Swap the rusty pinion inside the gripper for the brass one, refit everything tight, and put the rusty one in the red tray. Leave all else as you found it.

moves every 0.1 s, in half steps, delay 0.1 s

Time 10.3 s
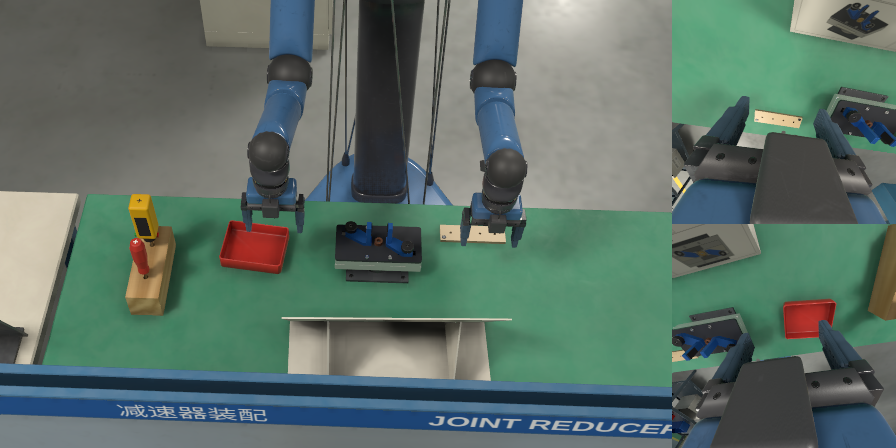C553 R469865526500600500400500504094e476830602 L580872523500600500400500504094e585831600

hold
R499500504494500500500
R501500510485502500500
R501500520473506501500
R501498533459508503500
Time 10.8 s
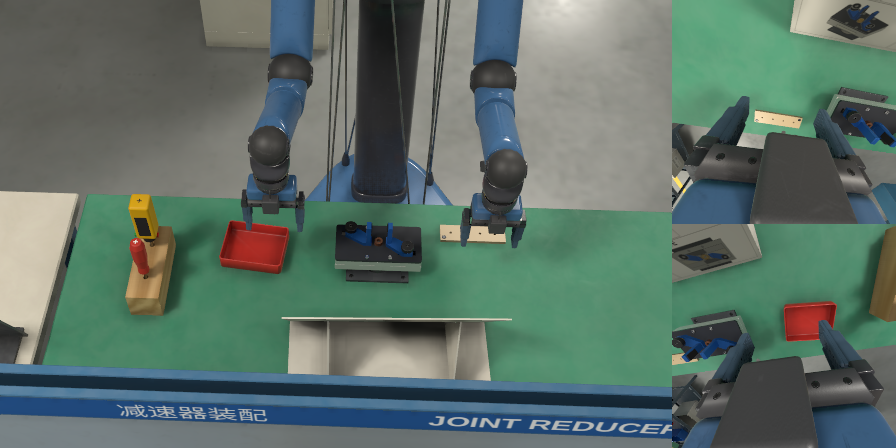C553 R469865528500600492400500505094e476832606 L580872522500600500400500504094e585831600

R501496533459506503500
R500494525469504502500
R499498513484502502500
R499502502494502502500
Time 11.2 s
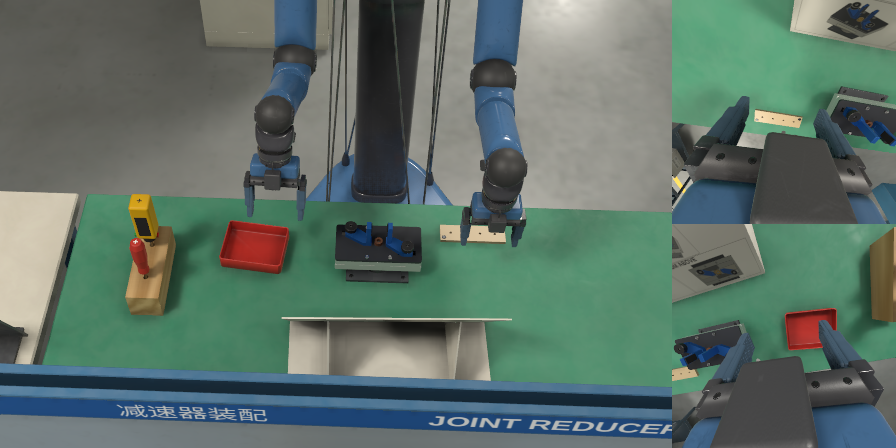C553 R469864534497594467400500509094e477841625 L580872523500600500400500504094e585831600

hold
hold
R501498502
B502498504
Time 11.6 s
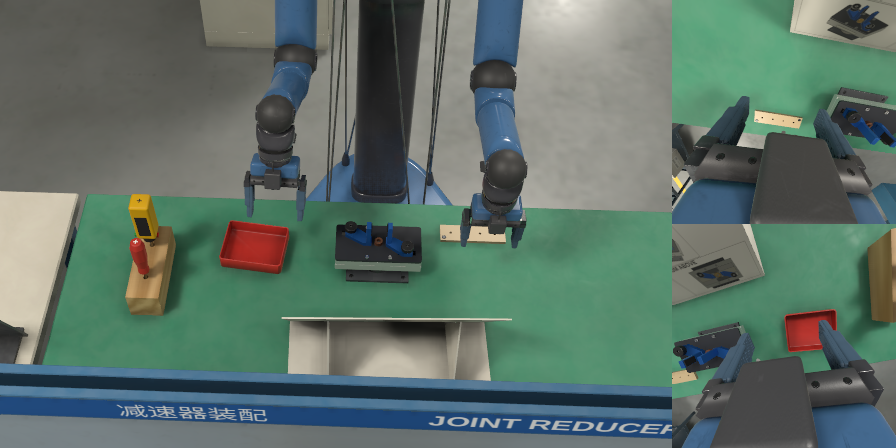C553 R469864534497594466400500510094e478841627 L580872522500600500400500504094e585831600

B508495516
B515490531
B522485544
B526482553
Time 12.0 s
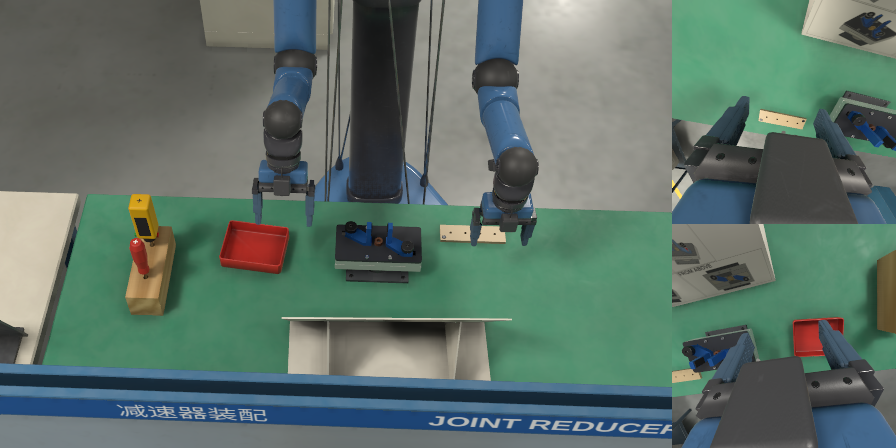C553 R475864526499594465400500503094e478841621 L587872522500600500400500497094e586831599

B529481559
B530481560
B529482557
L502498504 B524484550
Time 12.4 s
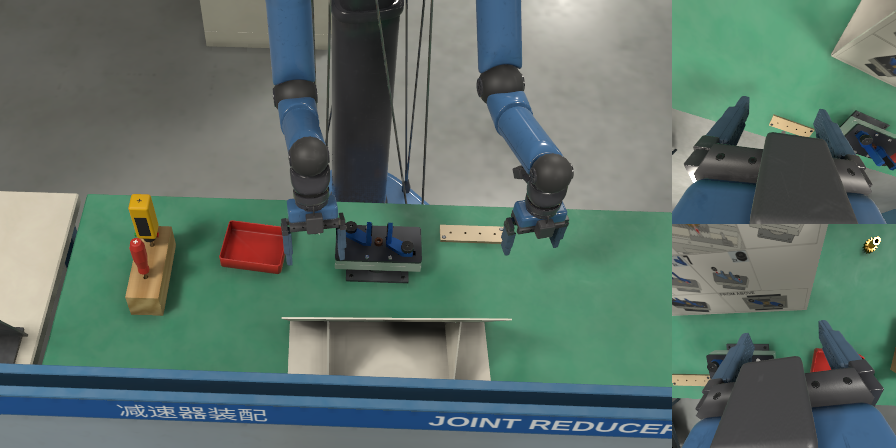C553 R493865504505594466401500485094e479841599 L603872520500600500402500479094e589831597

B518488539
B511492525
hold
hold
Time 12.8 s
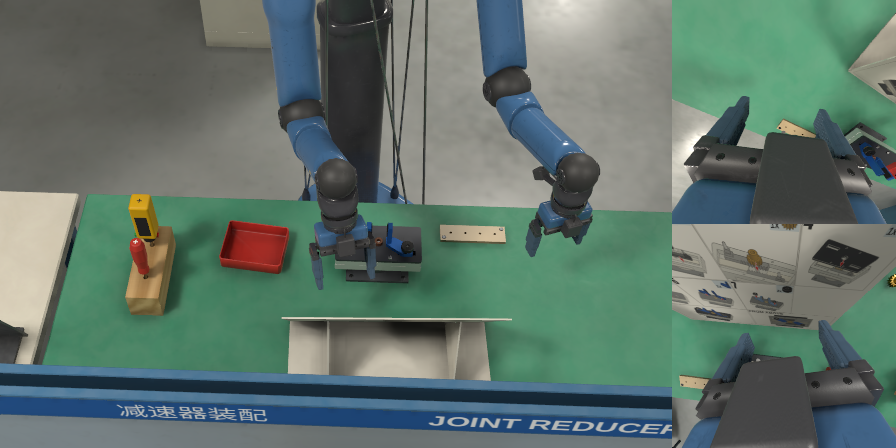C553 R505865493508594467403500475094e482841584 L614872521500600501405500469094e592831596

hold
hold
hold
hold
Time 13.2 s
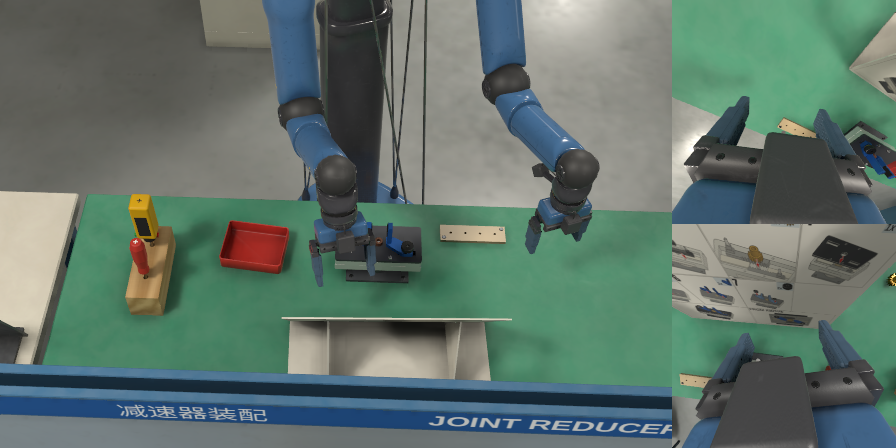C553 R505864495508594467403500475094e482841584 L613872522500600500405500469094e591831596

hold
hold
R500498502
hold
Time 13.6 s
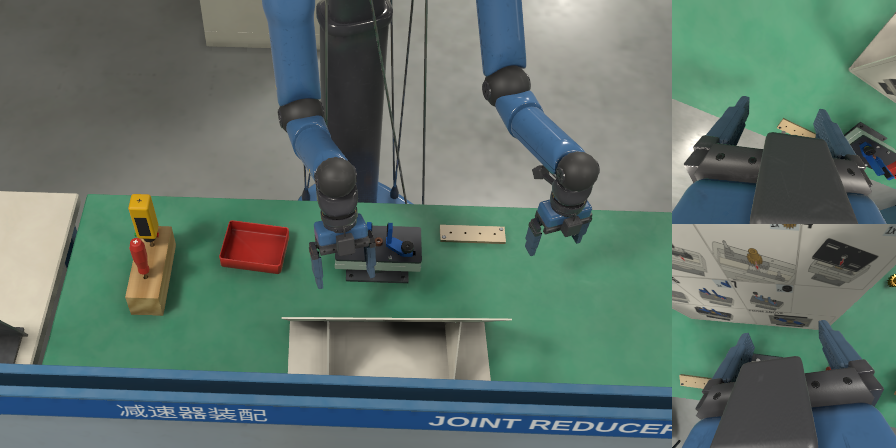C553 R505864494508594467403500475094e482841584 L613872521500600500405500469094e591831596

R500496502500500500460
R498488500500500500460
R490480501500502500460
R470486504500506500500
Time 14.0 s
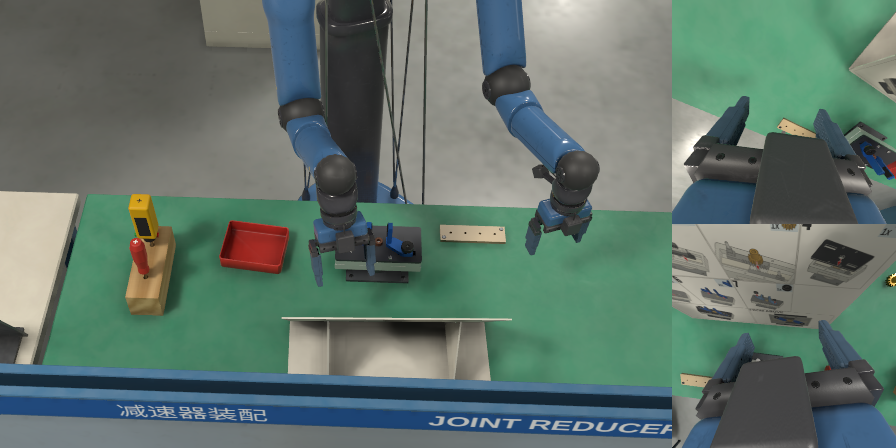C553 R505863494508594467403500475094e482841584 L613872521500600500405500469094e591831596

R449498508502508500460
R423514512502512500460
R401528512502516500473
R389536507502520500500
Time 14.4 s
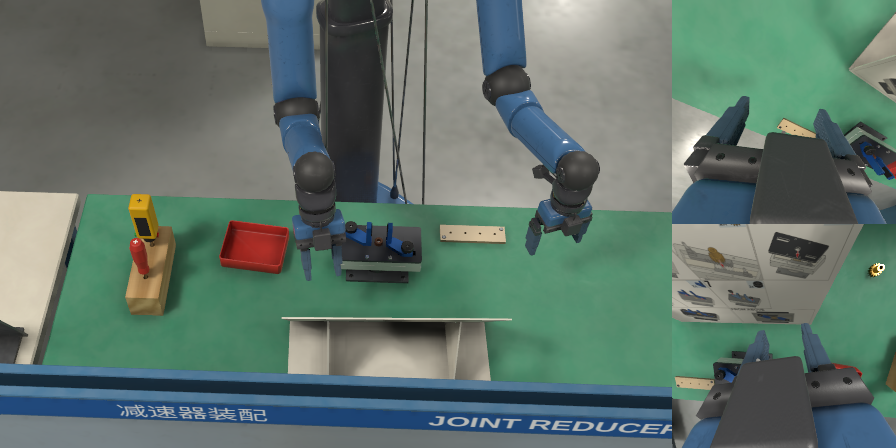C553 R491864496506594467401500483041e479842586 L613872521500600500405500469094e591831596

R386540499502522502500
R387542483504520502500
R390542467504522500500
R398540449502522500500
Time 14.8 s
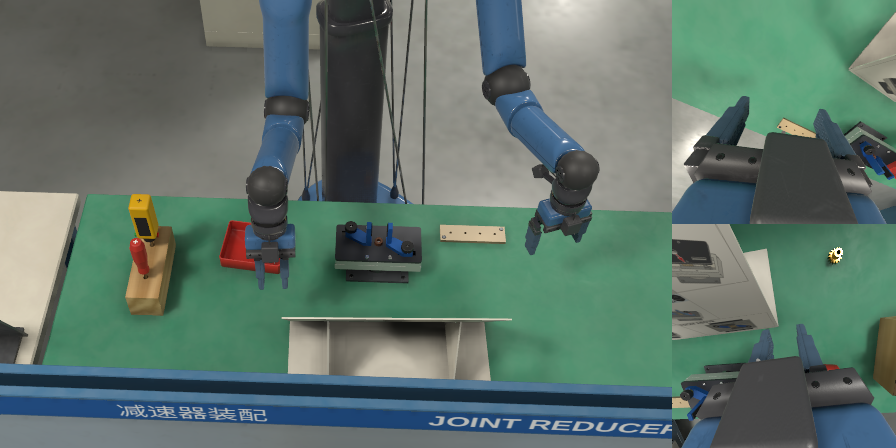C553 R466873494501595469400500498036e474842588 L613872521500600500405500469094e591831596

R405540436502522502500
R416538423502522502500
R425538414502522500500
R435542410502520500500
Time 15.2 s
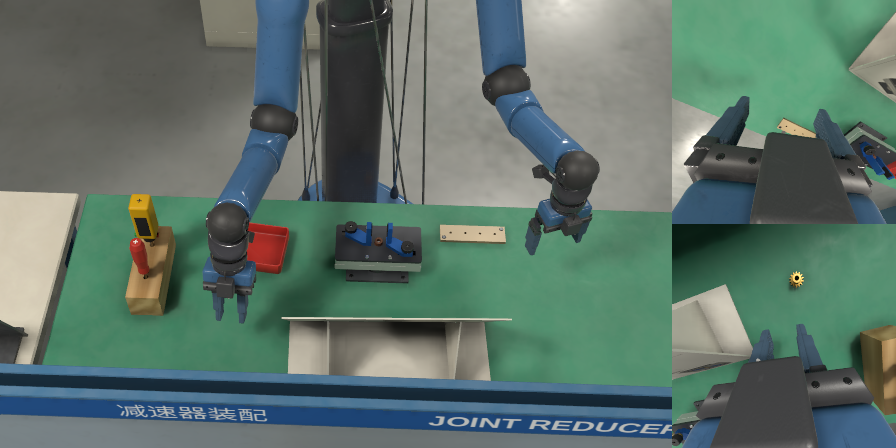C553 R446882479496596471401500515036e468838575 L613872521500600500405500469094e591831596

R445548417502516500500
R463560439500512502500
R479564462500508502500
R491550483
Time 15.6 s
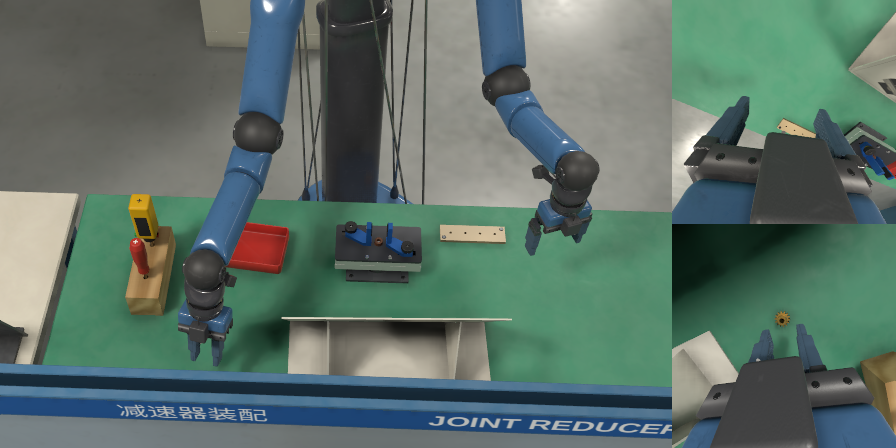C553 R435895464493596474403500526036e461827557 L613872521500600500405500469094e591831596

R498530494
R502514500
hold
R502500500
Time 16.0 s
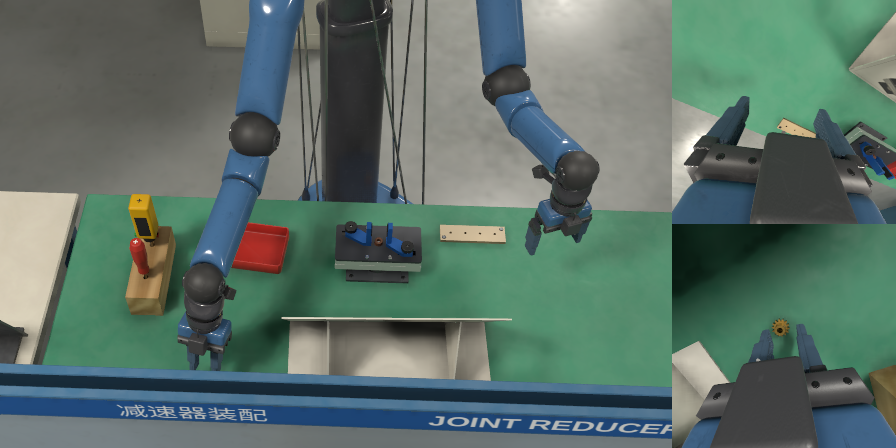C553 R435900463493596474404500527036e460824553 L613872521500600500405500469094e591831596

hold
hold
hold
R504504496
R506512495
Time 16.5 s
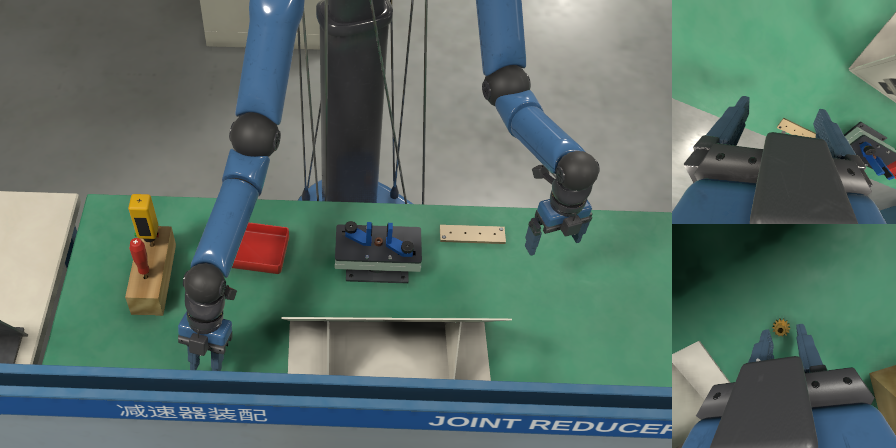C553 R435901462493596473404500527036e460824553 L613872521500600500405500469094e591831596

R506522495
R506530497
R504526496
R500520500
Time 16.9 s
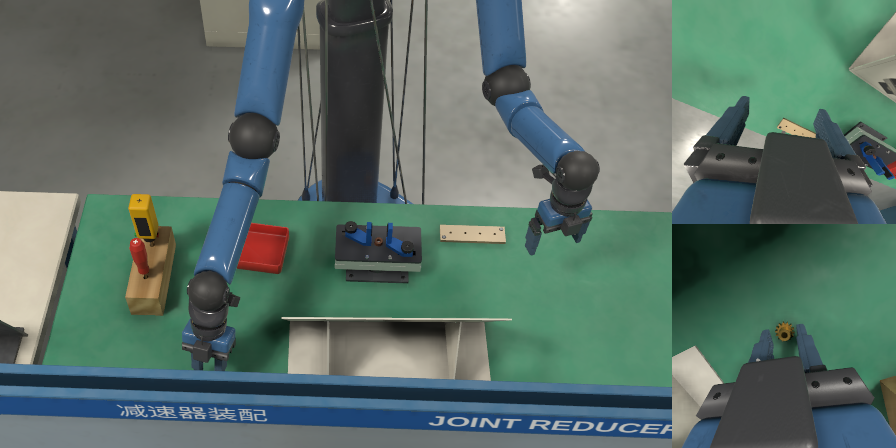C553 R436906461493596474404500527036e460821549 L613872521500600500405500469094e591831596

hold
hold
hold
hold
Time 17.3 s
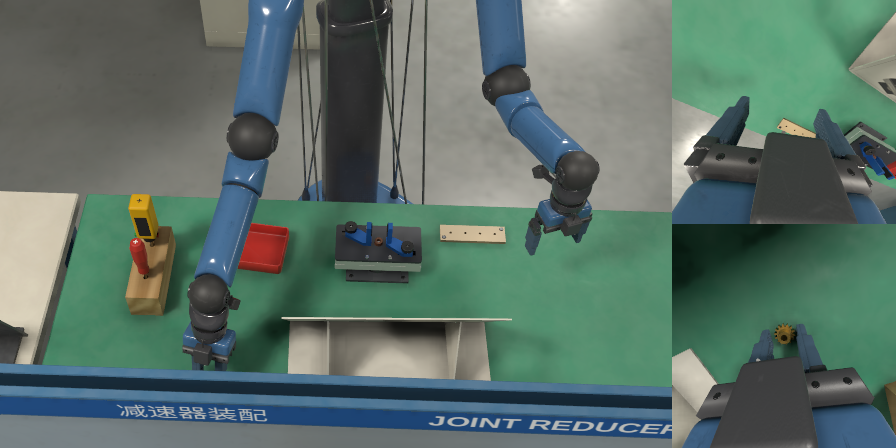C553 R436908461493596473404500527036e459820548 L613872521500600500405500469094e591831596

R502500500500500500464
hold
R500500500
hold
hold
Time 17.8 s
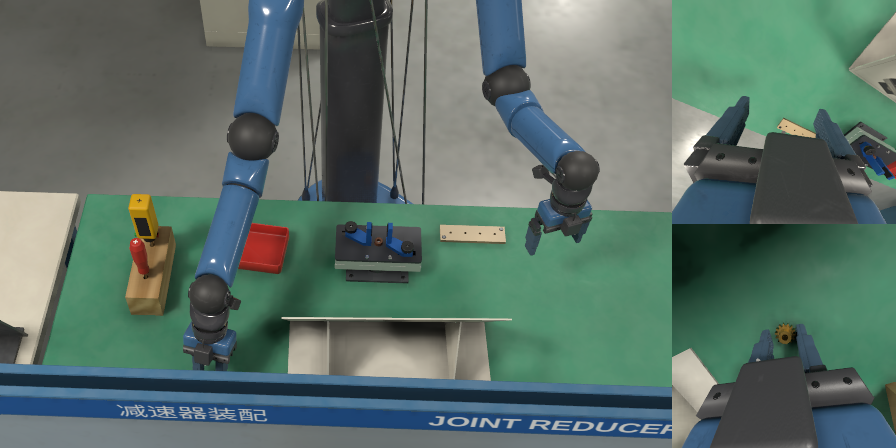C553 R436908461493596473404500527030e459820548 L613872521500600500405500469094e591831596

hold
hold
hold
R500498500
R500490500
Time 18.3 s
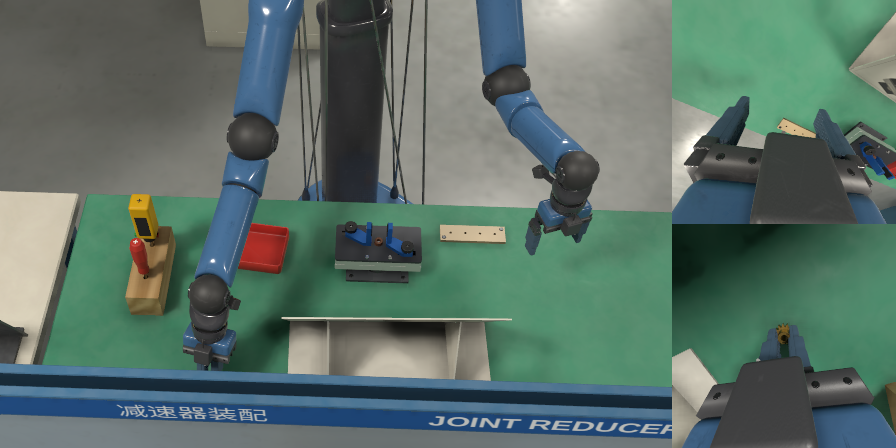C553 R436908461493596474404500527017e459820548 L613872521500600500405500469094e591831596

R500476500
R502456500
R504434498
R512416495
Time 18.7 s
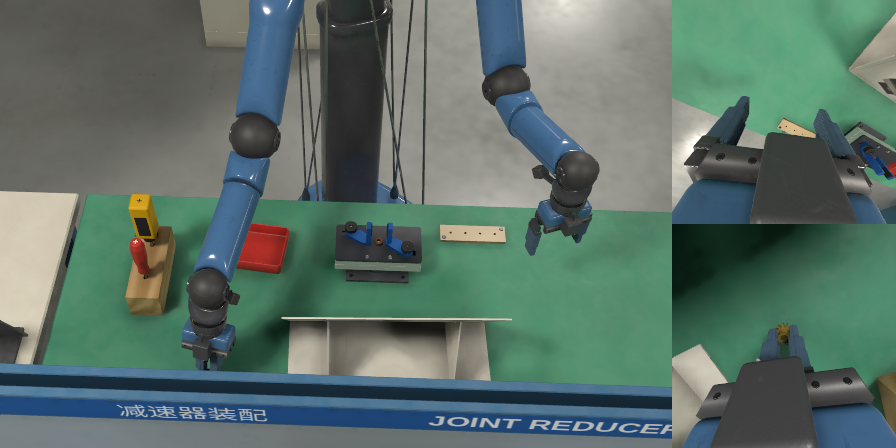C553 R437901461493596473404500527017e460822551 L613872521500600500405500469094e591831596

R523404488
R534402483
R540406479
R538420479
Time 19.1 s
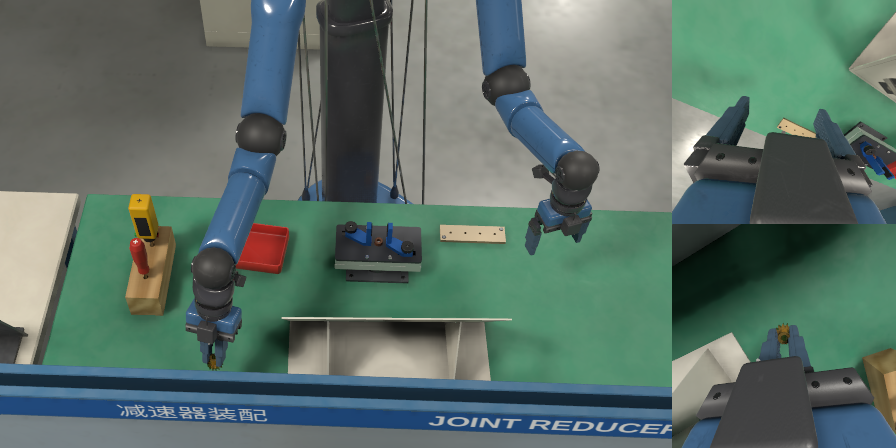C553 R442880458493596473404500527017e463824553 L613872521500600500405500469094e591831596

R532434483
R523456488
R513472493
R506486498
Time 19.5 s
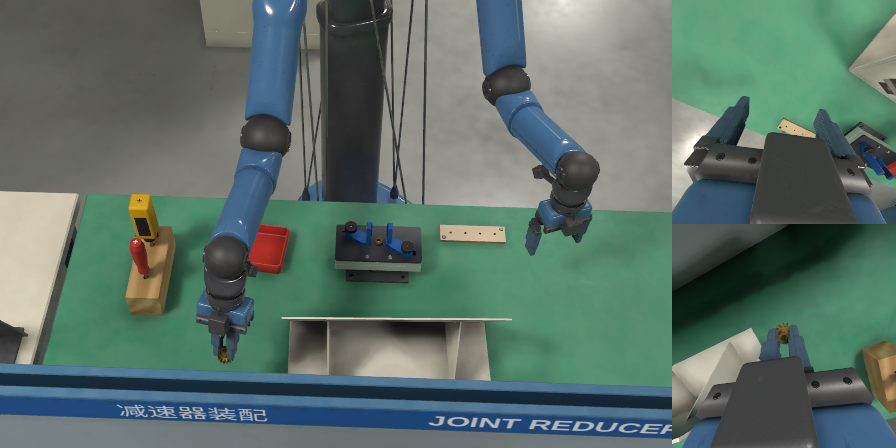C553 R448868455492596474404500527017e466822549 L613872521500600500405500469094e591831596

hold
R500500500
hold
R500498500
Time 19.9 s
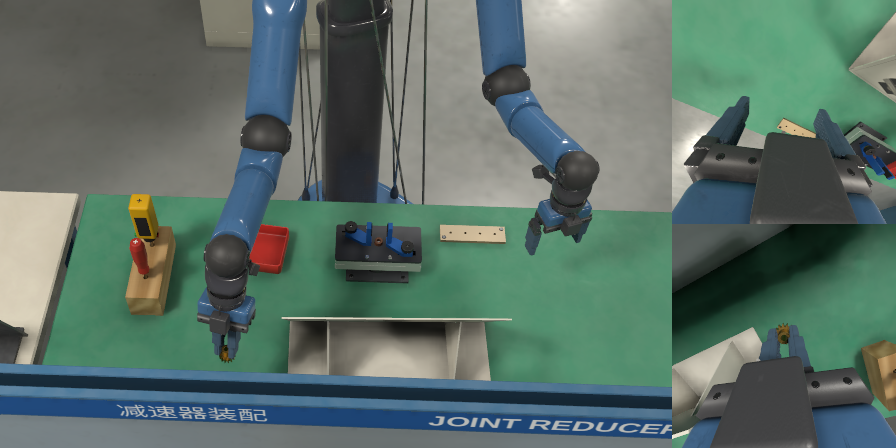C553 R449867455493596474404500527017e466822549 L613872521500600500405500469094e591831596

R500488500e500490500 L500490500e500490500
R500472500e500474500 L500472500e500474500
R500456502e500462500 L500456502e500462500
R500450502e500458500 L500450502e500458498
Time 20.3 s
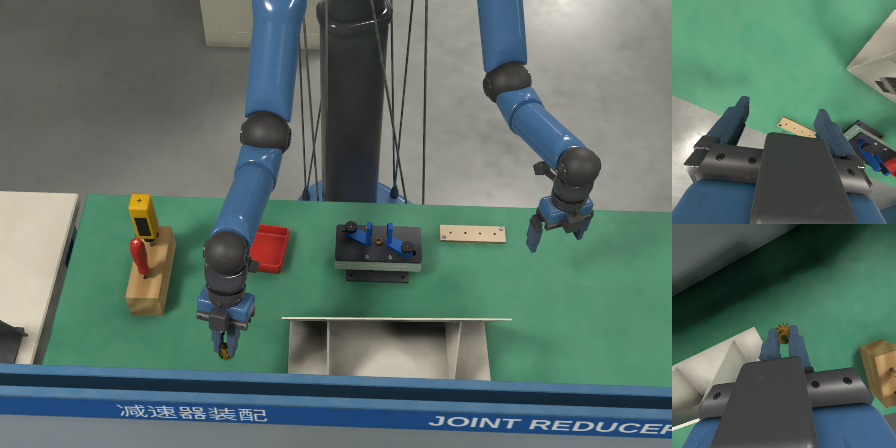C553 R449863454492596474404500527017e466819548 L613868521500600500405500469094e591829596

R500450502e500458500 L500450502e500458498
R500456502e500460500 L500456500e500460500
R500466500e500462502 L500466500e500462502
R500480500e500466502 L500480500e500466502
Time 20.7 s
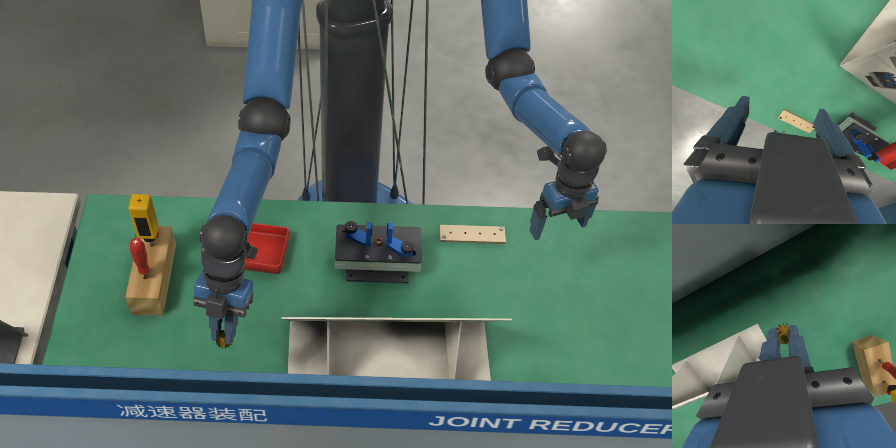C553 R449853455493596473404500527017e466810548 L613858521500600500405500469094e592820595

hold
hold
hold
hold
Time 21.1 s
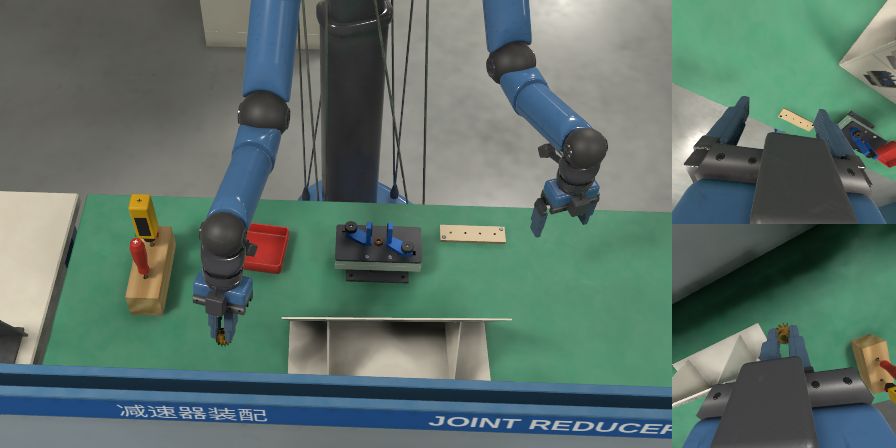C553 R449851455493596474404500527017e466805549 L613856521500600500405500469094e591815596

hold
B500502497
B501509487
B503519472
B504529459
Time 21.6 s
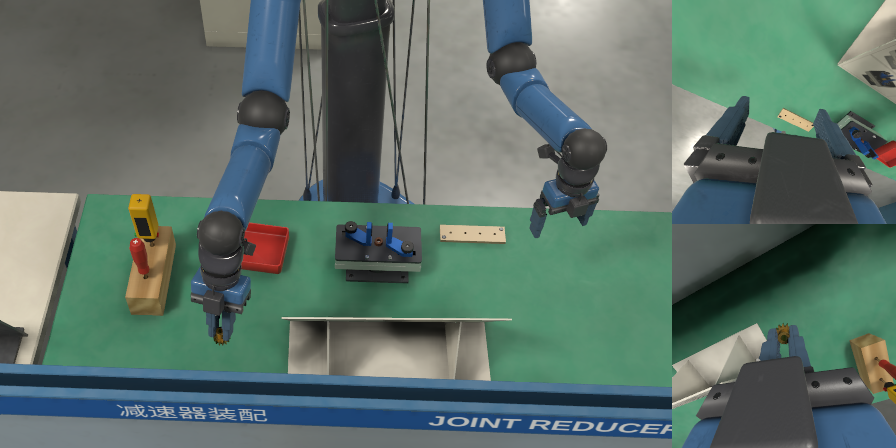C553 R447851456492596474404500528017e466805550 L612856520500600500404500471094e592815595

B505537448
R508494502 B506543439
B508547432
B508549428
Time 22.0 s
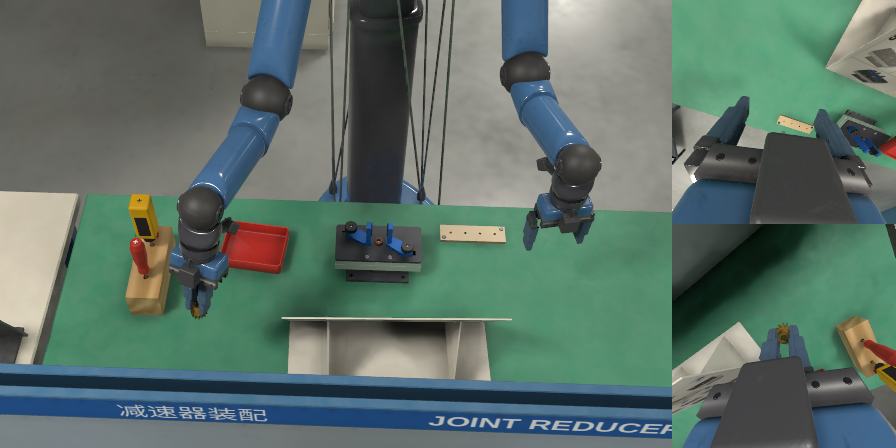C553 R434851472488596475410500543017e467805562 L608856510500600500401500486094e599815587

B508549428
B508547431
B507542438
B505536446
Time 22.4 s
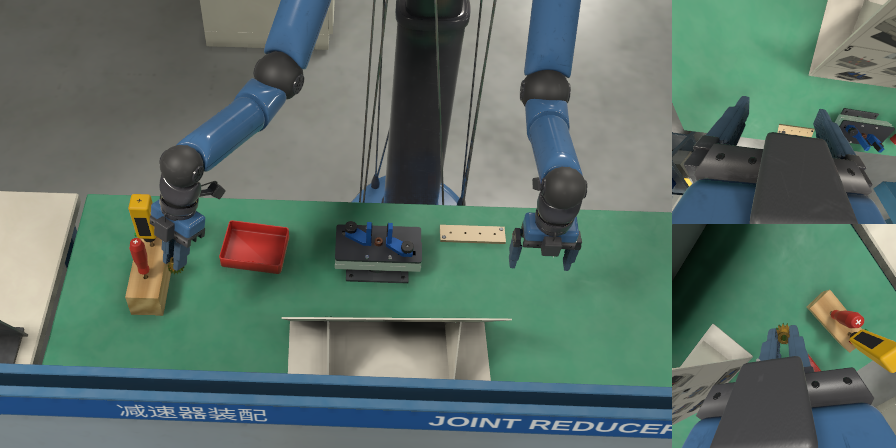C553 R421851497483596478421500561017e472806577 L599856496500600500400500508094e607815573

B504529457
B503521470
B501510485
hold
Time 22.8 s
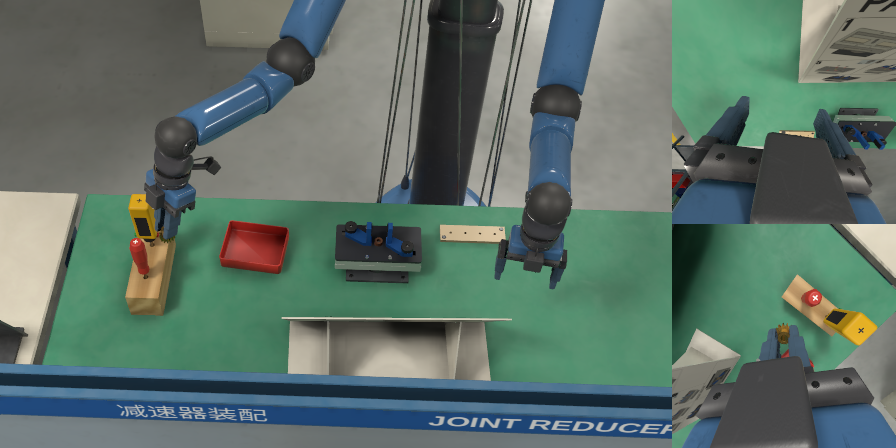C553 R416851514480596481430500572017e478806587 L591856488500600500402500522094e610815564

hold
hold
hold
hold
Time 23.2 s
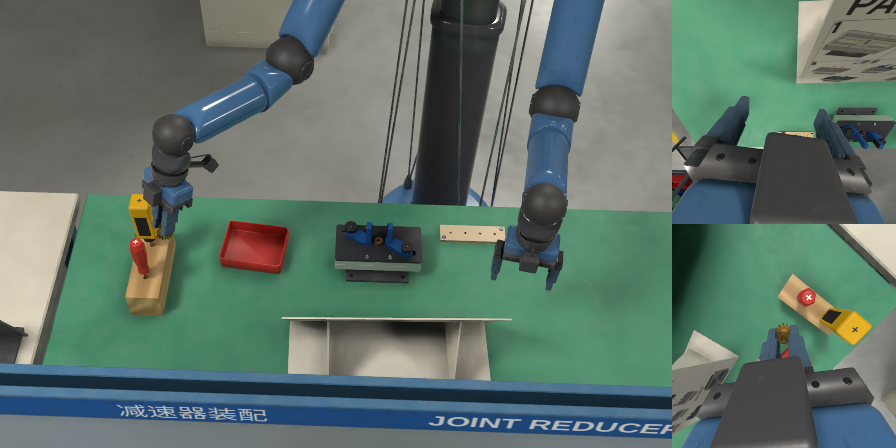C553 R415851515480596481431500572017e477805587 L590856489500600500402500522094e609815564

R506498499
R513504500500498500500
R522512500500494500500
R544522499500490500500
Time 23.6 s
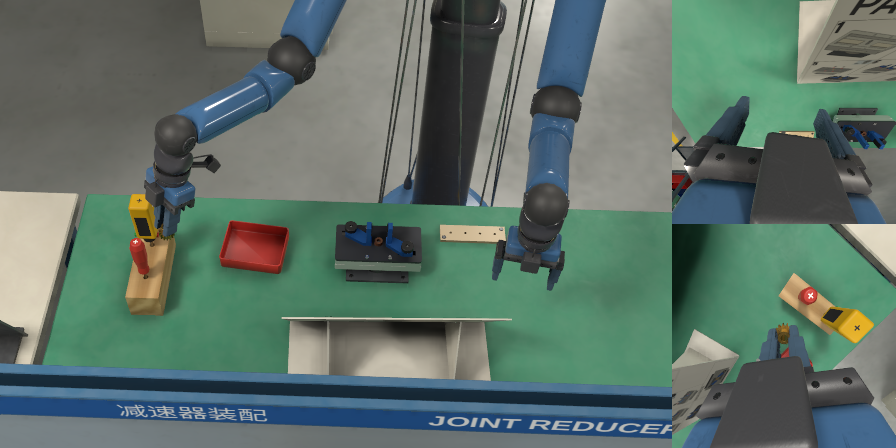C553 R416852515480596481430500572017e478806587 L591856488500600500402500522094e610815564

R566532499500484500500
R589544499500480500500
R601550498500478500500
R607552497500476500500
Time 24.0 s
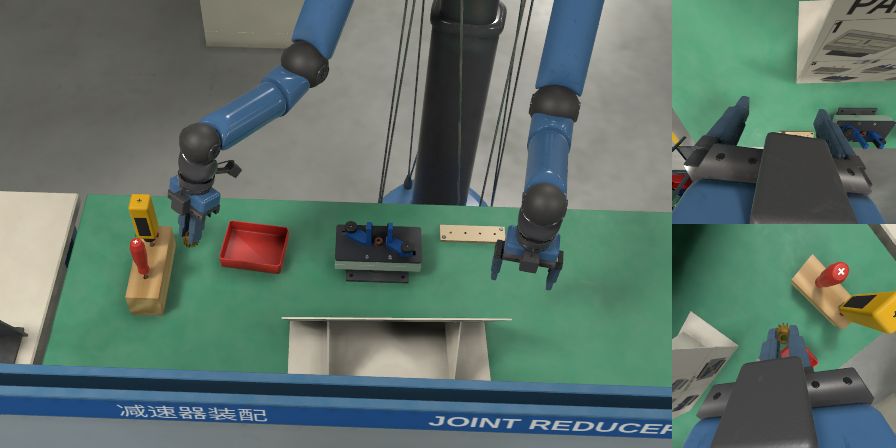C553 R430859514482596479422500563017e486813592 L590856489500600500402500522094e610815564

R607552497500476500500
R606554498500476500500
R604554499499476498500
R604552499499476498500
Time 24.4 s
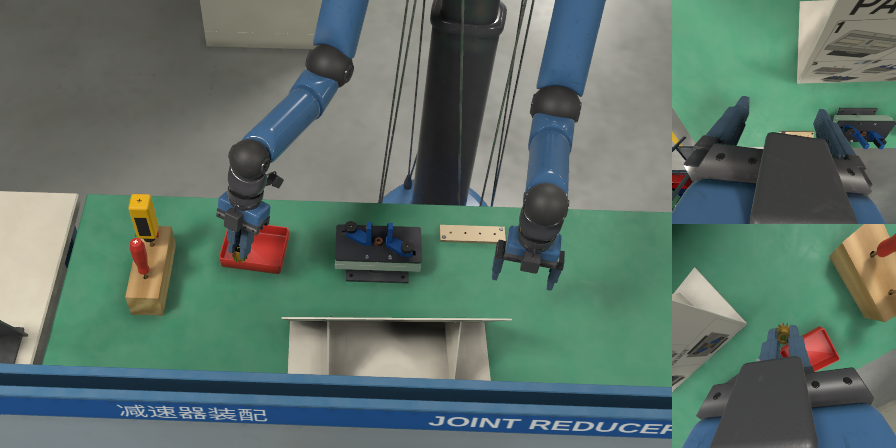C553 R454871514486596476412499548017e498820599 L591856489500600500402500522094e610815564

R606552498500474500500
R608554499500474500500
R608554499499476498500
R607552497499476498500
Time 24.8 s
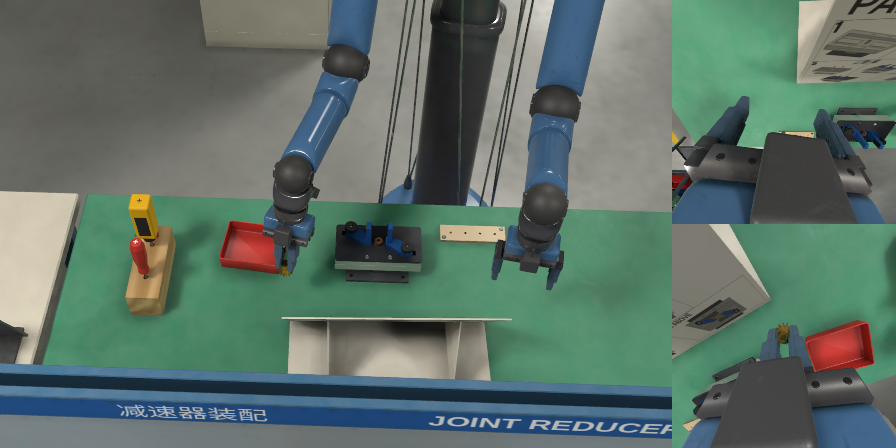C553 R480885513492596474404499528017e509824606 L590856489500600500402500522094e610815564

R603552497499476498500
R587560500500480500500
R564564500500486500500
R538556500499492498500
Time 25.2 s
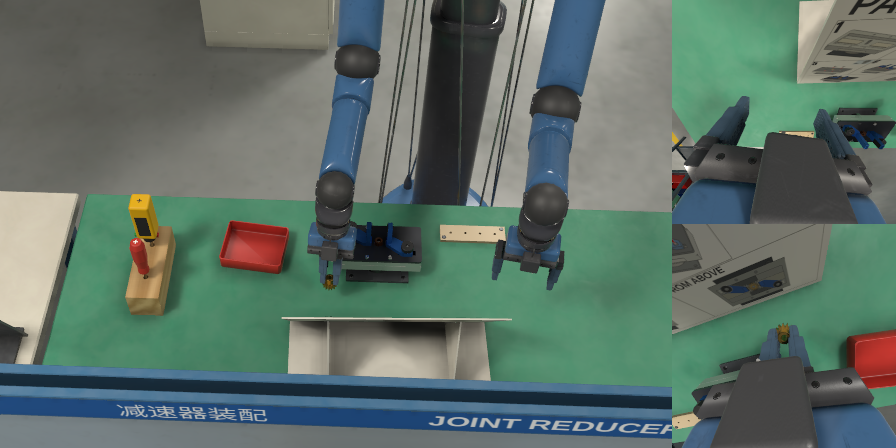C553 R499896513496596473401499513017e512824606 L591856489500600500402500522094e610815564

R515546499499496498500
R503534501
R500520500
R500508500
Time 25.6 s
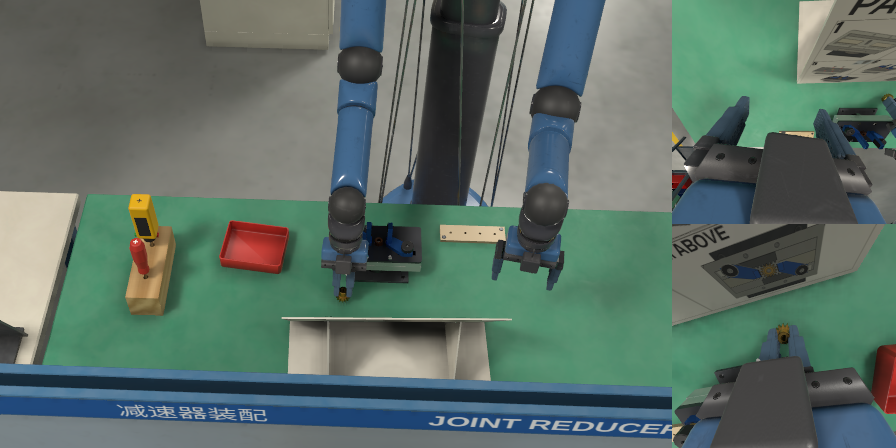C553 R504907513497596473400500509017e513824604 L591856488500600500402500522094e610815564

hold
hold
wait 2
R498498501
hold
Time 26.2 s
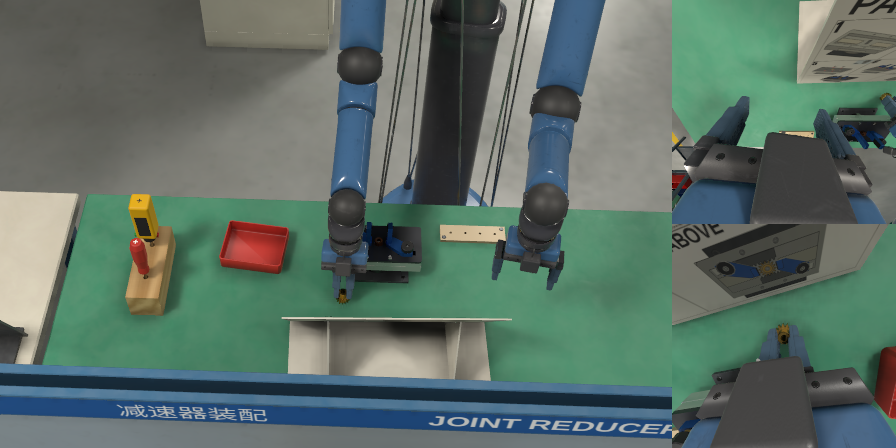C553 R504908513497596472400500509017e513823603 L591856489500600500402500522094e610815564

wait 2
R500500500500500500519 L500500500500500500460
L500500500500500500460
L500498500500500500460
hold
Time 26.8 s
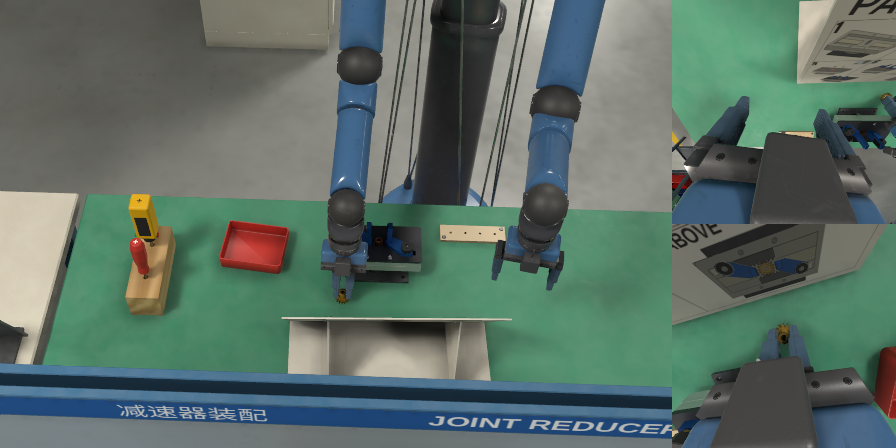C553 R504908513497596473400500509021e513823603 L590856488500600500402500522094e610815564

hold
L501500502500500500460
L501500502500500500467
hold
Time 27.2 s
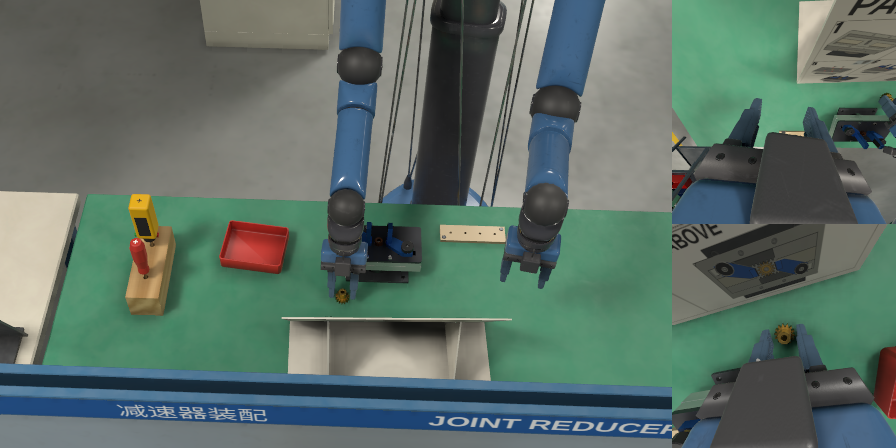C553 R504908513497596473400500509036e513823603 L591856489500600500402500522054e610815564

hold
hold
R500492500 L496500502500506500500
R500480500 L490504507500518500500
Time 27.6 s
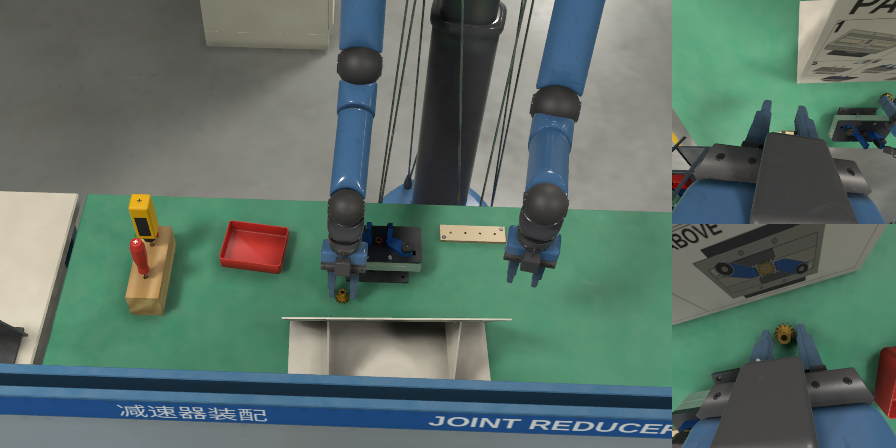C553 R504908513497596473400500509036e513823604 L591856489500600500403500523035e610815564

R495464503 L480508519500536500500
R489448505 L467514529500560500500
R469442510 L454518538500580500500
R440446518498500501500 L447520546500594500500
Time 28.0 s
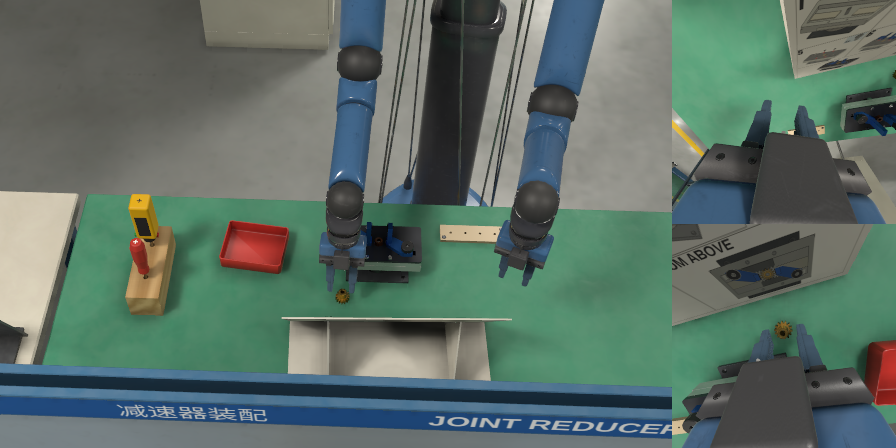C553 R503900513497596472400500509036e513824606 L586858492500600500412500548035e608817567

R416448523 L444524549500604500500
R404448527 L441524548500606500500
R399448526498500501500 L441524548501606502500
R399448529 L443526548501606502500
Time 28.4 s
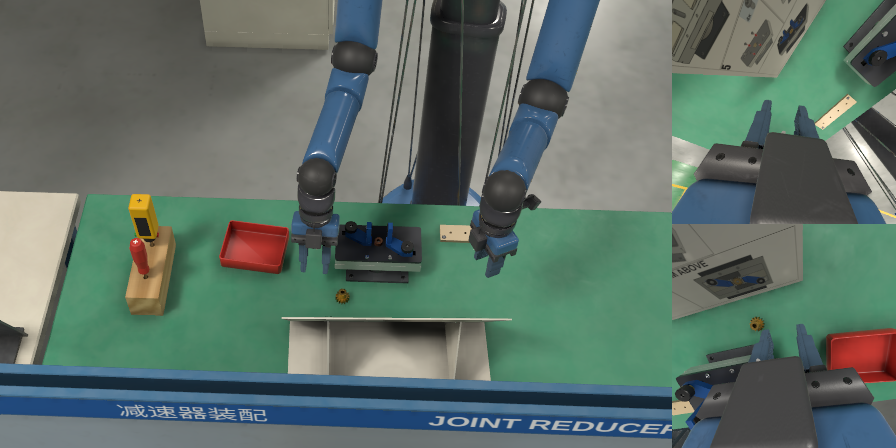C553 R486888518497596471400500509036e510826611 L574863502501600500471500596035e605820574

R399446529498500501500 L443524548500606500500
R398446527 L444524549500606500500
R399446529498500501500 L444524549501604502500
R399444529 L444524549501604502500
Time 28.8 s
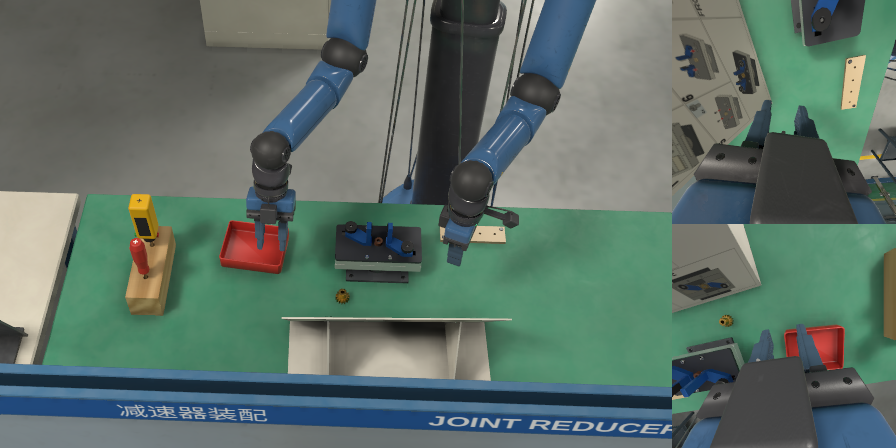C553 R464876524497595470400500509036e504825612 L561869513501600500549500587035e603822580

R399446529 L443524548500606500500
R398446527498500501500 L443524548500606500500
R398446527 L447522546501600502500
R399446529 L453520541501588502500
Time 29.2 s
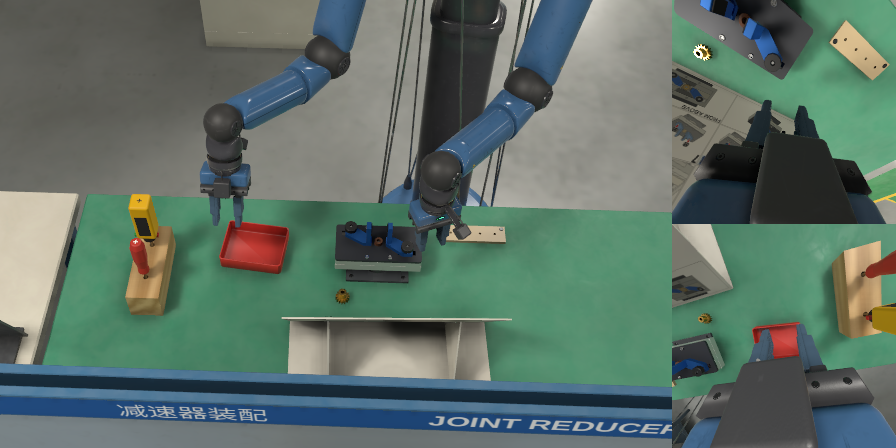C553 R441864530497595468400500509036e494822609 L548874524501600500597499524035e600822584

R399446529498500501500 L462516532498568501500
R399446529 L475510521500546500500
R402448527498502501500 L487504511501526502500
R414454524 L495500503
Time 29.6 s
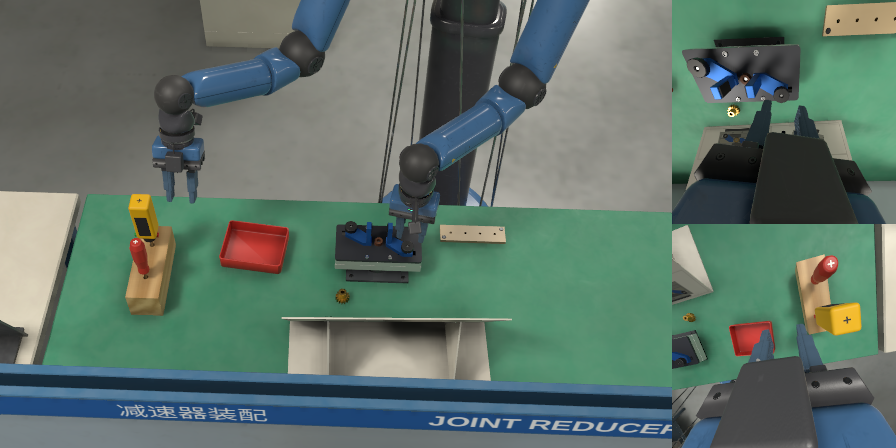C553 R419852537497594467400500509036e481816605 L540878531501600500596499471035e597822586

R432474520
R450502515
R469520509498500501500 L503500501
R487526504
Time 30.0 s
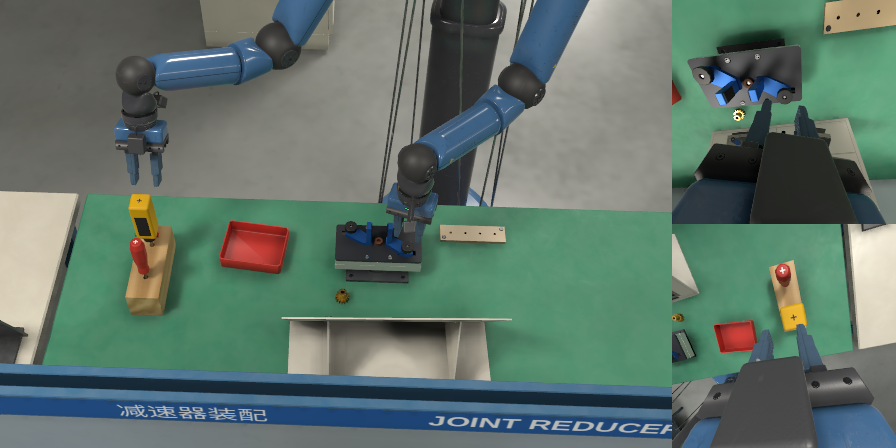C553 R403847541497594466400501509036e470810603 L539878531500600500595500467035e597822587

R496520502
R500510500
hold
hold
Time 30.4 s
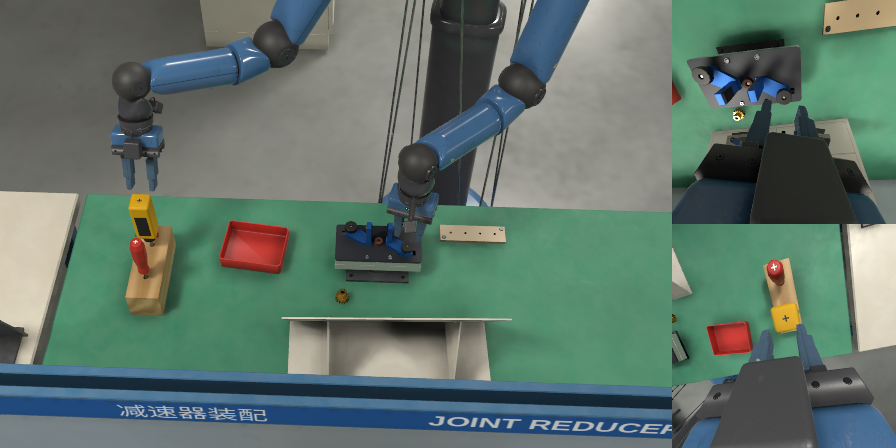C553 R401852542497594466400500509036e469810604 L540878531500600500595500468035e597822587

hold
hold
L498498501
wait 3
L501512502
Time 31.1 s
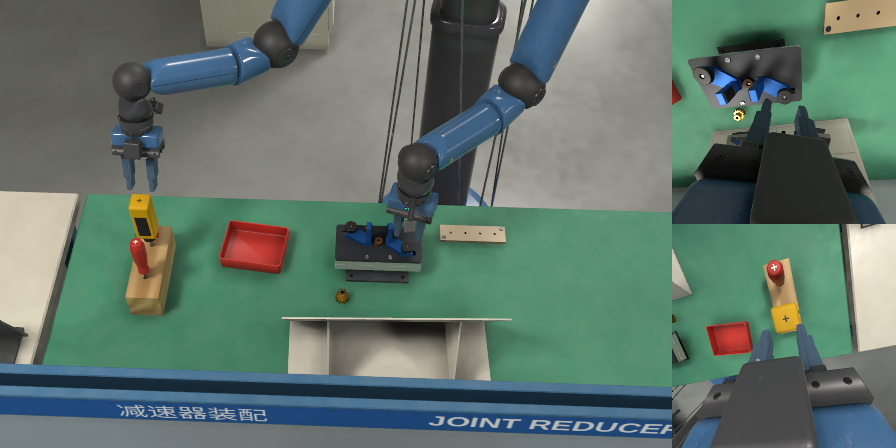C553 R401852542497594466400500509036e469810604 L539878532500600500595500468035e597822587

L499526503
L499544503
L500552500
L501546502
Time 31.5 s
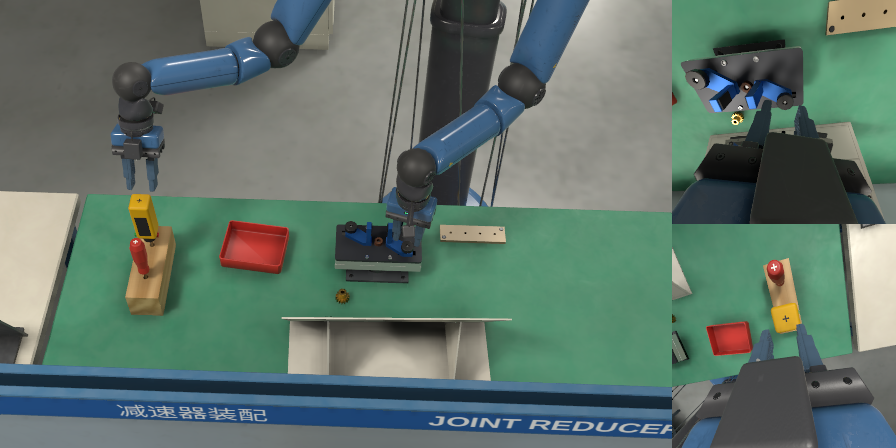C553 R401852542497594466400500509036e469810604 L539884532500600500595500468035e597822587

L501530502
L501514502
hold
L502500499
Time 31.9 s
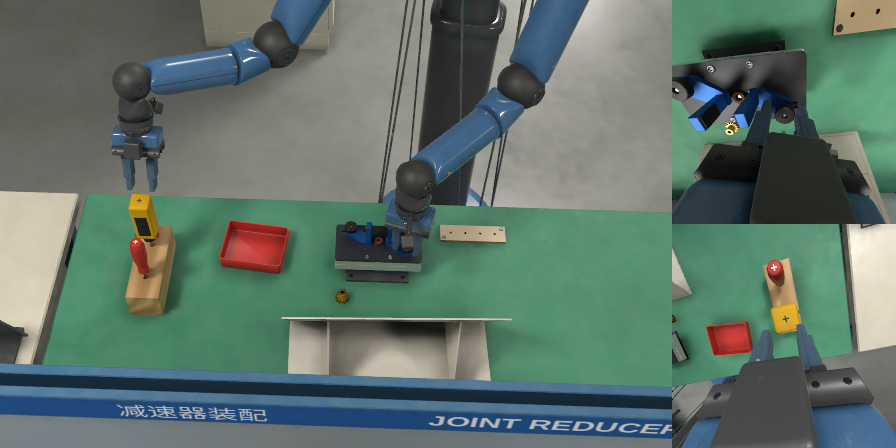C553 R401852542497594466400500509036e469810604 L539891532500600500595500468035e597822586

hold
L500500500500500500465
hold
hold
hold
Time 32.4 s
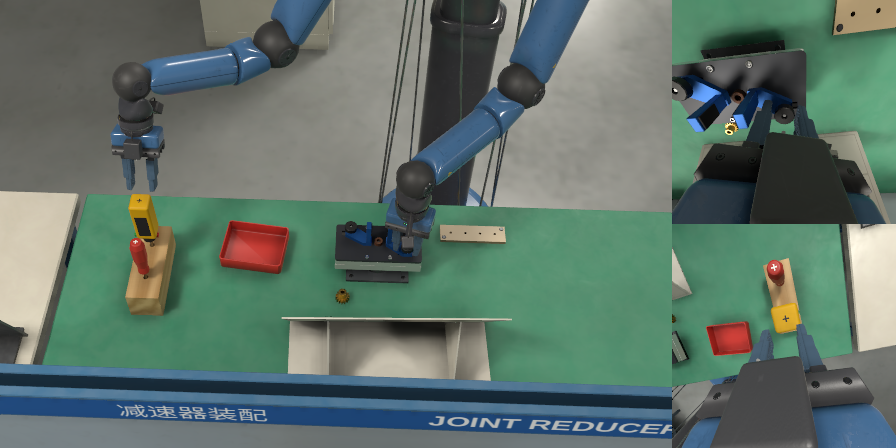C553 R401852542497594466400500509036e469810604 L539891532500600500595500468027e597822586

L500498500500492500500
L500498500500452500500
L500498500500408500500
L500498500500386500500
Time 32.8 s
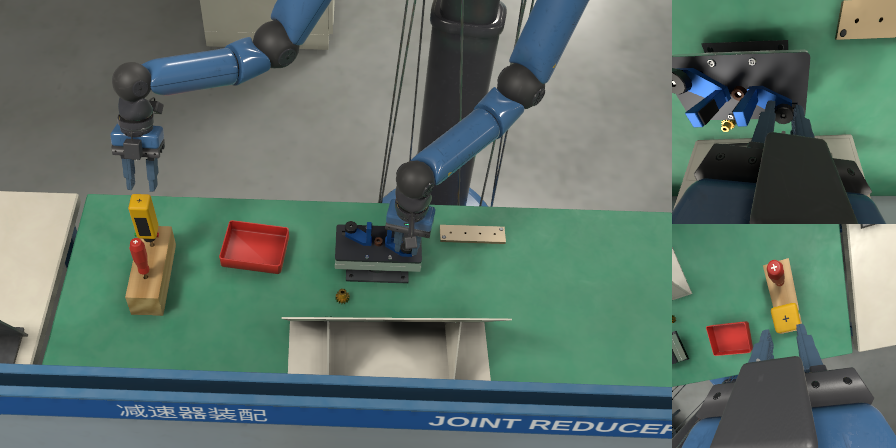C553 R401852542497594466400500509036e469810604 L539891532500600500599500483026e597822586

L500498500500384500500
L500498500500384500500
L501498502502384499500
L501498502502384499500
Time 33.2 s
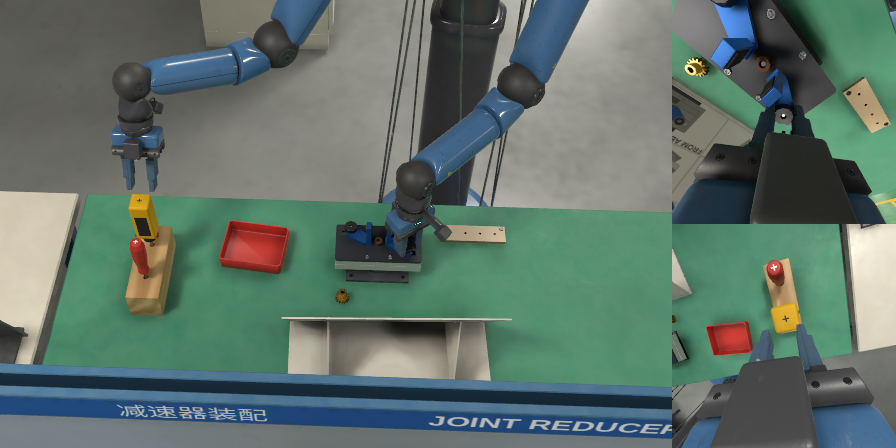C553 R401852542497594466400500509036e469810604 L539891532500600500569500573026e597822586

L501498502500384500500
L501498502500384500500
L501498502502384499500
L501498502503384501500
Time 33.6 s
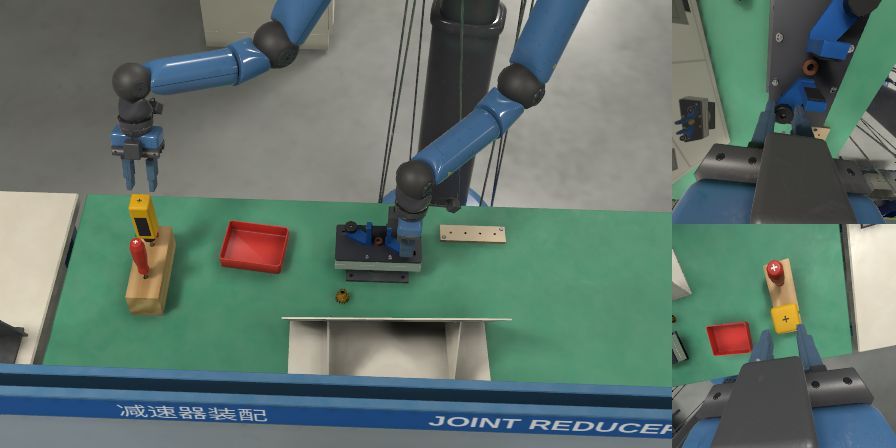C553 R401852542497594466400500509036e469810604 L539891532500600499498501600026e597822587

L501498502501384502500
L501498502500384500500
L501498502502384499500
L501498502503384501500
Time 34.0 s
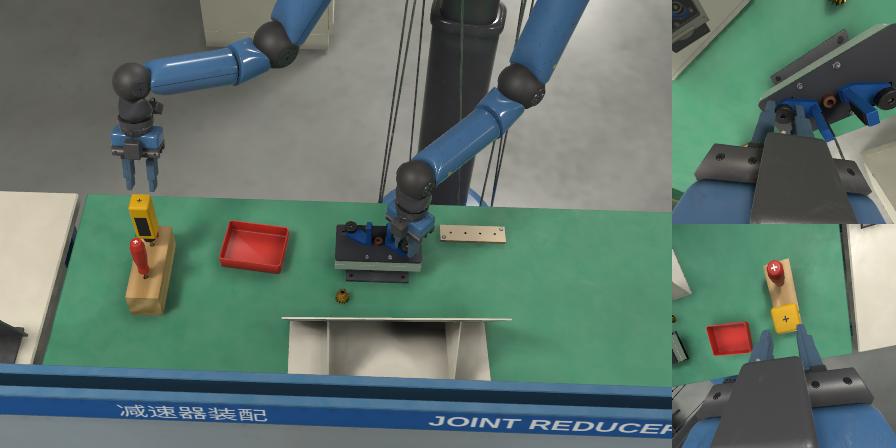C553 R401852542497594466400500509036e469810604 L539891532500600499421500562026e597822587

L501498502501384502500
L499498503501384502500
L499498503501384502500
L499498503501384502500
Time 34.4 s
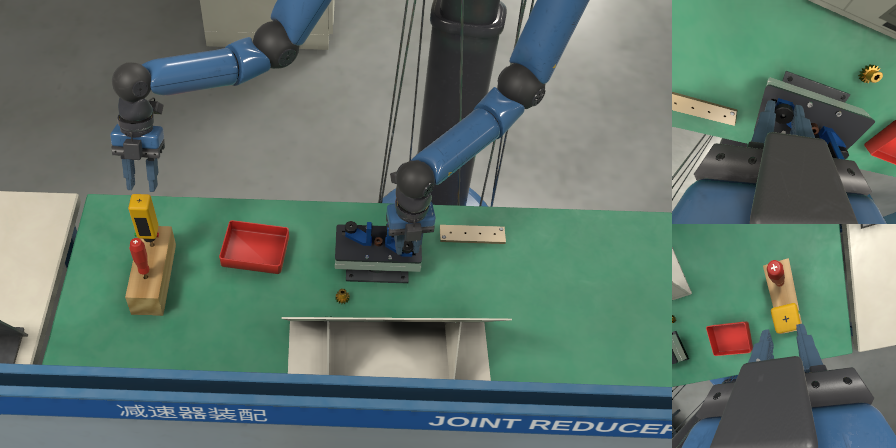C553 R401852542497594466400500509036e469810604 L539891532500600500402500478026e597822587

L499498503501384502500
L499498503501384502500
L499498503501384502500
L498498501500384500500
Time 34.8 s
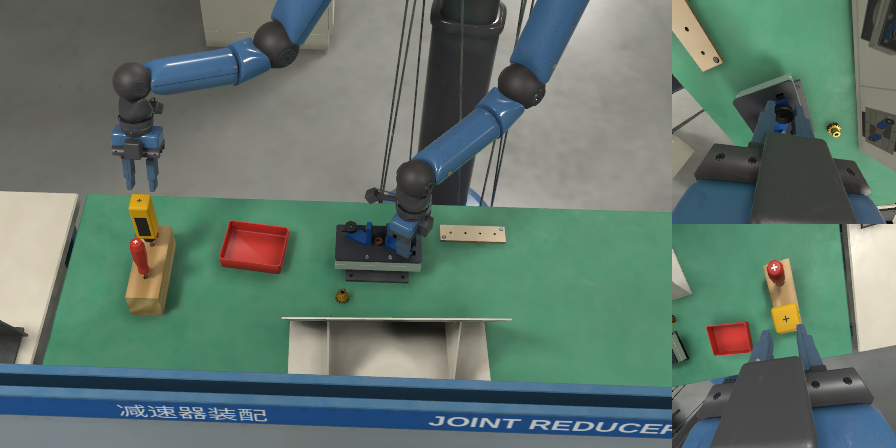C553 R401852542497594466400500509036e469810604 L540891532500600499455500410026e597822587

L498498501500392500500
L498498501501434502500
L500498500501476502500
hold
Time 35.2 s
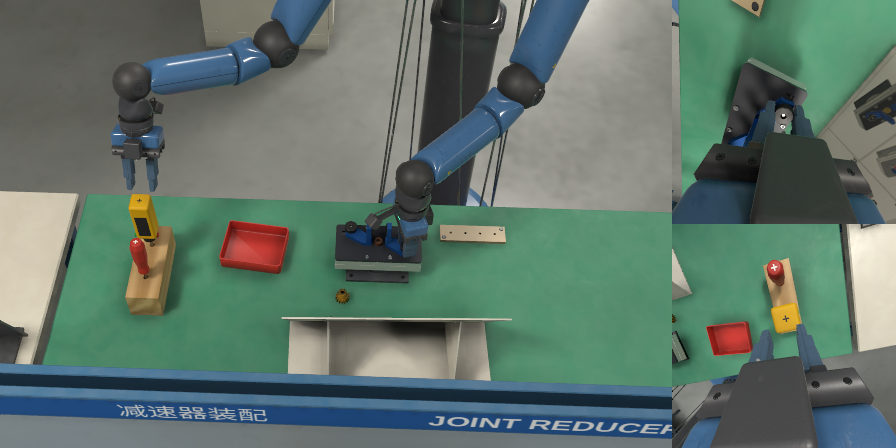C553 R401852542497594466400500509036e469810604 L539891532500600500526500403026e597822587

hold
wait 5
L501496502500500500510
L501496502500500500507
hold
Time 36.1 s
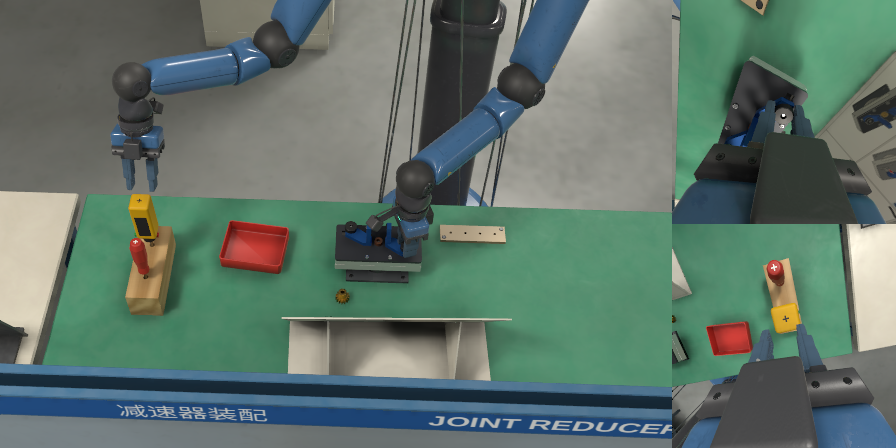C553 R401852542497594466400500509036e469810604 L539891532500600500528500404026e597822587

hold
L501500502
hold
L500500500500526500500
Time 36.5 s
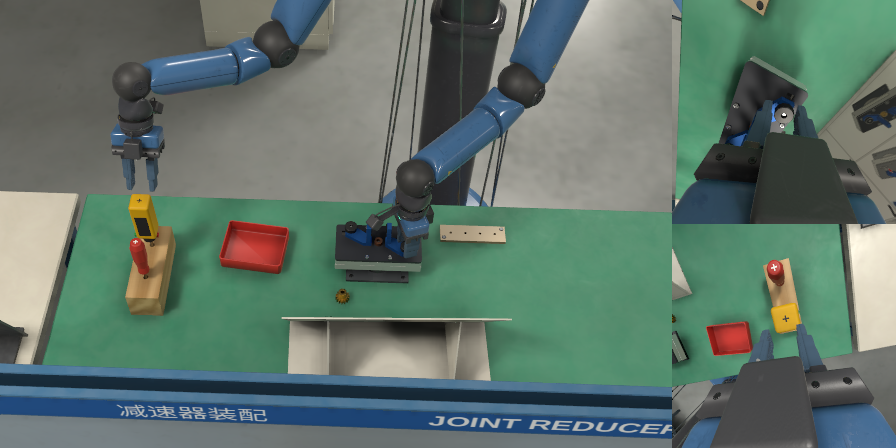C553 R401852542497594466400500509036e469810604 L539891532500600500528500404033e597822587

L500500500500574500500
L500500500500606500500
L500500500500614500500
L500498500500616500500
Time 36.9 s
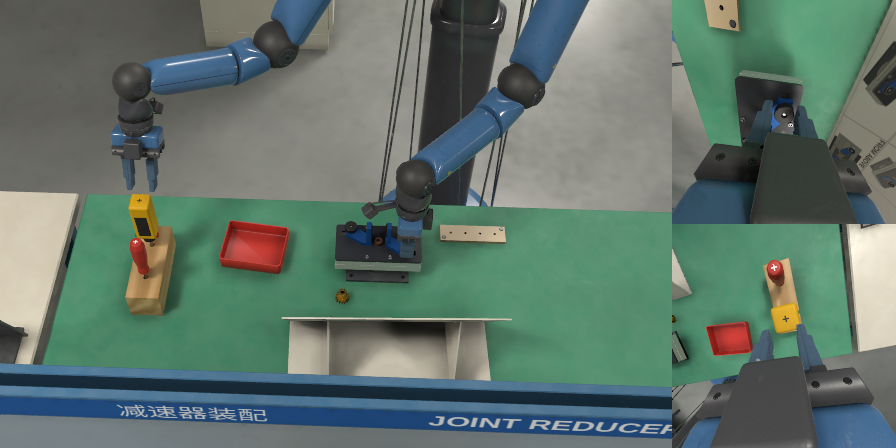C553 R401852542497594466400500509036e469810604 L539891532500600500470500405033e597822587

L500498500500616500500
L500500500500616500500
L500500500500616500500
L501500502500616500500
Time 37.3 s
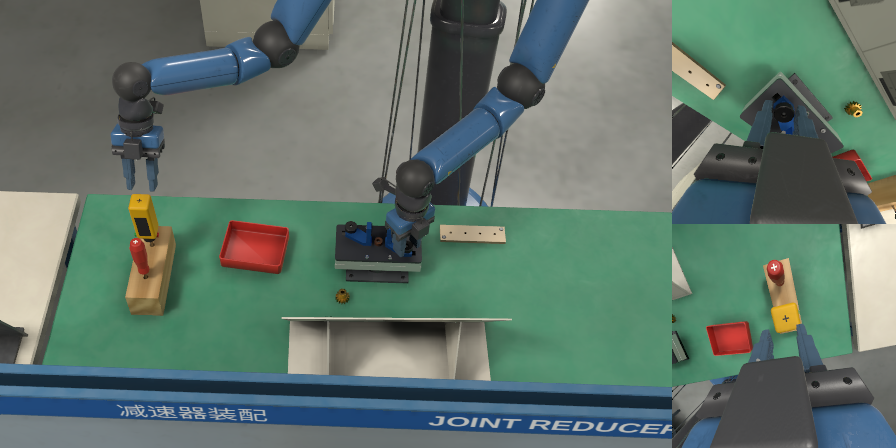C553 R401852542497594466400500509036e469810604 L539891532500600500412500453033e597822586

L501500502500616500500
L500500500500616500500
L500498500500616500500
L500498500500616500500
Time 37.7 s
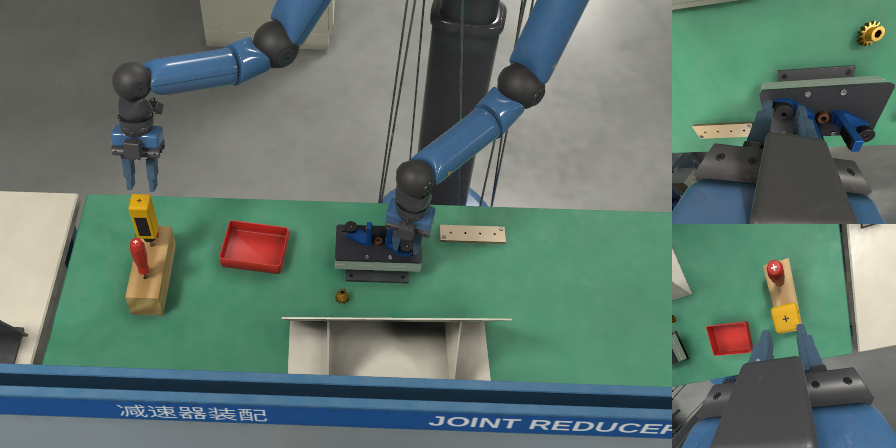C553 R401852542497594466400500509036e469810604 L539891532500600500408500539033e597822587

L500500500500616500500
L502500499500616500500
L503500501500616500500
L501500502500616500500
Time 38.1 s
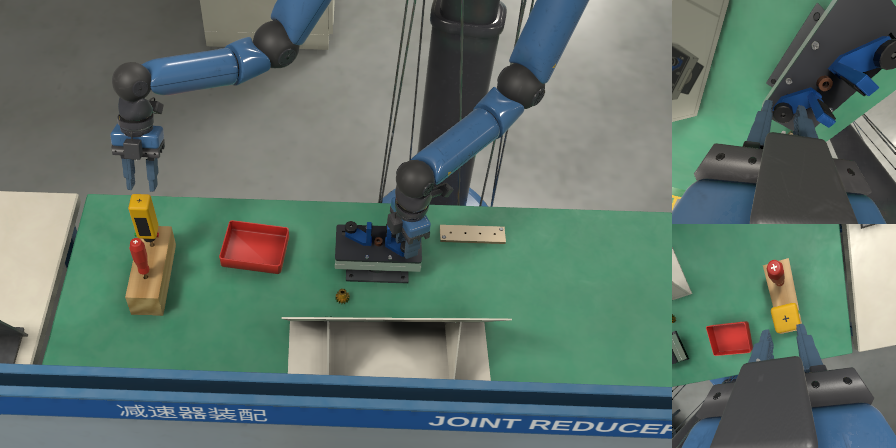C553 R401852542497594466400500509036e469810604 L539891532500600500472500596033e597822586

L500498500500616500500
L500498500500616500500
L500500500500616500500
L500500500500616500500
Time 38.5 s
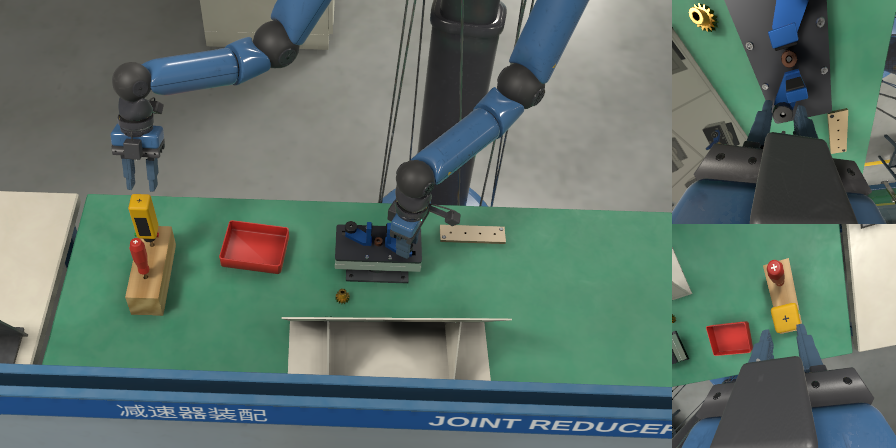C553 R401852542497594466400500509036e469810604 L539891532500600501557499582033e597822586

L500500500498616501500
L500500500498616501500
L501500502500616500500
L501498502500590500500
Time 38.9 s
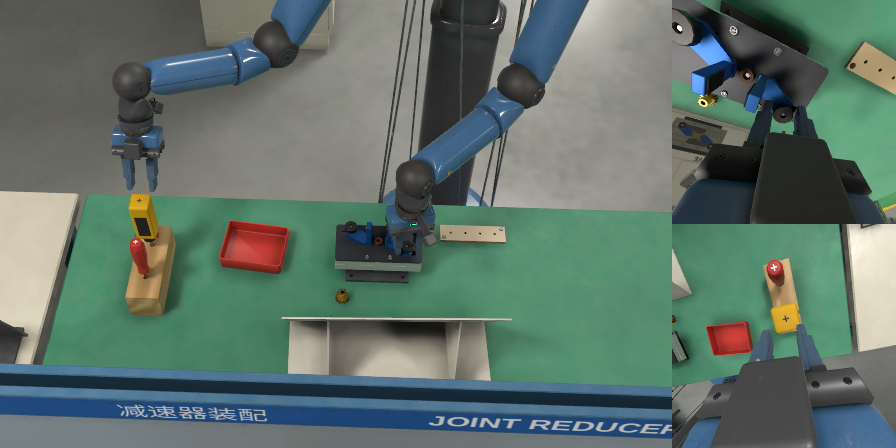C553 R401852542497594466400500509036e469810604 L539891532500600500600500508033e597822586

L500498500500542500500
hold
hold
hold
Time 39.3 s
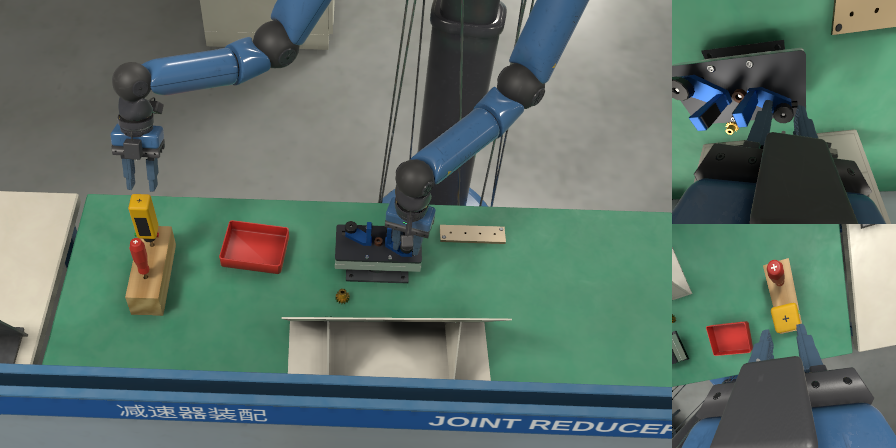C553 R401852542497594466400500509036e469810604 L539891532500600500595500467033e597822586

hold
hold
L501502502
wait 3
L502498499500500500467
hold
L500500500
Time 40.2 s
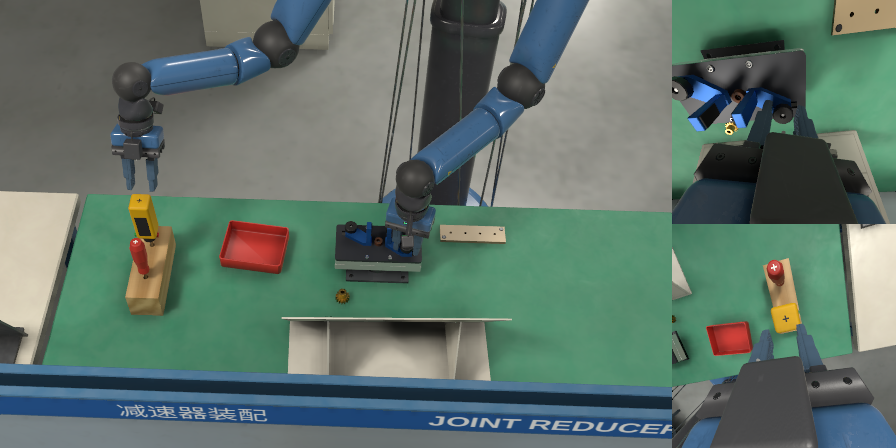C553 R401852542497594466400500509036e469810604 L539891532500600500595500468033e597822587

hold
hold
hold
L500500500500474500500
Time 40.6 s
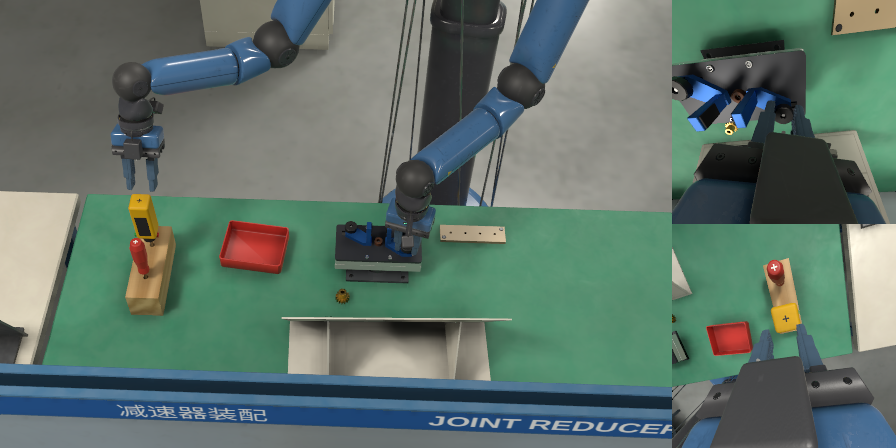C553 R401852542497594466400500509036e469810604 L539891532500600500595500468026e597822586

L500500500500428500500
L500500500500394500500
L500500500500384500500
L500500500500384500500
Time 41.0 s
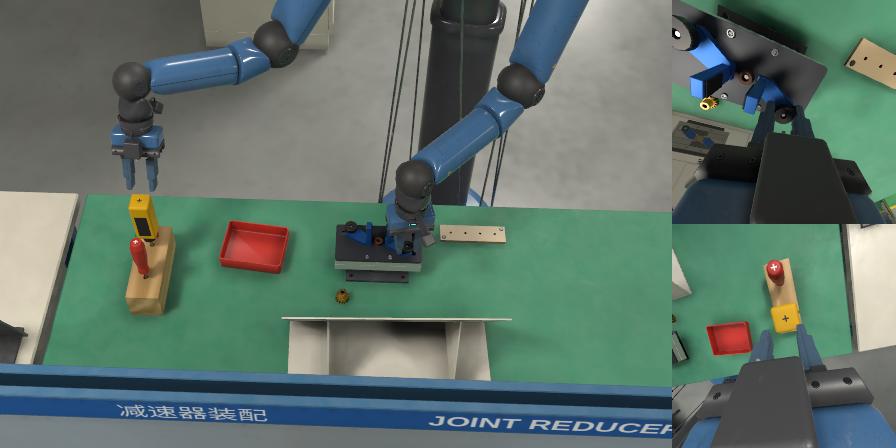C553 R401852542497594466400500509036e469810604 L539891532500600500597500526026e597822586

L503500501500384500500
L503500501500384500500
L503500501500384500500
L500500500500384500500
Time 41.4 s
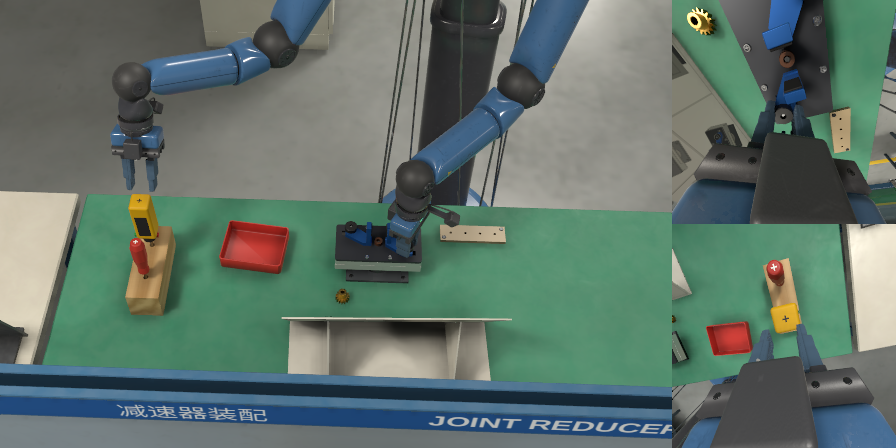C553 R401852542497594466400500509036e469810604 L539891532500600500531500595026e597822587

L501500502500384500500
L501500502501384502500
L501500502503384501500
L501500502503384501500
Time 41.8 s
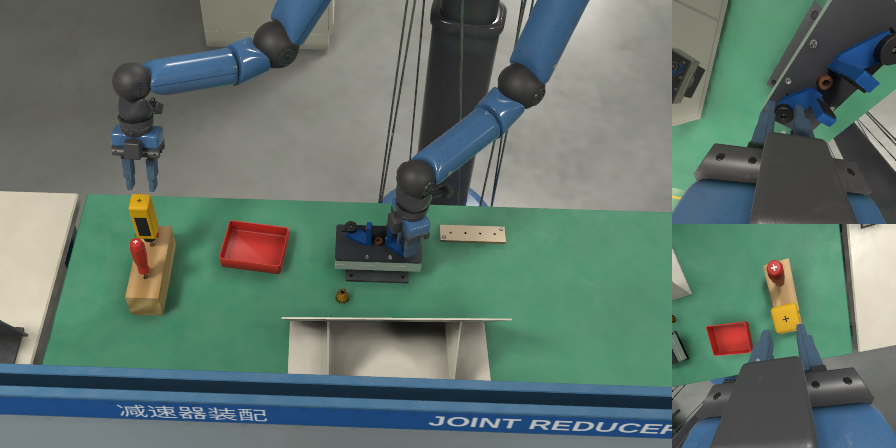C553 R401852542497594466400500509036e469810604 L539891532500600500455500589026e597822587

L501498502502384499500
L502498504500384500500
L500498504501384502500
L499500503503384501500
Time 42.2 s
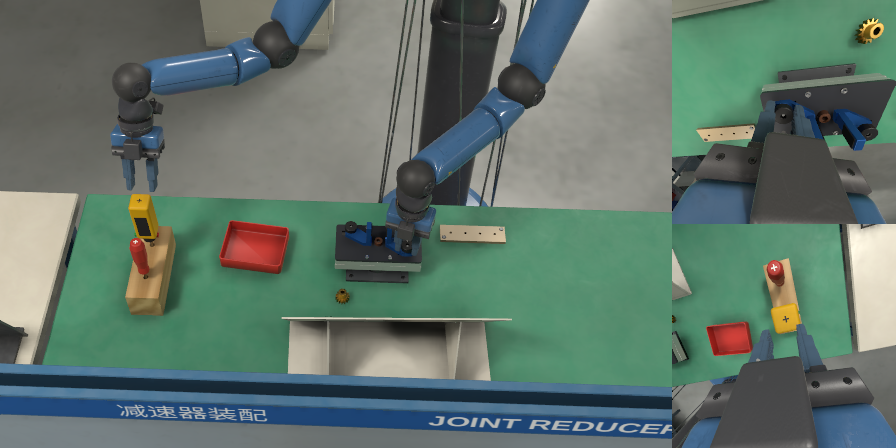C553 R401852541497594466400500509036e469810604 L539891531500600499402500522026e597822587

L499500503503384501500
L499498503501384502500
L499498503500384500500
L497498504503384501500
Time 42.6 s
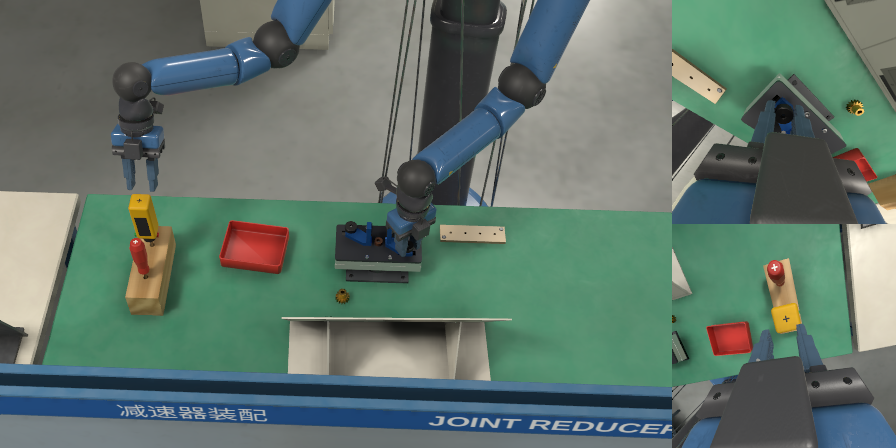C553 R401852542497594466400500509036e469810604 L540891532500600499429500430026e597822587

L497498504501384502500
L499498503500384500500
L499498503500384500500
L498498501500412500500
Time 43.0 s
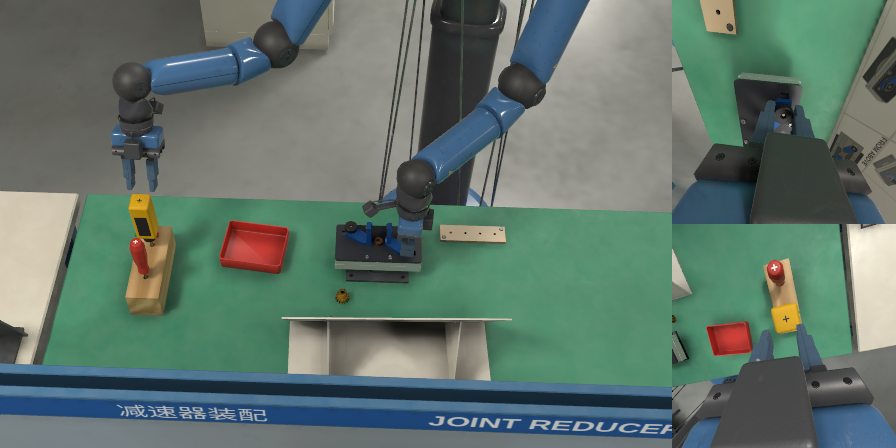C553 R401852542497594466400500509036e469810604 L540891532500600499499499400026e597822587

L498498501500458500500
hold
hold
L498500501500500500510
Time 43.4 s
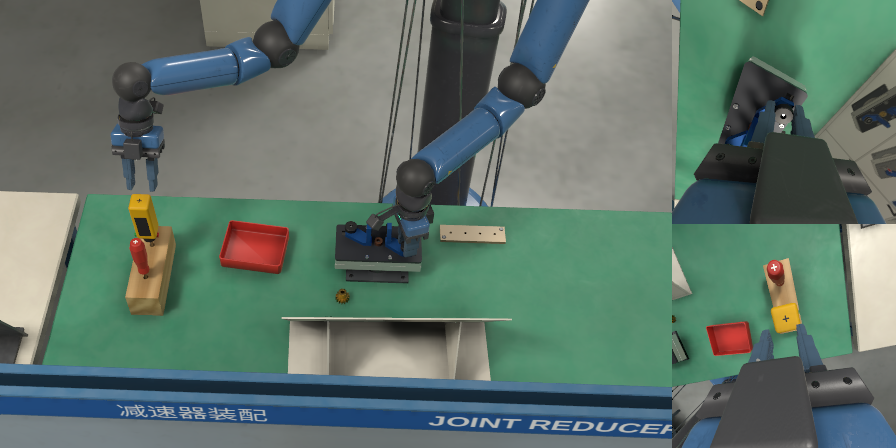C553 R401852542497594466400500509036e469810604 L540891532500600499528499404026e597822587

L500500500500500500507
hold
hold
hold
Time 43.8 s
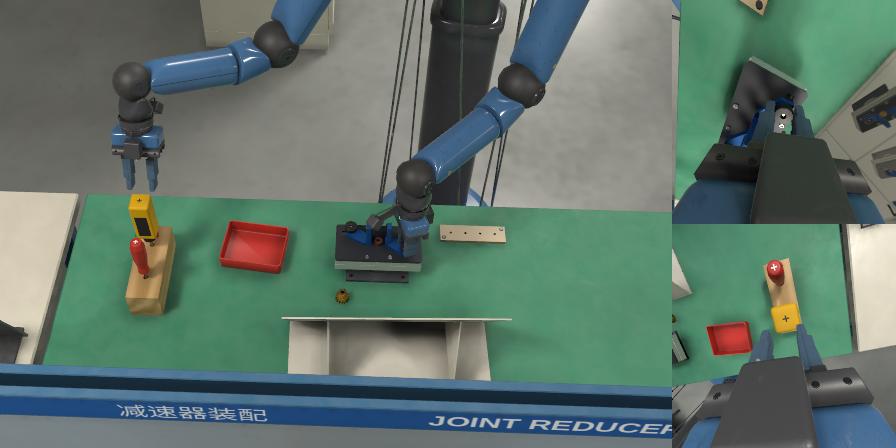C553 R401852542497594466400500509036e469810604 L539891532500600499528499404029e597822587

hold
L500498500500508500500
L500498500500550500500
L500500500500594500500
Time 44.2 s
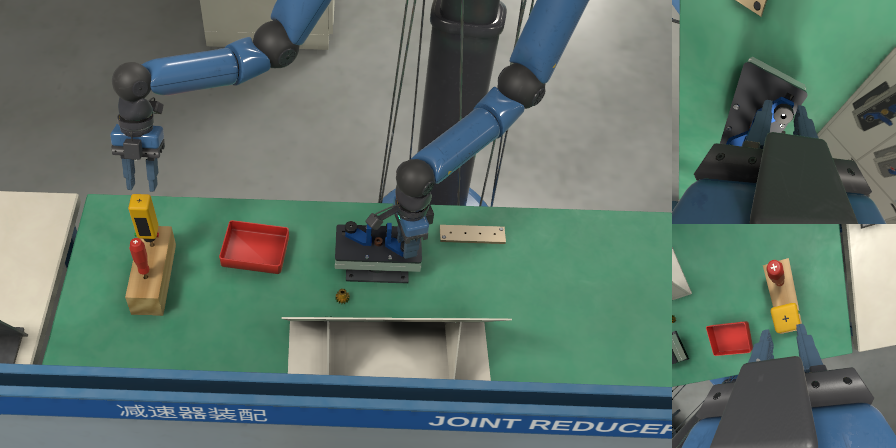C553 R401852542497594466400500509036e469810604 L539891532500600499521499402033e597822587

L501500502500612500500
L501500502500616500500
L500500500500616500500
L500498500500616500500
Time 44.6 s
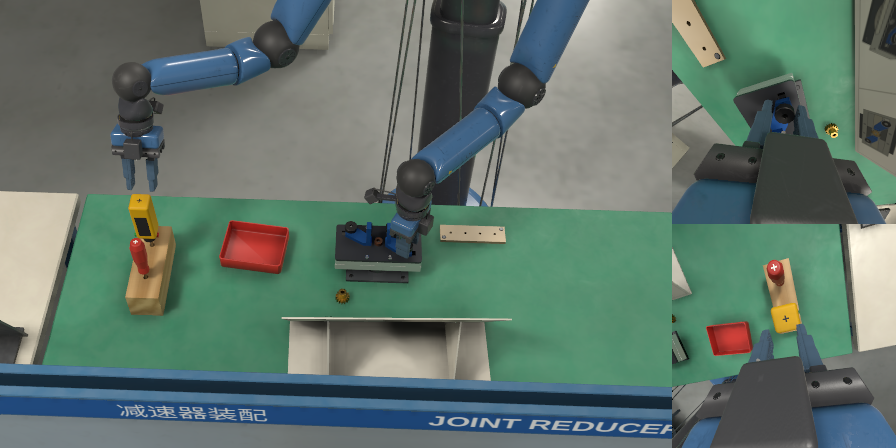C553 R401852542497594466400500509036e469810604 L539891532500600499440499420033e597822587

L500498500500616500500
L500500500500616500500
L500500500500616500500
L500500500500616500500
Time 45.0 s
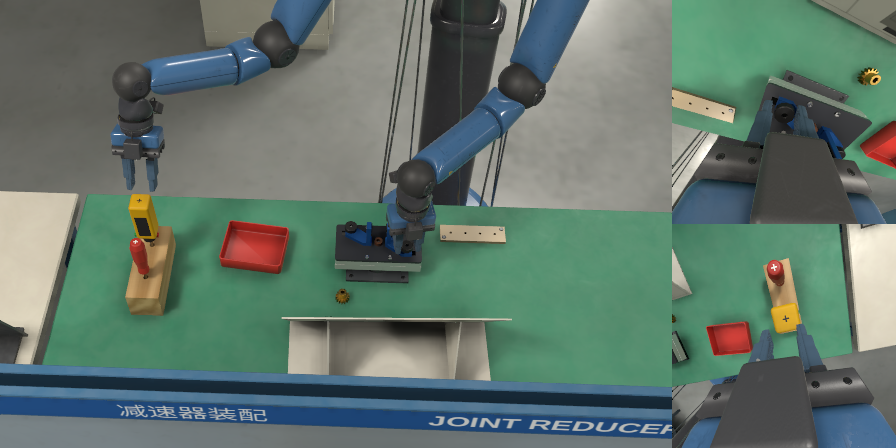C553 R401852542497594466400500509036e469810604 L539891532499600500400499496033e597822587

L500500500500616500500
L500498500500616500500
L501498502500616500500
L501500502500616500500
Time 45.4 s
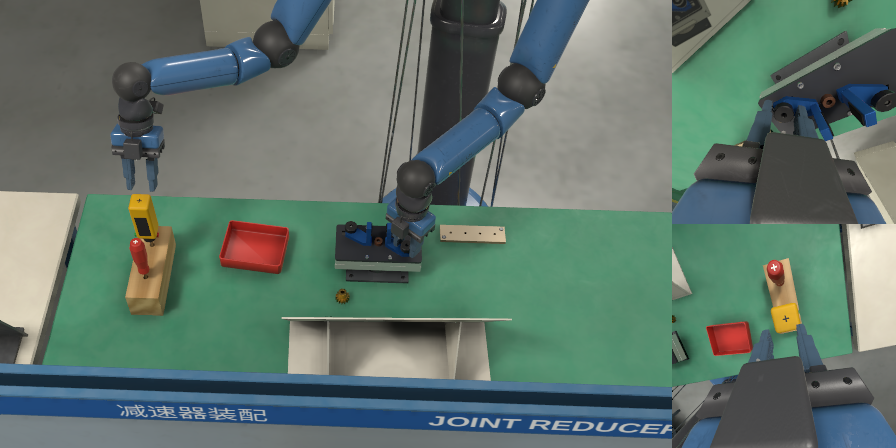C553 R401852542497594466400500509036e469810604 L539891532500600500434499575033e597822586

L501500502500616500500
L500500500498616501500
L500500500498616501500
L500500500500616500500
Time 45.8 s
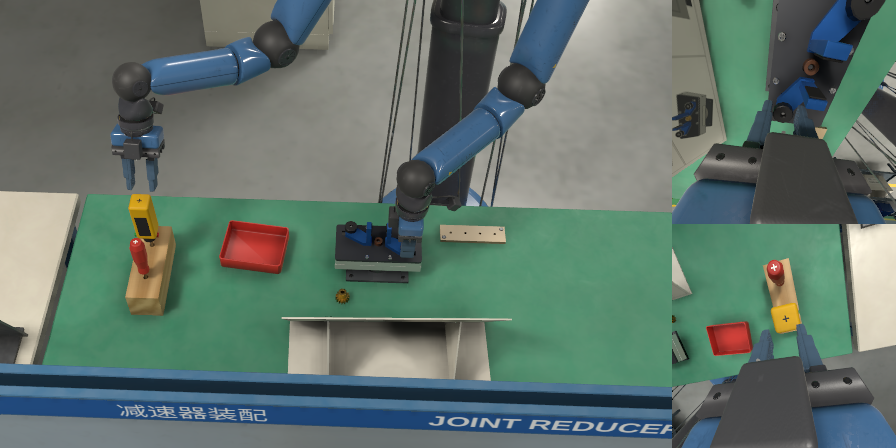C553 R401852542497594466400500509036e469810604 L539891532500600500516500599033e597822586

L500498500500616500500
L500498500500616500500
L503500501498616501500
L500500500498616501500
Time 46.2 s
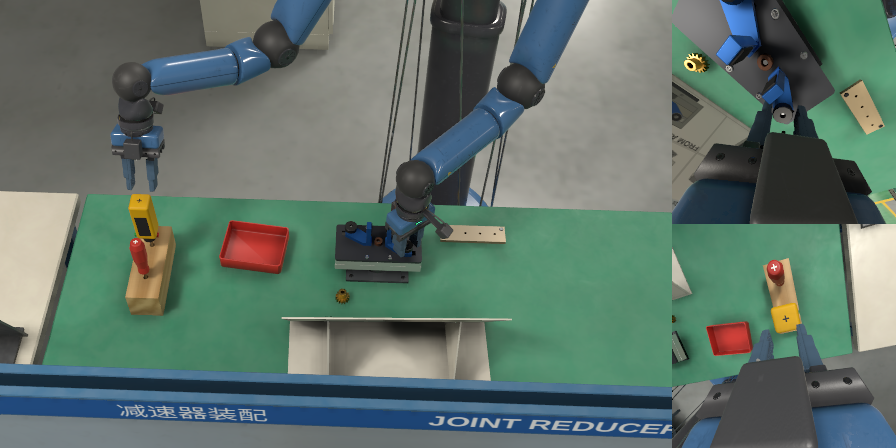C553 R401852542497594466400500509036e469810604 L539891532500600501587499550033e597822586

L500500500500616500500
L500498500500608500500
L501500502500566500500
hold
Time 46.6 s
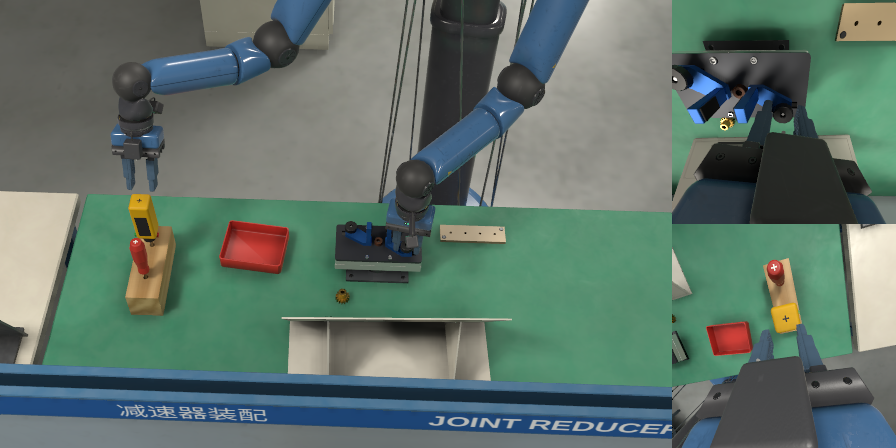C553 R401852542497594466400500509036e469810604 L539891532500600500596500471033e597822586

L500500500
L500500500500500500500
hold
L500498500500500500467
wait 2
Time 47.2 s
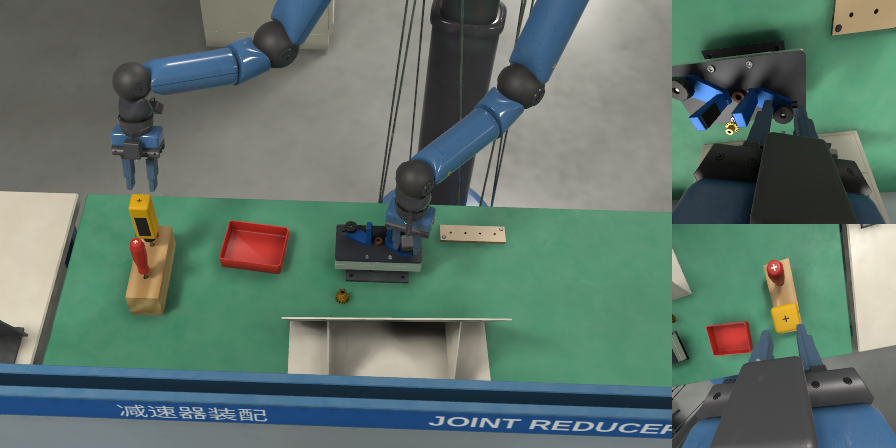C553 R401852542497594466400500509036e469810604 L539891532500600500595500467033e597822586

hold
hold
hold
L502500499500492500500
L502500499500450500500
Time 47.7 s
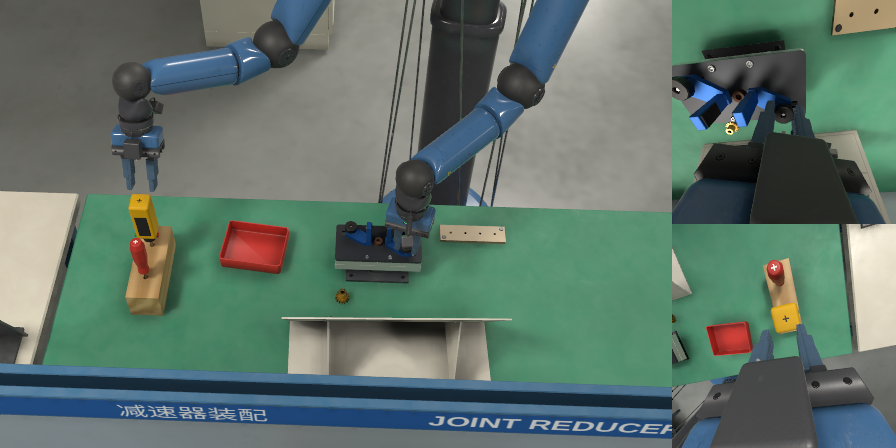C553 R401852542497594466400500509036e469810604 L539891532500600500595500467027e597822586

L500500500500406500500
L500500500500388500500
L501500502500386500500
L501500502500384500500
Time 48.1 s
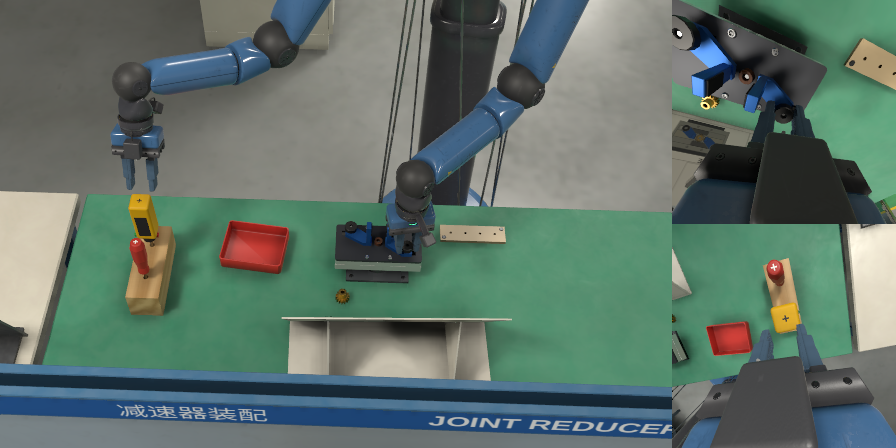C553 R401852542497594466400500509036e469810604 L539891532500600500597500526027e597822586

L500500500500384500500
L502500499500384500500
L503500501502384499500
L503500501502384499500
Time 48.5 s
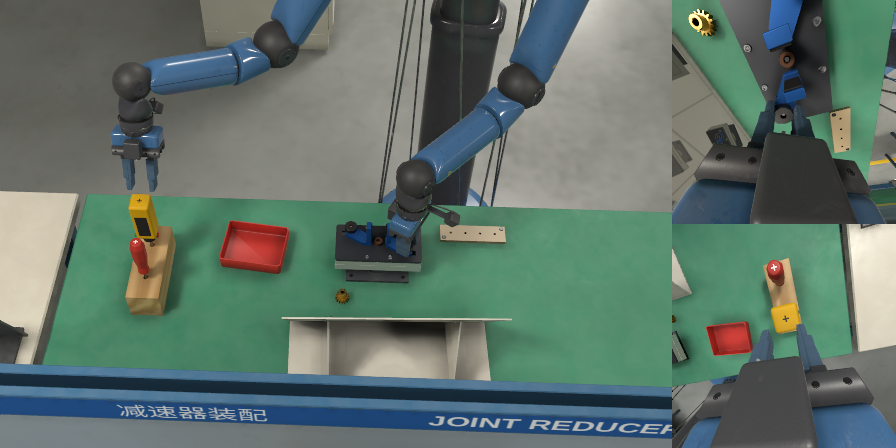C553 R401852542497594466400500509036e469810604 L539891532500600500541500591027e597822587

L501500502502384499500
L501500502500384500500
L501500502500384500500
L501500502503384501500
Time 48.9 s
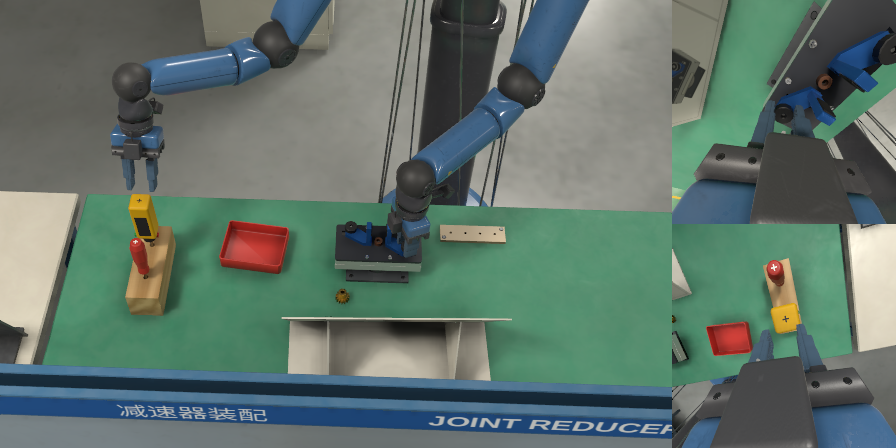C553 R401852542497594466400500509036e469810604 L539891532500600500456500590027e597822587

L501500502503384501500
L502500504502384499500
L500500504502384499500
L500500504501384502500
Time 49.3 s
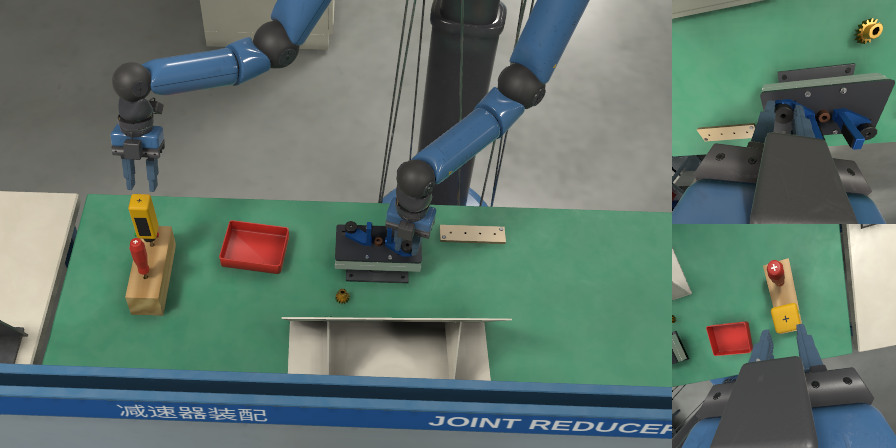C553 R401852542497594466400500509036e469810604 L539891531500600499402500522027e597822587

L499500503501384502500
R501498502 L499500503503384501500
L499500503503384501500
L499500503501384502500
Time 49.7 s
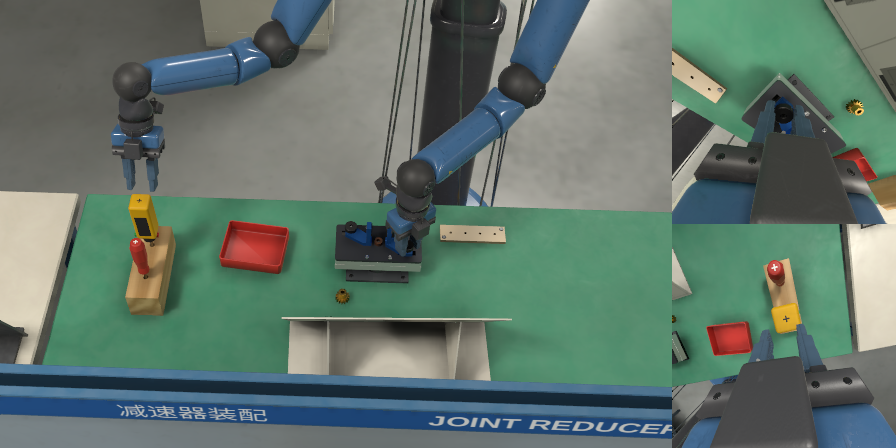C553 R401851542497594466400500509036e469810604 L540891531500600499421500438027e597822587

L497500504501384502500
L497500504500384500500
L498500501500392500500
L498500501501434502500
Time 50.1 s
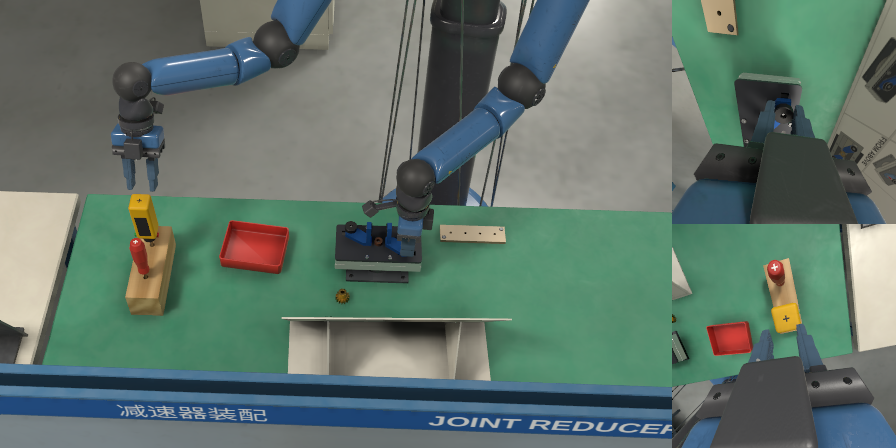C553 R401851542497594466400500509036e469810604 L540890532501600499509499400027e597822587

L498500501501478502500
hold
hold
L498500501500500500510
L498500501500500500506
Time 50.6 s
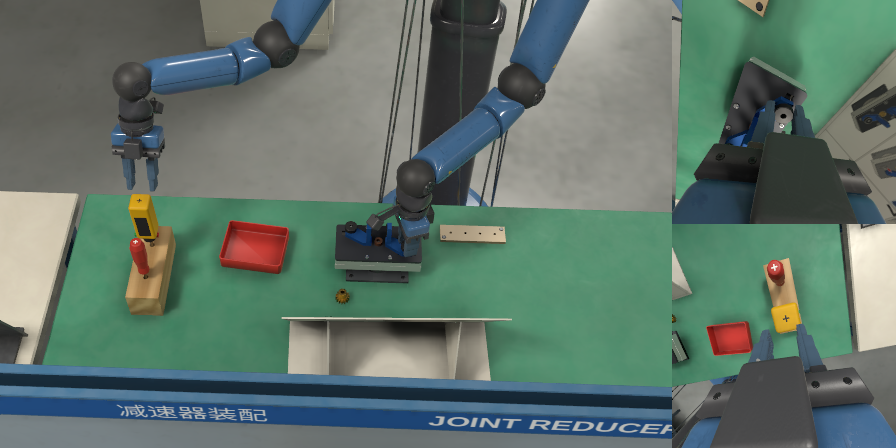C553 R401851542497594466400500509036e469810604 L540890532500600500528500404027e597822587

hold
hold
L500500500500508500500
L500498500500550500500
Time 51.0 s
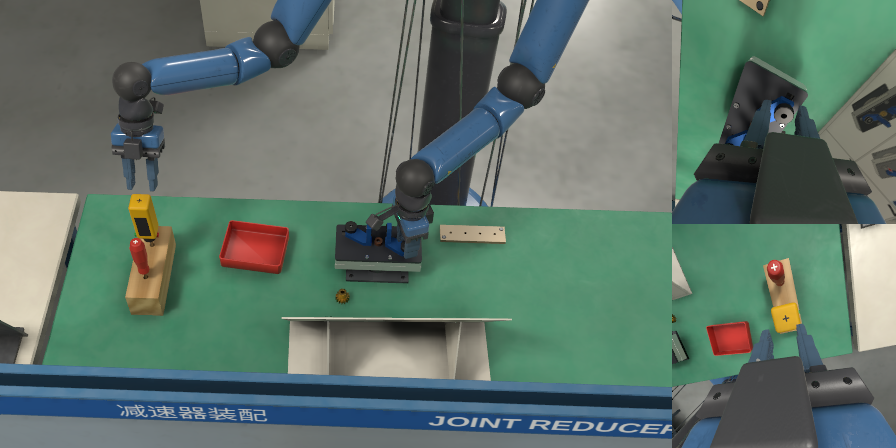C553 R401852542497594466400500509036e469810604 L539891532500600500528500404034e597822587

L500498500500594500500
L500500500500612500500
L500500500501614502500
L500500500501616502500
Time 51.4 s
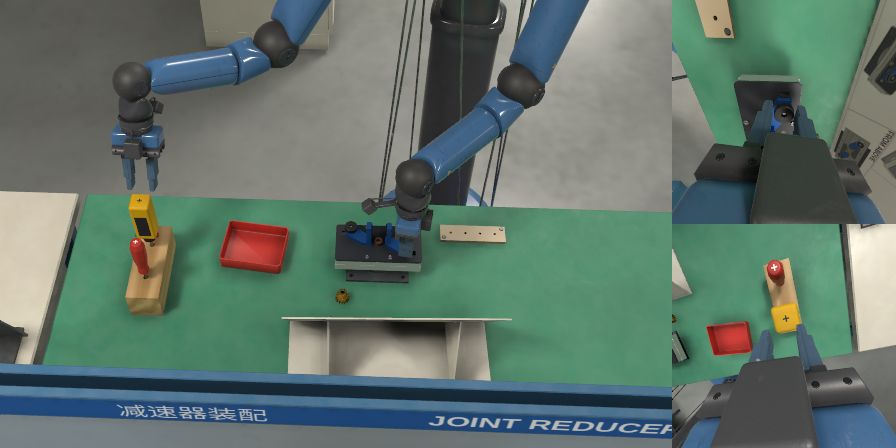C553 R401851542497594466400500509036e469810604 L539891532500600500469500405033e597822587

L501500502500616500500
L501498502500616500500
L500498500500616500500
L502500499498616501500
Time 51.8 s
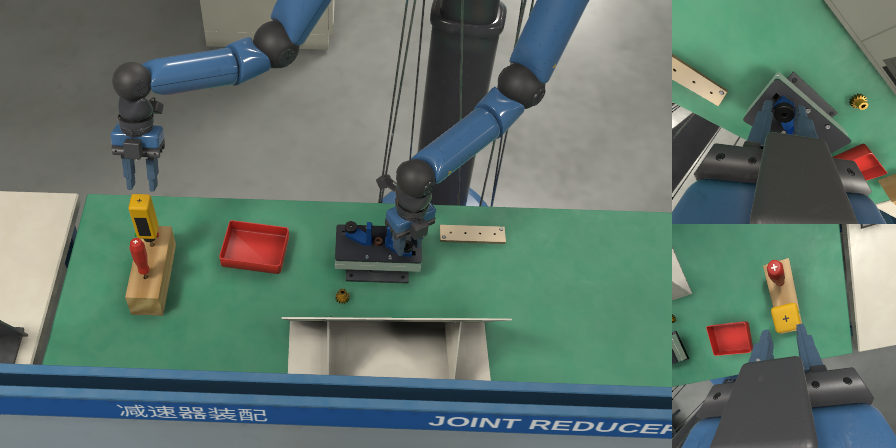C553 R401852542497594466400500509036e469810604 L539890532500600500403500474033e597822587

L500500500498616501500
L500500500500616500500
L500498500500616500500
L500498500500616500500
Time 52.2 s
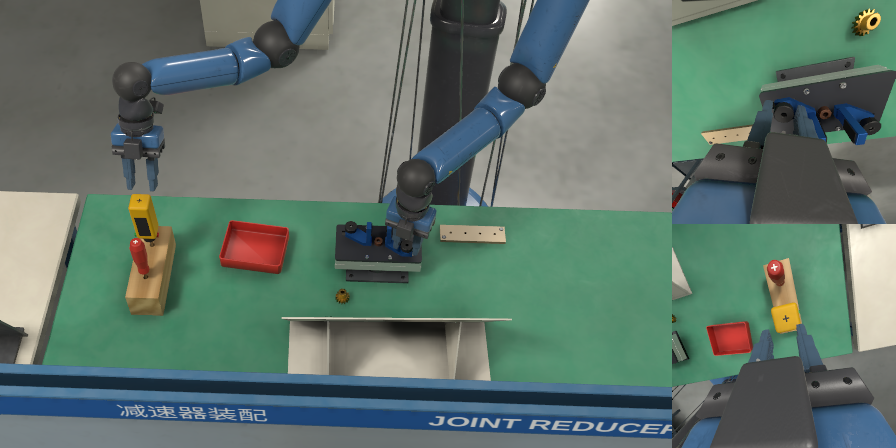C553 R401851542497594466400500509036e469810604 L539891532500600500413500549033e597822587

L500500500500616500500
L500500500500616500500
L501500502500616500500
L501500502500616500500
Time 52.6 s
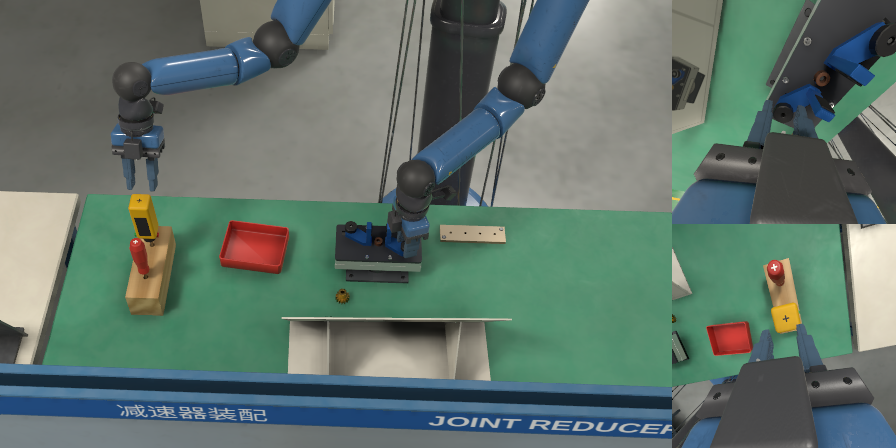C553 R401852542497594466400500509036e469810604 L539890532500600501483499599033e597822586

L500500500498616501500
L500498500498616501500
L502500499500616500500
L500500500500616500500
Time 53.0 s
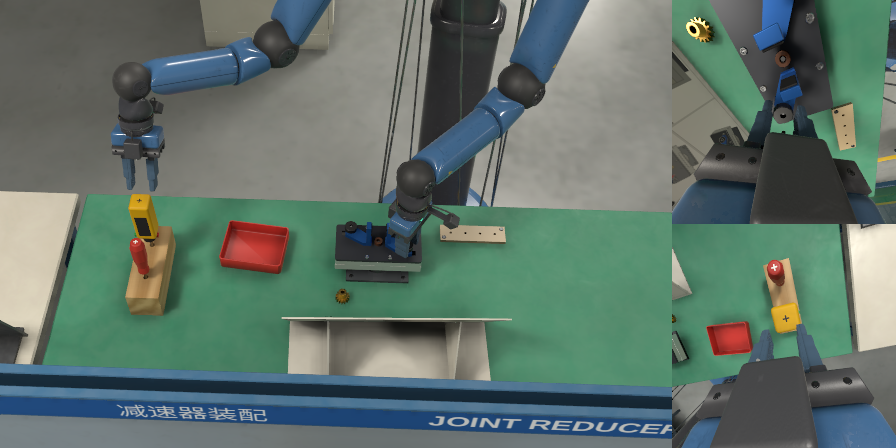C553 R401852542497594466400500509036e469810604 L539890532500600500566500575033e597822587

L500500500498616501500
L501500502498616501500
L501498502500608500500
L500498500500566500500
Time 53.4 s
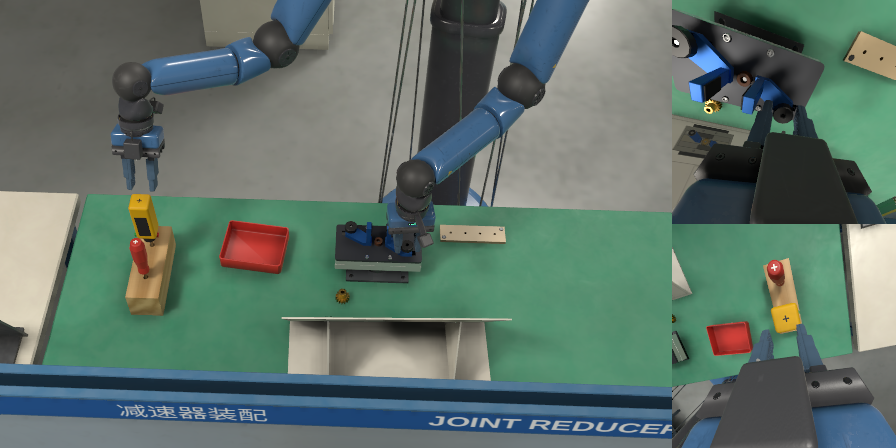C553 R401852542497594466400500509036e469810604 L539891532500600500599500486033e597822587

L500500500500522500500
L500500500
hold
L500500500500500500467
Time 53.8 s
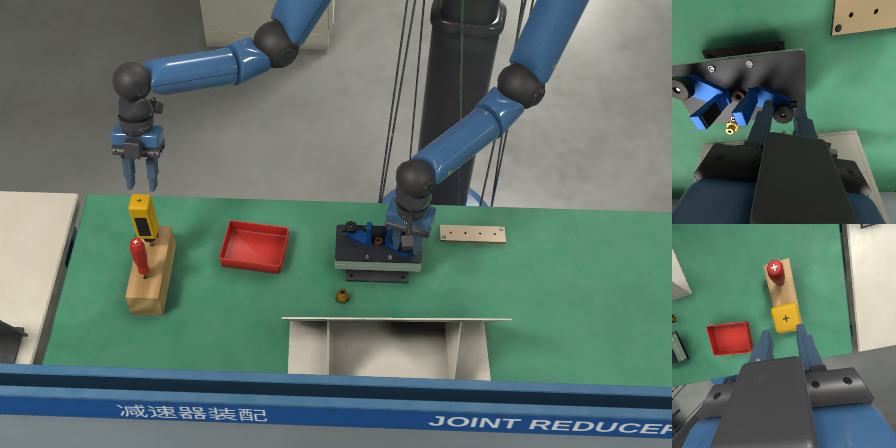C553 R401852542497594466400500509036e469810604 L539891532500600500595500467033e597822586

hold
hold
hold
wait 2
L500498500500492500500
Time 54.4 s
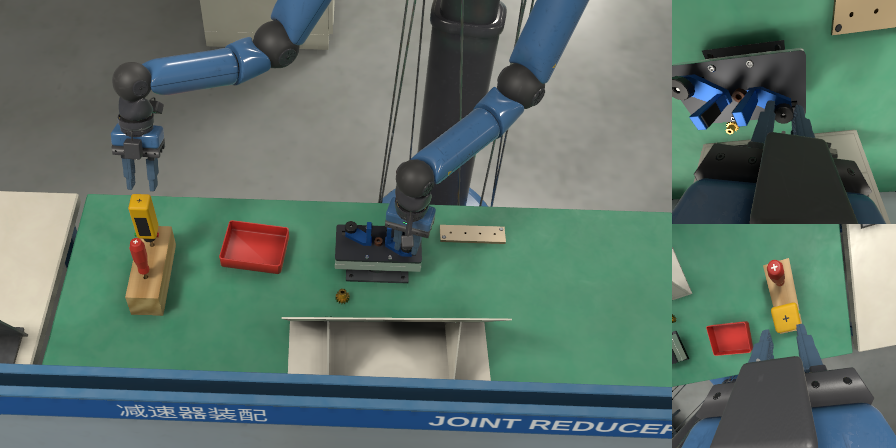C553 R401852542497594466400500509036e469810604 L539891532500600500595500467027e597822586

L500498500500450500500
L500498500500406500500
L500498500500388500500
L503498501500386500500
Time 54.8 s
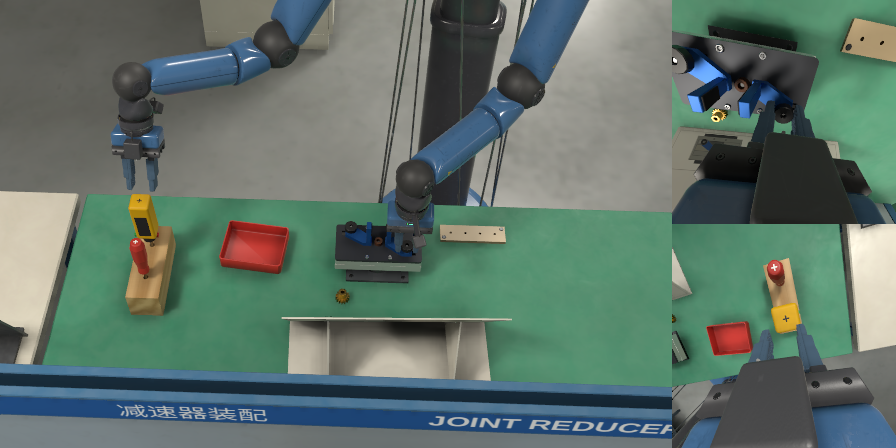C553 R401852542497594466400500509036e469810604 L539891532500600500600500504027e597822586

L503498501500384500500
L500498500500384500500
L500498500500384500500
L500500500500384500500
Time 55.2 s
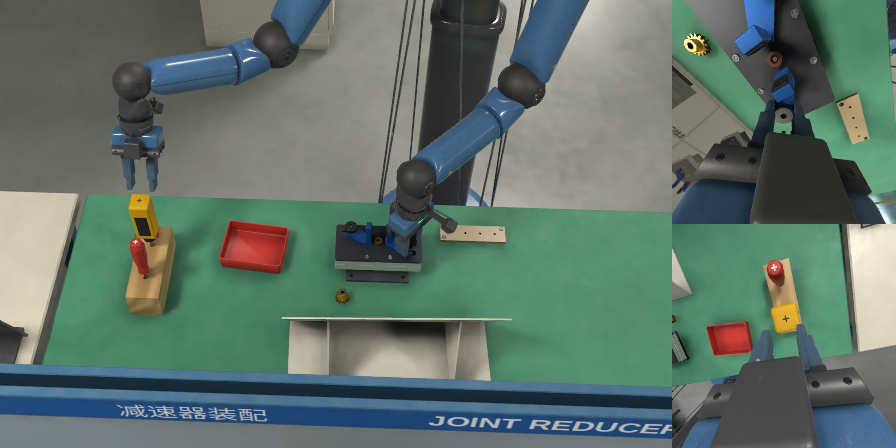C553 R401852542497594466400500509036e469810604 L539891532500600500551500586027e597822587

L501500502502384499500
L501500502502384499500
L501500502500384500500
L501500502500384500500
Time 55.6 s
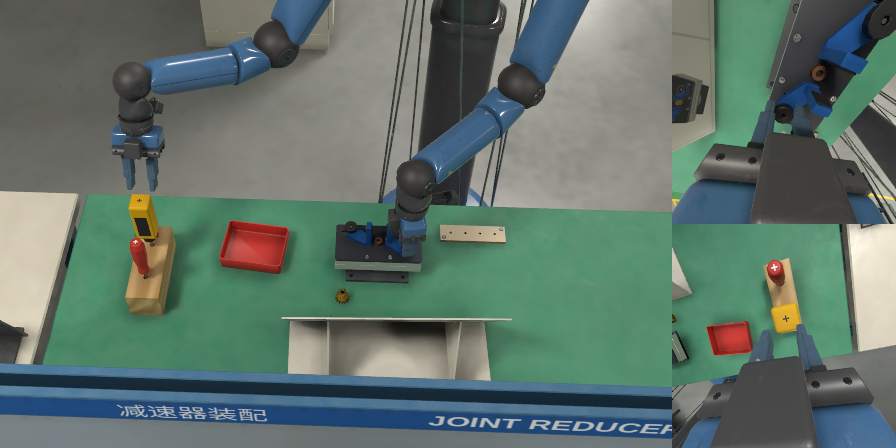C553 R401852542497594466400500509036e469810604 L539891532500600500476500597027e597822586

L501500502503384501500
L499500503503384501500
L499500503500384500500
L499500503501384502500
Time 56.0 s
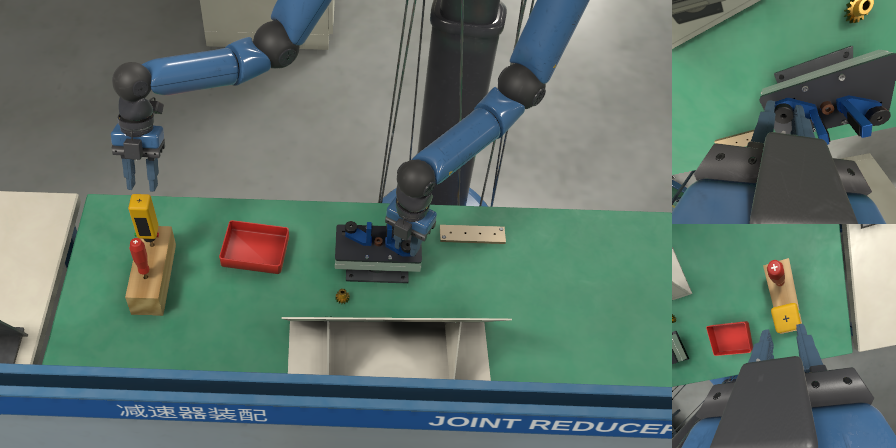C553 R401852542497594466400500509036e469810604 L539890532500600500410500543027e597822587

L499500503501384502500
L499500503503384501500
L499500503501384502500
L499500503501384502500
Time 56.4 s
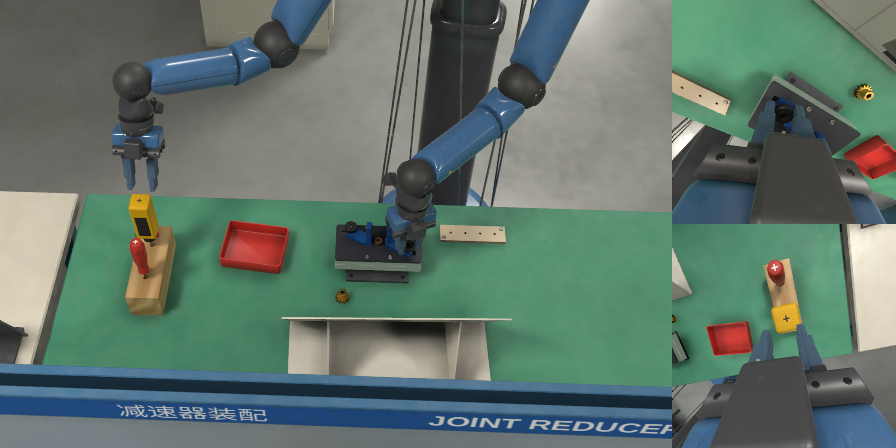C553 R401851542497594466400500509036e469810604 L540890532500600500410500457027e597822587

L499500503501384502500
L498500501501384502500
L498500501501384502500
L498500501501392502500
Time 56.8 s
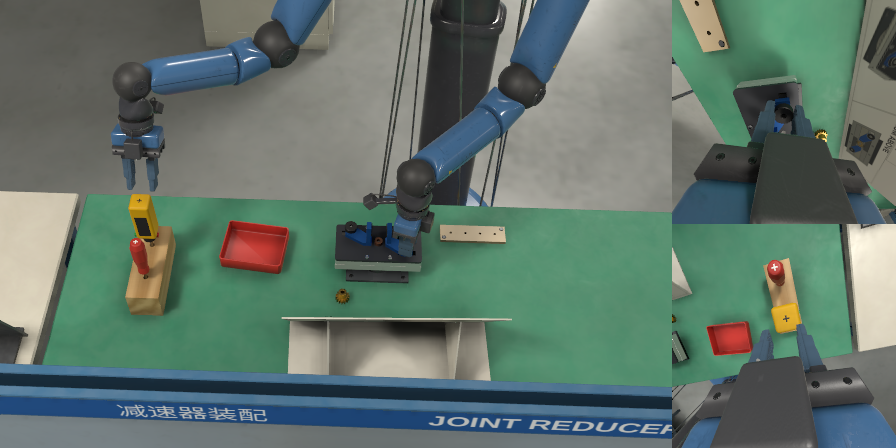C553 R401851542497594466400500509036e469810604 L540890532500600500487500401027e597822587

L498500501500434500500
L498500501500478500500
hold
hold
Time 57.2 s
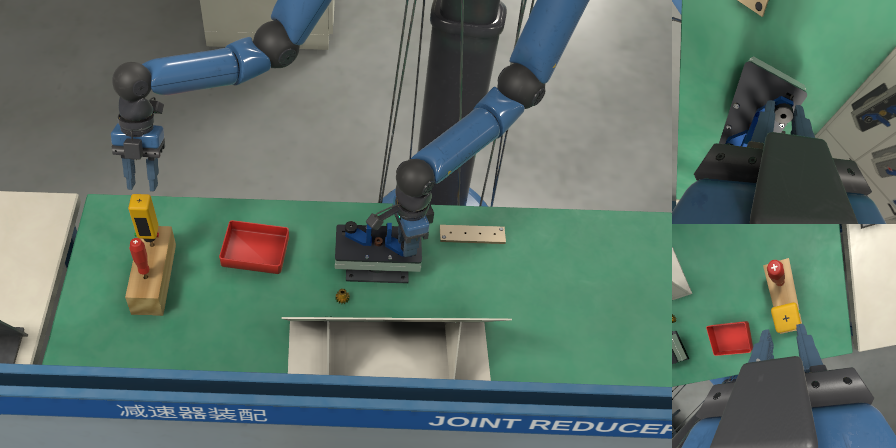C553 R401851542497594466400500509036e469810604 L539890532500600500527500404027e597822587

L500500500500500500510
L500500500500500500506
hold
hold
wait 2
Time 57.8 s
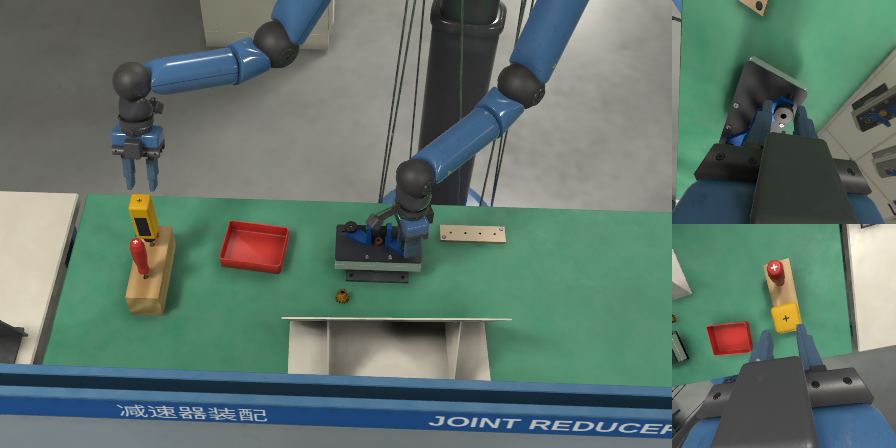C553 R401852542497594466400500509036e469810604 L539890532500600500527500404033e597822587

L501500502500508500500
L501500502500548500500
L500500500500592500500
L500498500500612500500
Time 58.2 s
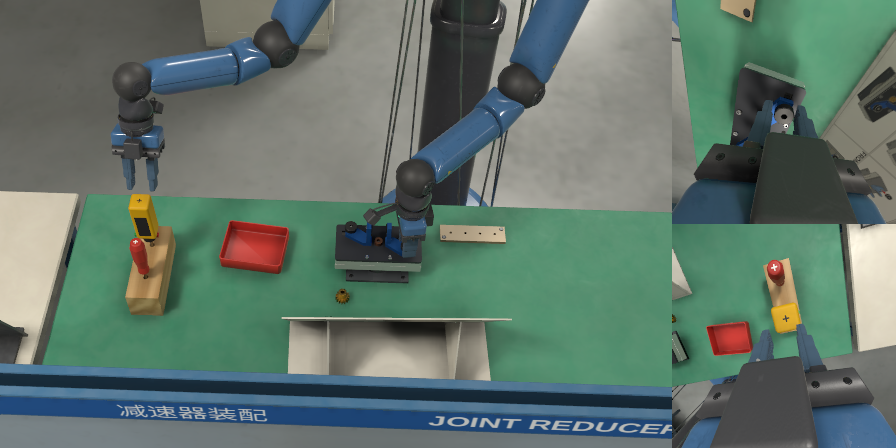C553 R401851542497594466400500509036e469810604 L539891532500600500502500400033e597822587

L500498500500616500500
L500500500500616500500
L500500500501616502500
L500500500500616500500
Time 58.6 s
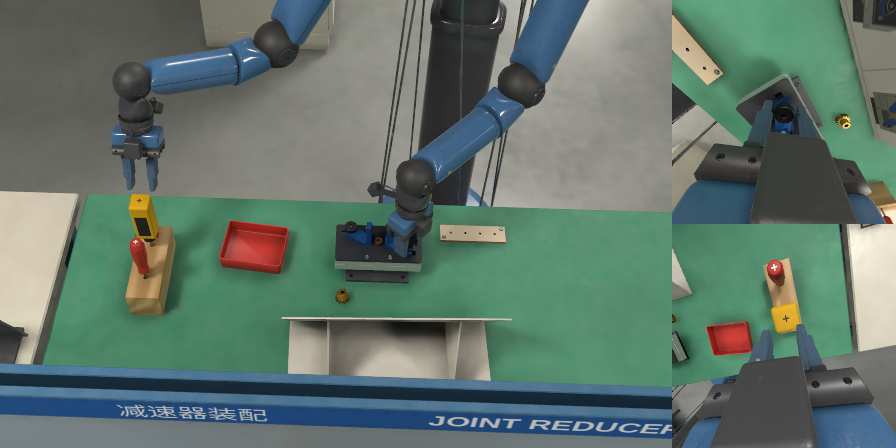C553 R401852542497594466400500509036e469810604 L539891532500600500424500435033e597822587

L500500500500616500500
L500498500500616500500
L500498500500616500500
L501500502500614500500
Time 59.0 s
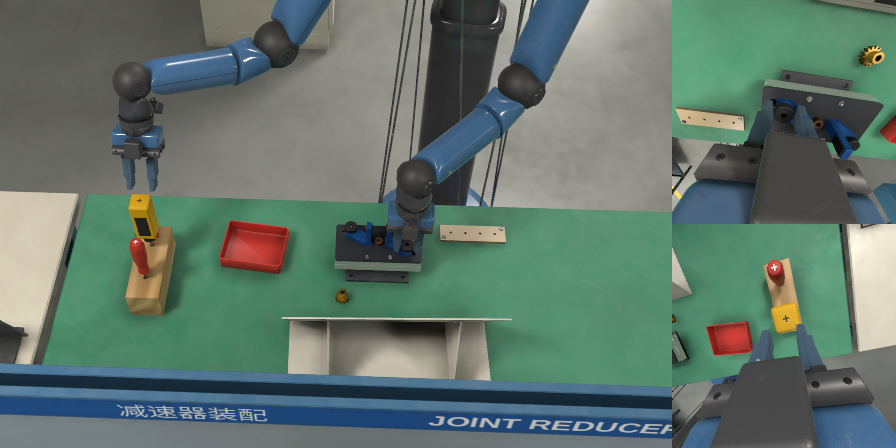C553 R401852542497594466400500509036e469810604 L539890532500600500402500518033e597822587

L501500502500614500500
L500500500500616500500
L500500500500616500500
L500498500500616500500
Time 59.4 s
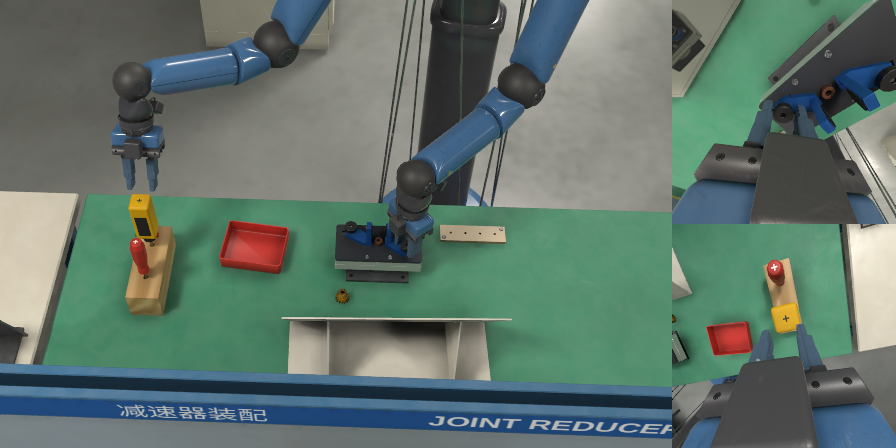C553 R401851542497594466400500509036e469810604 L539891532500600500452500588033e597822586

L501500502500616500500
L500500500498616501500
L500500500498616501500
L500498500500616500500
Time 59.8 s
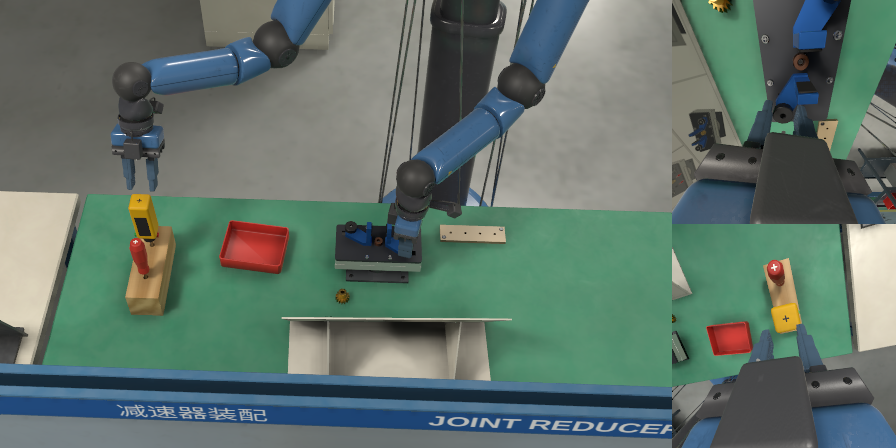C553 R401852542497594466400500509036e469810604 L539891532500600500537500593033e597822586

L500498500500616500500
L500500500500616500500
L503500501500616500500
L501500502500616500500
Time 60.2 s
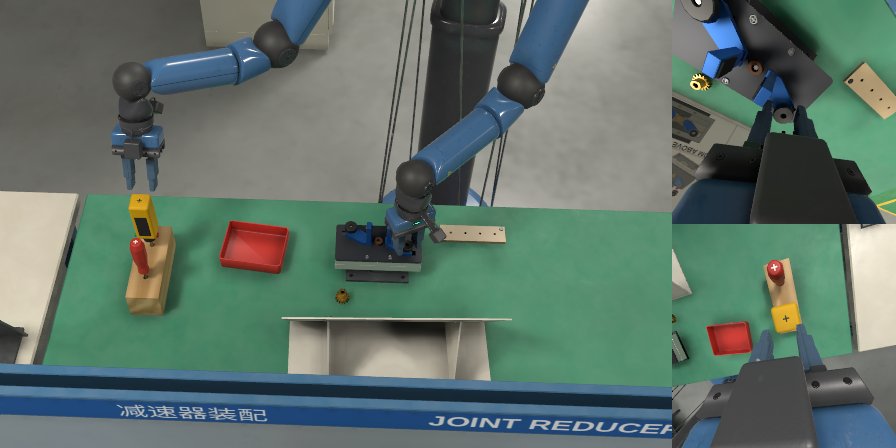C553 R401852542497594466400500509036e469810604 L539890532500600500596500529033e597822586

L500500500498606501500
L500500500498566501500
L500500500500524500500
L500498500
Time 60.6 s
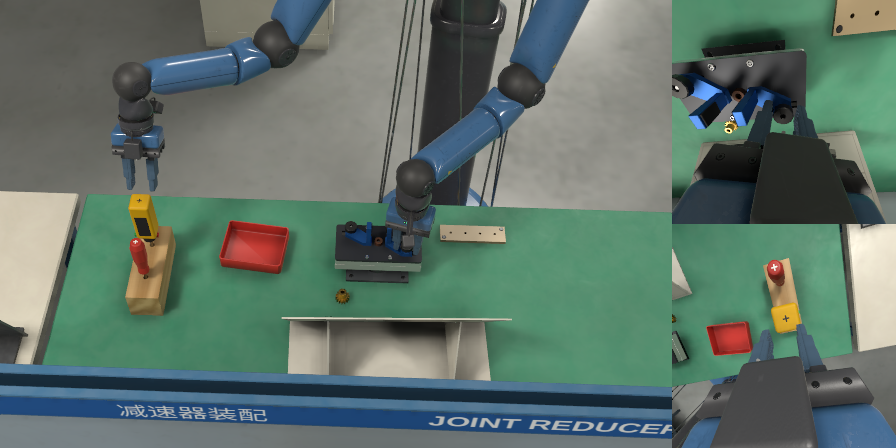C553 R401852542497594466400500509036e469810604 L539891532500600500595500468033e597822587

hold
L501500502500498500467
L500500500
hold
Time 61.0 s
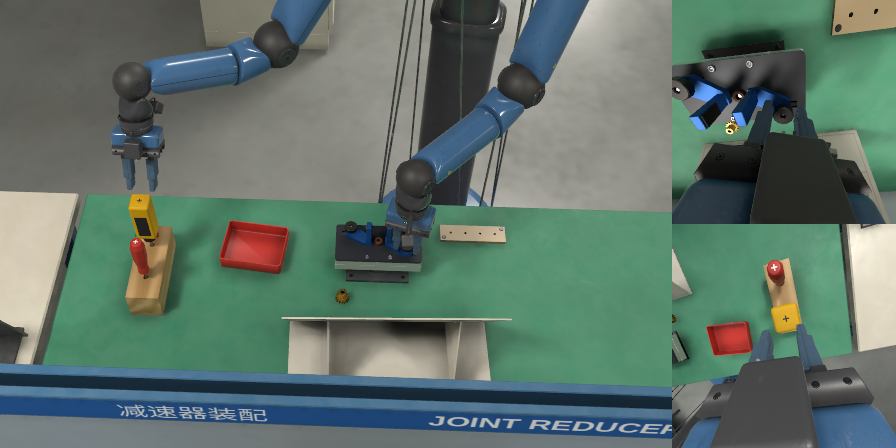C553 R401852542497594466400500509036e469810604 L539891532500600500595500468033e597822587

hold
L500498500500492500500
L500498500500452500500
L500498500500408500500
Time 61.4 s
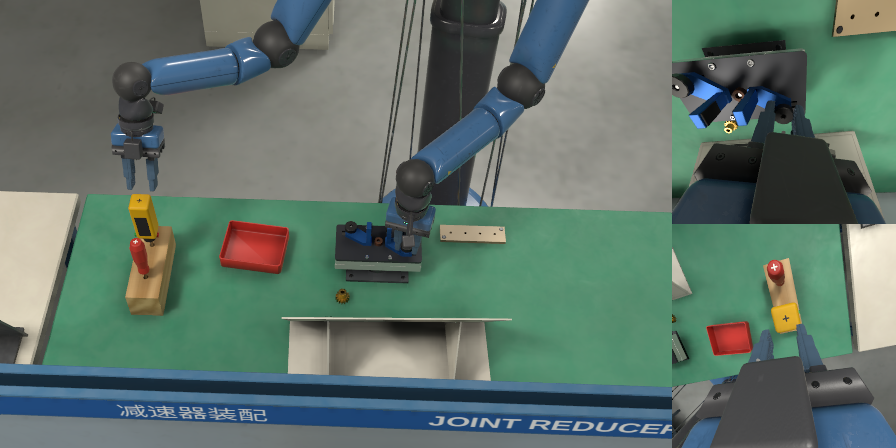C553 R401852542497594466400500509036e469810604 L539891532500600500597500475026e597822587

L500498500500388500500
L500498500500384500500
L500498500500384500500
L503498501500384500500
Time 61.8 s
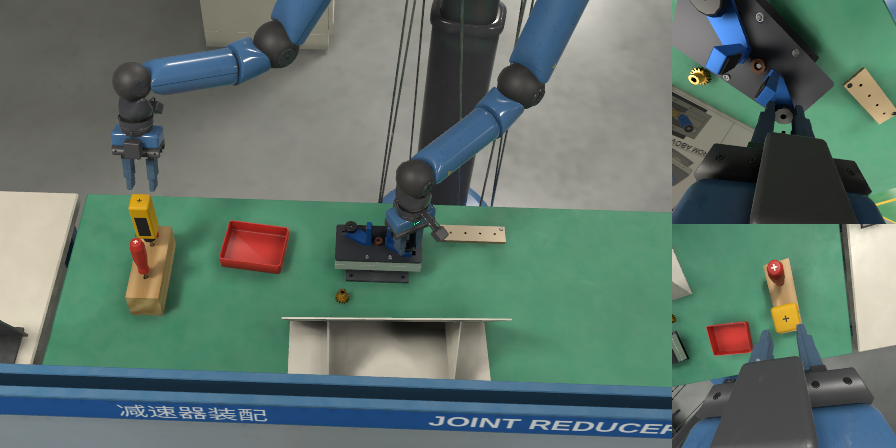C553 R401852542497594466400500509036e469810604 L539891532500600500583500555026e597822586

L503498501500384500500
L500498500500384500500
L500496500502384499500
L501496502500384500500
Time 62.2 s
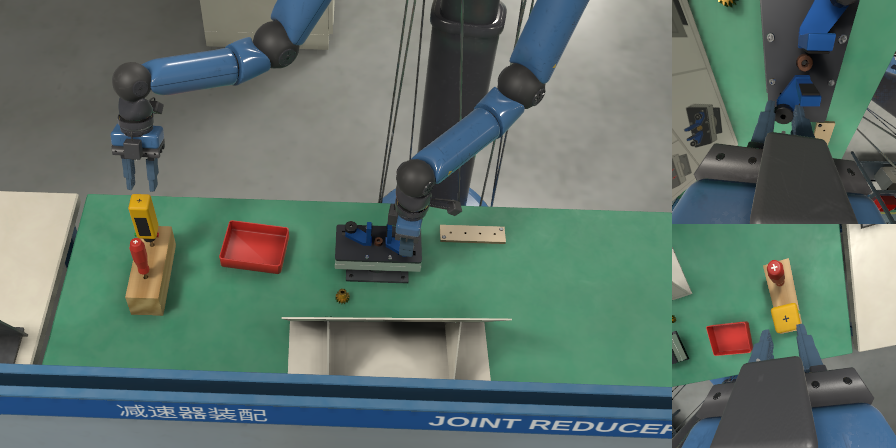C553 R401852542497594466400500509036e469810604 L539890532500600500510500600026e597822587

L501496502500382500500
L499496503501384502500
L499496503501384502500
L499496503501384502500
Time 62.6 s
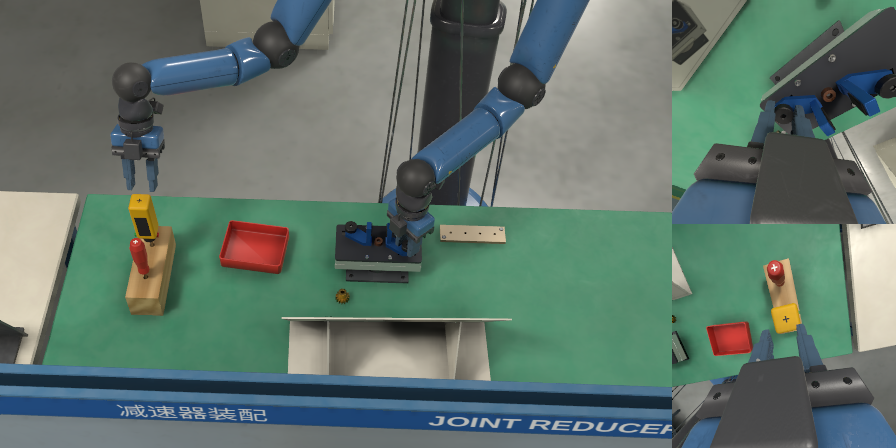C553 R401852541497594466400500509036e469810604 L540890532500600499429500570026e597822587

L499496503503384501500
L499496503503384501500
L499496503501384502500
L499496503501384502500
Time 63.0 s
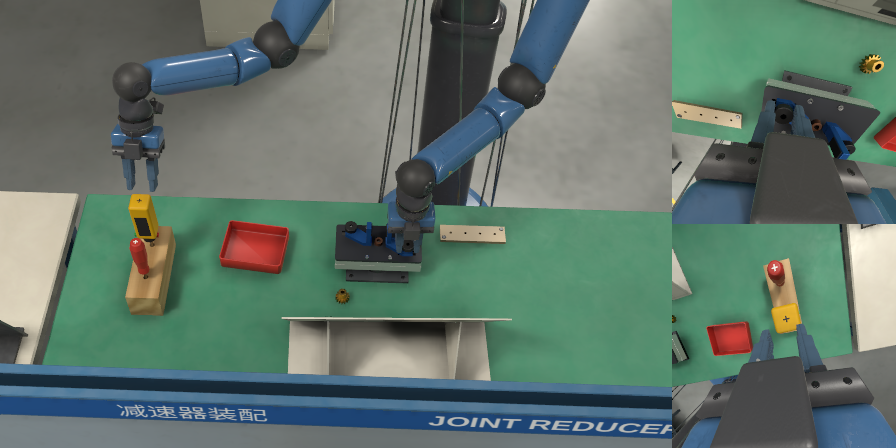C553 R401852541497594466400500509036e469810604 L540890531500600500401500489026e597822587

L499496503501384502500
L499496503501384502500
L499498503500384500500
L500498500500384500500
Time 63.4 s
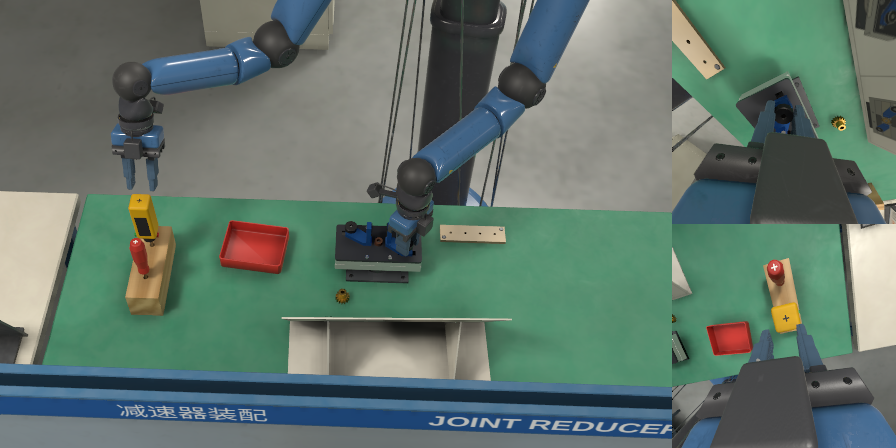C553 R401851542497594466400500509036e469810604 L540890532500600500446499416026e597822587

L500498500500384500500
L500498500500392500500
L500500500500434500500
L501500502500478500500
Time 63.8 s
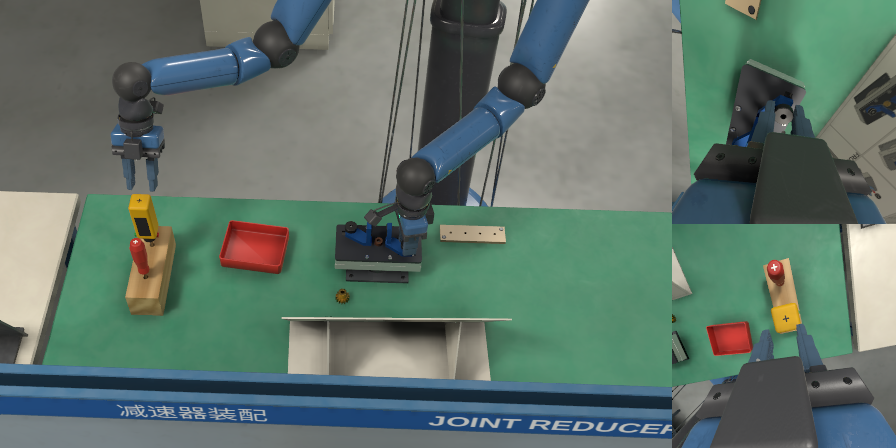C553 R401852542497594466400500509036e469810604 L539890532500600500524499403026e597822587

hold
hold
L500488500
L502476499
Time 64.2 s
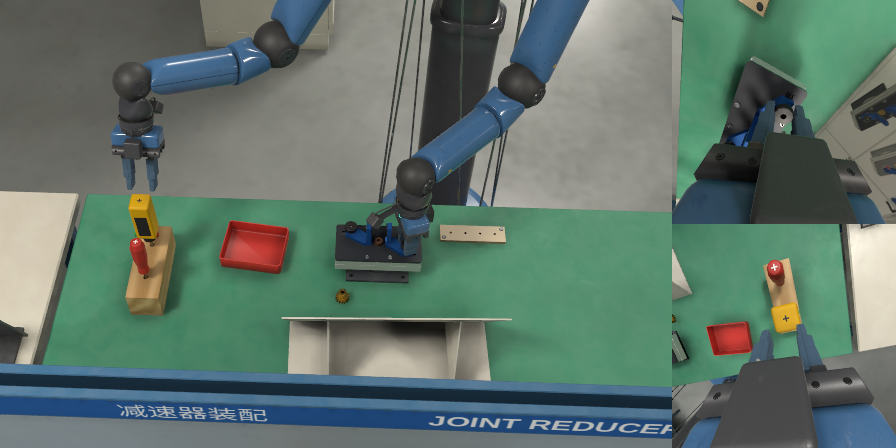C553 R401852542497594466400500509036e469810604 L540889532500600500528499404026e597822587

L511470499500508500500
L525472497500518500500
L548490494500530500500
L571512490502544499500
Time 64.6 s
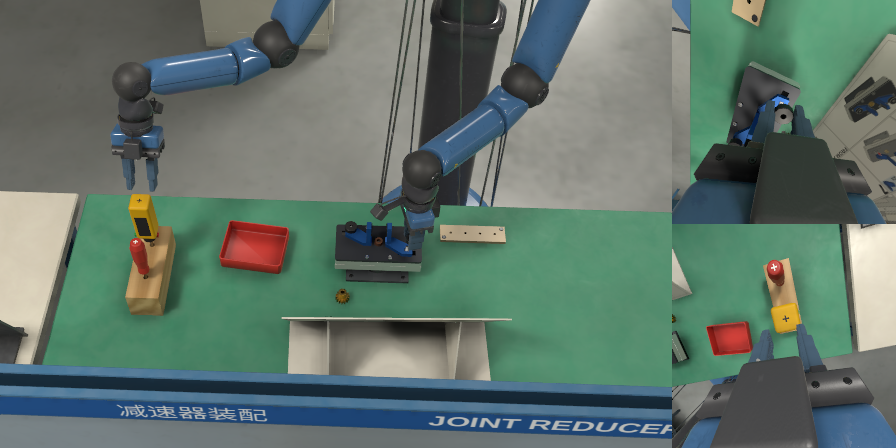C553 R401852542497594466400500509036e469810604 L543884531500600499518499402026e599823588

L591524485500558500500
L605526483500568500500
L610528484500574500500
L610528484499574498500
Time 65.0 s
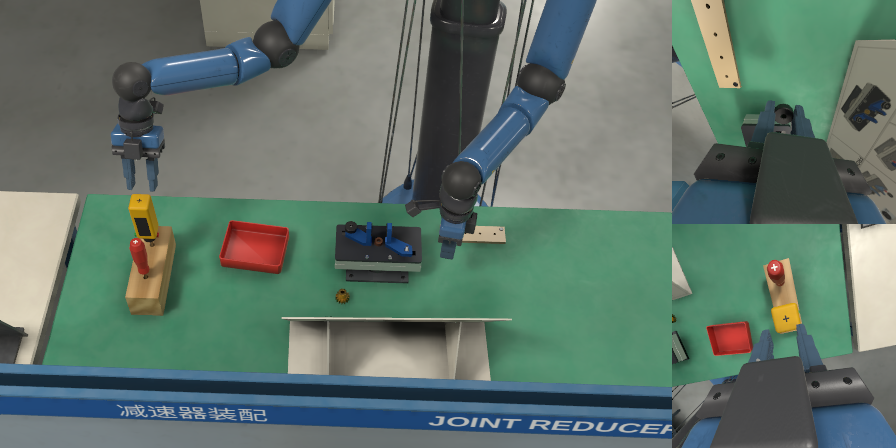C553 R401852542497594466400500509036e469810604 L564889528499600500472500404026e609826593

L612530484497574499500
L611530482499576498500
L611530482499576498500
L612528484499574498500
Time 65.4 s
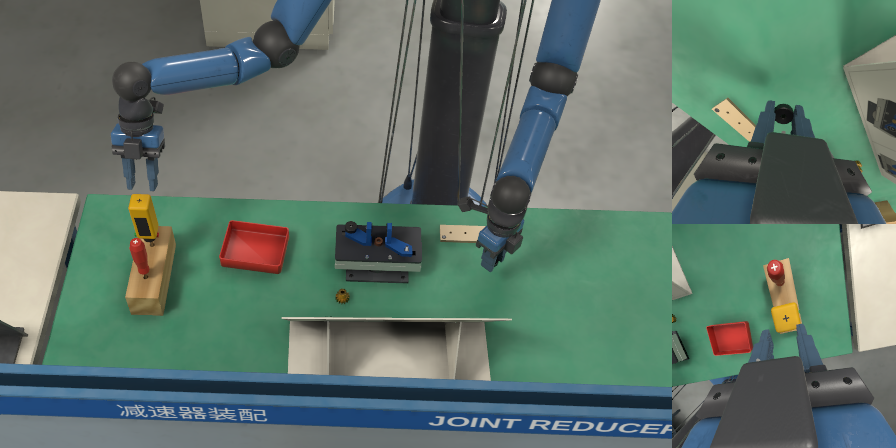C553 R401851542497594466400500509036e469810604 L589895524499600500425500434026e616828598

L612528484499572498500
L607528482499570498500
L589528486499560498500
L570528488499546498500
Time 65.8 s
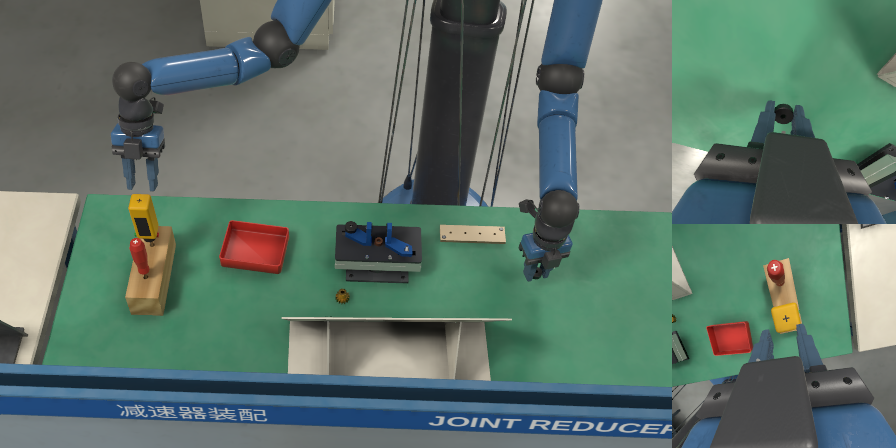C553 R401851542497594466400500509036e469810604 L612902521499600500402499482026e620828599

L543532493499528498500
L520534495499514498500
L506530499
L500520500
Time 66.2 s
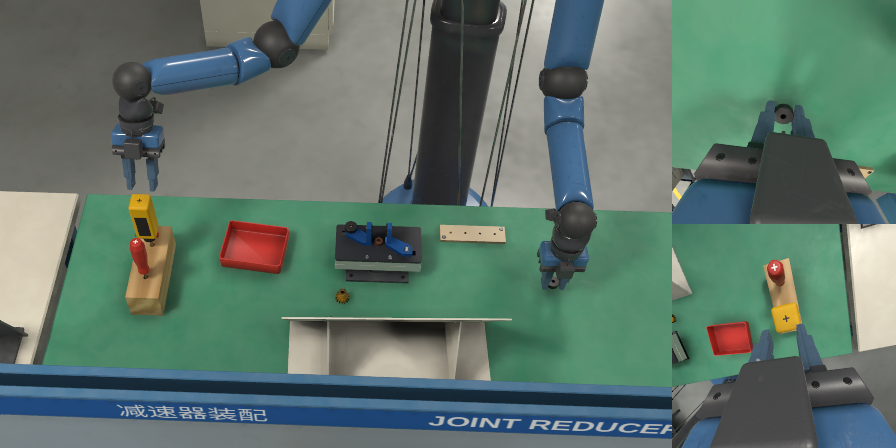C553 R401851542497594466400500509036e469810604 L620909520500600500400500501026e621828596

L500510500
hold
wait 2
L500500500500500500510
L500500500500500500508
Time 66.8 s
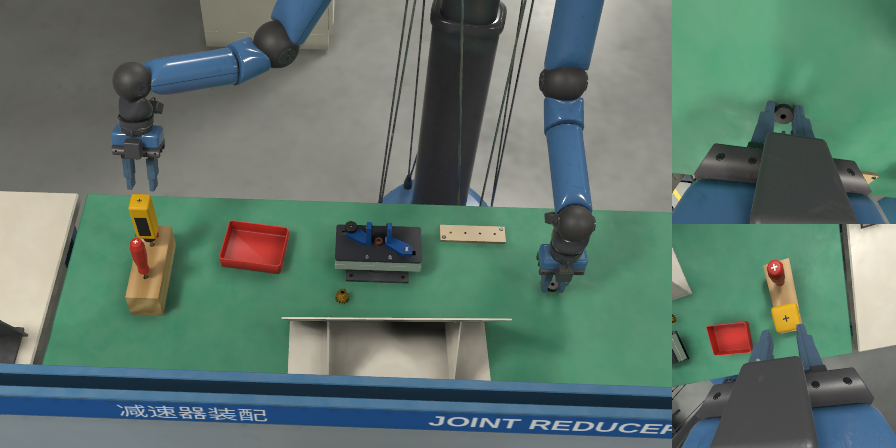C553 R401851542497594466400500509036e469810604 L620911520500600500400500500026e621827595

hold
hold
L500492500
L500482500
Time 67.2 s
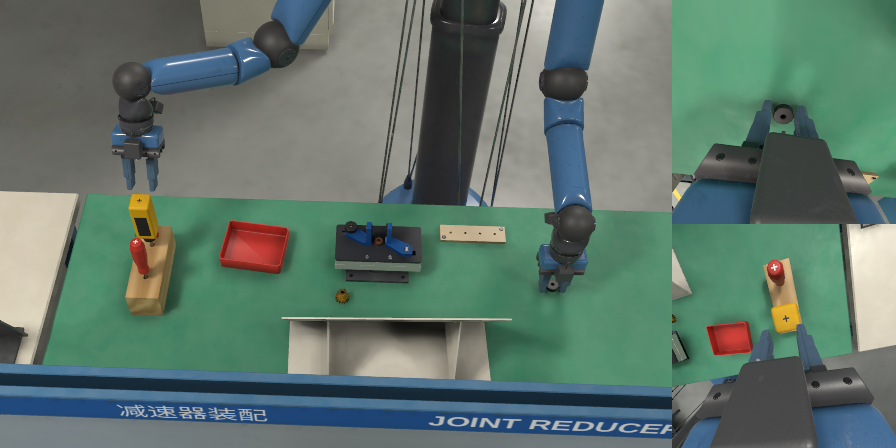C553 R401852542497594466400500509036e469810604 L620911519500600500400500500034e621827595

L498462501500502500500
L495438503500506500500
L480428505500518500500
L461432510500536500500
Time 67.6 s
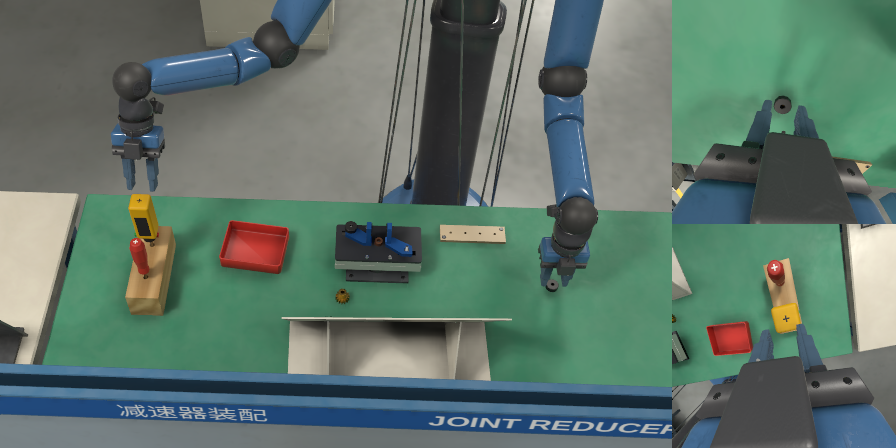C553 R401852542497594466400500509036e469810604 L620903520500600500400500503034e621828598

L436444515500560500500
L412462520502584499500
L396472524503598501500
L390474525501604502500
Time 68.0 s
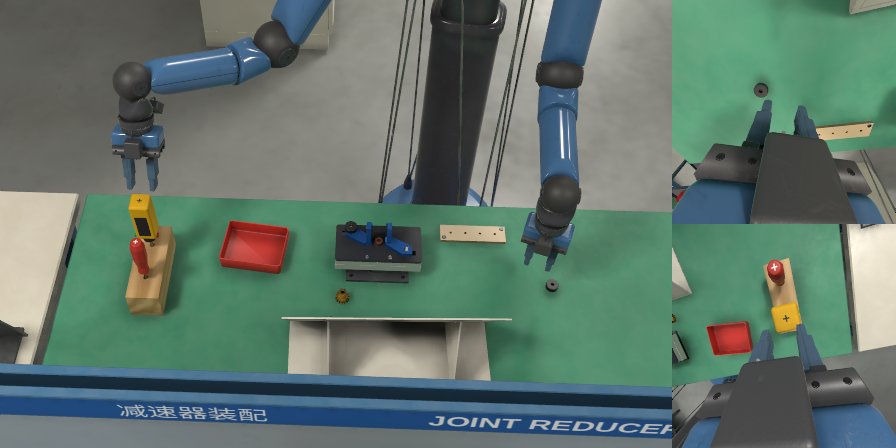C553 R401851542497594466400500509036e469810604 L607890523500600500410501545034e620828602

L391474526501606502500
L389474527500608500500
L388474525500608500500
L388474525501606502500
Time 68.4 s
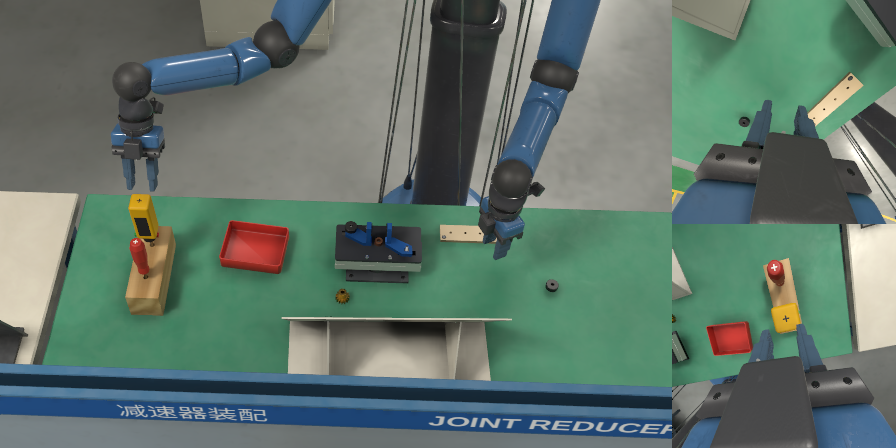C553 R401851542497594466400500509036e469810604 L579884529501600500480500598034e615828599

L388474525501606502500
L389474527501606502500
L389474527501606502500
L389474527501606502500
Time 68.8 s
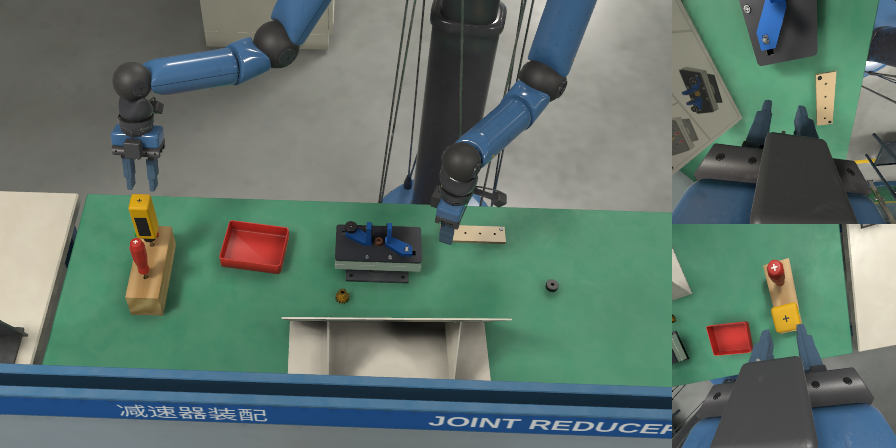C553 R401852542497594466400500509036e469810604 L555878535500600500557500582034e606826594

L391474526500606500500
L390474525500604500500
L391476524501602502500
L394478525501600502500
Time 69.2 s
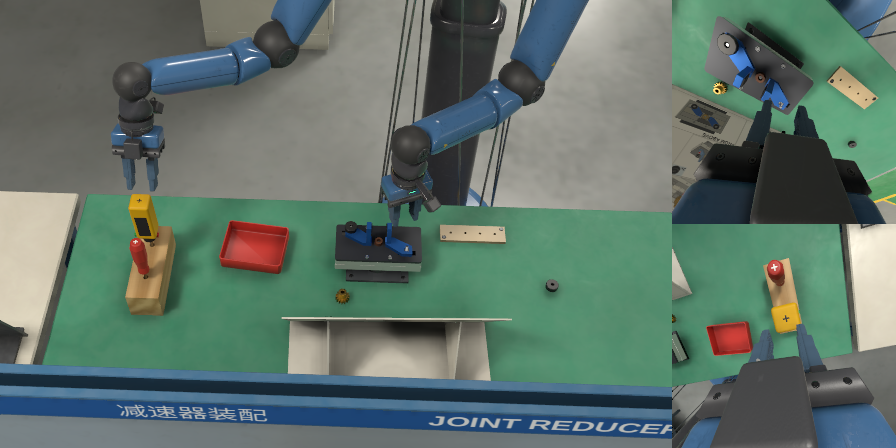C553 R401851542497594466400500509036e469810604 L534873540501600500597499525034e595822589

L407494523501590502500
L426518518501572502500
L449544514501550502500
L470564508498530501500
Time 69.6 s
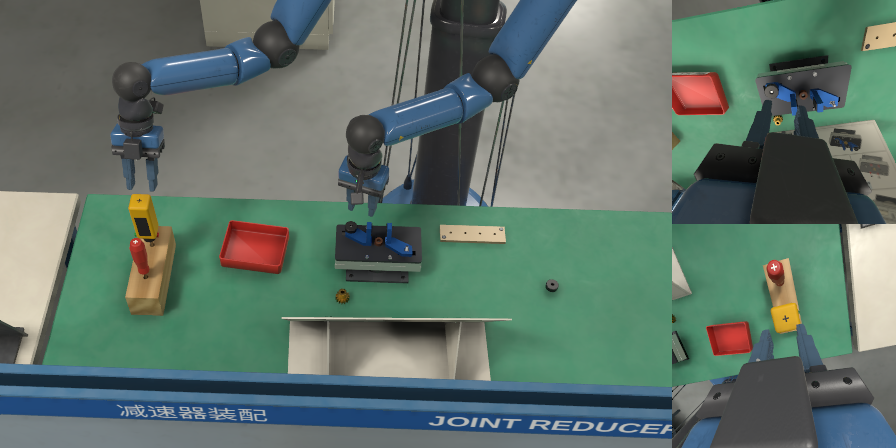C553 R401852542497594466400500509036e469810604 L512874545501600500589499455034e579814585

L487568502498514501500
L497558499
L502542499
L502532499
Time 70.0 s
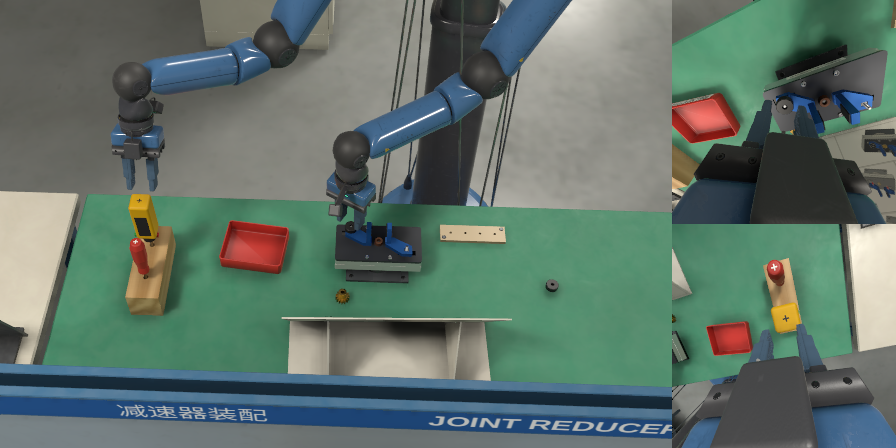C553 R401852542497594466400500509036e469810604 L509886545501600500584499446034e576813584

L502522499
hold
hold
hold
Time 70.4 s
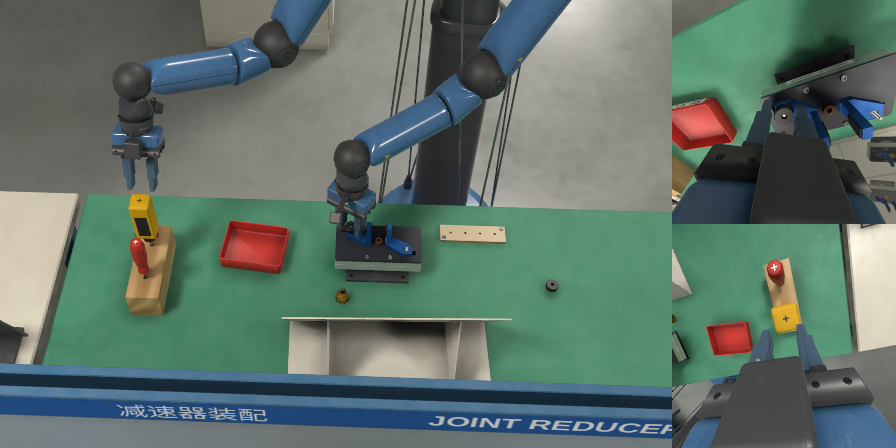C553 R401852542497594466400500509036e469810604 L509891545501600500584499446034e576812584

L501500502500500500465
hold
hold
hold
hold
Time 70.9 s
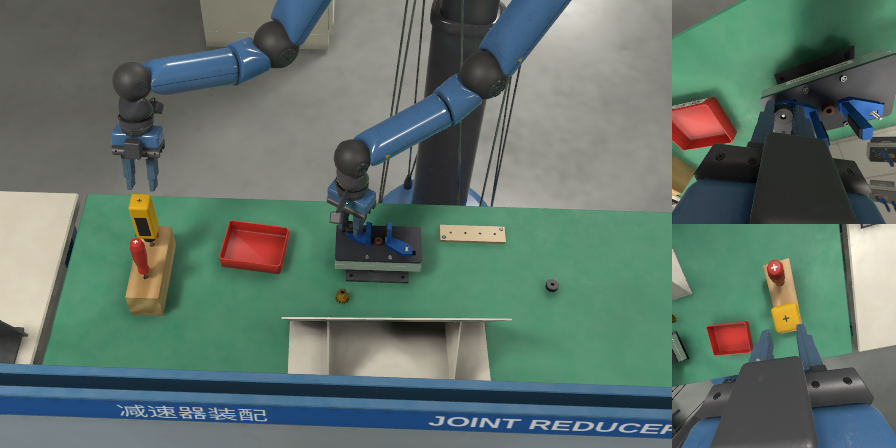C553 R401852542497594466400500509036e469810604 L509891545501600500584499446027e576812584

hold
L500498500501492502500
L500498500501452502500
L500500500500406500500
L500500500500386500500
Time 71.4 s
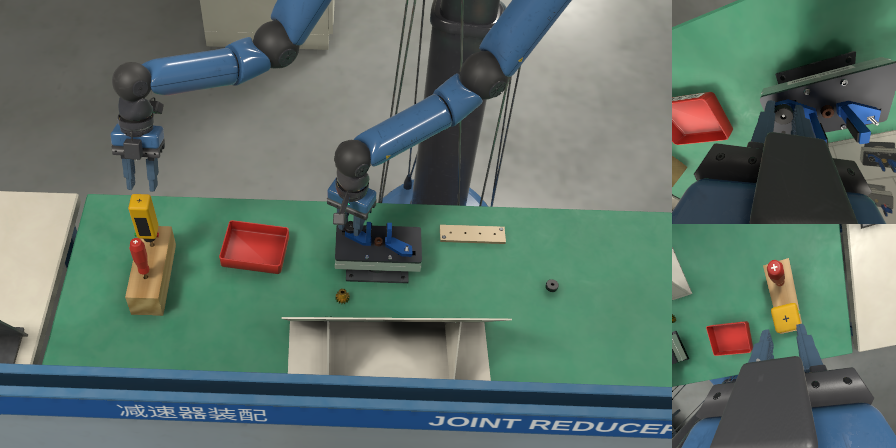C553 R401852542497594466400500509036e469810604 L509891545500600500592500460027e576812584

L501498502500384500500
L501498502500386500500
L500498500500384500500
L500498500500384500500
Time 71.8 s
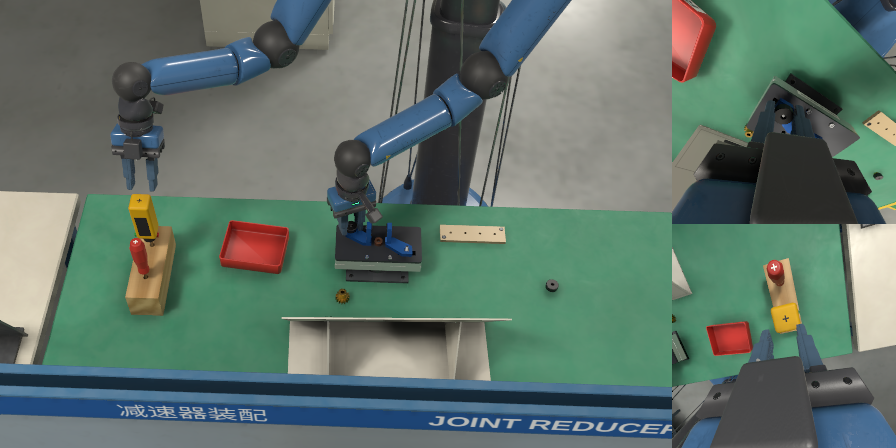C553 R401852542497594466400500509036e469810604 L509891545500600500584500554027e576812584

L502498499500384500500
L503498501502384499500
L501498502502384499500
L501498502502384499500
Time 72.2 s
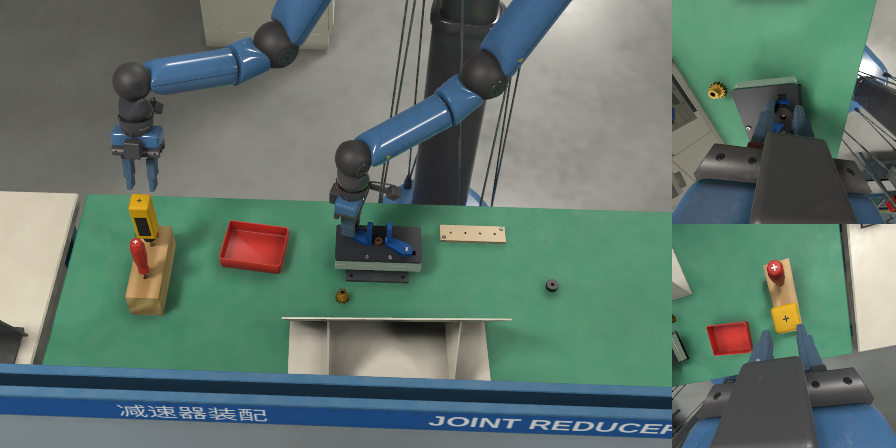C553 R401852542497594466400500509036e469810604 L509891545500600500522500598027e576812584

L501498502500384500500
L501498502502384499500
L500498504502384499500
L500498504502384499500
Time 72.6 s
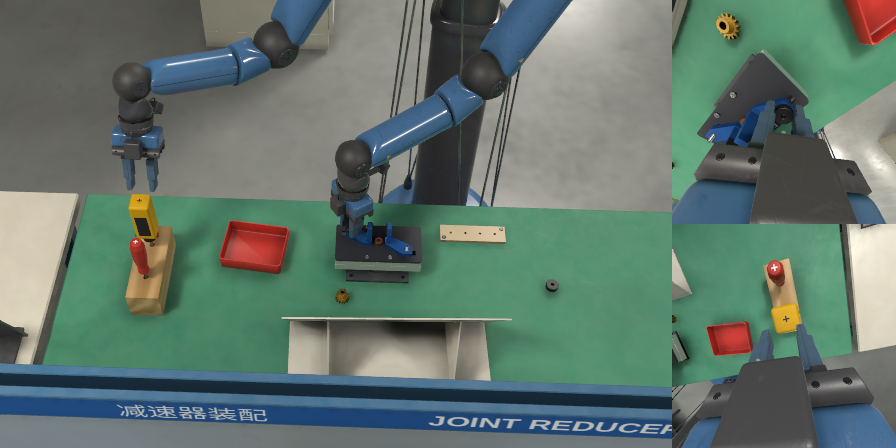C553 R401852542497594466400500509036e469810604 L509891545500600500430500571027e576812584

L500498504503384501500
L500498504503384501500
L498498505502384499500
L498498505501384502500
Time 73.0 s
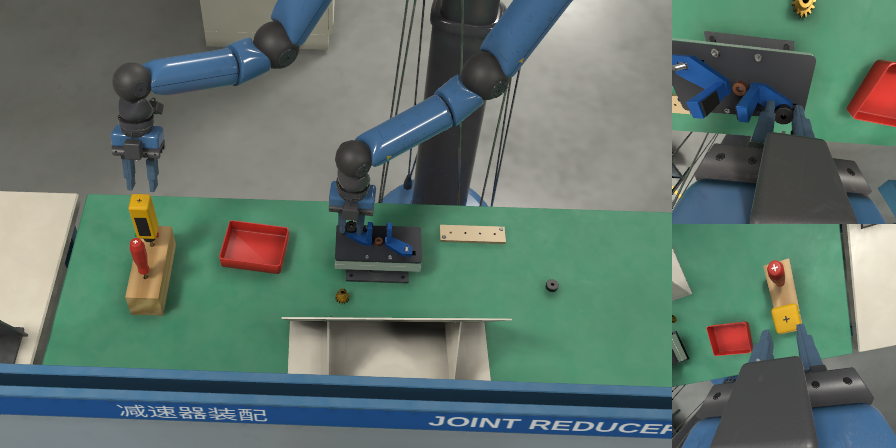C553 R401852541497594466400500509036e469810604 L509891545500600499400500502027e576812584

L498498505501384502500
L498498505503384501500
L497498504503384501500
L497498504501384502500
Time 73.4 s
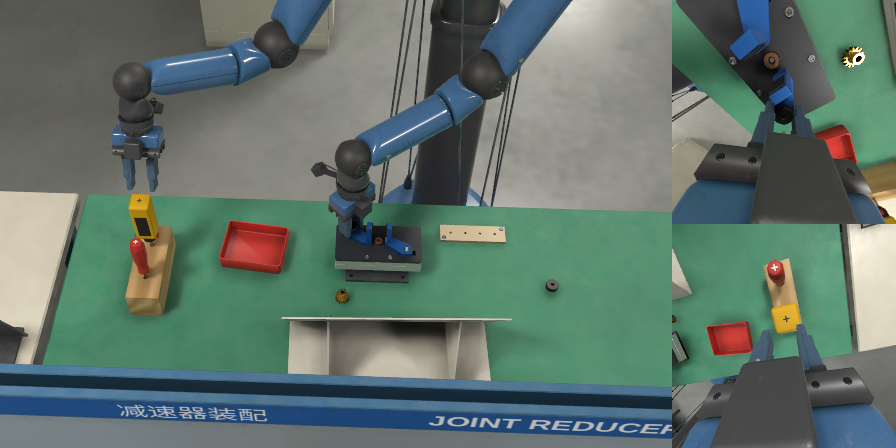C553 R401852542497594466400500509036e469810604 L509891545500600499436499423027e576812584

L499498503500392500500
L499498503500434500500
L499498503501476502500
hold
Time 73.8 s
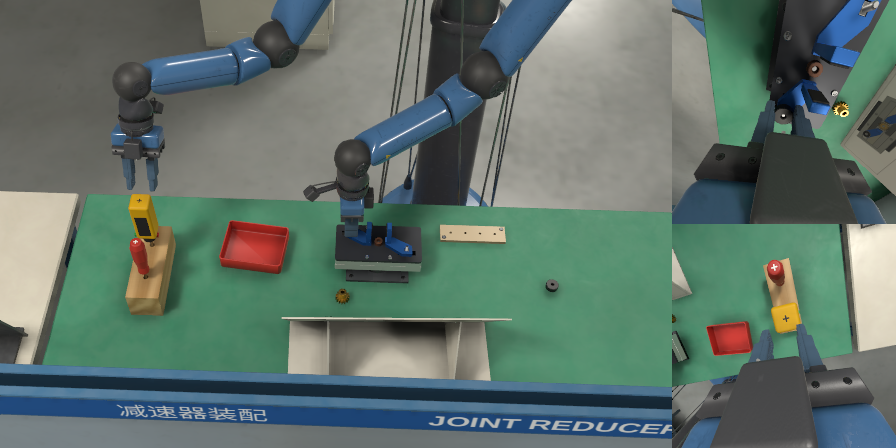C553 R401852542497594466400500509036e469810604 L509891545501600499503499400027e576812584

hold
L499498503500502500510
L499498503500502500506
hold
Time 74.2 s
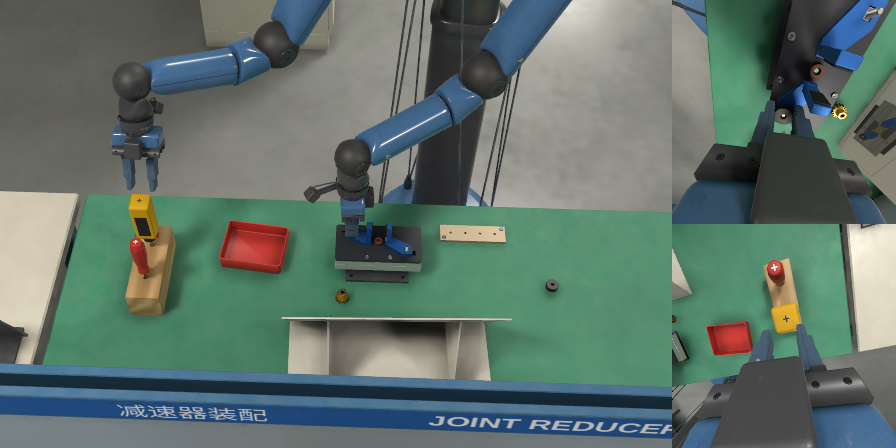C553 R401852542497594466400500509036e469810604 L509891545500600499505499400027e576812584

hold
L500500500500508500500
L500500500500550500500
L500500500500594500500
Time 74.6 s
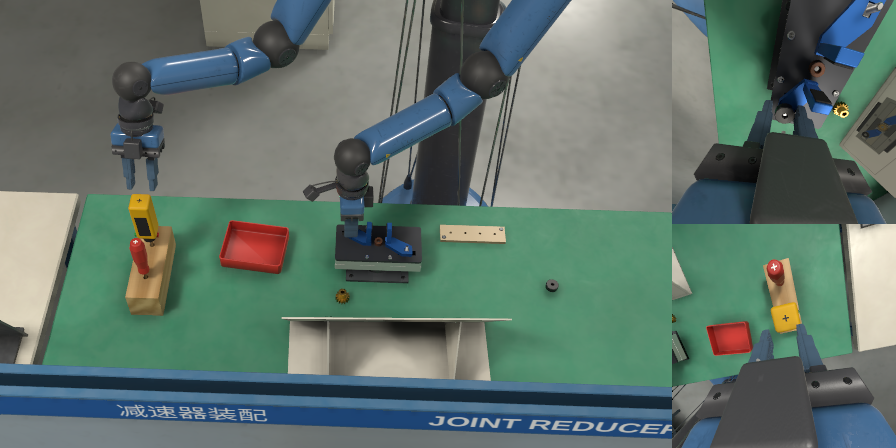C553 R401852542497594466400500509036e469810604 L509891545500600499488499401033e576812584

L502500499500612500500
L502500499500614500500
L500500500500616500500
L500498500500616500500
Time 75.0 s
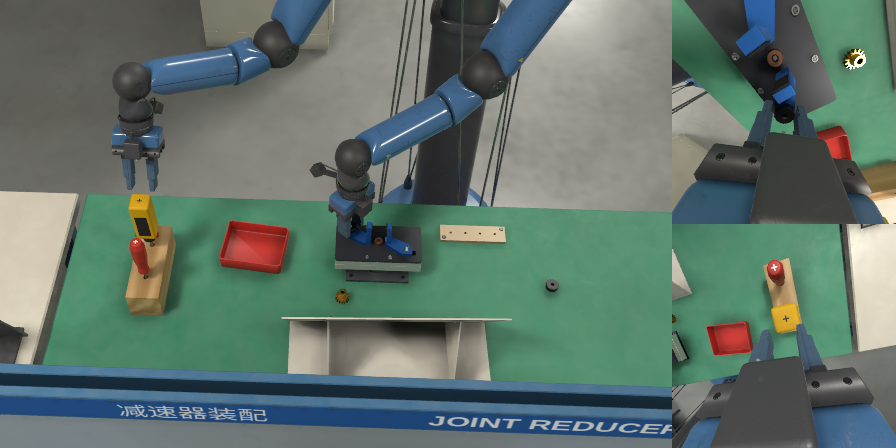C553 R401852542497594466400500509036e469810604 L509891545500600499423499436033e576812584

L500498500500616500500
L501500502500616500500
L501500502500616500500
L500500500500616500500
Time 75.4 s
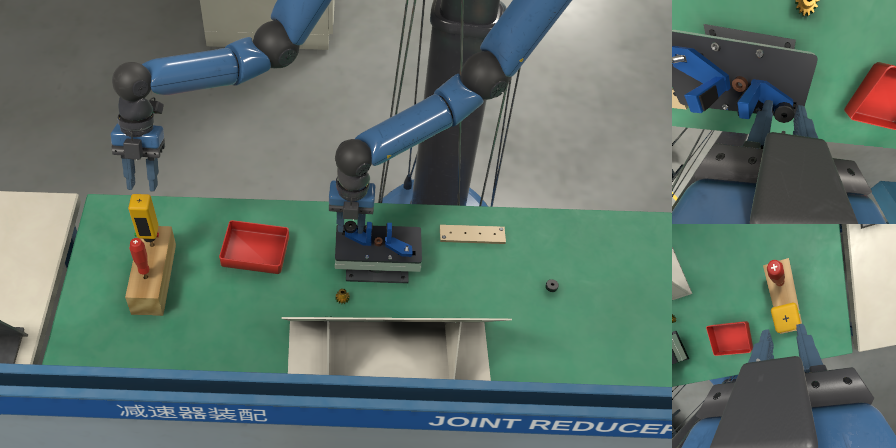C553 R401852542497594466400500509036e469810604 L509891545499600500405499530033e577813584

L500500500500616500500
L500498500500616500500
L500498500500616500500
L500500500500616500500
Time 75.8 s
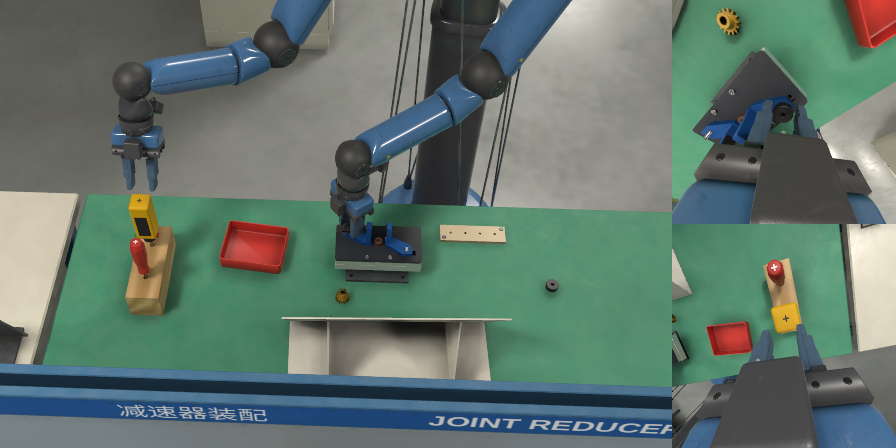C553 R401852542497594466400500509036e469810604 L509891545499600501453499588033e576812584

L502500499498616501500
L500498500498616501500
L501498502499616498500
L501500502500616500500
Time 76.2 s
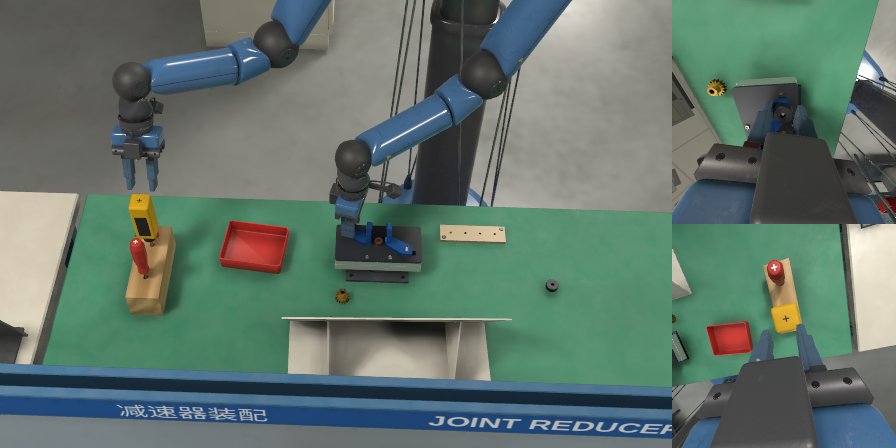C553 R401852542497594466400500509036e469810604 L509891545500600500539500592033e576812584

L500500500500616500500
L500500500500616500500
L500498500500616500500
L500498500498614501500
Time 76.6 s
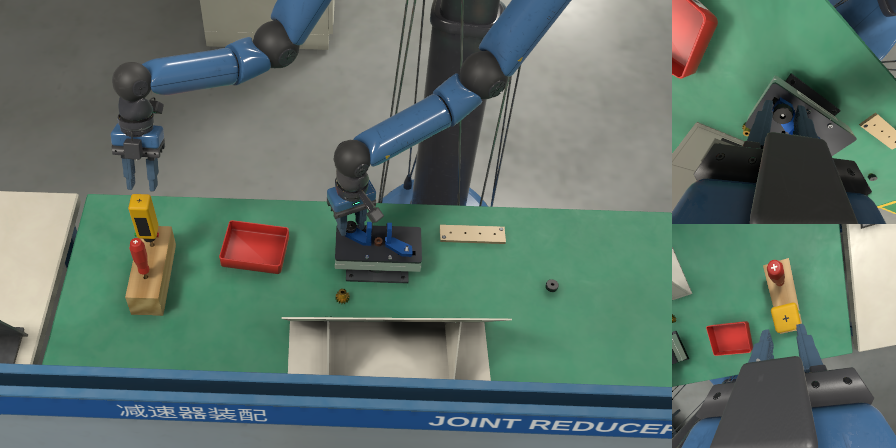C553 R401852542497594466400500509036e469810604 L509891545501600501596499528033e576812584

L500500500498614501500
L500500500500608500500
L500500500500568500500
hold
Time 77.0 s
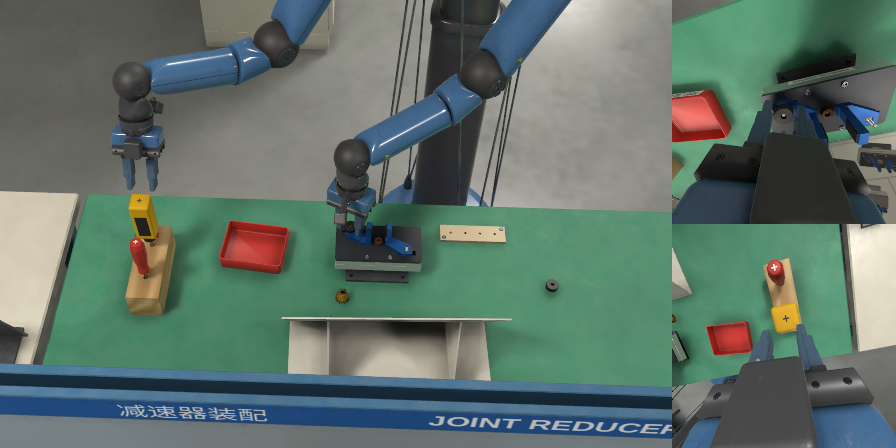C553 R401851542497594466400500509036e469810604 L509891545501600500587499450033e576812584

hold
L500498500500500500500
hold
L501498502500500500467
L503500501
hold
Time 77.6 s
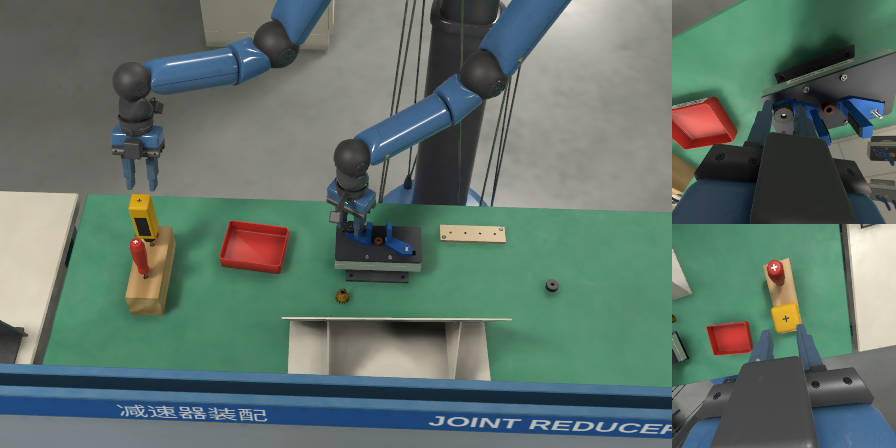C553 R401852542497594466400500509036e469810604 L509891545500600500584499446033e576812584

L500500500
hold
hold
L500500500500492500500
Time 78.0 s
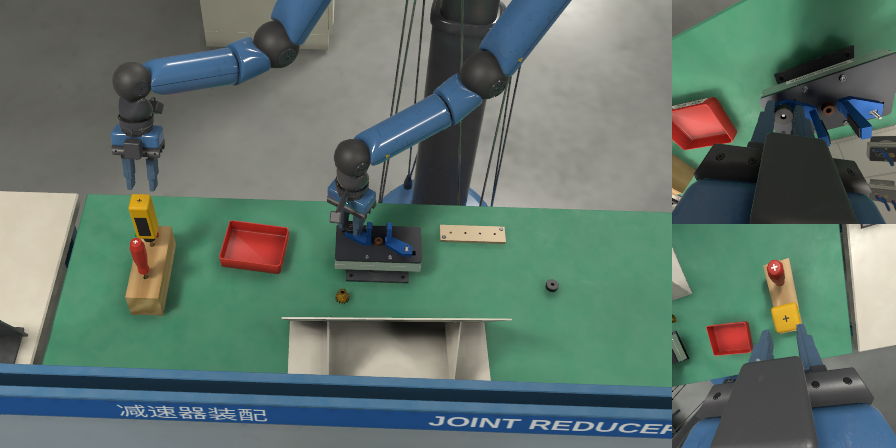C553 R401851542497594466400500509036e469810604 L509891545501600500584499446027e576812584

L500498500500450500500
L500498500500406500500
L500498500500388500500
L500498500500384500500
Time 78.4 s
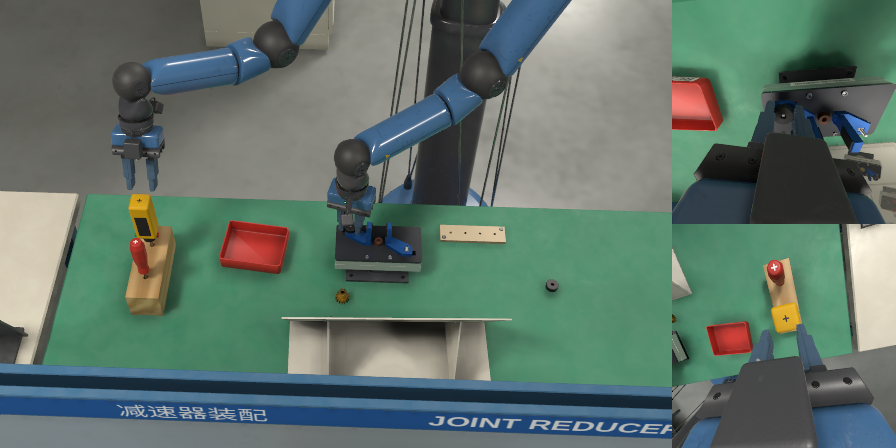C553 R401852542497594466400500509036e469810604 L509891545501600500598499480026e576812584

L501498502500384500500
L501498502500384500500
L500498500500384500500
L500500500500384500500
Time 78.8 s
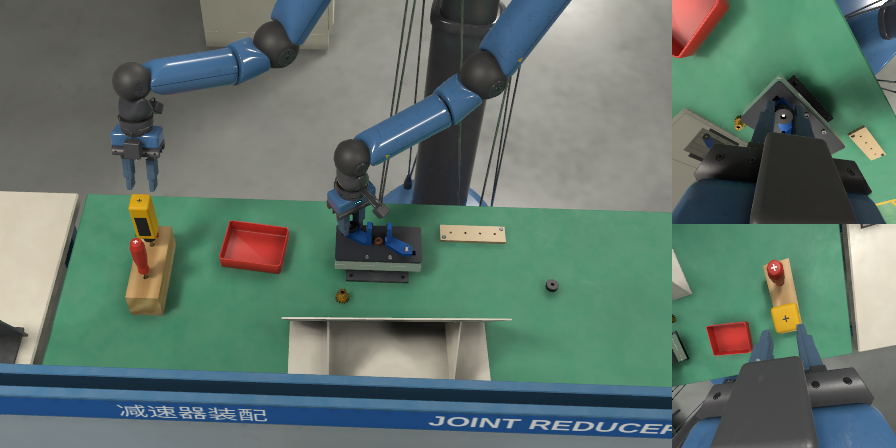C553 R401852542497594466400500509036e469810604 L509891545500600500577500563026e576812584

L503500501500384500500
L503498501501384502500
L503498501503384501500
L501500502502384499500
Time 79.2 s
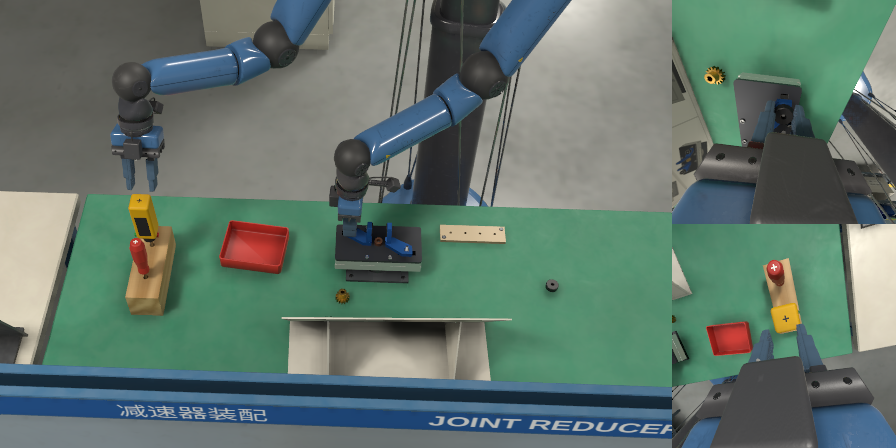C553 R401852542497594466400500509036e469810604 L509891545500600500500500600026e576812584

L502500504500384500500
L502498504500384500500
L502498504503384501500
L502498504503384501500
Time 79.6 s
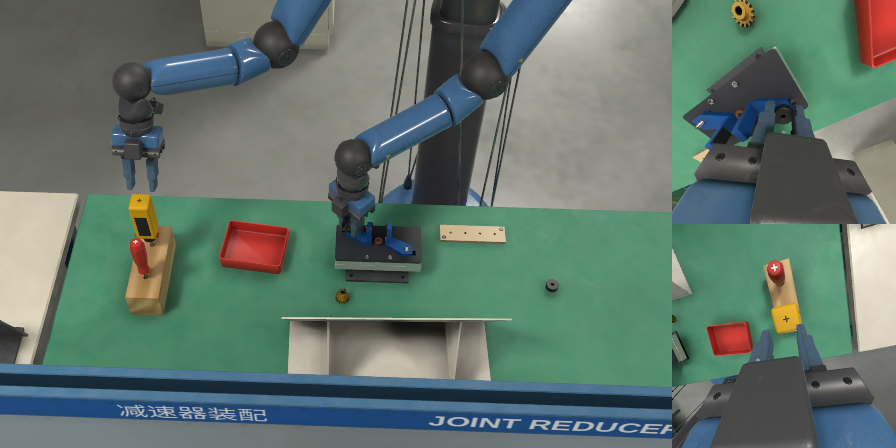C553 R401852541497594466400500509036e469810604 L509891545500600499422500563026e576812584

L500498504502384499500
L500498504502384499500
L500498504501384502500
L498498505501384502500
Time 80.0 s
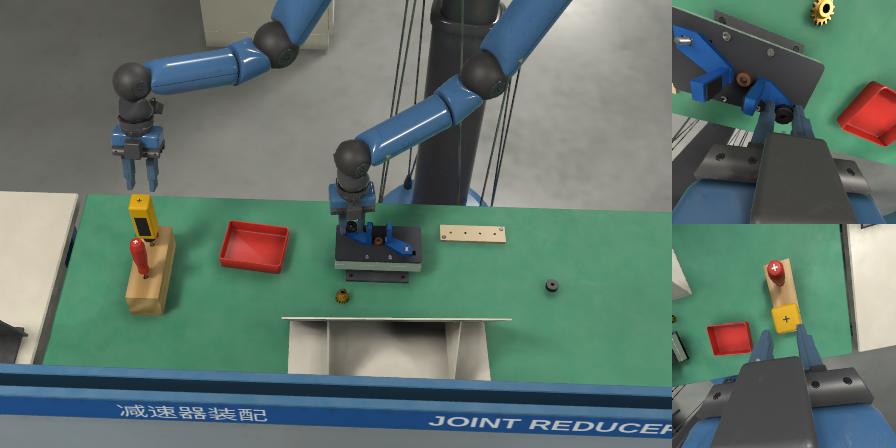C553 R401852541497594466400500509036e469810604 L509891545500600499402500479026e576812584

L498498505503384501500
L498498505503384501500
L497498504503384501500
L497498504500392500500
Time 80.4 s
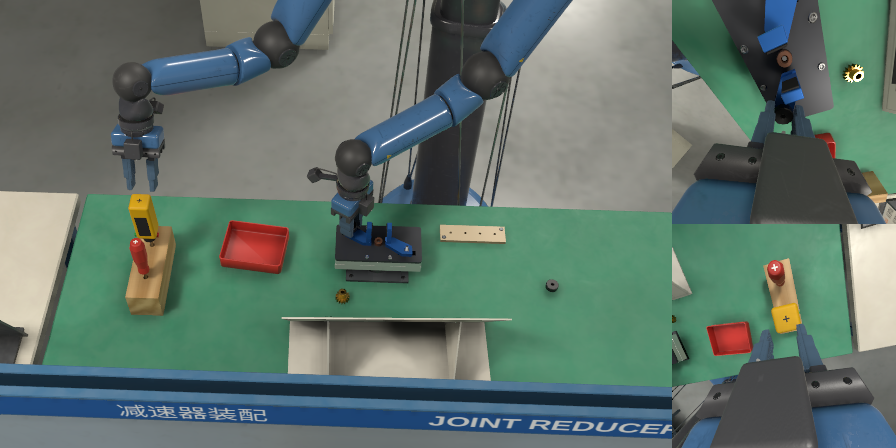C553 R401852542497594466400500509036e469810604 L509891545500600499454499411026e576812584

L499498503500434500500
L499498503501478502500
hold
hold
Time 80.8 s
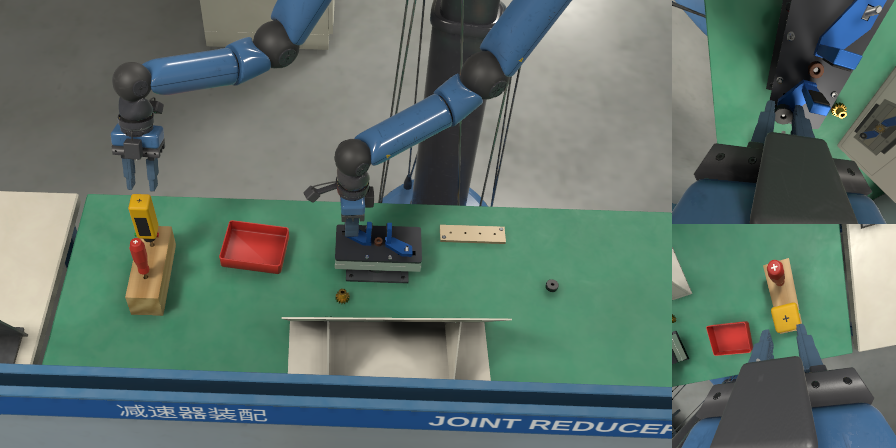C553 R401852542497594466400500509036e469810604 L509891545500600499504499400026e576812584

L499498503500500500510
L499498503500500500506
hold
hold
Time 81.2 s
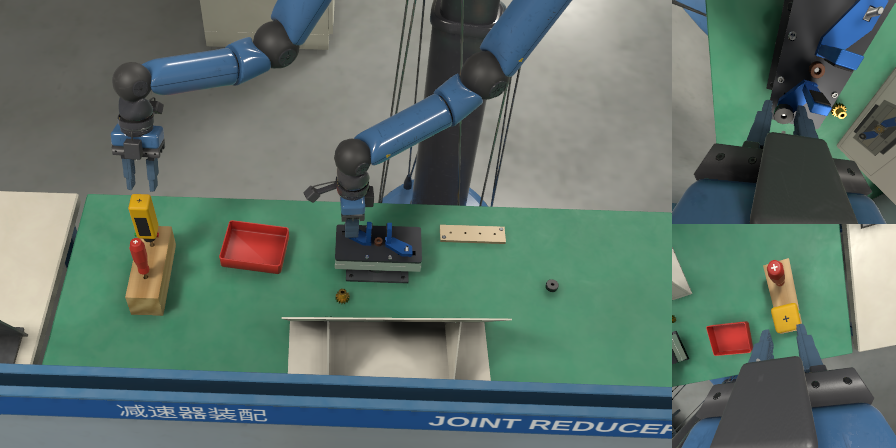C553 R401852542497594466400500509036e469810604 L509891545500600499505499400037e576812584

L500500500500510500500
L500500500500550500500
L500500500500594500500
L500500500500612500500
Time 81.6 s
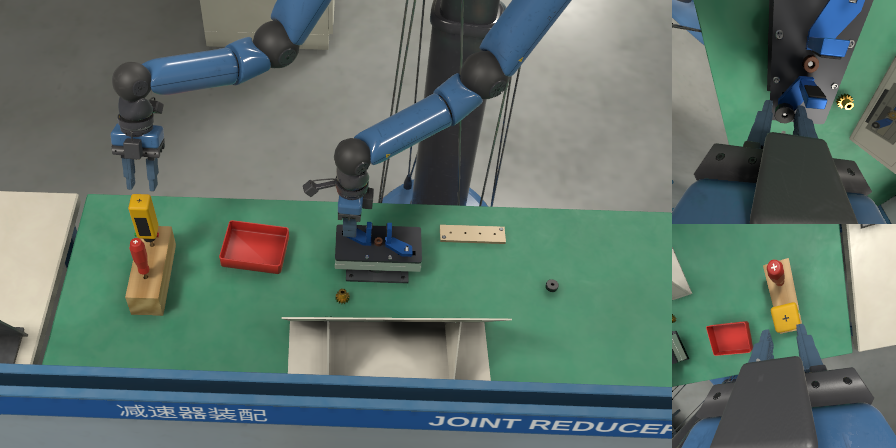C553 R401852542497594466400500509036e469810604 L509891545500600499478499402032e576812584

L500500500500614500500
L502498499500616500500
L502498499500616500500
L501500502500616500500
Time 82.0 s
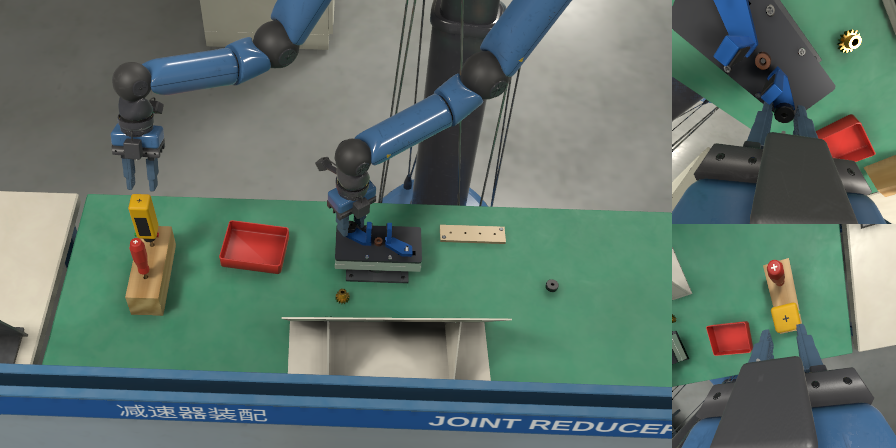C553 R401852542497594466400500509036e469810604 L509891545500600500411499455032e576812584

L500500500500616500500
L500500500500616500500
L500498500500616500500
L501500502500616500500
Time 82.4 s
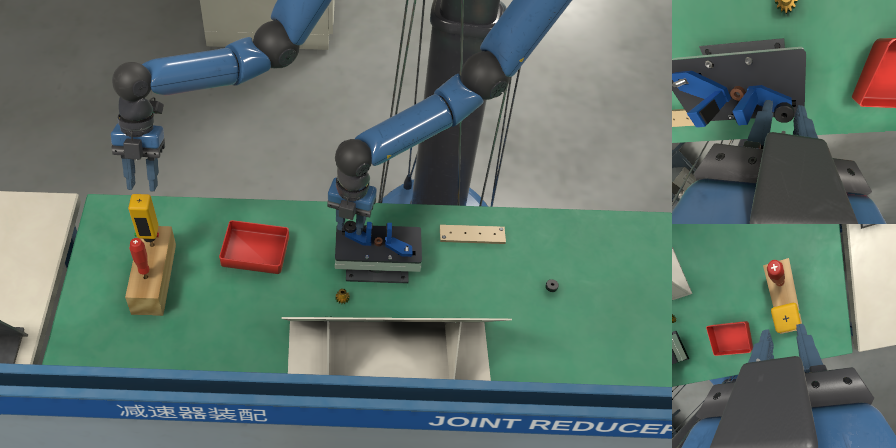C553 R401852542497594466400500509036e469810604 L509891545499600500408500540032e576812584

L500500500500616500500
L500500500500616500500
L500498500500616500500
L500498500500616500500
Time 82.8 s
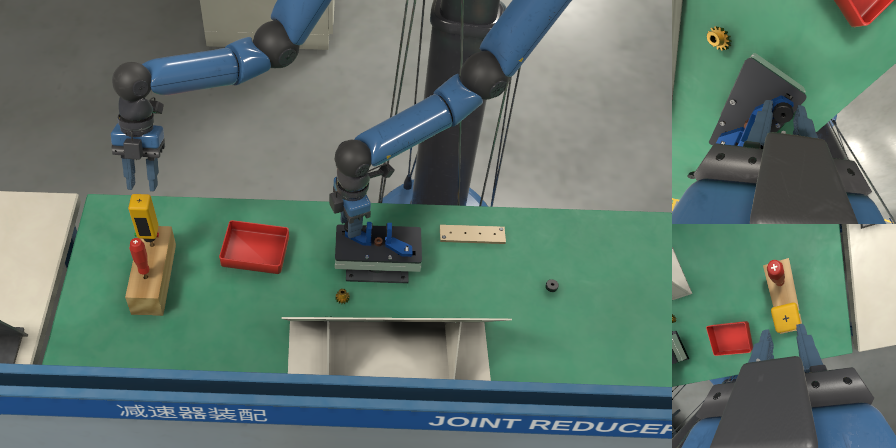C553 R401852542497594466400500509036e469810604 L509891545500600501474499596032e576812584

L500500500498616501500
L500500500498616501500
L501498502500616500500
L501498502500616500500
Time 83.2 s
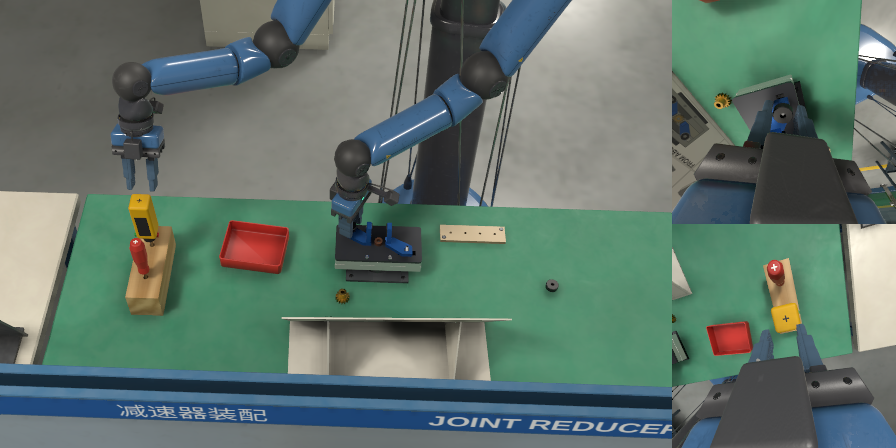C553 R401852542497594466400500509036e469810604 L509891545500600500558500581032e576812584

L500500500500616500500
L502500499500616500500
L500500500498616501500
L500500500498616501500
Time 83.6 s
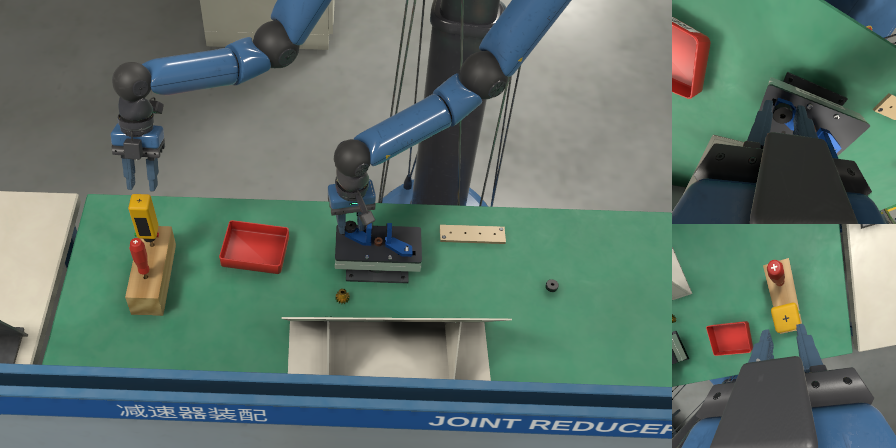C553 R401852542497594466400500509036e469810604 L509891545501600500600499506032e576812584

L500498500500608500500
L500498500500566500500
L500500500500522500500
hold
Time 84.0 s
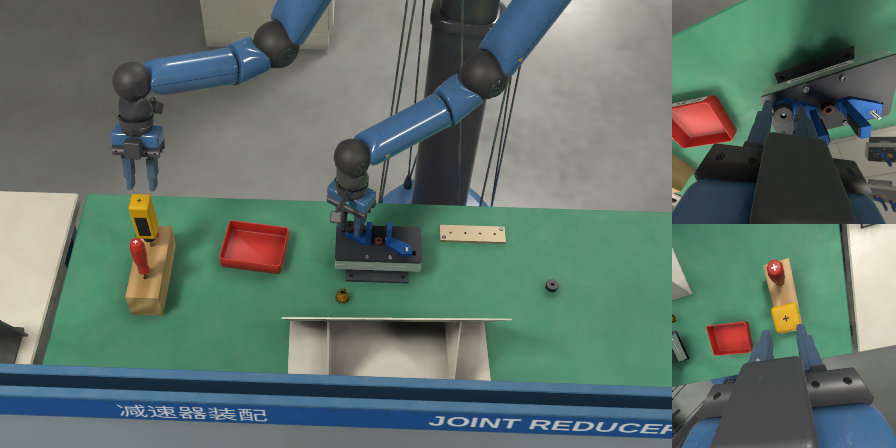C553 R401852542497594466400500509036e469810604 L509891545500600500584500446032e576812584

hold
L500498500500500500467
hold
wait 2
L501500502
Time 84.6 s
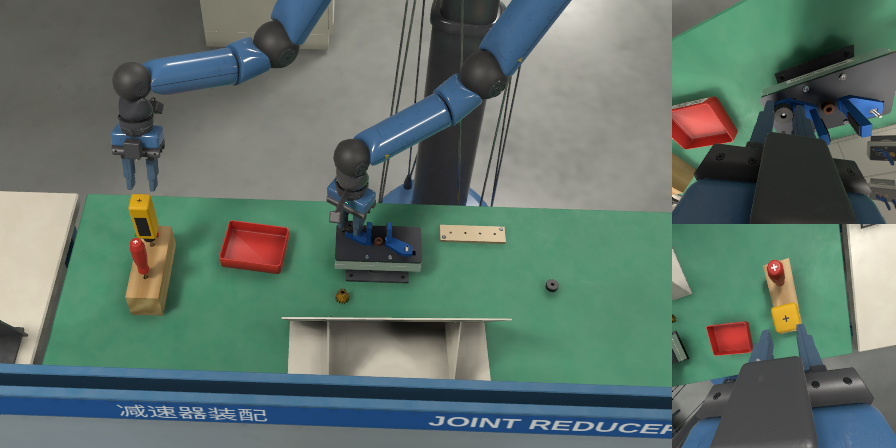C553 R401852542497594466400500509036e469810604 L509891545501600500584499446027e576812584

hold
L501500502500492500500
L501500502500450500500
L503500501500406500500
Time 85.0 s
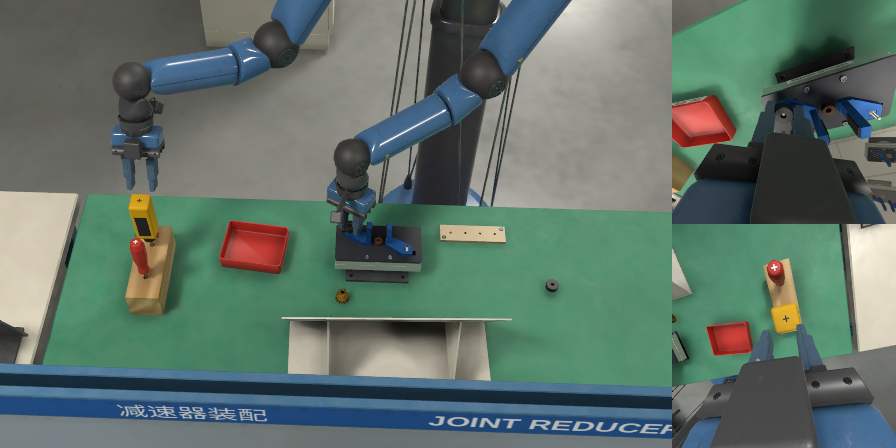C553 R401852542497594466400500509036e469810604 L509891545500600500588499453026e576812584

L503500501500388500500
L501500502500384500500
L500500500500384500500
L501500502502384499500
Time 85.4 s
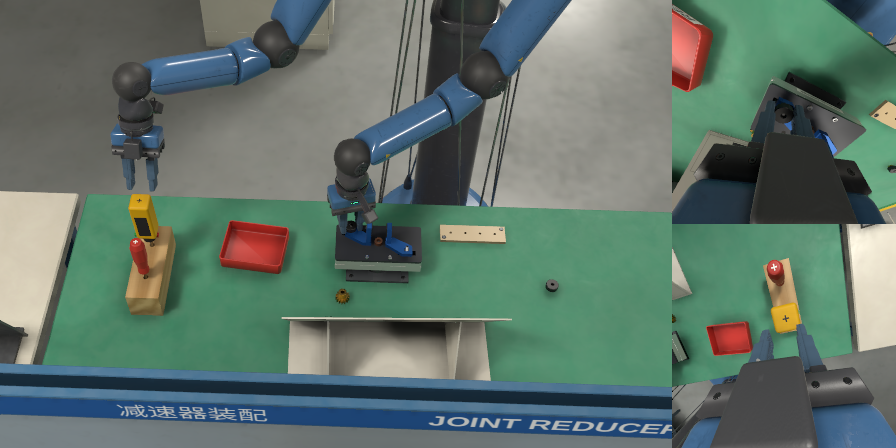C553 R401852542497594466400500509036e469810604 L509891545500600500594500535026e576812584

L503500501502384499500
L503500501500384500500
L501500502500384500500
L501500502502384499500
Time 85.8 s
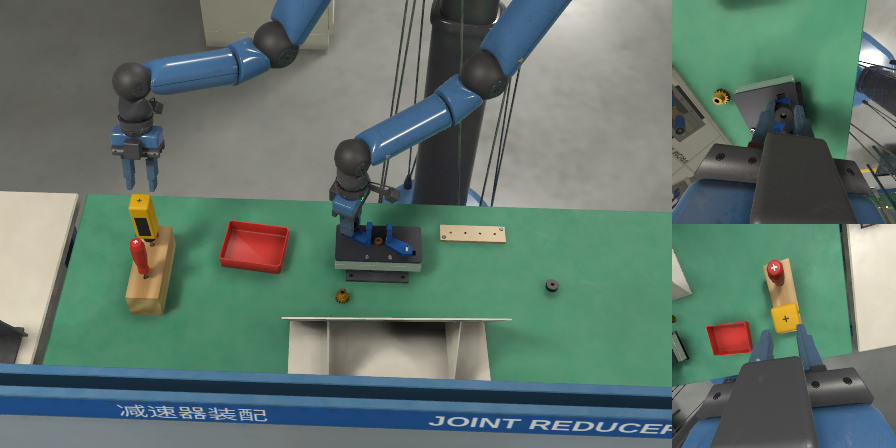C553 R401852542497594466400500509036e469810604 L509891545500600500532500595026e576812584

L501500502502384499500
L501500502502384499500
L502500504500384500500
L502500504500384500500
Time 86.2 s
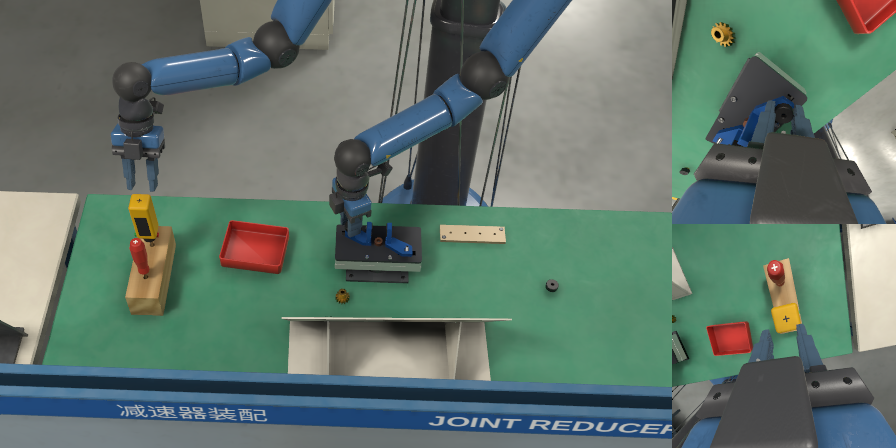C553 R401852542497594466400500509036e469810604 L509891545500600500447500585026e576812584

L502500504503384501500
L502500504503384501500
L502500504503384501500
L500500504503384501500
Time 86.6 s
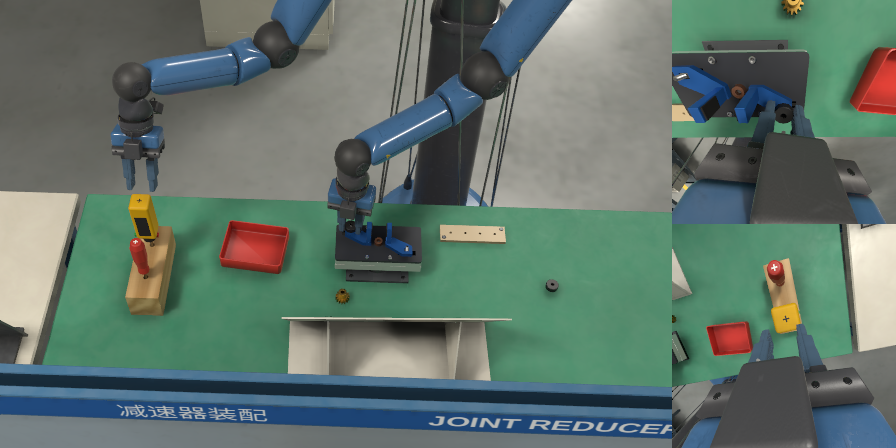C553 R401852542497594466400500509036e469810604 L509891545500600499401500513026e576812584

L500500504503384501500
L500500504501384502500
L499500503500384500500
L499500503502384499500
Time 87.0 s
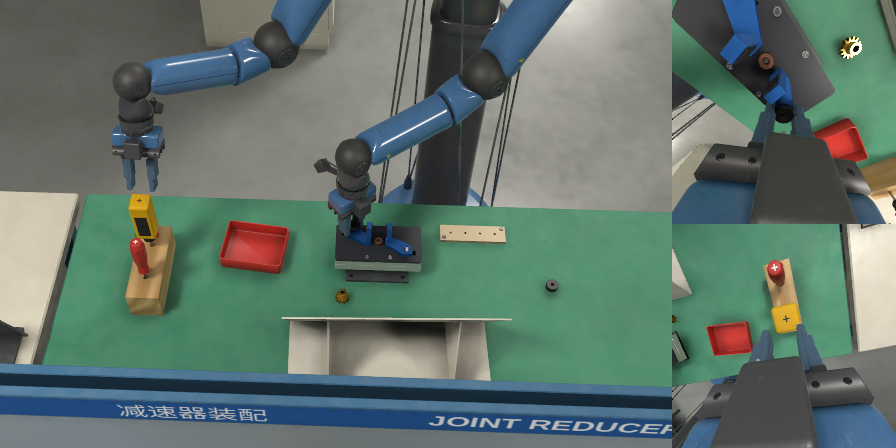C553 R401852542497594466400500509036e469810604 L509890545500600499428499431026e577813584

L499500503501384502500
L499500503501392502500
L499500503500434500500
L499500503500476500500
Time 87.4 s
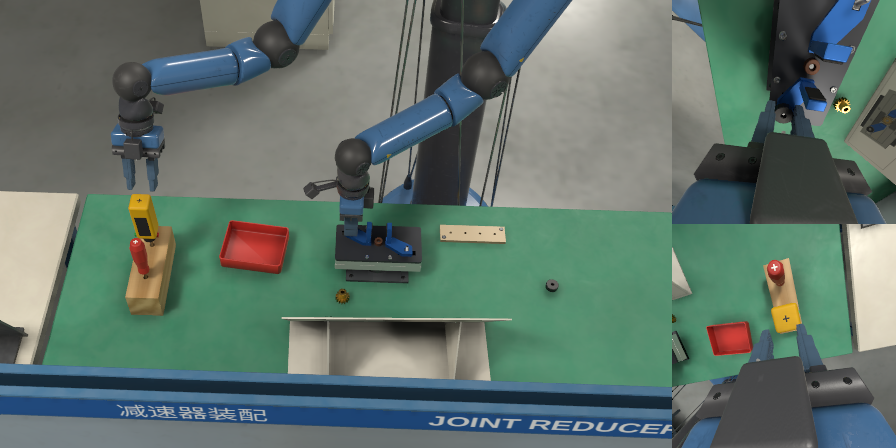C553 R401852542497594466400500509036e469810604 L509890545500600499500499400026e576813584

hold
hold
L499500503502502499510
L499500503503502501507
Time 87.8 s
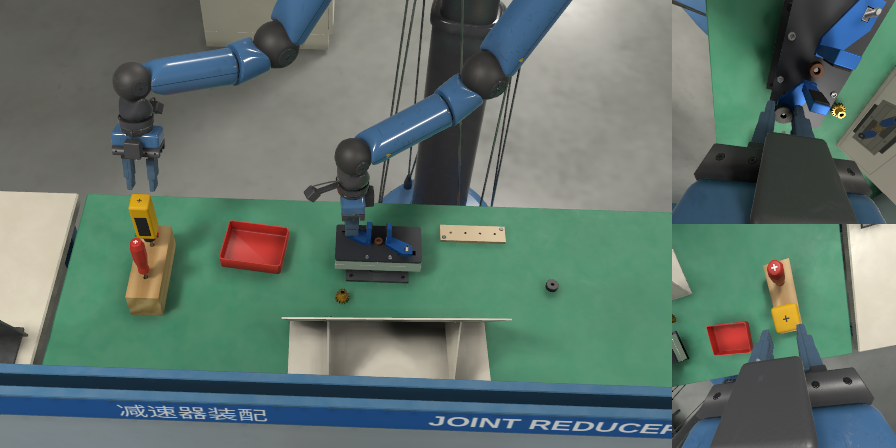C553 R401852542497594466400500509036e469810604 L509890545500600499505499400026e576813584

hold
L499500503500502500500
L498498501500510500500
L499498498500550500500
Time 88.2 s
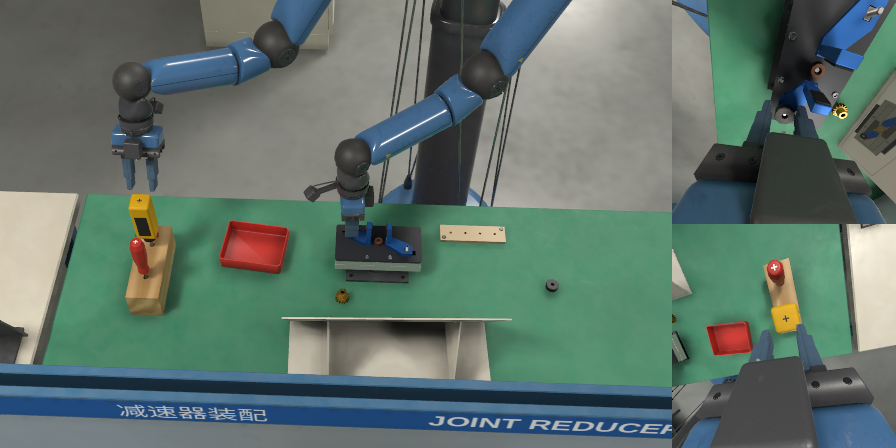C553 R401852542497594466400500509036e469810604 L509891546500600500504500400033e576812584

L501500497500592500500
L500500500500612500500
L500498500500616500500
L500498500500616500500
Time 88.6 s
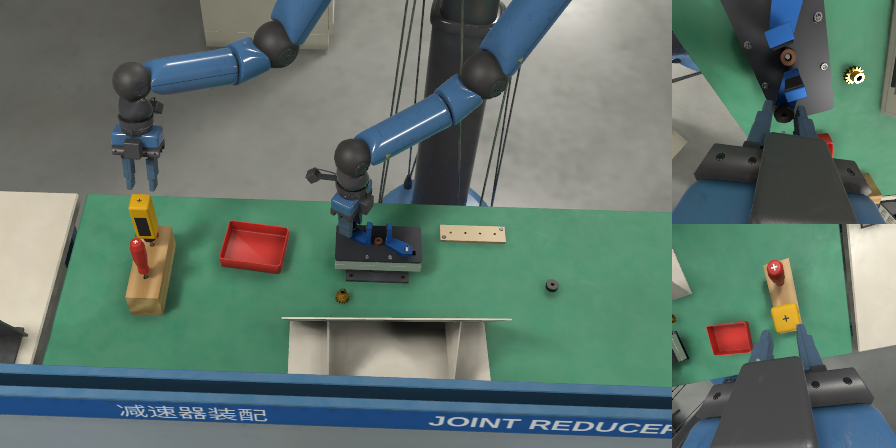C553 R401852542497594466400500509036e469810604 L509891545500600500439500421033e576812584

L501500502500616500500
L501500502500616500500
L500500500500616500500
L500498500500616500500
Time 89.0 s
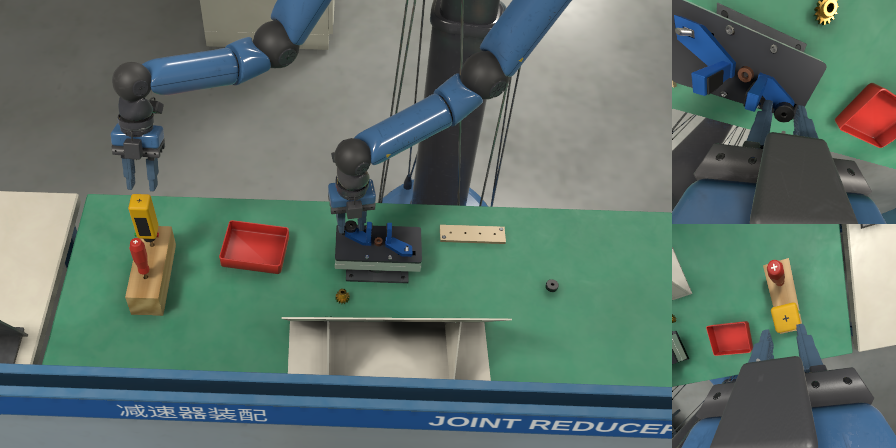C553 R401851542497594466400500509036e469810604 L509891545500600500400500508033e576812584

L500498500500616500500
L500500500500616500500
L500500500500616500500
L500500500500616500500
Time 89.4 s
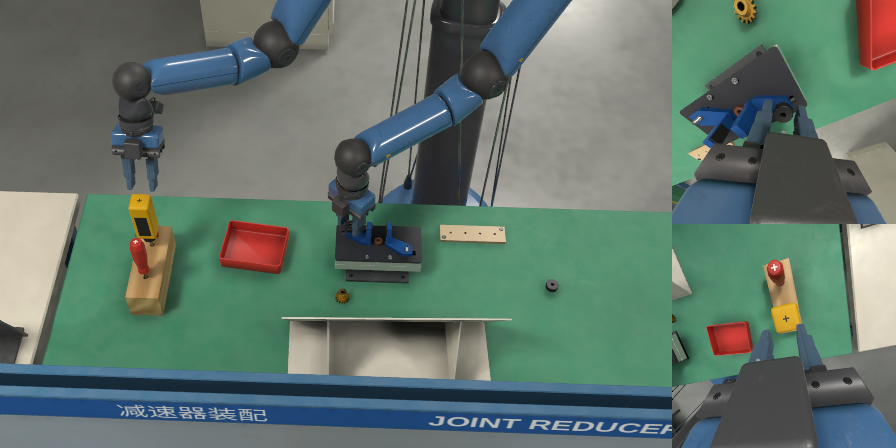C553 R401852542497594466400500509036e469810604 L509890545500600500444500583033e576812584

L501500502500616500500
L501498502500616500500
L502498499500616500500
L502500499500616500500
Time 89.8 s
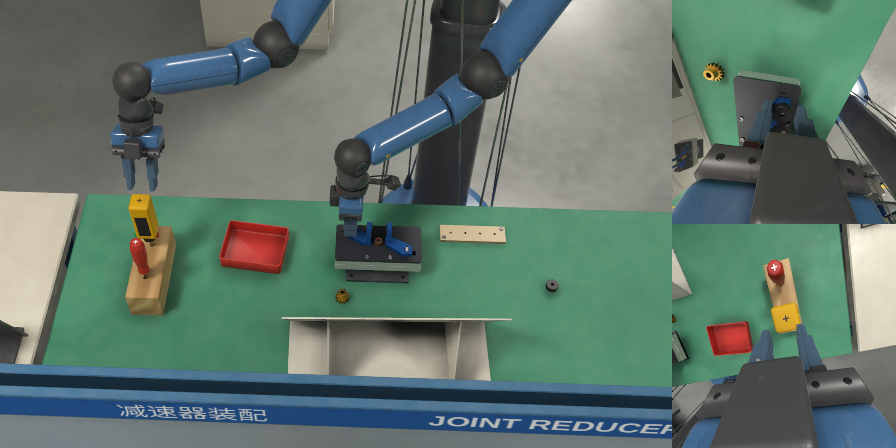C553 R401852542497594466400500509036e469810604 L509890545500600500518500598033e576812584

L500500500500616500500
L500500500500616500500
L500500500498616501500
L500498500498614501500
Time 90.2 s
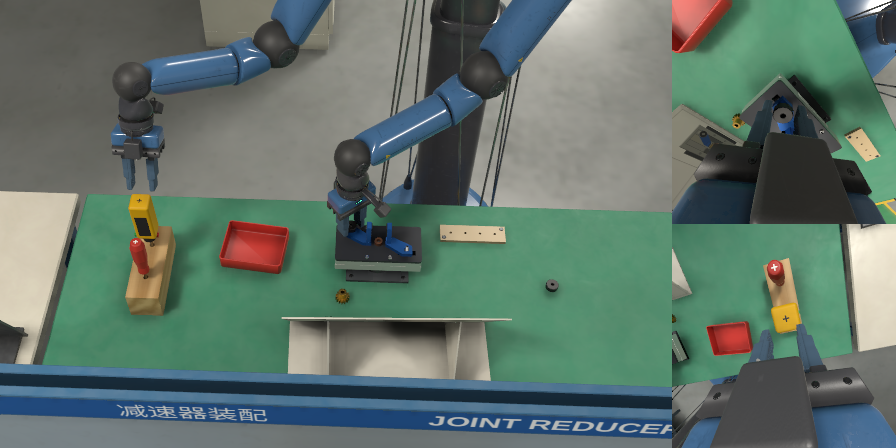C553 R401852542497594466400500509036e469810604 L509891545501600500588499548033e576812584

L501498502500616500500
L501500502500616500500
L500500500500608500500
L500500500500566500500
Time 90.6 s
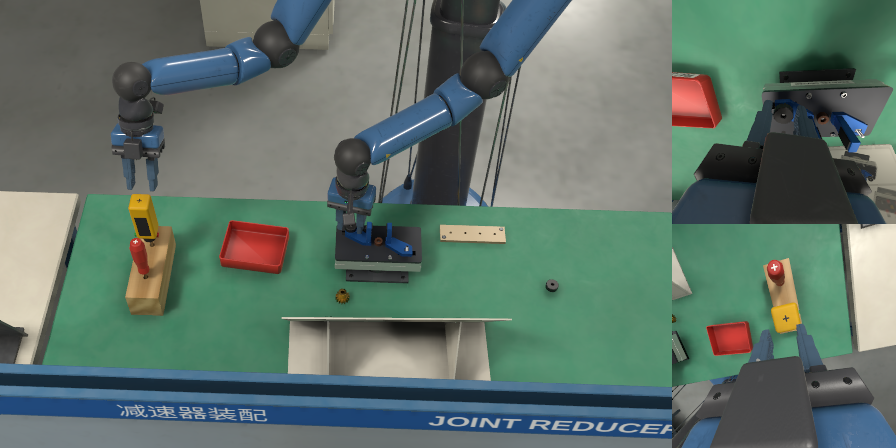C553 R401851542497594466400500509036e469810604 L509890545500600500593500464033e576812584

L500500500500522500500
hold
hold
L500498500500500500467
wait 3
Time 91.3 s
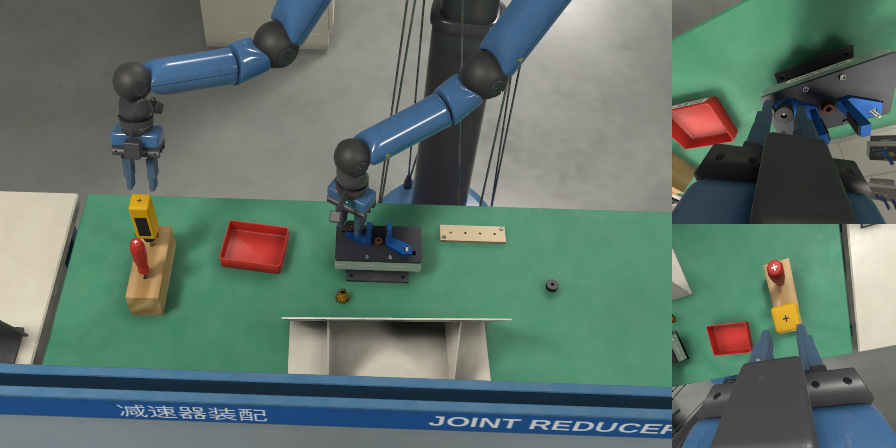C553 R401852542497594466400500509036e469810604 L509890545501600500584500446033e576812584

hold
hold
L500500500500492500500
L500500500500450500500
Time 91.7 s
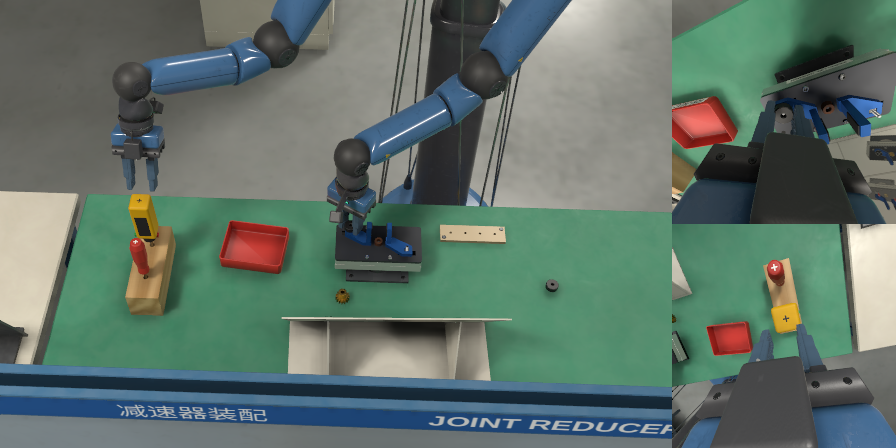C553 R401852542497594466400500509036e469810604 L509890545501600500585500448026e576812584

L500500500500406500500
L500500500500388500500
L503500501500384500500
L503500501500384500500
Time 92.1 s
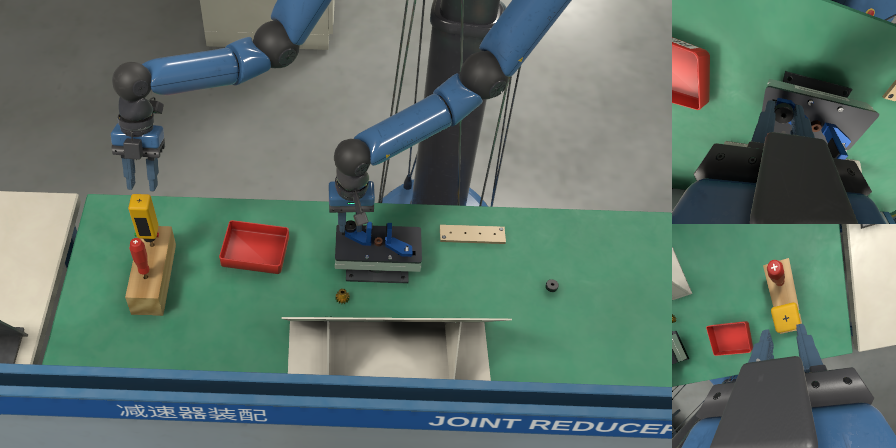C553 R401852542497594466400500509036e469810604 L509890545500600500599500513026e576812584

L501500502500384500500
L501500502502384499500
L501500502502384499500
L501500502502384499500
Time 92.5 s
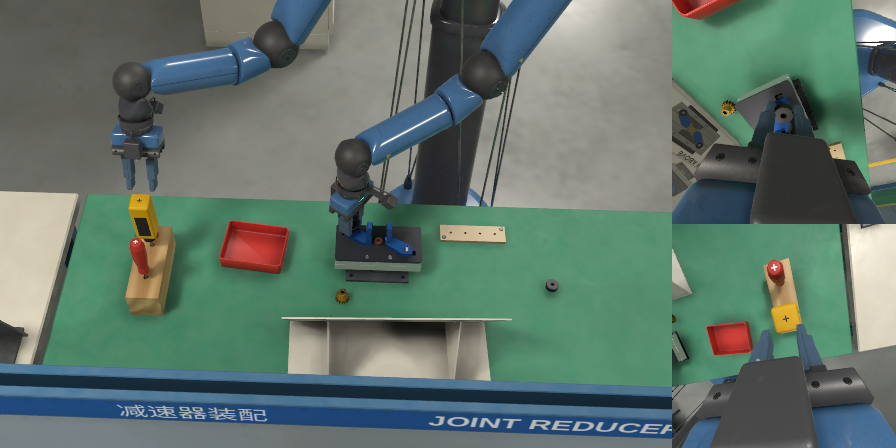C553 R401852542497594466400500509036e469810604 L509890545500600500552500585026e576812584

L501500502502384499500
L501500502502384499500
L501500502502384499500
L502500504502384499500
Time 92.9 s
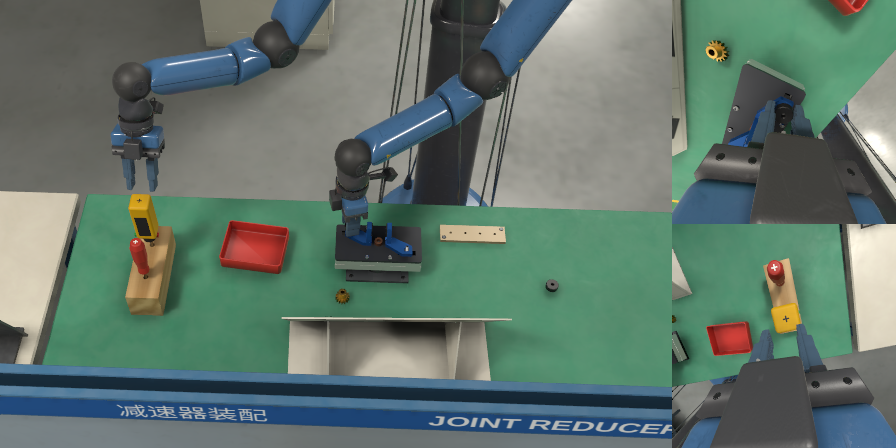C553 R401852542497594466400500509036e469810604 L509890545500600500467500594026e576812584

L502500504502384499500
L502500504503384501500
L502500504503384501500
L502500504503384501500
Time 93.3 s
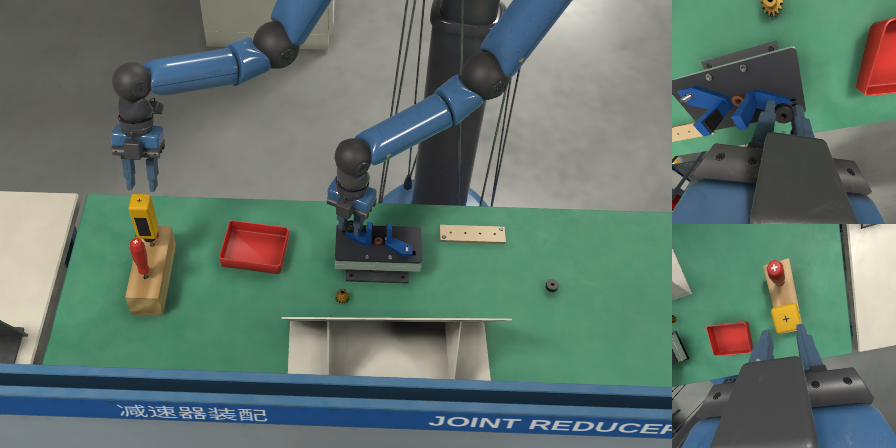C553 R401852542497594466400500509036e469810604 L509890545500600499403500523026e576812584

L500500504503384501500
L500500504503384501500
L500500504501384502500
L499500503501384502500
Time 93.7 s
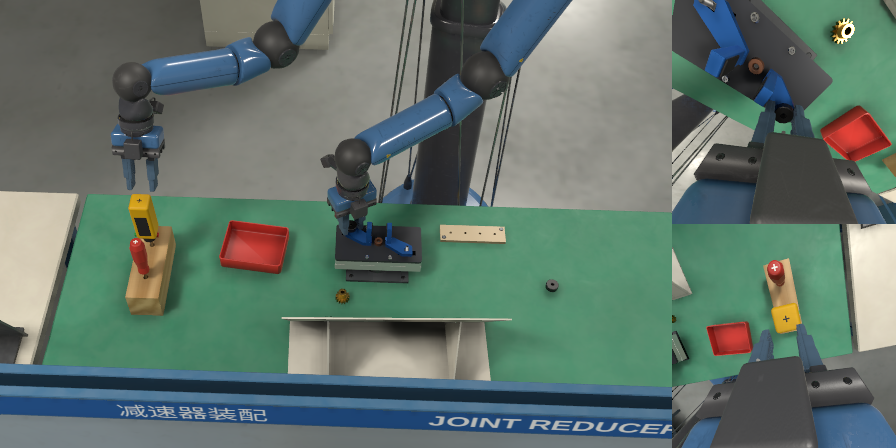C553 R401852542497594466400500509036e469810604 L509890545500600499414500448026e576812584

L499500503501384502500
L499500503501384502500
L499500503501392502500
L499500503501434502500
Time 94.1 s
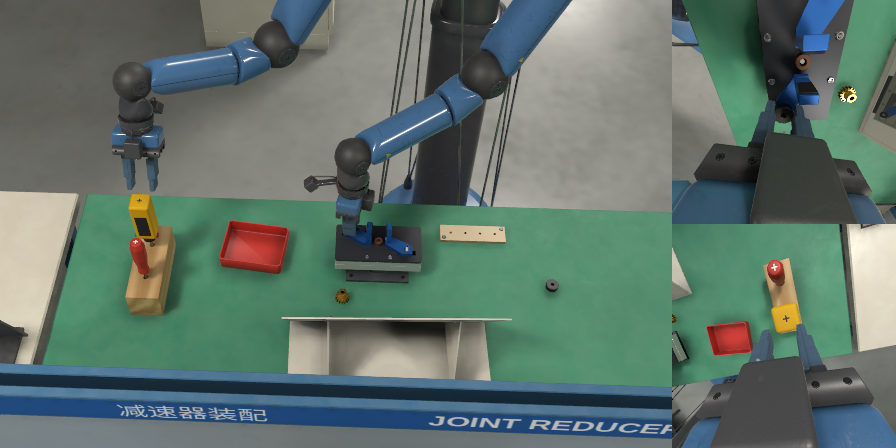C553 R401851542497594466400500509036e469810604 L509890545500600499485499401026e576812584

L499500503501478502500
hold
hold
L498500501500500500510
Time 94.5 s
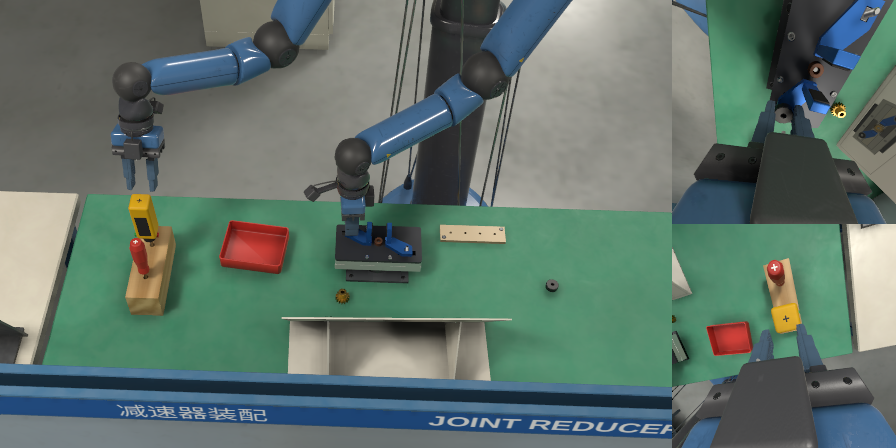C553 R401852542497594466400500509036e469810604 L509890545500600499505499400026e577813584

L498500501500500500507
hold
hold
hold
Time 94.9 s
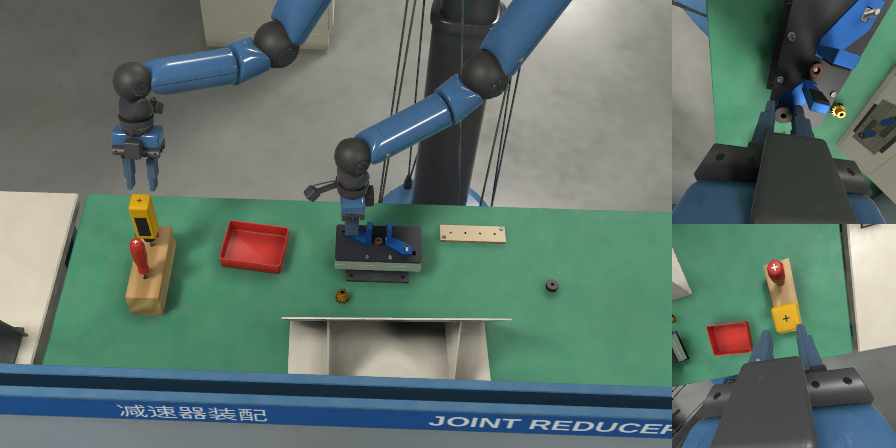C553 R401851542497594466400500509036e469810604 L509890545500600499505499400031e576812584

hold
L500498500501508502500
L500498500500550500500
L500498500500594500500
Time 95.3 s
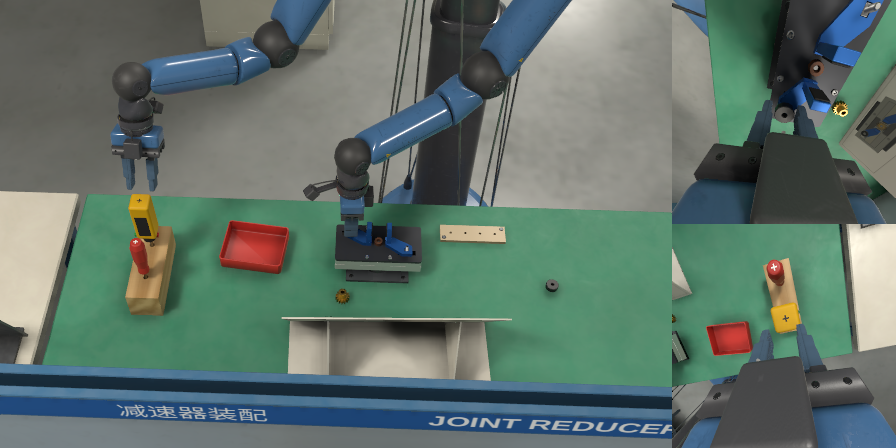C553 R401852542497594466400500509036e469810604 L509890545500600499497499400033e576813584

L500498500500612500500
L501500502500614500500
L500500500500616500500
L500500500500616500500
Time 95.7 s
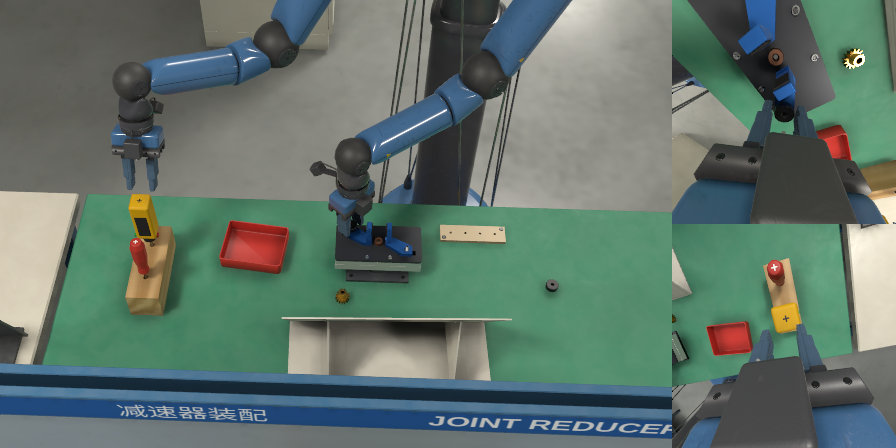C553 R401852542497594466400500509036e469810604 L509890545500600500423500436033e577813584

L500498500500616500500
L500500500500616500500
L500500500500616500500
L501500502500616500500
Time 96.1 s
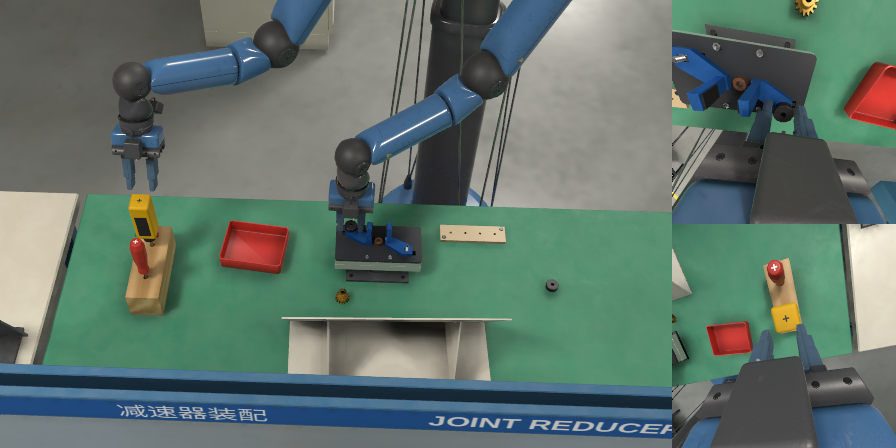C553 R401852542497594466400500509036e469810604 L509890545500600500402500519033e576812584

L501498502500616500500
L502500499500616500500
L502500499500616500500
L500500500500616500500
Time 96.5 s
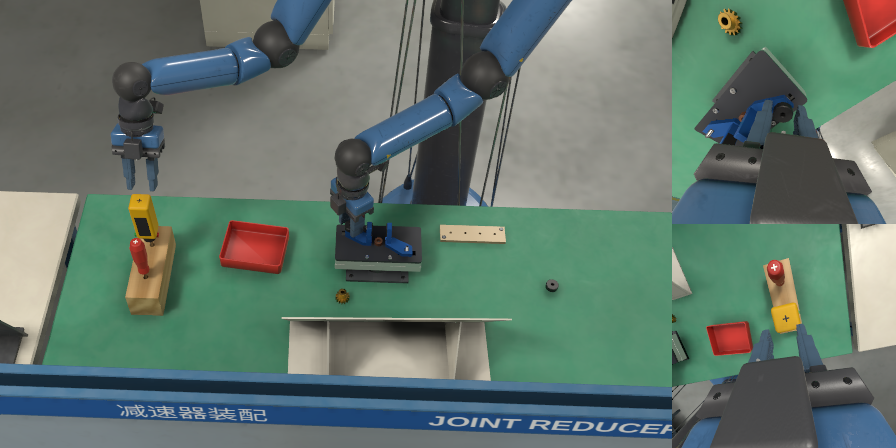C553 R401852542497594466400500509036e469810604 L509890545500600501463499593033e576812584

L500498500500616500500
L500498500498616501500
L500500500498616501500
L501500502500616500500
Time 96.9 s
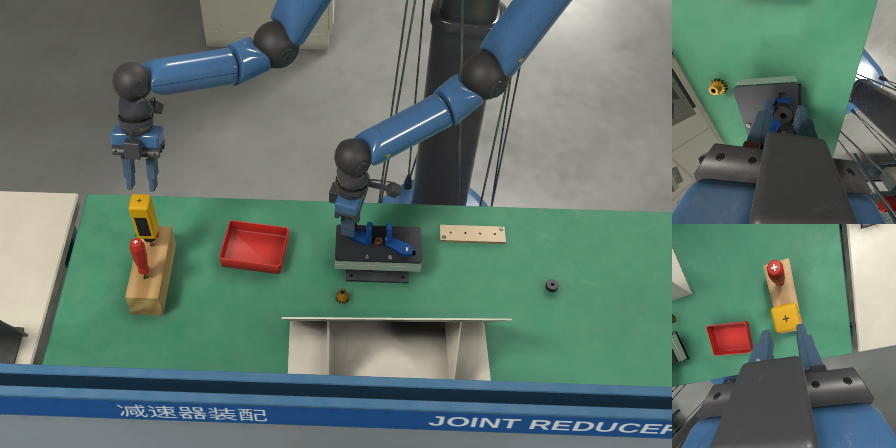C553 R401852542497594466400500509036e469810604 L509890545500600500539500592033e576812584

L501498502500616500500
L500500500500614500500
L500500500500614500500
L500500500500616500500
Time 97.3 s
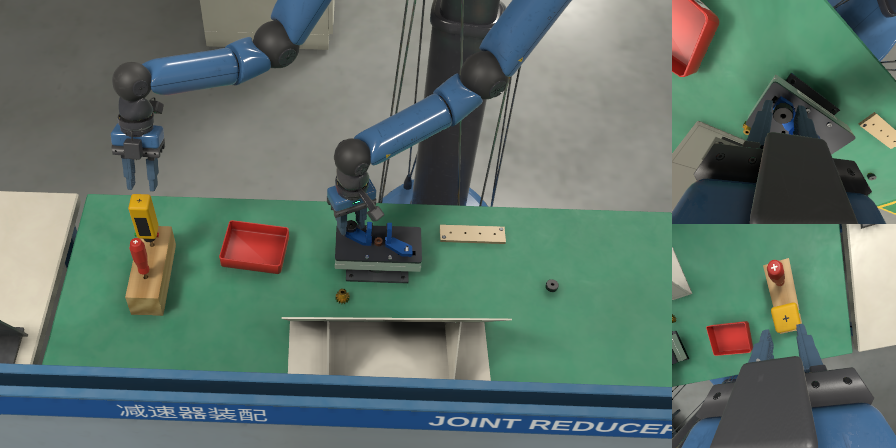C553 R401851542497594466400500509036e469810604 L509890545500600500596499528033e576812584

L500500500498616501500
L500498500498608501500
L503498501500568500500
hold
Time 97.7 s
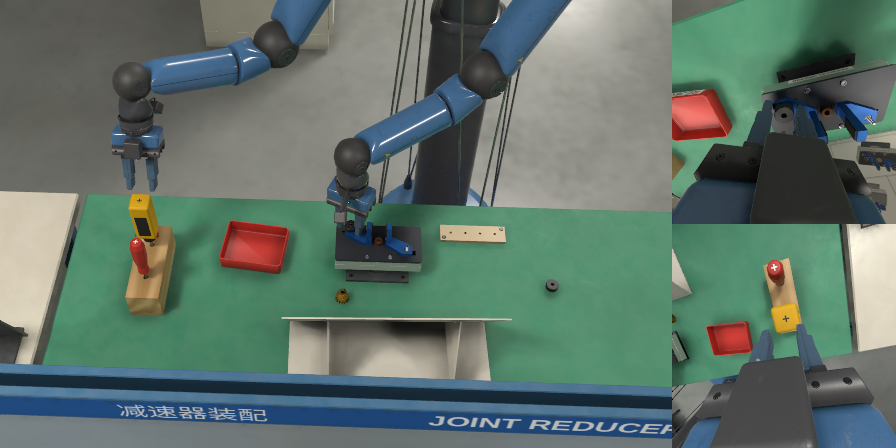C553 R401852542497594466400500509036e469810604 L509890545500600500587499450033e576812584

L500500500
L500500500500500500500
L500500500
L500500500500500500467
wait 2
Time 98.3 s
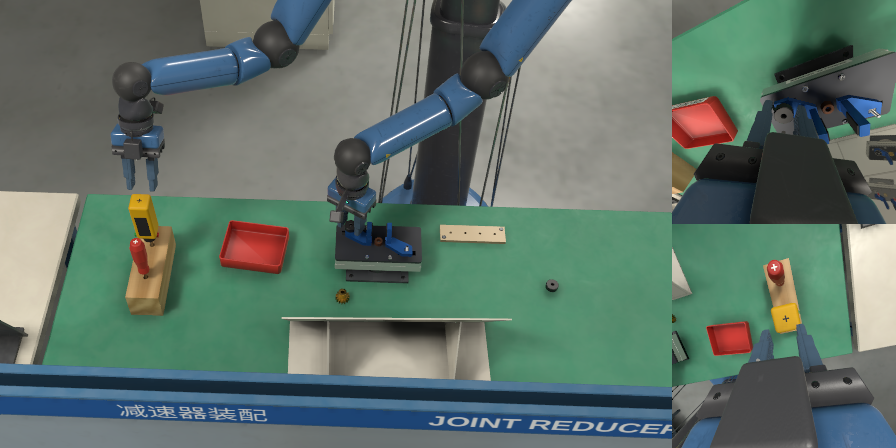C553 R401852542497594466400500509036e469810604 L509890545500600500584500446033e576812584

hold
hold
hold
L500500500500492500500
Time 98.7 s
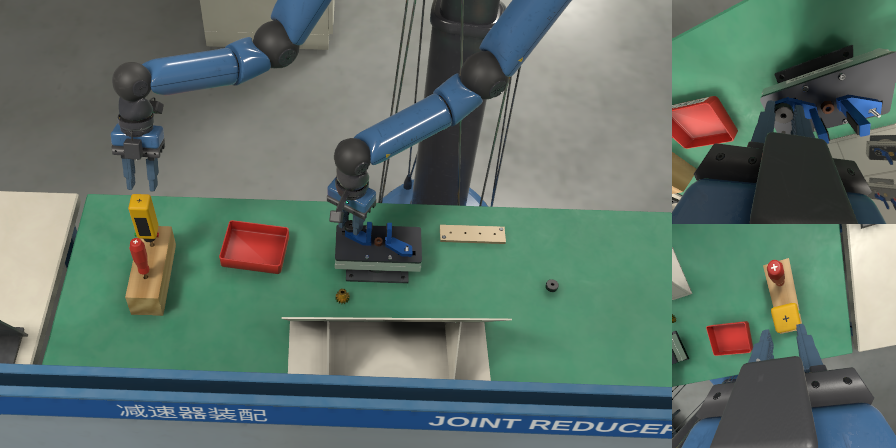C553 R401852542497594466400500509036e469810604 L509890545500600500584500446026e576812584

L500500500500450500500
L500498500500406500500
L501498502500388500500
L501498502500384500500
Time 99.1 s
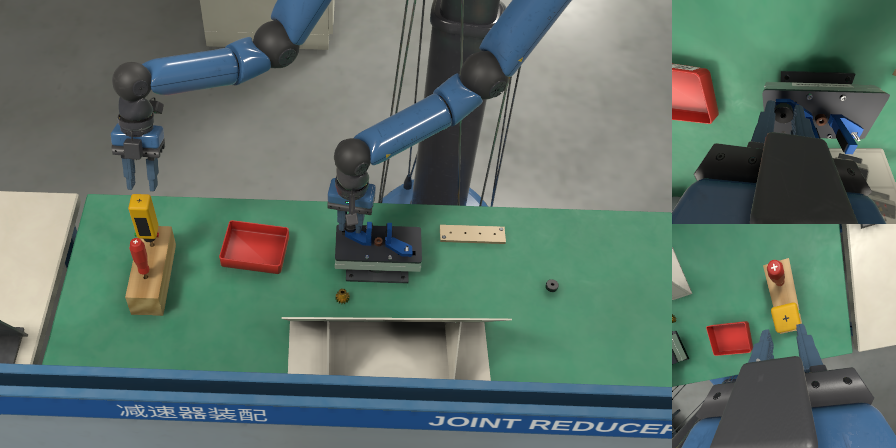C553 R401852542497594466400500509036e469810604 L509890545500600500600500491026e576812584

L500498500500384500500
L501498502500384500500
L501498502500384500500
L501498502502384499500
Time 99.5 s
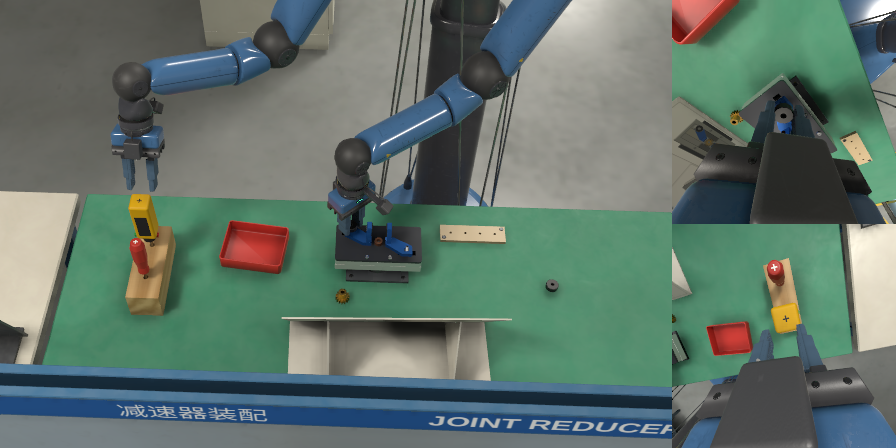C553 R401852542497594466400500509036e469810604 L509890545500600500570500572026e576812584

L501498502502384499500
L501498502502384499500
L501498502502384499500
L501498502502384499500
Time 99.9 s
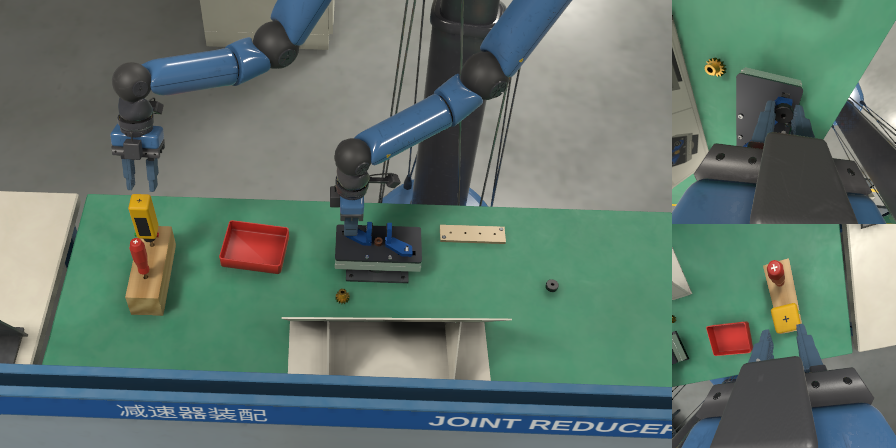C553 R401852541497594466400500509036e469810604 L509890545500600500489500599026e576812584

L502498504502384499500
L502498504502384499500
L502498504502384499500
L502496504503384501500
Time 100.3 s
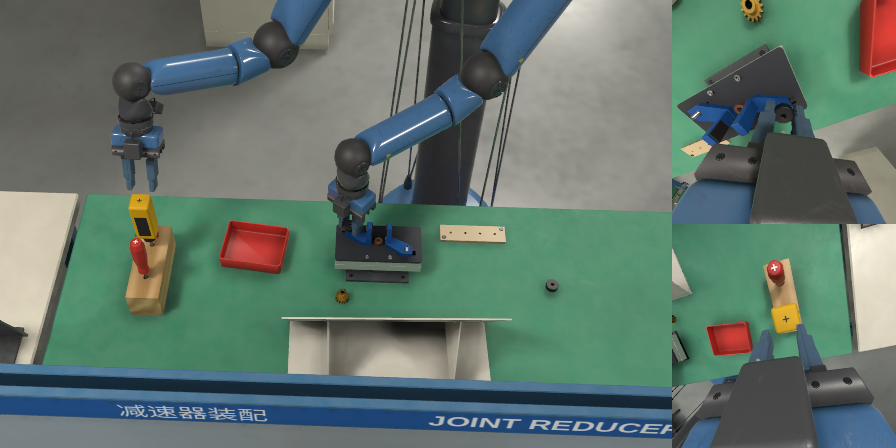C553 R401852541497594466400500509036e469810604 L509890545500600500410500544026e576812584

L500496504501384502500
L500498504500384500500
L499498503503384501500
L499498503503384501500
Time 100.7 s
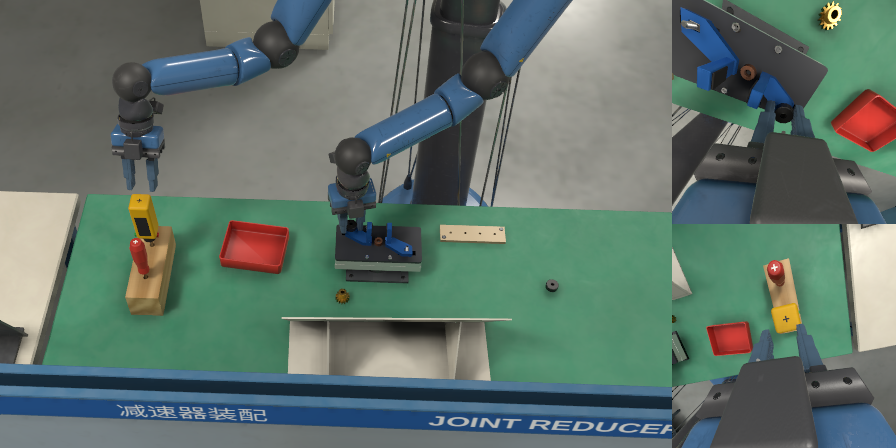C553 R401852542497594466400500509036e469810604 L509890545500600499405500468026e577813584

L499498503500384500500
L499498503500386500500
L499498503500384500500
L498498501500392500500
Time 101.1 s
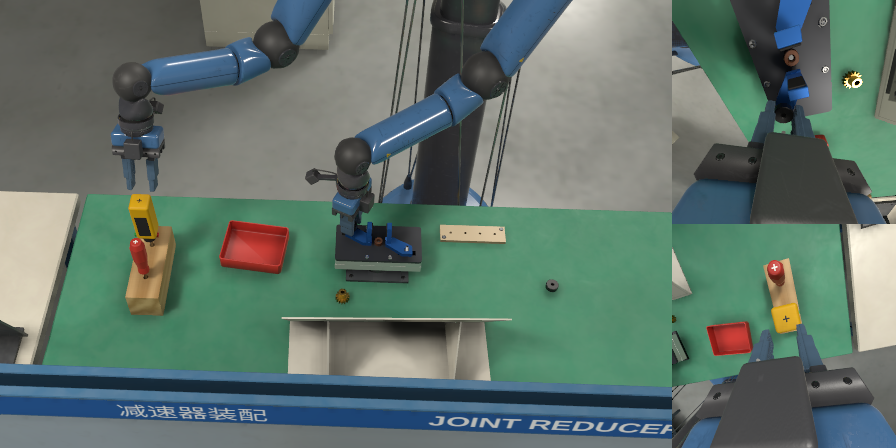C553 R401852542497594466400500509036e469810604 L509890545500600500464500407026e576813584

L498498501500434500500
hold
L501498502501496502500
hold
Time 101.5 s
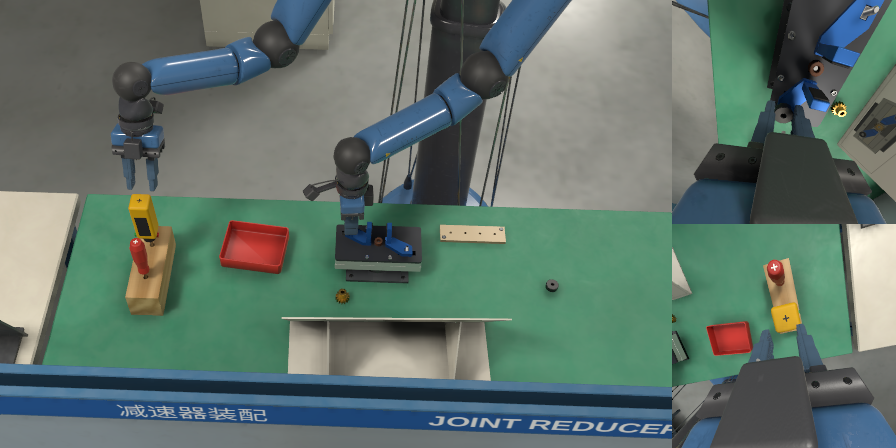C553 R401852542497594466400500509036e469810604 L509890545500600500505500400026e576813584

L500500500500500500500
hold
hold
L501488502
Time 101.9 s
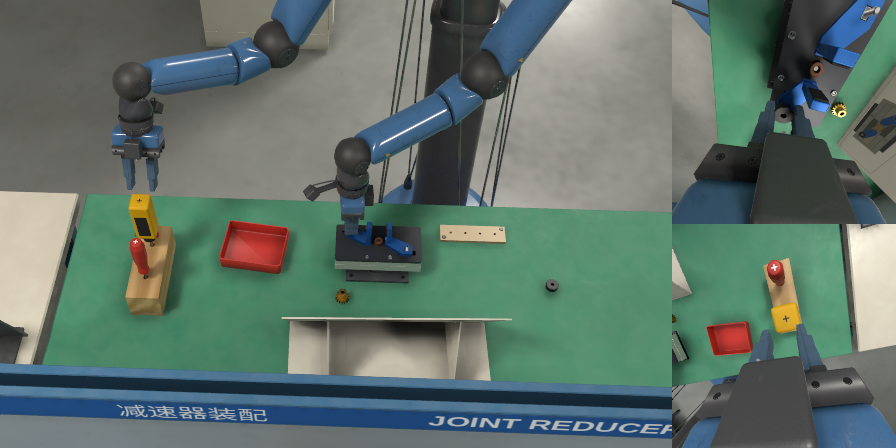C553 R401852542497594466400500509036e469810604 L509890545500600500505500400026e576812584

L503472501
L505450502500502500500
L515432504500506500500
L536438509500514500500
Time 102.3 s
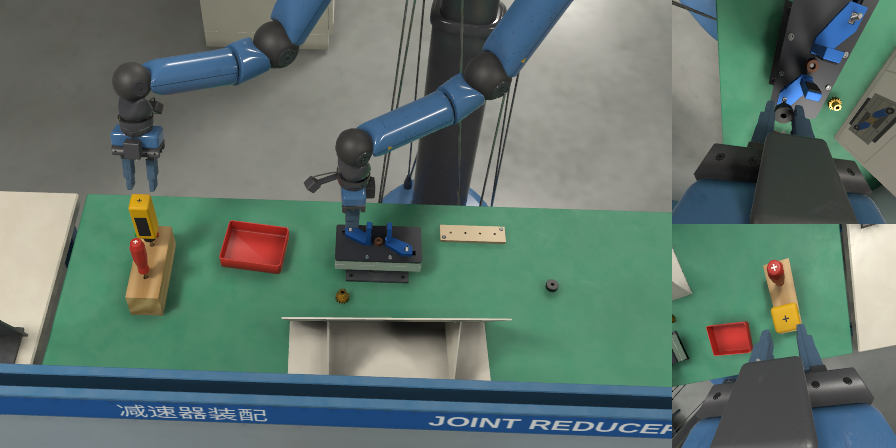C553 R401852542497594466400500509036e469810604 L510881546500600499503499400026e578814585

L555456513500522500500
L580486519501530497500
L601512525501538497500
L610528525500542500500
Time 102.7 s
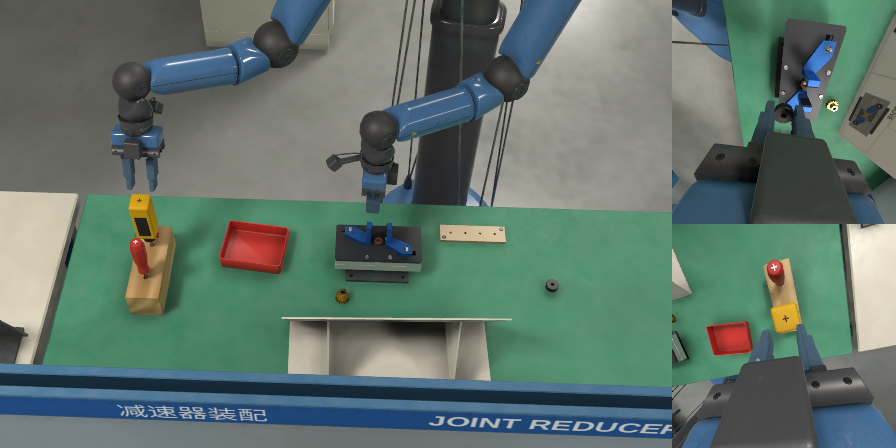C553 R401852542497594466400500509036e469810604 L524874549500600500485499401026e589821590

L613532523500542500500
L614534520499542498500
L612534517499544498500
L613534512501544497500
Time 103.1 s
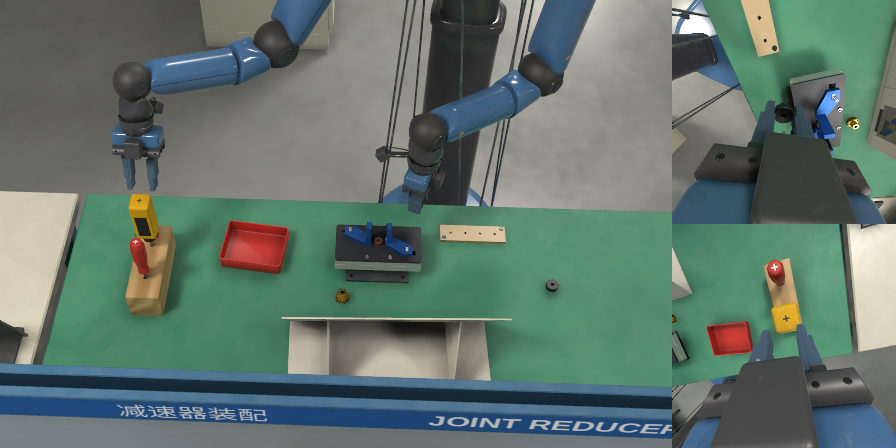C553 R401851542497594466400500509036e469810604 L549881554499600499454499411026e610827601

L611534509499542498500
L611534504500542500500
L614532501500544500500
L615532498499544498500
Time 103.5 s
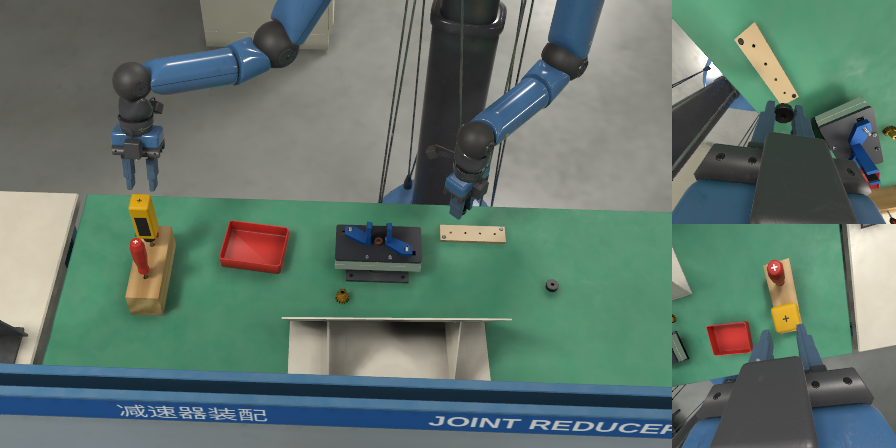C553 R401852542497594466400500509036e469810604 L573889555499600500427499431026e625828614

L614532496499544498500
L613532490499542498500
L613534485496542497500
L614534483496542497500
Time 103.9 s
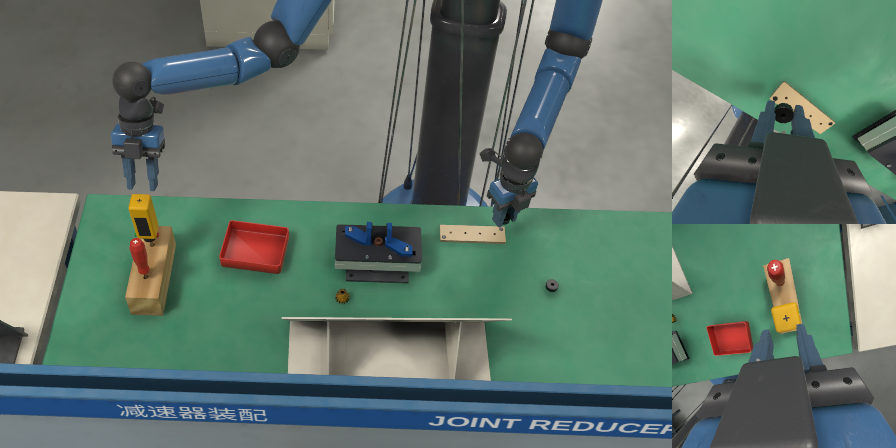C553 R401851542497594466400500509036e469810604 L599896554499600500409499459026e629827626

L609532483499542498500
L596530482501536497500
L576530483498528496500
L548534488498518496500
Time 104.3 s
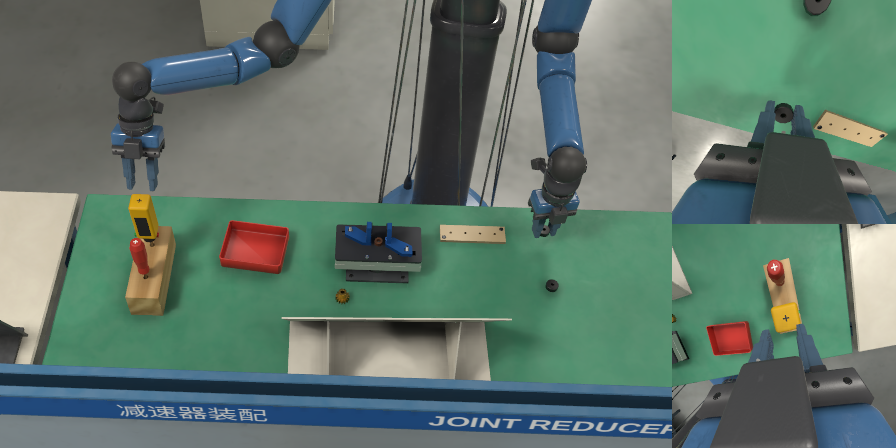C553 R401851542497594466400500509036e469810604 L621903550499600500401499487026e622827629

L523538493499510498500
L509532496
L502522499
L500510500
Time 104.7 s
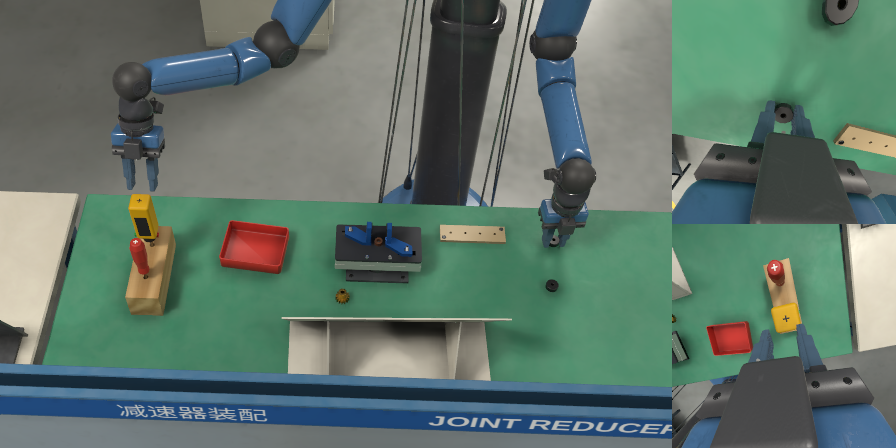C553 R401851542497594466400500509036e469810604 L625910549499600500400499493026e620827626

hold
hold
hold
L500502500502500499510
hold
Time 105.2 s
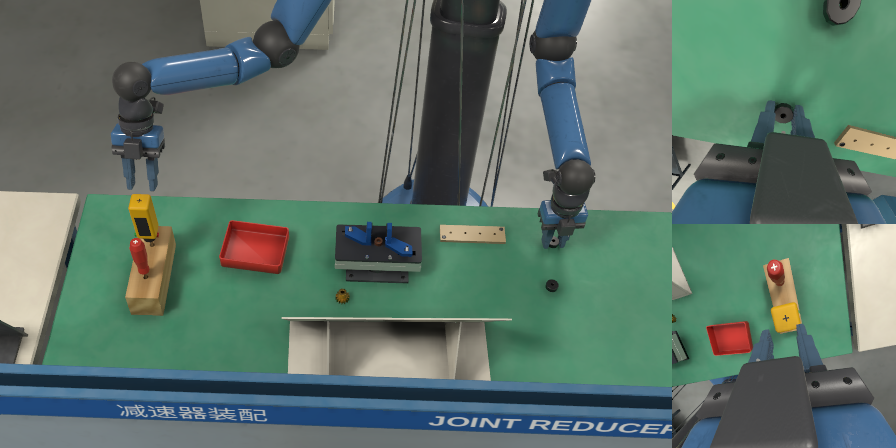C553 R401852542497594466400500509036e469810604 L625911549500600500400500493026e620827625

hold
hold
L500500500
hold
L500492500
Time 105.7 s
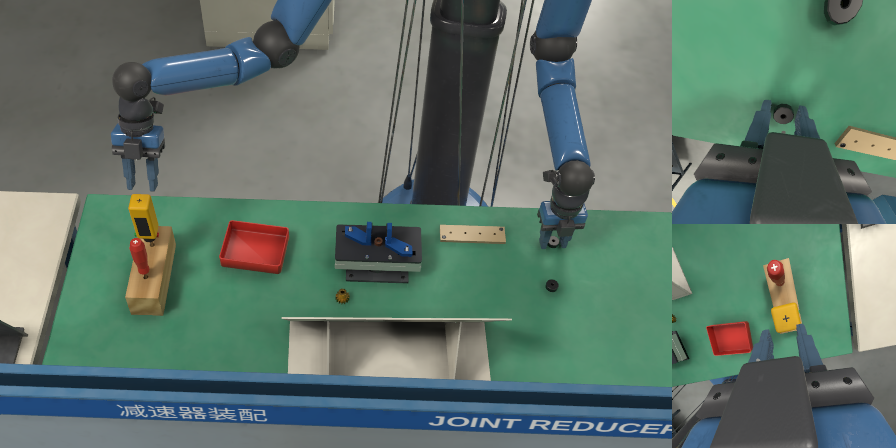C553 R401852542497594466400500509036e469810604 L625911549500600500400500493036e620827625

L500480500
L496466500
L488450499500506500500
L470448497500516500500
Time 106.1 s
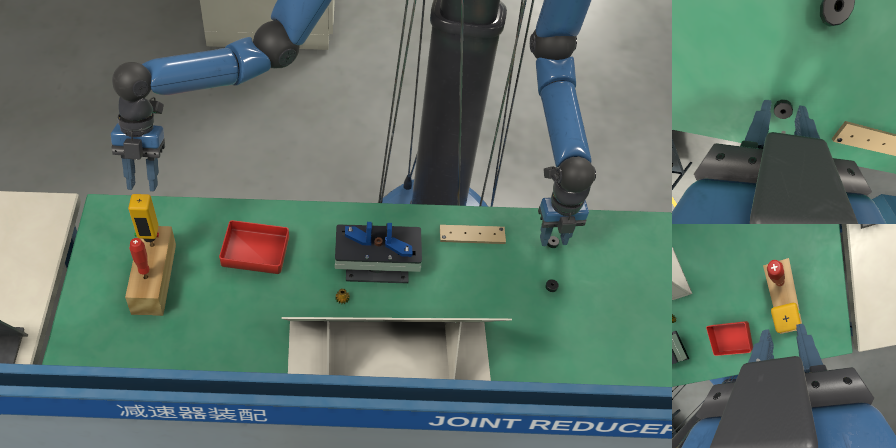C553 R401851542497594466400500509036e469810604 L625907549500600500400500493036e620827626

L441460493501530502500
L415468490501544502500
L396468486500552500500
L385468487500556500500
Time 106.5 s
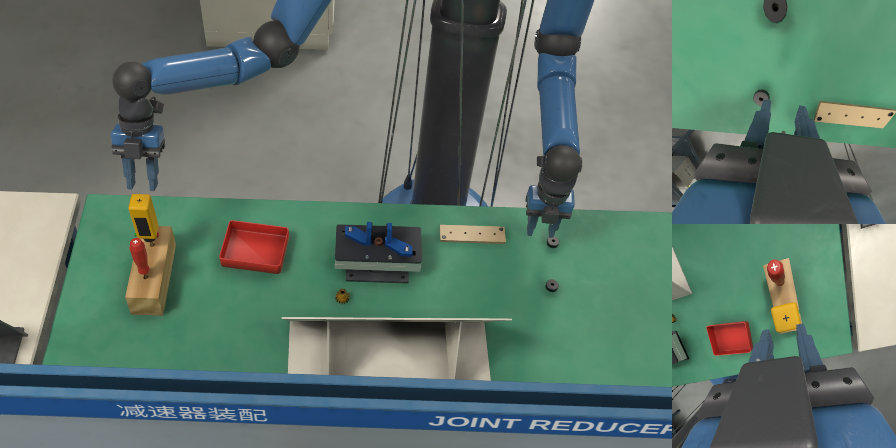C553 R401851542497594466400500509036e469810604 L613897548500600500401500515036e623827626

L383468488501558502500
L382466486501560502500
L382466486501560502500
L383466488501560502500
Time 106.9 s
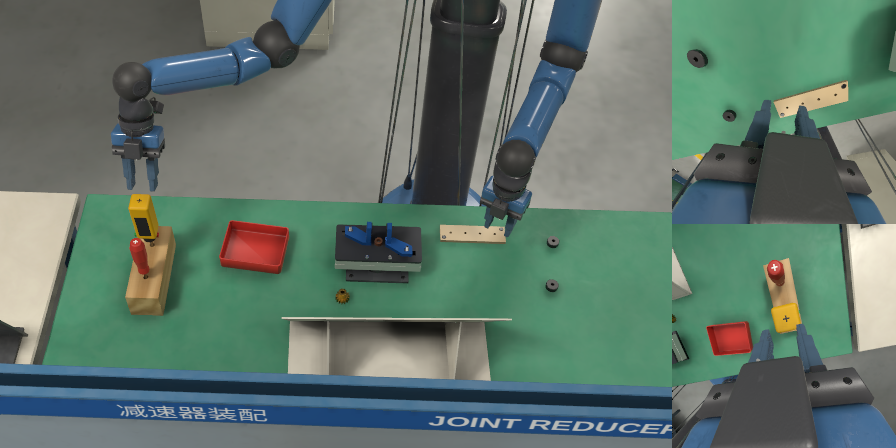C553 R401851542497594466400500509036e469810604 L588890545501600500417501556036e624828616

L385466487501558502500
L384464485501558502500
L382464486501560502500
L384466485501558502500
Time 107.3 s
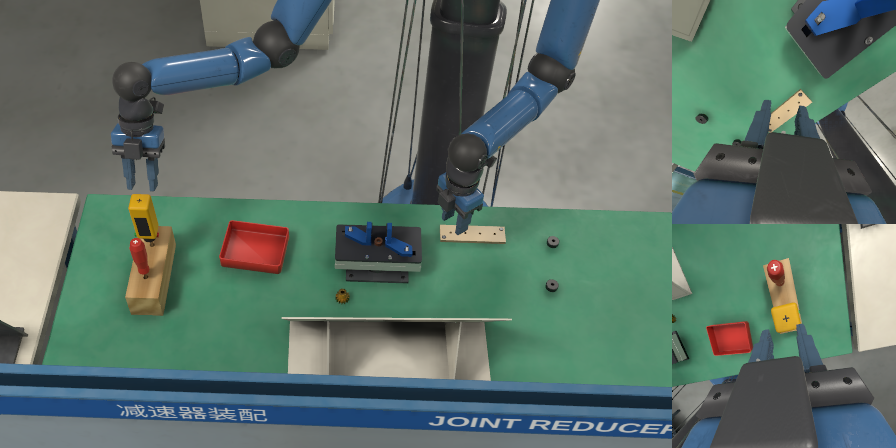C553 R401851542497594466400500509036e469810604 L562883542501600500450500586036e614828602

L387468488501556502500
L402472490501550502500
L422480491500540500500
L448500494500526500500
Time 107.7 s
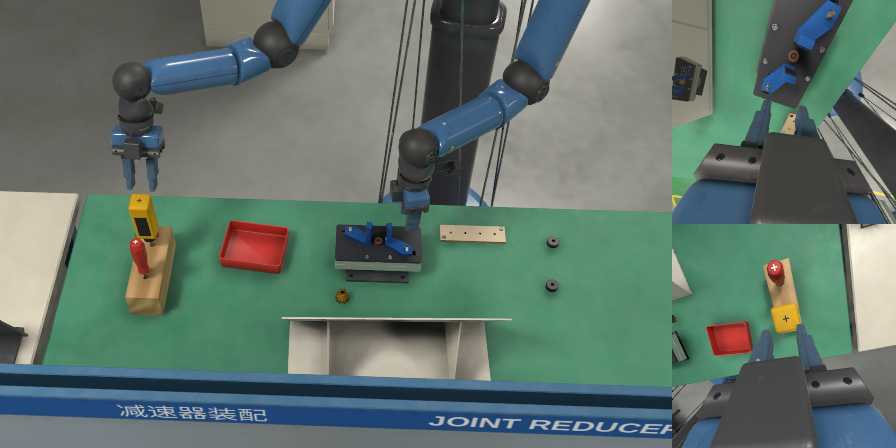C553 R401852542497594466400500509036e469810604 L538876539500600500490500599036e598824591

L472524498499514503500
L488538499499506503500
L497542499
L500538500
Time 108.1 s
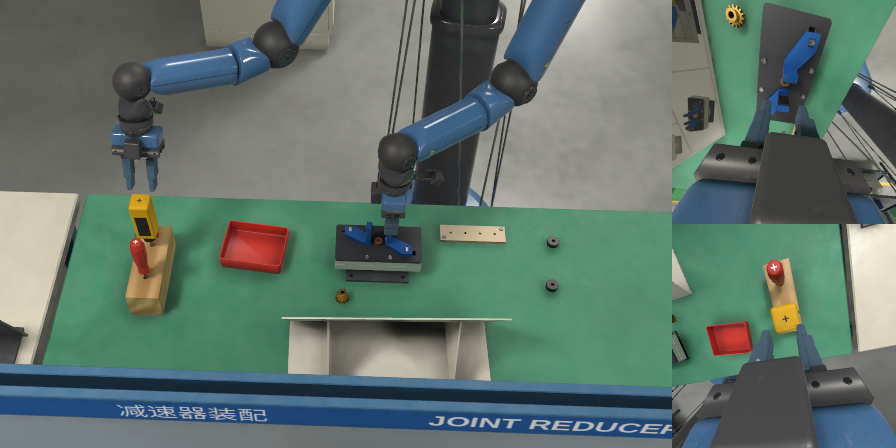C553 R401852542497594466400500509036e469810604 L530880539500600500504500600036e593821588

L500532500
L500522500
hold
hold
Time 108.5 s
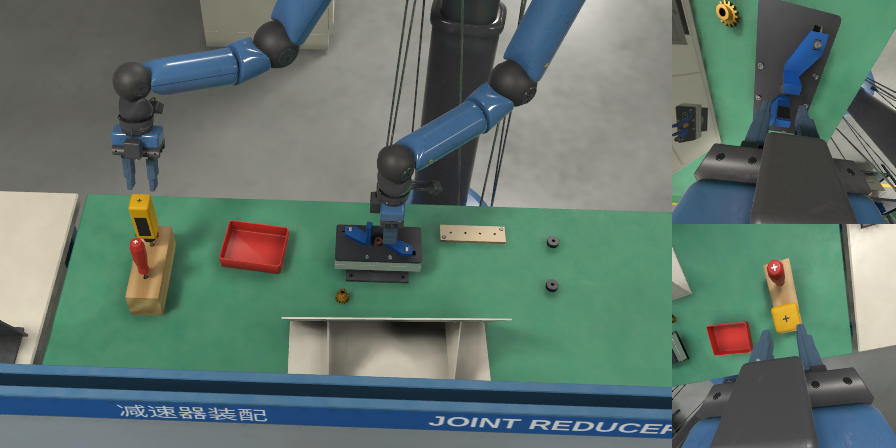C553 R401852542497594466400500509036e469810604 L530887538500600500504500600036e593821587

hold
L501500502500500500464
L500500500
hold
hold
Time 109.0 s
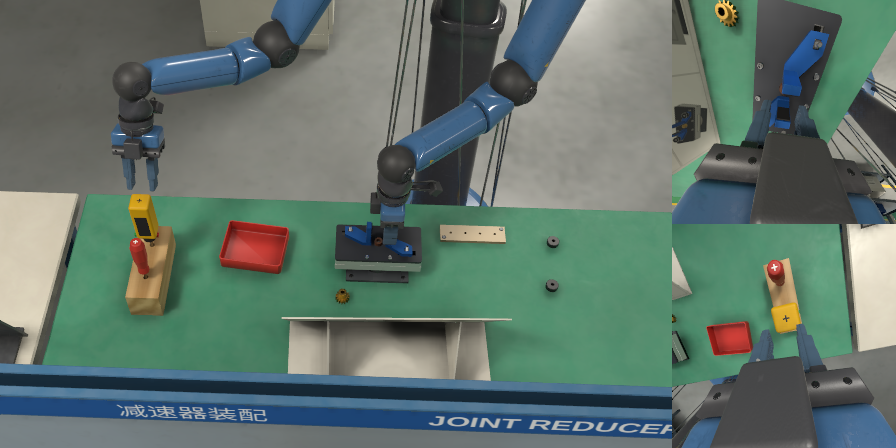C553 R401851542497594466400500509036e469810604 L530887538500600500503500600034e593821587

hold
hold
L501492502
L501480502
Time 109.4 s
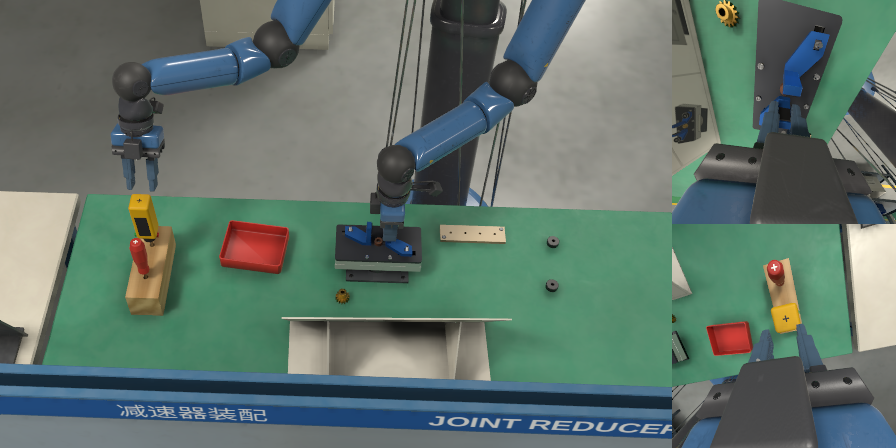C553 R401852542497594466400500509036e469810604 L530887538500600500503500600017e593821587

L501464502
L504450500
L520454499
L541474502
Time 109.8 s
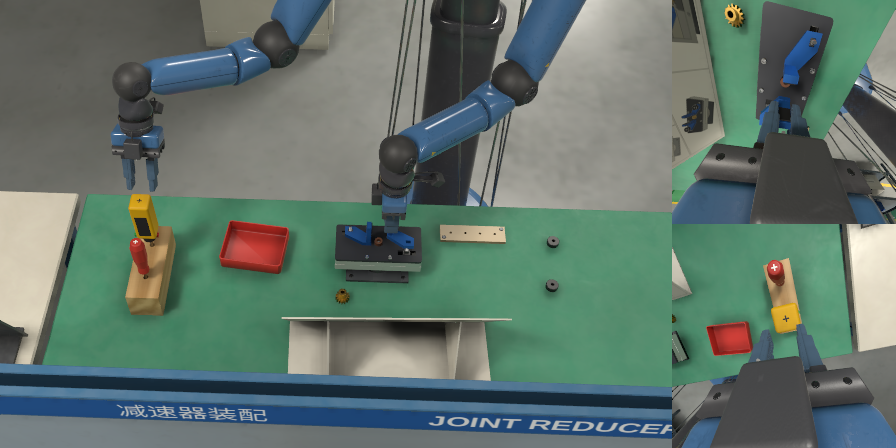C553 R401852542497594466400500509036e469810604 L531879538500600500503500600017e593821588

L569498504
L596512505
L614518505
L621520506
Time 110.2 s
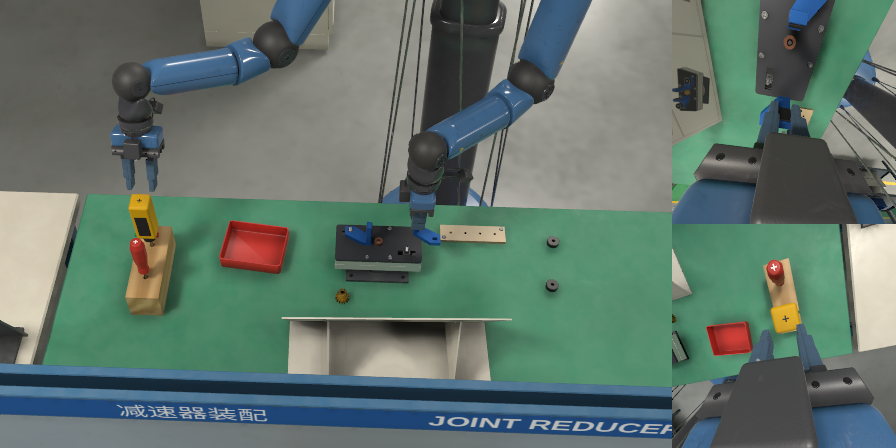C553 R401852542497594466400500509036e469810604 L548879539500600500503500600017e603825593

L621522506
L619522507
L619522507
L621520506
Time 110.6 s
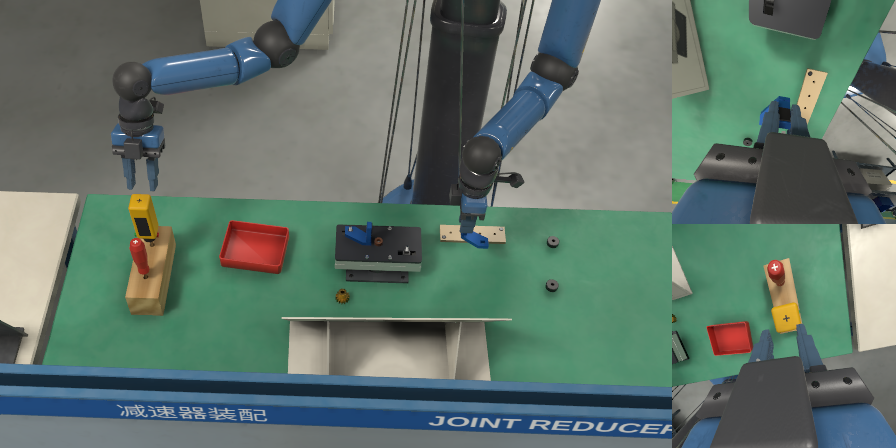C553 R401851542497594466400500509036e469810604 L575883541499600501503500600017e618828605

L620522504
L618524505
L605536505
L581554503
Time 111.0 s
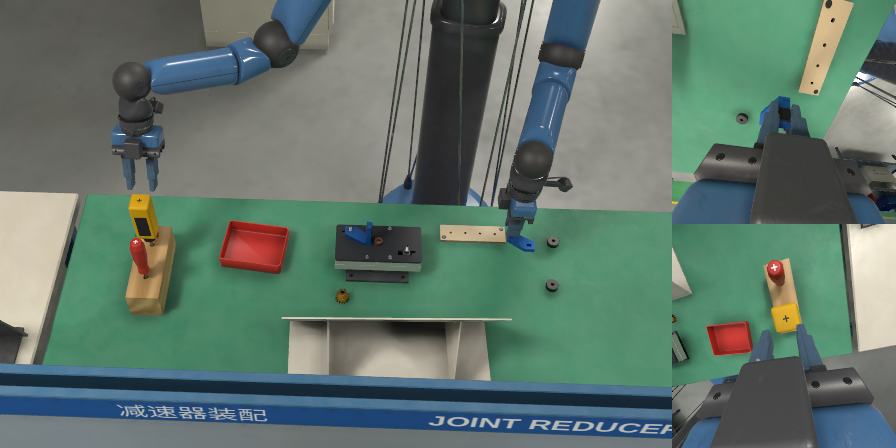C553 R401851542497594466400500509036e469810604 L600889542499600501503499600017e624828617

L552562502
L525558501
L508546498
L502530499
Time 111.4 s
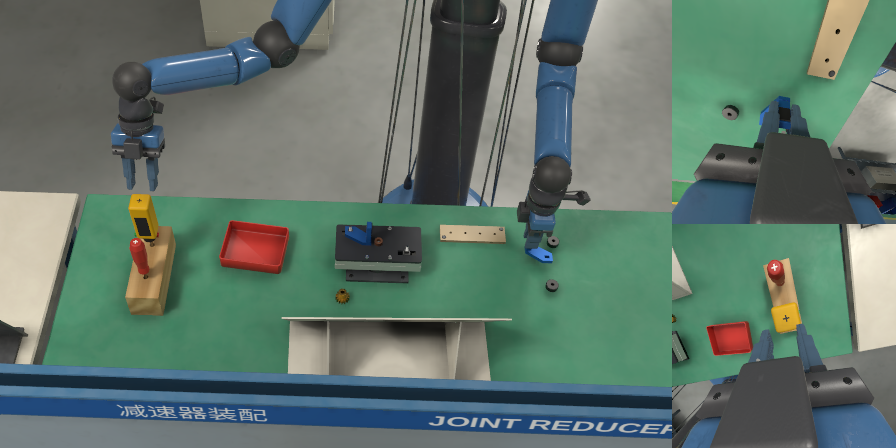C553 R401852542497594466400500509036e469810604 L610902543500600501504499600017e623828620

L500516500
L500506500
hold
hold
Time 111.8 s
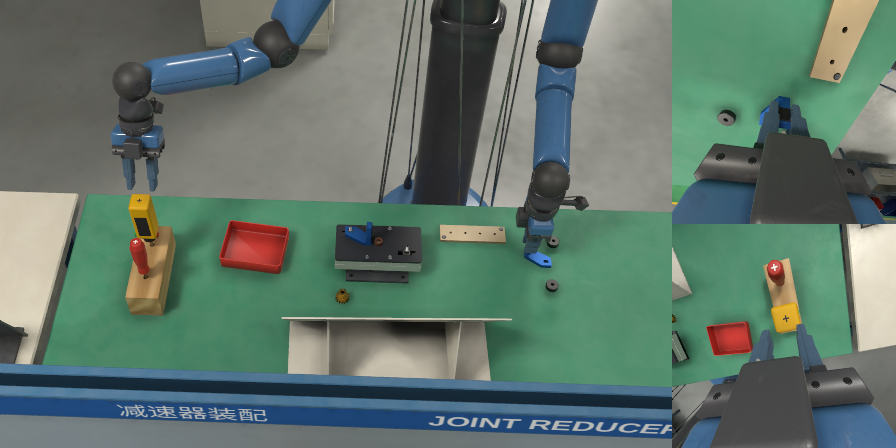C553 R401851542497594466400500509036e469810604 L610904543500600500504500600017e623828619

hold
L500502500500500500519
hold
hold
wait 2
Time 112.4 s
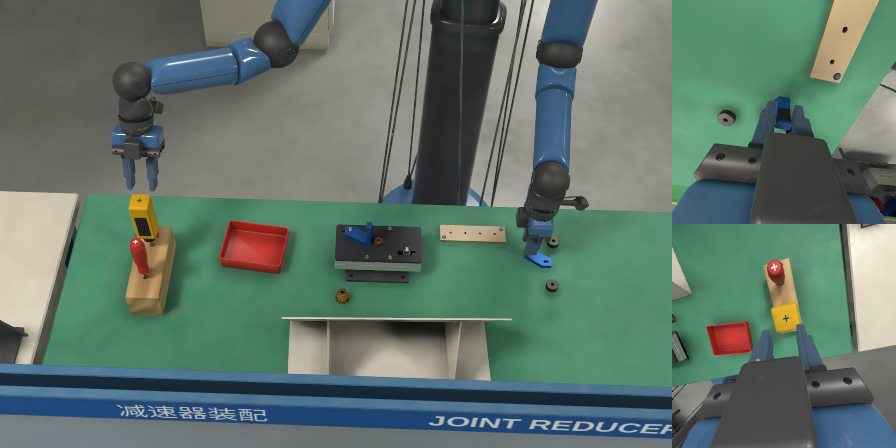C553 R401852542497594466400500509036e469810604 L610905543500600500504500600033e623828619

hold
L500492500
L500480500
L500464500
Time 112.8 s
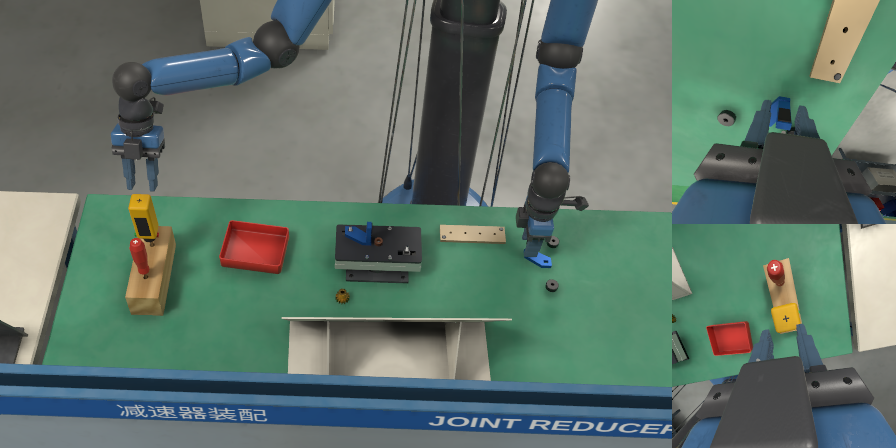C553 R401852542497594466400500509036e469810604 L610904543500600500504500600036e623828619

L500444500
L489440501500490500500
L473452500500472500500
L450468498502452499500
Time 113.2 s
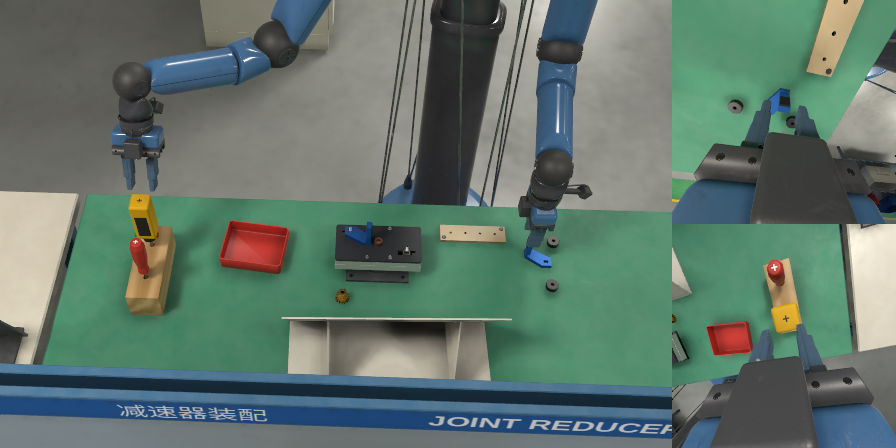C553 R401851542497594466400500509036e469810604 L609893542500600500500500600036e623828621

L429478496502432499500
L416482496501418502500
L411484496501412502500
L410484497501410502500
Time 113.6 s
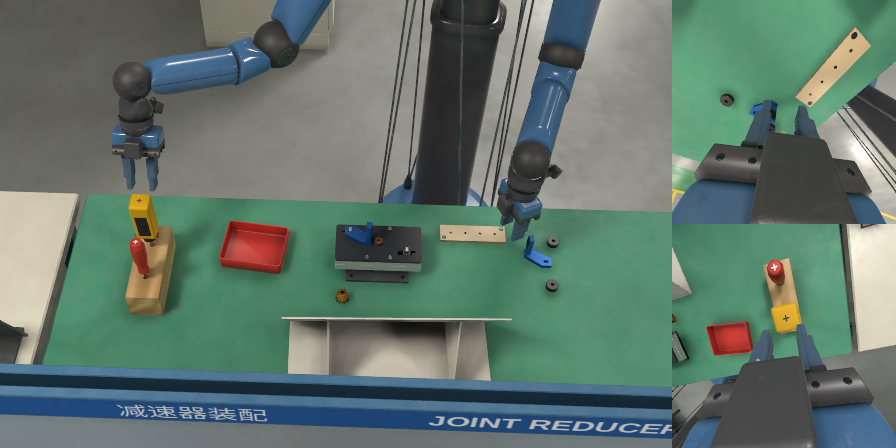C553 R401851542497594466400500509036e469810604 L592887542500600500446500584036e623828614

L410482497501410502500
L407482496501410502500
L405482497500406500500
L403482496500404500500
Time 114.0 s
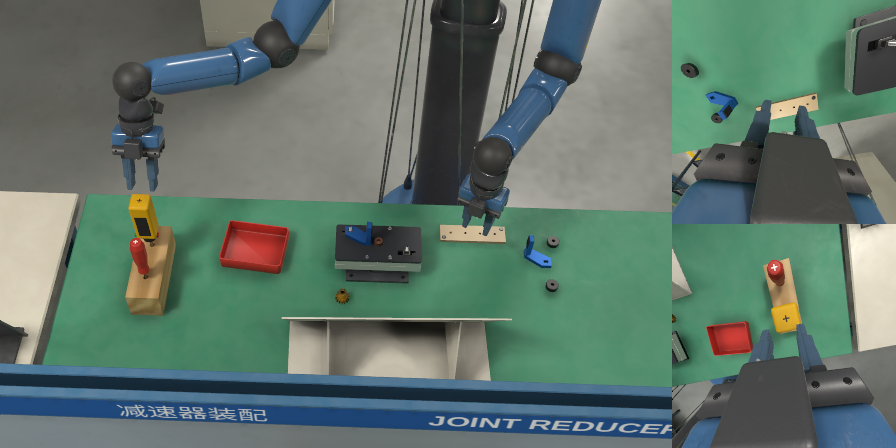C553 R401851542497594466400500509036e469810604 L575884541500600500408500539036e619829607

L403482496501404502500
L403480496501404502500
L403480496501402502500
L400480495499400503500
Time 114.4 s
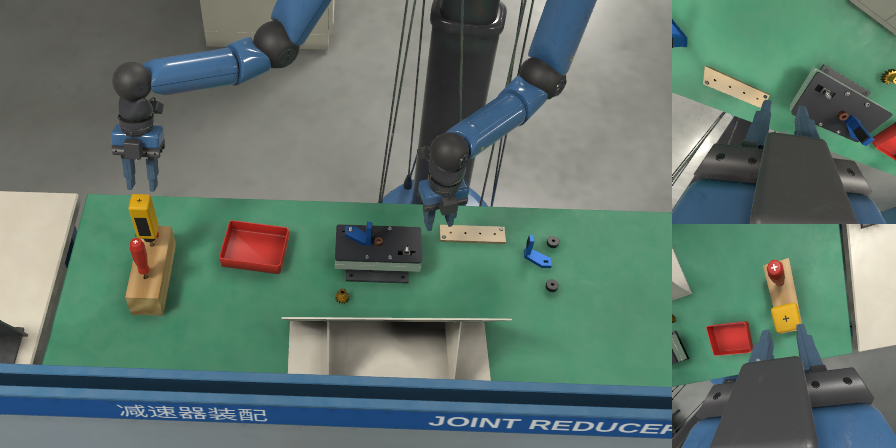C553 R401852542497594466400500509036e469810604 L553880540501600500406501467036e609827597

L400480495499400503500
L403480496501402502500
L410482497500410500500
L426490498500426500500
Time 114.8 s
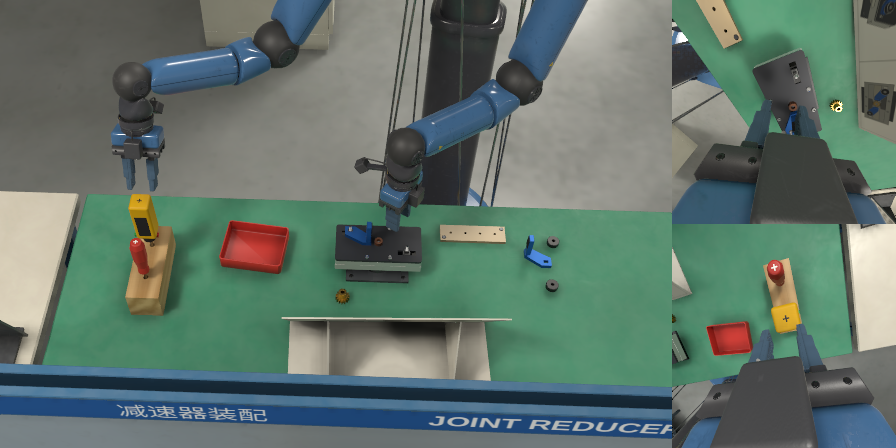C553 R401851542497594466400500509036e469810604 L531876539500600500454500411036e594822589

L446502499501446502500
L470522499499470503500
L489538501498486501500
L498542501
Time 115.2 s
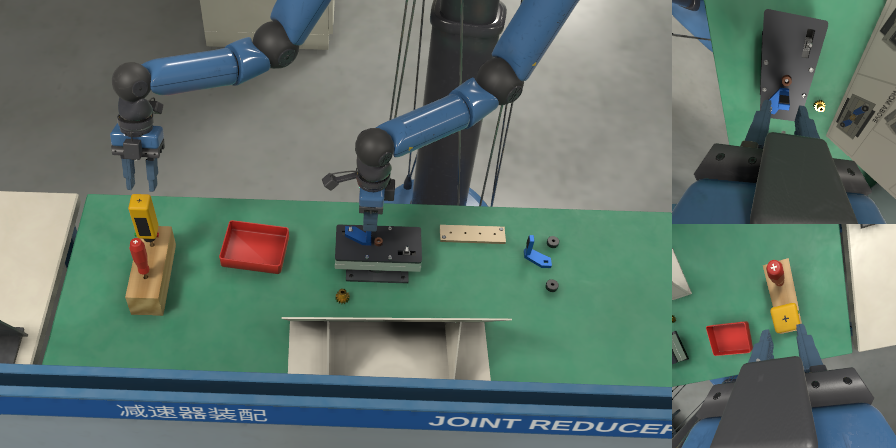C553 R401852542497594466400500509036e469810604 L519878539500600500495500400036e584817584

L500540500
L502534499501500502500
L500524500
L500510500
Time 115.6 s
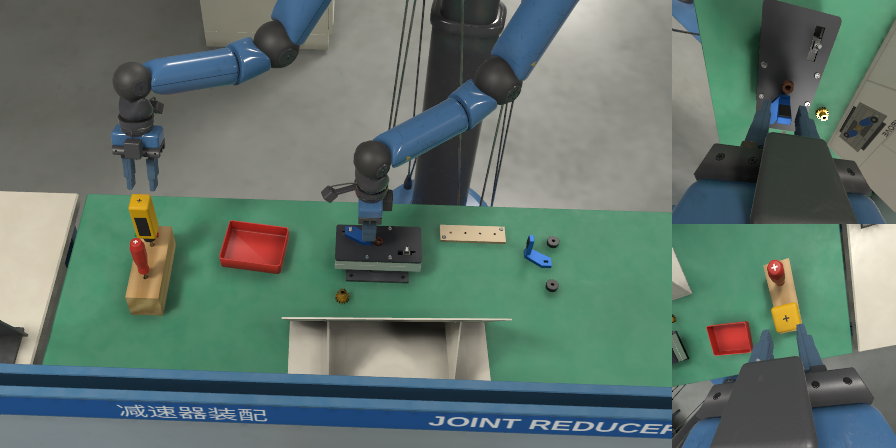C553 R401851542497594466400500509036e469810604 L519887539500600500497500400036e584816584

hold
hold
L501500502500500500464
hold
hold
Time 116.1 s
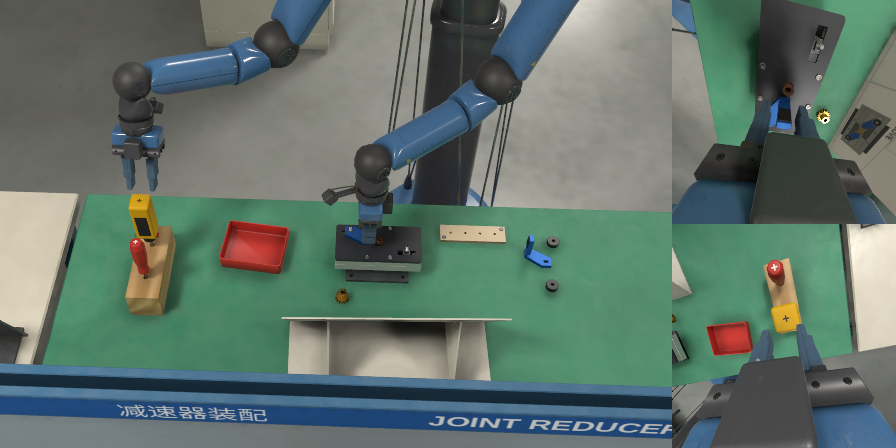C553 R401851542497594466400500509036e469810604 L519887539500600500497500400036e584816584

hold
hold
hold
hold
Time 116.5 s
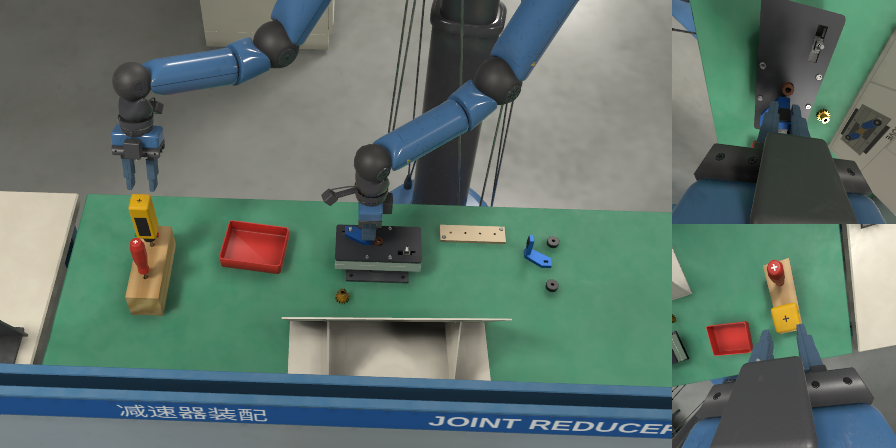C553 R401852542497594466400500509036e469810604 L519887539500600500497500400017e584816584

hold
L500494500
L500484500
L500468500
L502446499
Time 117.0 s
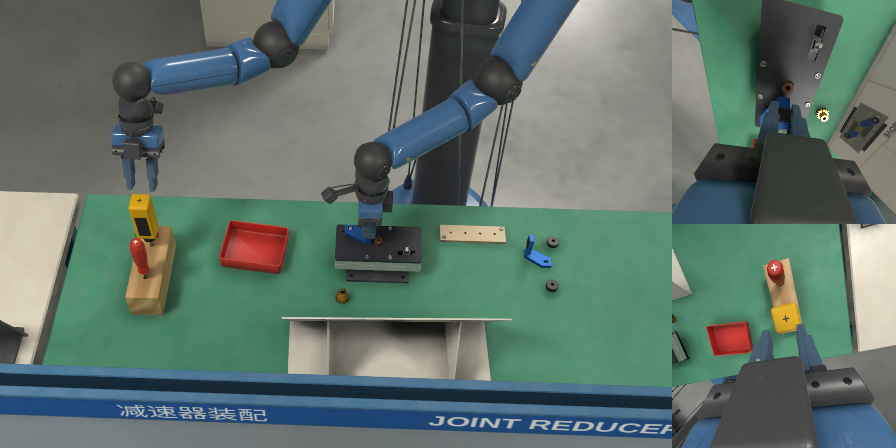C553 R401852542497594466400500509036e469810604 L519885539500600500497500400017e584816584

L509434496
L527440487
L548456475
L571484459
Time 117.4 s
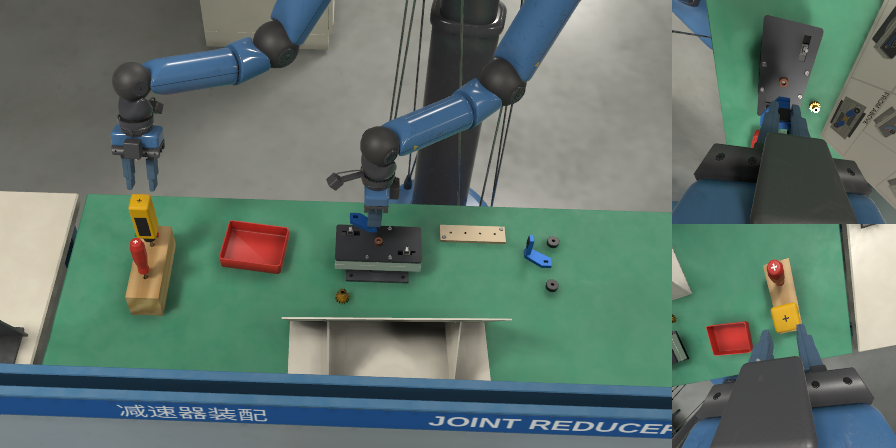C553 R401852542497594466400500509036e469810604 L523872537500600500497500400017e586818584

L590512447
L599524443
L603526441
L605528442
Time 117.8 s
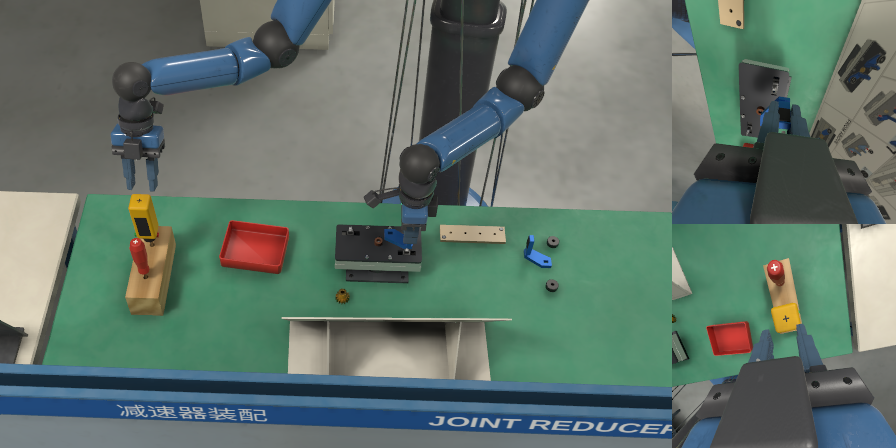C553 R401852542497594466400500509036e469810604 L542875525500600500497500400017e596821584

L604528443
L603528441
L605526441
L605528441
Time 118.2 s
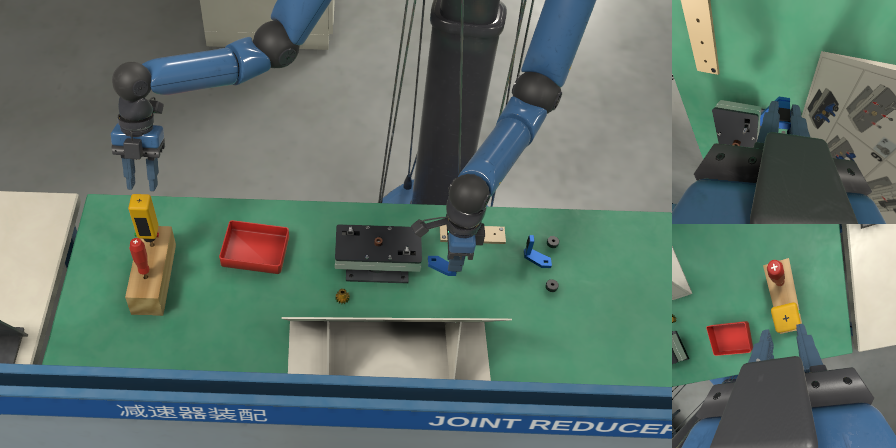C553 R401851542497594466400500509036e469810604 L565881512500600500497500400017e604823582

L605528441
L603526441
L603526441
L603526441
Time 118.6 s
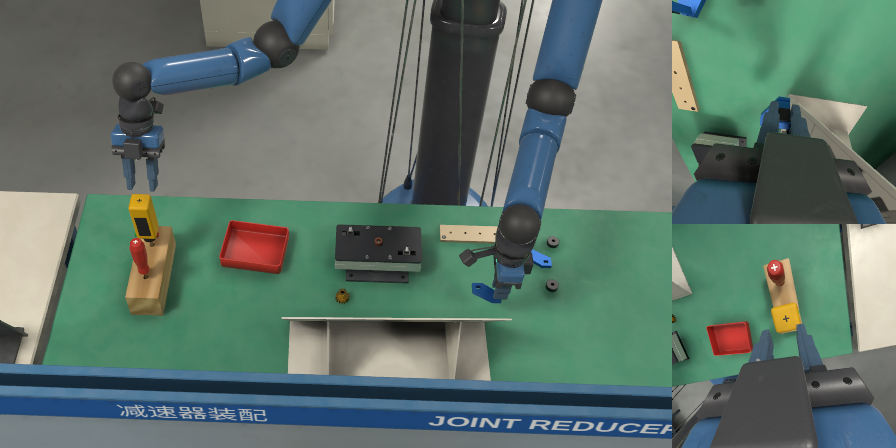C553 R401851542497594466400500509036e469810604 L589887499500600501497501400017e610822576

L599528443
L583536451
L562544463
L534548479497500499500
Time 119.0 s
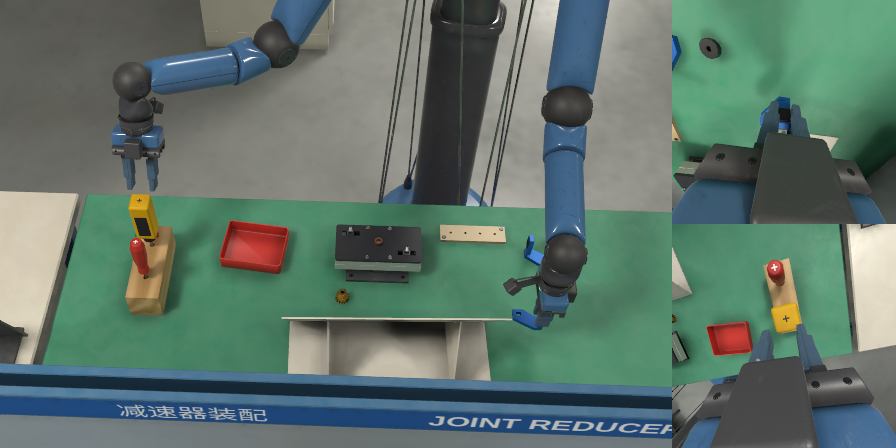C553 R401851542497594466400500509036e469810604 L609895488500600501497501400017e616817566

L512544492
L502532499
L500520500
hold
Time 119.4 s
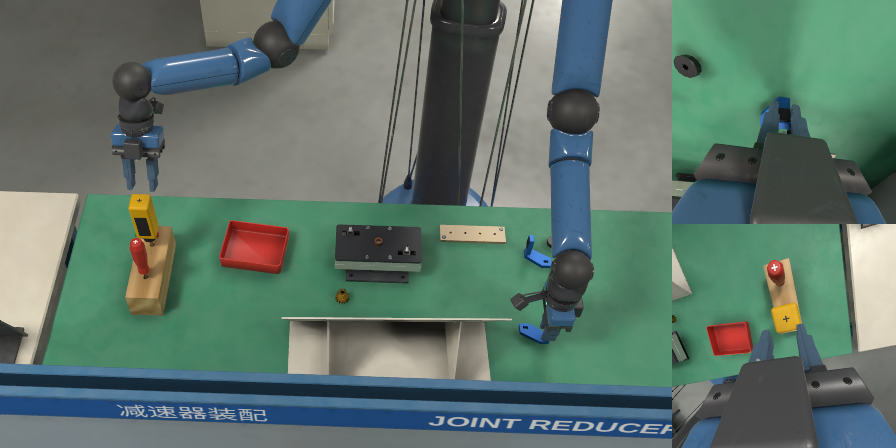C553 R401852542497594466400500509036e469810604 L612904486500600500497500400017e617814560

hold
hold
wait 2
L497500499
hold
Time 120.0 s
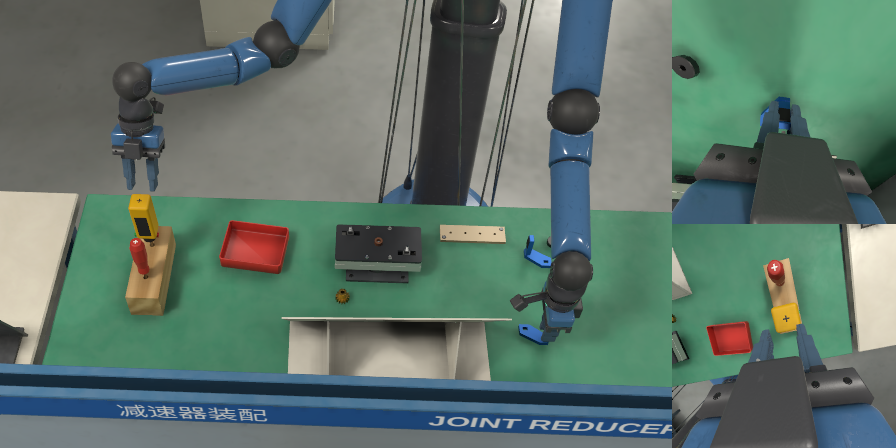C553 R401852542497594466400500509036e469810604 L612905486500600500497500400017e617813559

hold
R500500500500500500540 L500500500500500500533
R500500500500500500540
R500500500500500500540
R500498500500500500540
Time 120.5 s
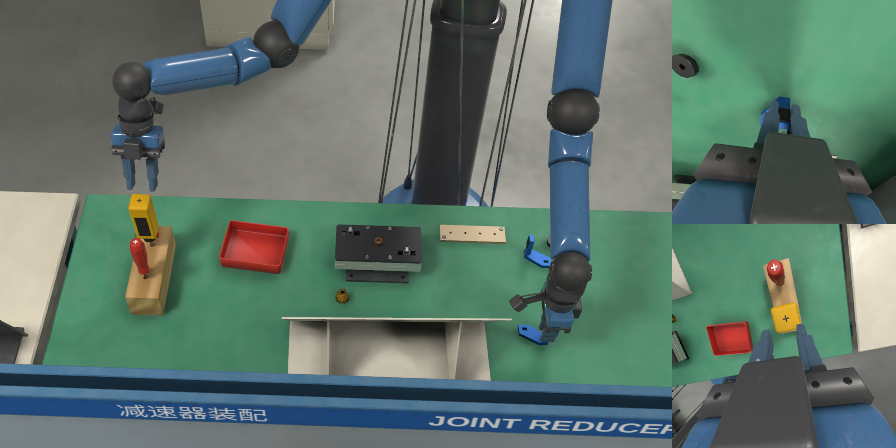C553 R401852542497594466400500509036e469810604 L611905486500600500497500400021e617813559

R500498500500500500540
R501500502500500500540 L500500500
R501500502500500500540
R500500500500500500528
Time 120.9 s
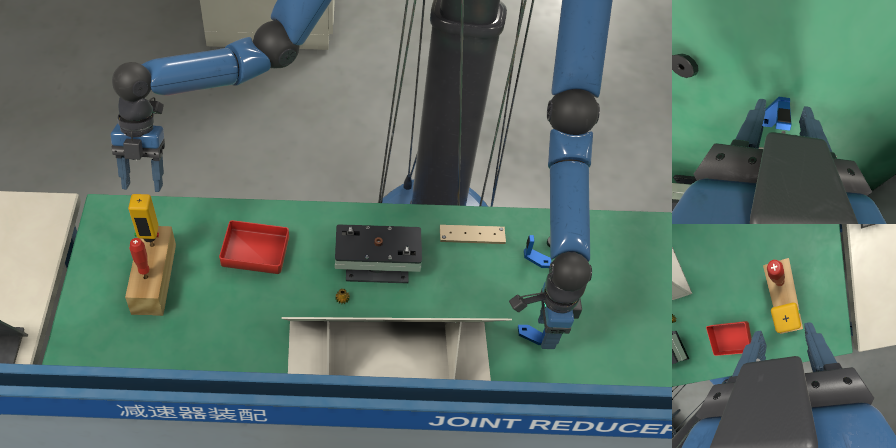C553 R401852542497594466400500509064e469810604 L611905486500600500497500400050e617813559

R500498500
hold
hold
hold
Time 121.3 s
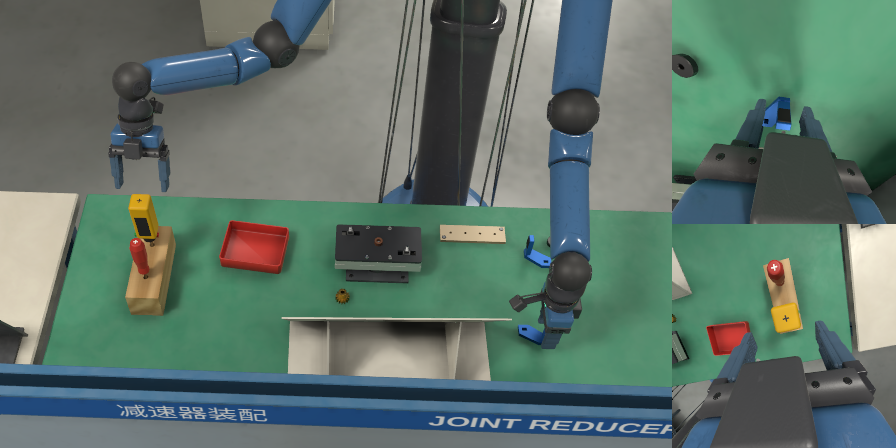C553 R401851542497594466400500509085e469810604 L611905486500600500497500400050e617813559

hold
R498508496500498500500 L500490500
R497520493 L500476500
R493540486500496500500 L500452500
R494562478500492500500 L500426500
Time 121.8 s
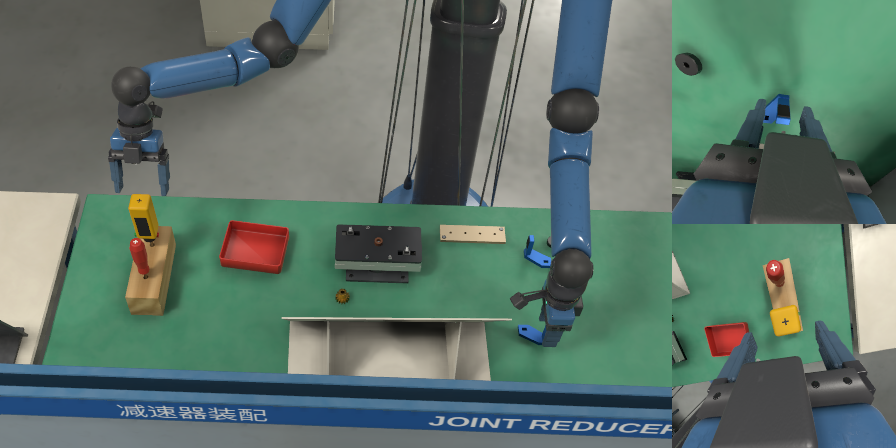C553 R400855540497594466400500508085e469809604 L611901486500600500497500400050e617814560

R496568478500490500500 L501412502
R497562479501492502500 L501410502
R498548483499496503500 L500426500
R500534487498498501500 L500452500
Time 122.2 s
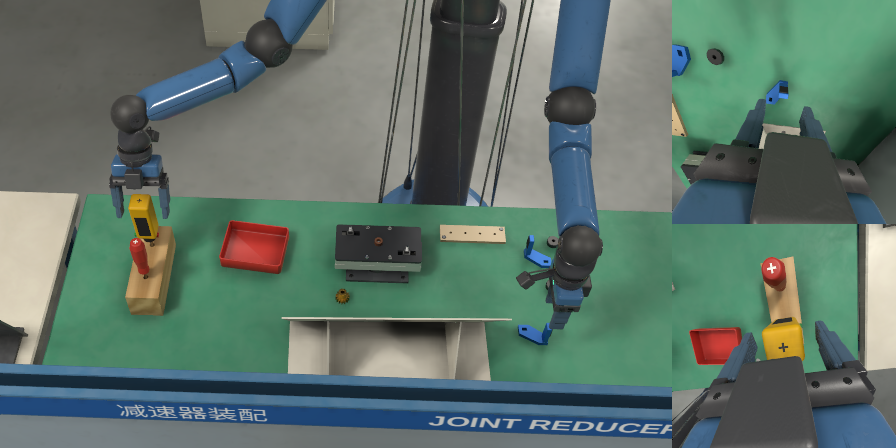C553 R399869536500594466400500502085e466806600 L611882486500600499497499400050e618817566

R501518493 L501476502
hold
R500500500
hold
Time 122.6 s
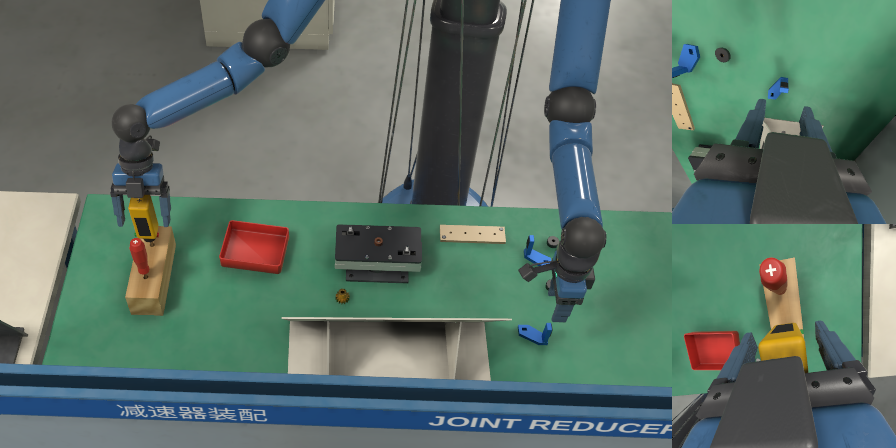C553 R399872534500594465400500501085e465804599 L611878486500600500497500400050e618817566

hold
R500498500500500500460
R500498500500500500460
R500498500500500500460
hold
R498500501500500500460
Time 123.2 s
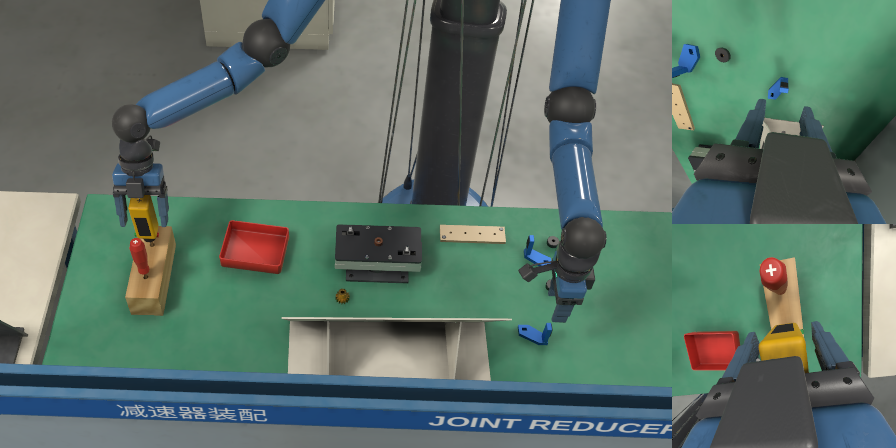C553 R399872534500594465400500501068e465804599 L611878486500600500497500400050e618817566

R498500501500500500460
R501500502500500500490
R501500502500500500490
R501500502500500500490
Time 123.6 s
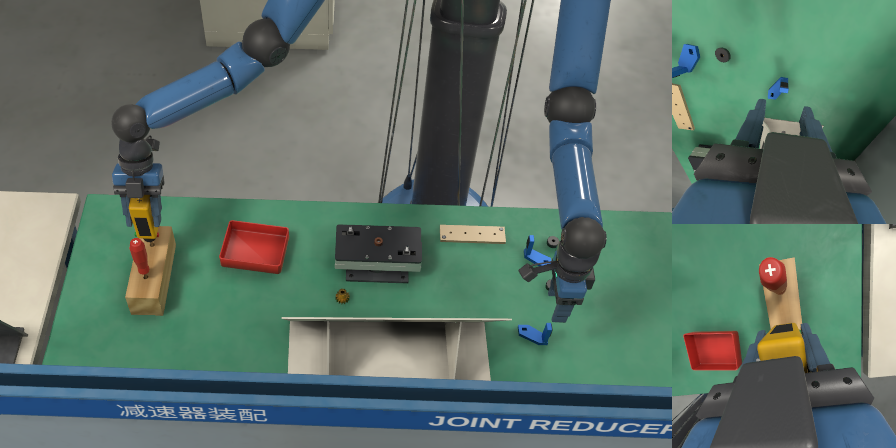C553 R399872534500594465400500501047e465804599 L611878486500600500497500400050e618817566

hold
hold
R500490500
R500476500502504499500
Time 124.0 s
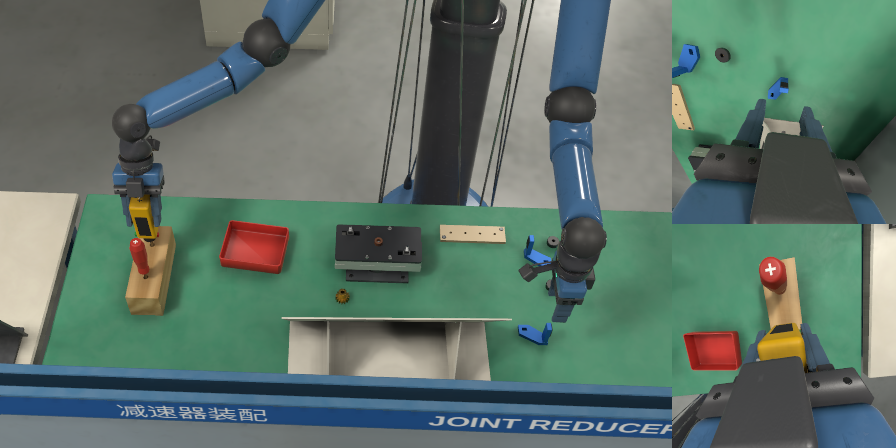C553 R399872534500594465400500501046e465804599 L611878486500600500497500400050e618817566

R500450500502508499500
R500426500500510500500
R501422502498508501500
R504432503500506500500
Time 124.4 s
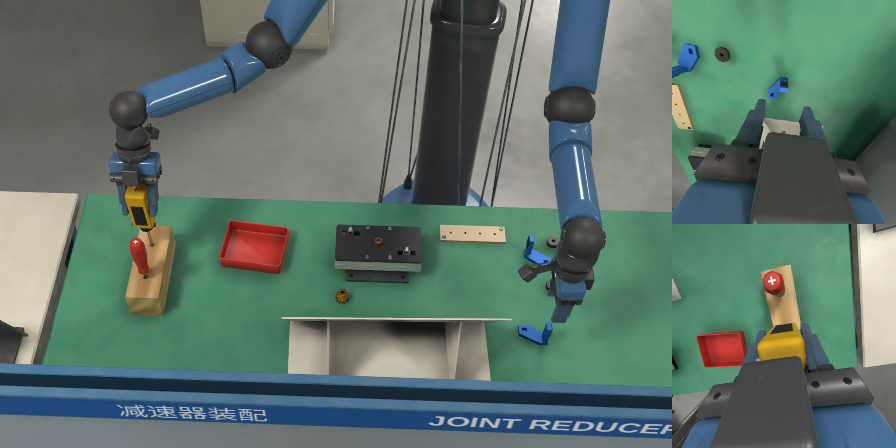C553 R399861534498594466400500507046e466806600 L611878486500600500497500400050e618817566

R519448502
R541462502500500500500
R571476505500498500500
R598486510500496500500
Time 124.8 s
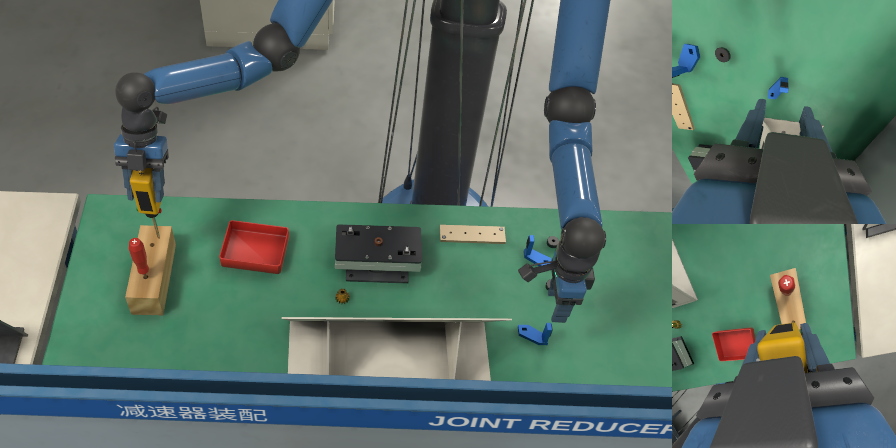C553 R405851535497594466400500509046e470809601 L611878486500600500497500400050e618817566

R617490512500494500500
R626490512500494500500
R628490511499494498500
R628492511499494498500
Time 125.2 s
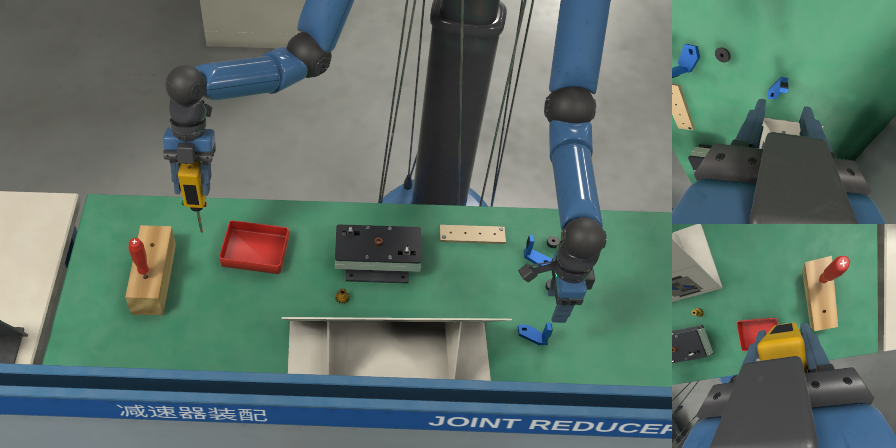C553 R431849537497594466400499505046e486819607 L611878486500600500497500400050e618817566

R626494512499494498500
R626494512
R626492512500494500500
R628492511500494500500
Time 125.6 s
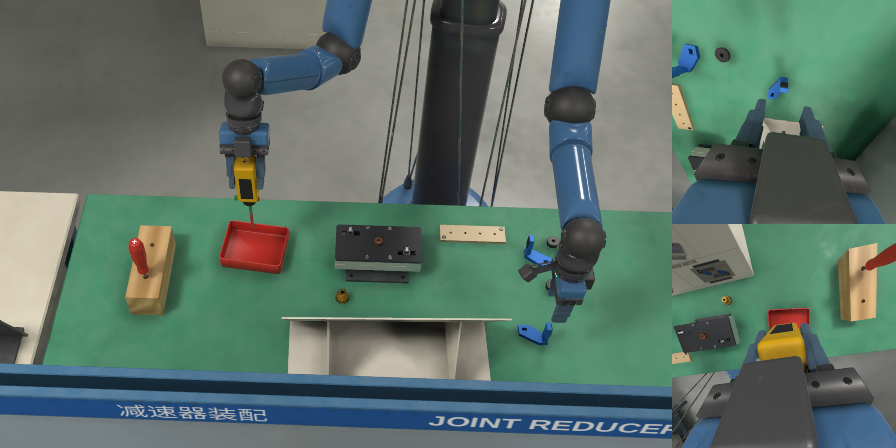C553 R459847540499594466400500502046e502826616 L611878486500600500497500400050e618817566

R626492512499494498500
R629492513499494498500
R626492512501494497500
R626492512501494497500
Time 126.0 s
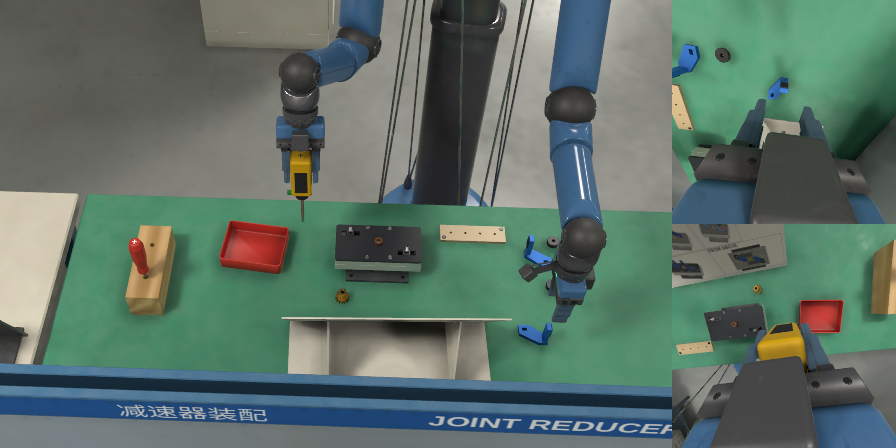C553 R486846543500594466400499498046e513828627 L611878486500600500497500400050e618817566

R628492511499494498500
R628492511499494498500
R623492511499494498500
R619494511
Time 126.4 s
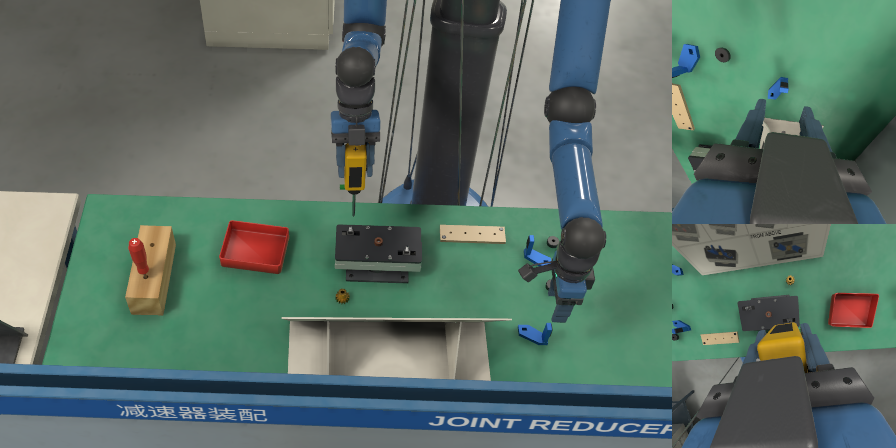C553 R517844546502594466400499494046e516829635 L611878486500600500497500400050e618817566

R598508510500496500500
R570528506
R539536503501496497500
R517534503
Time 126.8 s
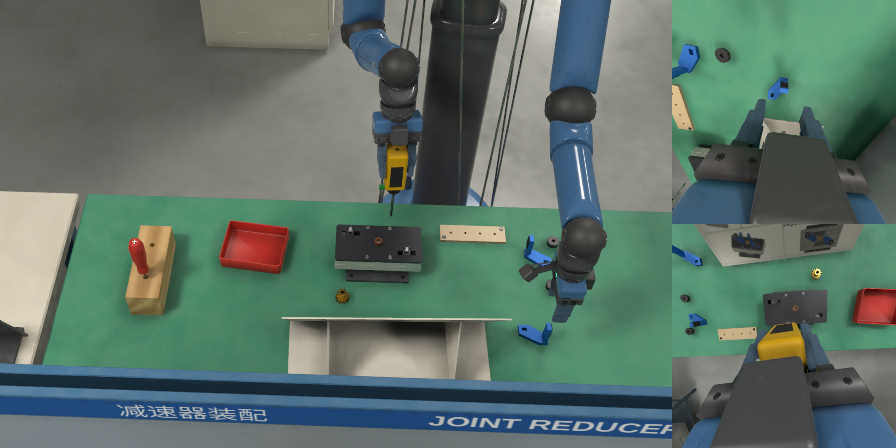C553 R532848547502594466400499492046e515829636 L612878486500600500497500400050e618817566

R505522502
hold
hold
hold
R500498500
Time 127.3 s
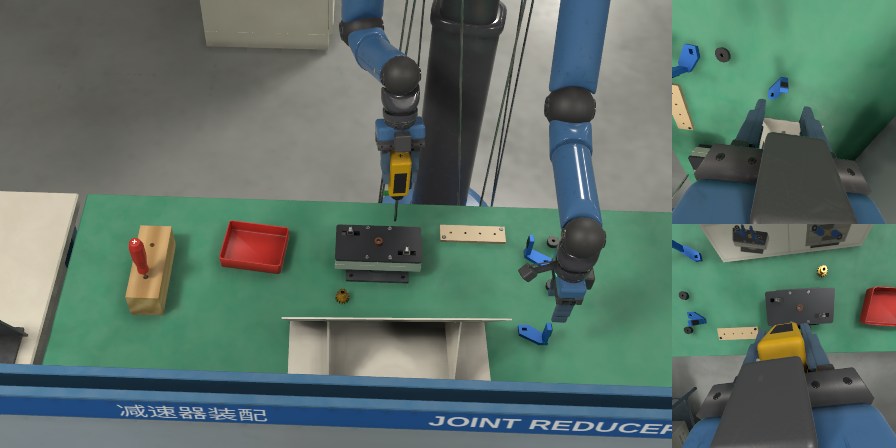C553 R533852547503594466400500491046e515828639 L611878486500600500497500400050e618817566

hold
hold
hold
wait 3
R492502497
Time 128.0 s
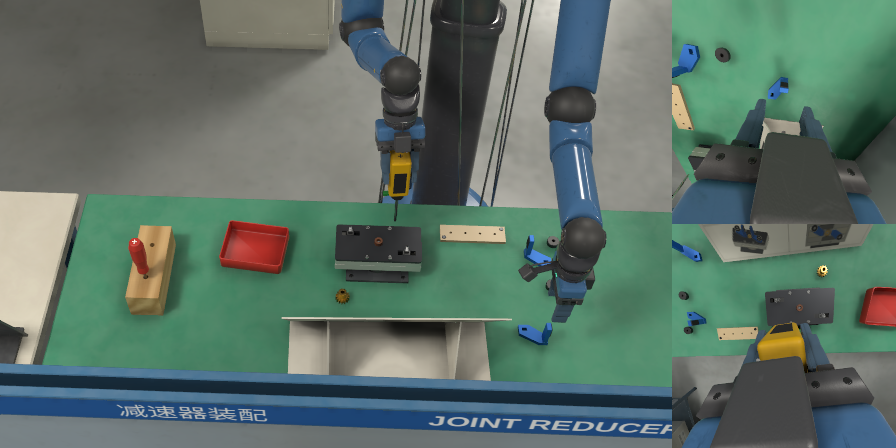C553 R533852547503594466400500491046e515828639 L611878486500600500497500400050e618817566

R486506494500498500500
R488512493
R494516496
R497518499
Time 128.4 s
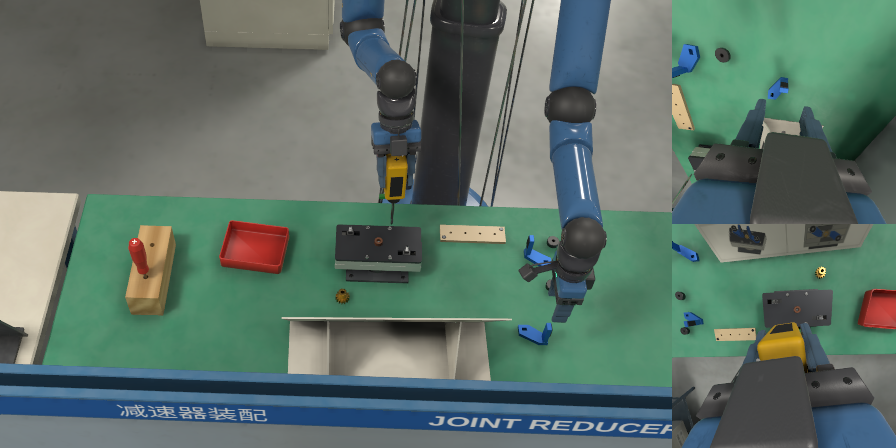C553 R531854546503594466400500490046e515828638 L611878486500600500497500400050e618817566

R501518502
R501514502
R501520502
R500518500501498502500 L499500498
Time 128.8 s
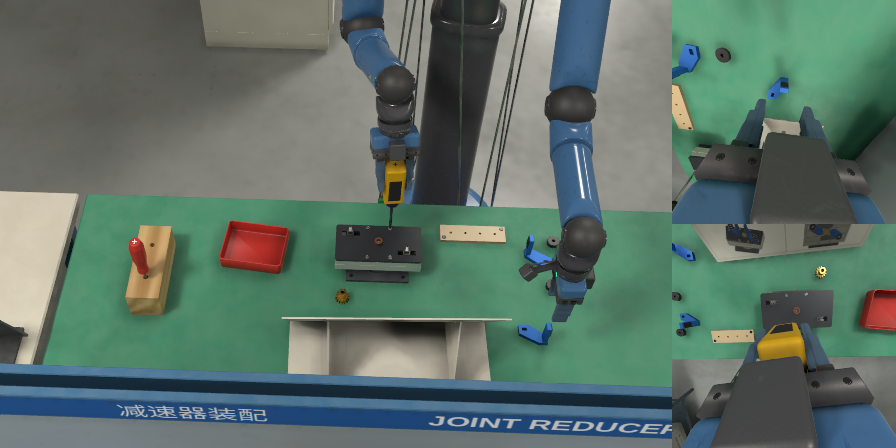C553 R531857546503594466400500490046e515828640 L612877486500600500497500400050e618817566

hold
R497520499502500499500
hold
hold
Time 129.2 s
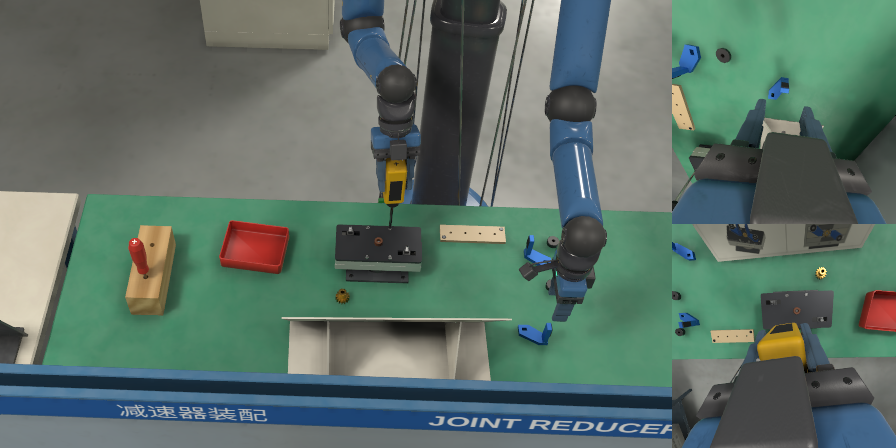C553 R531857546503594465401499490046e515828640 L612877486500600499497499400050e618817566

hold
hold
hold
hold
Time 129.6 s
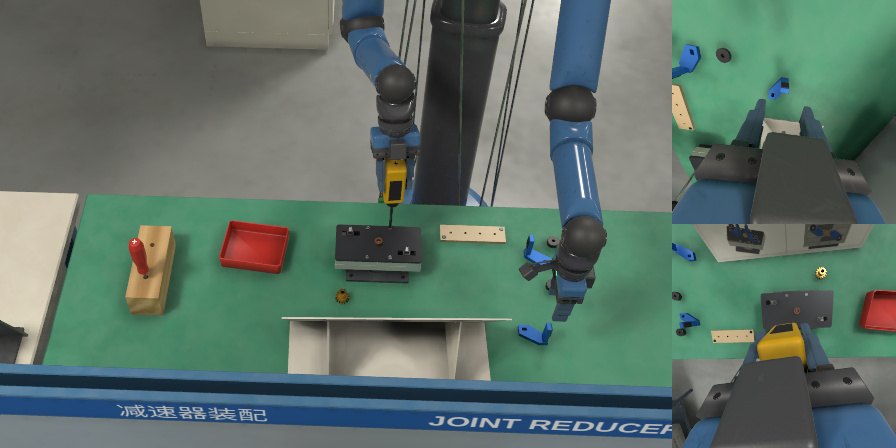C553 R531856546503594465401500490046e515828640 L612877486500600499497499400050e618817566

hold
hold
hold
hold
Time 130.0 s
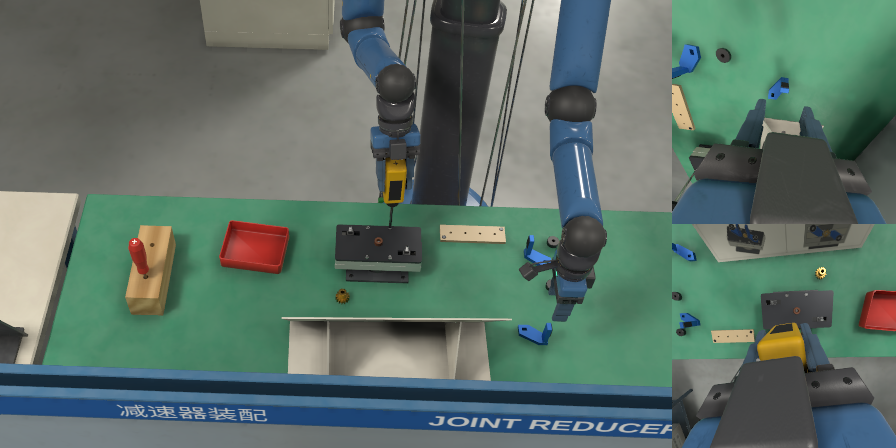C553 R531856546503594465401500490046e515828640 L612877486500600499497499400050e618817566

R497522499
hold
hold
hold
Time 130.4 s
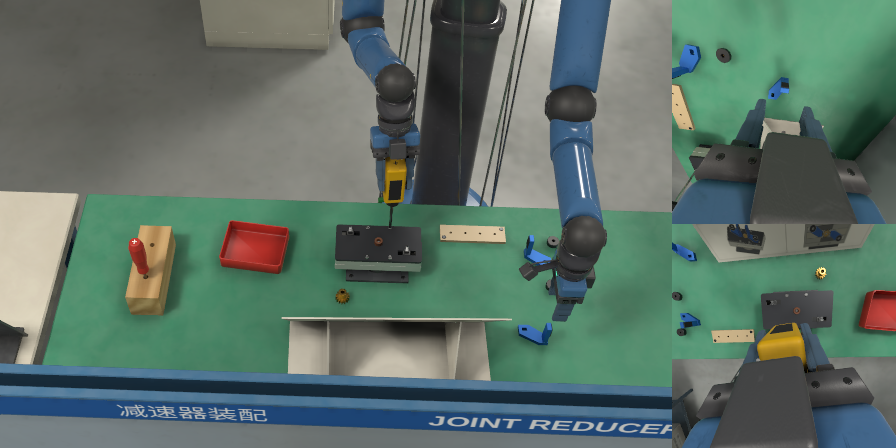C553 R531856546503594465401500490046e515828640 L612877486500600499497499400050e618817566

hold
hold
R499522498
hold
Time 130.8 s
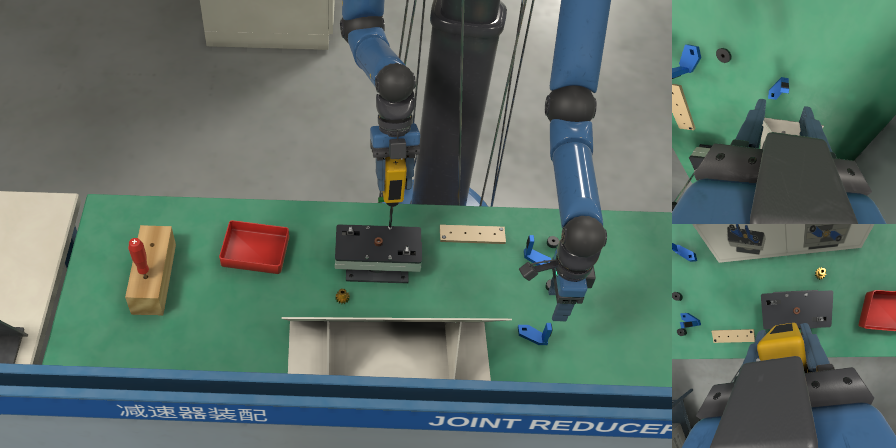C553 R531856546503594465401500490046e515828640 L612877487500600499497499400050e618817566

hold
hold
hold
hold
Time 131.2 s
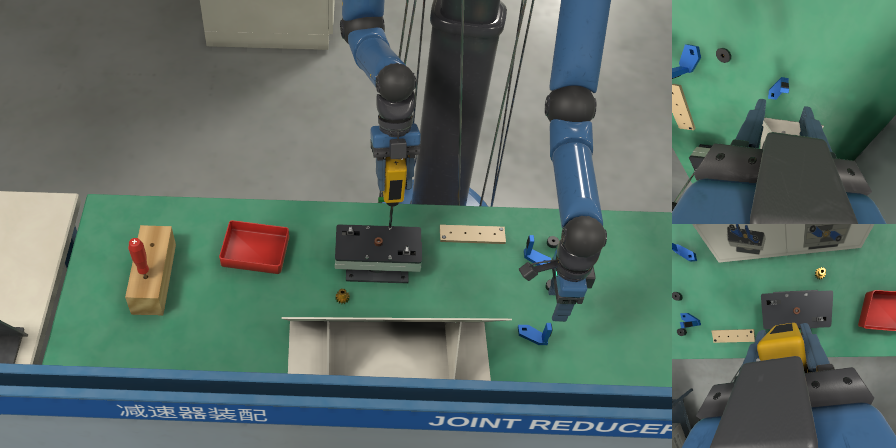C553 R531856546503594465401500490046e515828639 L612877486500600499497499400050e618817566

hold
hold
hold
hold
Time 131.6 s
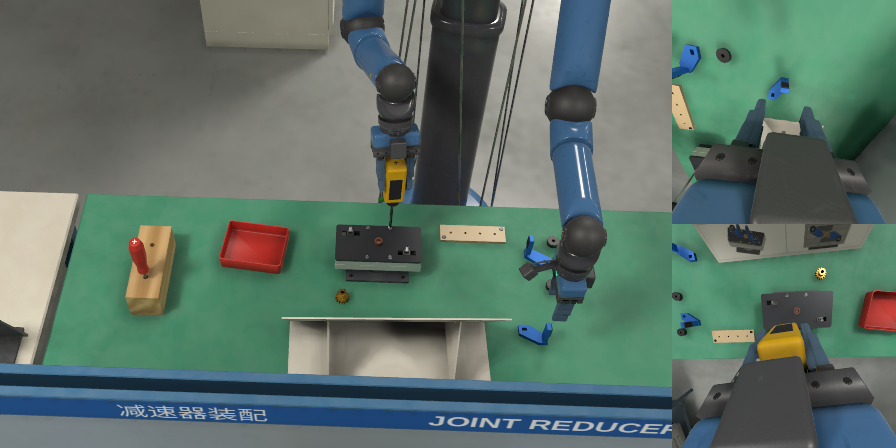C553 R531856546503594465401500490046e515828639 L612877486500600499497499400050e618817566

hold
R498522501
hold
hold
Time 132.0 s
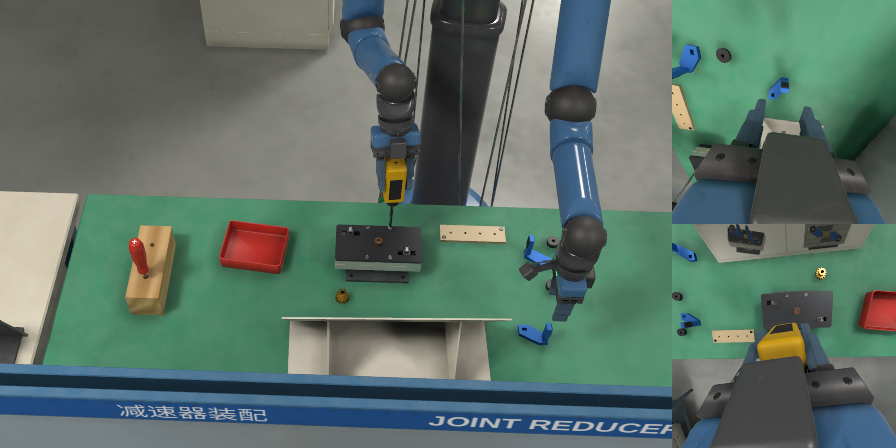C553 R531856546503594465401500490046e515828639 L612877486500600499497499400050e618817566

hold
hold
hold
hold
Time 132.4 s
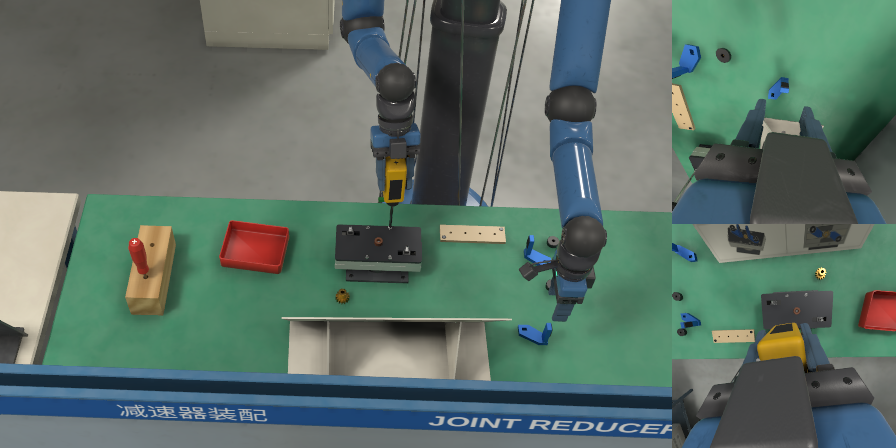C553 R531856546503594465401500490046e515828640 L612877486500600499497499400050e618817566

hold
R499510498
R499498498
R498482496
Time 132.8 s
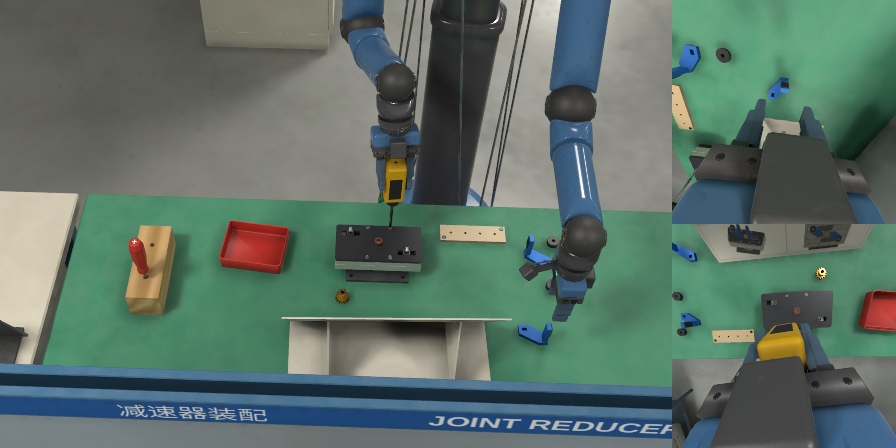C553 R531856546503594465401500490046e515829639 L612877486500600500497500400050e618817566

R500466491
R500470473
R500484449
R498494432
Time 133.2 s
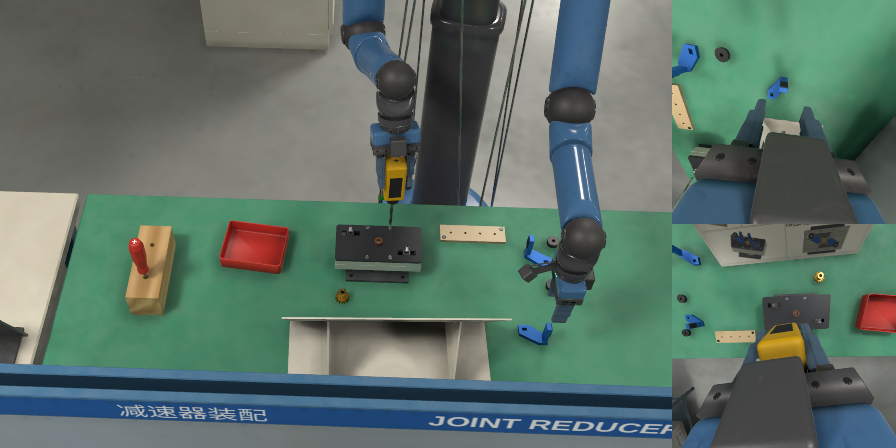C553 R531851543503594466401500490046e516829634 L611877486500600500497500400050e618817566

R497498426
R497506439497500499500
R499514461
R499518485
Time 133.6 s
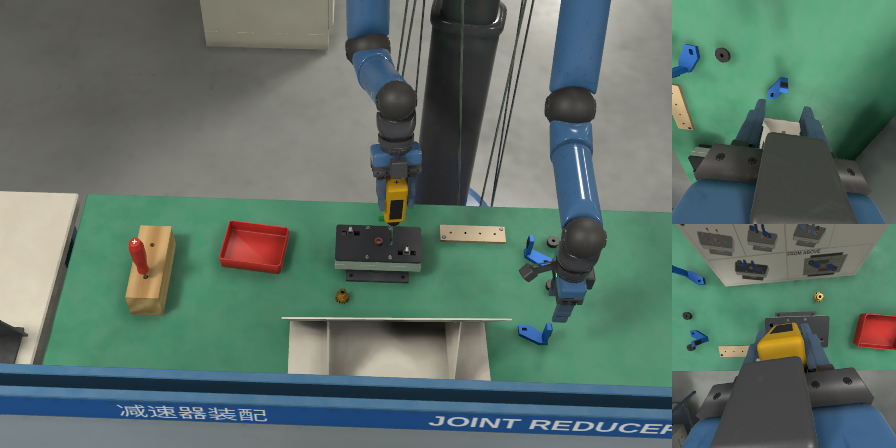C553 R531851528504594466401500490046e518828621 L611878486500600500497500400050e618817566

R500516500
R500518504
R499518503
R500518500
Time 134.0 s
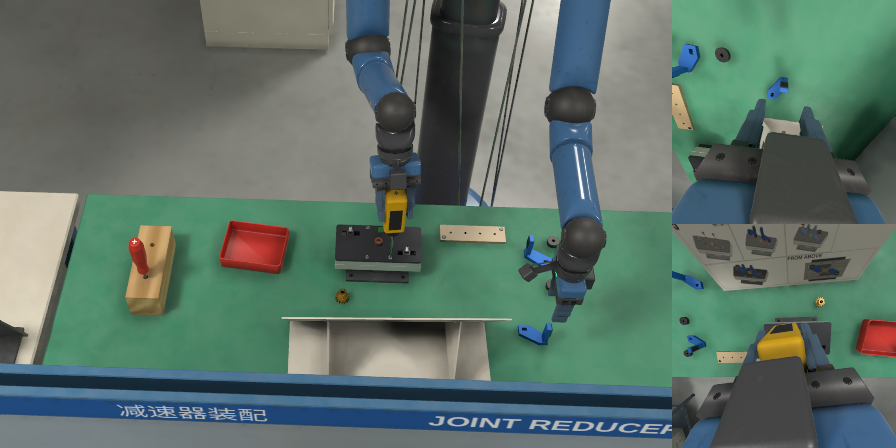C553 R530856526503594465401500490046e518828621 L611877486500600500497500400050e618817566

R500520500500500500500
hold
hold
hold
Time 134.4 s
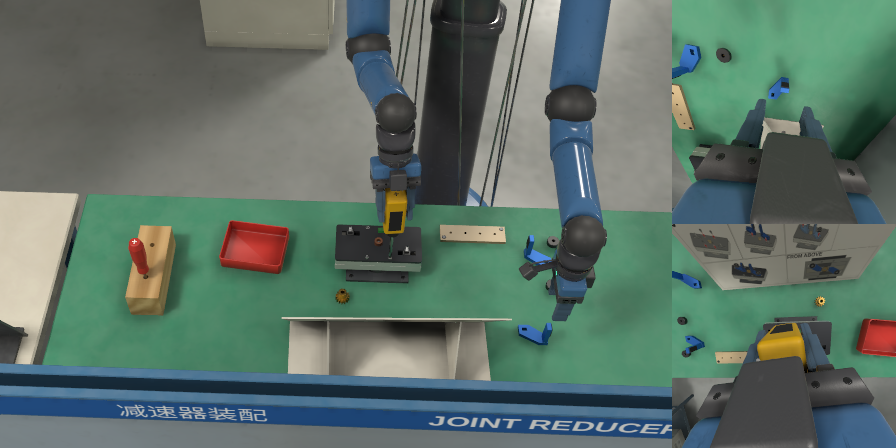C553 R530856526503594465401499490046e518828621 L612877487500600499497499400050e618817566

hold
hold
hold
hold
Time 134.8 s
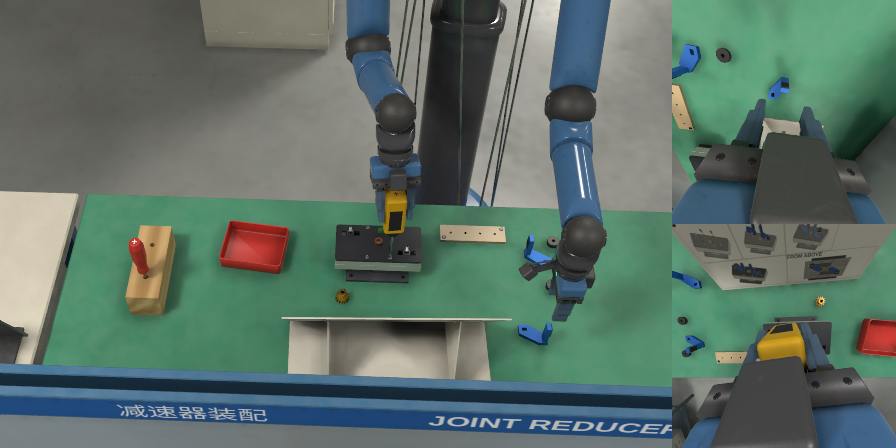C553 R530856526503594465401500490046e518828621 L612877486500600499497499400050e618817566

hold
hold
hold
hold
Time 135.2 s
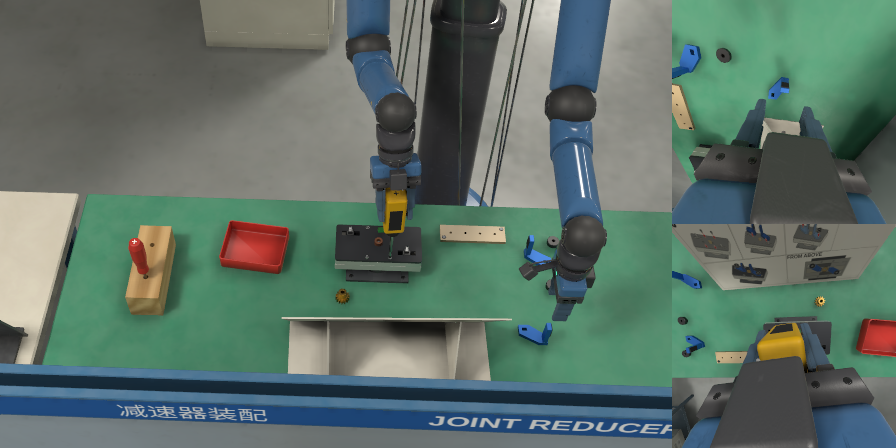C553 R530856526503594465401499490046e518828621 L612877487500600499497499400050e618817566

hold
hold
hold
R499524498
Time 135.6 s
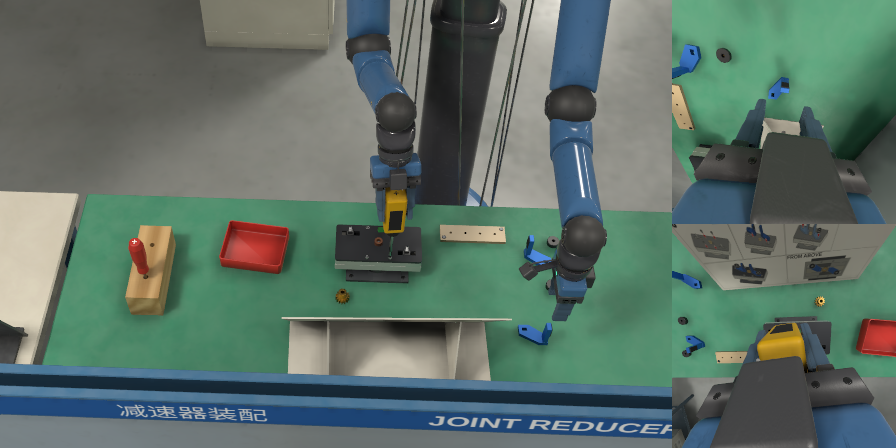C553 R530856526503594465401499490046e518828621 L612877487500600499497499400050e618817566

hold
R499524498
hold
hold
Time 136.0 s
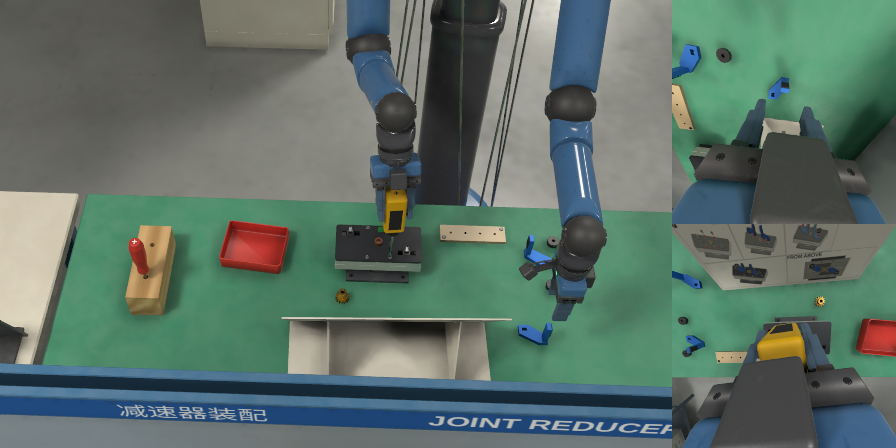C553 R530856526503594465401499490046e518828620 L612877487500600499497499400050e618817566

R499524498
hold
hold
hold
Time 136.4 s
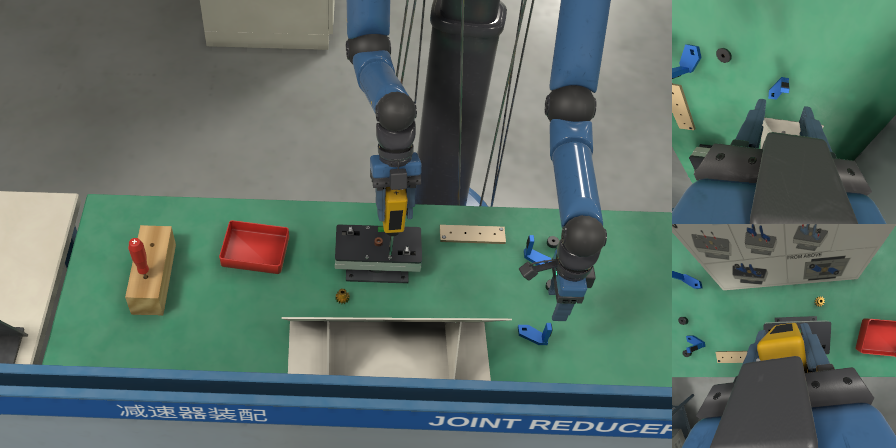C553 R530855526503594465401499490046e518828620 L612877487500600499497499400050e618817566

hold
hold
hold
hold
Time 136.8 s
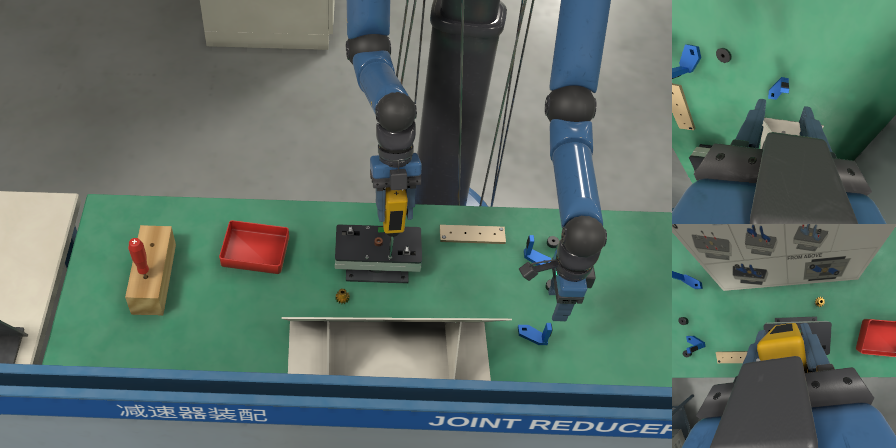C553 R531856526503594465401500490046e518828620 L612877486500600499497499400050e618817566

hold
hold
R500522500
hold
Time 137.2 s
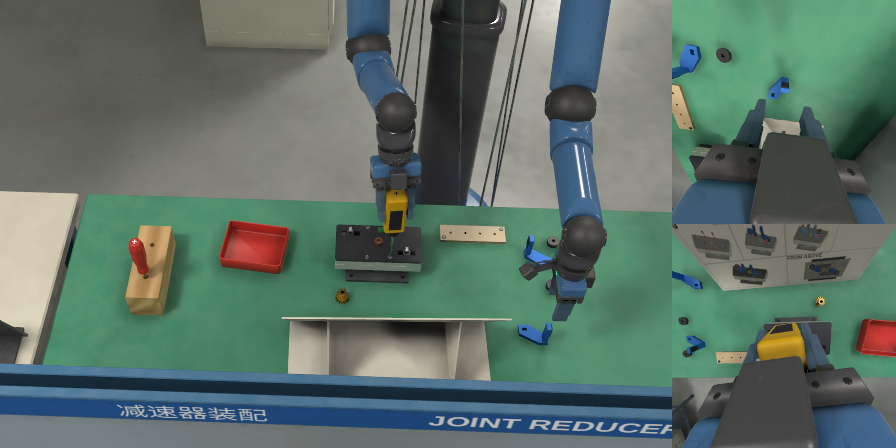C553 R531856526503594465401500490046e518828620 L612877487500600499497499400050e618817566

hold
hold
hold
hold
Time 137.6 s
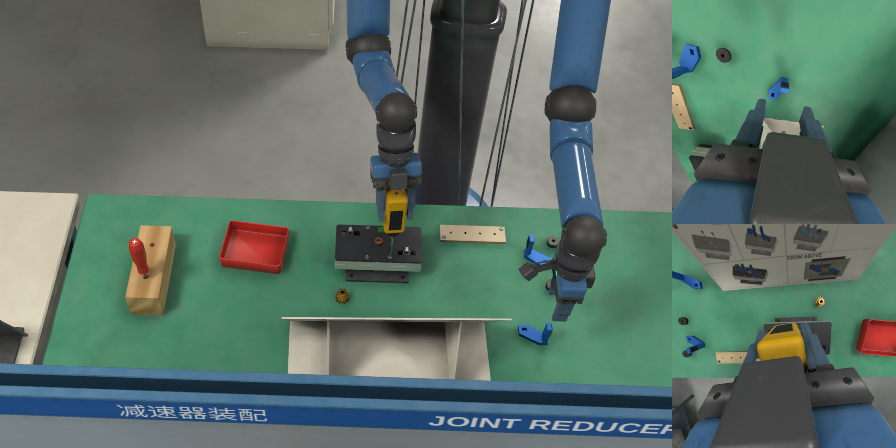C553 R531856526503594465401499490046e518828621 L612877486500600499497499400050e618817566

hold
hold
hold
hold
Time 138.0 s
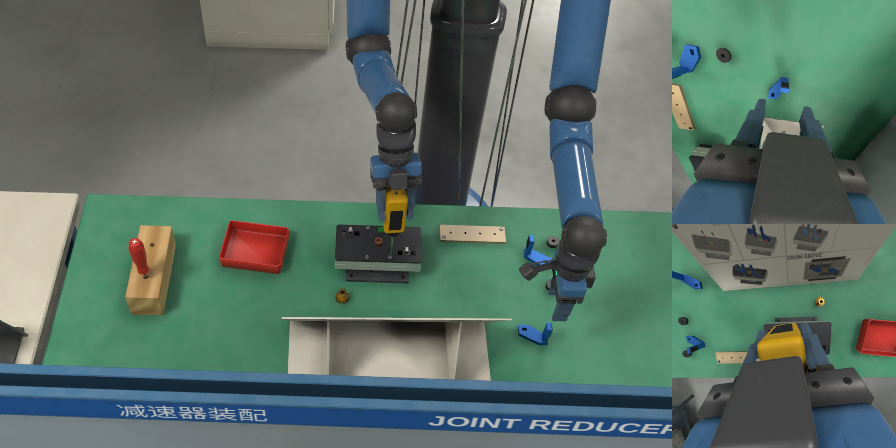C553 R531856526503593465401499490046e518828621 L612877486500600499497499400050e618817566

hold
hold
hold
hold
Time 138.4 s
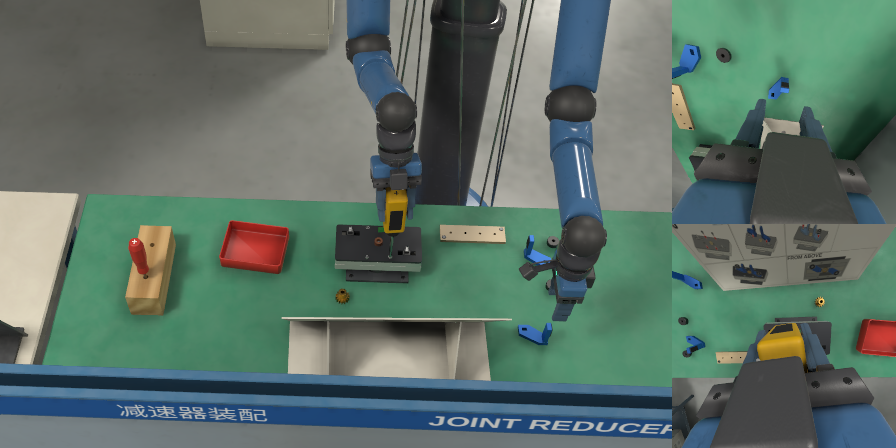C553 R531856526503593465401499490046e518828621 L612877486500600499497499400050e618817566

hold
R497520499
R497510499
R497498499
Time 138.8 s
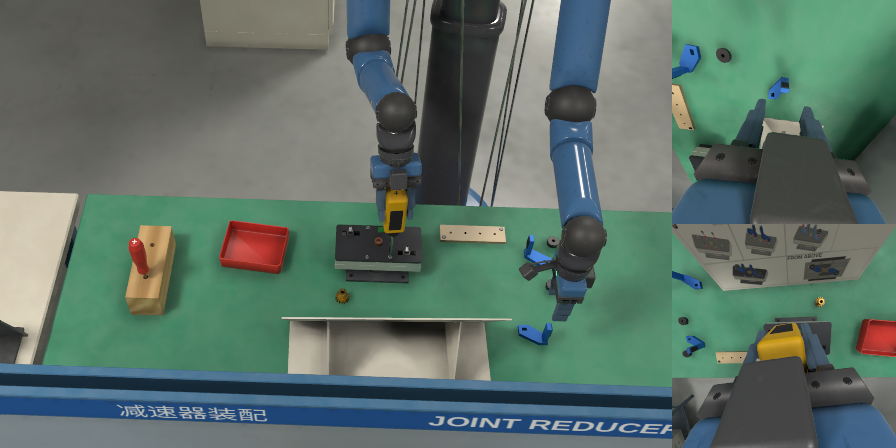C553 R531856526503594465401500490046e518828621 L612877486500600499497499400050e618817566

R496480500
R487464500
R466470503
R449486505
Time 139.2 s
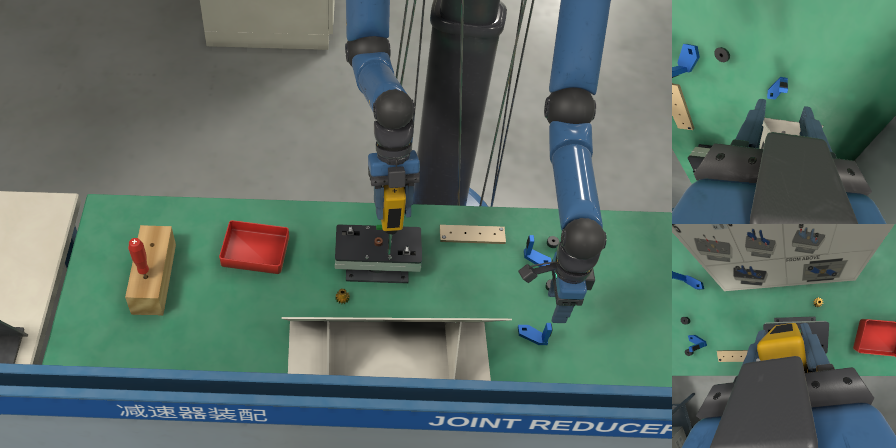C553 R529852525504594465401500490046e518828619 L611878486500600500497500400050e618817566

R449502505
R460514504
R479520502
R494520501
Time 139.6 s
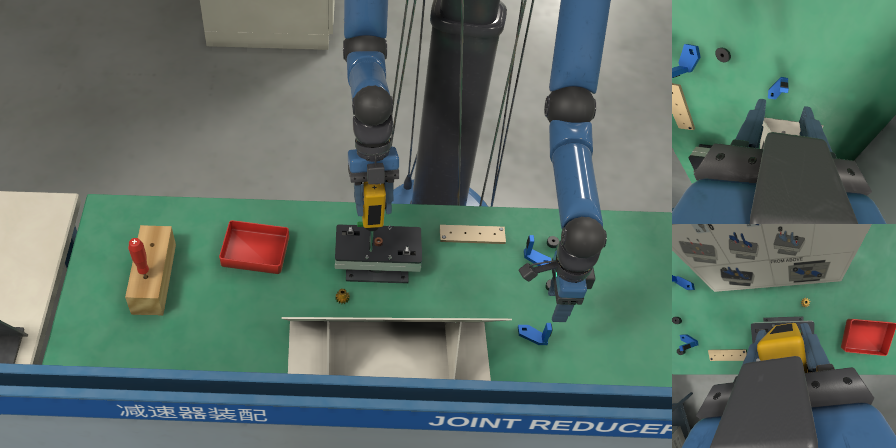C553 R519852526504594465401500490046e516828620 L611877486500600500497500400050e618817566

R501520502
R503518501
R501516502
R501518502
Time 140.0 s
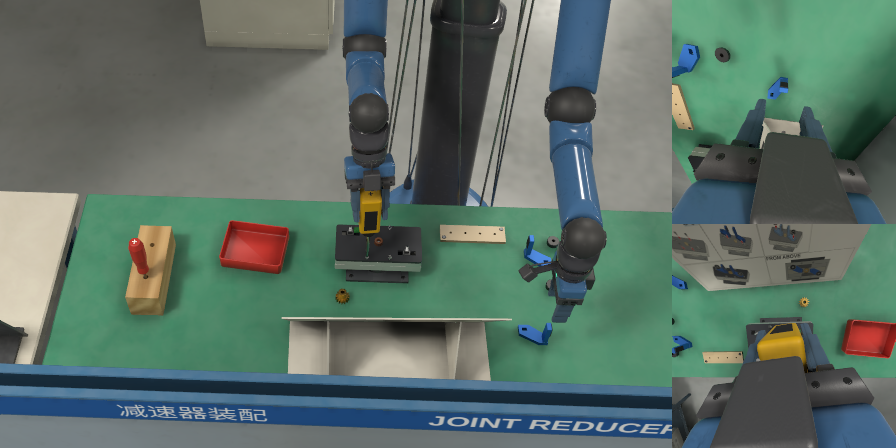C553 R518856526503594466401500490046e516828622 L611878486500600500497500400050e618817566

R500520500
hold
hold
hold
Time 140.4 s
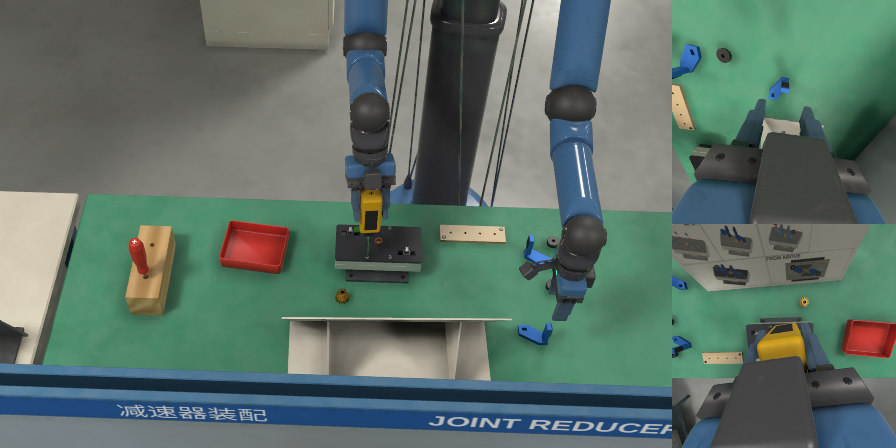C553 R518856526503594465401499490046e516828622 L612877487500600499497499400050e618817566

hold
hold
hold
hold
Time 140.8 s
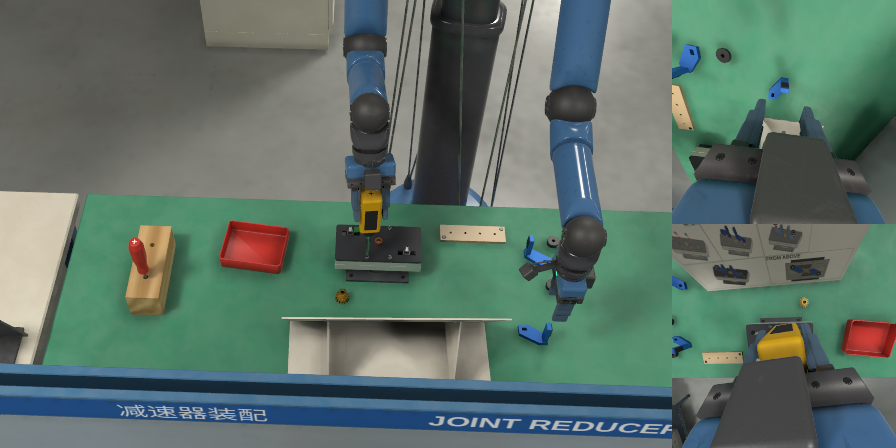C553 R518856526503594465401499490046e516828622 L612877486500600499497499400050e618817566

hold
hold
hold
hold
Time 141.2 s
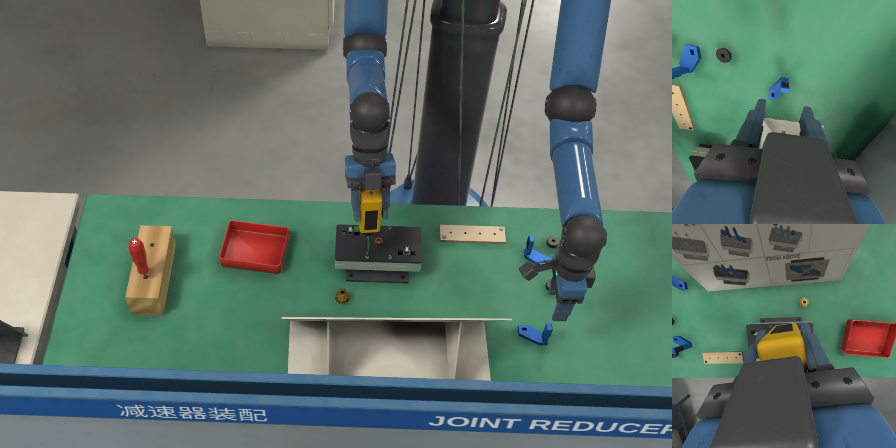C553 R518856526503594465401499490046e516828622 L612877487500600499497499400050e618817566

hold
hold
hold
hold
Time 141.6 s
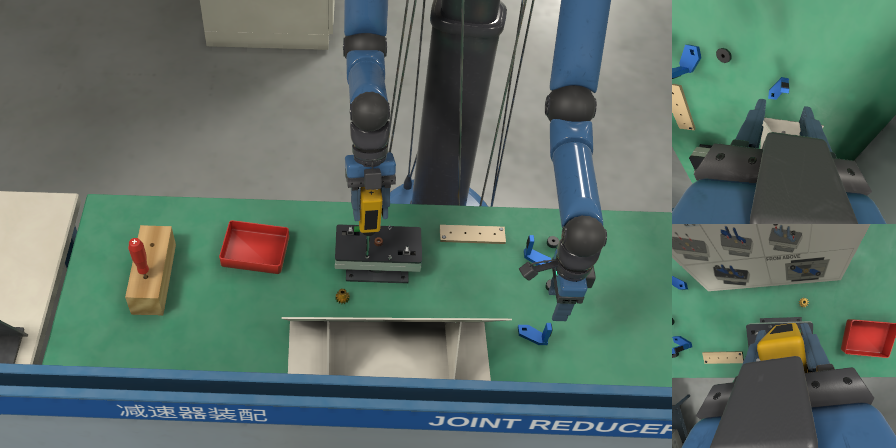C553 R518856526503594465401499490046e516828622 L612877487500600499497499400050e618817566

R499524498
hold
R499524498
hold
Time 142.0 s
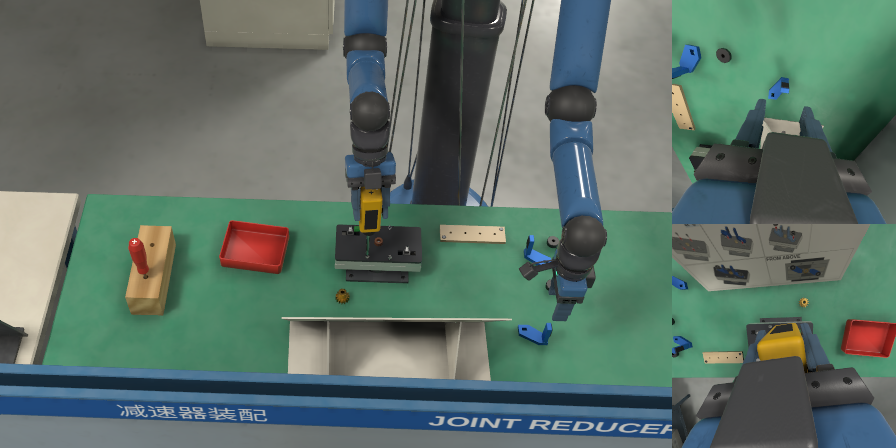C553 R518856526503594465401499490046e516828621 L612877487500600499497499400050e618817566

hold
hold
hold
hold
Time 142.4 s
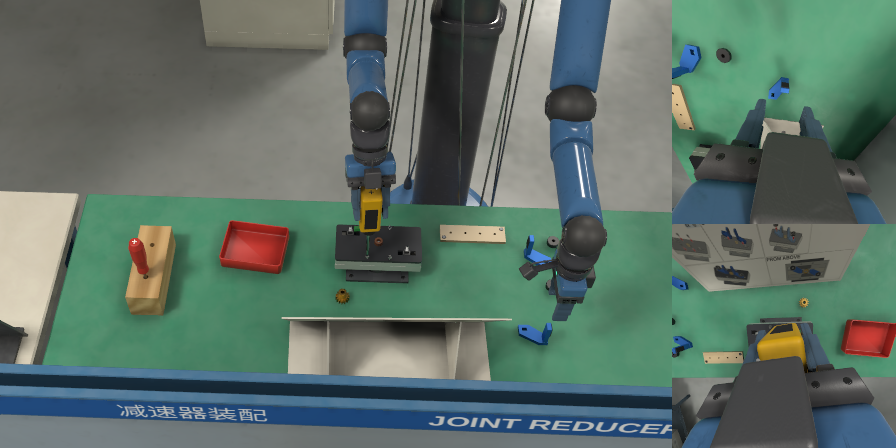C553 R518855526503594465401499490046e516828621 L612877487500600499497499400050e618817566

hold
R498522501
hold
hold
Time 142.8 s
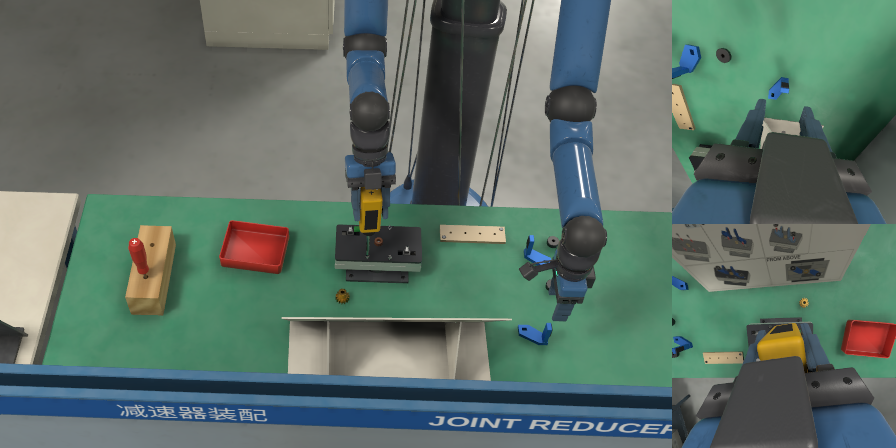C553 R518856526503593464401500490046e516828622 L612877486500600499497499400050e618817566

hold
hold
R500522500
hold
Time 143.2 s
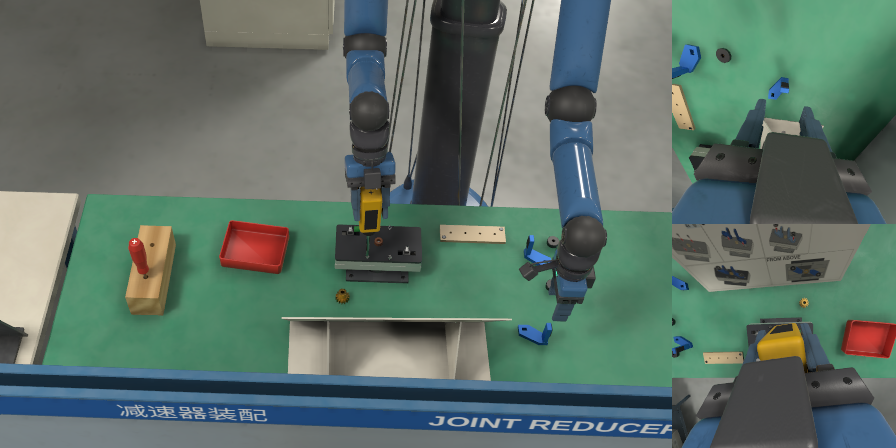C553 R518856526503593464401500490046e516828622 L612877486500600499497499400050e618817566

hold
hold
hold
hold
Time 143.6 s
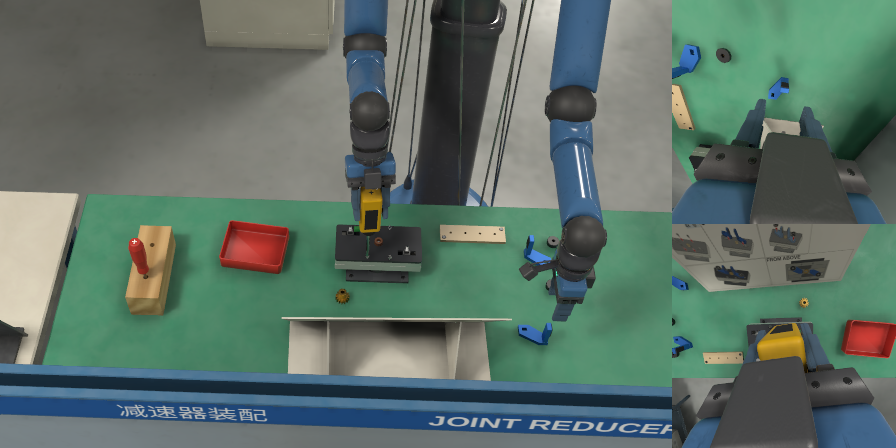C553 R518856526503593464401500490046e516828622 L612877486500600499497499400050e618817566

hold
hold
hold
hold
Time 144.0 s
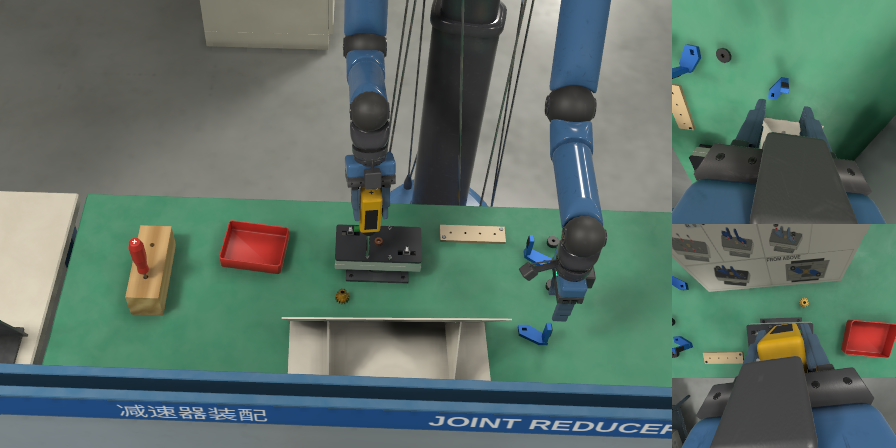C553 R518856526503593464401500490046e516828622 L612877486500600499497499400050e618817566

hold
hold
hold
hold
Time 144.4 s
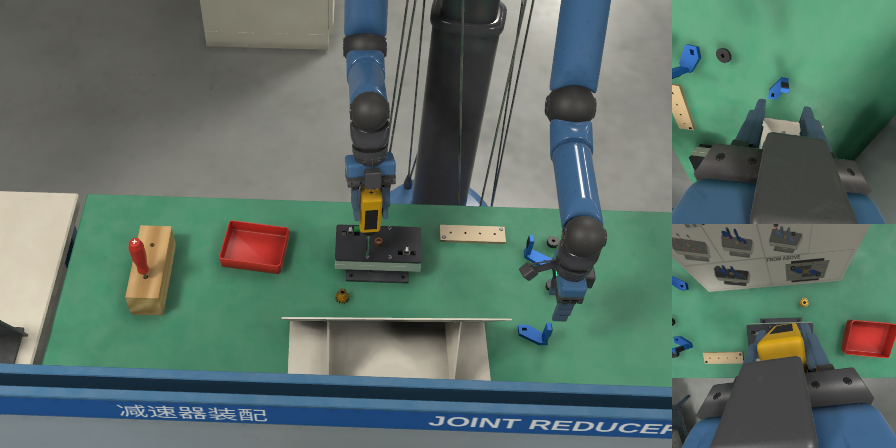C553 R518856526503593464401500490046e516828622 L612877486500600499497499400050e618817566

R500510500
R498498501
R499480503
R501464511499500498500
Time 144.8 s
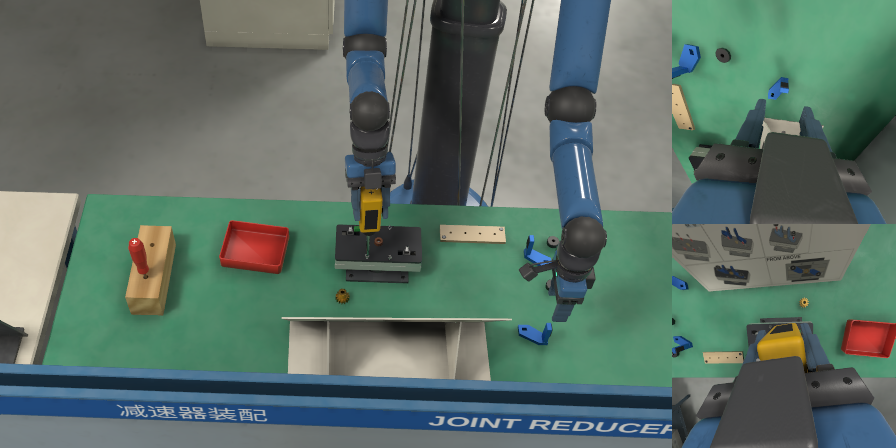C553 R518856526503594465401500490046e516828622 L612878486500600500497500400050e618817566

R502470537
R503486561
R504494572
R504498572
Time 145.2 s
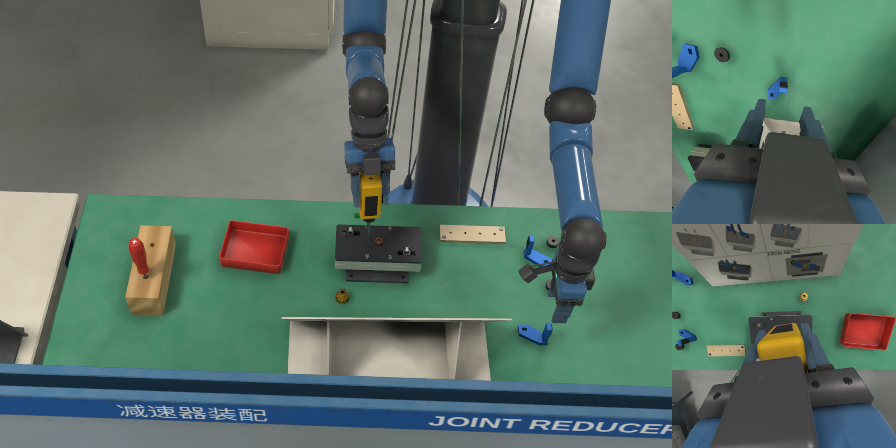C553 R518851533504593465401500490046e516828627 L611878486500600500497500400050e618817566

R502508555
R501518535
R501522515
R500520504
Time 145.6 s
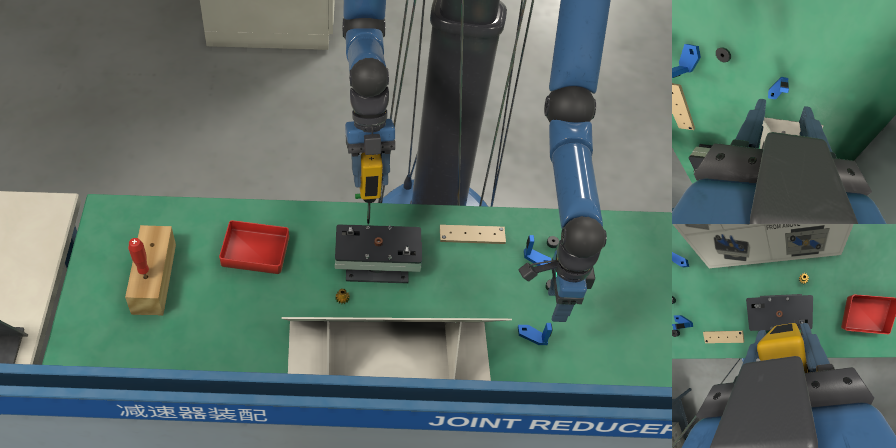C553 R519852546504593464401500490046e516828640 L611877486500600500497500400050e618817566

R501518502
R501518502
R501516502
R500520500
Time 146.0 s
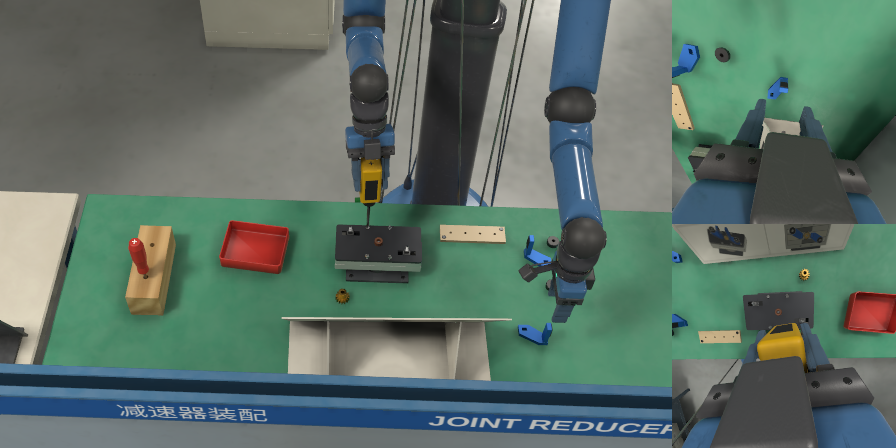C553 R519856546504594465401500490046e516828642 L611877486500600500497500400050e618817566

hold
hold
hold
R499522498
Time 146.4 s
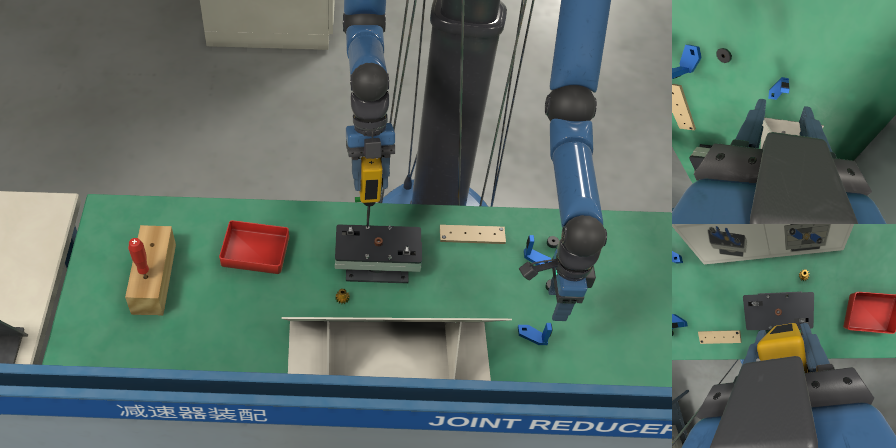C553 R519856546503593464401500490046e516828642 L612877487500600499497499400050e618817566

hold
hold
hold
hold
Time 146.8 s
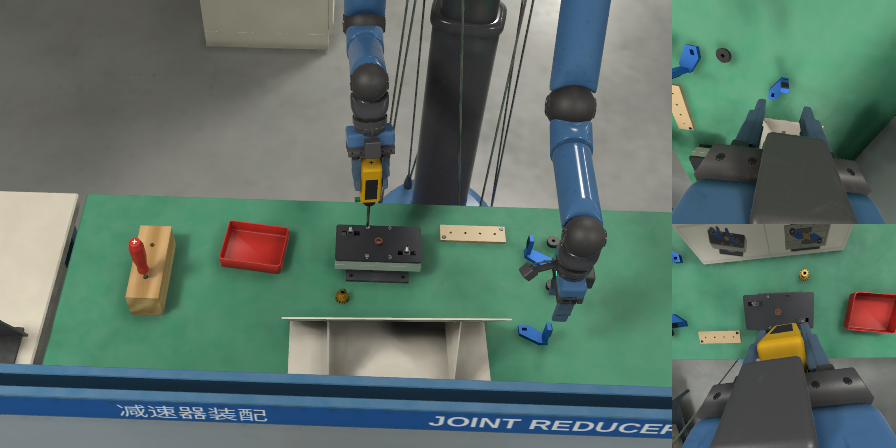C553 R519856546504593464401500490046e516828642 L612877486500600499497499400050e618817566

hold
hold
hold
R501524497
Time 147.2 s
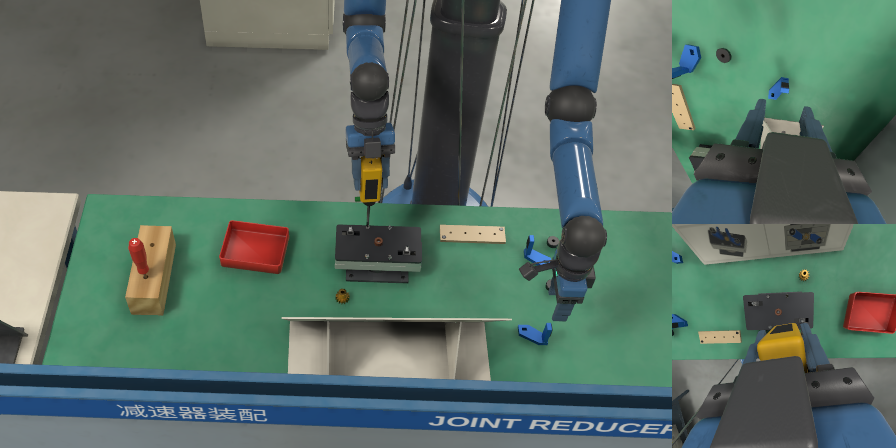C553 R519856546504593464401500490046e516828642 L612877486500600499497499400050e618817566

hold
hold
R499524498
hold
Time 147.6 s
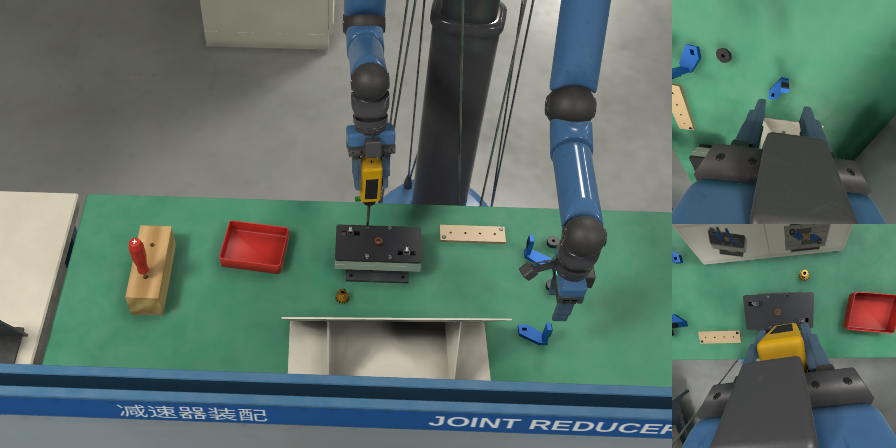C553 R519856546503593464401500490046e516828642 L612877487500600499497499400050e618817566

hold
hold
hold
hold
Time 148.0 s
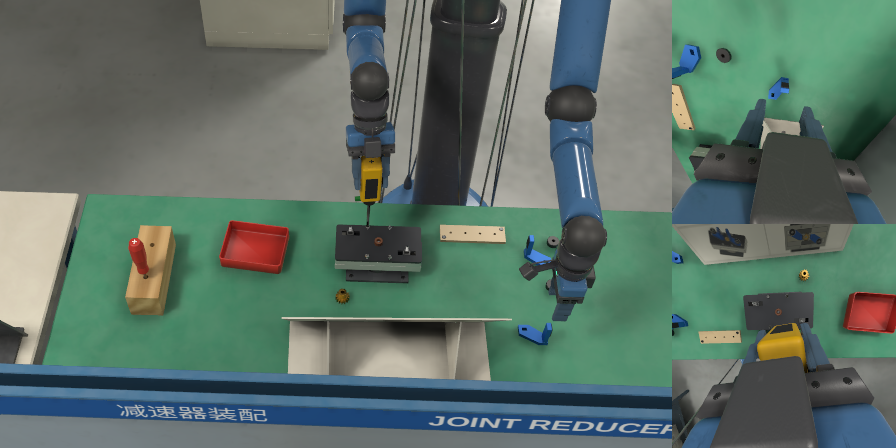C553 R519856546503593464401500490046e516828642 L612877487500600499497499400050e618817566

hold
hold
R501526497
hold
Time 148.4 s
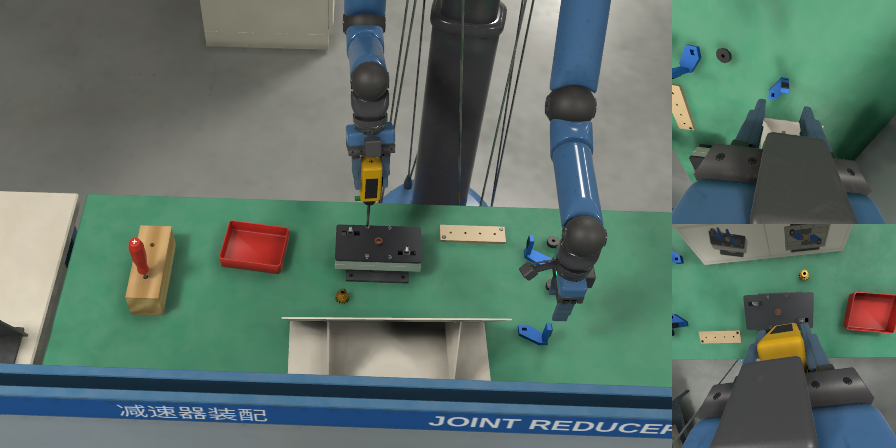C553 R519855546503593464401500490046e516828642 L612877487500600499497499400050e618817566

R499524498
hold
hold
hold
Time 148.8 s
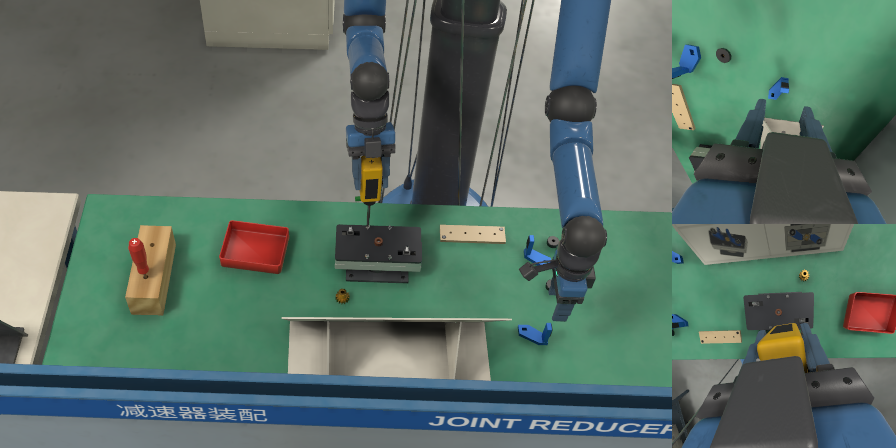C553 R519856546503593464401500490046e516828642 L612877486500600499497499400050e618817566

hold
hold
R499522498
hold
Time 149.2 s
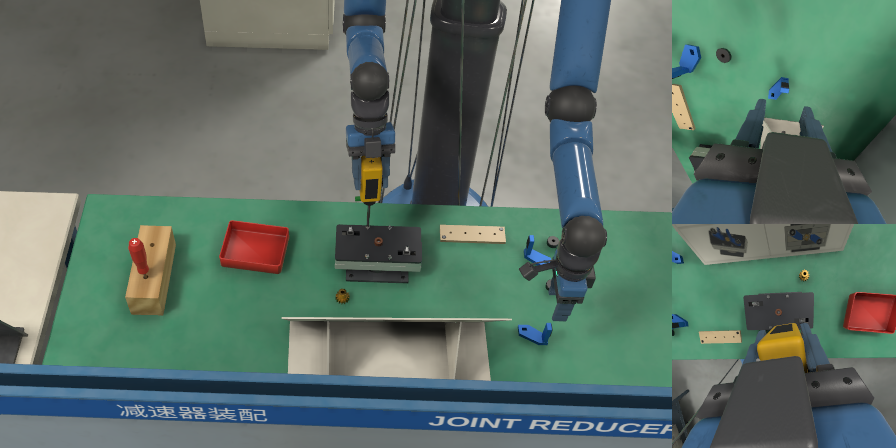C553 R519856546503593464401500490046e516828642 L612877486500600499497499400050e618817566

hold
hold
hold
hold
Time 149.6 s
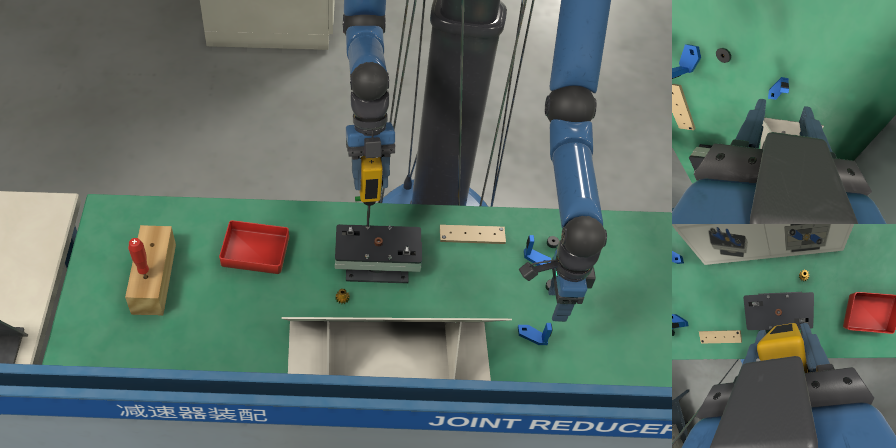C553 R519856546504593464401500490046e516828642 L612877486500600499497499400050e618817566

hold
hold
hold
hold
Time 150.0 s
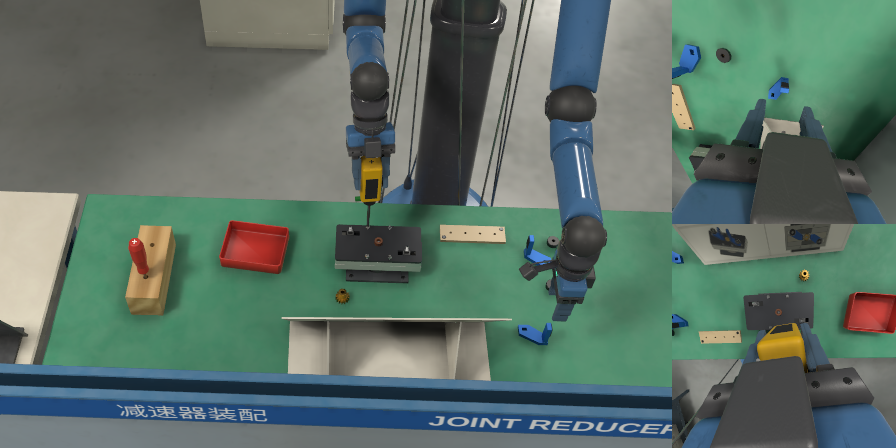C553 R519856546503593464401500490046e516828642 L612877486500600499497499400050e618817566

hold
hold
hold
hold
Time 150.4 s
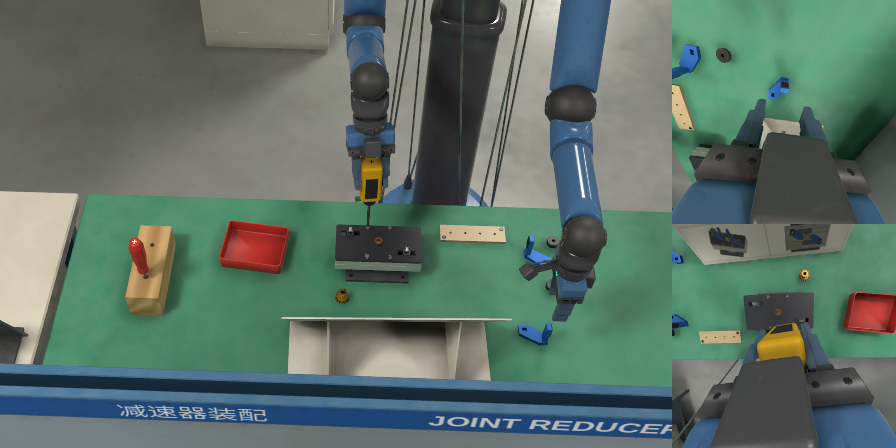C553 R519856546504593464401500490046e516828642 L612877486500600499497499400050e618817566

hold
hold
R499510498
R499496498
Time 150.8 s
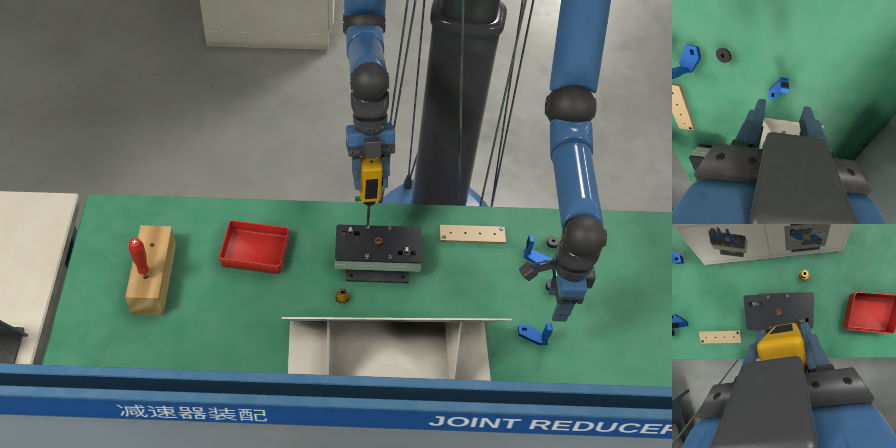C553 R519856546504593464401500490046e516828642 L612877486500600499497499400050e618817566

R493470499
R483448497
R459454498500502500500
R432472497501504502500
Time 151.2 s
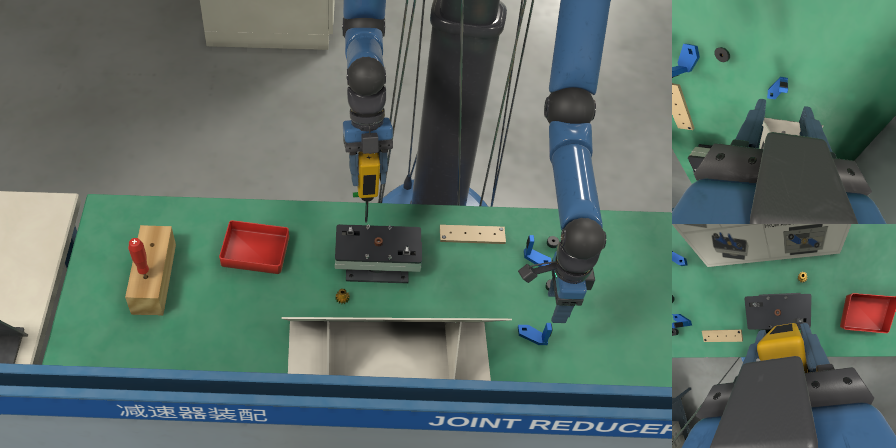C553 R517850546504593465401501489046e516829639 L611878486500600500497500400050e618817566

R406490494501504502500
R388500490498506501500
R379506489498506501500
R378506490501506502500
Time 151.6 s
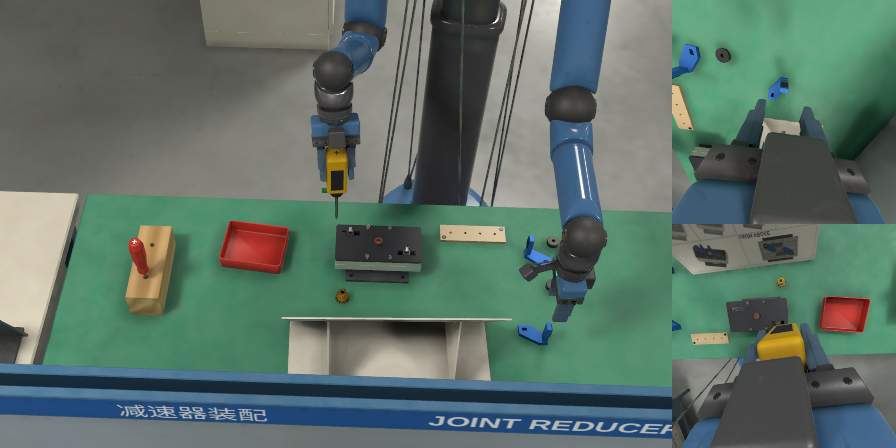C553 R498847544503593464400501493046e516829633 L612877486500600500497500400050e618817566

R380506491501506502500
R380504491501506502500
R378504492499506503500
R378504490499506503500
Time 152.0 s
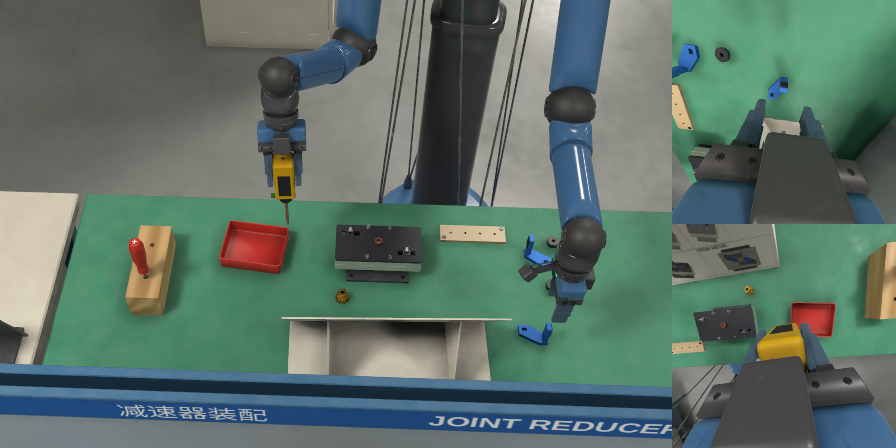C553 R467849542502594465400501497046e507827621 L611878486500600500497500400050e618817566

R378506490501506502500
R378506490500508500500
R379504489
R380502491501506502500
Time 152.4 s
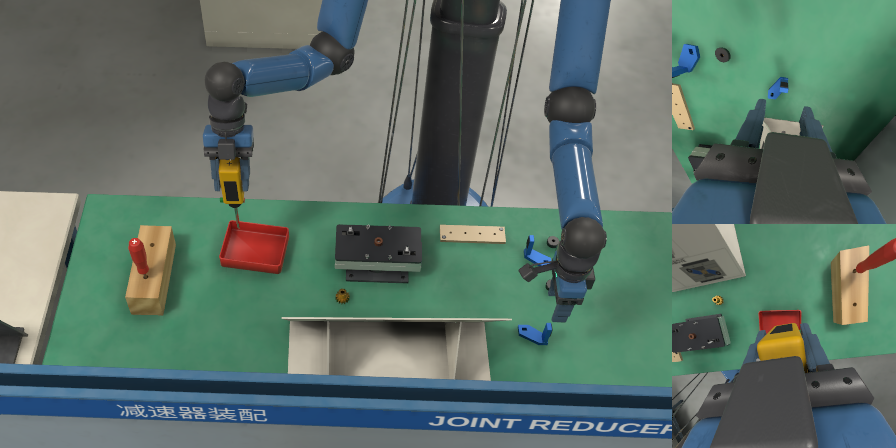C553 R444851540500593464400501501046e496824614 L611878486500600500497500400050e618817566

R380502491501506502500
R382504490499506503500
R394502491499506503500
R412500492501506502500
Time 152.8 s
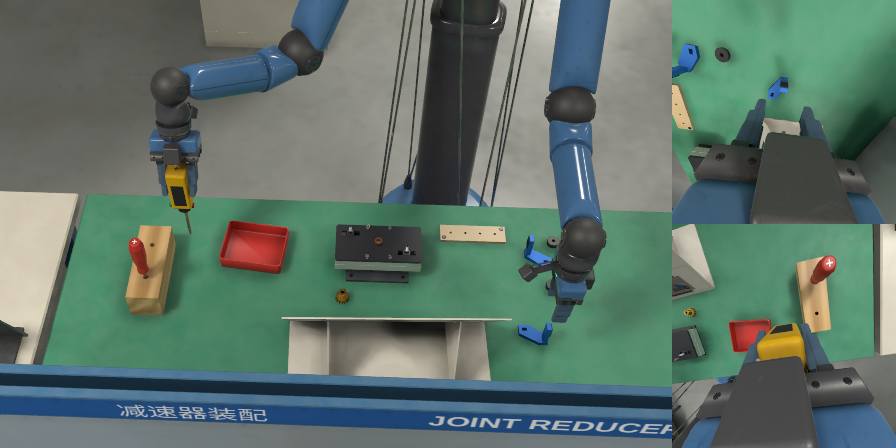C553 R417852538499593465400501505046e480816606 L611878486500600500497500400050e618817566

R437500495
R463498498
R486496498
hold
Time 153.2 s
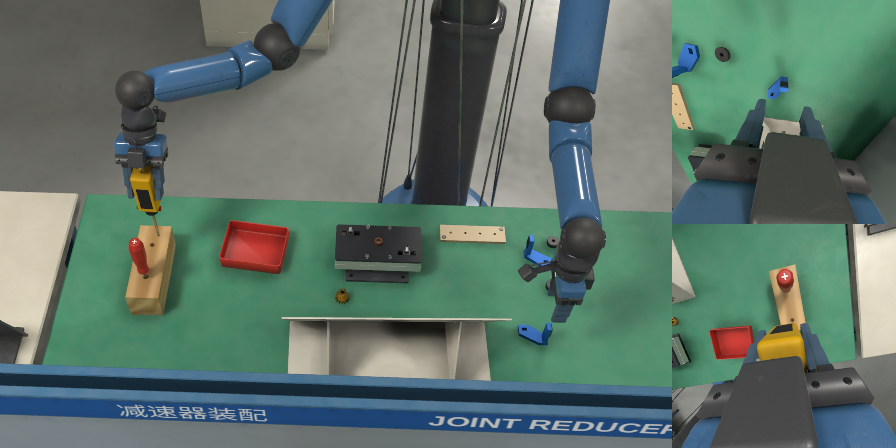C553 R402853537498594465400500508046e470809602 L611878486500600500497500400050e618817566

hold
hold
hold
hold
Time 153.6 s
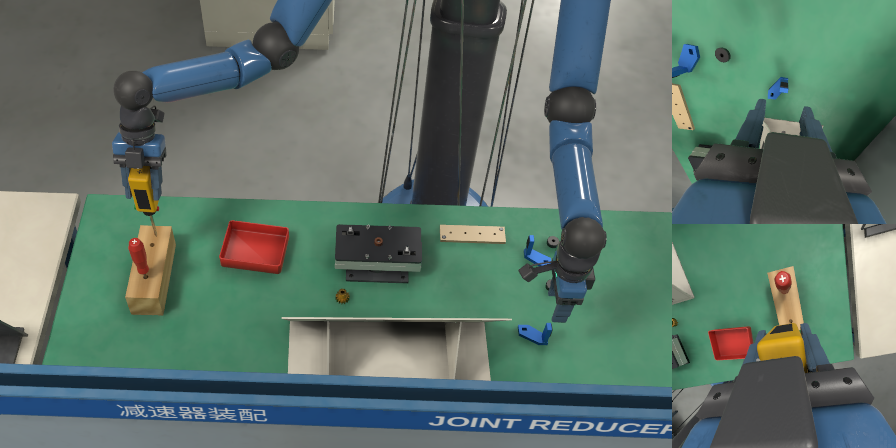C553 R402853537497594465400500508046e469809602 L611878486500600500497500400050e618817566

hold
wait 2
R502496504
hold
hold
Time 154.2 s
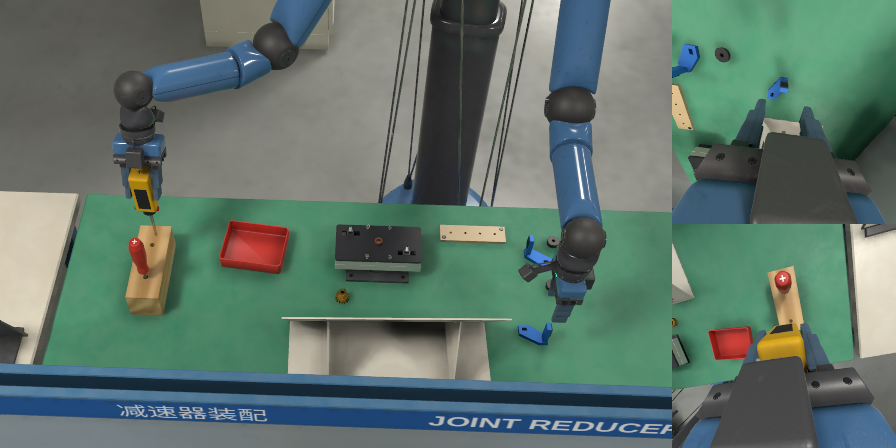C553 R402853537497594465400500508046e469809602 L611878486500600500497500400050e618817566

hold
R495502494
R487508486
R488512488
R490516494
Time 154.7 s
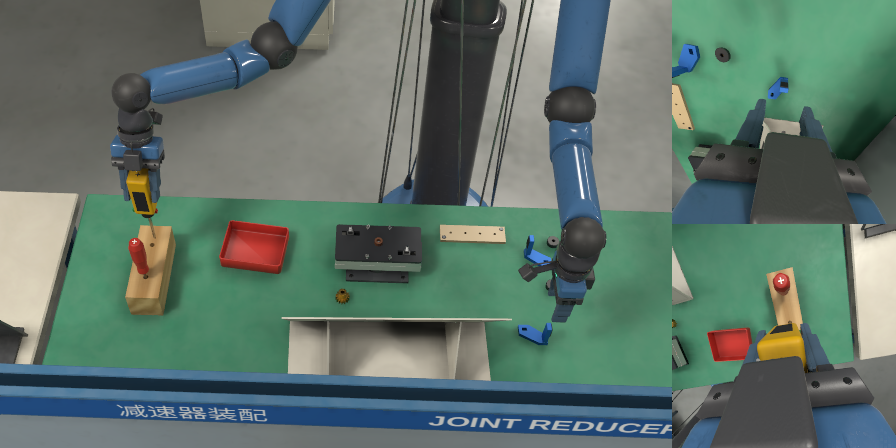C553 R401854535497594465400500508046e468808601 L611878486500600500497500400050e618817566

R495518498
R498514501
R501506502
hold
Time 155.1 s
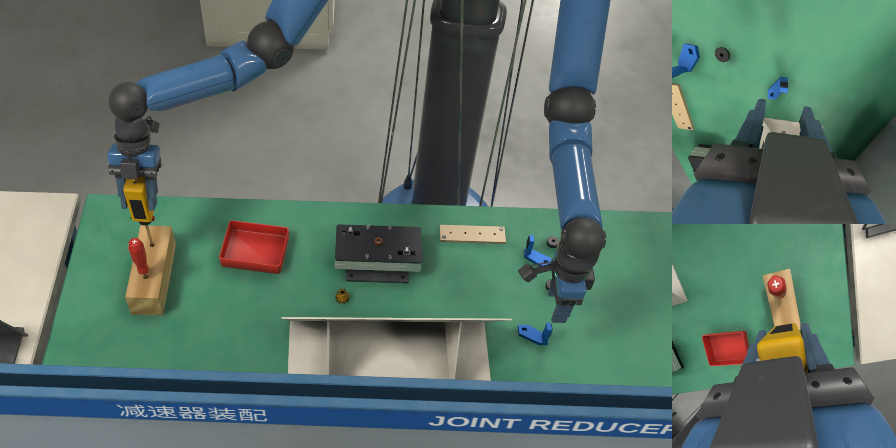C553 R399858534497594465400500508046e467806600 L611878486500600500497500400050e618817566

R501498502
hold
R501498502
R501506502
R501516502500496500500
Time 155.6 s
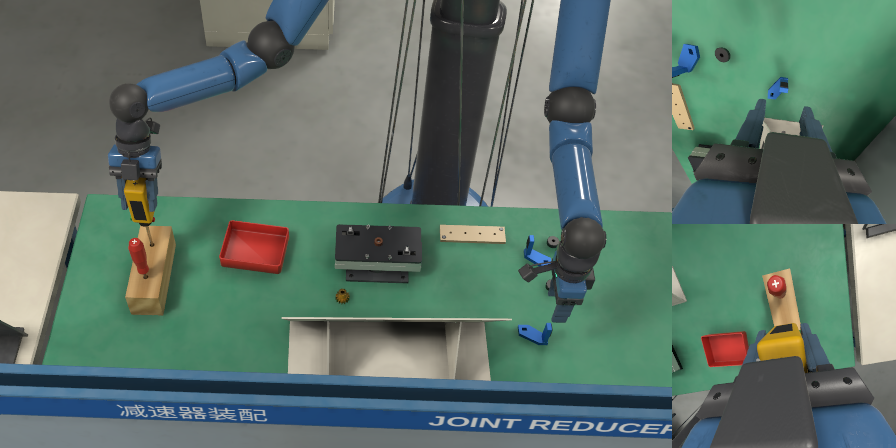C553 R399859534497593465400500508046e467807600 L611878486500600500497500400050e618817566

R503530501500492500500
R503542501502490499500
R501542502500492500500
R501532502500494500500
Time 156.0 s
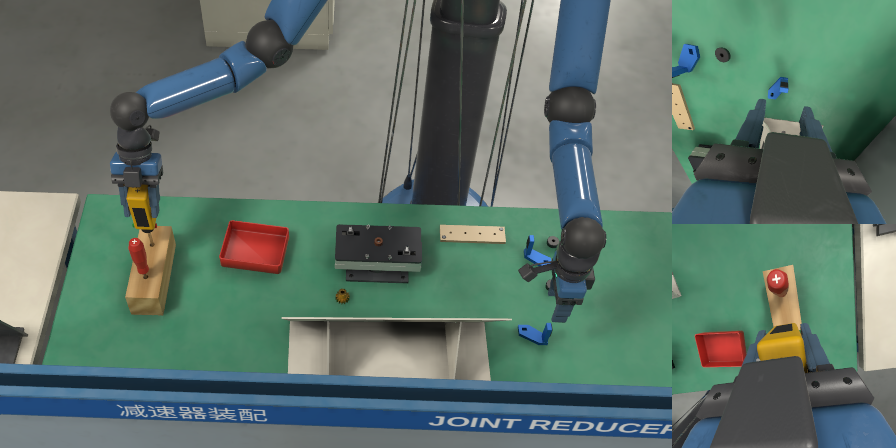C553 R400866534499594465400500503046e466806600 L611878486500600500497500400050e618817566

R501522502
R501514502
R501506502
hold
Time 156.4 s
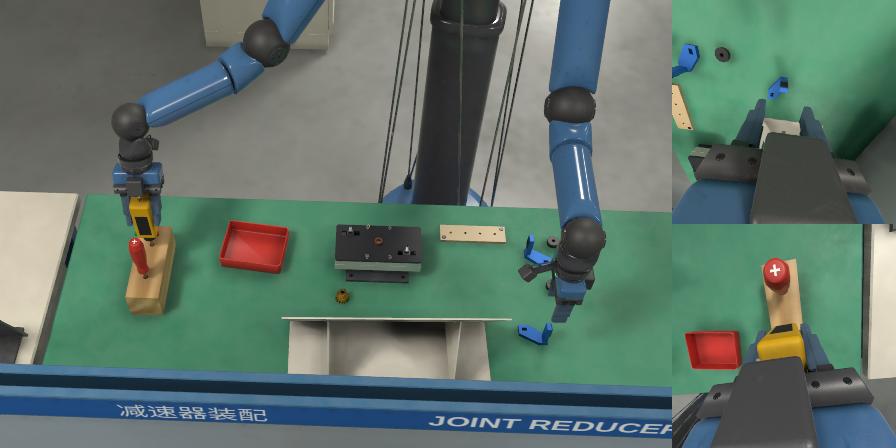C553 R399872534500593464400500500046e465805599 L611878486500600500497500400050e618817566

hold
R501500502500500500524
hold
hold
hold
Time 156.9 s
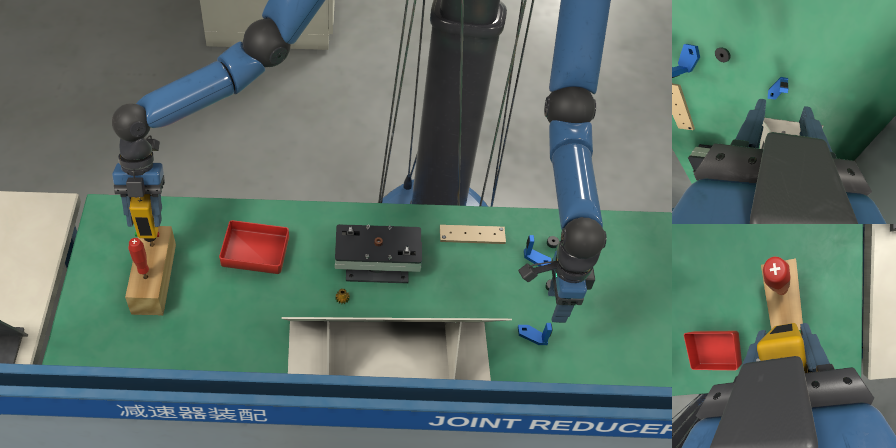C553 R400872534500593464400500500046e465805599 L611878486500600500497500400050e618817566

hold
hold
R501492502 L495500504500504500500
R500482504500502500500 L487502511500510500500
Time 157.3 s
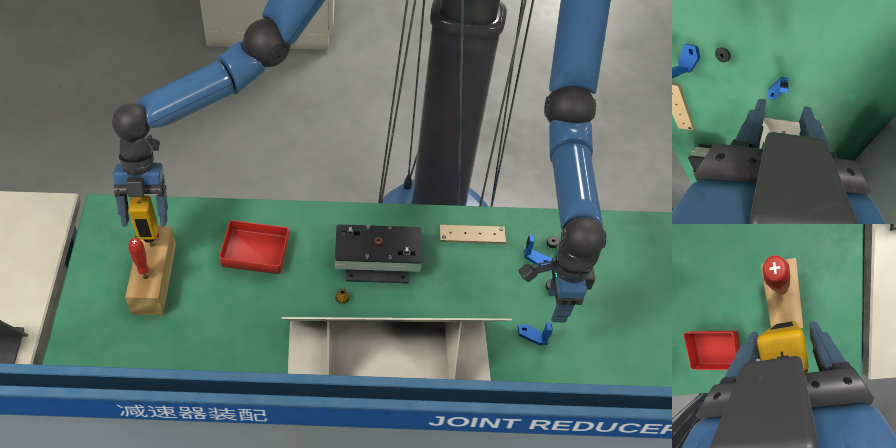C553 R400873534500593464400500500070e465805599 L611878486500600500497500400050e618817566

R501464511500506500500 L474504519498518501500
R502440517500508500500 L458504533496528502500
R502430521500508500500 L439508549494542501500
R502432521500508500500 L422510560494552501500
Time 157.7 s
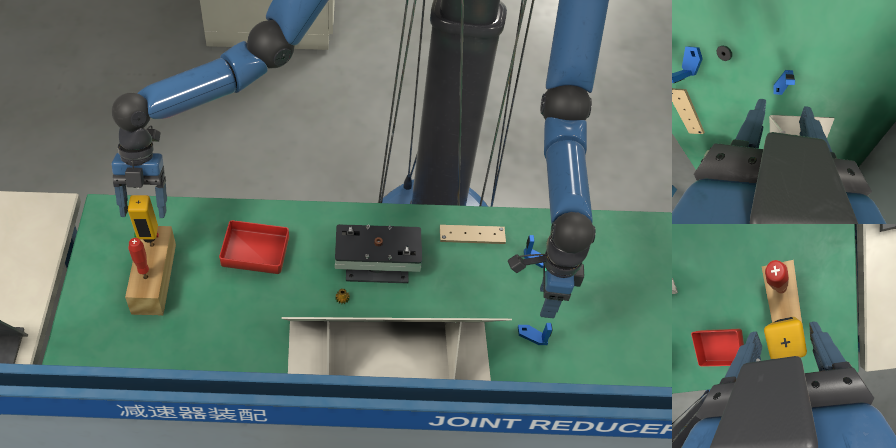C553 R400864536499593464400500504070e467807601 L606878490500600498483498402050e616820571

R507442519502506499500 L414512566495558503500
R515448517 L411514568495560504500
R535466512503500496500 L409516569495560504500
R561490506506498495500 L410514570495560504500
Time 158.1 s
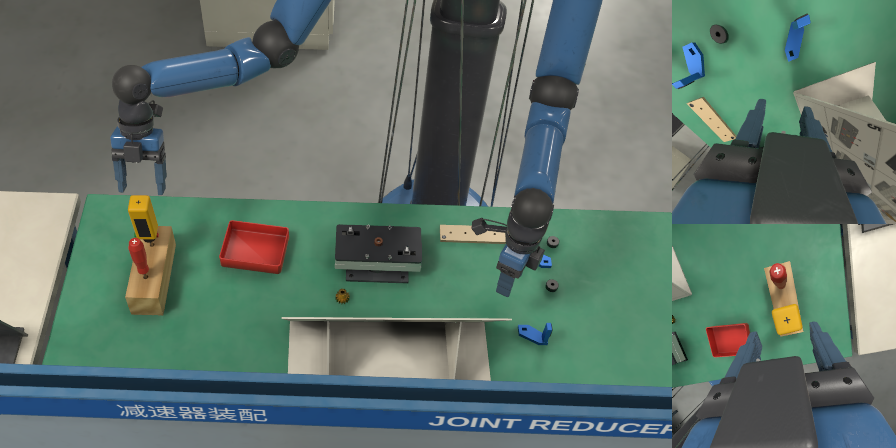C553 R401851541497594465400500508070e469810604 L587881504496600494443493418050e613824584

R584514499509496496500 L410514570496562506500
R603528497509496496500 L410514570497562508500
R612534497510498493500 L410512570497560508500
R614536496512498492500 L411512570499560507500
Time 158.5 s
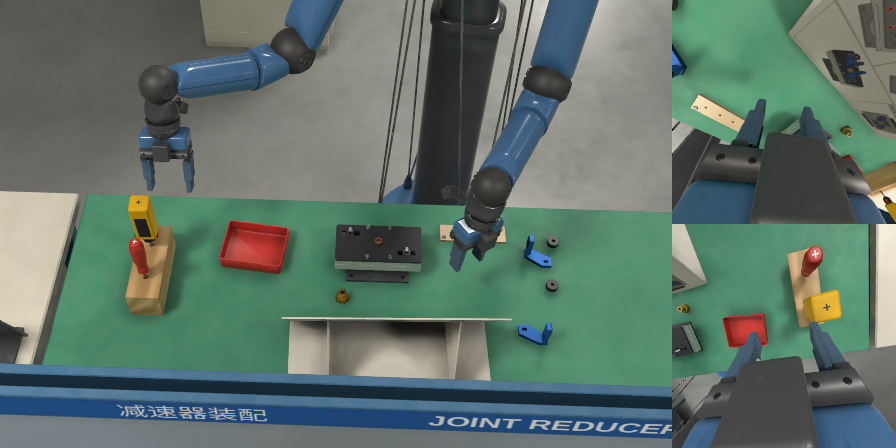C553 R419853541501595470400503506070e480816606 L567884520490599494412488453050e612827593

R612536497513496494500 L419512566499554507500
R615536498512496492500 L431510555501546506500
R614536496510498493500 L448506540500534504500
R614536496510498493500 L467504525500522504500
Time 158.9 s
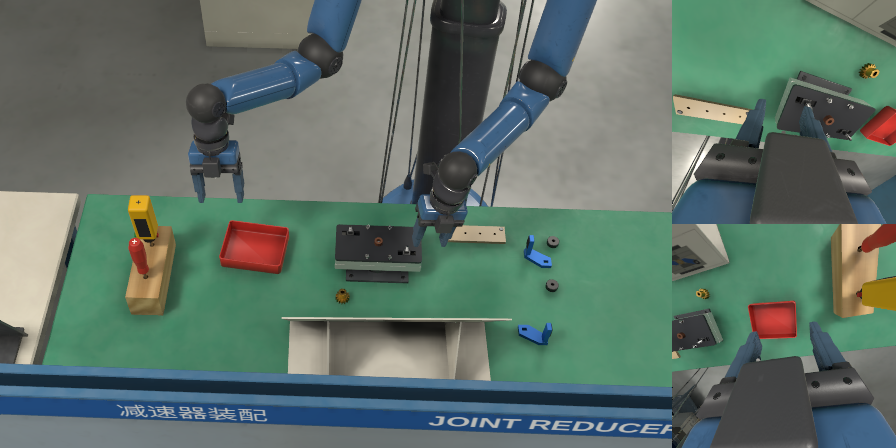C553 R444860541506598479400507505070e494822609 L549887534484599499402484493050e610827596

R615536498512498492500 L485502514502512504500
R615534498512496492500 L494500505
R615534498510496493500
R614534496510498493500
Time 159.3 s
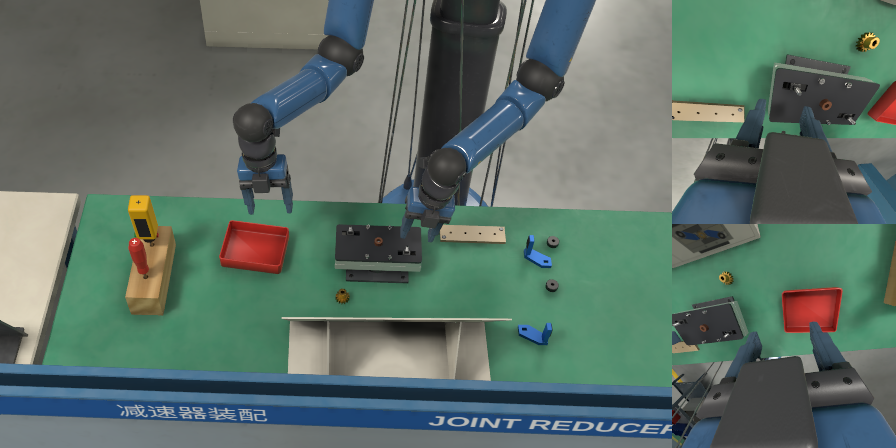C553 R469868540511599488401511504070e504826614 L545888538482598501402482504050e609827596

R612536497510498493500
R609536496510498493500
R592542498510500493500
R565552497506500495500
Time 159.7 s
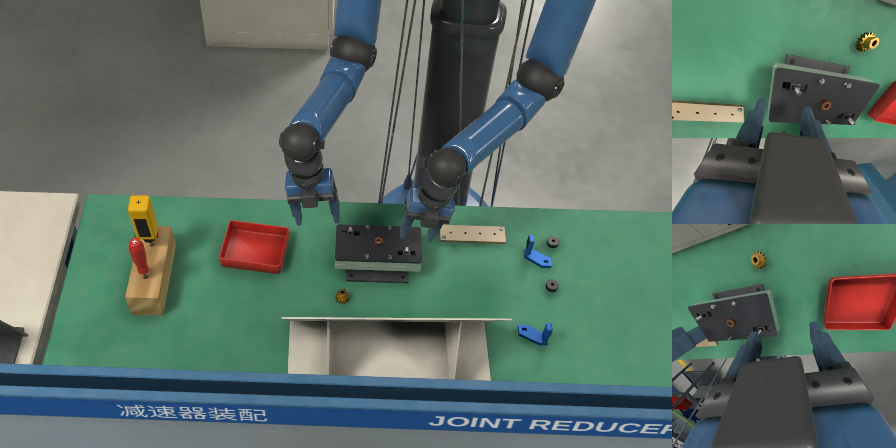C553 R494876539515599496401515503070e511827617 L544888538482598501402482504050e609827596

R537550498503498496500
R515538499
R503522501
R500510500
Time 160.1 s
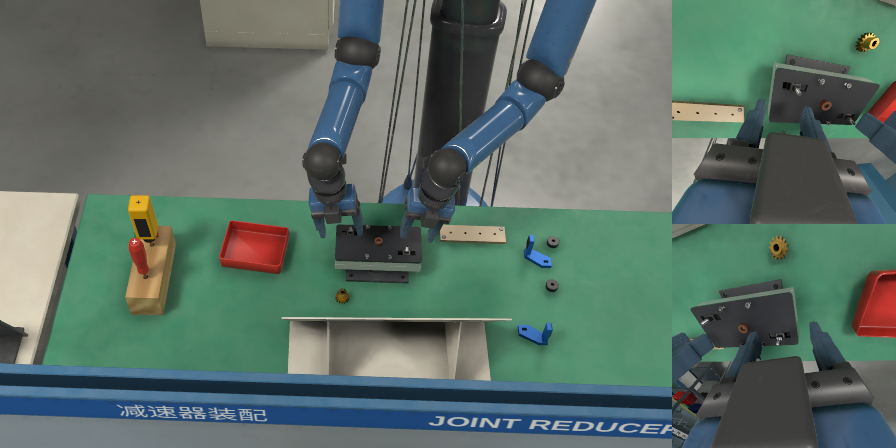C553 R504887539517599500402517503070e512827617 L545888538482598501402482503050e609827596

hold
R500498500
hold
hold
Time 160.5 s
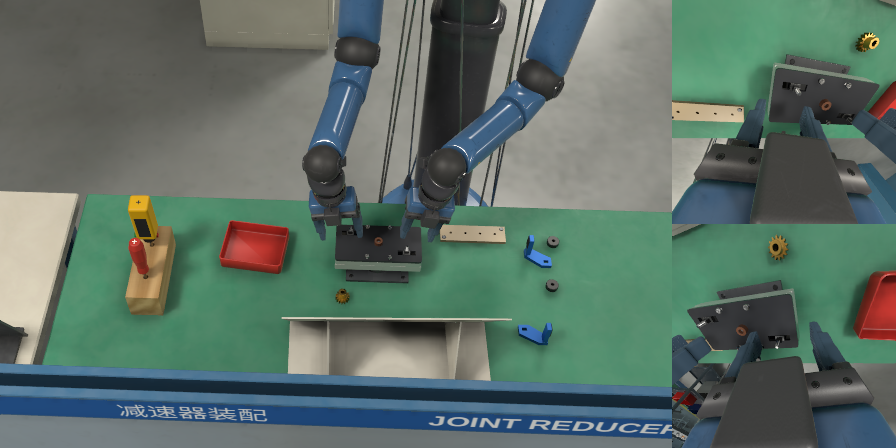C553 R504888539517598499402517503070e512827617 L544888538482598501402482503050e609827596

hold
hold
hold
R499500498
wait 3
R503510501500500500480 L499510498
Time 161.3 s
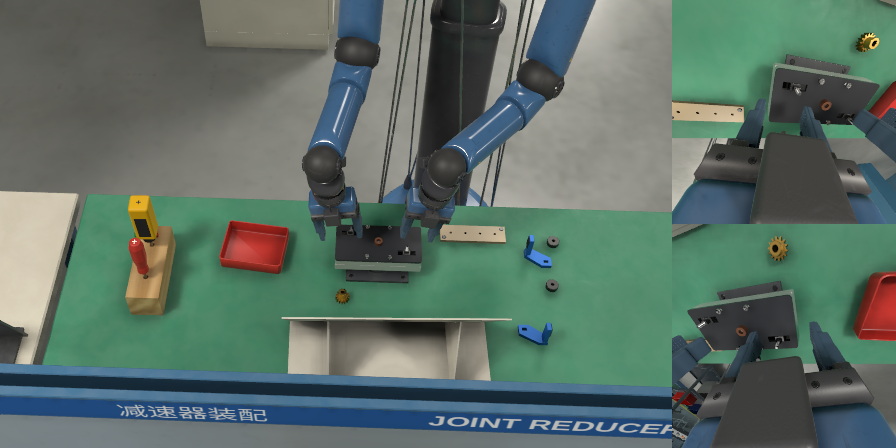C553 R504888539517598499402517503070e512827617 L544888538482598501402482503050e609827596

R504520500 L497520499
R504524500 L496524500
R506524499 L493524499
R509522500 L491522500
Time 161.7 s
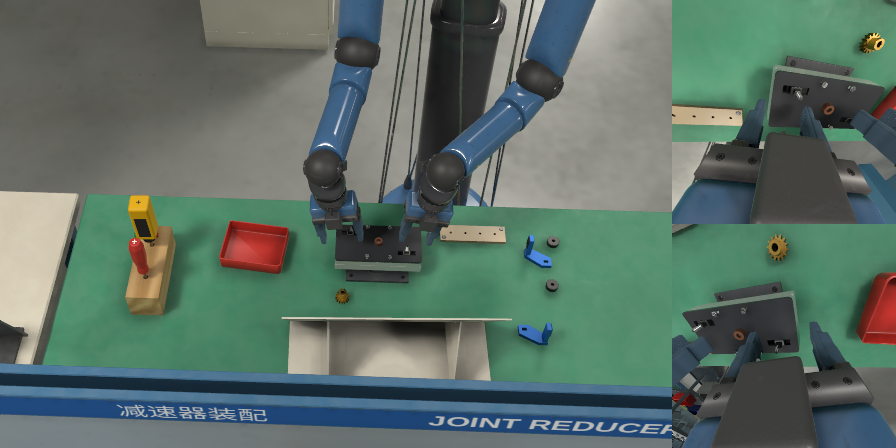C553 R504892539517598499402517503070e512827617 L544891538482598501402482503050e608827596

R509518500 L492516502
R509510500 L492508502
R512502501 L489502501
R512498501 L489500501
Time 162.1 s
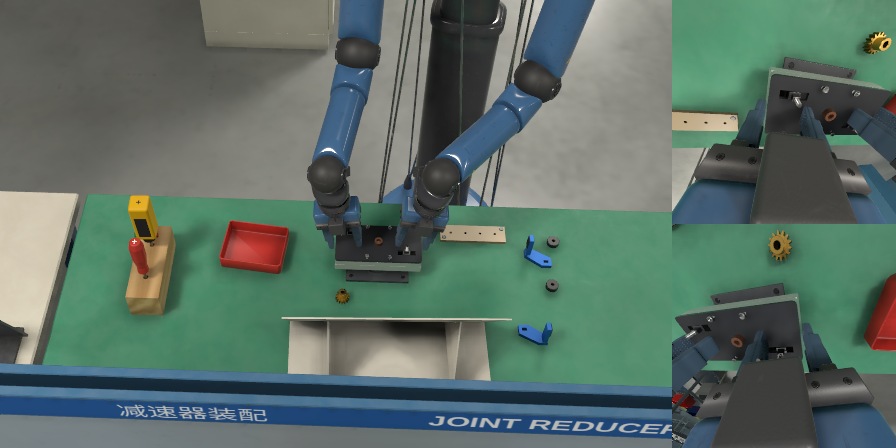C553 R506896539517598499402517503050e512827617 L542895538482598501402482503050e607826595

R511498499 L489500501
hold
L489498501
hold
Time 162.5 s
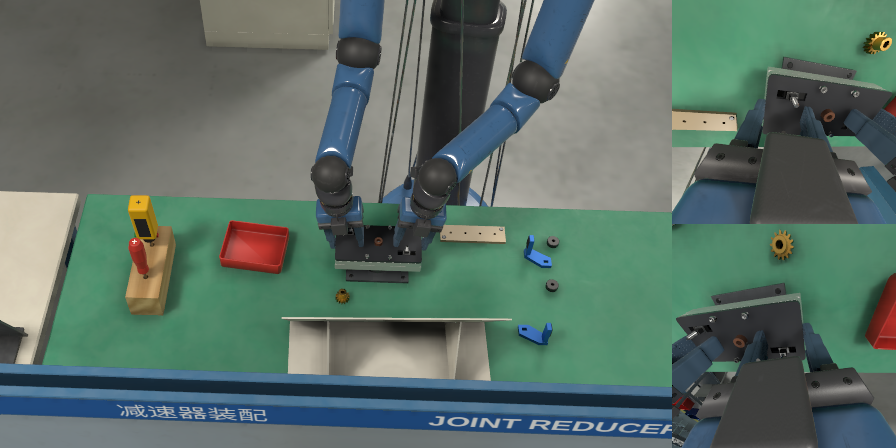C553 R507896539516599499401516504052e513827617 L541895538484599501401484503052e606826594

hold
R513496500 L487494500
R516492501 L482490500
R516488501 L482486500500500504500
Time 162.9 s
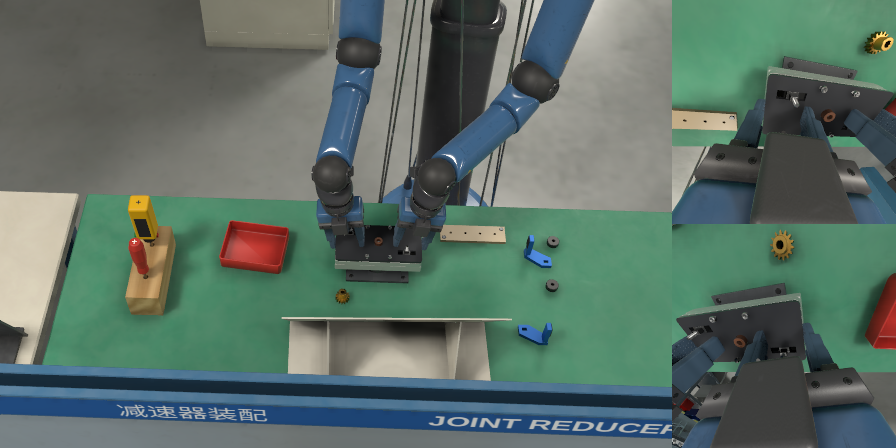C553 R507895539515599499401515504053e513827617 L541895538485599501401485503053e606826594

R516490501 L484484499
R516494501
hold
R513496500 L481492498
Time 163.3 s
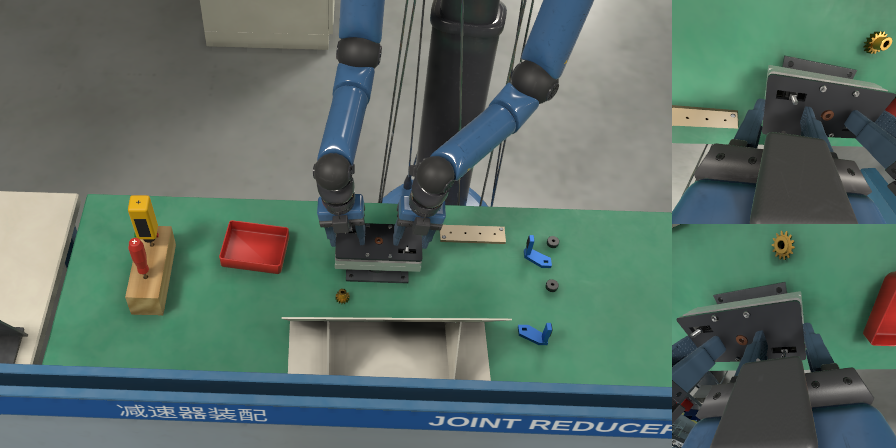C553 R507894539515599499401515503053e513827617 L541894538486599501401486503053e606826594

L481490498
hold
R515498499 L484490499
R515496499 L484488499
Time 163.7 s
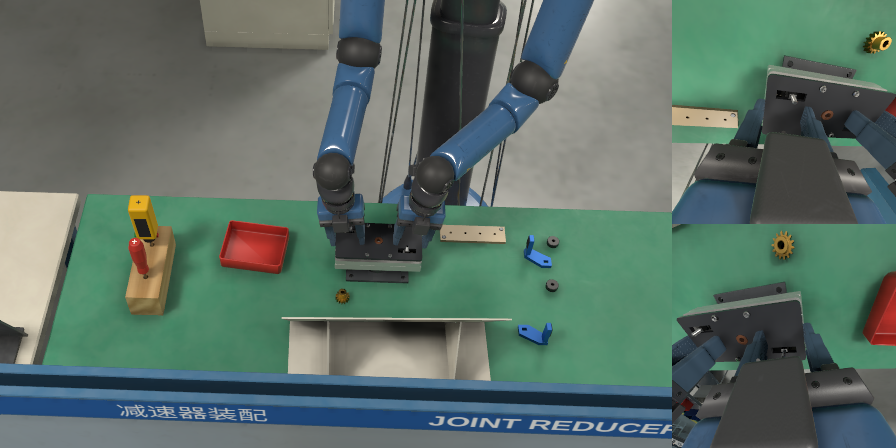C553 R507893539515599499401515503053e513827617 L541894538486599501401486503053e605826594

R513492500 L484486499
R512482501 L486478498
R509472500 L488468499
R507466501 L488460499
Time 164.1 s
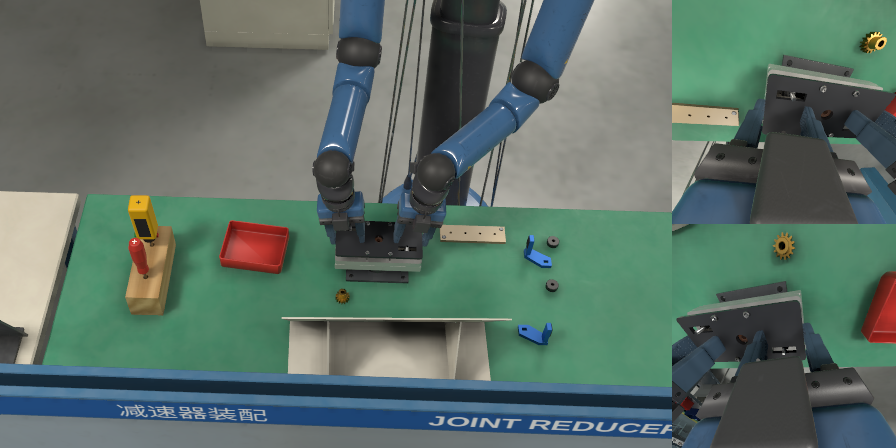C553 R507891539515599499401515503052e513827617 L542891538485599501401485503052e606826594

R509464500 L488460499
R510476502 L490472498
hold
hold
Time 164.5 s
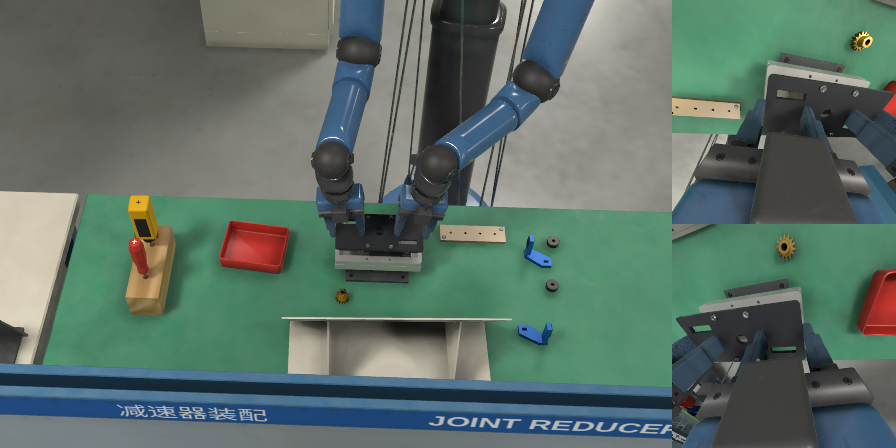C553 R507885539515599499401515504052e513827618 L542885538485599501401485503052e606826594

hold
R522498494 L499496494
R536498487 L514494489
R558498478 L538494477
R578498469 L558496468
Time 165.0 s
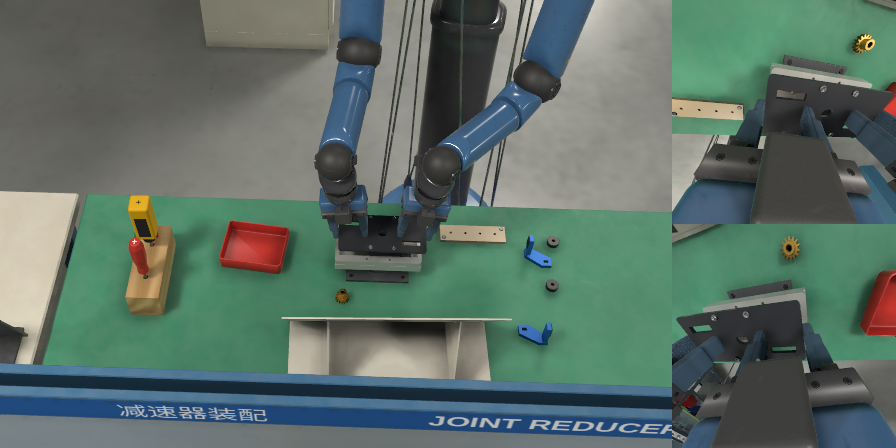C553 R510885537515599499401516504052e513827617 L544885537485599501401485503052e607826595

R592498464 L571496463
R597496462 L577494461
R596496460 L576496459
R596496460 L576496459
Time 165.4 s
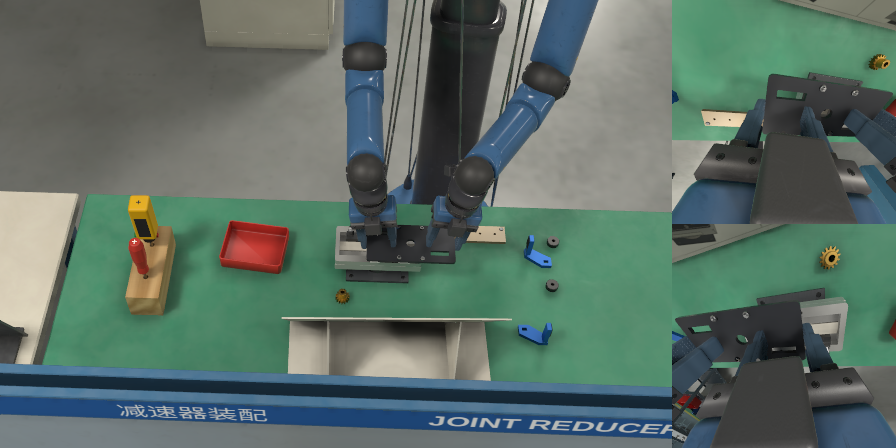C553 R526885530515599499401515504052e516826610 L561885529484599501401484503052e613827596

R599496461 L578496460
R597498462 L577498461
R589508464 L569508464
R578522469 L559524469
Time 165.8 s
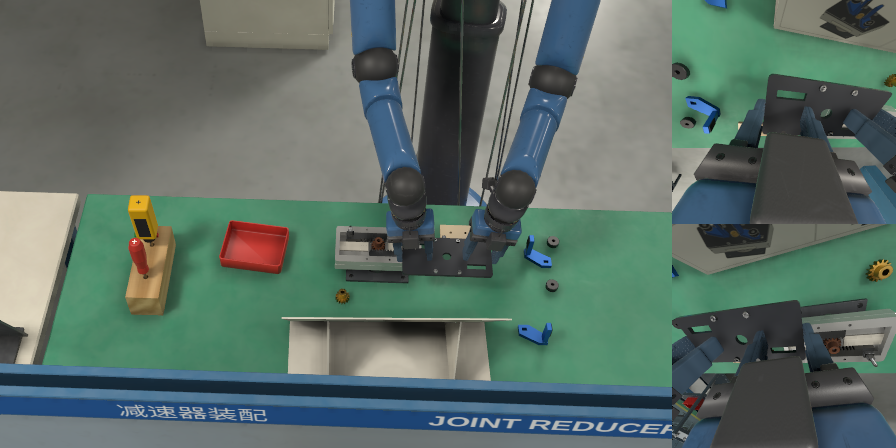C553 R545886522515599499401515504052e522822600 L579885521484599501401484503052e616827595

R557546479 L536548478
R533566491 L513568489
R518574496 L498574496
R513570498 L493570499
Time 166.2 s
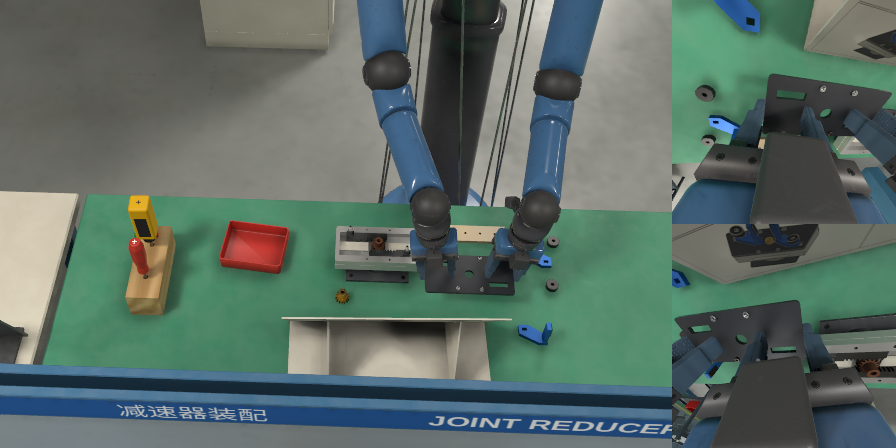C553 R555896517515599500401515504052e527818592 L590896516484599502401484503052e617827592

R511552499 L491554500
R511534499 L490536498
R511522499 L490522498
R511514499 L491514500
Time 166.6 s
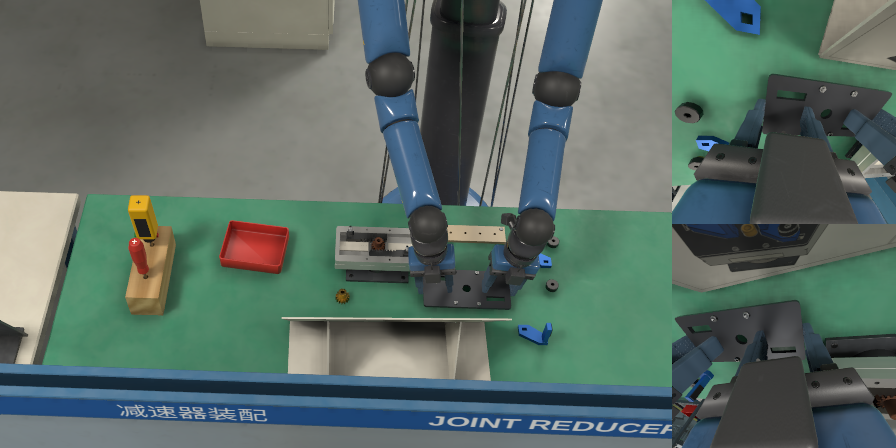C553 R555909517516599500401516504052e528814586 L590908516484599501401484503052e616826589

L491506500
R511498499
hold
hold
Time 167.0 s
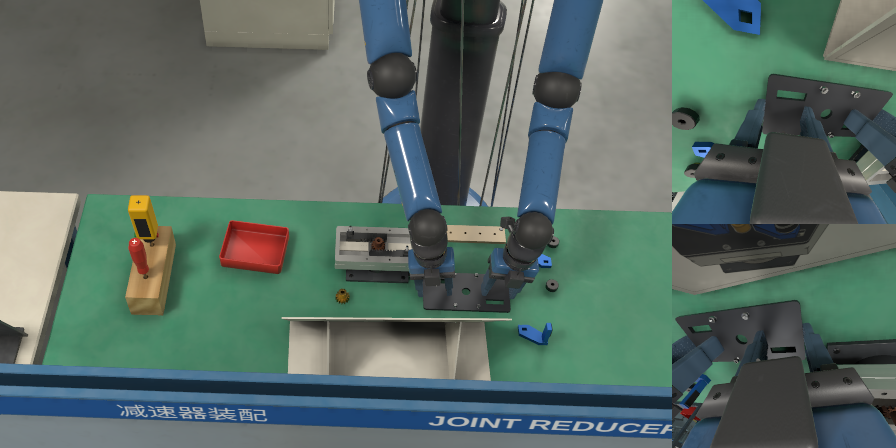C553 R555911517516599499401516504052e529813584 L590911516484599501401484503052e616826589

hold
R504498498 L496498497
R497498499 L504498498
R493498499 L508498498
R488498499 L511496499
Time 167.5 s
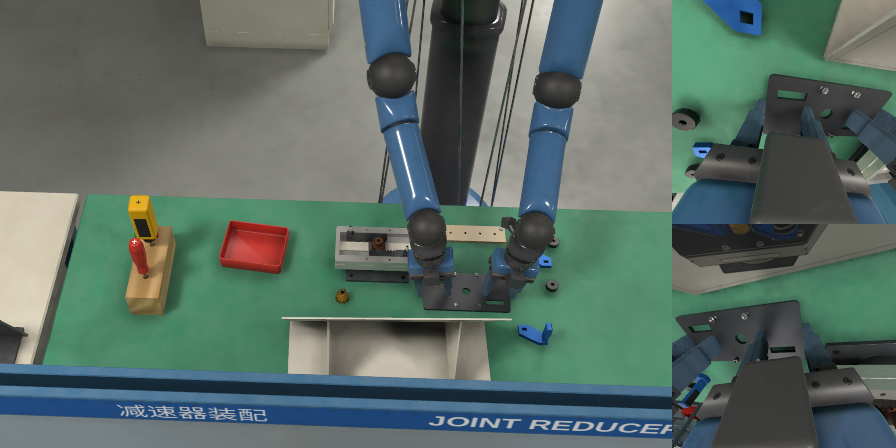C553 R555911517516599499401516503050e528813585 L590911516483599501401483503050e617826589

R491488500 L509488500
R496472502 L504476500
R497448504 L501456502
R492424506501502502500 L496434502
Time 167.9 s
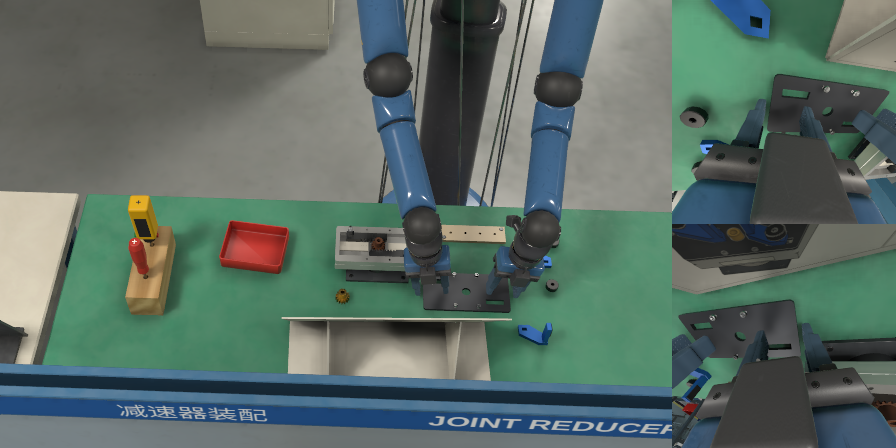C553 R553908517517598499402517503050e527815588 L592908516482598501402482503050e617826590

R477408518502506504500 L492412502
R458404529501510506500 L489402501
R436420547501514511500 L487410502
R418444560502518514500 L487426502500500500500
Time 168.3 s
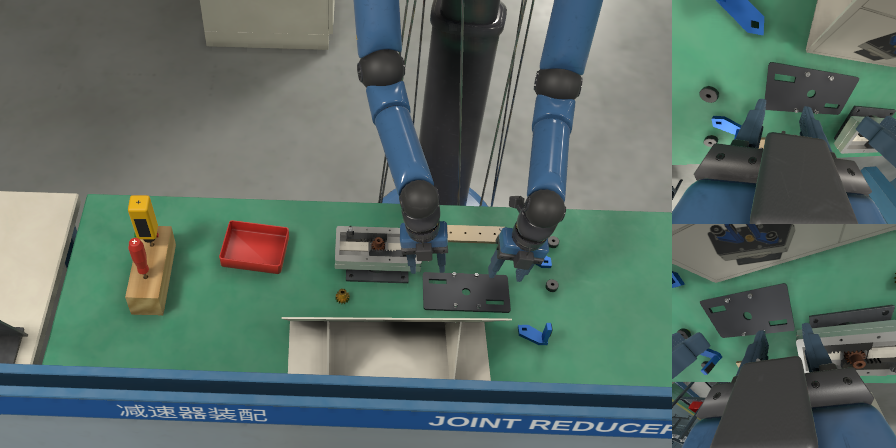C553 R548889520515599498401515507050e523821599 L591890516482598501402482503050e618827593

R411468563505520515500 L491448500
R414490562505520515500 L495468498
R434516547503516512500 L497486499
R456536533502510508500 L500496500
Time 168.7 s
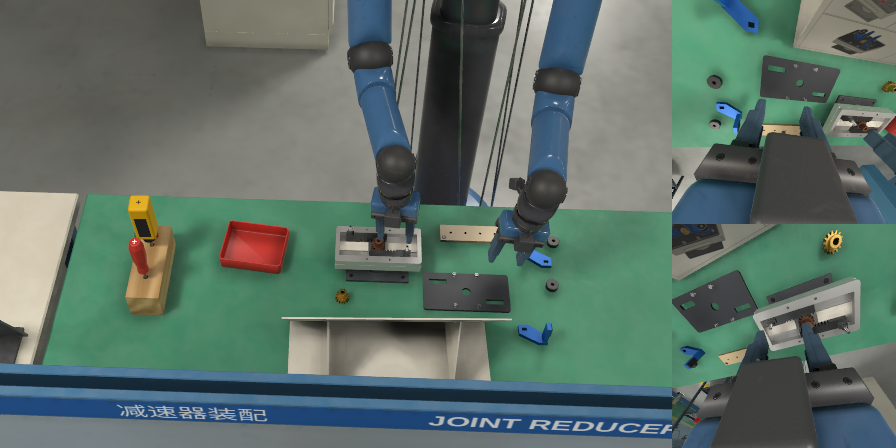C553 R530881533504600499402504522050e518826613 L589878516482598500402482503050e617827593

R477538516503504505500
R492530506
R498514501
R500504500
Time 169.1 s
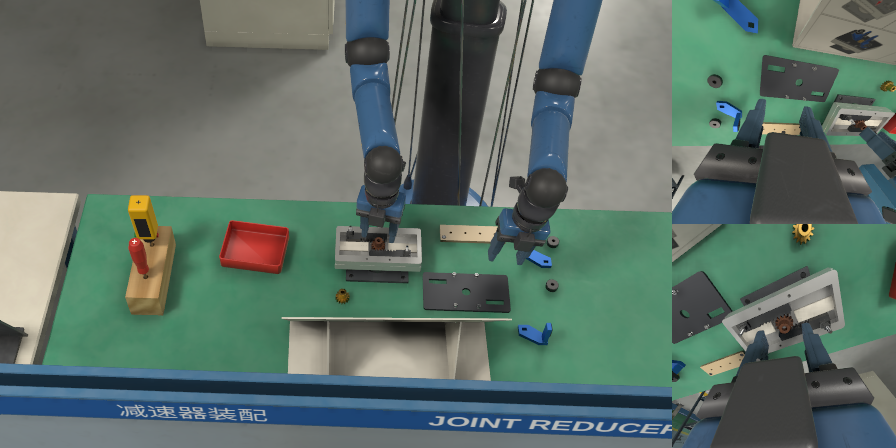C553 R524888538500600500403500526050e517827617 L589877516482598500402482503050e617827593

R500500500
hold
hold
R501506502500500500486
R501514502
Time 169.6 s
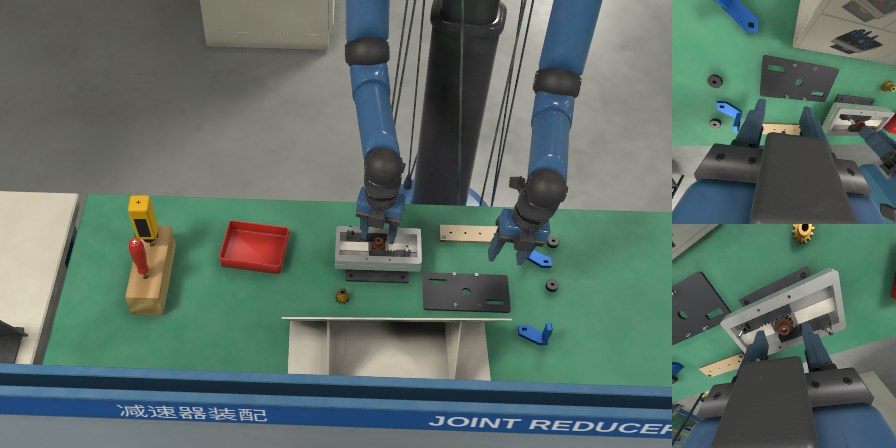C553 R524889538500600500403500526050e517827617 L589877516482598501402482503050e617827593

R501524502
R501530502
R501524502
R500516500
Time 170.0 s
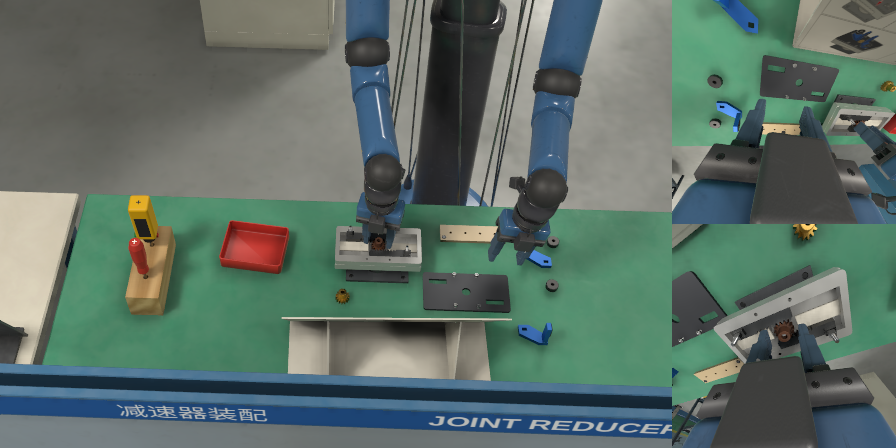C553 R524895538500600500403500526036e517827617 L589877516482598501402482503050e617827593

R500508500
hold
hold
R500500500500500500464
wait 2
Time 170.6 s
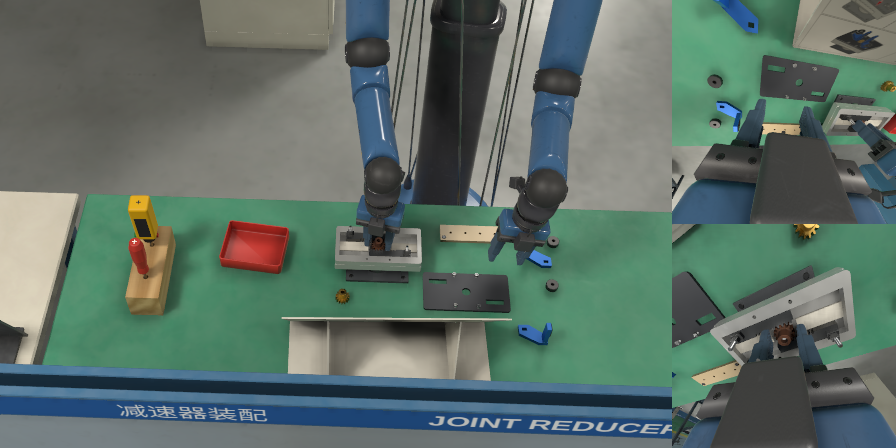C553 R524896538500600500403500526036e517827617 L589877516482598501402482503050e617827593

hold
hold
hold
hold
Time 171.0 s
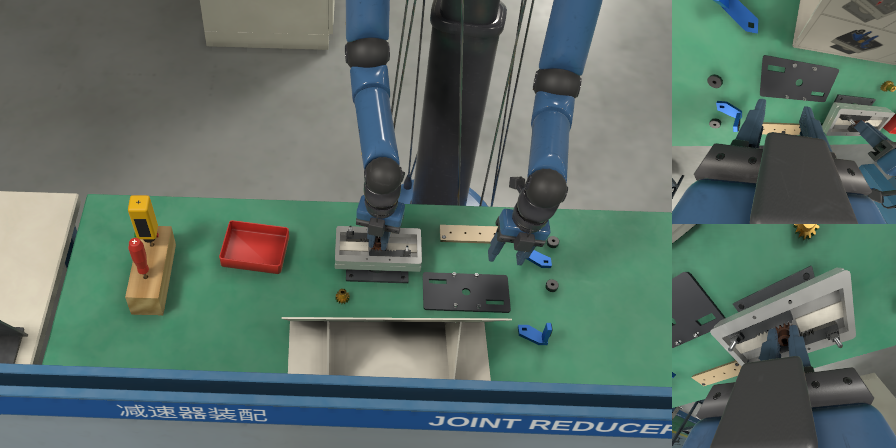C553 R524896538500600500403500526017e517827617 L589877516482598501402482503050e617827593

hold
R501492502
R501482502
R498472501
R498462501
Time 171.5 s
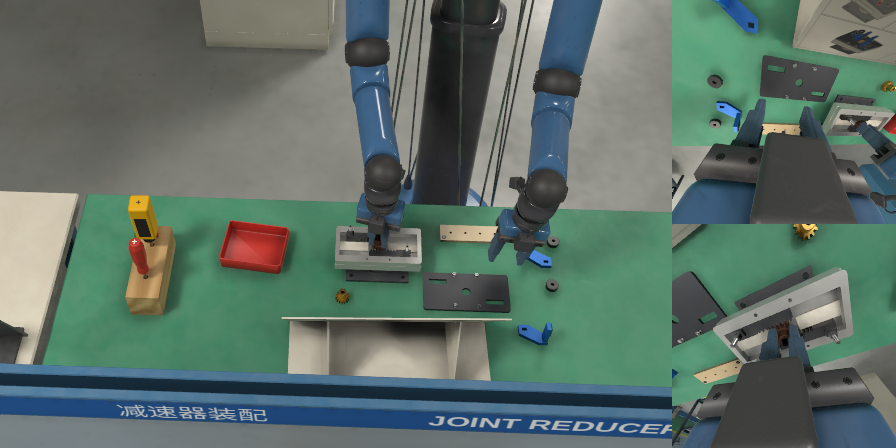C553 R524893538500600500403500526017e517827618 L589877516482598501402482503050e617827593

R489460496
R476466487
R454480473
R430496461
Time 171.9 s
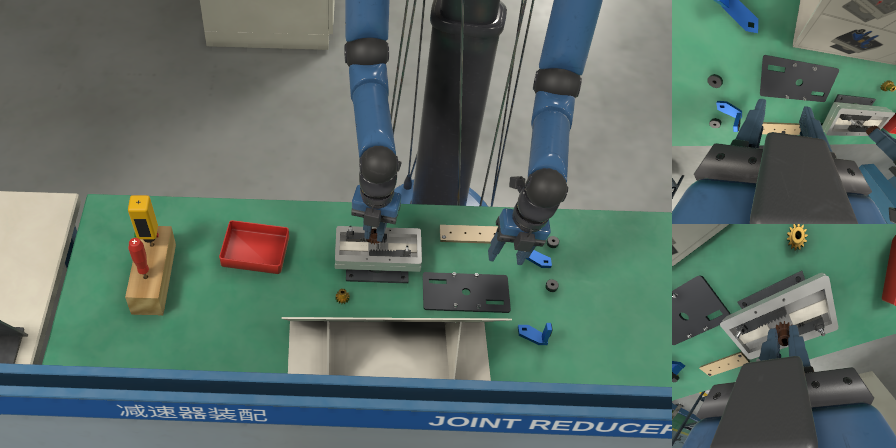C553 R518886535500600500403500526017e516827615 L589877516482598500402482503050e617827593

R413506453
R403508447
R401516448
R405530450
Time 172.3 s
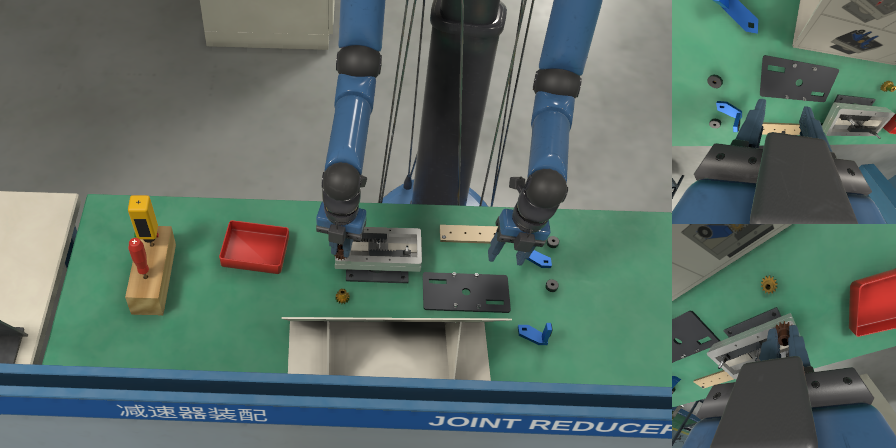C553 R501888526501600501403501526017e513824606 L589877516482598501402482503050e617827593

R423548460
R448566472
R472570483
R488556493
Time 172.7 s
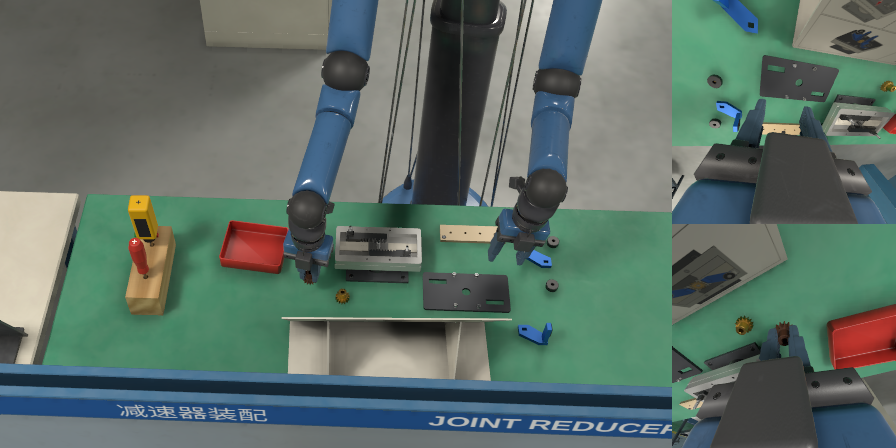C553 R486900518501600501403500526017e505818592 L589877516482598501402482503050e617827593

R499540498
R503528501
R501516502
hold
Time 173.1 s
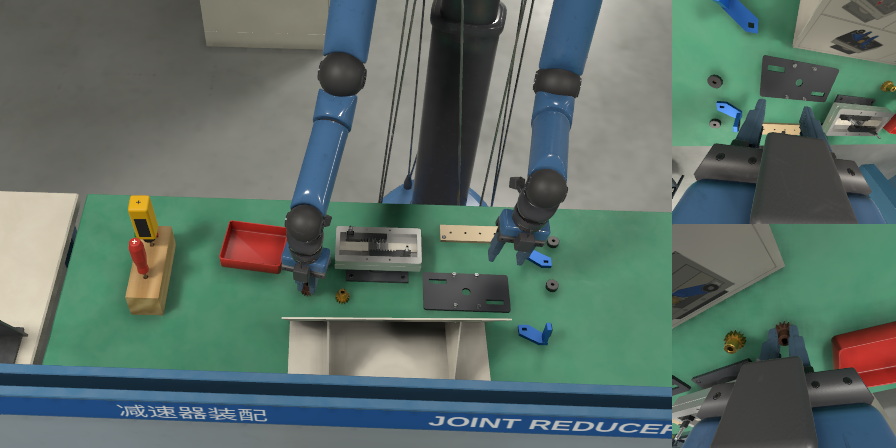C553 R485908517500600500403500526017e504815587 L589877516482598501402482503050e617827593

hold
R503500501
hold
hold
R500500500500500500519
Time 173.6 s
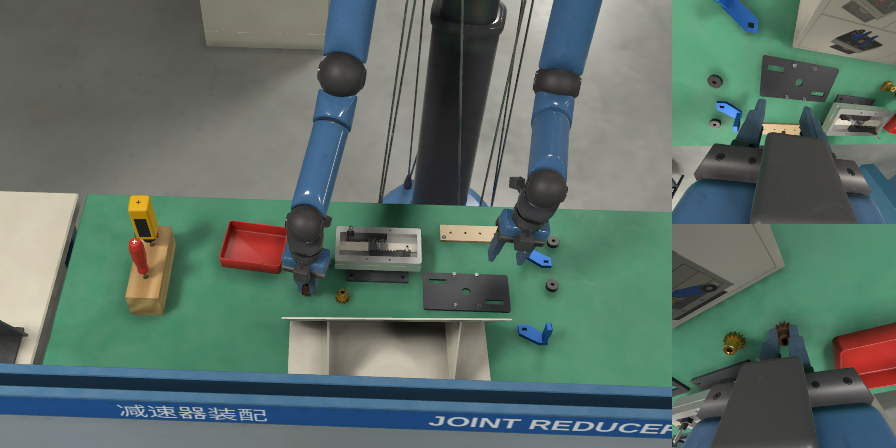C553 R485909517500600500403500526017e503814586 L589877516482598501402482503050e617827593

hold
hold
hold
hold
hold
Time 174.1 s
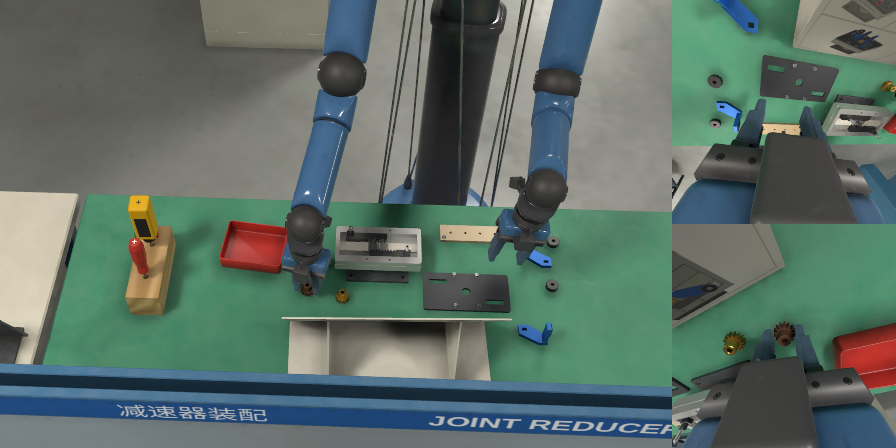C553 R485909517500600500403500526036e503814586 L589877516482598501402482503050e617827593

R500496500
R500486500
R501474502
R504456500500498500500
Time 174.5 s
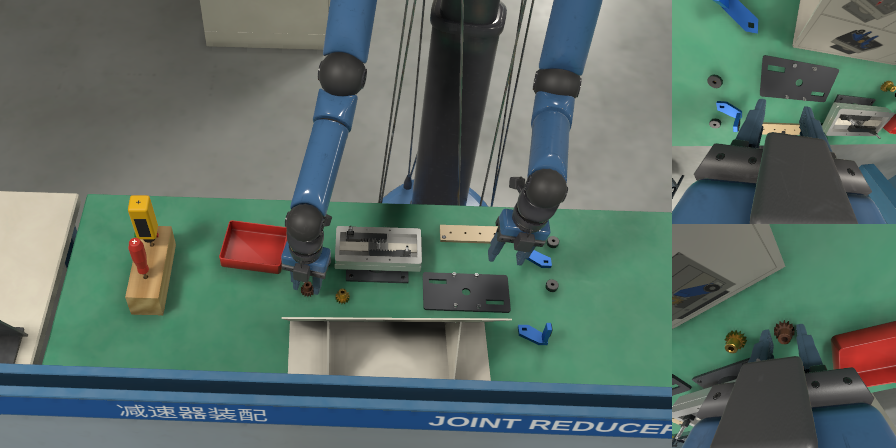C553 R485906517500600500403500526036e504816588 L589877516482598501402482503050e617827593

R513446498500496500500
R532460493500492500500
R552484488500488500500
R566506484500484500500
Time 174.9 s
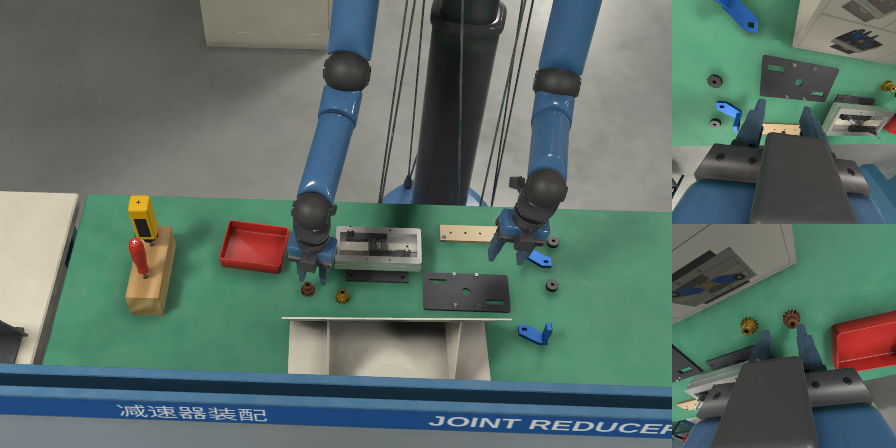C553 R490898516500600500402500521036e506818591 L589877516482598501402482503050e617827593

R567518483500484500500
R552518488500488500500
R532512493500492500500
R514504498
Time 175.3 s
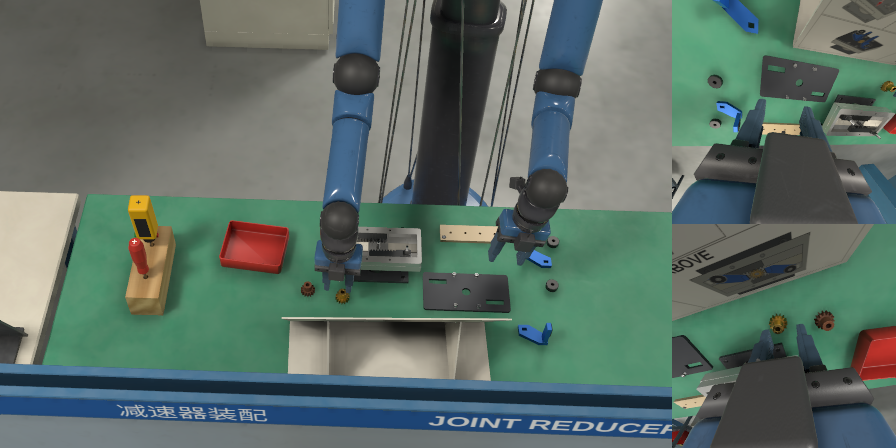C553 R503901513500600500401500511036e511817589 L589877516482598501402482503050e617827593

hold
hold
hold
hold
R502506499
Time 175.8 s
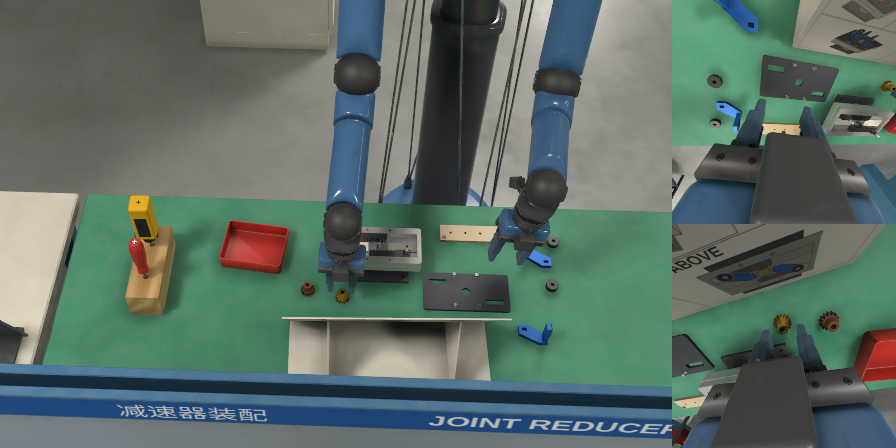C553 R504901513500600500401500510036e511816588 L589877516482598501402482503050e617827593

R502514499
R502522499
R503530501
R501526502
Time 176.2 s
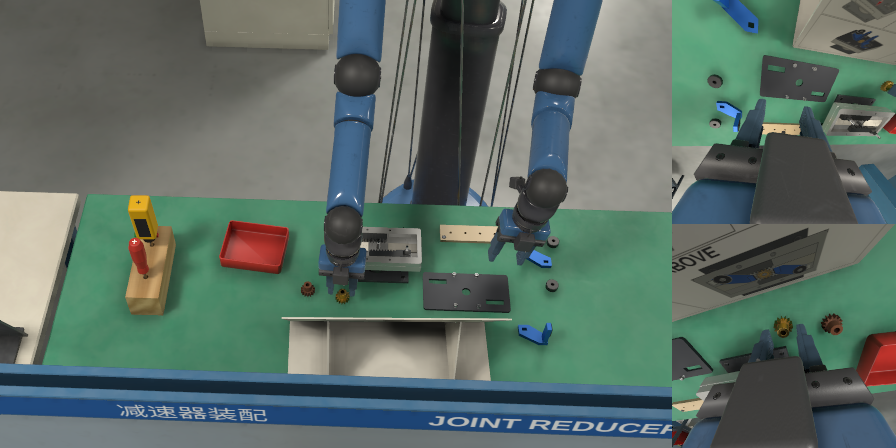C553 R504904513500600500401500510036e511815586 L589877516482598501402482503050e617827593

R500516500
R500508500
hold
hold
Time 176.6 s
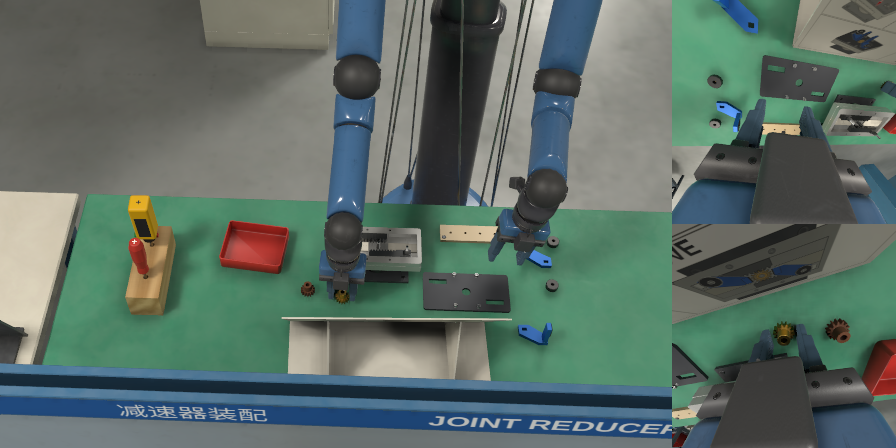C553 R504909513500600500401500510036e511814584 L589877516482598501402482503050e617827593

R501498502500500500464
hold
R500500500
hold
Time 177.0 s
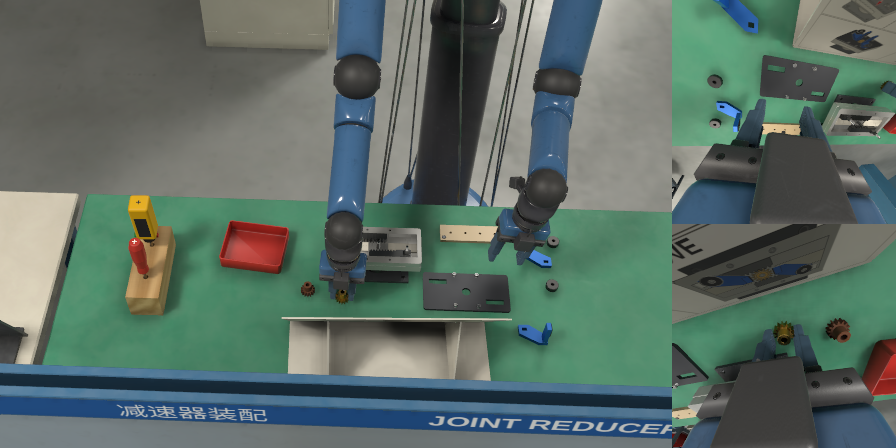C553 R504909513500600500401500510022e511814584 L589877516482598501402482503050e617827593

hold
hold
R500498500
R500488500
R501472502
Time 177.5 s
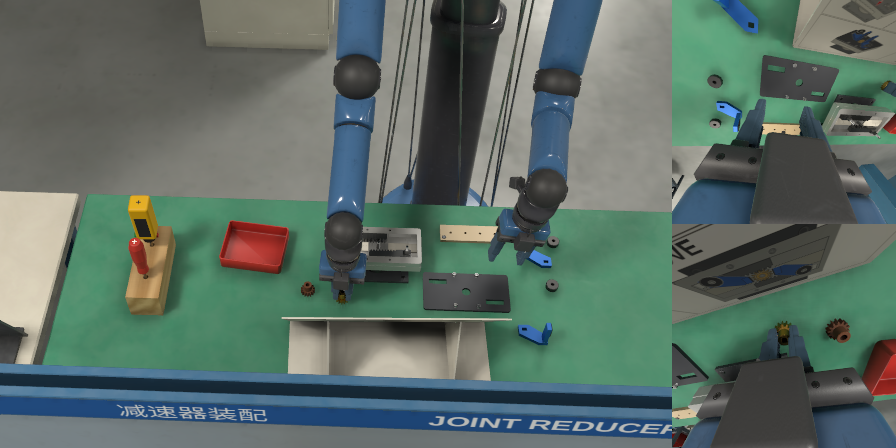C553 R504908513500600500401500510017e511814584 L589877516482598501402482503050e617827593

R505448506500498500500
R513428514
R533424535500496500500
R552432557500494500500
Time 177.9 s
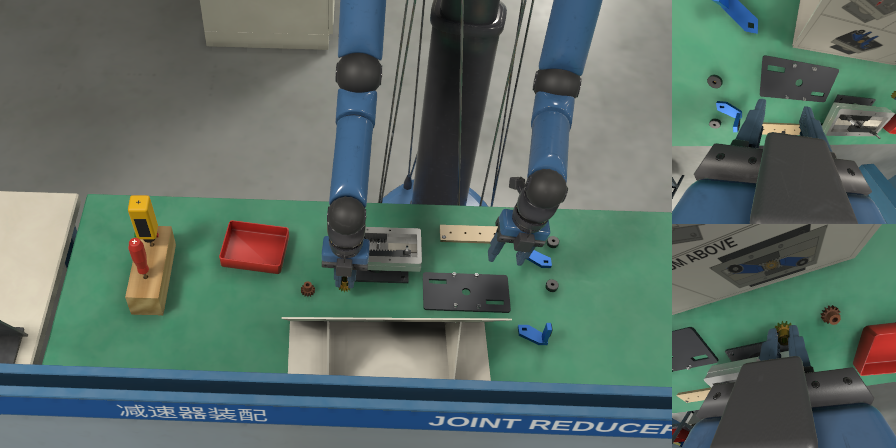C553 R506896515500600500400500509017e512818591 L589877516482598501402482503050e617827593

R564446569502494499500
R565460571502494499500
R555480558502494499500
R540496541502494499500
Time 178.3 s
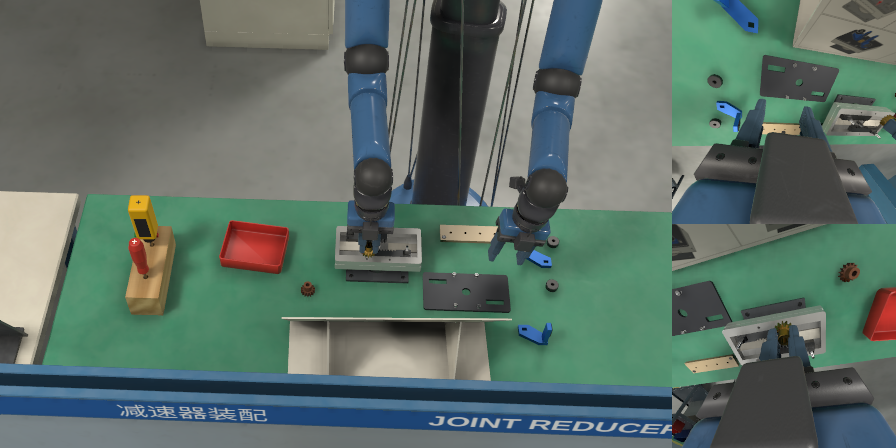C553 R520885529500600499400500504017e517825608 L589877516482598501402482503050e617827593

R522510523
R510520511
R503516505
hold
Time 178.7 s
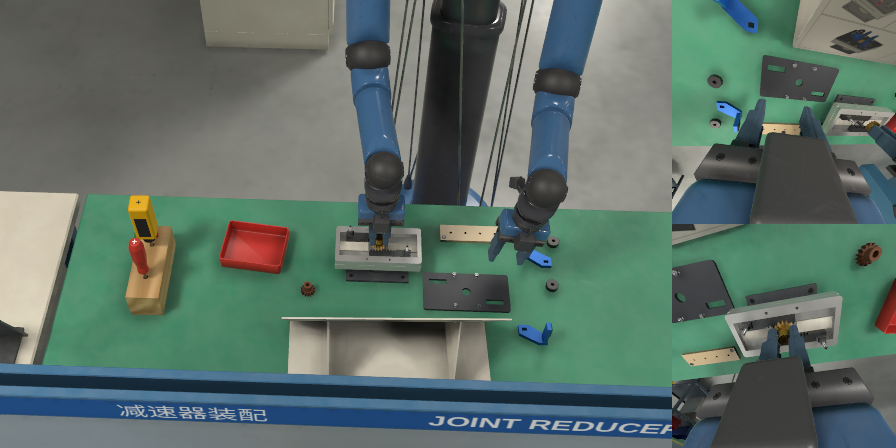C553 R524888534500600500400500502017e518826613 L589877516482598501402482503050e617827593

hold
R500498500
hold
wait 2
R501502511
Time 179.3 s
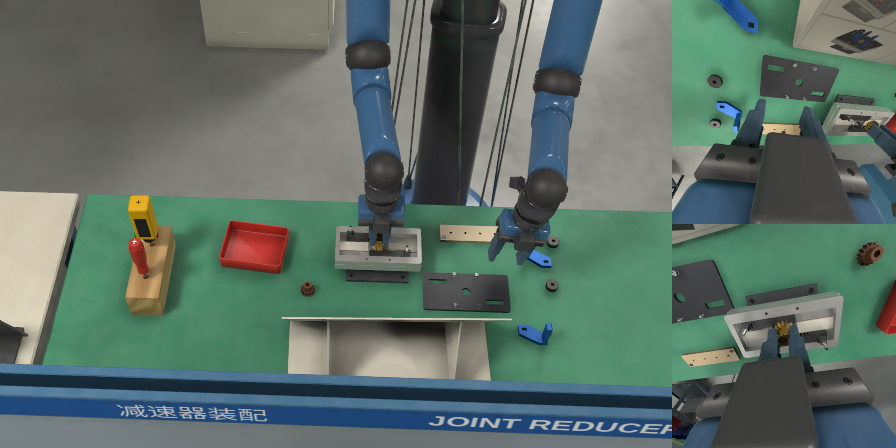C553 R524888534500600500400500502017e518826613 L589877516482598501402482503050e617827593

R502504523
R502510523
R501516515
R499518507
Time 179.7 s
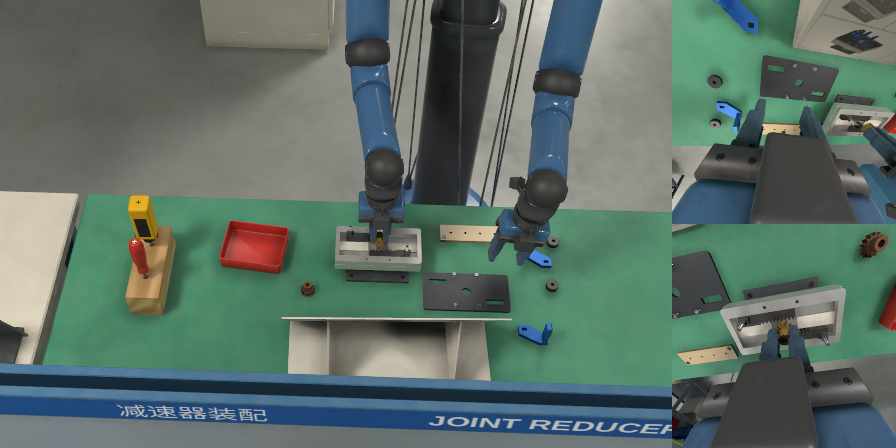C553 R524889537500600500400500502017e517827617 L589877516482598501402482503050e617827593

R500516500
R500512500500492500500
R500508500500488500500
R500504500498500501500
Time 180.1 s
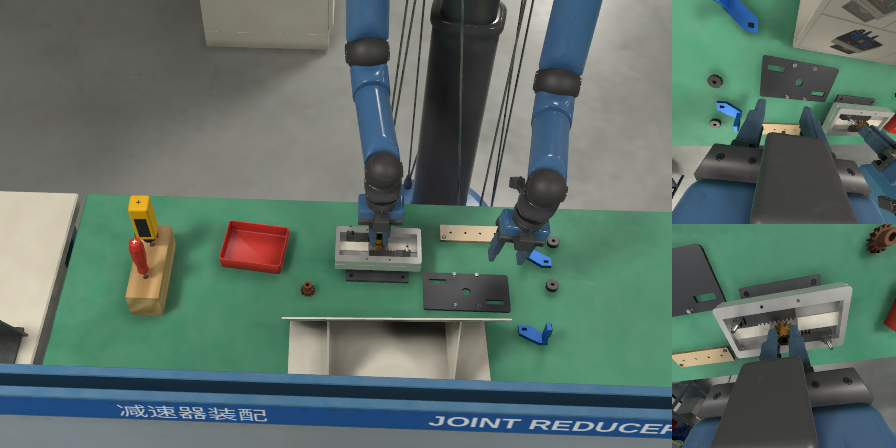C553 R524893538500600500400500500017e517827617 L589877516482598501402482503050e617827593

R500502500498514501500
R500502500500518500500
R500504500502512499500
R500504500500500500500
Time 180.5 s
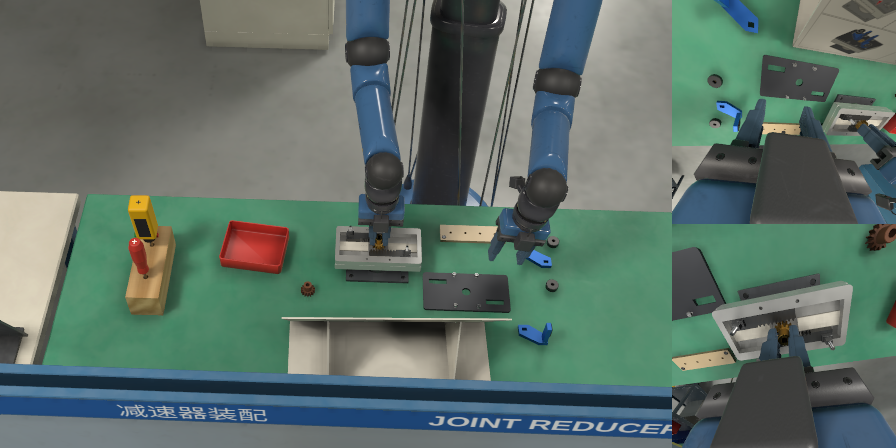C553 R524893538500600500400500506017e517827618 L589877516482598500402482503050e617827593

R500502500500490500500
R500500500500490500500
hold
hold
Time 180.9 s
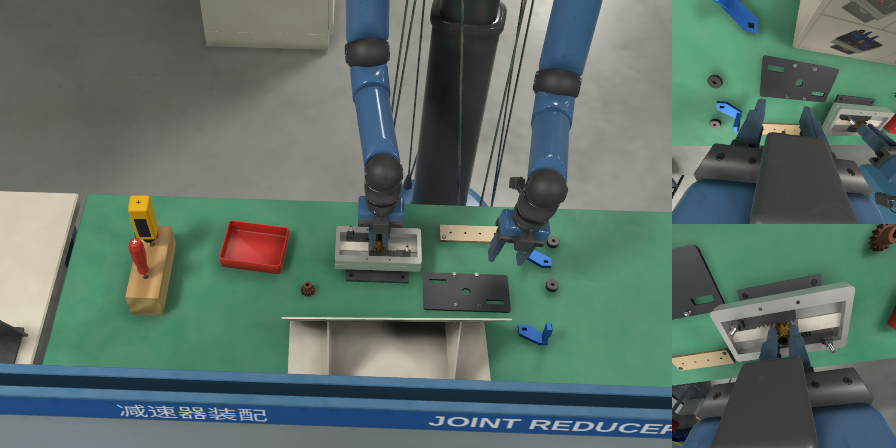C553 R524894538500600500400500502017e517827617 L589877516482598501402482503050e617827593

hold
R500504500
R500510500
R500510500
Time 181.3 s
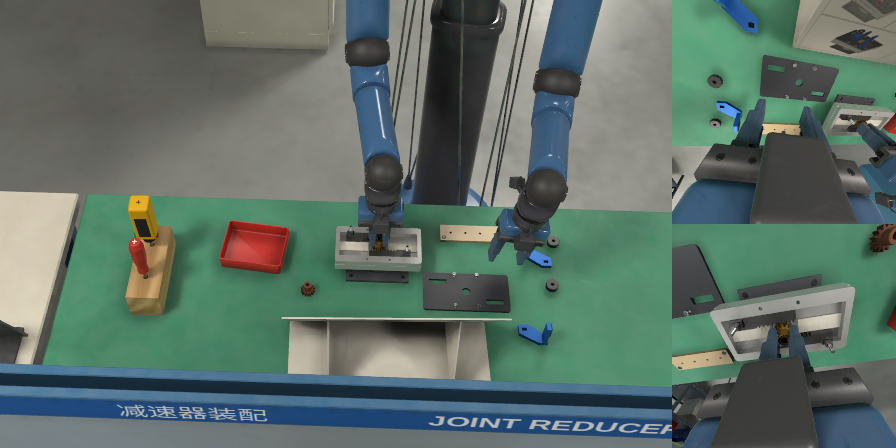C553 R524895538500600500400500502017e517827617 L589877516482598501402482503050e617827593

R500508500
R500504500
hold
hold
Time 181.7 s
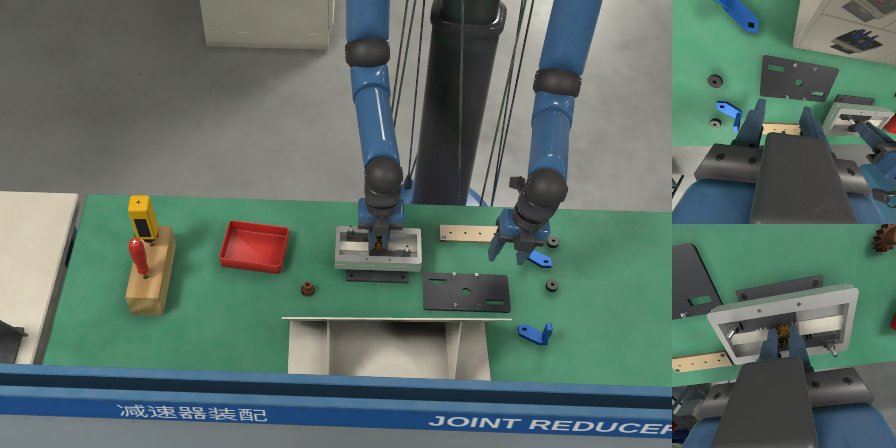C553 R524896538500600500400500502017e517827617 L589877516482598500402482503050e617827593

R500502500500500500533
hold
hold
hold
hold
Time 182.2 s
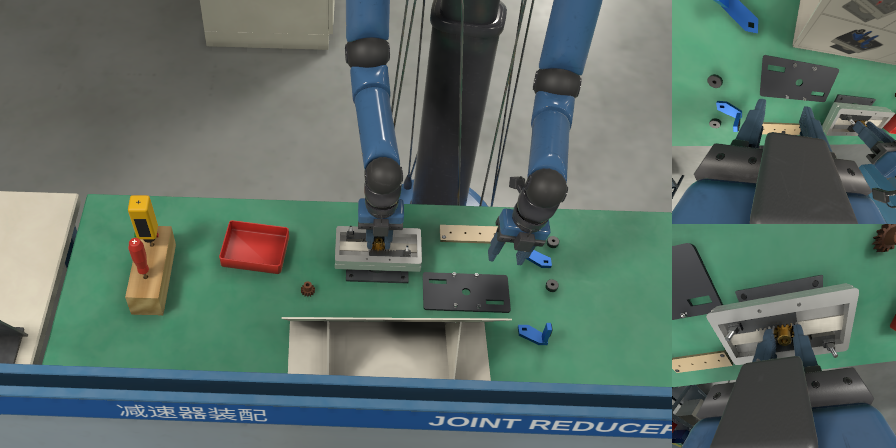C553 R524896538500600500400500502035e517827617 L589877516482598501402482503050e617827593

hold
R500494500 L500506500
R500482500 L504518500
R502462499 L509538500
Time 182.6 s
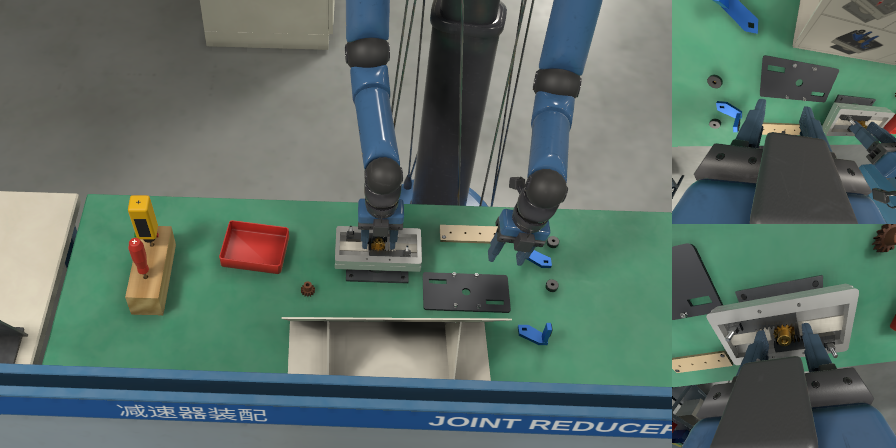C553 R524896538500600500400500502050e517827617 L589878516482598501402482503050e617827593

R505440497499500498500 L515564499
R518440487500500496500 L518582500
R536456474501500493500 L518586500
R555484458500502491500 L513572498
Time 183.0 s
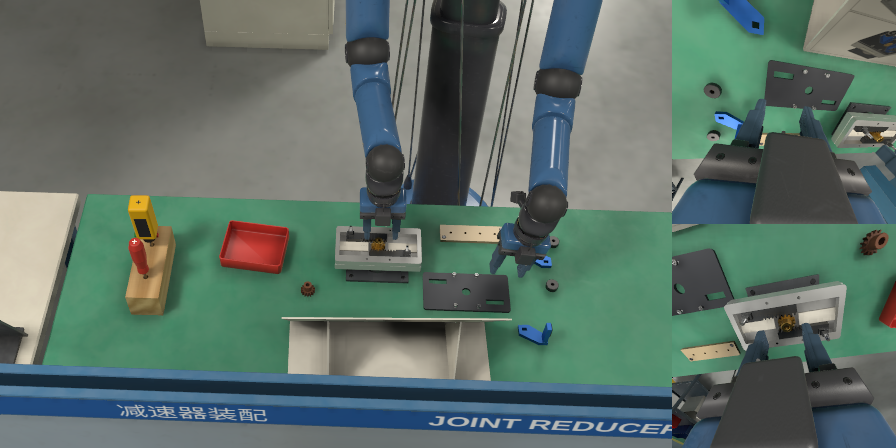C553 R526885537502600500400502502050e518827617 L591891516482598501402482503050e618827593

R573514445501502488500 L506548499
R582534436499500485500 L502526499
R584544435499500485500 L500510500
R570556448498502487500
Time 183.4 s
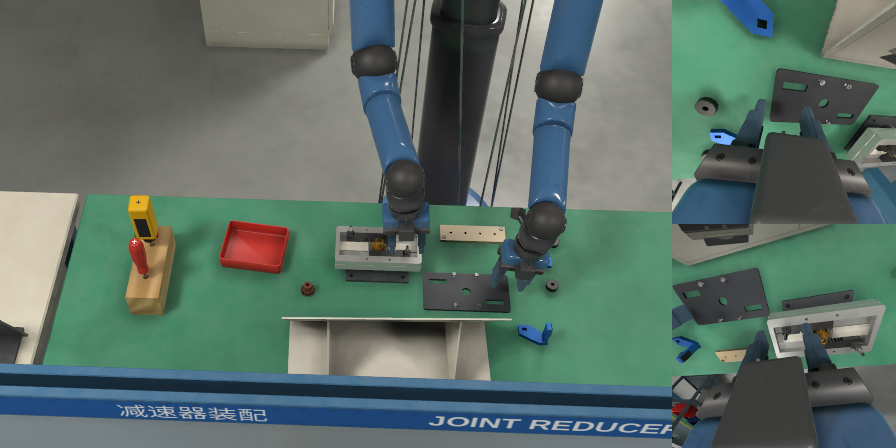C553 R541887525510599500401510503050e521824604 L593903516482598501402482503050e618827592

R548566466497502490500
R525562483
R508544494
R500526500499500498500
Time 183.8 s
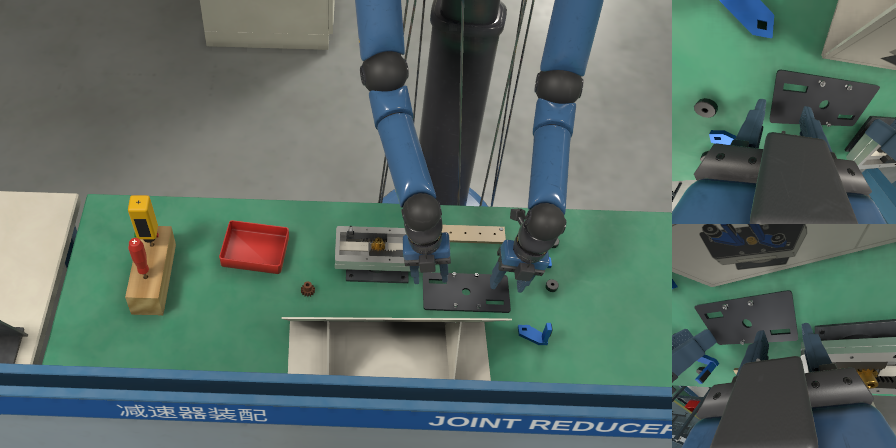C553 R553901517517599500401517504050e526817591 L593903516482598501402482503050e618827592

R498510501
hold
hold
hold
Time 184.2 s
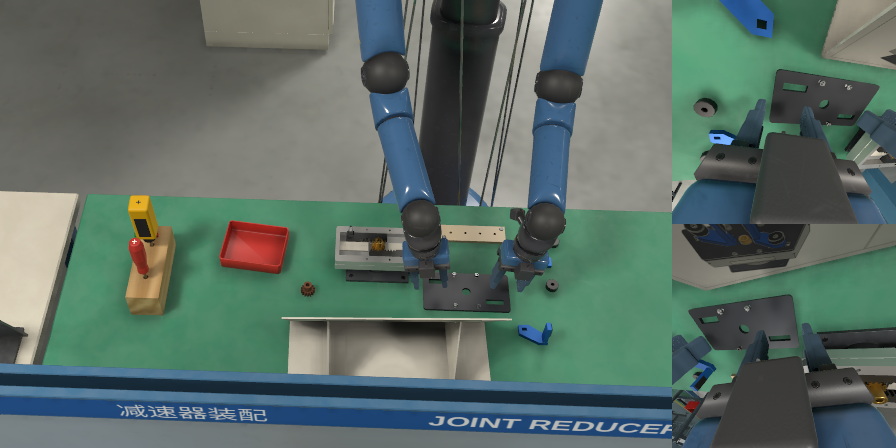C553 R552903517517598499402517504050e526817590 L593903516482598501402482503050e618827592

R500500500
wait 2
R501508502 L498508501
R502520504 L495518503
R505526502 L494526501
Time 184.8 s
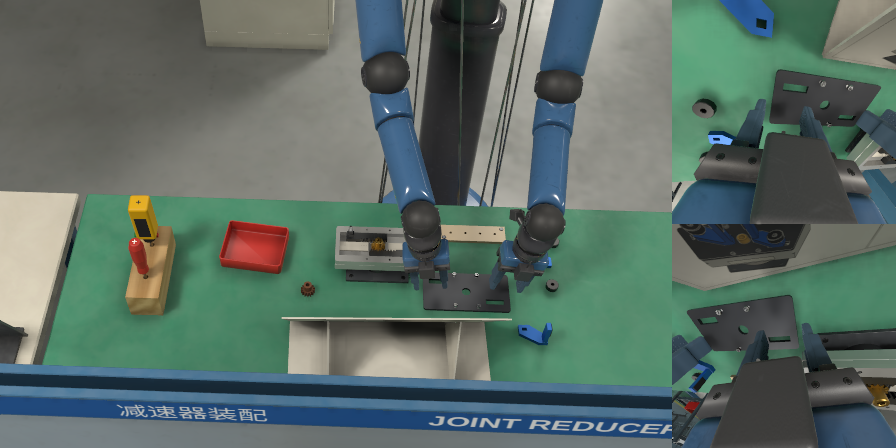C553 R552905517517598499402517504050e526817590 L593904516482598501402482503050e618827592

R507524501 L494526501
R509520500 L493522499
R509518500 L491516500
R509508500 L490508503
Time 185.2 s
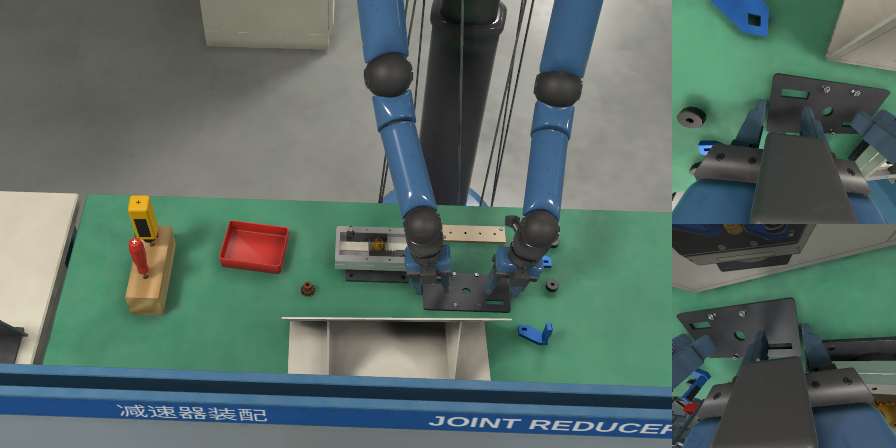C553 R554910517517598499402517504050e527815587 L591910516482598501402482503050e617826590

R509502500 L490502503
R511500499 L489500501
R512500501 L489500501
L489500501
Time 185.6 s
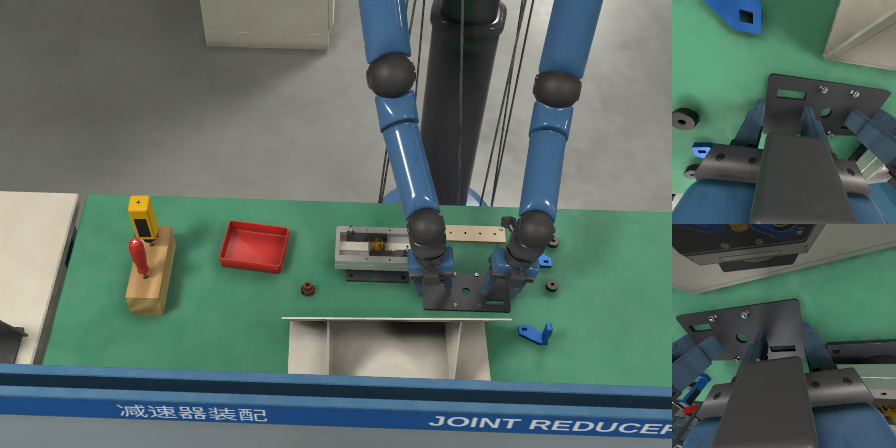C553 R555911517516599499401516504051e528813585 L590911516483599501401483503052e617826589

R511498499
hold
hold
R511490499 L489492501
R511480499 L489482501
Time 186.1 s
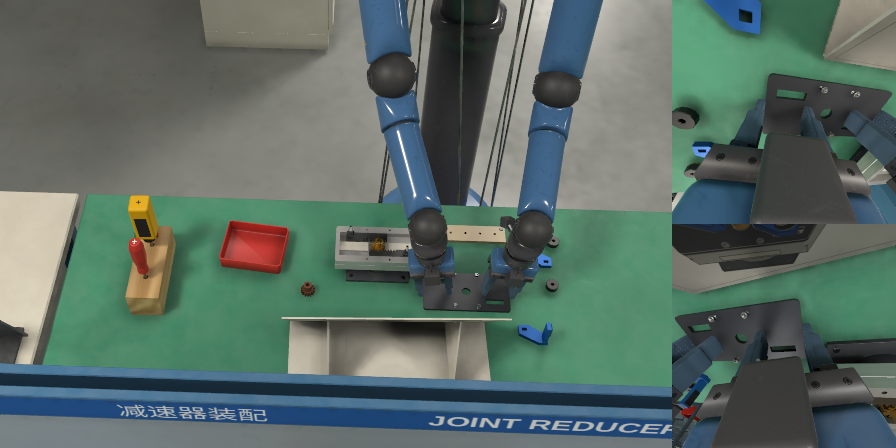C553 R555911517515599500401515504052e529814585 L590911516484599501401484503052e616826589

R511464499 L491464500
R511450499 L491448500
R511430499 L489430501
R510418502 L487418502
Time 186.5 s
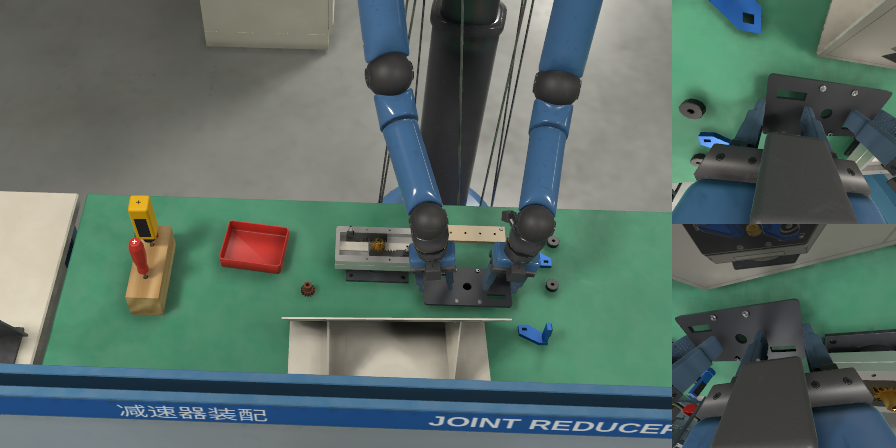C553 R555905517515599500401515504051e528816589 L590904516484599501401484503052e617827591

R500416504 L480418505
R487426511 L467426509
R463450520 L441450520
R440474531 L417474531
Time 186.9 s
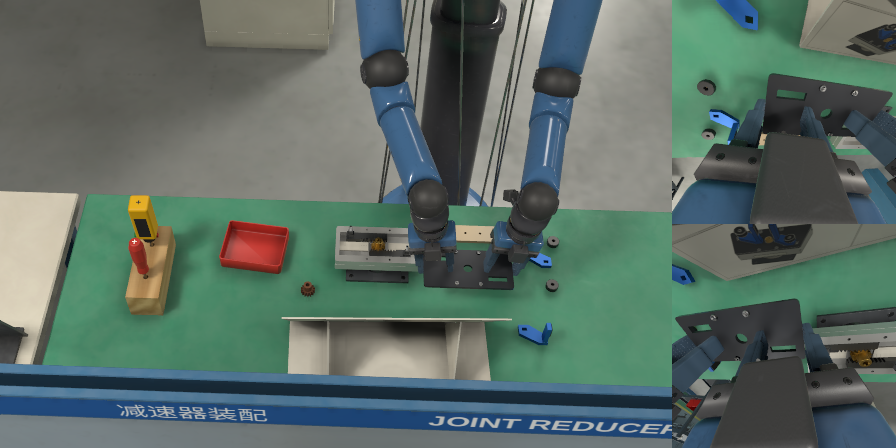C553 R552886519515599499401515504052e524821598 L586886518485599500401485503052e617827595

R425488538 L405488537
R422494540 L402494541
R422498540 L400496542
R422498540 L401496539
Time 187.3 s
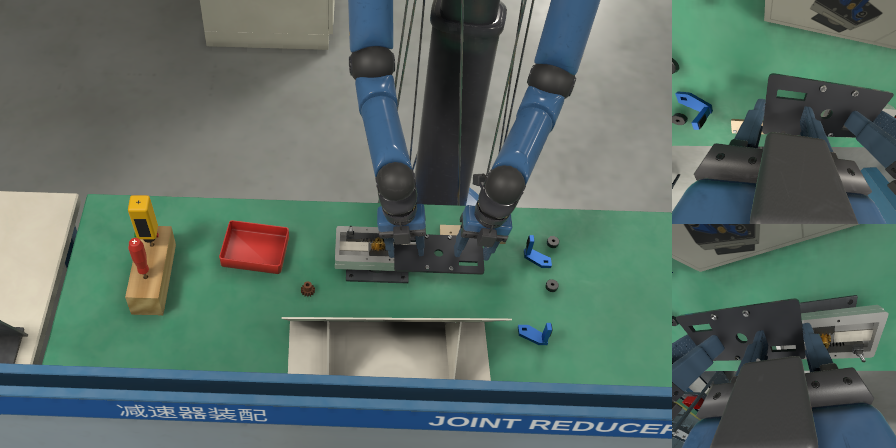C553 R536884526516599499401516504052e519824606 L570884525485599500401485503052e615827596

R423498539 L401494539
R423500539 L403494538
R432500535 L410496535
R445502529 L425498528
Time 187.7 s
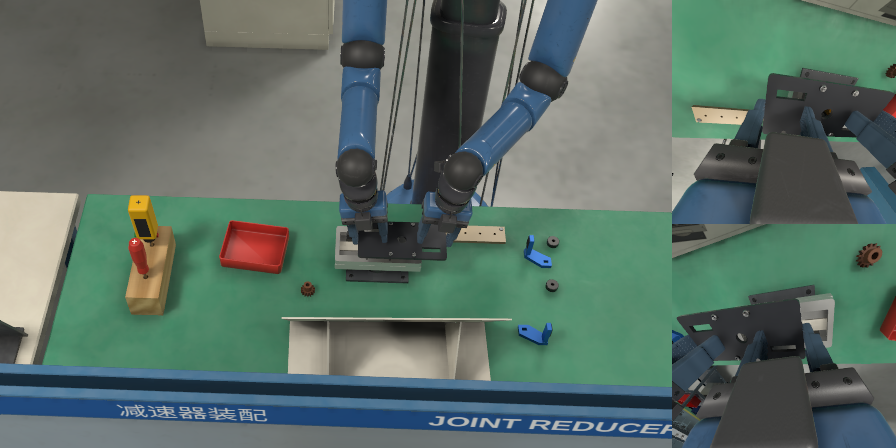C553 R517884534516599499401516504052e514827614 L551884533485599500401485503052e610827596

R468508517 L449504518
R491514509 L470510508
R504510503 L483506502
R510502502
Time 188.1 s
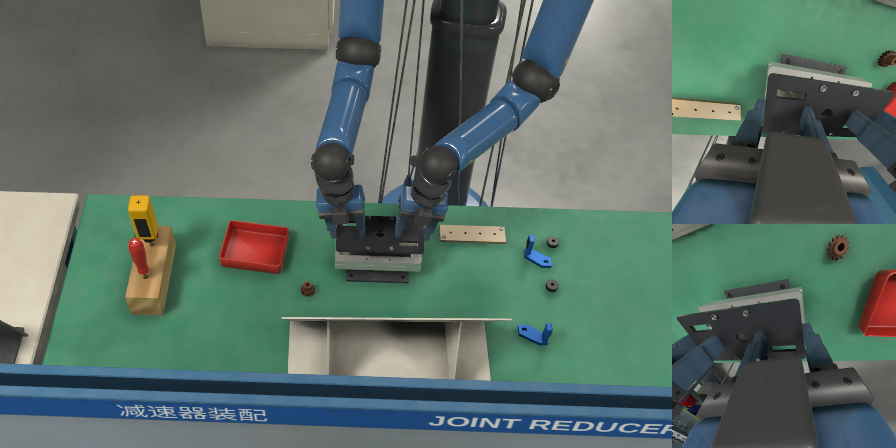C553 R507886539516599499401516504052e513827617 L542887538485599500401485503052e606826595

hold
hold
hold
R508500503 L487496500
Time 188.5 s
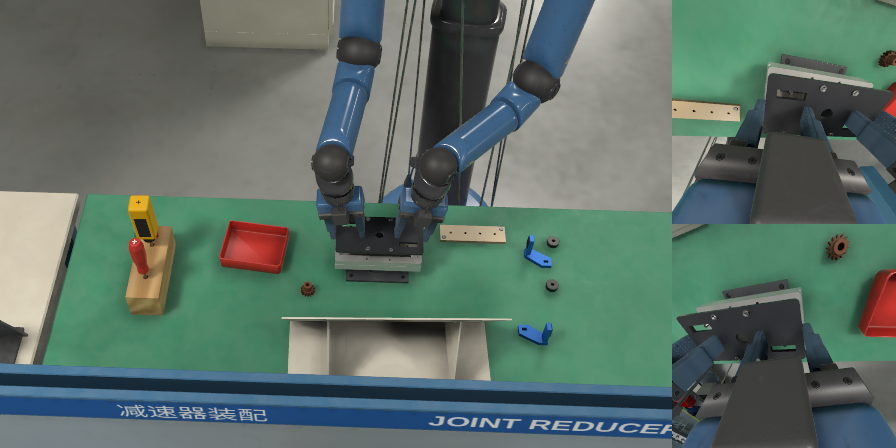C553 R507887539516599499401516504052e513827618 L542887538485599501401485503052e606826595

R508504503 L487500500
R510508502 L488504499
R509512500 L488508499
R509514500 L488508499
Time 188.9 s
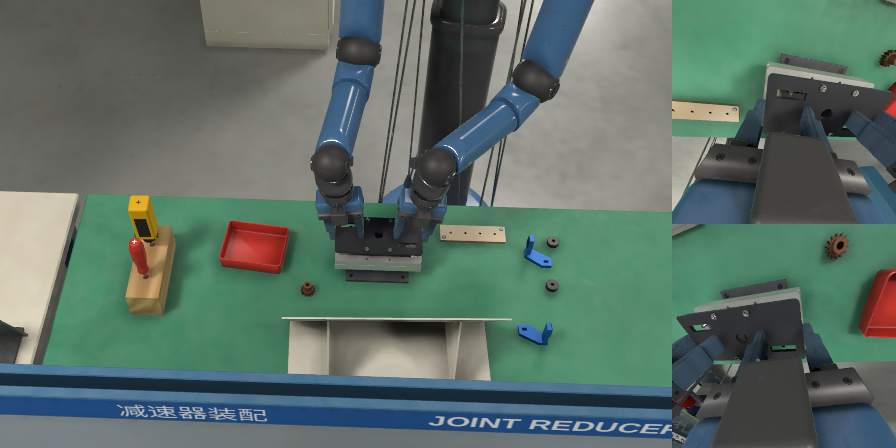C553 R507888539516599499401516504052e513827618 L541888538485599501401485503052e606826595

R509512500 L488508499
R510508502 L488506499
R510506502 L488502499
R511506499 L488500499
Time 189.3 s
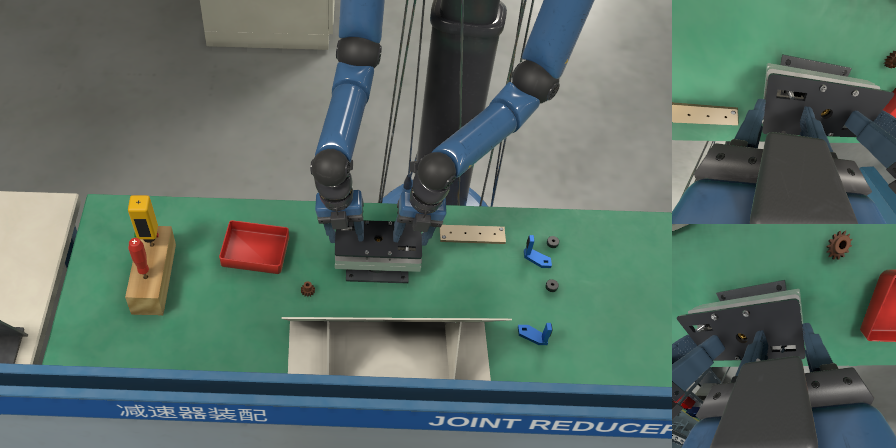C553 R507891539516599499401516504052e513827618 L541891538485599501401485503052e606826594

R511506499 L488500499
L488502499
hold
hold
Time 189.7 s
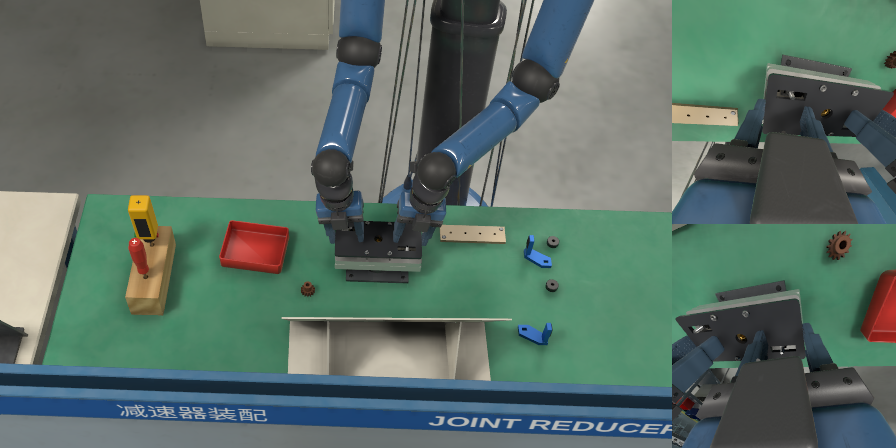C553 R507891539515599499401515504052e513827617 L541891538485599500401485503052e606826594

R512500501 L489496496
R512496501 L489492496
hold
hold
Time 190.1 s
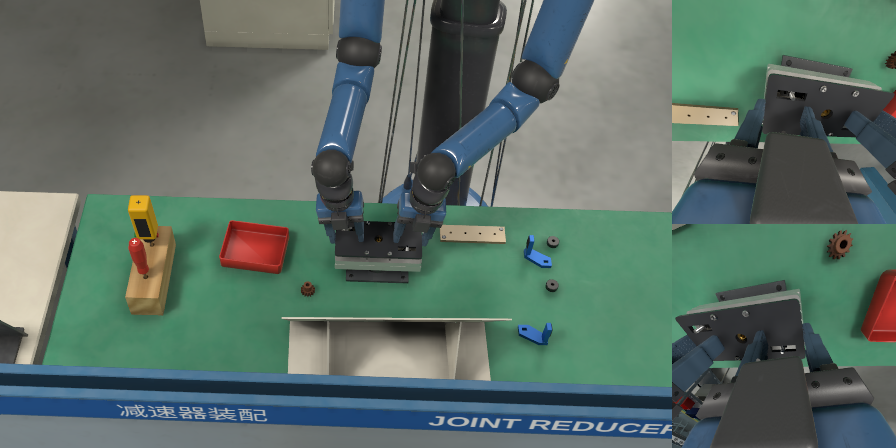C553 R507891539515599499401515504052e513827618 L541891538485599501401485503052e606826594

L488496499
R510502502 L488498499
R509504500 L488498499
R511504499 L488498499
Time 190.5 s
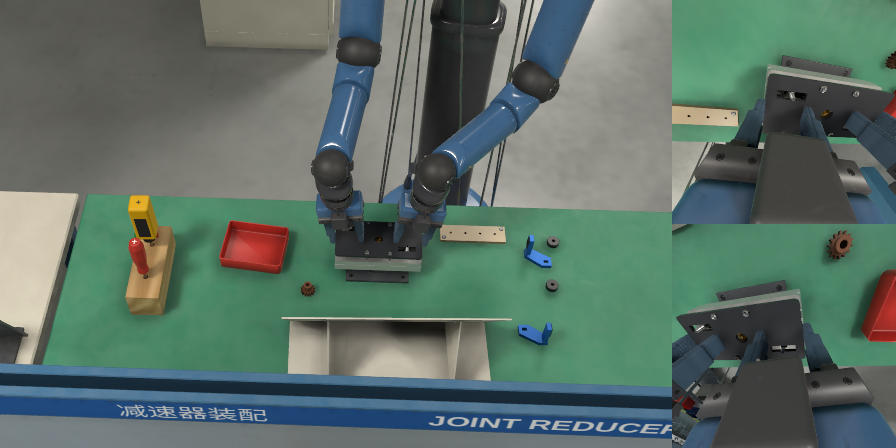C553 R507891539515599499401515504052e513827618 L541892538485599501401485503052e606826594

L490498498
hold
hold
L488494499
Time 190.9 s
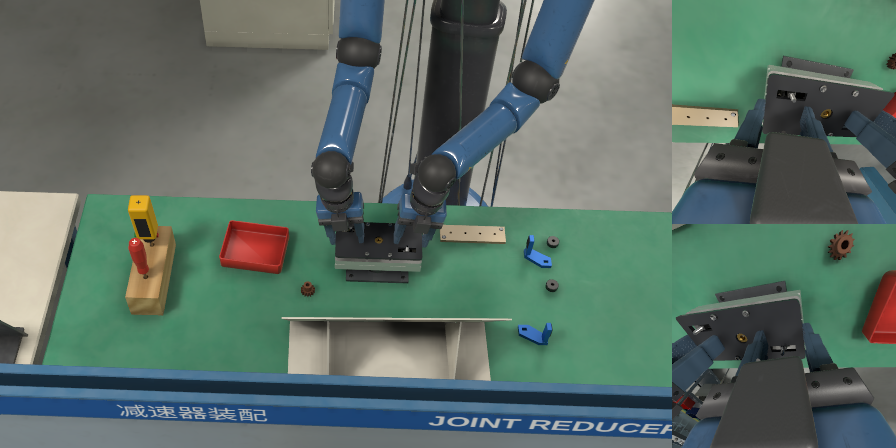C553 R507892539516599499401516504051e513827617 L542892538485599501401485503052e606826594

hold
R509504500 L488498497
R509508500 L488502497
R510506502 L488502499
R510502502 L489500501
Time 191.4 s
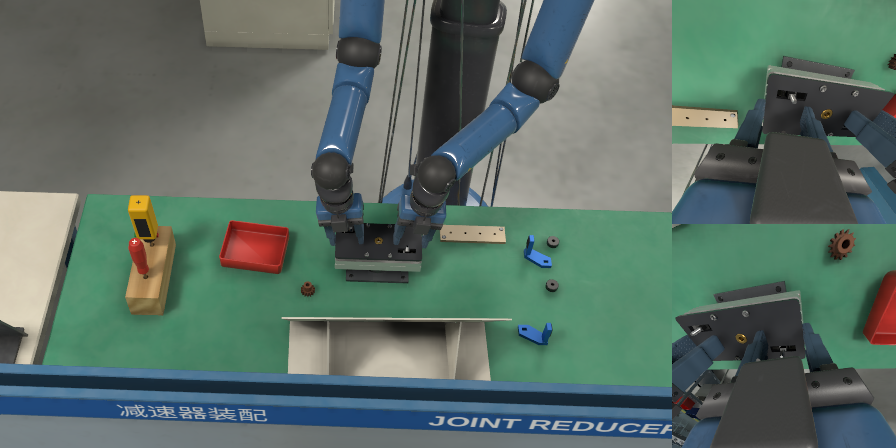C553 R507893539516599499401516504052e513827617 L541893538485599501401485503052e606826594

R511502504 L489498501
R510500502
R509500500 L488496497
R510500497 L488496494
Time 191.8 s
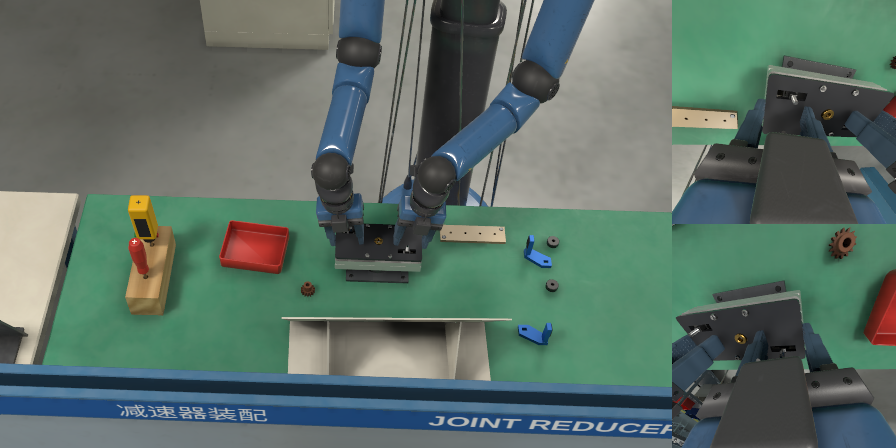C553 R507894539516599499401516504051e513827618 L541894538485599501401485503052e606826594

R510500497
hold
R509500500 L488496499
R510500502
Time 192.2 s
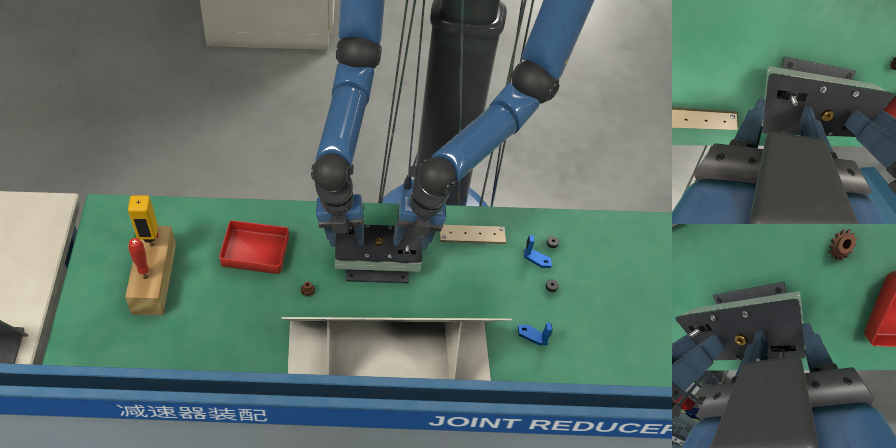C553 R507894539516599499401516504051e513827617 L541894538485599501401485503052e606826594

R510502502 L488498499
R510504502 L488500499
R510504502 L488500499
R509504500 L488500499
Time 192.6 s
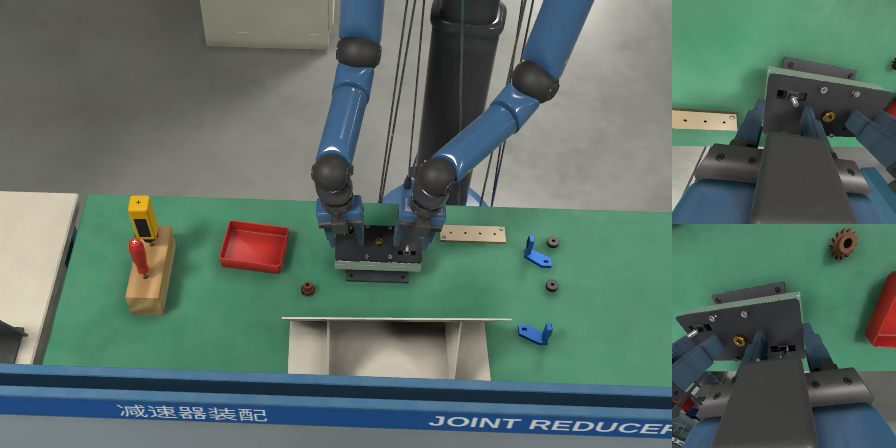C553 R507895539516599499401516504052e513827617 L541895538485599501401485503052e606826594

hold
hold
hold
R503500501500498496534 L495500498
R498500501 L501500497
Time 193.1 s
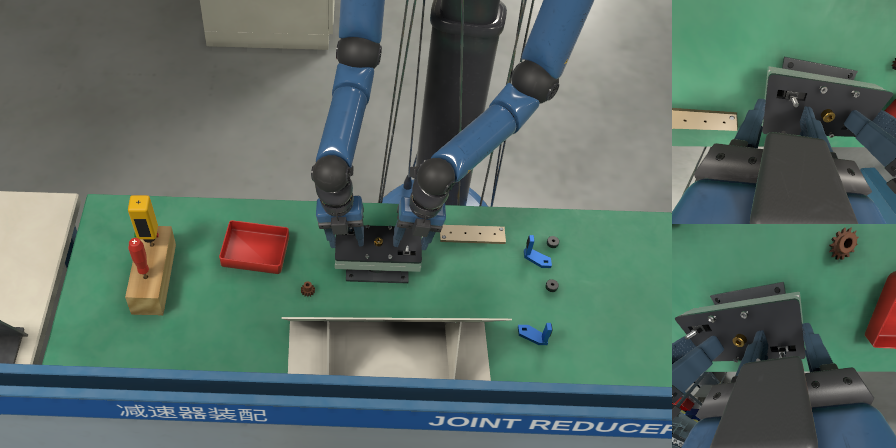C553 R507895539516599499401516504051e513827617 L541895538485599501401485503052e606826594

R492500502 L505500497
R487498502 L511498499
R491488500 L509488500
R496474500 L506474499
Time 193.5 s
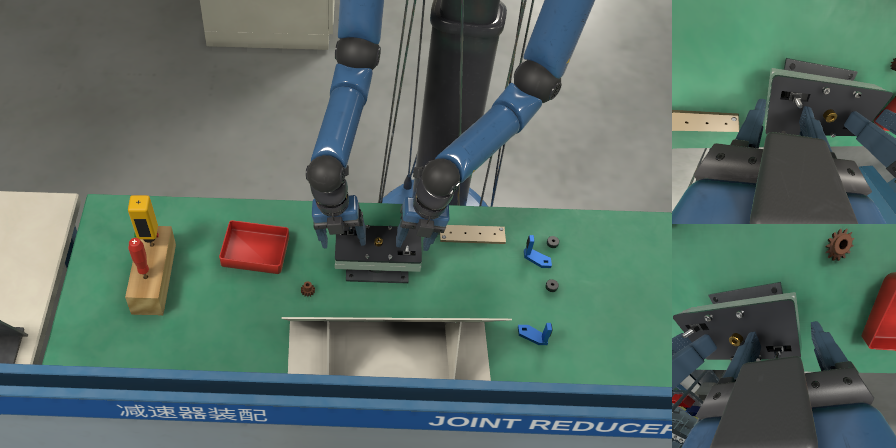C553 R505895539517598500402517503081e512827617 L543895537483598500402483503050e607826595

R487456502498500501500 L513460498
R470446503496502502500 L530452497501500497500
R441448502495502503500 L559458494501500493500
R412456502494502505500 L589470490500500491500
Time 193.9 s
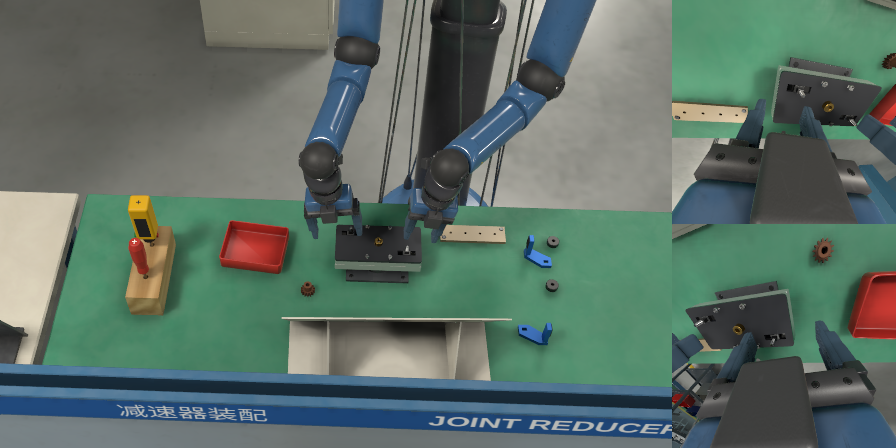C553 R500885539517599497401517503085e512827618 L548886537484599500401484503050e609827596

R394456502492502506500 L607474486499500489500
R390454502489502505500 L616474486498500487500
R388454503490502507500 L619472485500500487500
R385452502490502507500 L617472485500500487500
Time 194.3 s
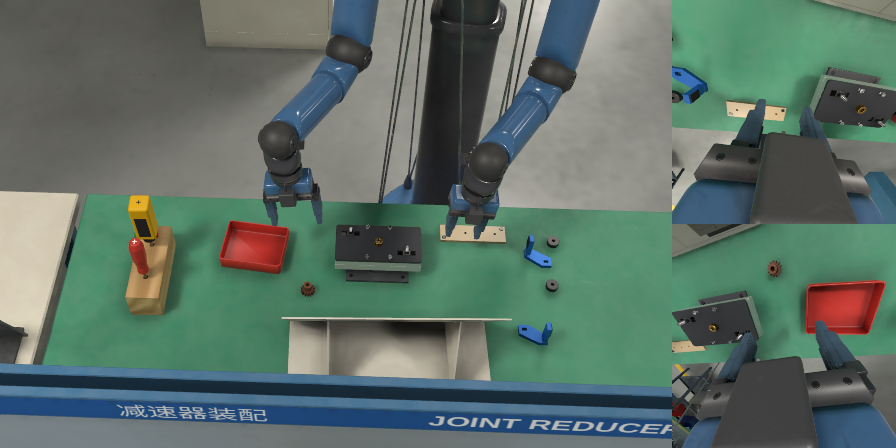C553 R477875540513599490401513504085e507827616 L572880534491600500400491503050e616828602

R385452502490502507500 L607474486499500489500
R385452502490502507500 L589480490500500491500
R385454502490504507500 L563486492500500491500
R386454504490504507500 L538492495
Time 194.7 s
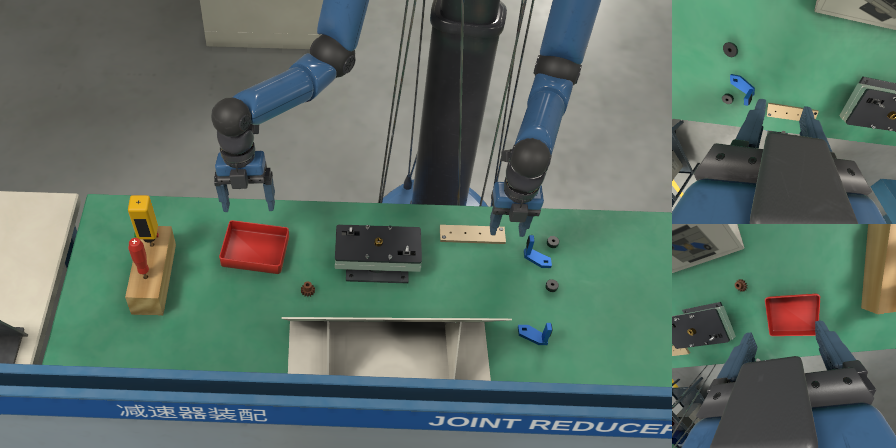C553 R452865540508598482401509505085e499824612 L593874531498600500400498503050e620828606

R388452503490502507500 L519496498
R387452501490502507500
R386452504490504507500
R388452503490504507500
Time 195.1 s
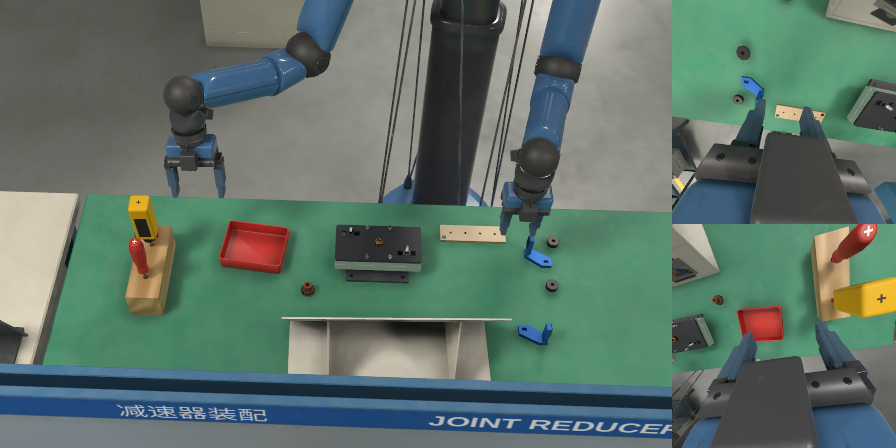C553 R426854541503597474400505506085e485819607 L596874531499600500400499503050e620829606

R395456504490504507500
R408464502492504506500
R430490503494502505500
R453514503495502504500
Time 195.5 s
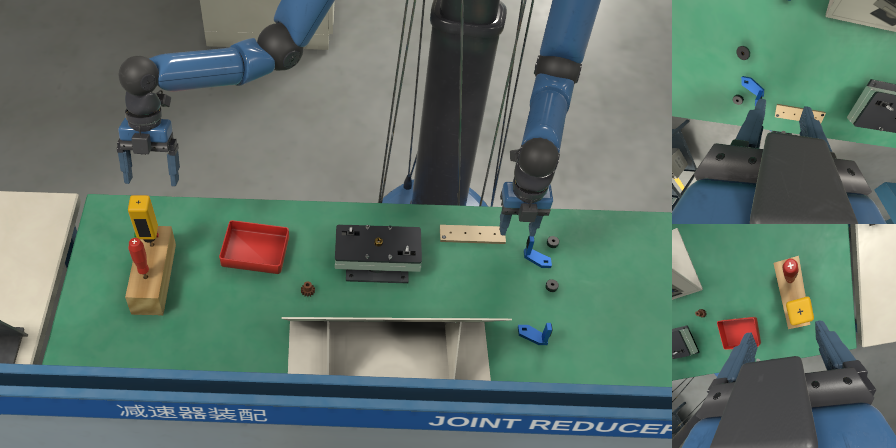C553 R404846541499595468400501508085e471811603 L596874531500600500400500503050e620828606

R474526501
R491526500
R500516500
hold
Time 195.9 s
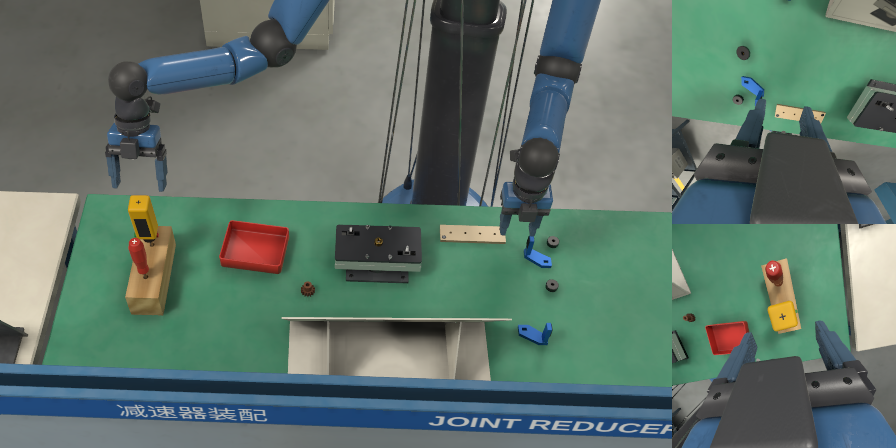C553 R399852542497594466400500509085e468809603 L596874531500600500400500503050e620828606

R502500499
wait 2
L500500500
hold
R501500502
hold
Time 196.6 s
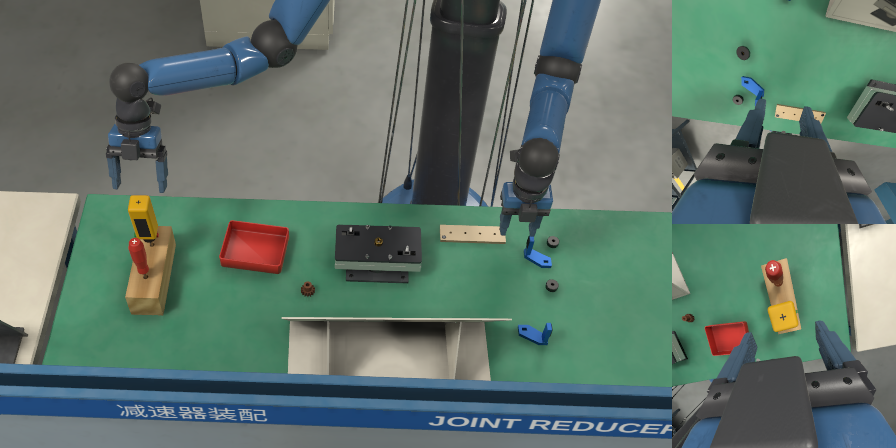C553 R400852542497594466400500509085e468809603 L596874531500600500400500503050e620828606

hold
hold
R500512496500498500500
R499528489500496500500
R499548480498492501500
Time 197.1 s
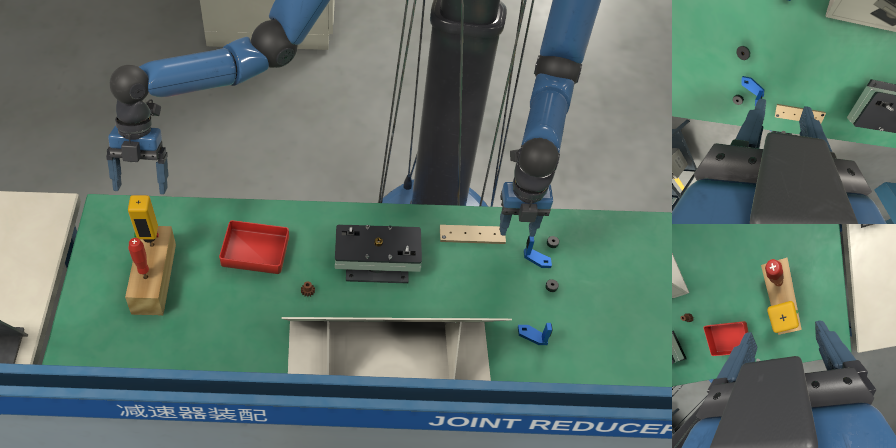C553 R400854541497594466400500508085e468809603 L596874531500600500400500503050e620828606

R499566474498490501500
R499568474500490500500
R498558479500490500500
R498542486
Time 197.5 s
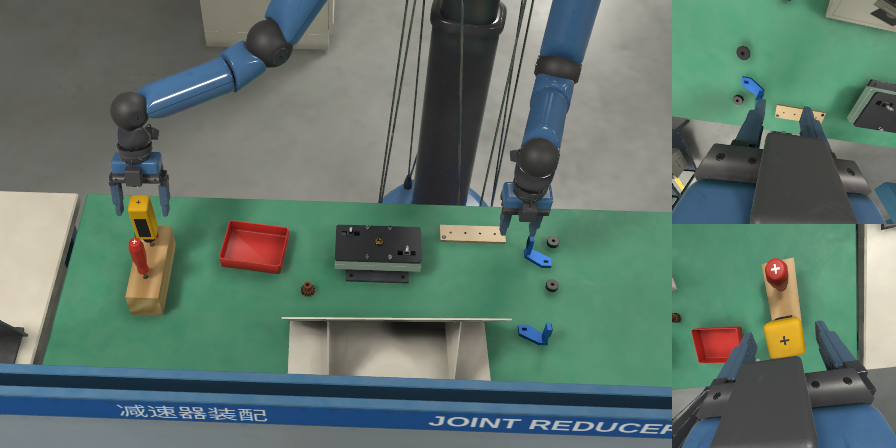C553 R400868536500594466400501501085e466806601 L596874531500600500400500503050e620828606

R500528491
R500512496
hold
hold
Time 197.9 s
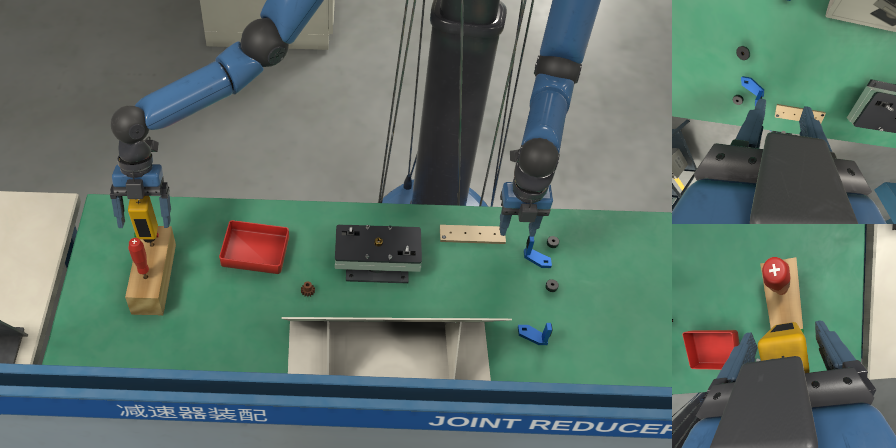C553 R399873534501594466400500499085e464803598 L596874531500600500400500503050e620828606

R500500500
hold
R500500500500500500460 L500500500500500500530
R500500500500500500460
R500498500500500500460
R500498500
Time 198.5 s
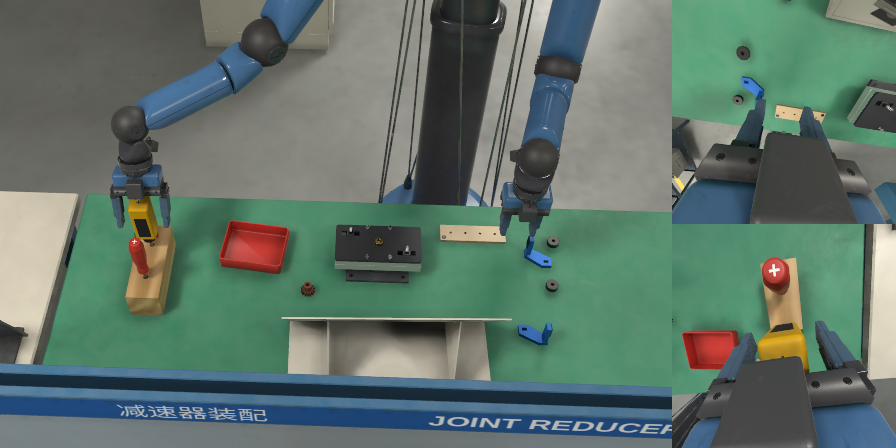C553 R399873534500594466400500499085e464803598 L596874531500600500400500503054e620828606

hold
R501500502500500500460
R501500502500500500460
R500500500500500500460
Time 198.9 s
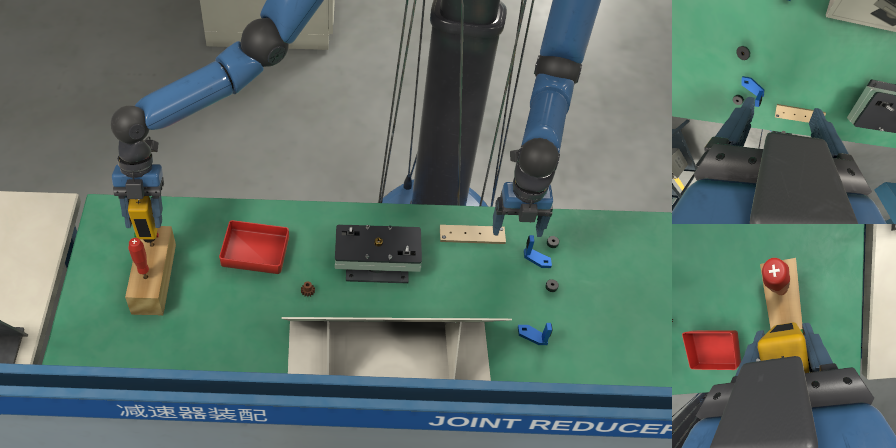C553 R399873534500594466400500499047e464803598 L596874531500600500400500503080e620828606

R500500500500500500490
R500500500500500500490
R500498500500500500490
R500486500500502500500
R500470500500504500500
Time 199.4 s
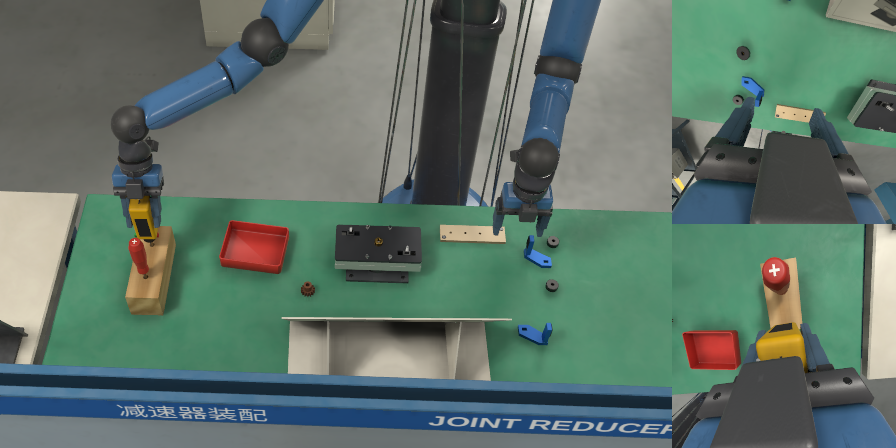C553 R399873534500594466400500499046e464803598 L596874531500600500400500503080e620829606

R500444500500508500500
R500424500500512500500
R501426502500510500500
R505440502498506501500
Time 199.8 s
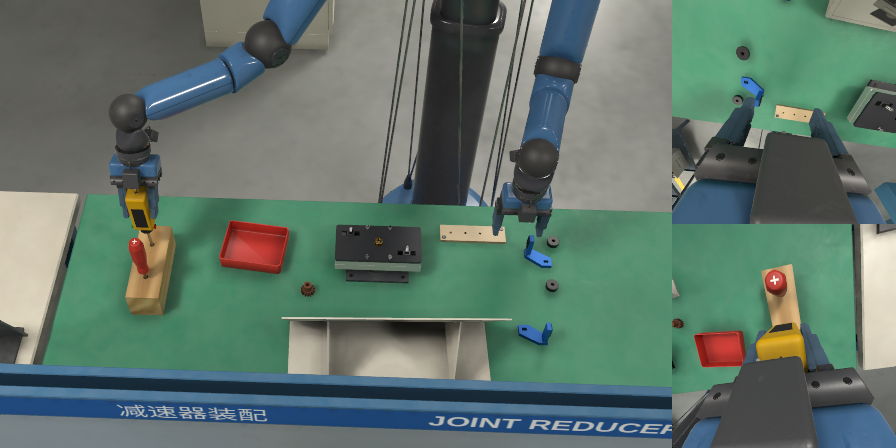C553 R399862534498594466400500505046e466805599 L596874531500600500400500503080e620829606

R520454499496498500500
R541464498493486499500
R574476497487474500500
R601488498482464500500
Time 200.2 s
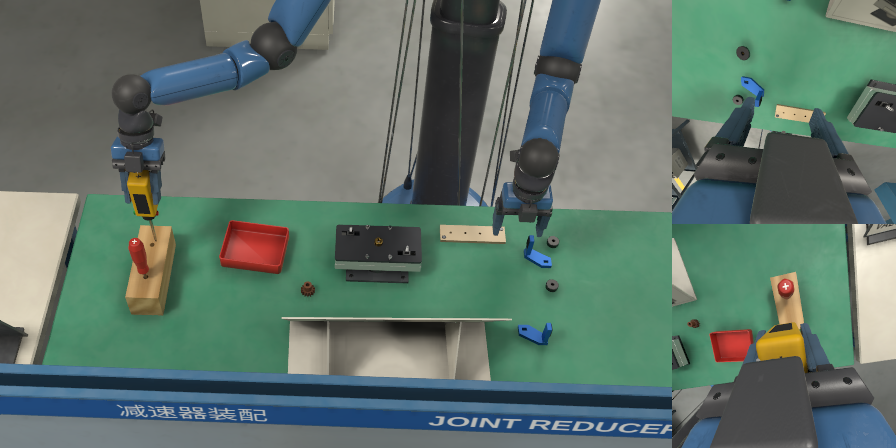C553 R406851534500592462400500501046e472811603 L596874531500600500400500503080e620828606

R621492497481458498500
R630490497479454494500 L501498502
R632492498479454493500 L493494499496508500500
R632492498478454491500 L481490498491518500500
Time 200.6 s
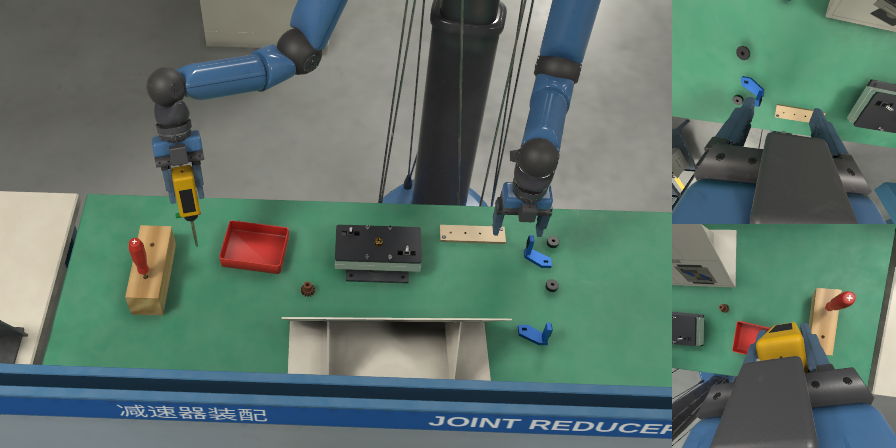C553 R429850533513587452404500473046e483818608 L596874531500600500400500503080e620828606

R633492500479452488500 L462482496484534503500
R632492503480452487500 L444474494476550505500
R632492503482454486500 L423464493468566511500
R635490504483454484500 L406456494463580520500
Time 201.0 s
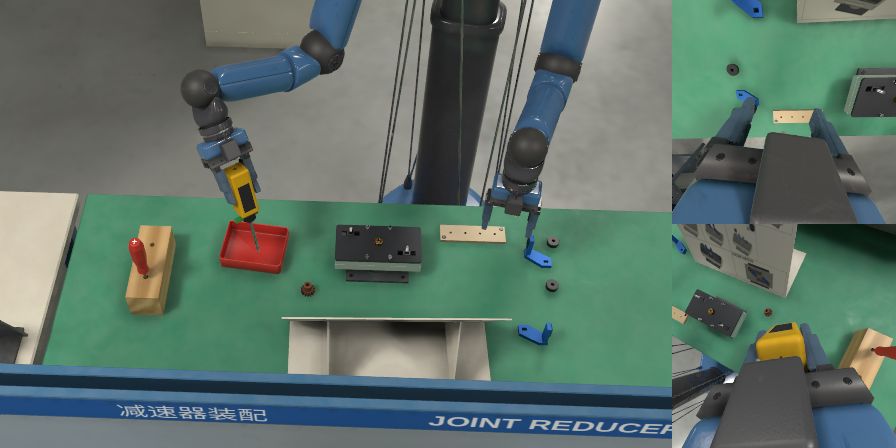C553 R458849533537577448419500442046e494824614 L588870530496599488404500528080e621829608

R635490504484452481500 L396452497465588528500
R633490504484452481500 L390450498467592534500
R631490505486454480500 L387448501474592539500
R628490507490456480500 L389446505481590543500
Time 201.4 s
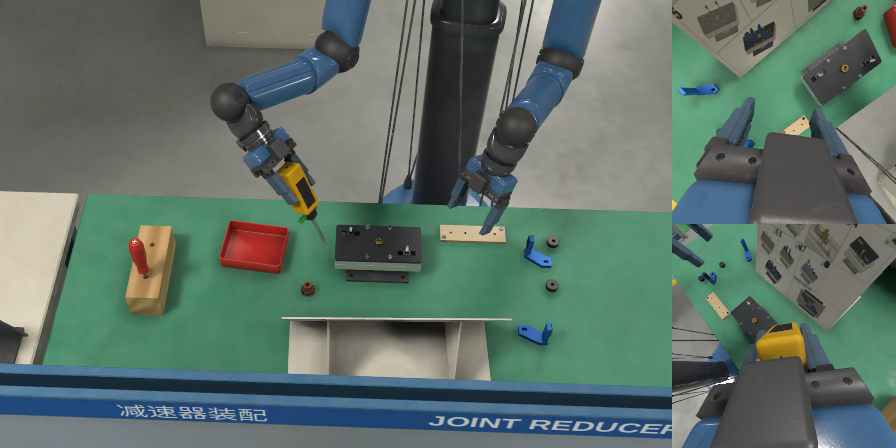C553 R487847534563565458444500417046e502826617 L566860529465590475441499581080e622829611

R614492507493460481500 L397448508488586544500
R594492506494466483500 L409454509496578542500
R566494504496476487500 L423470511500560533500
R539496503498486492500 L435490512502540523500
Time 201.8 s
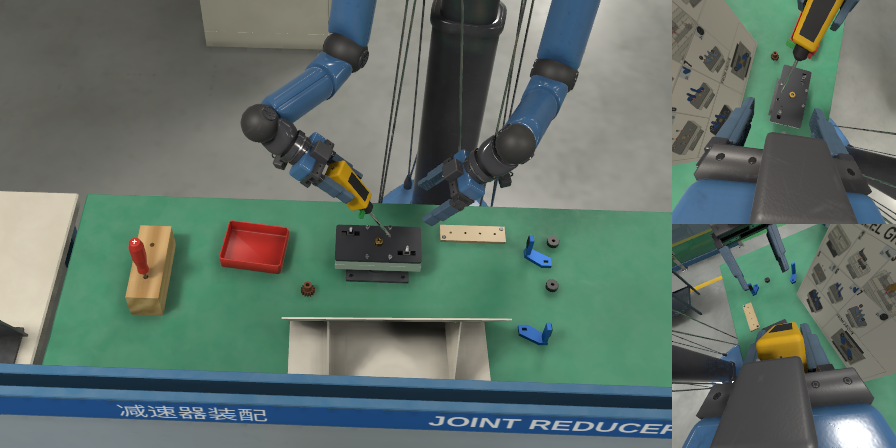C553 R512845536581553476471500404046e506827617 L543849531431572502503500600080e616828599

R517496503498492496500 L444512514502520513500
L452530512502506504500
R501498502 L455538513
L456536510500500500500
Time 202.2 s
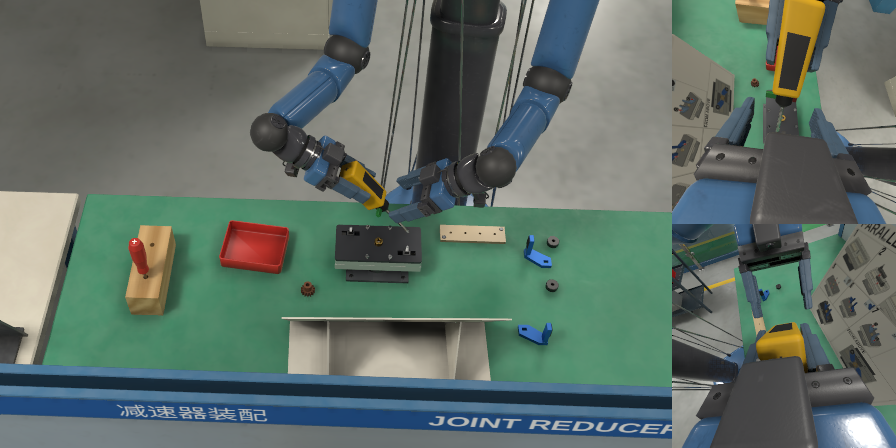C553 R518845536584550481478500402046e506826616 L529853533425564517522499598080e611826592

L468528507
L480518505
L490508503
hold
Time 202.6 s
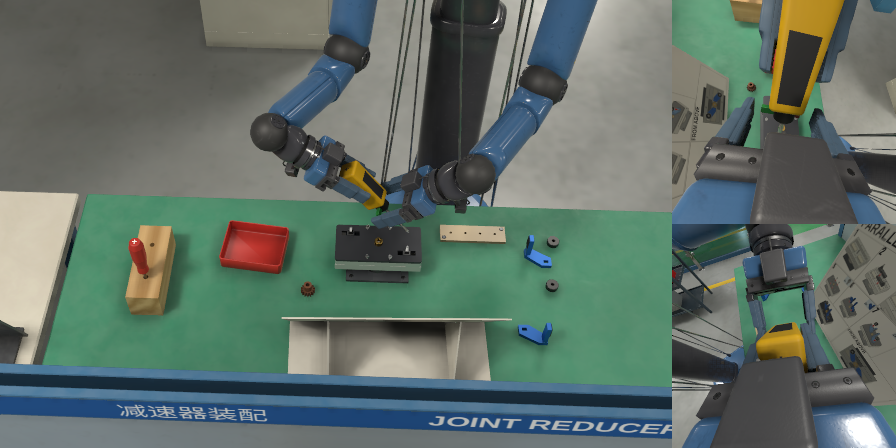C553 R518845536584550481478500402046e506826616 L522858535425564517522499598080e610826592

hold
hold
L501500502
L501500502
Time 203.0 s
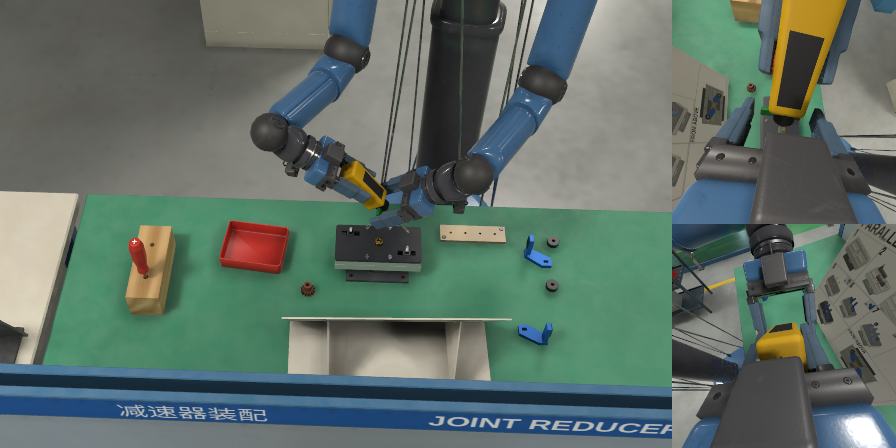C553 R518845536584550481478500402046e506826616 L522858535425564517522499598080e609826592

hold
L501498502
hold
L501500502
hold
L503500505
L503498512
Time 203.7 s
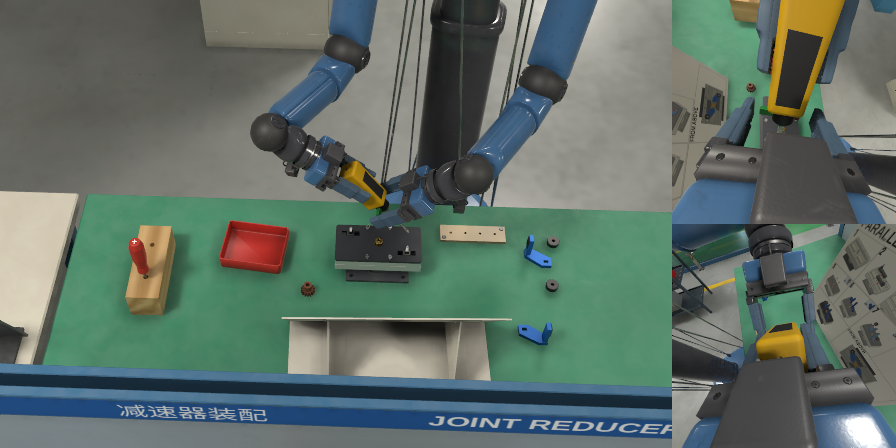C553 R518845536584550481478500402046e506826616 L522858535425564517522499598080e610826592

L502498514
L503500516
L502500514
L502498514
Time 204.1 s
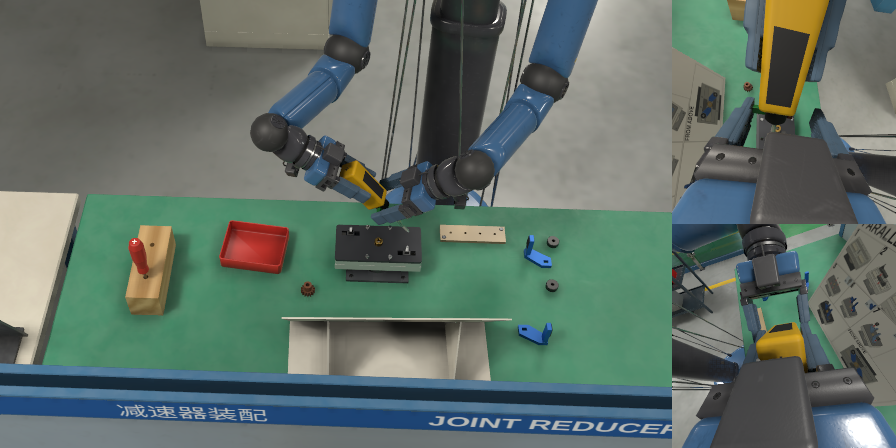C553 R518845536585550482479500402046e506826616 L523858538425564517522500598081e611827594

L503498512
hold
L499500498
L498500492
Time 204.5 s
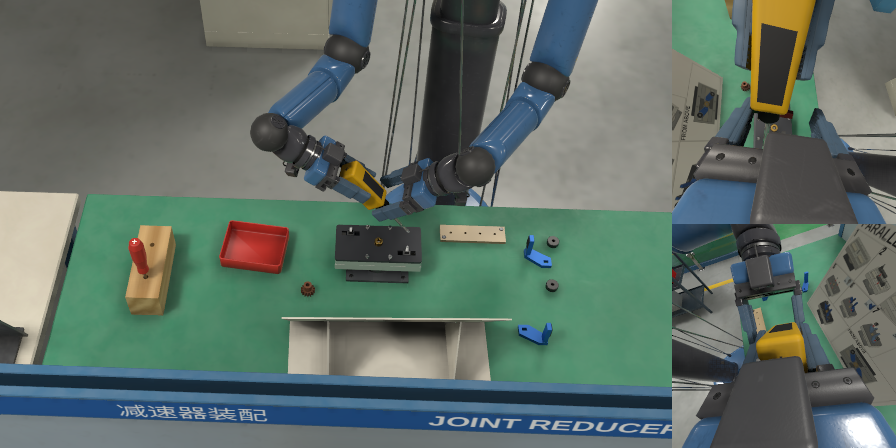C553 R518845536585550481478500402046e506826616 L523858540425564517522499598080e612827596

L497500490
L497500490
L498498492
L500498496
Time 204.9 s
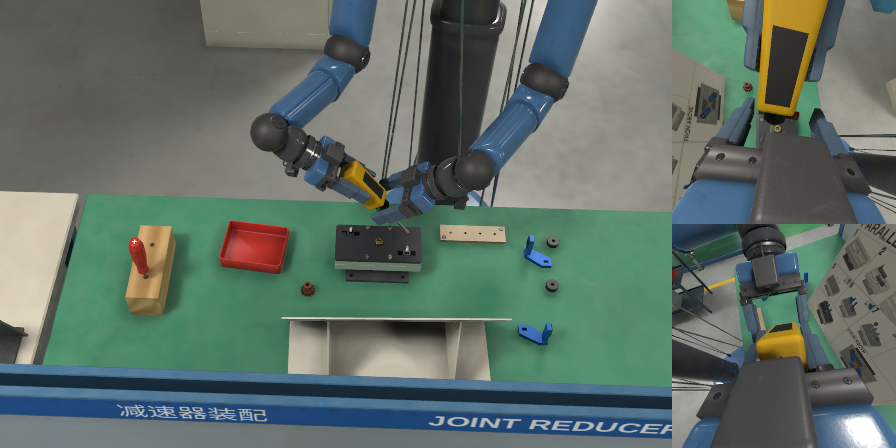C553 R518845536584550481478500402046e506826616 L523858537425564517522499598080e611827594

hold
hold
L508492498500500500470
L519482498
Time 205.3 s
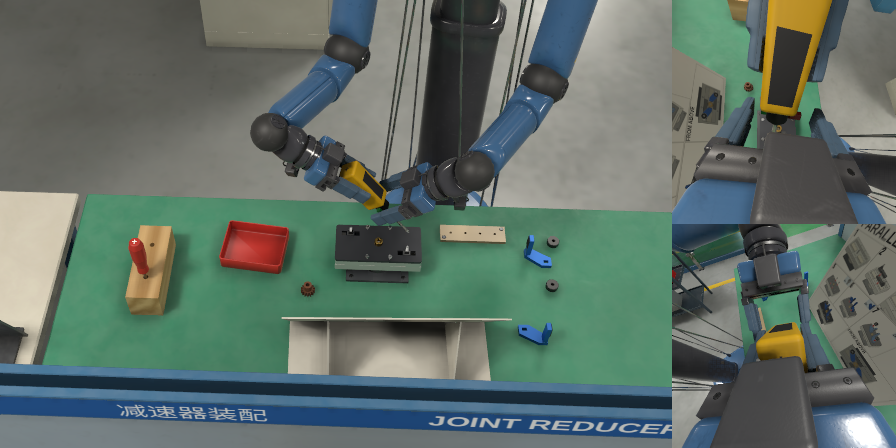C553 R518845536584550481478500402046e506826616 L523858537425564517522499598080e610826594

L535470494
R501498502500502500500 L547462491
R505498502502510504500 L556466495498496496500
R511502504503520510500 L557480503497492490500
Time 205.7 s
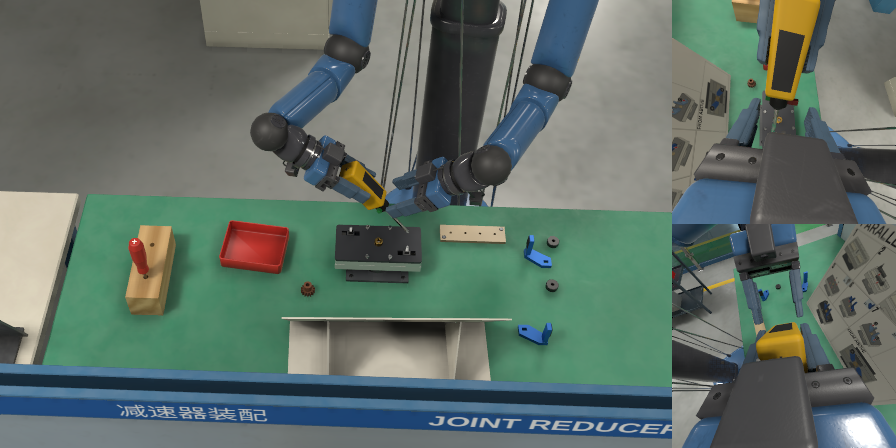C553 R518845536584551480477500403046e507826617 L531851535425565516521500598057e613827594

R520506508507536519500 L564504518497486479500
R525510515512552525500 L573528531496476469500
R530512521519568531500 L585542543498470459500
R535512525525578533500 L595548550500466453500
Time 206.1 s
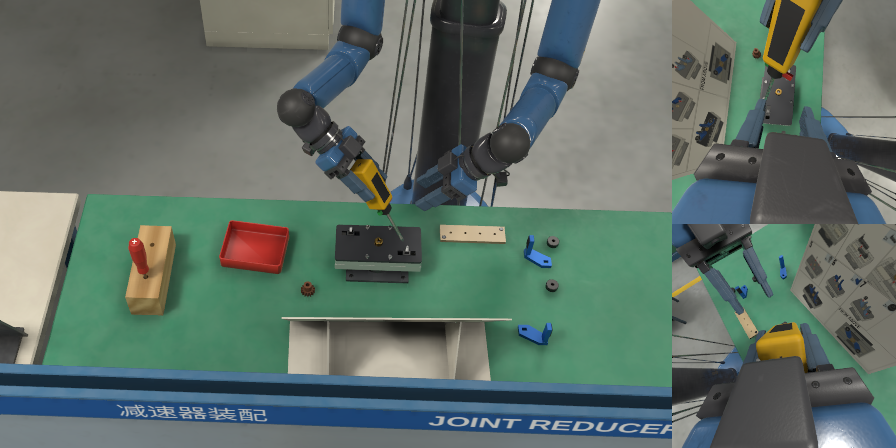C553 R522847538564566460447501415046e514828629 L546854540437578505507499600050e618828604

R534508528529576528500 L594546548501466455500
R529508528531572523500 L589544546503468456500
R526510525532568516500 L591546545508468456500
R526508525530562512500 L593546546511468455500
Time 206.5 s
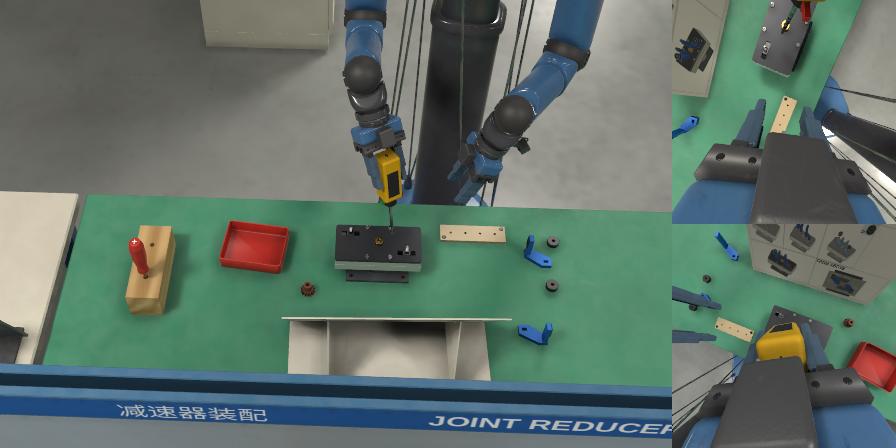C553 R530850545518587454407500464046e515828646 L570865552471595494478500598050e628828621

R521506521525548506500 L584542546511470459500
R516502515516532501500 L571534541511474468500
R509500509509516500500 L553522532510482475500
R504498505504506500500 L535514521507488483500
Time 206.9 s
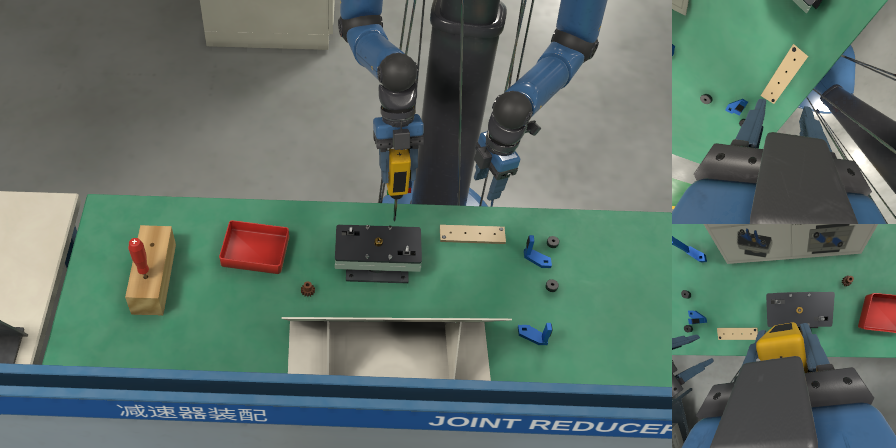C553 R533851548504593463401500489046e514828642 L584872559494600498460500592050e632827626

R498498501 L516508510
L504502503501498497500
hold
L500500500
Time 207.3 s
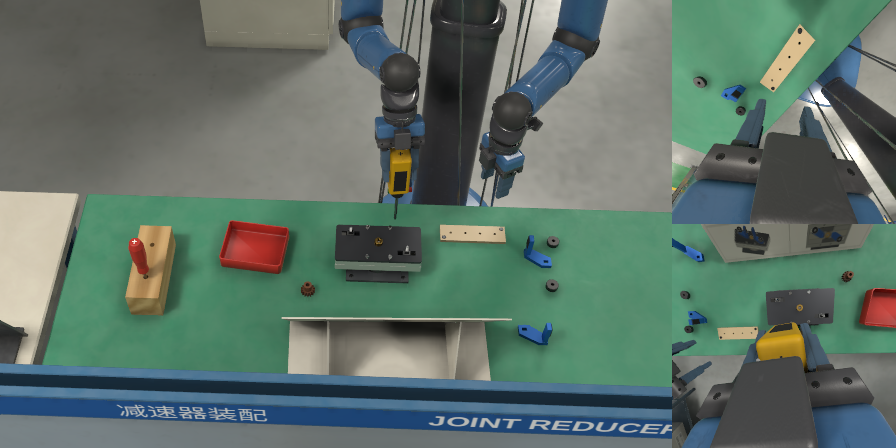C553 R533851548504593464400500490046e515828640 L588874561500600500457500590050e633826626

hold
R501498502
R500500500
R493502495
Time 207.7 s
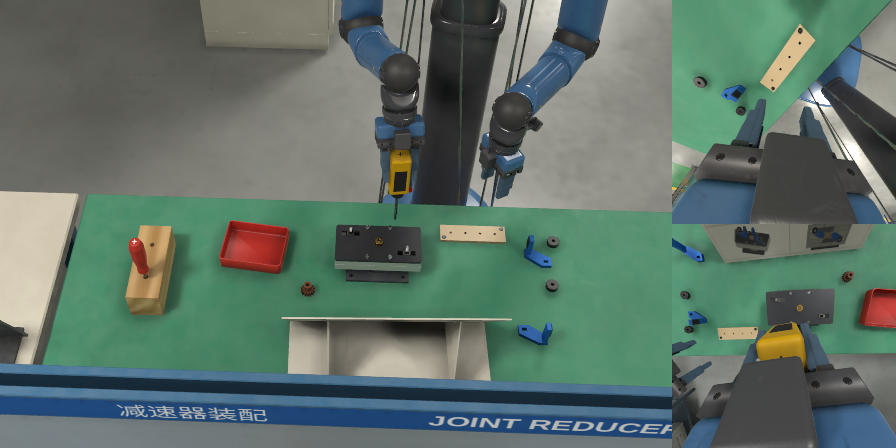C553 R533852548504593464400500490046e514828640 L588874561500600500457500590050e633826626

R487506491498500501500
R489512492
R496516495
R497516499
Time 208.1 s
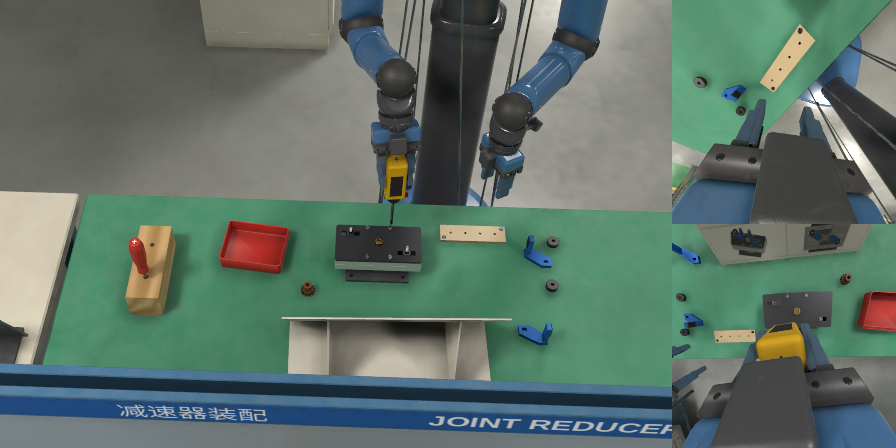C553 R531854546503593464400500490046e515828641 L588874561500600500457500590050e633826626

R499516503
R501516502
R502520499
hold
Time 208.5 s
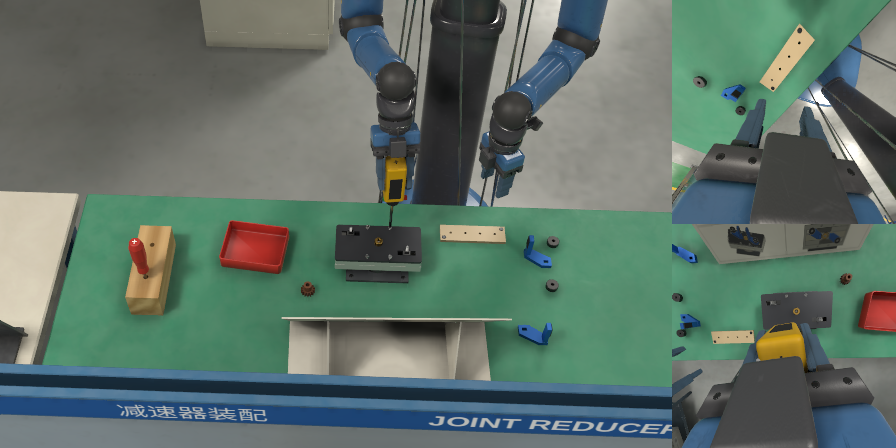C553 R531856546503593463400499490046e515828641 L588873562500600500457500590050e633826626

hold
R499520498
hold
hold
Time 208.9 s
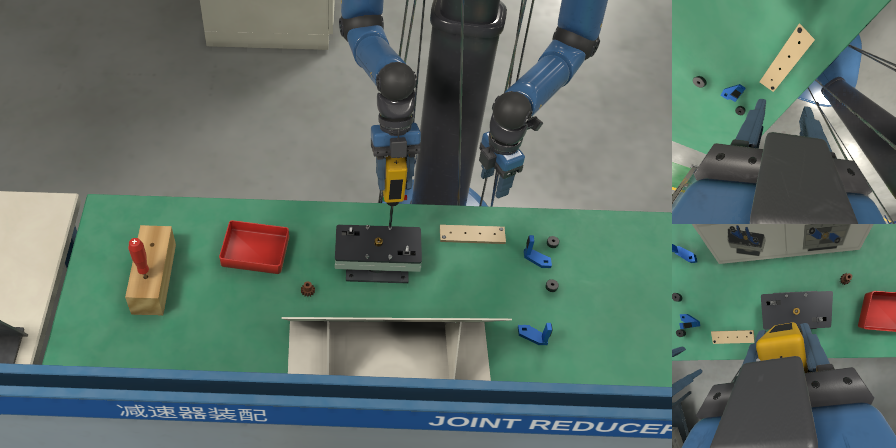C553 R531856546503593463401499490046e515828641 L588874562500600500457500590050e633826626

hold
hold
hold
hold
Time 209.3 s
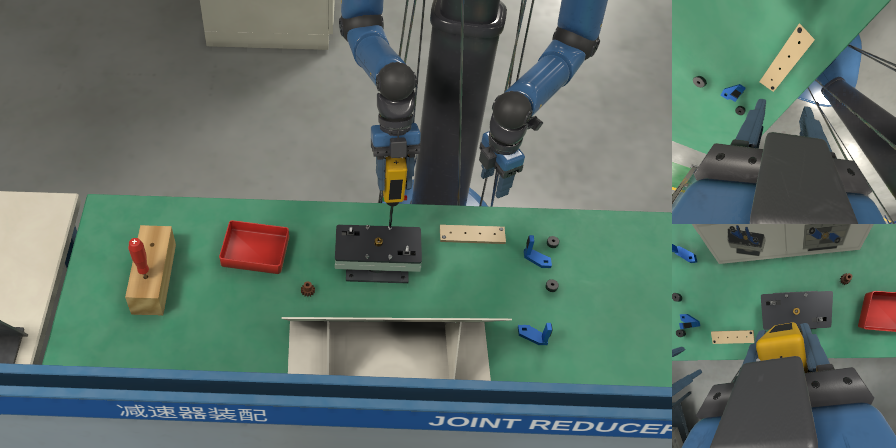C553 R531856546503593463401499490046e515828641 L588874562500600500457500590050e633826626

hold
hold
hold
hold
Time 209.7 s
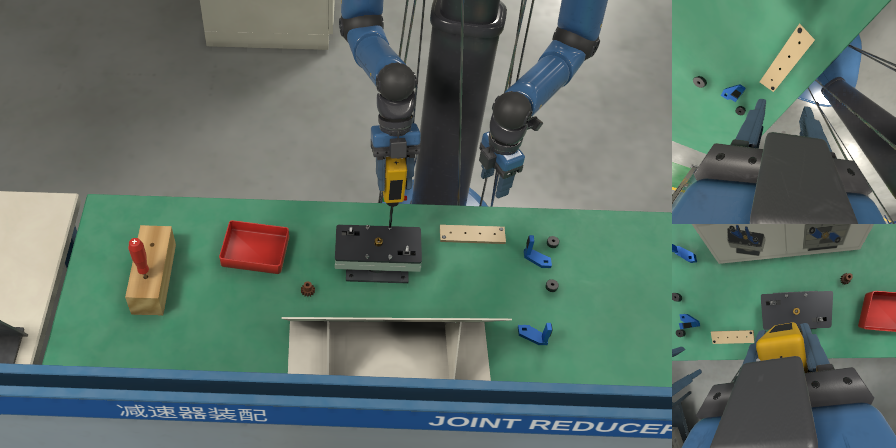C553 R531856546503593463401499490046e515828641 L588874562500600500457500590050e633826626

R500518500
hold
hold
hold
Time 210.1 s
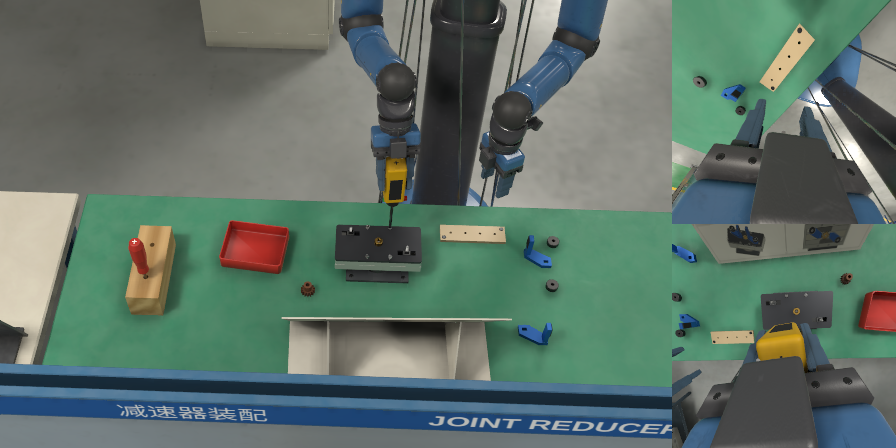C553 R531856546503593463401499490046e514828641 L588874562500600500457500590050e633826626

R499518498
hold
hold
hold
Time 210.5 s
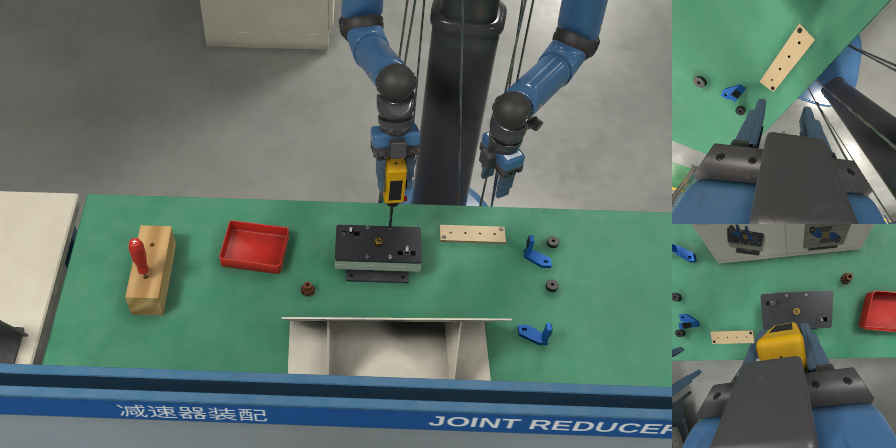C553 R531857546503593463401499490046e515828641 L588874562500600500457500590050e633826626

hold
hold
R500516500
hold
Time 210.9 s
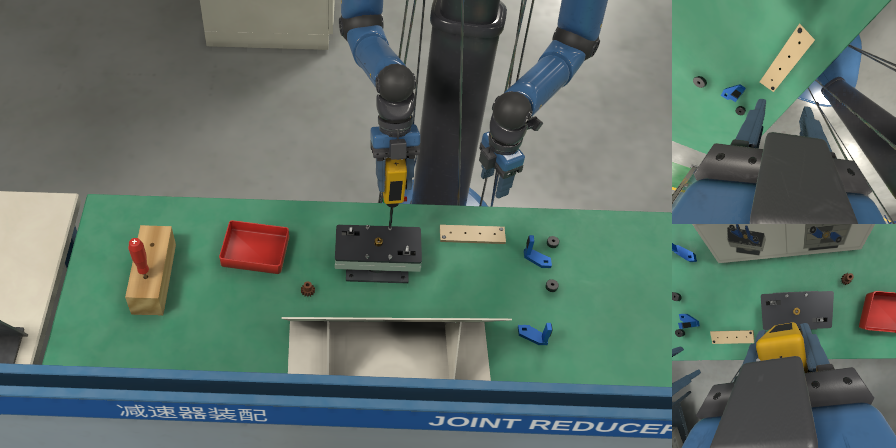C553 R531857546503593463401499489046e514828641 L588874562500600500457500590050e633826626

R500516500
hold
hold
hold
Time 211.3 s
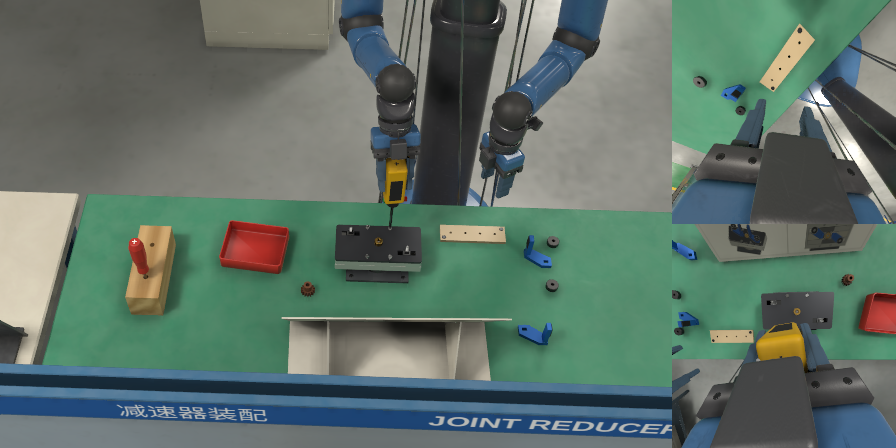C553 R531857546503593464401499488046e515828641 L588874562500600500457500590050e633826626

hold
hold
hold
R499518498
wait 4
R499510498
R500502500502502499500
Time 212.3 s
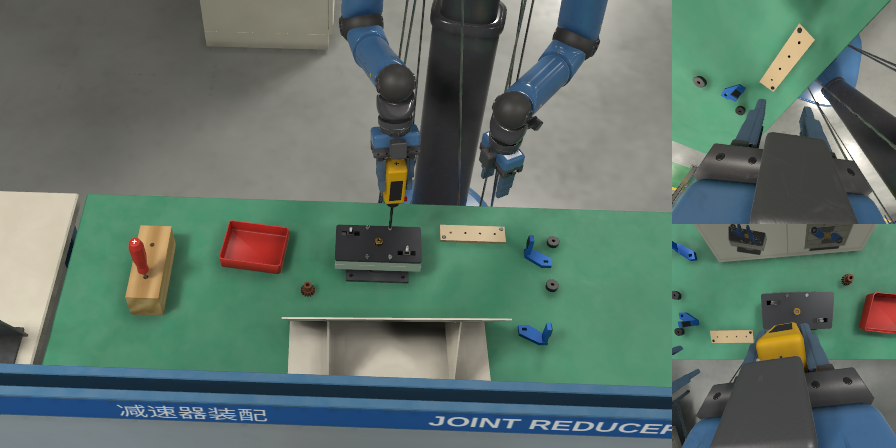C553 R531857546503593463401499488046e514828641 L588873562500600500457500590050e633826626

R500500500502496499500
R500498500500490500500
R501490502499498498500
R499480503499510498500
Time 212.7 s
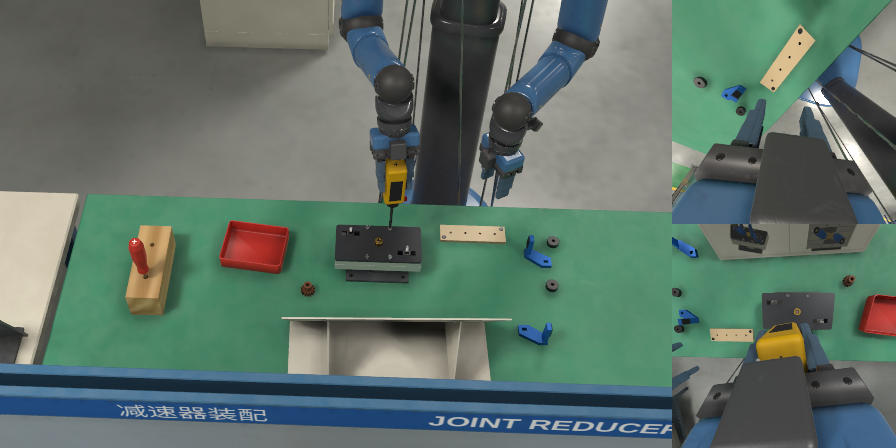C553 R531857546505593464401499485046e515828641 L588874561500600500457500590050e633826626

R498474501500510500500
R495474494
R484480477 L500500500
R472486456
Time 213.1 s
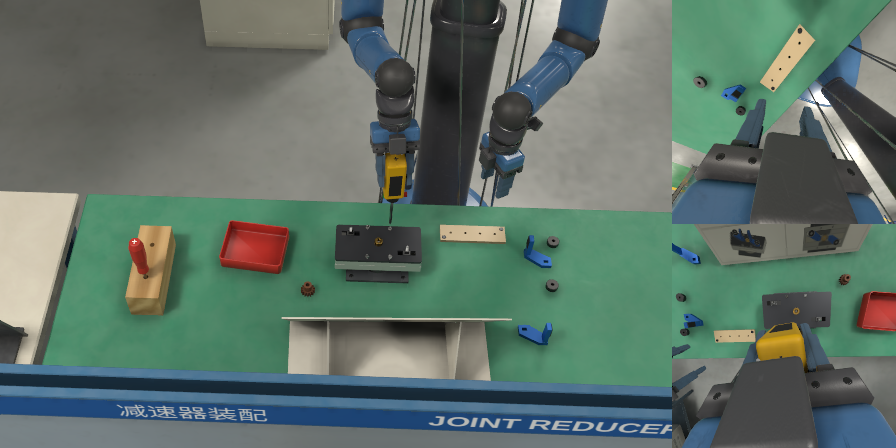C553 R531852546503593464400500490046e515828639 L588873562500600500457500590050e633826626

R460492441
R454496433
R459500438
R468502451498502501500
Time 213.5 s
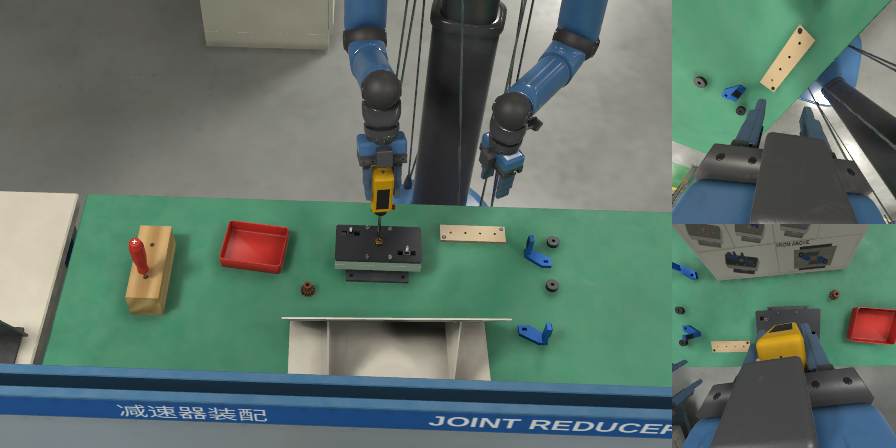C553 R523851534504593464401500490046e516828628 L588873561500600500457500590050e633826626

R482510473
R494518492
R498520501
R501518502
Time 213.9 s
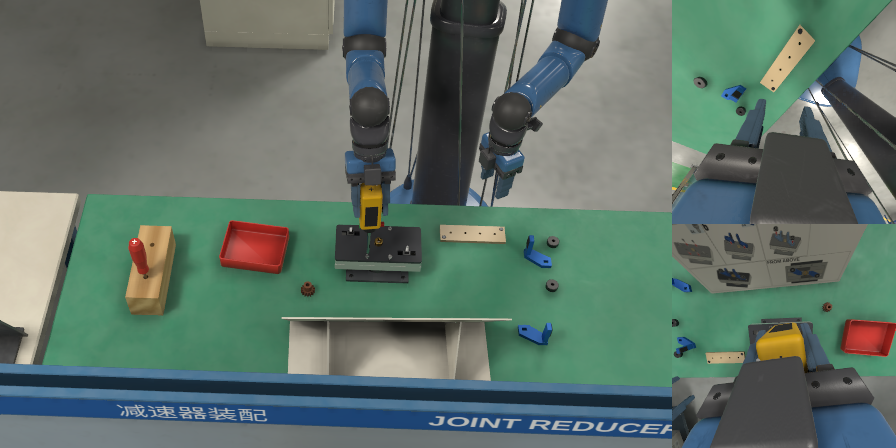C553 R518854526503593464400500491046e516828622 L588874561500600500457500590050e633826626

R501518502
R503518501
R500520500
hold
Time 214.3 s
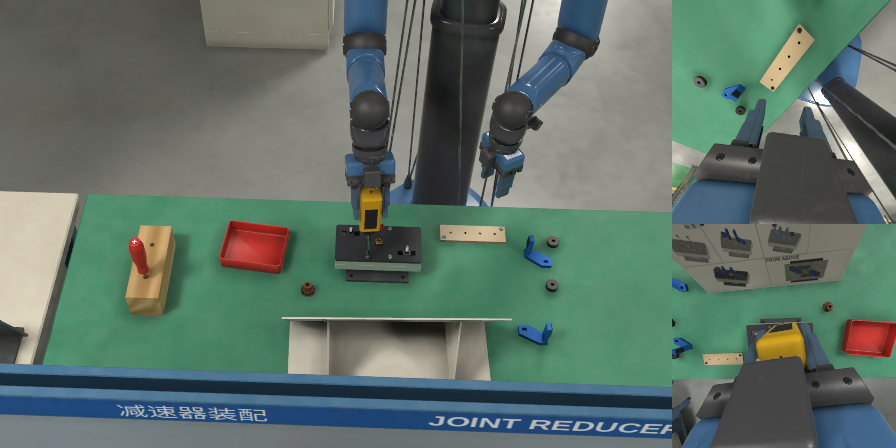C553 R518856527503593463400499491046e516828623 L588873562500600500457500590050e633826626

hold
hold
hold
hold
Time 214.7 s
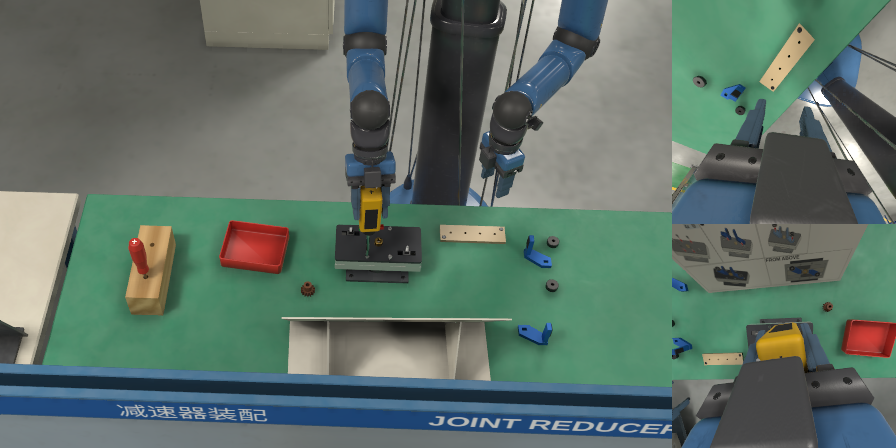C553 R518856527503593463400499491046e516828623 L588874562500600500457500590050e633826626

hold
hold
hold
hold
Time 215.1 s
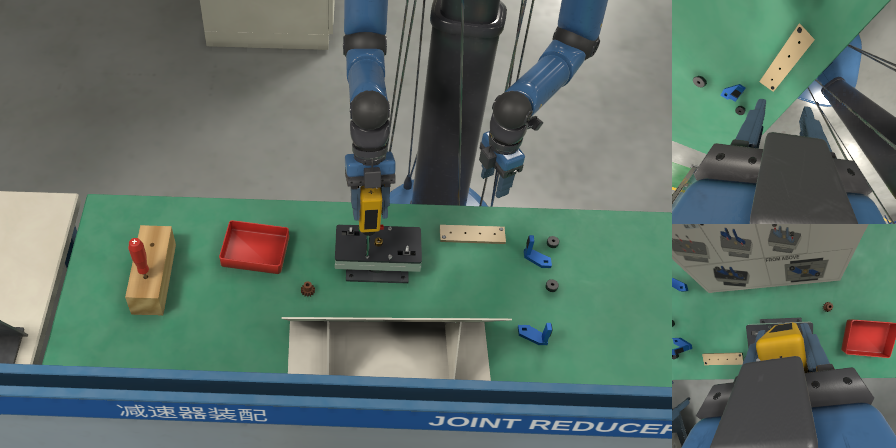C553 R518856527503593463400499491046e516828623 L588873562500600500457500590050e633826626

hold
hold
hold
hold
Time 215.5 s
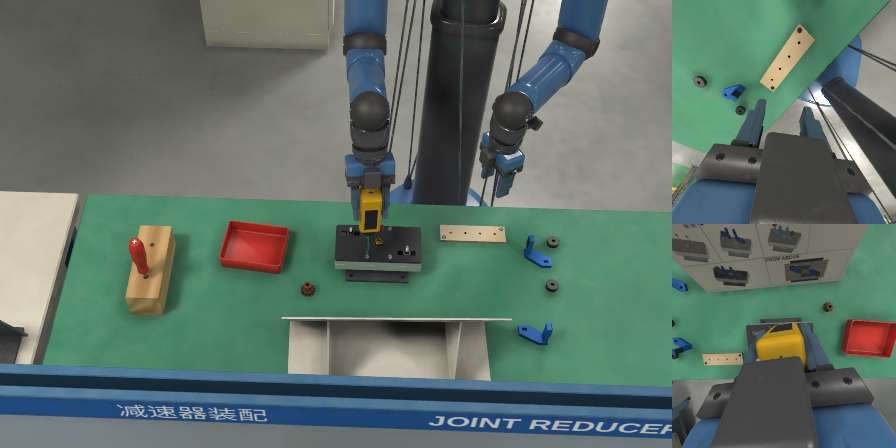C553 R518856527503593463400499491046e516828623 L588873562500600500457500590050e633826626

R502518499
hold
hold
hold
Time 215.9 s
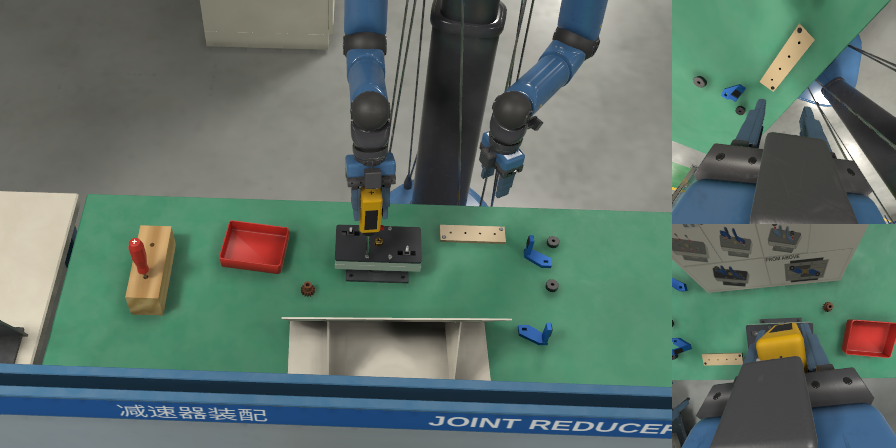C553 R518856527502593463400499491046e516828623 L588873562500600500457500590050e633826626

hold
hold
R500516500
hold
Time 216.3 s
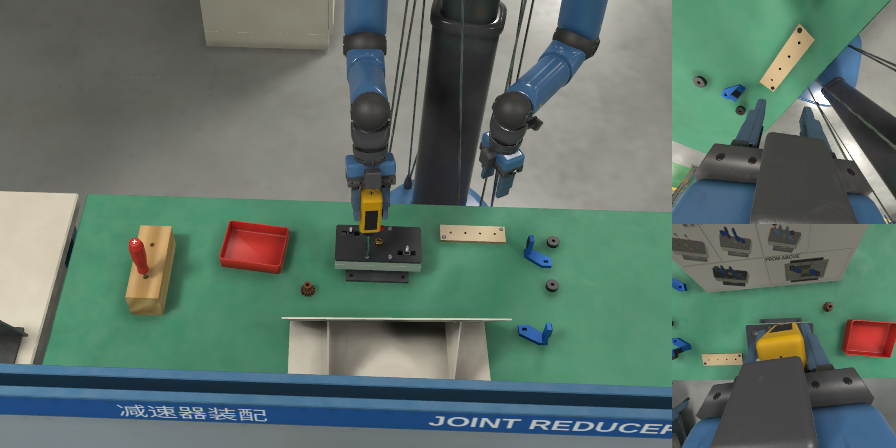C553 R518857527502593463400499491046e516828623 L588873562500600500457500590050e633826626

R500516500
hold
hold
R499516498
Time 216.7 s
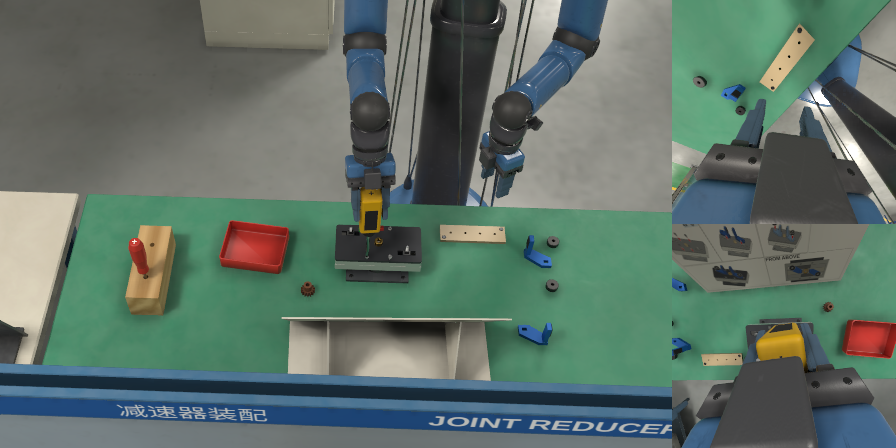C553 R518857527503593463400499490046e516828624 L588873562500600500457500590050e633826626

hold
hold
hold
R500516500
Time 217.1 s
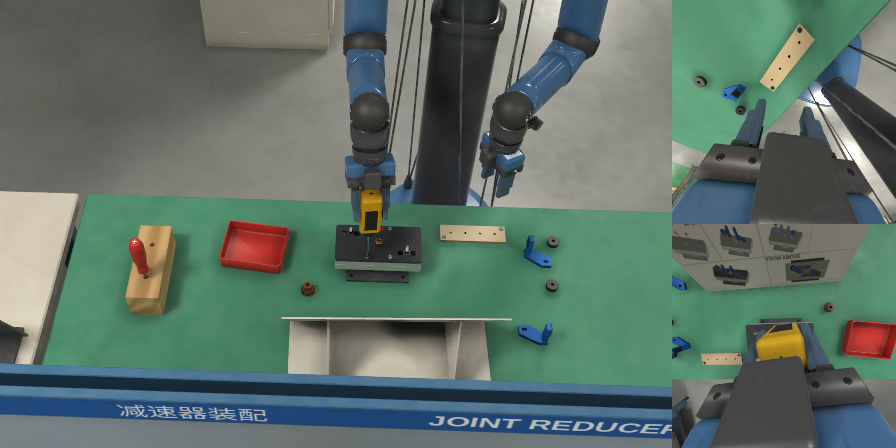C553 R518857527503593463401499489046e516828623 L588873562500600500457500590050e633826626

hold
hold
hold
R500518500
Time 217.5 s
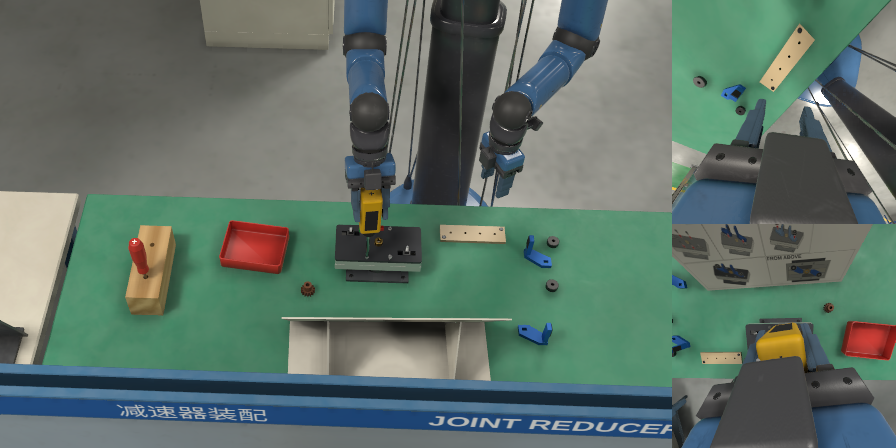C553 R518857527503593463401499488046e516828623 L588873562500600500457500590050e633826626

hold
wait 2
R499510498
R500502500501502497500
R500500500502496499500
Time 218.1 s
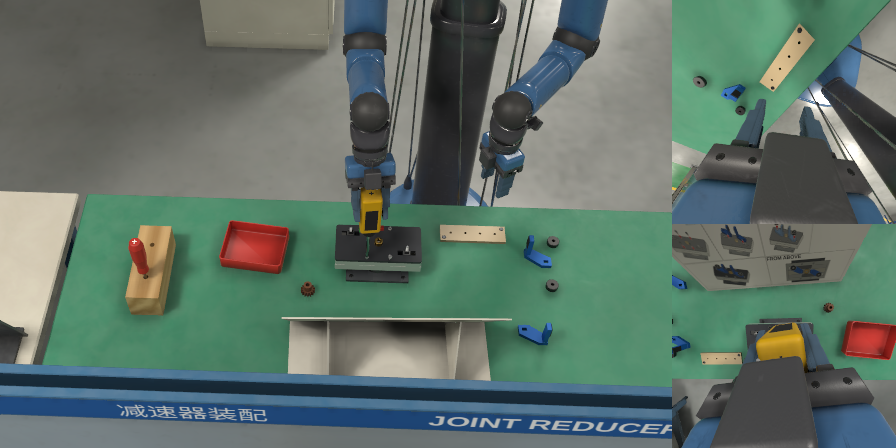C553 R518857527503593463401499489046e516828624 L588873562500600500457500590050e633826626

R500498500500490500500
R501490502499498498500
R501480502499508498500
R501474502500508500500
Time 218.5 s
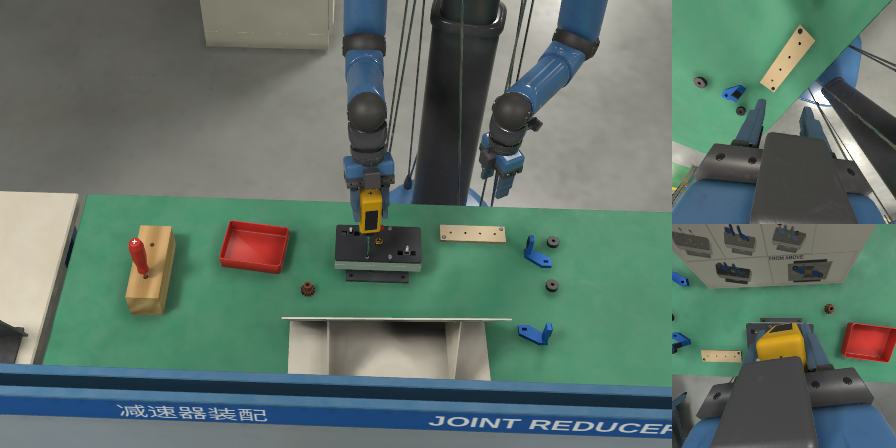C553 R518856527505593464401500487046e516828623 L588873561500600500457500590050e633826626

R507474501
R526478499500502500500
R546486498
R555494498
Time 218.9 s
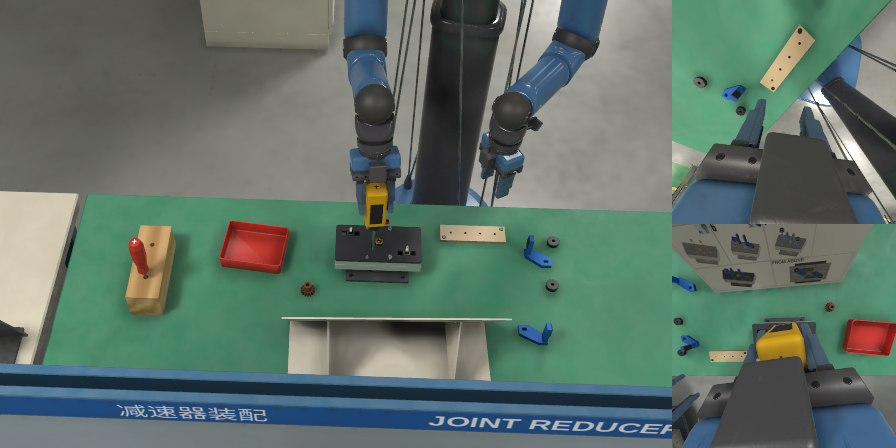C553 R522851526504593463400500490046e516828622 L588873561500600500457500590050e633826626

R550502498
R531512500
R512518501
R501520502
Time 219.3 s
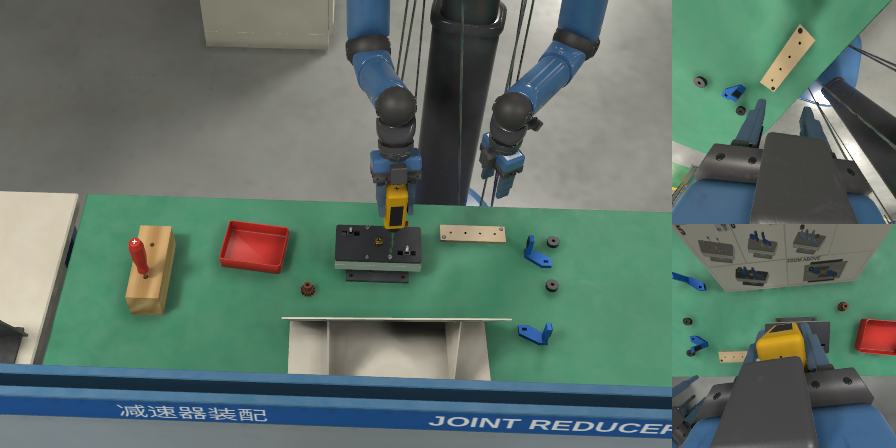C553 R531853526503593464400500490046e518828621 L588873561500600500457500590050e633826626

R498520501
R498518501
R498522501
hold
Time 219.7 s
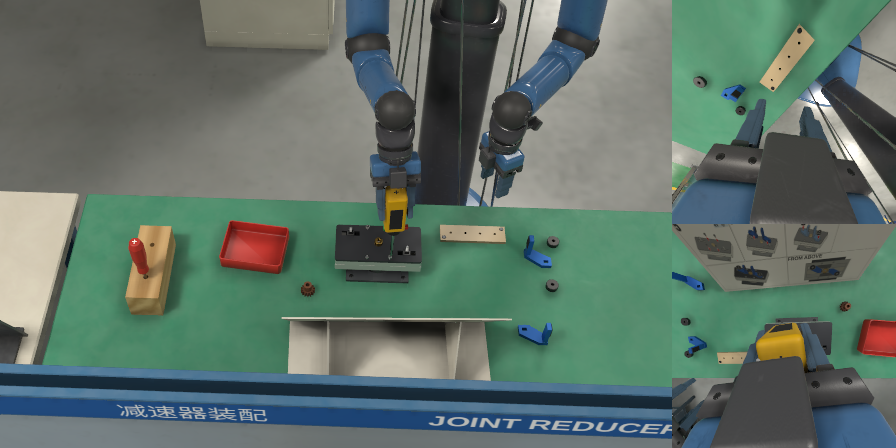C553 R531855526504593463400500490046e518828622 L588873562500600500457500590050e633826626

hold
hold
hold
R502522499
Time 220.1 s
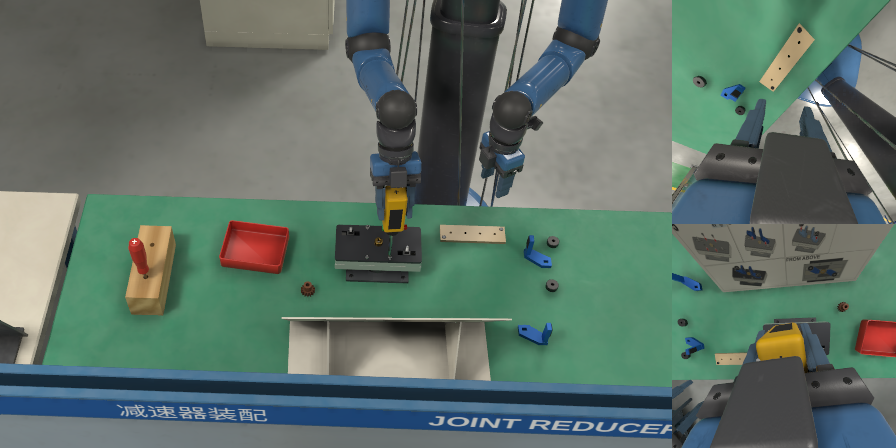C553 R530855526502593463400499490046e518828622 L588873562500600500457500590050e633826626

hold
hold
hold
hold
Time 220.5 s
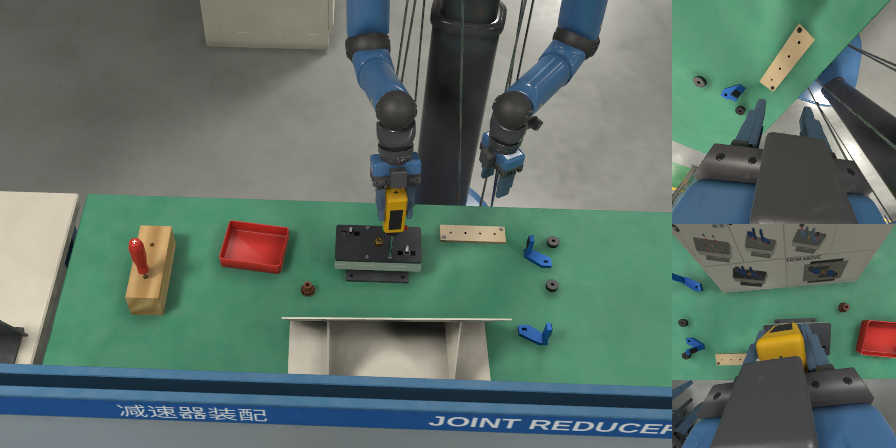C553 R530856526502593463400498490046e518828622 L588873562500600500457500590050e633826626

hold
hold
hold
R500518500
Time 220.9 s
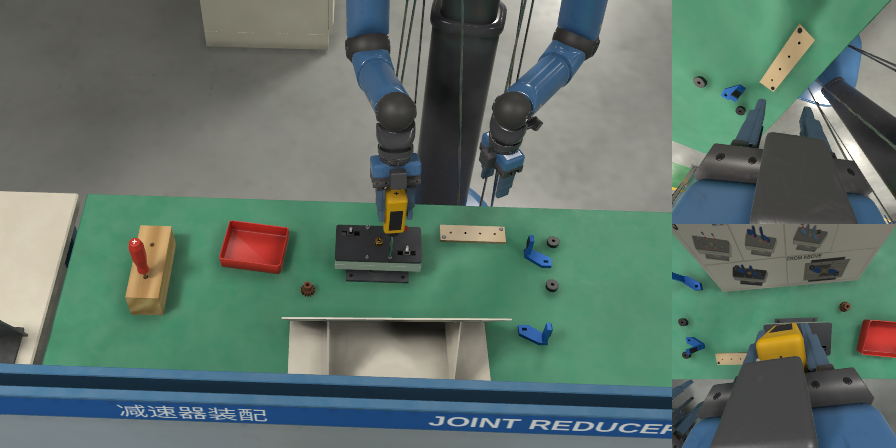C553 R530856526503593463400499490046e518828622 L588873562500600500457500590050e633826626

hold
hold
hold
hold
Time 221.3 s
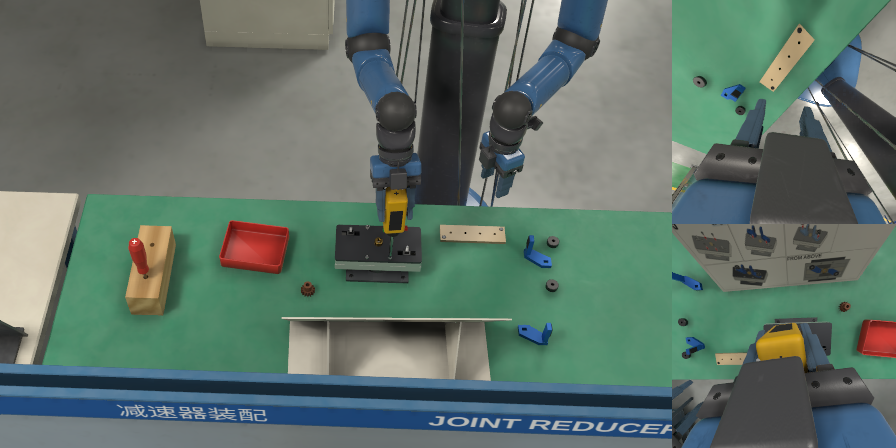C553 R530856526503593463400499490046e518828622 L588873562500600500457500590050e633826626

hold
hold
hold
R500518500
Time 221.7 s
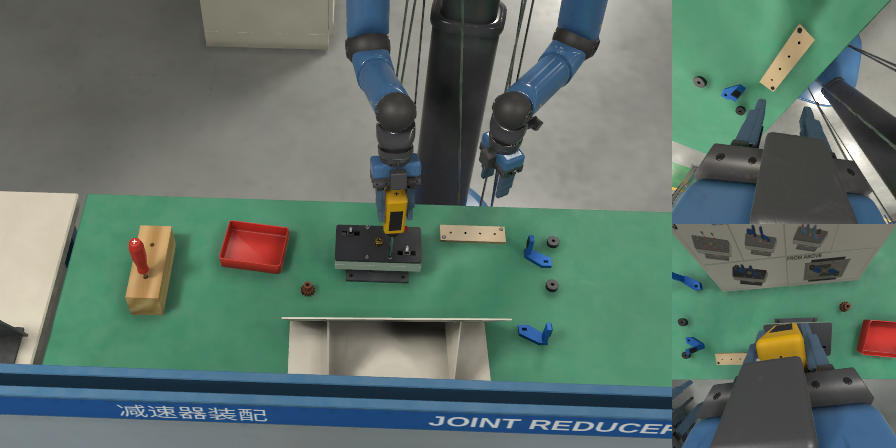C553 R530856526503593463400499490046e518828622 L588873562500600500457500590050e633826626

hold
hold
hold
hold
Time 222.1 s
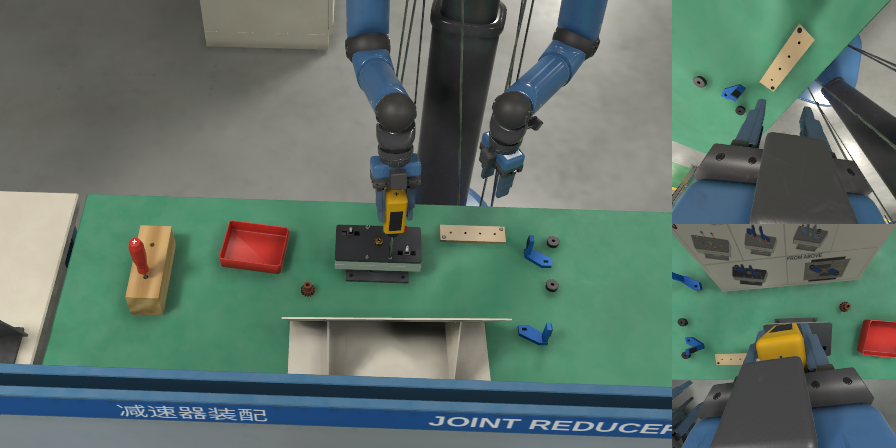C553 R530857526503593463400499490046e518828622 L588873562500600500457500590050e633826626

hold
hold
R500516500
hold
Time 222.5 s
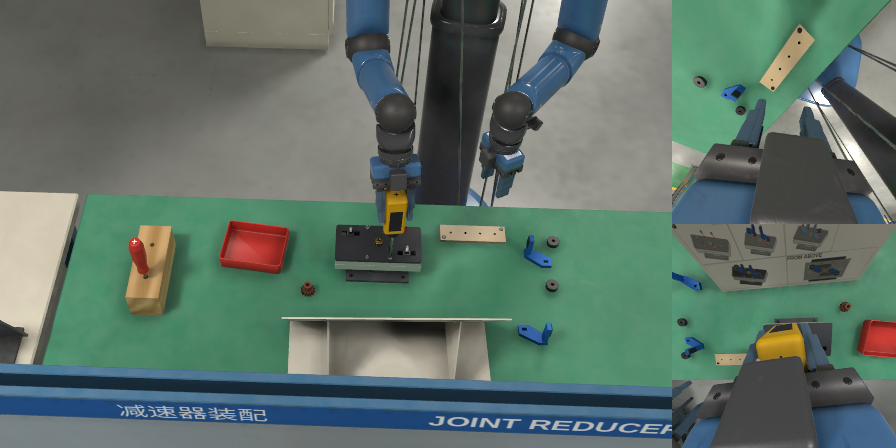C553 R531857526503593463401499490046e518828622 L588873562500600500457500590050e633826626

R500516500
hold
hold
hold
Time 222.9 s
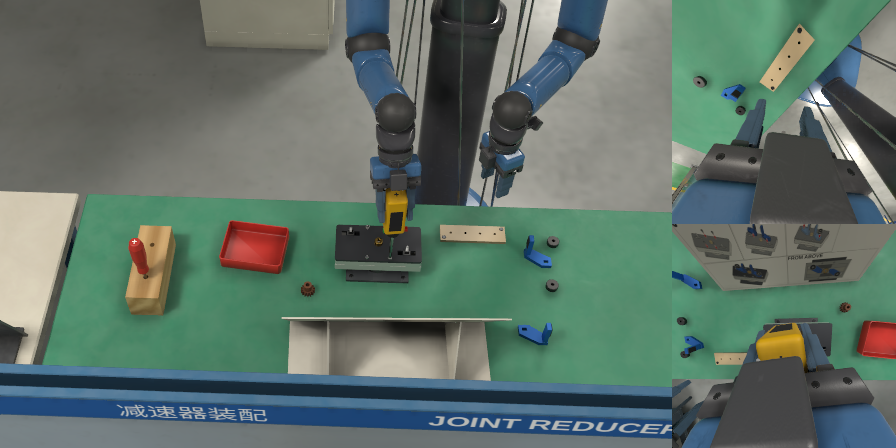C553 R531857526503593463401499489046e518828622 L588873562500600500457500590050e633826626

hold
hold
hold
R498518501
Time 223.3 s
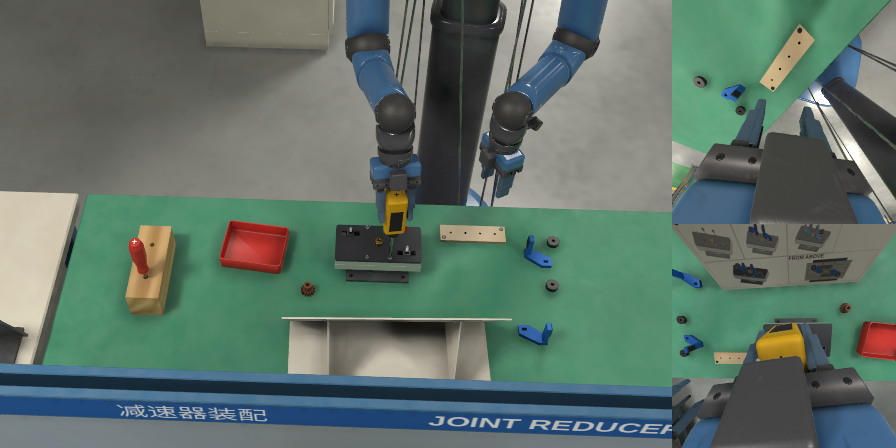C553 R531857526504593463401499488046e518828622 L588873562500600500457500590050e633826626

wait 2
R498508501
R498500501
R500498500502498499500
R501496502502492499500
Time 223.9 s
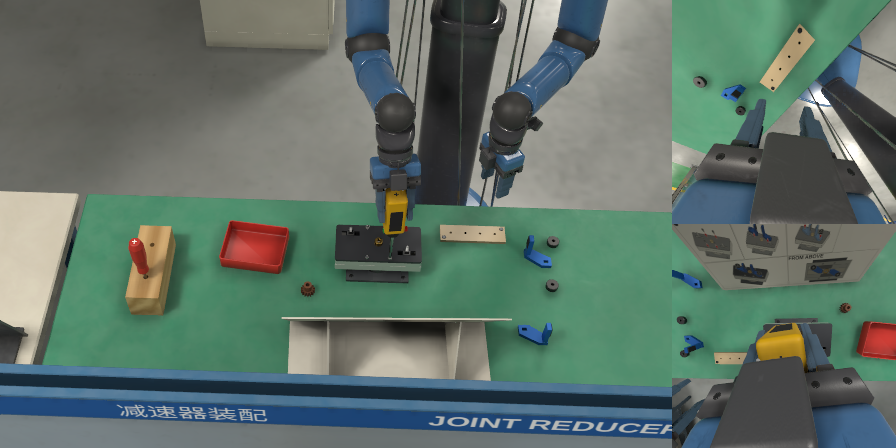C553 R531857526504593463401499488046e518828623 L588874561500600500457500590050e633826626

R501488502499498498500
R499478503499508498500
R499474503500508500500
R497474508500504500500
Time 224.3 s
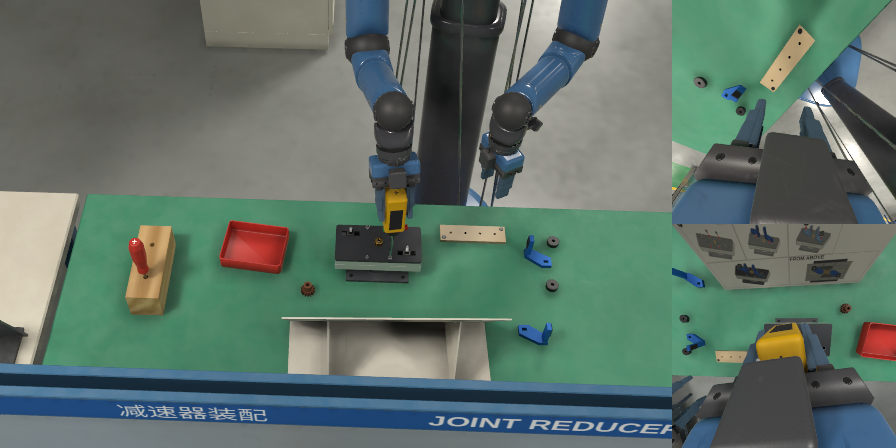C553 R530855526505593463401500488046e518828622 L588873561500600500457500590050e633826626

R487480524500502500500
R474488544
R463494562
R460496573
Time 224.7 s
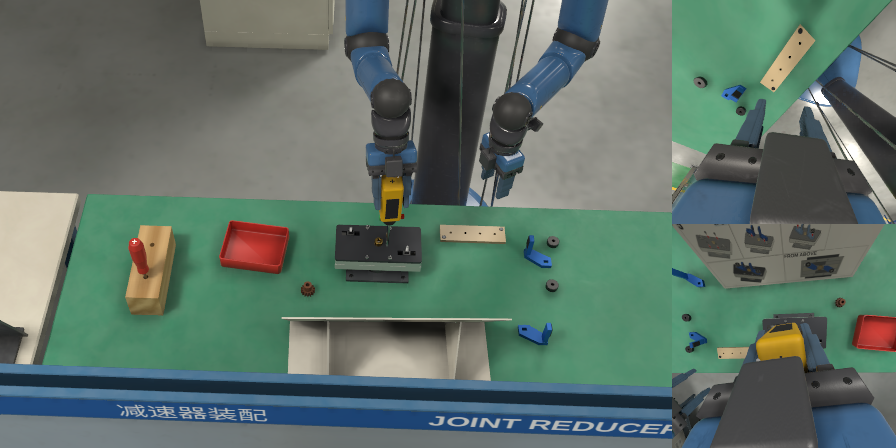C553 R528851531504593463400500490046e517828626 L588874561500600500457500590050e633826626

R463500567
R470504552
R484512530
R496520511
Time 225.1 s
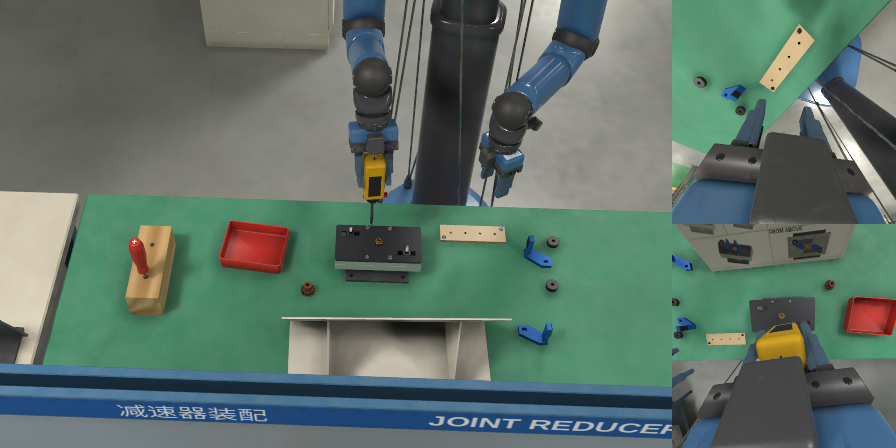C553 R519851546504593463400500490046e516828642 L588873562500600500457500590050e633826626

R500522500
R500520500
R498518501
R501516502
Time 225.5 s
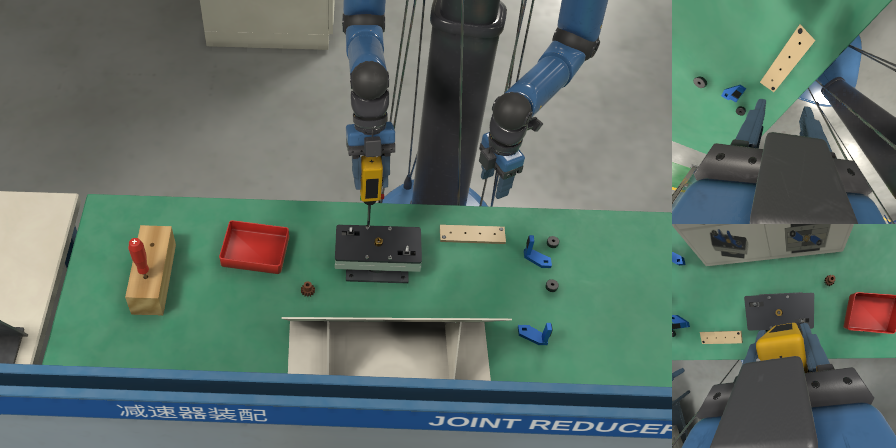C553 R519856546503593463400500490046e516828643 L588874561500600500457500590050e633826626

R501518502
hold
hold
hold
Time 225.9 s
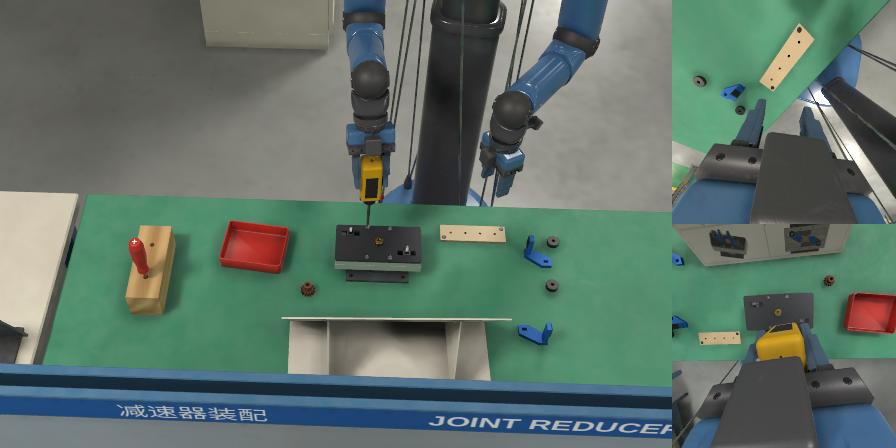C553 R519856547503592462400499490046e516828644 L588873562500600500457500590050e633826626

hold
hold
hold
hold
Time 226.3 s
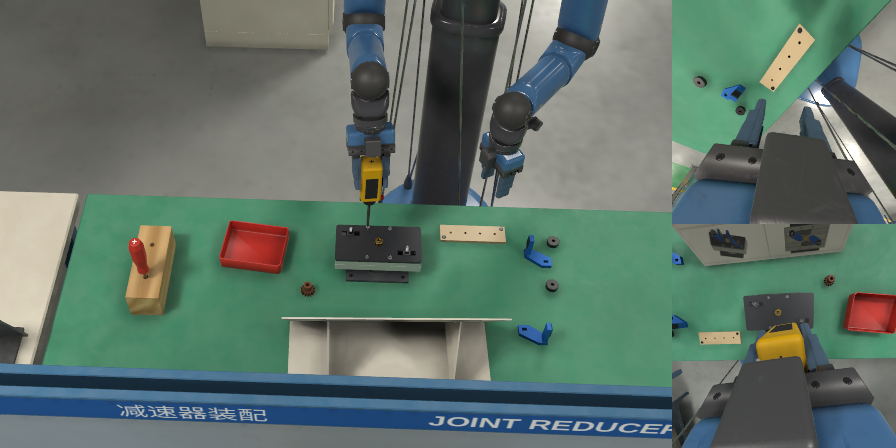C553 R519856547503593463400499490046e516828644 L588874562500600500457500590050e633826626

hold
hold
hold
R500516500
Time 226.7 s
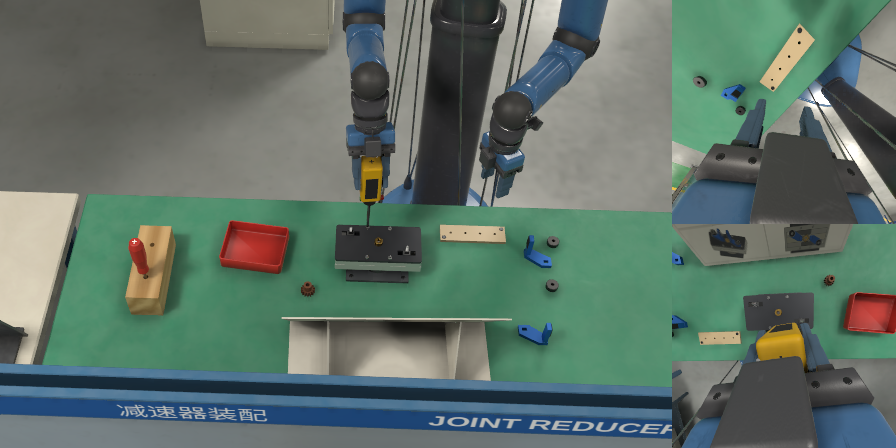C553 R519856547503593463400499490046e516828644 L588873562500600500457500590050e633826626

hold
R500516500
hold
hold
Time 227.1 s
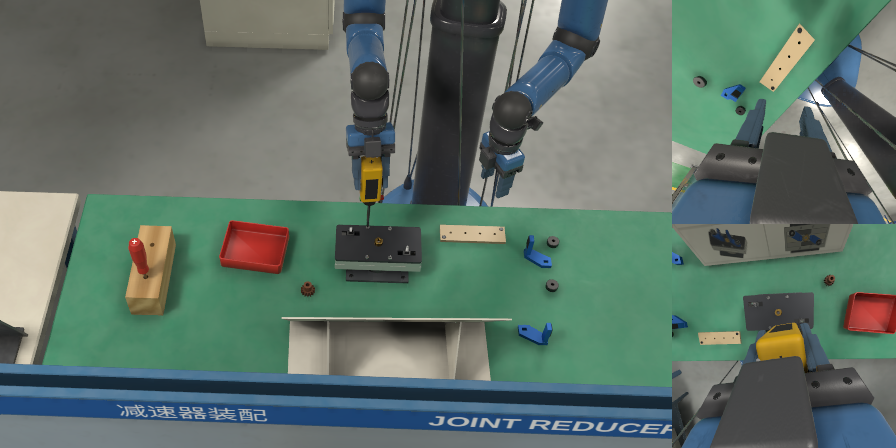C553 R519856547503593463400499490046e516828644 L588873562500600500457500590050e633826626

R500516500
hold
R500516500
hold
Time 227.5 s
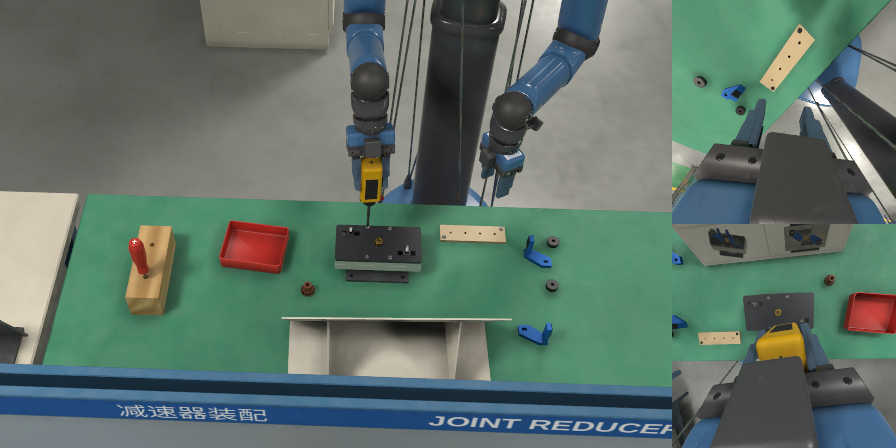C553 R519857547503593463400499490046e516828644 L588873562500600500457500590050e633826626

hold
hold
R500516500
hold
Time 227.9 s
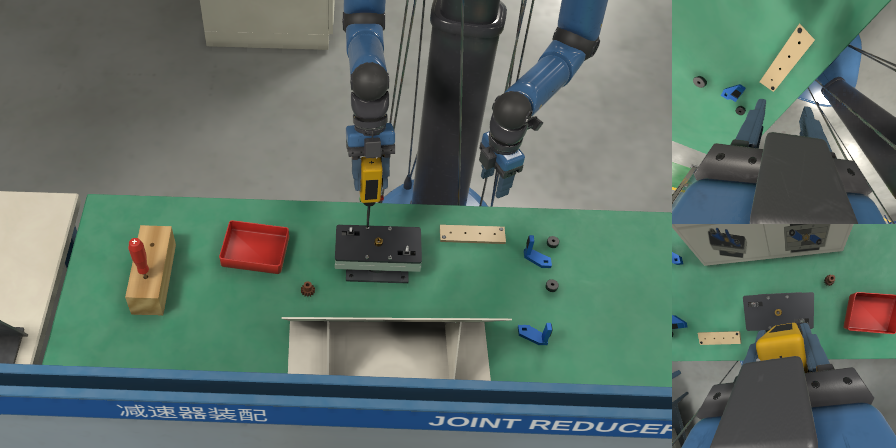C553 R519857547503593463400500490046e516828644 L588873562500600500457500590050e633826626

hold
R500514500
hold
hold
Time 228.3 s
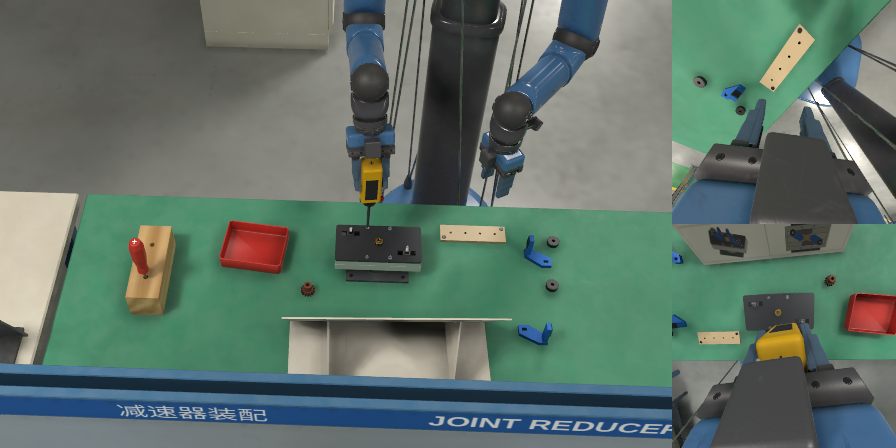C553 R519857547504593463401499489046e516828644 L588873562500600500457500590050e633826626

hold
R500516500
hold
hold
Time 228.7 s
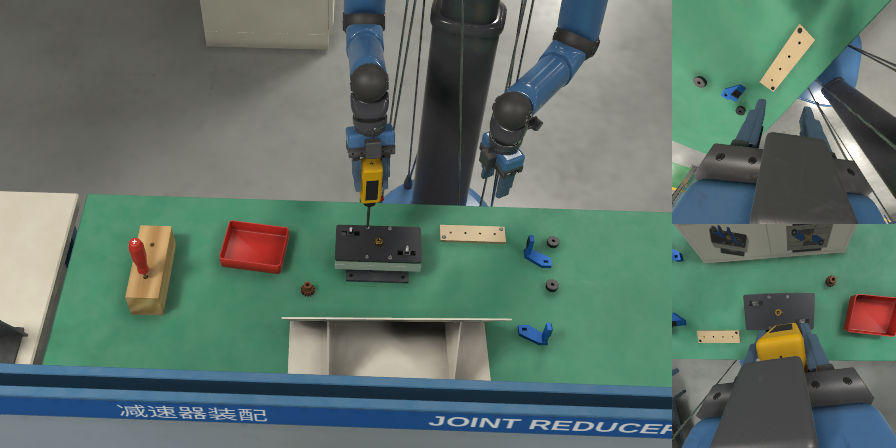C553 R519857546504593463401499488046e516828644 L588873562500600500457500590050e633826626

hold
hold
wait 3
R500508500 L499500498500500500530
R500500500
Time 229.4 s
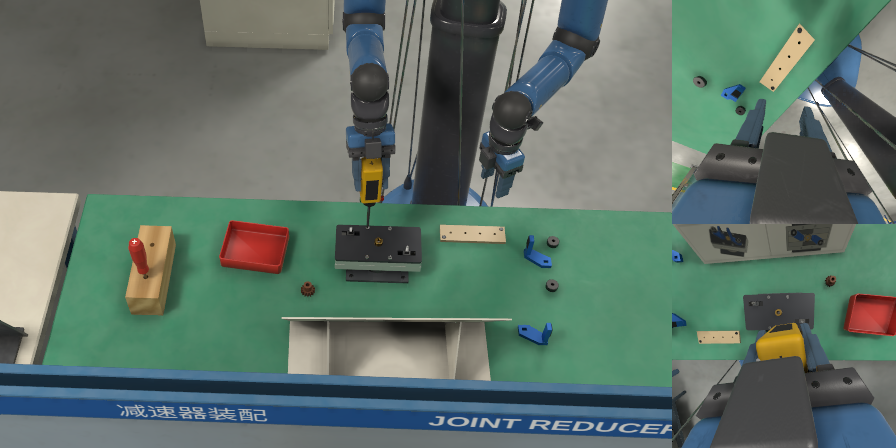C553 R519857547504593463401499488046e516828644 L588873562500600500457500590050e633826626

R500498500502496499500
R501496502502490499500 L499498498
R501486502500492500500 L490494494498504505500
R501472502500496500500 L478488486496510511500
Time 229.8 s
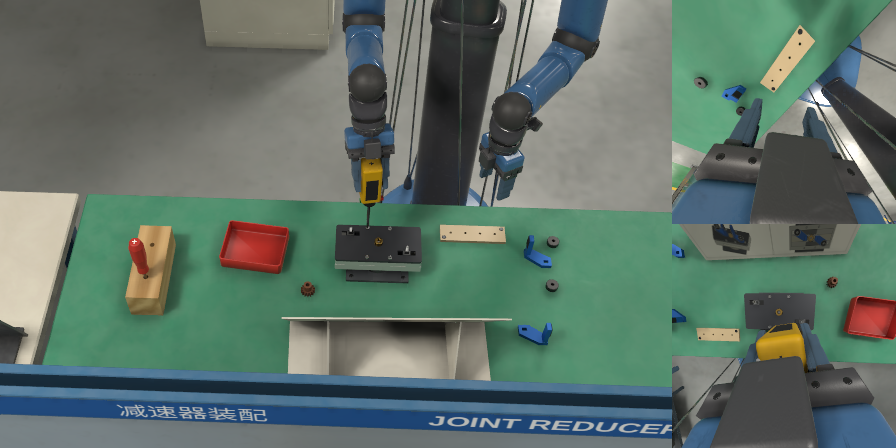C553 R519857546506593463401500484046e516828644 L587873561499600500457500590067e633826626

R501458497495490498500 L456478474492516520500
R499456489488478497500 L436468460488524530500
R497468479475454490500 L415456448489532541500
R497482470463430483500 L401448441490536547500
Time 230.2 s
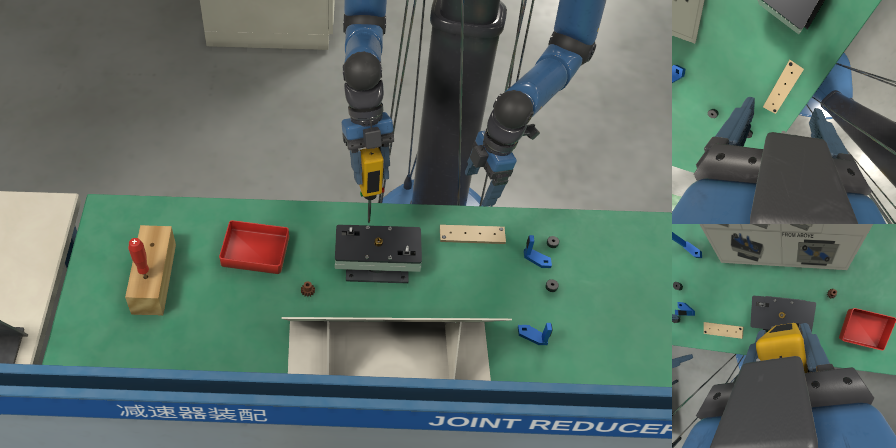C553 R519848545513590458404500471046e517828642 L576867554481598495472499596080e630827623

R496490469458418474500 L397444439490536549500
R498490472460416468500 L399444442493538550500
R498490477465416464500 L401444443498538552500
R498490481472418460500 L406446448504536549500
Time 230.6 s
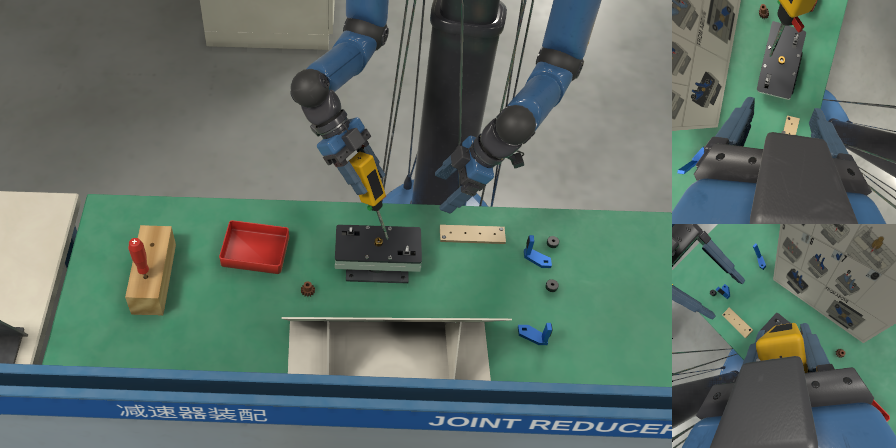C553 R519846539559568457440501420046e517829636 L553855541445584500501500600080e622829611

R496488487482436467500 L417456458504530540500
R497490493491460478500 L431474471504522531500
R500494500497480488500 L442502490502512519500
L448526507502504508500
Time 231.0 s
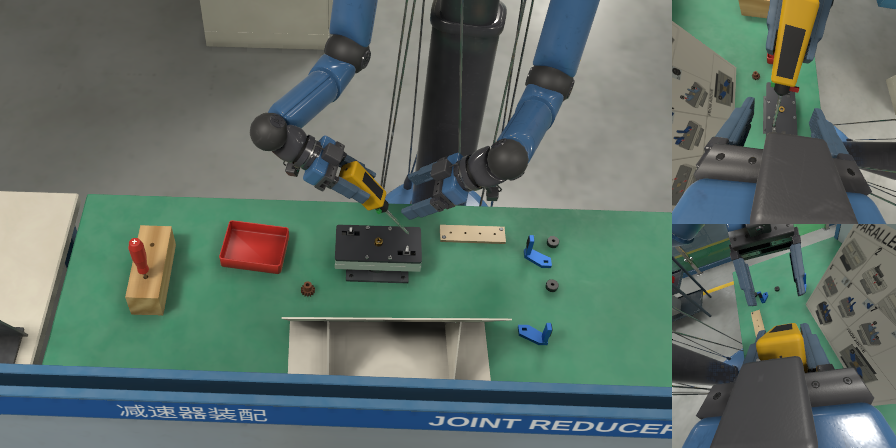C553 R517845536586548480477500403046e507827618 L536848532426566516521500598080e614827595

L451538517
L452542516
L462536509
L474526506
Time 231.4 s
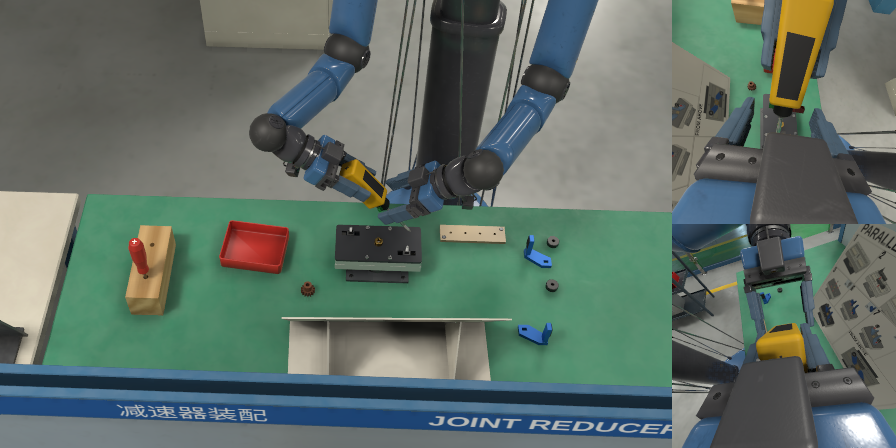C553 R518844537586547481478500402046e506826617 L525856535425564517522500598080e611826593

L487514504
hold
hold
L502500504
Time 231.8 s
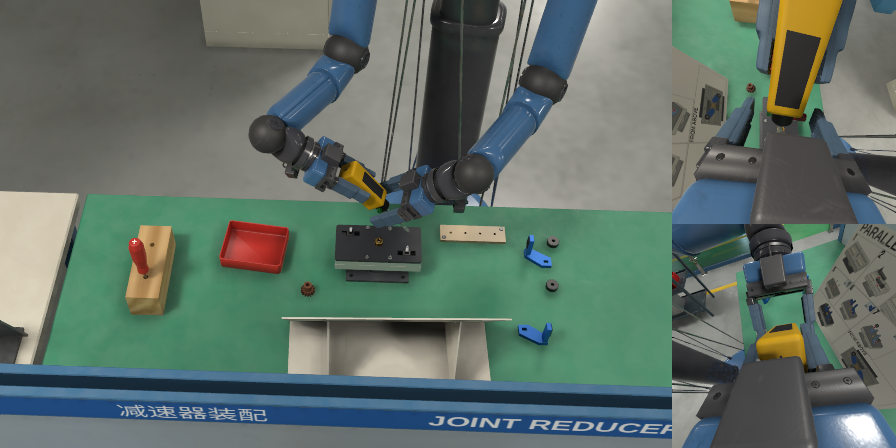C553 R518845536586547481478500402046e506826616 L522858535425564517522500598080e610826592

hold
L499500494
L498500486
L497500484
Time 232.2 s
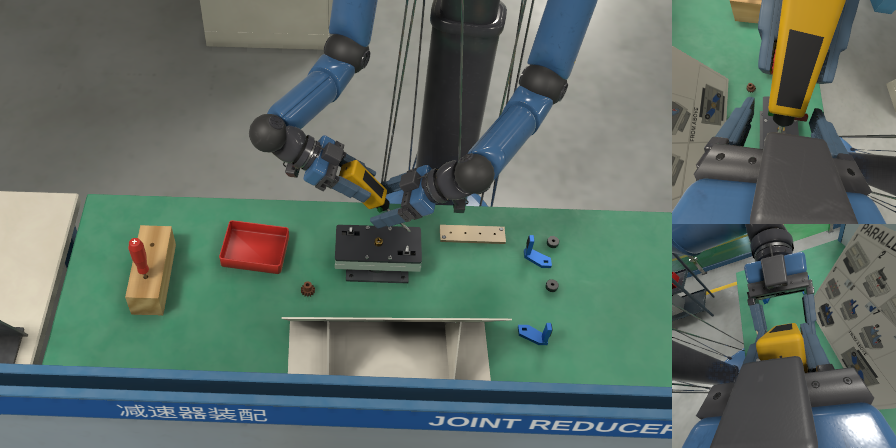C553 R518845536586547481478500402046e506826616 L522858535425564517522500598080e610826592

L496500487
L497500488
L499498489
R502498504499498498500 L499498494
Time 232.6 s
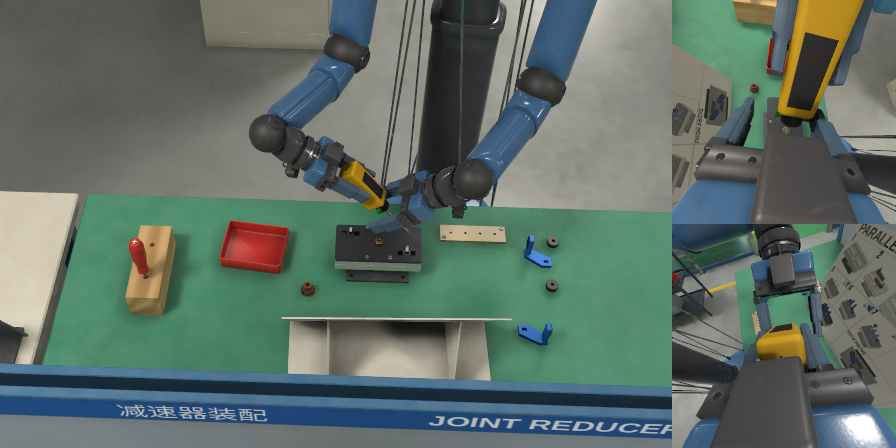C553 R518845536586547480478500402046e506826617 L521858531425564517522499598080e608825589

hold
L500500504
L503500510
L504500513
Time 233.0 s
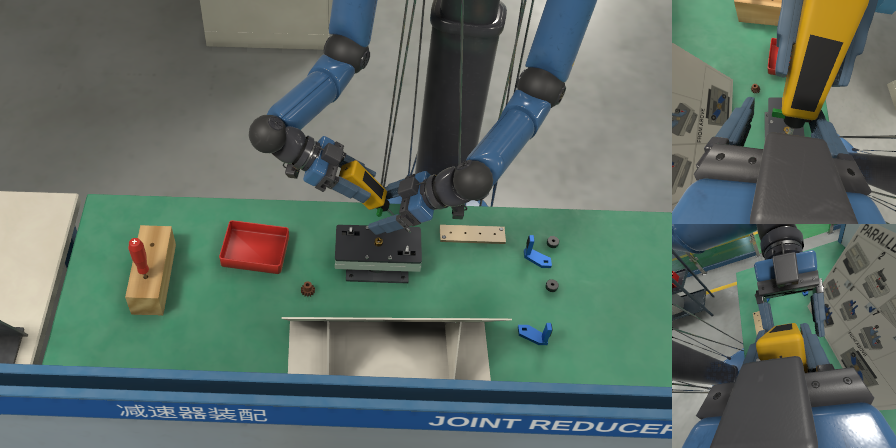C553 R518845536586547481479499402046e506826616 L521858532425564517522499598080e608825589

L503498512
L502498508
hold
hold
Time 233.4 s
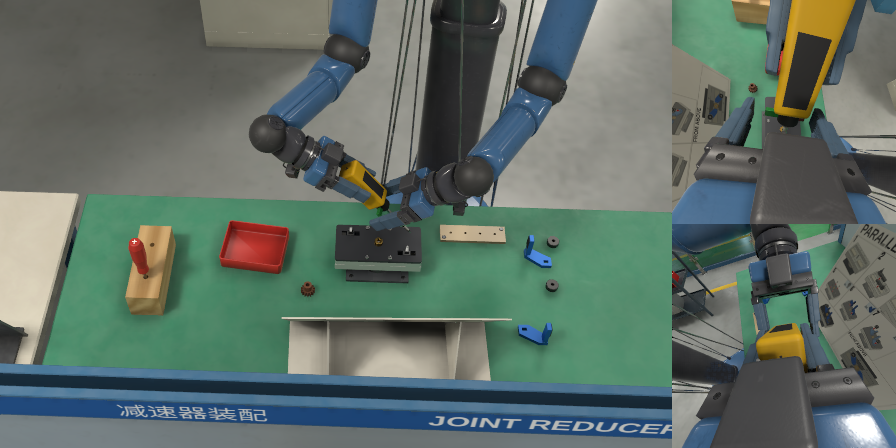C553 R518845536586547481479499402046e506826616 L522858534425564517522500598080e609826591

hold
hold
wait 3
L508492498500500500470
L520482495
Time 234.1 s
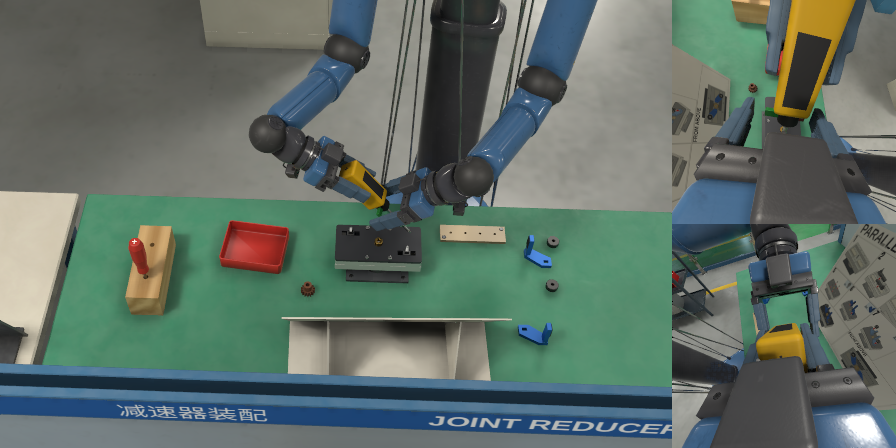C553 R518845536586547481479499402046e506826616 L522858534425564517522500598080e609826591

L537468493
R498498501500502500500 L549460492499500498500
R487498502501506502500 L556466495499498494500
R471500501503510505500 L558482505499492489500
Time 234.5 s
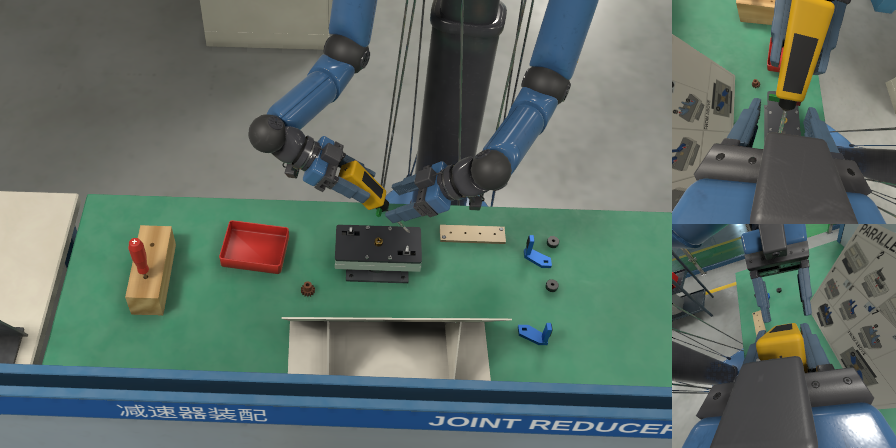C553 R517845536586547480478499403046e506826617 L531851532426565516521500598056e611826592

R442502499503520510500 L566508521497484479500
R416504496504530513500 L574530538495476467500
R392506497508538516500 L583542548496470460500
R377506498510544520500 L593548555499466456500
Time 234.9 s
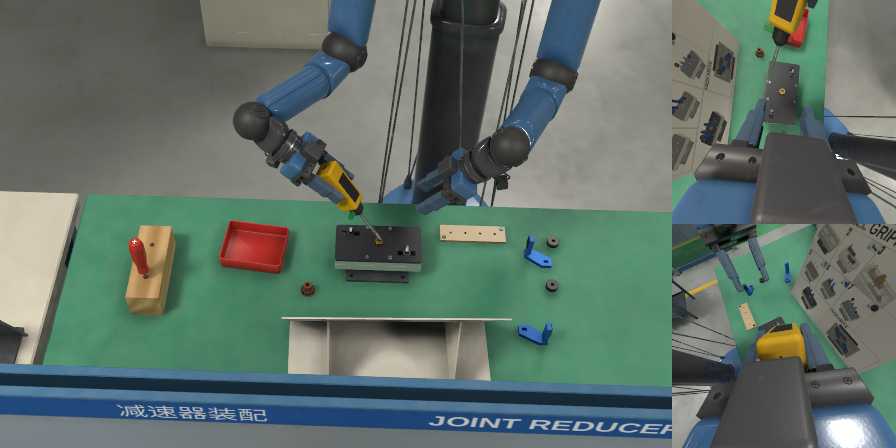C553 R503846535577555467461500408046e505827618 L546854537438578504507500600050e617828601

R368508497511548519500 L600550556503464452500
R366508498513548518500 L601550558505466451500
R366508498515548517500 L600548556509466454500
R366508498518548518500 L599546557511466455500
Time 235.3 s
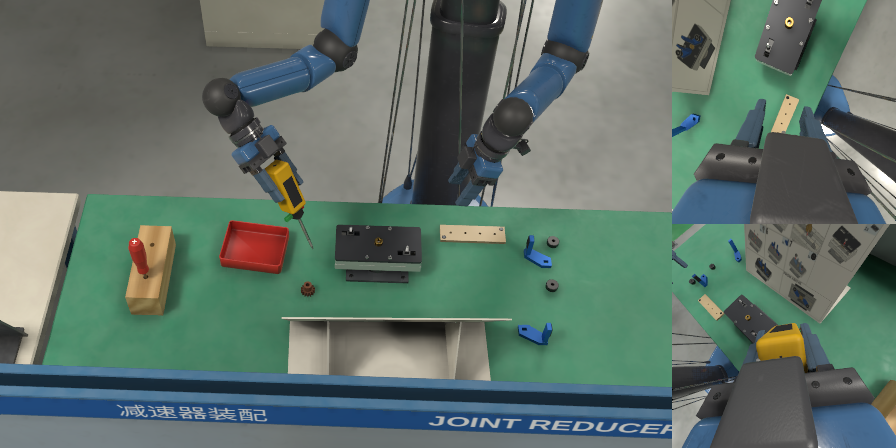C553 R473848535553568449431500428046e500826618 L568865550469595494480499598050e626828617

R367508500519548515500 L585538552512470461500
R365508501520548513500 L567530543511476468500
R364506504521548512500 L548522530507484479500
R365506505522548509500 L529514519505490487500
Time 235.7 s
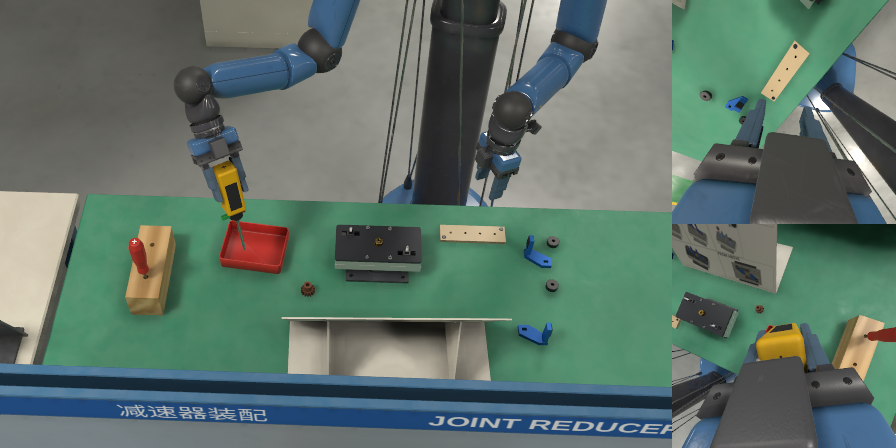C553 R444850535526580446410500457046e492823614 L585872560496600498460500592050e632827625

R367506505521548507500 L513506509
R371504505521548506500
R387502506520542504500 L500500500502500499500
R405502506517536503500
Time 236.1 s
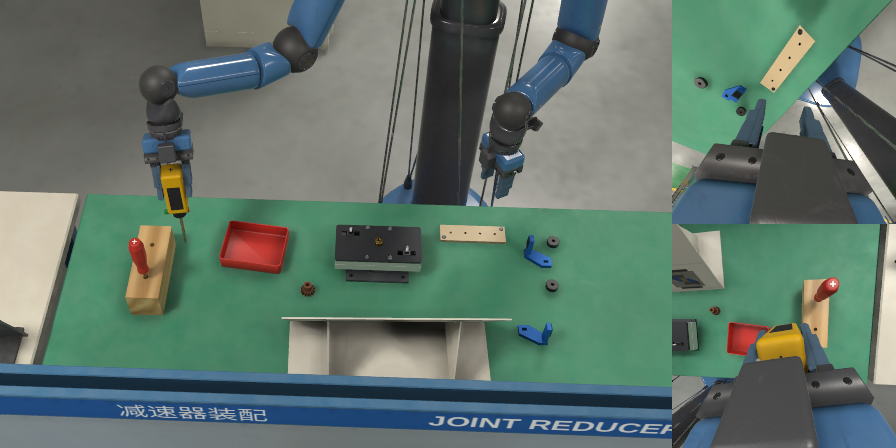C553 R415852536505589455400501491046e479817608 L588873561500600500457500590050e633826627

R433500504512526503500
R460498504507516501500
R483496502504508500500
hold
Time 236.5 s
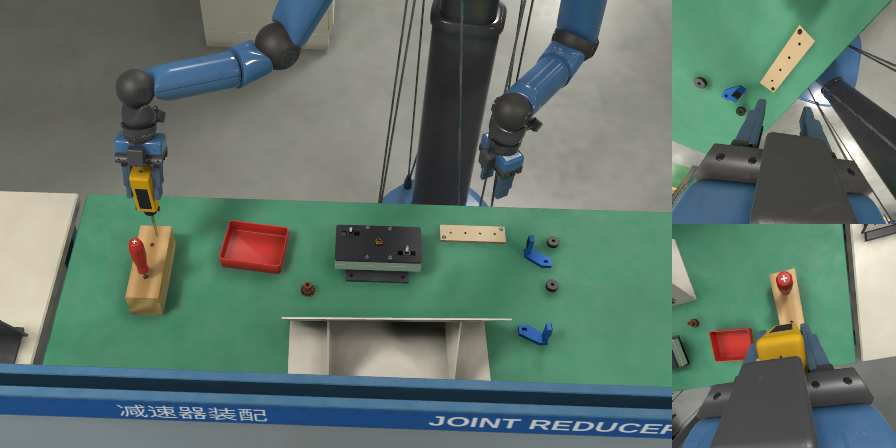C553 R402853537497593462400500508046e470810603 L587873561500600500457500590050e632826626

hold
hold
hold
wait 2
R493502495
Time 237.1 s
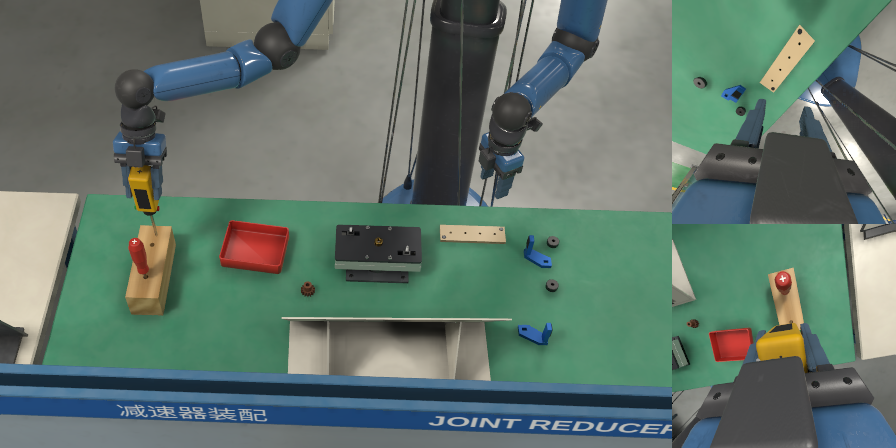C553 R402853537497593463400500508046e470810603 L587873561500600500457500590050e632826626

R485506487
R485512487
R489518492
R496518495
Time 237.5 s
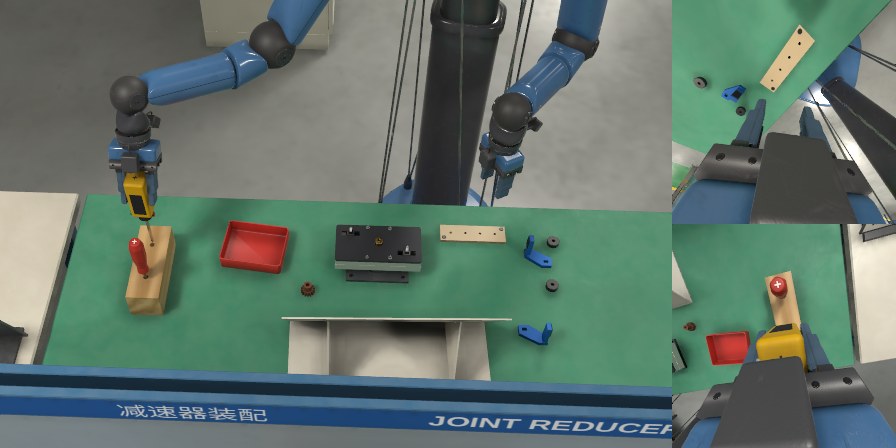C553 R399856535497593463400500508046e468807601 L587873561500600500457500590050e632826626

R500516500
hold
hold
hold
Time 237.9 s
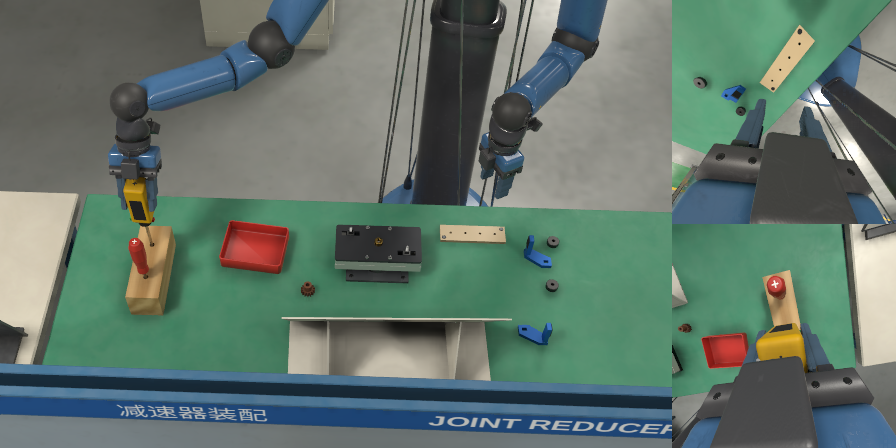C553 R399859534497593463400500508046e467807601 L587873561500600500457500590050e632826626

hold
R500508500500498500500
R500518500500494500500
R503532501498490501500
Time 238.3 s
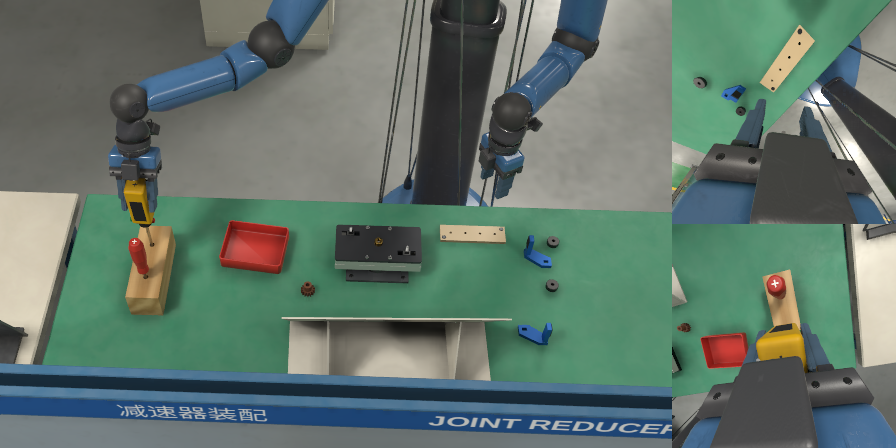C553 R399860534498593463400500507046e467807601 L587873561500600500457500590050e632826626

R503542501498488501500
R501540502500490500500
R500530500500494500500
R501522502501496502500
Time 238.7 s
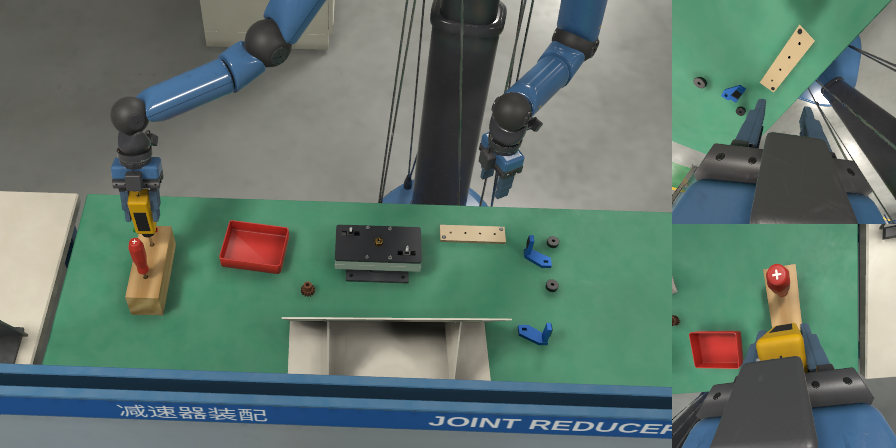C553 R399869534501593462400500499046e466806600 L587873561500600500457500590050e632826626

R501516502
R501506502
hold
hold
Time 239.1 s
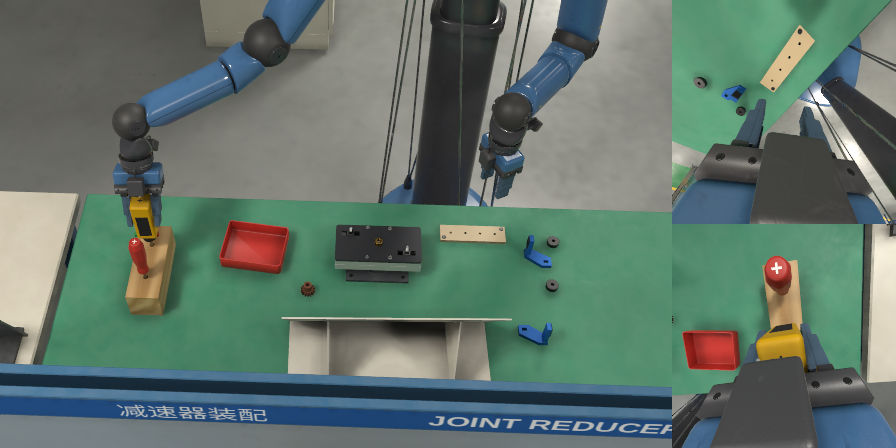C553 R399873534500593462400500498046e465805600 L587873561500600500457500590050e632826626

R500500500500500500524 L501500502500500500486
hold
hold
hold
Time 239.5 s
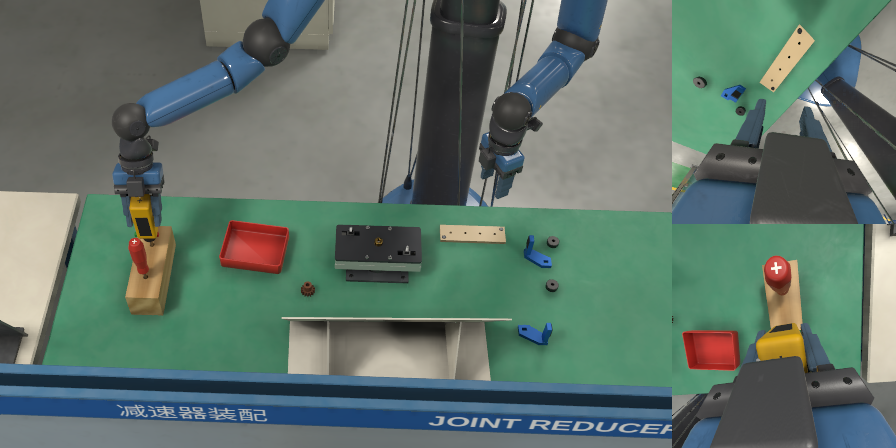C553 R399873534501593462400500498054e465805600 L588874561500600500457500590050e633826626

hold
hold
R499494503500502500500 L502500495500496500500
R500482504 L505502487500486500500
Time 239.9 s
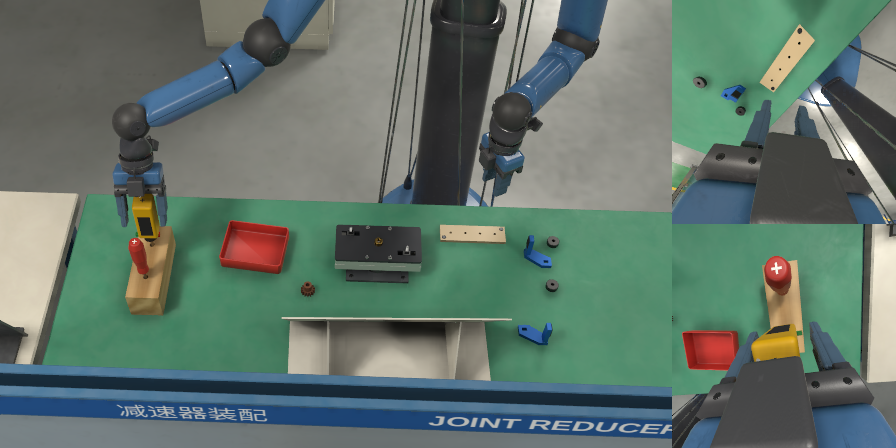C553 R399873534500593462400500498070e465805600 L588874561500600500457500590036e633826626

R501464511500506500500 L510506471500470500500
R502442519500510500500 L517512452500452500500
R502426521500512500500 L522518431500432500500
R502424521499510498500 L527522414500412500500
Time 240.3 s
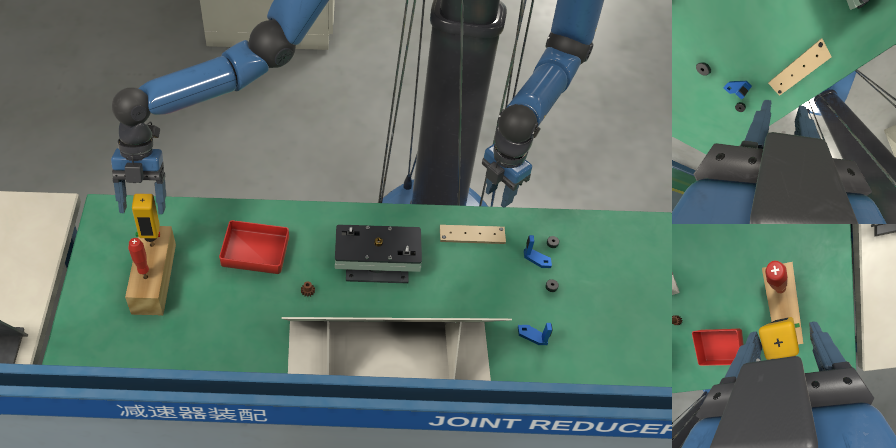C553 R399863537498593462400499504070e467808602 L590876553500600501432499574036e629827623

R502436517499506498500 L530524401499400498500
R501458511 L533524398499396498500
R500476504 L532524396499396498500
R501490502 L534524395499394498500
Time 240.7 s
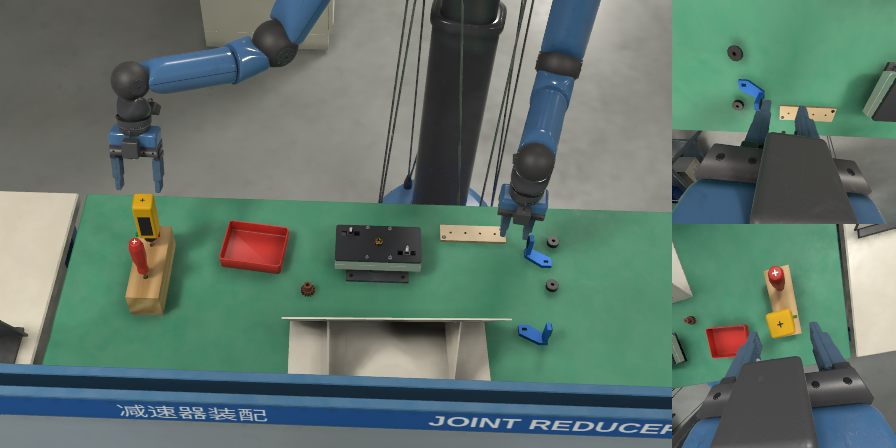C553 R400851541497592462400500508070e469810604 L597881531500600501400500507036e621829609

L534526395497394499500
L533526398498394501500
L533524398498396501500
L533522399499398498500
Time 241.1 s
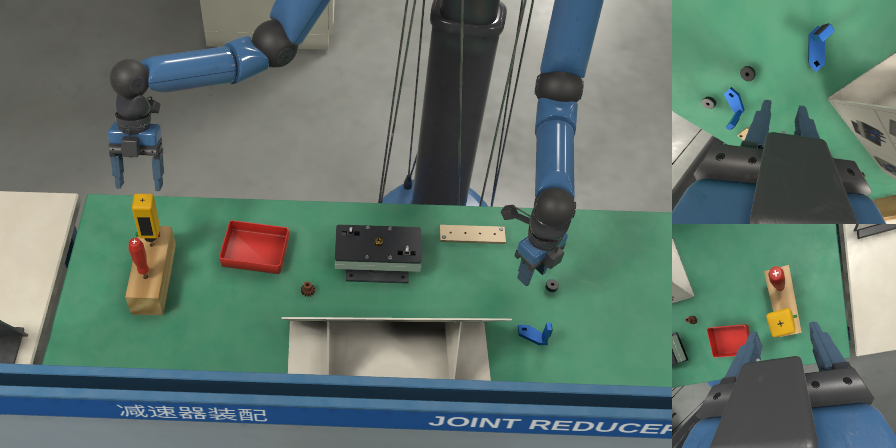C553 R400850541497592462400500507070e469810604 L605888505499600500434500425036e617825584

L529522408499408498500
L522518422497422499500
L516512446498442501500
L510506466498462501500
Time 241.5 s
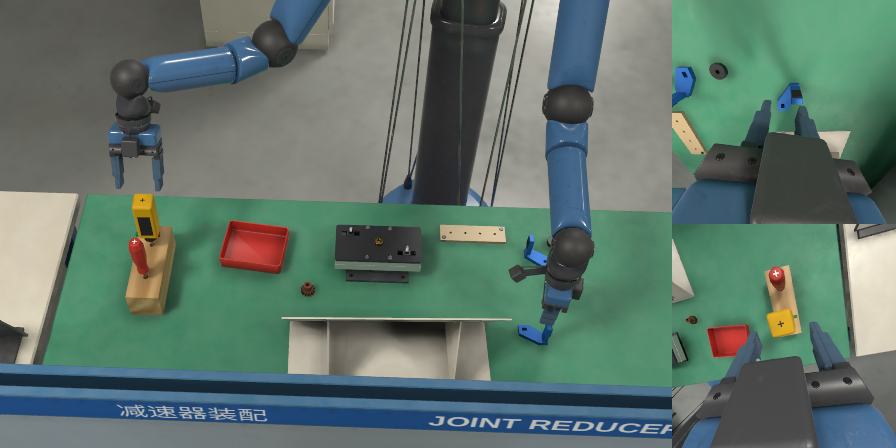C553 R400850541497593462400500507070e469809604 L611892490500600500483500401036e617819569

L505504482499480498500
hold
L499498498
hold
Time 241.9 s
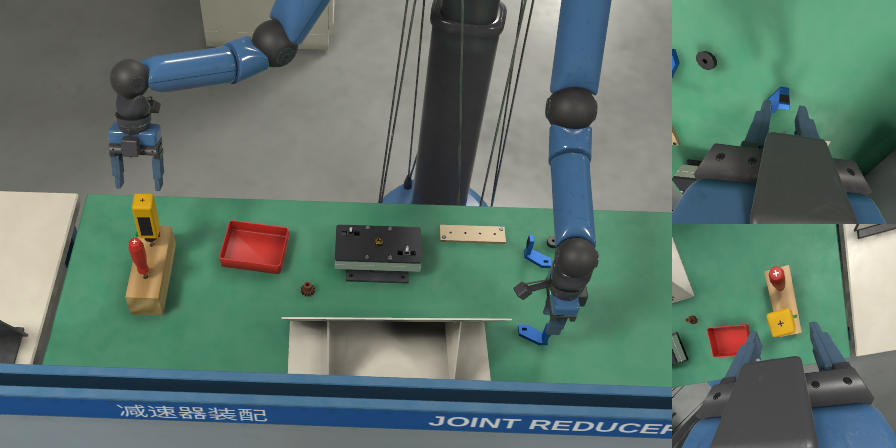C553 R400850541497592462400500507070e469809604 L612893486500600500497500400036e618816564

hold
hold
L501510502500498500500
L501524502500494500500
L500538500
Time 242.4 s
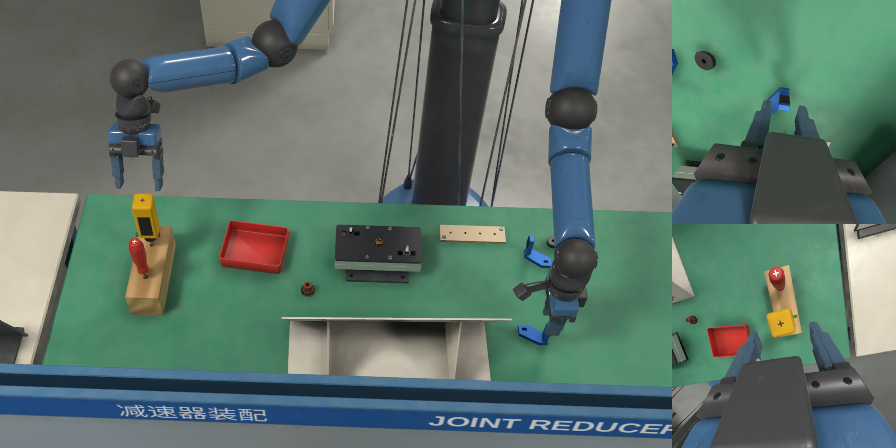C553 R400850541497593462400500507070e469809604 L612895486500600500497500400036e618816563

L500546500498496501500
L500540500
L500526500500500500500
L501512502
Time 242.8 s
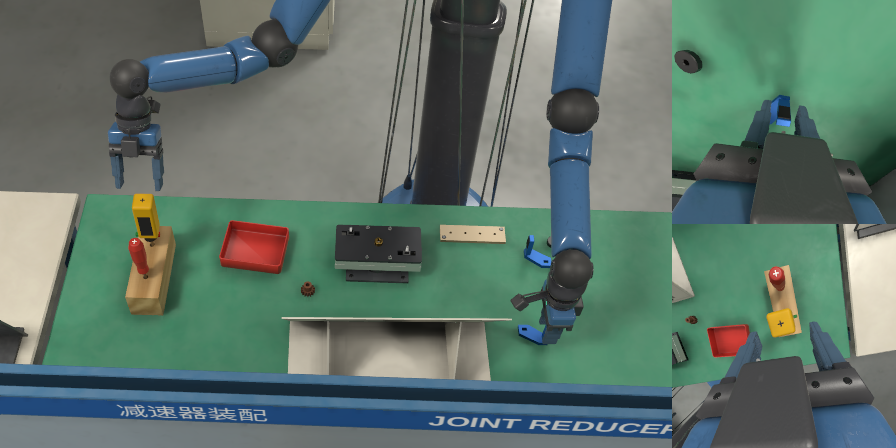C553 R400850541497593462400500507070e469809604 L612903486500600500500500400036e617814560

hold
hold
hold
L500500500500500500464
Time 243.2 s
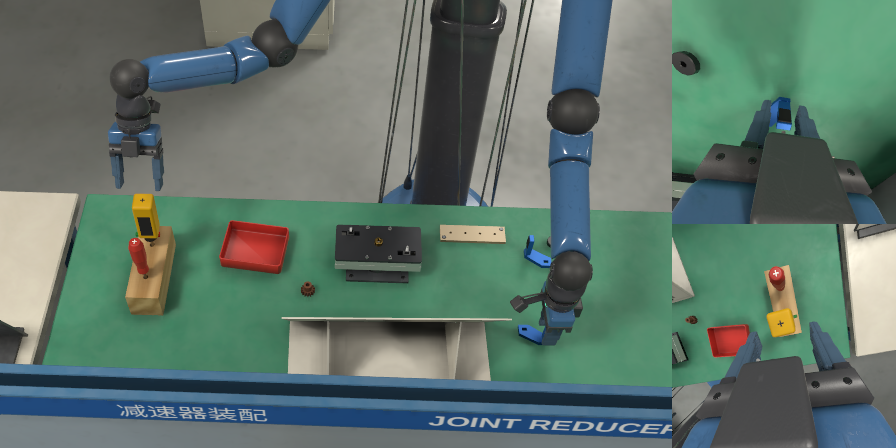C553 R400850541497592462400500507070e469809604 L612904486500600500500500400036e617813559

hold
hold
hold
hold
hold
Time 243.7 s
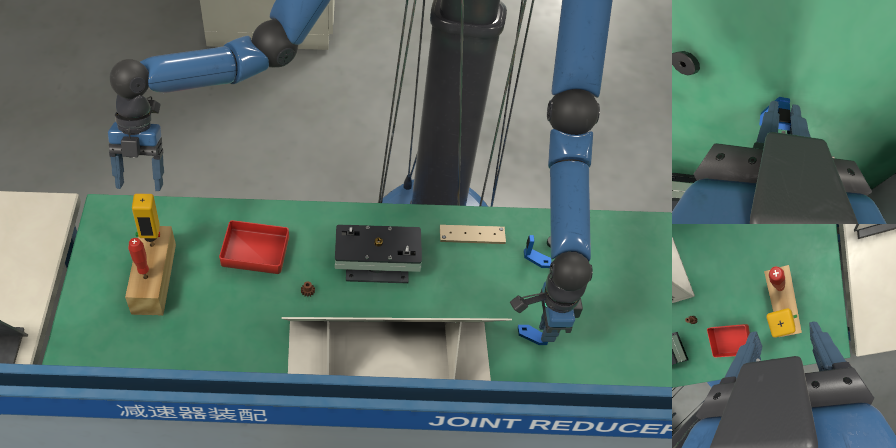C553 R400850541497593462400500507070e469809604 L612904486500600500500500400018e617813559

L500492500
L500482500
L496464502
L492440506
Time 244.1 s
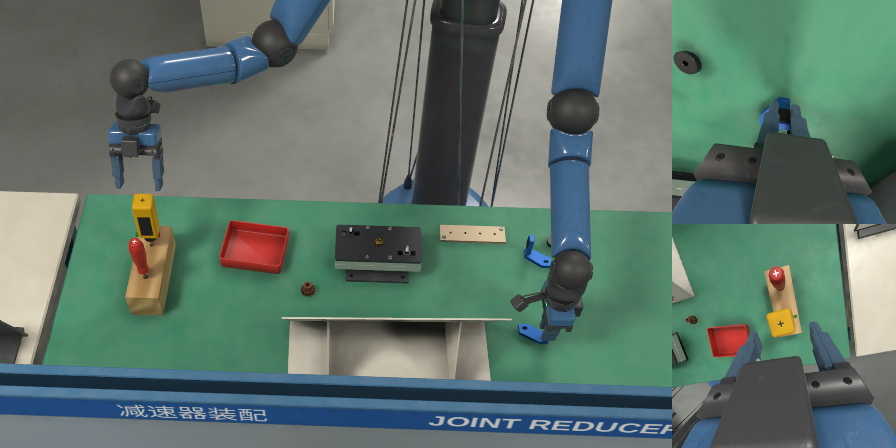C553 R400850541497593462400500507070e469809604 L612903486500600500500500400017e617814560

L475430517
L449438532
L426452545
L411468554501502502500
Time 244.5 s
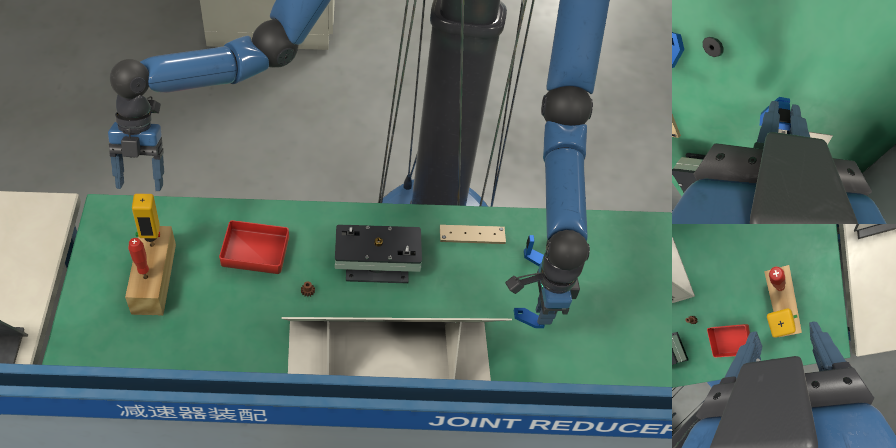C553 R400850541497593462400500507070e469809604 L606889490500600499500499400017e616818568

L402478559
L398480560
L400478560
L400480560
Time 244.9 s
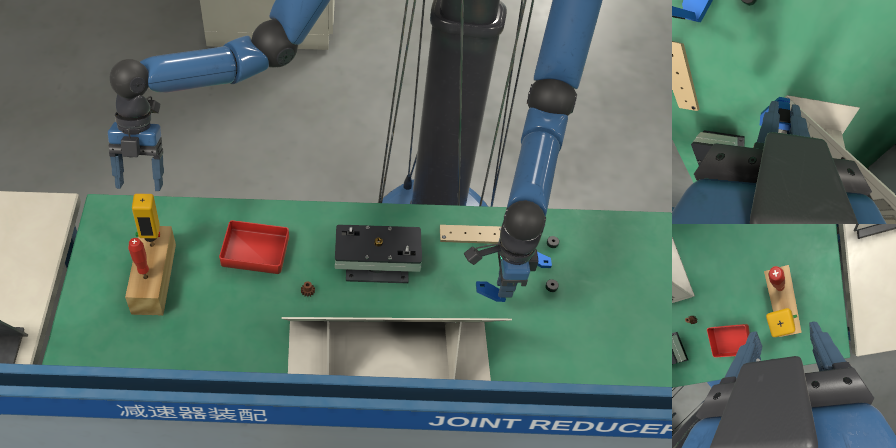C553 R400850541497593462400500507070e468809604 L585883502500600499499499400017e611822578

L400480560500502500500
L401480561
L400478560
L399478558503502501500
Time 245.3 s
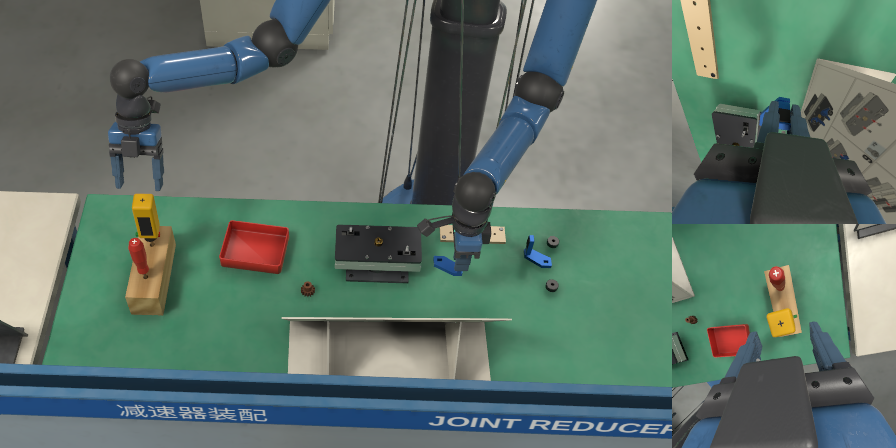C553 R400850541497593462400500507070e469809604 L563879515501600499498499400017e605823584

L399478558
L400478560
L404478558
L413484553
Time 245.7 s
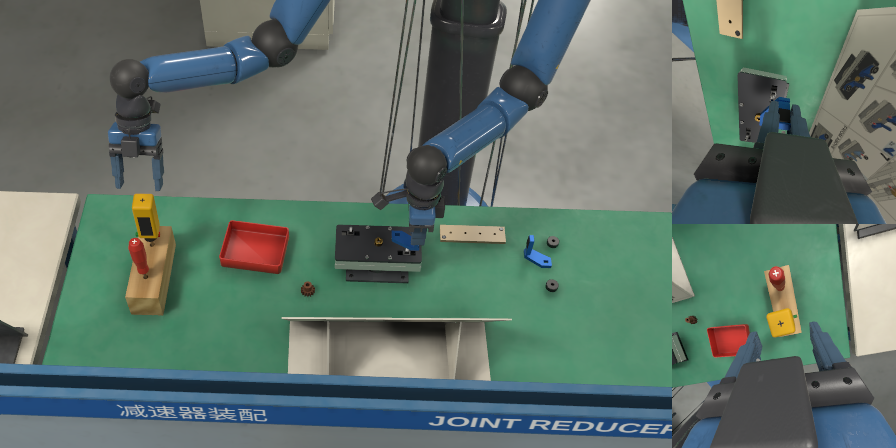C553 R400850541497593462400500507070e469809604 L538873530501600500497500400017e594821585

L428498544
L449520532
L469532519
L487530506
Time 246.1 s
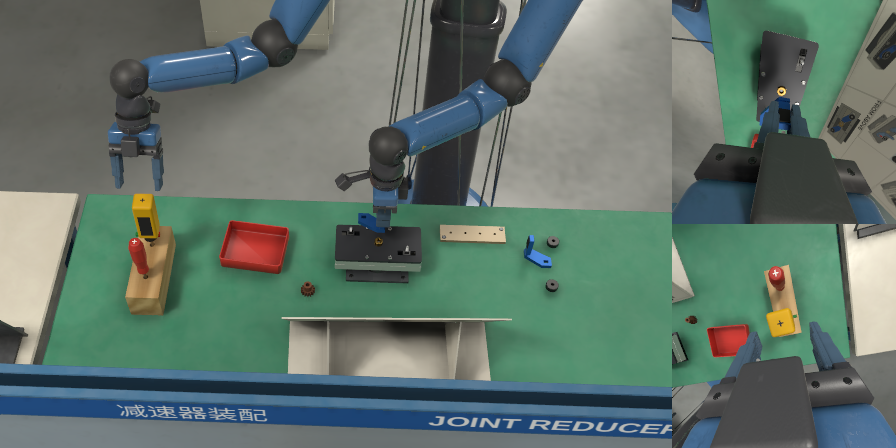C553 R400850541497593462400500507070e469809604 L524875538501600500497500400017e588819586

L498520501
hold
hold
hold
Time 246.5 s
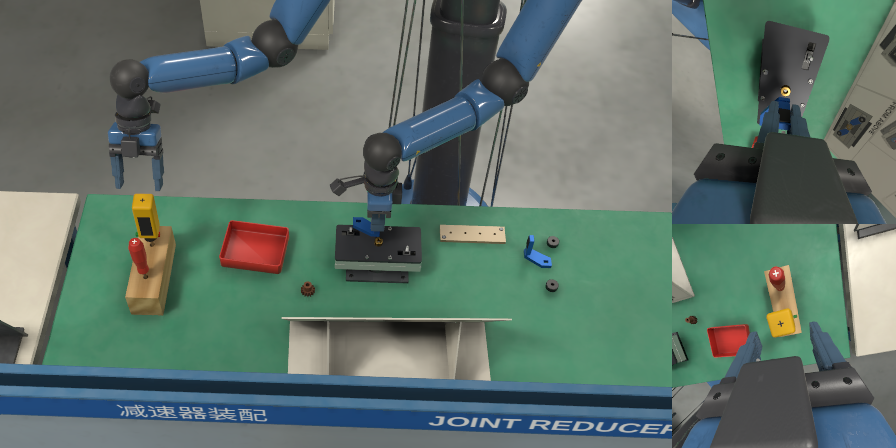C553 R400850541497593462400500507070e469809604 L523879539500600500497500400017e588819586

L500500500500502500500
hold
L500498500
hold
hold
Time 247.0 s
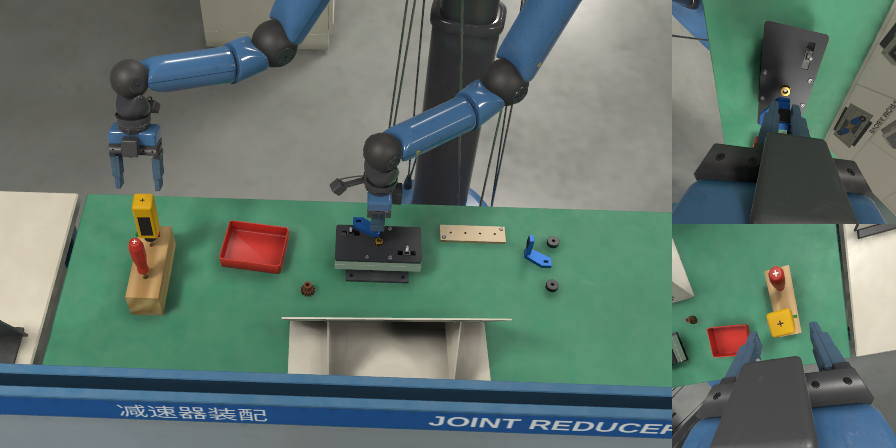C553 R400850541497593462400500507070e469809604 L523879539500600500496500400017e588819586

hold
L489500501
L479504499
L479512499
L487520500
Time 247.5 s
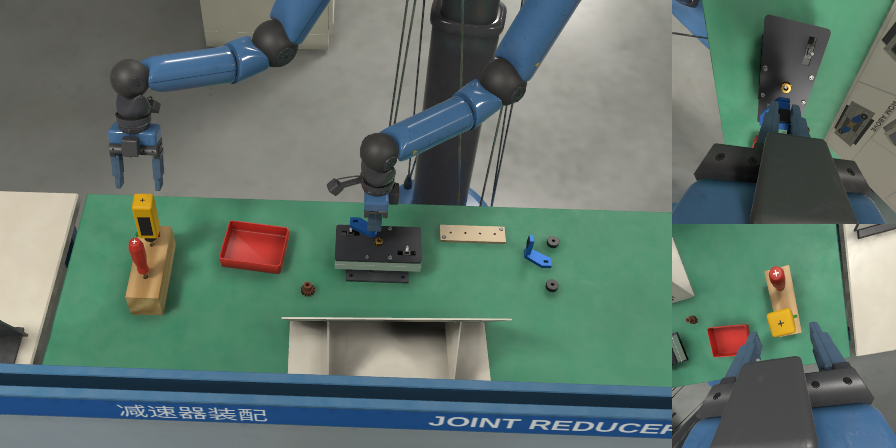C553 R400850541497592462400500507070e469809604 L520880539500600500496500400017e585817584

L493522499
L498522501
L501518502
L501512502
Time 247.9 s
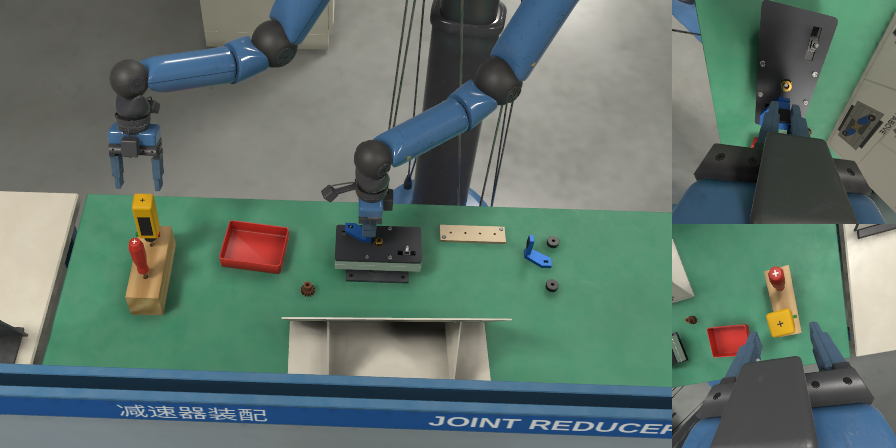C553 R400850541497593462400500507070e469809604 L519884538500600500496500400017e584816584

L500506500
hold
hold
hold
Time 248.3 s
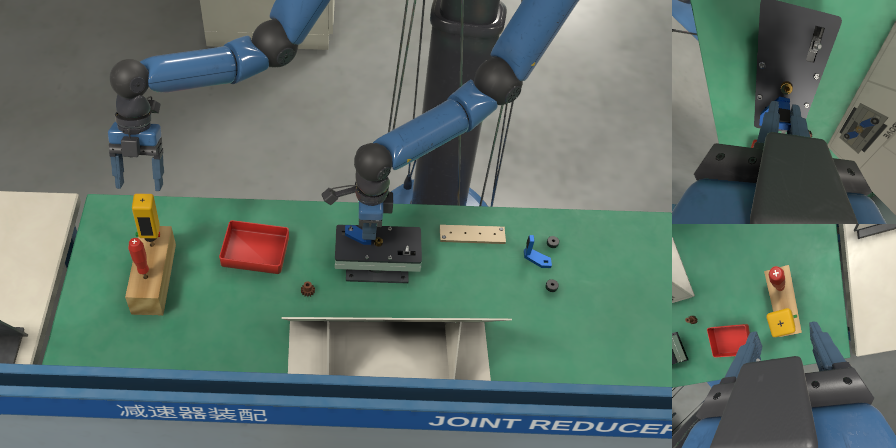C553 R400850541497593462400500507070e469809604 L519886538500600500496500400017e584816584

L500504500
L500508500
hold
hold
L501500502500500500519
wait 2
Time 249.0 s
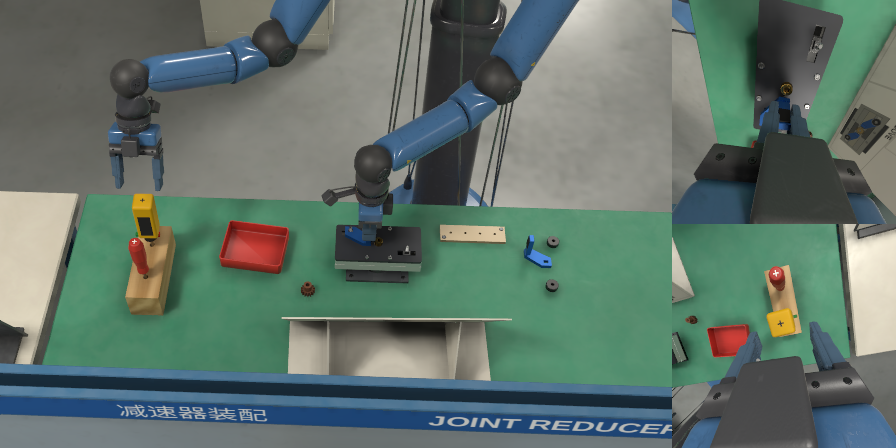C553 R400850541497593462400500507070e469809604 L519887539500600500496500400017e584816584

hold
L500500500
hold
L500498500
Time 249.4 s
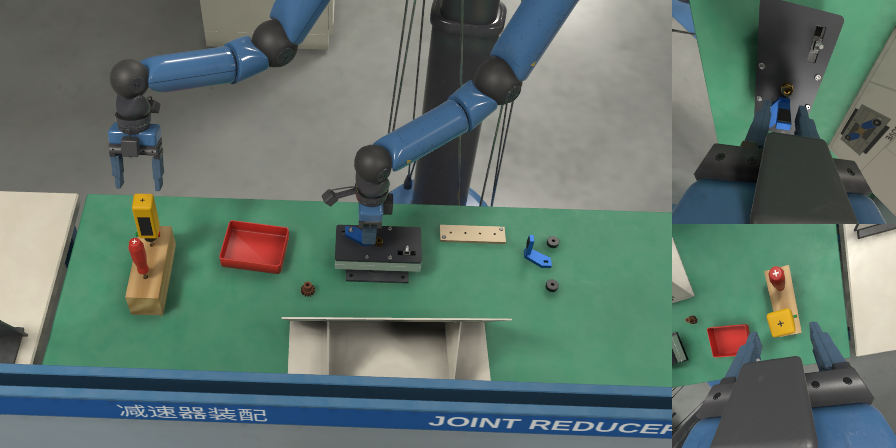C553 R400850541497593462400500507070e469809604 L519887539500600500496500400036e584816584

L502488499
L502474499
L500454500500502500500
L503440501500504500500
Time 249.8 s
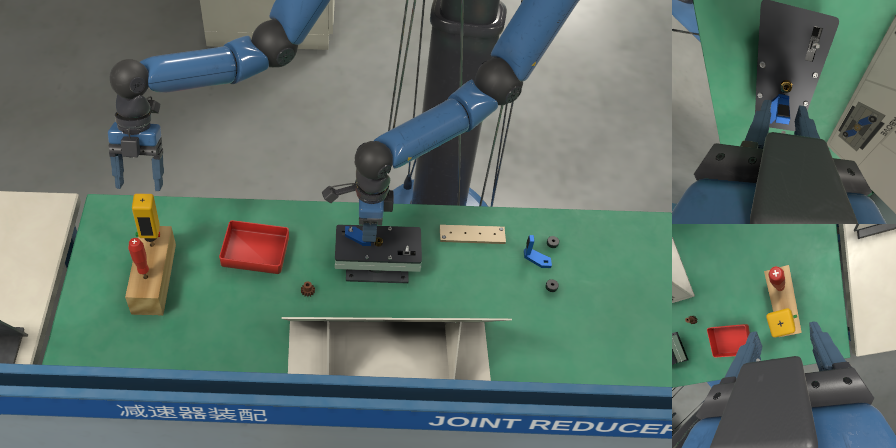C553 R400850541497593462400500507070e469809604 L519883538500600500496500400036e584816584

L514450502500514500500
L530472503500528500500
L552494502500550500500
L572510503500570500500
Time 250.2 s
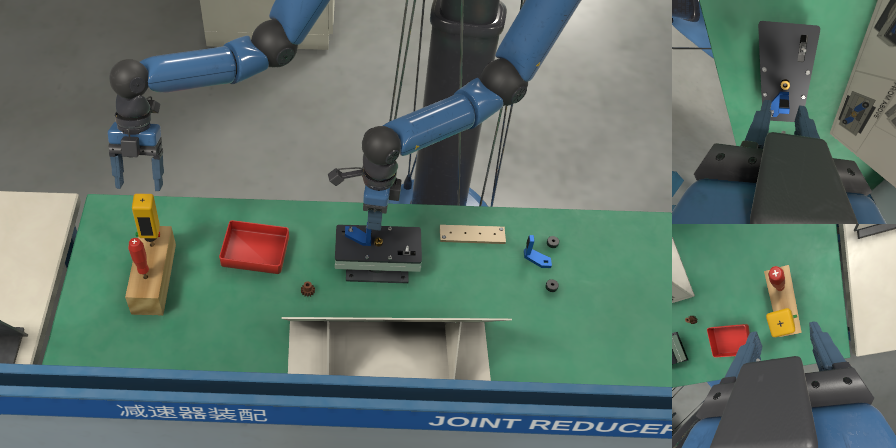C553 R400850541497592462400500507070e468809604 L523874539499600500479500402036e587818585

L589520504499586498500
L600522505499596498500
L603522506500600500500
L603522506500602500500
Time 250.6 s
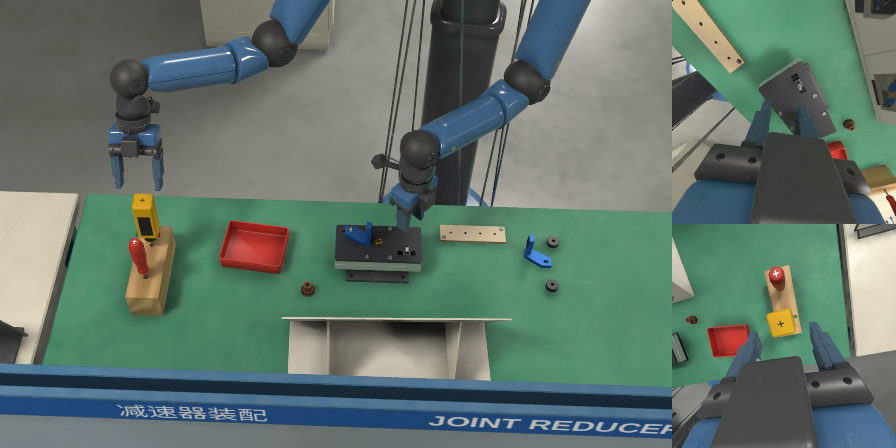C553 R400850541497593462400500507070e468809604 L543878540499600500423499436036e601824592

L599522503499600498500
L597522504499596498500
L593522504499594498500
L591520505499594498500
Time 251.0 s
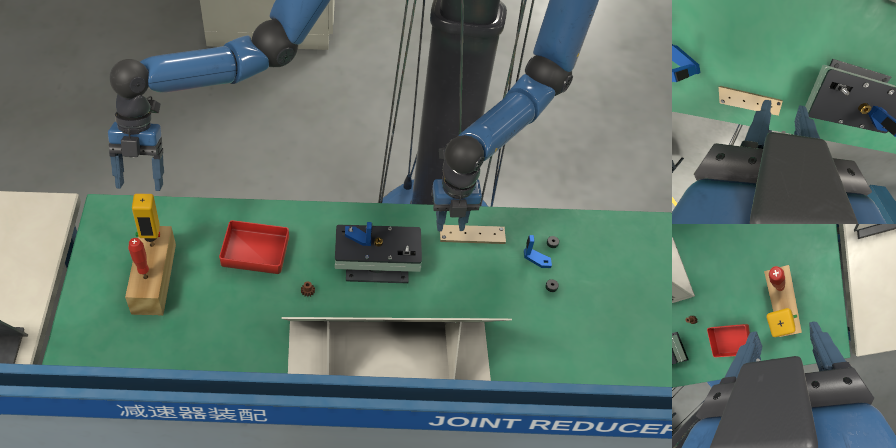C553 R400850541497592462400500507070e468809604 L565883541499600500400499506036e614828602

L593520504499592498500
L593520504499592498500
L590520503499592498500
L589520504499590498500
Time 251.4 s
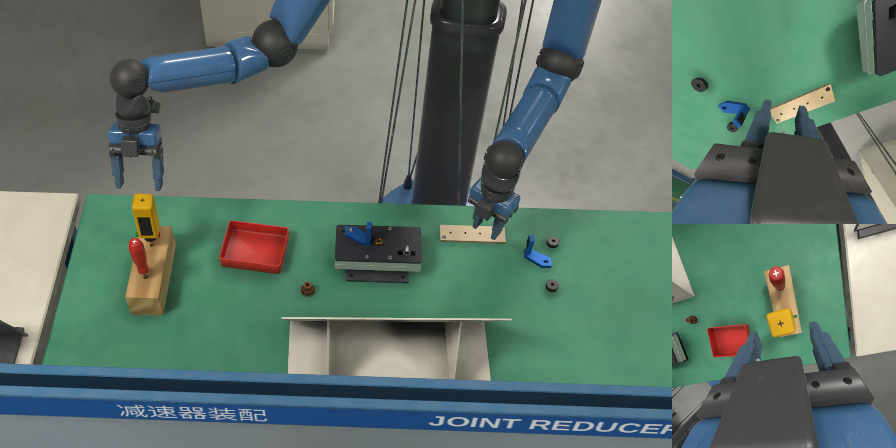C553 R400850541497592462400500507070e468809604 L588888542499600500434499575036e623828613

L589518504499586498500
L579516502499578498500
L568516503499570498500
L551512500499552498500
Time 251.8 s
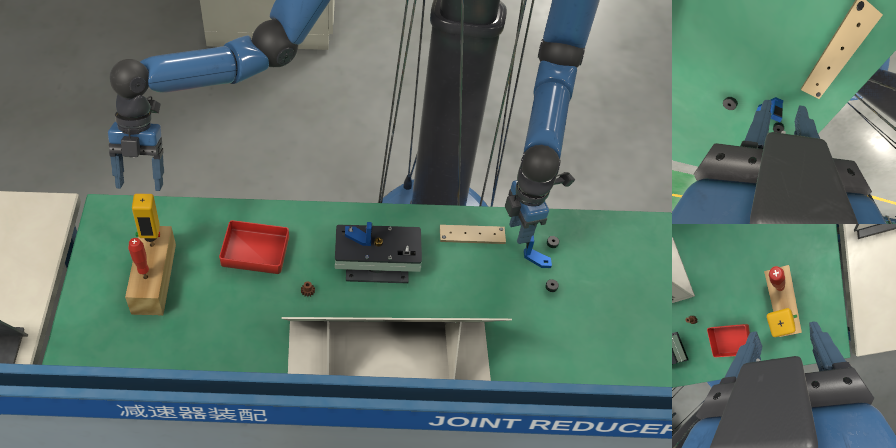C553 R400850541497592462400500507070e468809604 L604892542500600500482500598036e624828619

L533506500500532500500
L516502501500516500500
hold
hold
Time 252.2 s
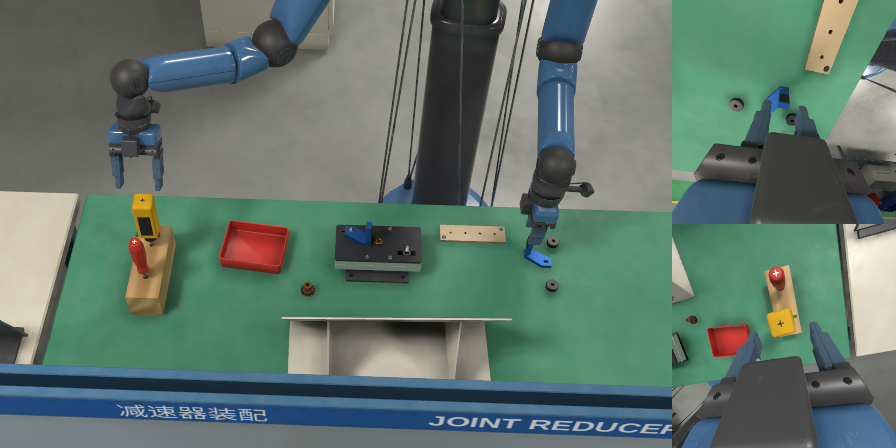C553 R400850541497593462400500507070e469809604 L610893543499600500504500600036e623828621

L499500498
hold
hold
L500510500
L498522501500498500500
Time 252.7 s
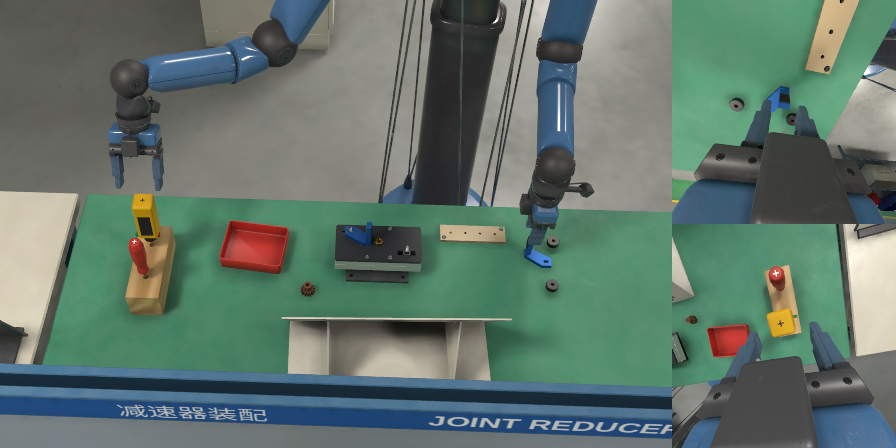C553 R400850541497593462400500507070e469809604 L610893542500600500504500600036e623828621

L498538501
L498546501
L501540502
L501526502
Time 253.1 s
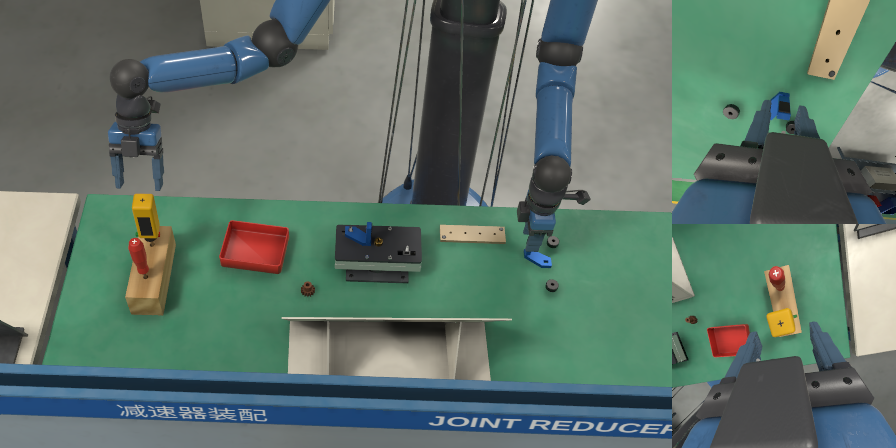C553 R400850541497593462400500507070e469809604 L610901543500600501503499600036e623828620

L500512500
L500504500
L500500500
hold
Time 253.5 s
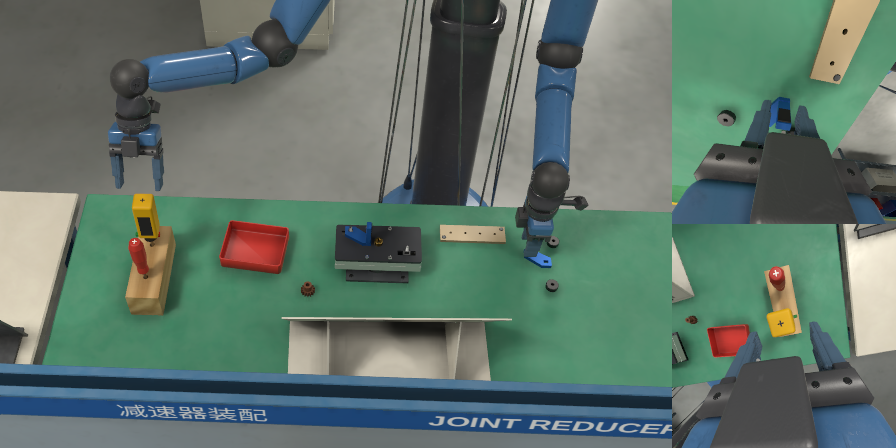C553 R400850541497593462400500507070e469809604 L610905543500600500503500600036e623828619

L500498500500500500464
hold
L500500500
hold
hold
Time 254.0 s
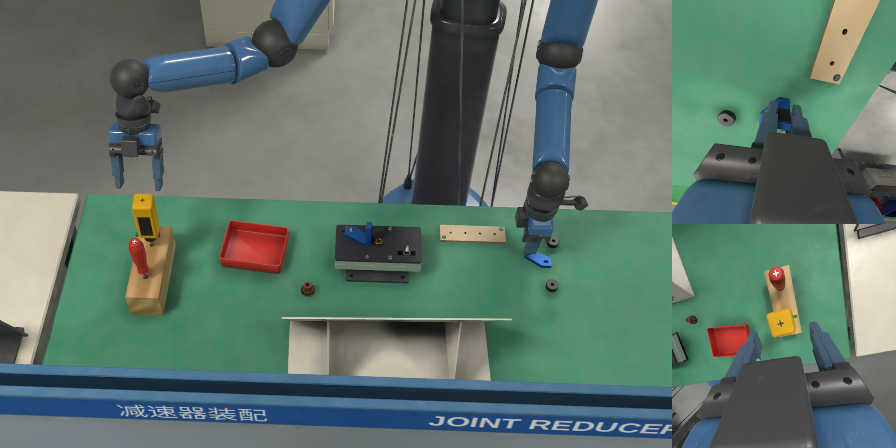C553 R400850541497593462400500507070e469809604 L610904543500600500503500600018e623828619

hold
L500498500
L500488500
L498474501
L487460500
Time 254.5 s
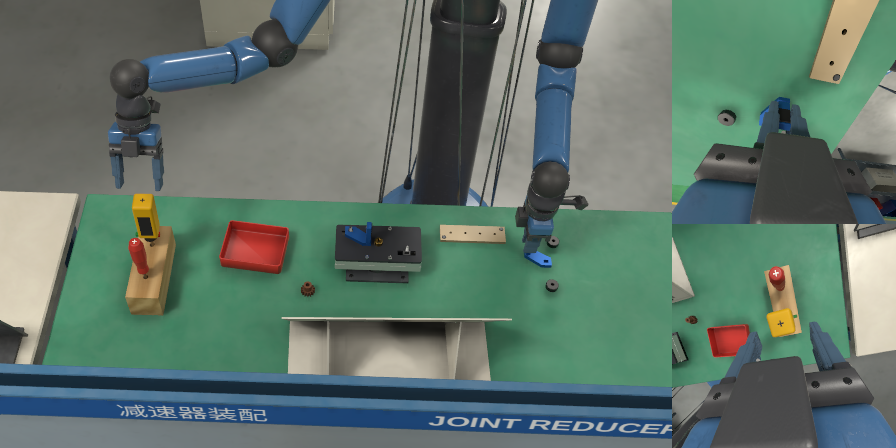C553 R400850541497593462400500507070e469809604 L610903543500600500503500600017e623828619

L469452500
L439458498
L411468496
L395472493
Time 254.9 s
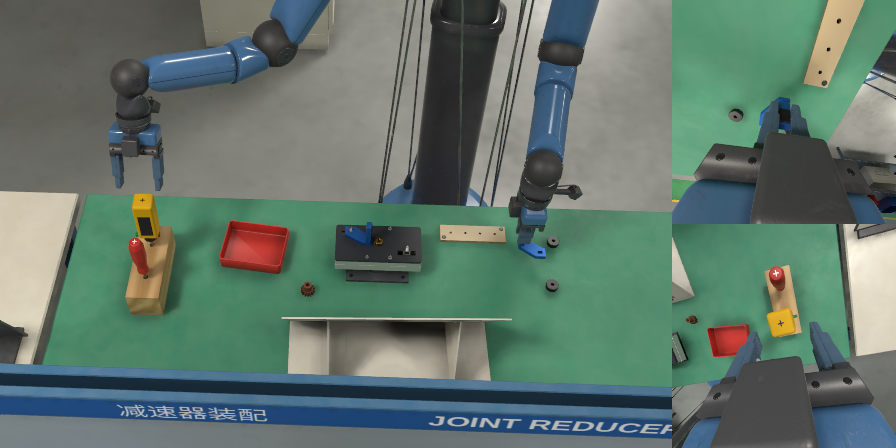C553 R400850541497592462400500507070e469809604 L602894542500600500503500600017e624828619

L386470493
L382468495
L382468495
L382468495
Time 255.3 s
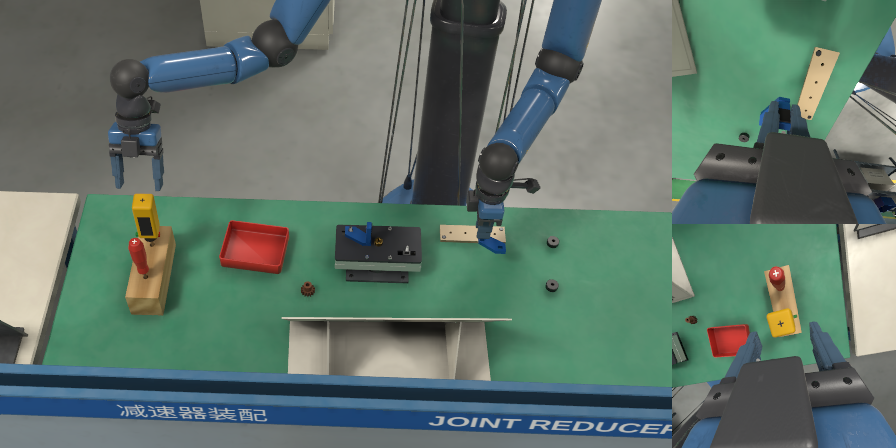C553 R400850541497593462400500507070e469809604 L575887541500600500503500600017e618828606

L384468494
L384468494
L384468494
L388468494500502500500
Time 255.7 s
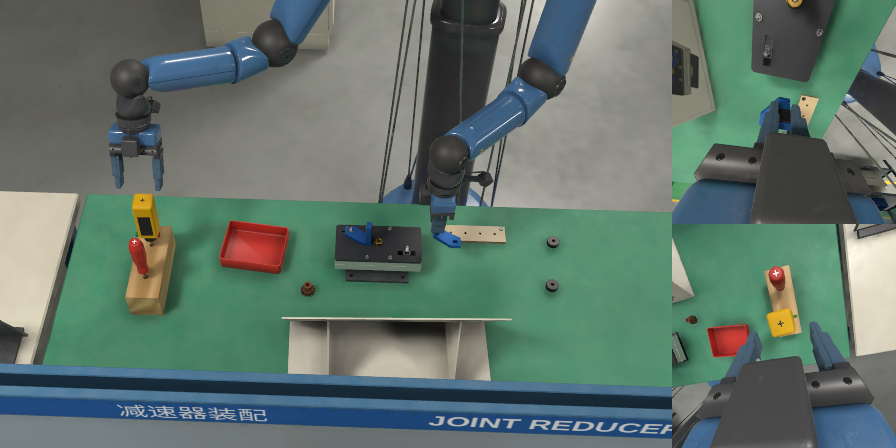C553 R400850541497593462400500507070e469809604 L552881540500600500503500600017e608827597

L395472495
L416484496
L441496497
L469510500
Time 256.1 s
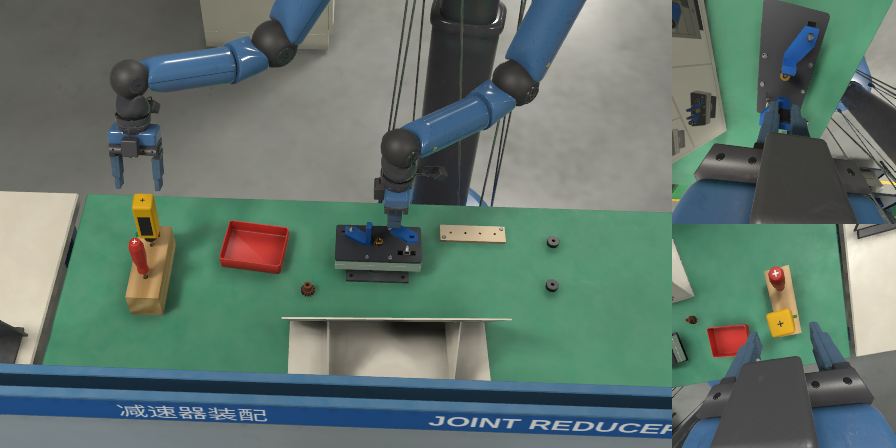C553 R400850541497593462400500507070e469809604 L530876539501600500504500600017e593821588

L488520499
L498514501
hold
hold
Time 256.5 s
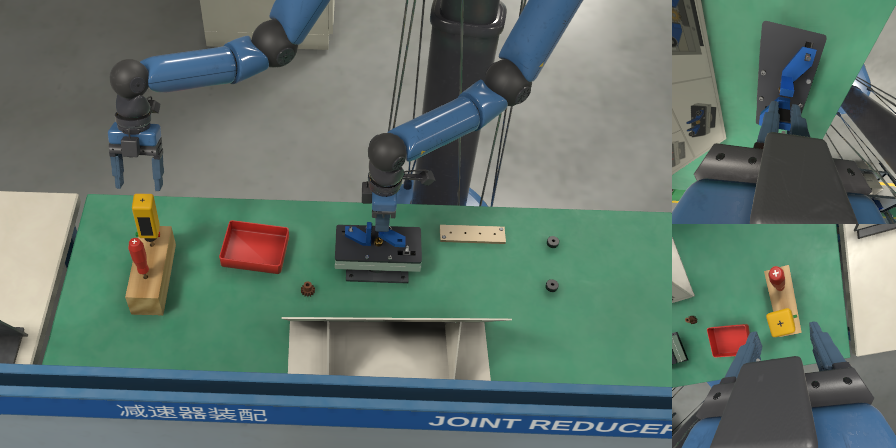C553 R400850541497593462400500507070e469809604 L525879539500600500504500600017e589819586

hold
hold
hold
hold
L513502498
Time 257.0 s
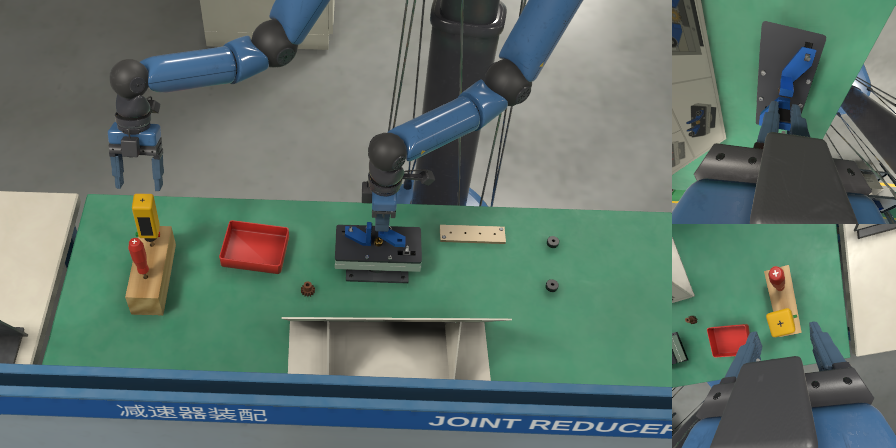C553 R400850541497593462400500507070e469809604 L525879539500600500504500600017e589820586

L521504498500498500500
L521512498
L516518497
L509524500
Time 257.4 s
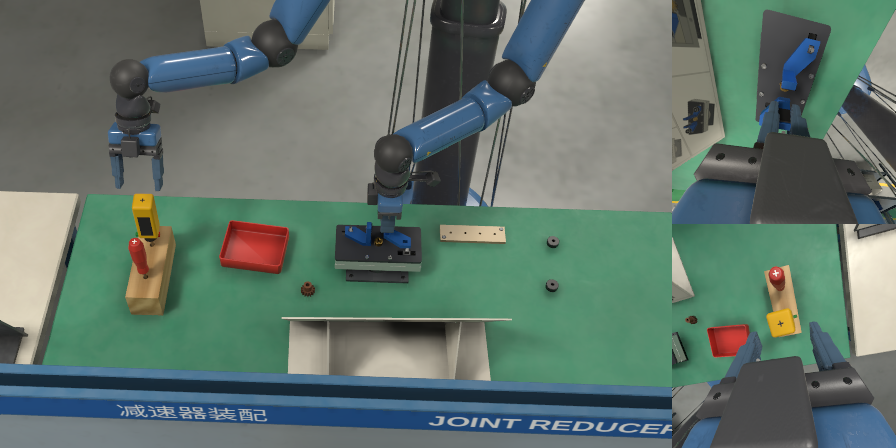C553 R400850541497593462400500507070e469809604 L529880538500600500503500600017e592821587

L503524501
L500518500
L500512500
L500508500
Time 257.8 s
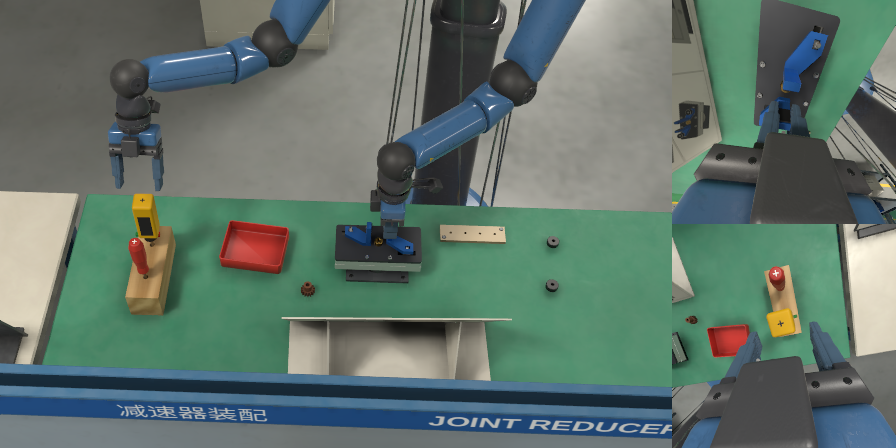C553 R400850541497593462400500507070e469809604 L530885538500600500503500600017e592821587

L500502500
hold
hold
L501504502
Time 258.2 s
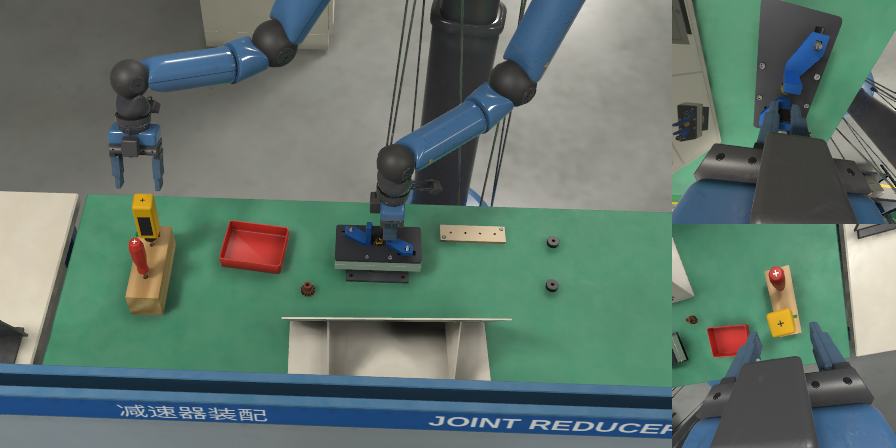C553 R400850541497593462400500507070e469809604 L530886538500600500503500600017e592821587

L501508502
hold
L500500500
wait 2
L500500500500500500519
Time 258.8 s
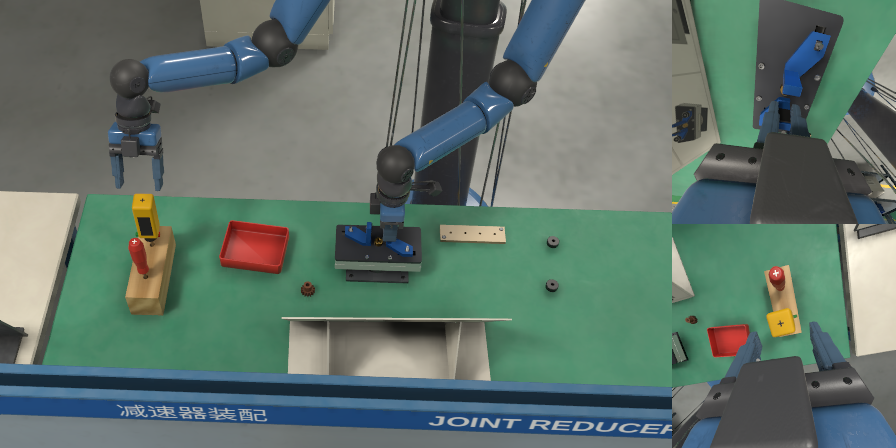C553 R400850541497593462400500507070e469809604 L530887538500600500503500600017e592821587

hold
hold
hold
hold
hold
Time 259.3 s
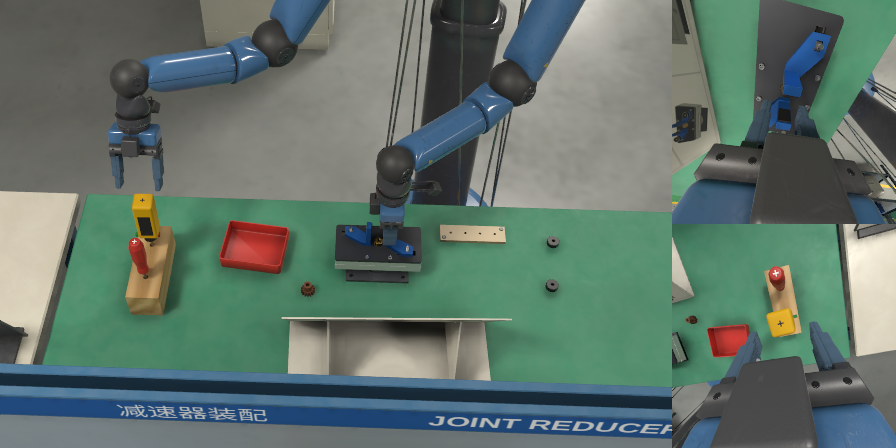C553 R400850541497593462400500507070e469809604 L530887538500600500503500600036e592821587

L500494500
L500480500
L501460502
L503442501
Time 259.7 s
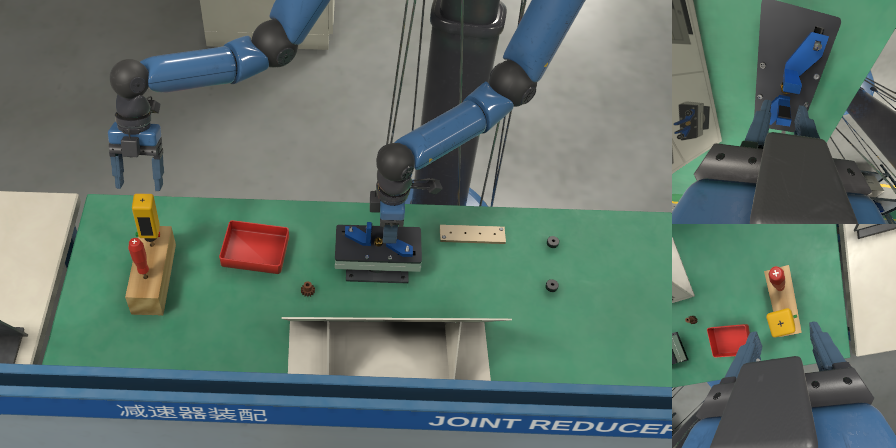C553 R400850541497593462400500507070e469809604 L530883538500600500503500600036e593821587

L514446502500496500500
L533468504500492500500
L556496506500484500500
L582518509502478499500
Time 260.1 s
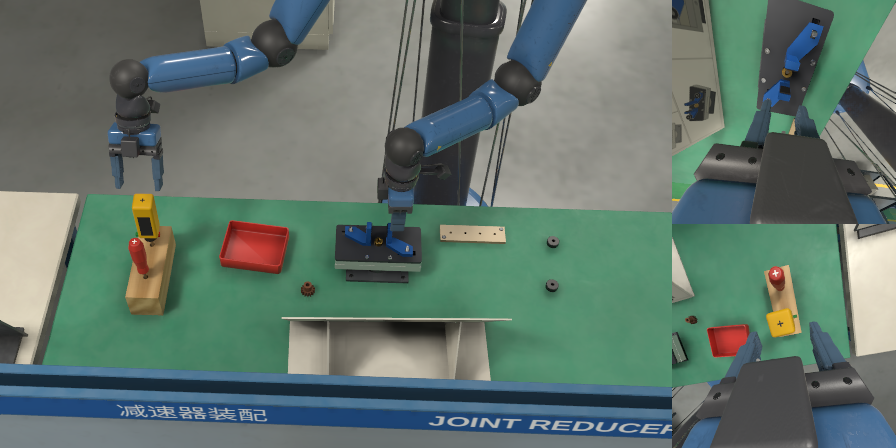C553 R400850541497593462400500507070e468809604 L535875539500600500498500600036e595822589

L604532512500472500500
L613536514500470500500
L618536514500468500500
L618538514500468500500
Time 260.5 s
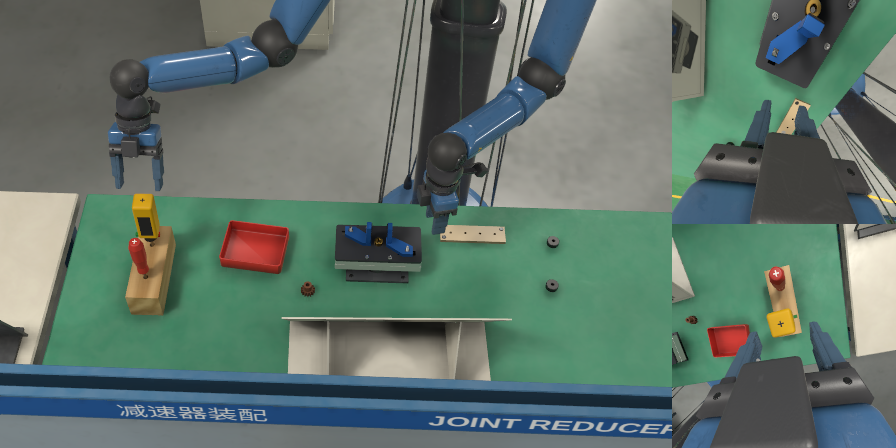C553 R400850541497592462400500507070e468809604 L558882541500600500477500597036e610827598

L618538514500468500500
L618538514499468498500
L618538514499468498500
L618538514499468498500
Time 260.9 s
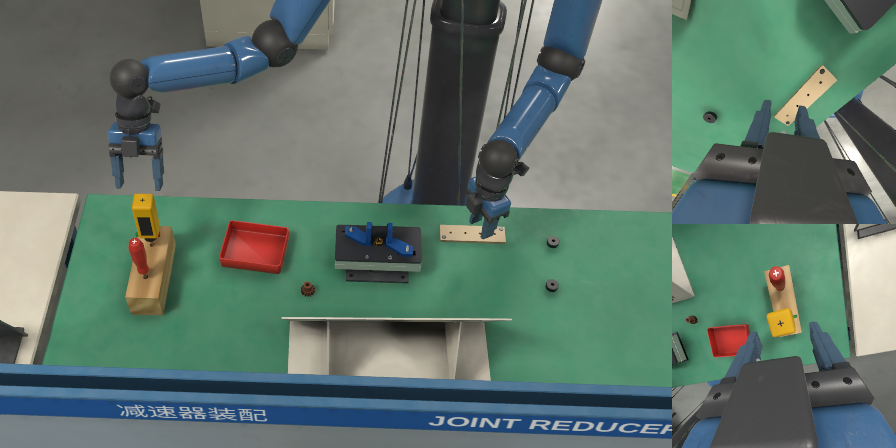C553 R400850541497592462400500507070e468809604 L584891545499600500454499589036e623829612

L620538513499468498500
L620538513499468498500
L613536512499470498500
L598532510499474498500
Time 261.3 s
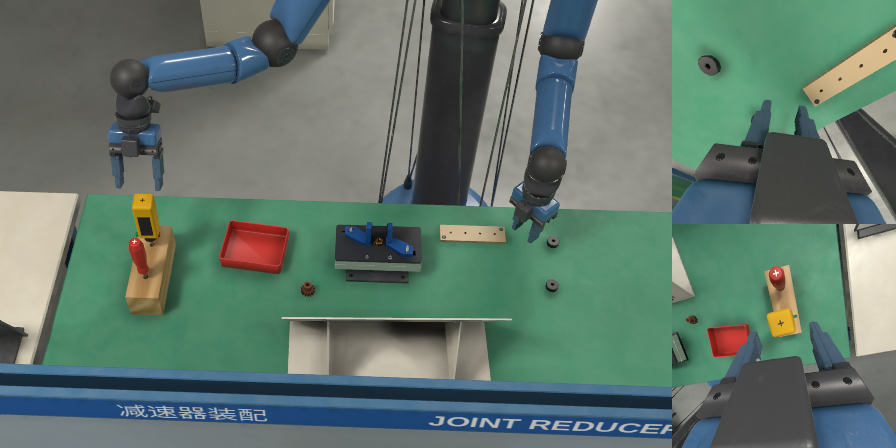C553 R400850541497592462400500507070e468809604 L610899548499600500433499574036e624827624

L577524507501480497500
L551516504501486497500
L529508499499492498500
hold
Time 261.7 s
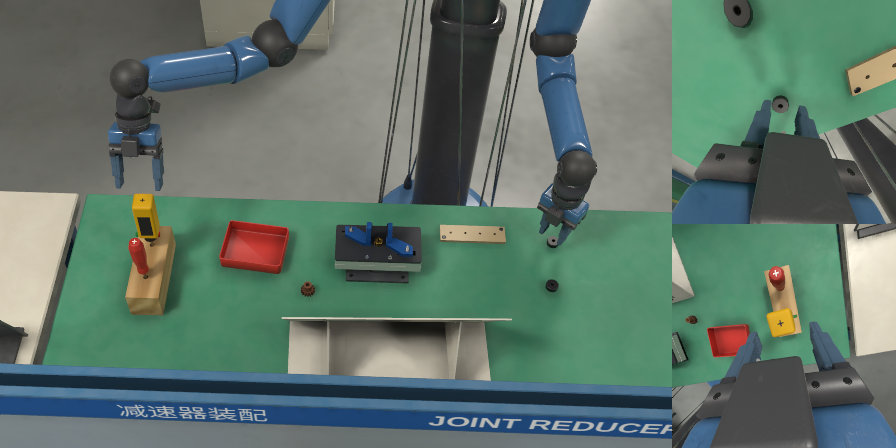C553 R400850541497592462400500507070e468809604 L625903549499600500423499564036e620827627

hold
L500500500
hold
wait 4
L499500498
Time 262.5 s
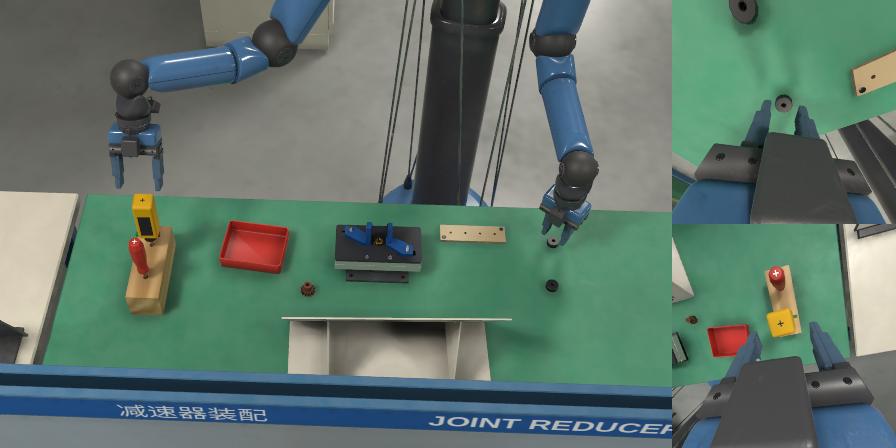C553 R400850541497593462400500507070e469809604 L625904549499600500423500564036e620827627

hold
hold
hold
L501506502
L501514502
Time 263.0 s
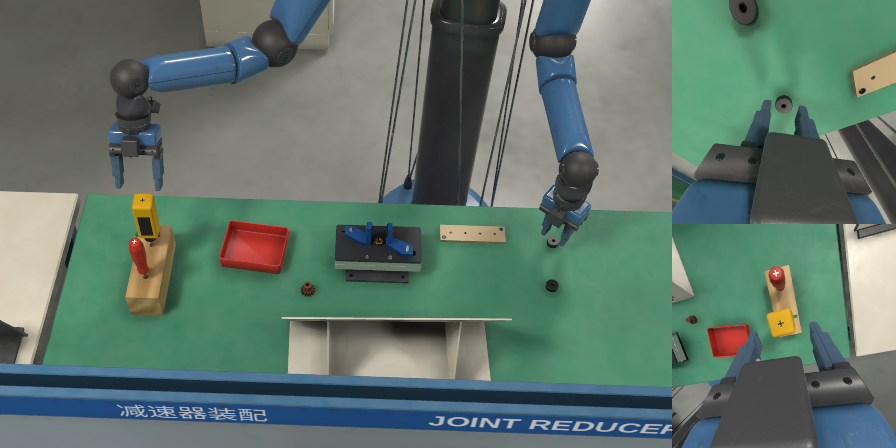C553 R400850541497593462400500507070e469809604 L625904549499600500423500564036e620827627

L500524500
L500530500
L501526502
L500518500
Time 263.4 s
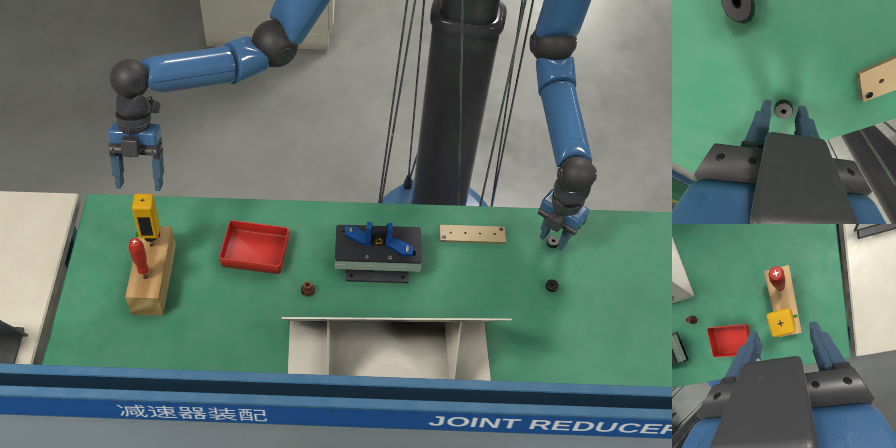C553 R400850541497593462400500507070e469809604 L625910549499600500423499564036e620827625

L500508500
hold
hold
L500500500
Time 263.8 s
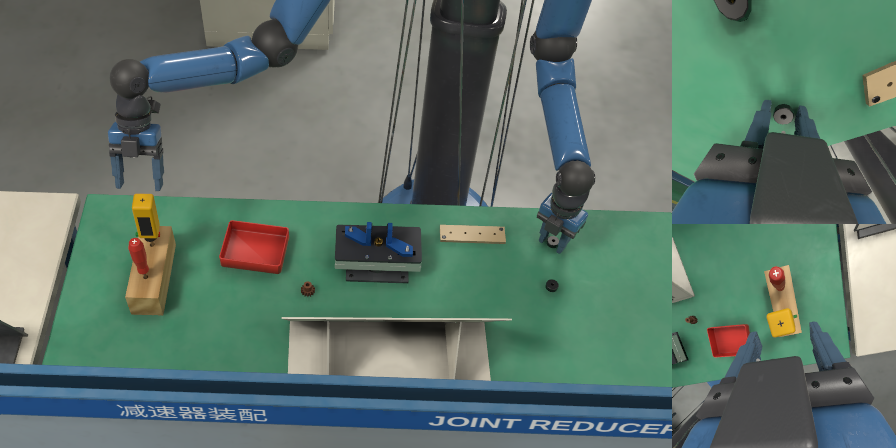C553 R400850541497593462400500507070e469809604 L625911549499600500423500564036e620827625

L500500500500500500464
hold
hold
hold
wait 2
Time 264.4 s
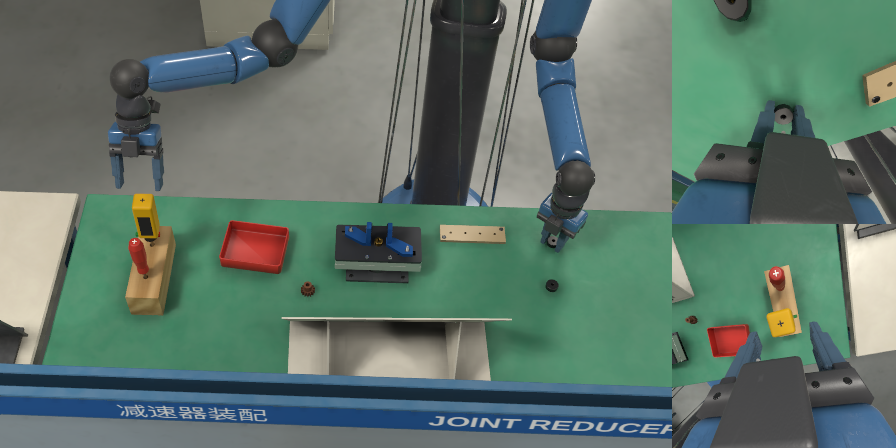C553 R400850541497593462400500507070e469809604 L625911549499600500423500564027e620827625

L500498500
L500488500
L498474501
L488462503500492500500
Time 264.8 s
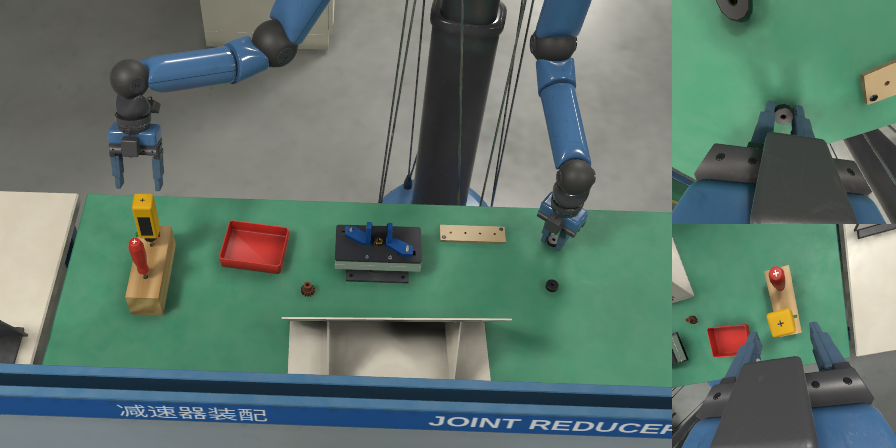C553 R400850541497593462400500507070e469809604 L625909549499600500423500564026e620827625

L472454507500482500500
L444460509500468500500
L418468513500454500500
L401472517501444502500
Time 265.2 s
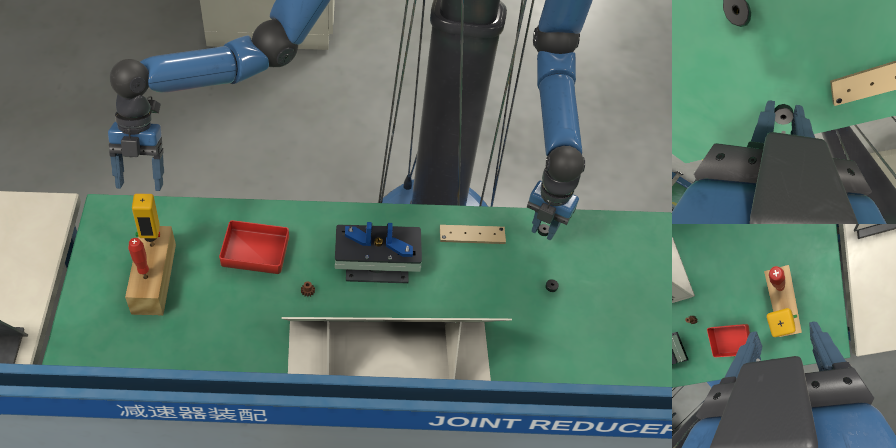C553 R400850541497592462400500507070e469809604 L613900551501600499410501544026e624826629

L395470517501438502500
L390468516501436502500
L385468511502434504500
L384468507502432504500
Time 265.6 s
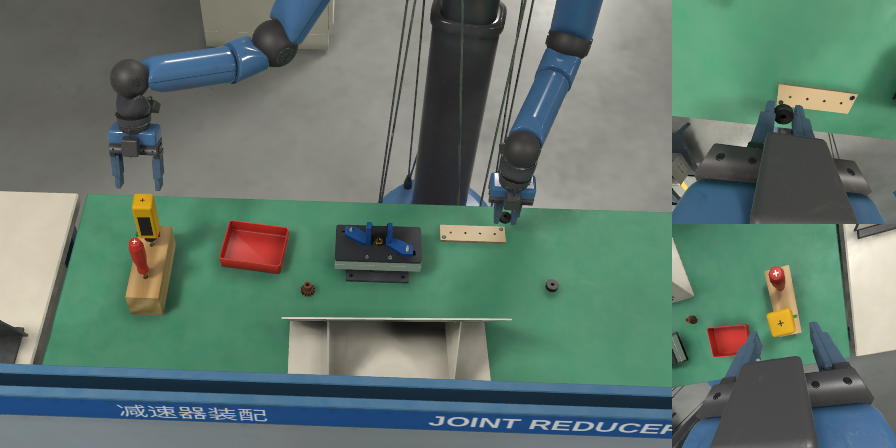C553 R400850541497593462400500507070e469809604 L593894554501600499400501503026e629827626

L382466504501432502500
L383466501501432502500
L383466497501432502500
L385466491501432502500
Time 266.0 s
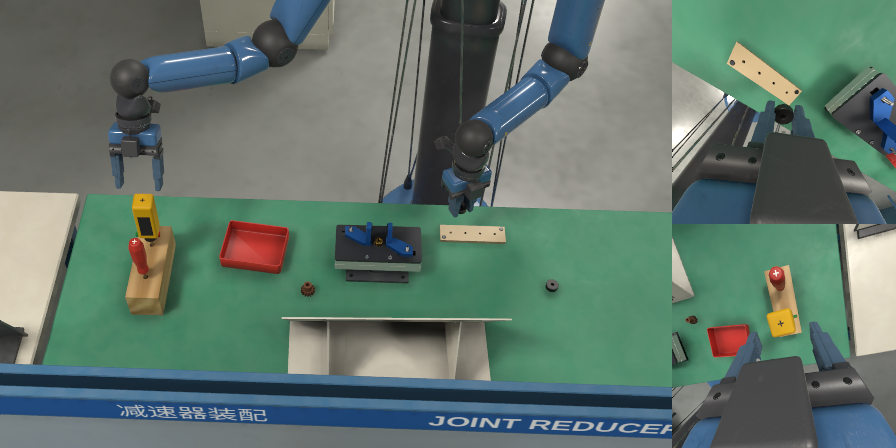C553 R400850541497593462400500507070e469809604 L567886555500600499412500453026e625828614

L383466488501430502500
L384466485501432502500
L384466481501432502500
L387466477501432502500
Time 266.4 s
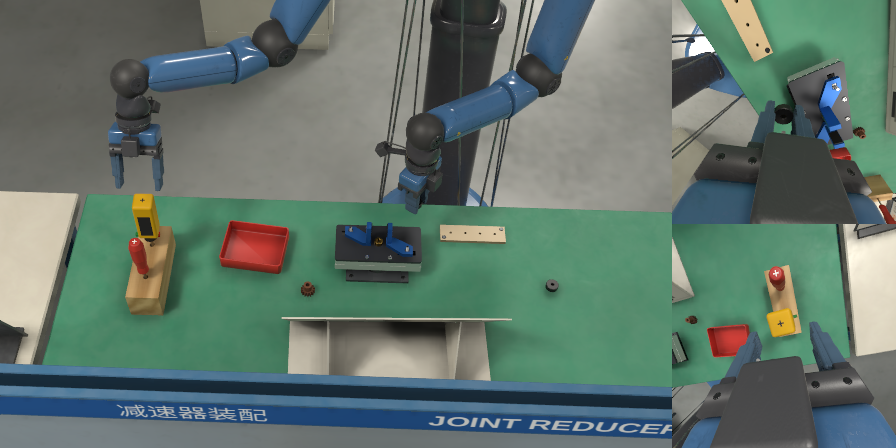C553 R400850541497593462400500507070e469809604 L541879552500600500447500415026e609827600

L390466475501434502500
L399476475500440500500
L414490477500448500500
L438516483499462503500
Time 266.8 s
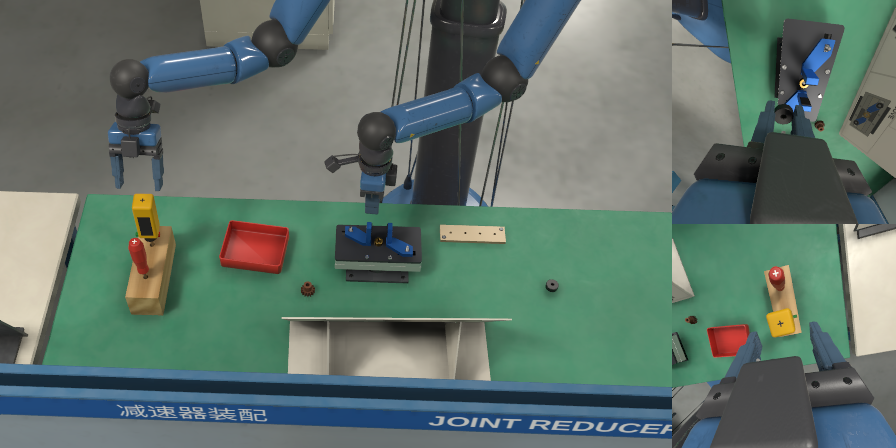C553 R400850541497593462400500507070e469809604 L518874547501600500492500400026e588820589

L462540490499476503500
L482542495498488501500
L496532500
L500518500
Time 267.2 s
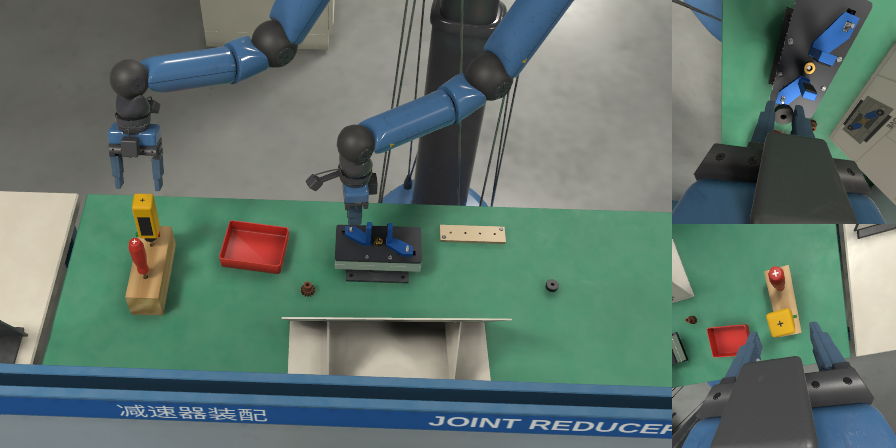C553 R400850541497593462400500507070e469809604 L510881545501600500508500400026e579814585

hold
L502500499
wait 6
L501500502
hold
hold
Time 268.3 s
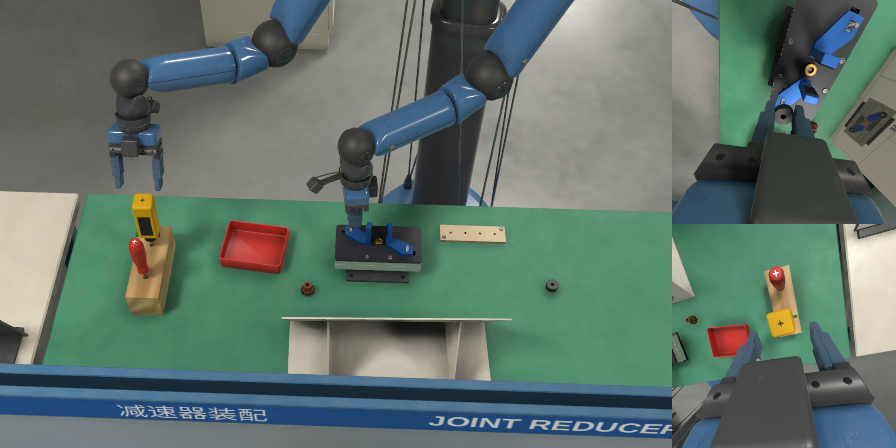C553 R400850541497593462400500507070e469809604 L511883545500600500508500400026e579814585

hold
L496508502
L492518502
L494522501
L496522502
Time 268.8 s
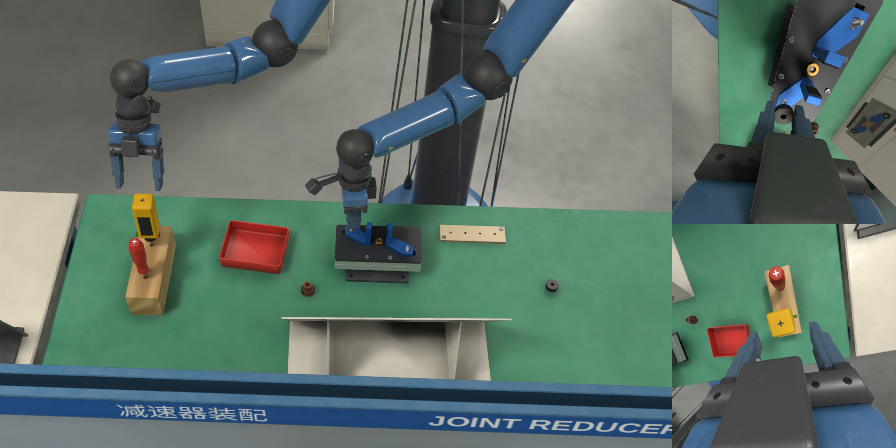C553 R400850541497593462400500507070e469809604 L510885545500600500508500400026e578814585

L498518501
L500514500
hold
hold
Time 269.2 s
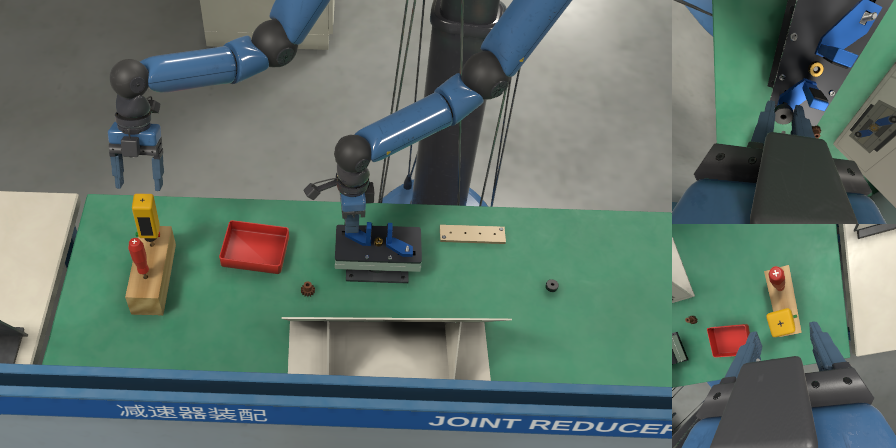C553 R400850541497592462400500507070e469809604 L509888545500600499508499400026e577813584

hold
hold
L502504499
L502502499
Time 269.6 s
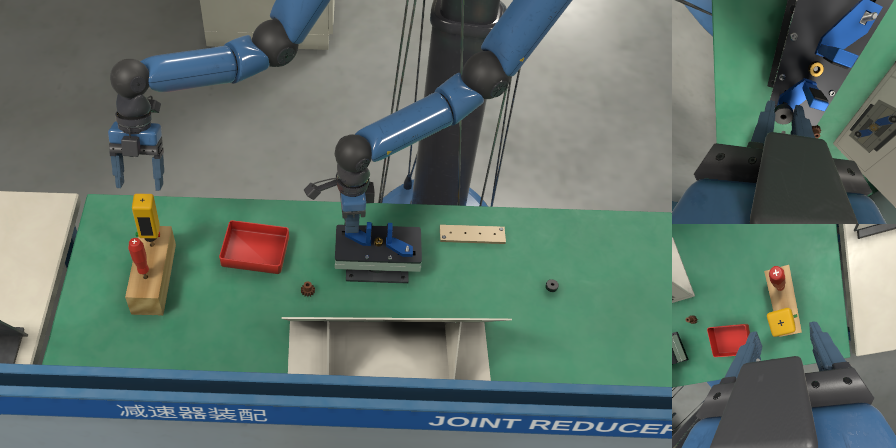C553 R400850541497592462400500507070e469809604 L509888545500600499508499400026e577813584

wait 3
L503502501
hold
hold
L501502502
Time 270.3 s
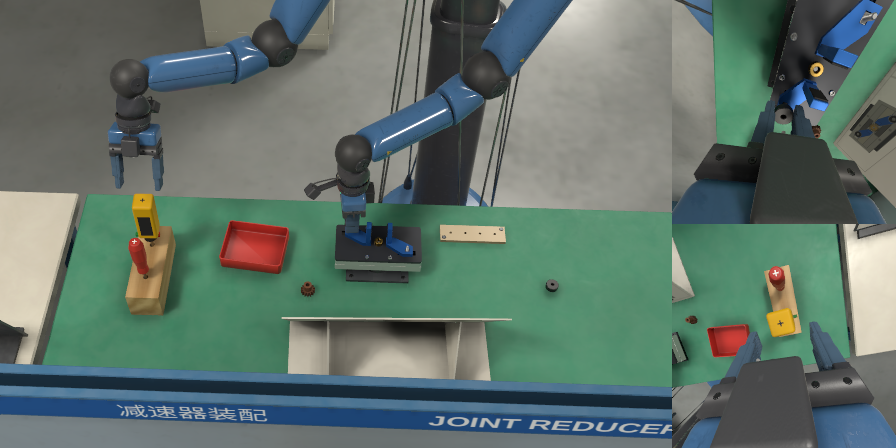C553 R400850541497592462400500507070e468809604 L509888545500600499508499400026e577813585

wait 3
L500502500
hold
hold
L499502498
hold
L502502499
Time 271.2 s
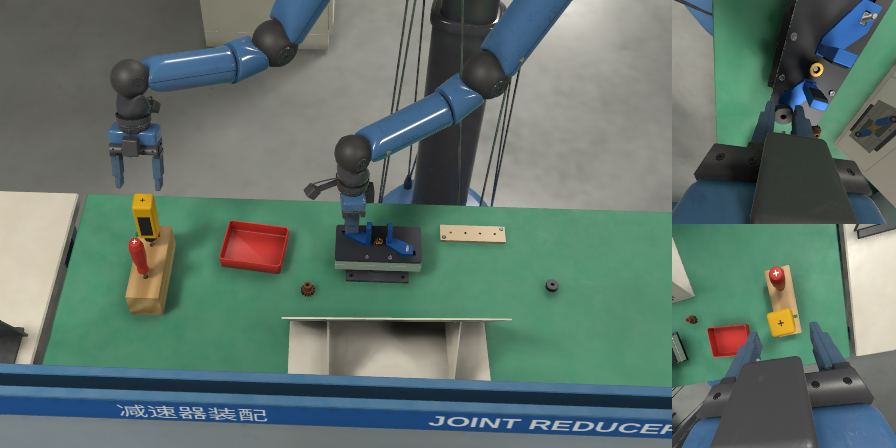C553 R400850541497592462400500507070e469809604 L509888545500600499508499400026e577813584

L501504502
L501506502
hold
hold
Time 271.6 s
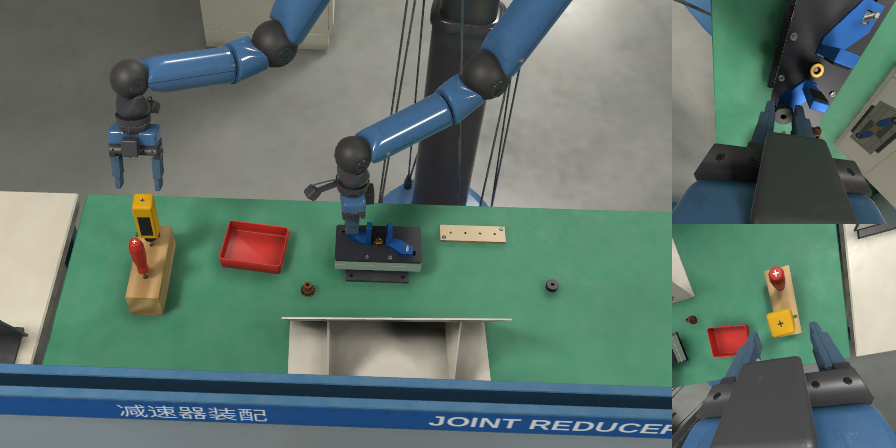C553 R400850541497593462400500507070e469809604 L509889545500600499508499400026e577813584

L501506502
L501510502500508500500
L498506501500550500500
L498502501500594500500
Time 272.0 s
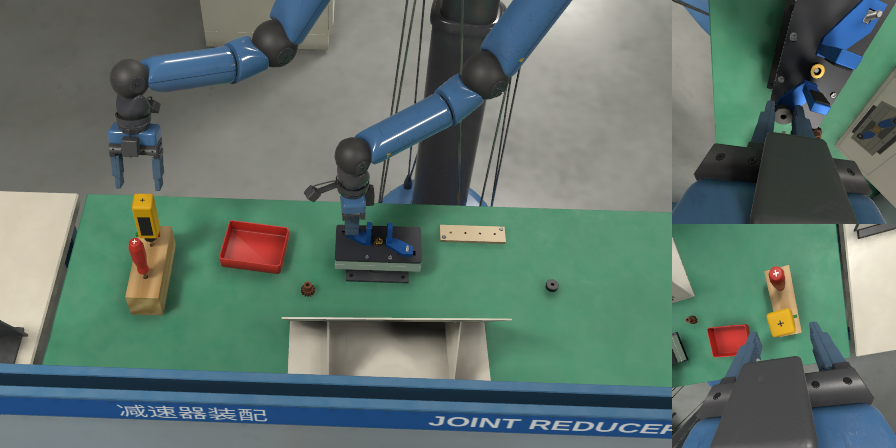C553 R400850541497593462400500507070e469809604 L509890545500600499505499400026e576813584

L499500503503612501500
L499498503503616501500
L500498504501618502500
L500498504500618500500
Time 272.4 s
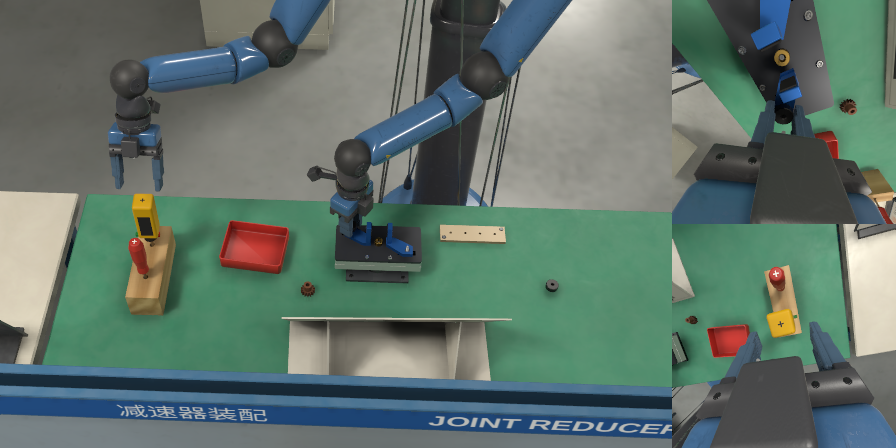C553 R400850541497593462400500507070e469809604 L509891545500600500433500426026e576812584

L500500504502618499500
L500500504502618499500
L502498504502616499500
L502498504502616499500
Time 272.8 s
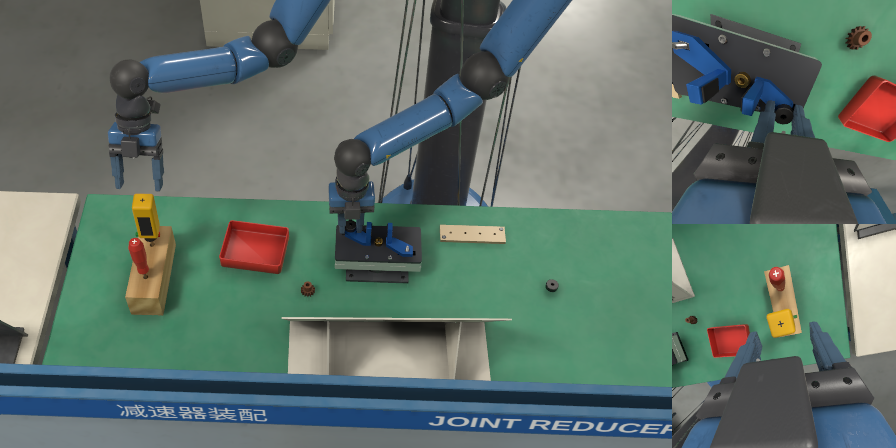C553 R400850541497593462400500507070e469809604 L509891545500600499400500507026e576812584

L502500504502618499500
L503500505500618500500
L503498505500616500500
L504500503502618499500
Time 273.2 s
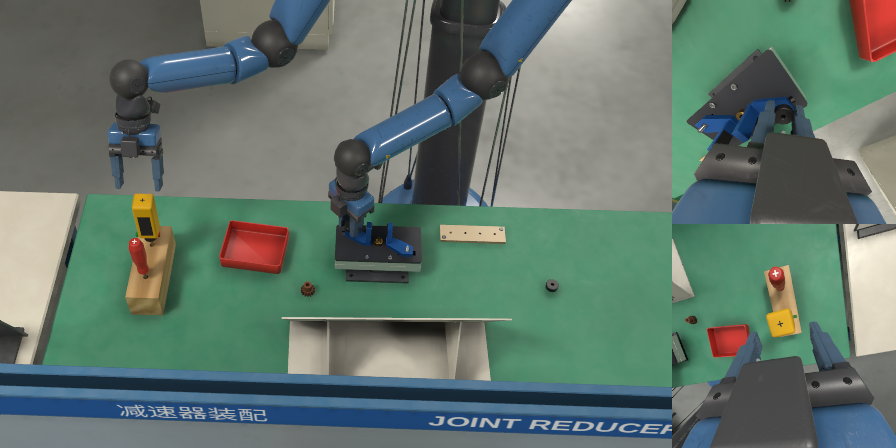C553 R400850541497593462400500507070e468809604 L509891545500600499443500582026e576812584

L504500503502618499500
L504500503500616500500
L502500504500618500500
L501500502500618500500
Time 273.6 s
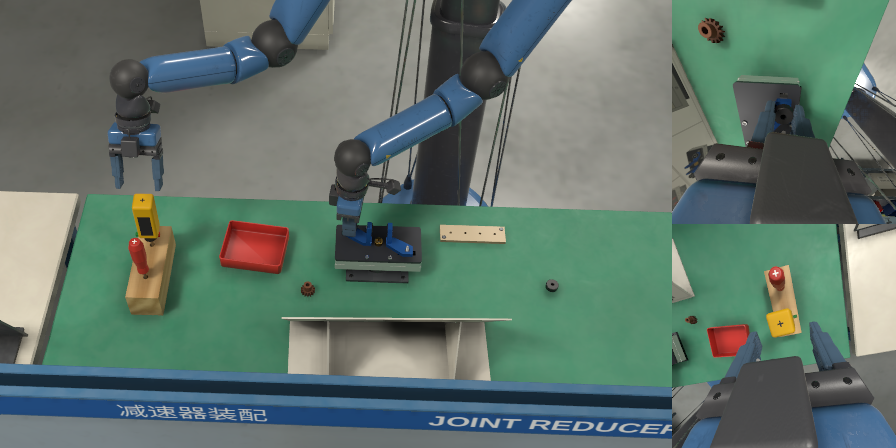C553 R400850541497593462400500507070e468809604 L509891545500600500528500596026e576812584

L501500502500618500500
L501500502500618500500
L501500502500618500500
L500500500500616500500
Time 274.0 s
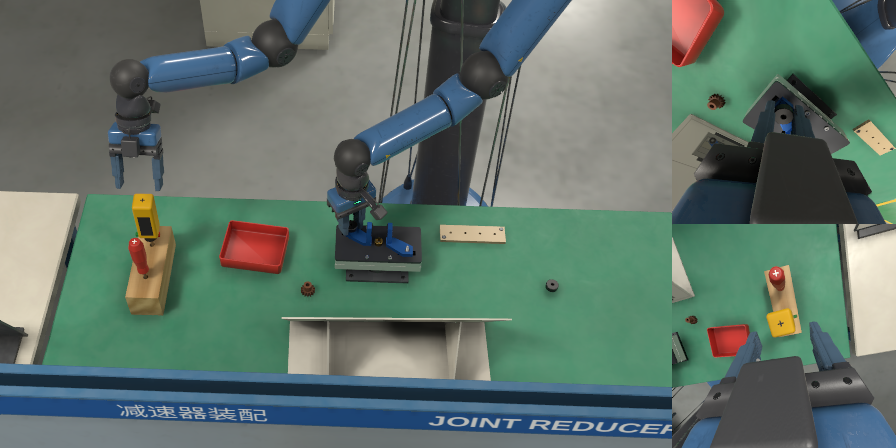C553 R400850541497593462400500507070e469809604 L509891545501600500593500537026e576812584

L500500500501616502500
L500500500501610502500
L500500500500568500500
hold
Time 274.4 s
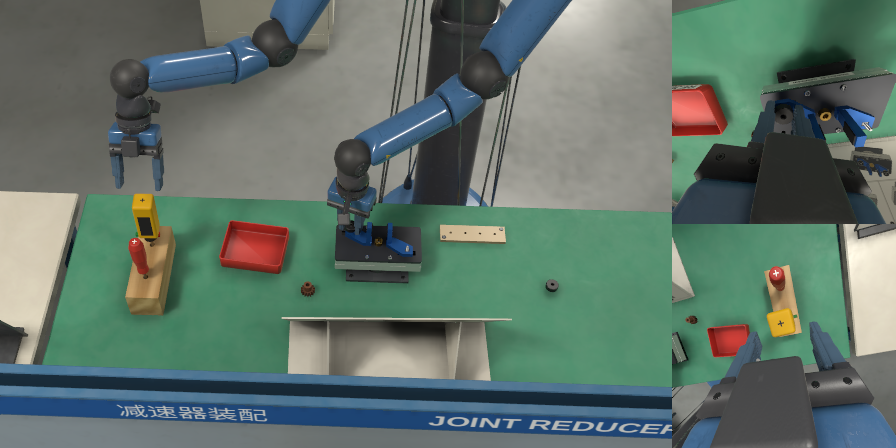C553 R400850541497593462400500507070e469809604 L509891545501600500588500453026e576812584

L498500501501504502500
hold
hold
L498500501500500500510
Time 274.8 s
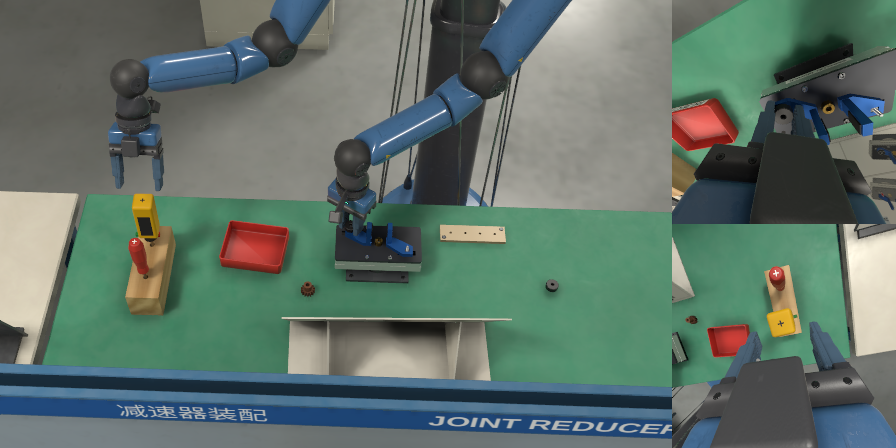C553 R400850541497593462400500507070e469809604 L509891545501600500583500444026e576812584

L500500500500500500506
hold
hold
L500498500500492500500
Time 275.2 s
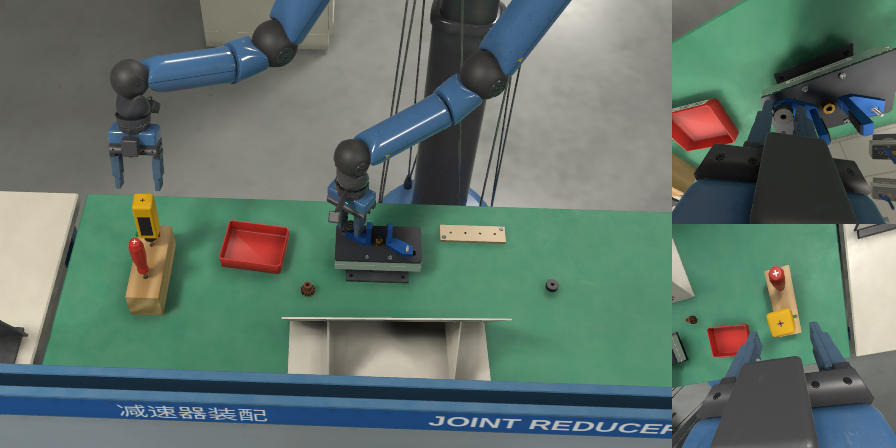C553 R400850541497593462400500507070e469809604 L509891545501600500583499444032e576812584

L500498500500450500500
L500500500500406500500
L501500502500386500500
L501498502500382500500
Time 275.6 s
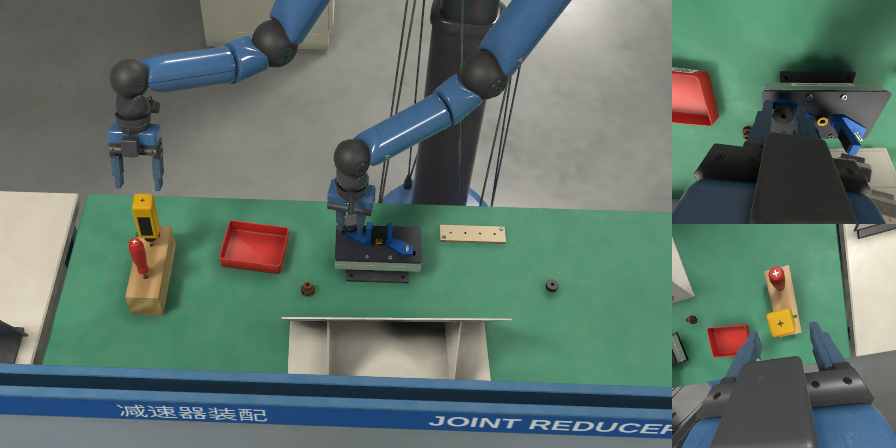C553 R400850541497593462400500507070e468809604 L509891545501600500599499489032e576812584

L500500500500382500500
L500500500500384500500
L500500500500384500500
L501500502500382500500
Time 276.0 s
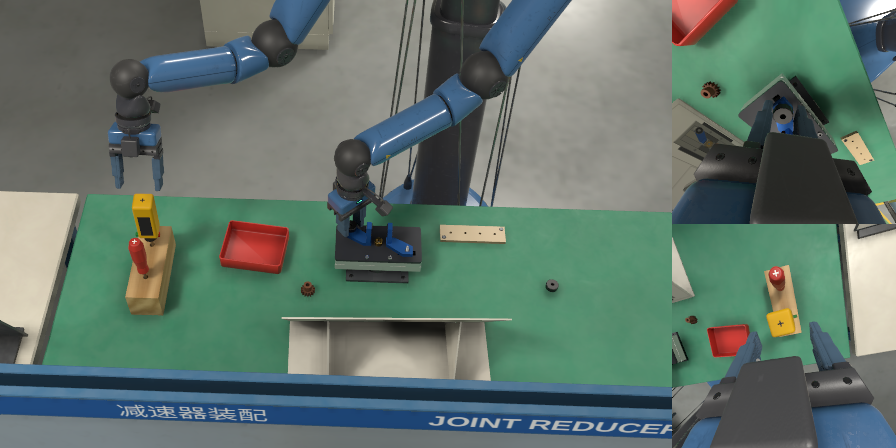C553 R400850541497593462400500507070e469809604 L509891545500600500571500571032e576812584

L501500502500382500500
L500498500500384500500
L500498500500384500500
L500500500502382499500
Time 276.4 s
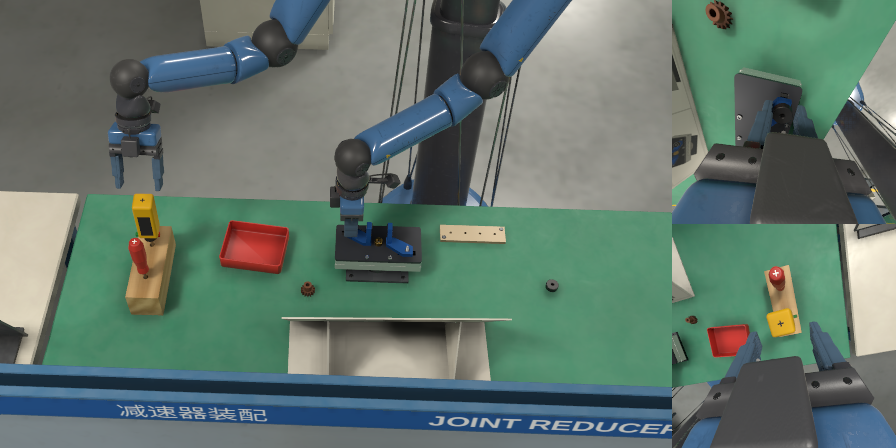C553 R400850541497593462400500507070e469809604 L509891545500600500489500599032e576812584

L502500499502382499500
L502500499500384500500
L500500500500384500500
L501500502500382500500
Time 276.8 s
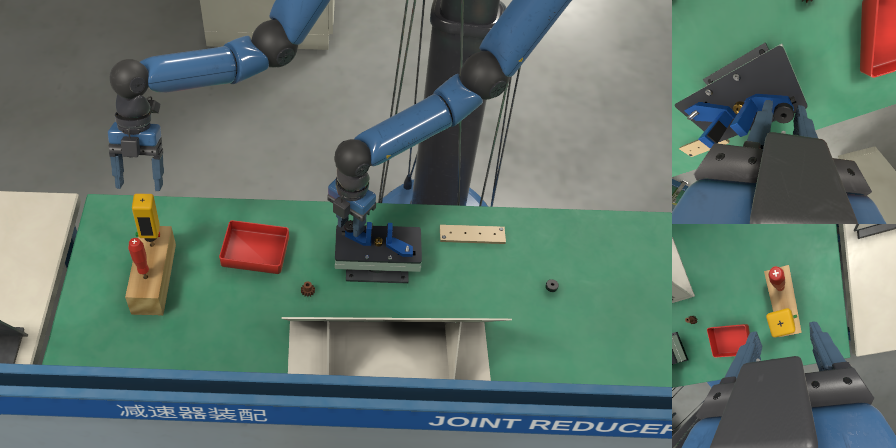C553 R400850541497593462400500507070e469809604 L509891545500600500415500553032e576812584

L500498500500382500500
L500498500500384500500
L500500500500384500500
L501500502500382500500
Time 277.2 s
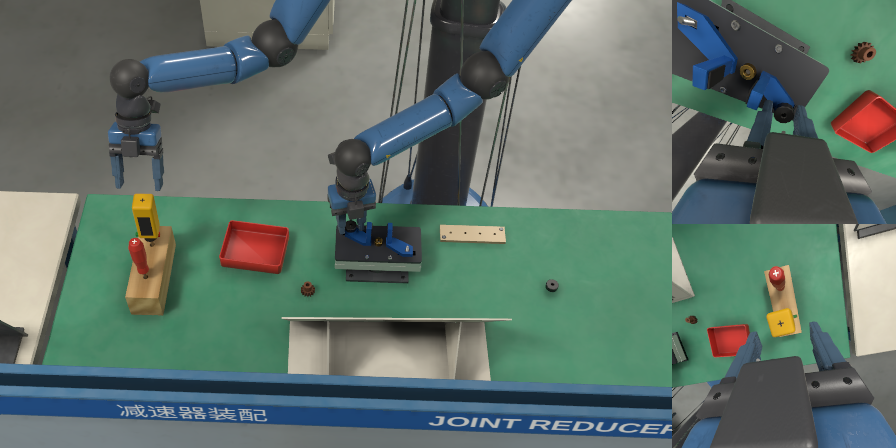C553 R400850541497593462400500507070e469809604 L509891545500600500406500467032e576812584

L501500502500382500500
L500500500500382500500
L500500500500384500500
L500498500500392500500
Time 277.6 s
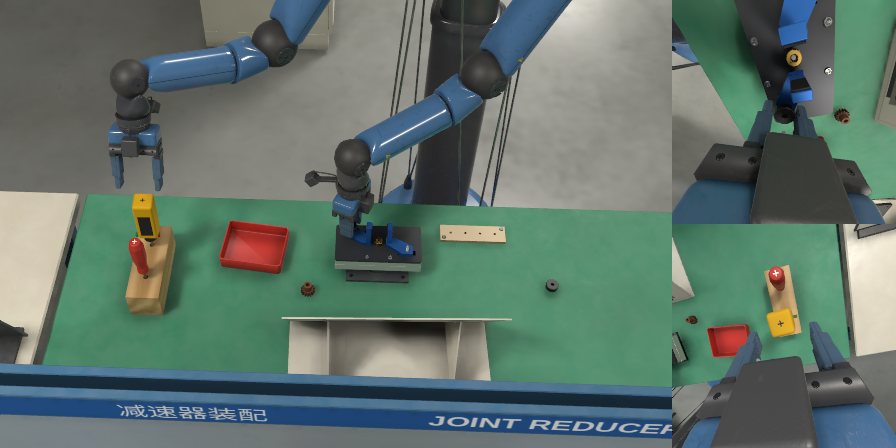C553 R400850541497593462400500507070e469809604 L509891545500600500467500405032e576812584

L500498500500432500500
hold
hold
L500500500500500500500
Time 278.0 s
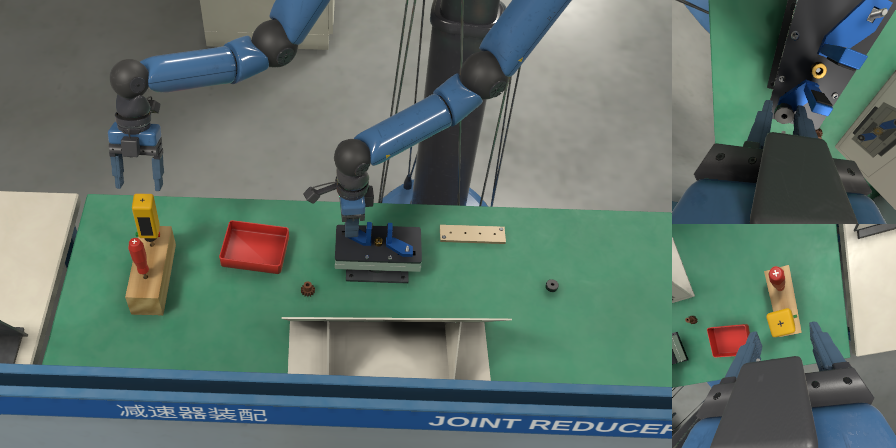C553 R400850541497593462400500507070e469809604 L509891545500600500508500400032e576812584

hold
L501500502500500500467
hold
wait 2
L501500502500508500500
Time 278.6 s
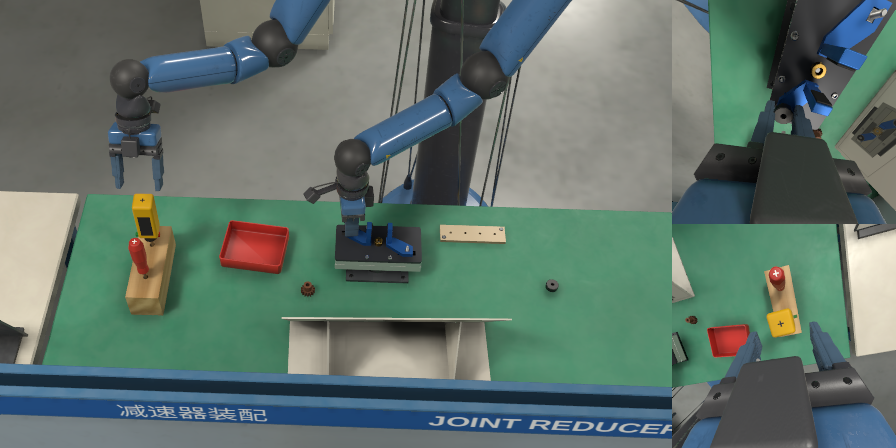C553 R400850541497593462400500507070e469809604 L509891545500600500508500400027e576812584

L501500502500550500500
L501500502500594500500
L501500502500614500500
L501500502501618502500
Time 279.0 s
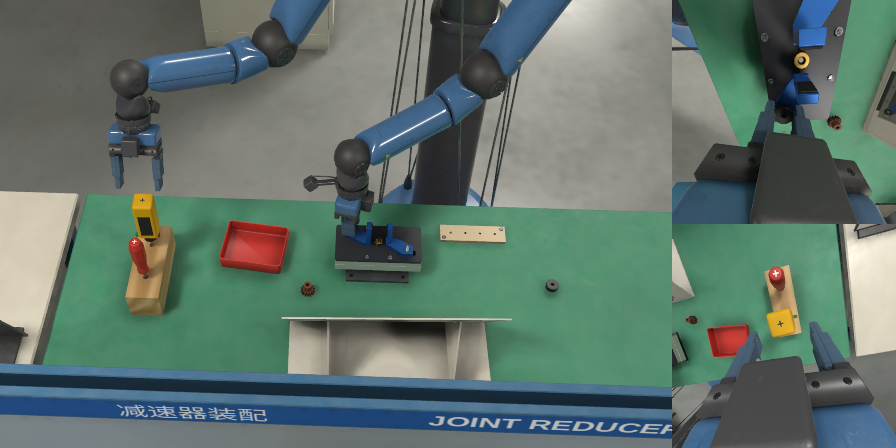C553 R400850541497593462400500507070e469809604 L509891545500600500451500413027e576812584

L501500502501618502500
L501500502500616500500
L501500502500616500500
L501500502501618502500
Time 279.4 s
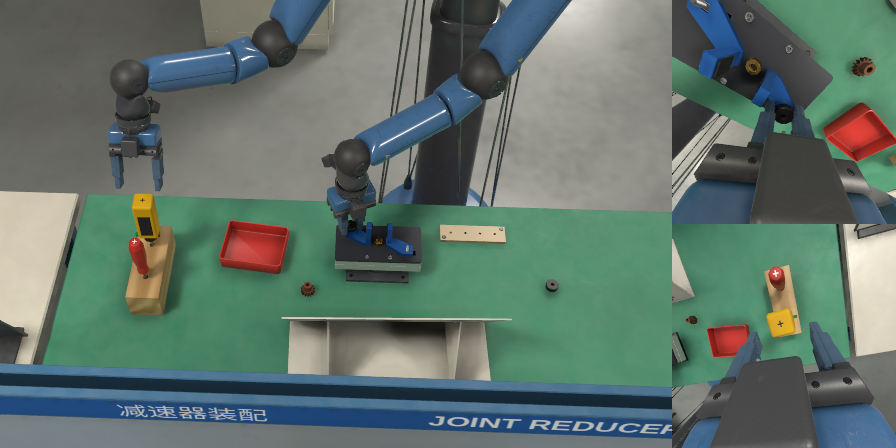C553 R400850541497593462400500507070e468809604 L509891545501600500404501473027e576812584

L501500502501618502500
L501500502501616502500
L501500502501618502500
L501500502501618502500
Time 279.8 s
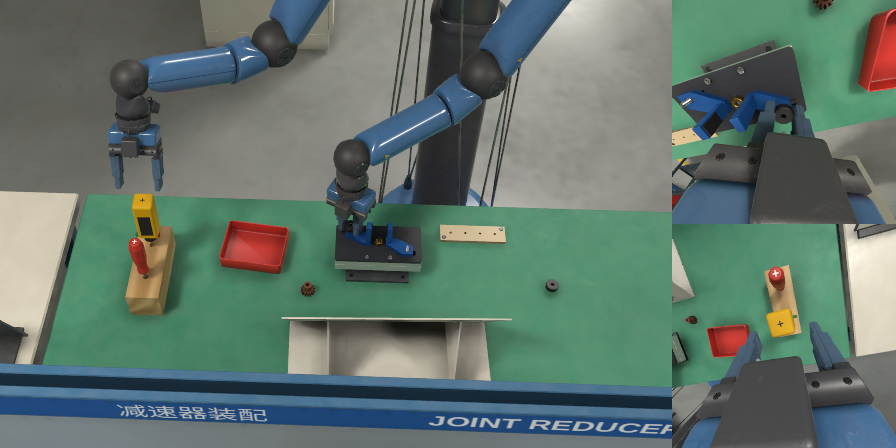C553 R400850541497593462400500507070e469809604 L509891545501600500426500568027e576812584

L501500502501616502500
L501500502501618502500
L502500504501618502500
L502500504501618502500
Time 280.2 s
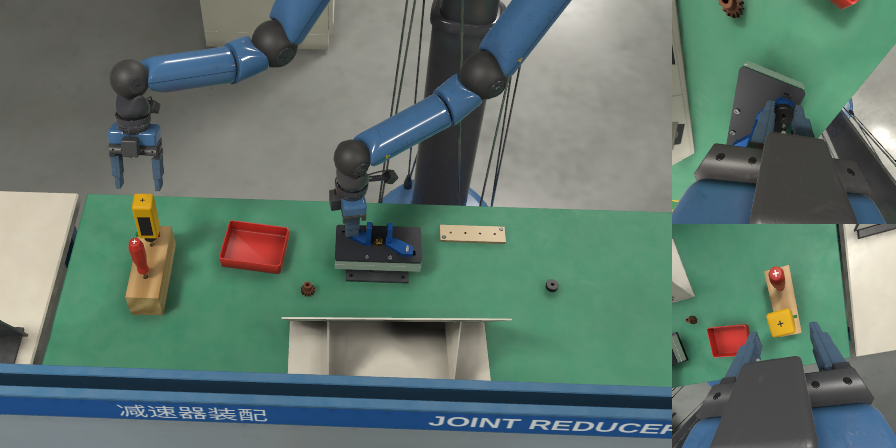C553 R400850541497593462400500507070e469809604 L509891545500600500496500600027e576812584

L501500502500618500500
L501500502500616500500
L501500502500616500500
L501500502500618500500
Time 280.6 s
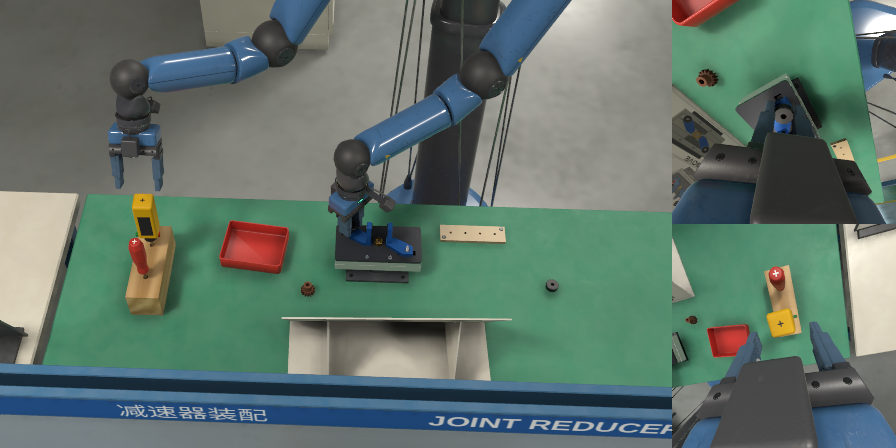C553 R400850541497593462400500507070e469809604 L509891545500600500575500566027e576812584

L501500502501618502500
L501500502501618502500
L501500502500616500500
L501500502500608500500
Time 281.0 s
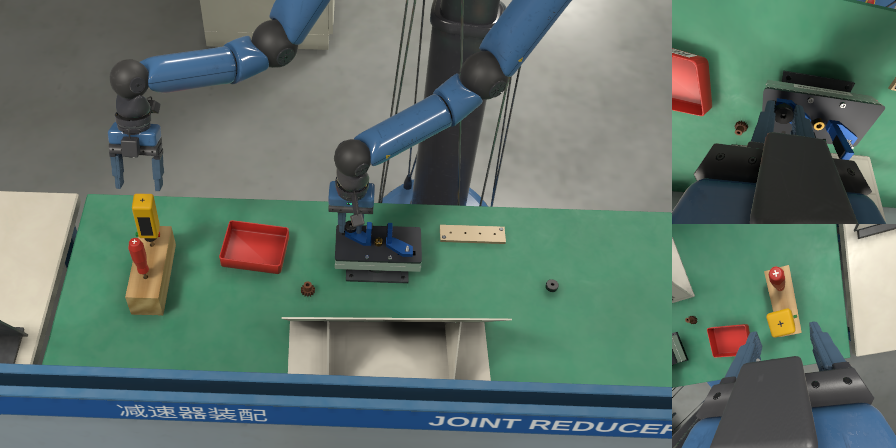C553 R400850541497593462400500507070e469809604 L509891545500600500598500482027e576812584

L501500502500568500500
L501500502502524499500
hold
hold
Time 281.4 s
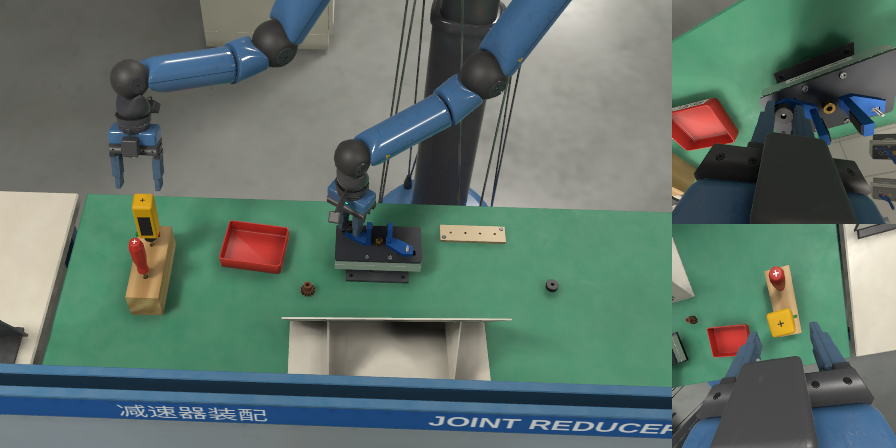C553 R400850541497593462400500507070e469809604 L509891545500600500583500444027e576812584

L501500502500500500510
L501500502500500500506
hold
hold
L500498500500492500500
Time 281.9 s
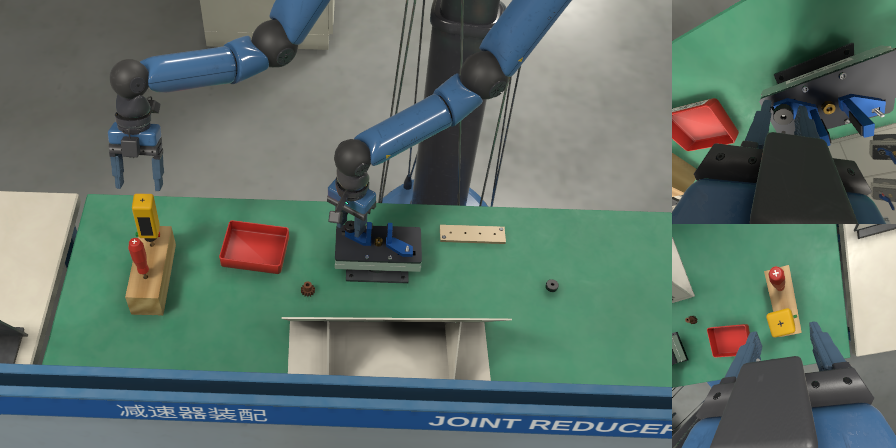C553 R400850541497593462400500507070e469809604 L509891545500600500583499444037e576812584

L500498500500450500500
L500500500500406500500
L500500500500386500500
L500498500500382500500
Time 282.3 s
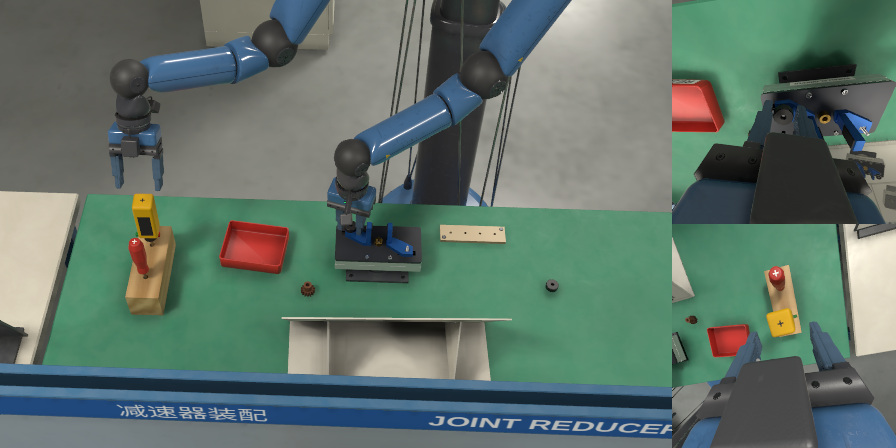C553 R400850541497593462400500507070e469809604 L509891545500600500598499478033e576812584

L500498500500382500500
L500500500500384500500
L500500500500384500500
L500498500500382500500
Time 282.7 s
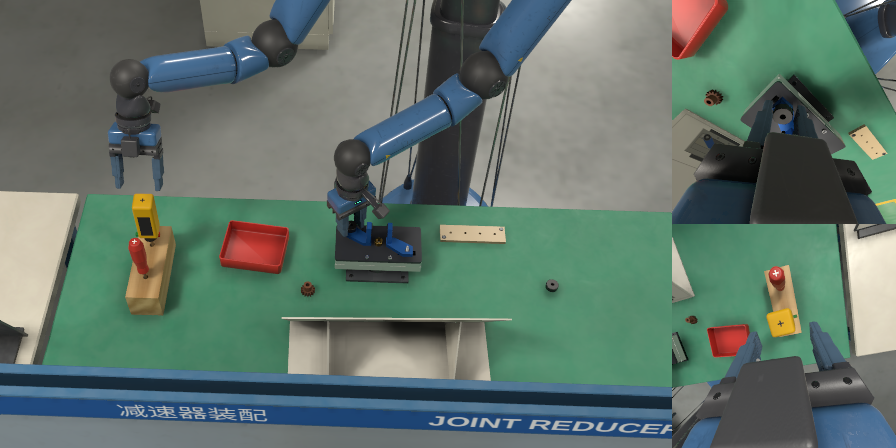C553 R400850541497593462400500507070e469809604 L509891545500600500578500562033e576812584

L500498500500382500500
L501500502500382500500
L501500502500382500500
L500500500500384500500
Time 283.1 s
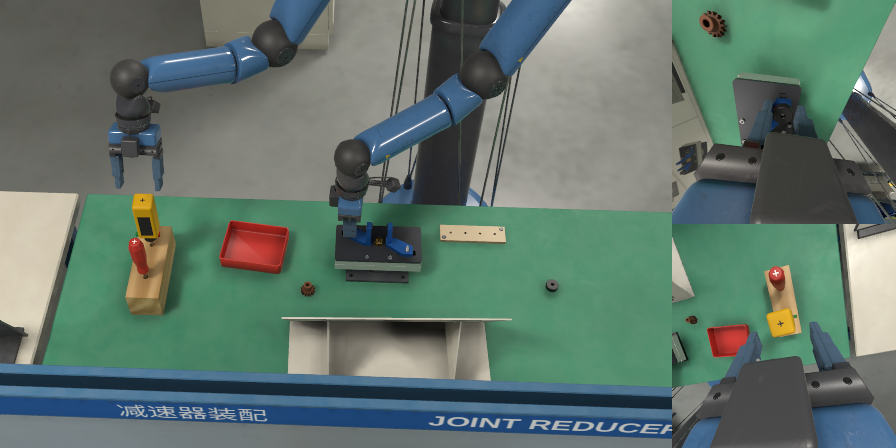C553 R400850541497593462400500507070e469809604 L509891545500600500500500600033e576812584

L500500500500384500500
L500498500500382500500
L500498500501382502500
L500500500501382502500
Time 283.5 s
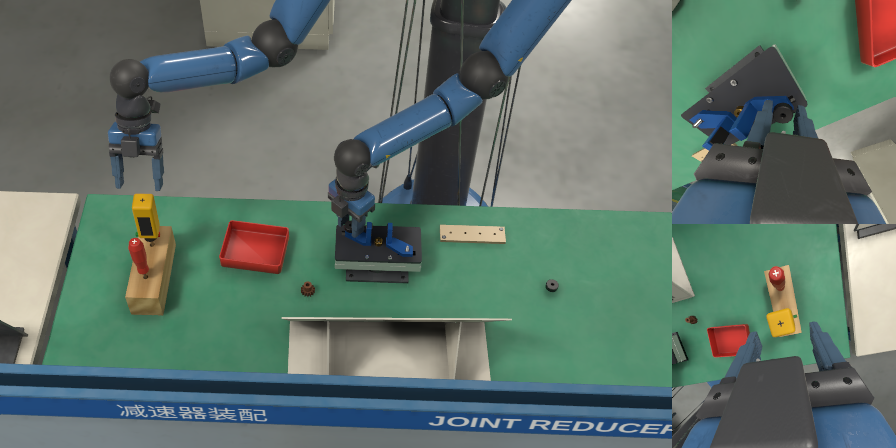C553 R400850541497593462400500507070e469809604 L509891545500600500422500562033e576812584

L503500501500384500500
L503500501500384500500
L500500500500382500500
L500500500500382500500
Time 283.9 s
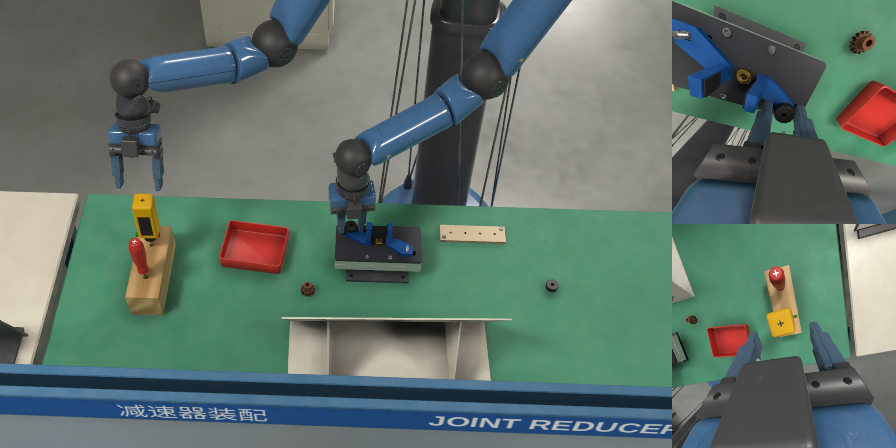C553 R400850541497593462400500507070e469809604 L509891545500600500402500478033e576813584

L500500500500384500500
L500500500500384500500
L500498500500382500500
L500498500500390500500
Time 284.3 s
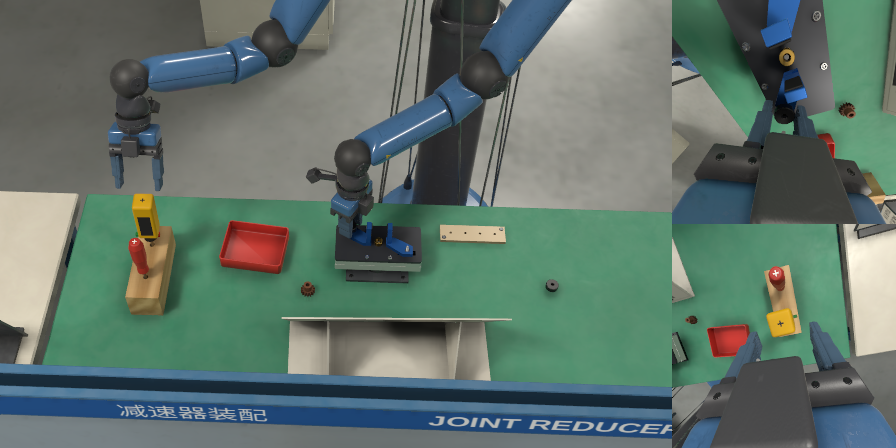C553 R400850541497593462400500507070e469809604 L509891545500600500456500410033e576812584

L500500500500434500500
L500500500500476500500
hold
hold
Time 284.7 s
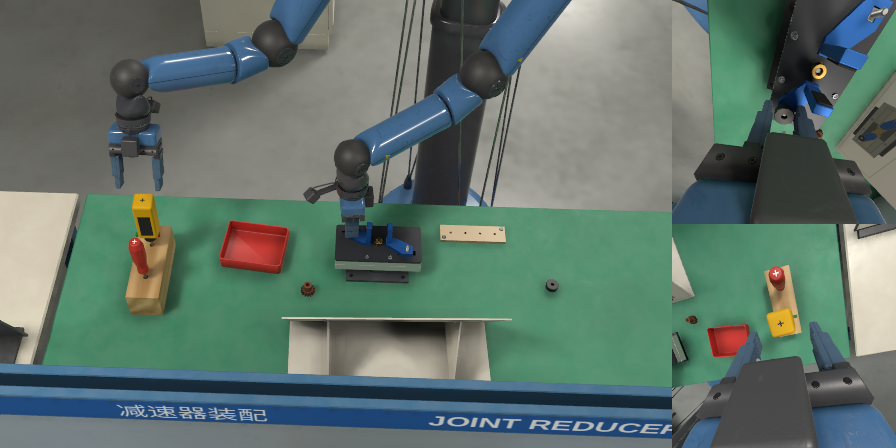C553 R400850541497593462400500507070e469809604 L509891545500600500508500400033e576812584

L501498502500502500467
hold
hold
hold
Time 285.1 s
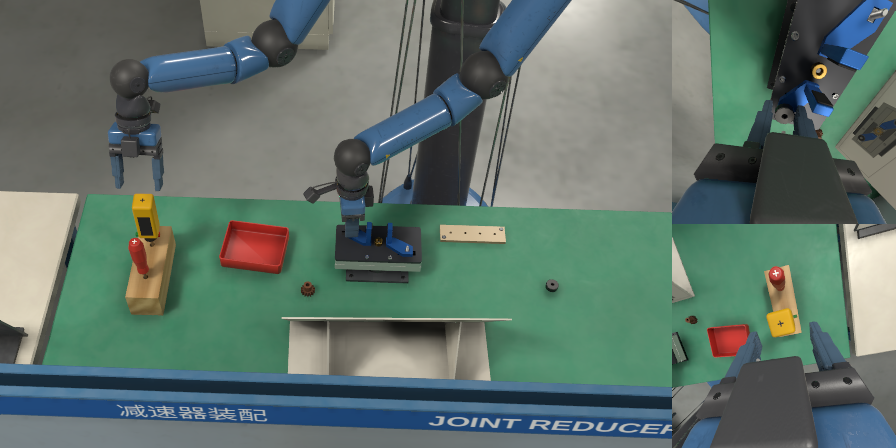C553 R400850541497593462400500507070e469809604 L509891545500600500508499400028e576812584

hold
hold
L501502502500508500500
L501502502501546502500
L501502502501586502500
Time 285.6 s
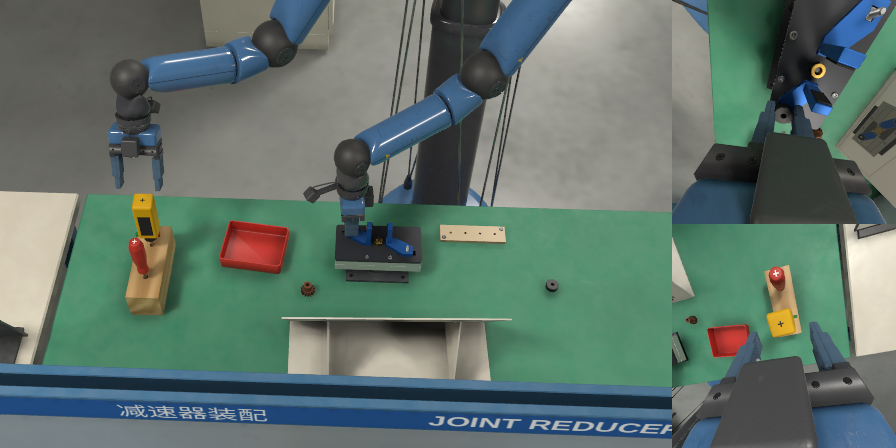C553 R400850541497593462400500507070e469809604 L509891545500600499505499400026e576812584

L501502502500604500500
L501502502500610500500
L501500502500610500500
L501500502500610500500
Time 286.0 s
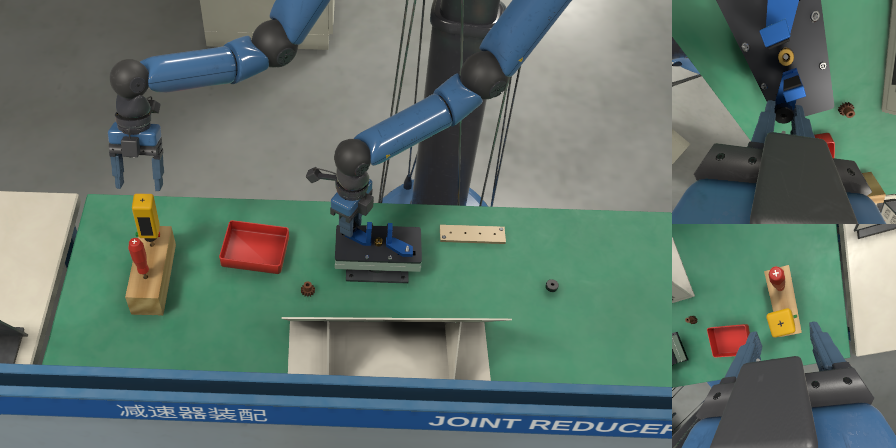C553 R400850541497593462400500507070e469809604 L509891545500600499438500422026e576812584

L501500502501610502500
L501500502501608502500
L501500502501608502500
L501500502501608502500
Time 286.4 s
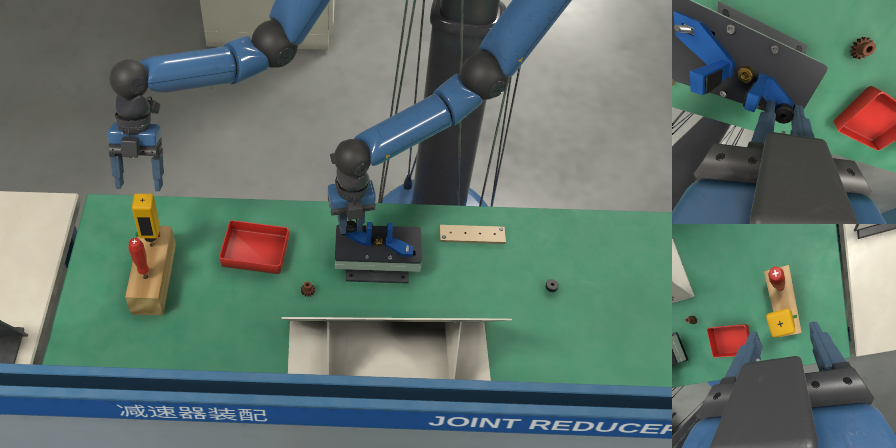C553 R400850541497593462400500507070e468809604 L509891545500600500400500494026e576812584

L501500502501608502500
L501500502501608502500
L501500502501610502500
L501500502501608502500
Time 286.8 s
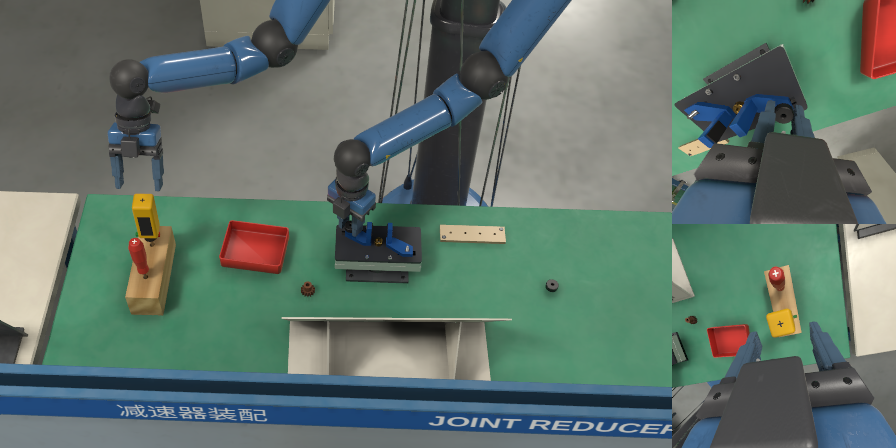C553 R400850541497593462400500507070e469809604 L509891545500600500428500569026e576812584

L501500502501608502500
L501500502500608500500
L501500502500608500500
L501500502501608502500
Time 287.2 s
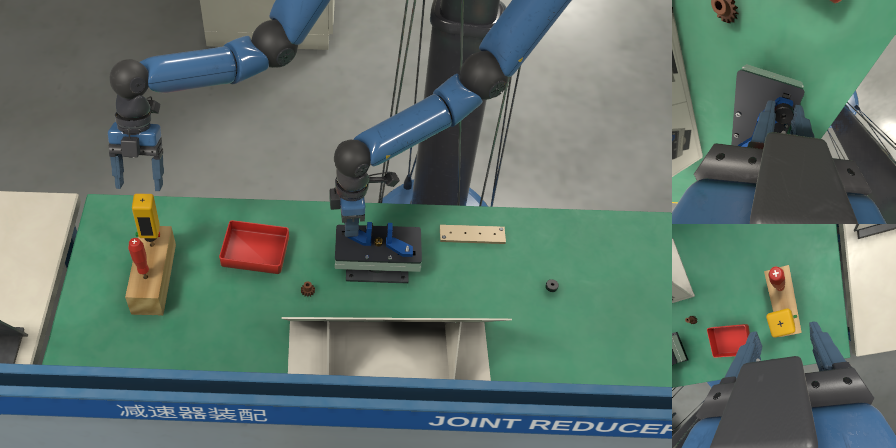C553 R400850541497593462400500507070e469809604 L509891545500600500502500600026e576812584

L501500502501608502500
L501500502500608500500
L501500502500608500500
L501500502501610502500
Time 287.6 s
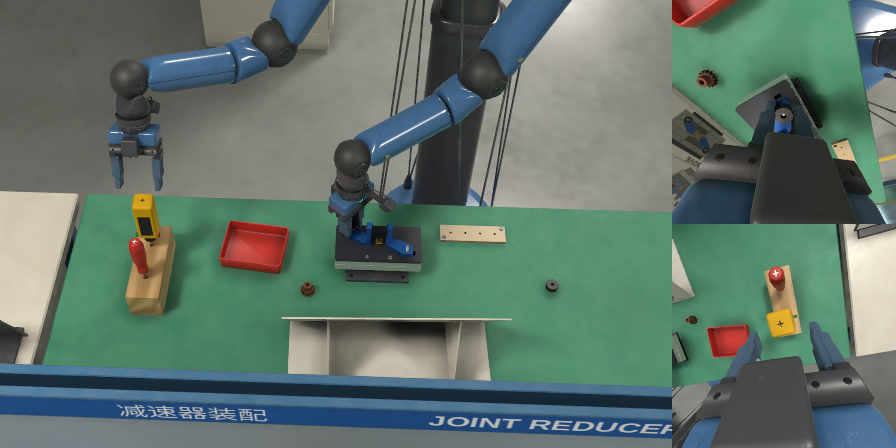C553 R400850541497593462400500507070e469809604 L509891545501600500575500566026e576812584

L501500502501610502500
L501500502500608500500
L501500502500608500500
L501500502500600500500
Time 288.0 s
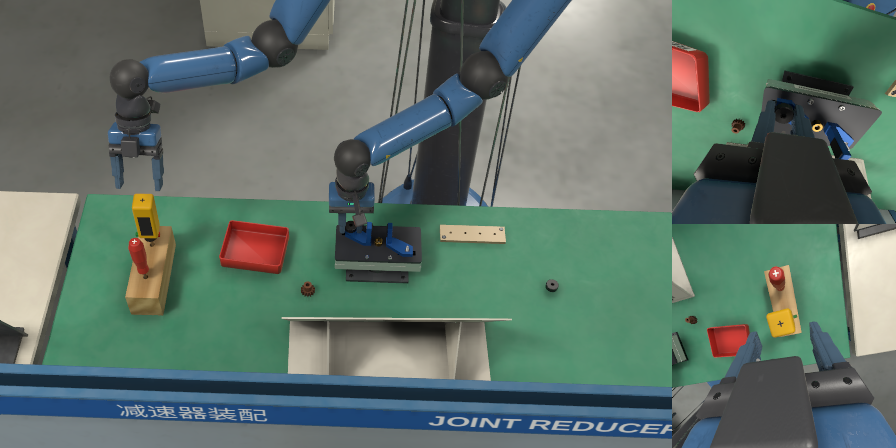C553 R400850541497593462400500507070e469809604 L509891545500600499599499489026e576812584

L501500502502562499500
L501500502502522499500
hold
hold
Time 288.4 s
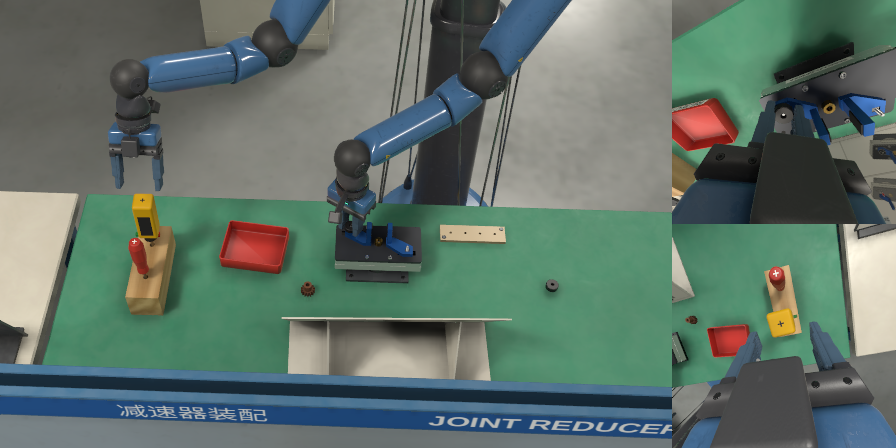C553 R400850541497593462400500507070e469809604 L509891545500600500583499444026e576812584

L501500502500500500510
L501500502500500500507
hold
hold
L500498500501492502500
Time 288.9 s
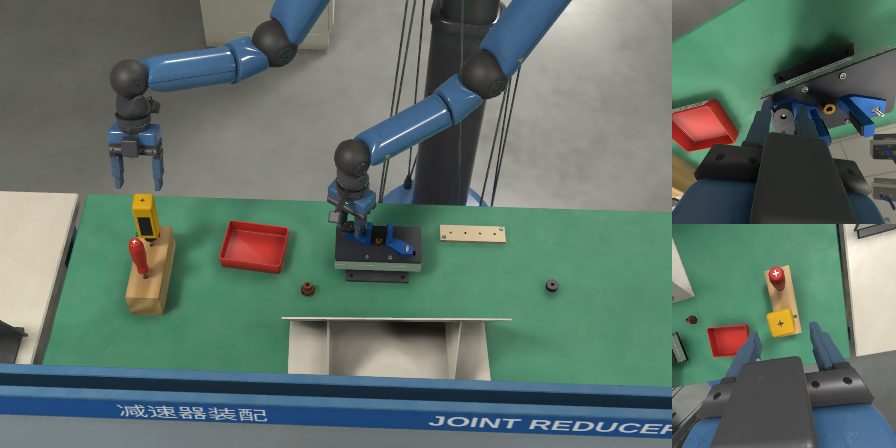C553 R400850541497593462400500507070e469809604 L509891545500600500582499443036e576812584

L500498500500450500500
L500498500500406500500
L500498500500386500500
L500500500500382500500
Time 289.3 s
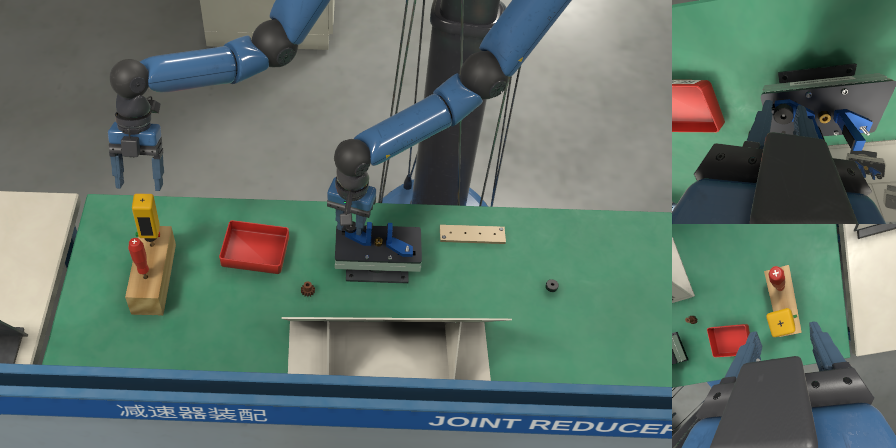C553 R400850541497593462400500507070e469809604 L509891545500600500599500488033e576812584

L500500500500382500500
L500500500500384500500
L500500500500384500500
L500498500500382500500
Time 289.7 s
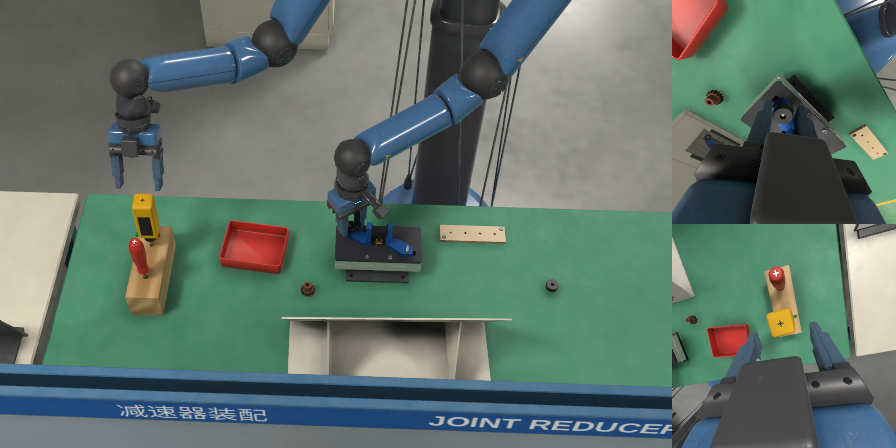C553 R400850541497593462400500507070e469809604 L509891545500600500579500562033e576812584

L500498500500382500500
L501500502501382502500
L501500502501382502500
L500500500502382499500
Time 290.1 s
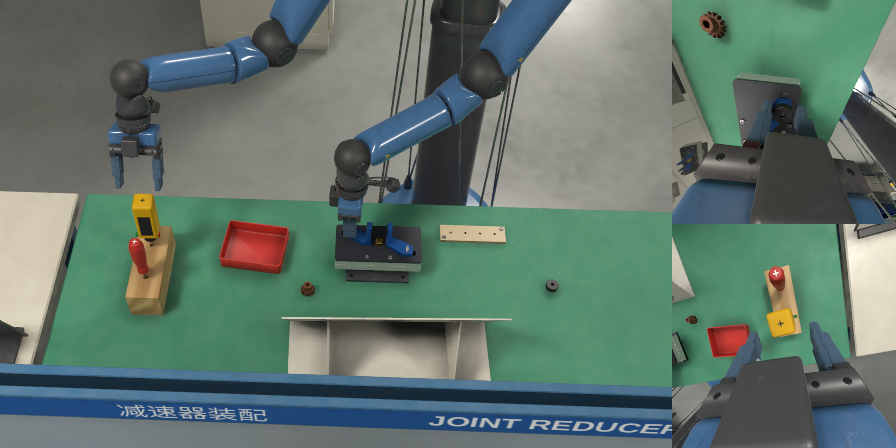C553 R400850541497593462400500507070e469809604 L509891545500600500489500599033e576812584

L500498500502384499500
L500498500500384500500
L500500500500382500500
L500500500500382500500
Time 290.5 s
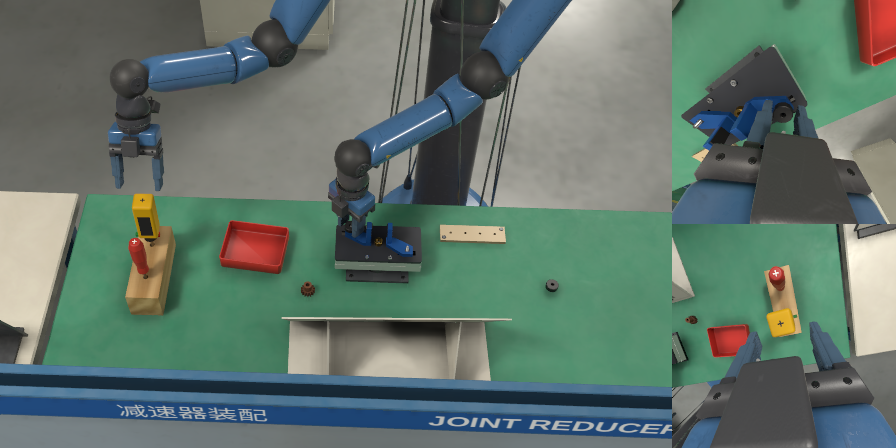C553 R400850541497593462400500507070e469809604 L509891545500600500422500563033e576812584

L500500500500382500500
L501500502500384500500
L501498502500384500500
L502498499500382500500
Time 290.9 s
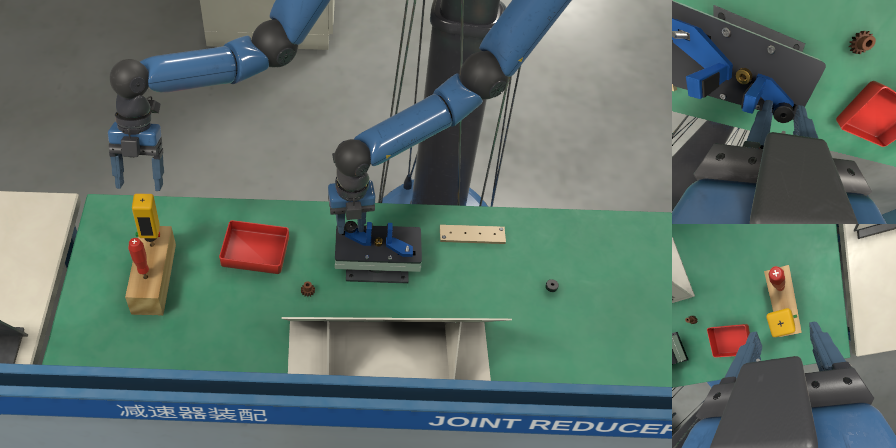C553 R400850541497593462400500507070e469809604 L509891545500600500402500478033e576812584

L502500499500382500500
L500500500500384500500
L500500500500384500500
L500500500500390500500
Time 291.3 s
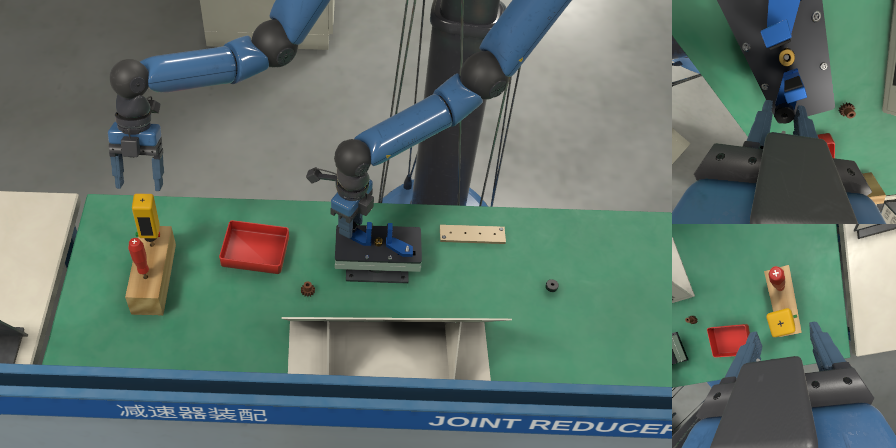C553 R400850541497593462400500507070e469809604 L509891545500600500466500406033e576812584

L500500500500432500500
L500498500500478500500
hold
hold
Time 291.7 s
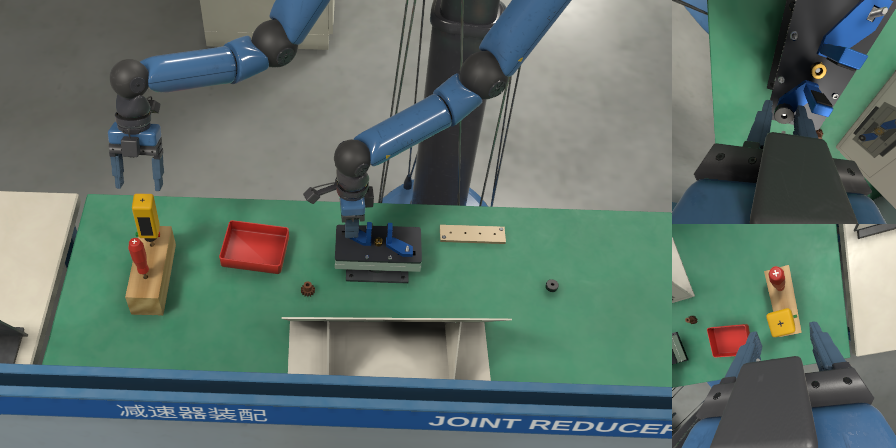C553 R400850541497593462400500507070e469809604 L509891545500600500507500400033e576812584

L501500502500500500467
hold
hold
hold
hold
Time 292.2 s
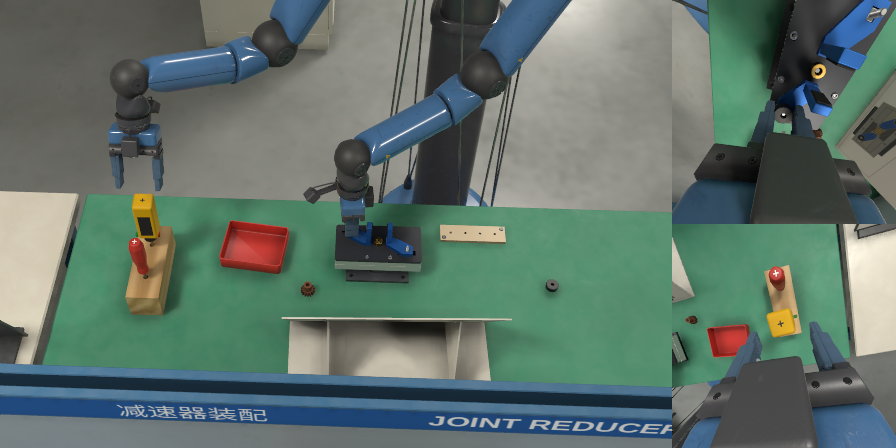C553 R400850541497593462400500507070e469809604 L509891545500600500507500400027e576812584

hold
L501500502500508500500
L501500502500550500500
L501500502501594502500
L501500502501614502500
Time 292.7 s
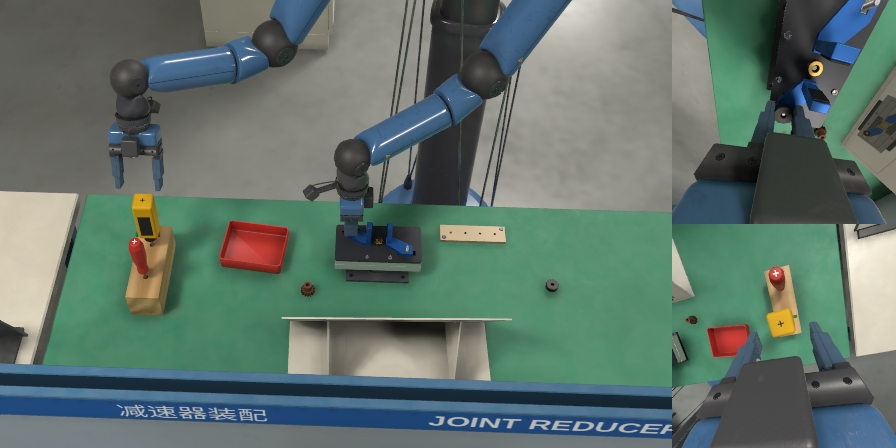C553 R400850541497593462400500507070e469809604 L509891545501600499491499400026e576812584

L501500502500618500500
L501500502500616500500
L501500502500616500500
L501500502501618502500
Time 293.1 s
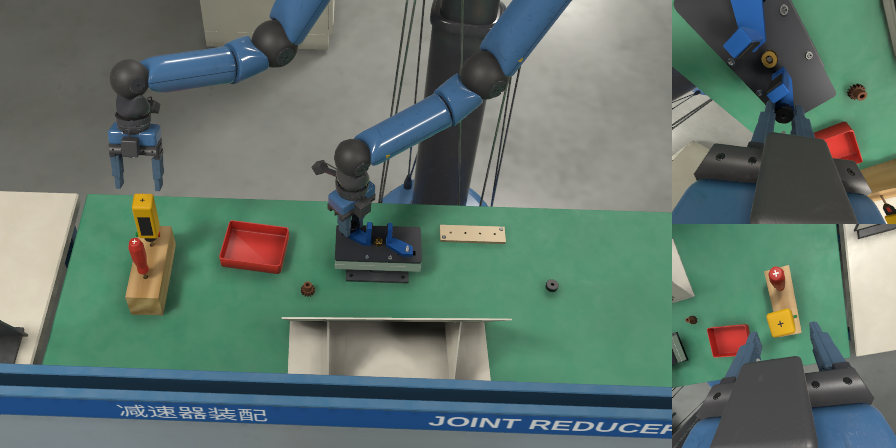C553 R400850541497593462400500507070e469809604 L509891545500600499412500453026e576812584

L501500502501618502500
L501500502500618500500
L501500502500618500500
L501500502501618502500
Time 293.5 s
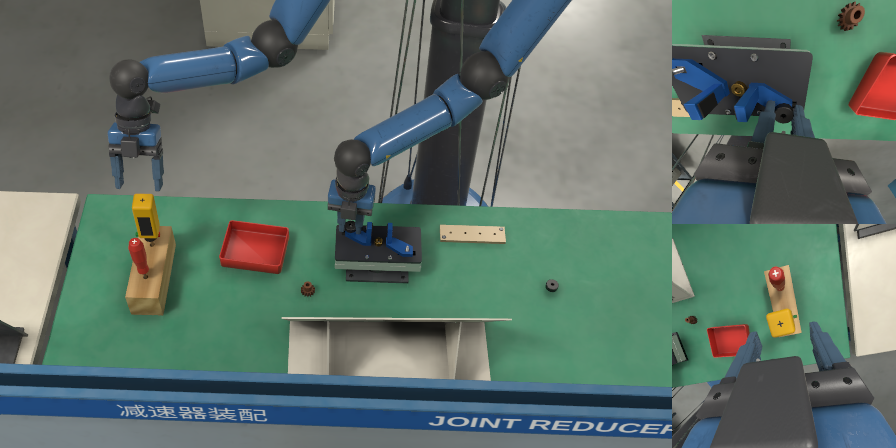C553 R400850541497593462400500507070e468809604 L509891545500600500404501529026e576812584

L501500502501616502500
L501500502501616502500
L501500502501618502500
L501500502501618502500
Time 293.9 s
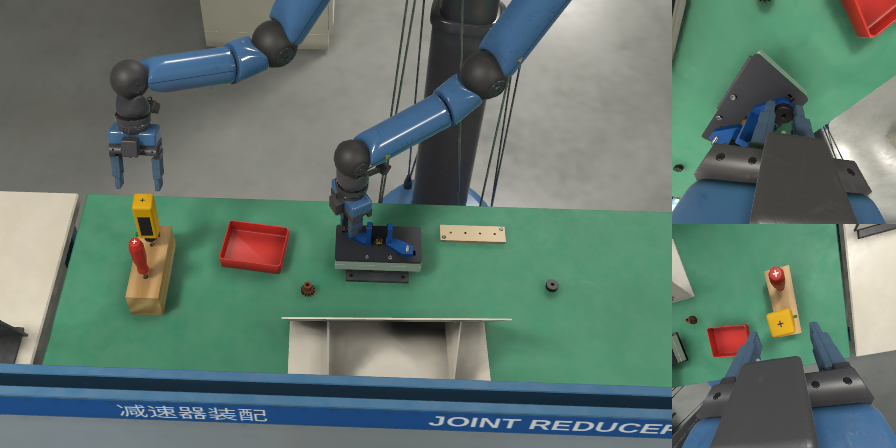C553 R400850541497593462400500507070e469809604 L509891545500600500463500593026e576812584

L501500502500616500500
L501500502500618500500
L501500502500618500500
L501500502500616500500
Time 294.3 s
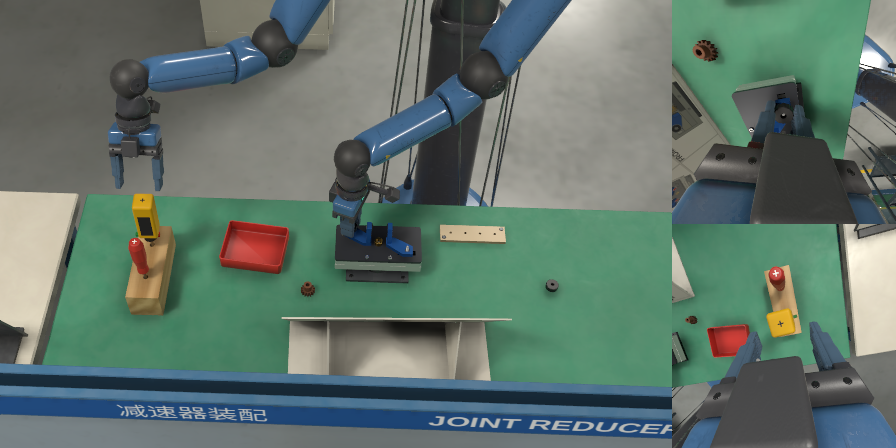C553 R400850541497593462400500507070e469809604 L509891545500600500550500587026e576812584

L501500502500616500500
L501500502500618500500
L501500502500618500500
L501500502500618500500
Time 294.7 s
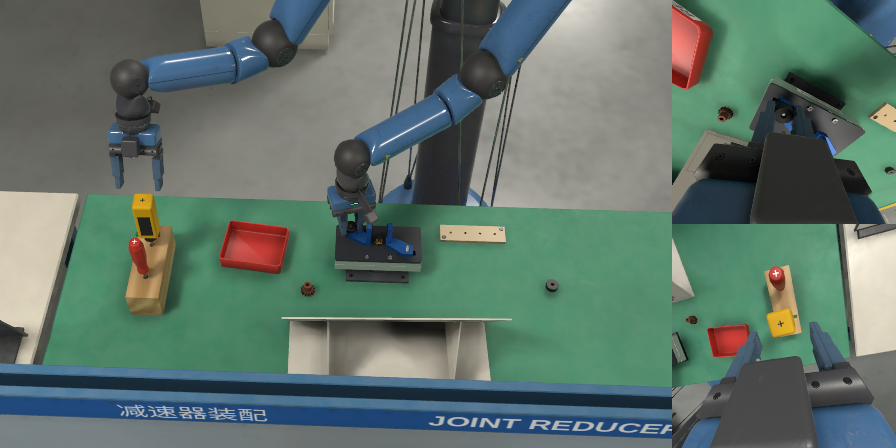C553 R400850541497593462400500507070e469809604 L509891545500600499599500515026e576812584

L501500502500610500500
L501500502502568499500
hold
hold
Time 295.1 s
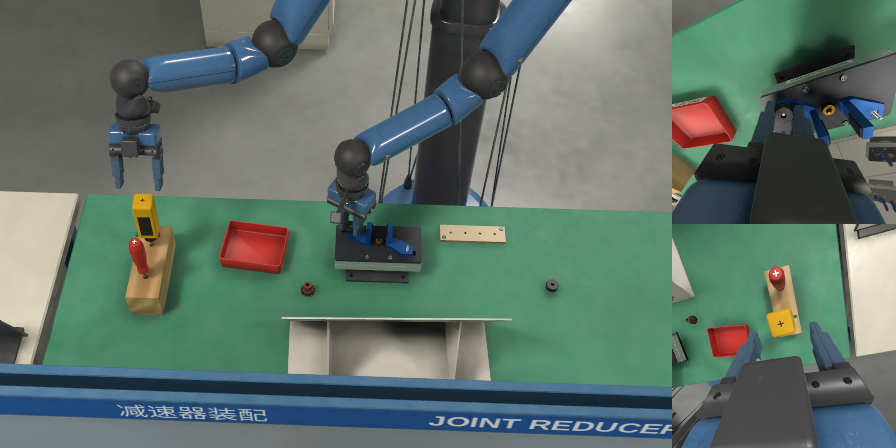C553 R400850541497593462400500507070e469809604 L509891545500600499583499445026e576812584

L501500502500500500500
hold
L501500502500500500510
L501500502500500500507
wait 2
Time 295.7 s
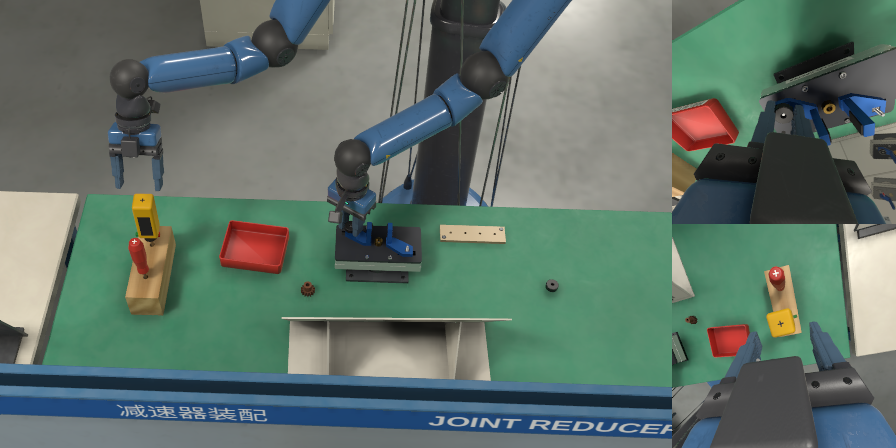C553 R400850541497593462400500507070e469809604 L509891545500600499582499443032e576812584

hold
hold
L500500500500492500500
L500500500501450502500
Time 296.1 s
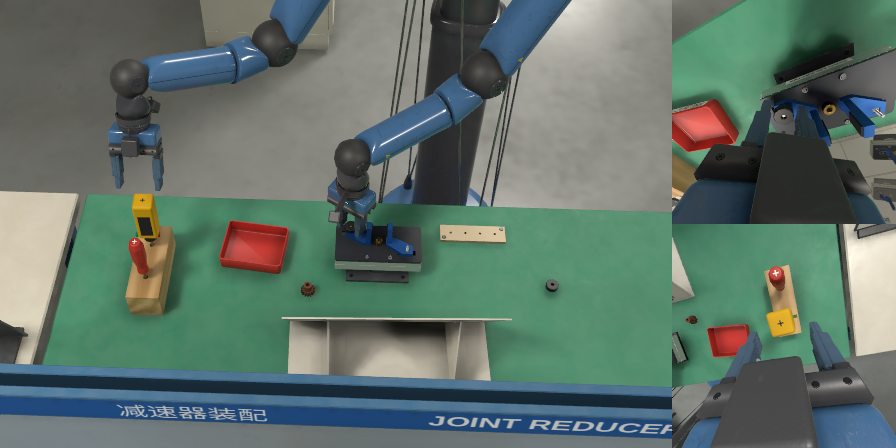C553 R400850541497592462400500507070e469809604 L509891545500600499583499444036e576812584

L500498500501406502500
L500498500502386499500
L500500500502382499500
L500500500500382500500
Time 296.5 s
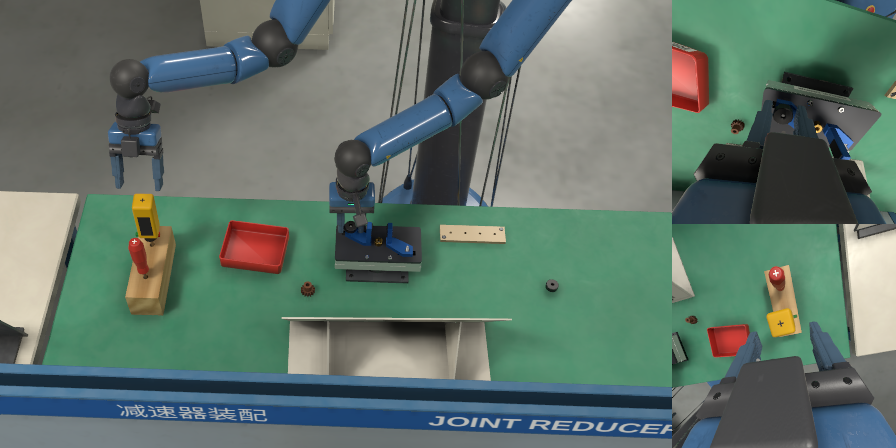C553 R400850541497593462400500507070e469809604 L509891545500600500599500511033e576812584

L500500500500384500500
L500498500500384500500
L500498500500382500500
L501500502500382500500
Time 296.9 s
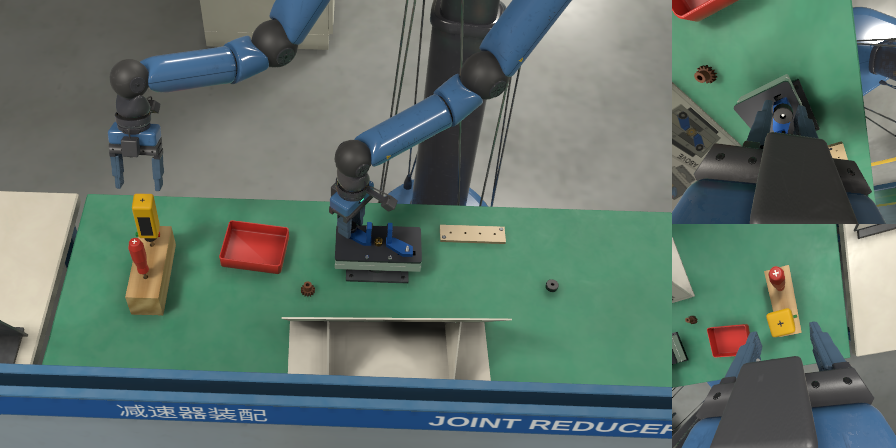C553 R400850541497593462400500507070e469809604 L509891545500600500554500584033e576812584

L501500502502382499500
L500500500502382499500
L499500498500382500500
L500500500500384500500
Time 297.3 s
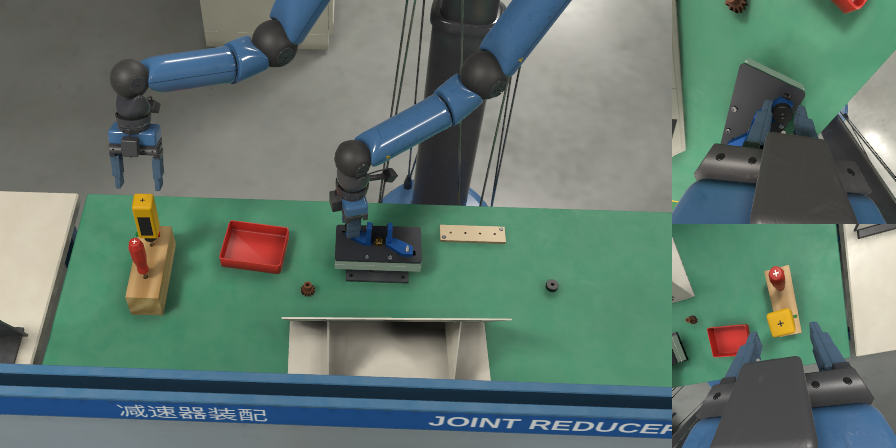C553 R400850541497593462400500507070e469809604 L509891545500600500467500594033e576812584

L501498502500384500500
L500498500500382500500
L500500500500382500500
L500500500500384500500
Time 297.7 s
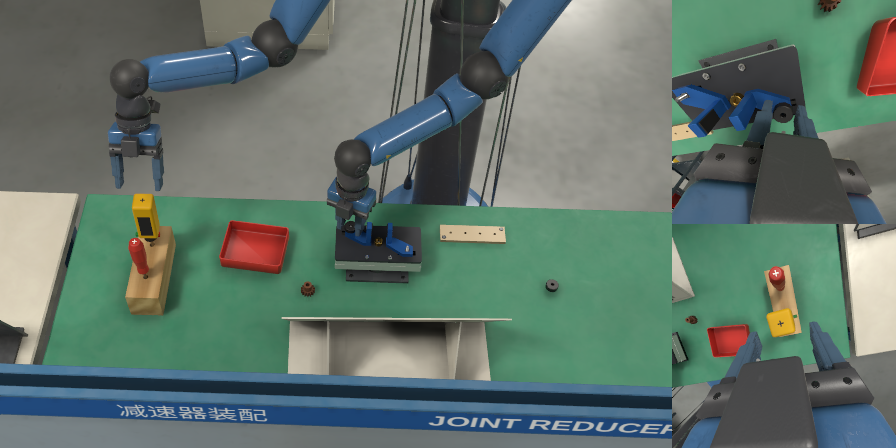C553 R400850541497593462400500507070e469809604 L509891545500600500406500533033e576812584

L500500500500384500500
L500498500500384500500
L500498500500382500500
L501500502501382502500
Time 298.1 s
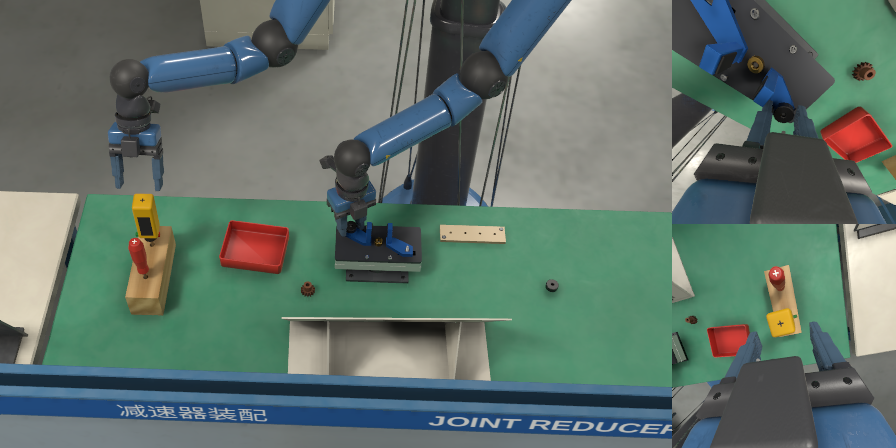C553 R400850541497593462400500507070e469809604 L509891545500600500415500447033e576812584

L503500501501382502500
L502500499500384500500
L500500500500392500500
L500500500500432500500
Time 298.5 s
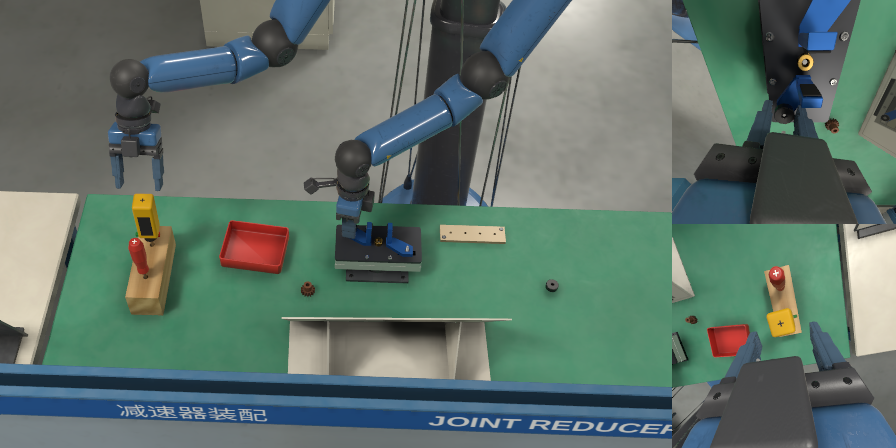C553 R400850541497593462400500507070e469809604 L509891545500600500497500400033e576812584

L500498500500476500500
L500498500
hold
L501500502500500500467
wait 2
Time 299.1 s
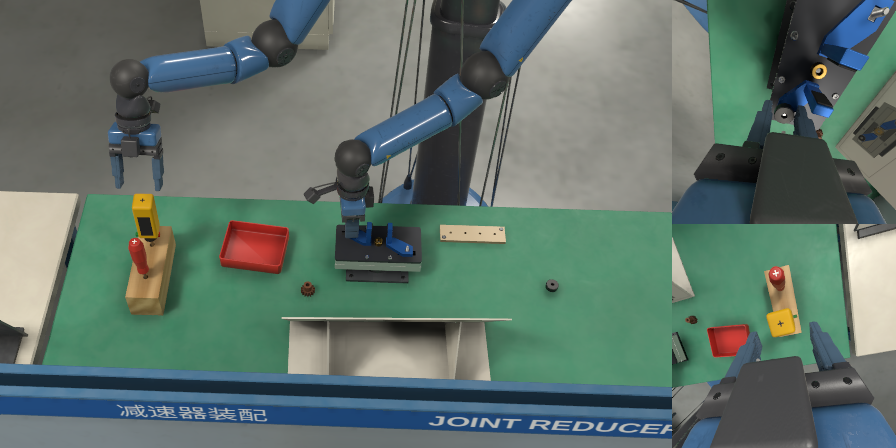C553 R400850541497593462400500507070e469809604 L509891545500600500508500400033e576812584

hold
hold
hold
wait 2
L501500502500508500500
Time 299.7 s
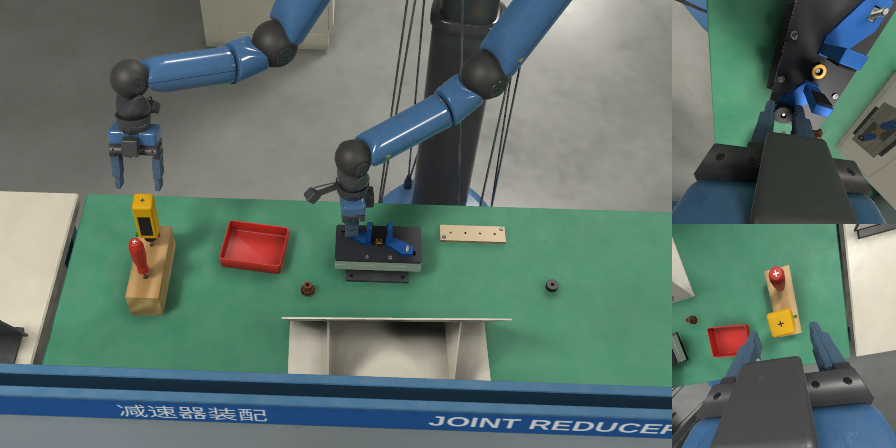C553 R400850541497593462400500507070e469809604 L509891545500600500508500400027e576812584

L501500502500550500500
L501500502500596500500
L501500502500614500500
L501500502500616500500
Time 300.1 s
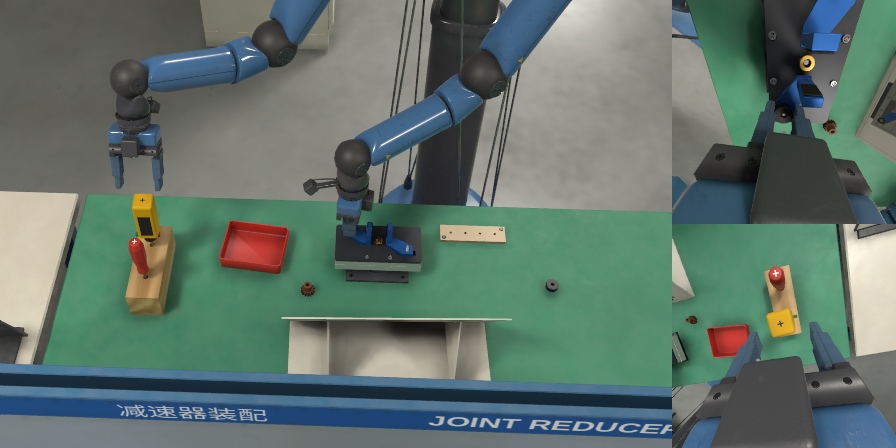C553 R400850541497593462400500507070e469809604 L509891545500600500470500405027e576812584

L501500502500618500500
L501500502501618502500
L501500502501616502500
L501500502501616502500
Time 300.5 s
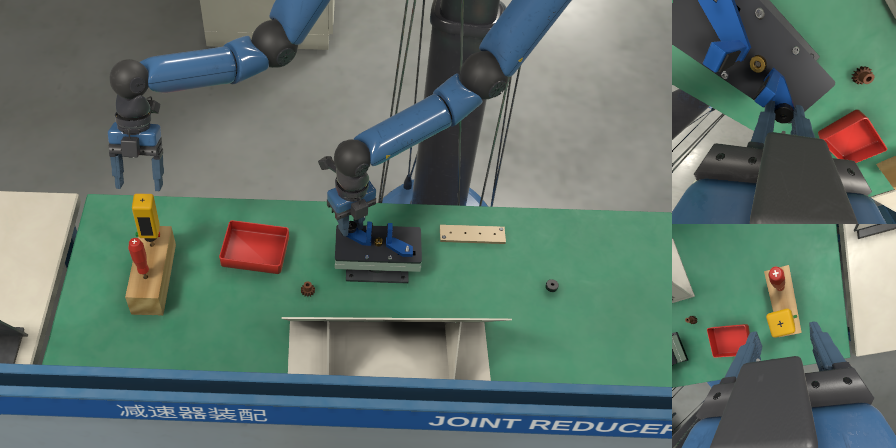C553 R400850541497593462400500507070e469809604 L509891545500600500407500464027e576812584

L501500502500618500500
L501500502501618502500
L501500502501618502500
L501500502501618502500
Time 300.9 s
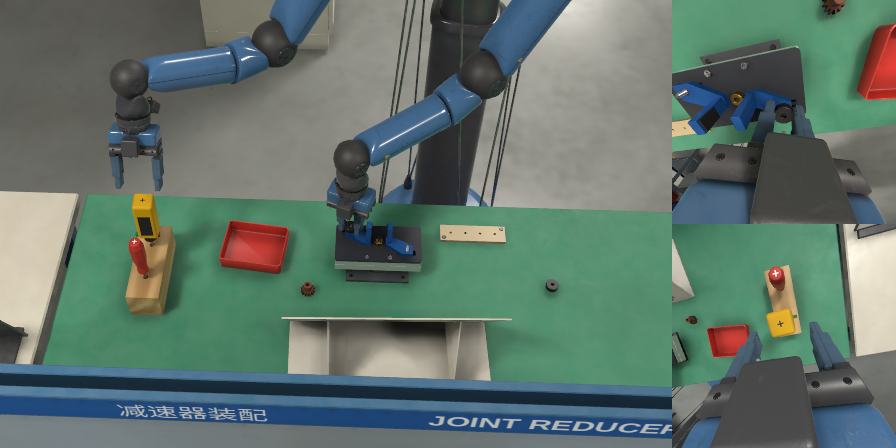C553 R400850541497593462400500507070e469809604 L509891545501600500413501550027e576812584

L501500502501616502500
L501500502501616502500
L501500502501618502500
L501500502501618502500
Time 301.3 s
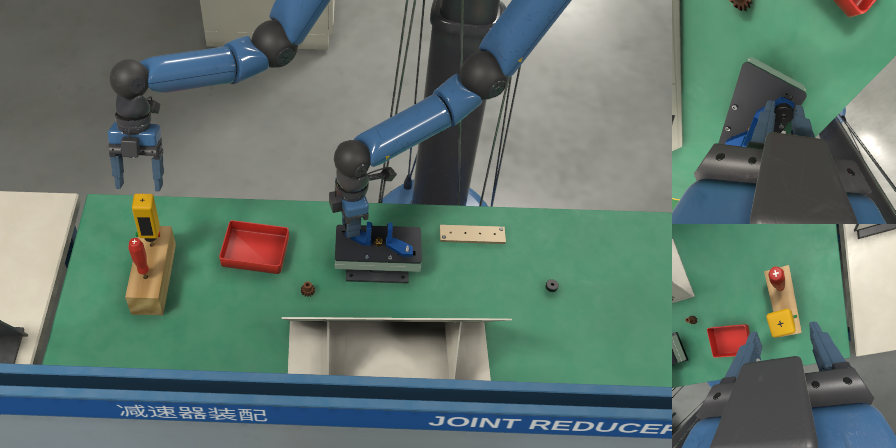C553 R400850541497593462400500507070e469809604 L509891545500600500485500599027e576812584

L501500502501618502500
L501500502500616500500
L501500502500618500500
L501500502500618500500
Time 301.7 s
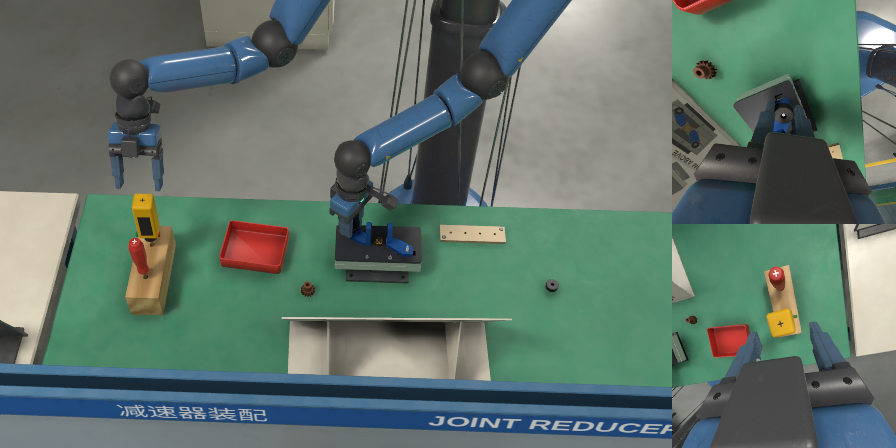C553 R400850541497593462400500507070e469809604 L509891545500600500575500566027e576812584

L501500502500618500500
L501498502500620500500
L501498502500622500500
L500500500500614500500
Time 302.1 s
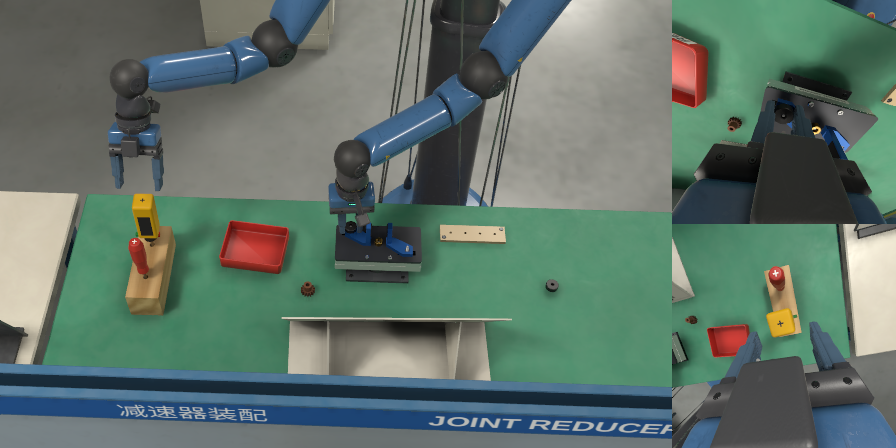C553 R400850541497593462400500507070e469809604 L509891545500600500600500495028e576812584

L500500500500570500500
L500498500500526500500
hold
hold
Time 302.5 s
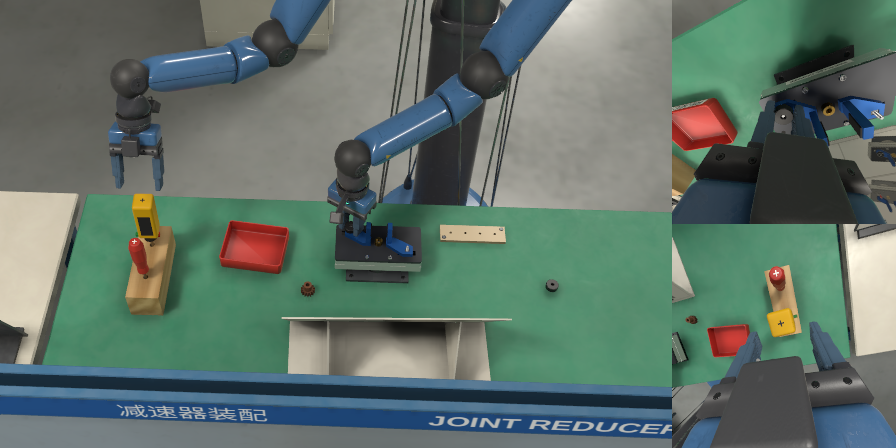C553 R400850541497593462400500507070e469809604 L509891545500600500583500445027e576812584

L498498501500502500510
L498498501500502500509
hold
hold
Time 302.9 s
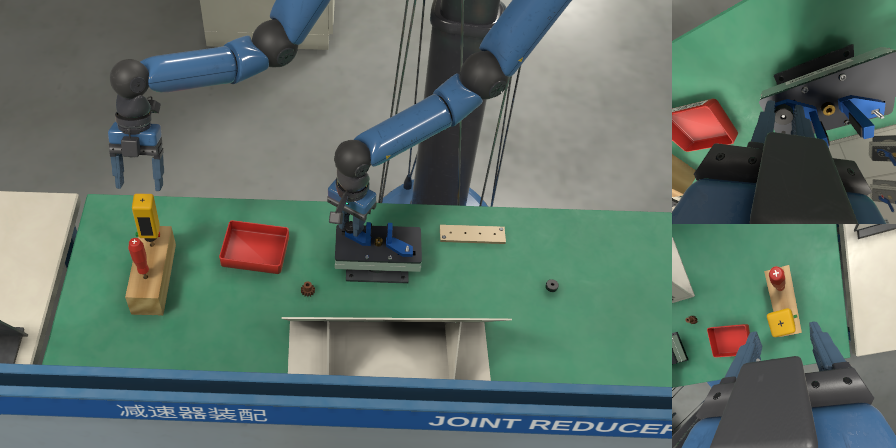C553 R400850541497593462400500507070e469809604 L509891545501600500583500444027e576812584

hold
L500500500
L502498499
L502488499
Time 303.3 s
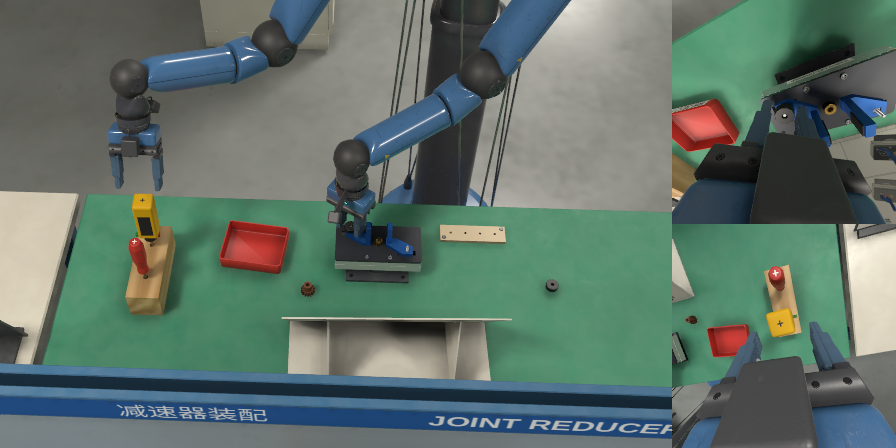C553 R400850541497592462400500507070e468809604 L509891545501600500583500444036e576812584

L503472501
L503444501
L506422499500496500500
L520420495500482500500
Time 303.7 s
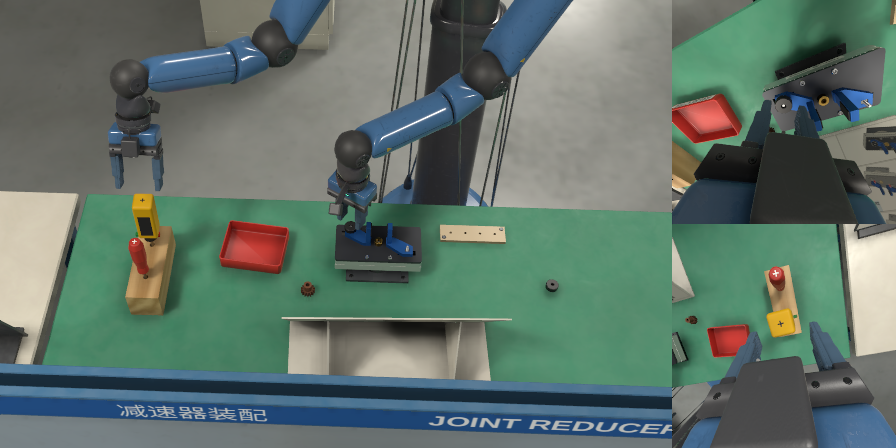C553 R400850541497593462400500507070e468809604 L509882545500600500583500444036e577813585

L540432492500466500500
L566462484500446500500
L590494479502426499500
L606518475502412499500
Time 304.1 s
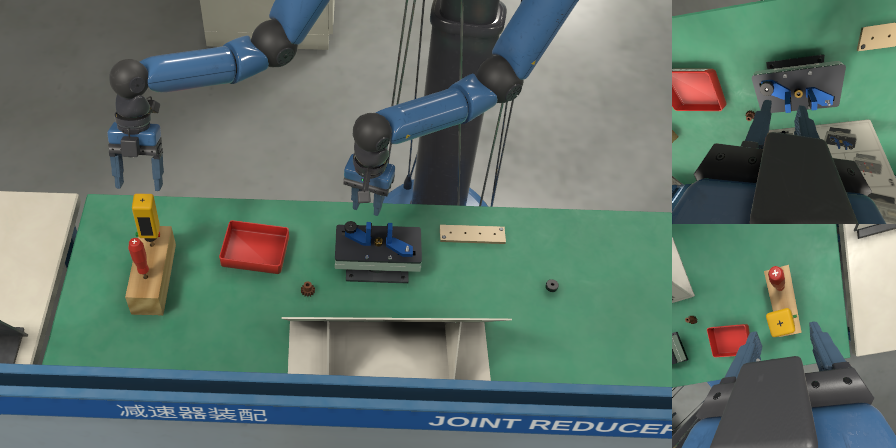C553 R400850541497592462400500507070e468809604 L520870543500600500596500473036e585818587

L614530474501404497500
L617534475501402497500
L617534475500402500500
L617534475500402500500
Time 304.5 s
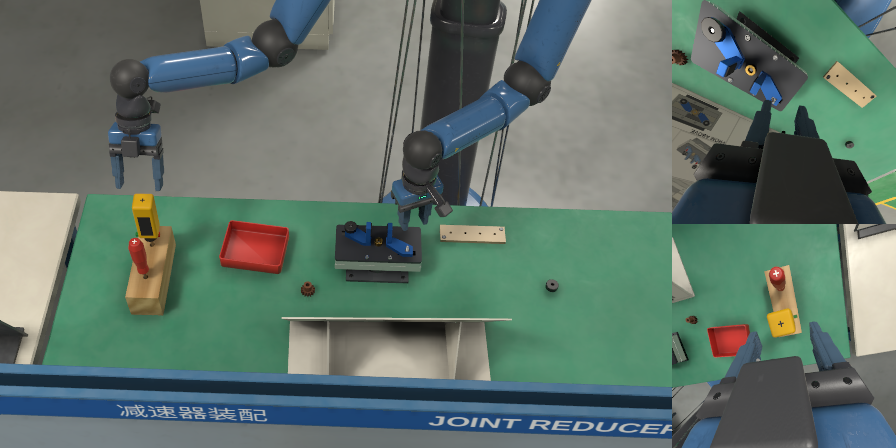C553 R400850541497592462400500507070e468809604 L545877537500600500590500545036e601824591

L616534473499402498500
L616534473499402498500
L616532473499402498500
L618534472501402497500
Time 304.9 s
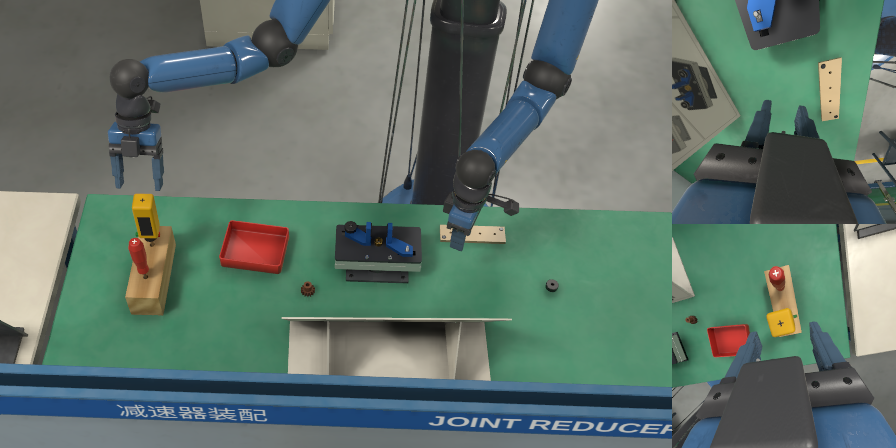C553 R400850541497592462400500507070e468809604 L571884531499600500534500594036e613827598

L616534473500402500500
L616534473499402498500
L616532473499402498500
L611532473499406498500
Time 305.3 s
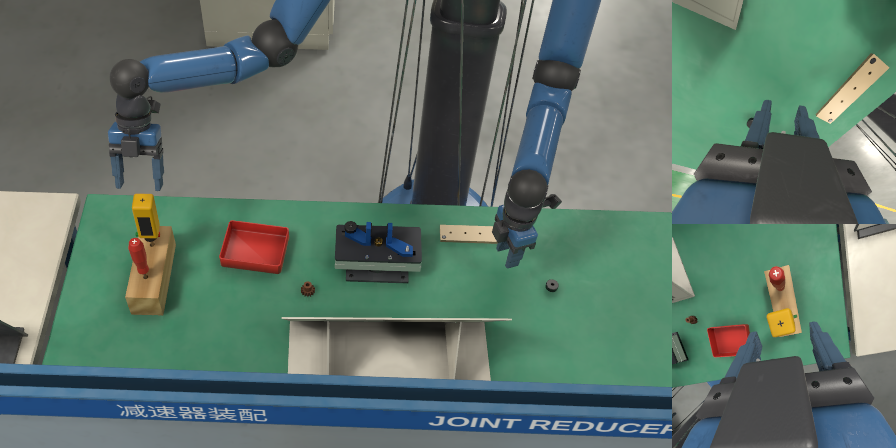C553 R400850541497592462400500507070e468809604 L596892525499600500461499592036e619828602

L605532474501412497500
L585530479499428498500
L564532485499448498500
L535530490499470498500
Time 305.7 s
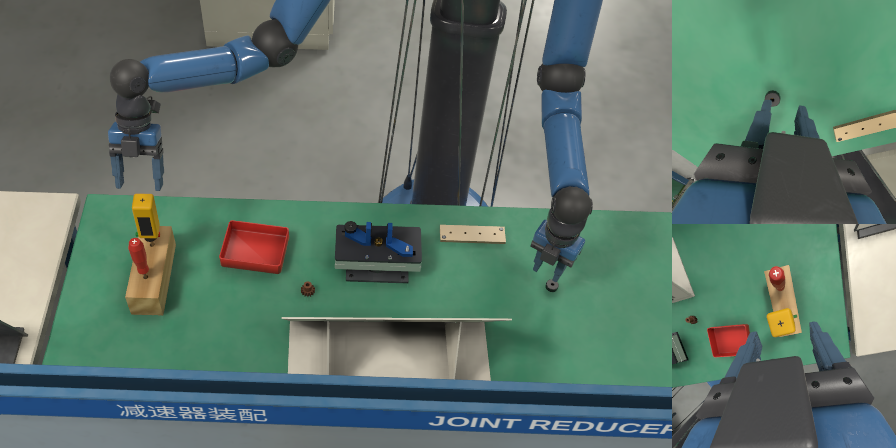C553 R400850541497592462400500507070e468809604 L617899521499600500415499553036e621828600

L513526494499488498500
L504516498
hold
hold
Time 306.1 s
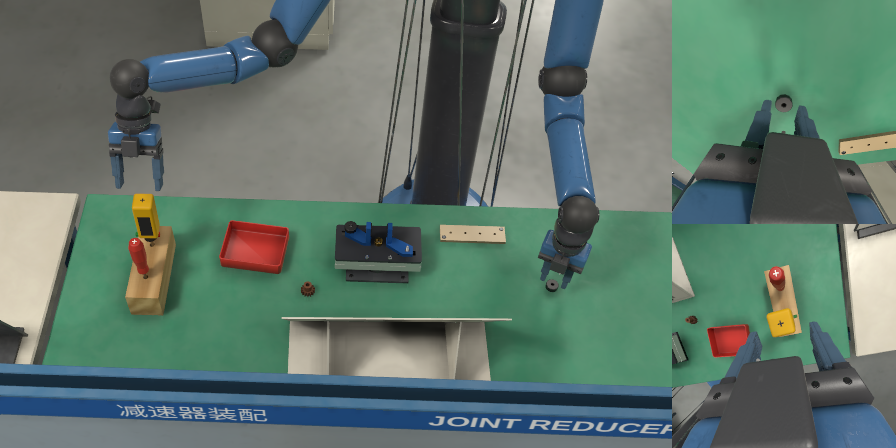C553 R400850541497593462400500507070e469809604 L620904519500600500410500545036e621828598

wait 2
L499506503
L499514503
L501524502
L500530500
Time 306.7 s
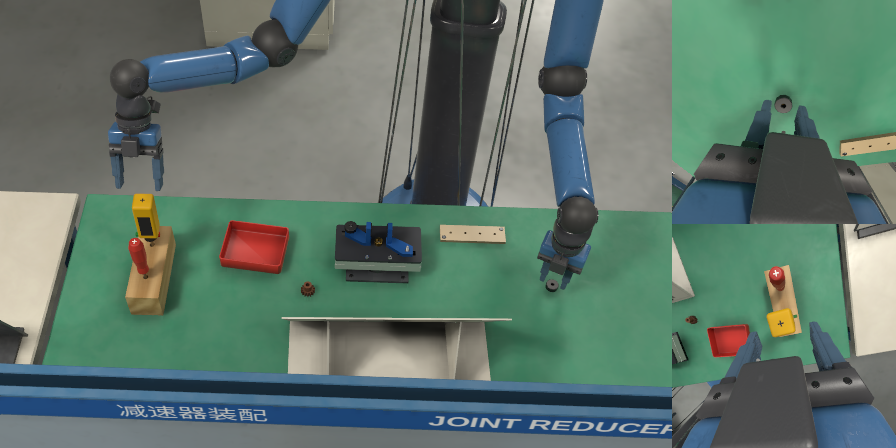C553 R400850541497593462400500507070e469809604 L620905520500600500411500545036e621828598

L501526502
L500518500
L500508500
hold
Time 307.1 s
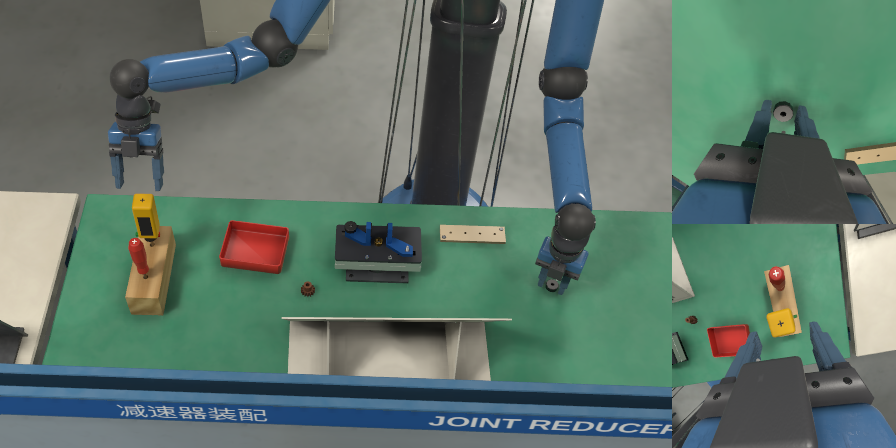C553 R400850541497593462400500507070e469809604 L620911520500600500411500545036e621828596

hold
L500500500500500500464
hold
hold
hold
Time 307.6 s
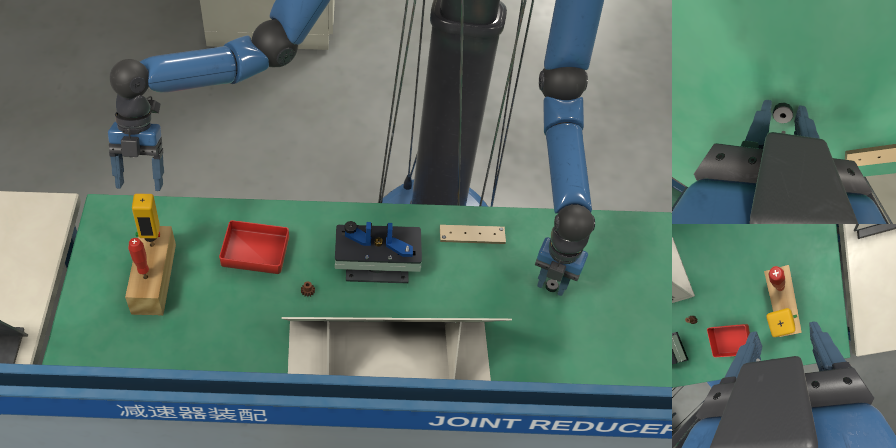C553 R400850541497593462400500507070e469809604 L620911520500600500411500545036e621828596

hold
hold
L501492502
L501482502
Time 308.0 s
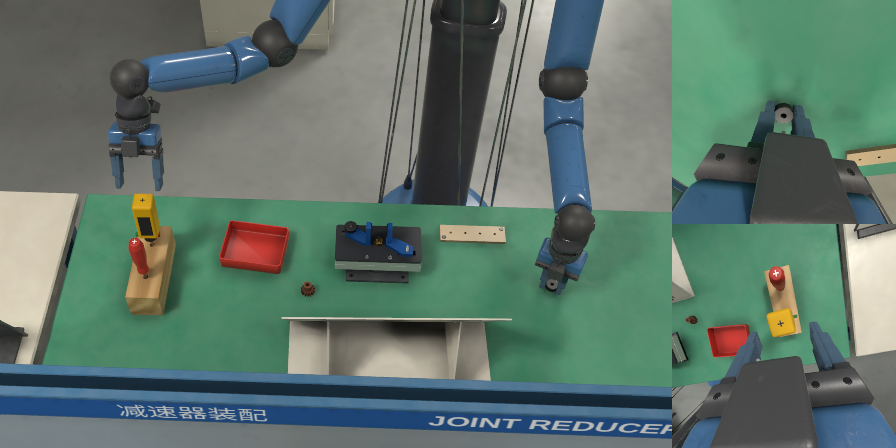C553 R400850541497593462400500507070e469809604 L620911520500600500411500545027e621828596

L496470500500496500500
L486458502500488500500
L467458505500472500500
L444470509501454502500
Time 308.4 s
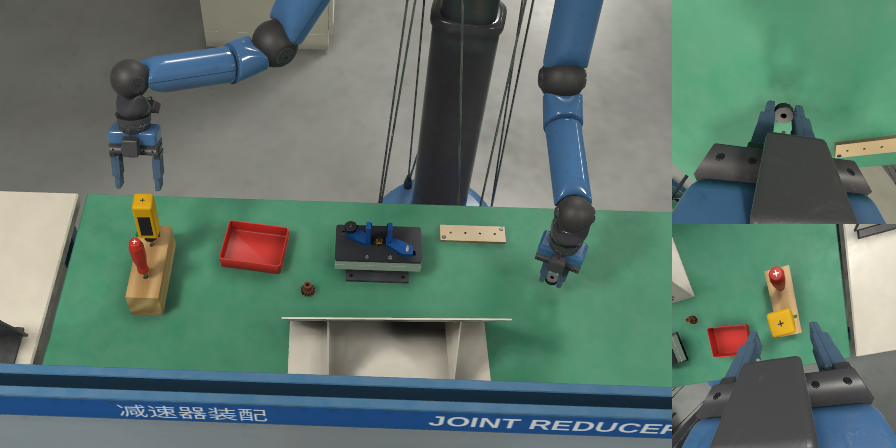C553 R400850541497593462400500507070e469809604 L617903521500600500406500534027e621828599

L424476512501436502500
L407476514501422502500
L399474516501416502500
L397472517501412502500
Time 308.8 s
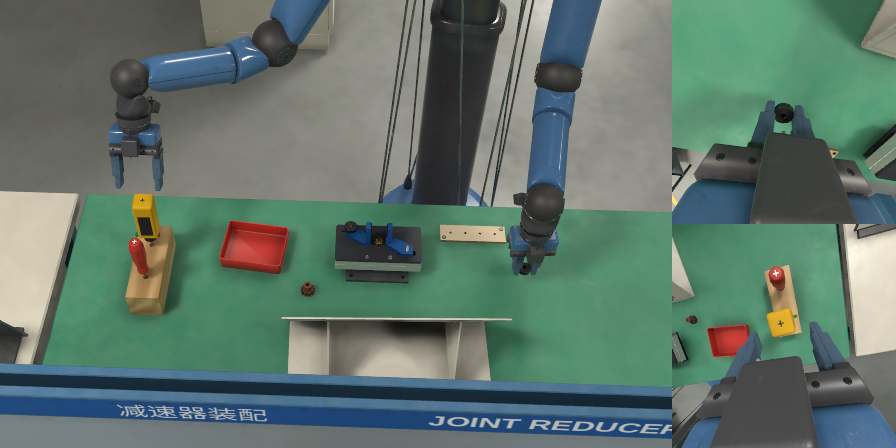C553 R400850541497593462400500507070e469809604 L600898523500600500401500487027e619828600

L396472515501410502500
L394472516501412502500
L395472517501412502500
L396474515501412502500
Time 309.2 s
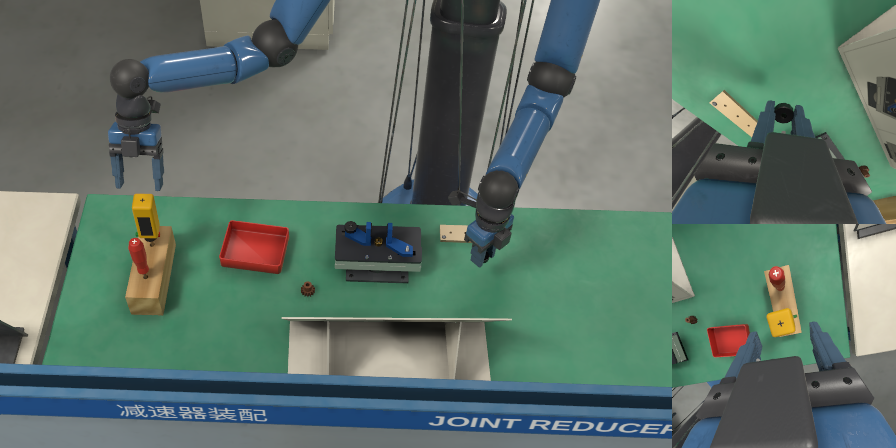C553 R400850541497593462400500507070e469809604 L577892527500600500431500428027e615828598

L396474515501412502500
L396472515500412500500
L401472517500416500500
L416476514501428502500
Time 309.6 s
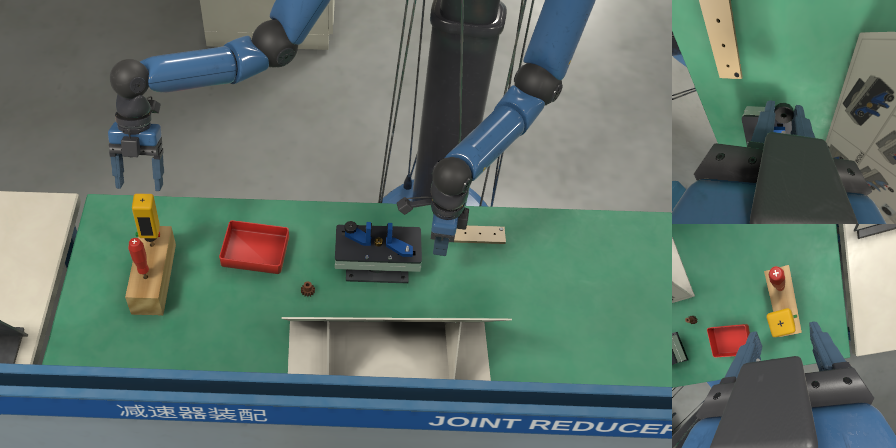C553 R400850541497593462400500507070e469809604 L554886530501600500490500400027e607826592

L435482509501444502500
L456488506501462502500
L475492503500476500500
L490496503
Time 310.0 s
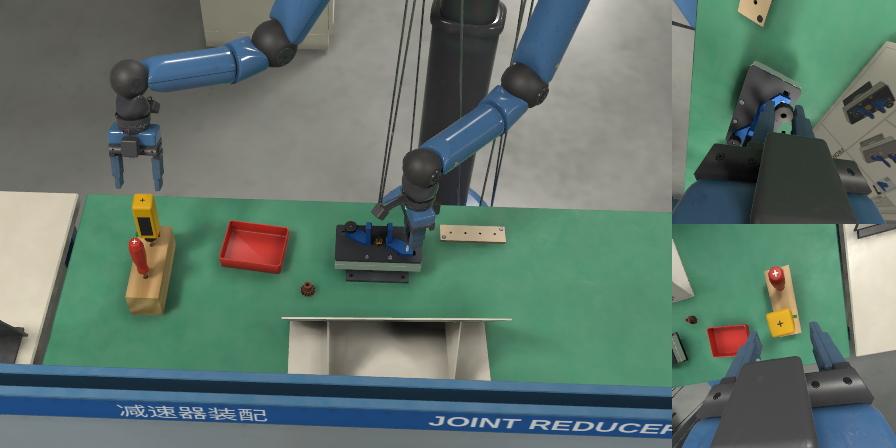C553 R400850541497593462400500507070e469809604 L541882532500600500528500404027e599823588

hold
hold
hold
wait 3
L497510499
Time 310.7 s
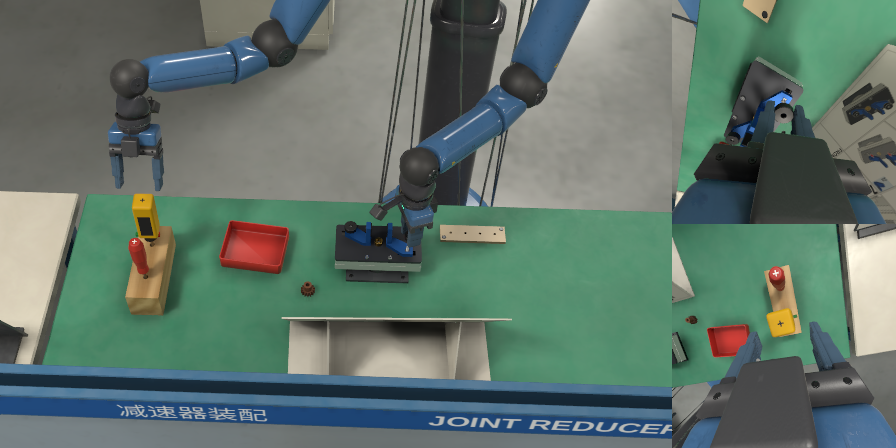C553 R400850541497593462400500507070e469809604 L541882532501600500530500405027e598823588

L494520496
L494524496
L495522498
L497518499
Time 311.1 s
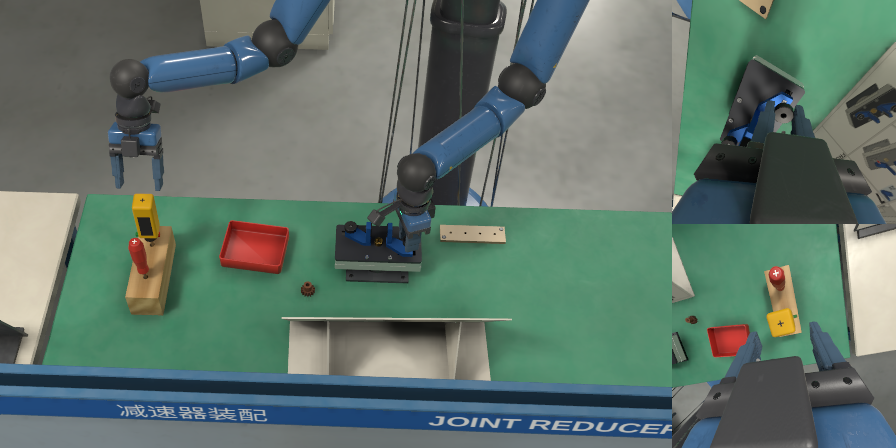C553 R400850541497593462400500507070e469809604 L540887532501600500530500405027e597822587

L500514500
hold
hold
hold
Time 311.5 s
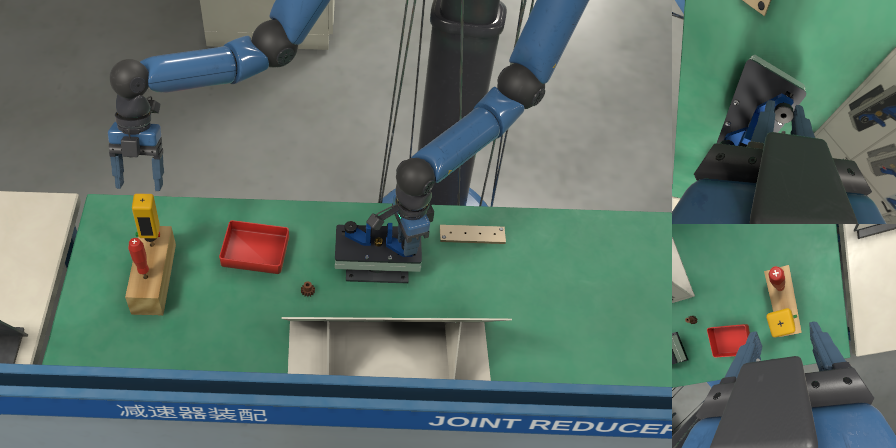C553 R400850541497593462400500507070e469809604 L540889531500600500530500405027e597822586

L501504502
L501510502500506500500
L500508500501548502500
L500502500499594503500
L500500500498614501500
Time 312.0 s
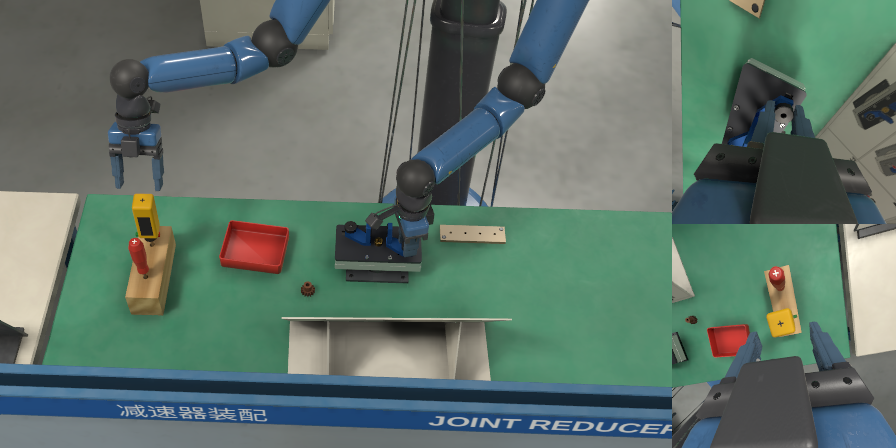C553 R400850541497593462400500507070e469809604 L540890532500600500515500401027e597822586

L500500500500618500500
L500500500500616500500
L500500500500616500500
L500500500500618500500
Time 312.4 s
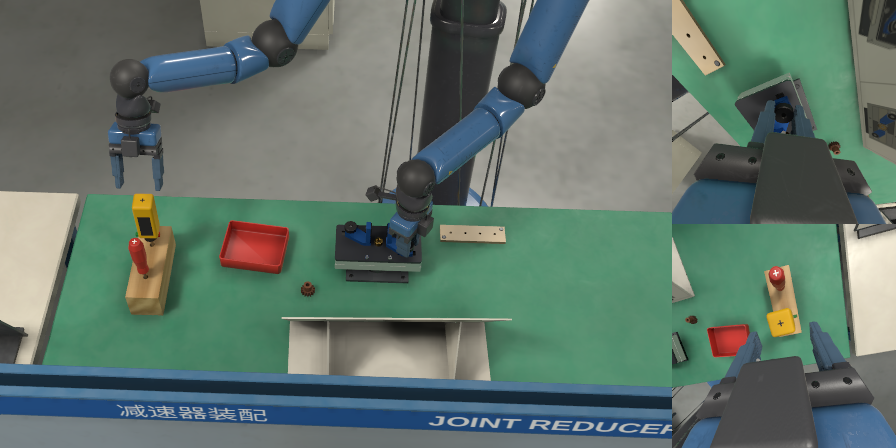C553 R400850541497592462400500507070e469809604 L540890532500600500433500426027e597822587

L500500500501618502500
L500500500501616502500
L500500500500616500500
L500500500498618501500
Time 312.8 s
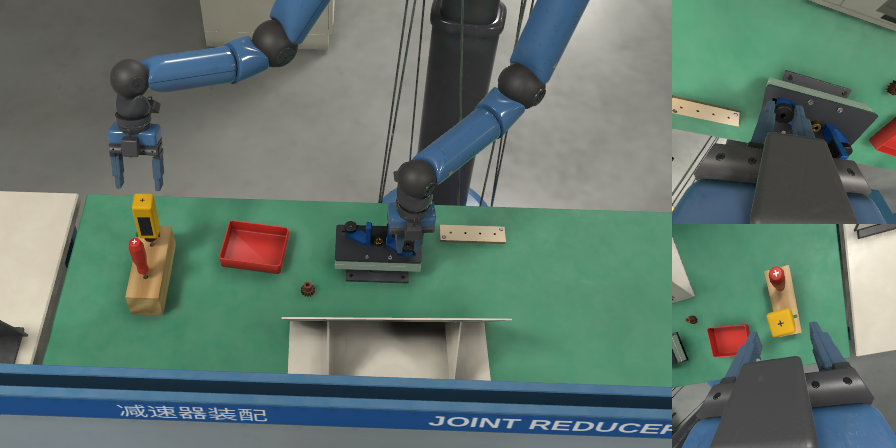C553 R400850541497592462400500507070e469809604 L540890532500600500400500506027e597822586

L500500500500618500500
L500500500500618500500
L498500501501616502500
L498500501500616500500
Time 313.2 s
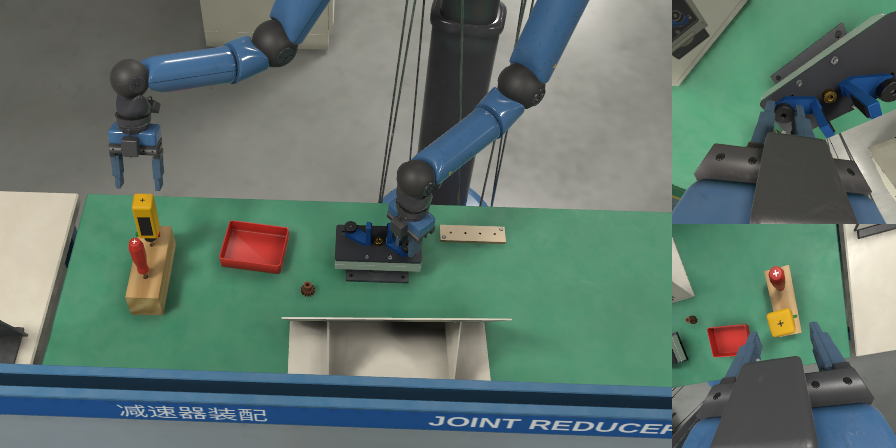C553 R400850541497593462400500507070e469809604 L540891532500600500452500588027e597822586

L500500500500618500500
L501500502500618500500
L501500502500616500500
L501500502500616500500
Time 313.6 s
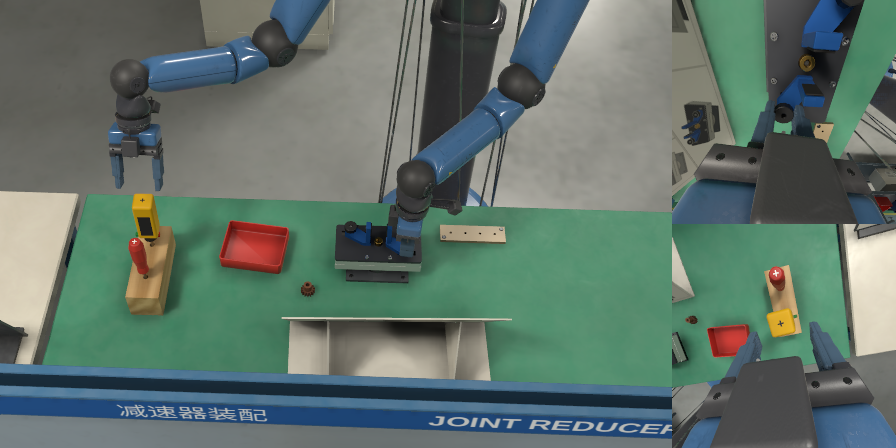C553 R400850541497593462400500507070e469809604 L540891532500600500528500596027e597822586

L501500502500618500500
L501500502500618500500
L501500502500618500500
L500500500500618500500
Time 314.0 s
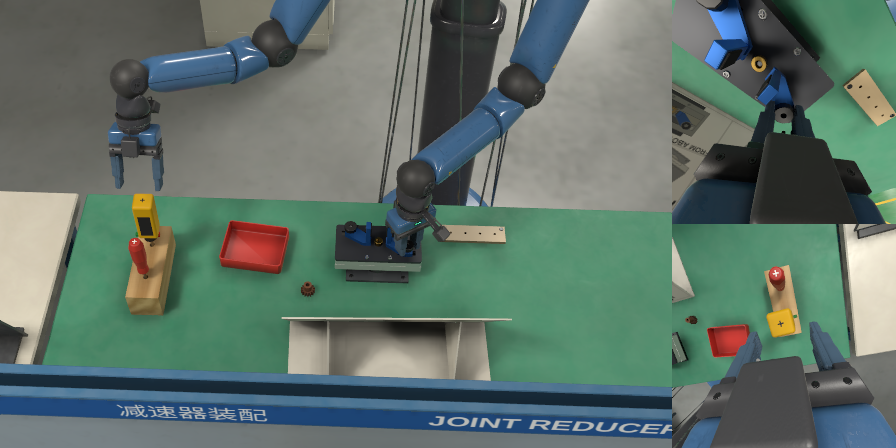C553 R400850541497593462400500507070e468809604 L540891532500600500592500539027e597822586

L500500500500608500500
L501500502500568500500
hold
hold
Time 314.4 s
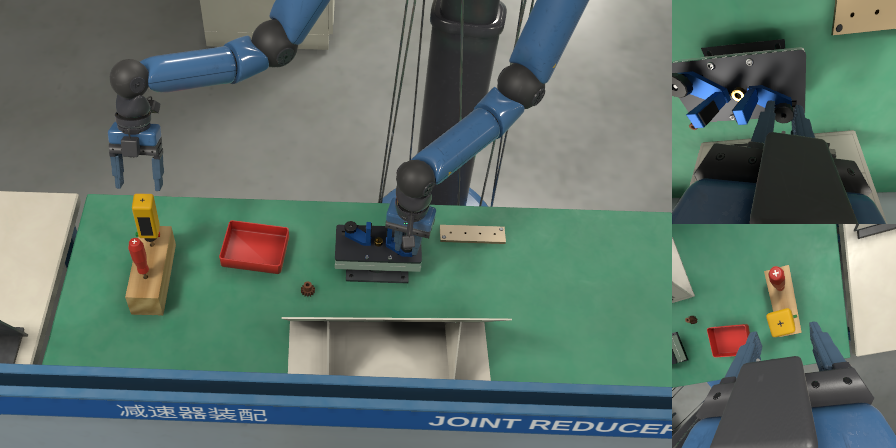C553 R400850541497593462400500507070e469809604 L539891532500600500594500466027e597822586

L501500502500500500500
L501500502500502500510
L501500502500500500506
hold
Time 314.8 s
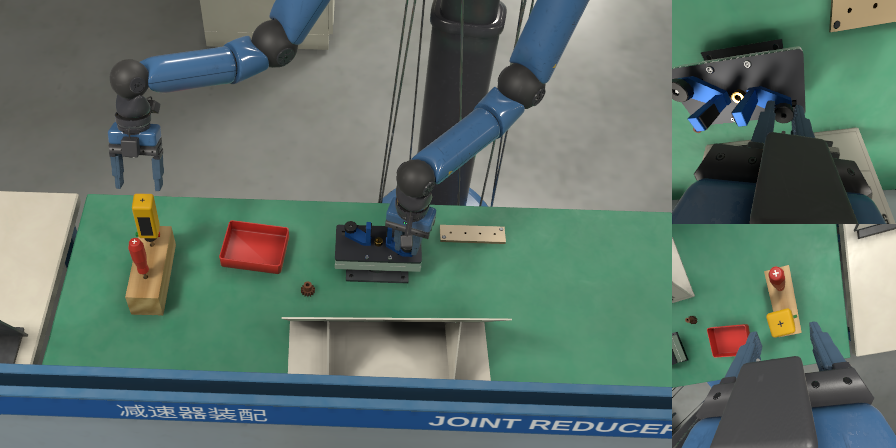C553 R400850541497593462400500507070e469809604 L539891532500600500594500465027e597822587

hold
L500498500500492500500
L499498498500452500500
L499500498500406500500
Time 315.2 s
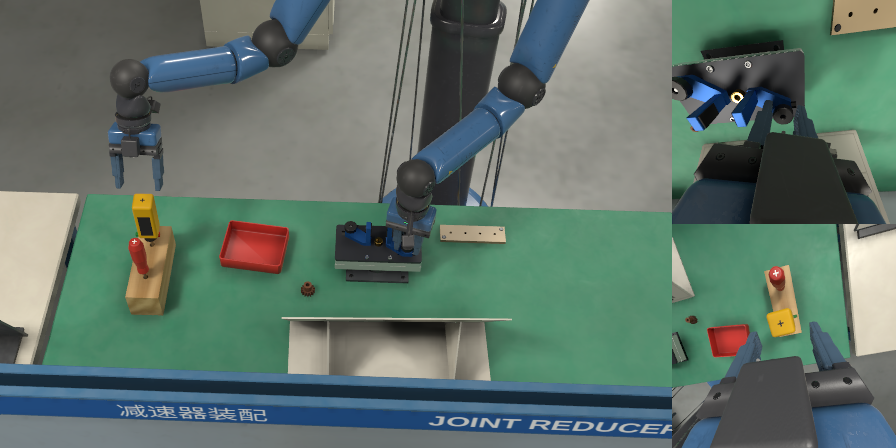C553 R400850541497592462400500507070e469809604 L540891532500600500596500472033e597822587

L500500500500386500500
L500500500500384500500
L500500500500384500500
L500498500500382500500
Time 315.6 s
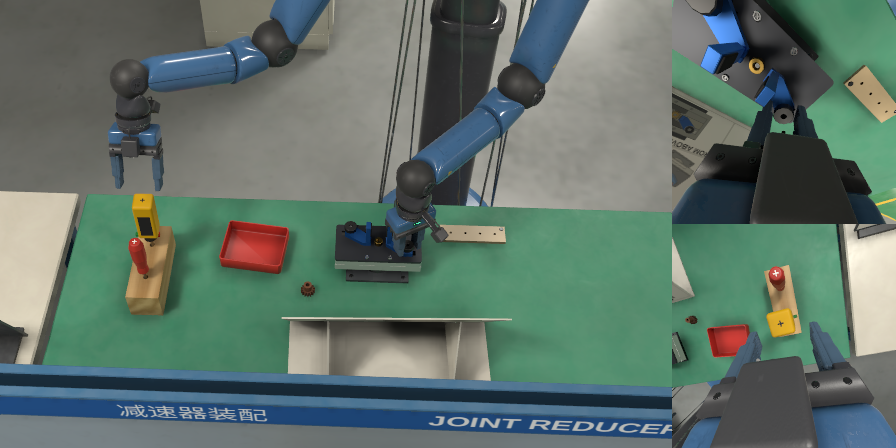C553 R400850541497593462400500507070e469809604 L539891532500600500584500554033e597822587

L501498502500382500500
L501500502500382500500
L500500500500382500500
L500500500501384502500
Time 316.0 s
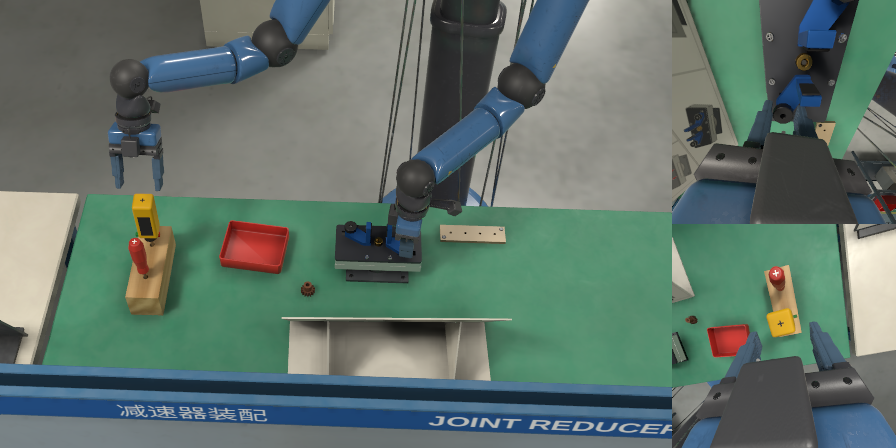C553 R400850541497593462400500507070e469809604 L540891532500600500510500600033e597822587

L502500499501384502500
L502500499502382499500
L500498500502382499500
L500498500500384500500
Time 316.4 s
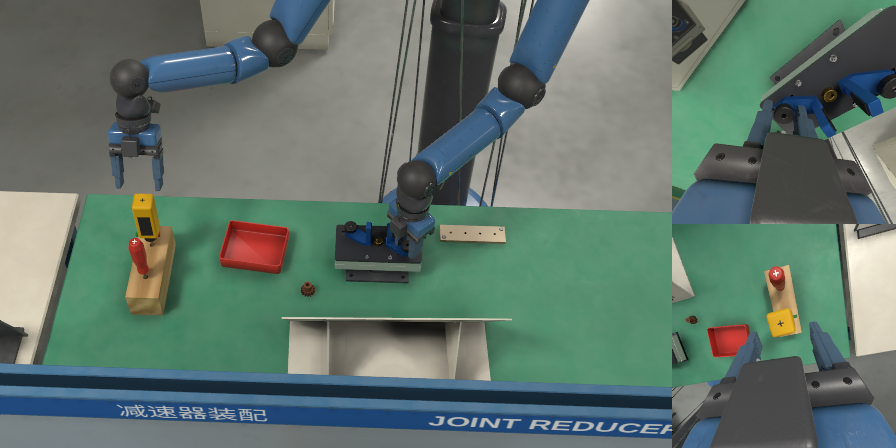C553 R400850541497593462400500507070e469809604 L540891532500600500428500570033e597822586

L500500500500384500500
L500500500500384500500
L501500502500382500500
L501500502500382500500
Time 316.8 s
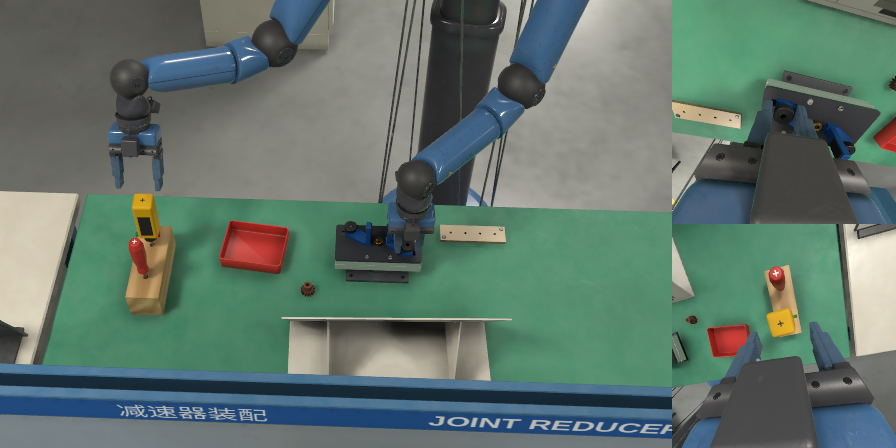C553 R400850541497593462400500507070e469809604 L540891531500600500401500488033e597822586

L500498500500382500500
L500498500500384500500
L500500500500384500500
L500500500500382500500
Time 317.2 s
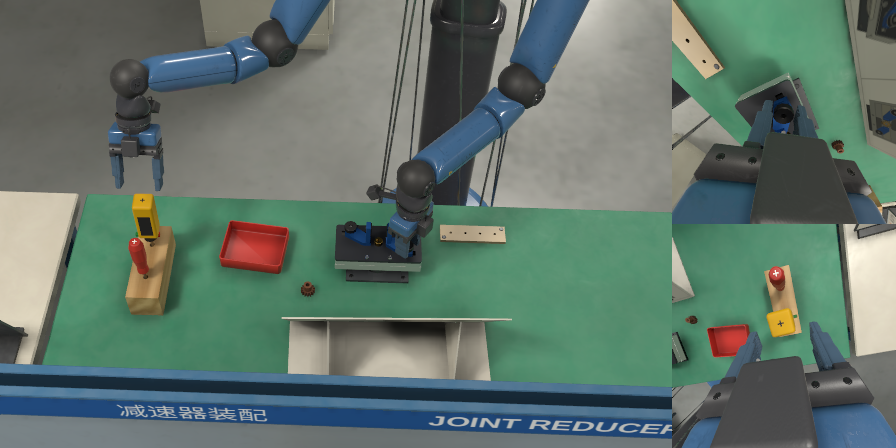C553 R400850541497593462400500507070e469809604 L540891532500600500447500415033e597822587

L500498500500382500500
L500500500500390500500
L500500500500432500500
hold
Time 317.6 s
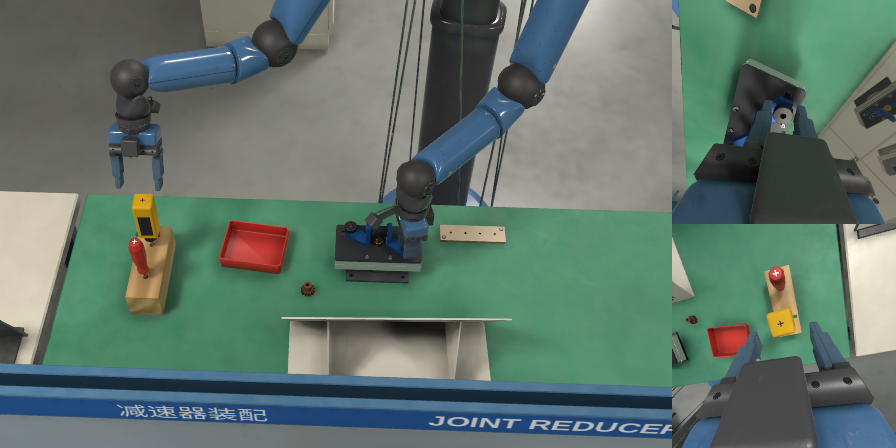C553 R400850541497593462400500507070e469809604 L540891532500600500529500404033e597822586

hold
L501500502500500500500
hold
hold
L500498500500500500467
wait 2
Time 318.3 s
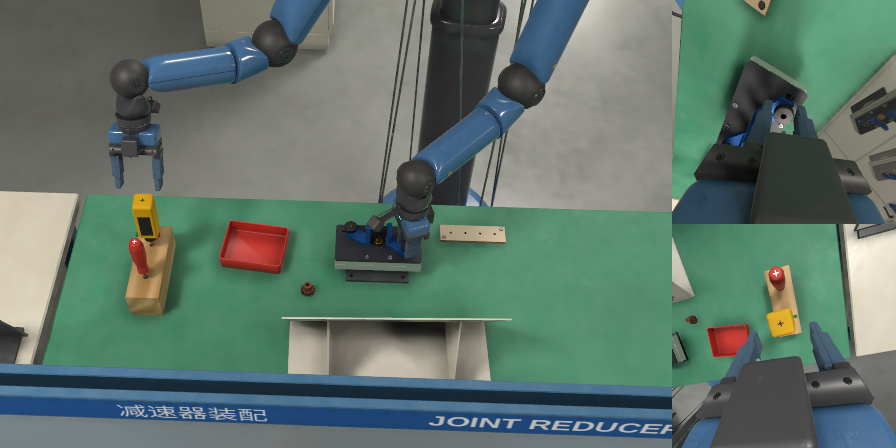C553 R400850541497593462400500507070e469809604 L540891532500600500531500405033e597822586

L500500500
hold
hold
L500500500500508500500
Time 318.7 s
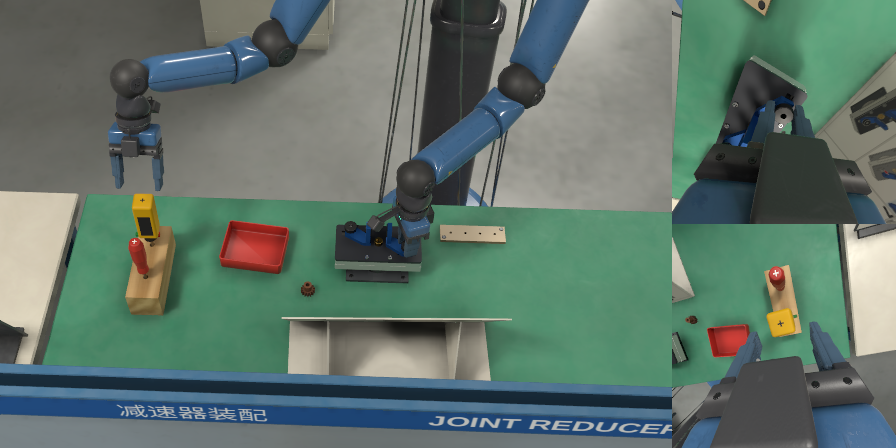C553 R400850541497592462400500507070e469809604 L540891532500600500531500405026e597822586

L500500500500550500500
L500500500500594500500
L500500500500612500500
L500500500500618500500
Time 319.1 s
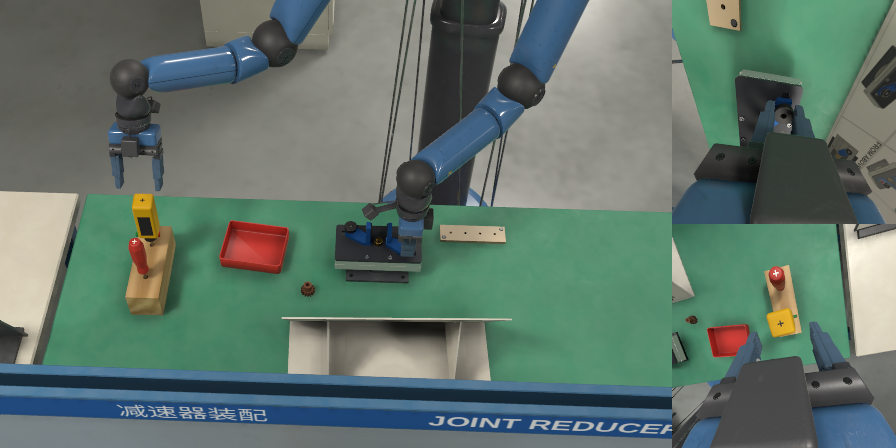C553 R400850541497593462400500507070e469809604 L540891532500600500483500401026e597822586

L501500502500618500500
L501500502500618500500
L501500502500618500500
L501500502501618502500
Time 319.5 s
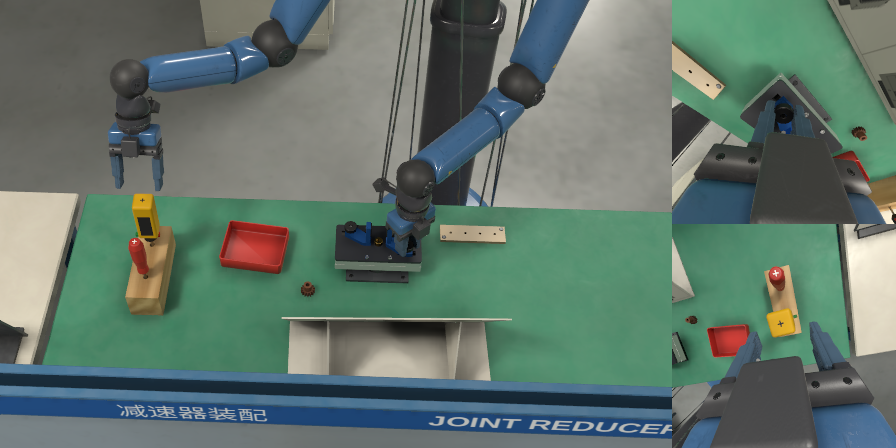C553 R400850541497593462400500507070e469809604 L540891532500600500412500452026e597822587

L501500502500616500500
L501500502500616500500
L501500502500618500500
L501500502502618499500
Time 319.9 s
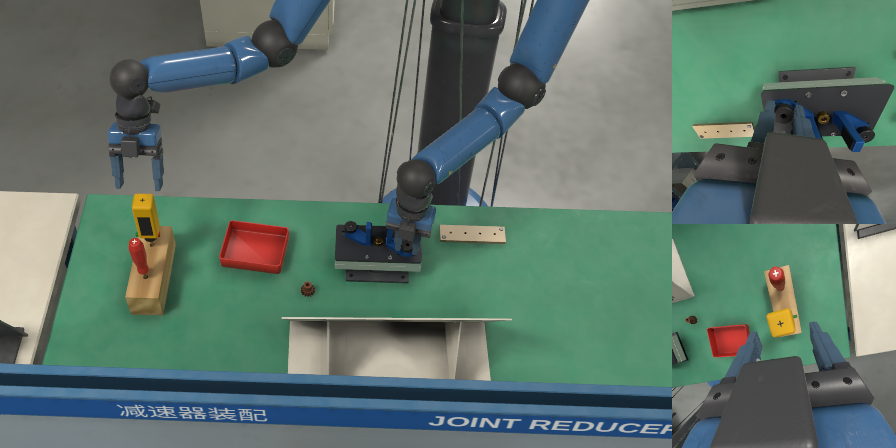C553 R400850541497593462400500507070e469809604 L540891532500600500408500538026e597822587

L501500502502618499500
L500500500500618500500
L500500500500618500500
L500500500500616500500
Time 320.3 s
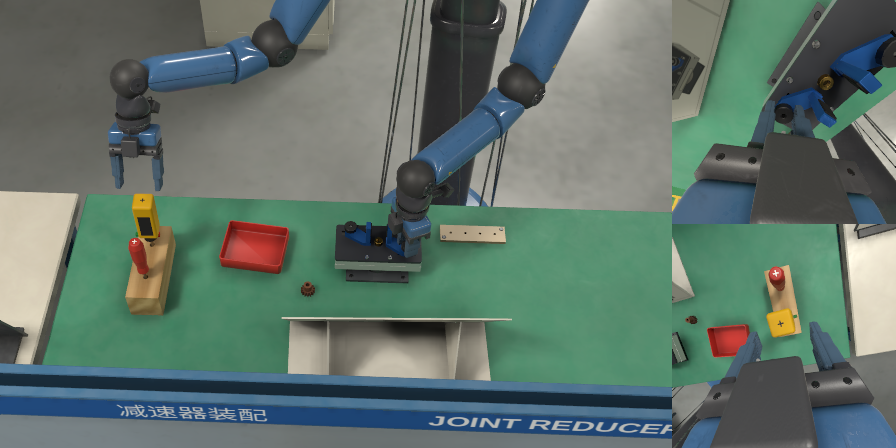C553 R400850541497593462400500507070e469809604 L540891532500600500473500596026e597822586

L500500500500616500500
L500498500500618500500
L500498500500618500500
L500500500500618500500
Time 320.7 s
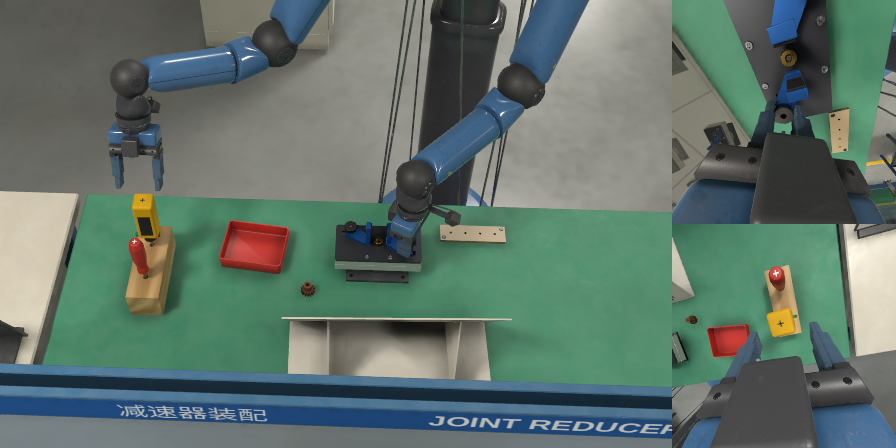C553 R400850541497593462400500507070e469809604 L540891532500600500558500581026e597822586

L501500502500618500500
L501498502500616500500
L500498500500616500500
L500498500500610500500
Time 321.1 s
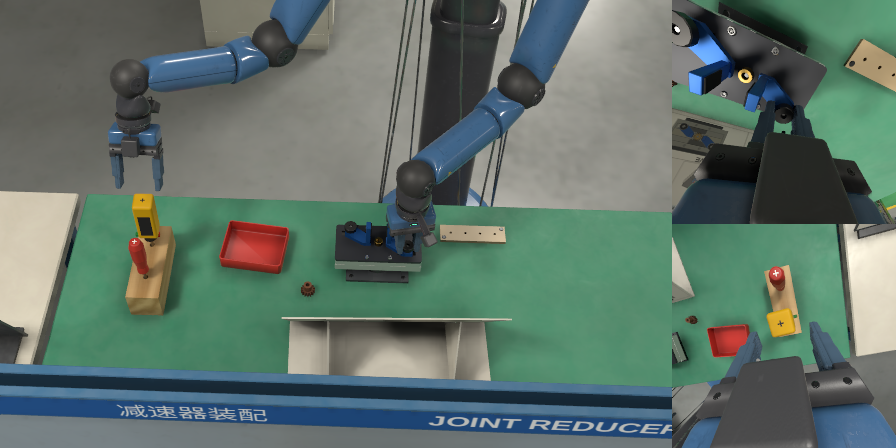C553 R400850541497593462400500507070e469809604 L540891532500600500600500506026e597822586

L500498500500568500500
hold
L500498500500504500500
hold
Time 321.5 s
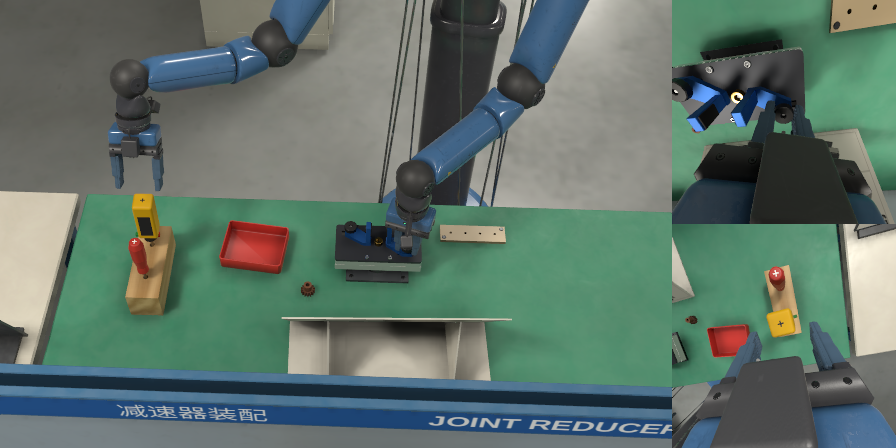C553 R400850541497593462400500507070e469809604 L540891532501600500594499465026e597822586

hold
L500500500500500500510
L500500500500500500506
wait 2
L501498502500492500500
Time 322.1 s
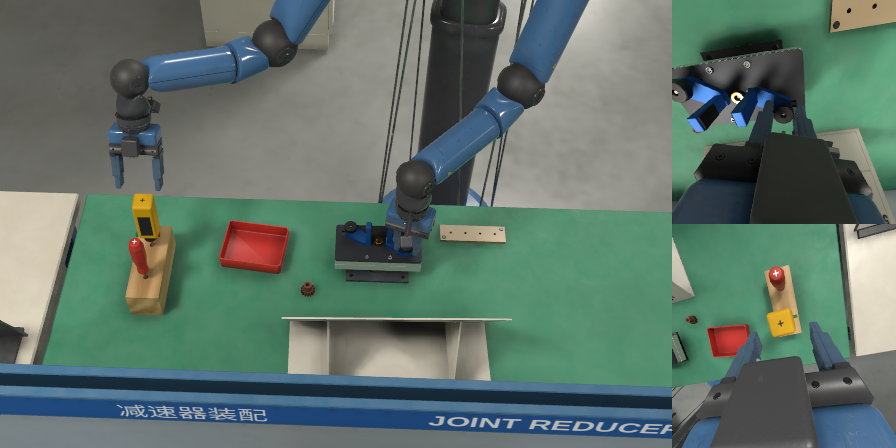C553 R400850541497592462400500507070e469809604 L539891532501600500593500465037e597822586

L501498502500450500500
L501500502500406500500
L500500500500386500500
L502500499500382500500
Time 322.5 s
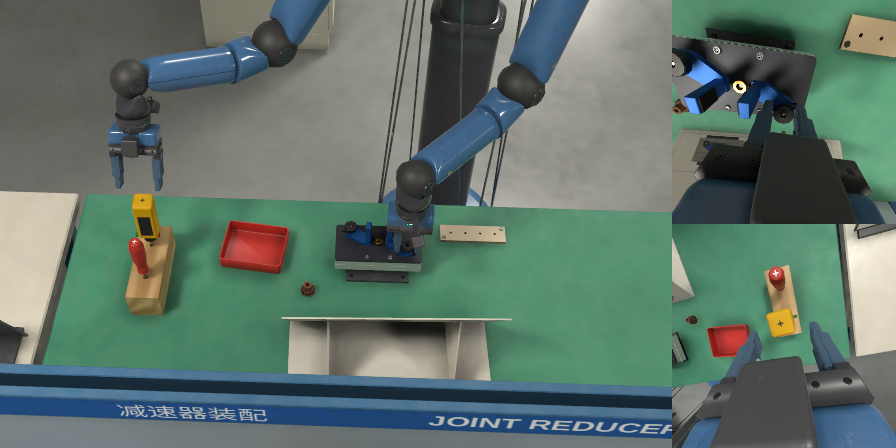C553 R400850541497593462400500507070e469809604 L539891532500600500600500501032e597822586

L500500500500382500500
L500500500500384500500
L500500500500384500500
L500498500500382500500
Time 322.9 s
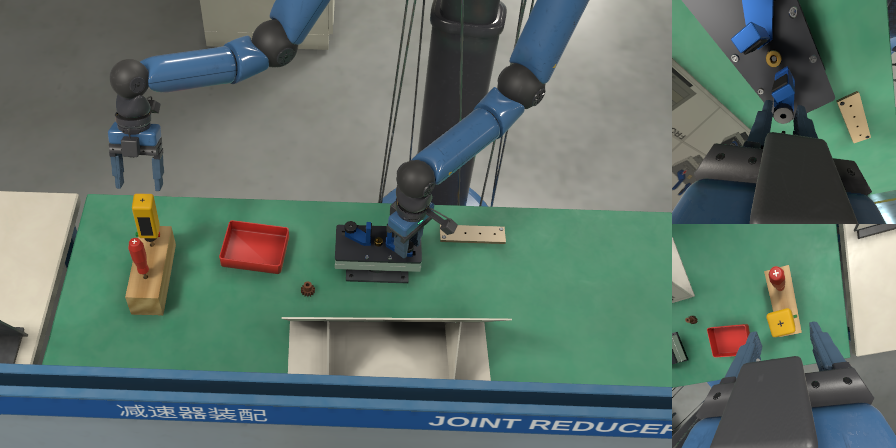C553 R400850541497593462400500507070e469809604 L540891532500600500552500585032e597822586

L501498502500382500500
L501500502500384500500
L500500500500384500500
L500500500500382500500
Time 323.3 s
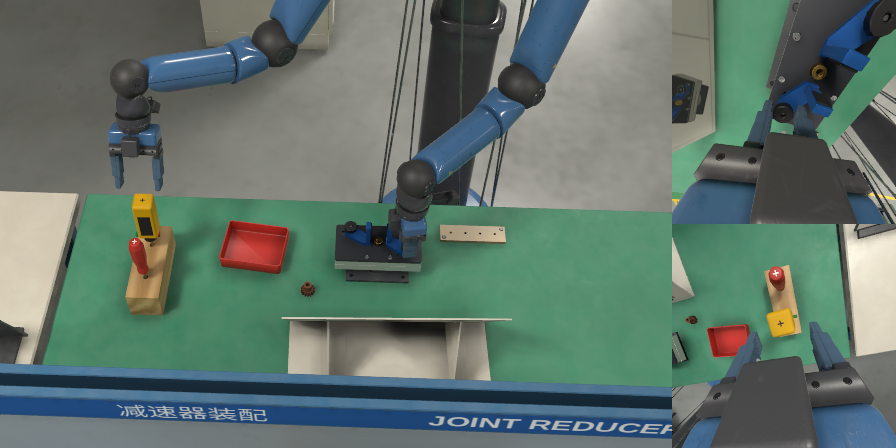C553 R400850541497593462400500507070e469809604 L540891532500600500477500597032e597822587

L500500500500382500500
L500500500501382502500
L500498500501384502500
L501498502502384499500
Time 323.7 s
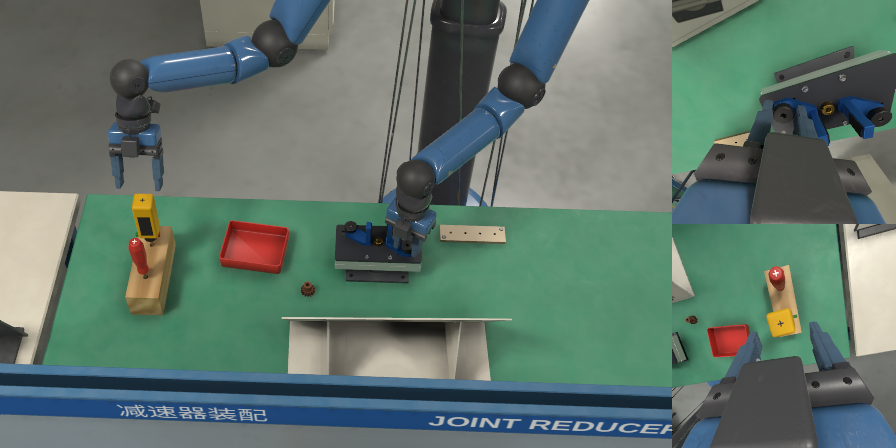C553 R400850541497593462400500507070e469809604 L539891532500600500409500542032e597822587

L500498500502382499500
L500500500500382500500
L500500500500384500500
L500500500500384500500
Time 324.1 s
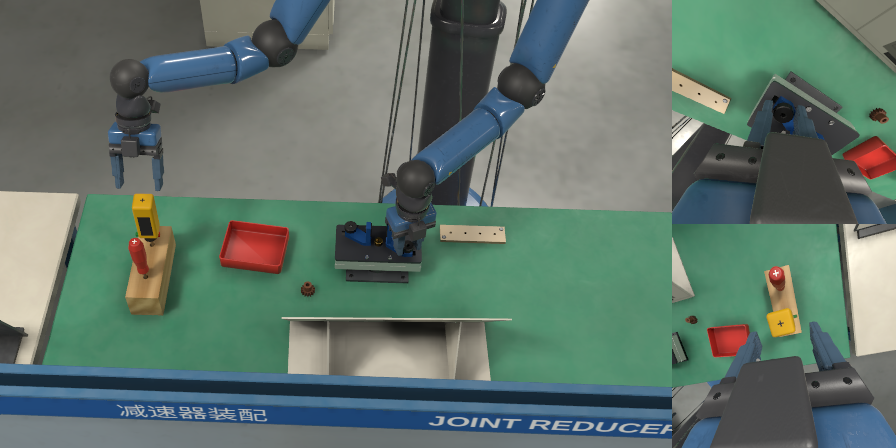C553 R400850541497593462400500507070e469809604 L540891532500600500416500446032e597822586

L500500500500382500500
L503500501500382500500
L501500502500384500500
L500498500500392500500
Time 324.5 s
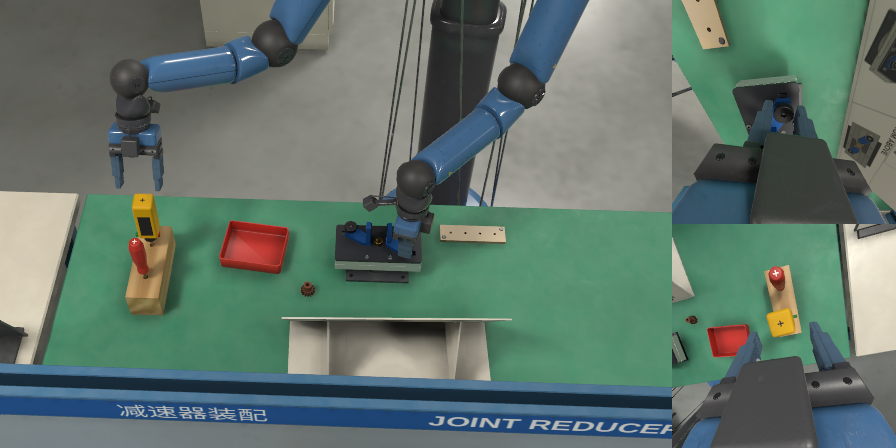C553 R400850541497593462400500507070e469809604 L540891532500600500479500402032e597822586

L500498500500432500500
hold
hold
hold
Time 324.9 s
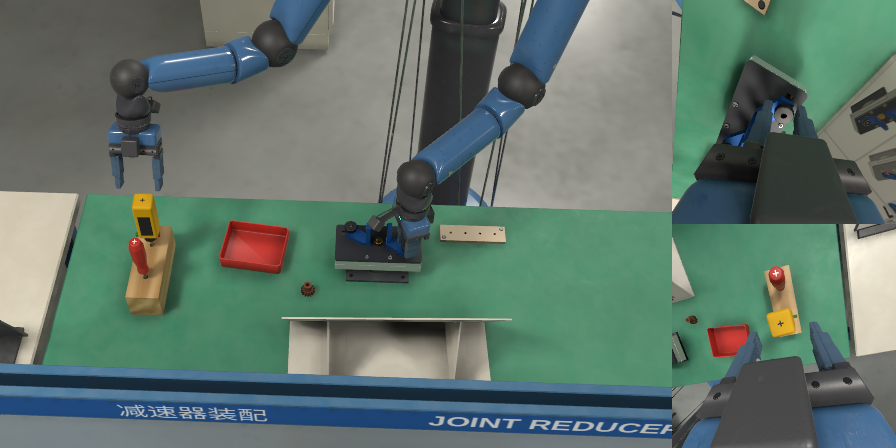C553 R400850541497593462400500507070e469809604 L540891532500600500530500405032e597822587

L500500500500500500467
hold
hold
hold
hold
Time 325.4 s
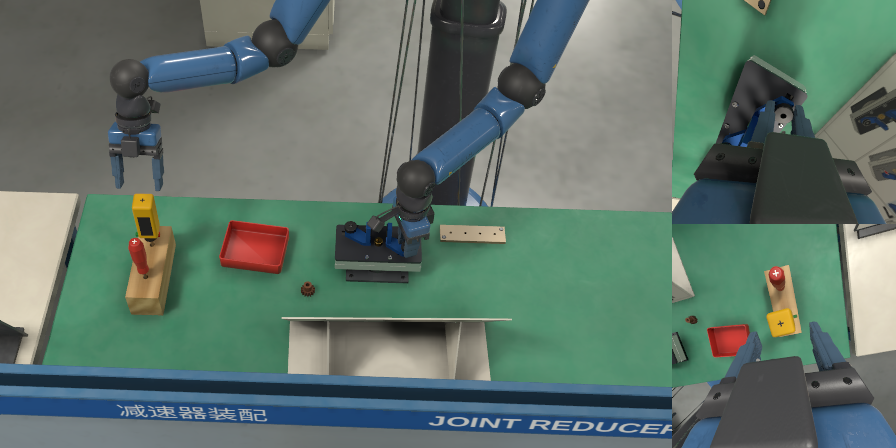C553 R400850541497593462400500507070e469809604 L540891532500600500531500405026e597822586

hold
L500500500500526500500
L500500500500574500500
L500500500498606501500
L500500500498616501500
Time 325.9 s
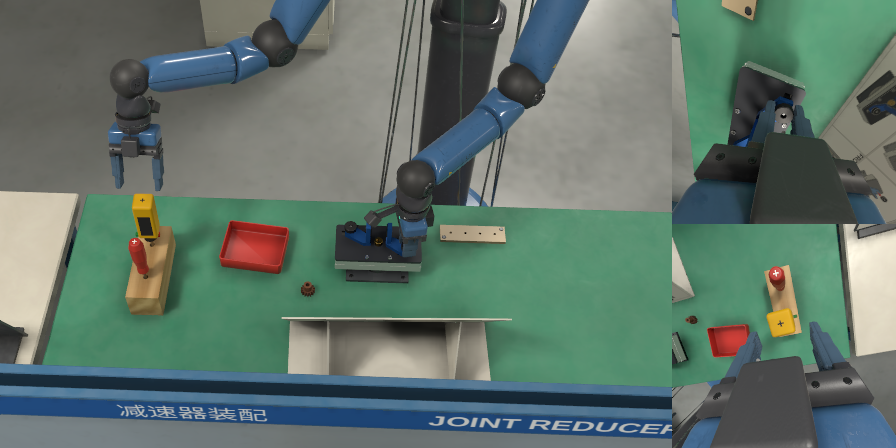C553 R400850541497593462400500507070e469809604 L540891532500600500505500400026e597822586

L500500500500618500500
L500500500500618500500
L500500500500618500500
L500500500500618500500
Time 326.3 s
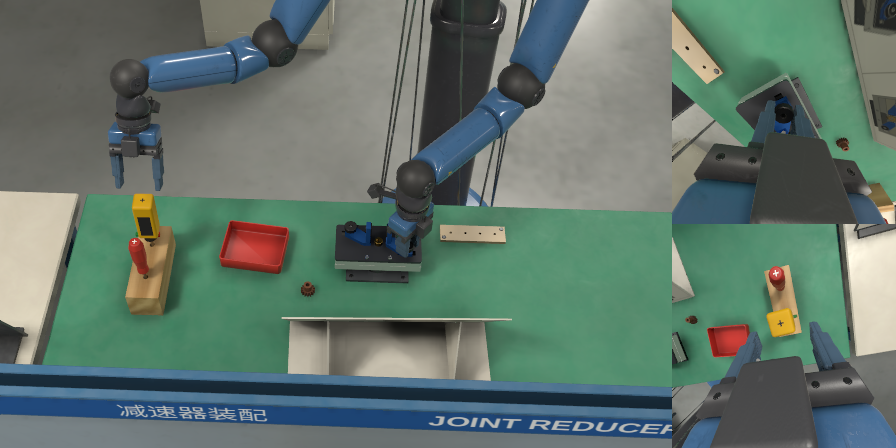C553 R400850541497593462400500507070e469809604 L540891532500600500418500442026e597822586

L501500502501616502500
L501500502501616502500
L501500502500618500500
L501500502500618500500
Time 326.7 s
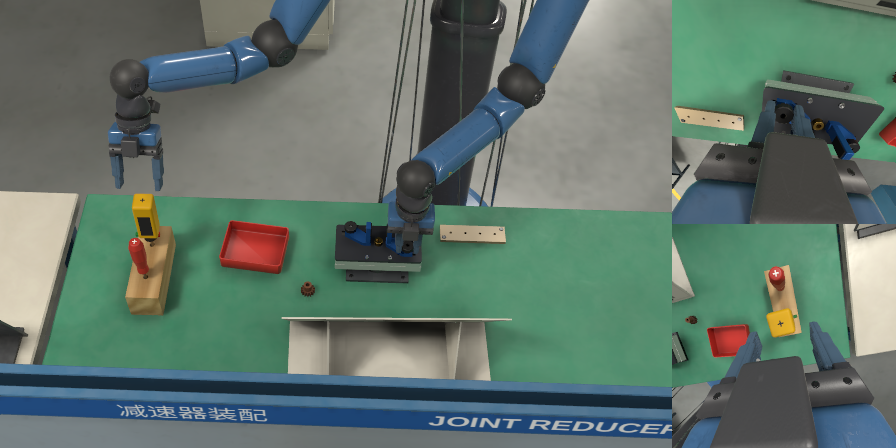C553 R400850541497593462400500507070e469809604 L540891532500600500401500517026e597822586

L501500502501618502500
L501500502501618502500
L501500502500618500500
L501500502500616500500
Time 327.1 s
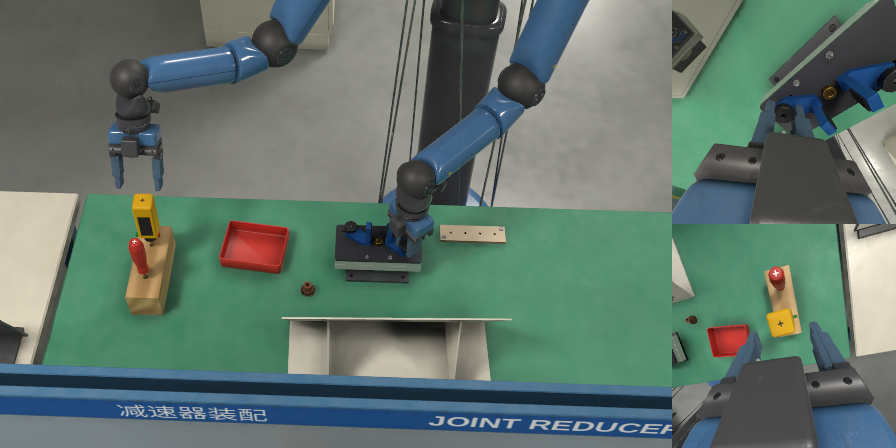C553 R400850541497593462400500507070e469809604 L540891532500600500462500593026e597822587

L501500502500616500500
L501500502500618500500
L501500502502618499500
L501500502502618499500
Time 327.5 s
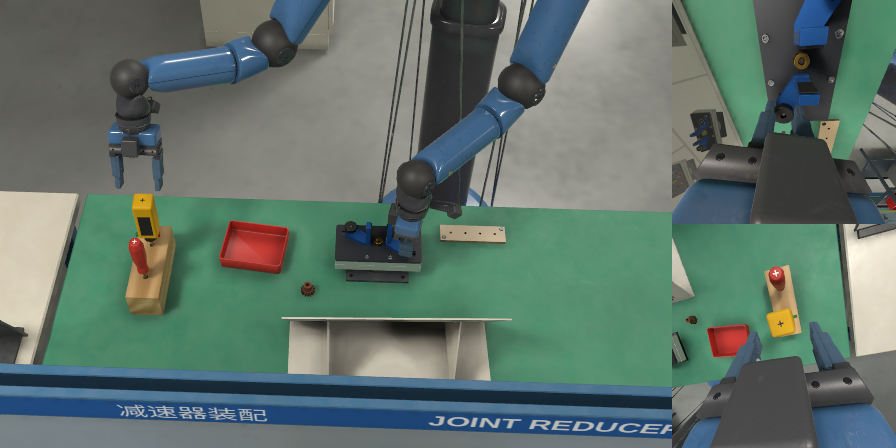C553 R400850541497593462400500507070e469809604 L540891532500600500538500592026e597822587

L500500500500618500500
L500500500500618500500
L500500500500618500500
L500500500500616500500
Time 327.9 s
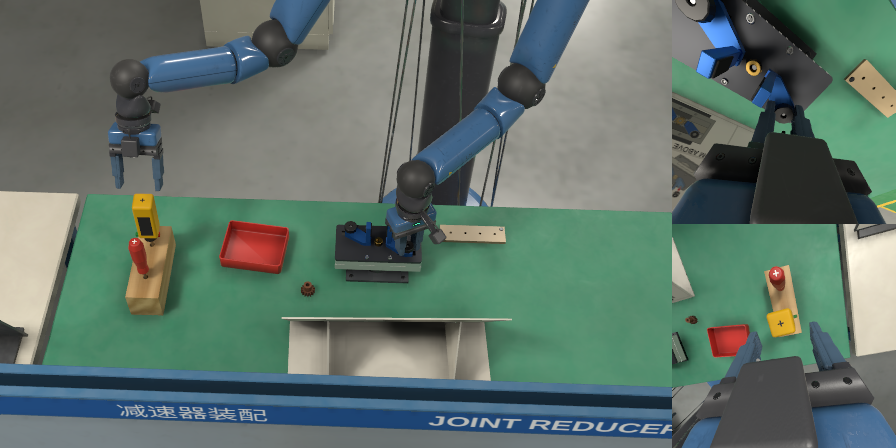C553 R400850541497593462400500507070e469809604 L540891532500600500596500527026e597822586

L500500500500590500500
L500500500500544500500
hold
hold
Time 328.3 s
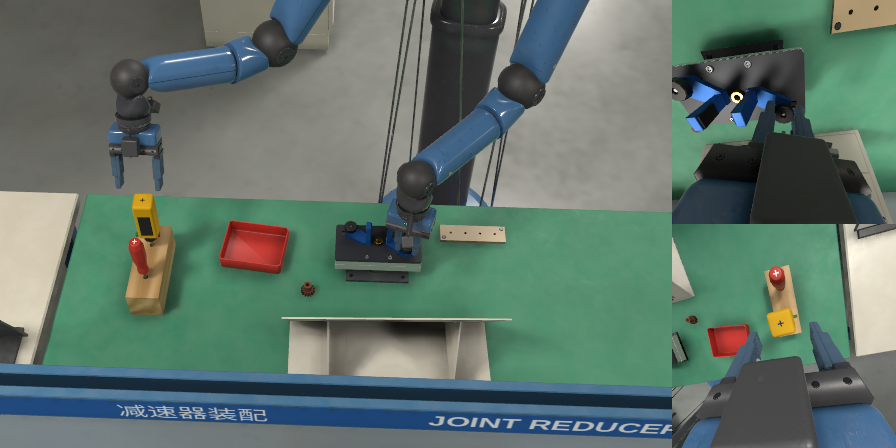C553 R400850541497593462400500507070e469809604 L540891532500600500594500465026e597822586

L500500500500500500510
L500500500500500500507
hold
hold
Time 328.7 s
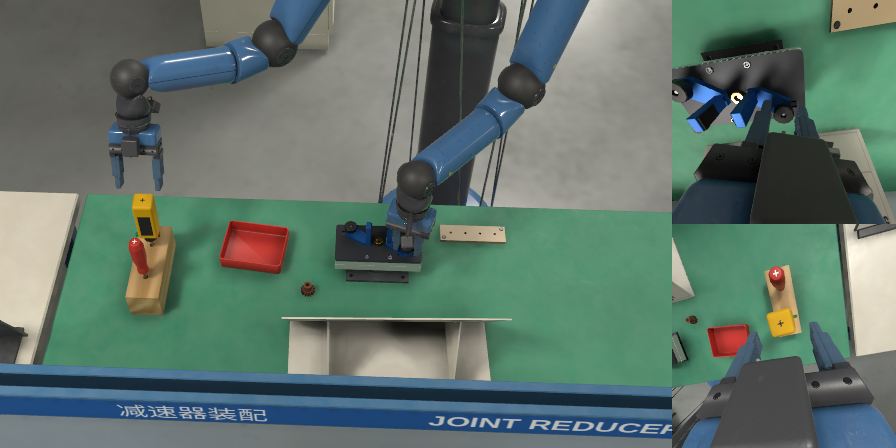C553 R400850541497593462400500507070e469809604 L540891532500600500593500464036e597822586

L500498500500492500500
L501498502500450500500
L501500502500406500500
L500500500500386500500
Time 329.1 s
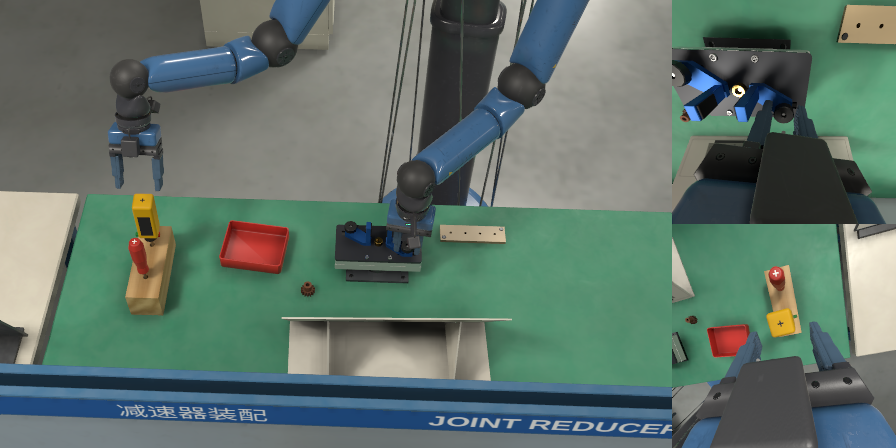C553 R400850541497593462400500507070e468809604 L540891532500600500600500490033e597822586

L500500500500382500500
L500500500500382500500
L500500500502384499500
L500498500502384499500
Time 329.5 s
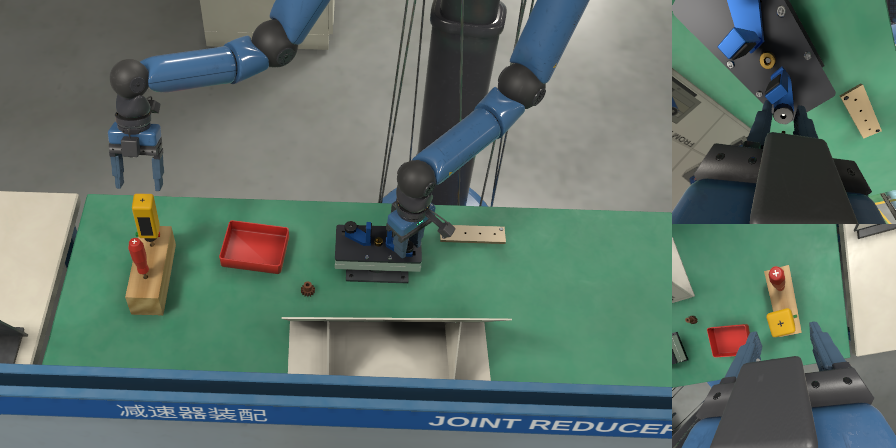C553 R400850541497593462400500507070e469809604 L540891532500600500570500572033e597822587

L500498500500382500500
L501500502500382500500
L501500502500384500500
L500500500500382500500
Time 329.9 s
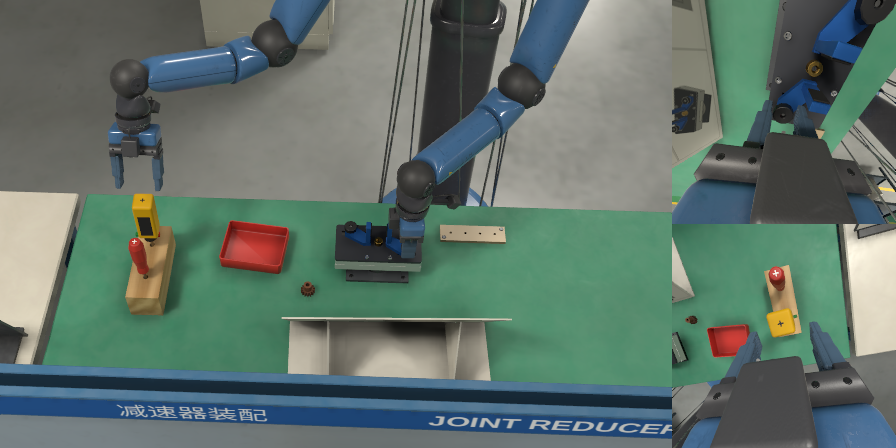C553 R400850541497593462400500507070e469809604 L540891532500600500488500599033e597822587

L500500500502382499500
L500498500502384499500
L500498500500384500500
L500500500500382500500
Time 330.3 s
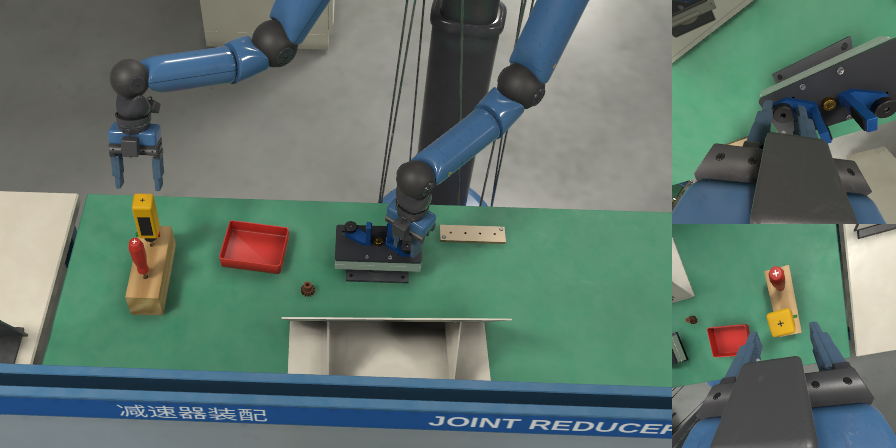C553 R400850541497593462400500507070e469809604 L539891532500600500415500553033e597822586

L502500499500382500500
L502500499500384500500
L501500502500384500500
L501500502500382500500
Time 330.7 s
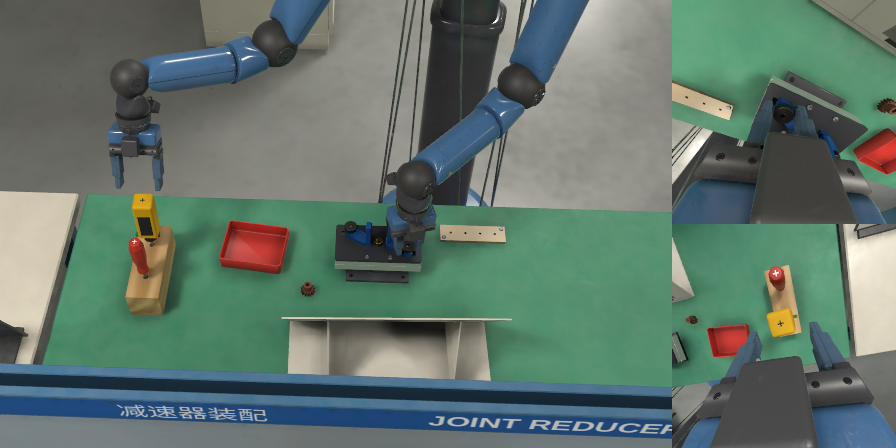C553 R400850541497593462400500507070e469809604 L540891532500600500406500466033e597822586

L500498500500382500500
L500498500500384500500
L500500500500384500500
L500500500500382500500
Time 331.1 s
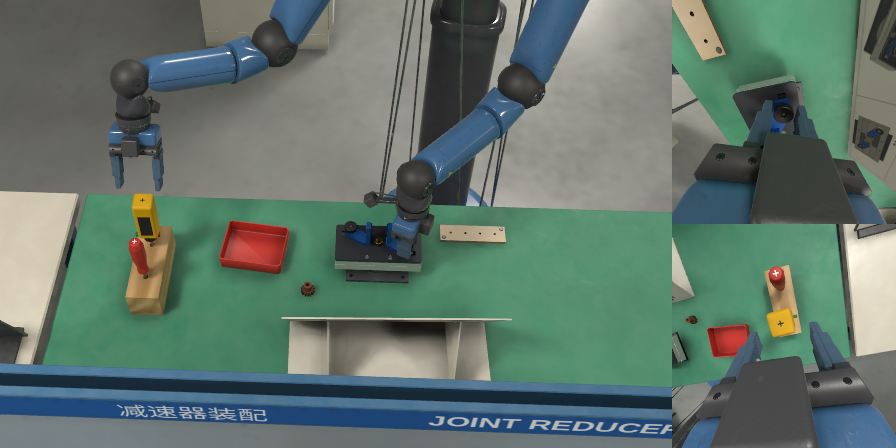C553 R400850541497593462400500507070e469809604 L540891532500600500468500405033e597822586

L500500500500390500500
L500500500500432500500
hold
hold
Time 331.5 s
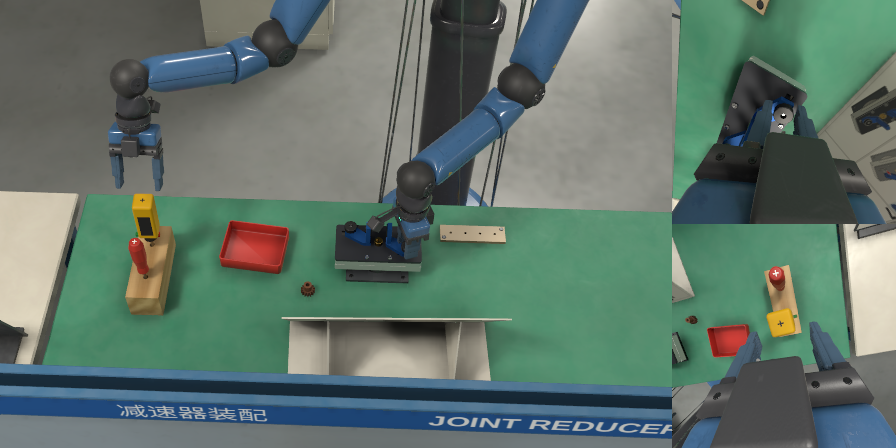C553 R400850541497593462400500507070e469809604 L540891532500600500531500405033e597822586

hold
L501498502500500500467
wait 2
L500500500
hold
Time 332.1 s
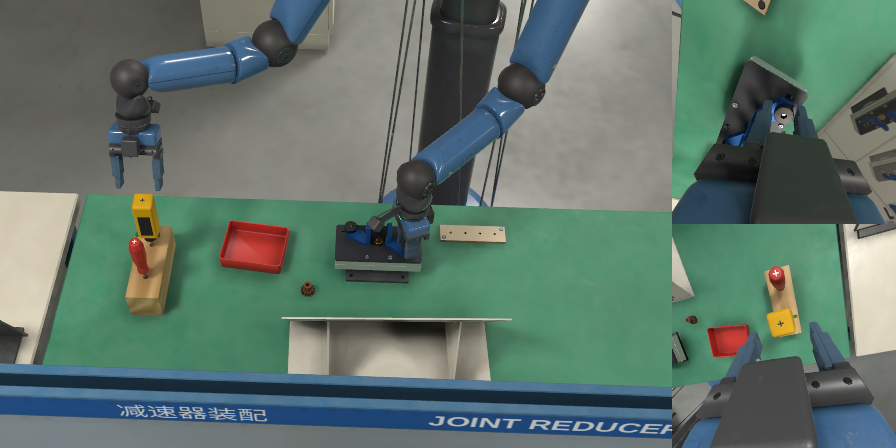C553 R400850541497593462400500507070e469809604 L540891532500600500531500405028e597822586

hold
L500500500498526501500
L500500500498574501500
L500500500500608500500
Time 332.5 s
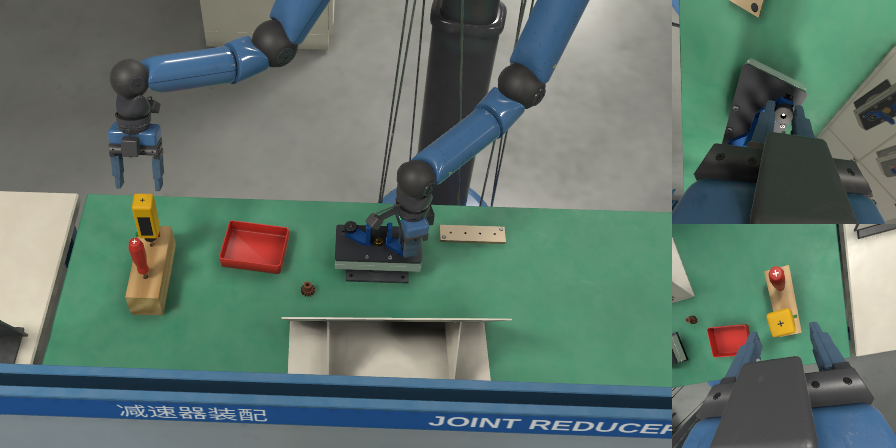C553 R400850541497593462400500507070e469809604 L540891532500600500505500400026e597822587

L500500500500616500500
L500500500500616500500
L500500500500618500500
L500500500501618502500
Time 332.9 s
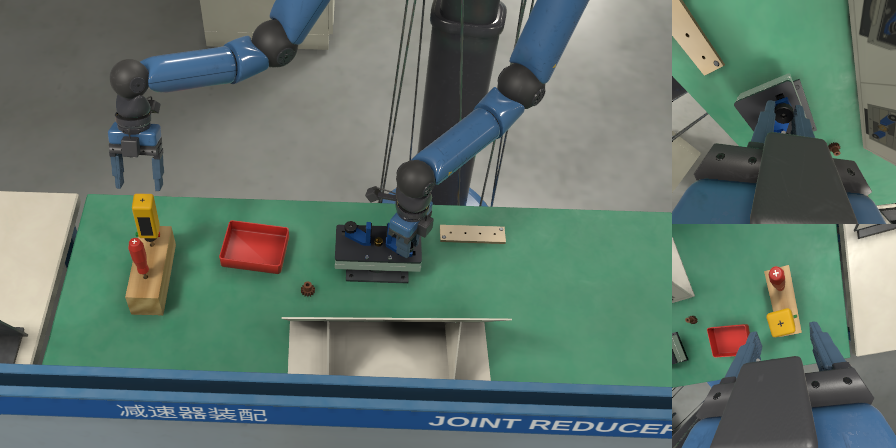C553 R400850541497593462400500507070e469809604 L540891532500600500433500426026e597822586

L500500500501616502500
L501500502500618500500
L501500502500618500500
L501500502501616502500
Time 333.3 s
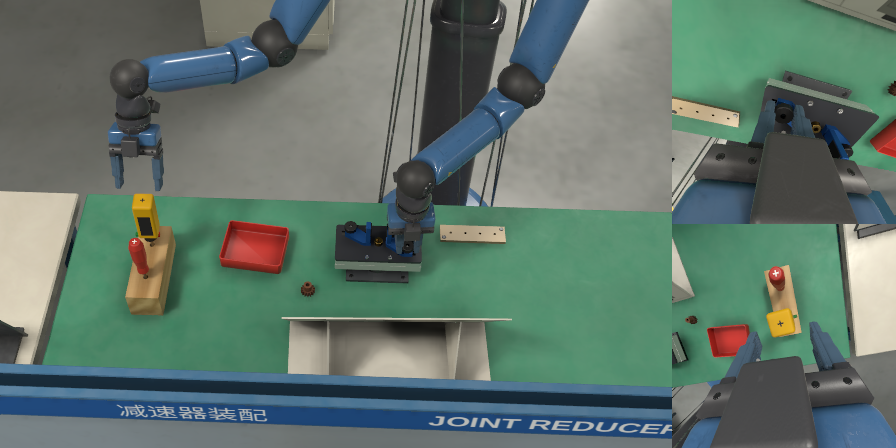C553 R400850541497593462400500507070e469809604 L540891532500600500400500506026e597822586

L501500502501618502500
L501500502500618500500
L501500502500618500500
L501500502501618502500
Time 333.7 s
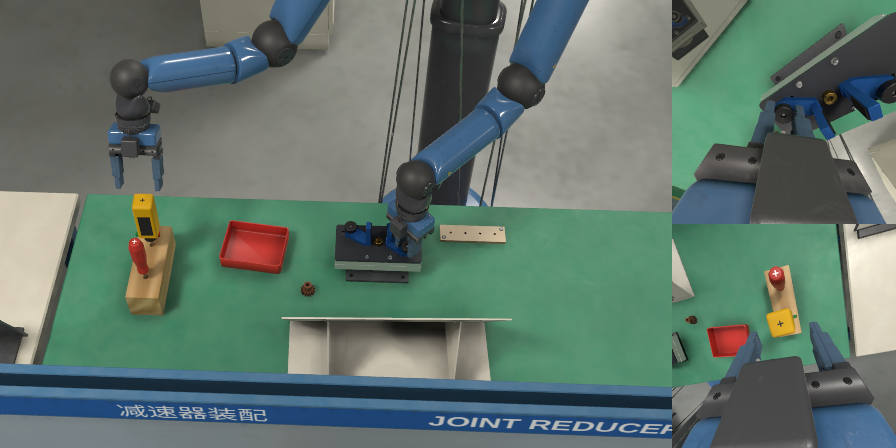C553 R400850541497593462400500507070e468809604 L539891532500600500442500582026e597822586

L501500502500616500500
L501500502500616500500
L501500502500618500500
L500500500500618500500
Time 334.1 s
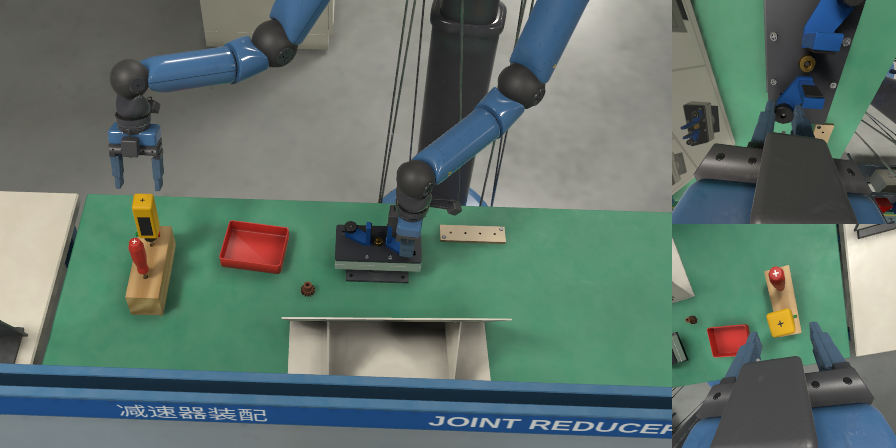C553 R400850541497593462400500507070e469809604 L539891532500600500528500596026e597822587

L500500500500618500500
L502500499500618500500
L502500499500616500500
L500500500500618500500
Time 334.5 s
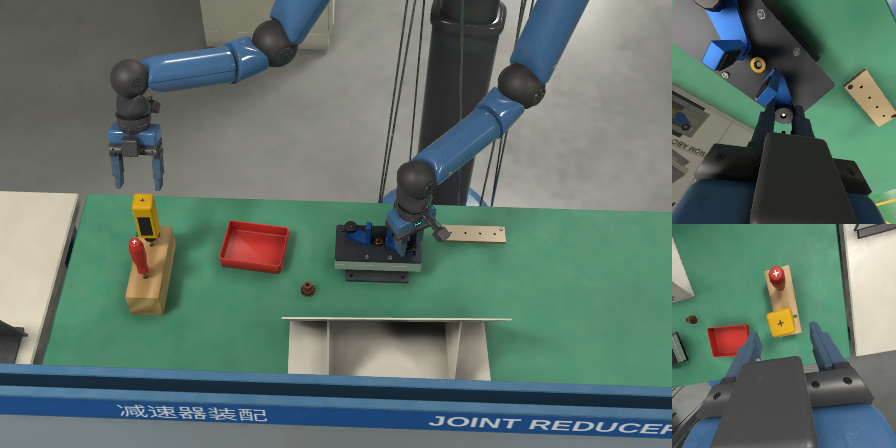C553 R400850541497592462400500507070e469809604 L540891532500600500596500528026e597822586

L500500500500618500500
L500500500500590500500
L500500500500542500500
hold
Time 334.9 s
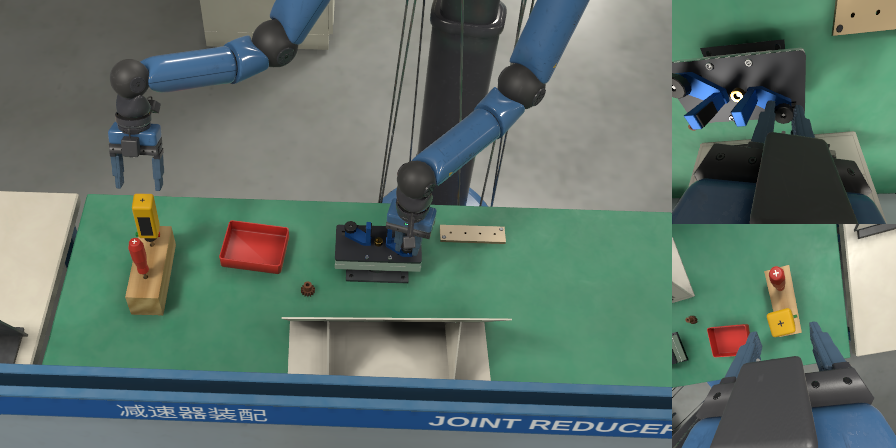C553 R400850541497593462400500507070e469809604 L540891532500600500594500465026e597822586

hold
L500500500500500500510
L500500500500500500506
hold
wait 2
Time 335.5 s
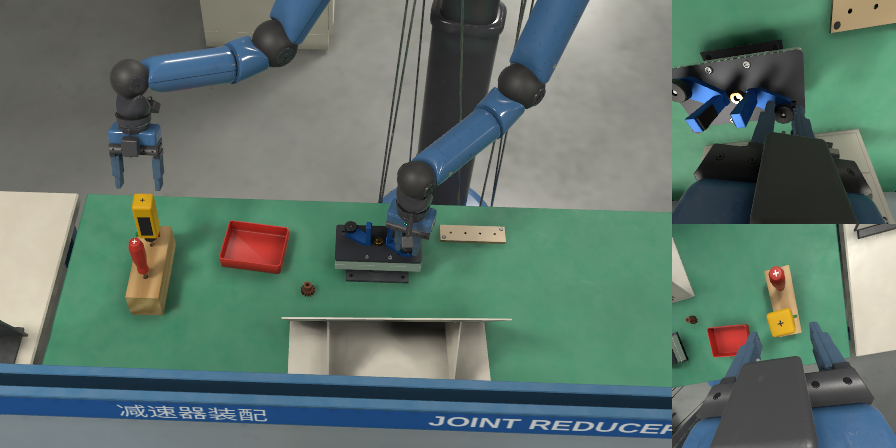C553 R400850541497592462400500507070e469809604 L540891532500600500594500465032e597822586

hold
L500500500500492500500
L500500500500452500500
L501500502500406500500
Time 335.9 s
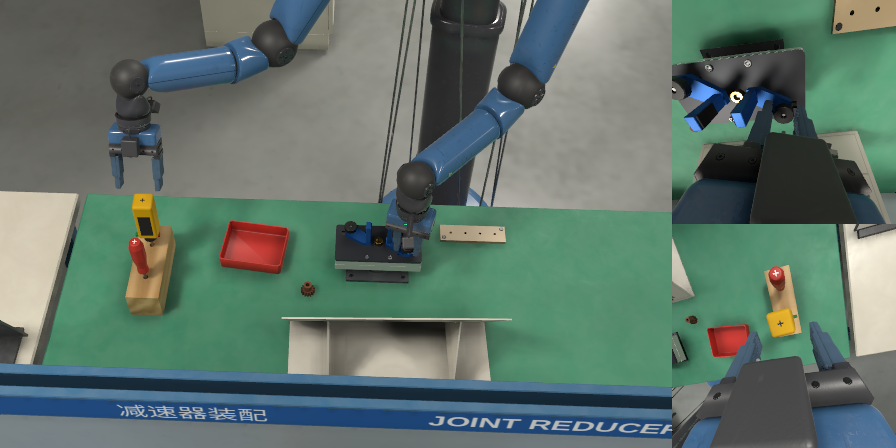C553 R400850541497593462400500507070e469809604 L540891532500600500598500480032e597822586

L501498502500386500500
L500498500500384500500
L500500500500382500500
L500500500502382499500
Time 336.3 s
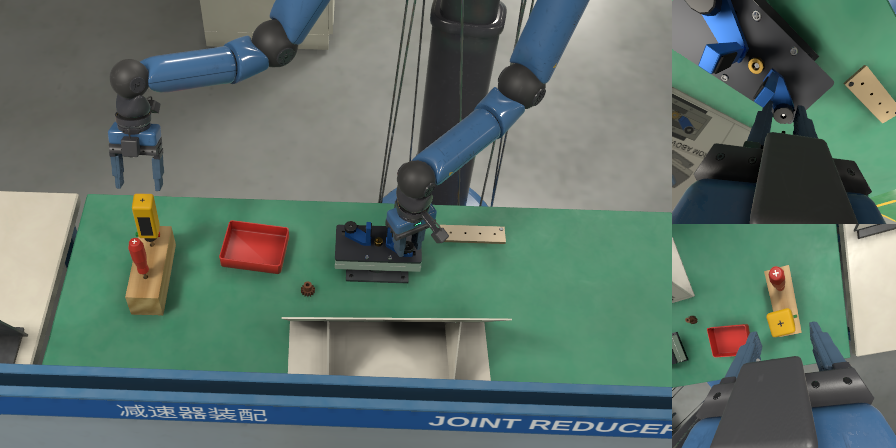C553 R400850541497593462400500507070e469809604 L540891532500600500584500554032e597822587

L500500500502384499500
L500498500500382500500
L501500502500382500500
L501500502500384500500
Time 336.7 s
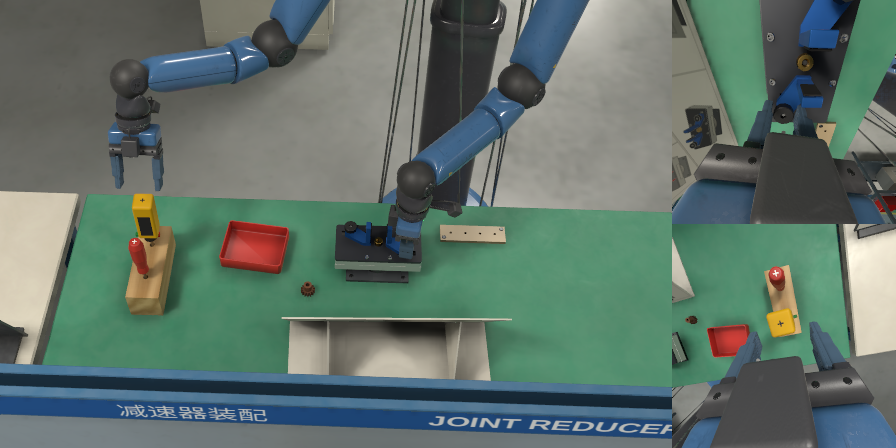C553 R400850541497593462400500507070e469809604 L540891532500600500499500600032e597822587

L500500500500384500500
L500500500502382499500
L500498500502382499500
L500498500500382500500
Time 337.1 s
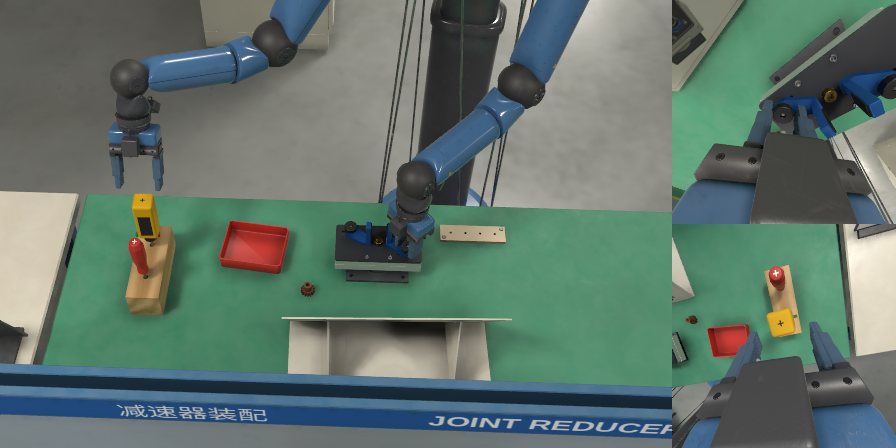C553 R400850541497592462400500507070e469809604 L540891532500600500429500570032e597822586

L500500500500382500500
L500500500500384500500
L500498500500384500500
L501500502500382500500
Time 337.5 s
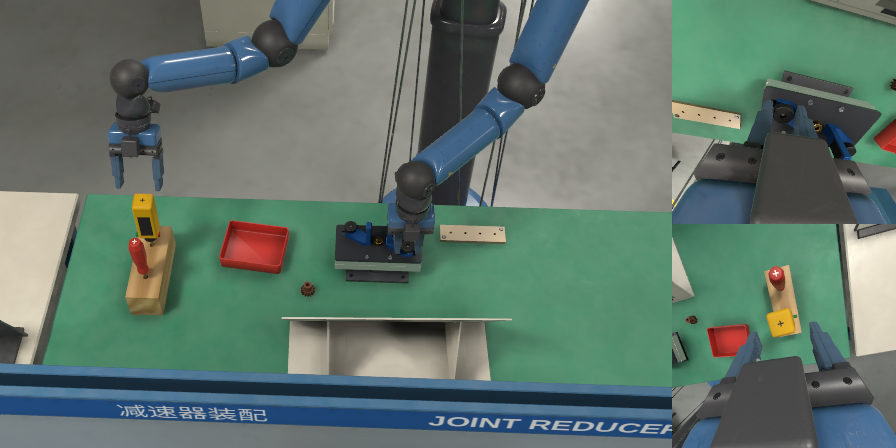C553 R400850541497593462400500507070e469809604 L539891532500600500401500488032e597822586

L501500502500382500500
L500500500500384500500
L500500500500384500500
L500500500500382500500
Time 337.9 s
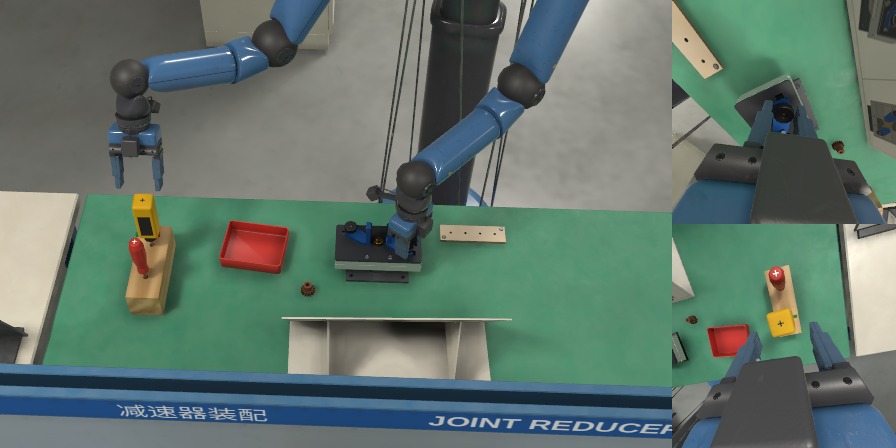C553 R400850541497593462400500507070e469809604 L540891532500600500457500410032e597822586

L500498500500382500500
L500498500500392500500
L500500500500432500500
hold
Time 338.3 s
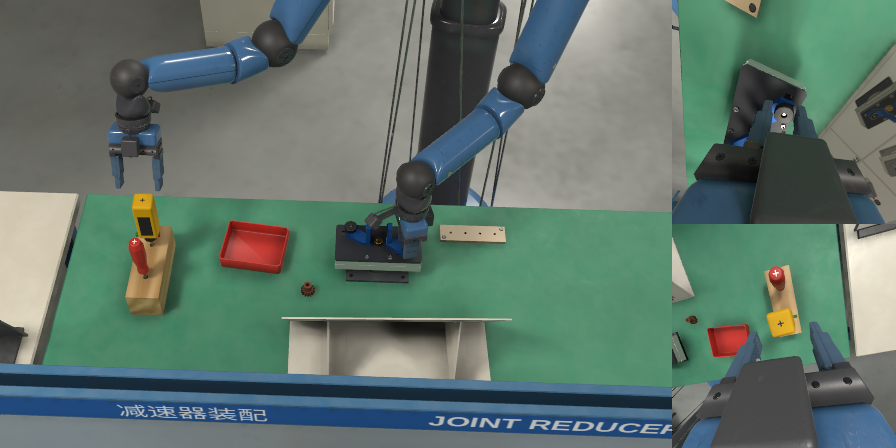C553 R400850541497593462400500507070e469809604 L539891532500600500529500404032e597822586

hold
hold
L502498499500500500467
hold
L501500502
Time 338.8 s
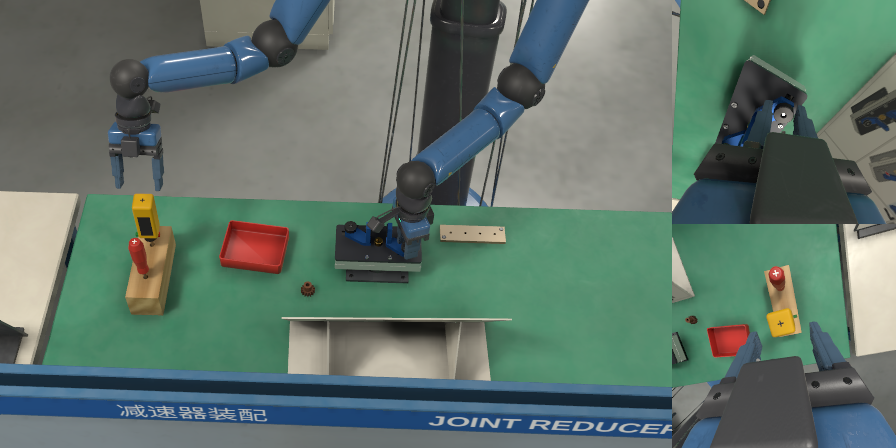C553 R400850541497593462400500507070e469809604 L540891531500600500531500405032e597822586

hold
hold
hold
L501500502500528500500
L501500502500574500500
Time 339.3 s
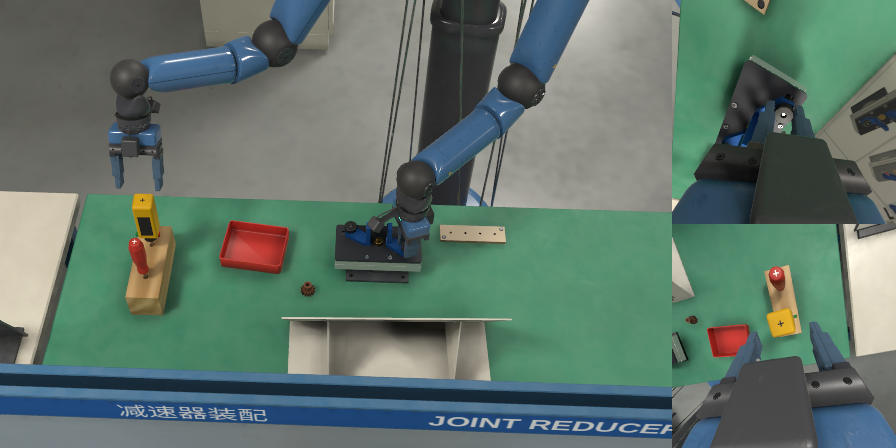C553 R400850541497593462400500507070e469809604 L540891532500600500531500405027e597822586

L500500500500606500500
L500500500500616500500
L500500500500618500500
L500500500500618500500
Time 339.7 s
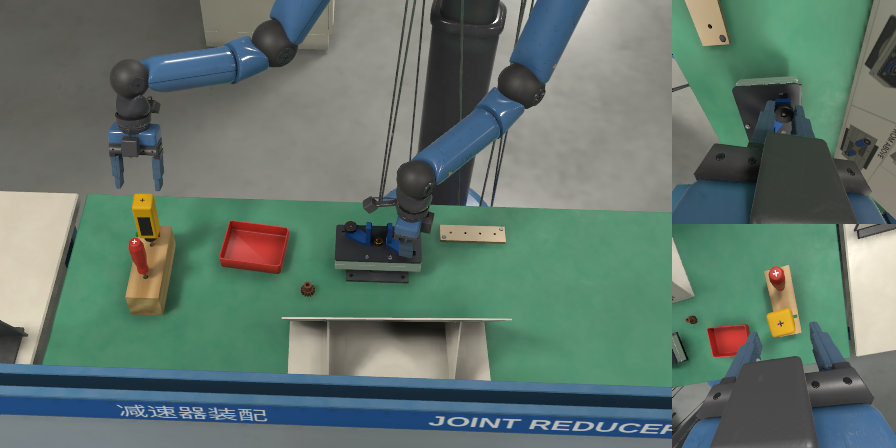C553 R400850541497593462400500507070e469809604 L540891532500600500451500413027e597822586

L500500500500616500500
L500500500500616500500
L500500500500618500500
L500500500500618500500
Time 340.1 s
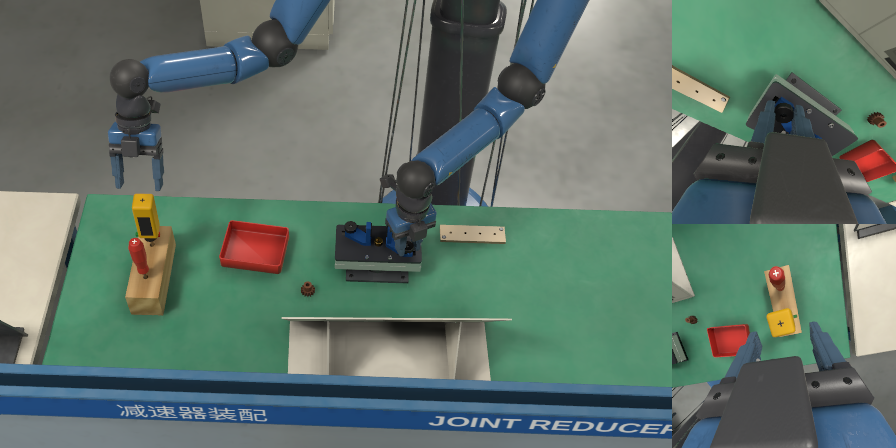C553 R400850541497593462400500507070e469809604 L540891532500600500404500472027e597822586

L500500500500618500500
L500500500500618500500
L500500500500616500500
L500500500500616500500
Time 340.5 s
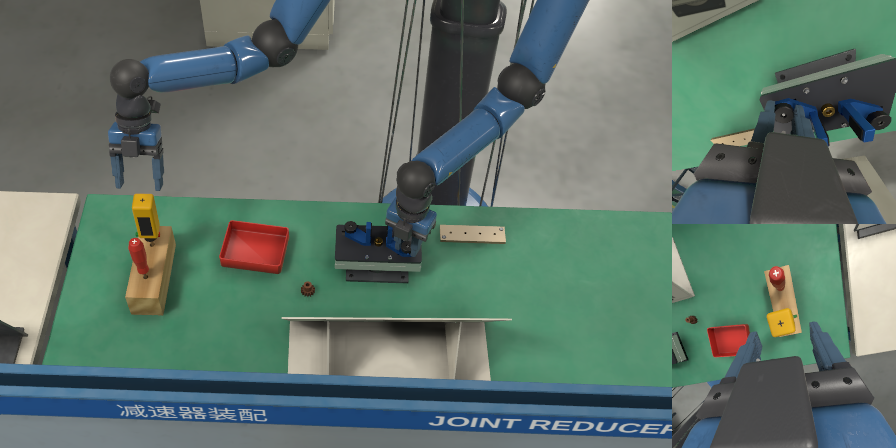C553 R400850541497592462400500507070e469809604 L540891532500600500419500558027e597822586

L500500500500618500500
L500500500500618500500
L498500501500618500500
L498500501500618500500
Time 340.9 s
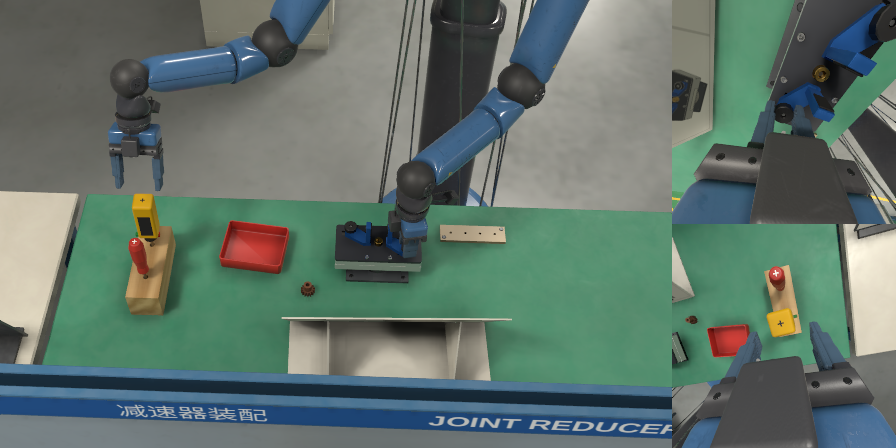C553 R400850541497593462400500507070e469809604 L540891532500600500495500600027e597822586

L498500501500618500500
L501500502500618500500
L501500502500618500500
L500500500500618500500
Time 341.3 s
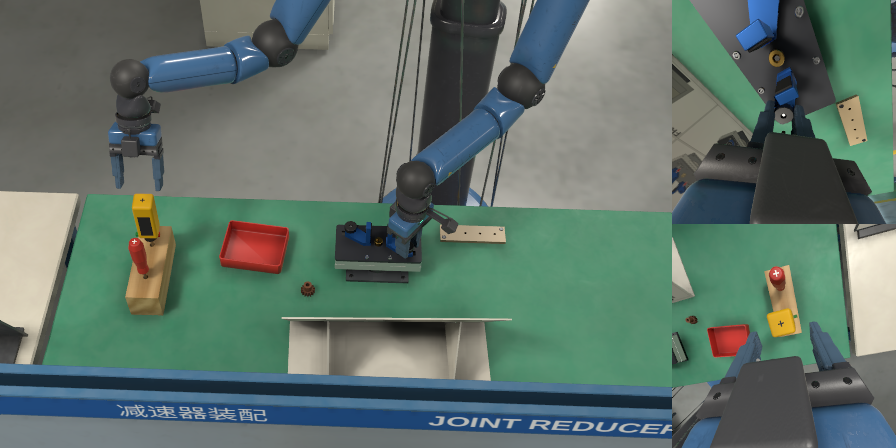C553 R400850541497593462400500507070e469809604 L540891532500600500574500567027e597822586

L500500500500620500500
L500498500500622500500
L500498500500594500500
L500500500500546500500
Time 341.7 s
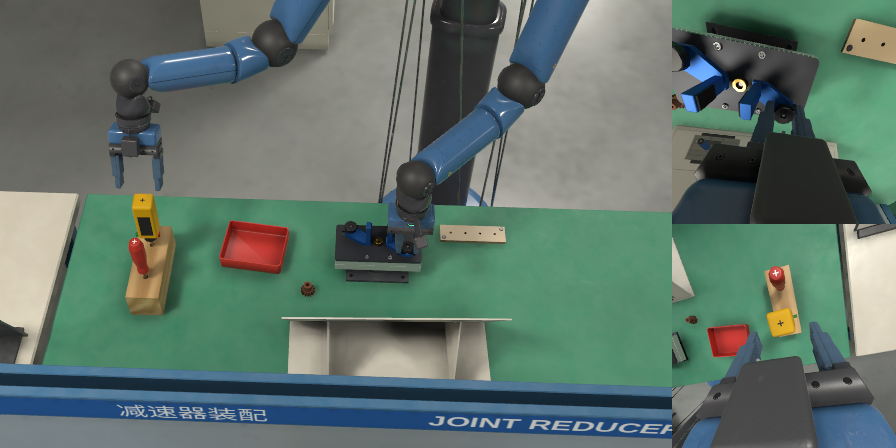C553 R400850541497592462400500507070e468809604 L540891532500600500599500484027e597822586

hold
hold
R500498500500502500466 L500500500500502500510
L500500500500502500509
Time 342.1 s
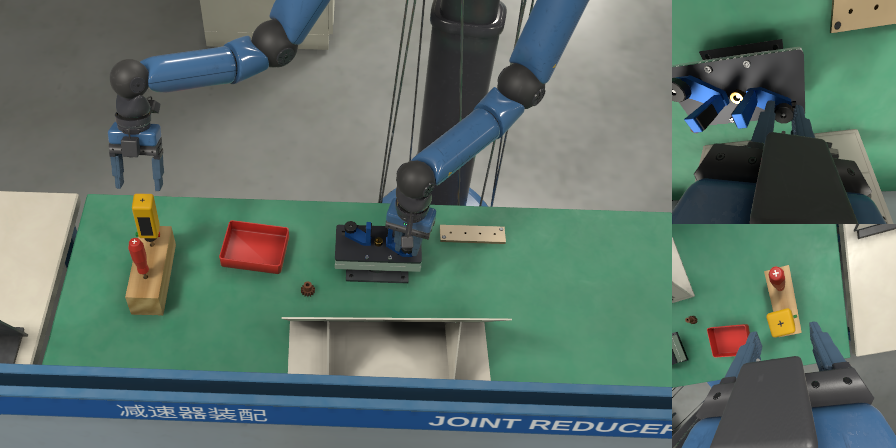C553 R400850541497593462400500508070e469809604 L540891532500600500594500466027e597822586

hold
hold
hold
hold
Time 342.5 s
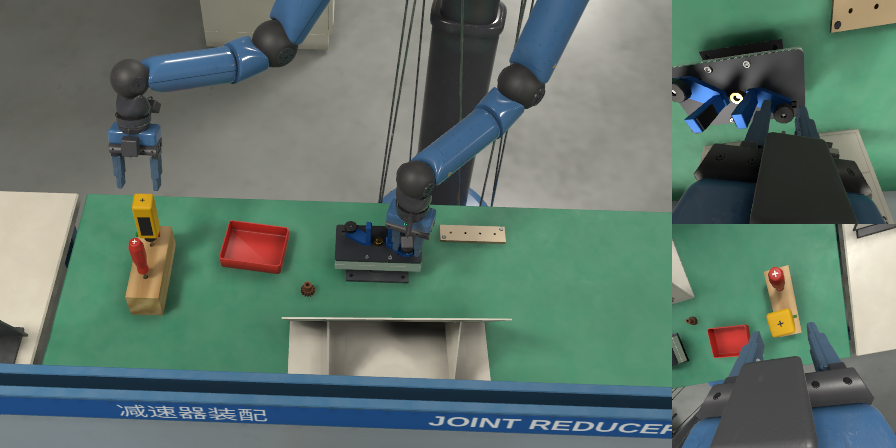C553 R400850541497593462400500508049e469809604 L540891532500600500594500465036e597822586

R501500502
hold
R500496500 L501496502
R500486500 L501486502
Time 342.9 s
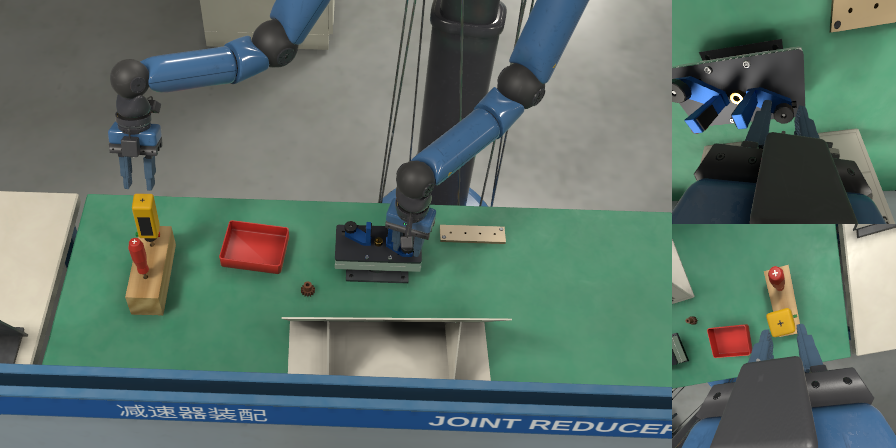C553 R400850541497593462400500508036e469810604 L540891532500600500594500465036e597822586

R504476498 L500472500
R520472495503500501500 L503452501500498500500
R538480491506502499500 L507442505500490500500
R559506485508504498500 L522454514500468500500
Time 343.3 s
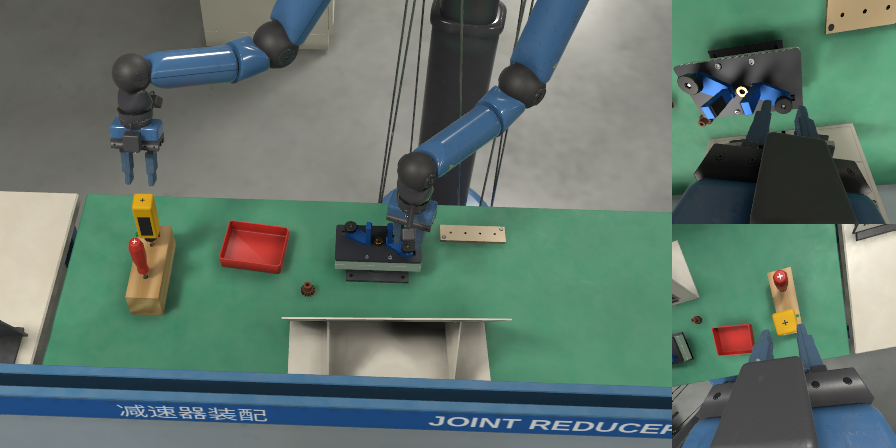C553 R403845540496593463400500509036e469810604 L540883532500600500594500466036e597822587

R576530479511504499500 L540472523500444500500
R592548475513504498500 L559486536502420499500
R602554473513506498500 L572492543502402499500
R604558472513506498500 L576492547500392500500
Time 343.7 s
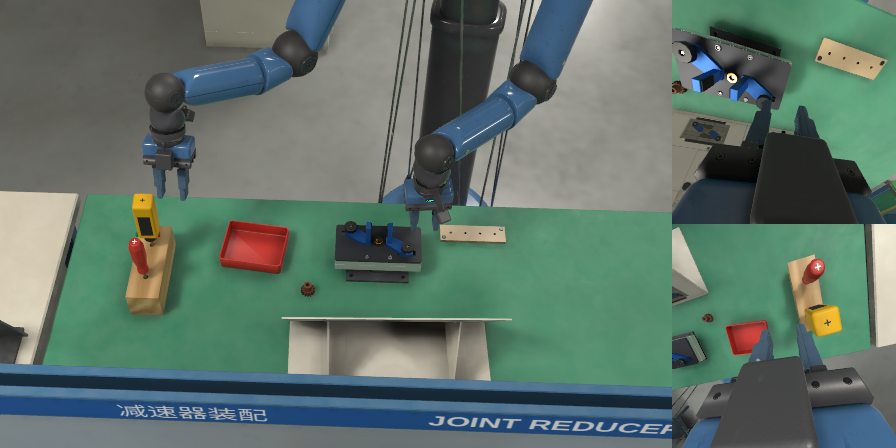C553 R420853535496596472401500512036e479815603 L550878538500600500599500515036e604825593

R604558472513506498500 L577492549500390500500
R604556472513506498500 L578492547502390499500
R603556474513506496500 L576492547502390499500
R602558473513506496500 L576492547500390500500
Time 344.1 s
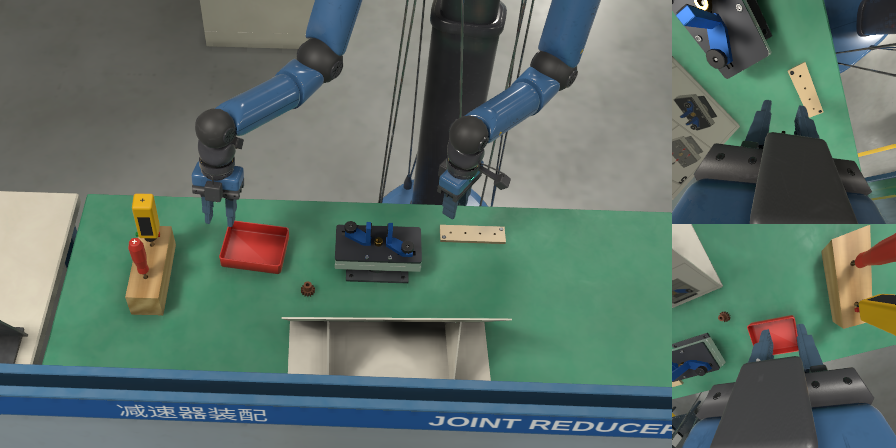C553 R444866529496598482401499517036e492820603 L567876548500600500555500584036e618828606

R603558470512506497500 L576494547502392499500
R604556472512506497500 L569494542502402499500
R605556474512506497500 L558494537502416499500
R601560474512506497500 L539496526502440499500
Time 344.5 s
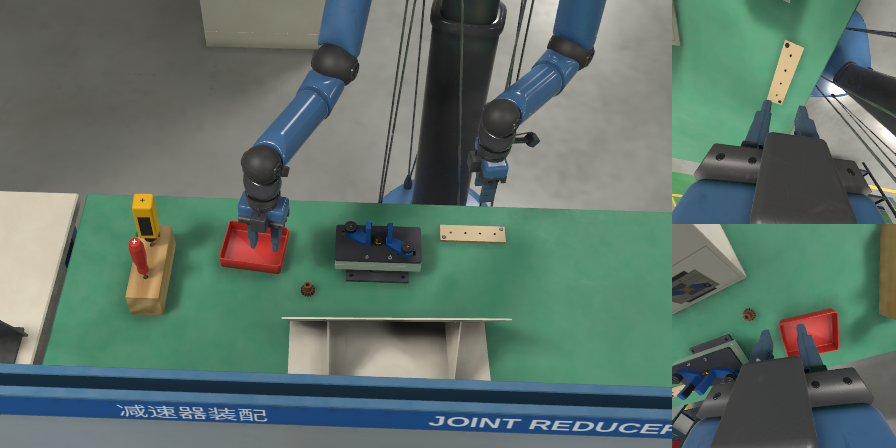C553 R466879523498600492402500522036e500821601 L583874558499600500480500598036e629828620

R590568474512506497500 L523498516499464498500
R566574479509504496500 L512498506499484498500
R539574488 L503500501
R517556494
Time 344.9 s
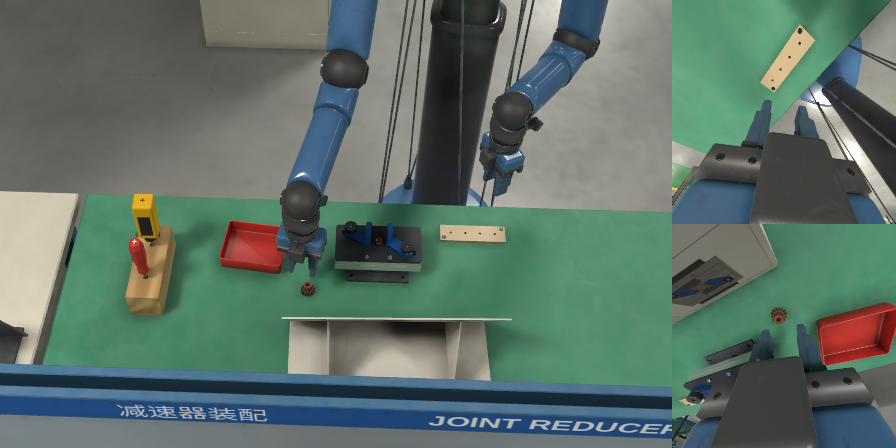C553 R484896518500600500403500525036e505818593 L588873561500600500457500590036e633826626

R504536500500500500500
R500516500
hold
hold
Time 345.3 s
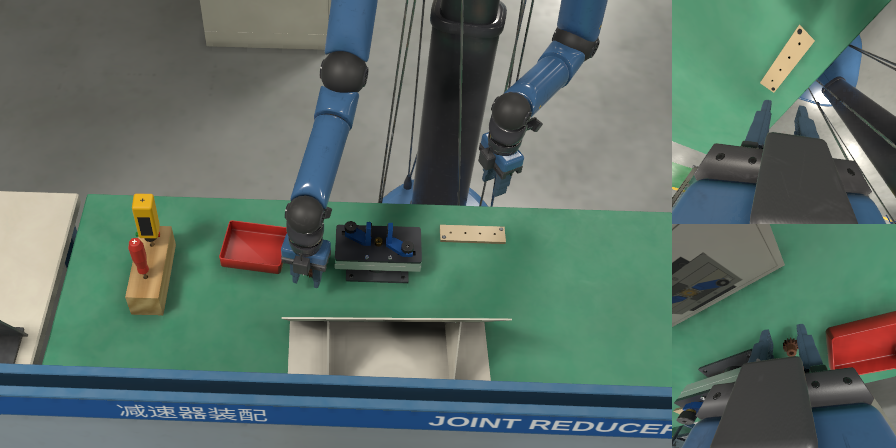C553 R485901517500600500403500525036e505817591 L587874561500600500458500591036e633826626

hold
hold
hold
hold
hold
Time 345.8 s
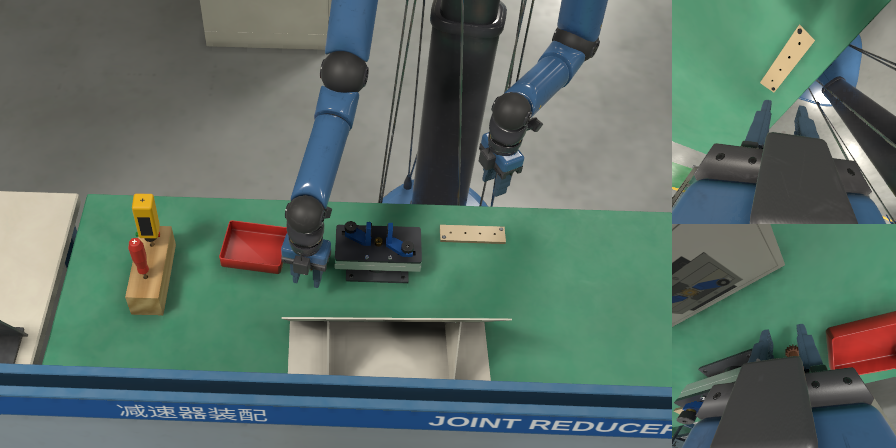C553 R485901517500600500403500525036e505817591 L587874561500600500458500591036e633826626

hold
R502496513
R504494527
R508490549
R510488566
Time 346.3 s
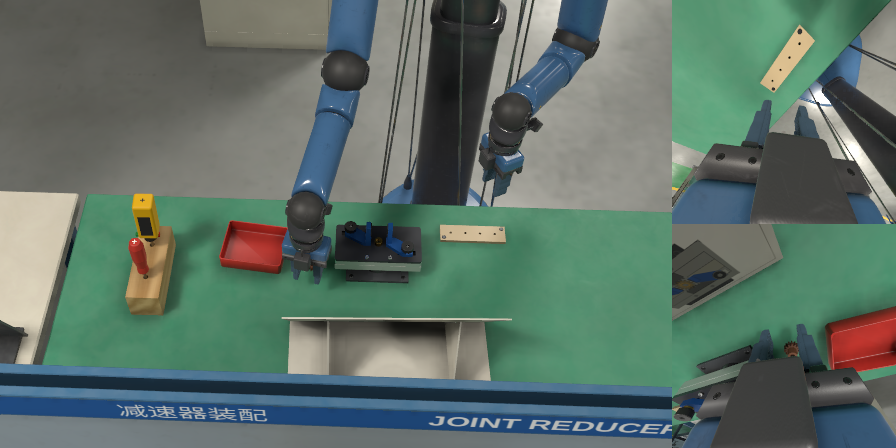C553 R485901520500600500403500525036e505819594 L587874561500600500458500591036e633826626

R509498565
R508512549
R504528527
R500540509
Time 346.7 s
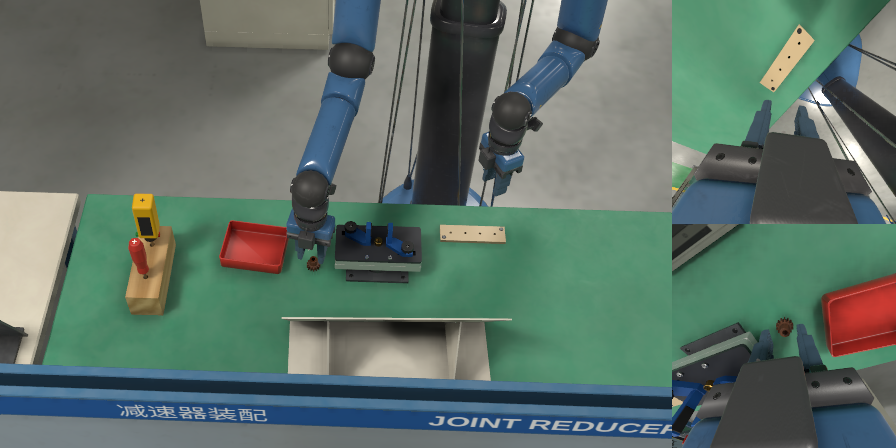C553 R488900533500600500403500525036e509825608 L588873562500600500458500591036e633826626

R501538502
R500528500
R500514500
hold
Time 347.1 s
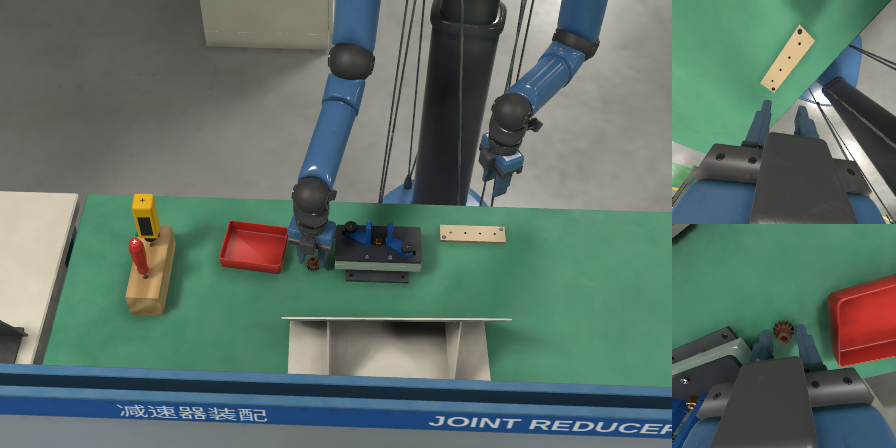C553 R488908534500600500403500525036e509824607 L587874561500600500458500591036e633826626

hold
hold
R500500500500500500464
hold
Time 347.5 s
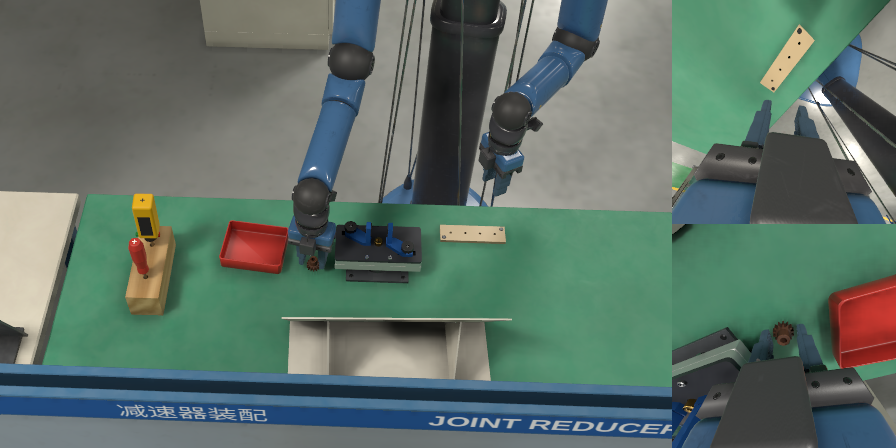C553 R488908534500600500403500525036e509824607 L588874561500600500458500591036e633826626

hold
hold
hold
hold
hold
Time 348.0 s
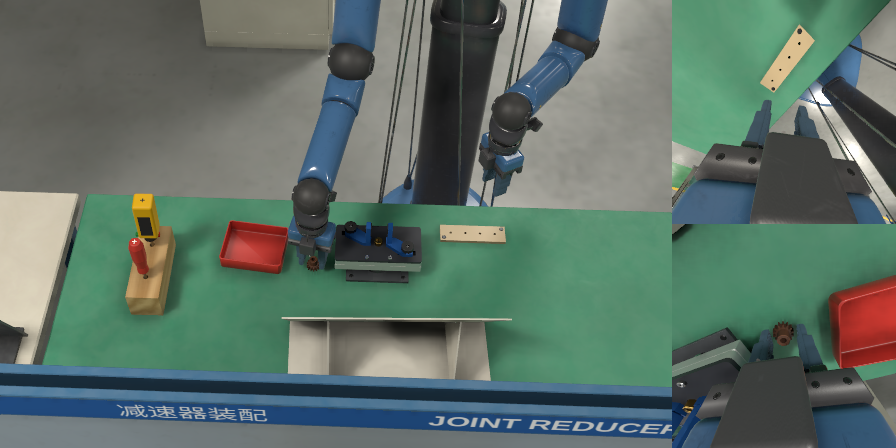C553 R488909534500600500403500525036e509824607 L587874561500600500458500591036e633826626

hold
hold
hold
R500498500
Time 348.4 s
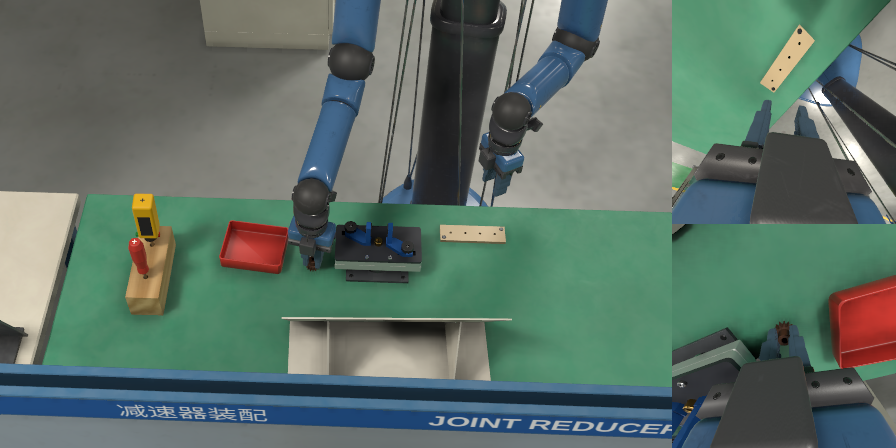C553 R488909534500600500403500525017e509824607 L587874561500600500458500591036e633826626

R500488500
R498474501
R492456502500504500500
R481446507500506500500
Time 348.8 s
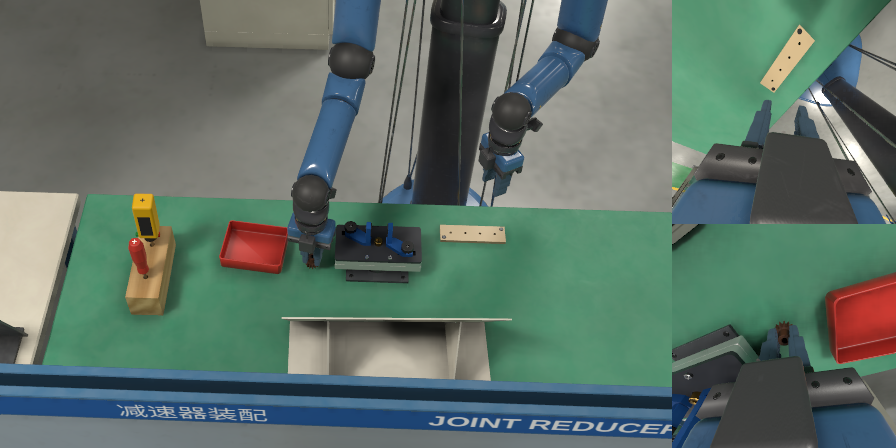C553 R487905534500600500403500526017e509825608 L587874561500600500458500591036e633826626

R456456515500512500500
R430472521500520500500
R408484527502528499500
R399490529502530499500
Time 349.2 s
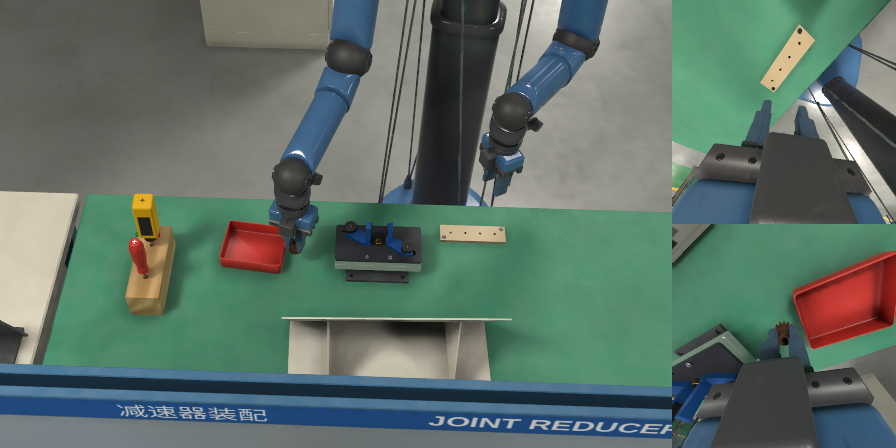C553 R476896538500600500407500537017e507825611 L588874561500600500458500591036e633826626

R407494527500528500500
R423496524501524502500
R446496517501516502500
R469496510501508502500
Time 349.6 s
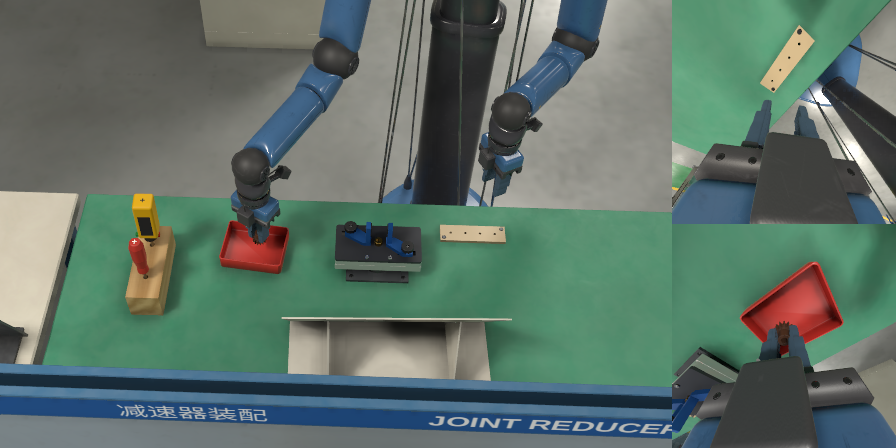C553 R456895543501600500416500555017e500824609 L587874561500600500458500591036e633826626

R487498504501504502500
hold
hold
hold
R500506500
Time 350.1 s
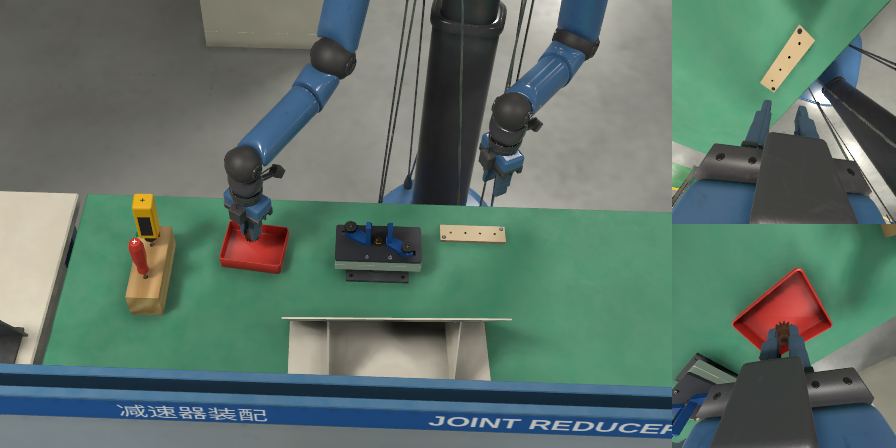C553 R454895544500600500418500557017e499823609 L588874561500600500458500591036e633826626

R501516502
R501532502
R501544502
R500540500
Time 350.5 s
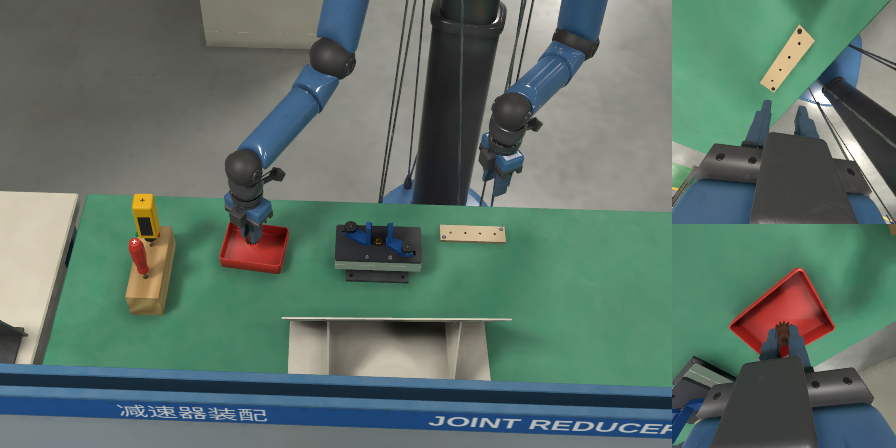C553 R454899545500600501418500557017e498823608 L587874561500600500458500591036e633826626

R500532500
R500524500
R500516500
hold
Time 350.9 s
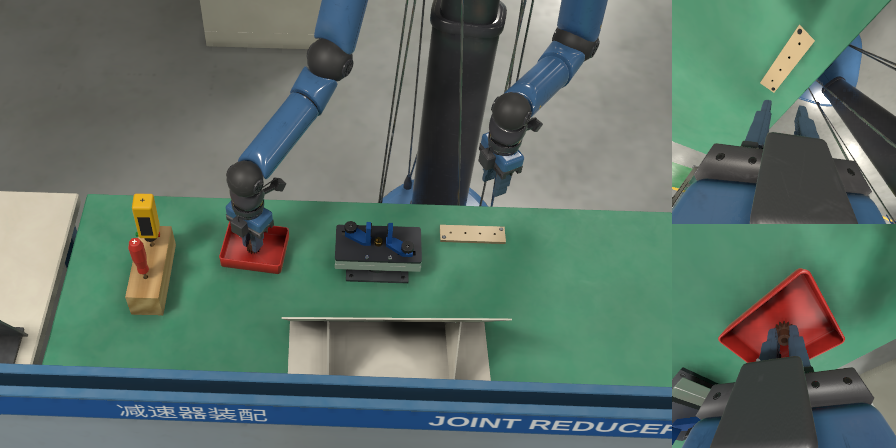C553 R454907545500600501418500557017e497822606 L587874561500600500458500591036e633826626

hold
R501500502500500500519
hold
hold
R500500500
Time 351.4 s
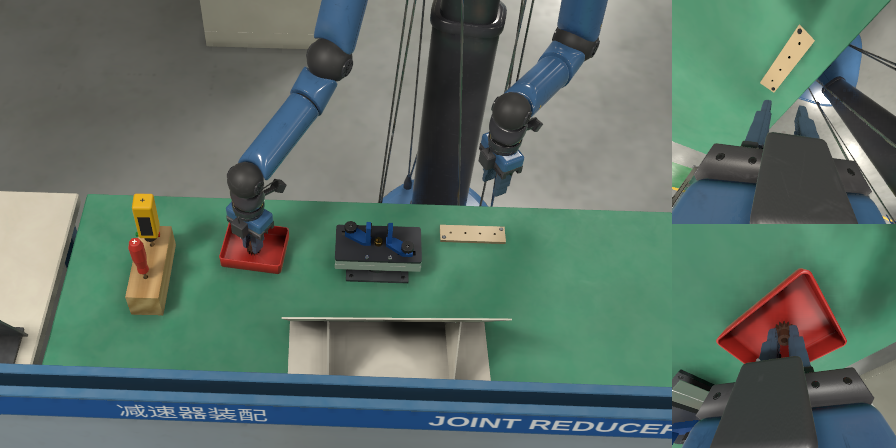C553 R454908545500600500418500557017e497822606 L587874561500600500458500591036e633826626

hold
hold
R500498500
R500490500
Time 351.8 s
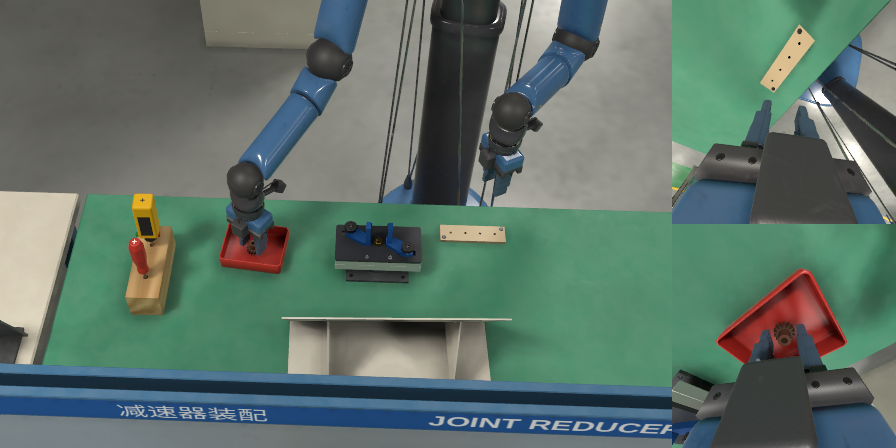C553 R454908545500600500418500557036e497822606 L587874561500600500458500591036e633826626

R500478500
R500458500
R500440500
R501420502
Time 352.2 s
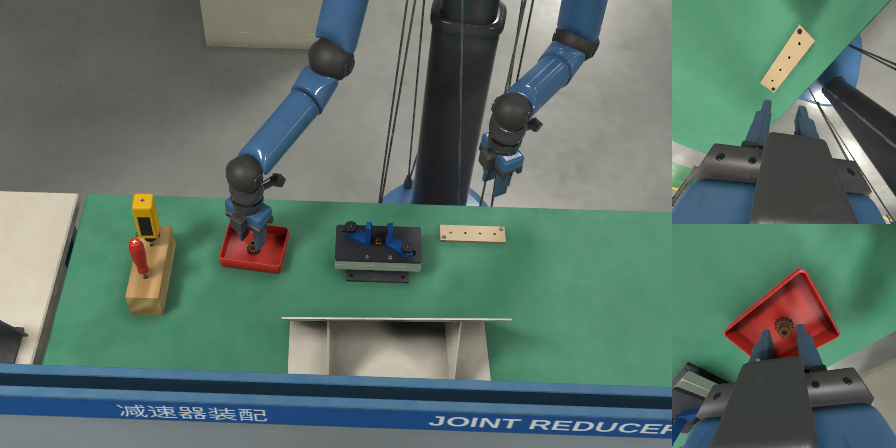C553 R454901544500600500418500557036e498823608 L587874561500600500458500591036e633826626

R501410502
R500416500
R501430502
R501452502
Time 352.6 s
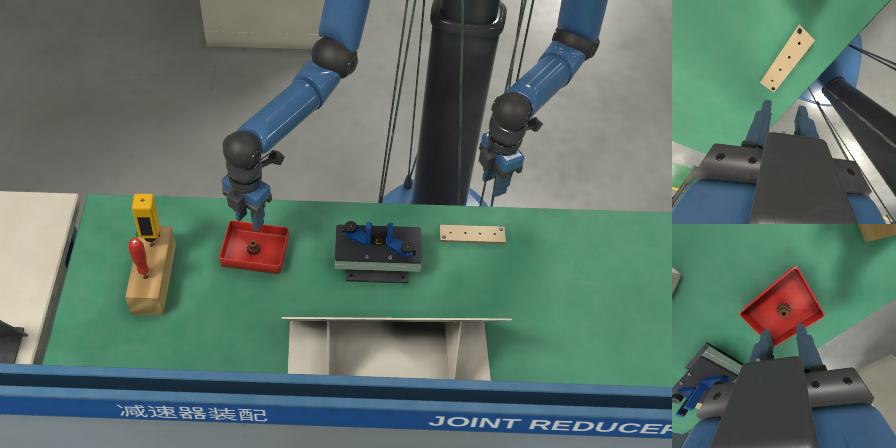C553 R454882545500600500418500557036e500824610 L588874561500600500458500591036e633826626

R500472500
R499488498
R500496500
hold
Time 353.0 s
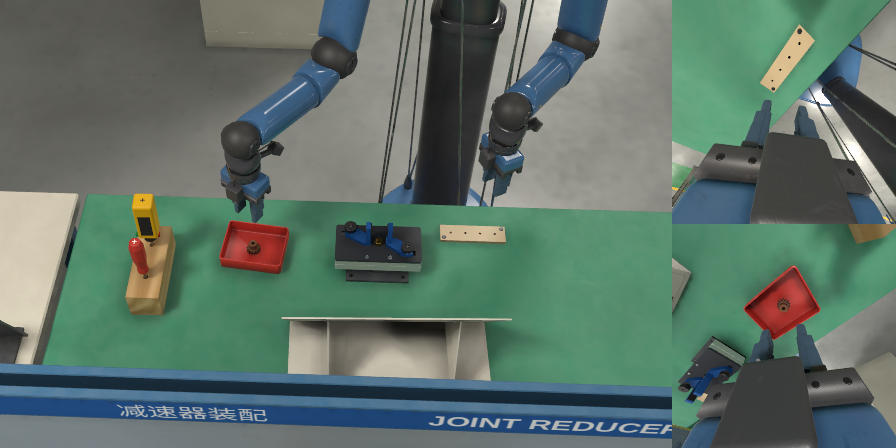C553 R454877545500600500418500557036e499824610 L587874561500600500458500591036e633826626

hold
hold
hold
hold
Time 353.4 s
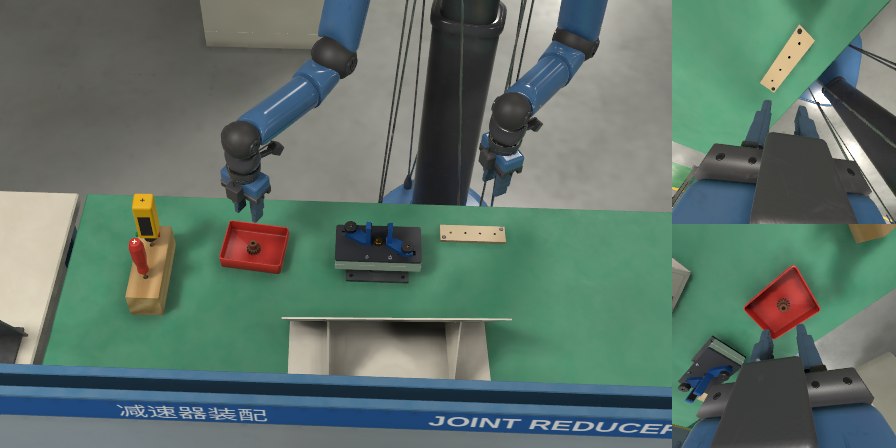C553 R454877545500600500418500557036e499824610 L587874561500600500458500591036e633826626

hold
hold
hold
hold
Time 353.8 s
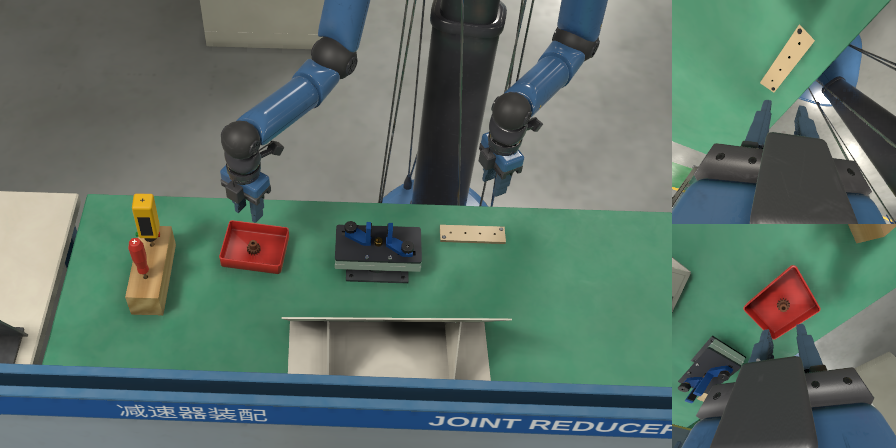C553 R454877545500600500418500557036e499824610 L587874561500600500458500591036e633826626

done
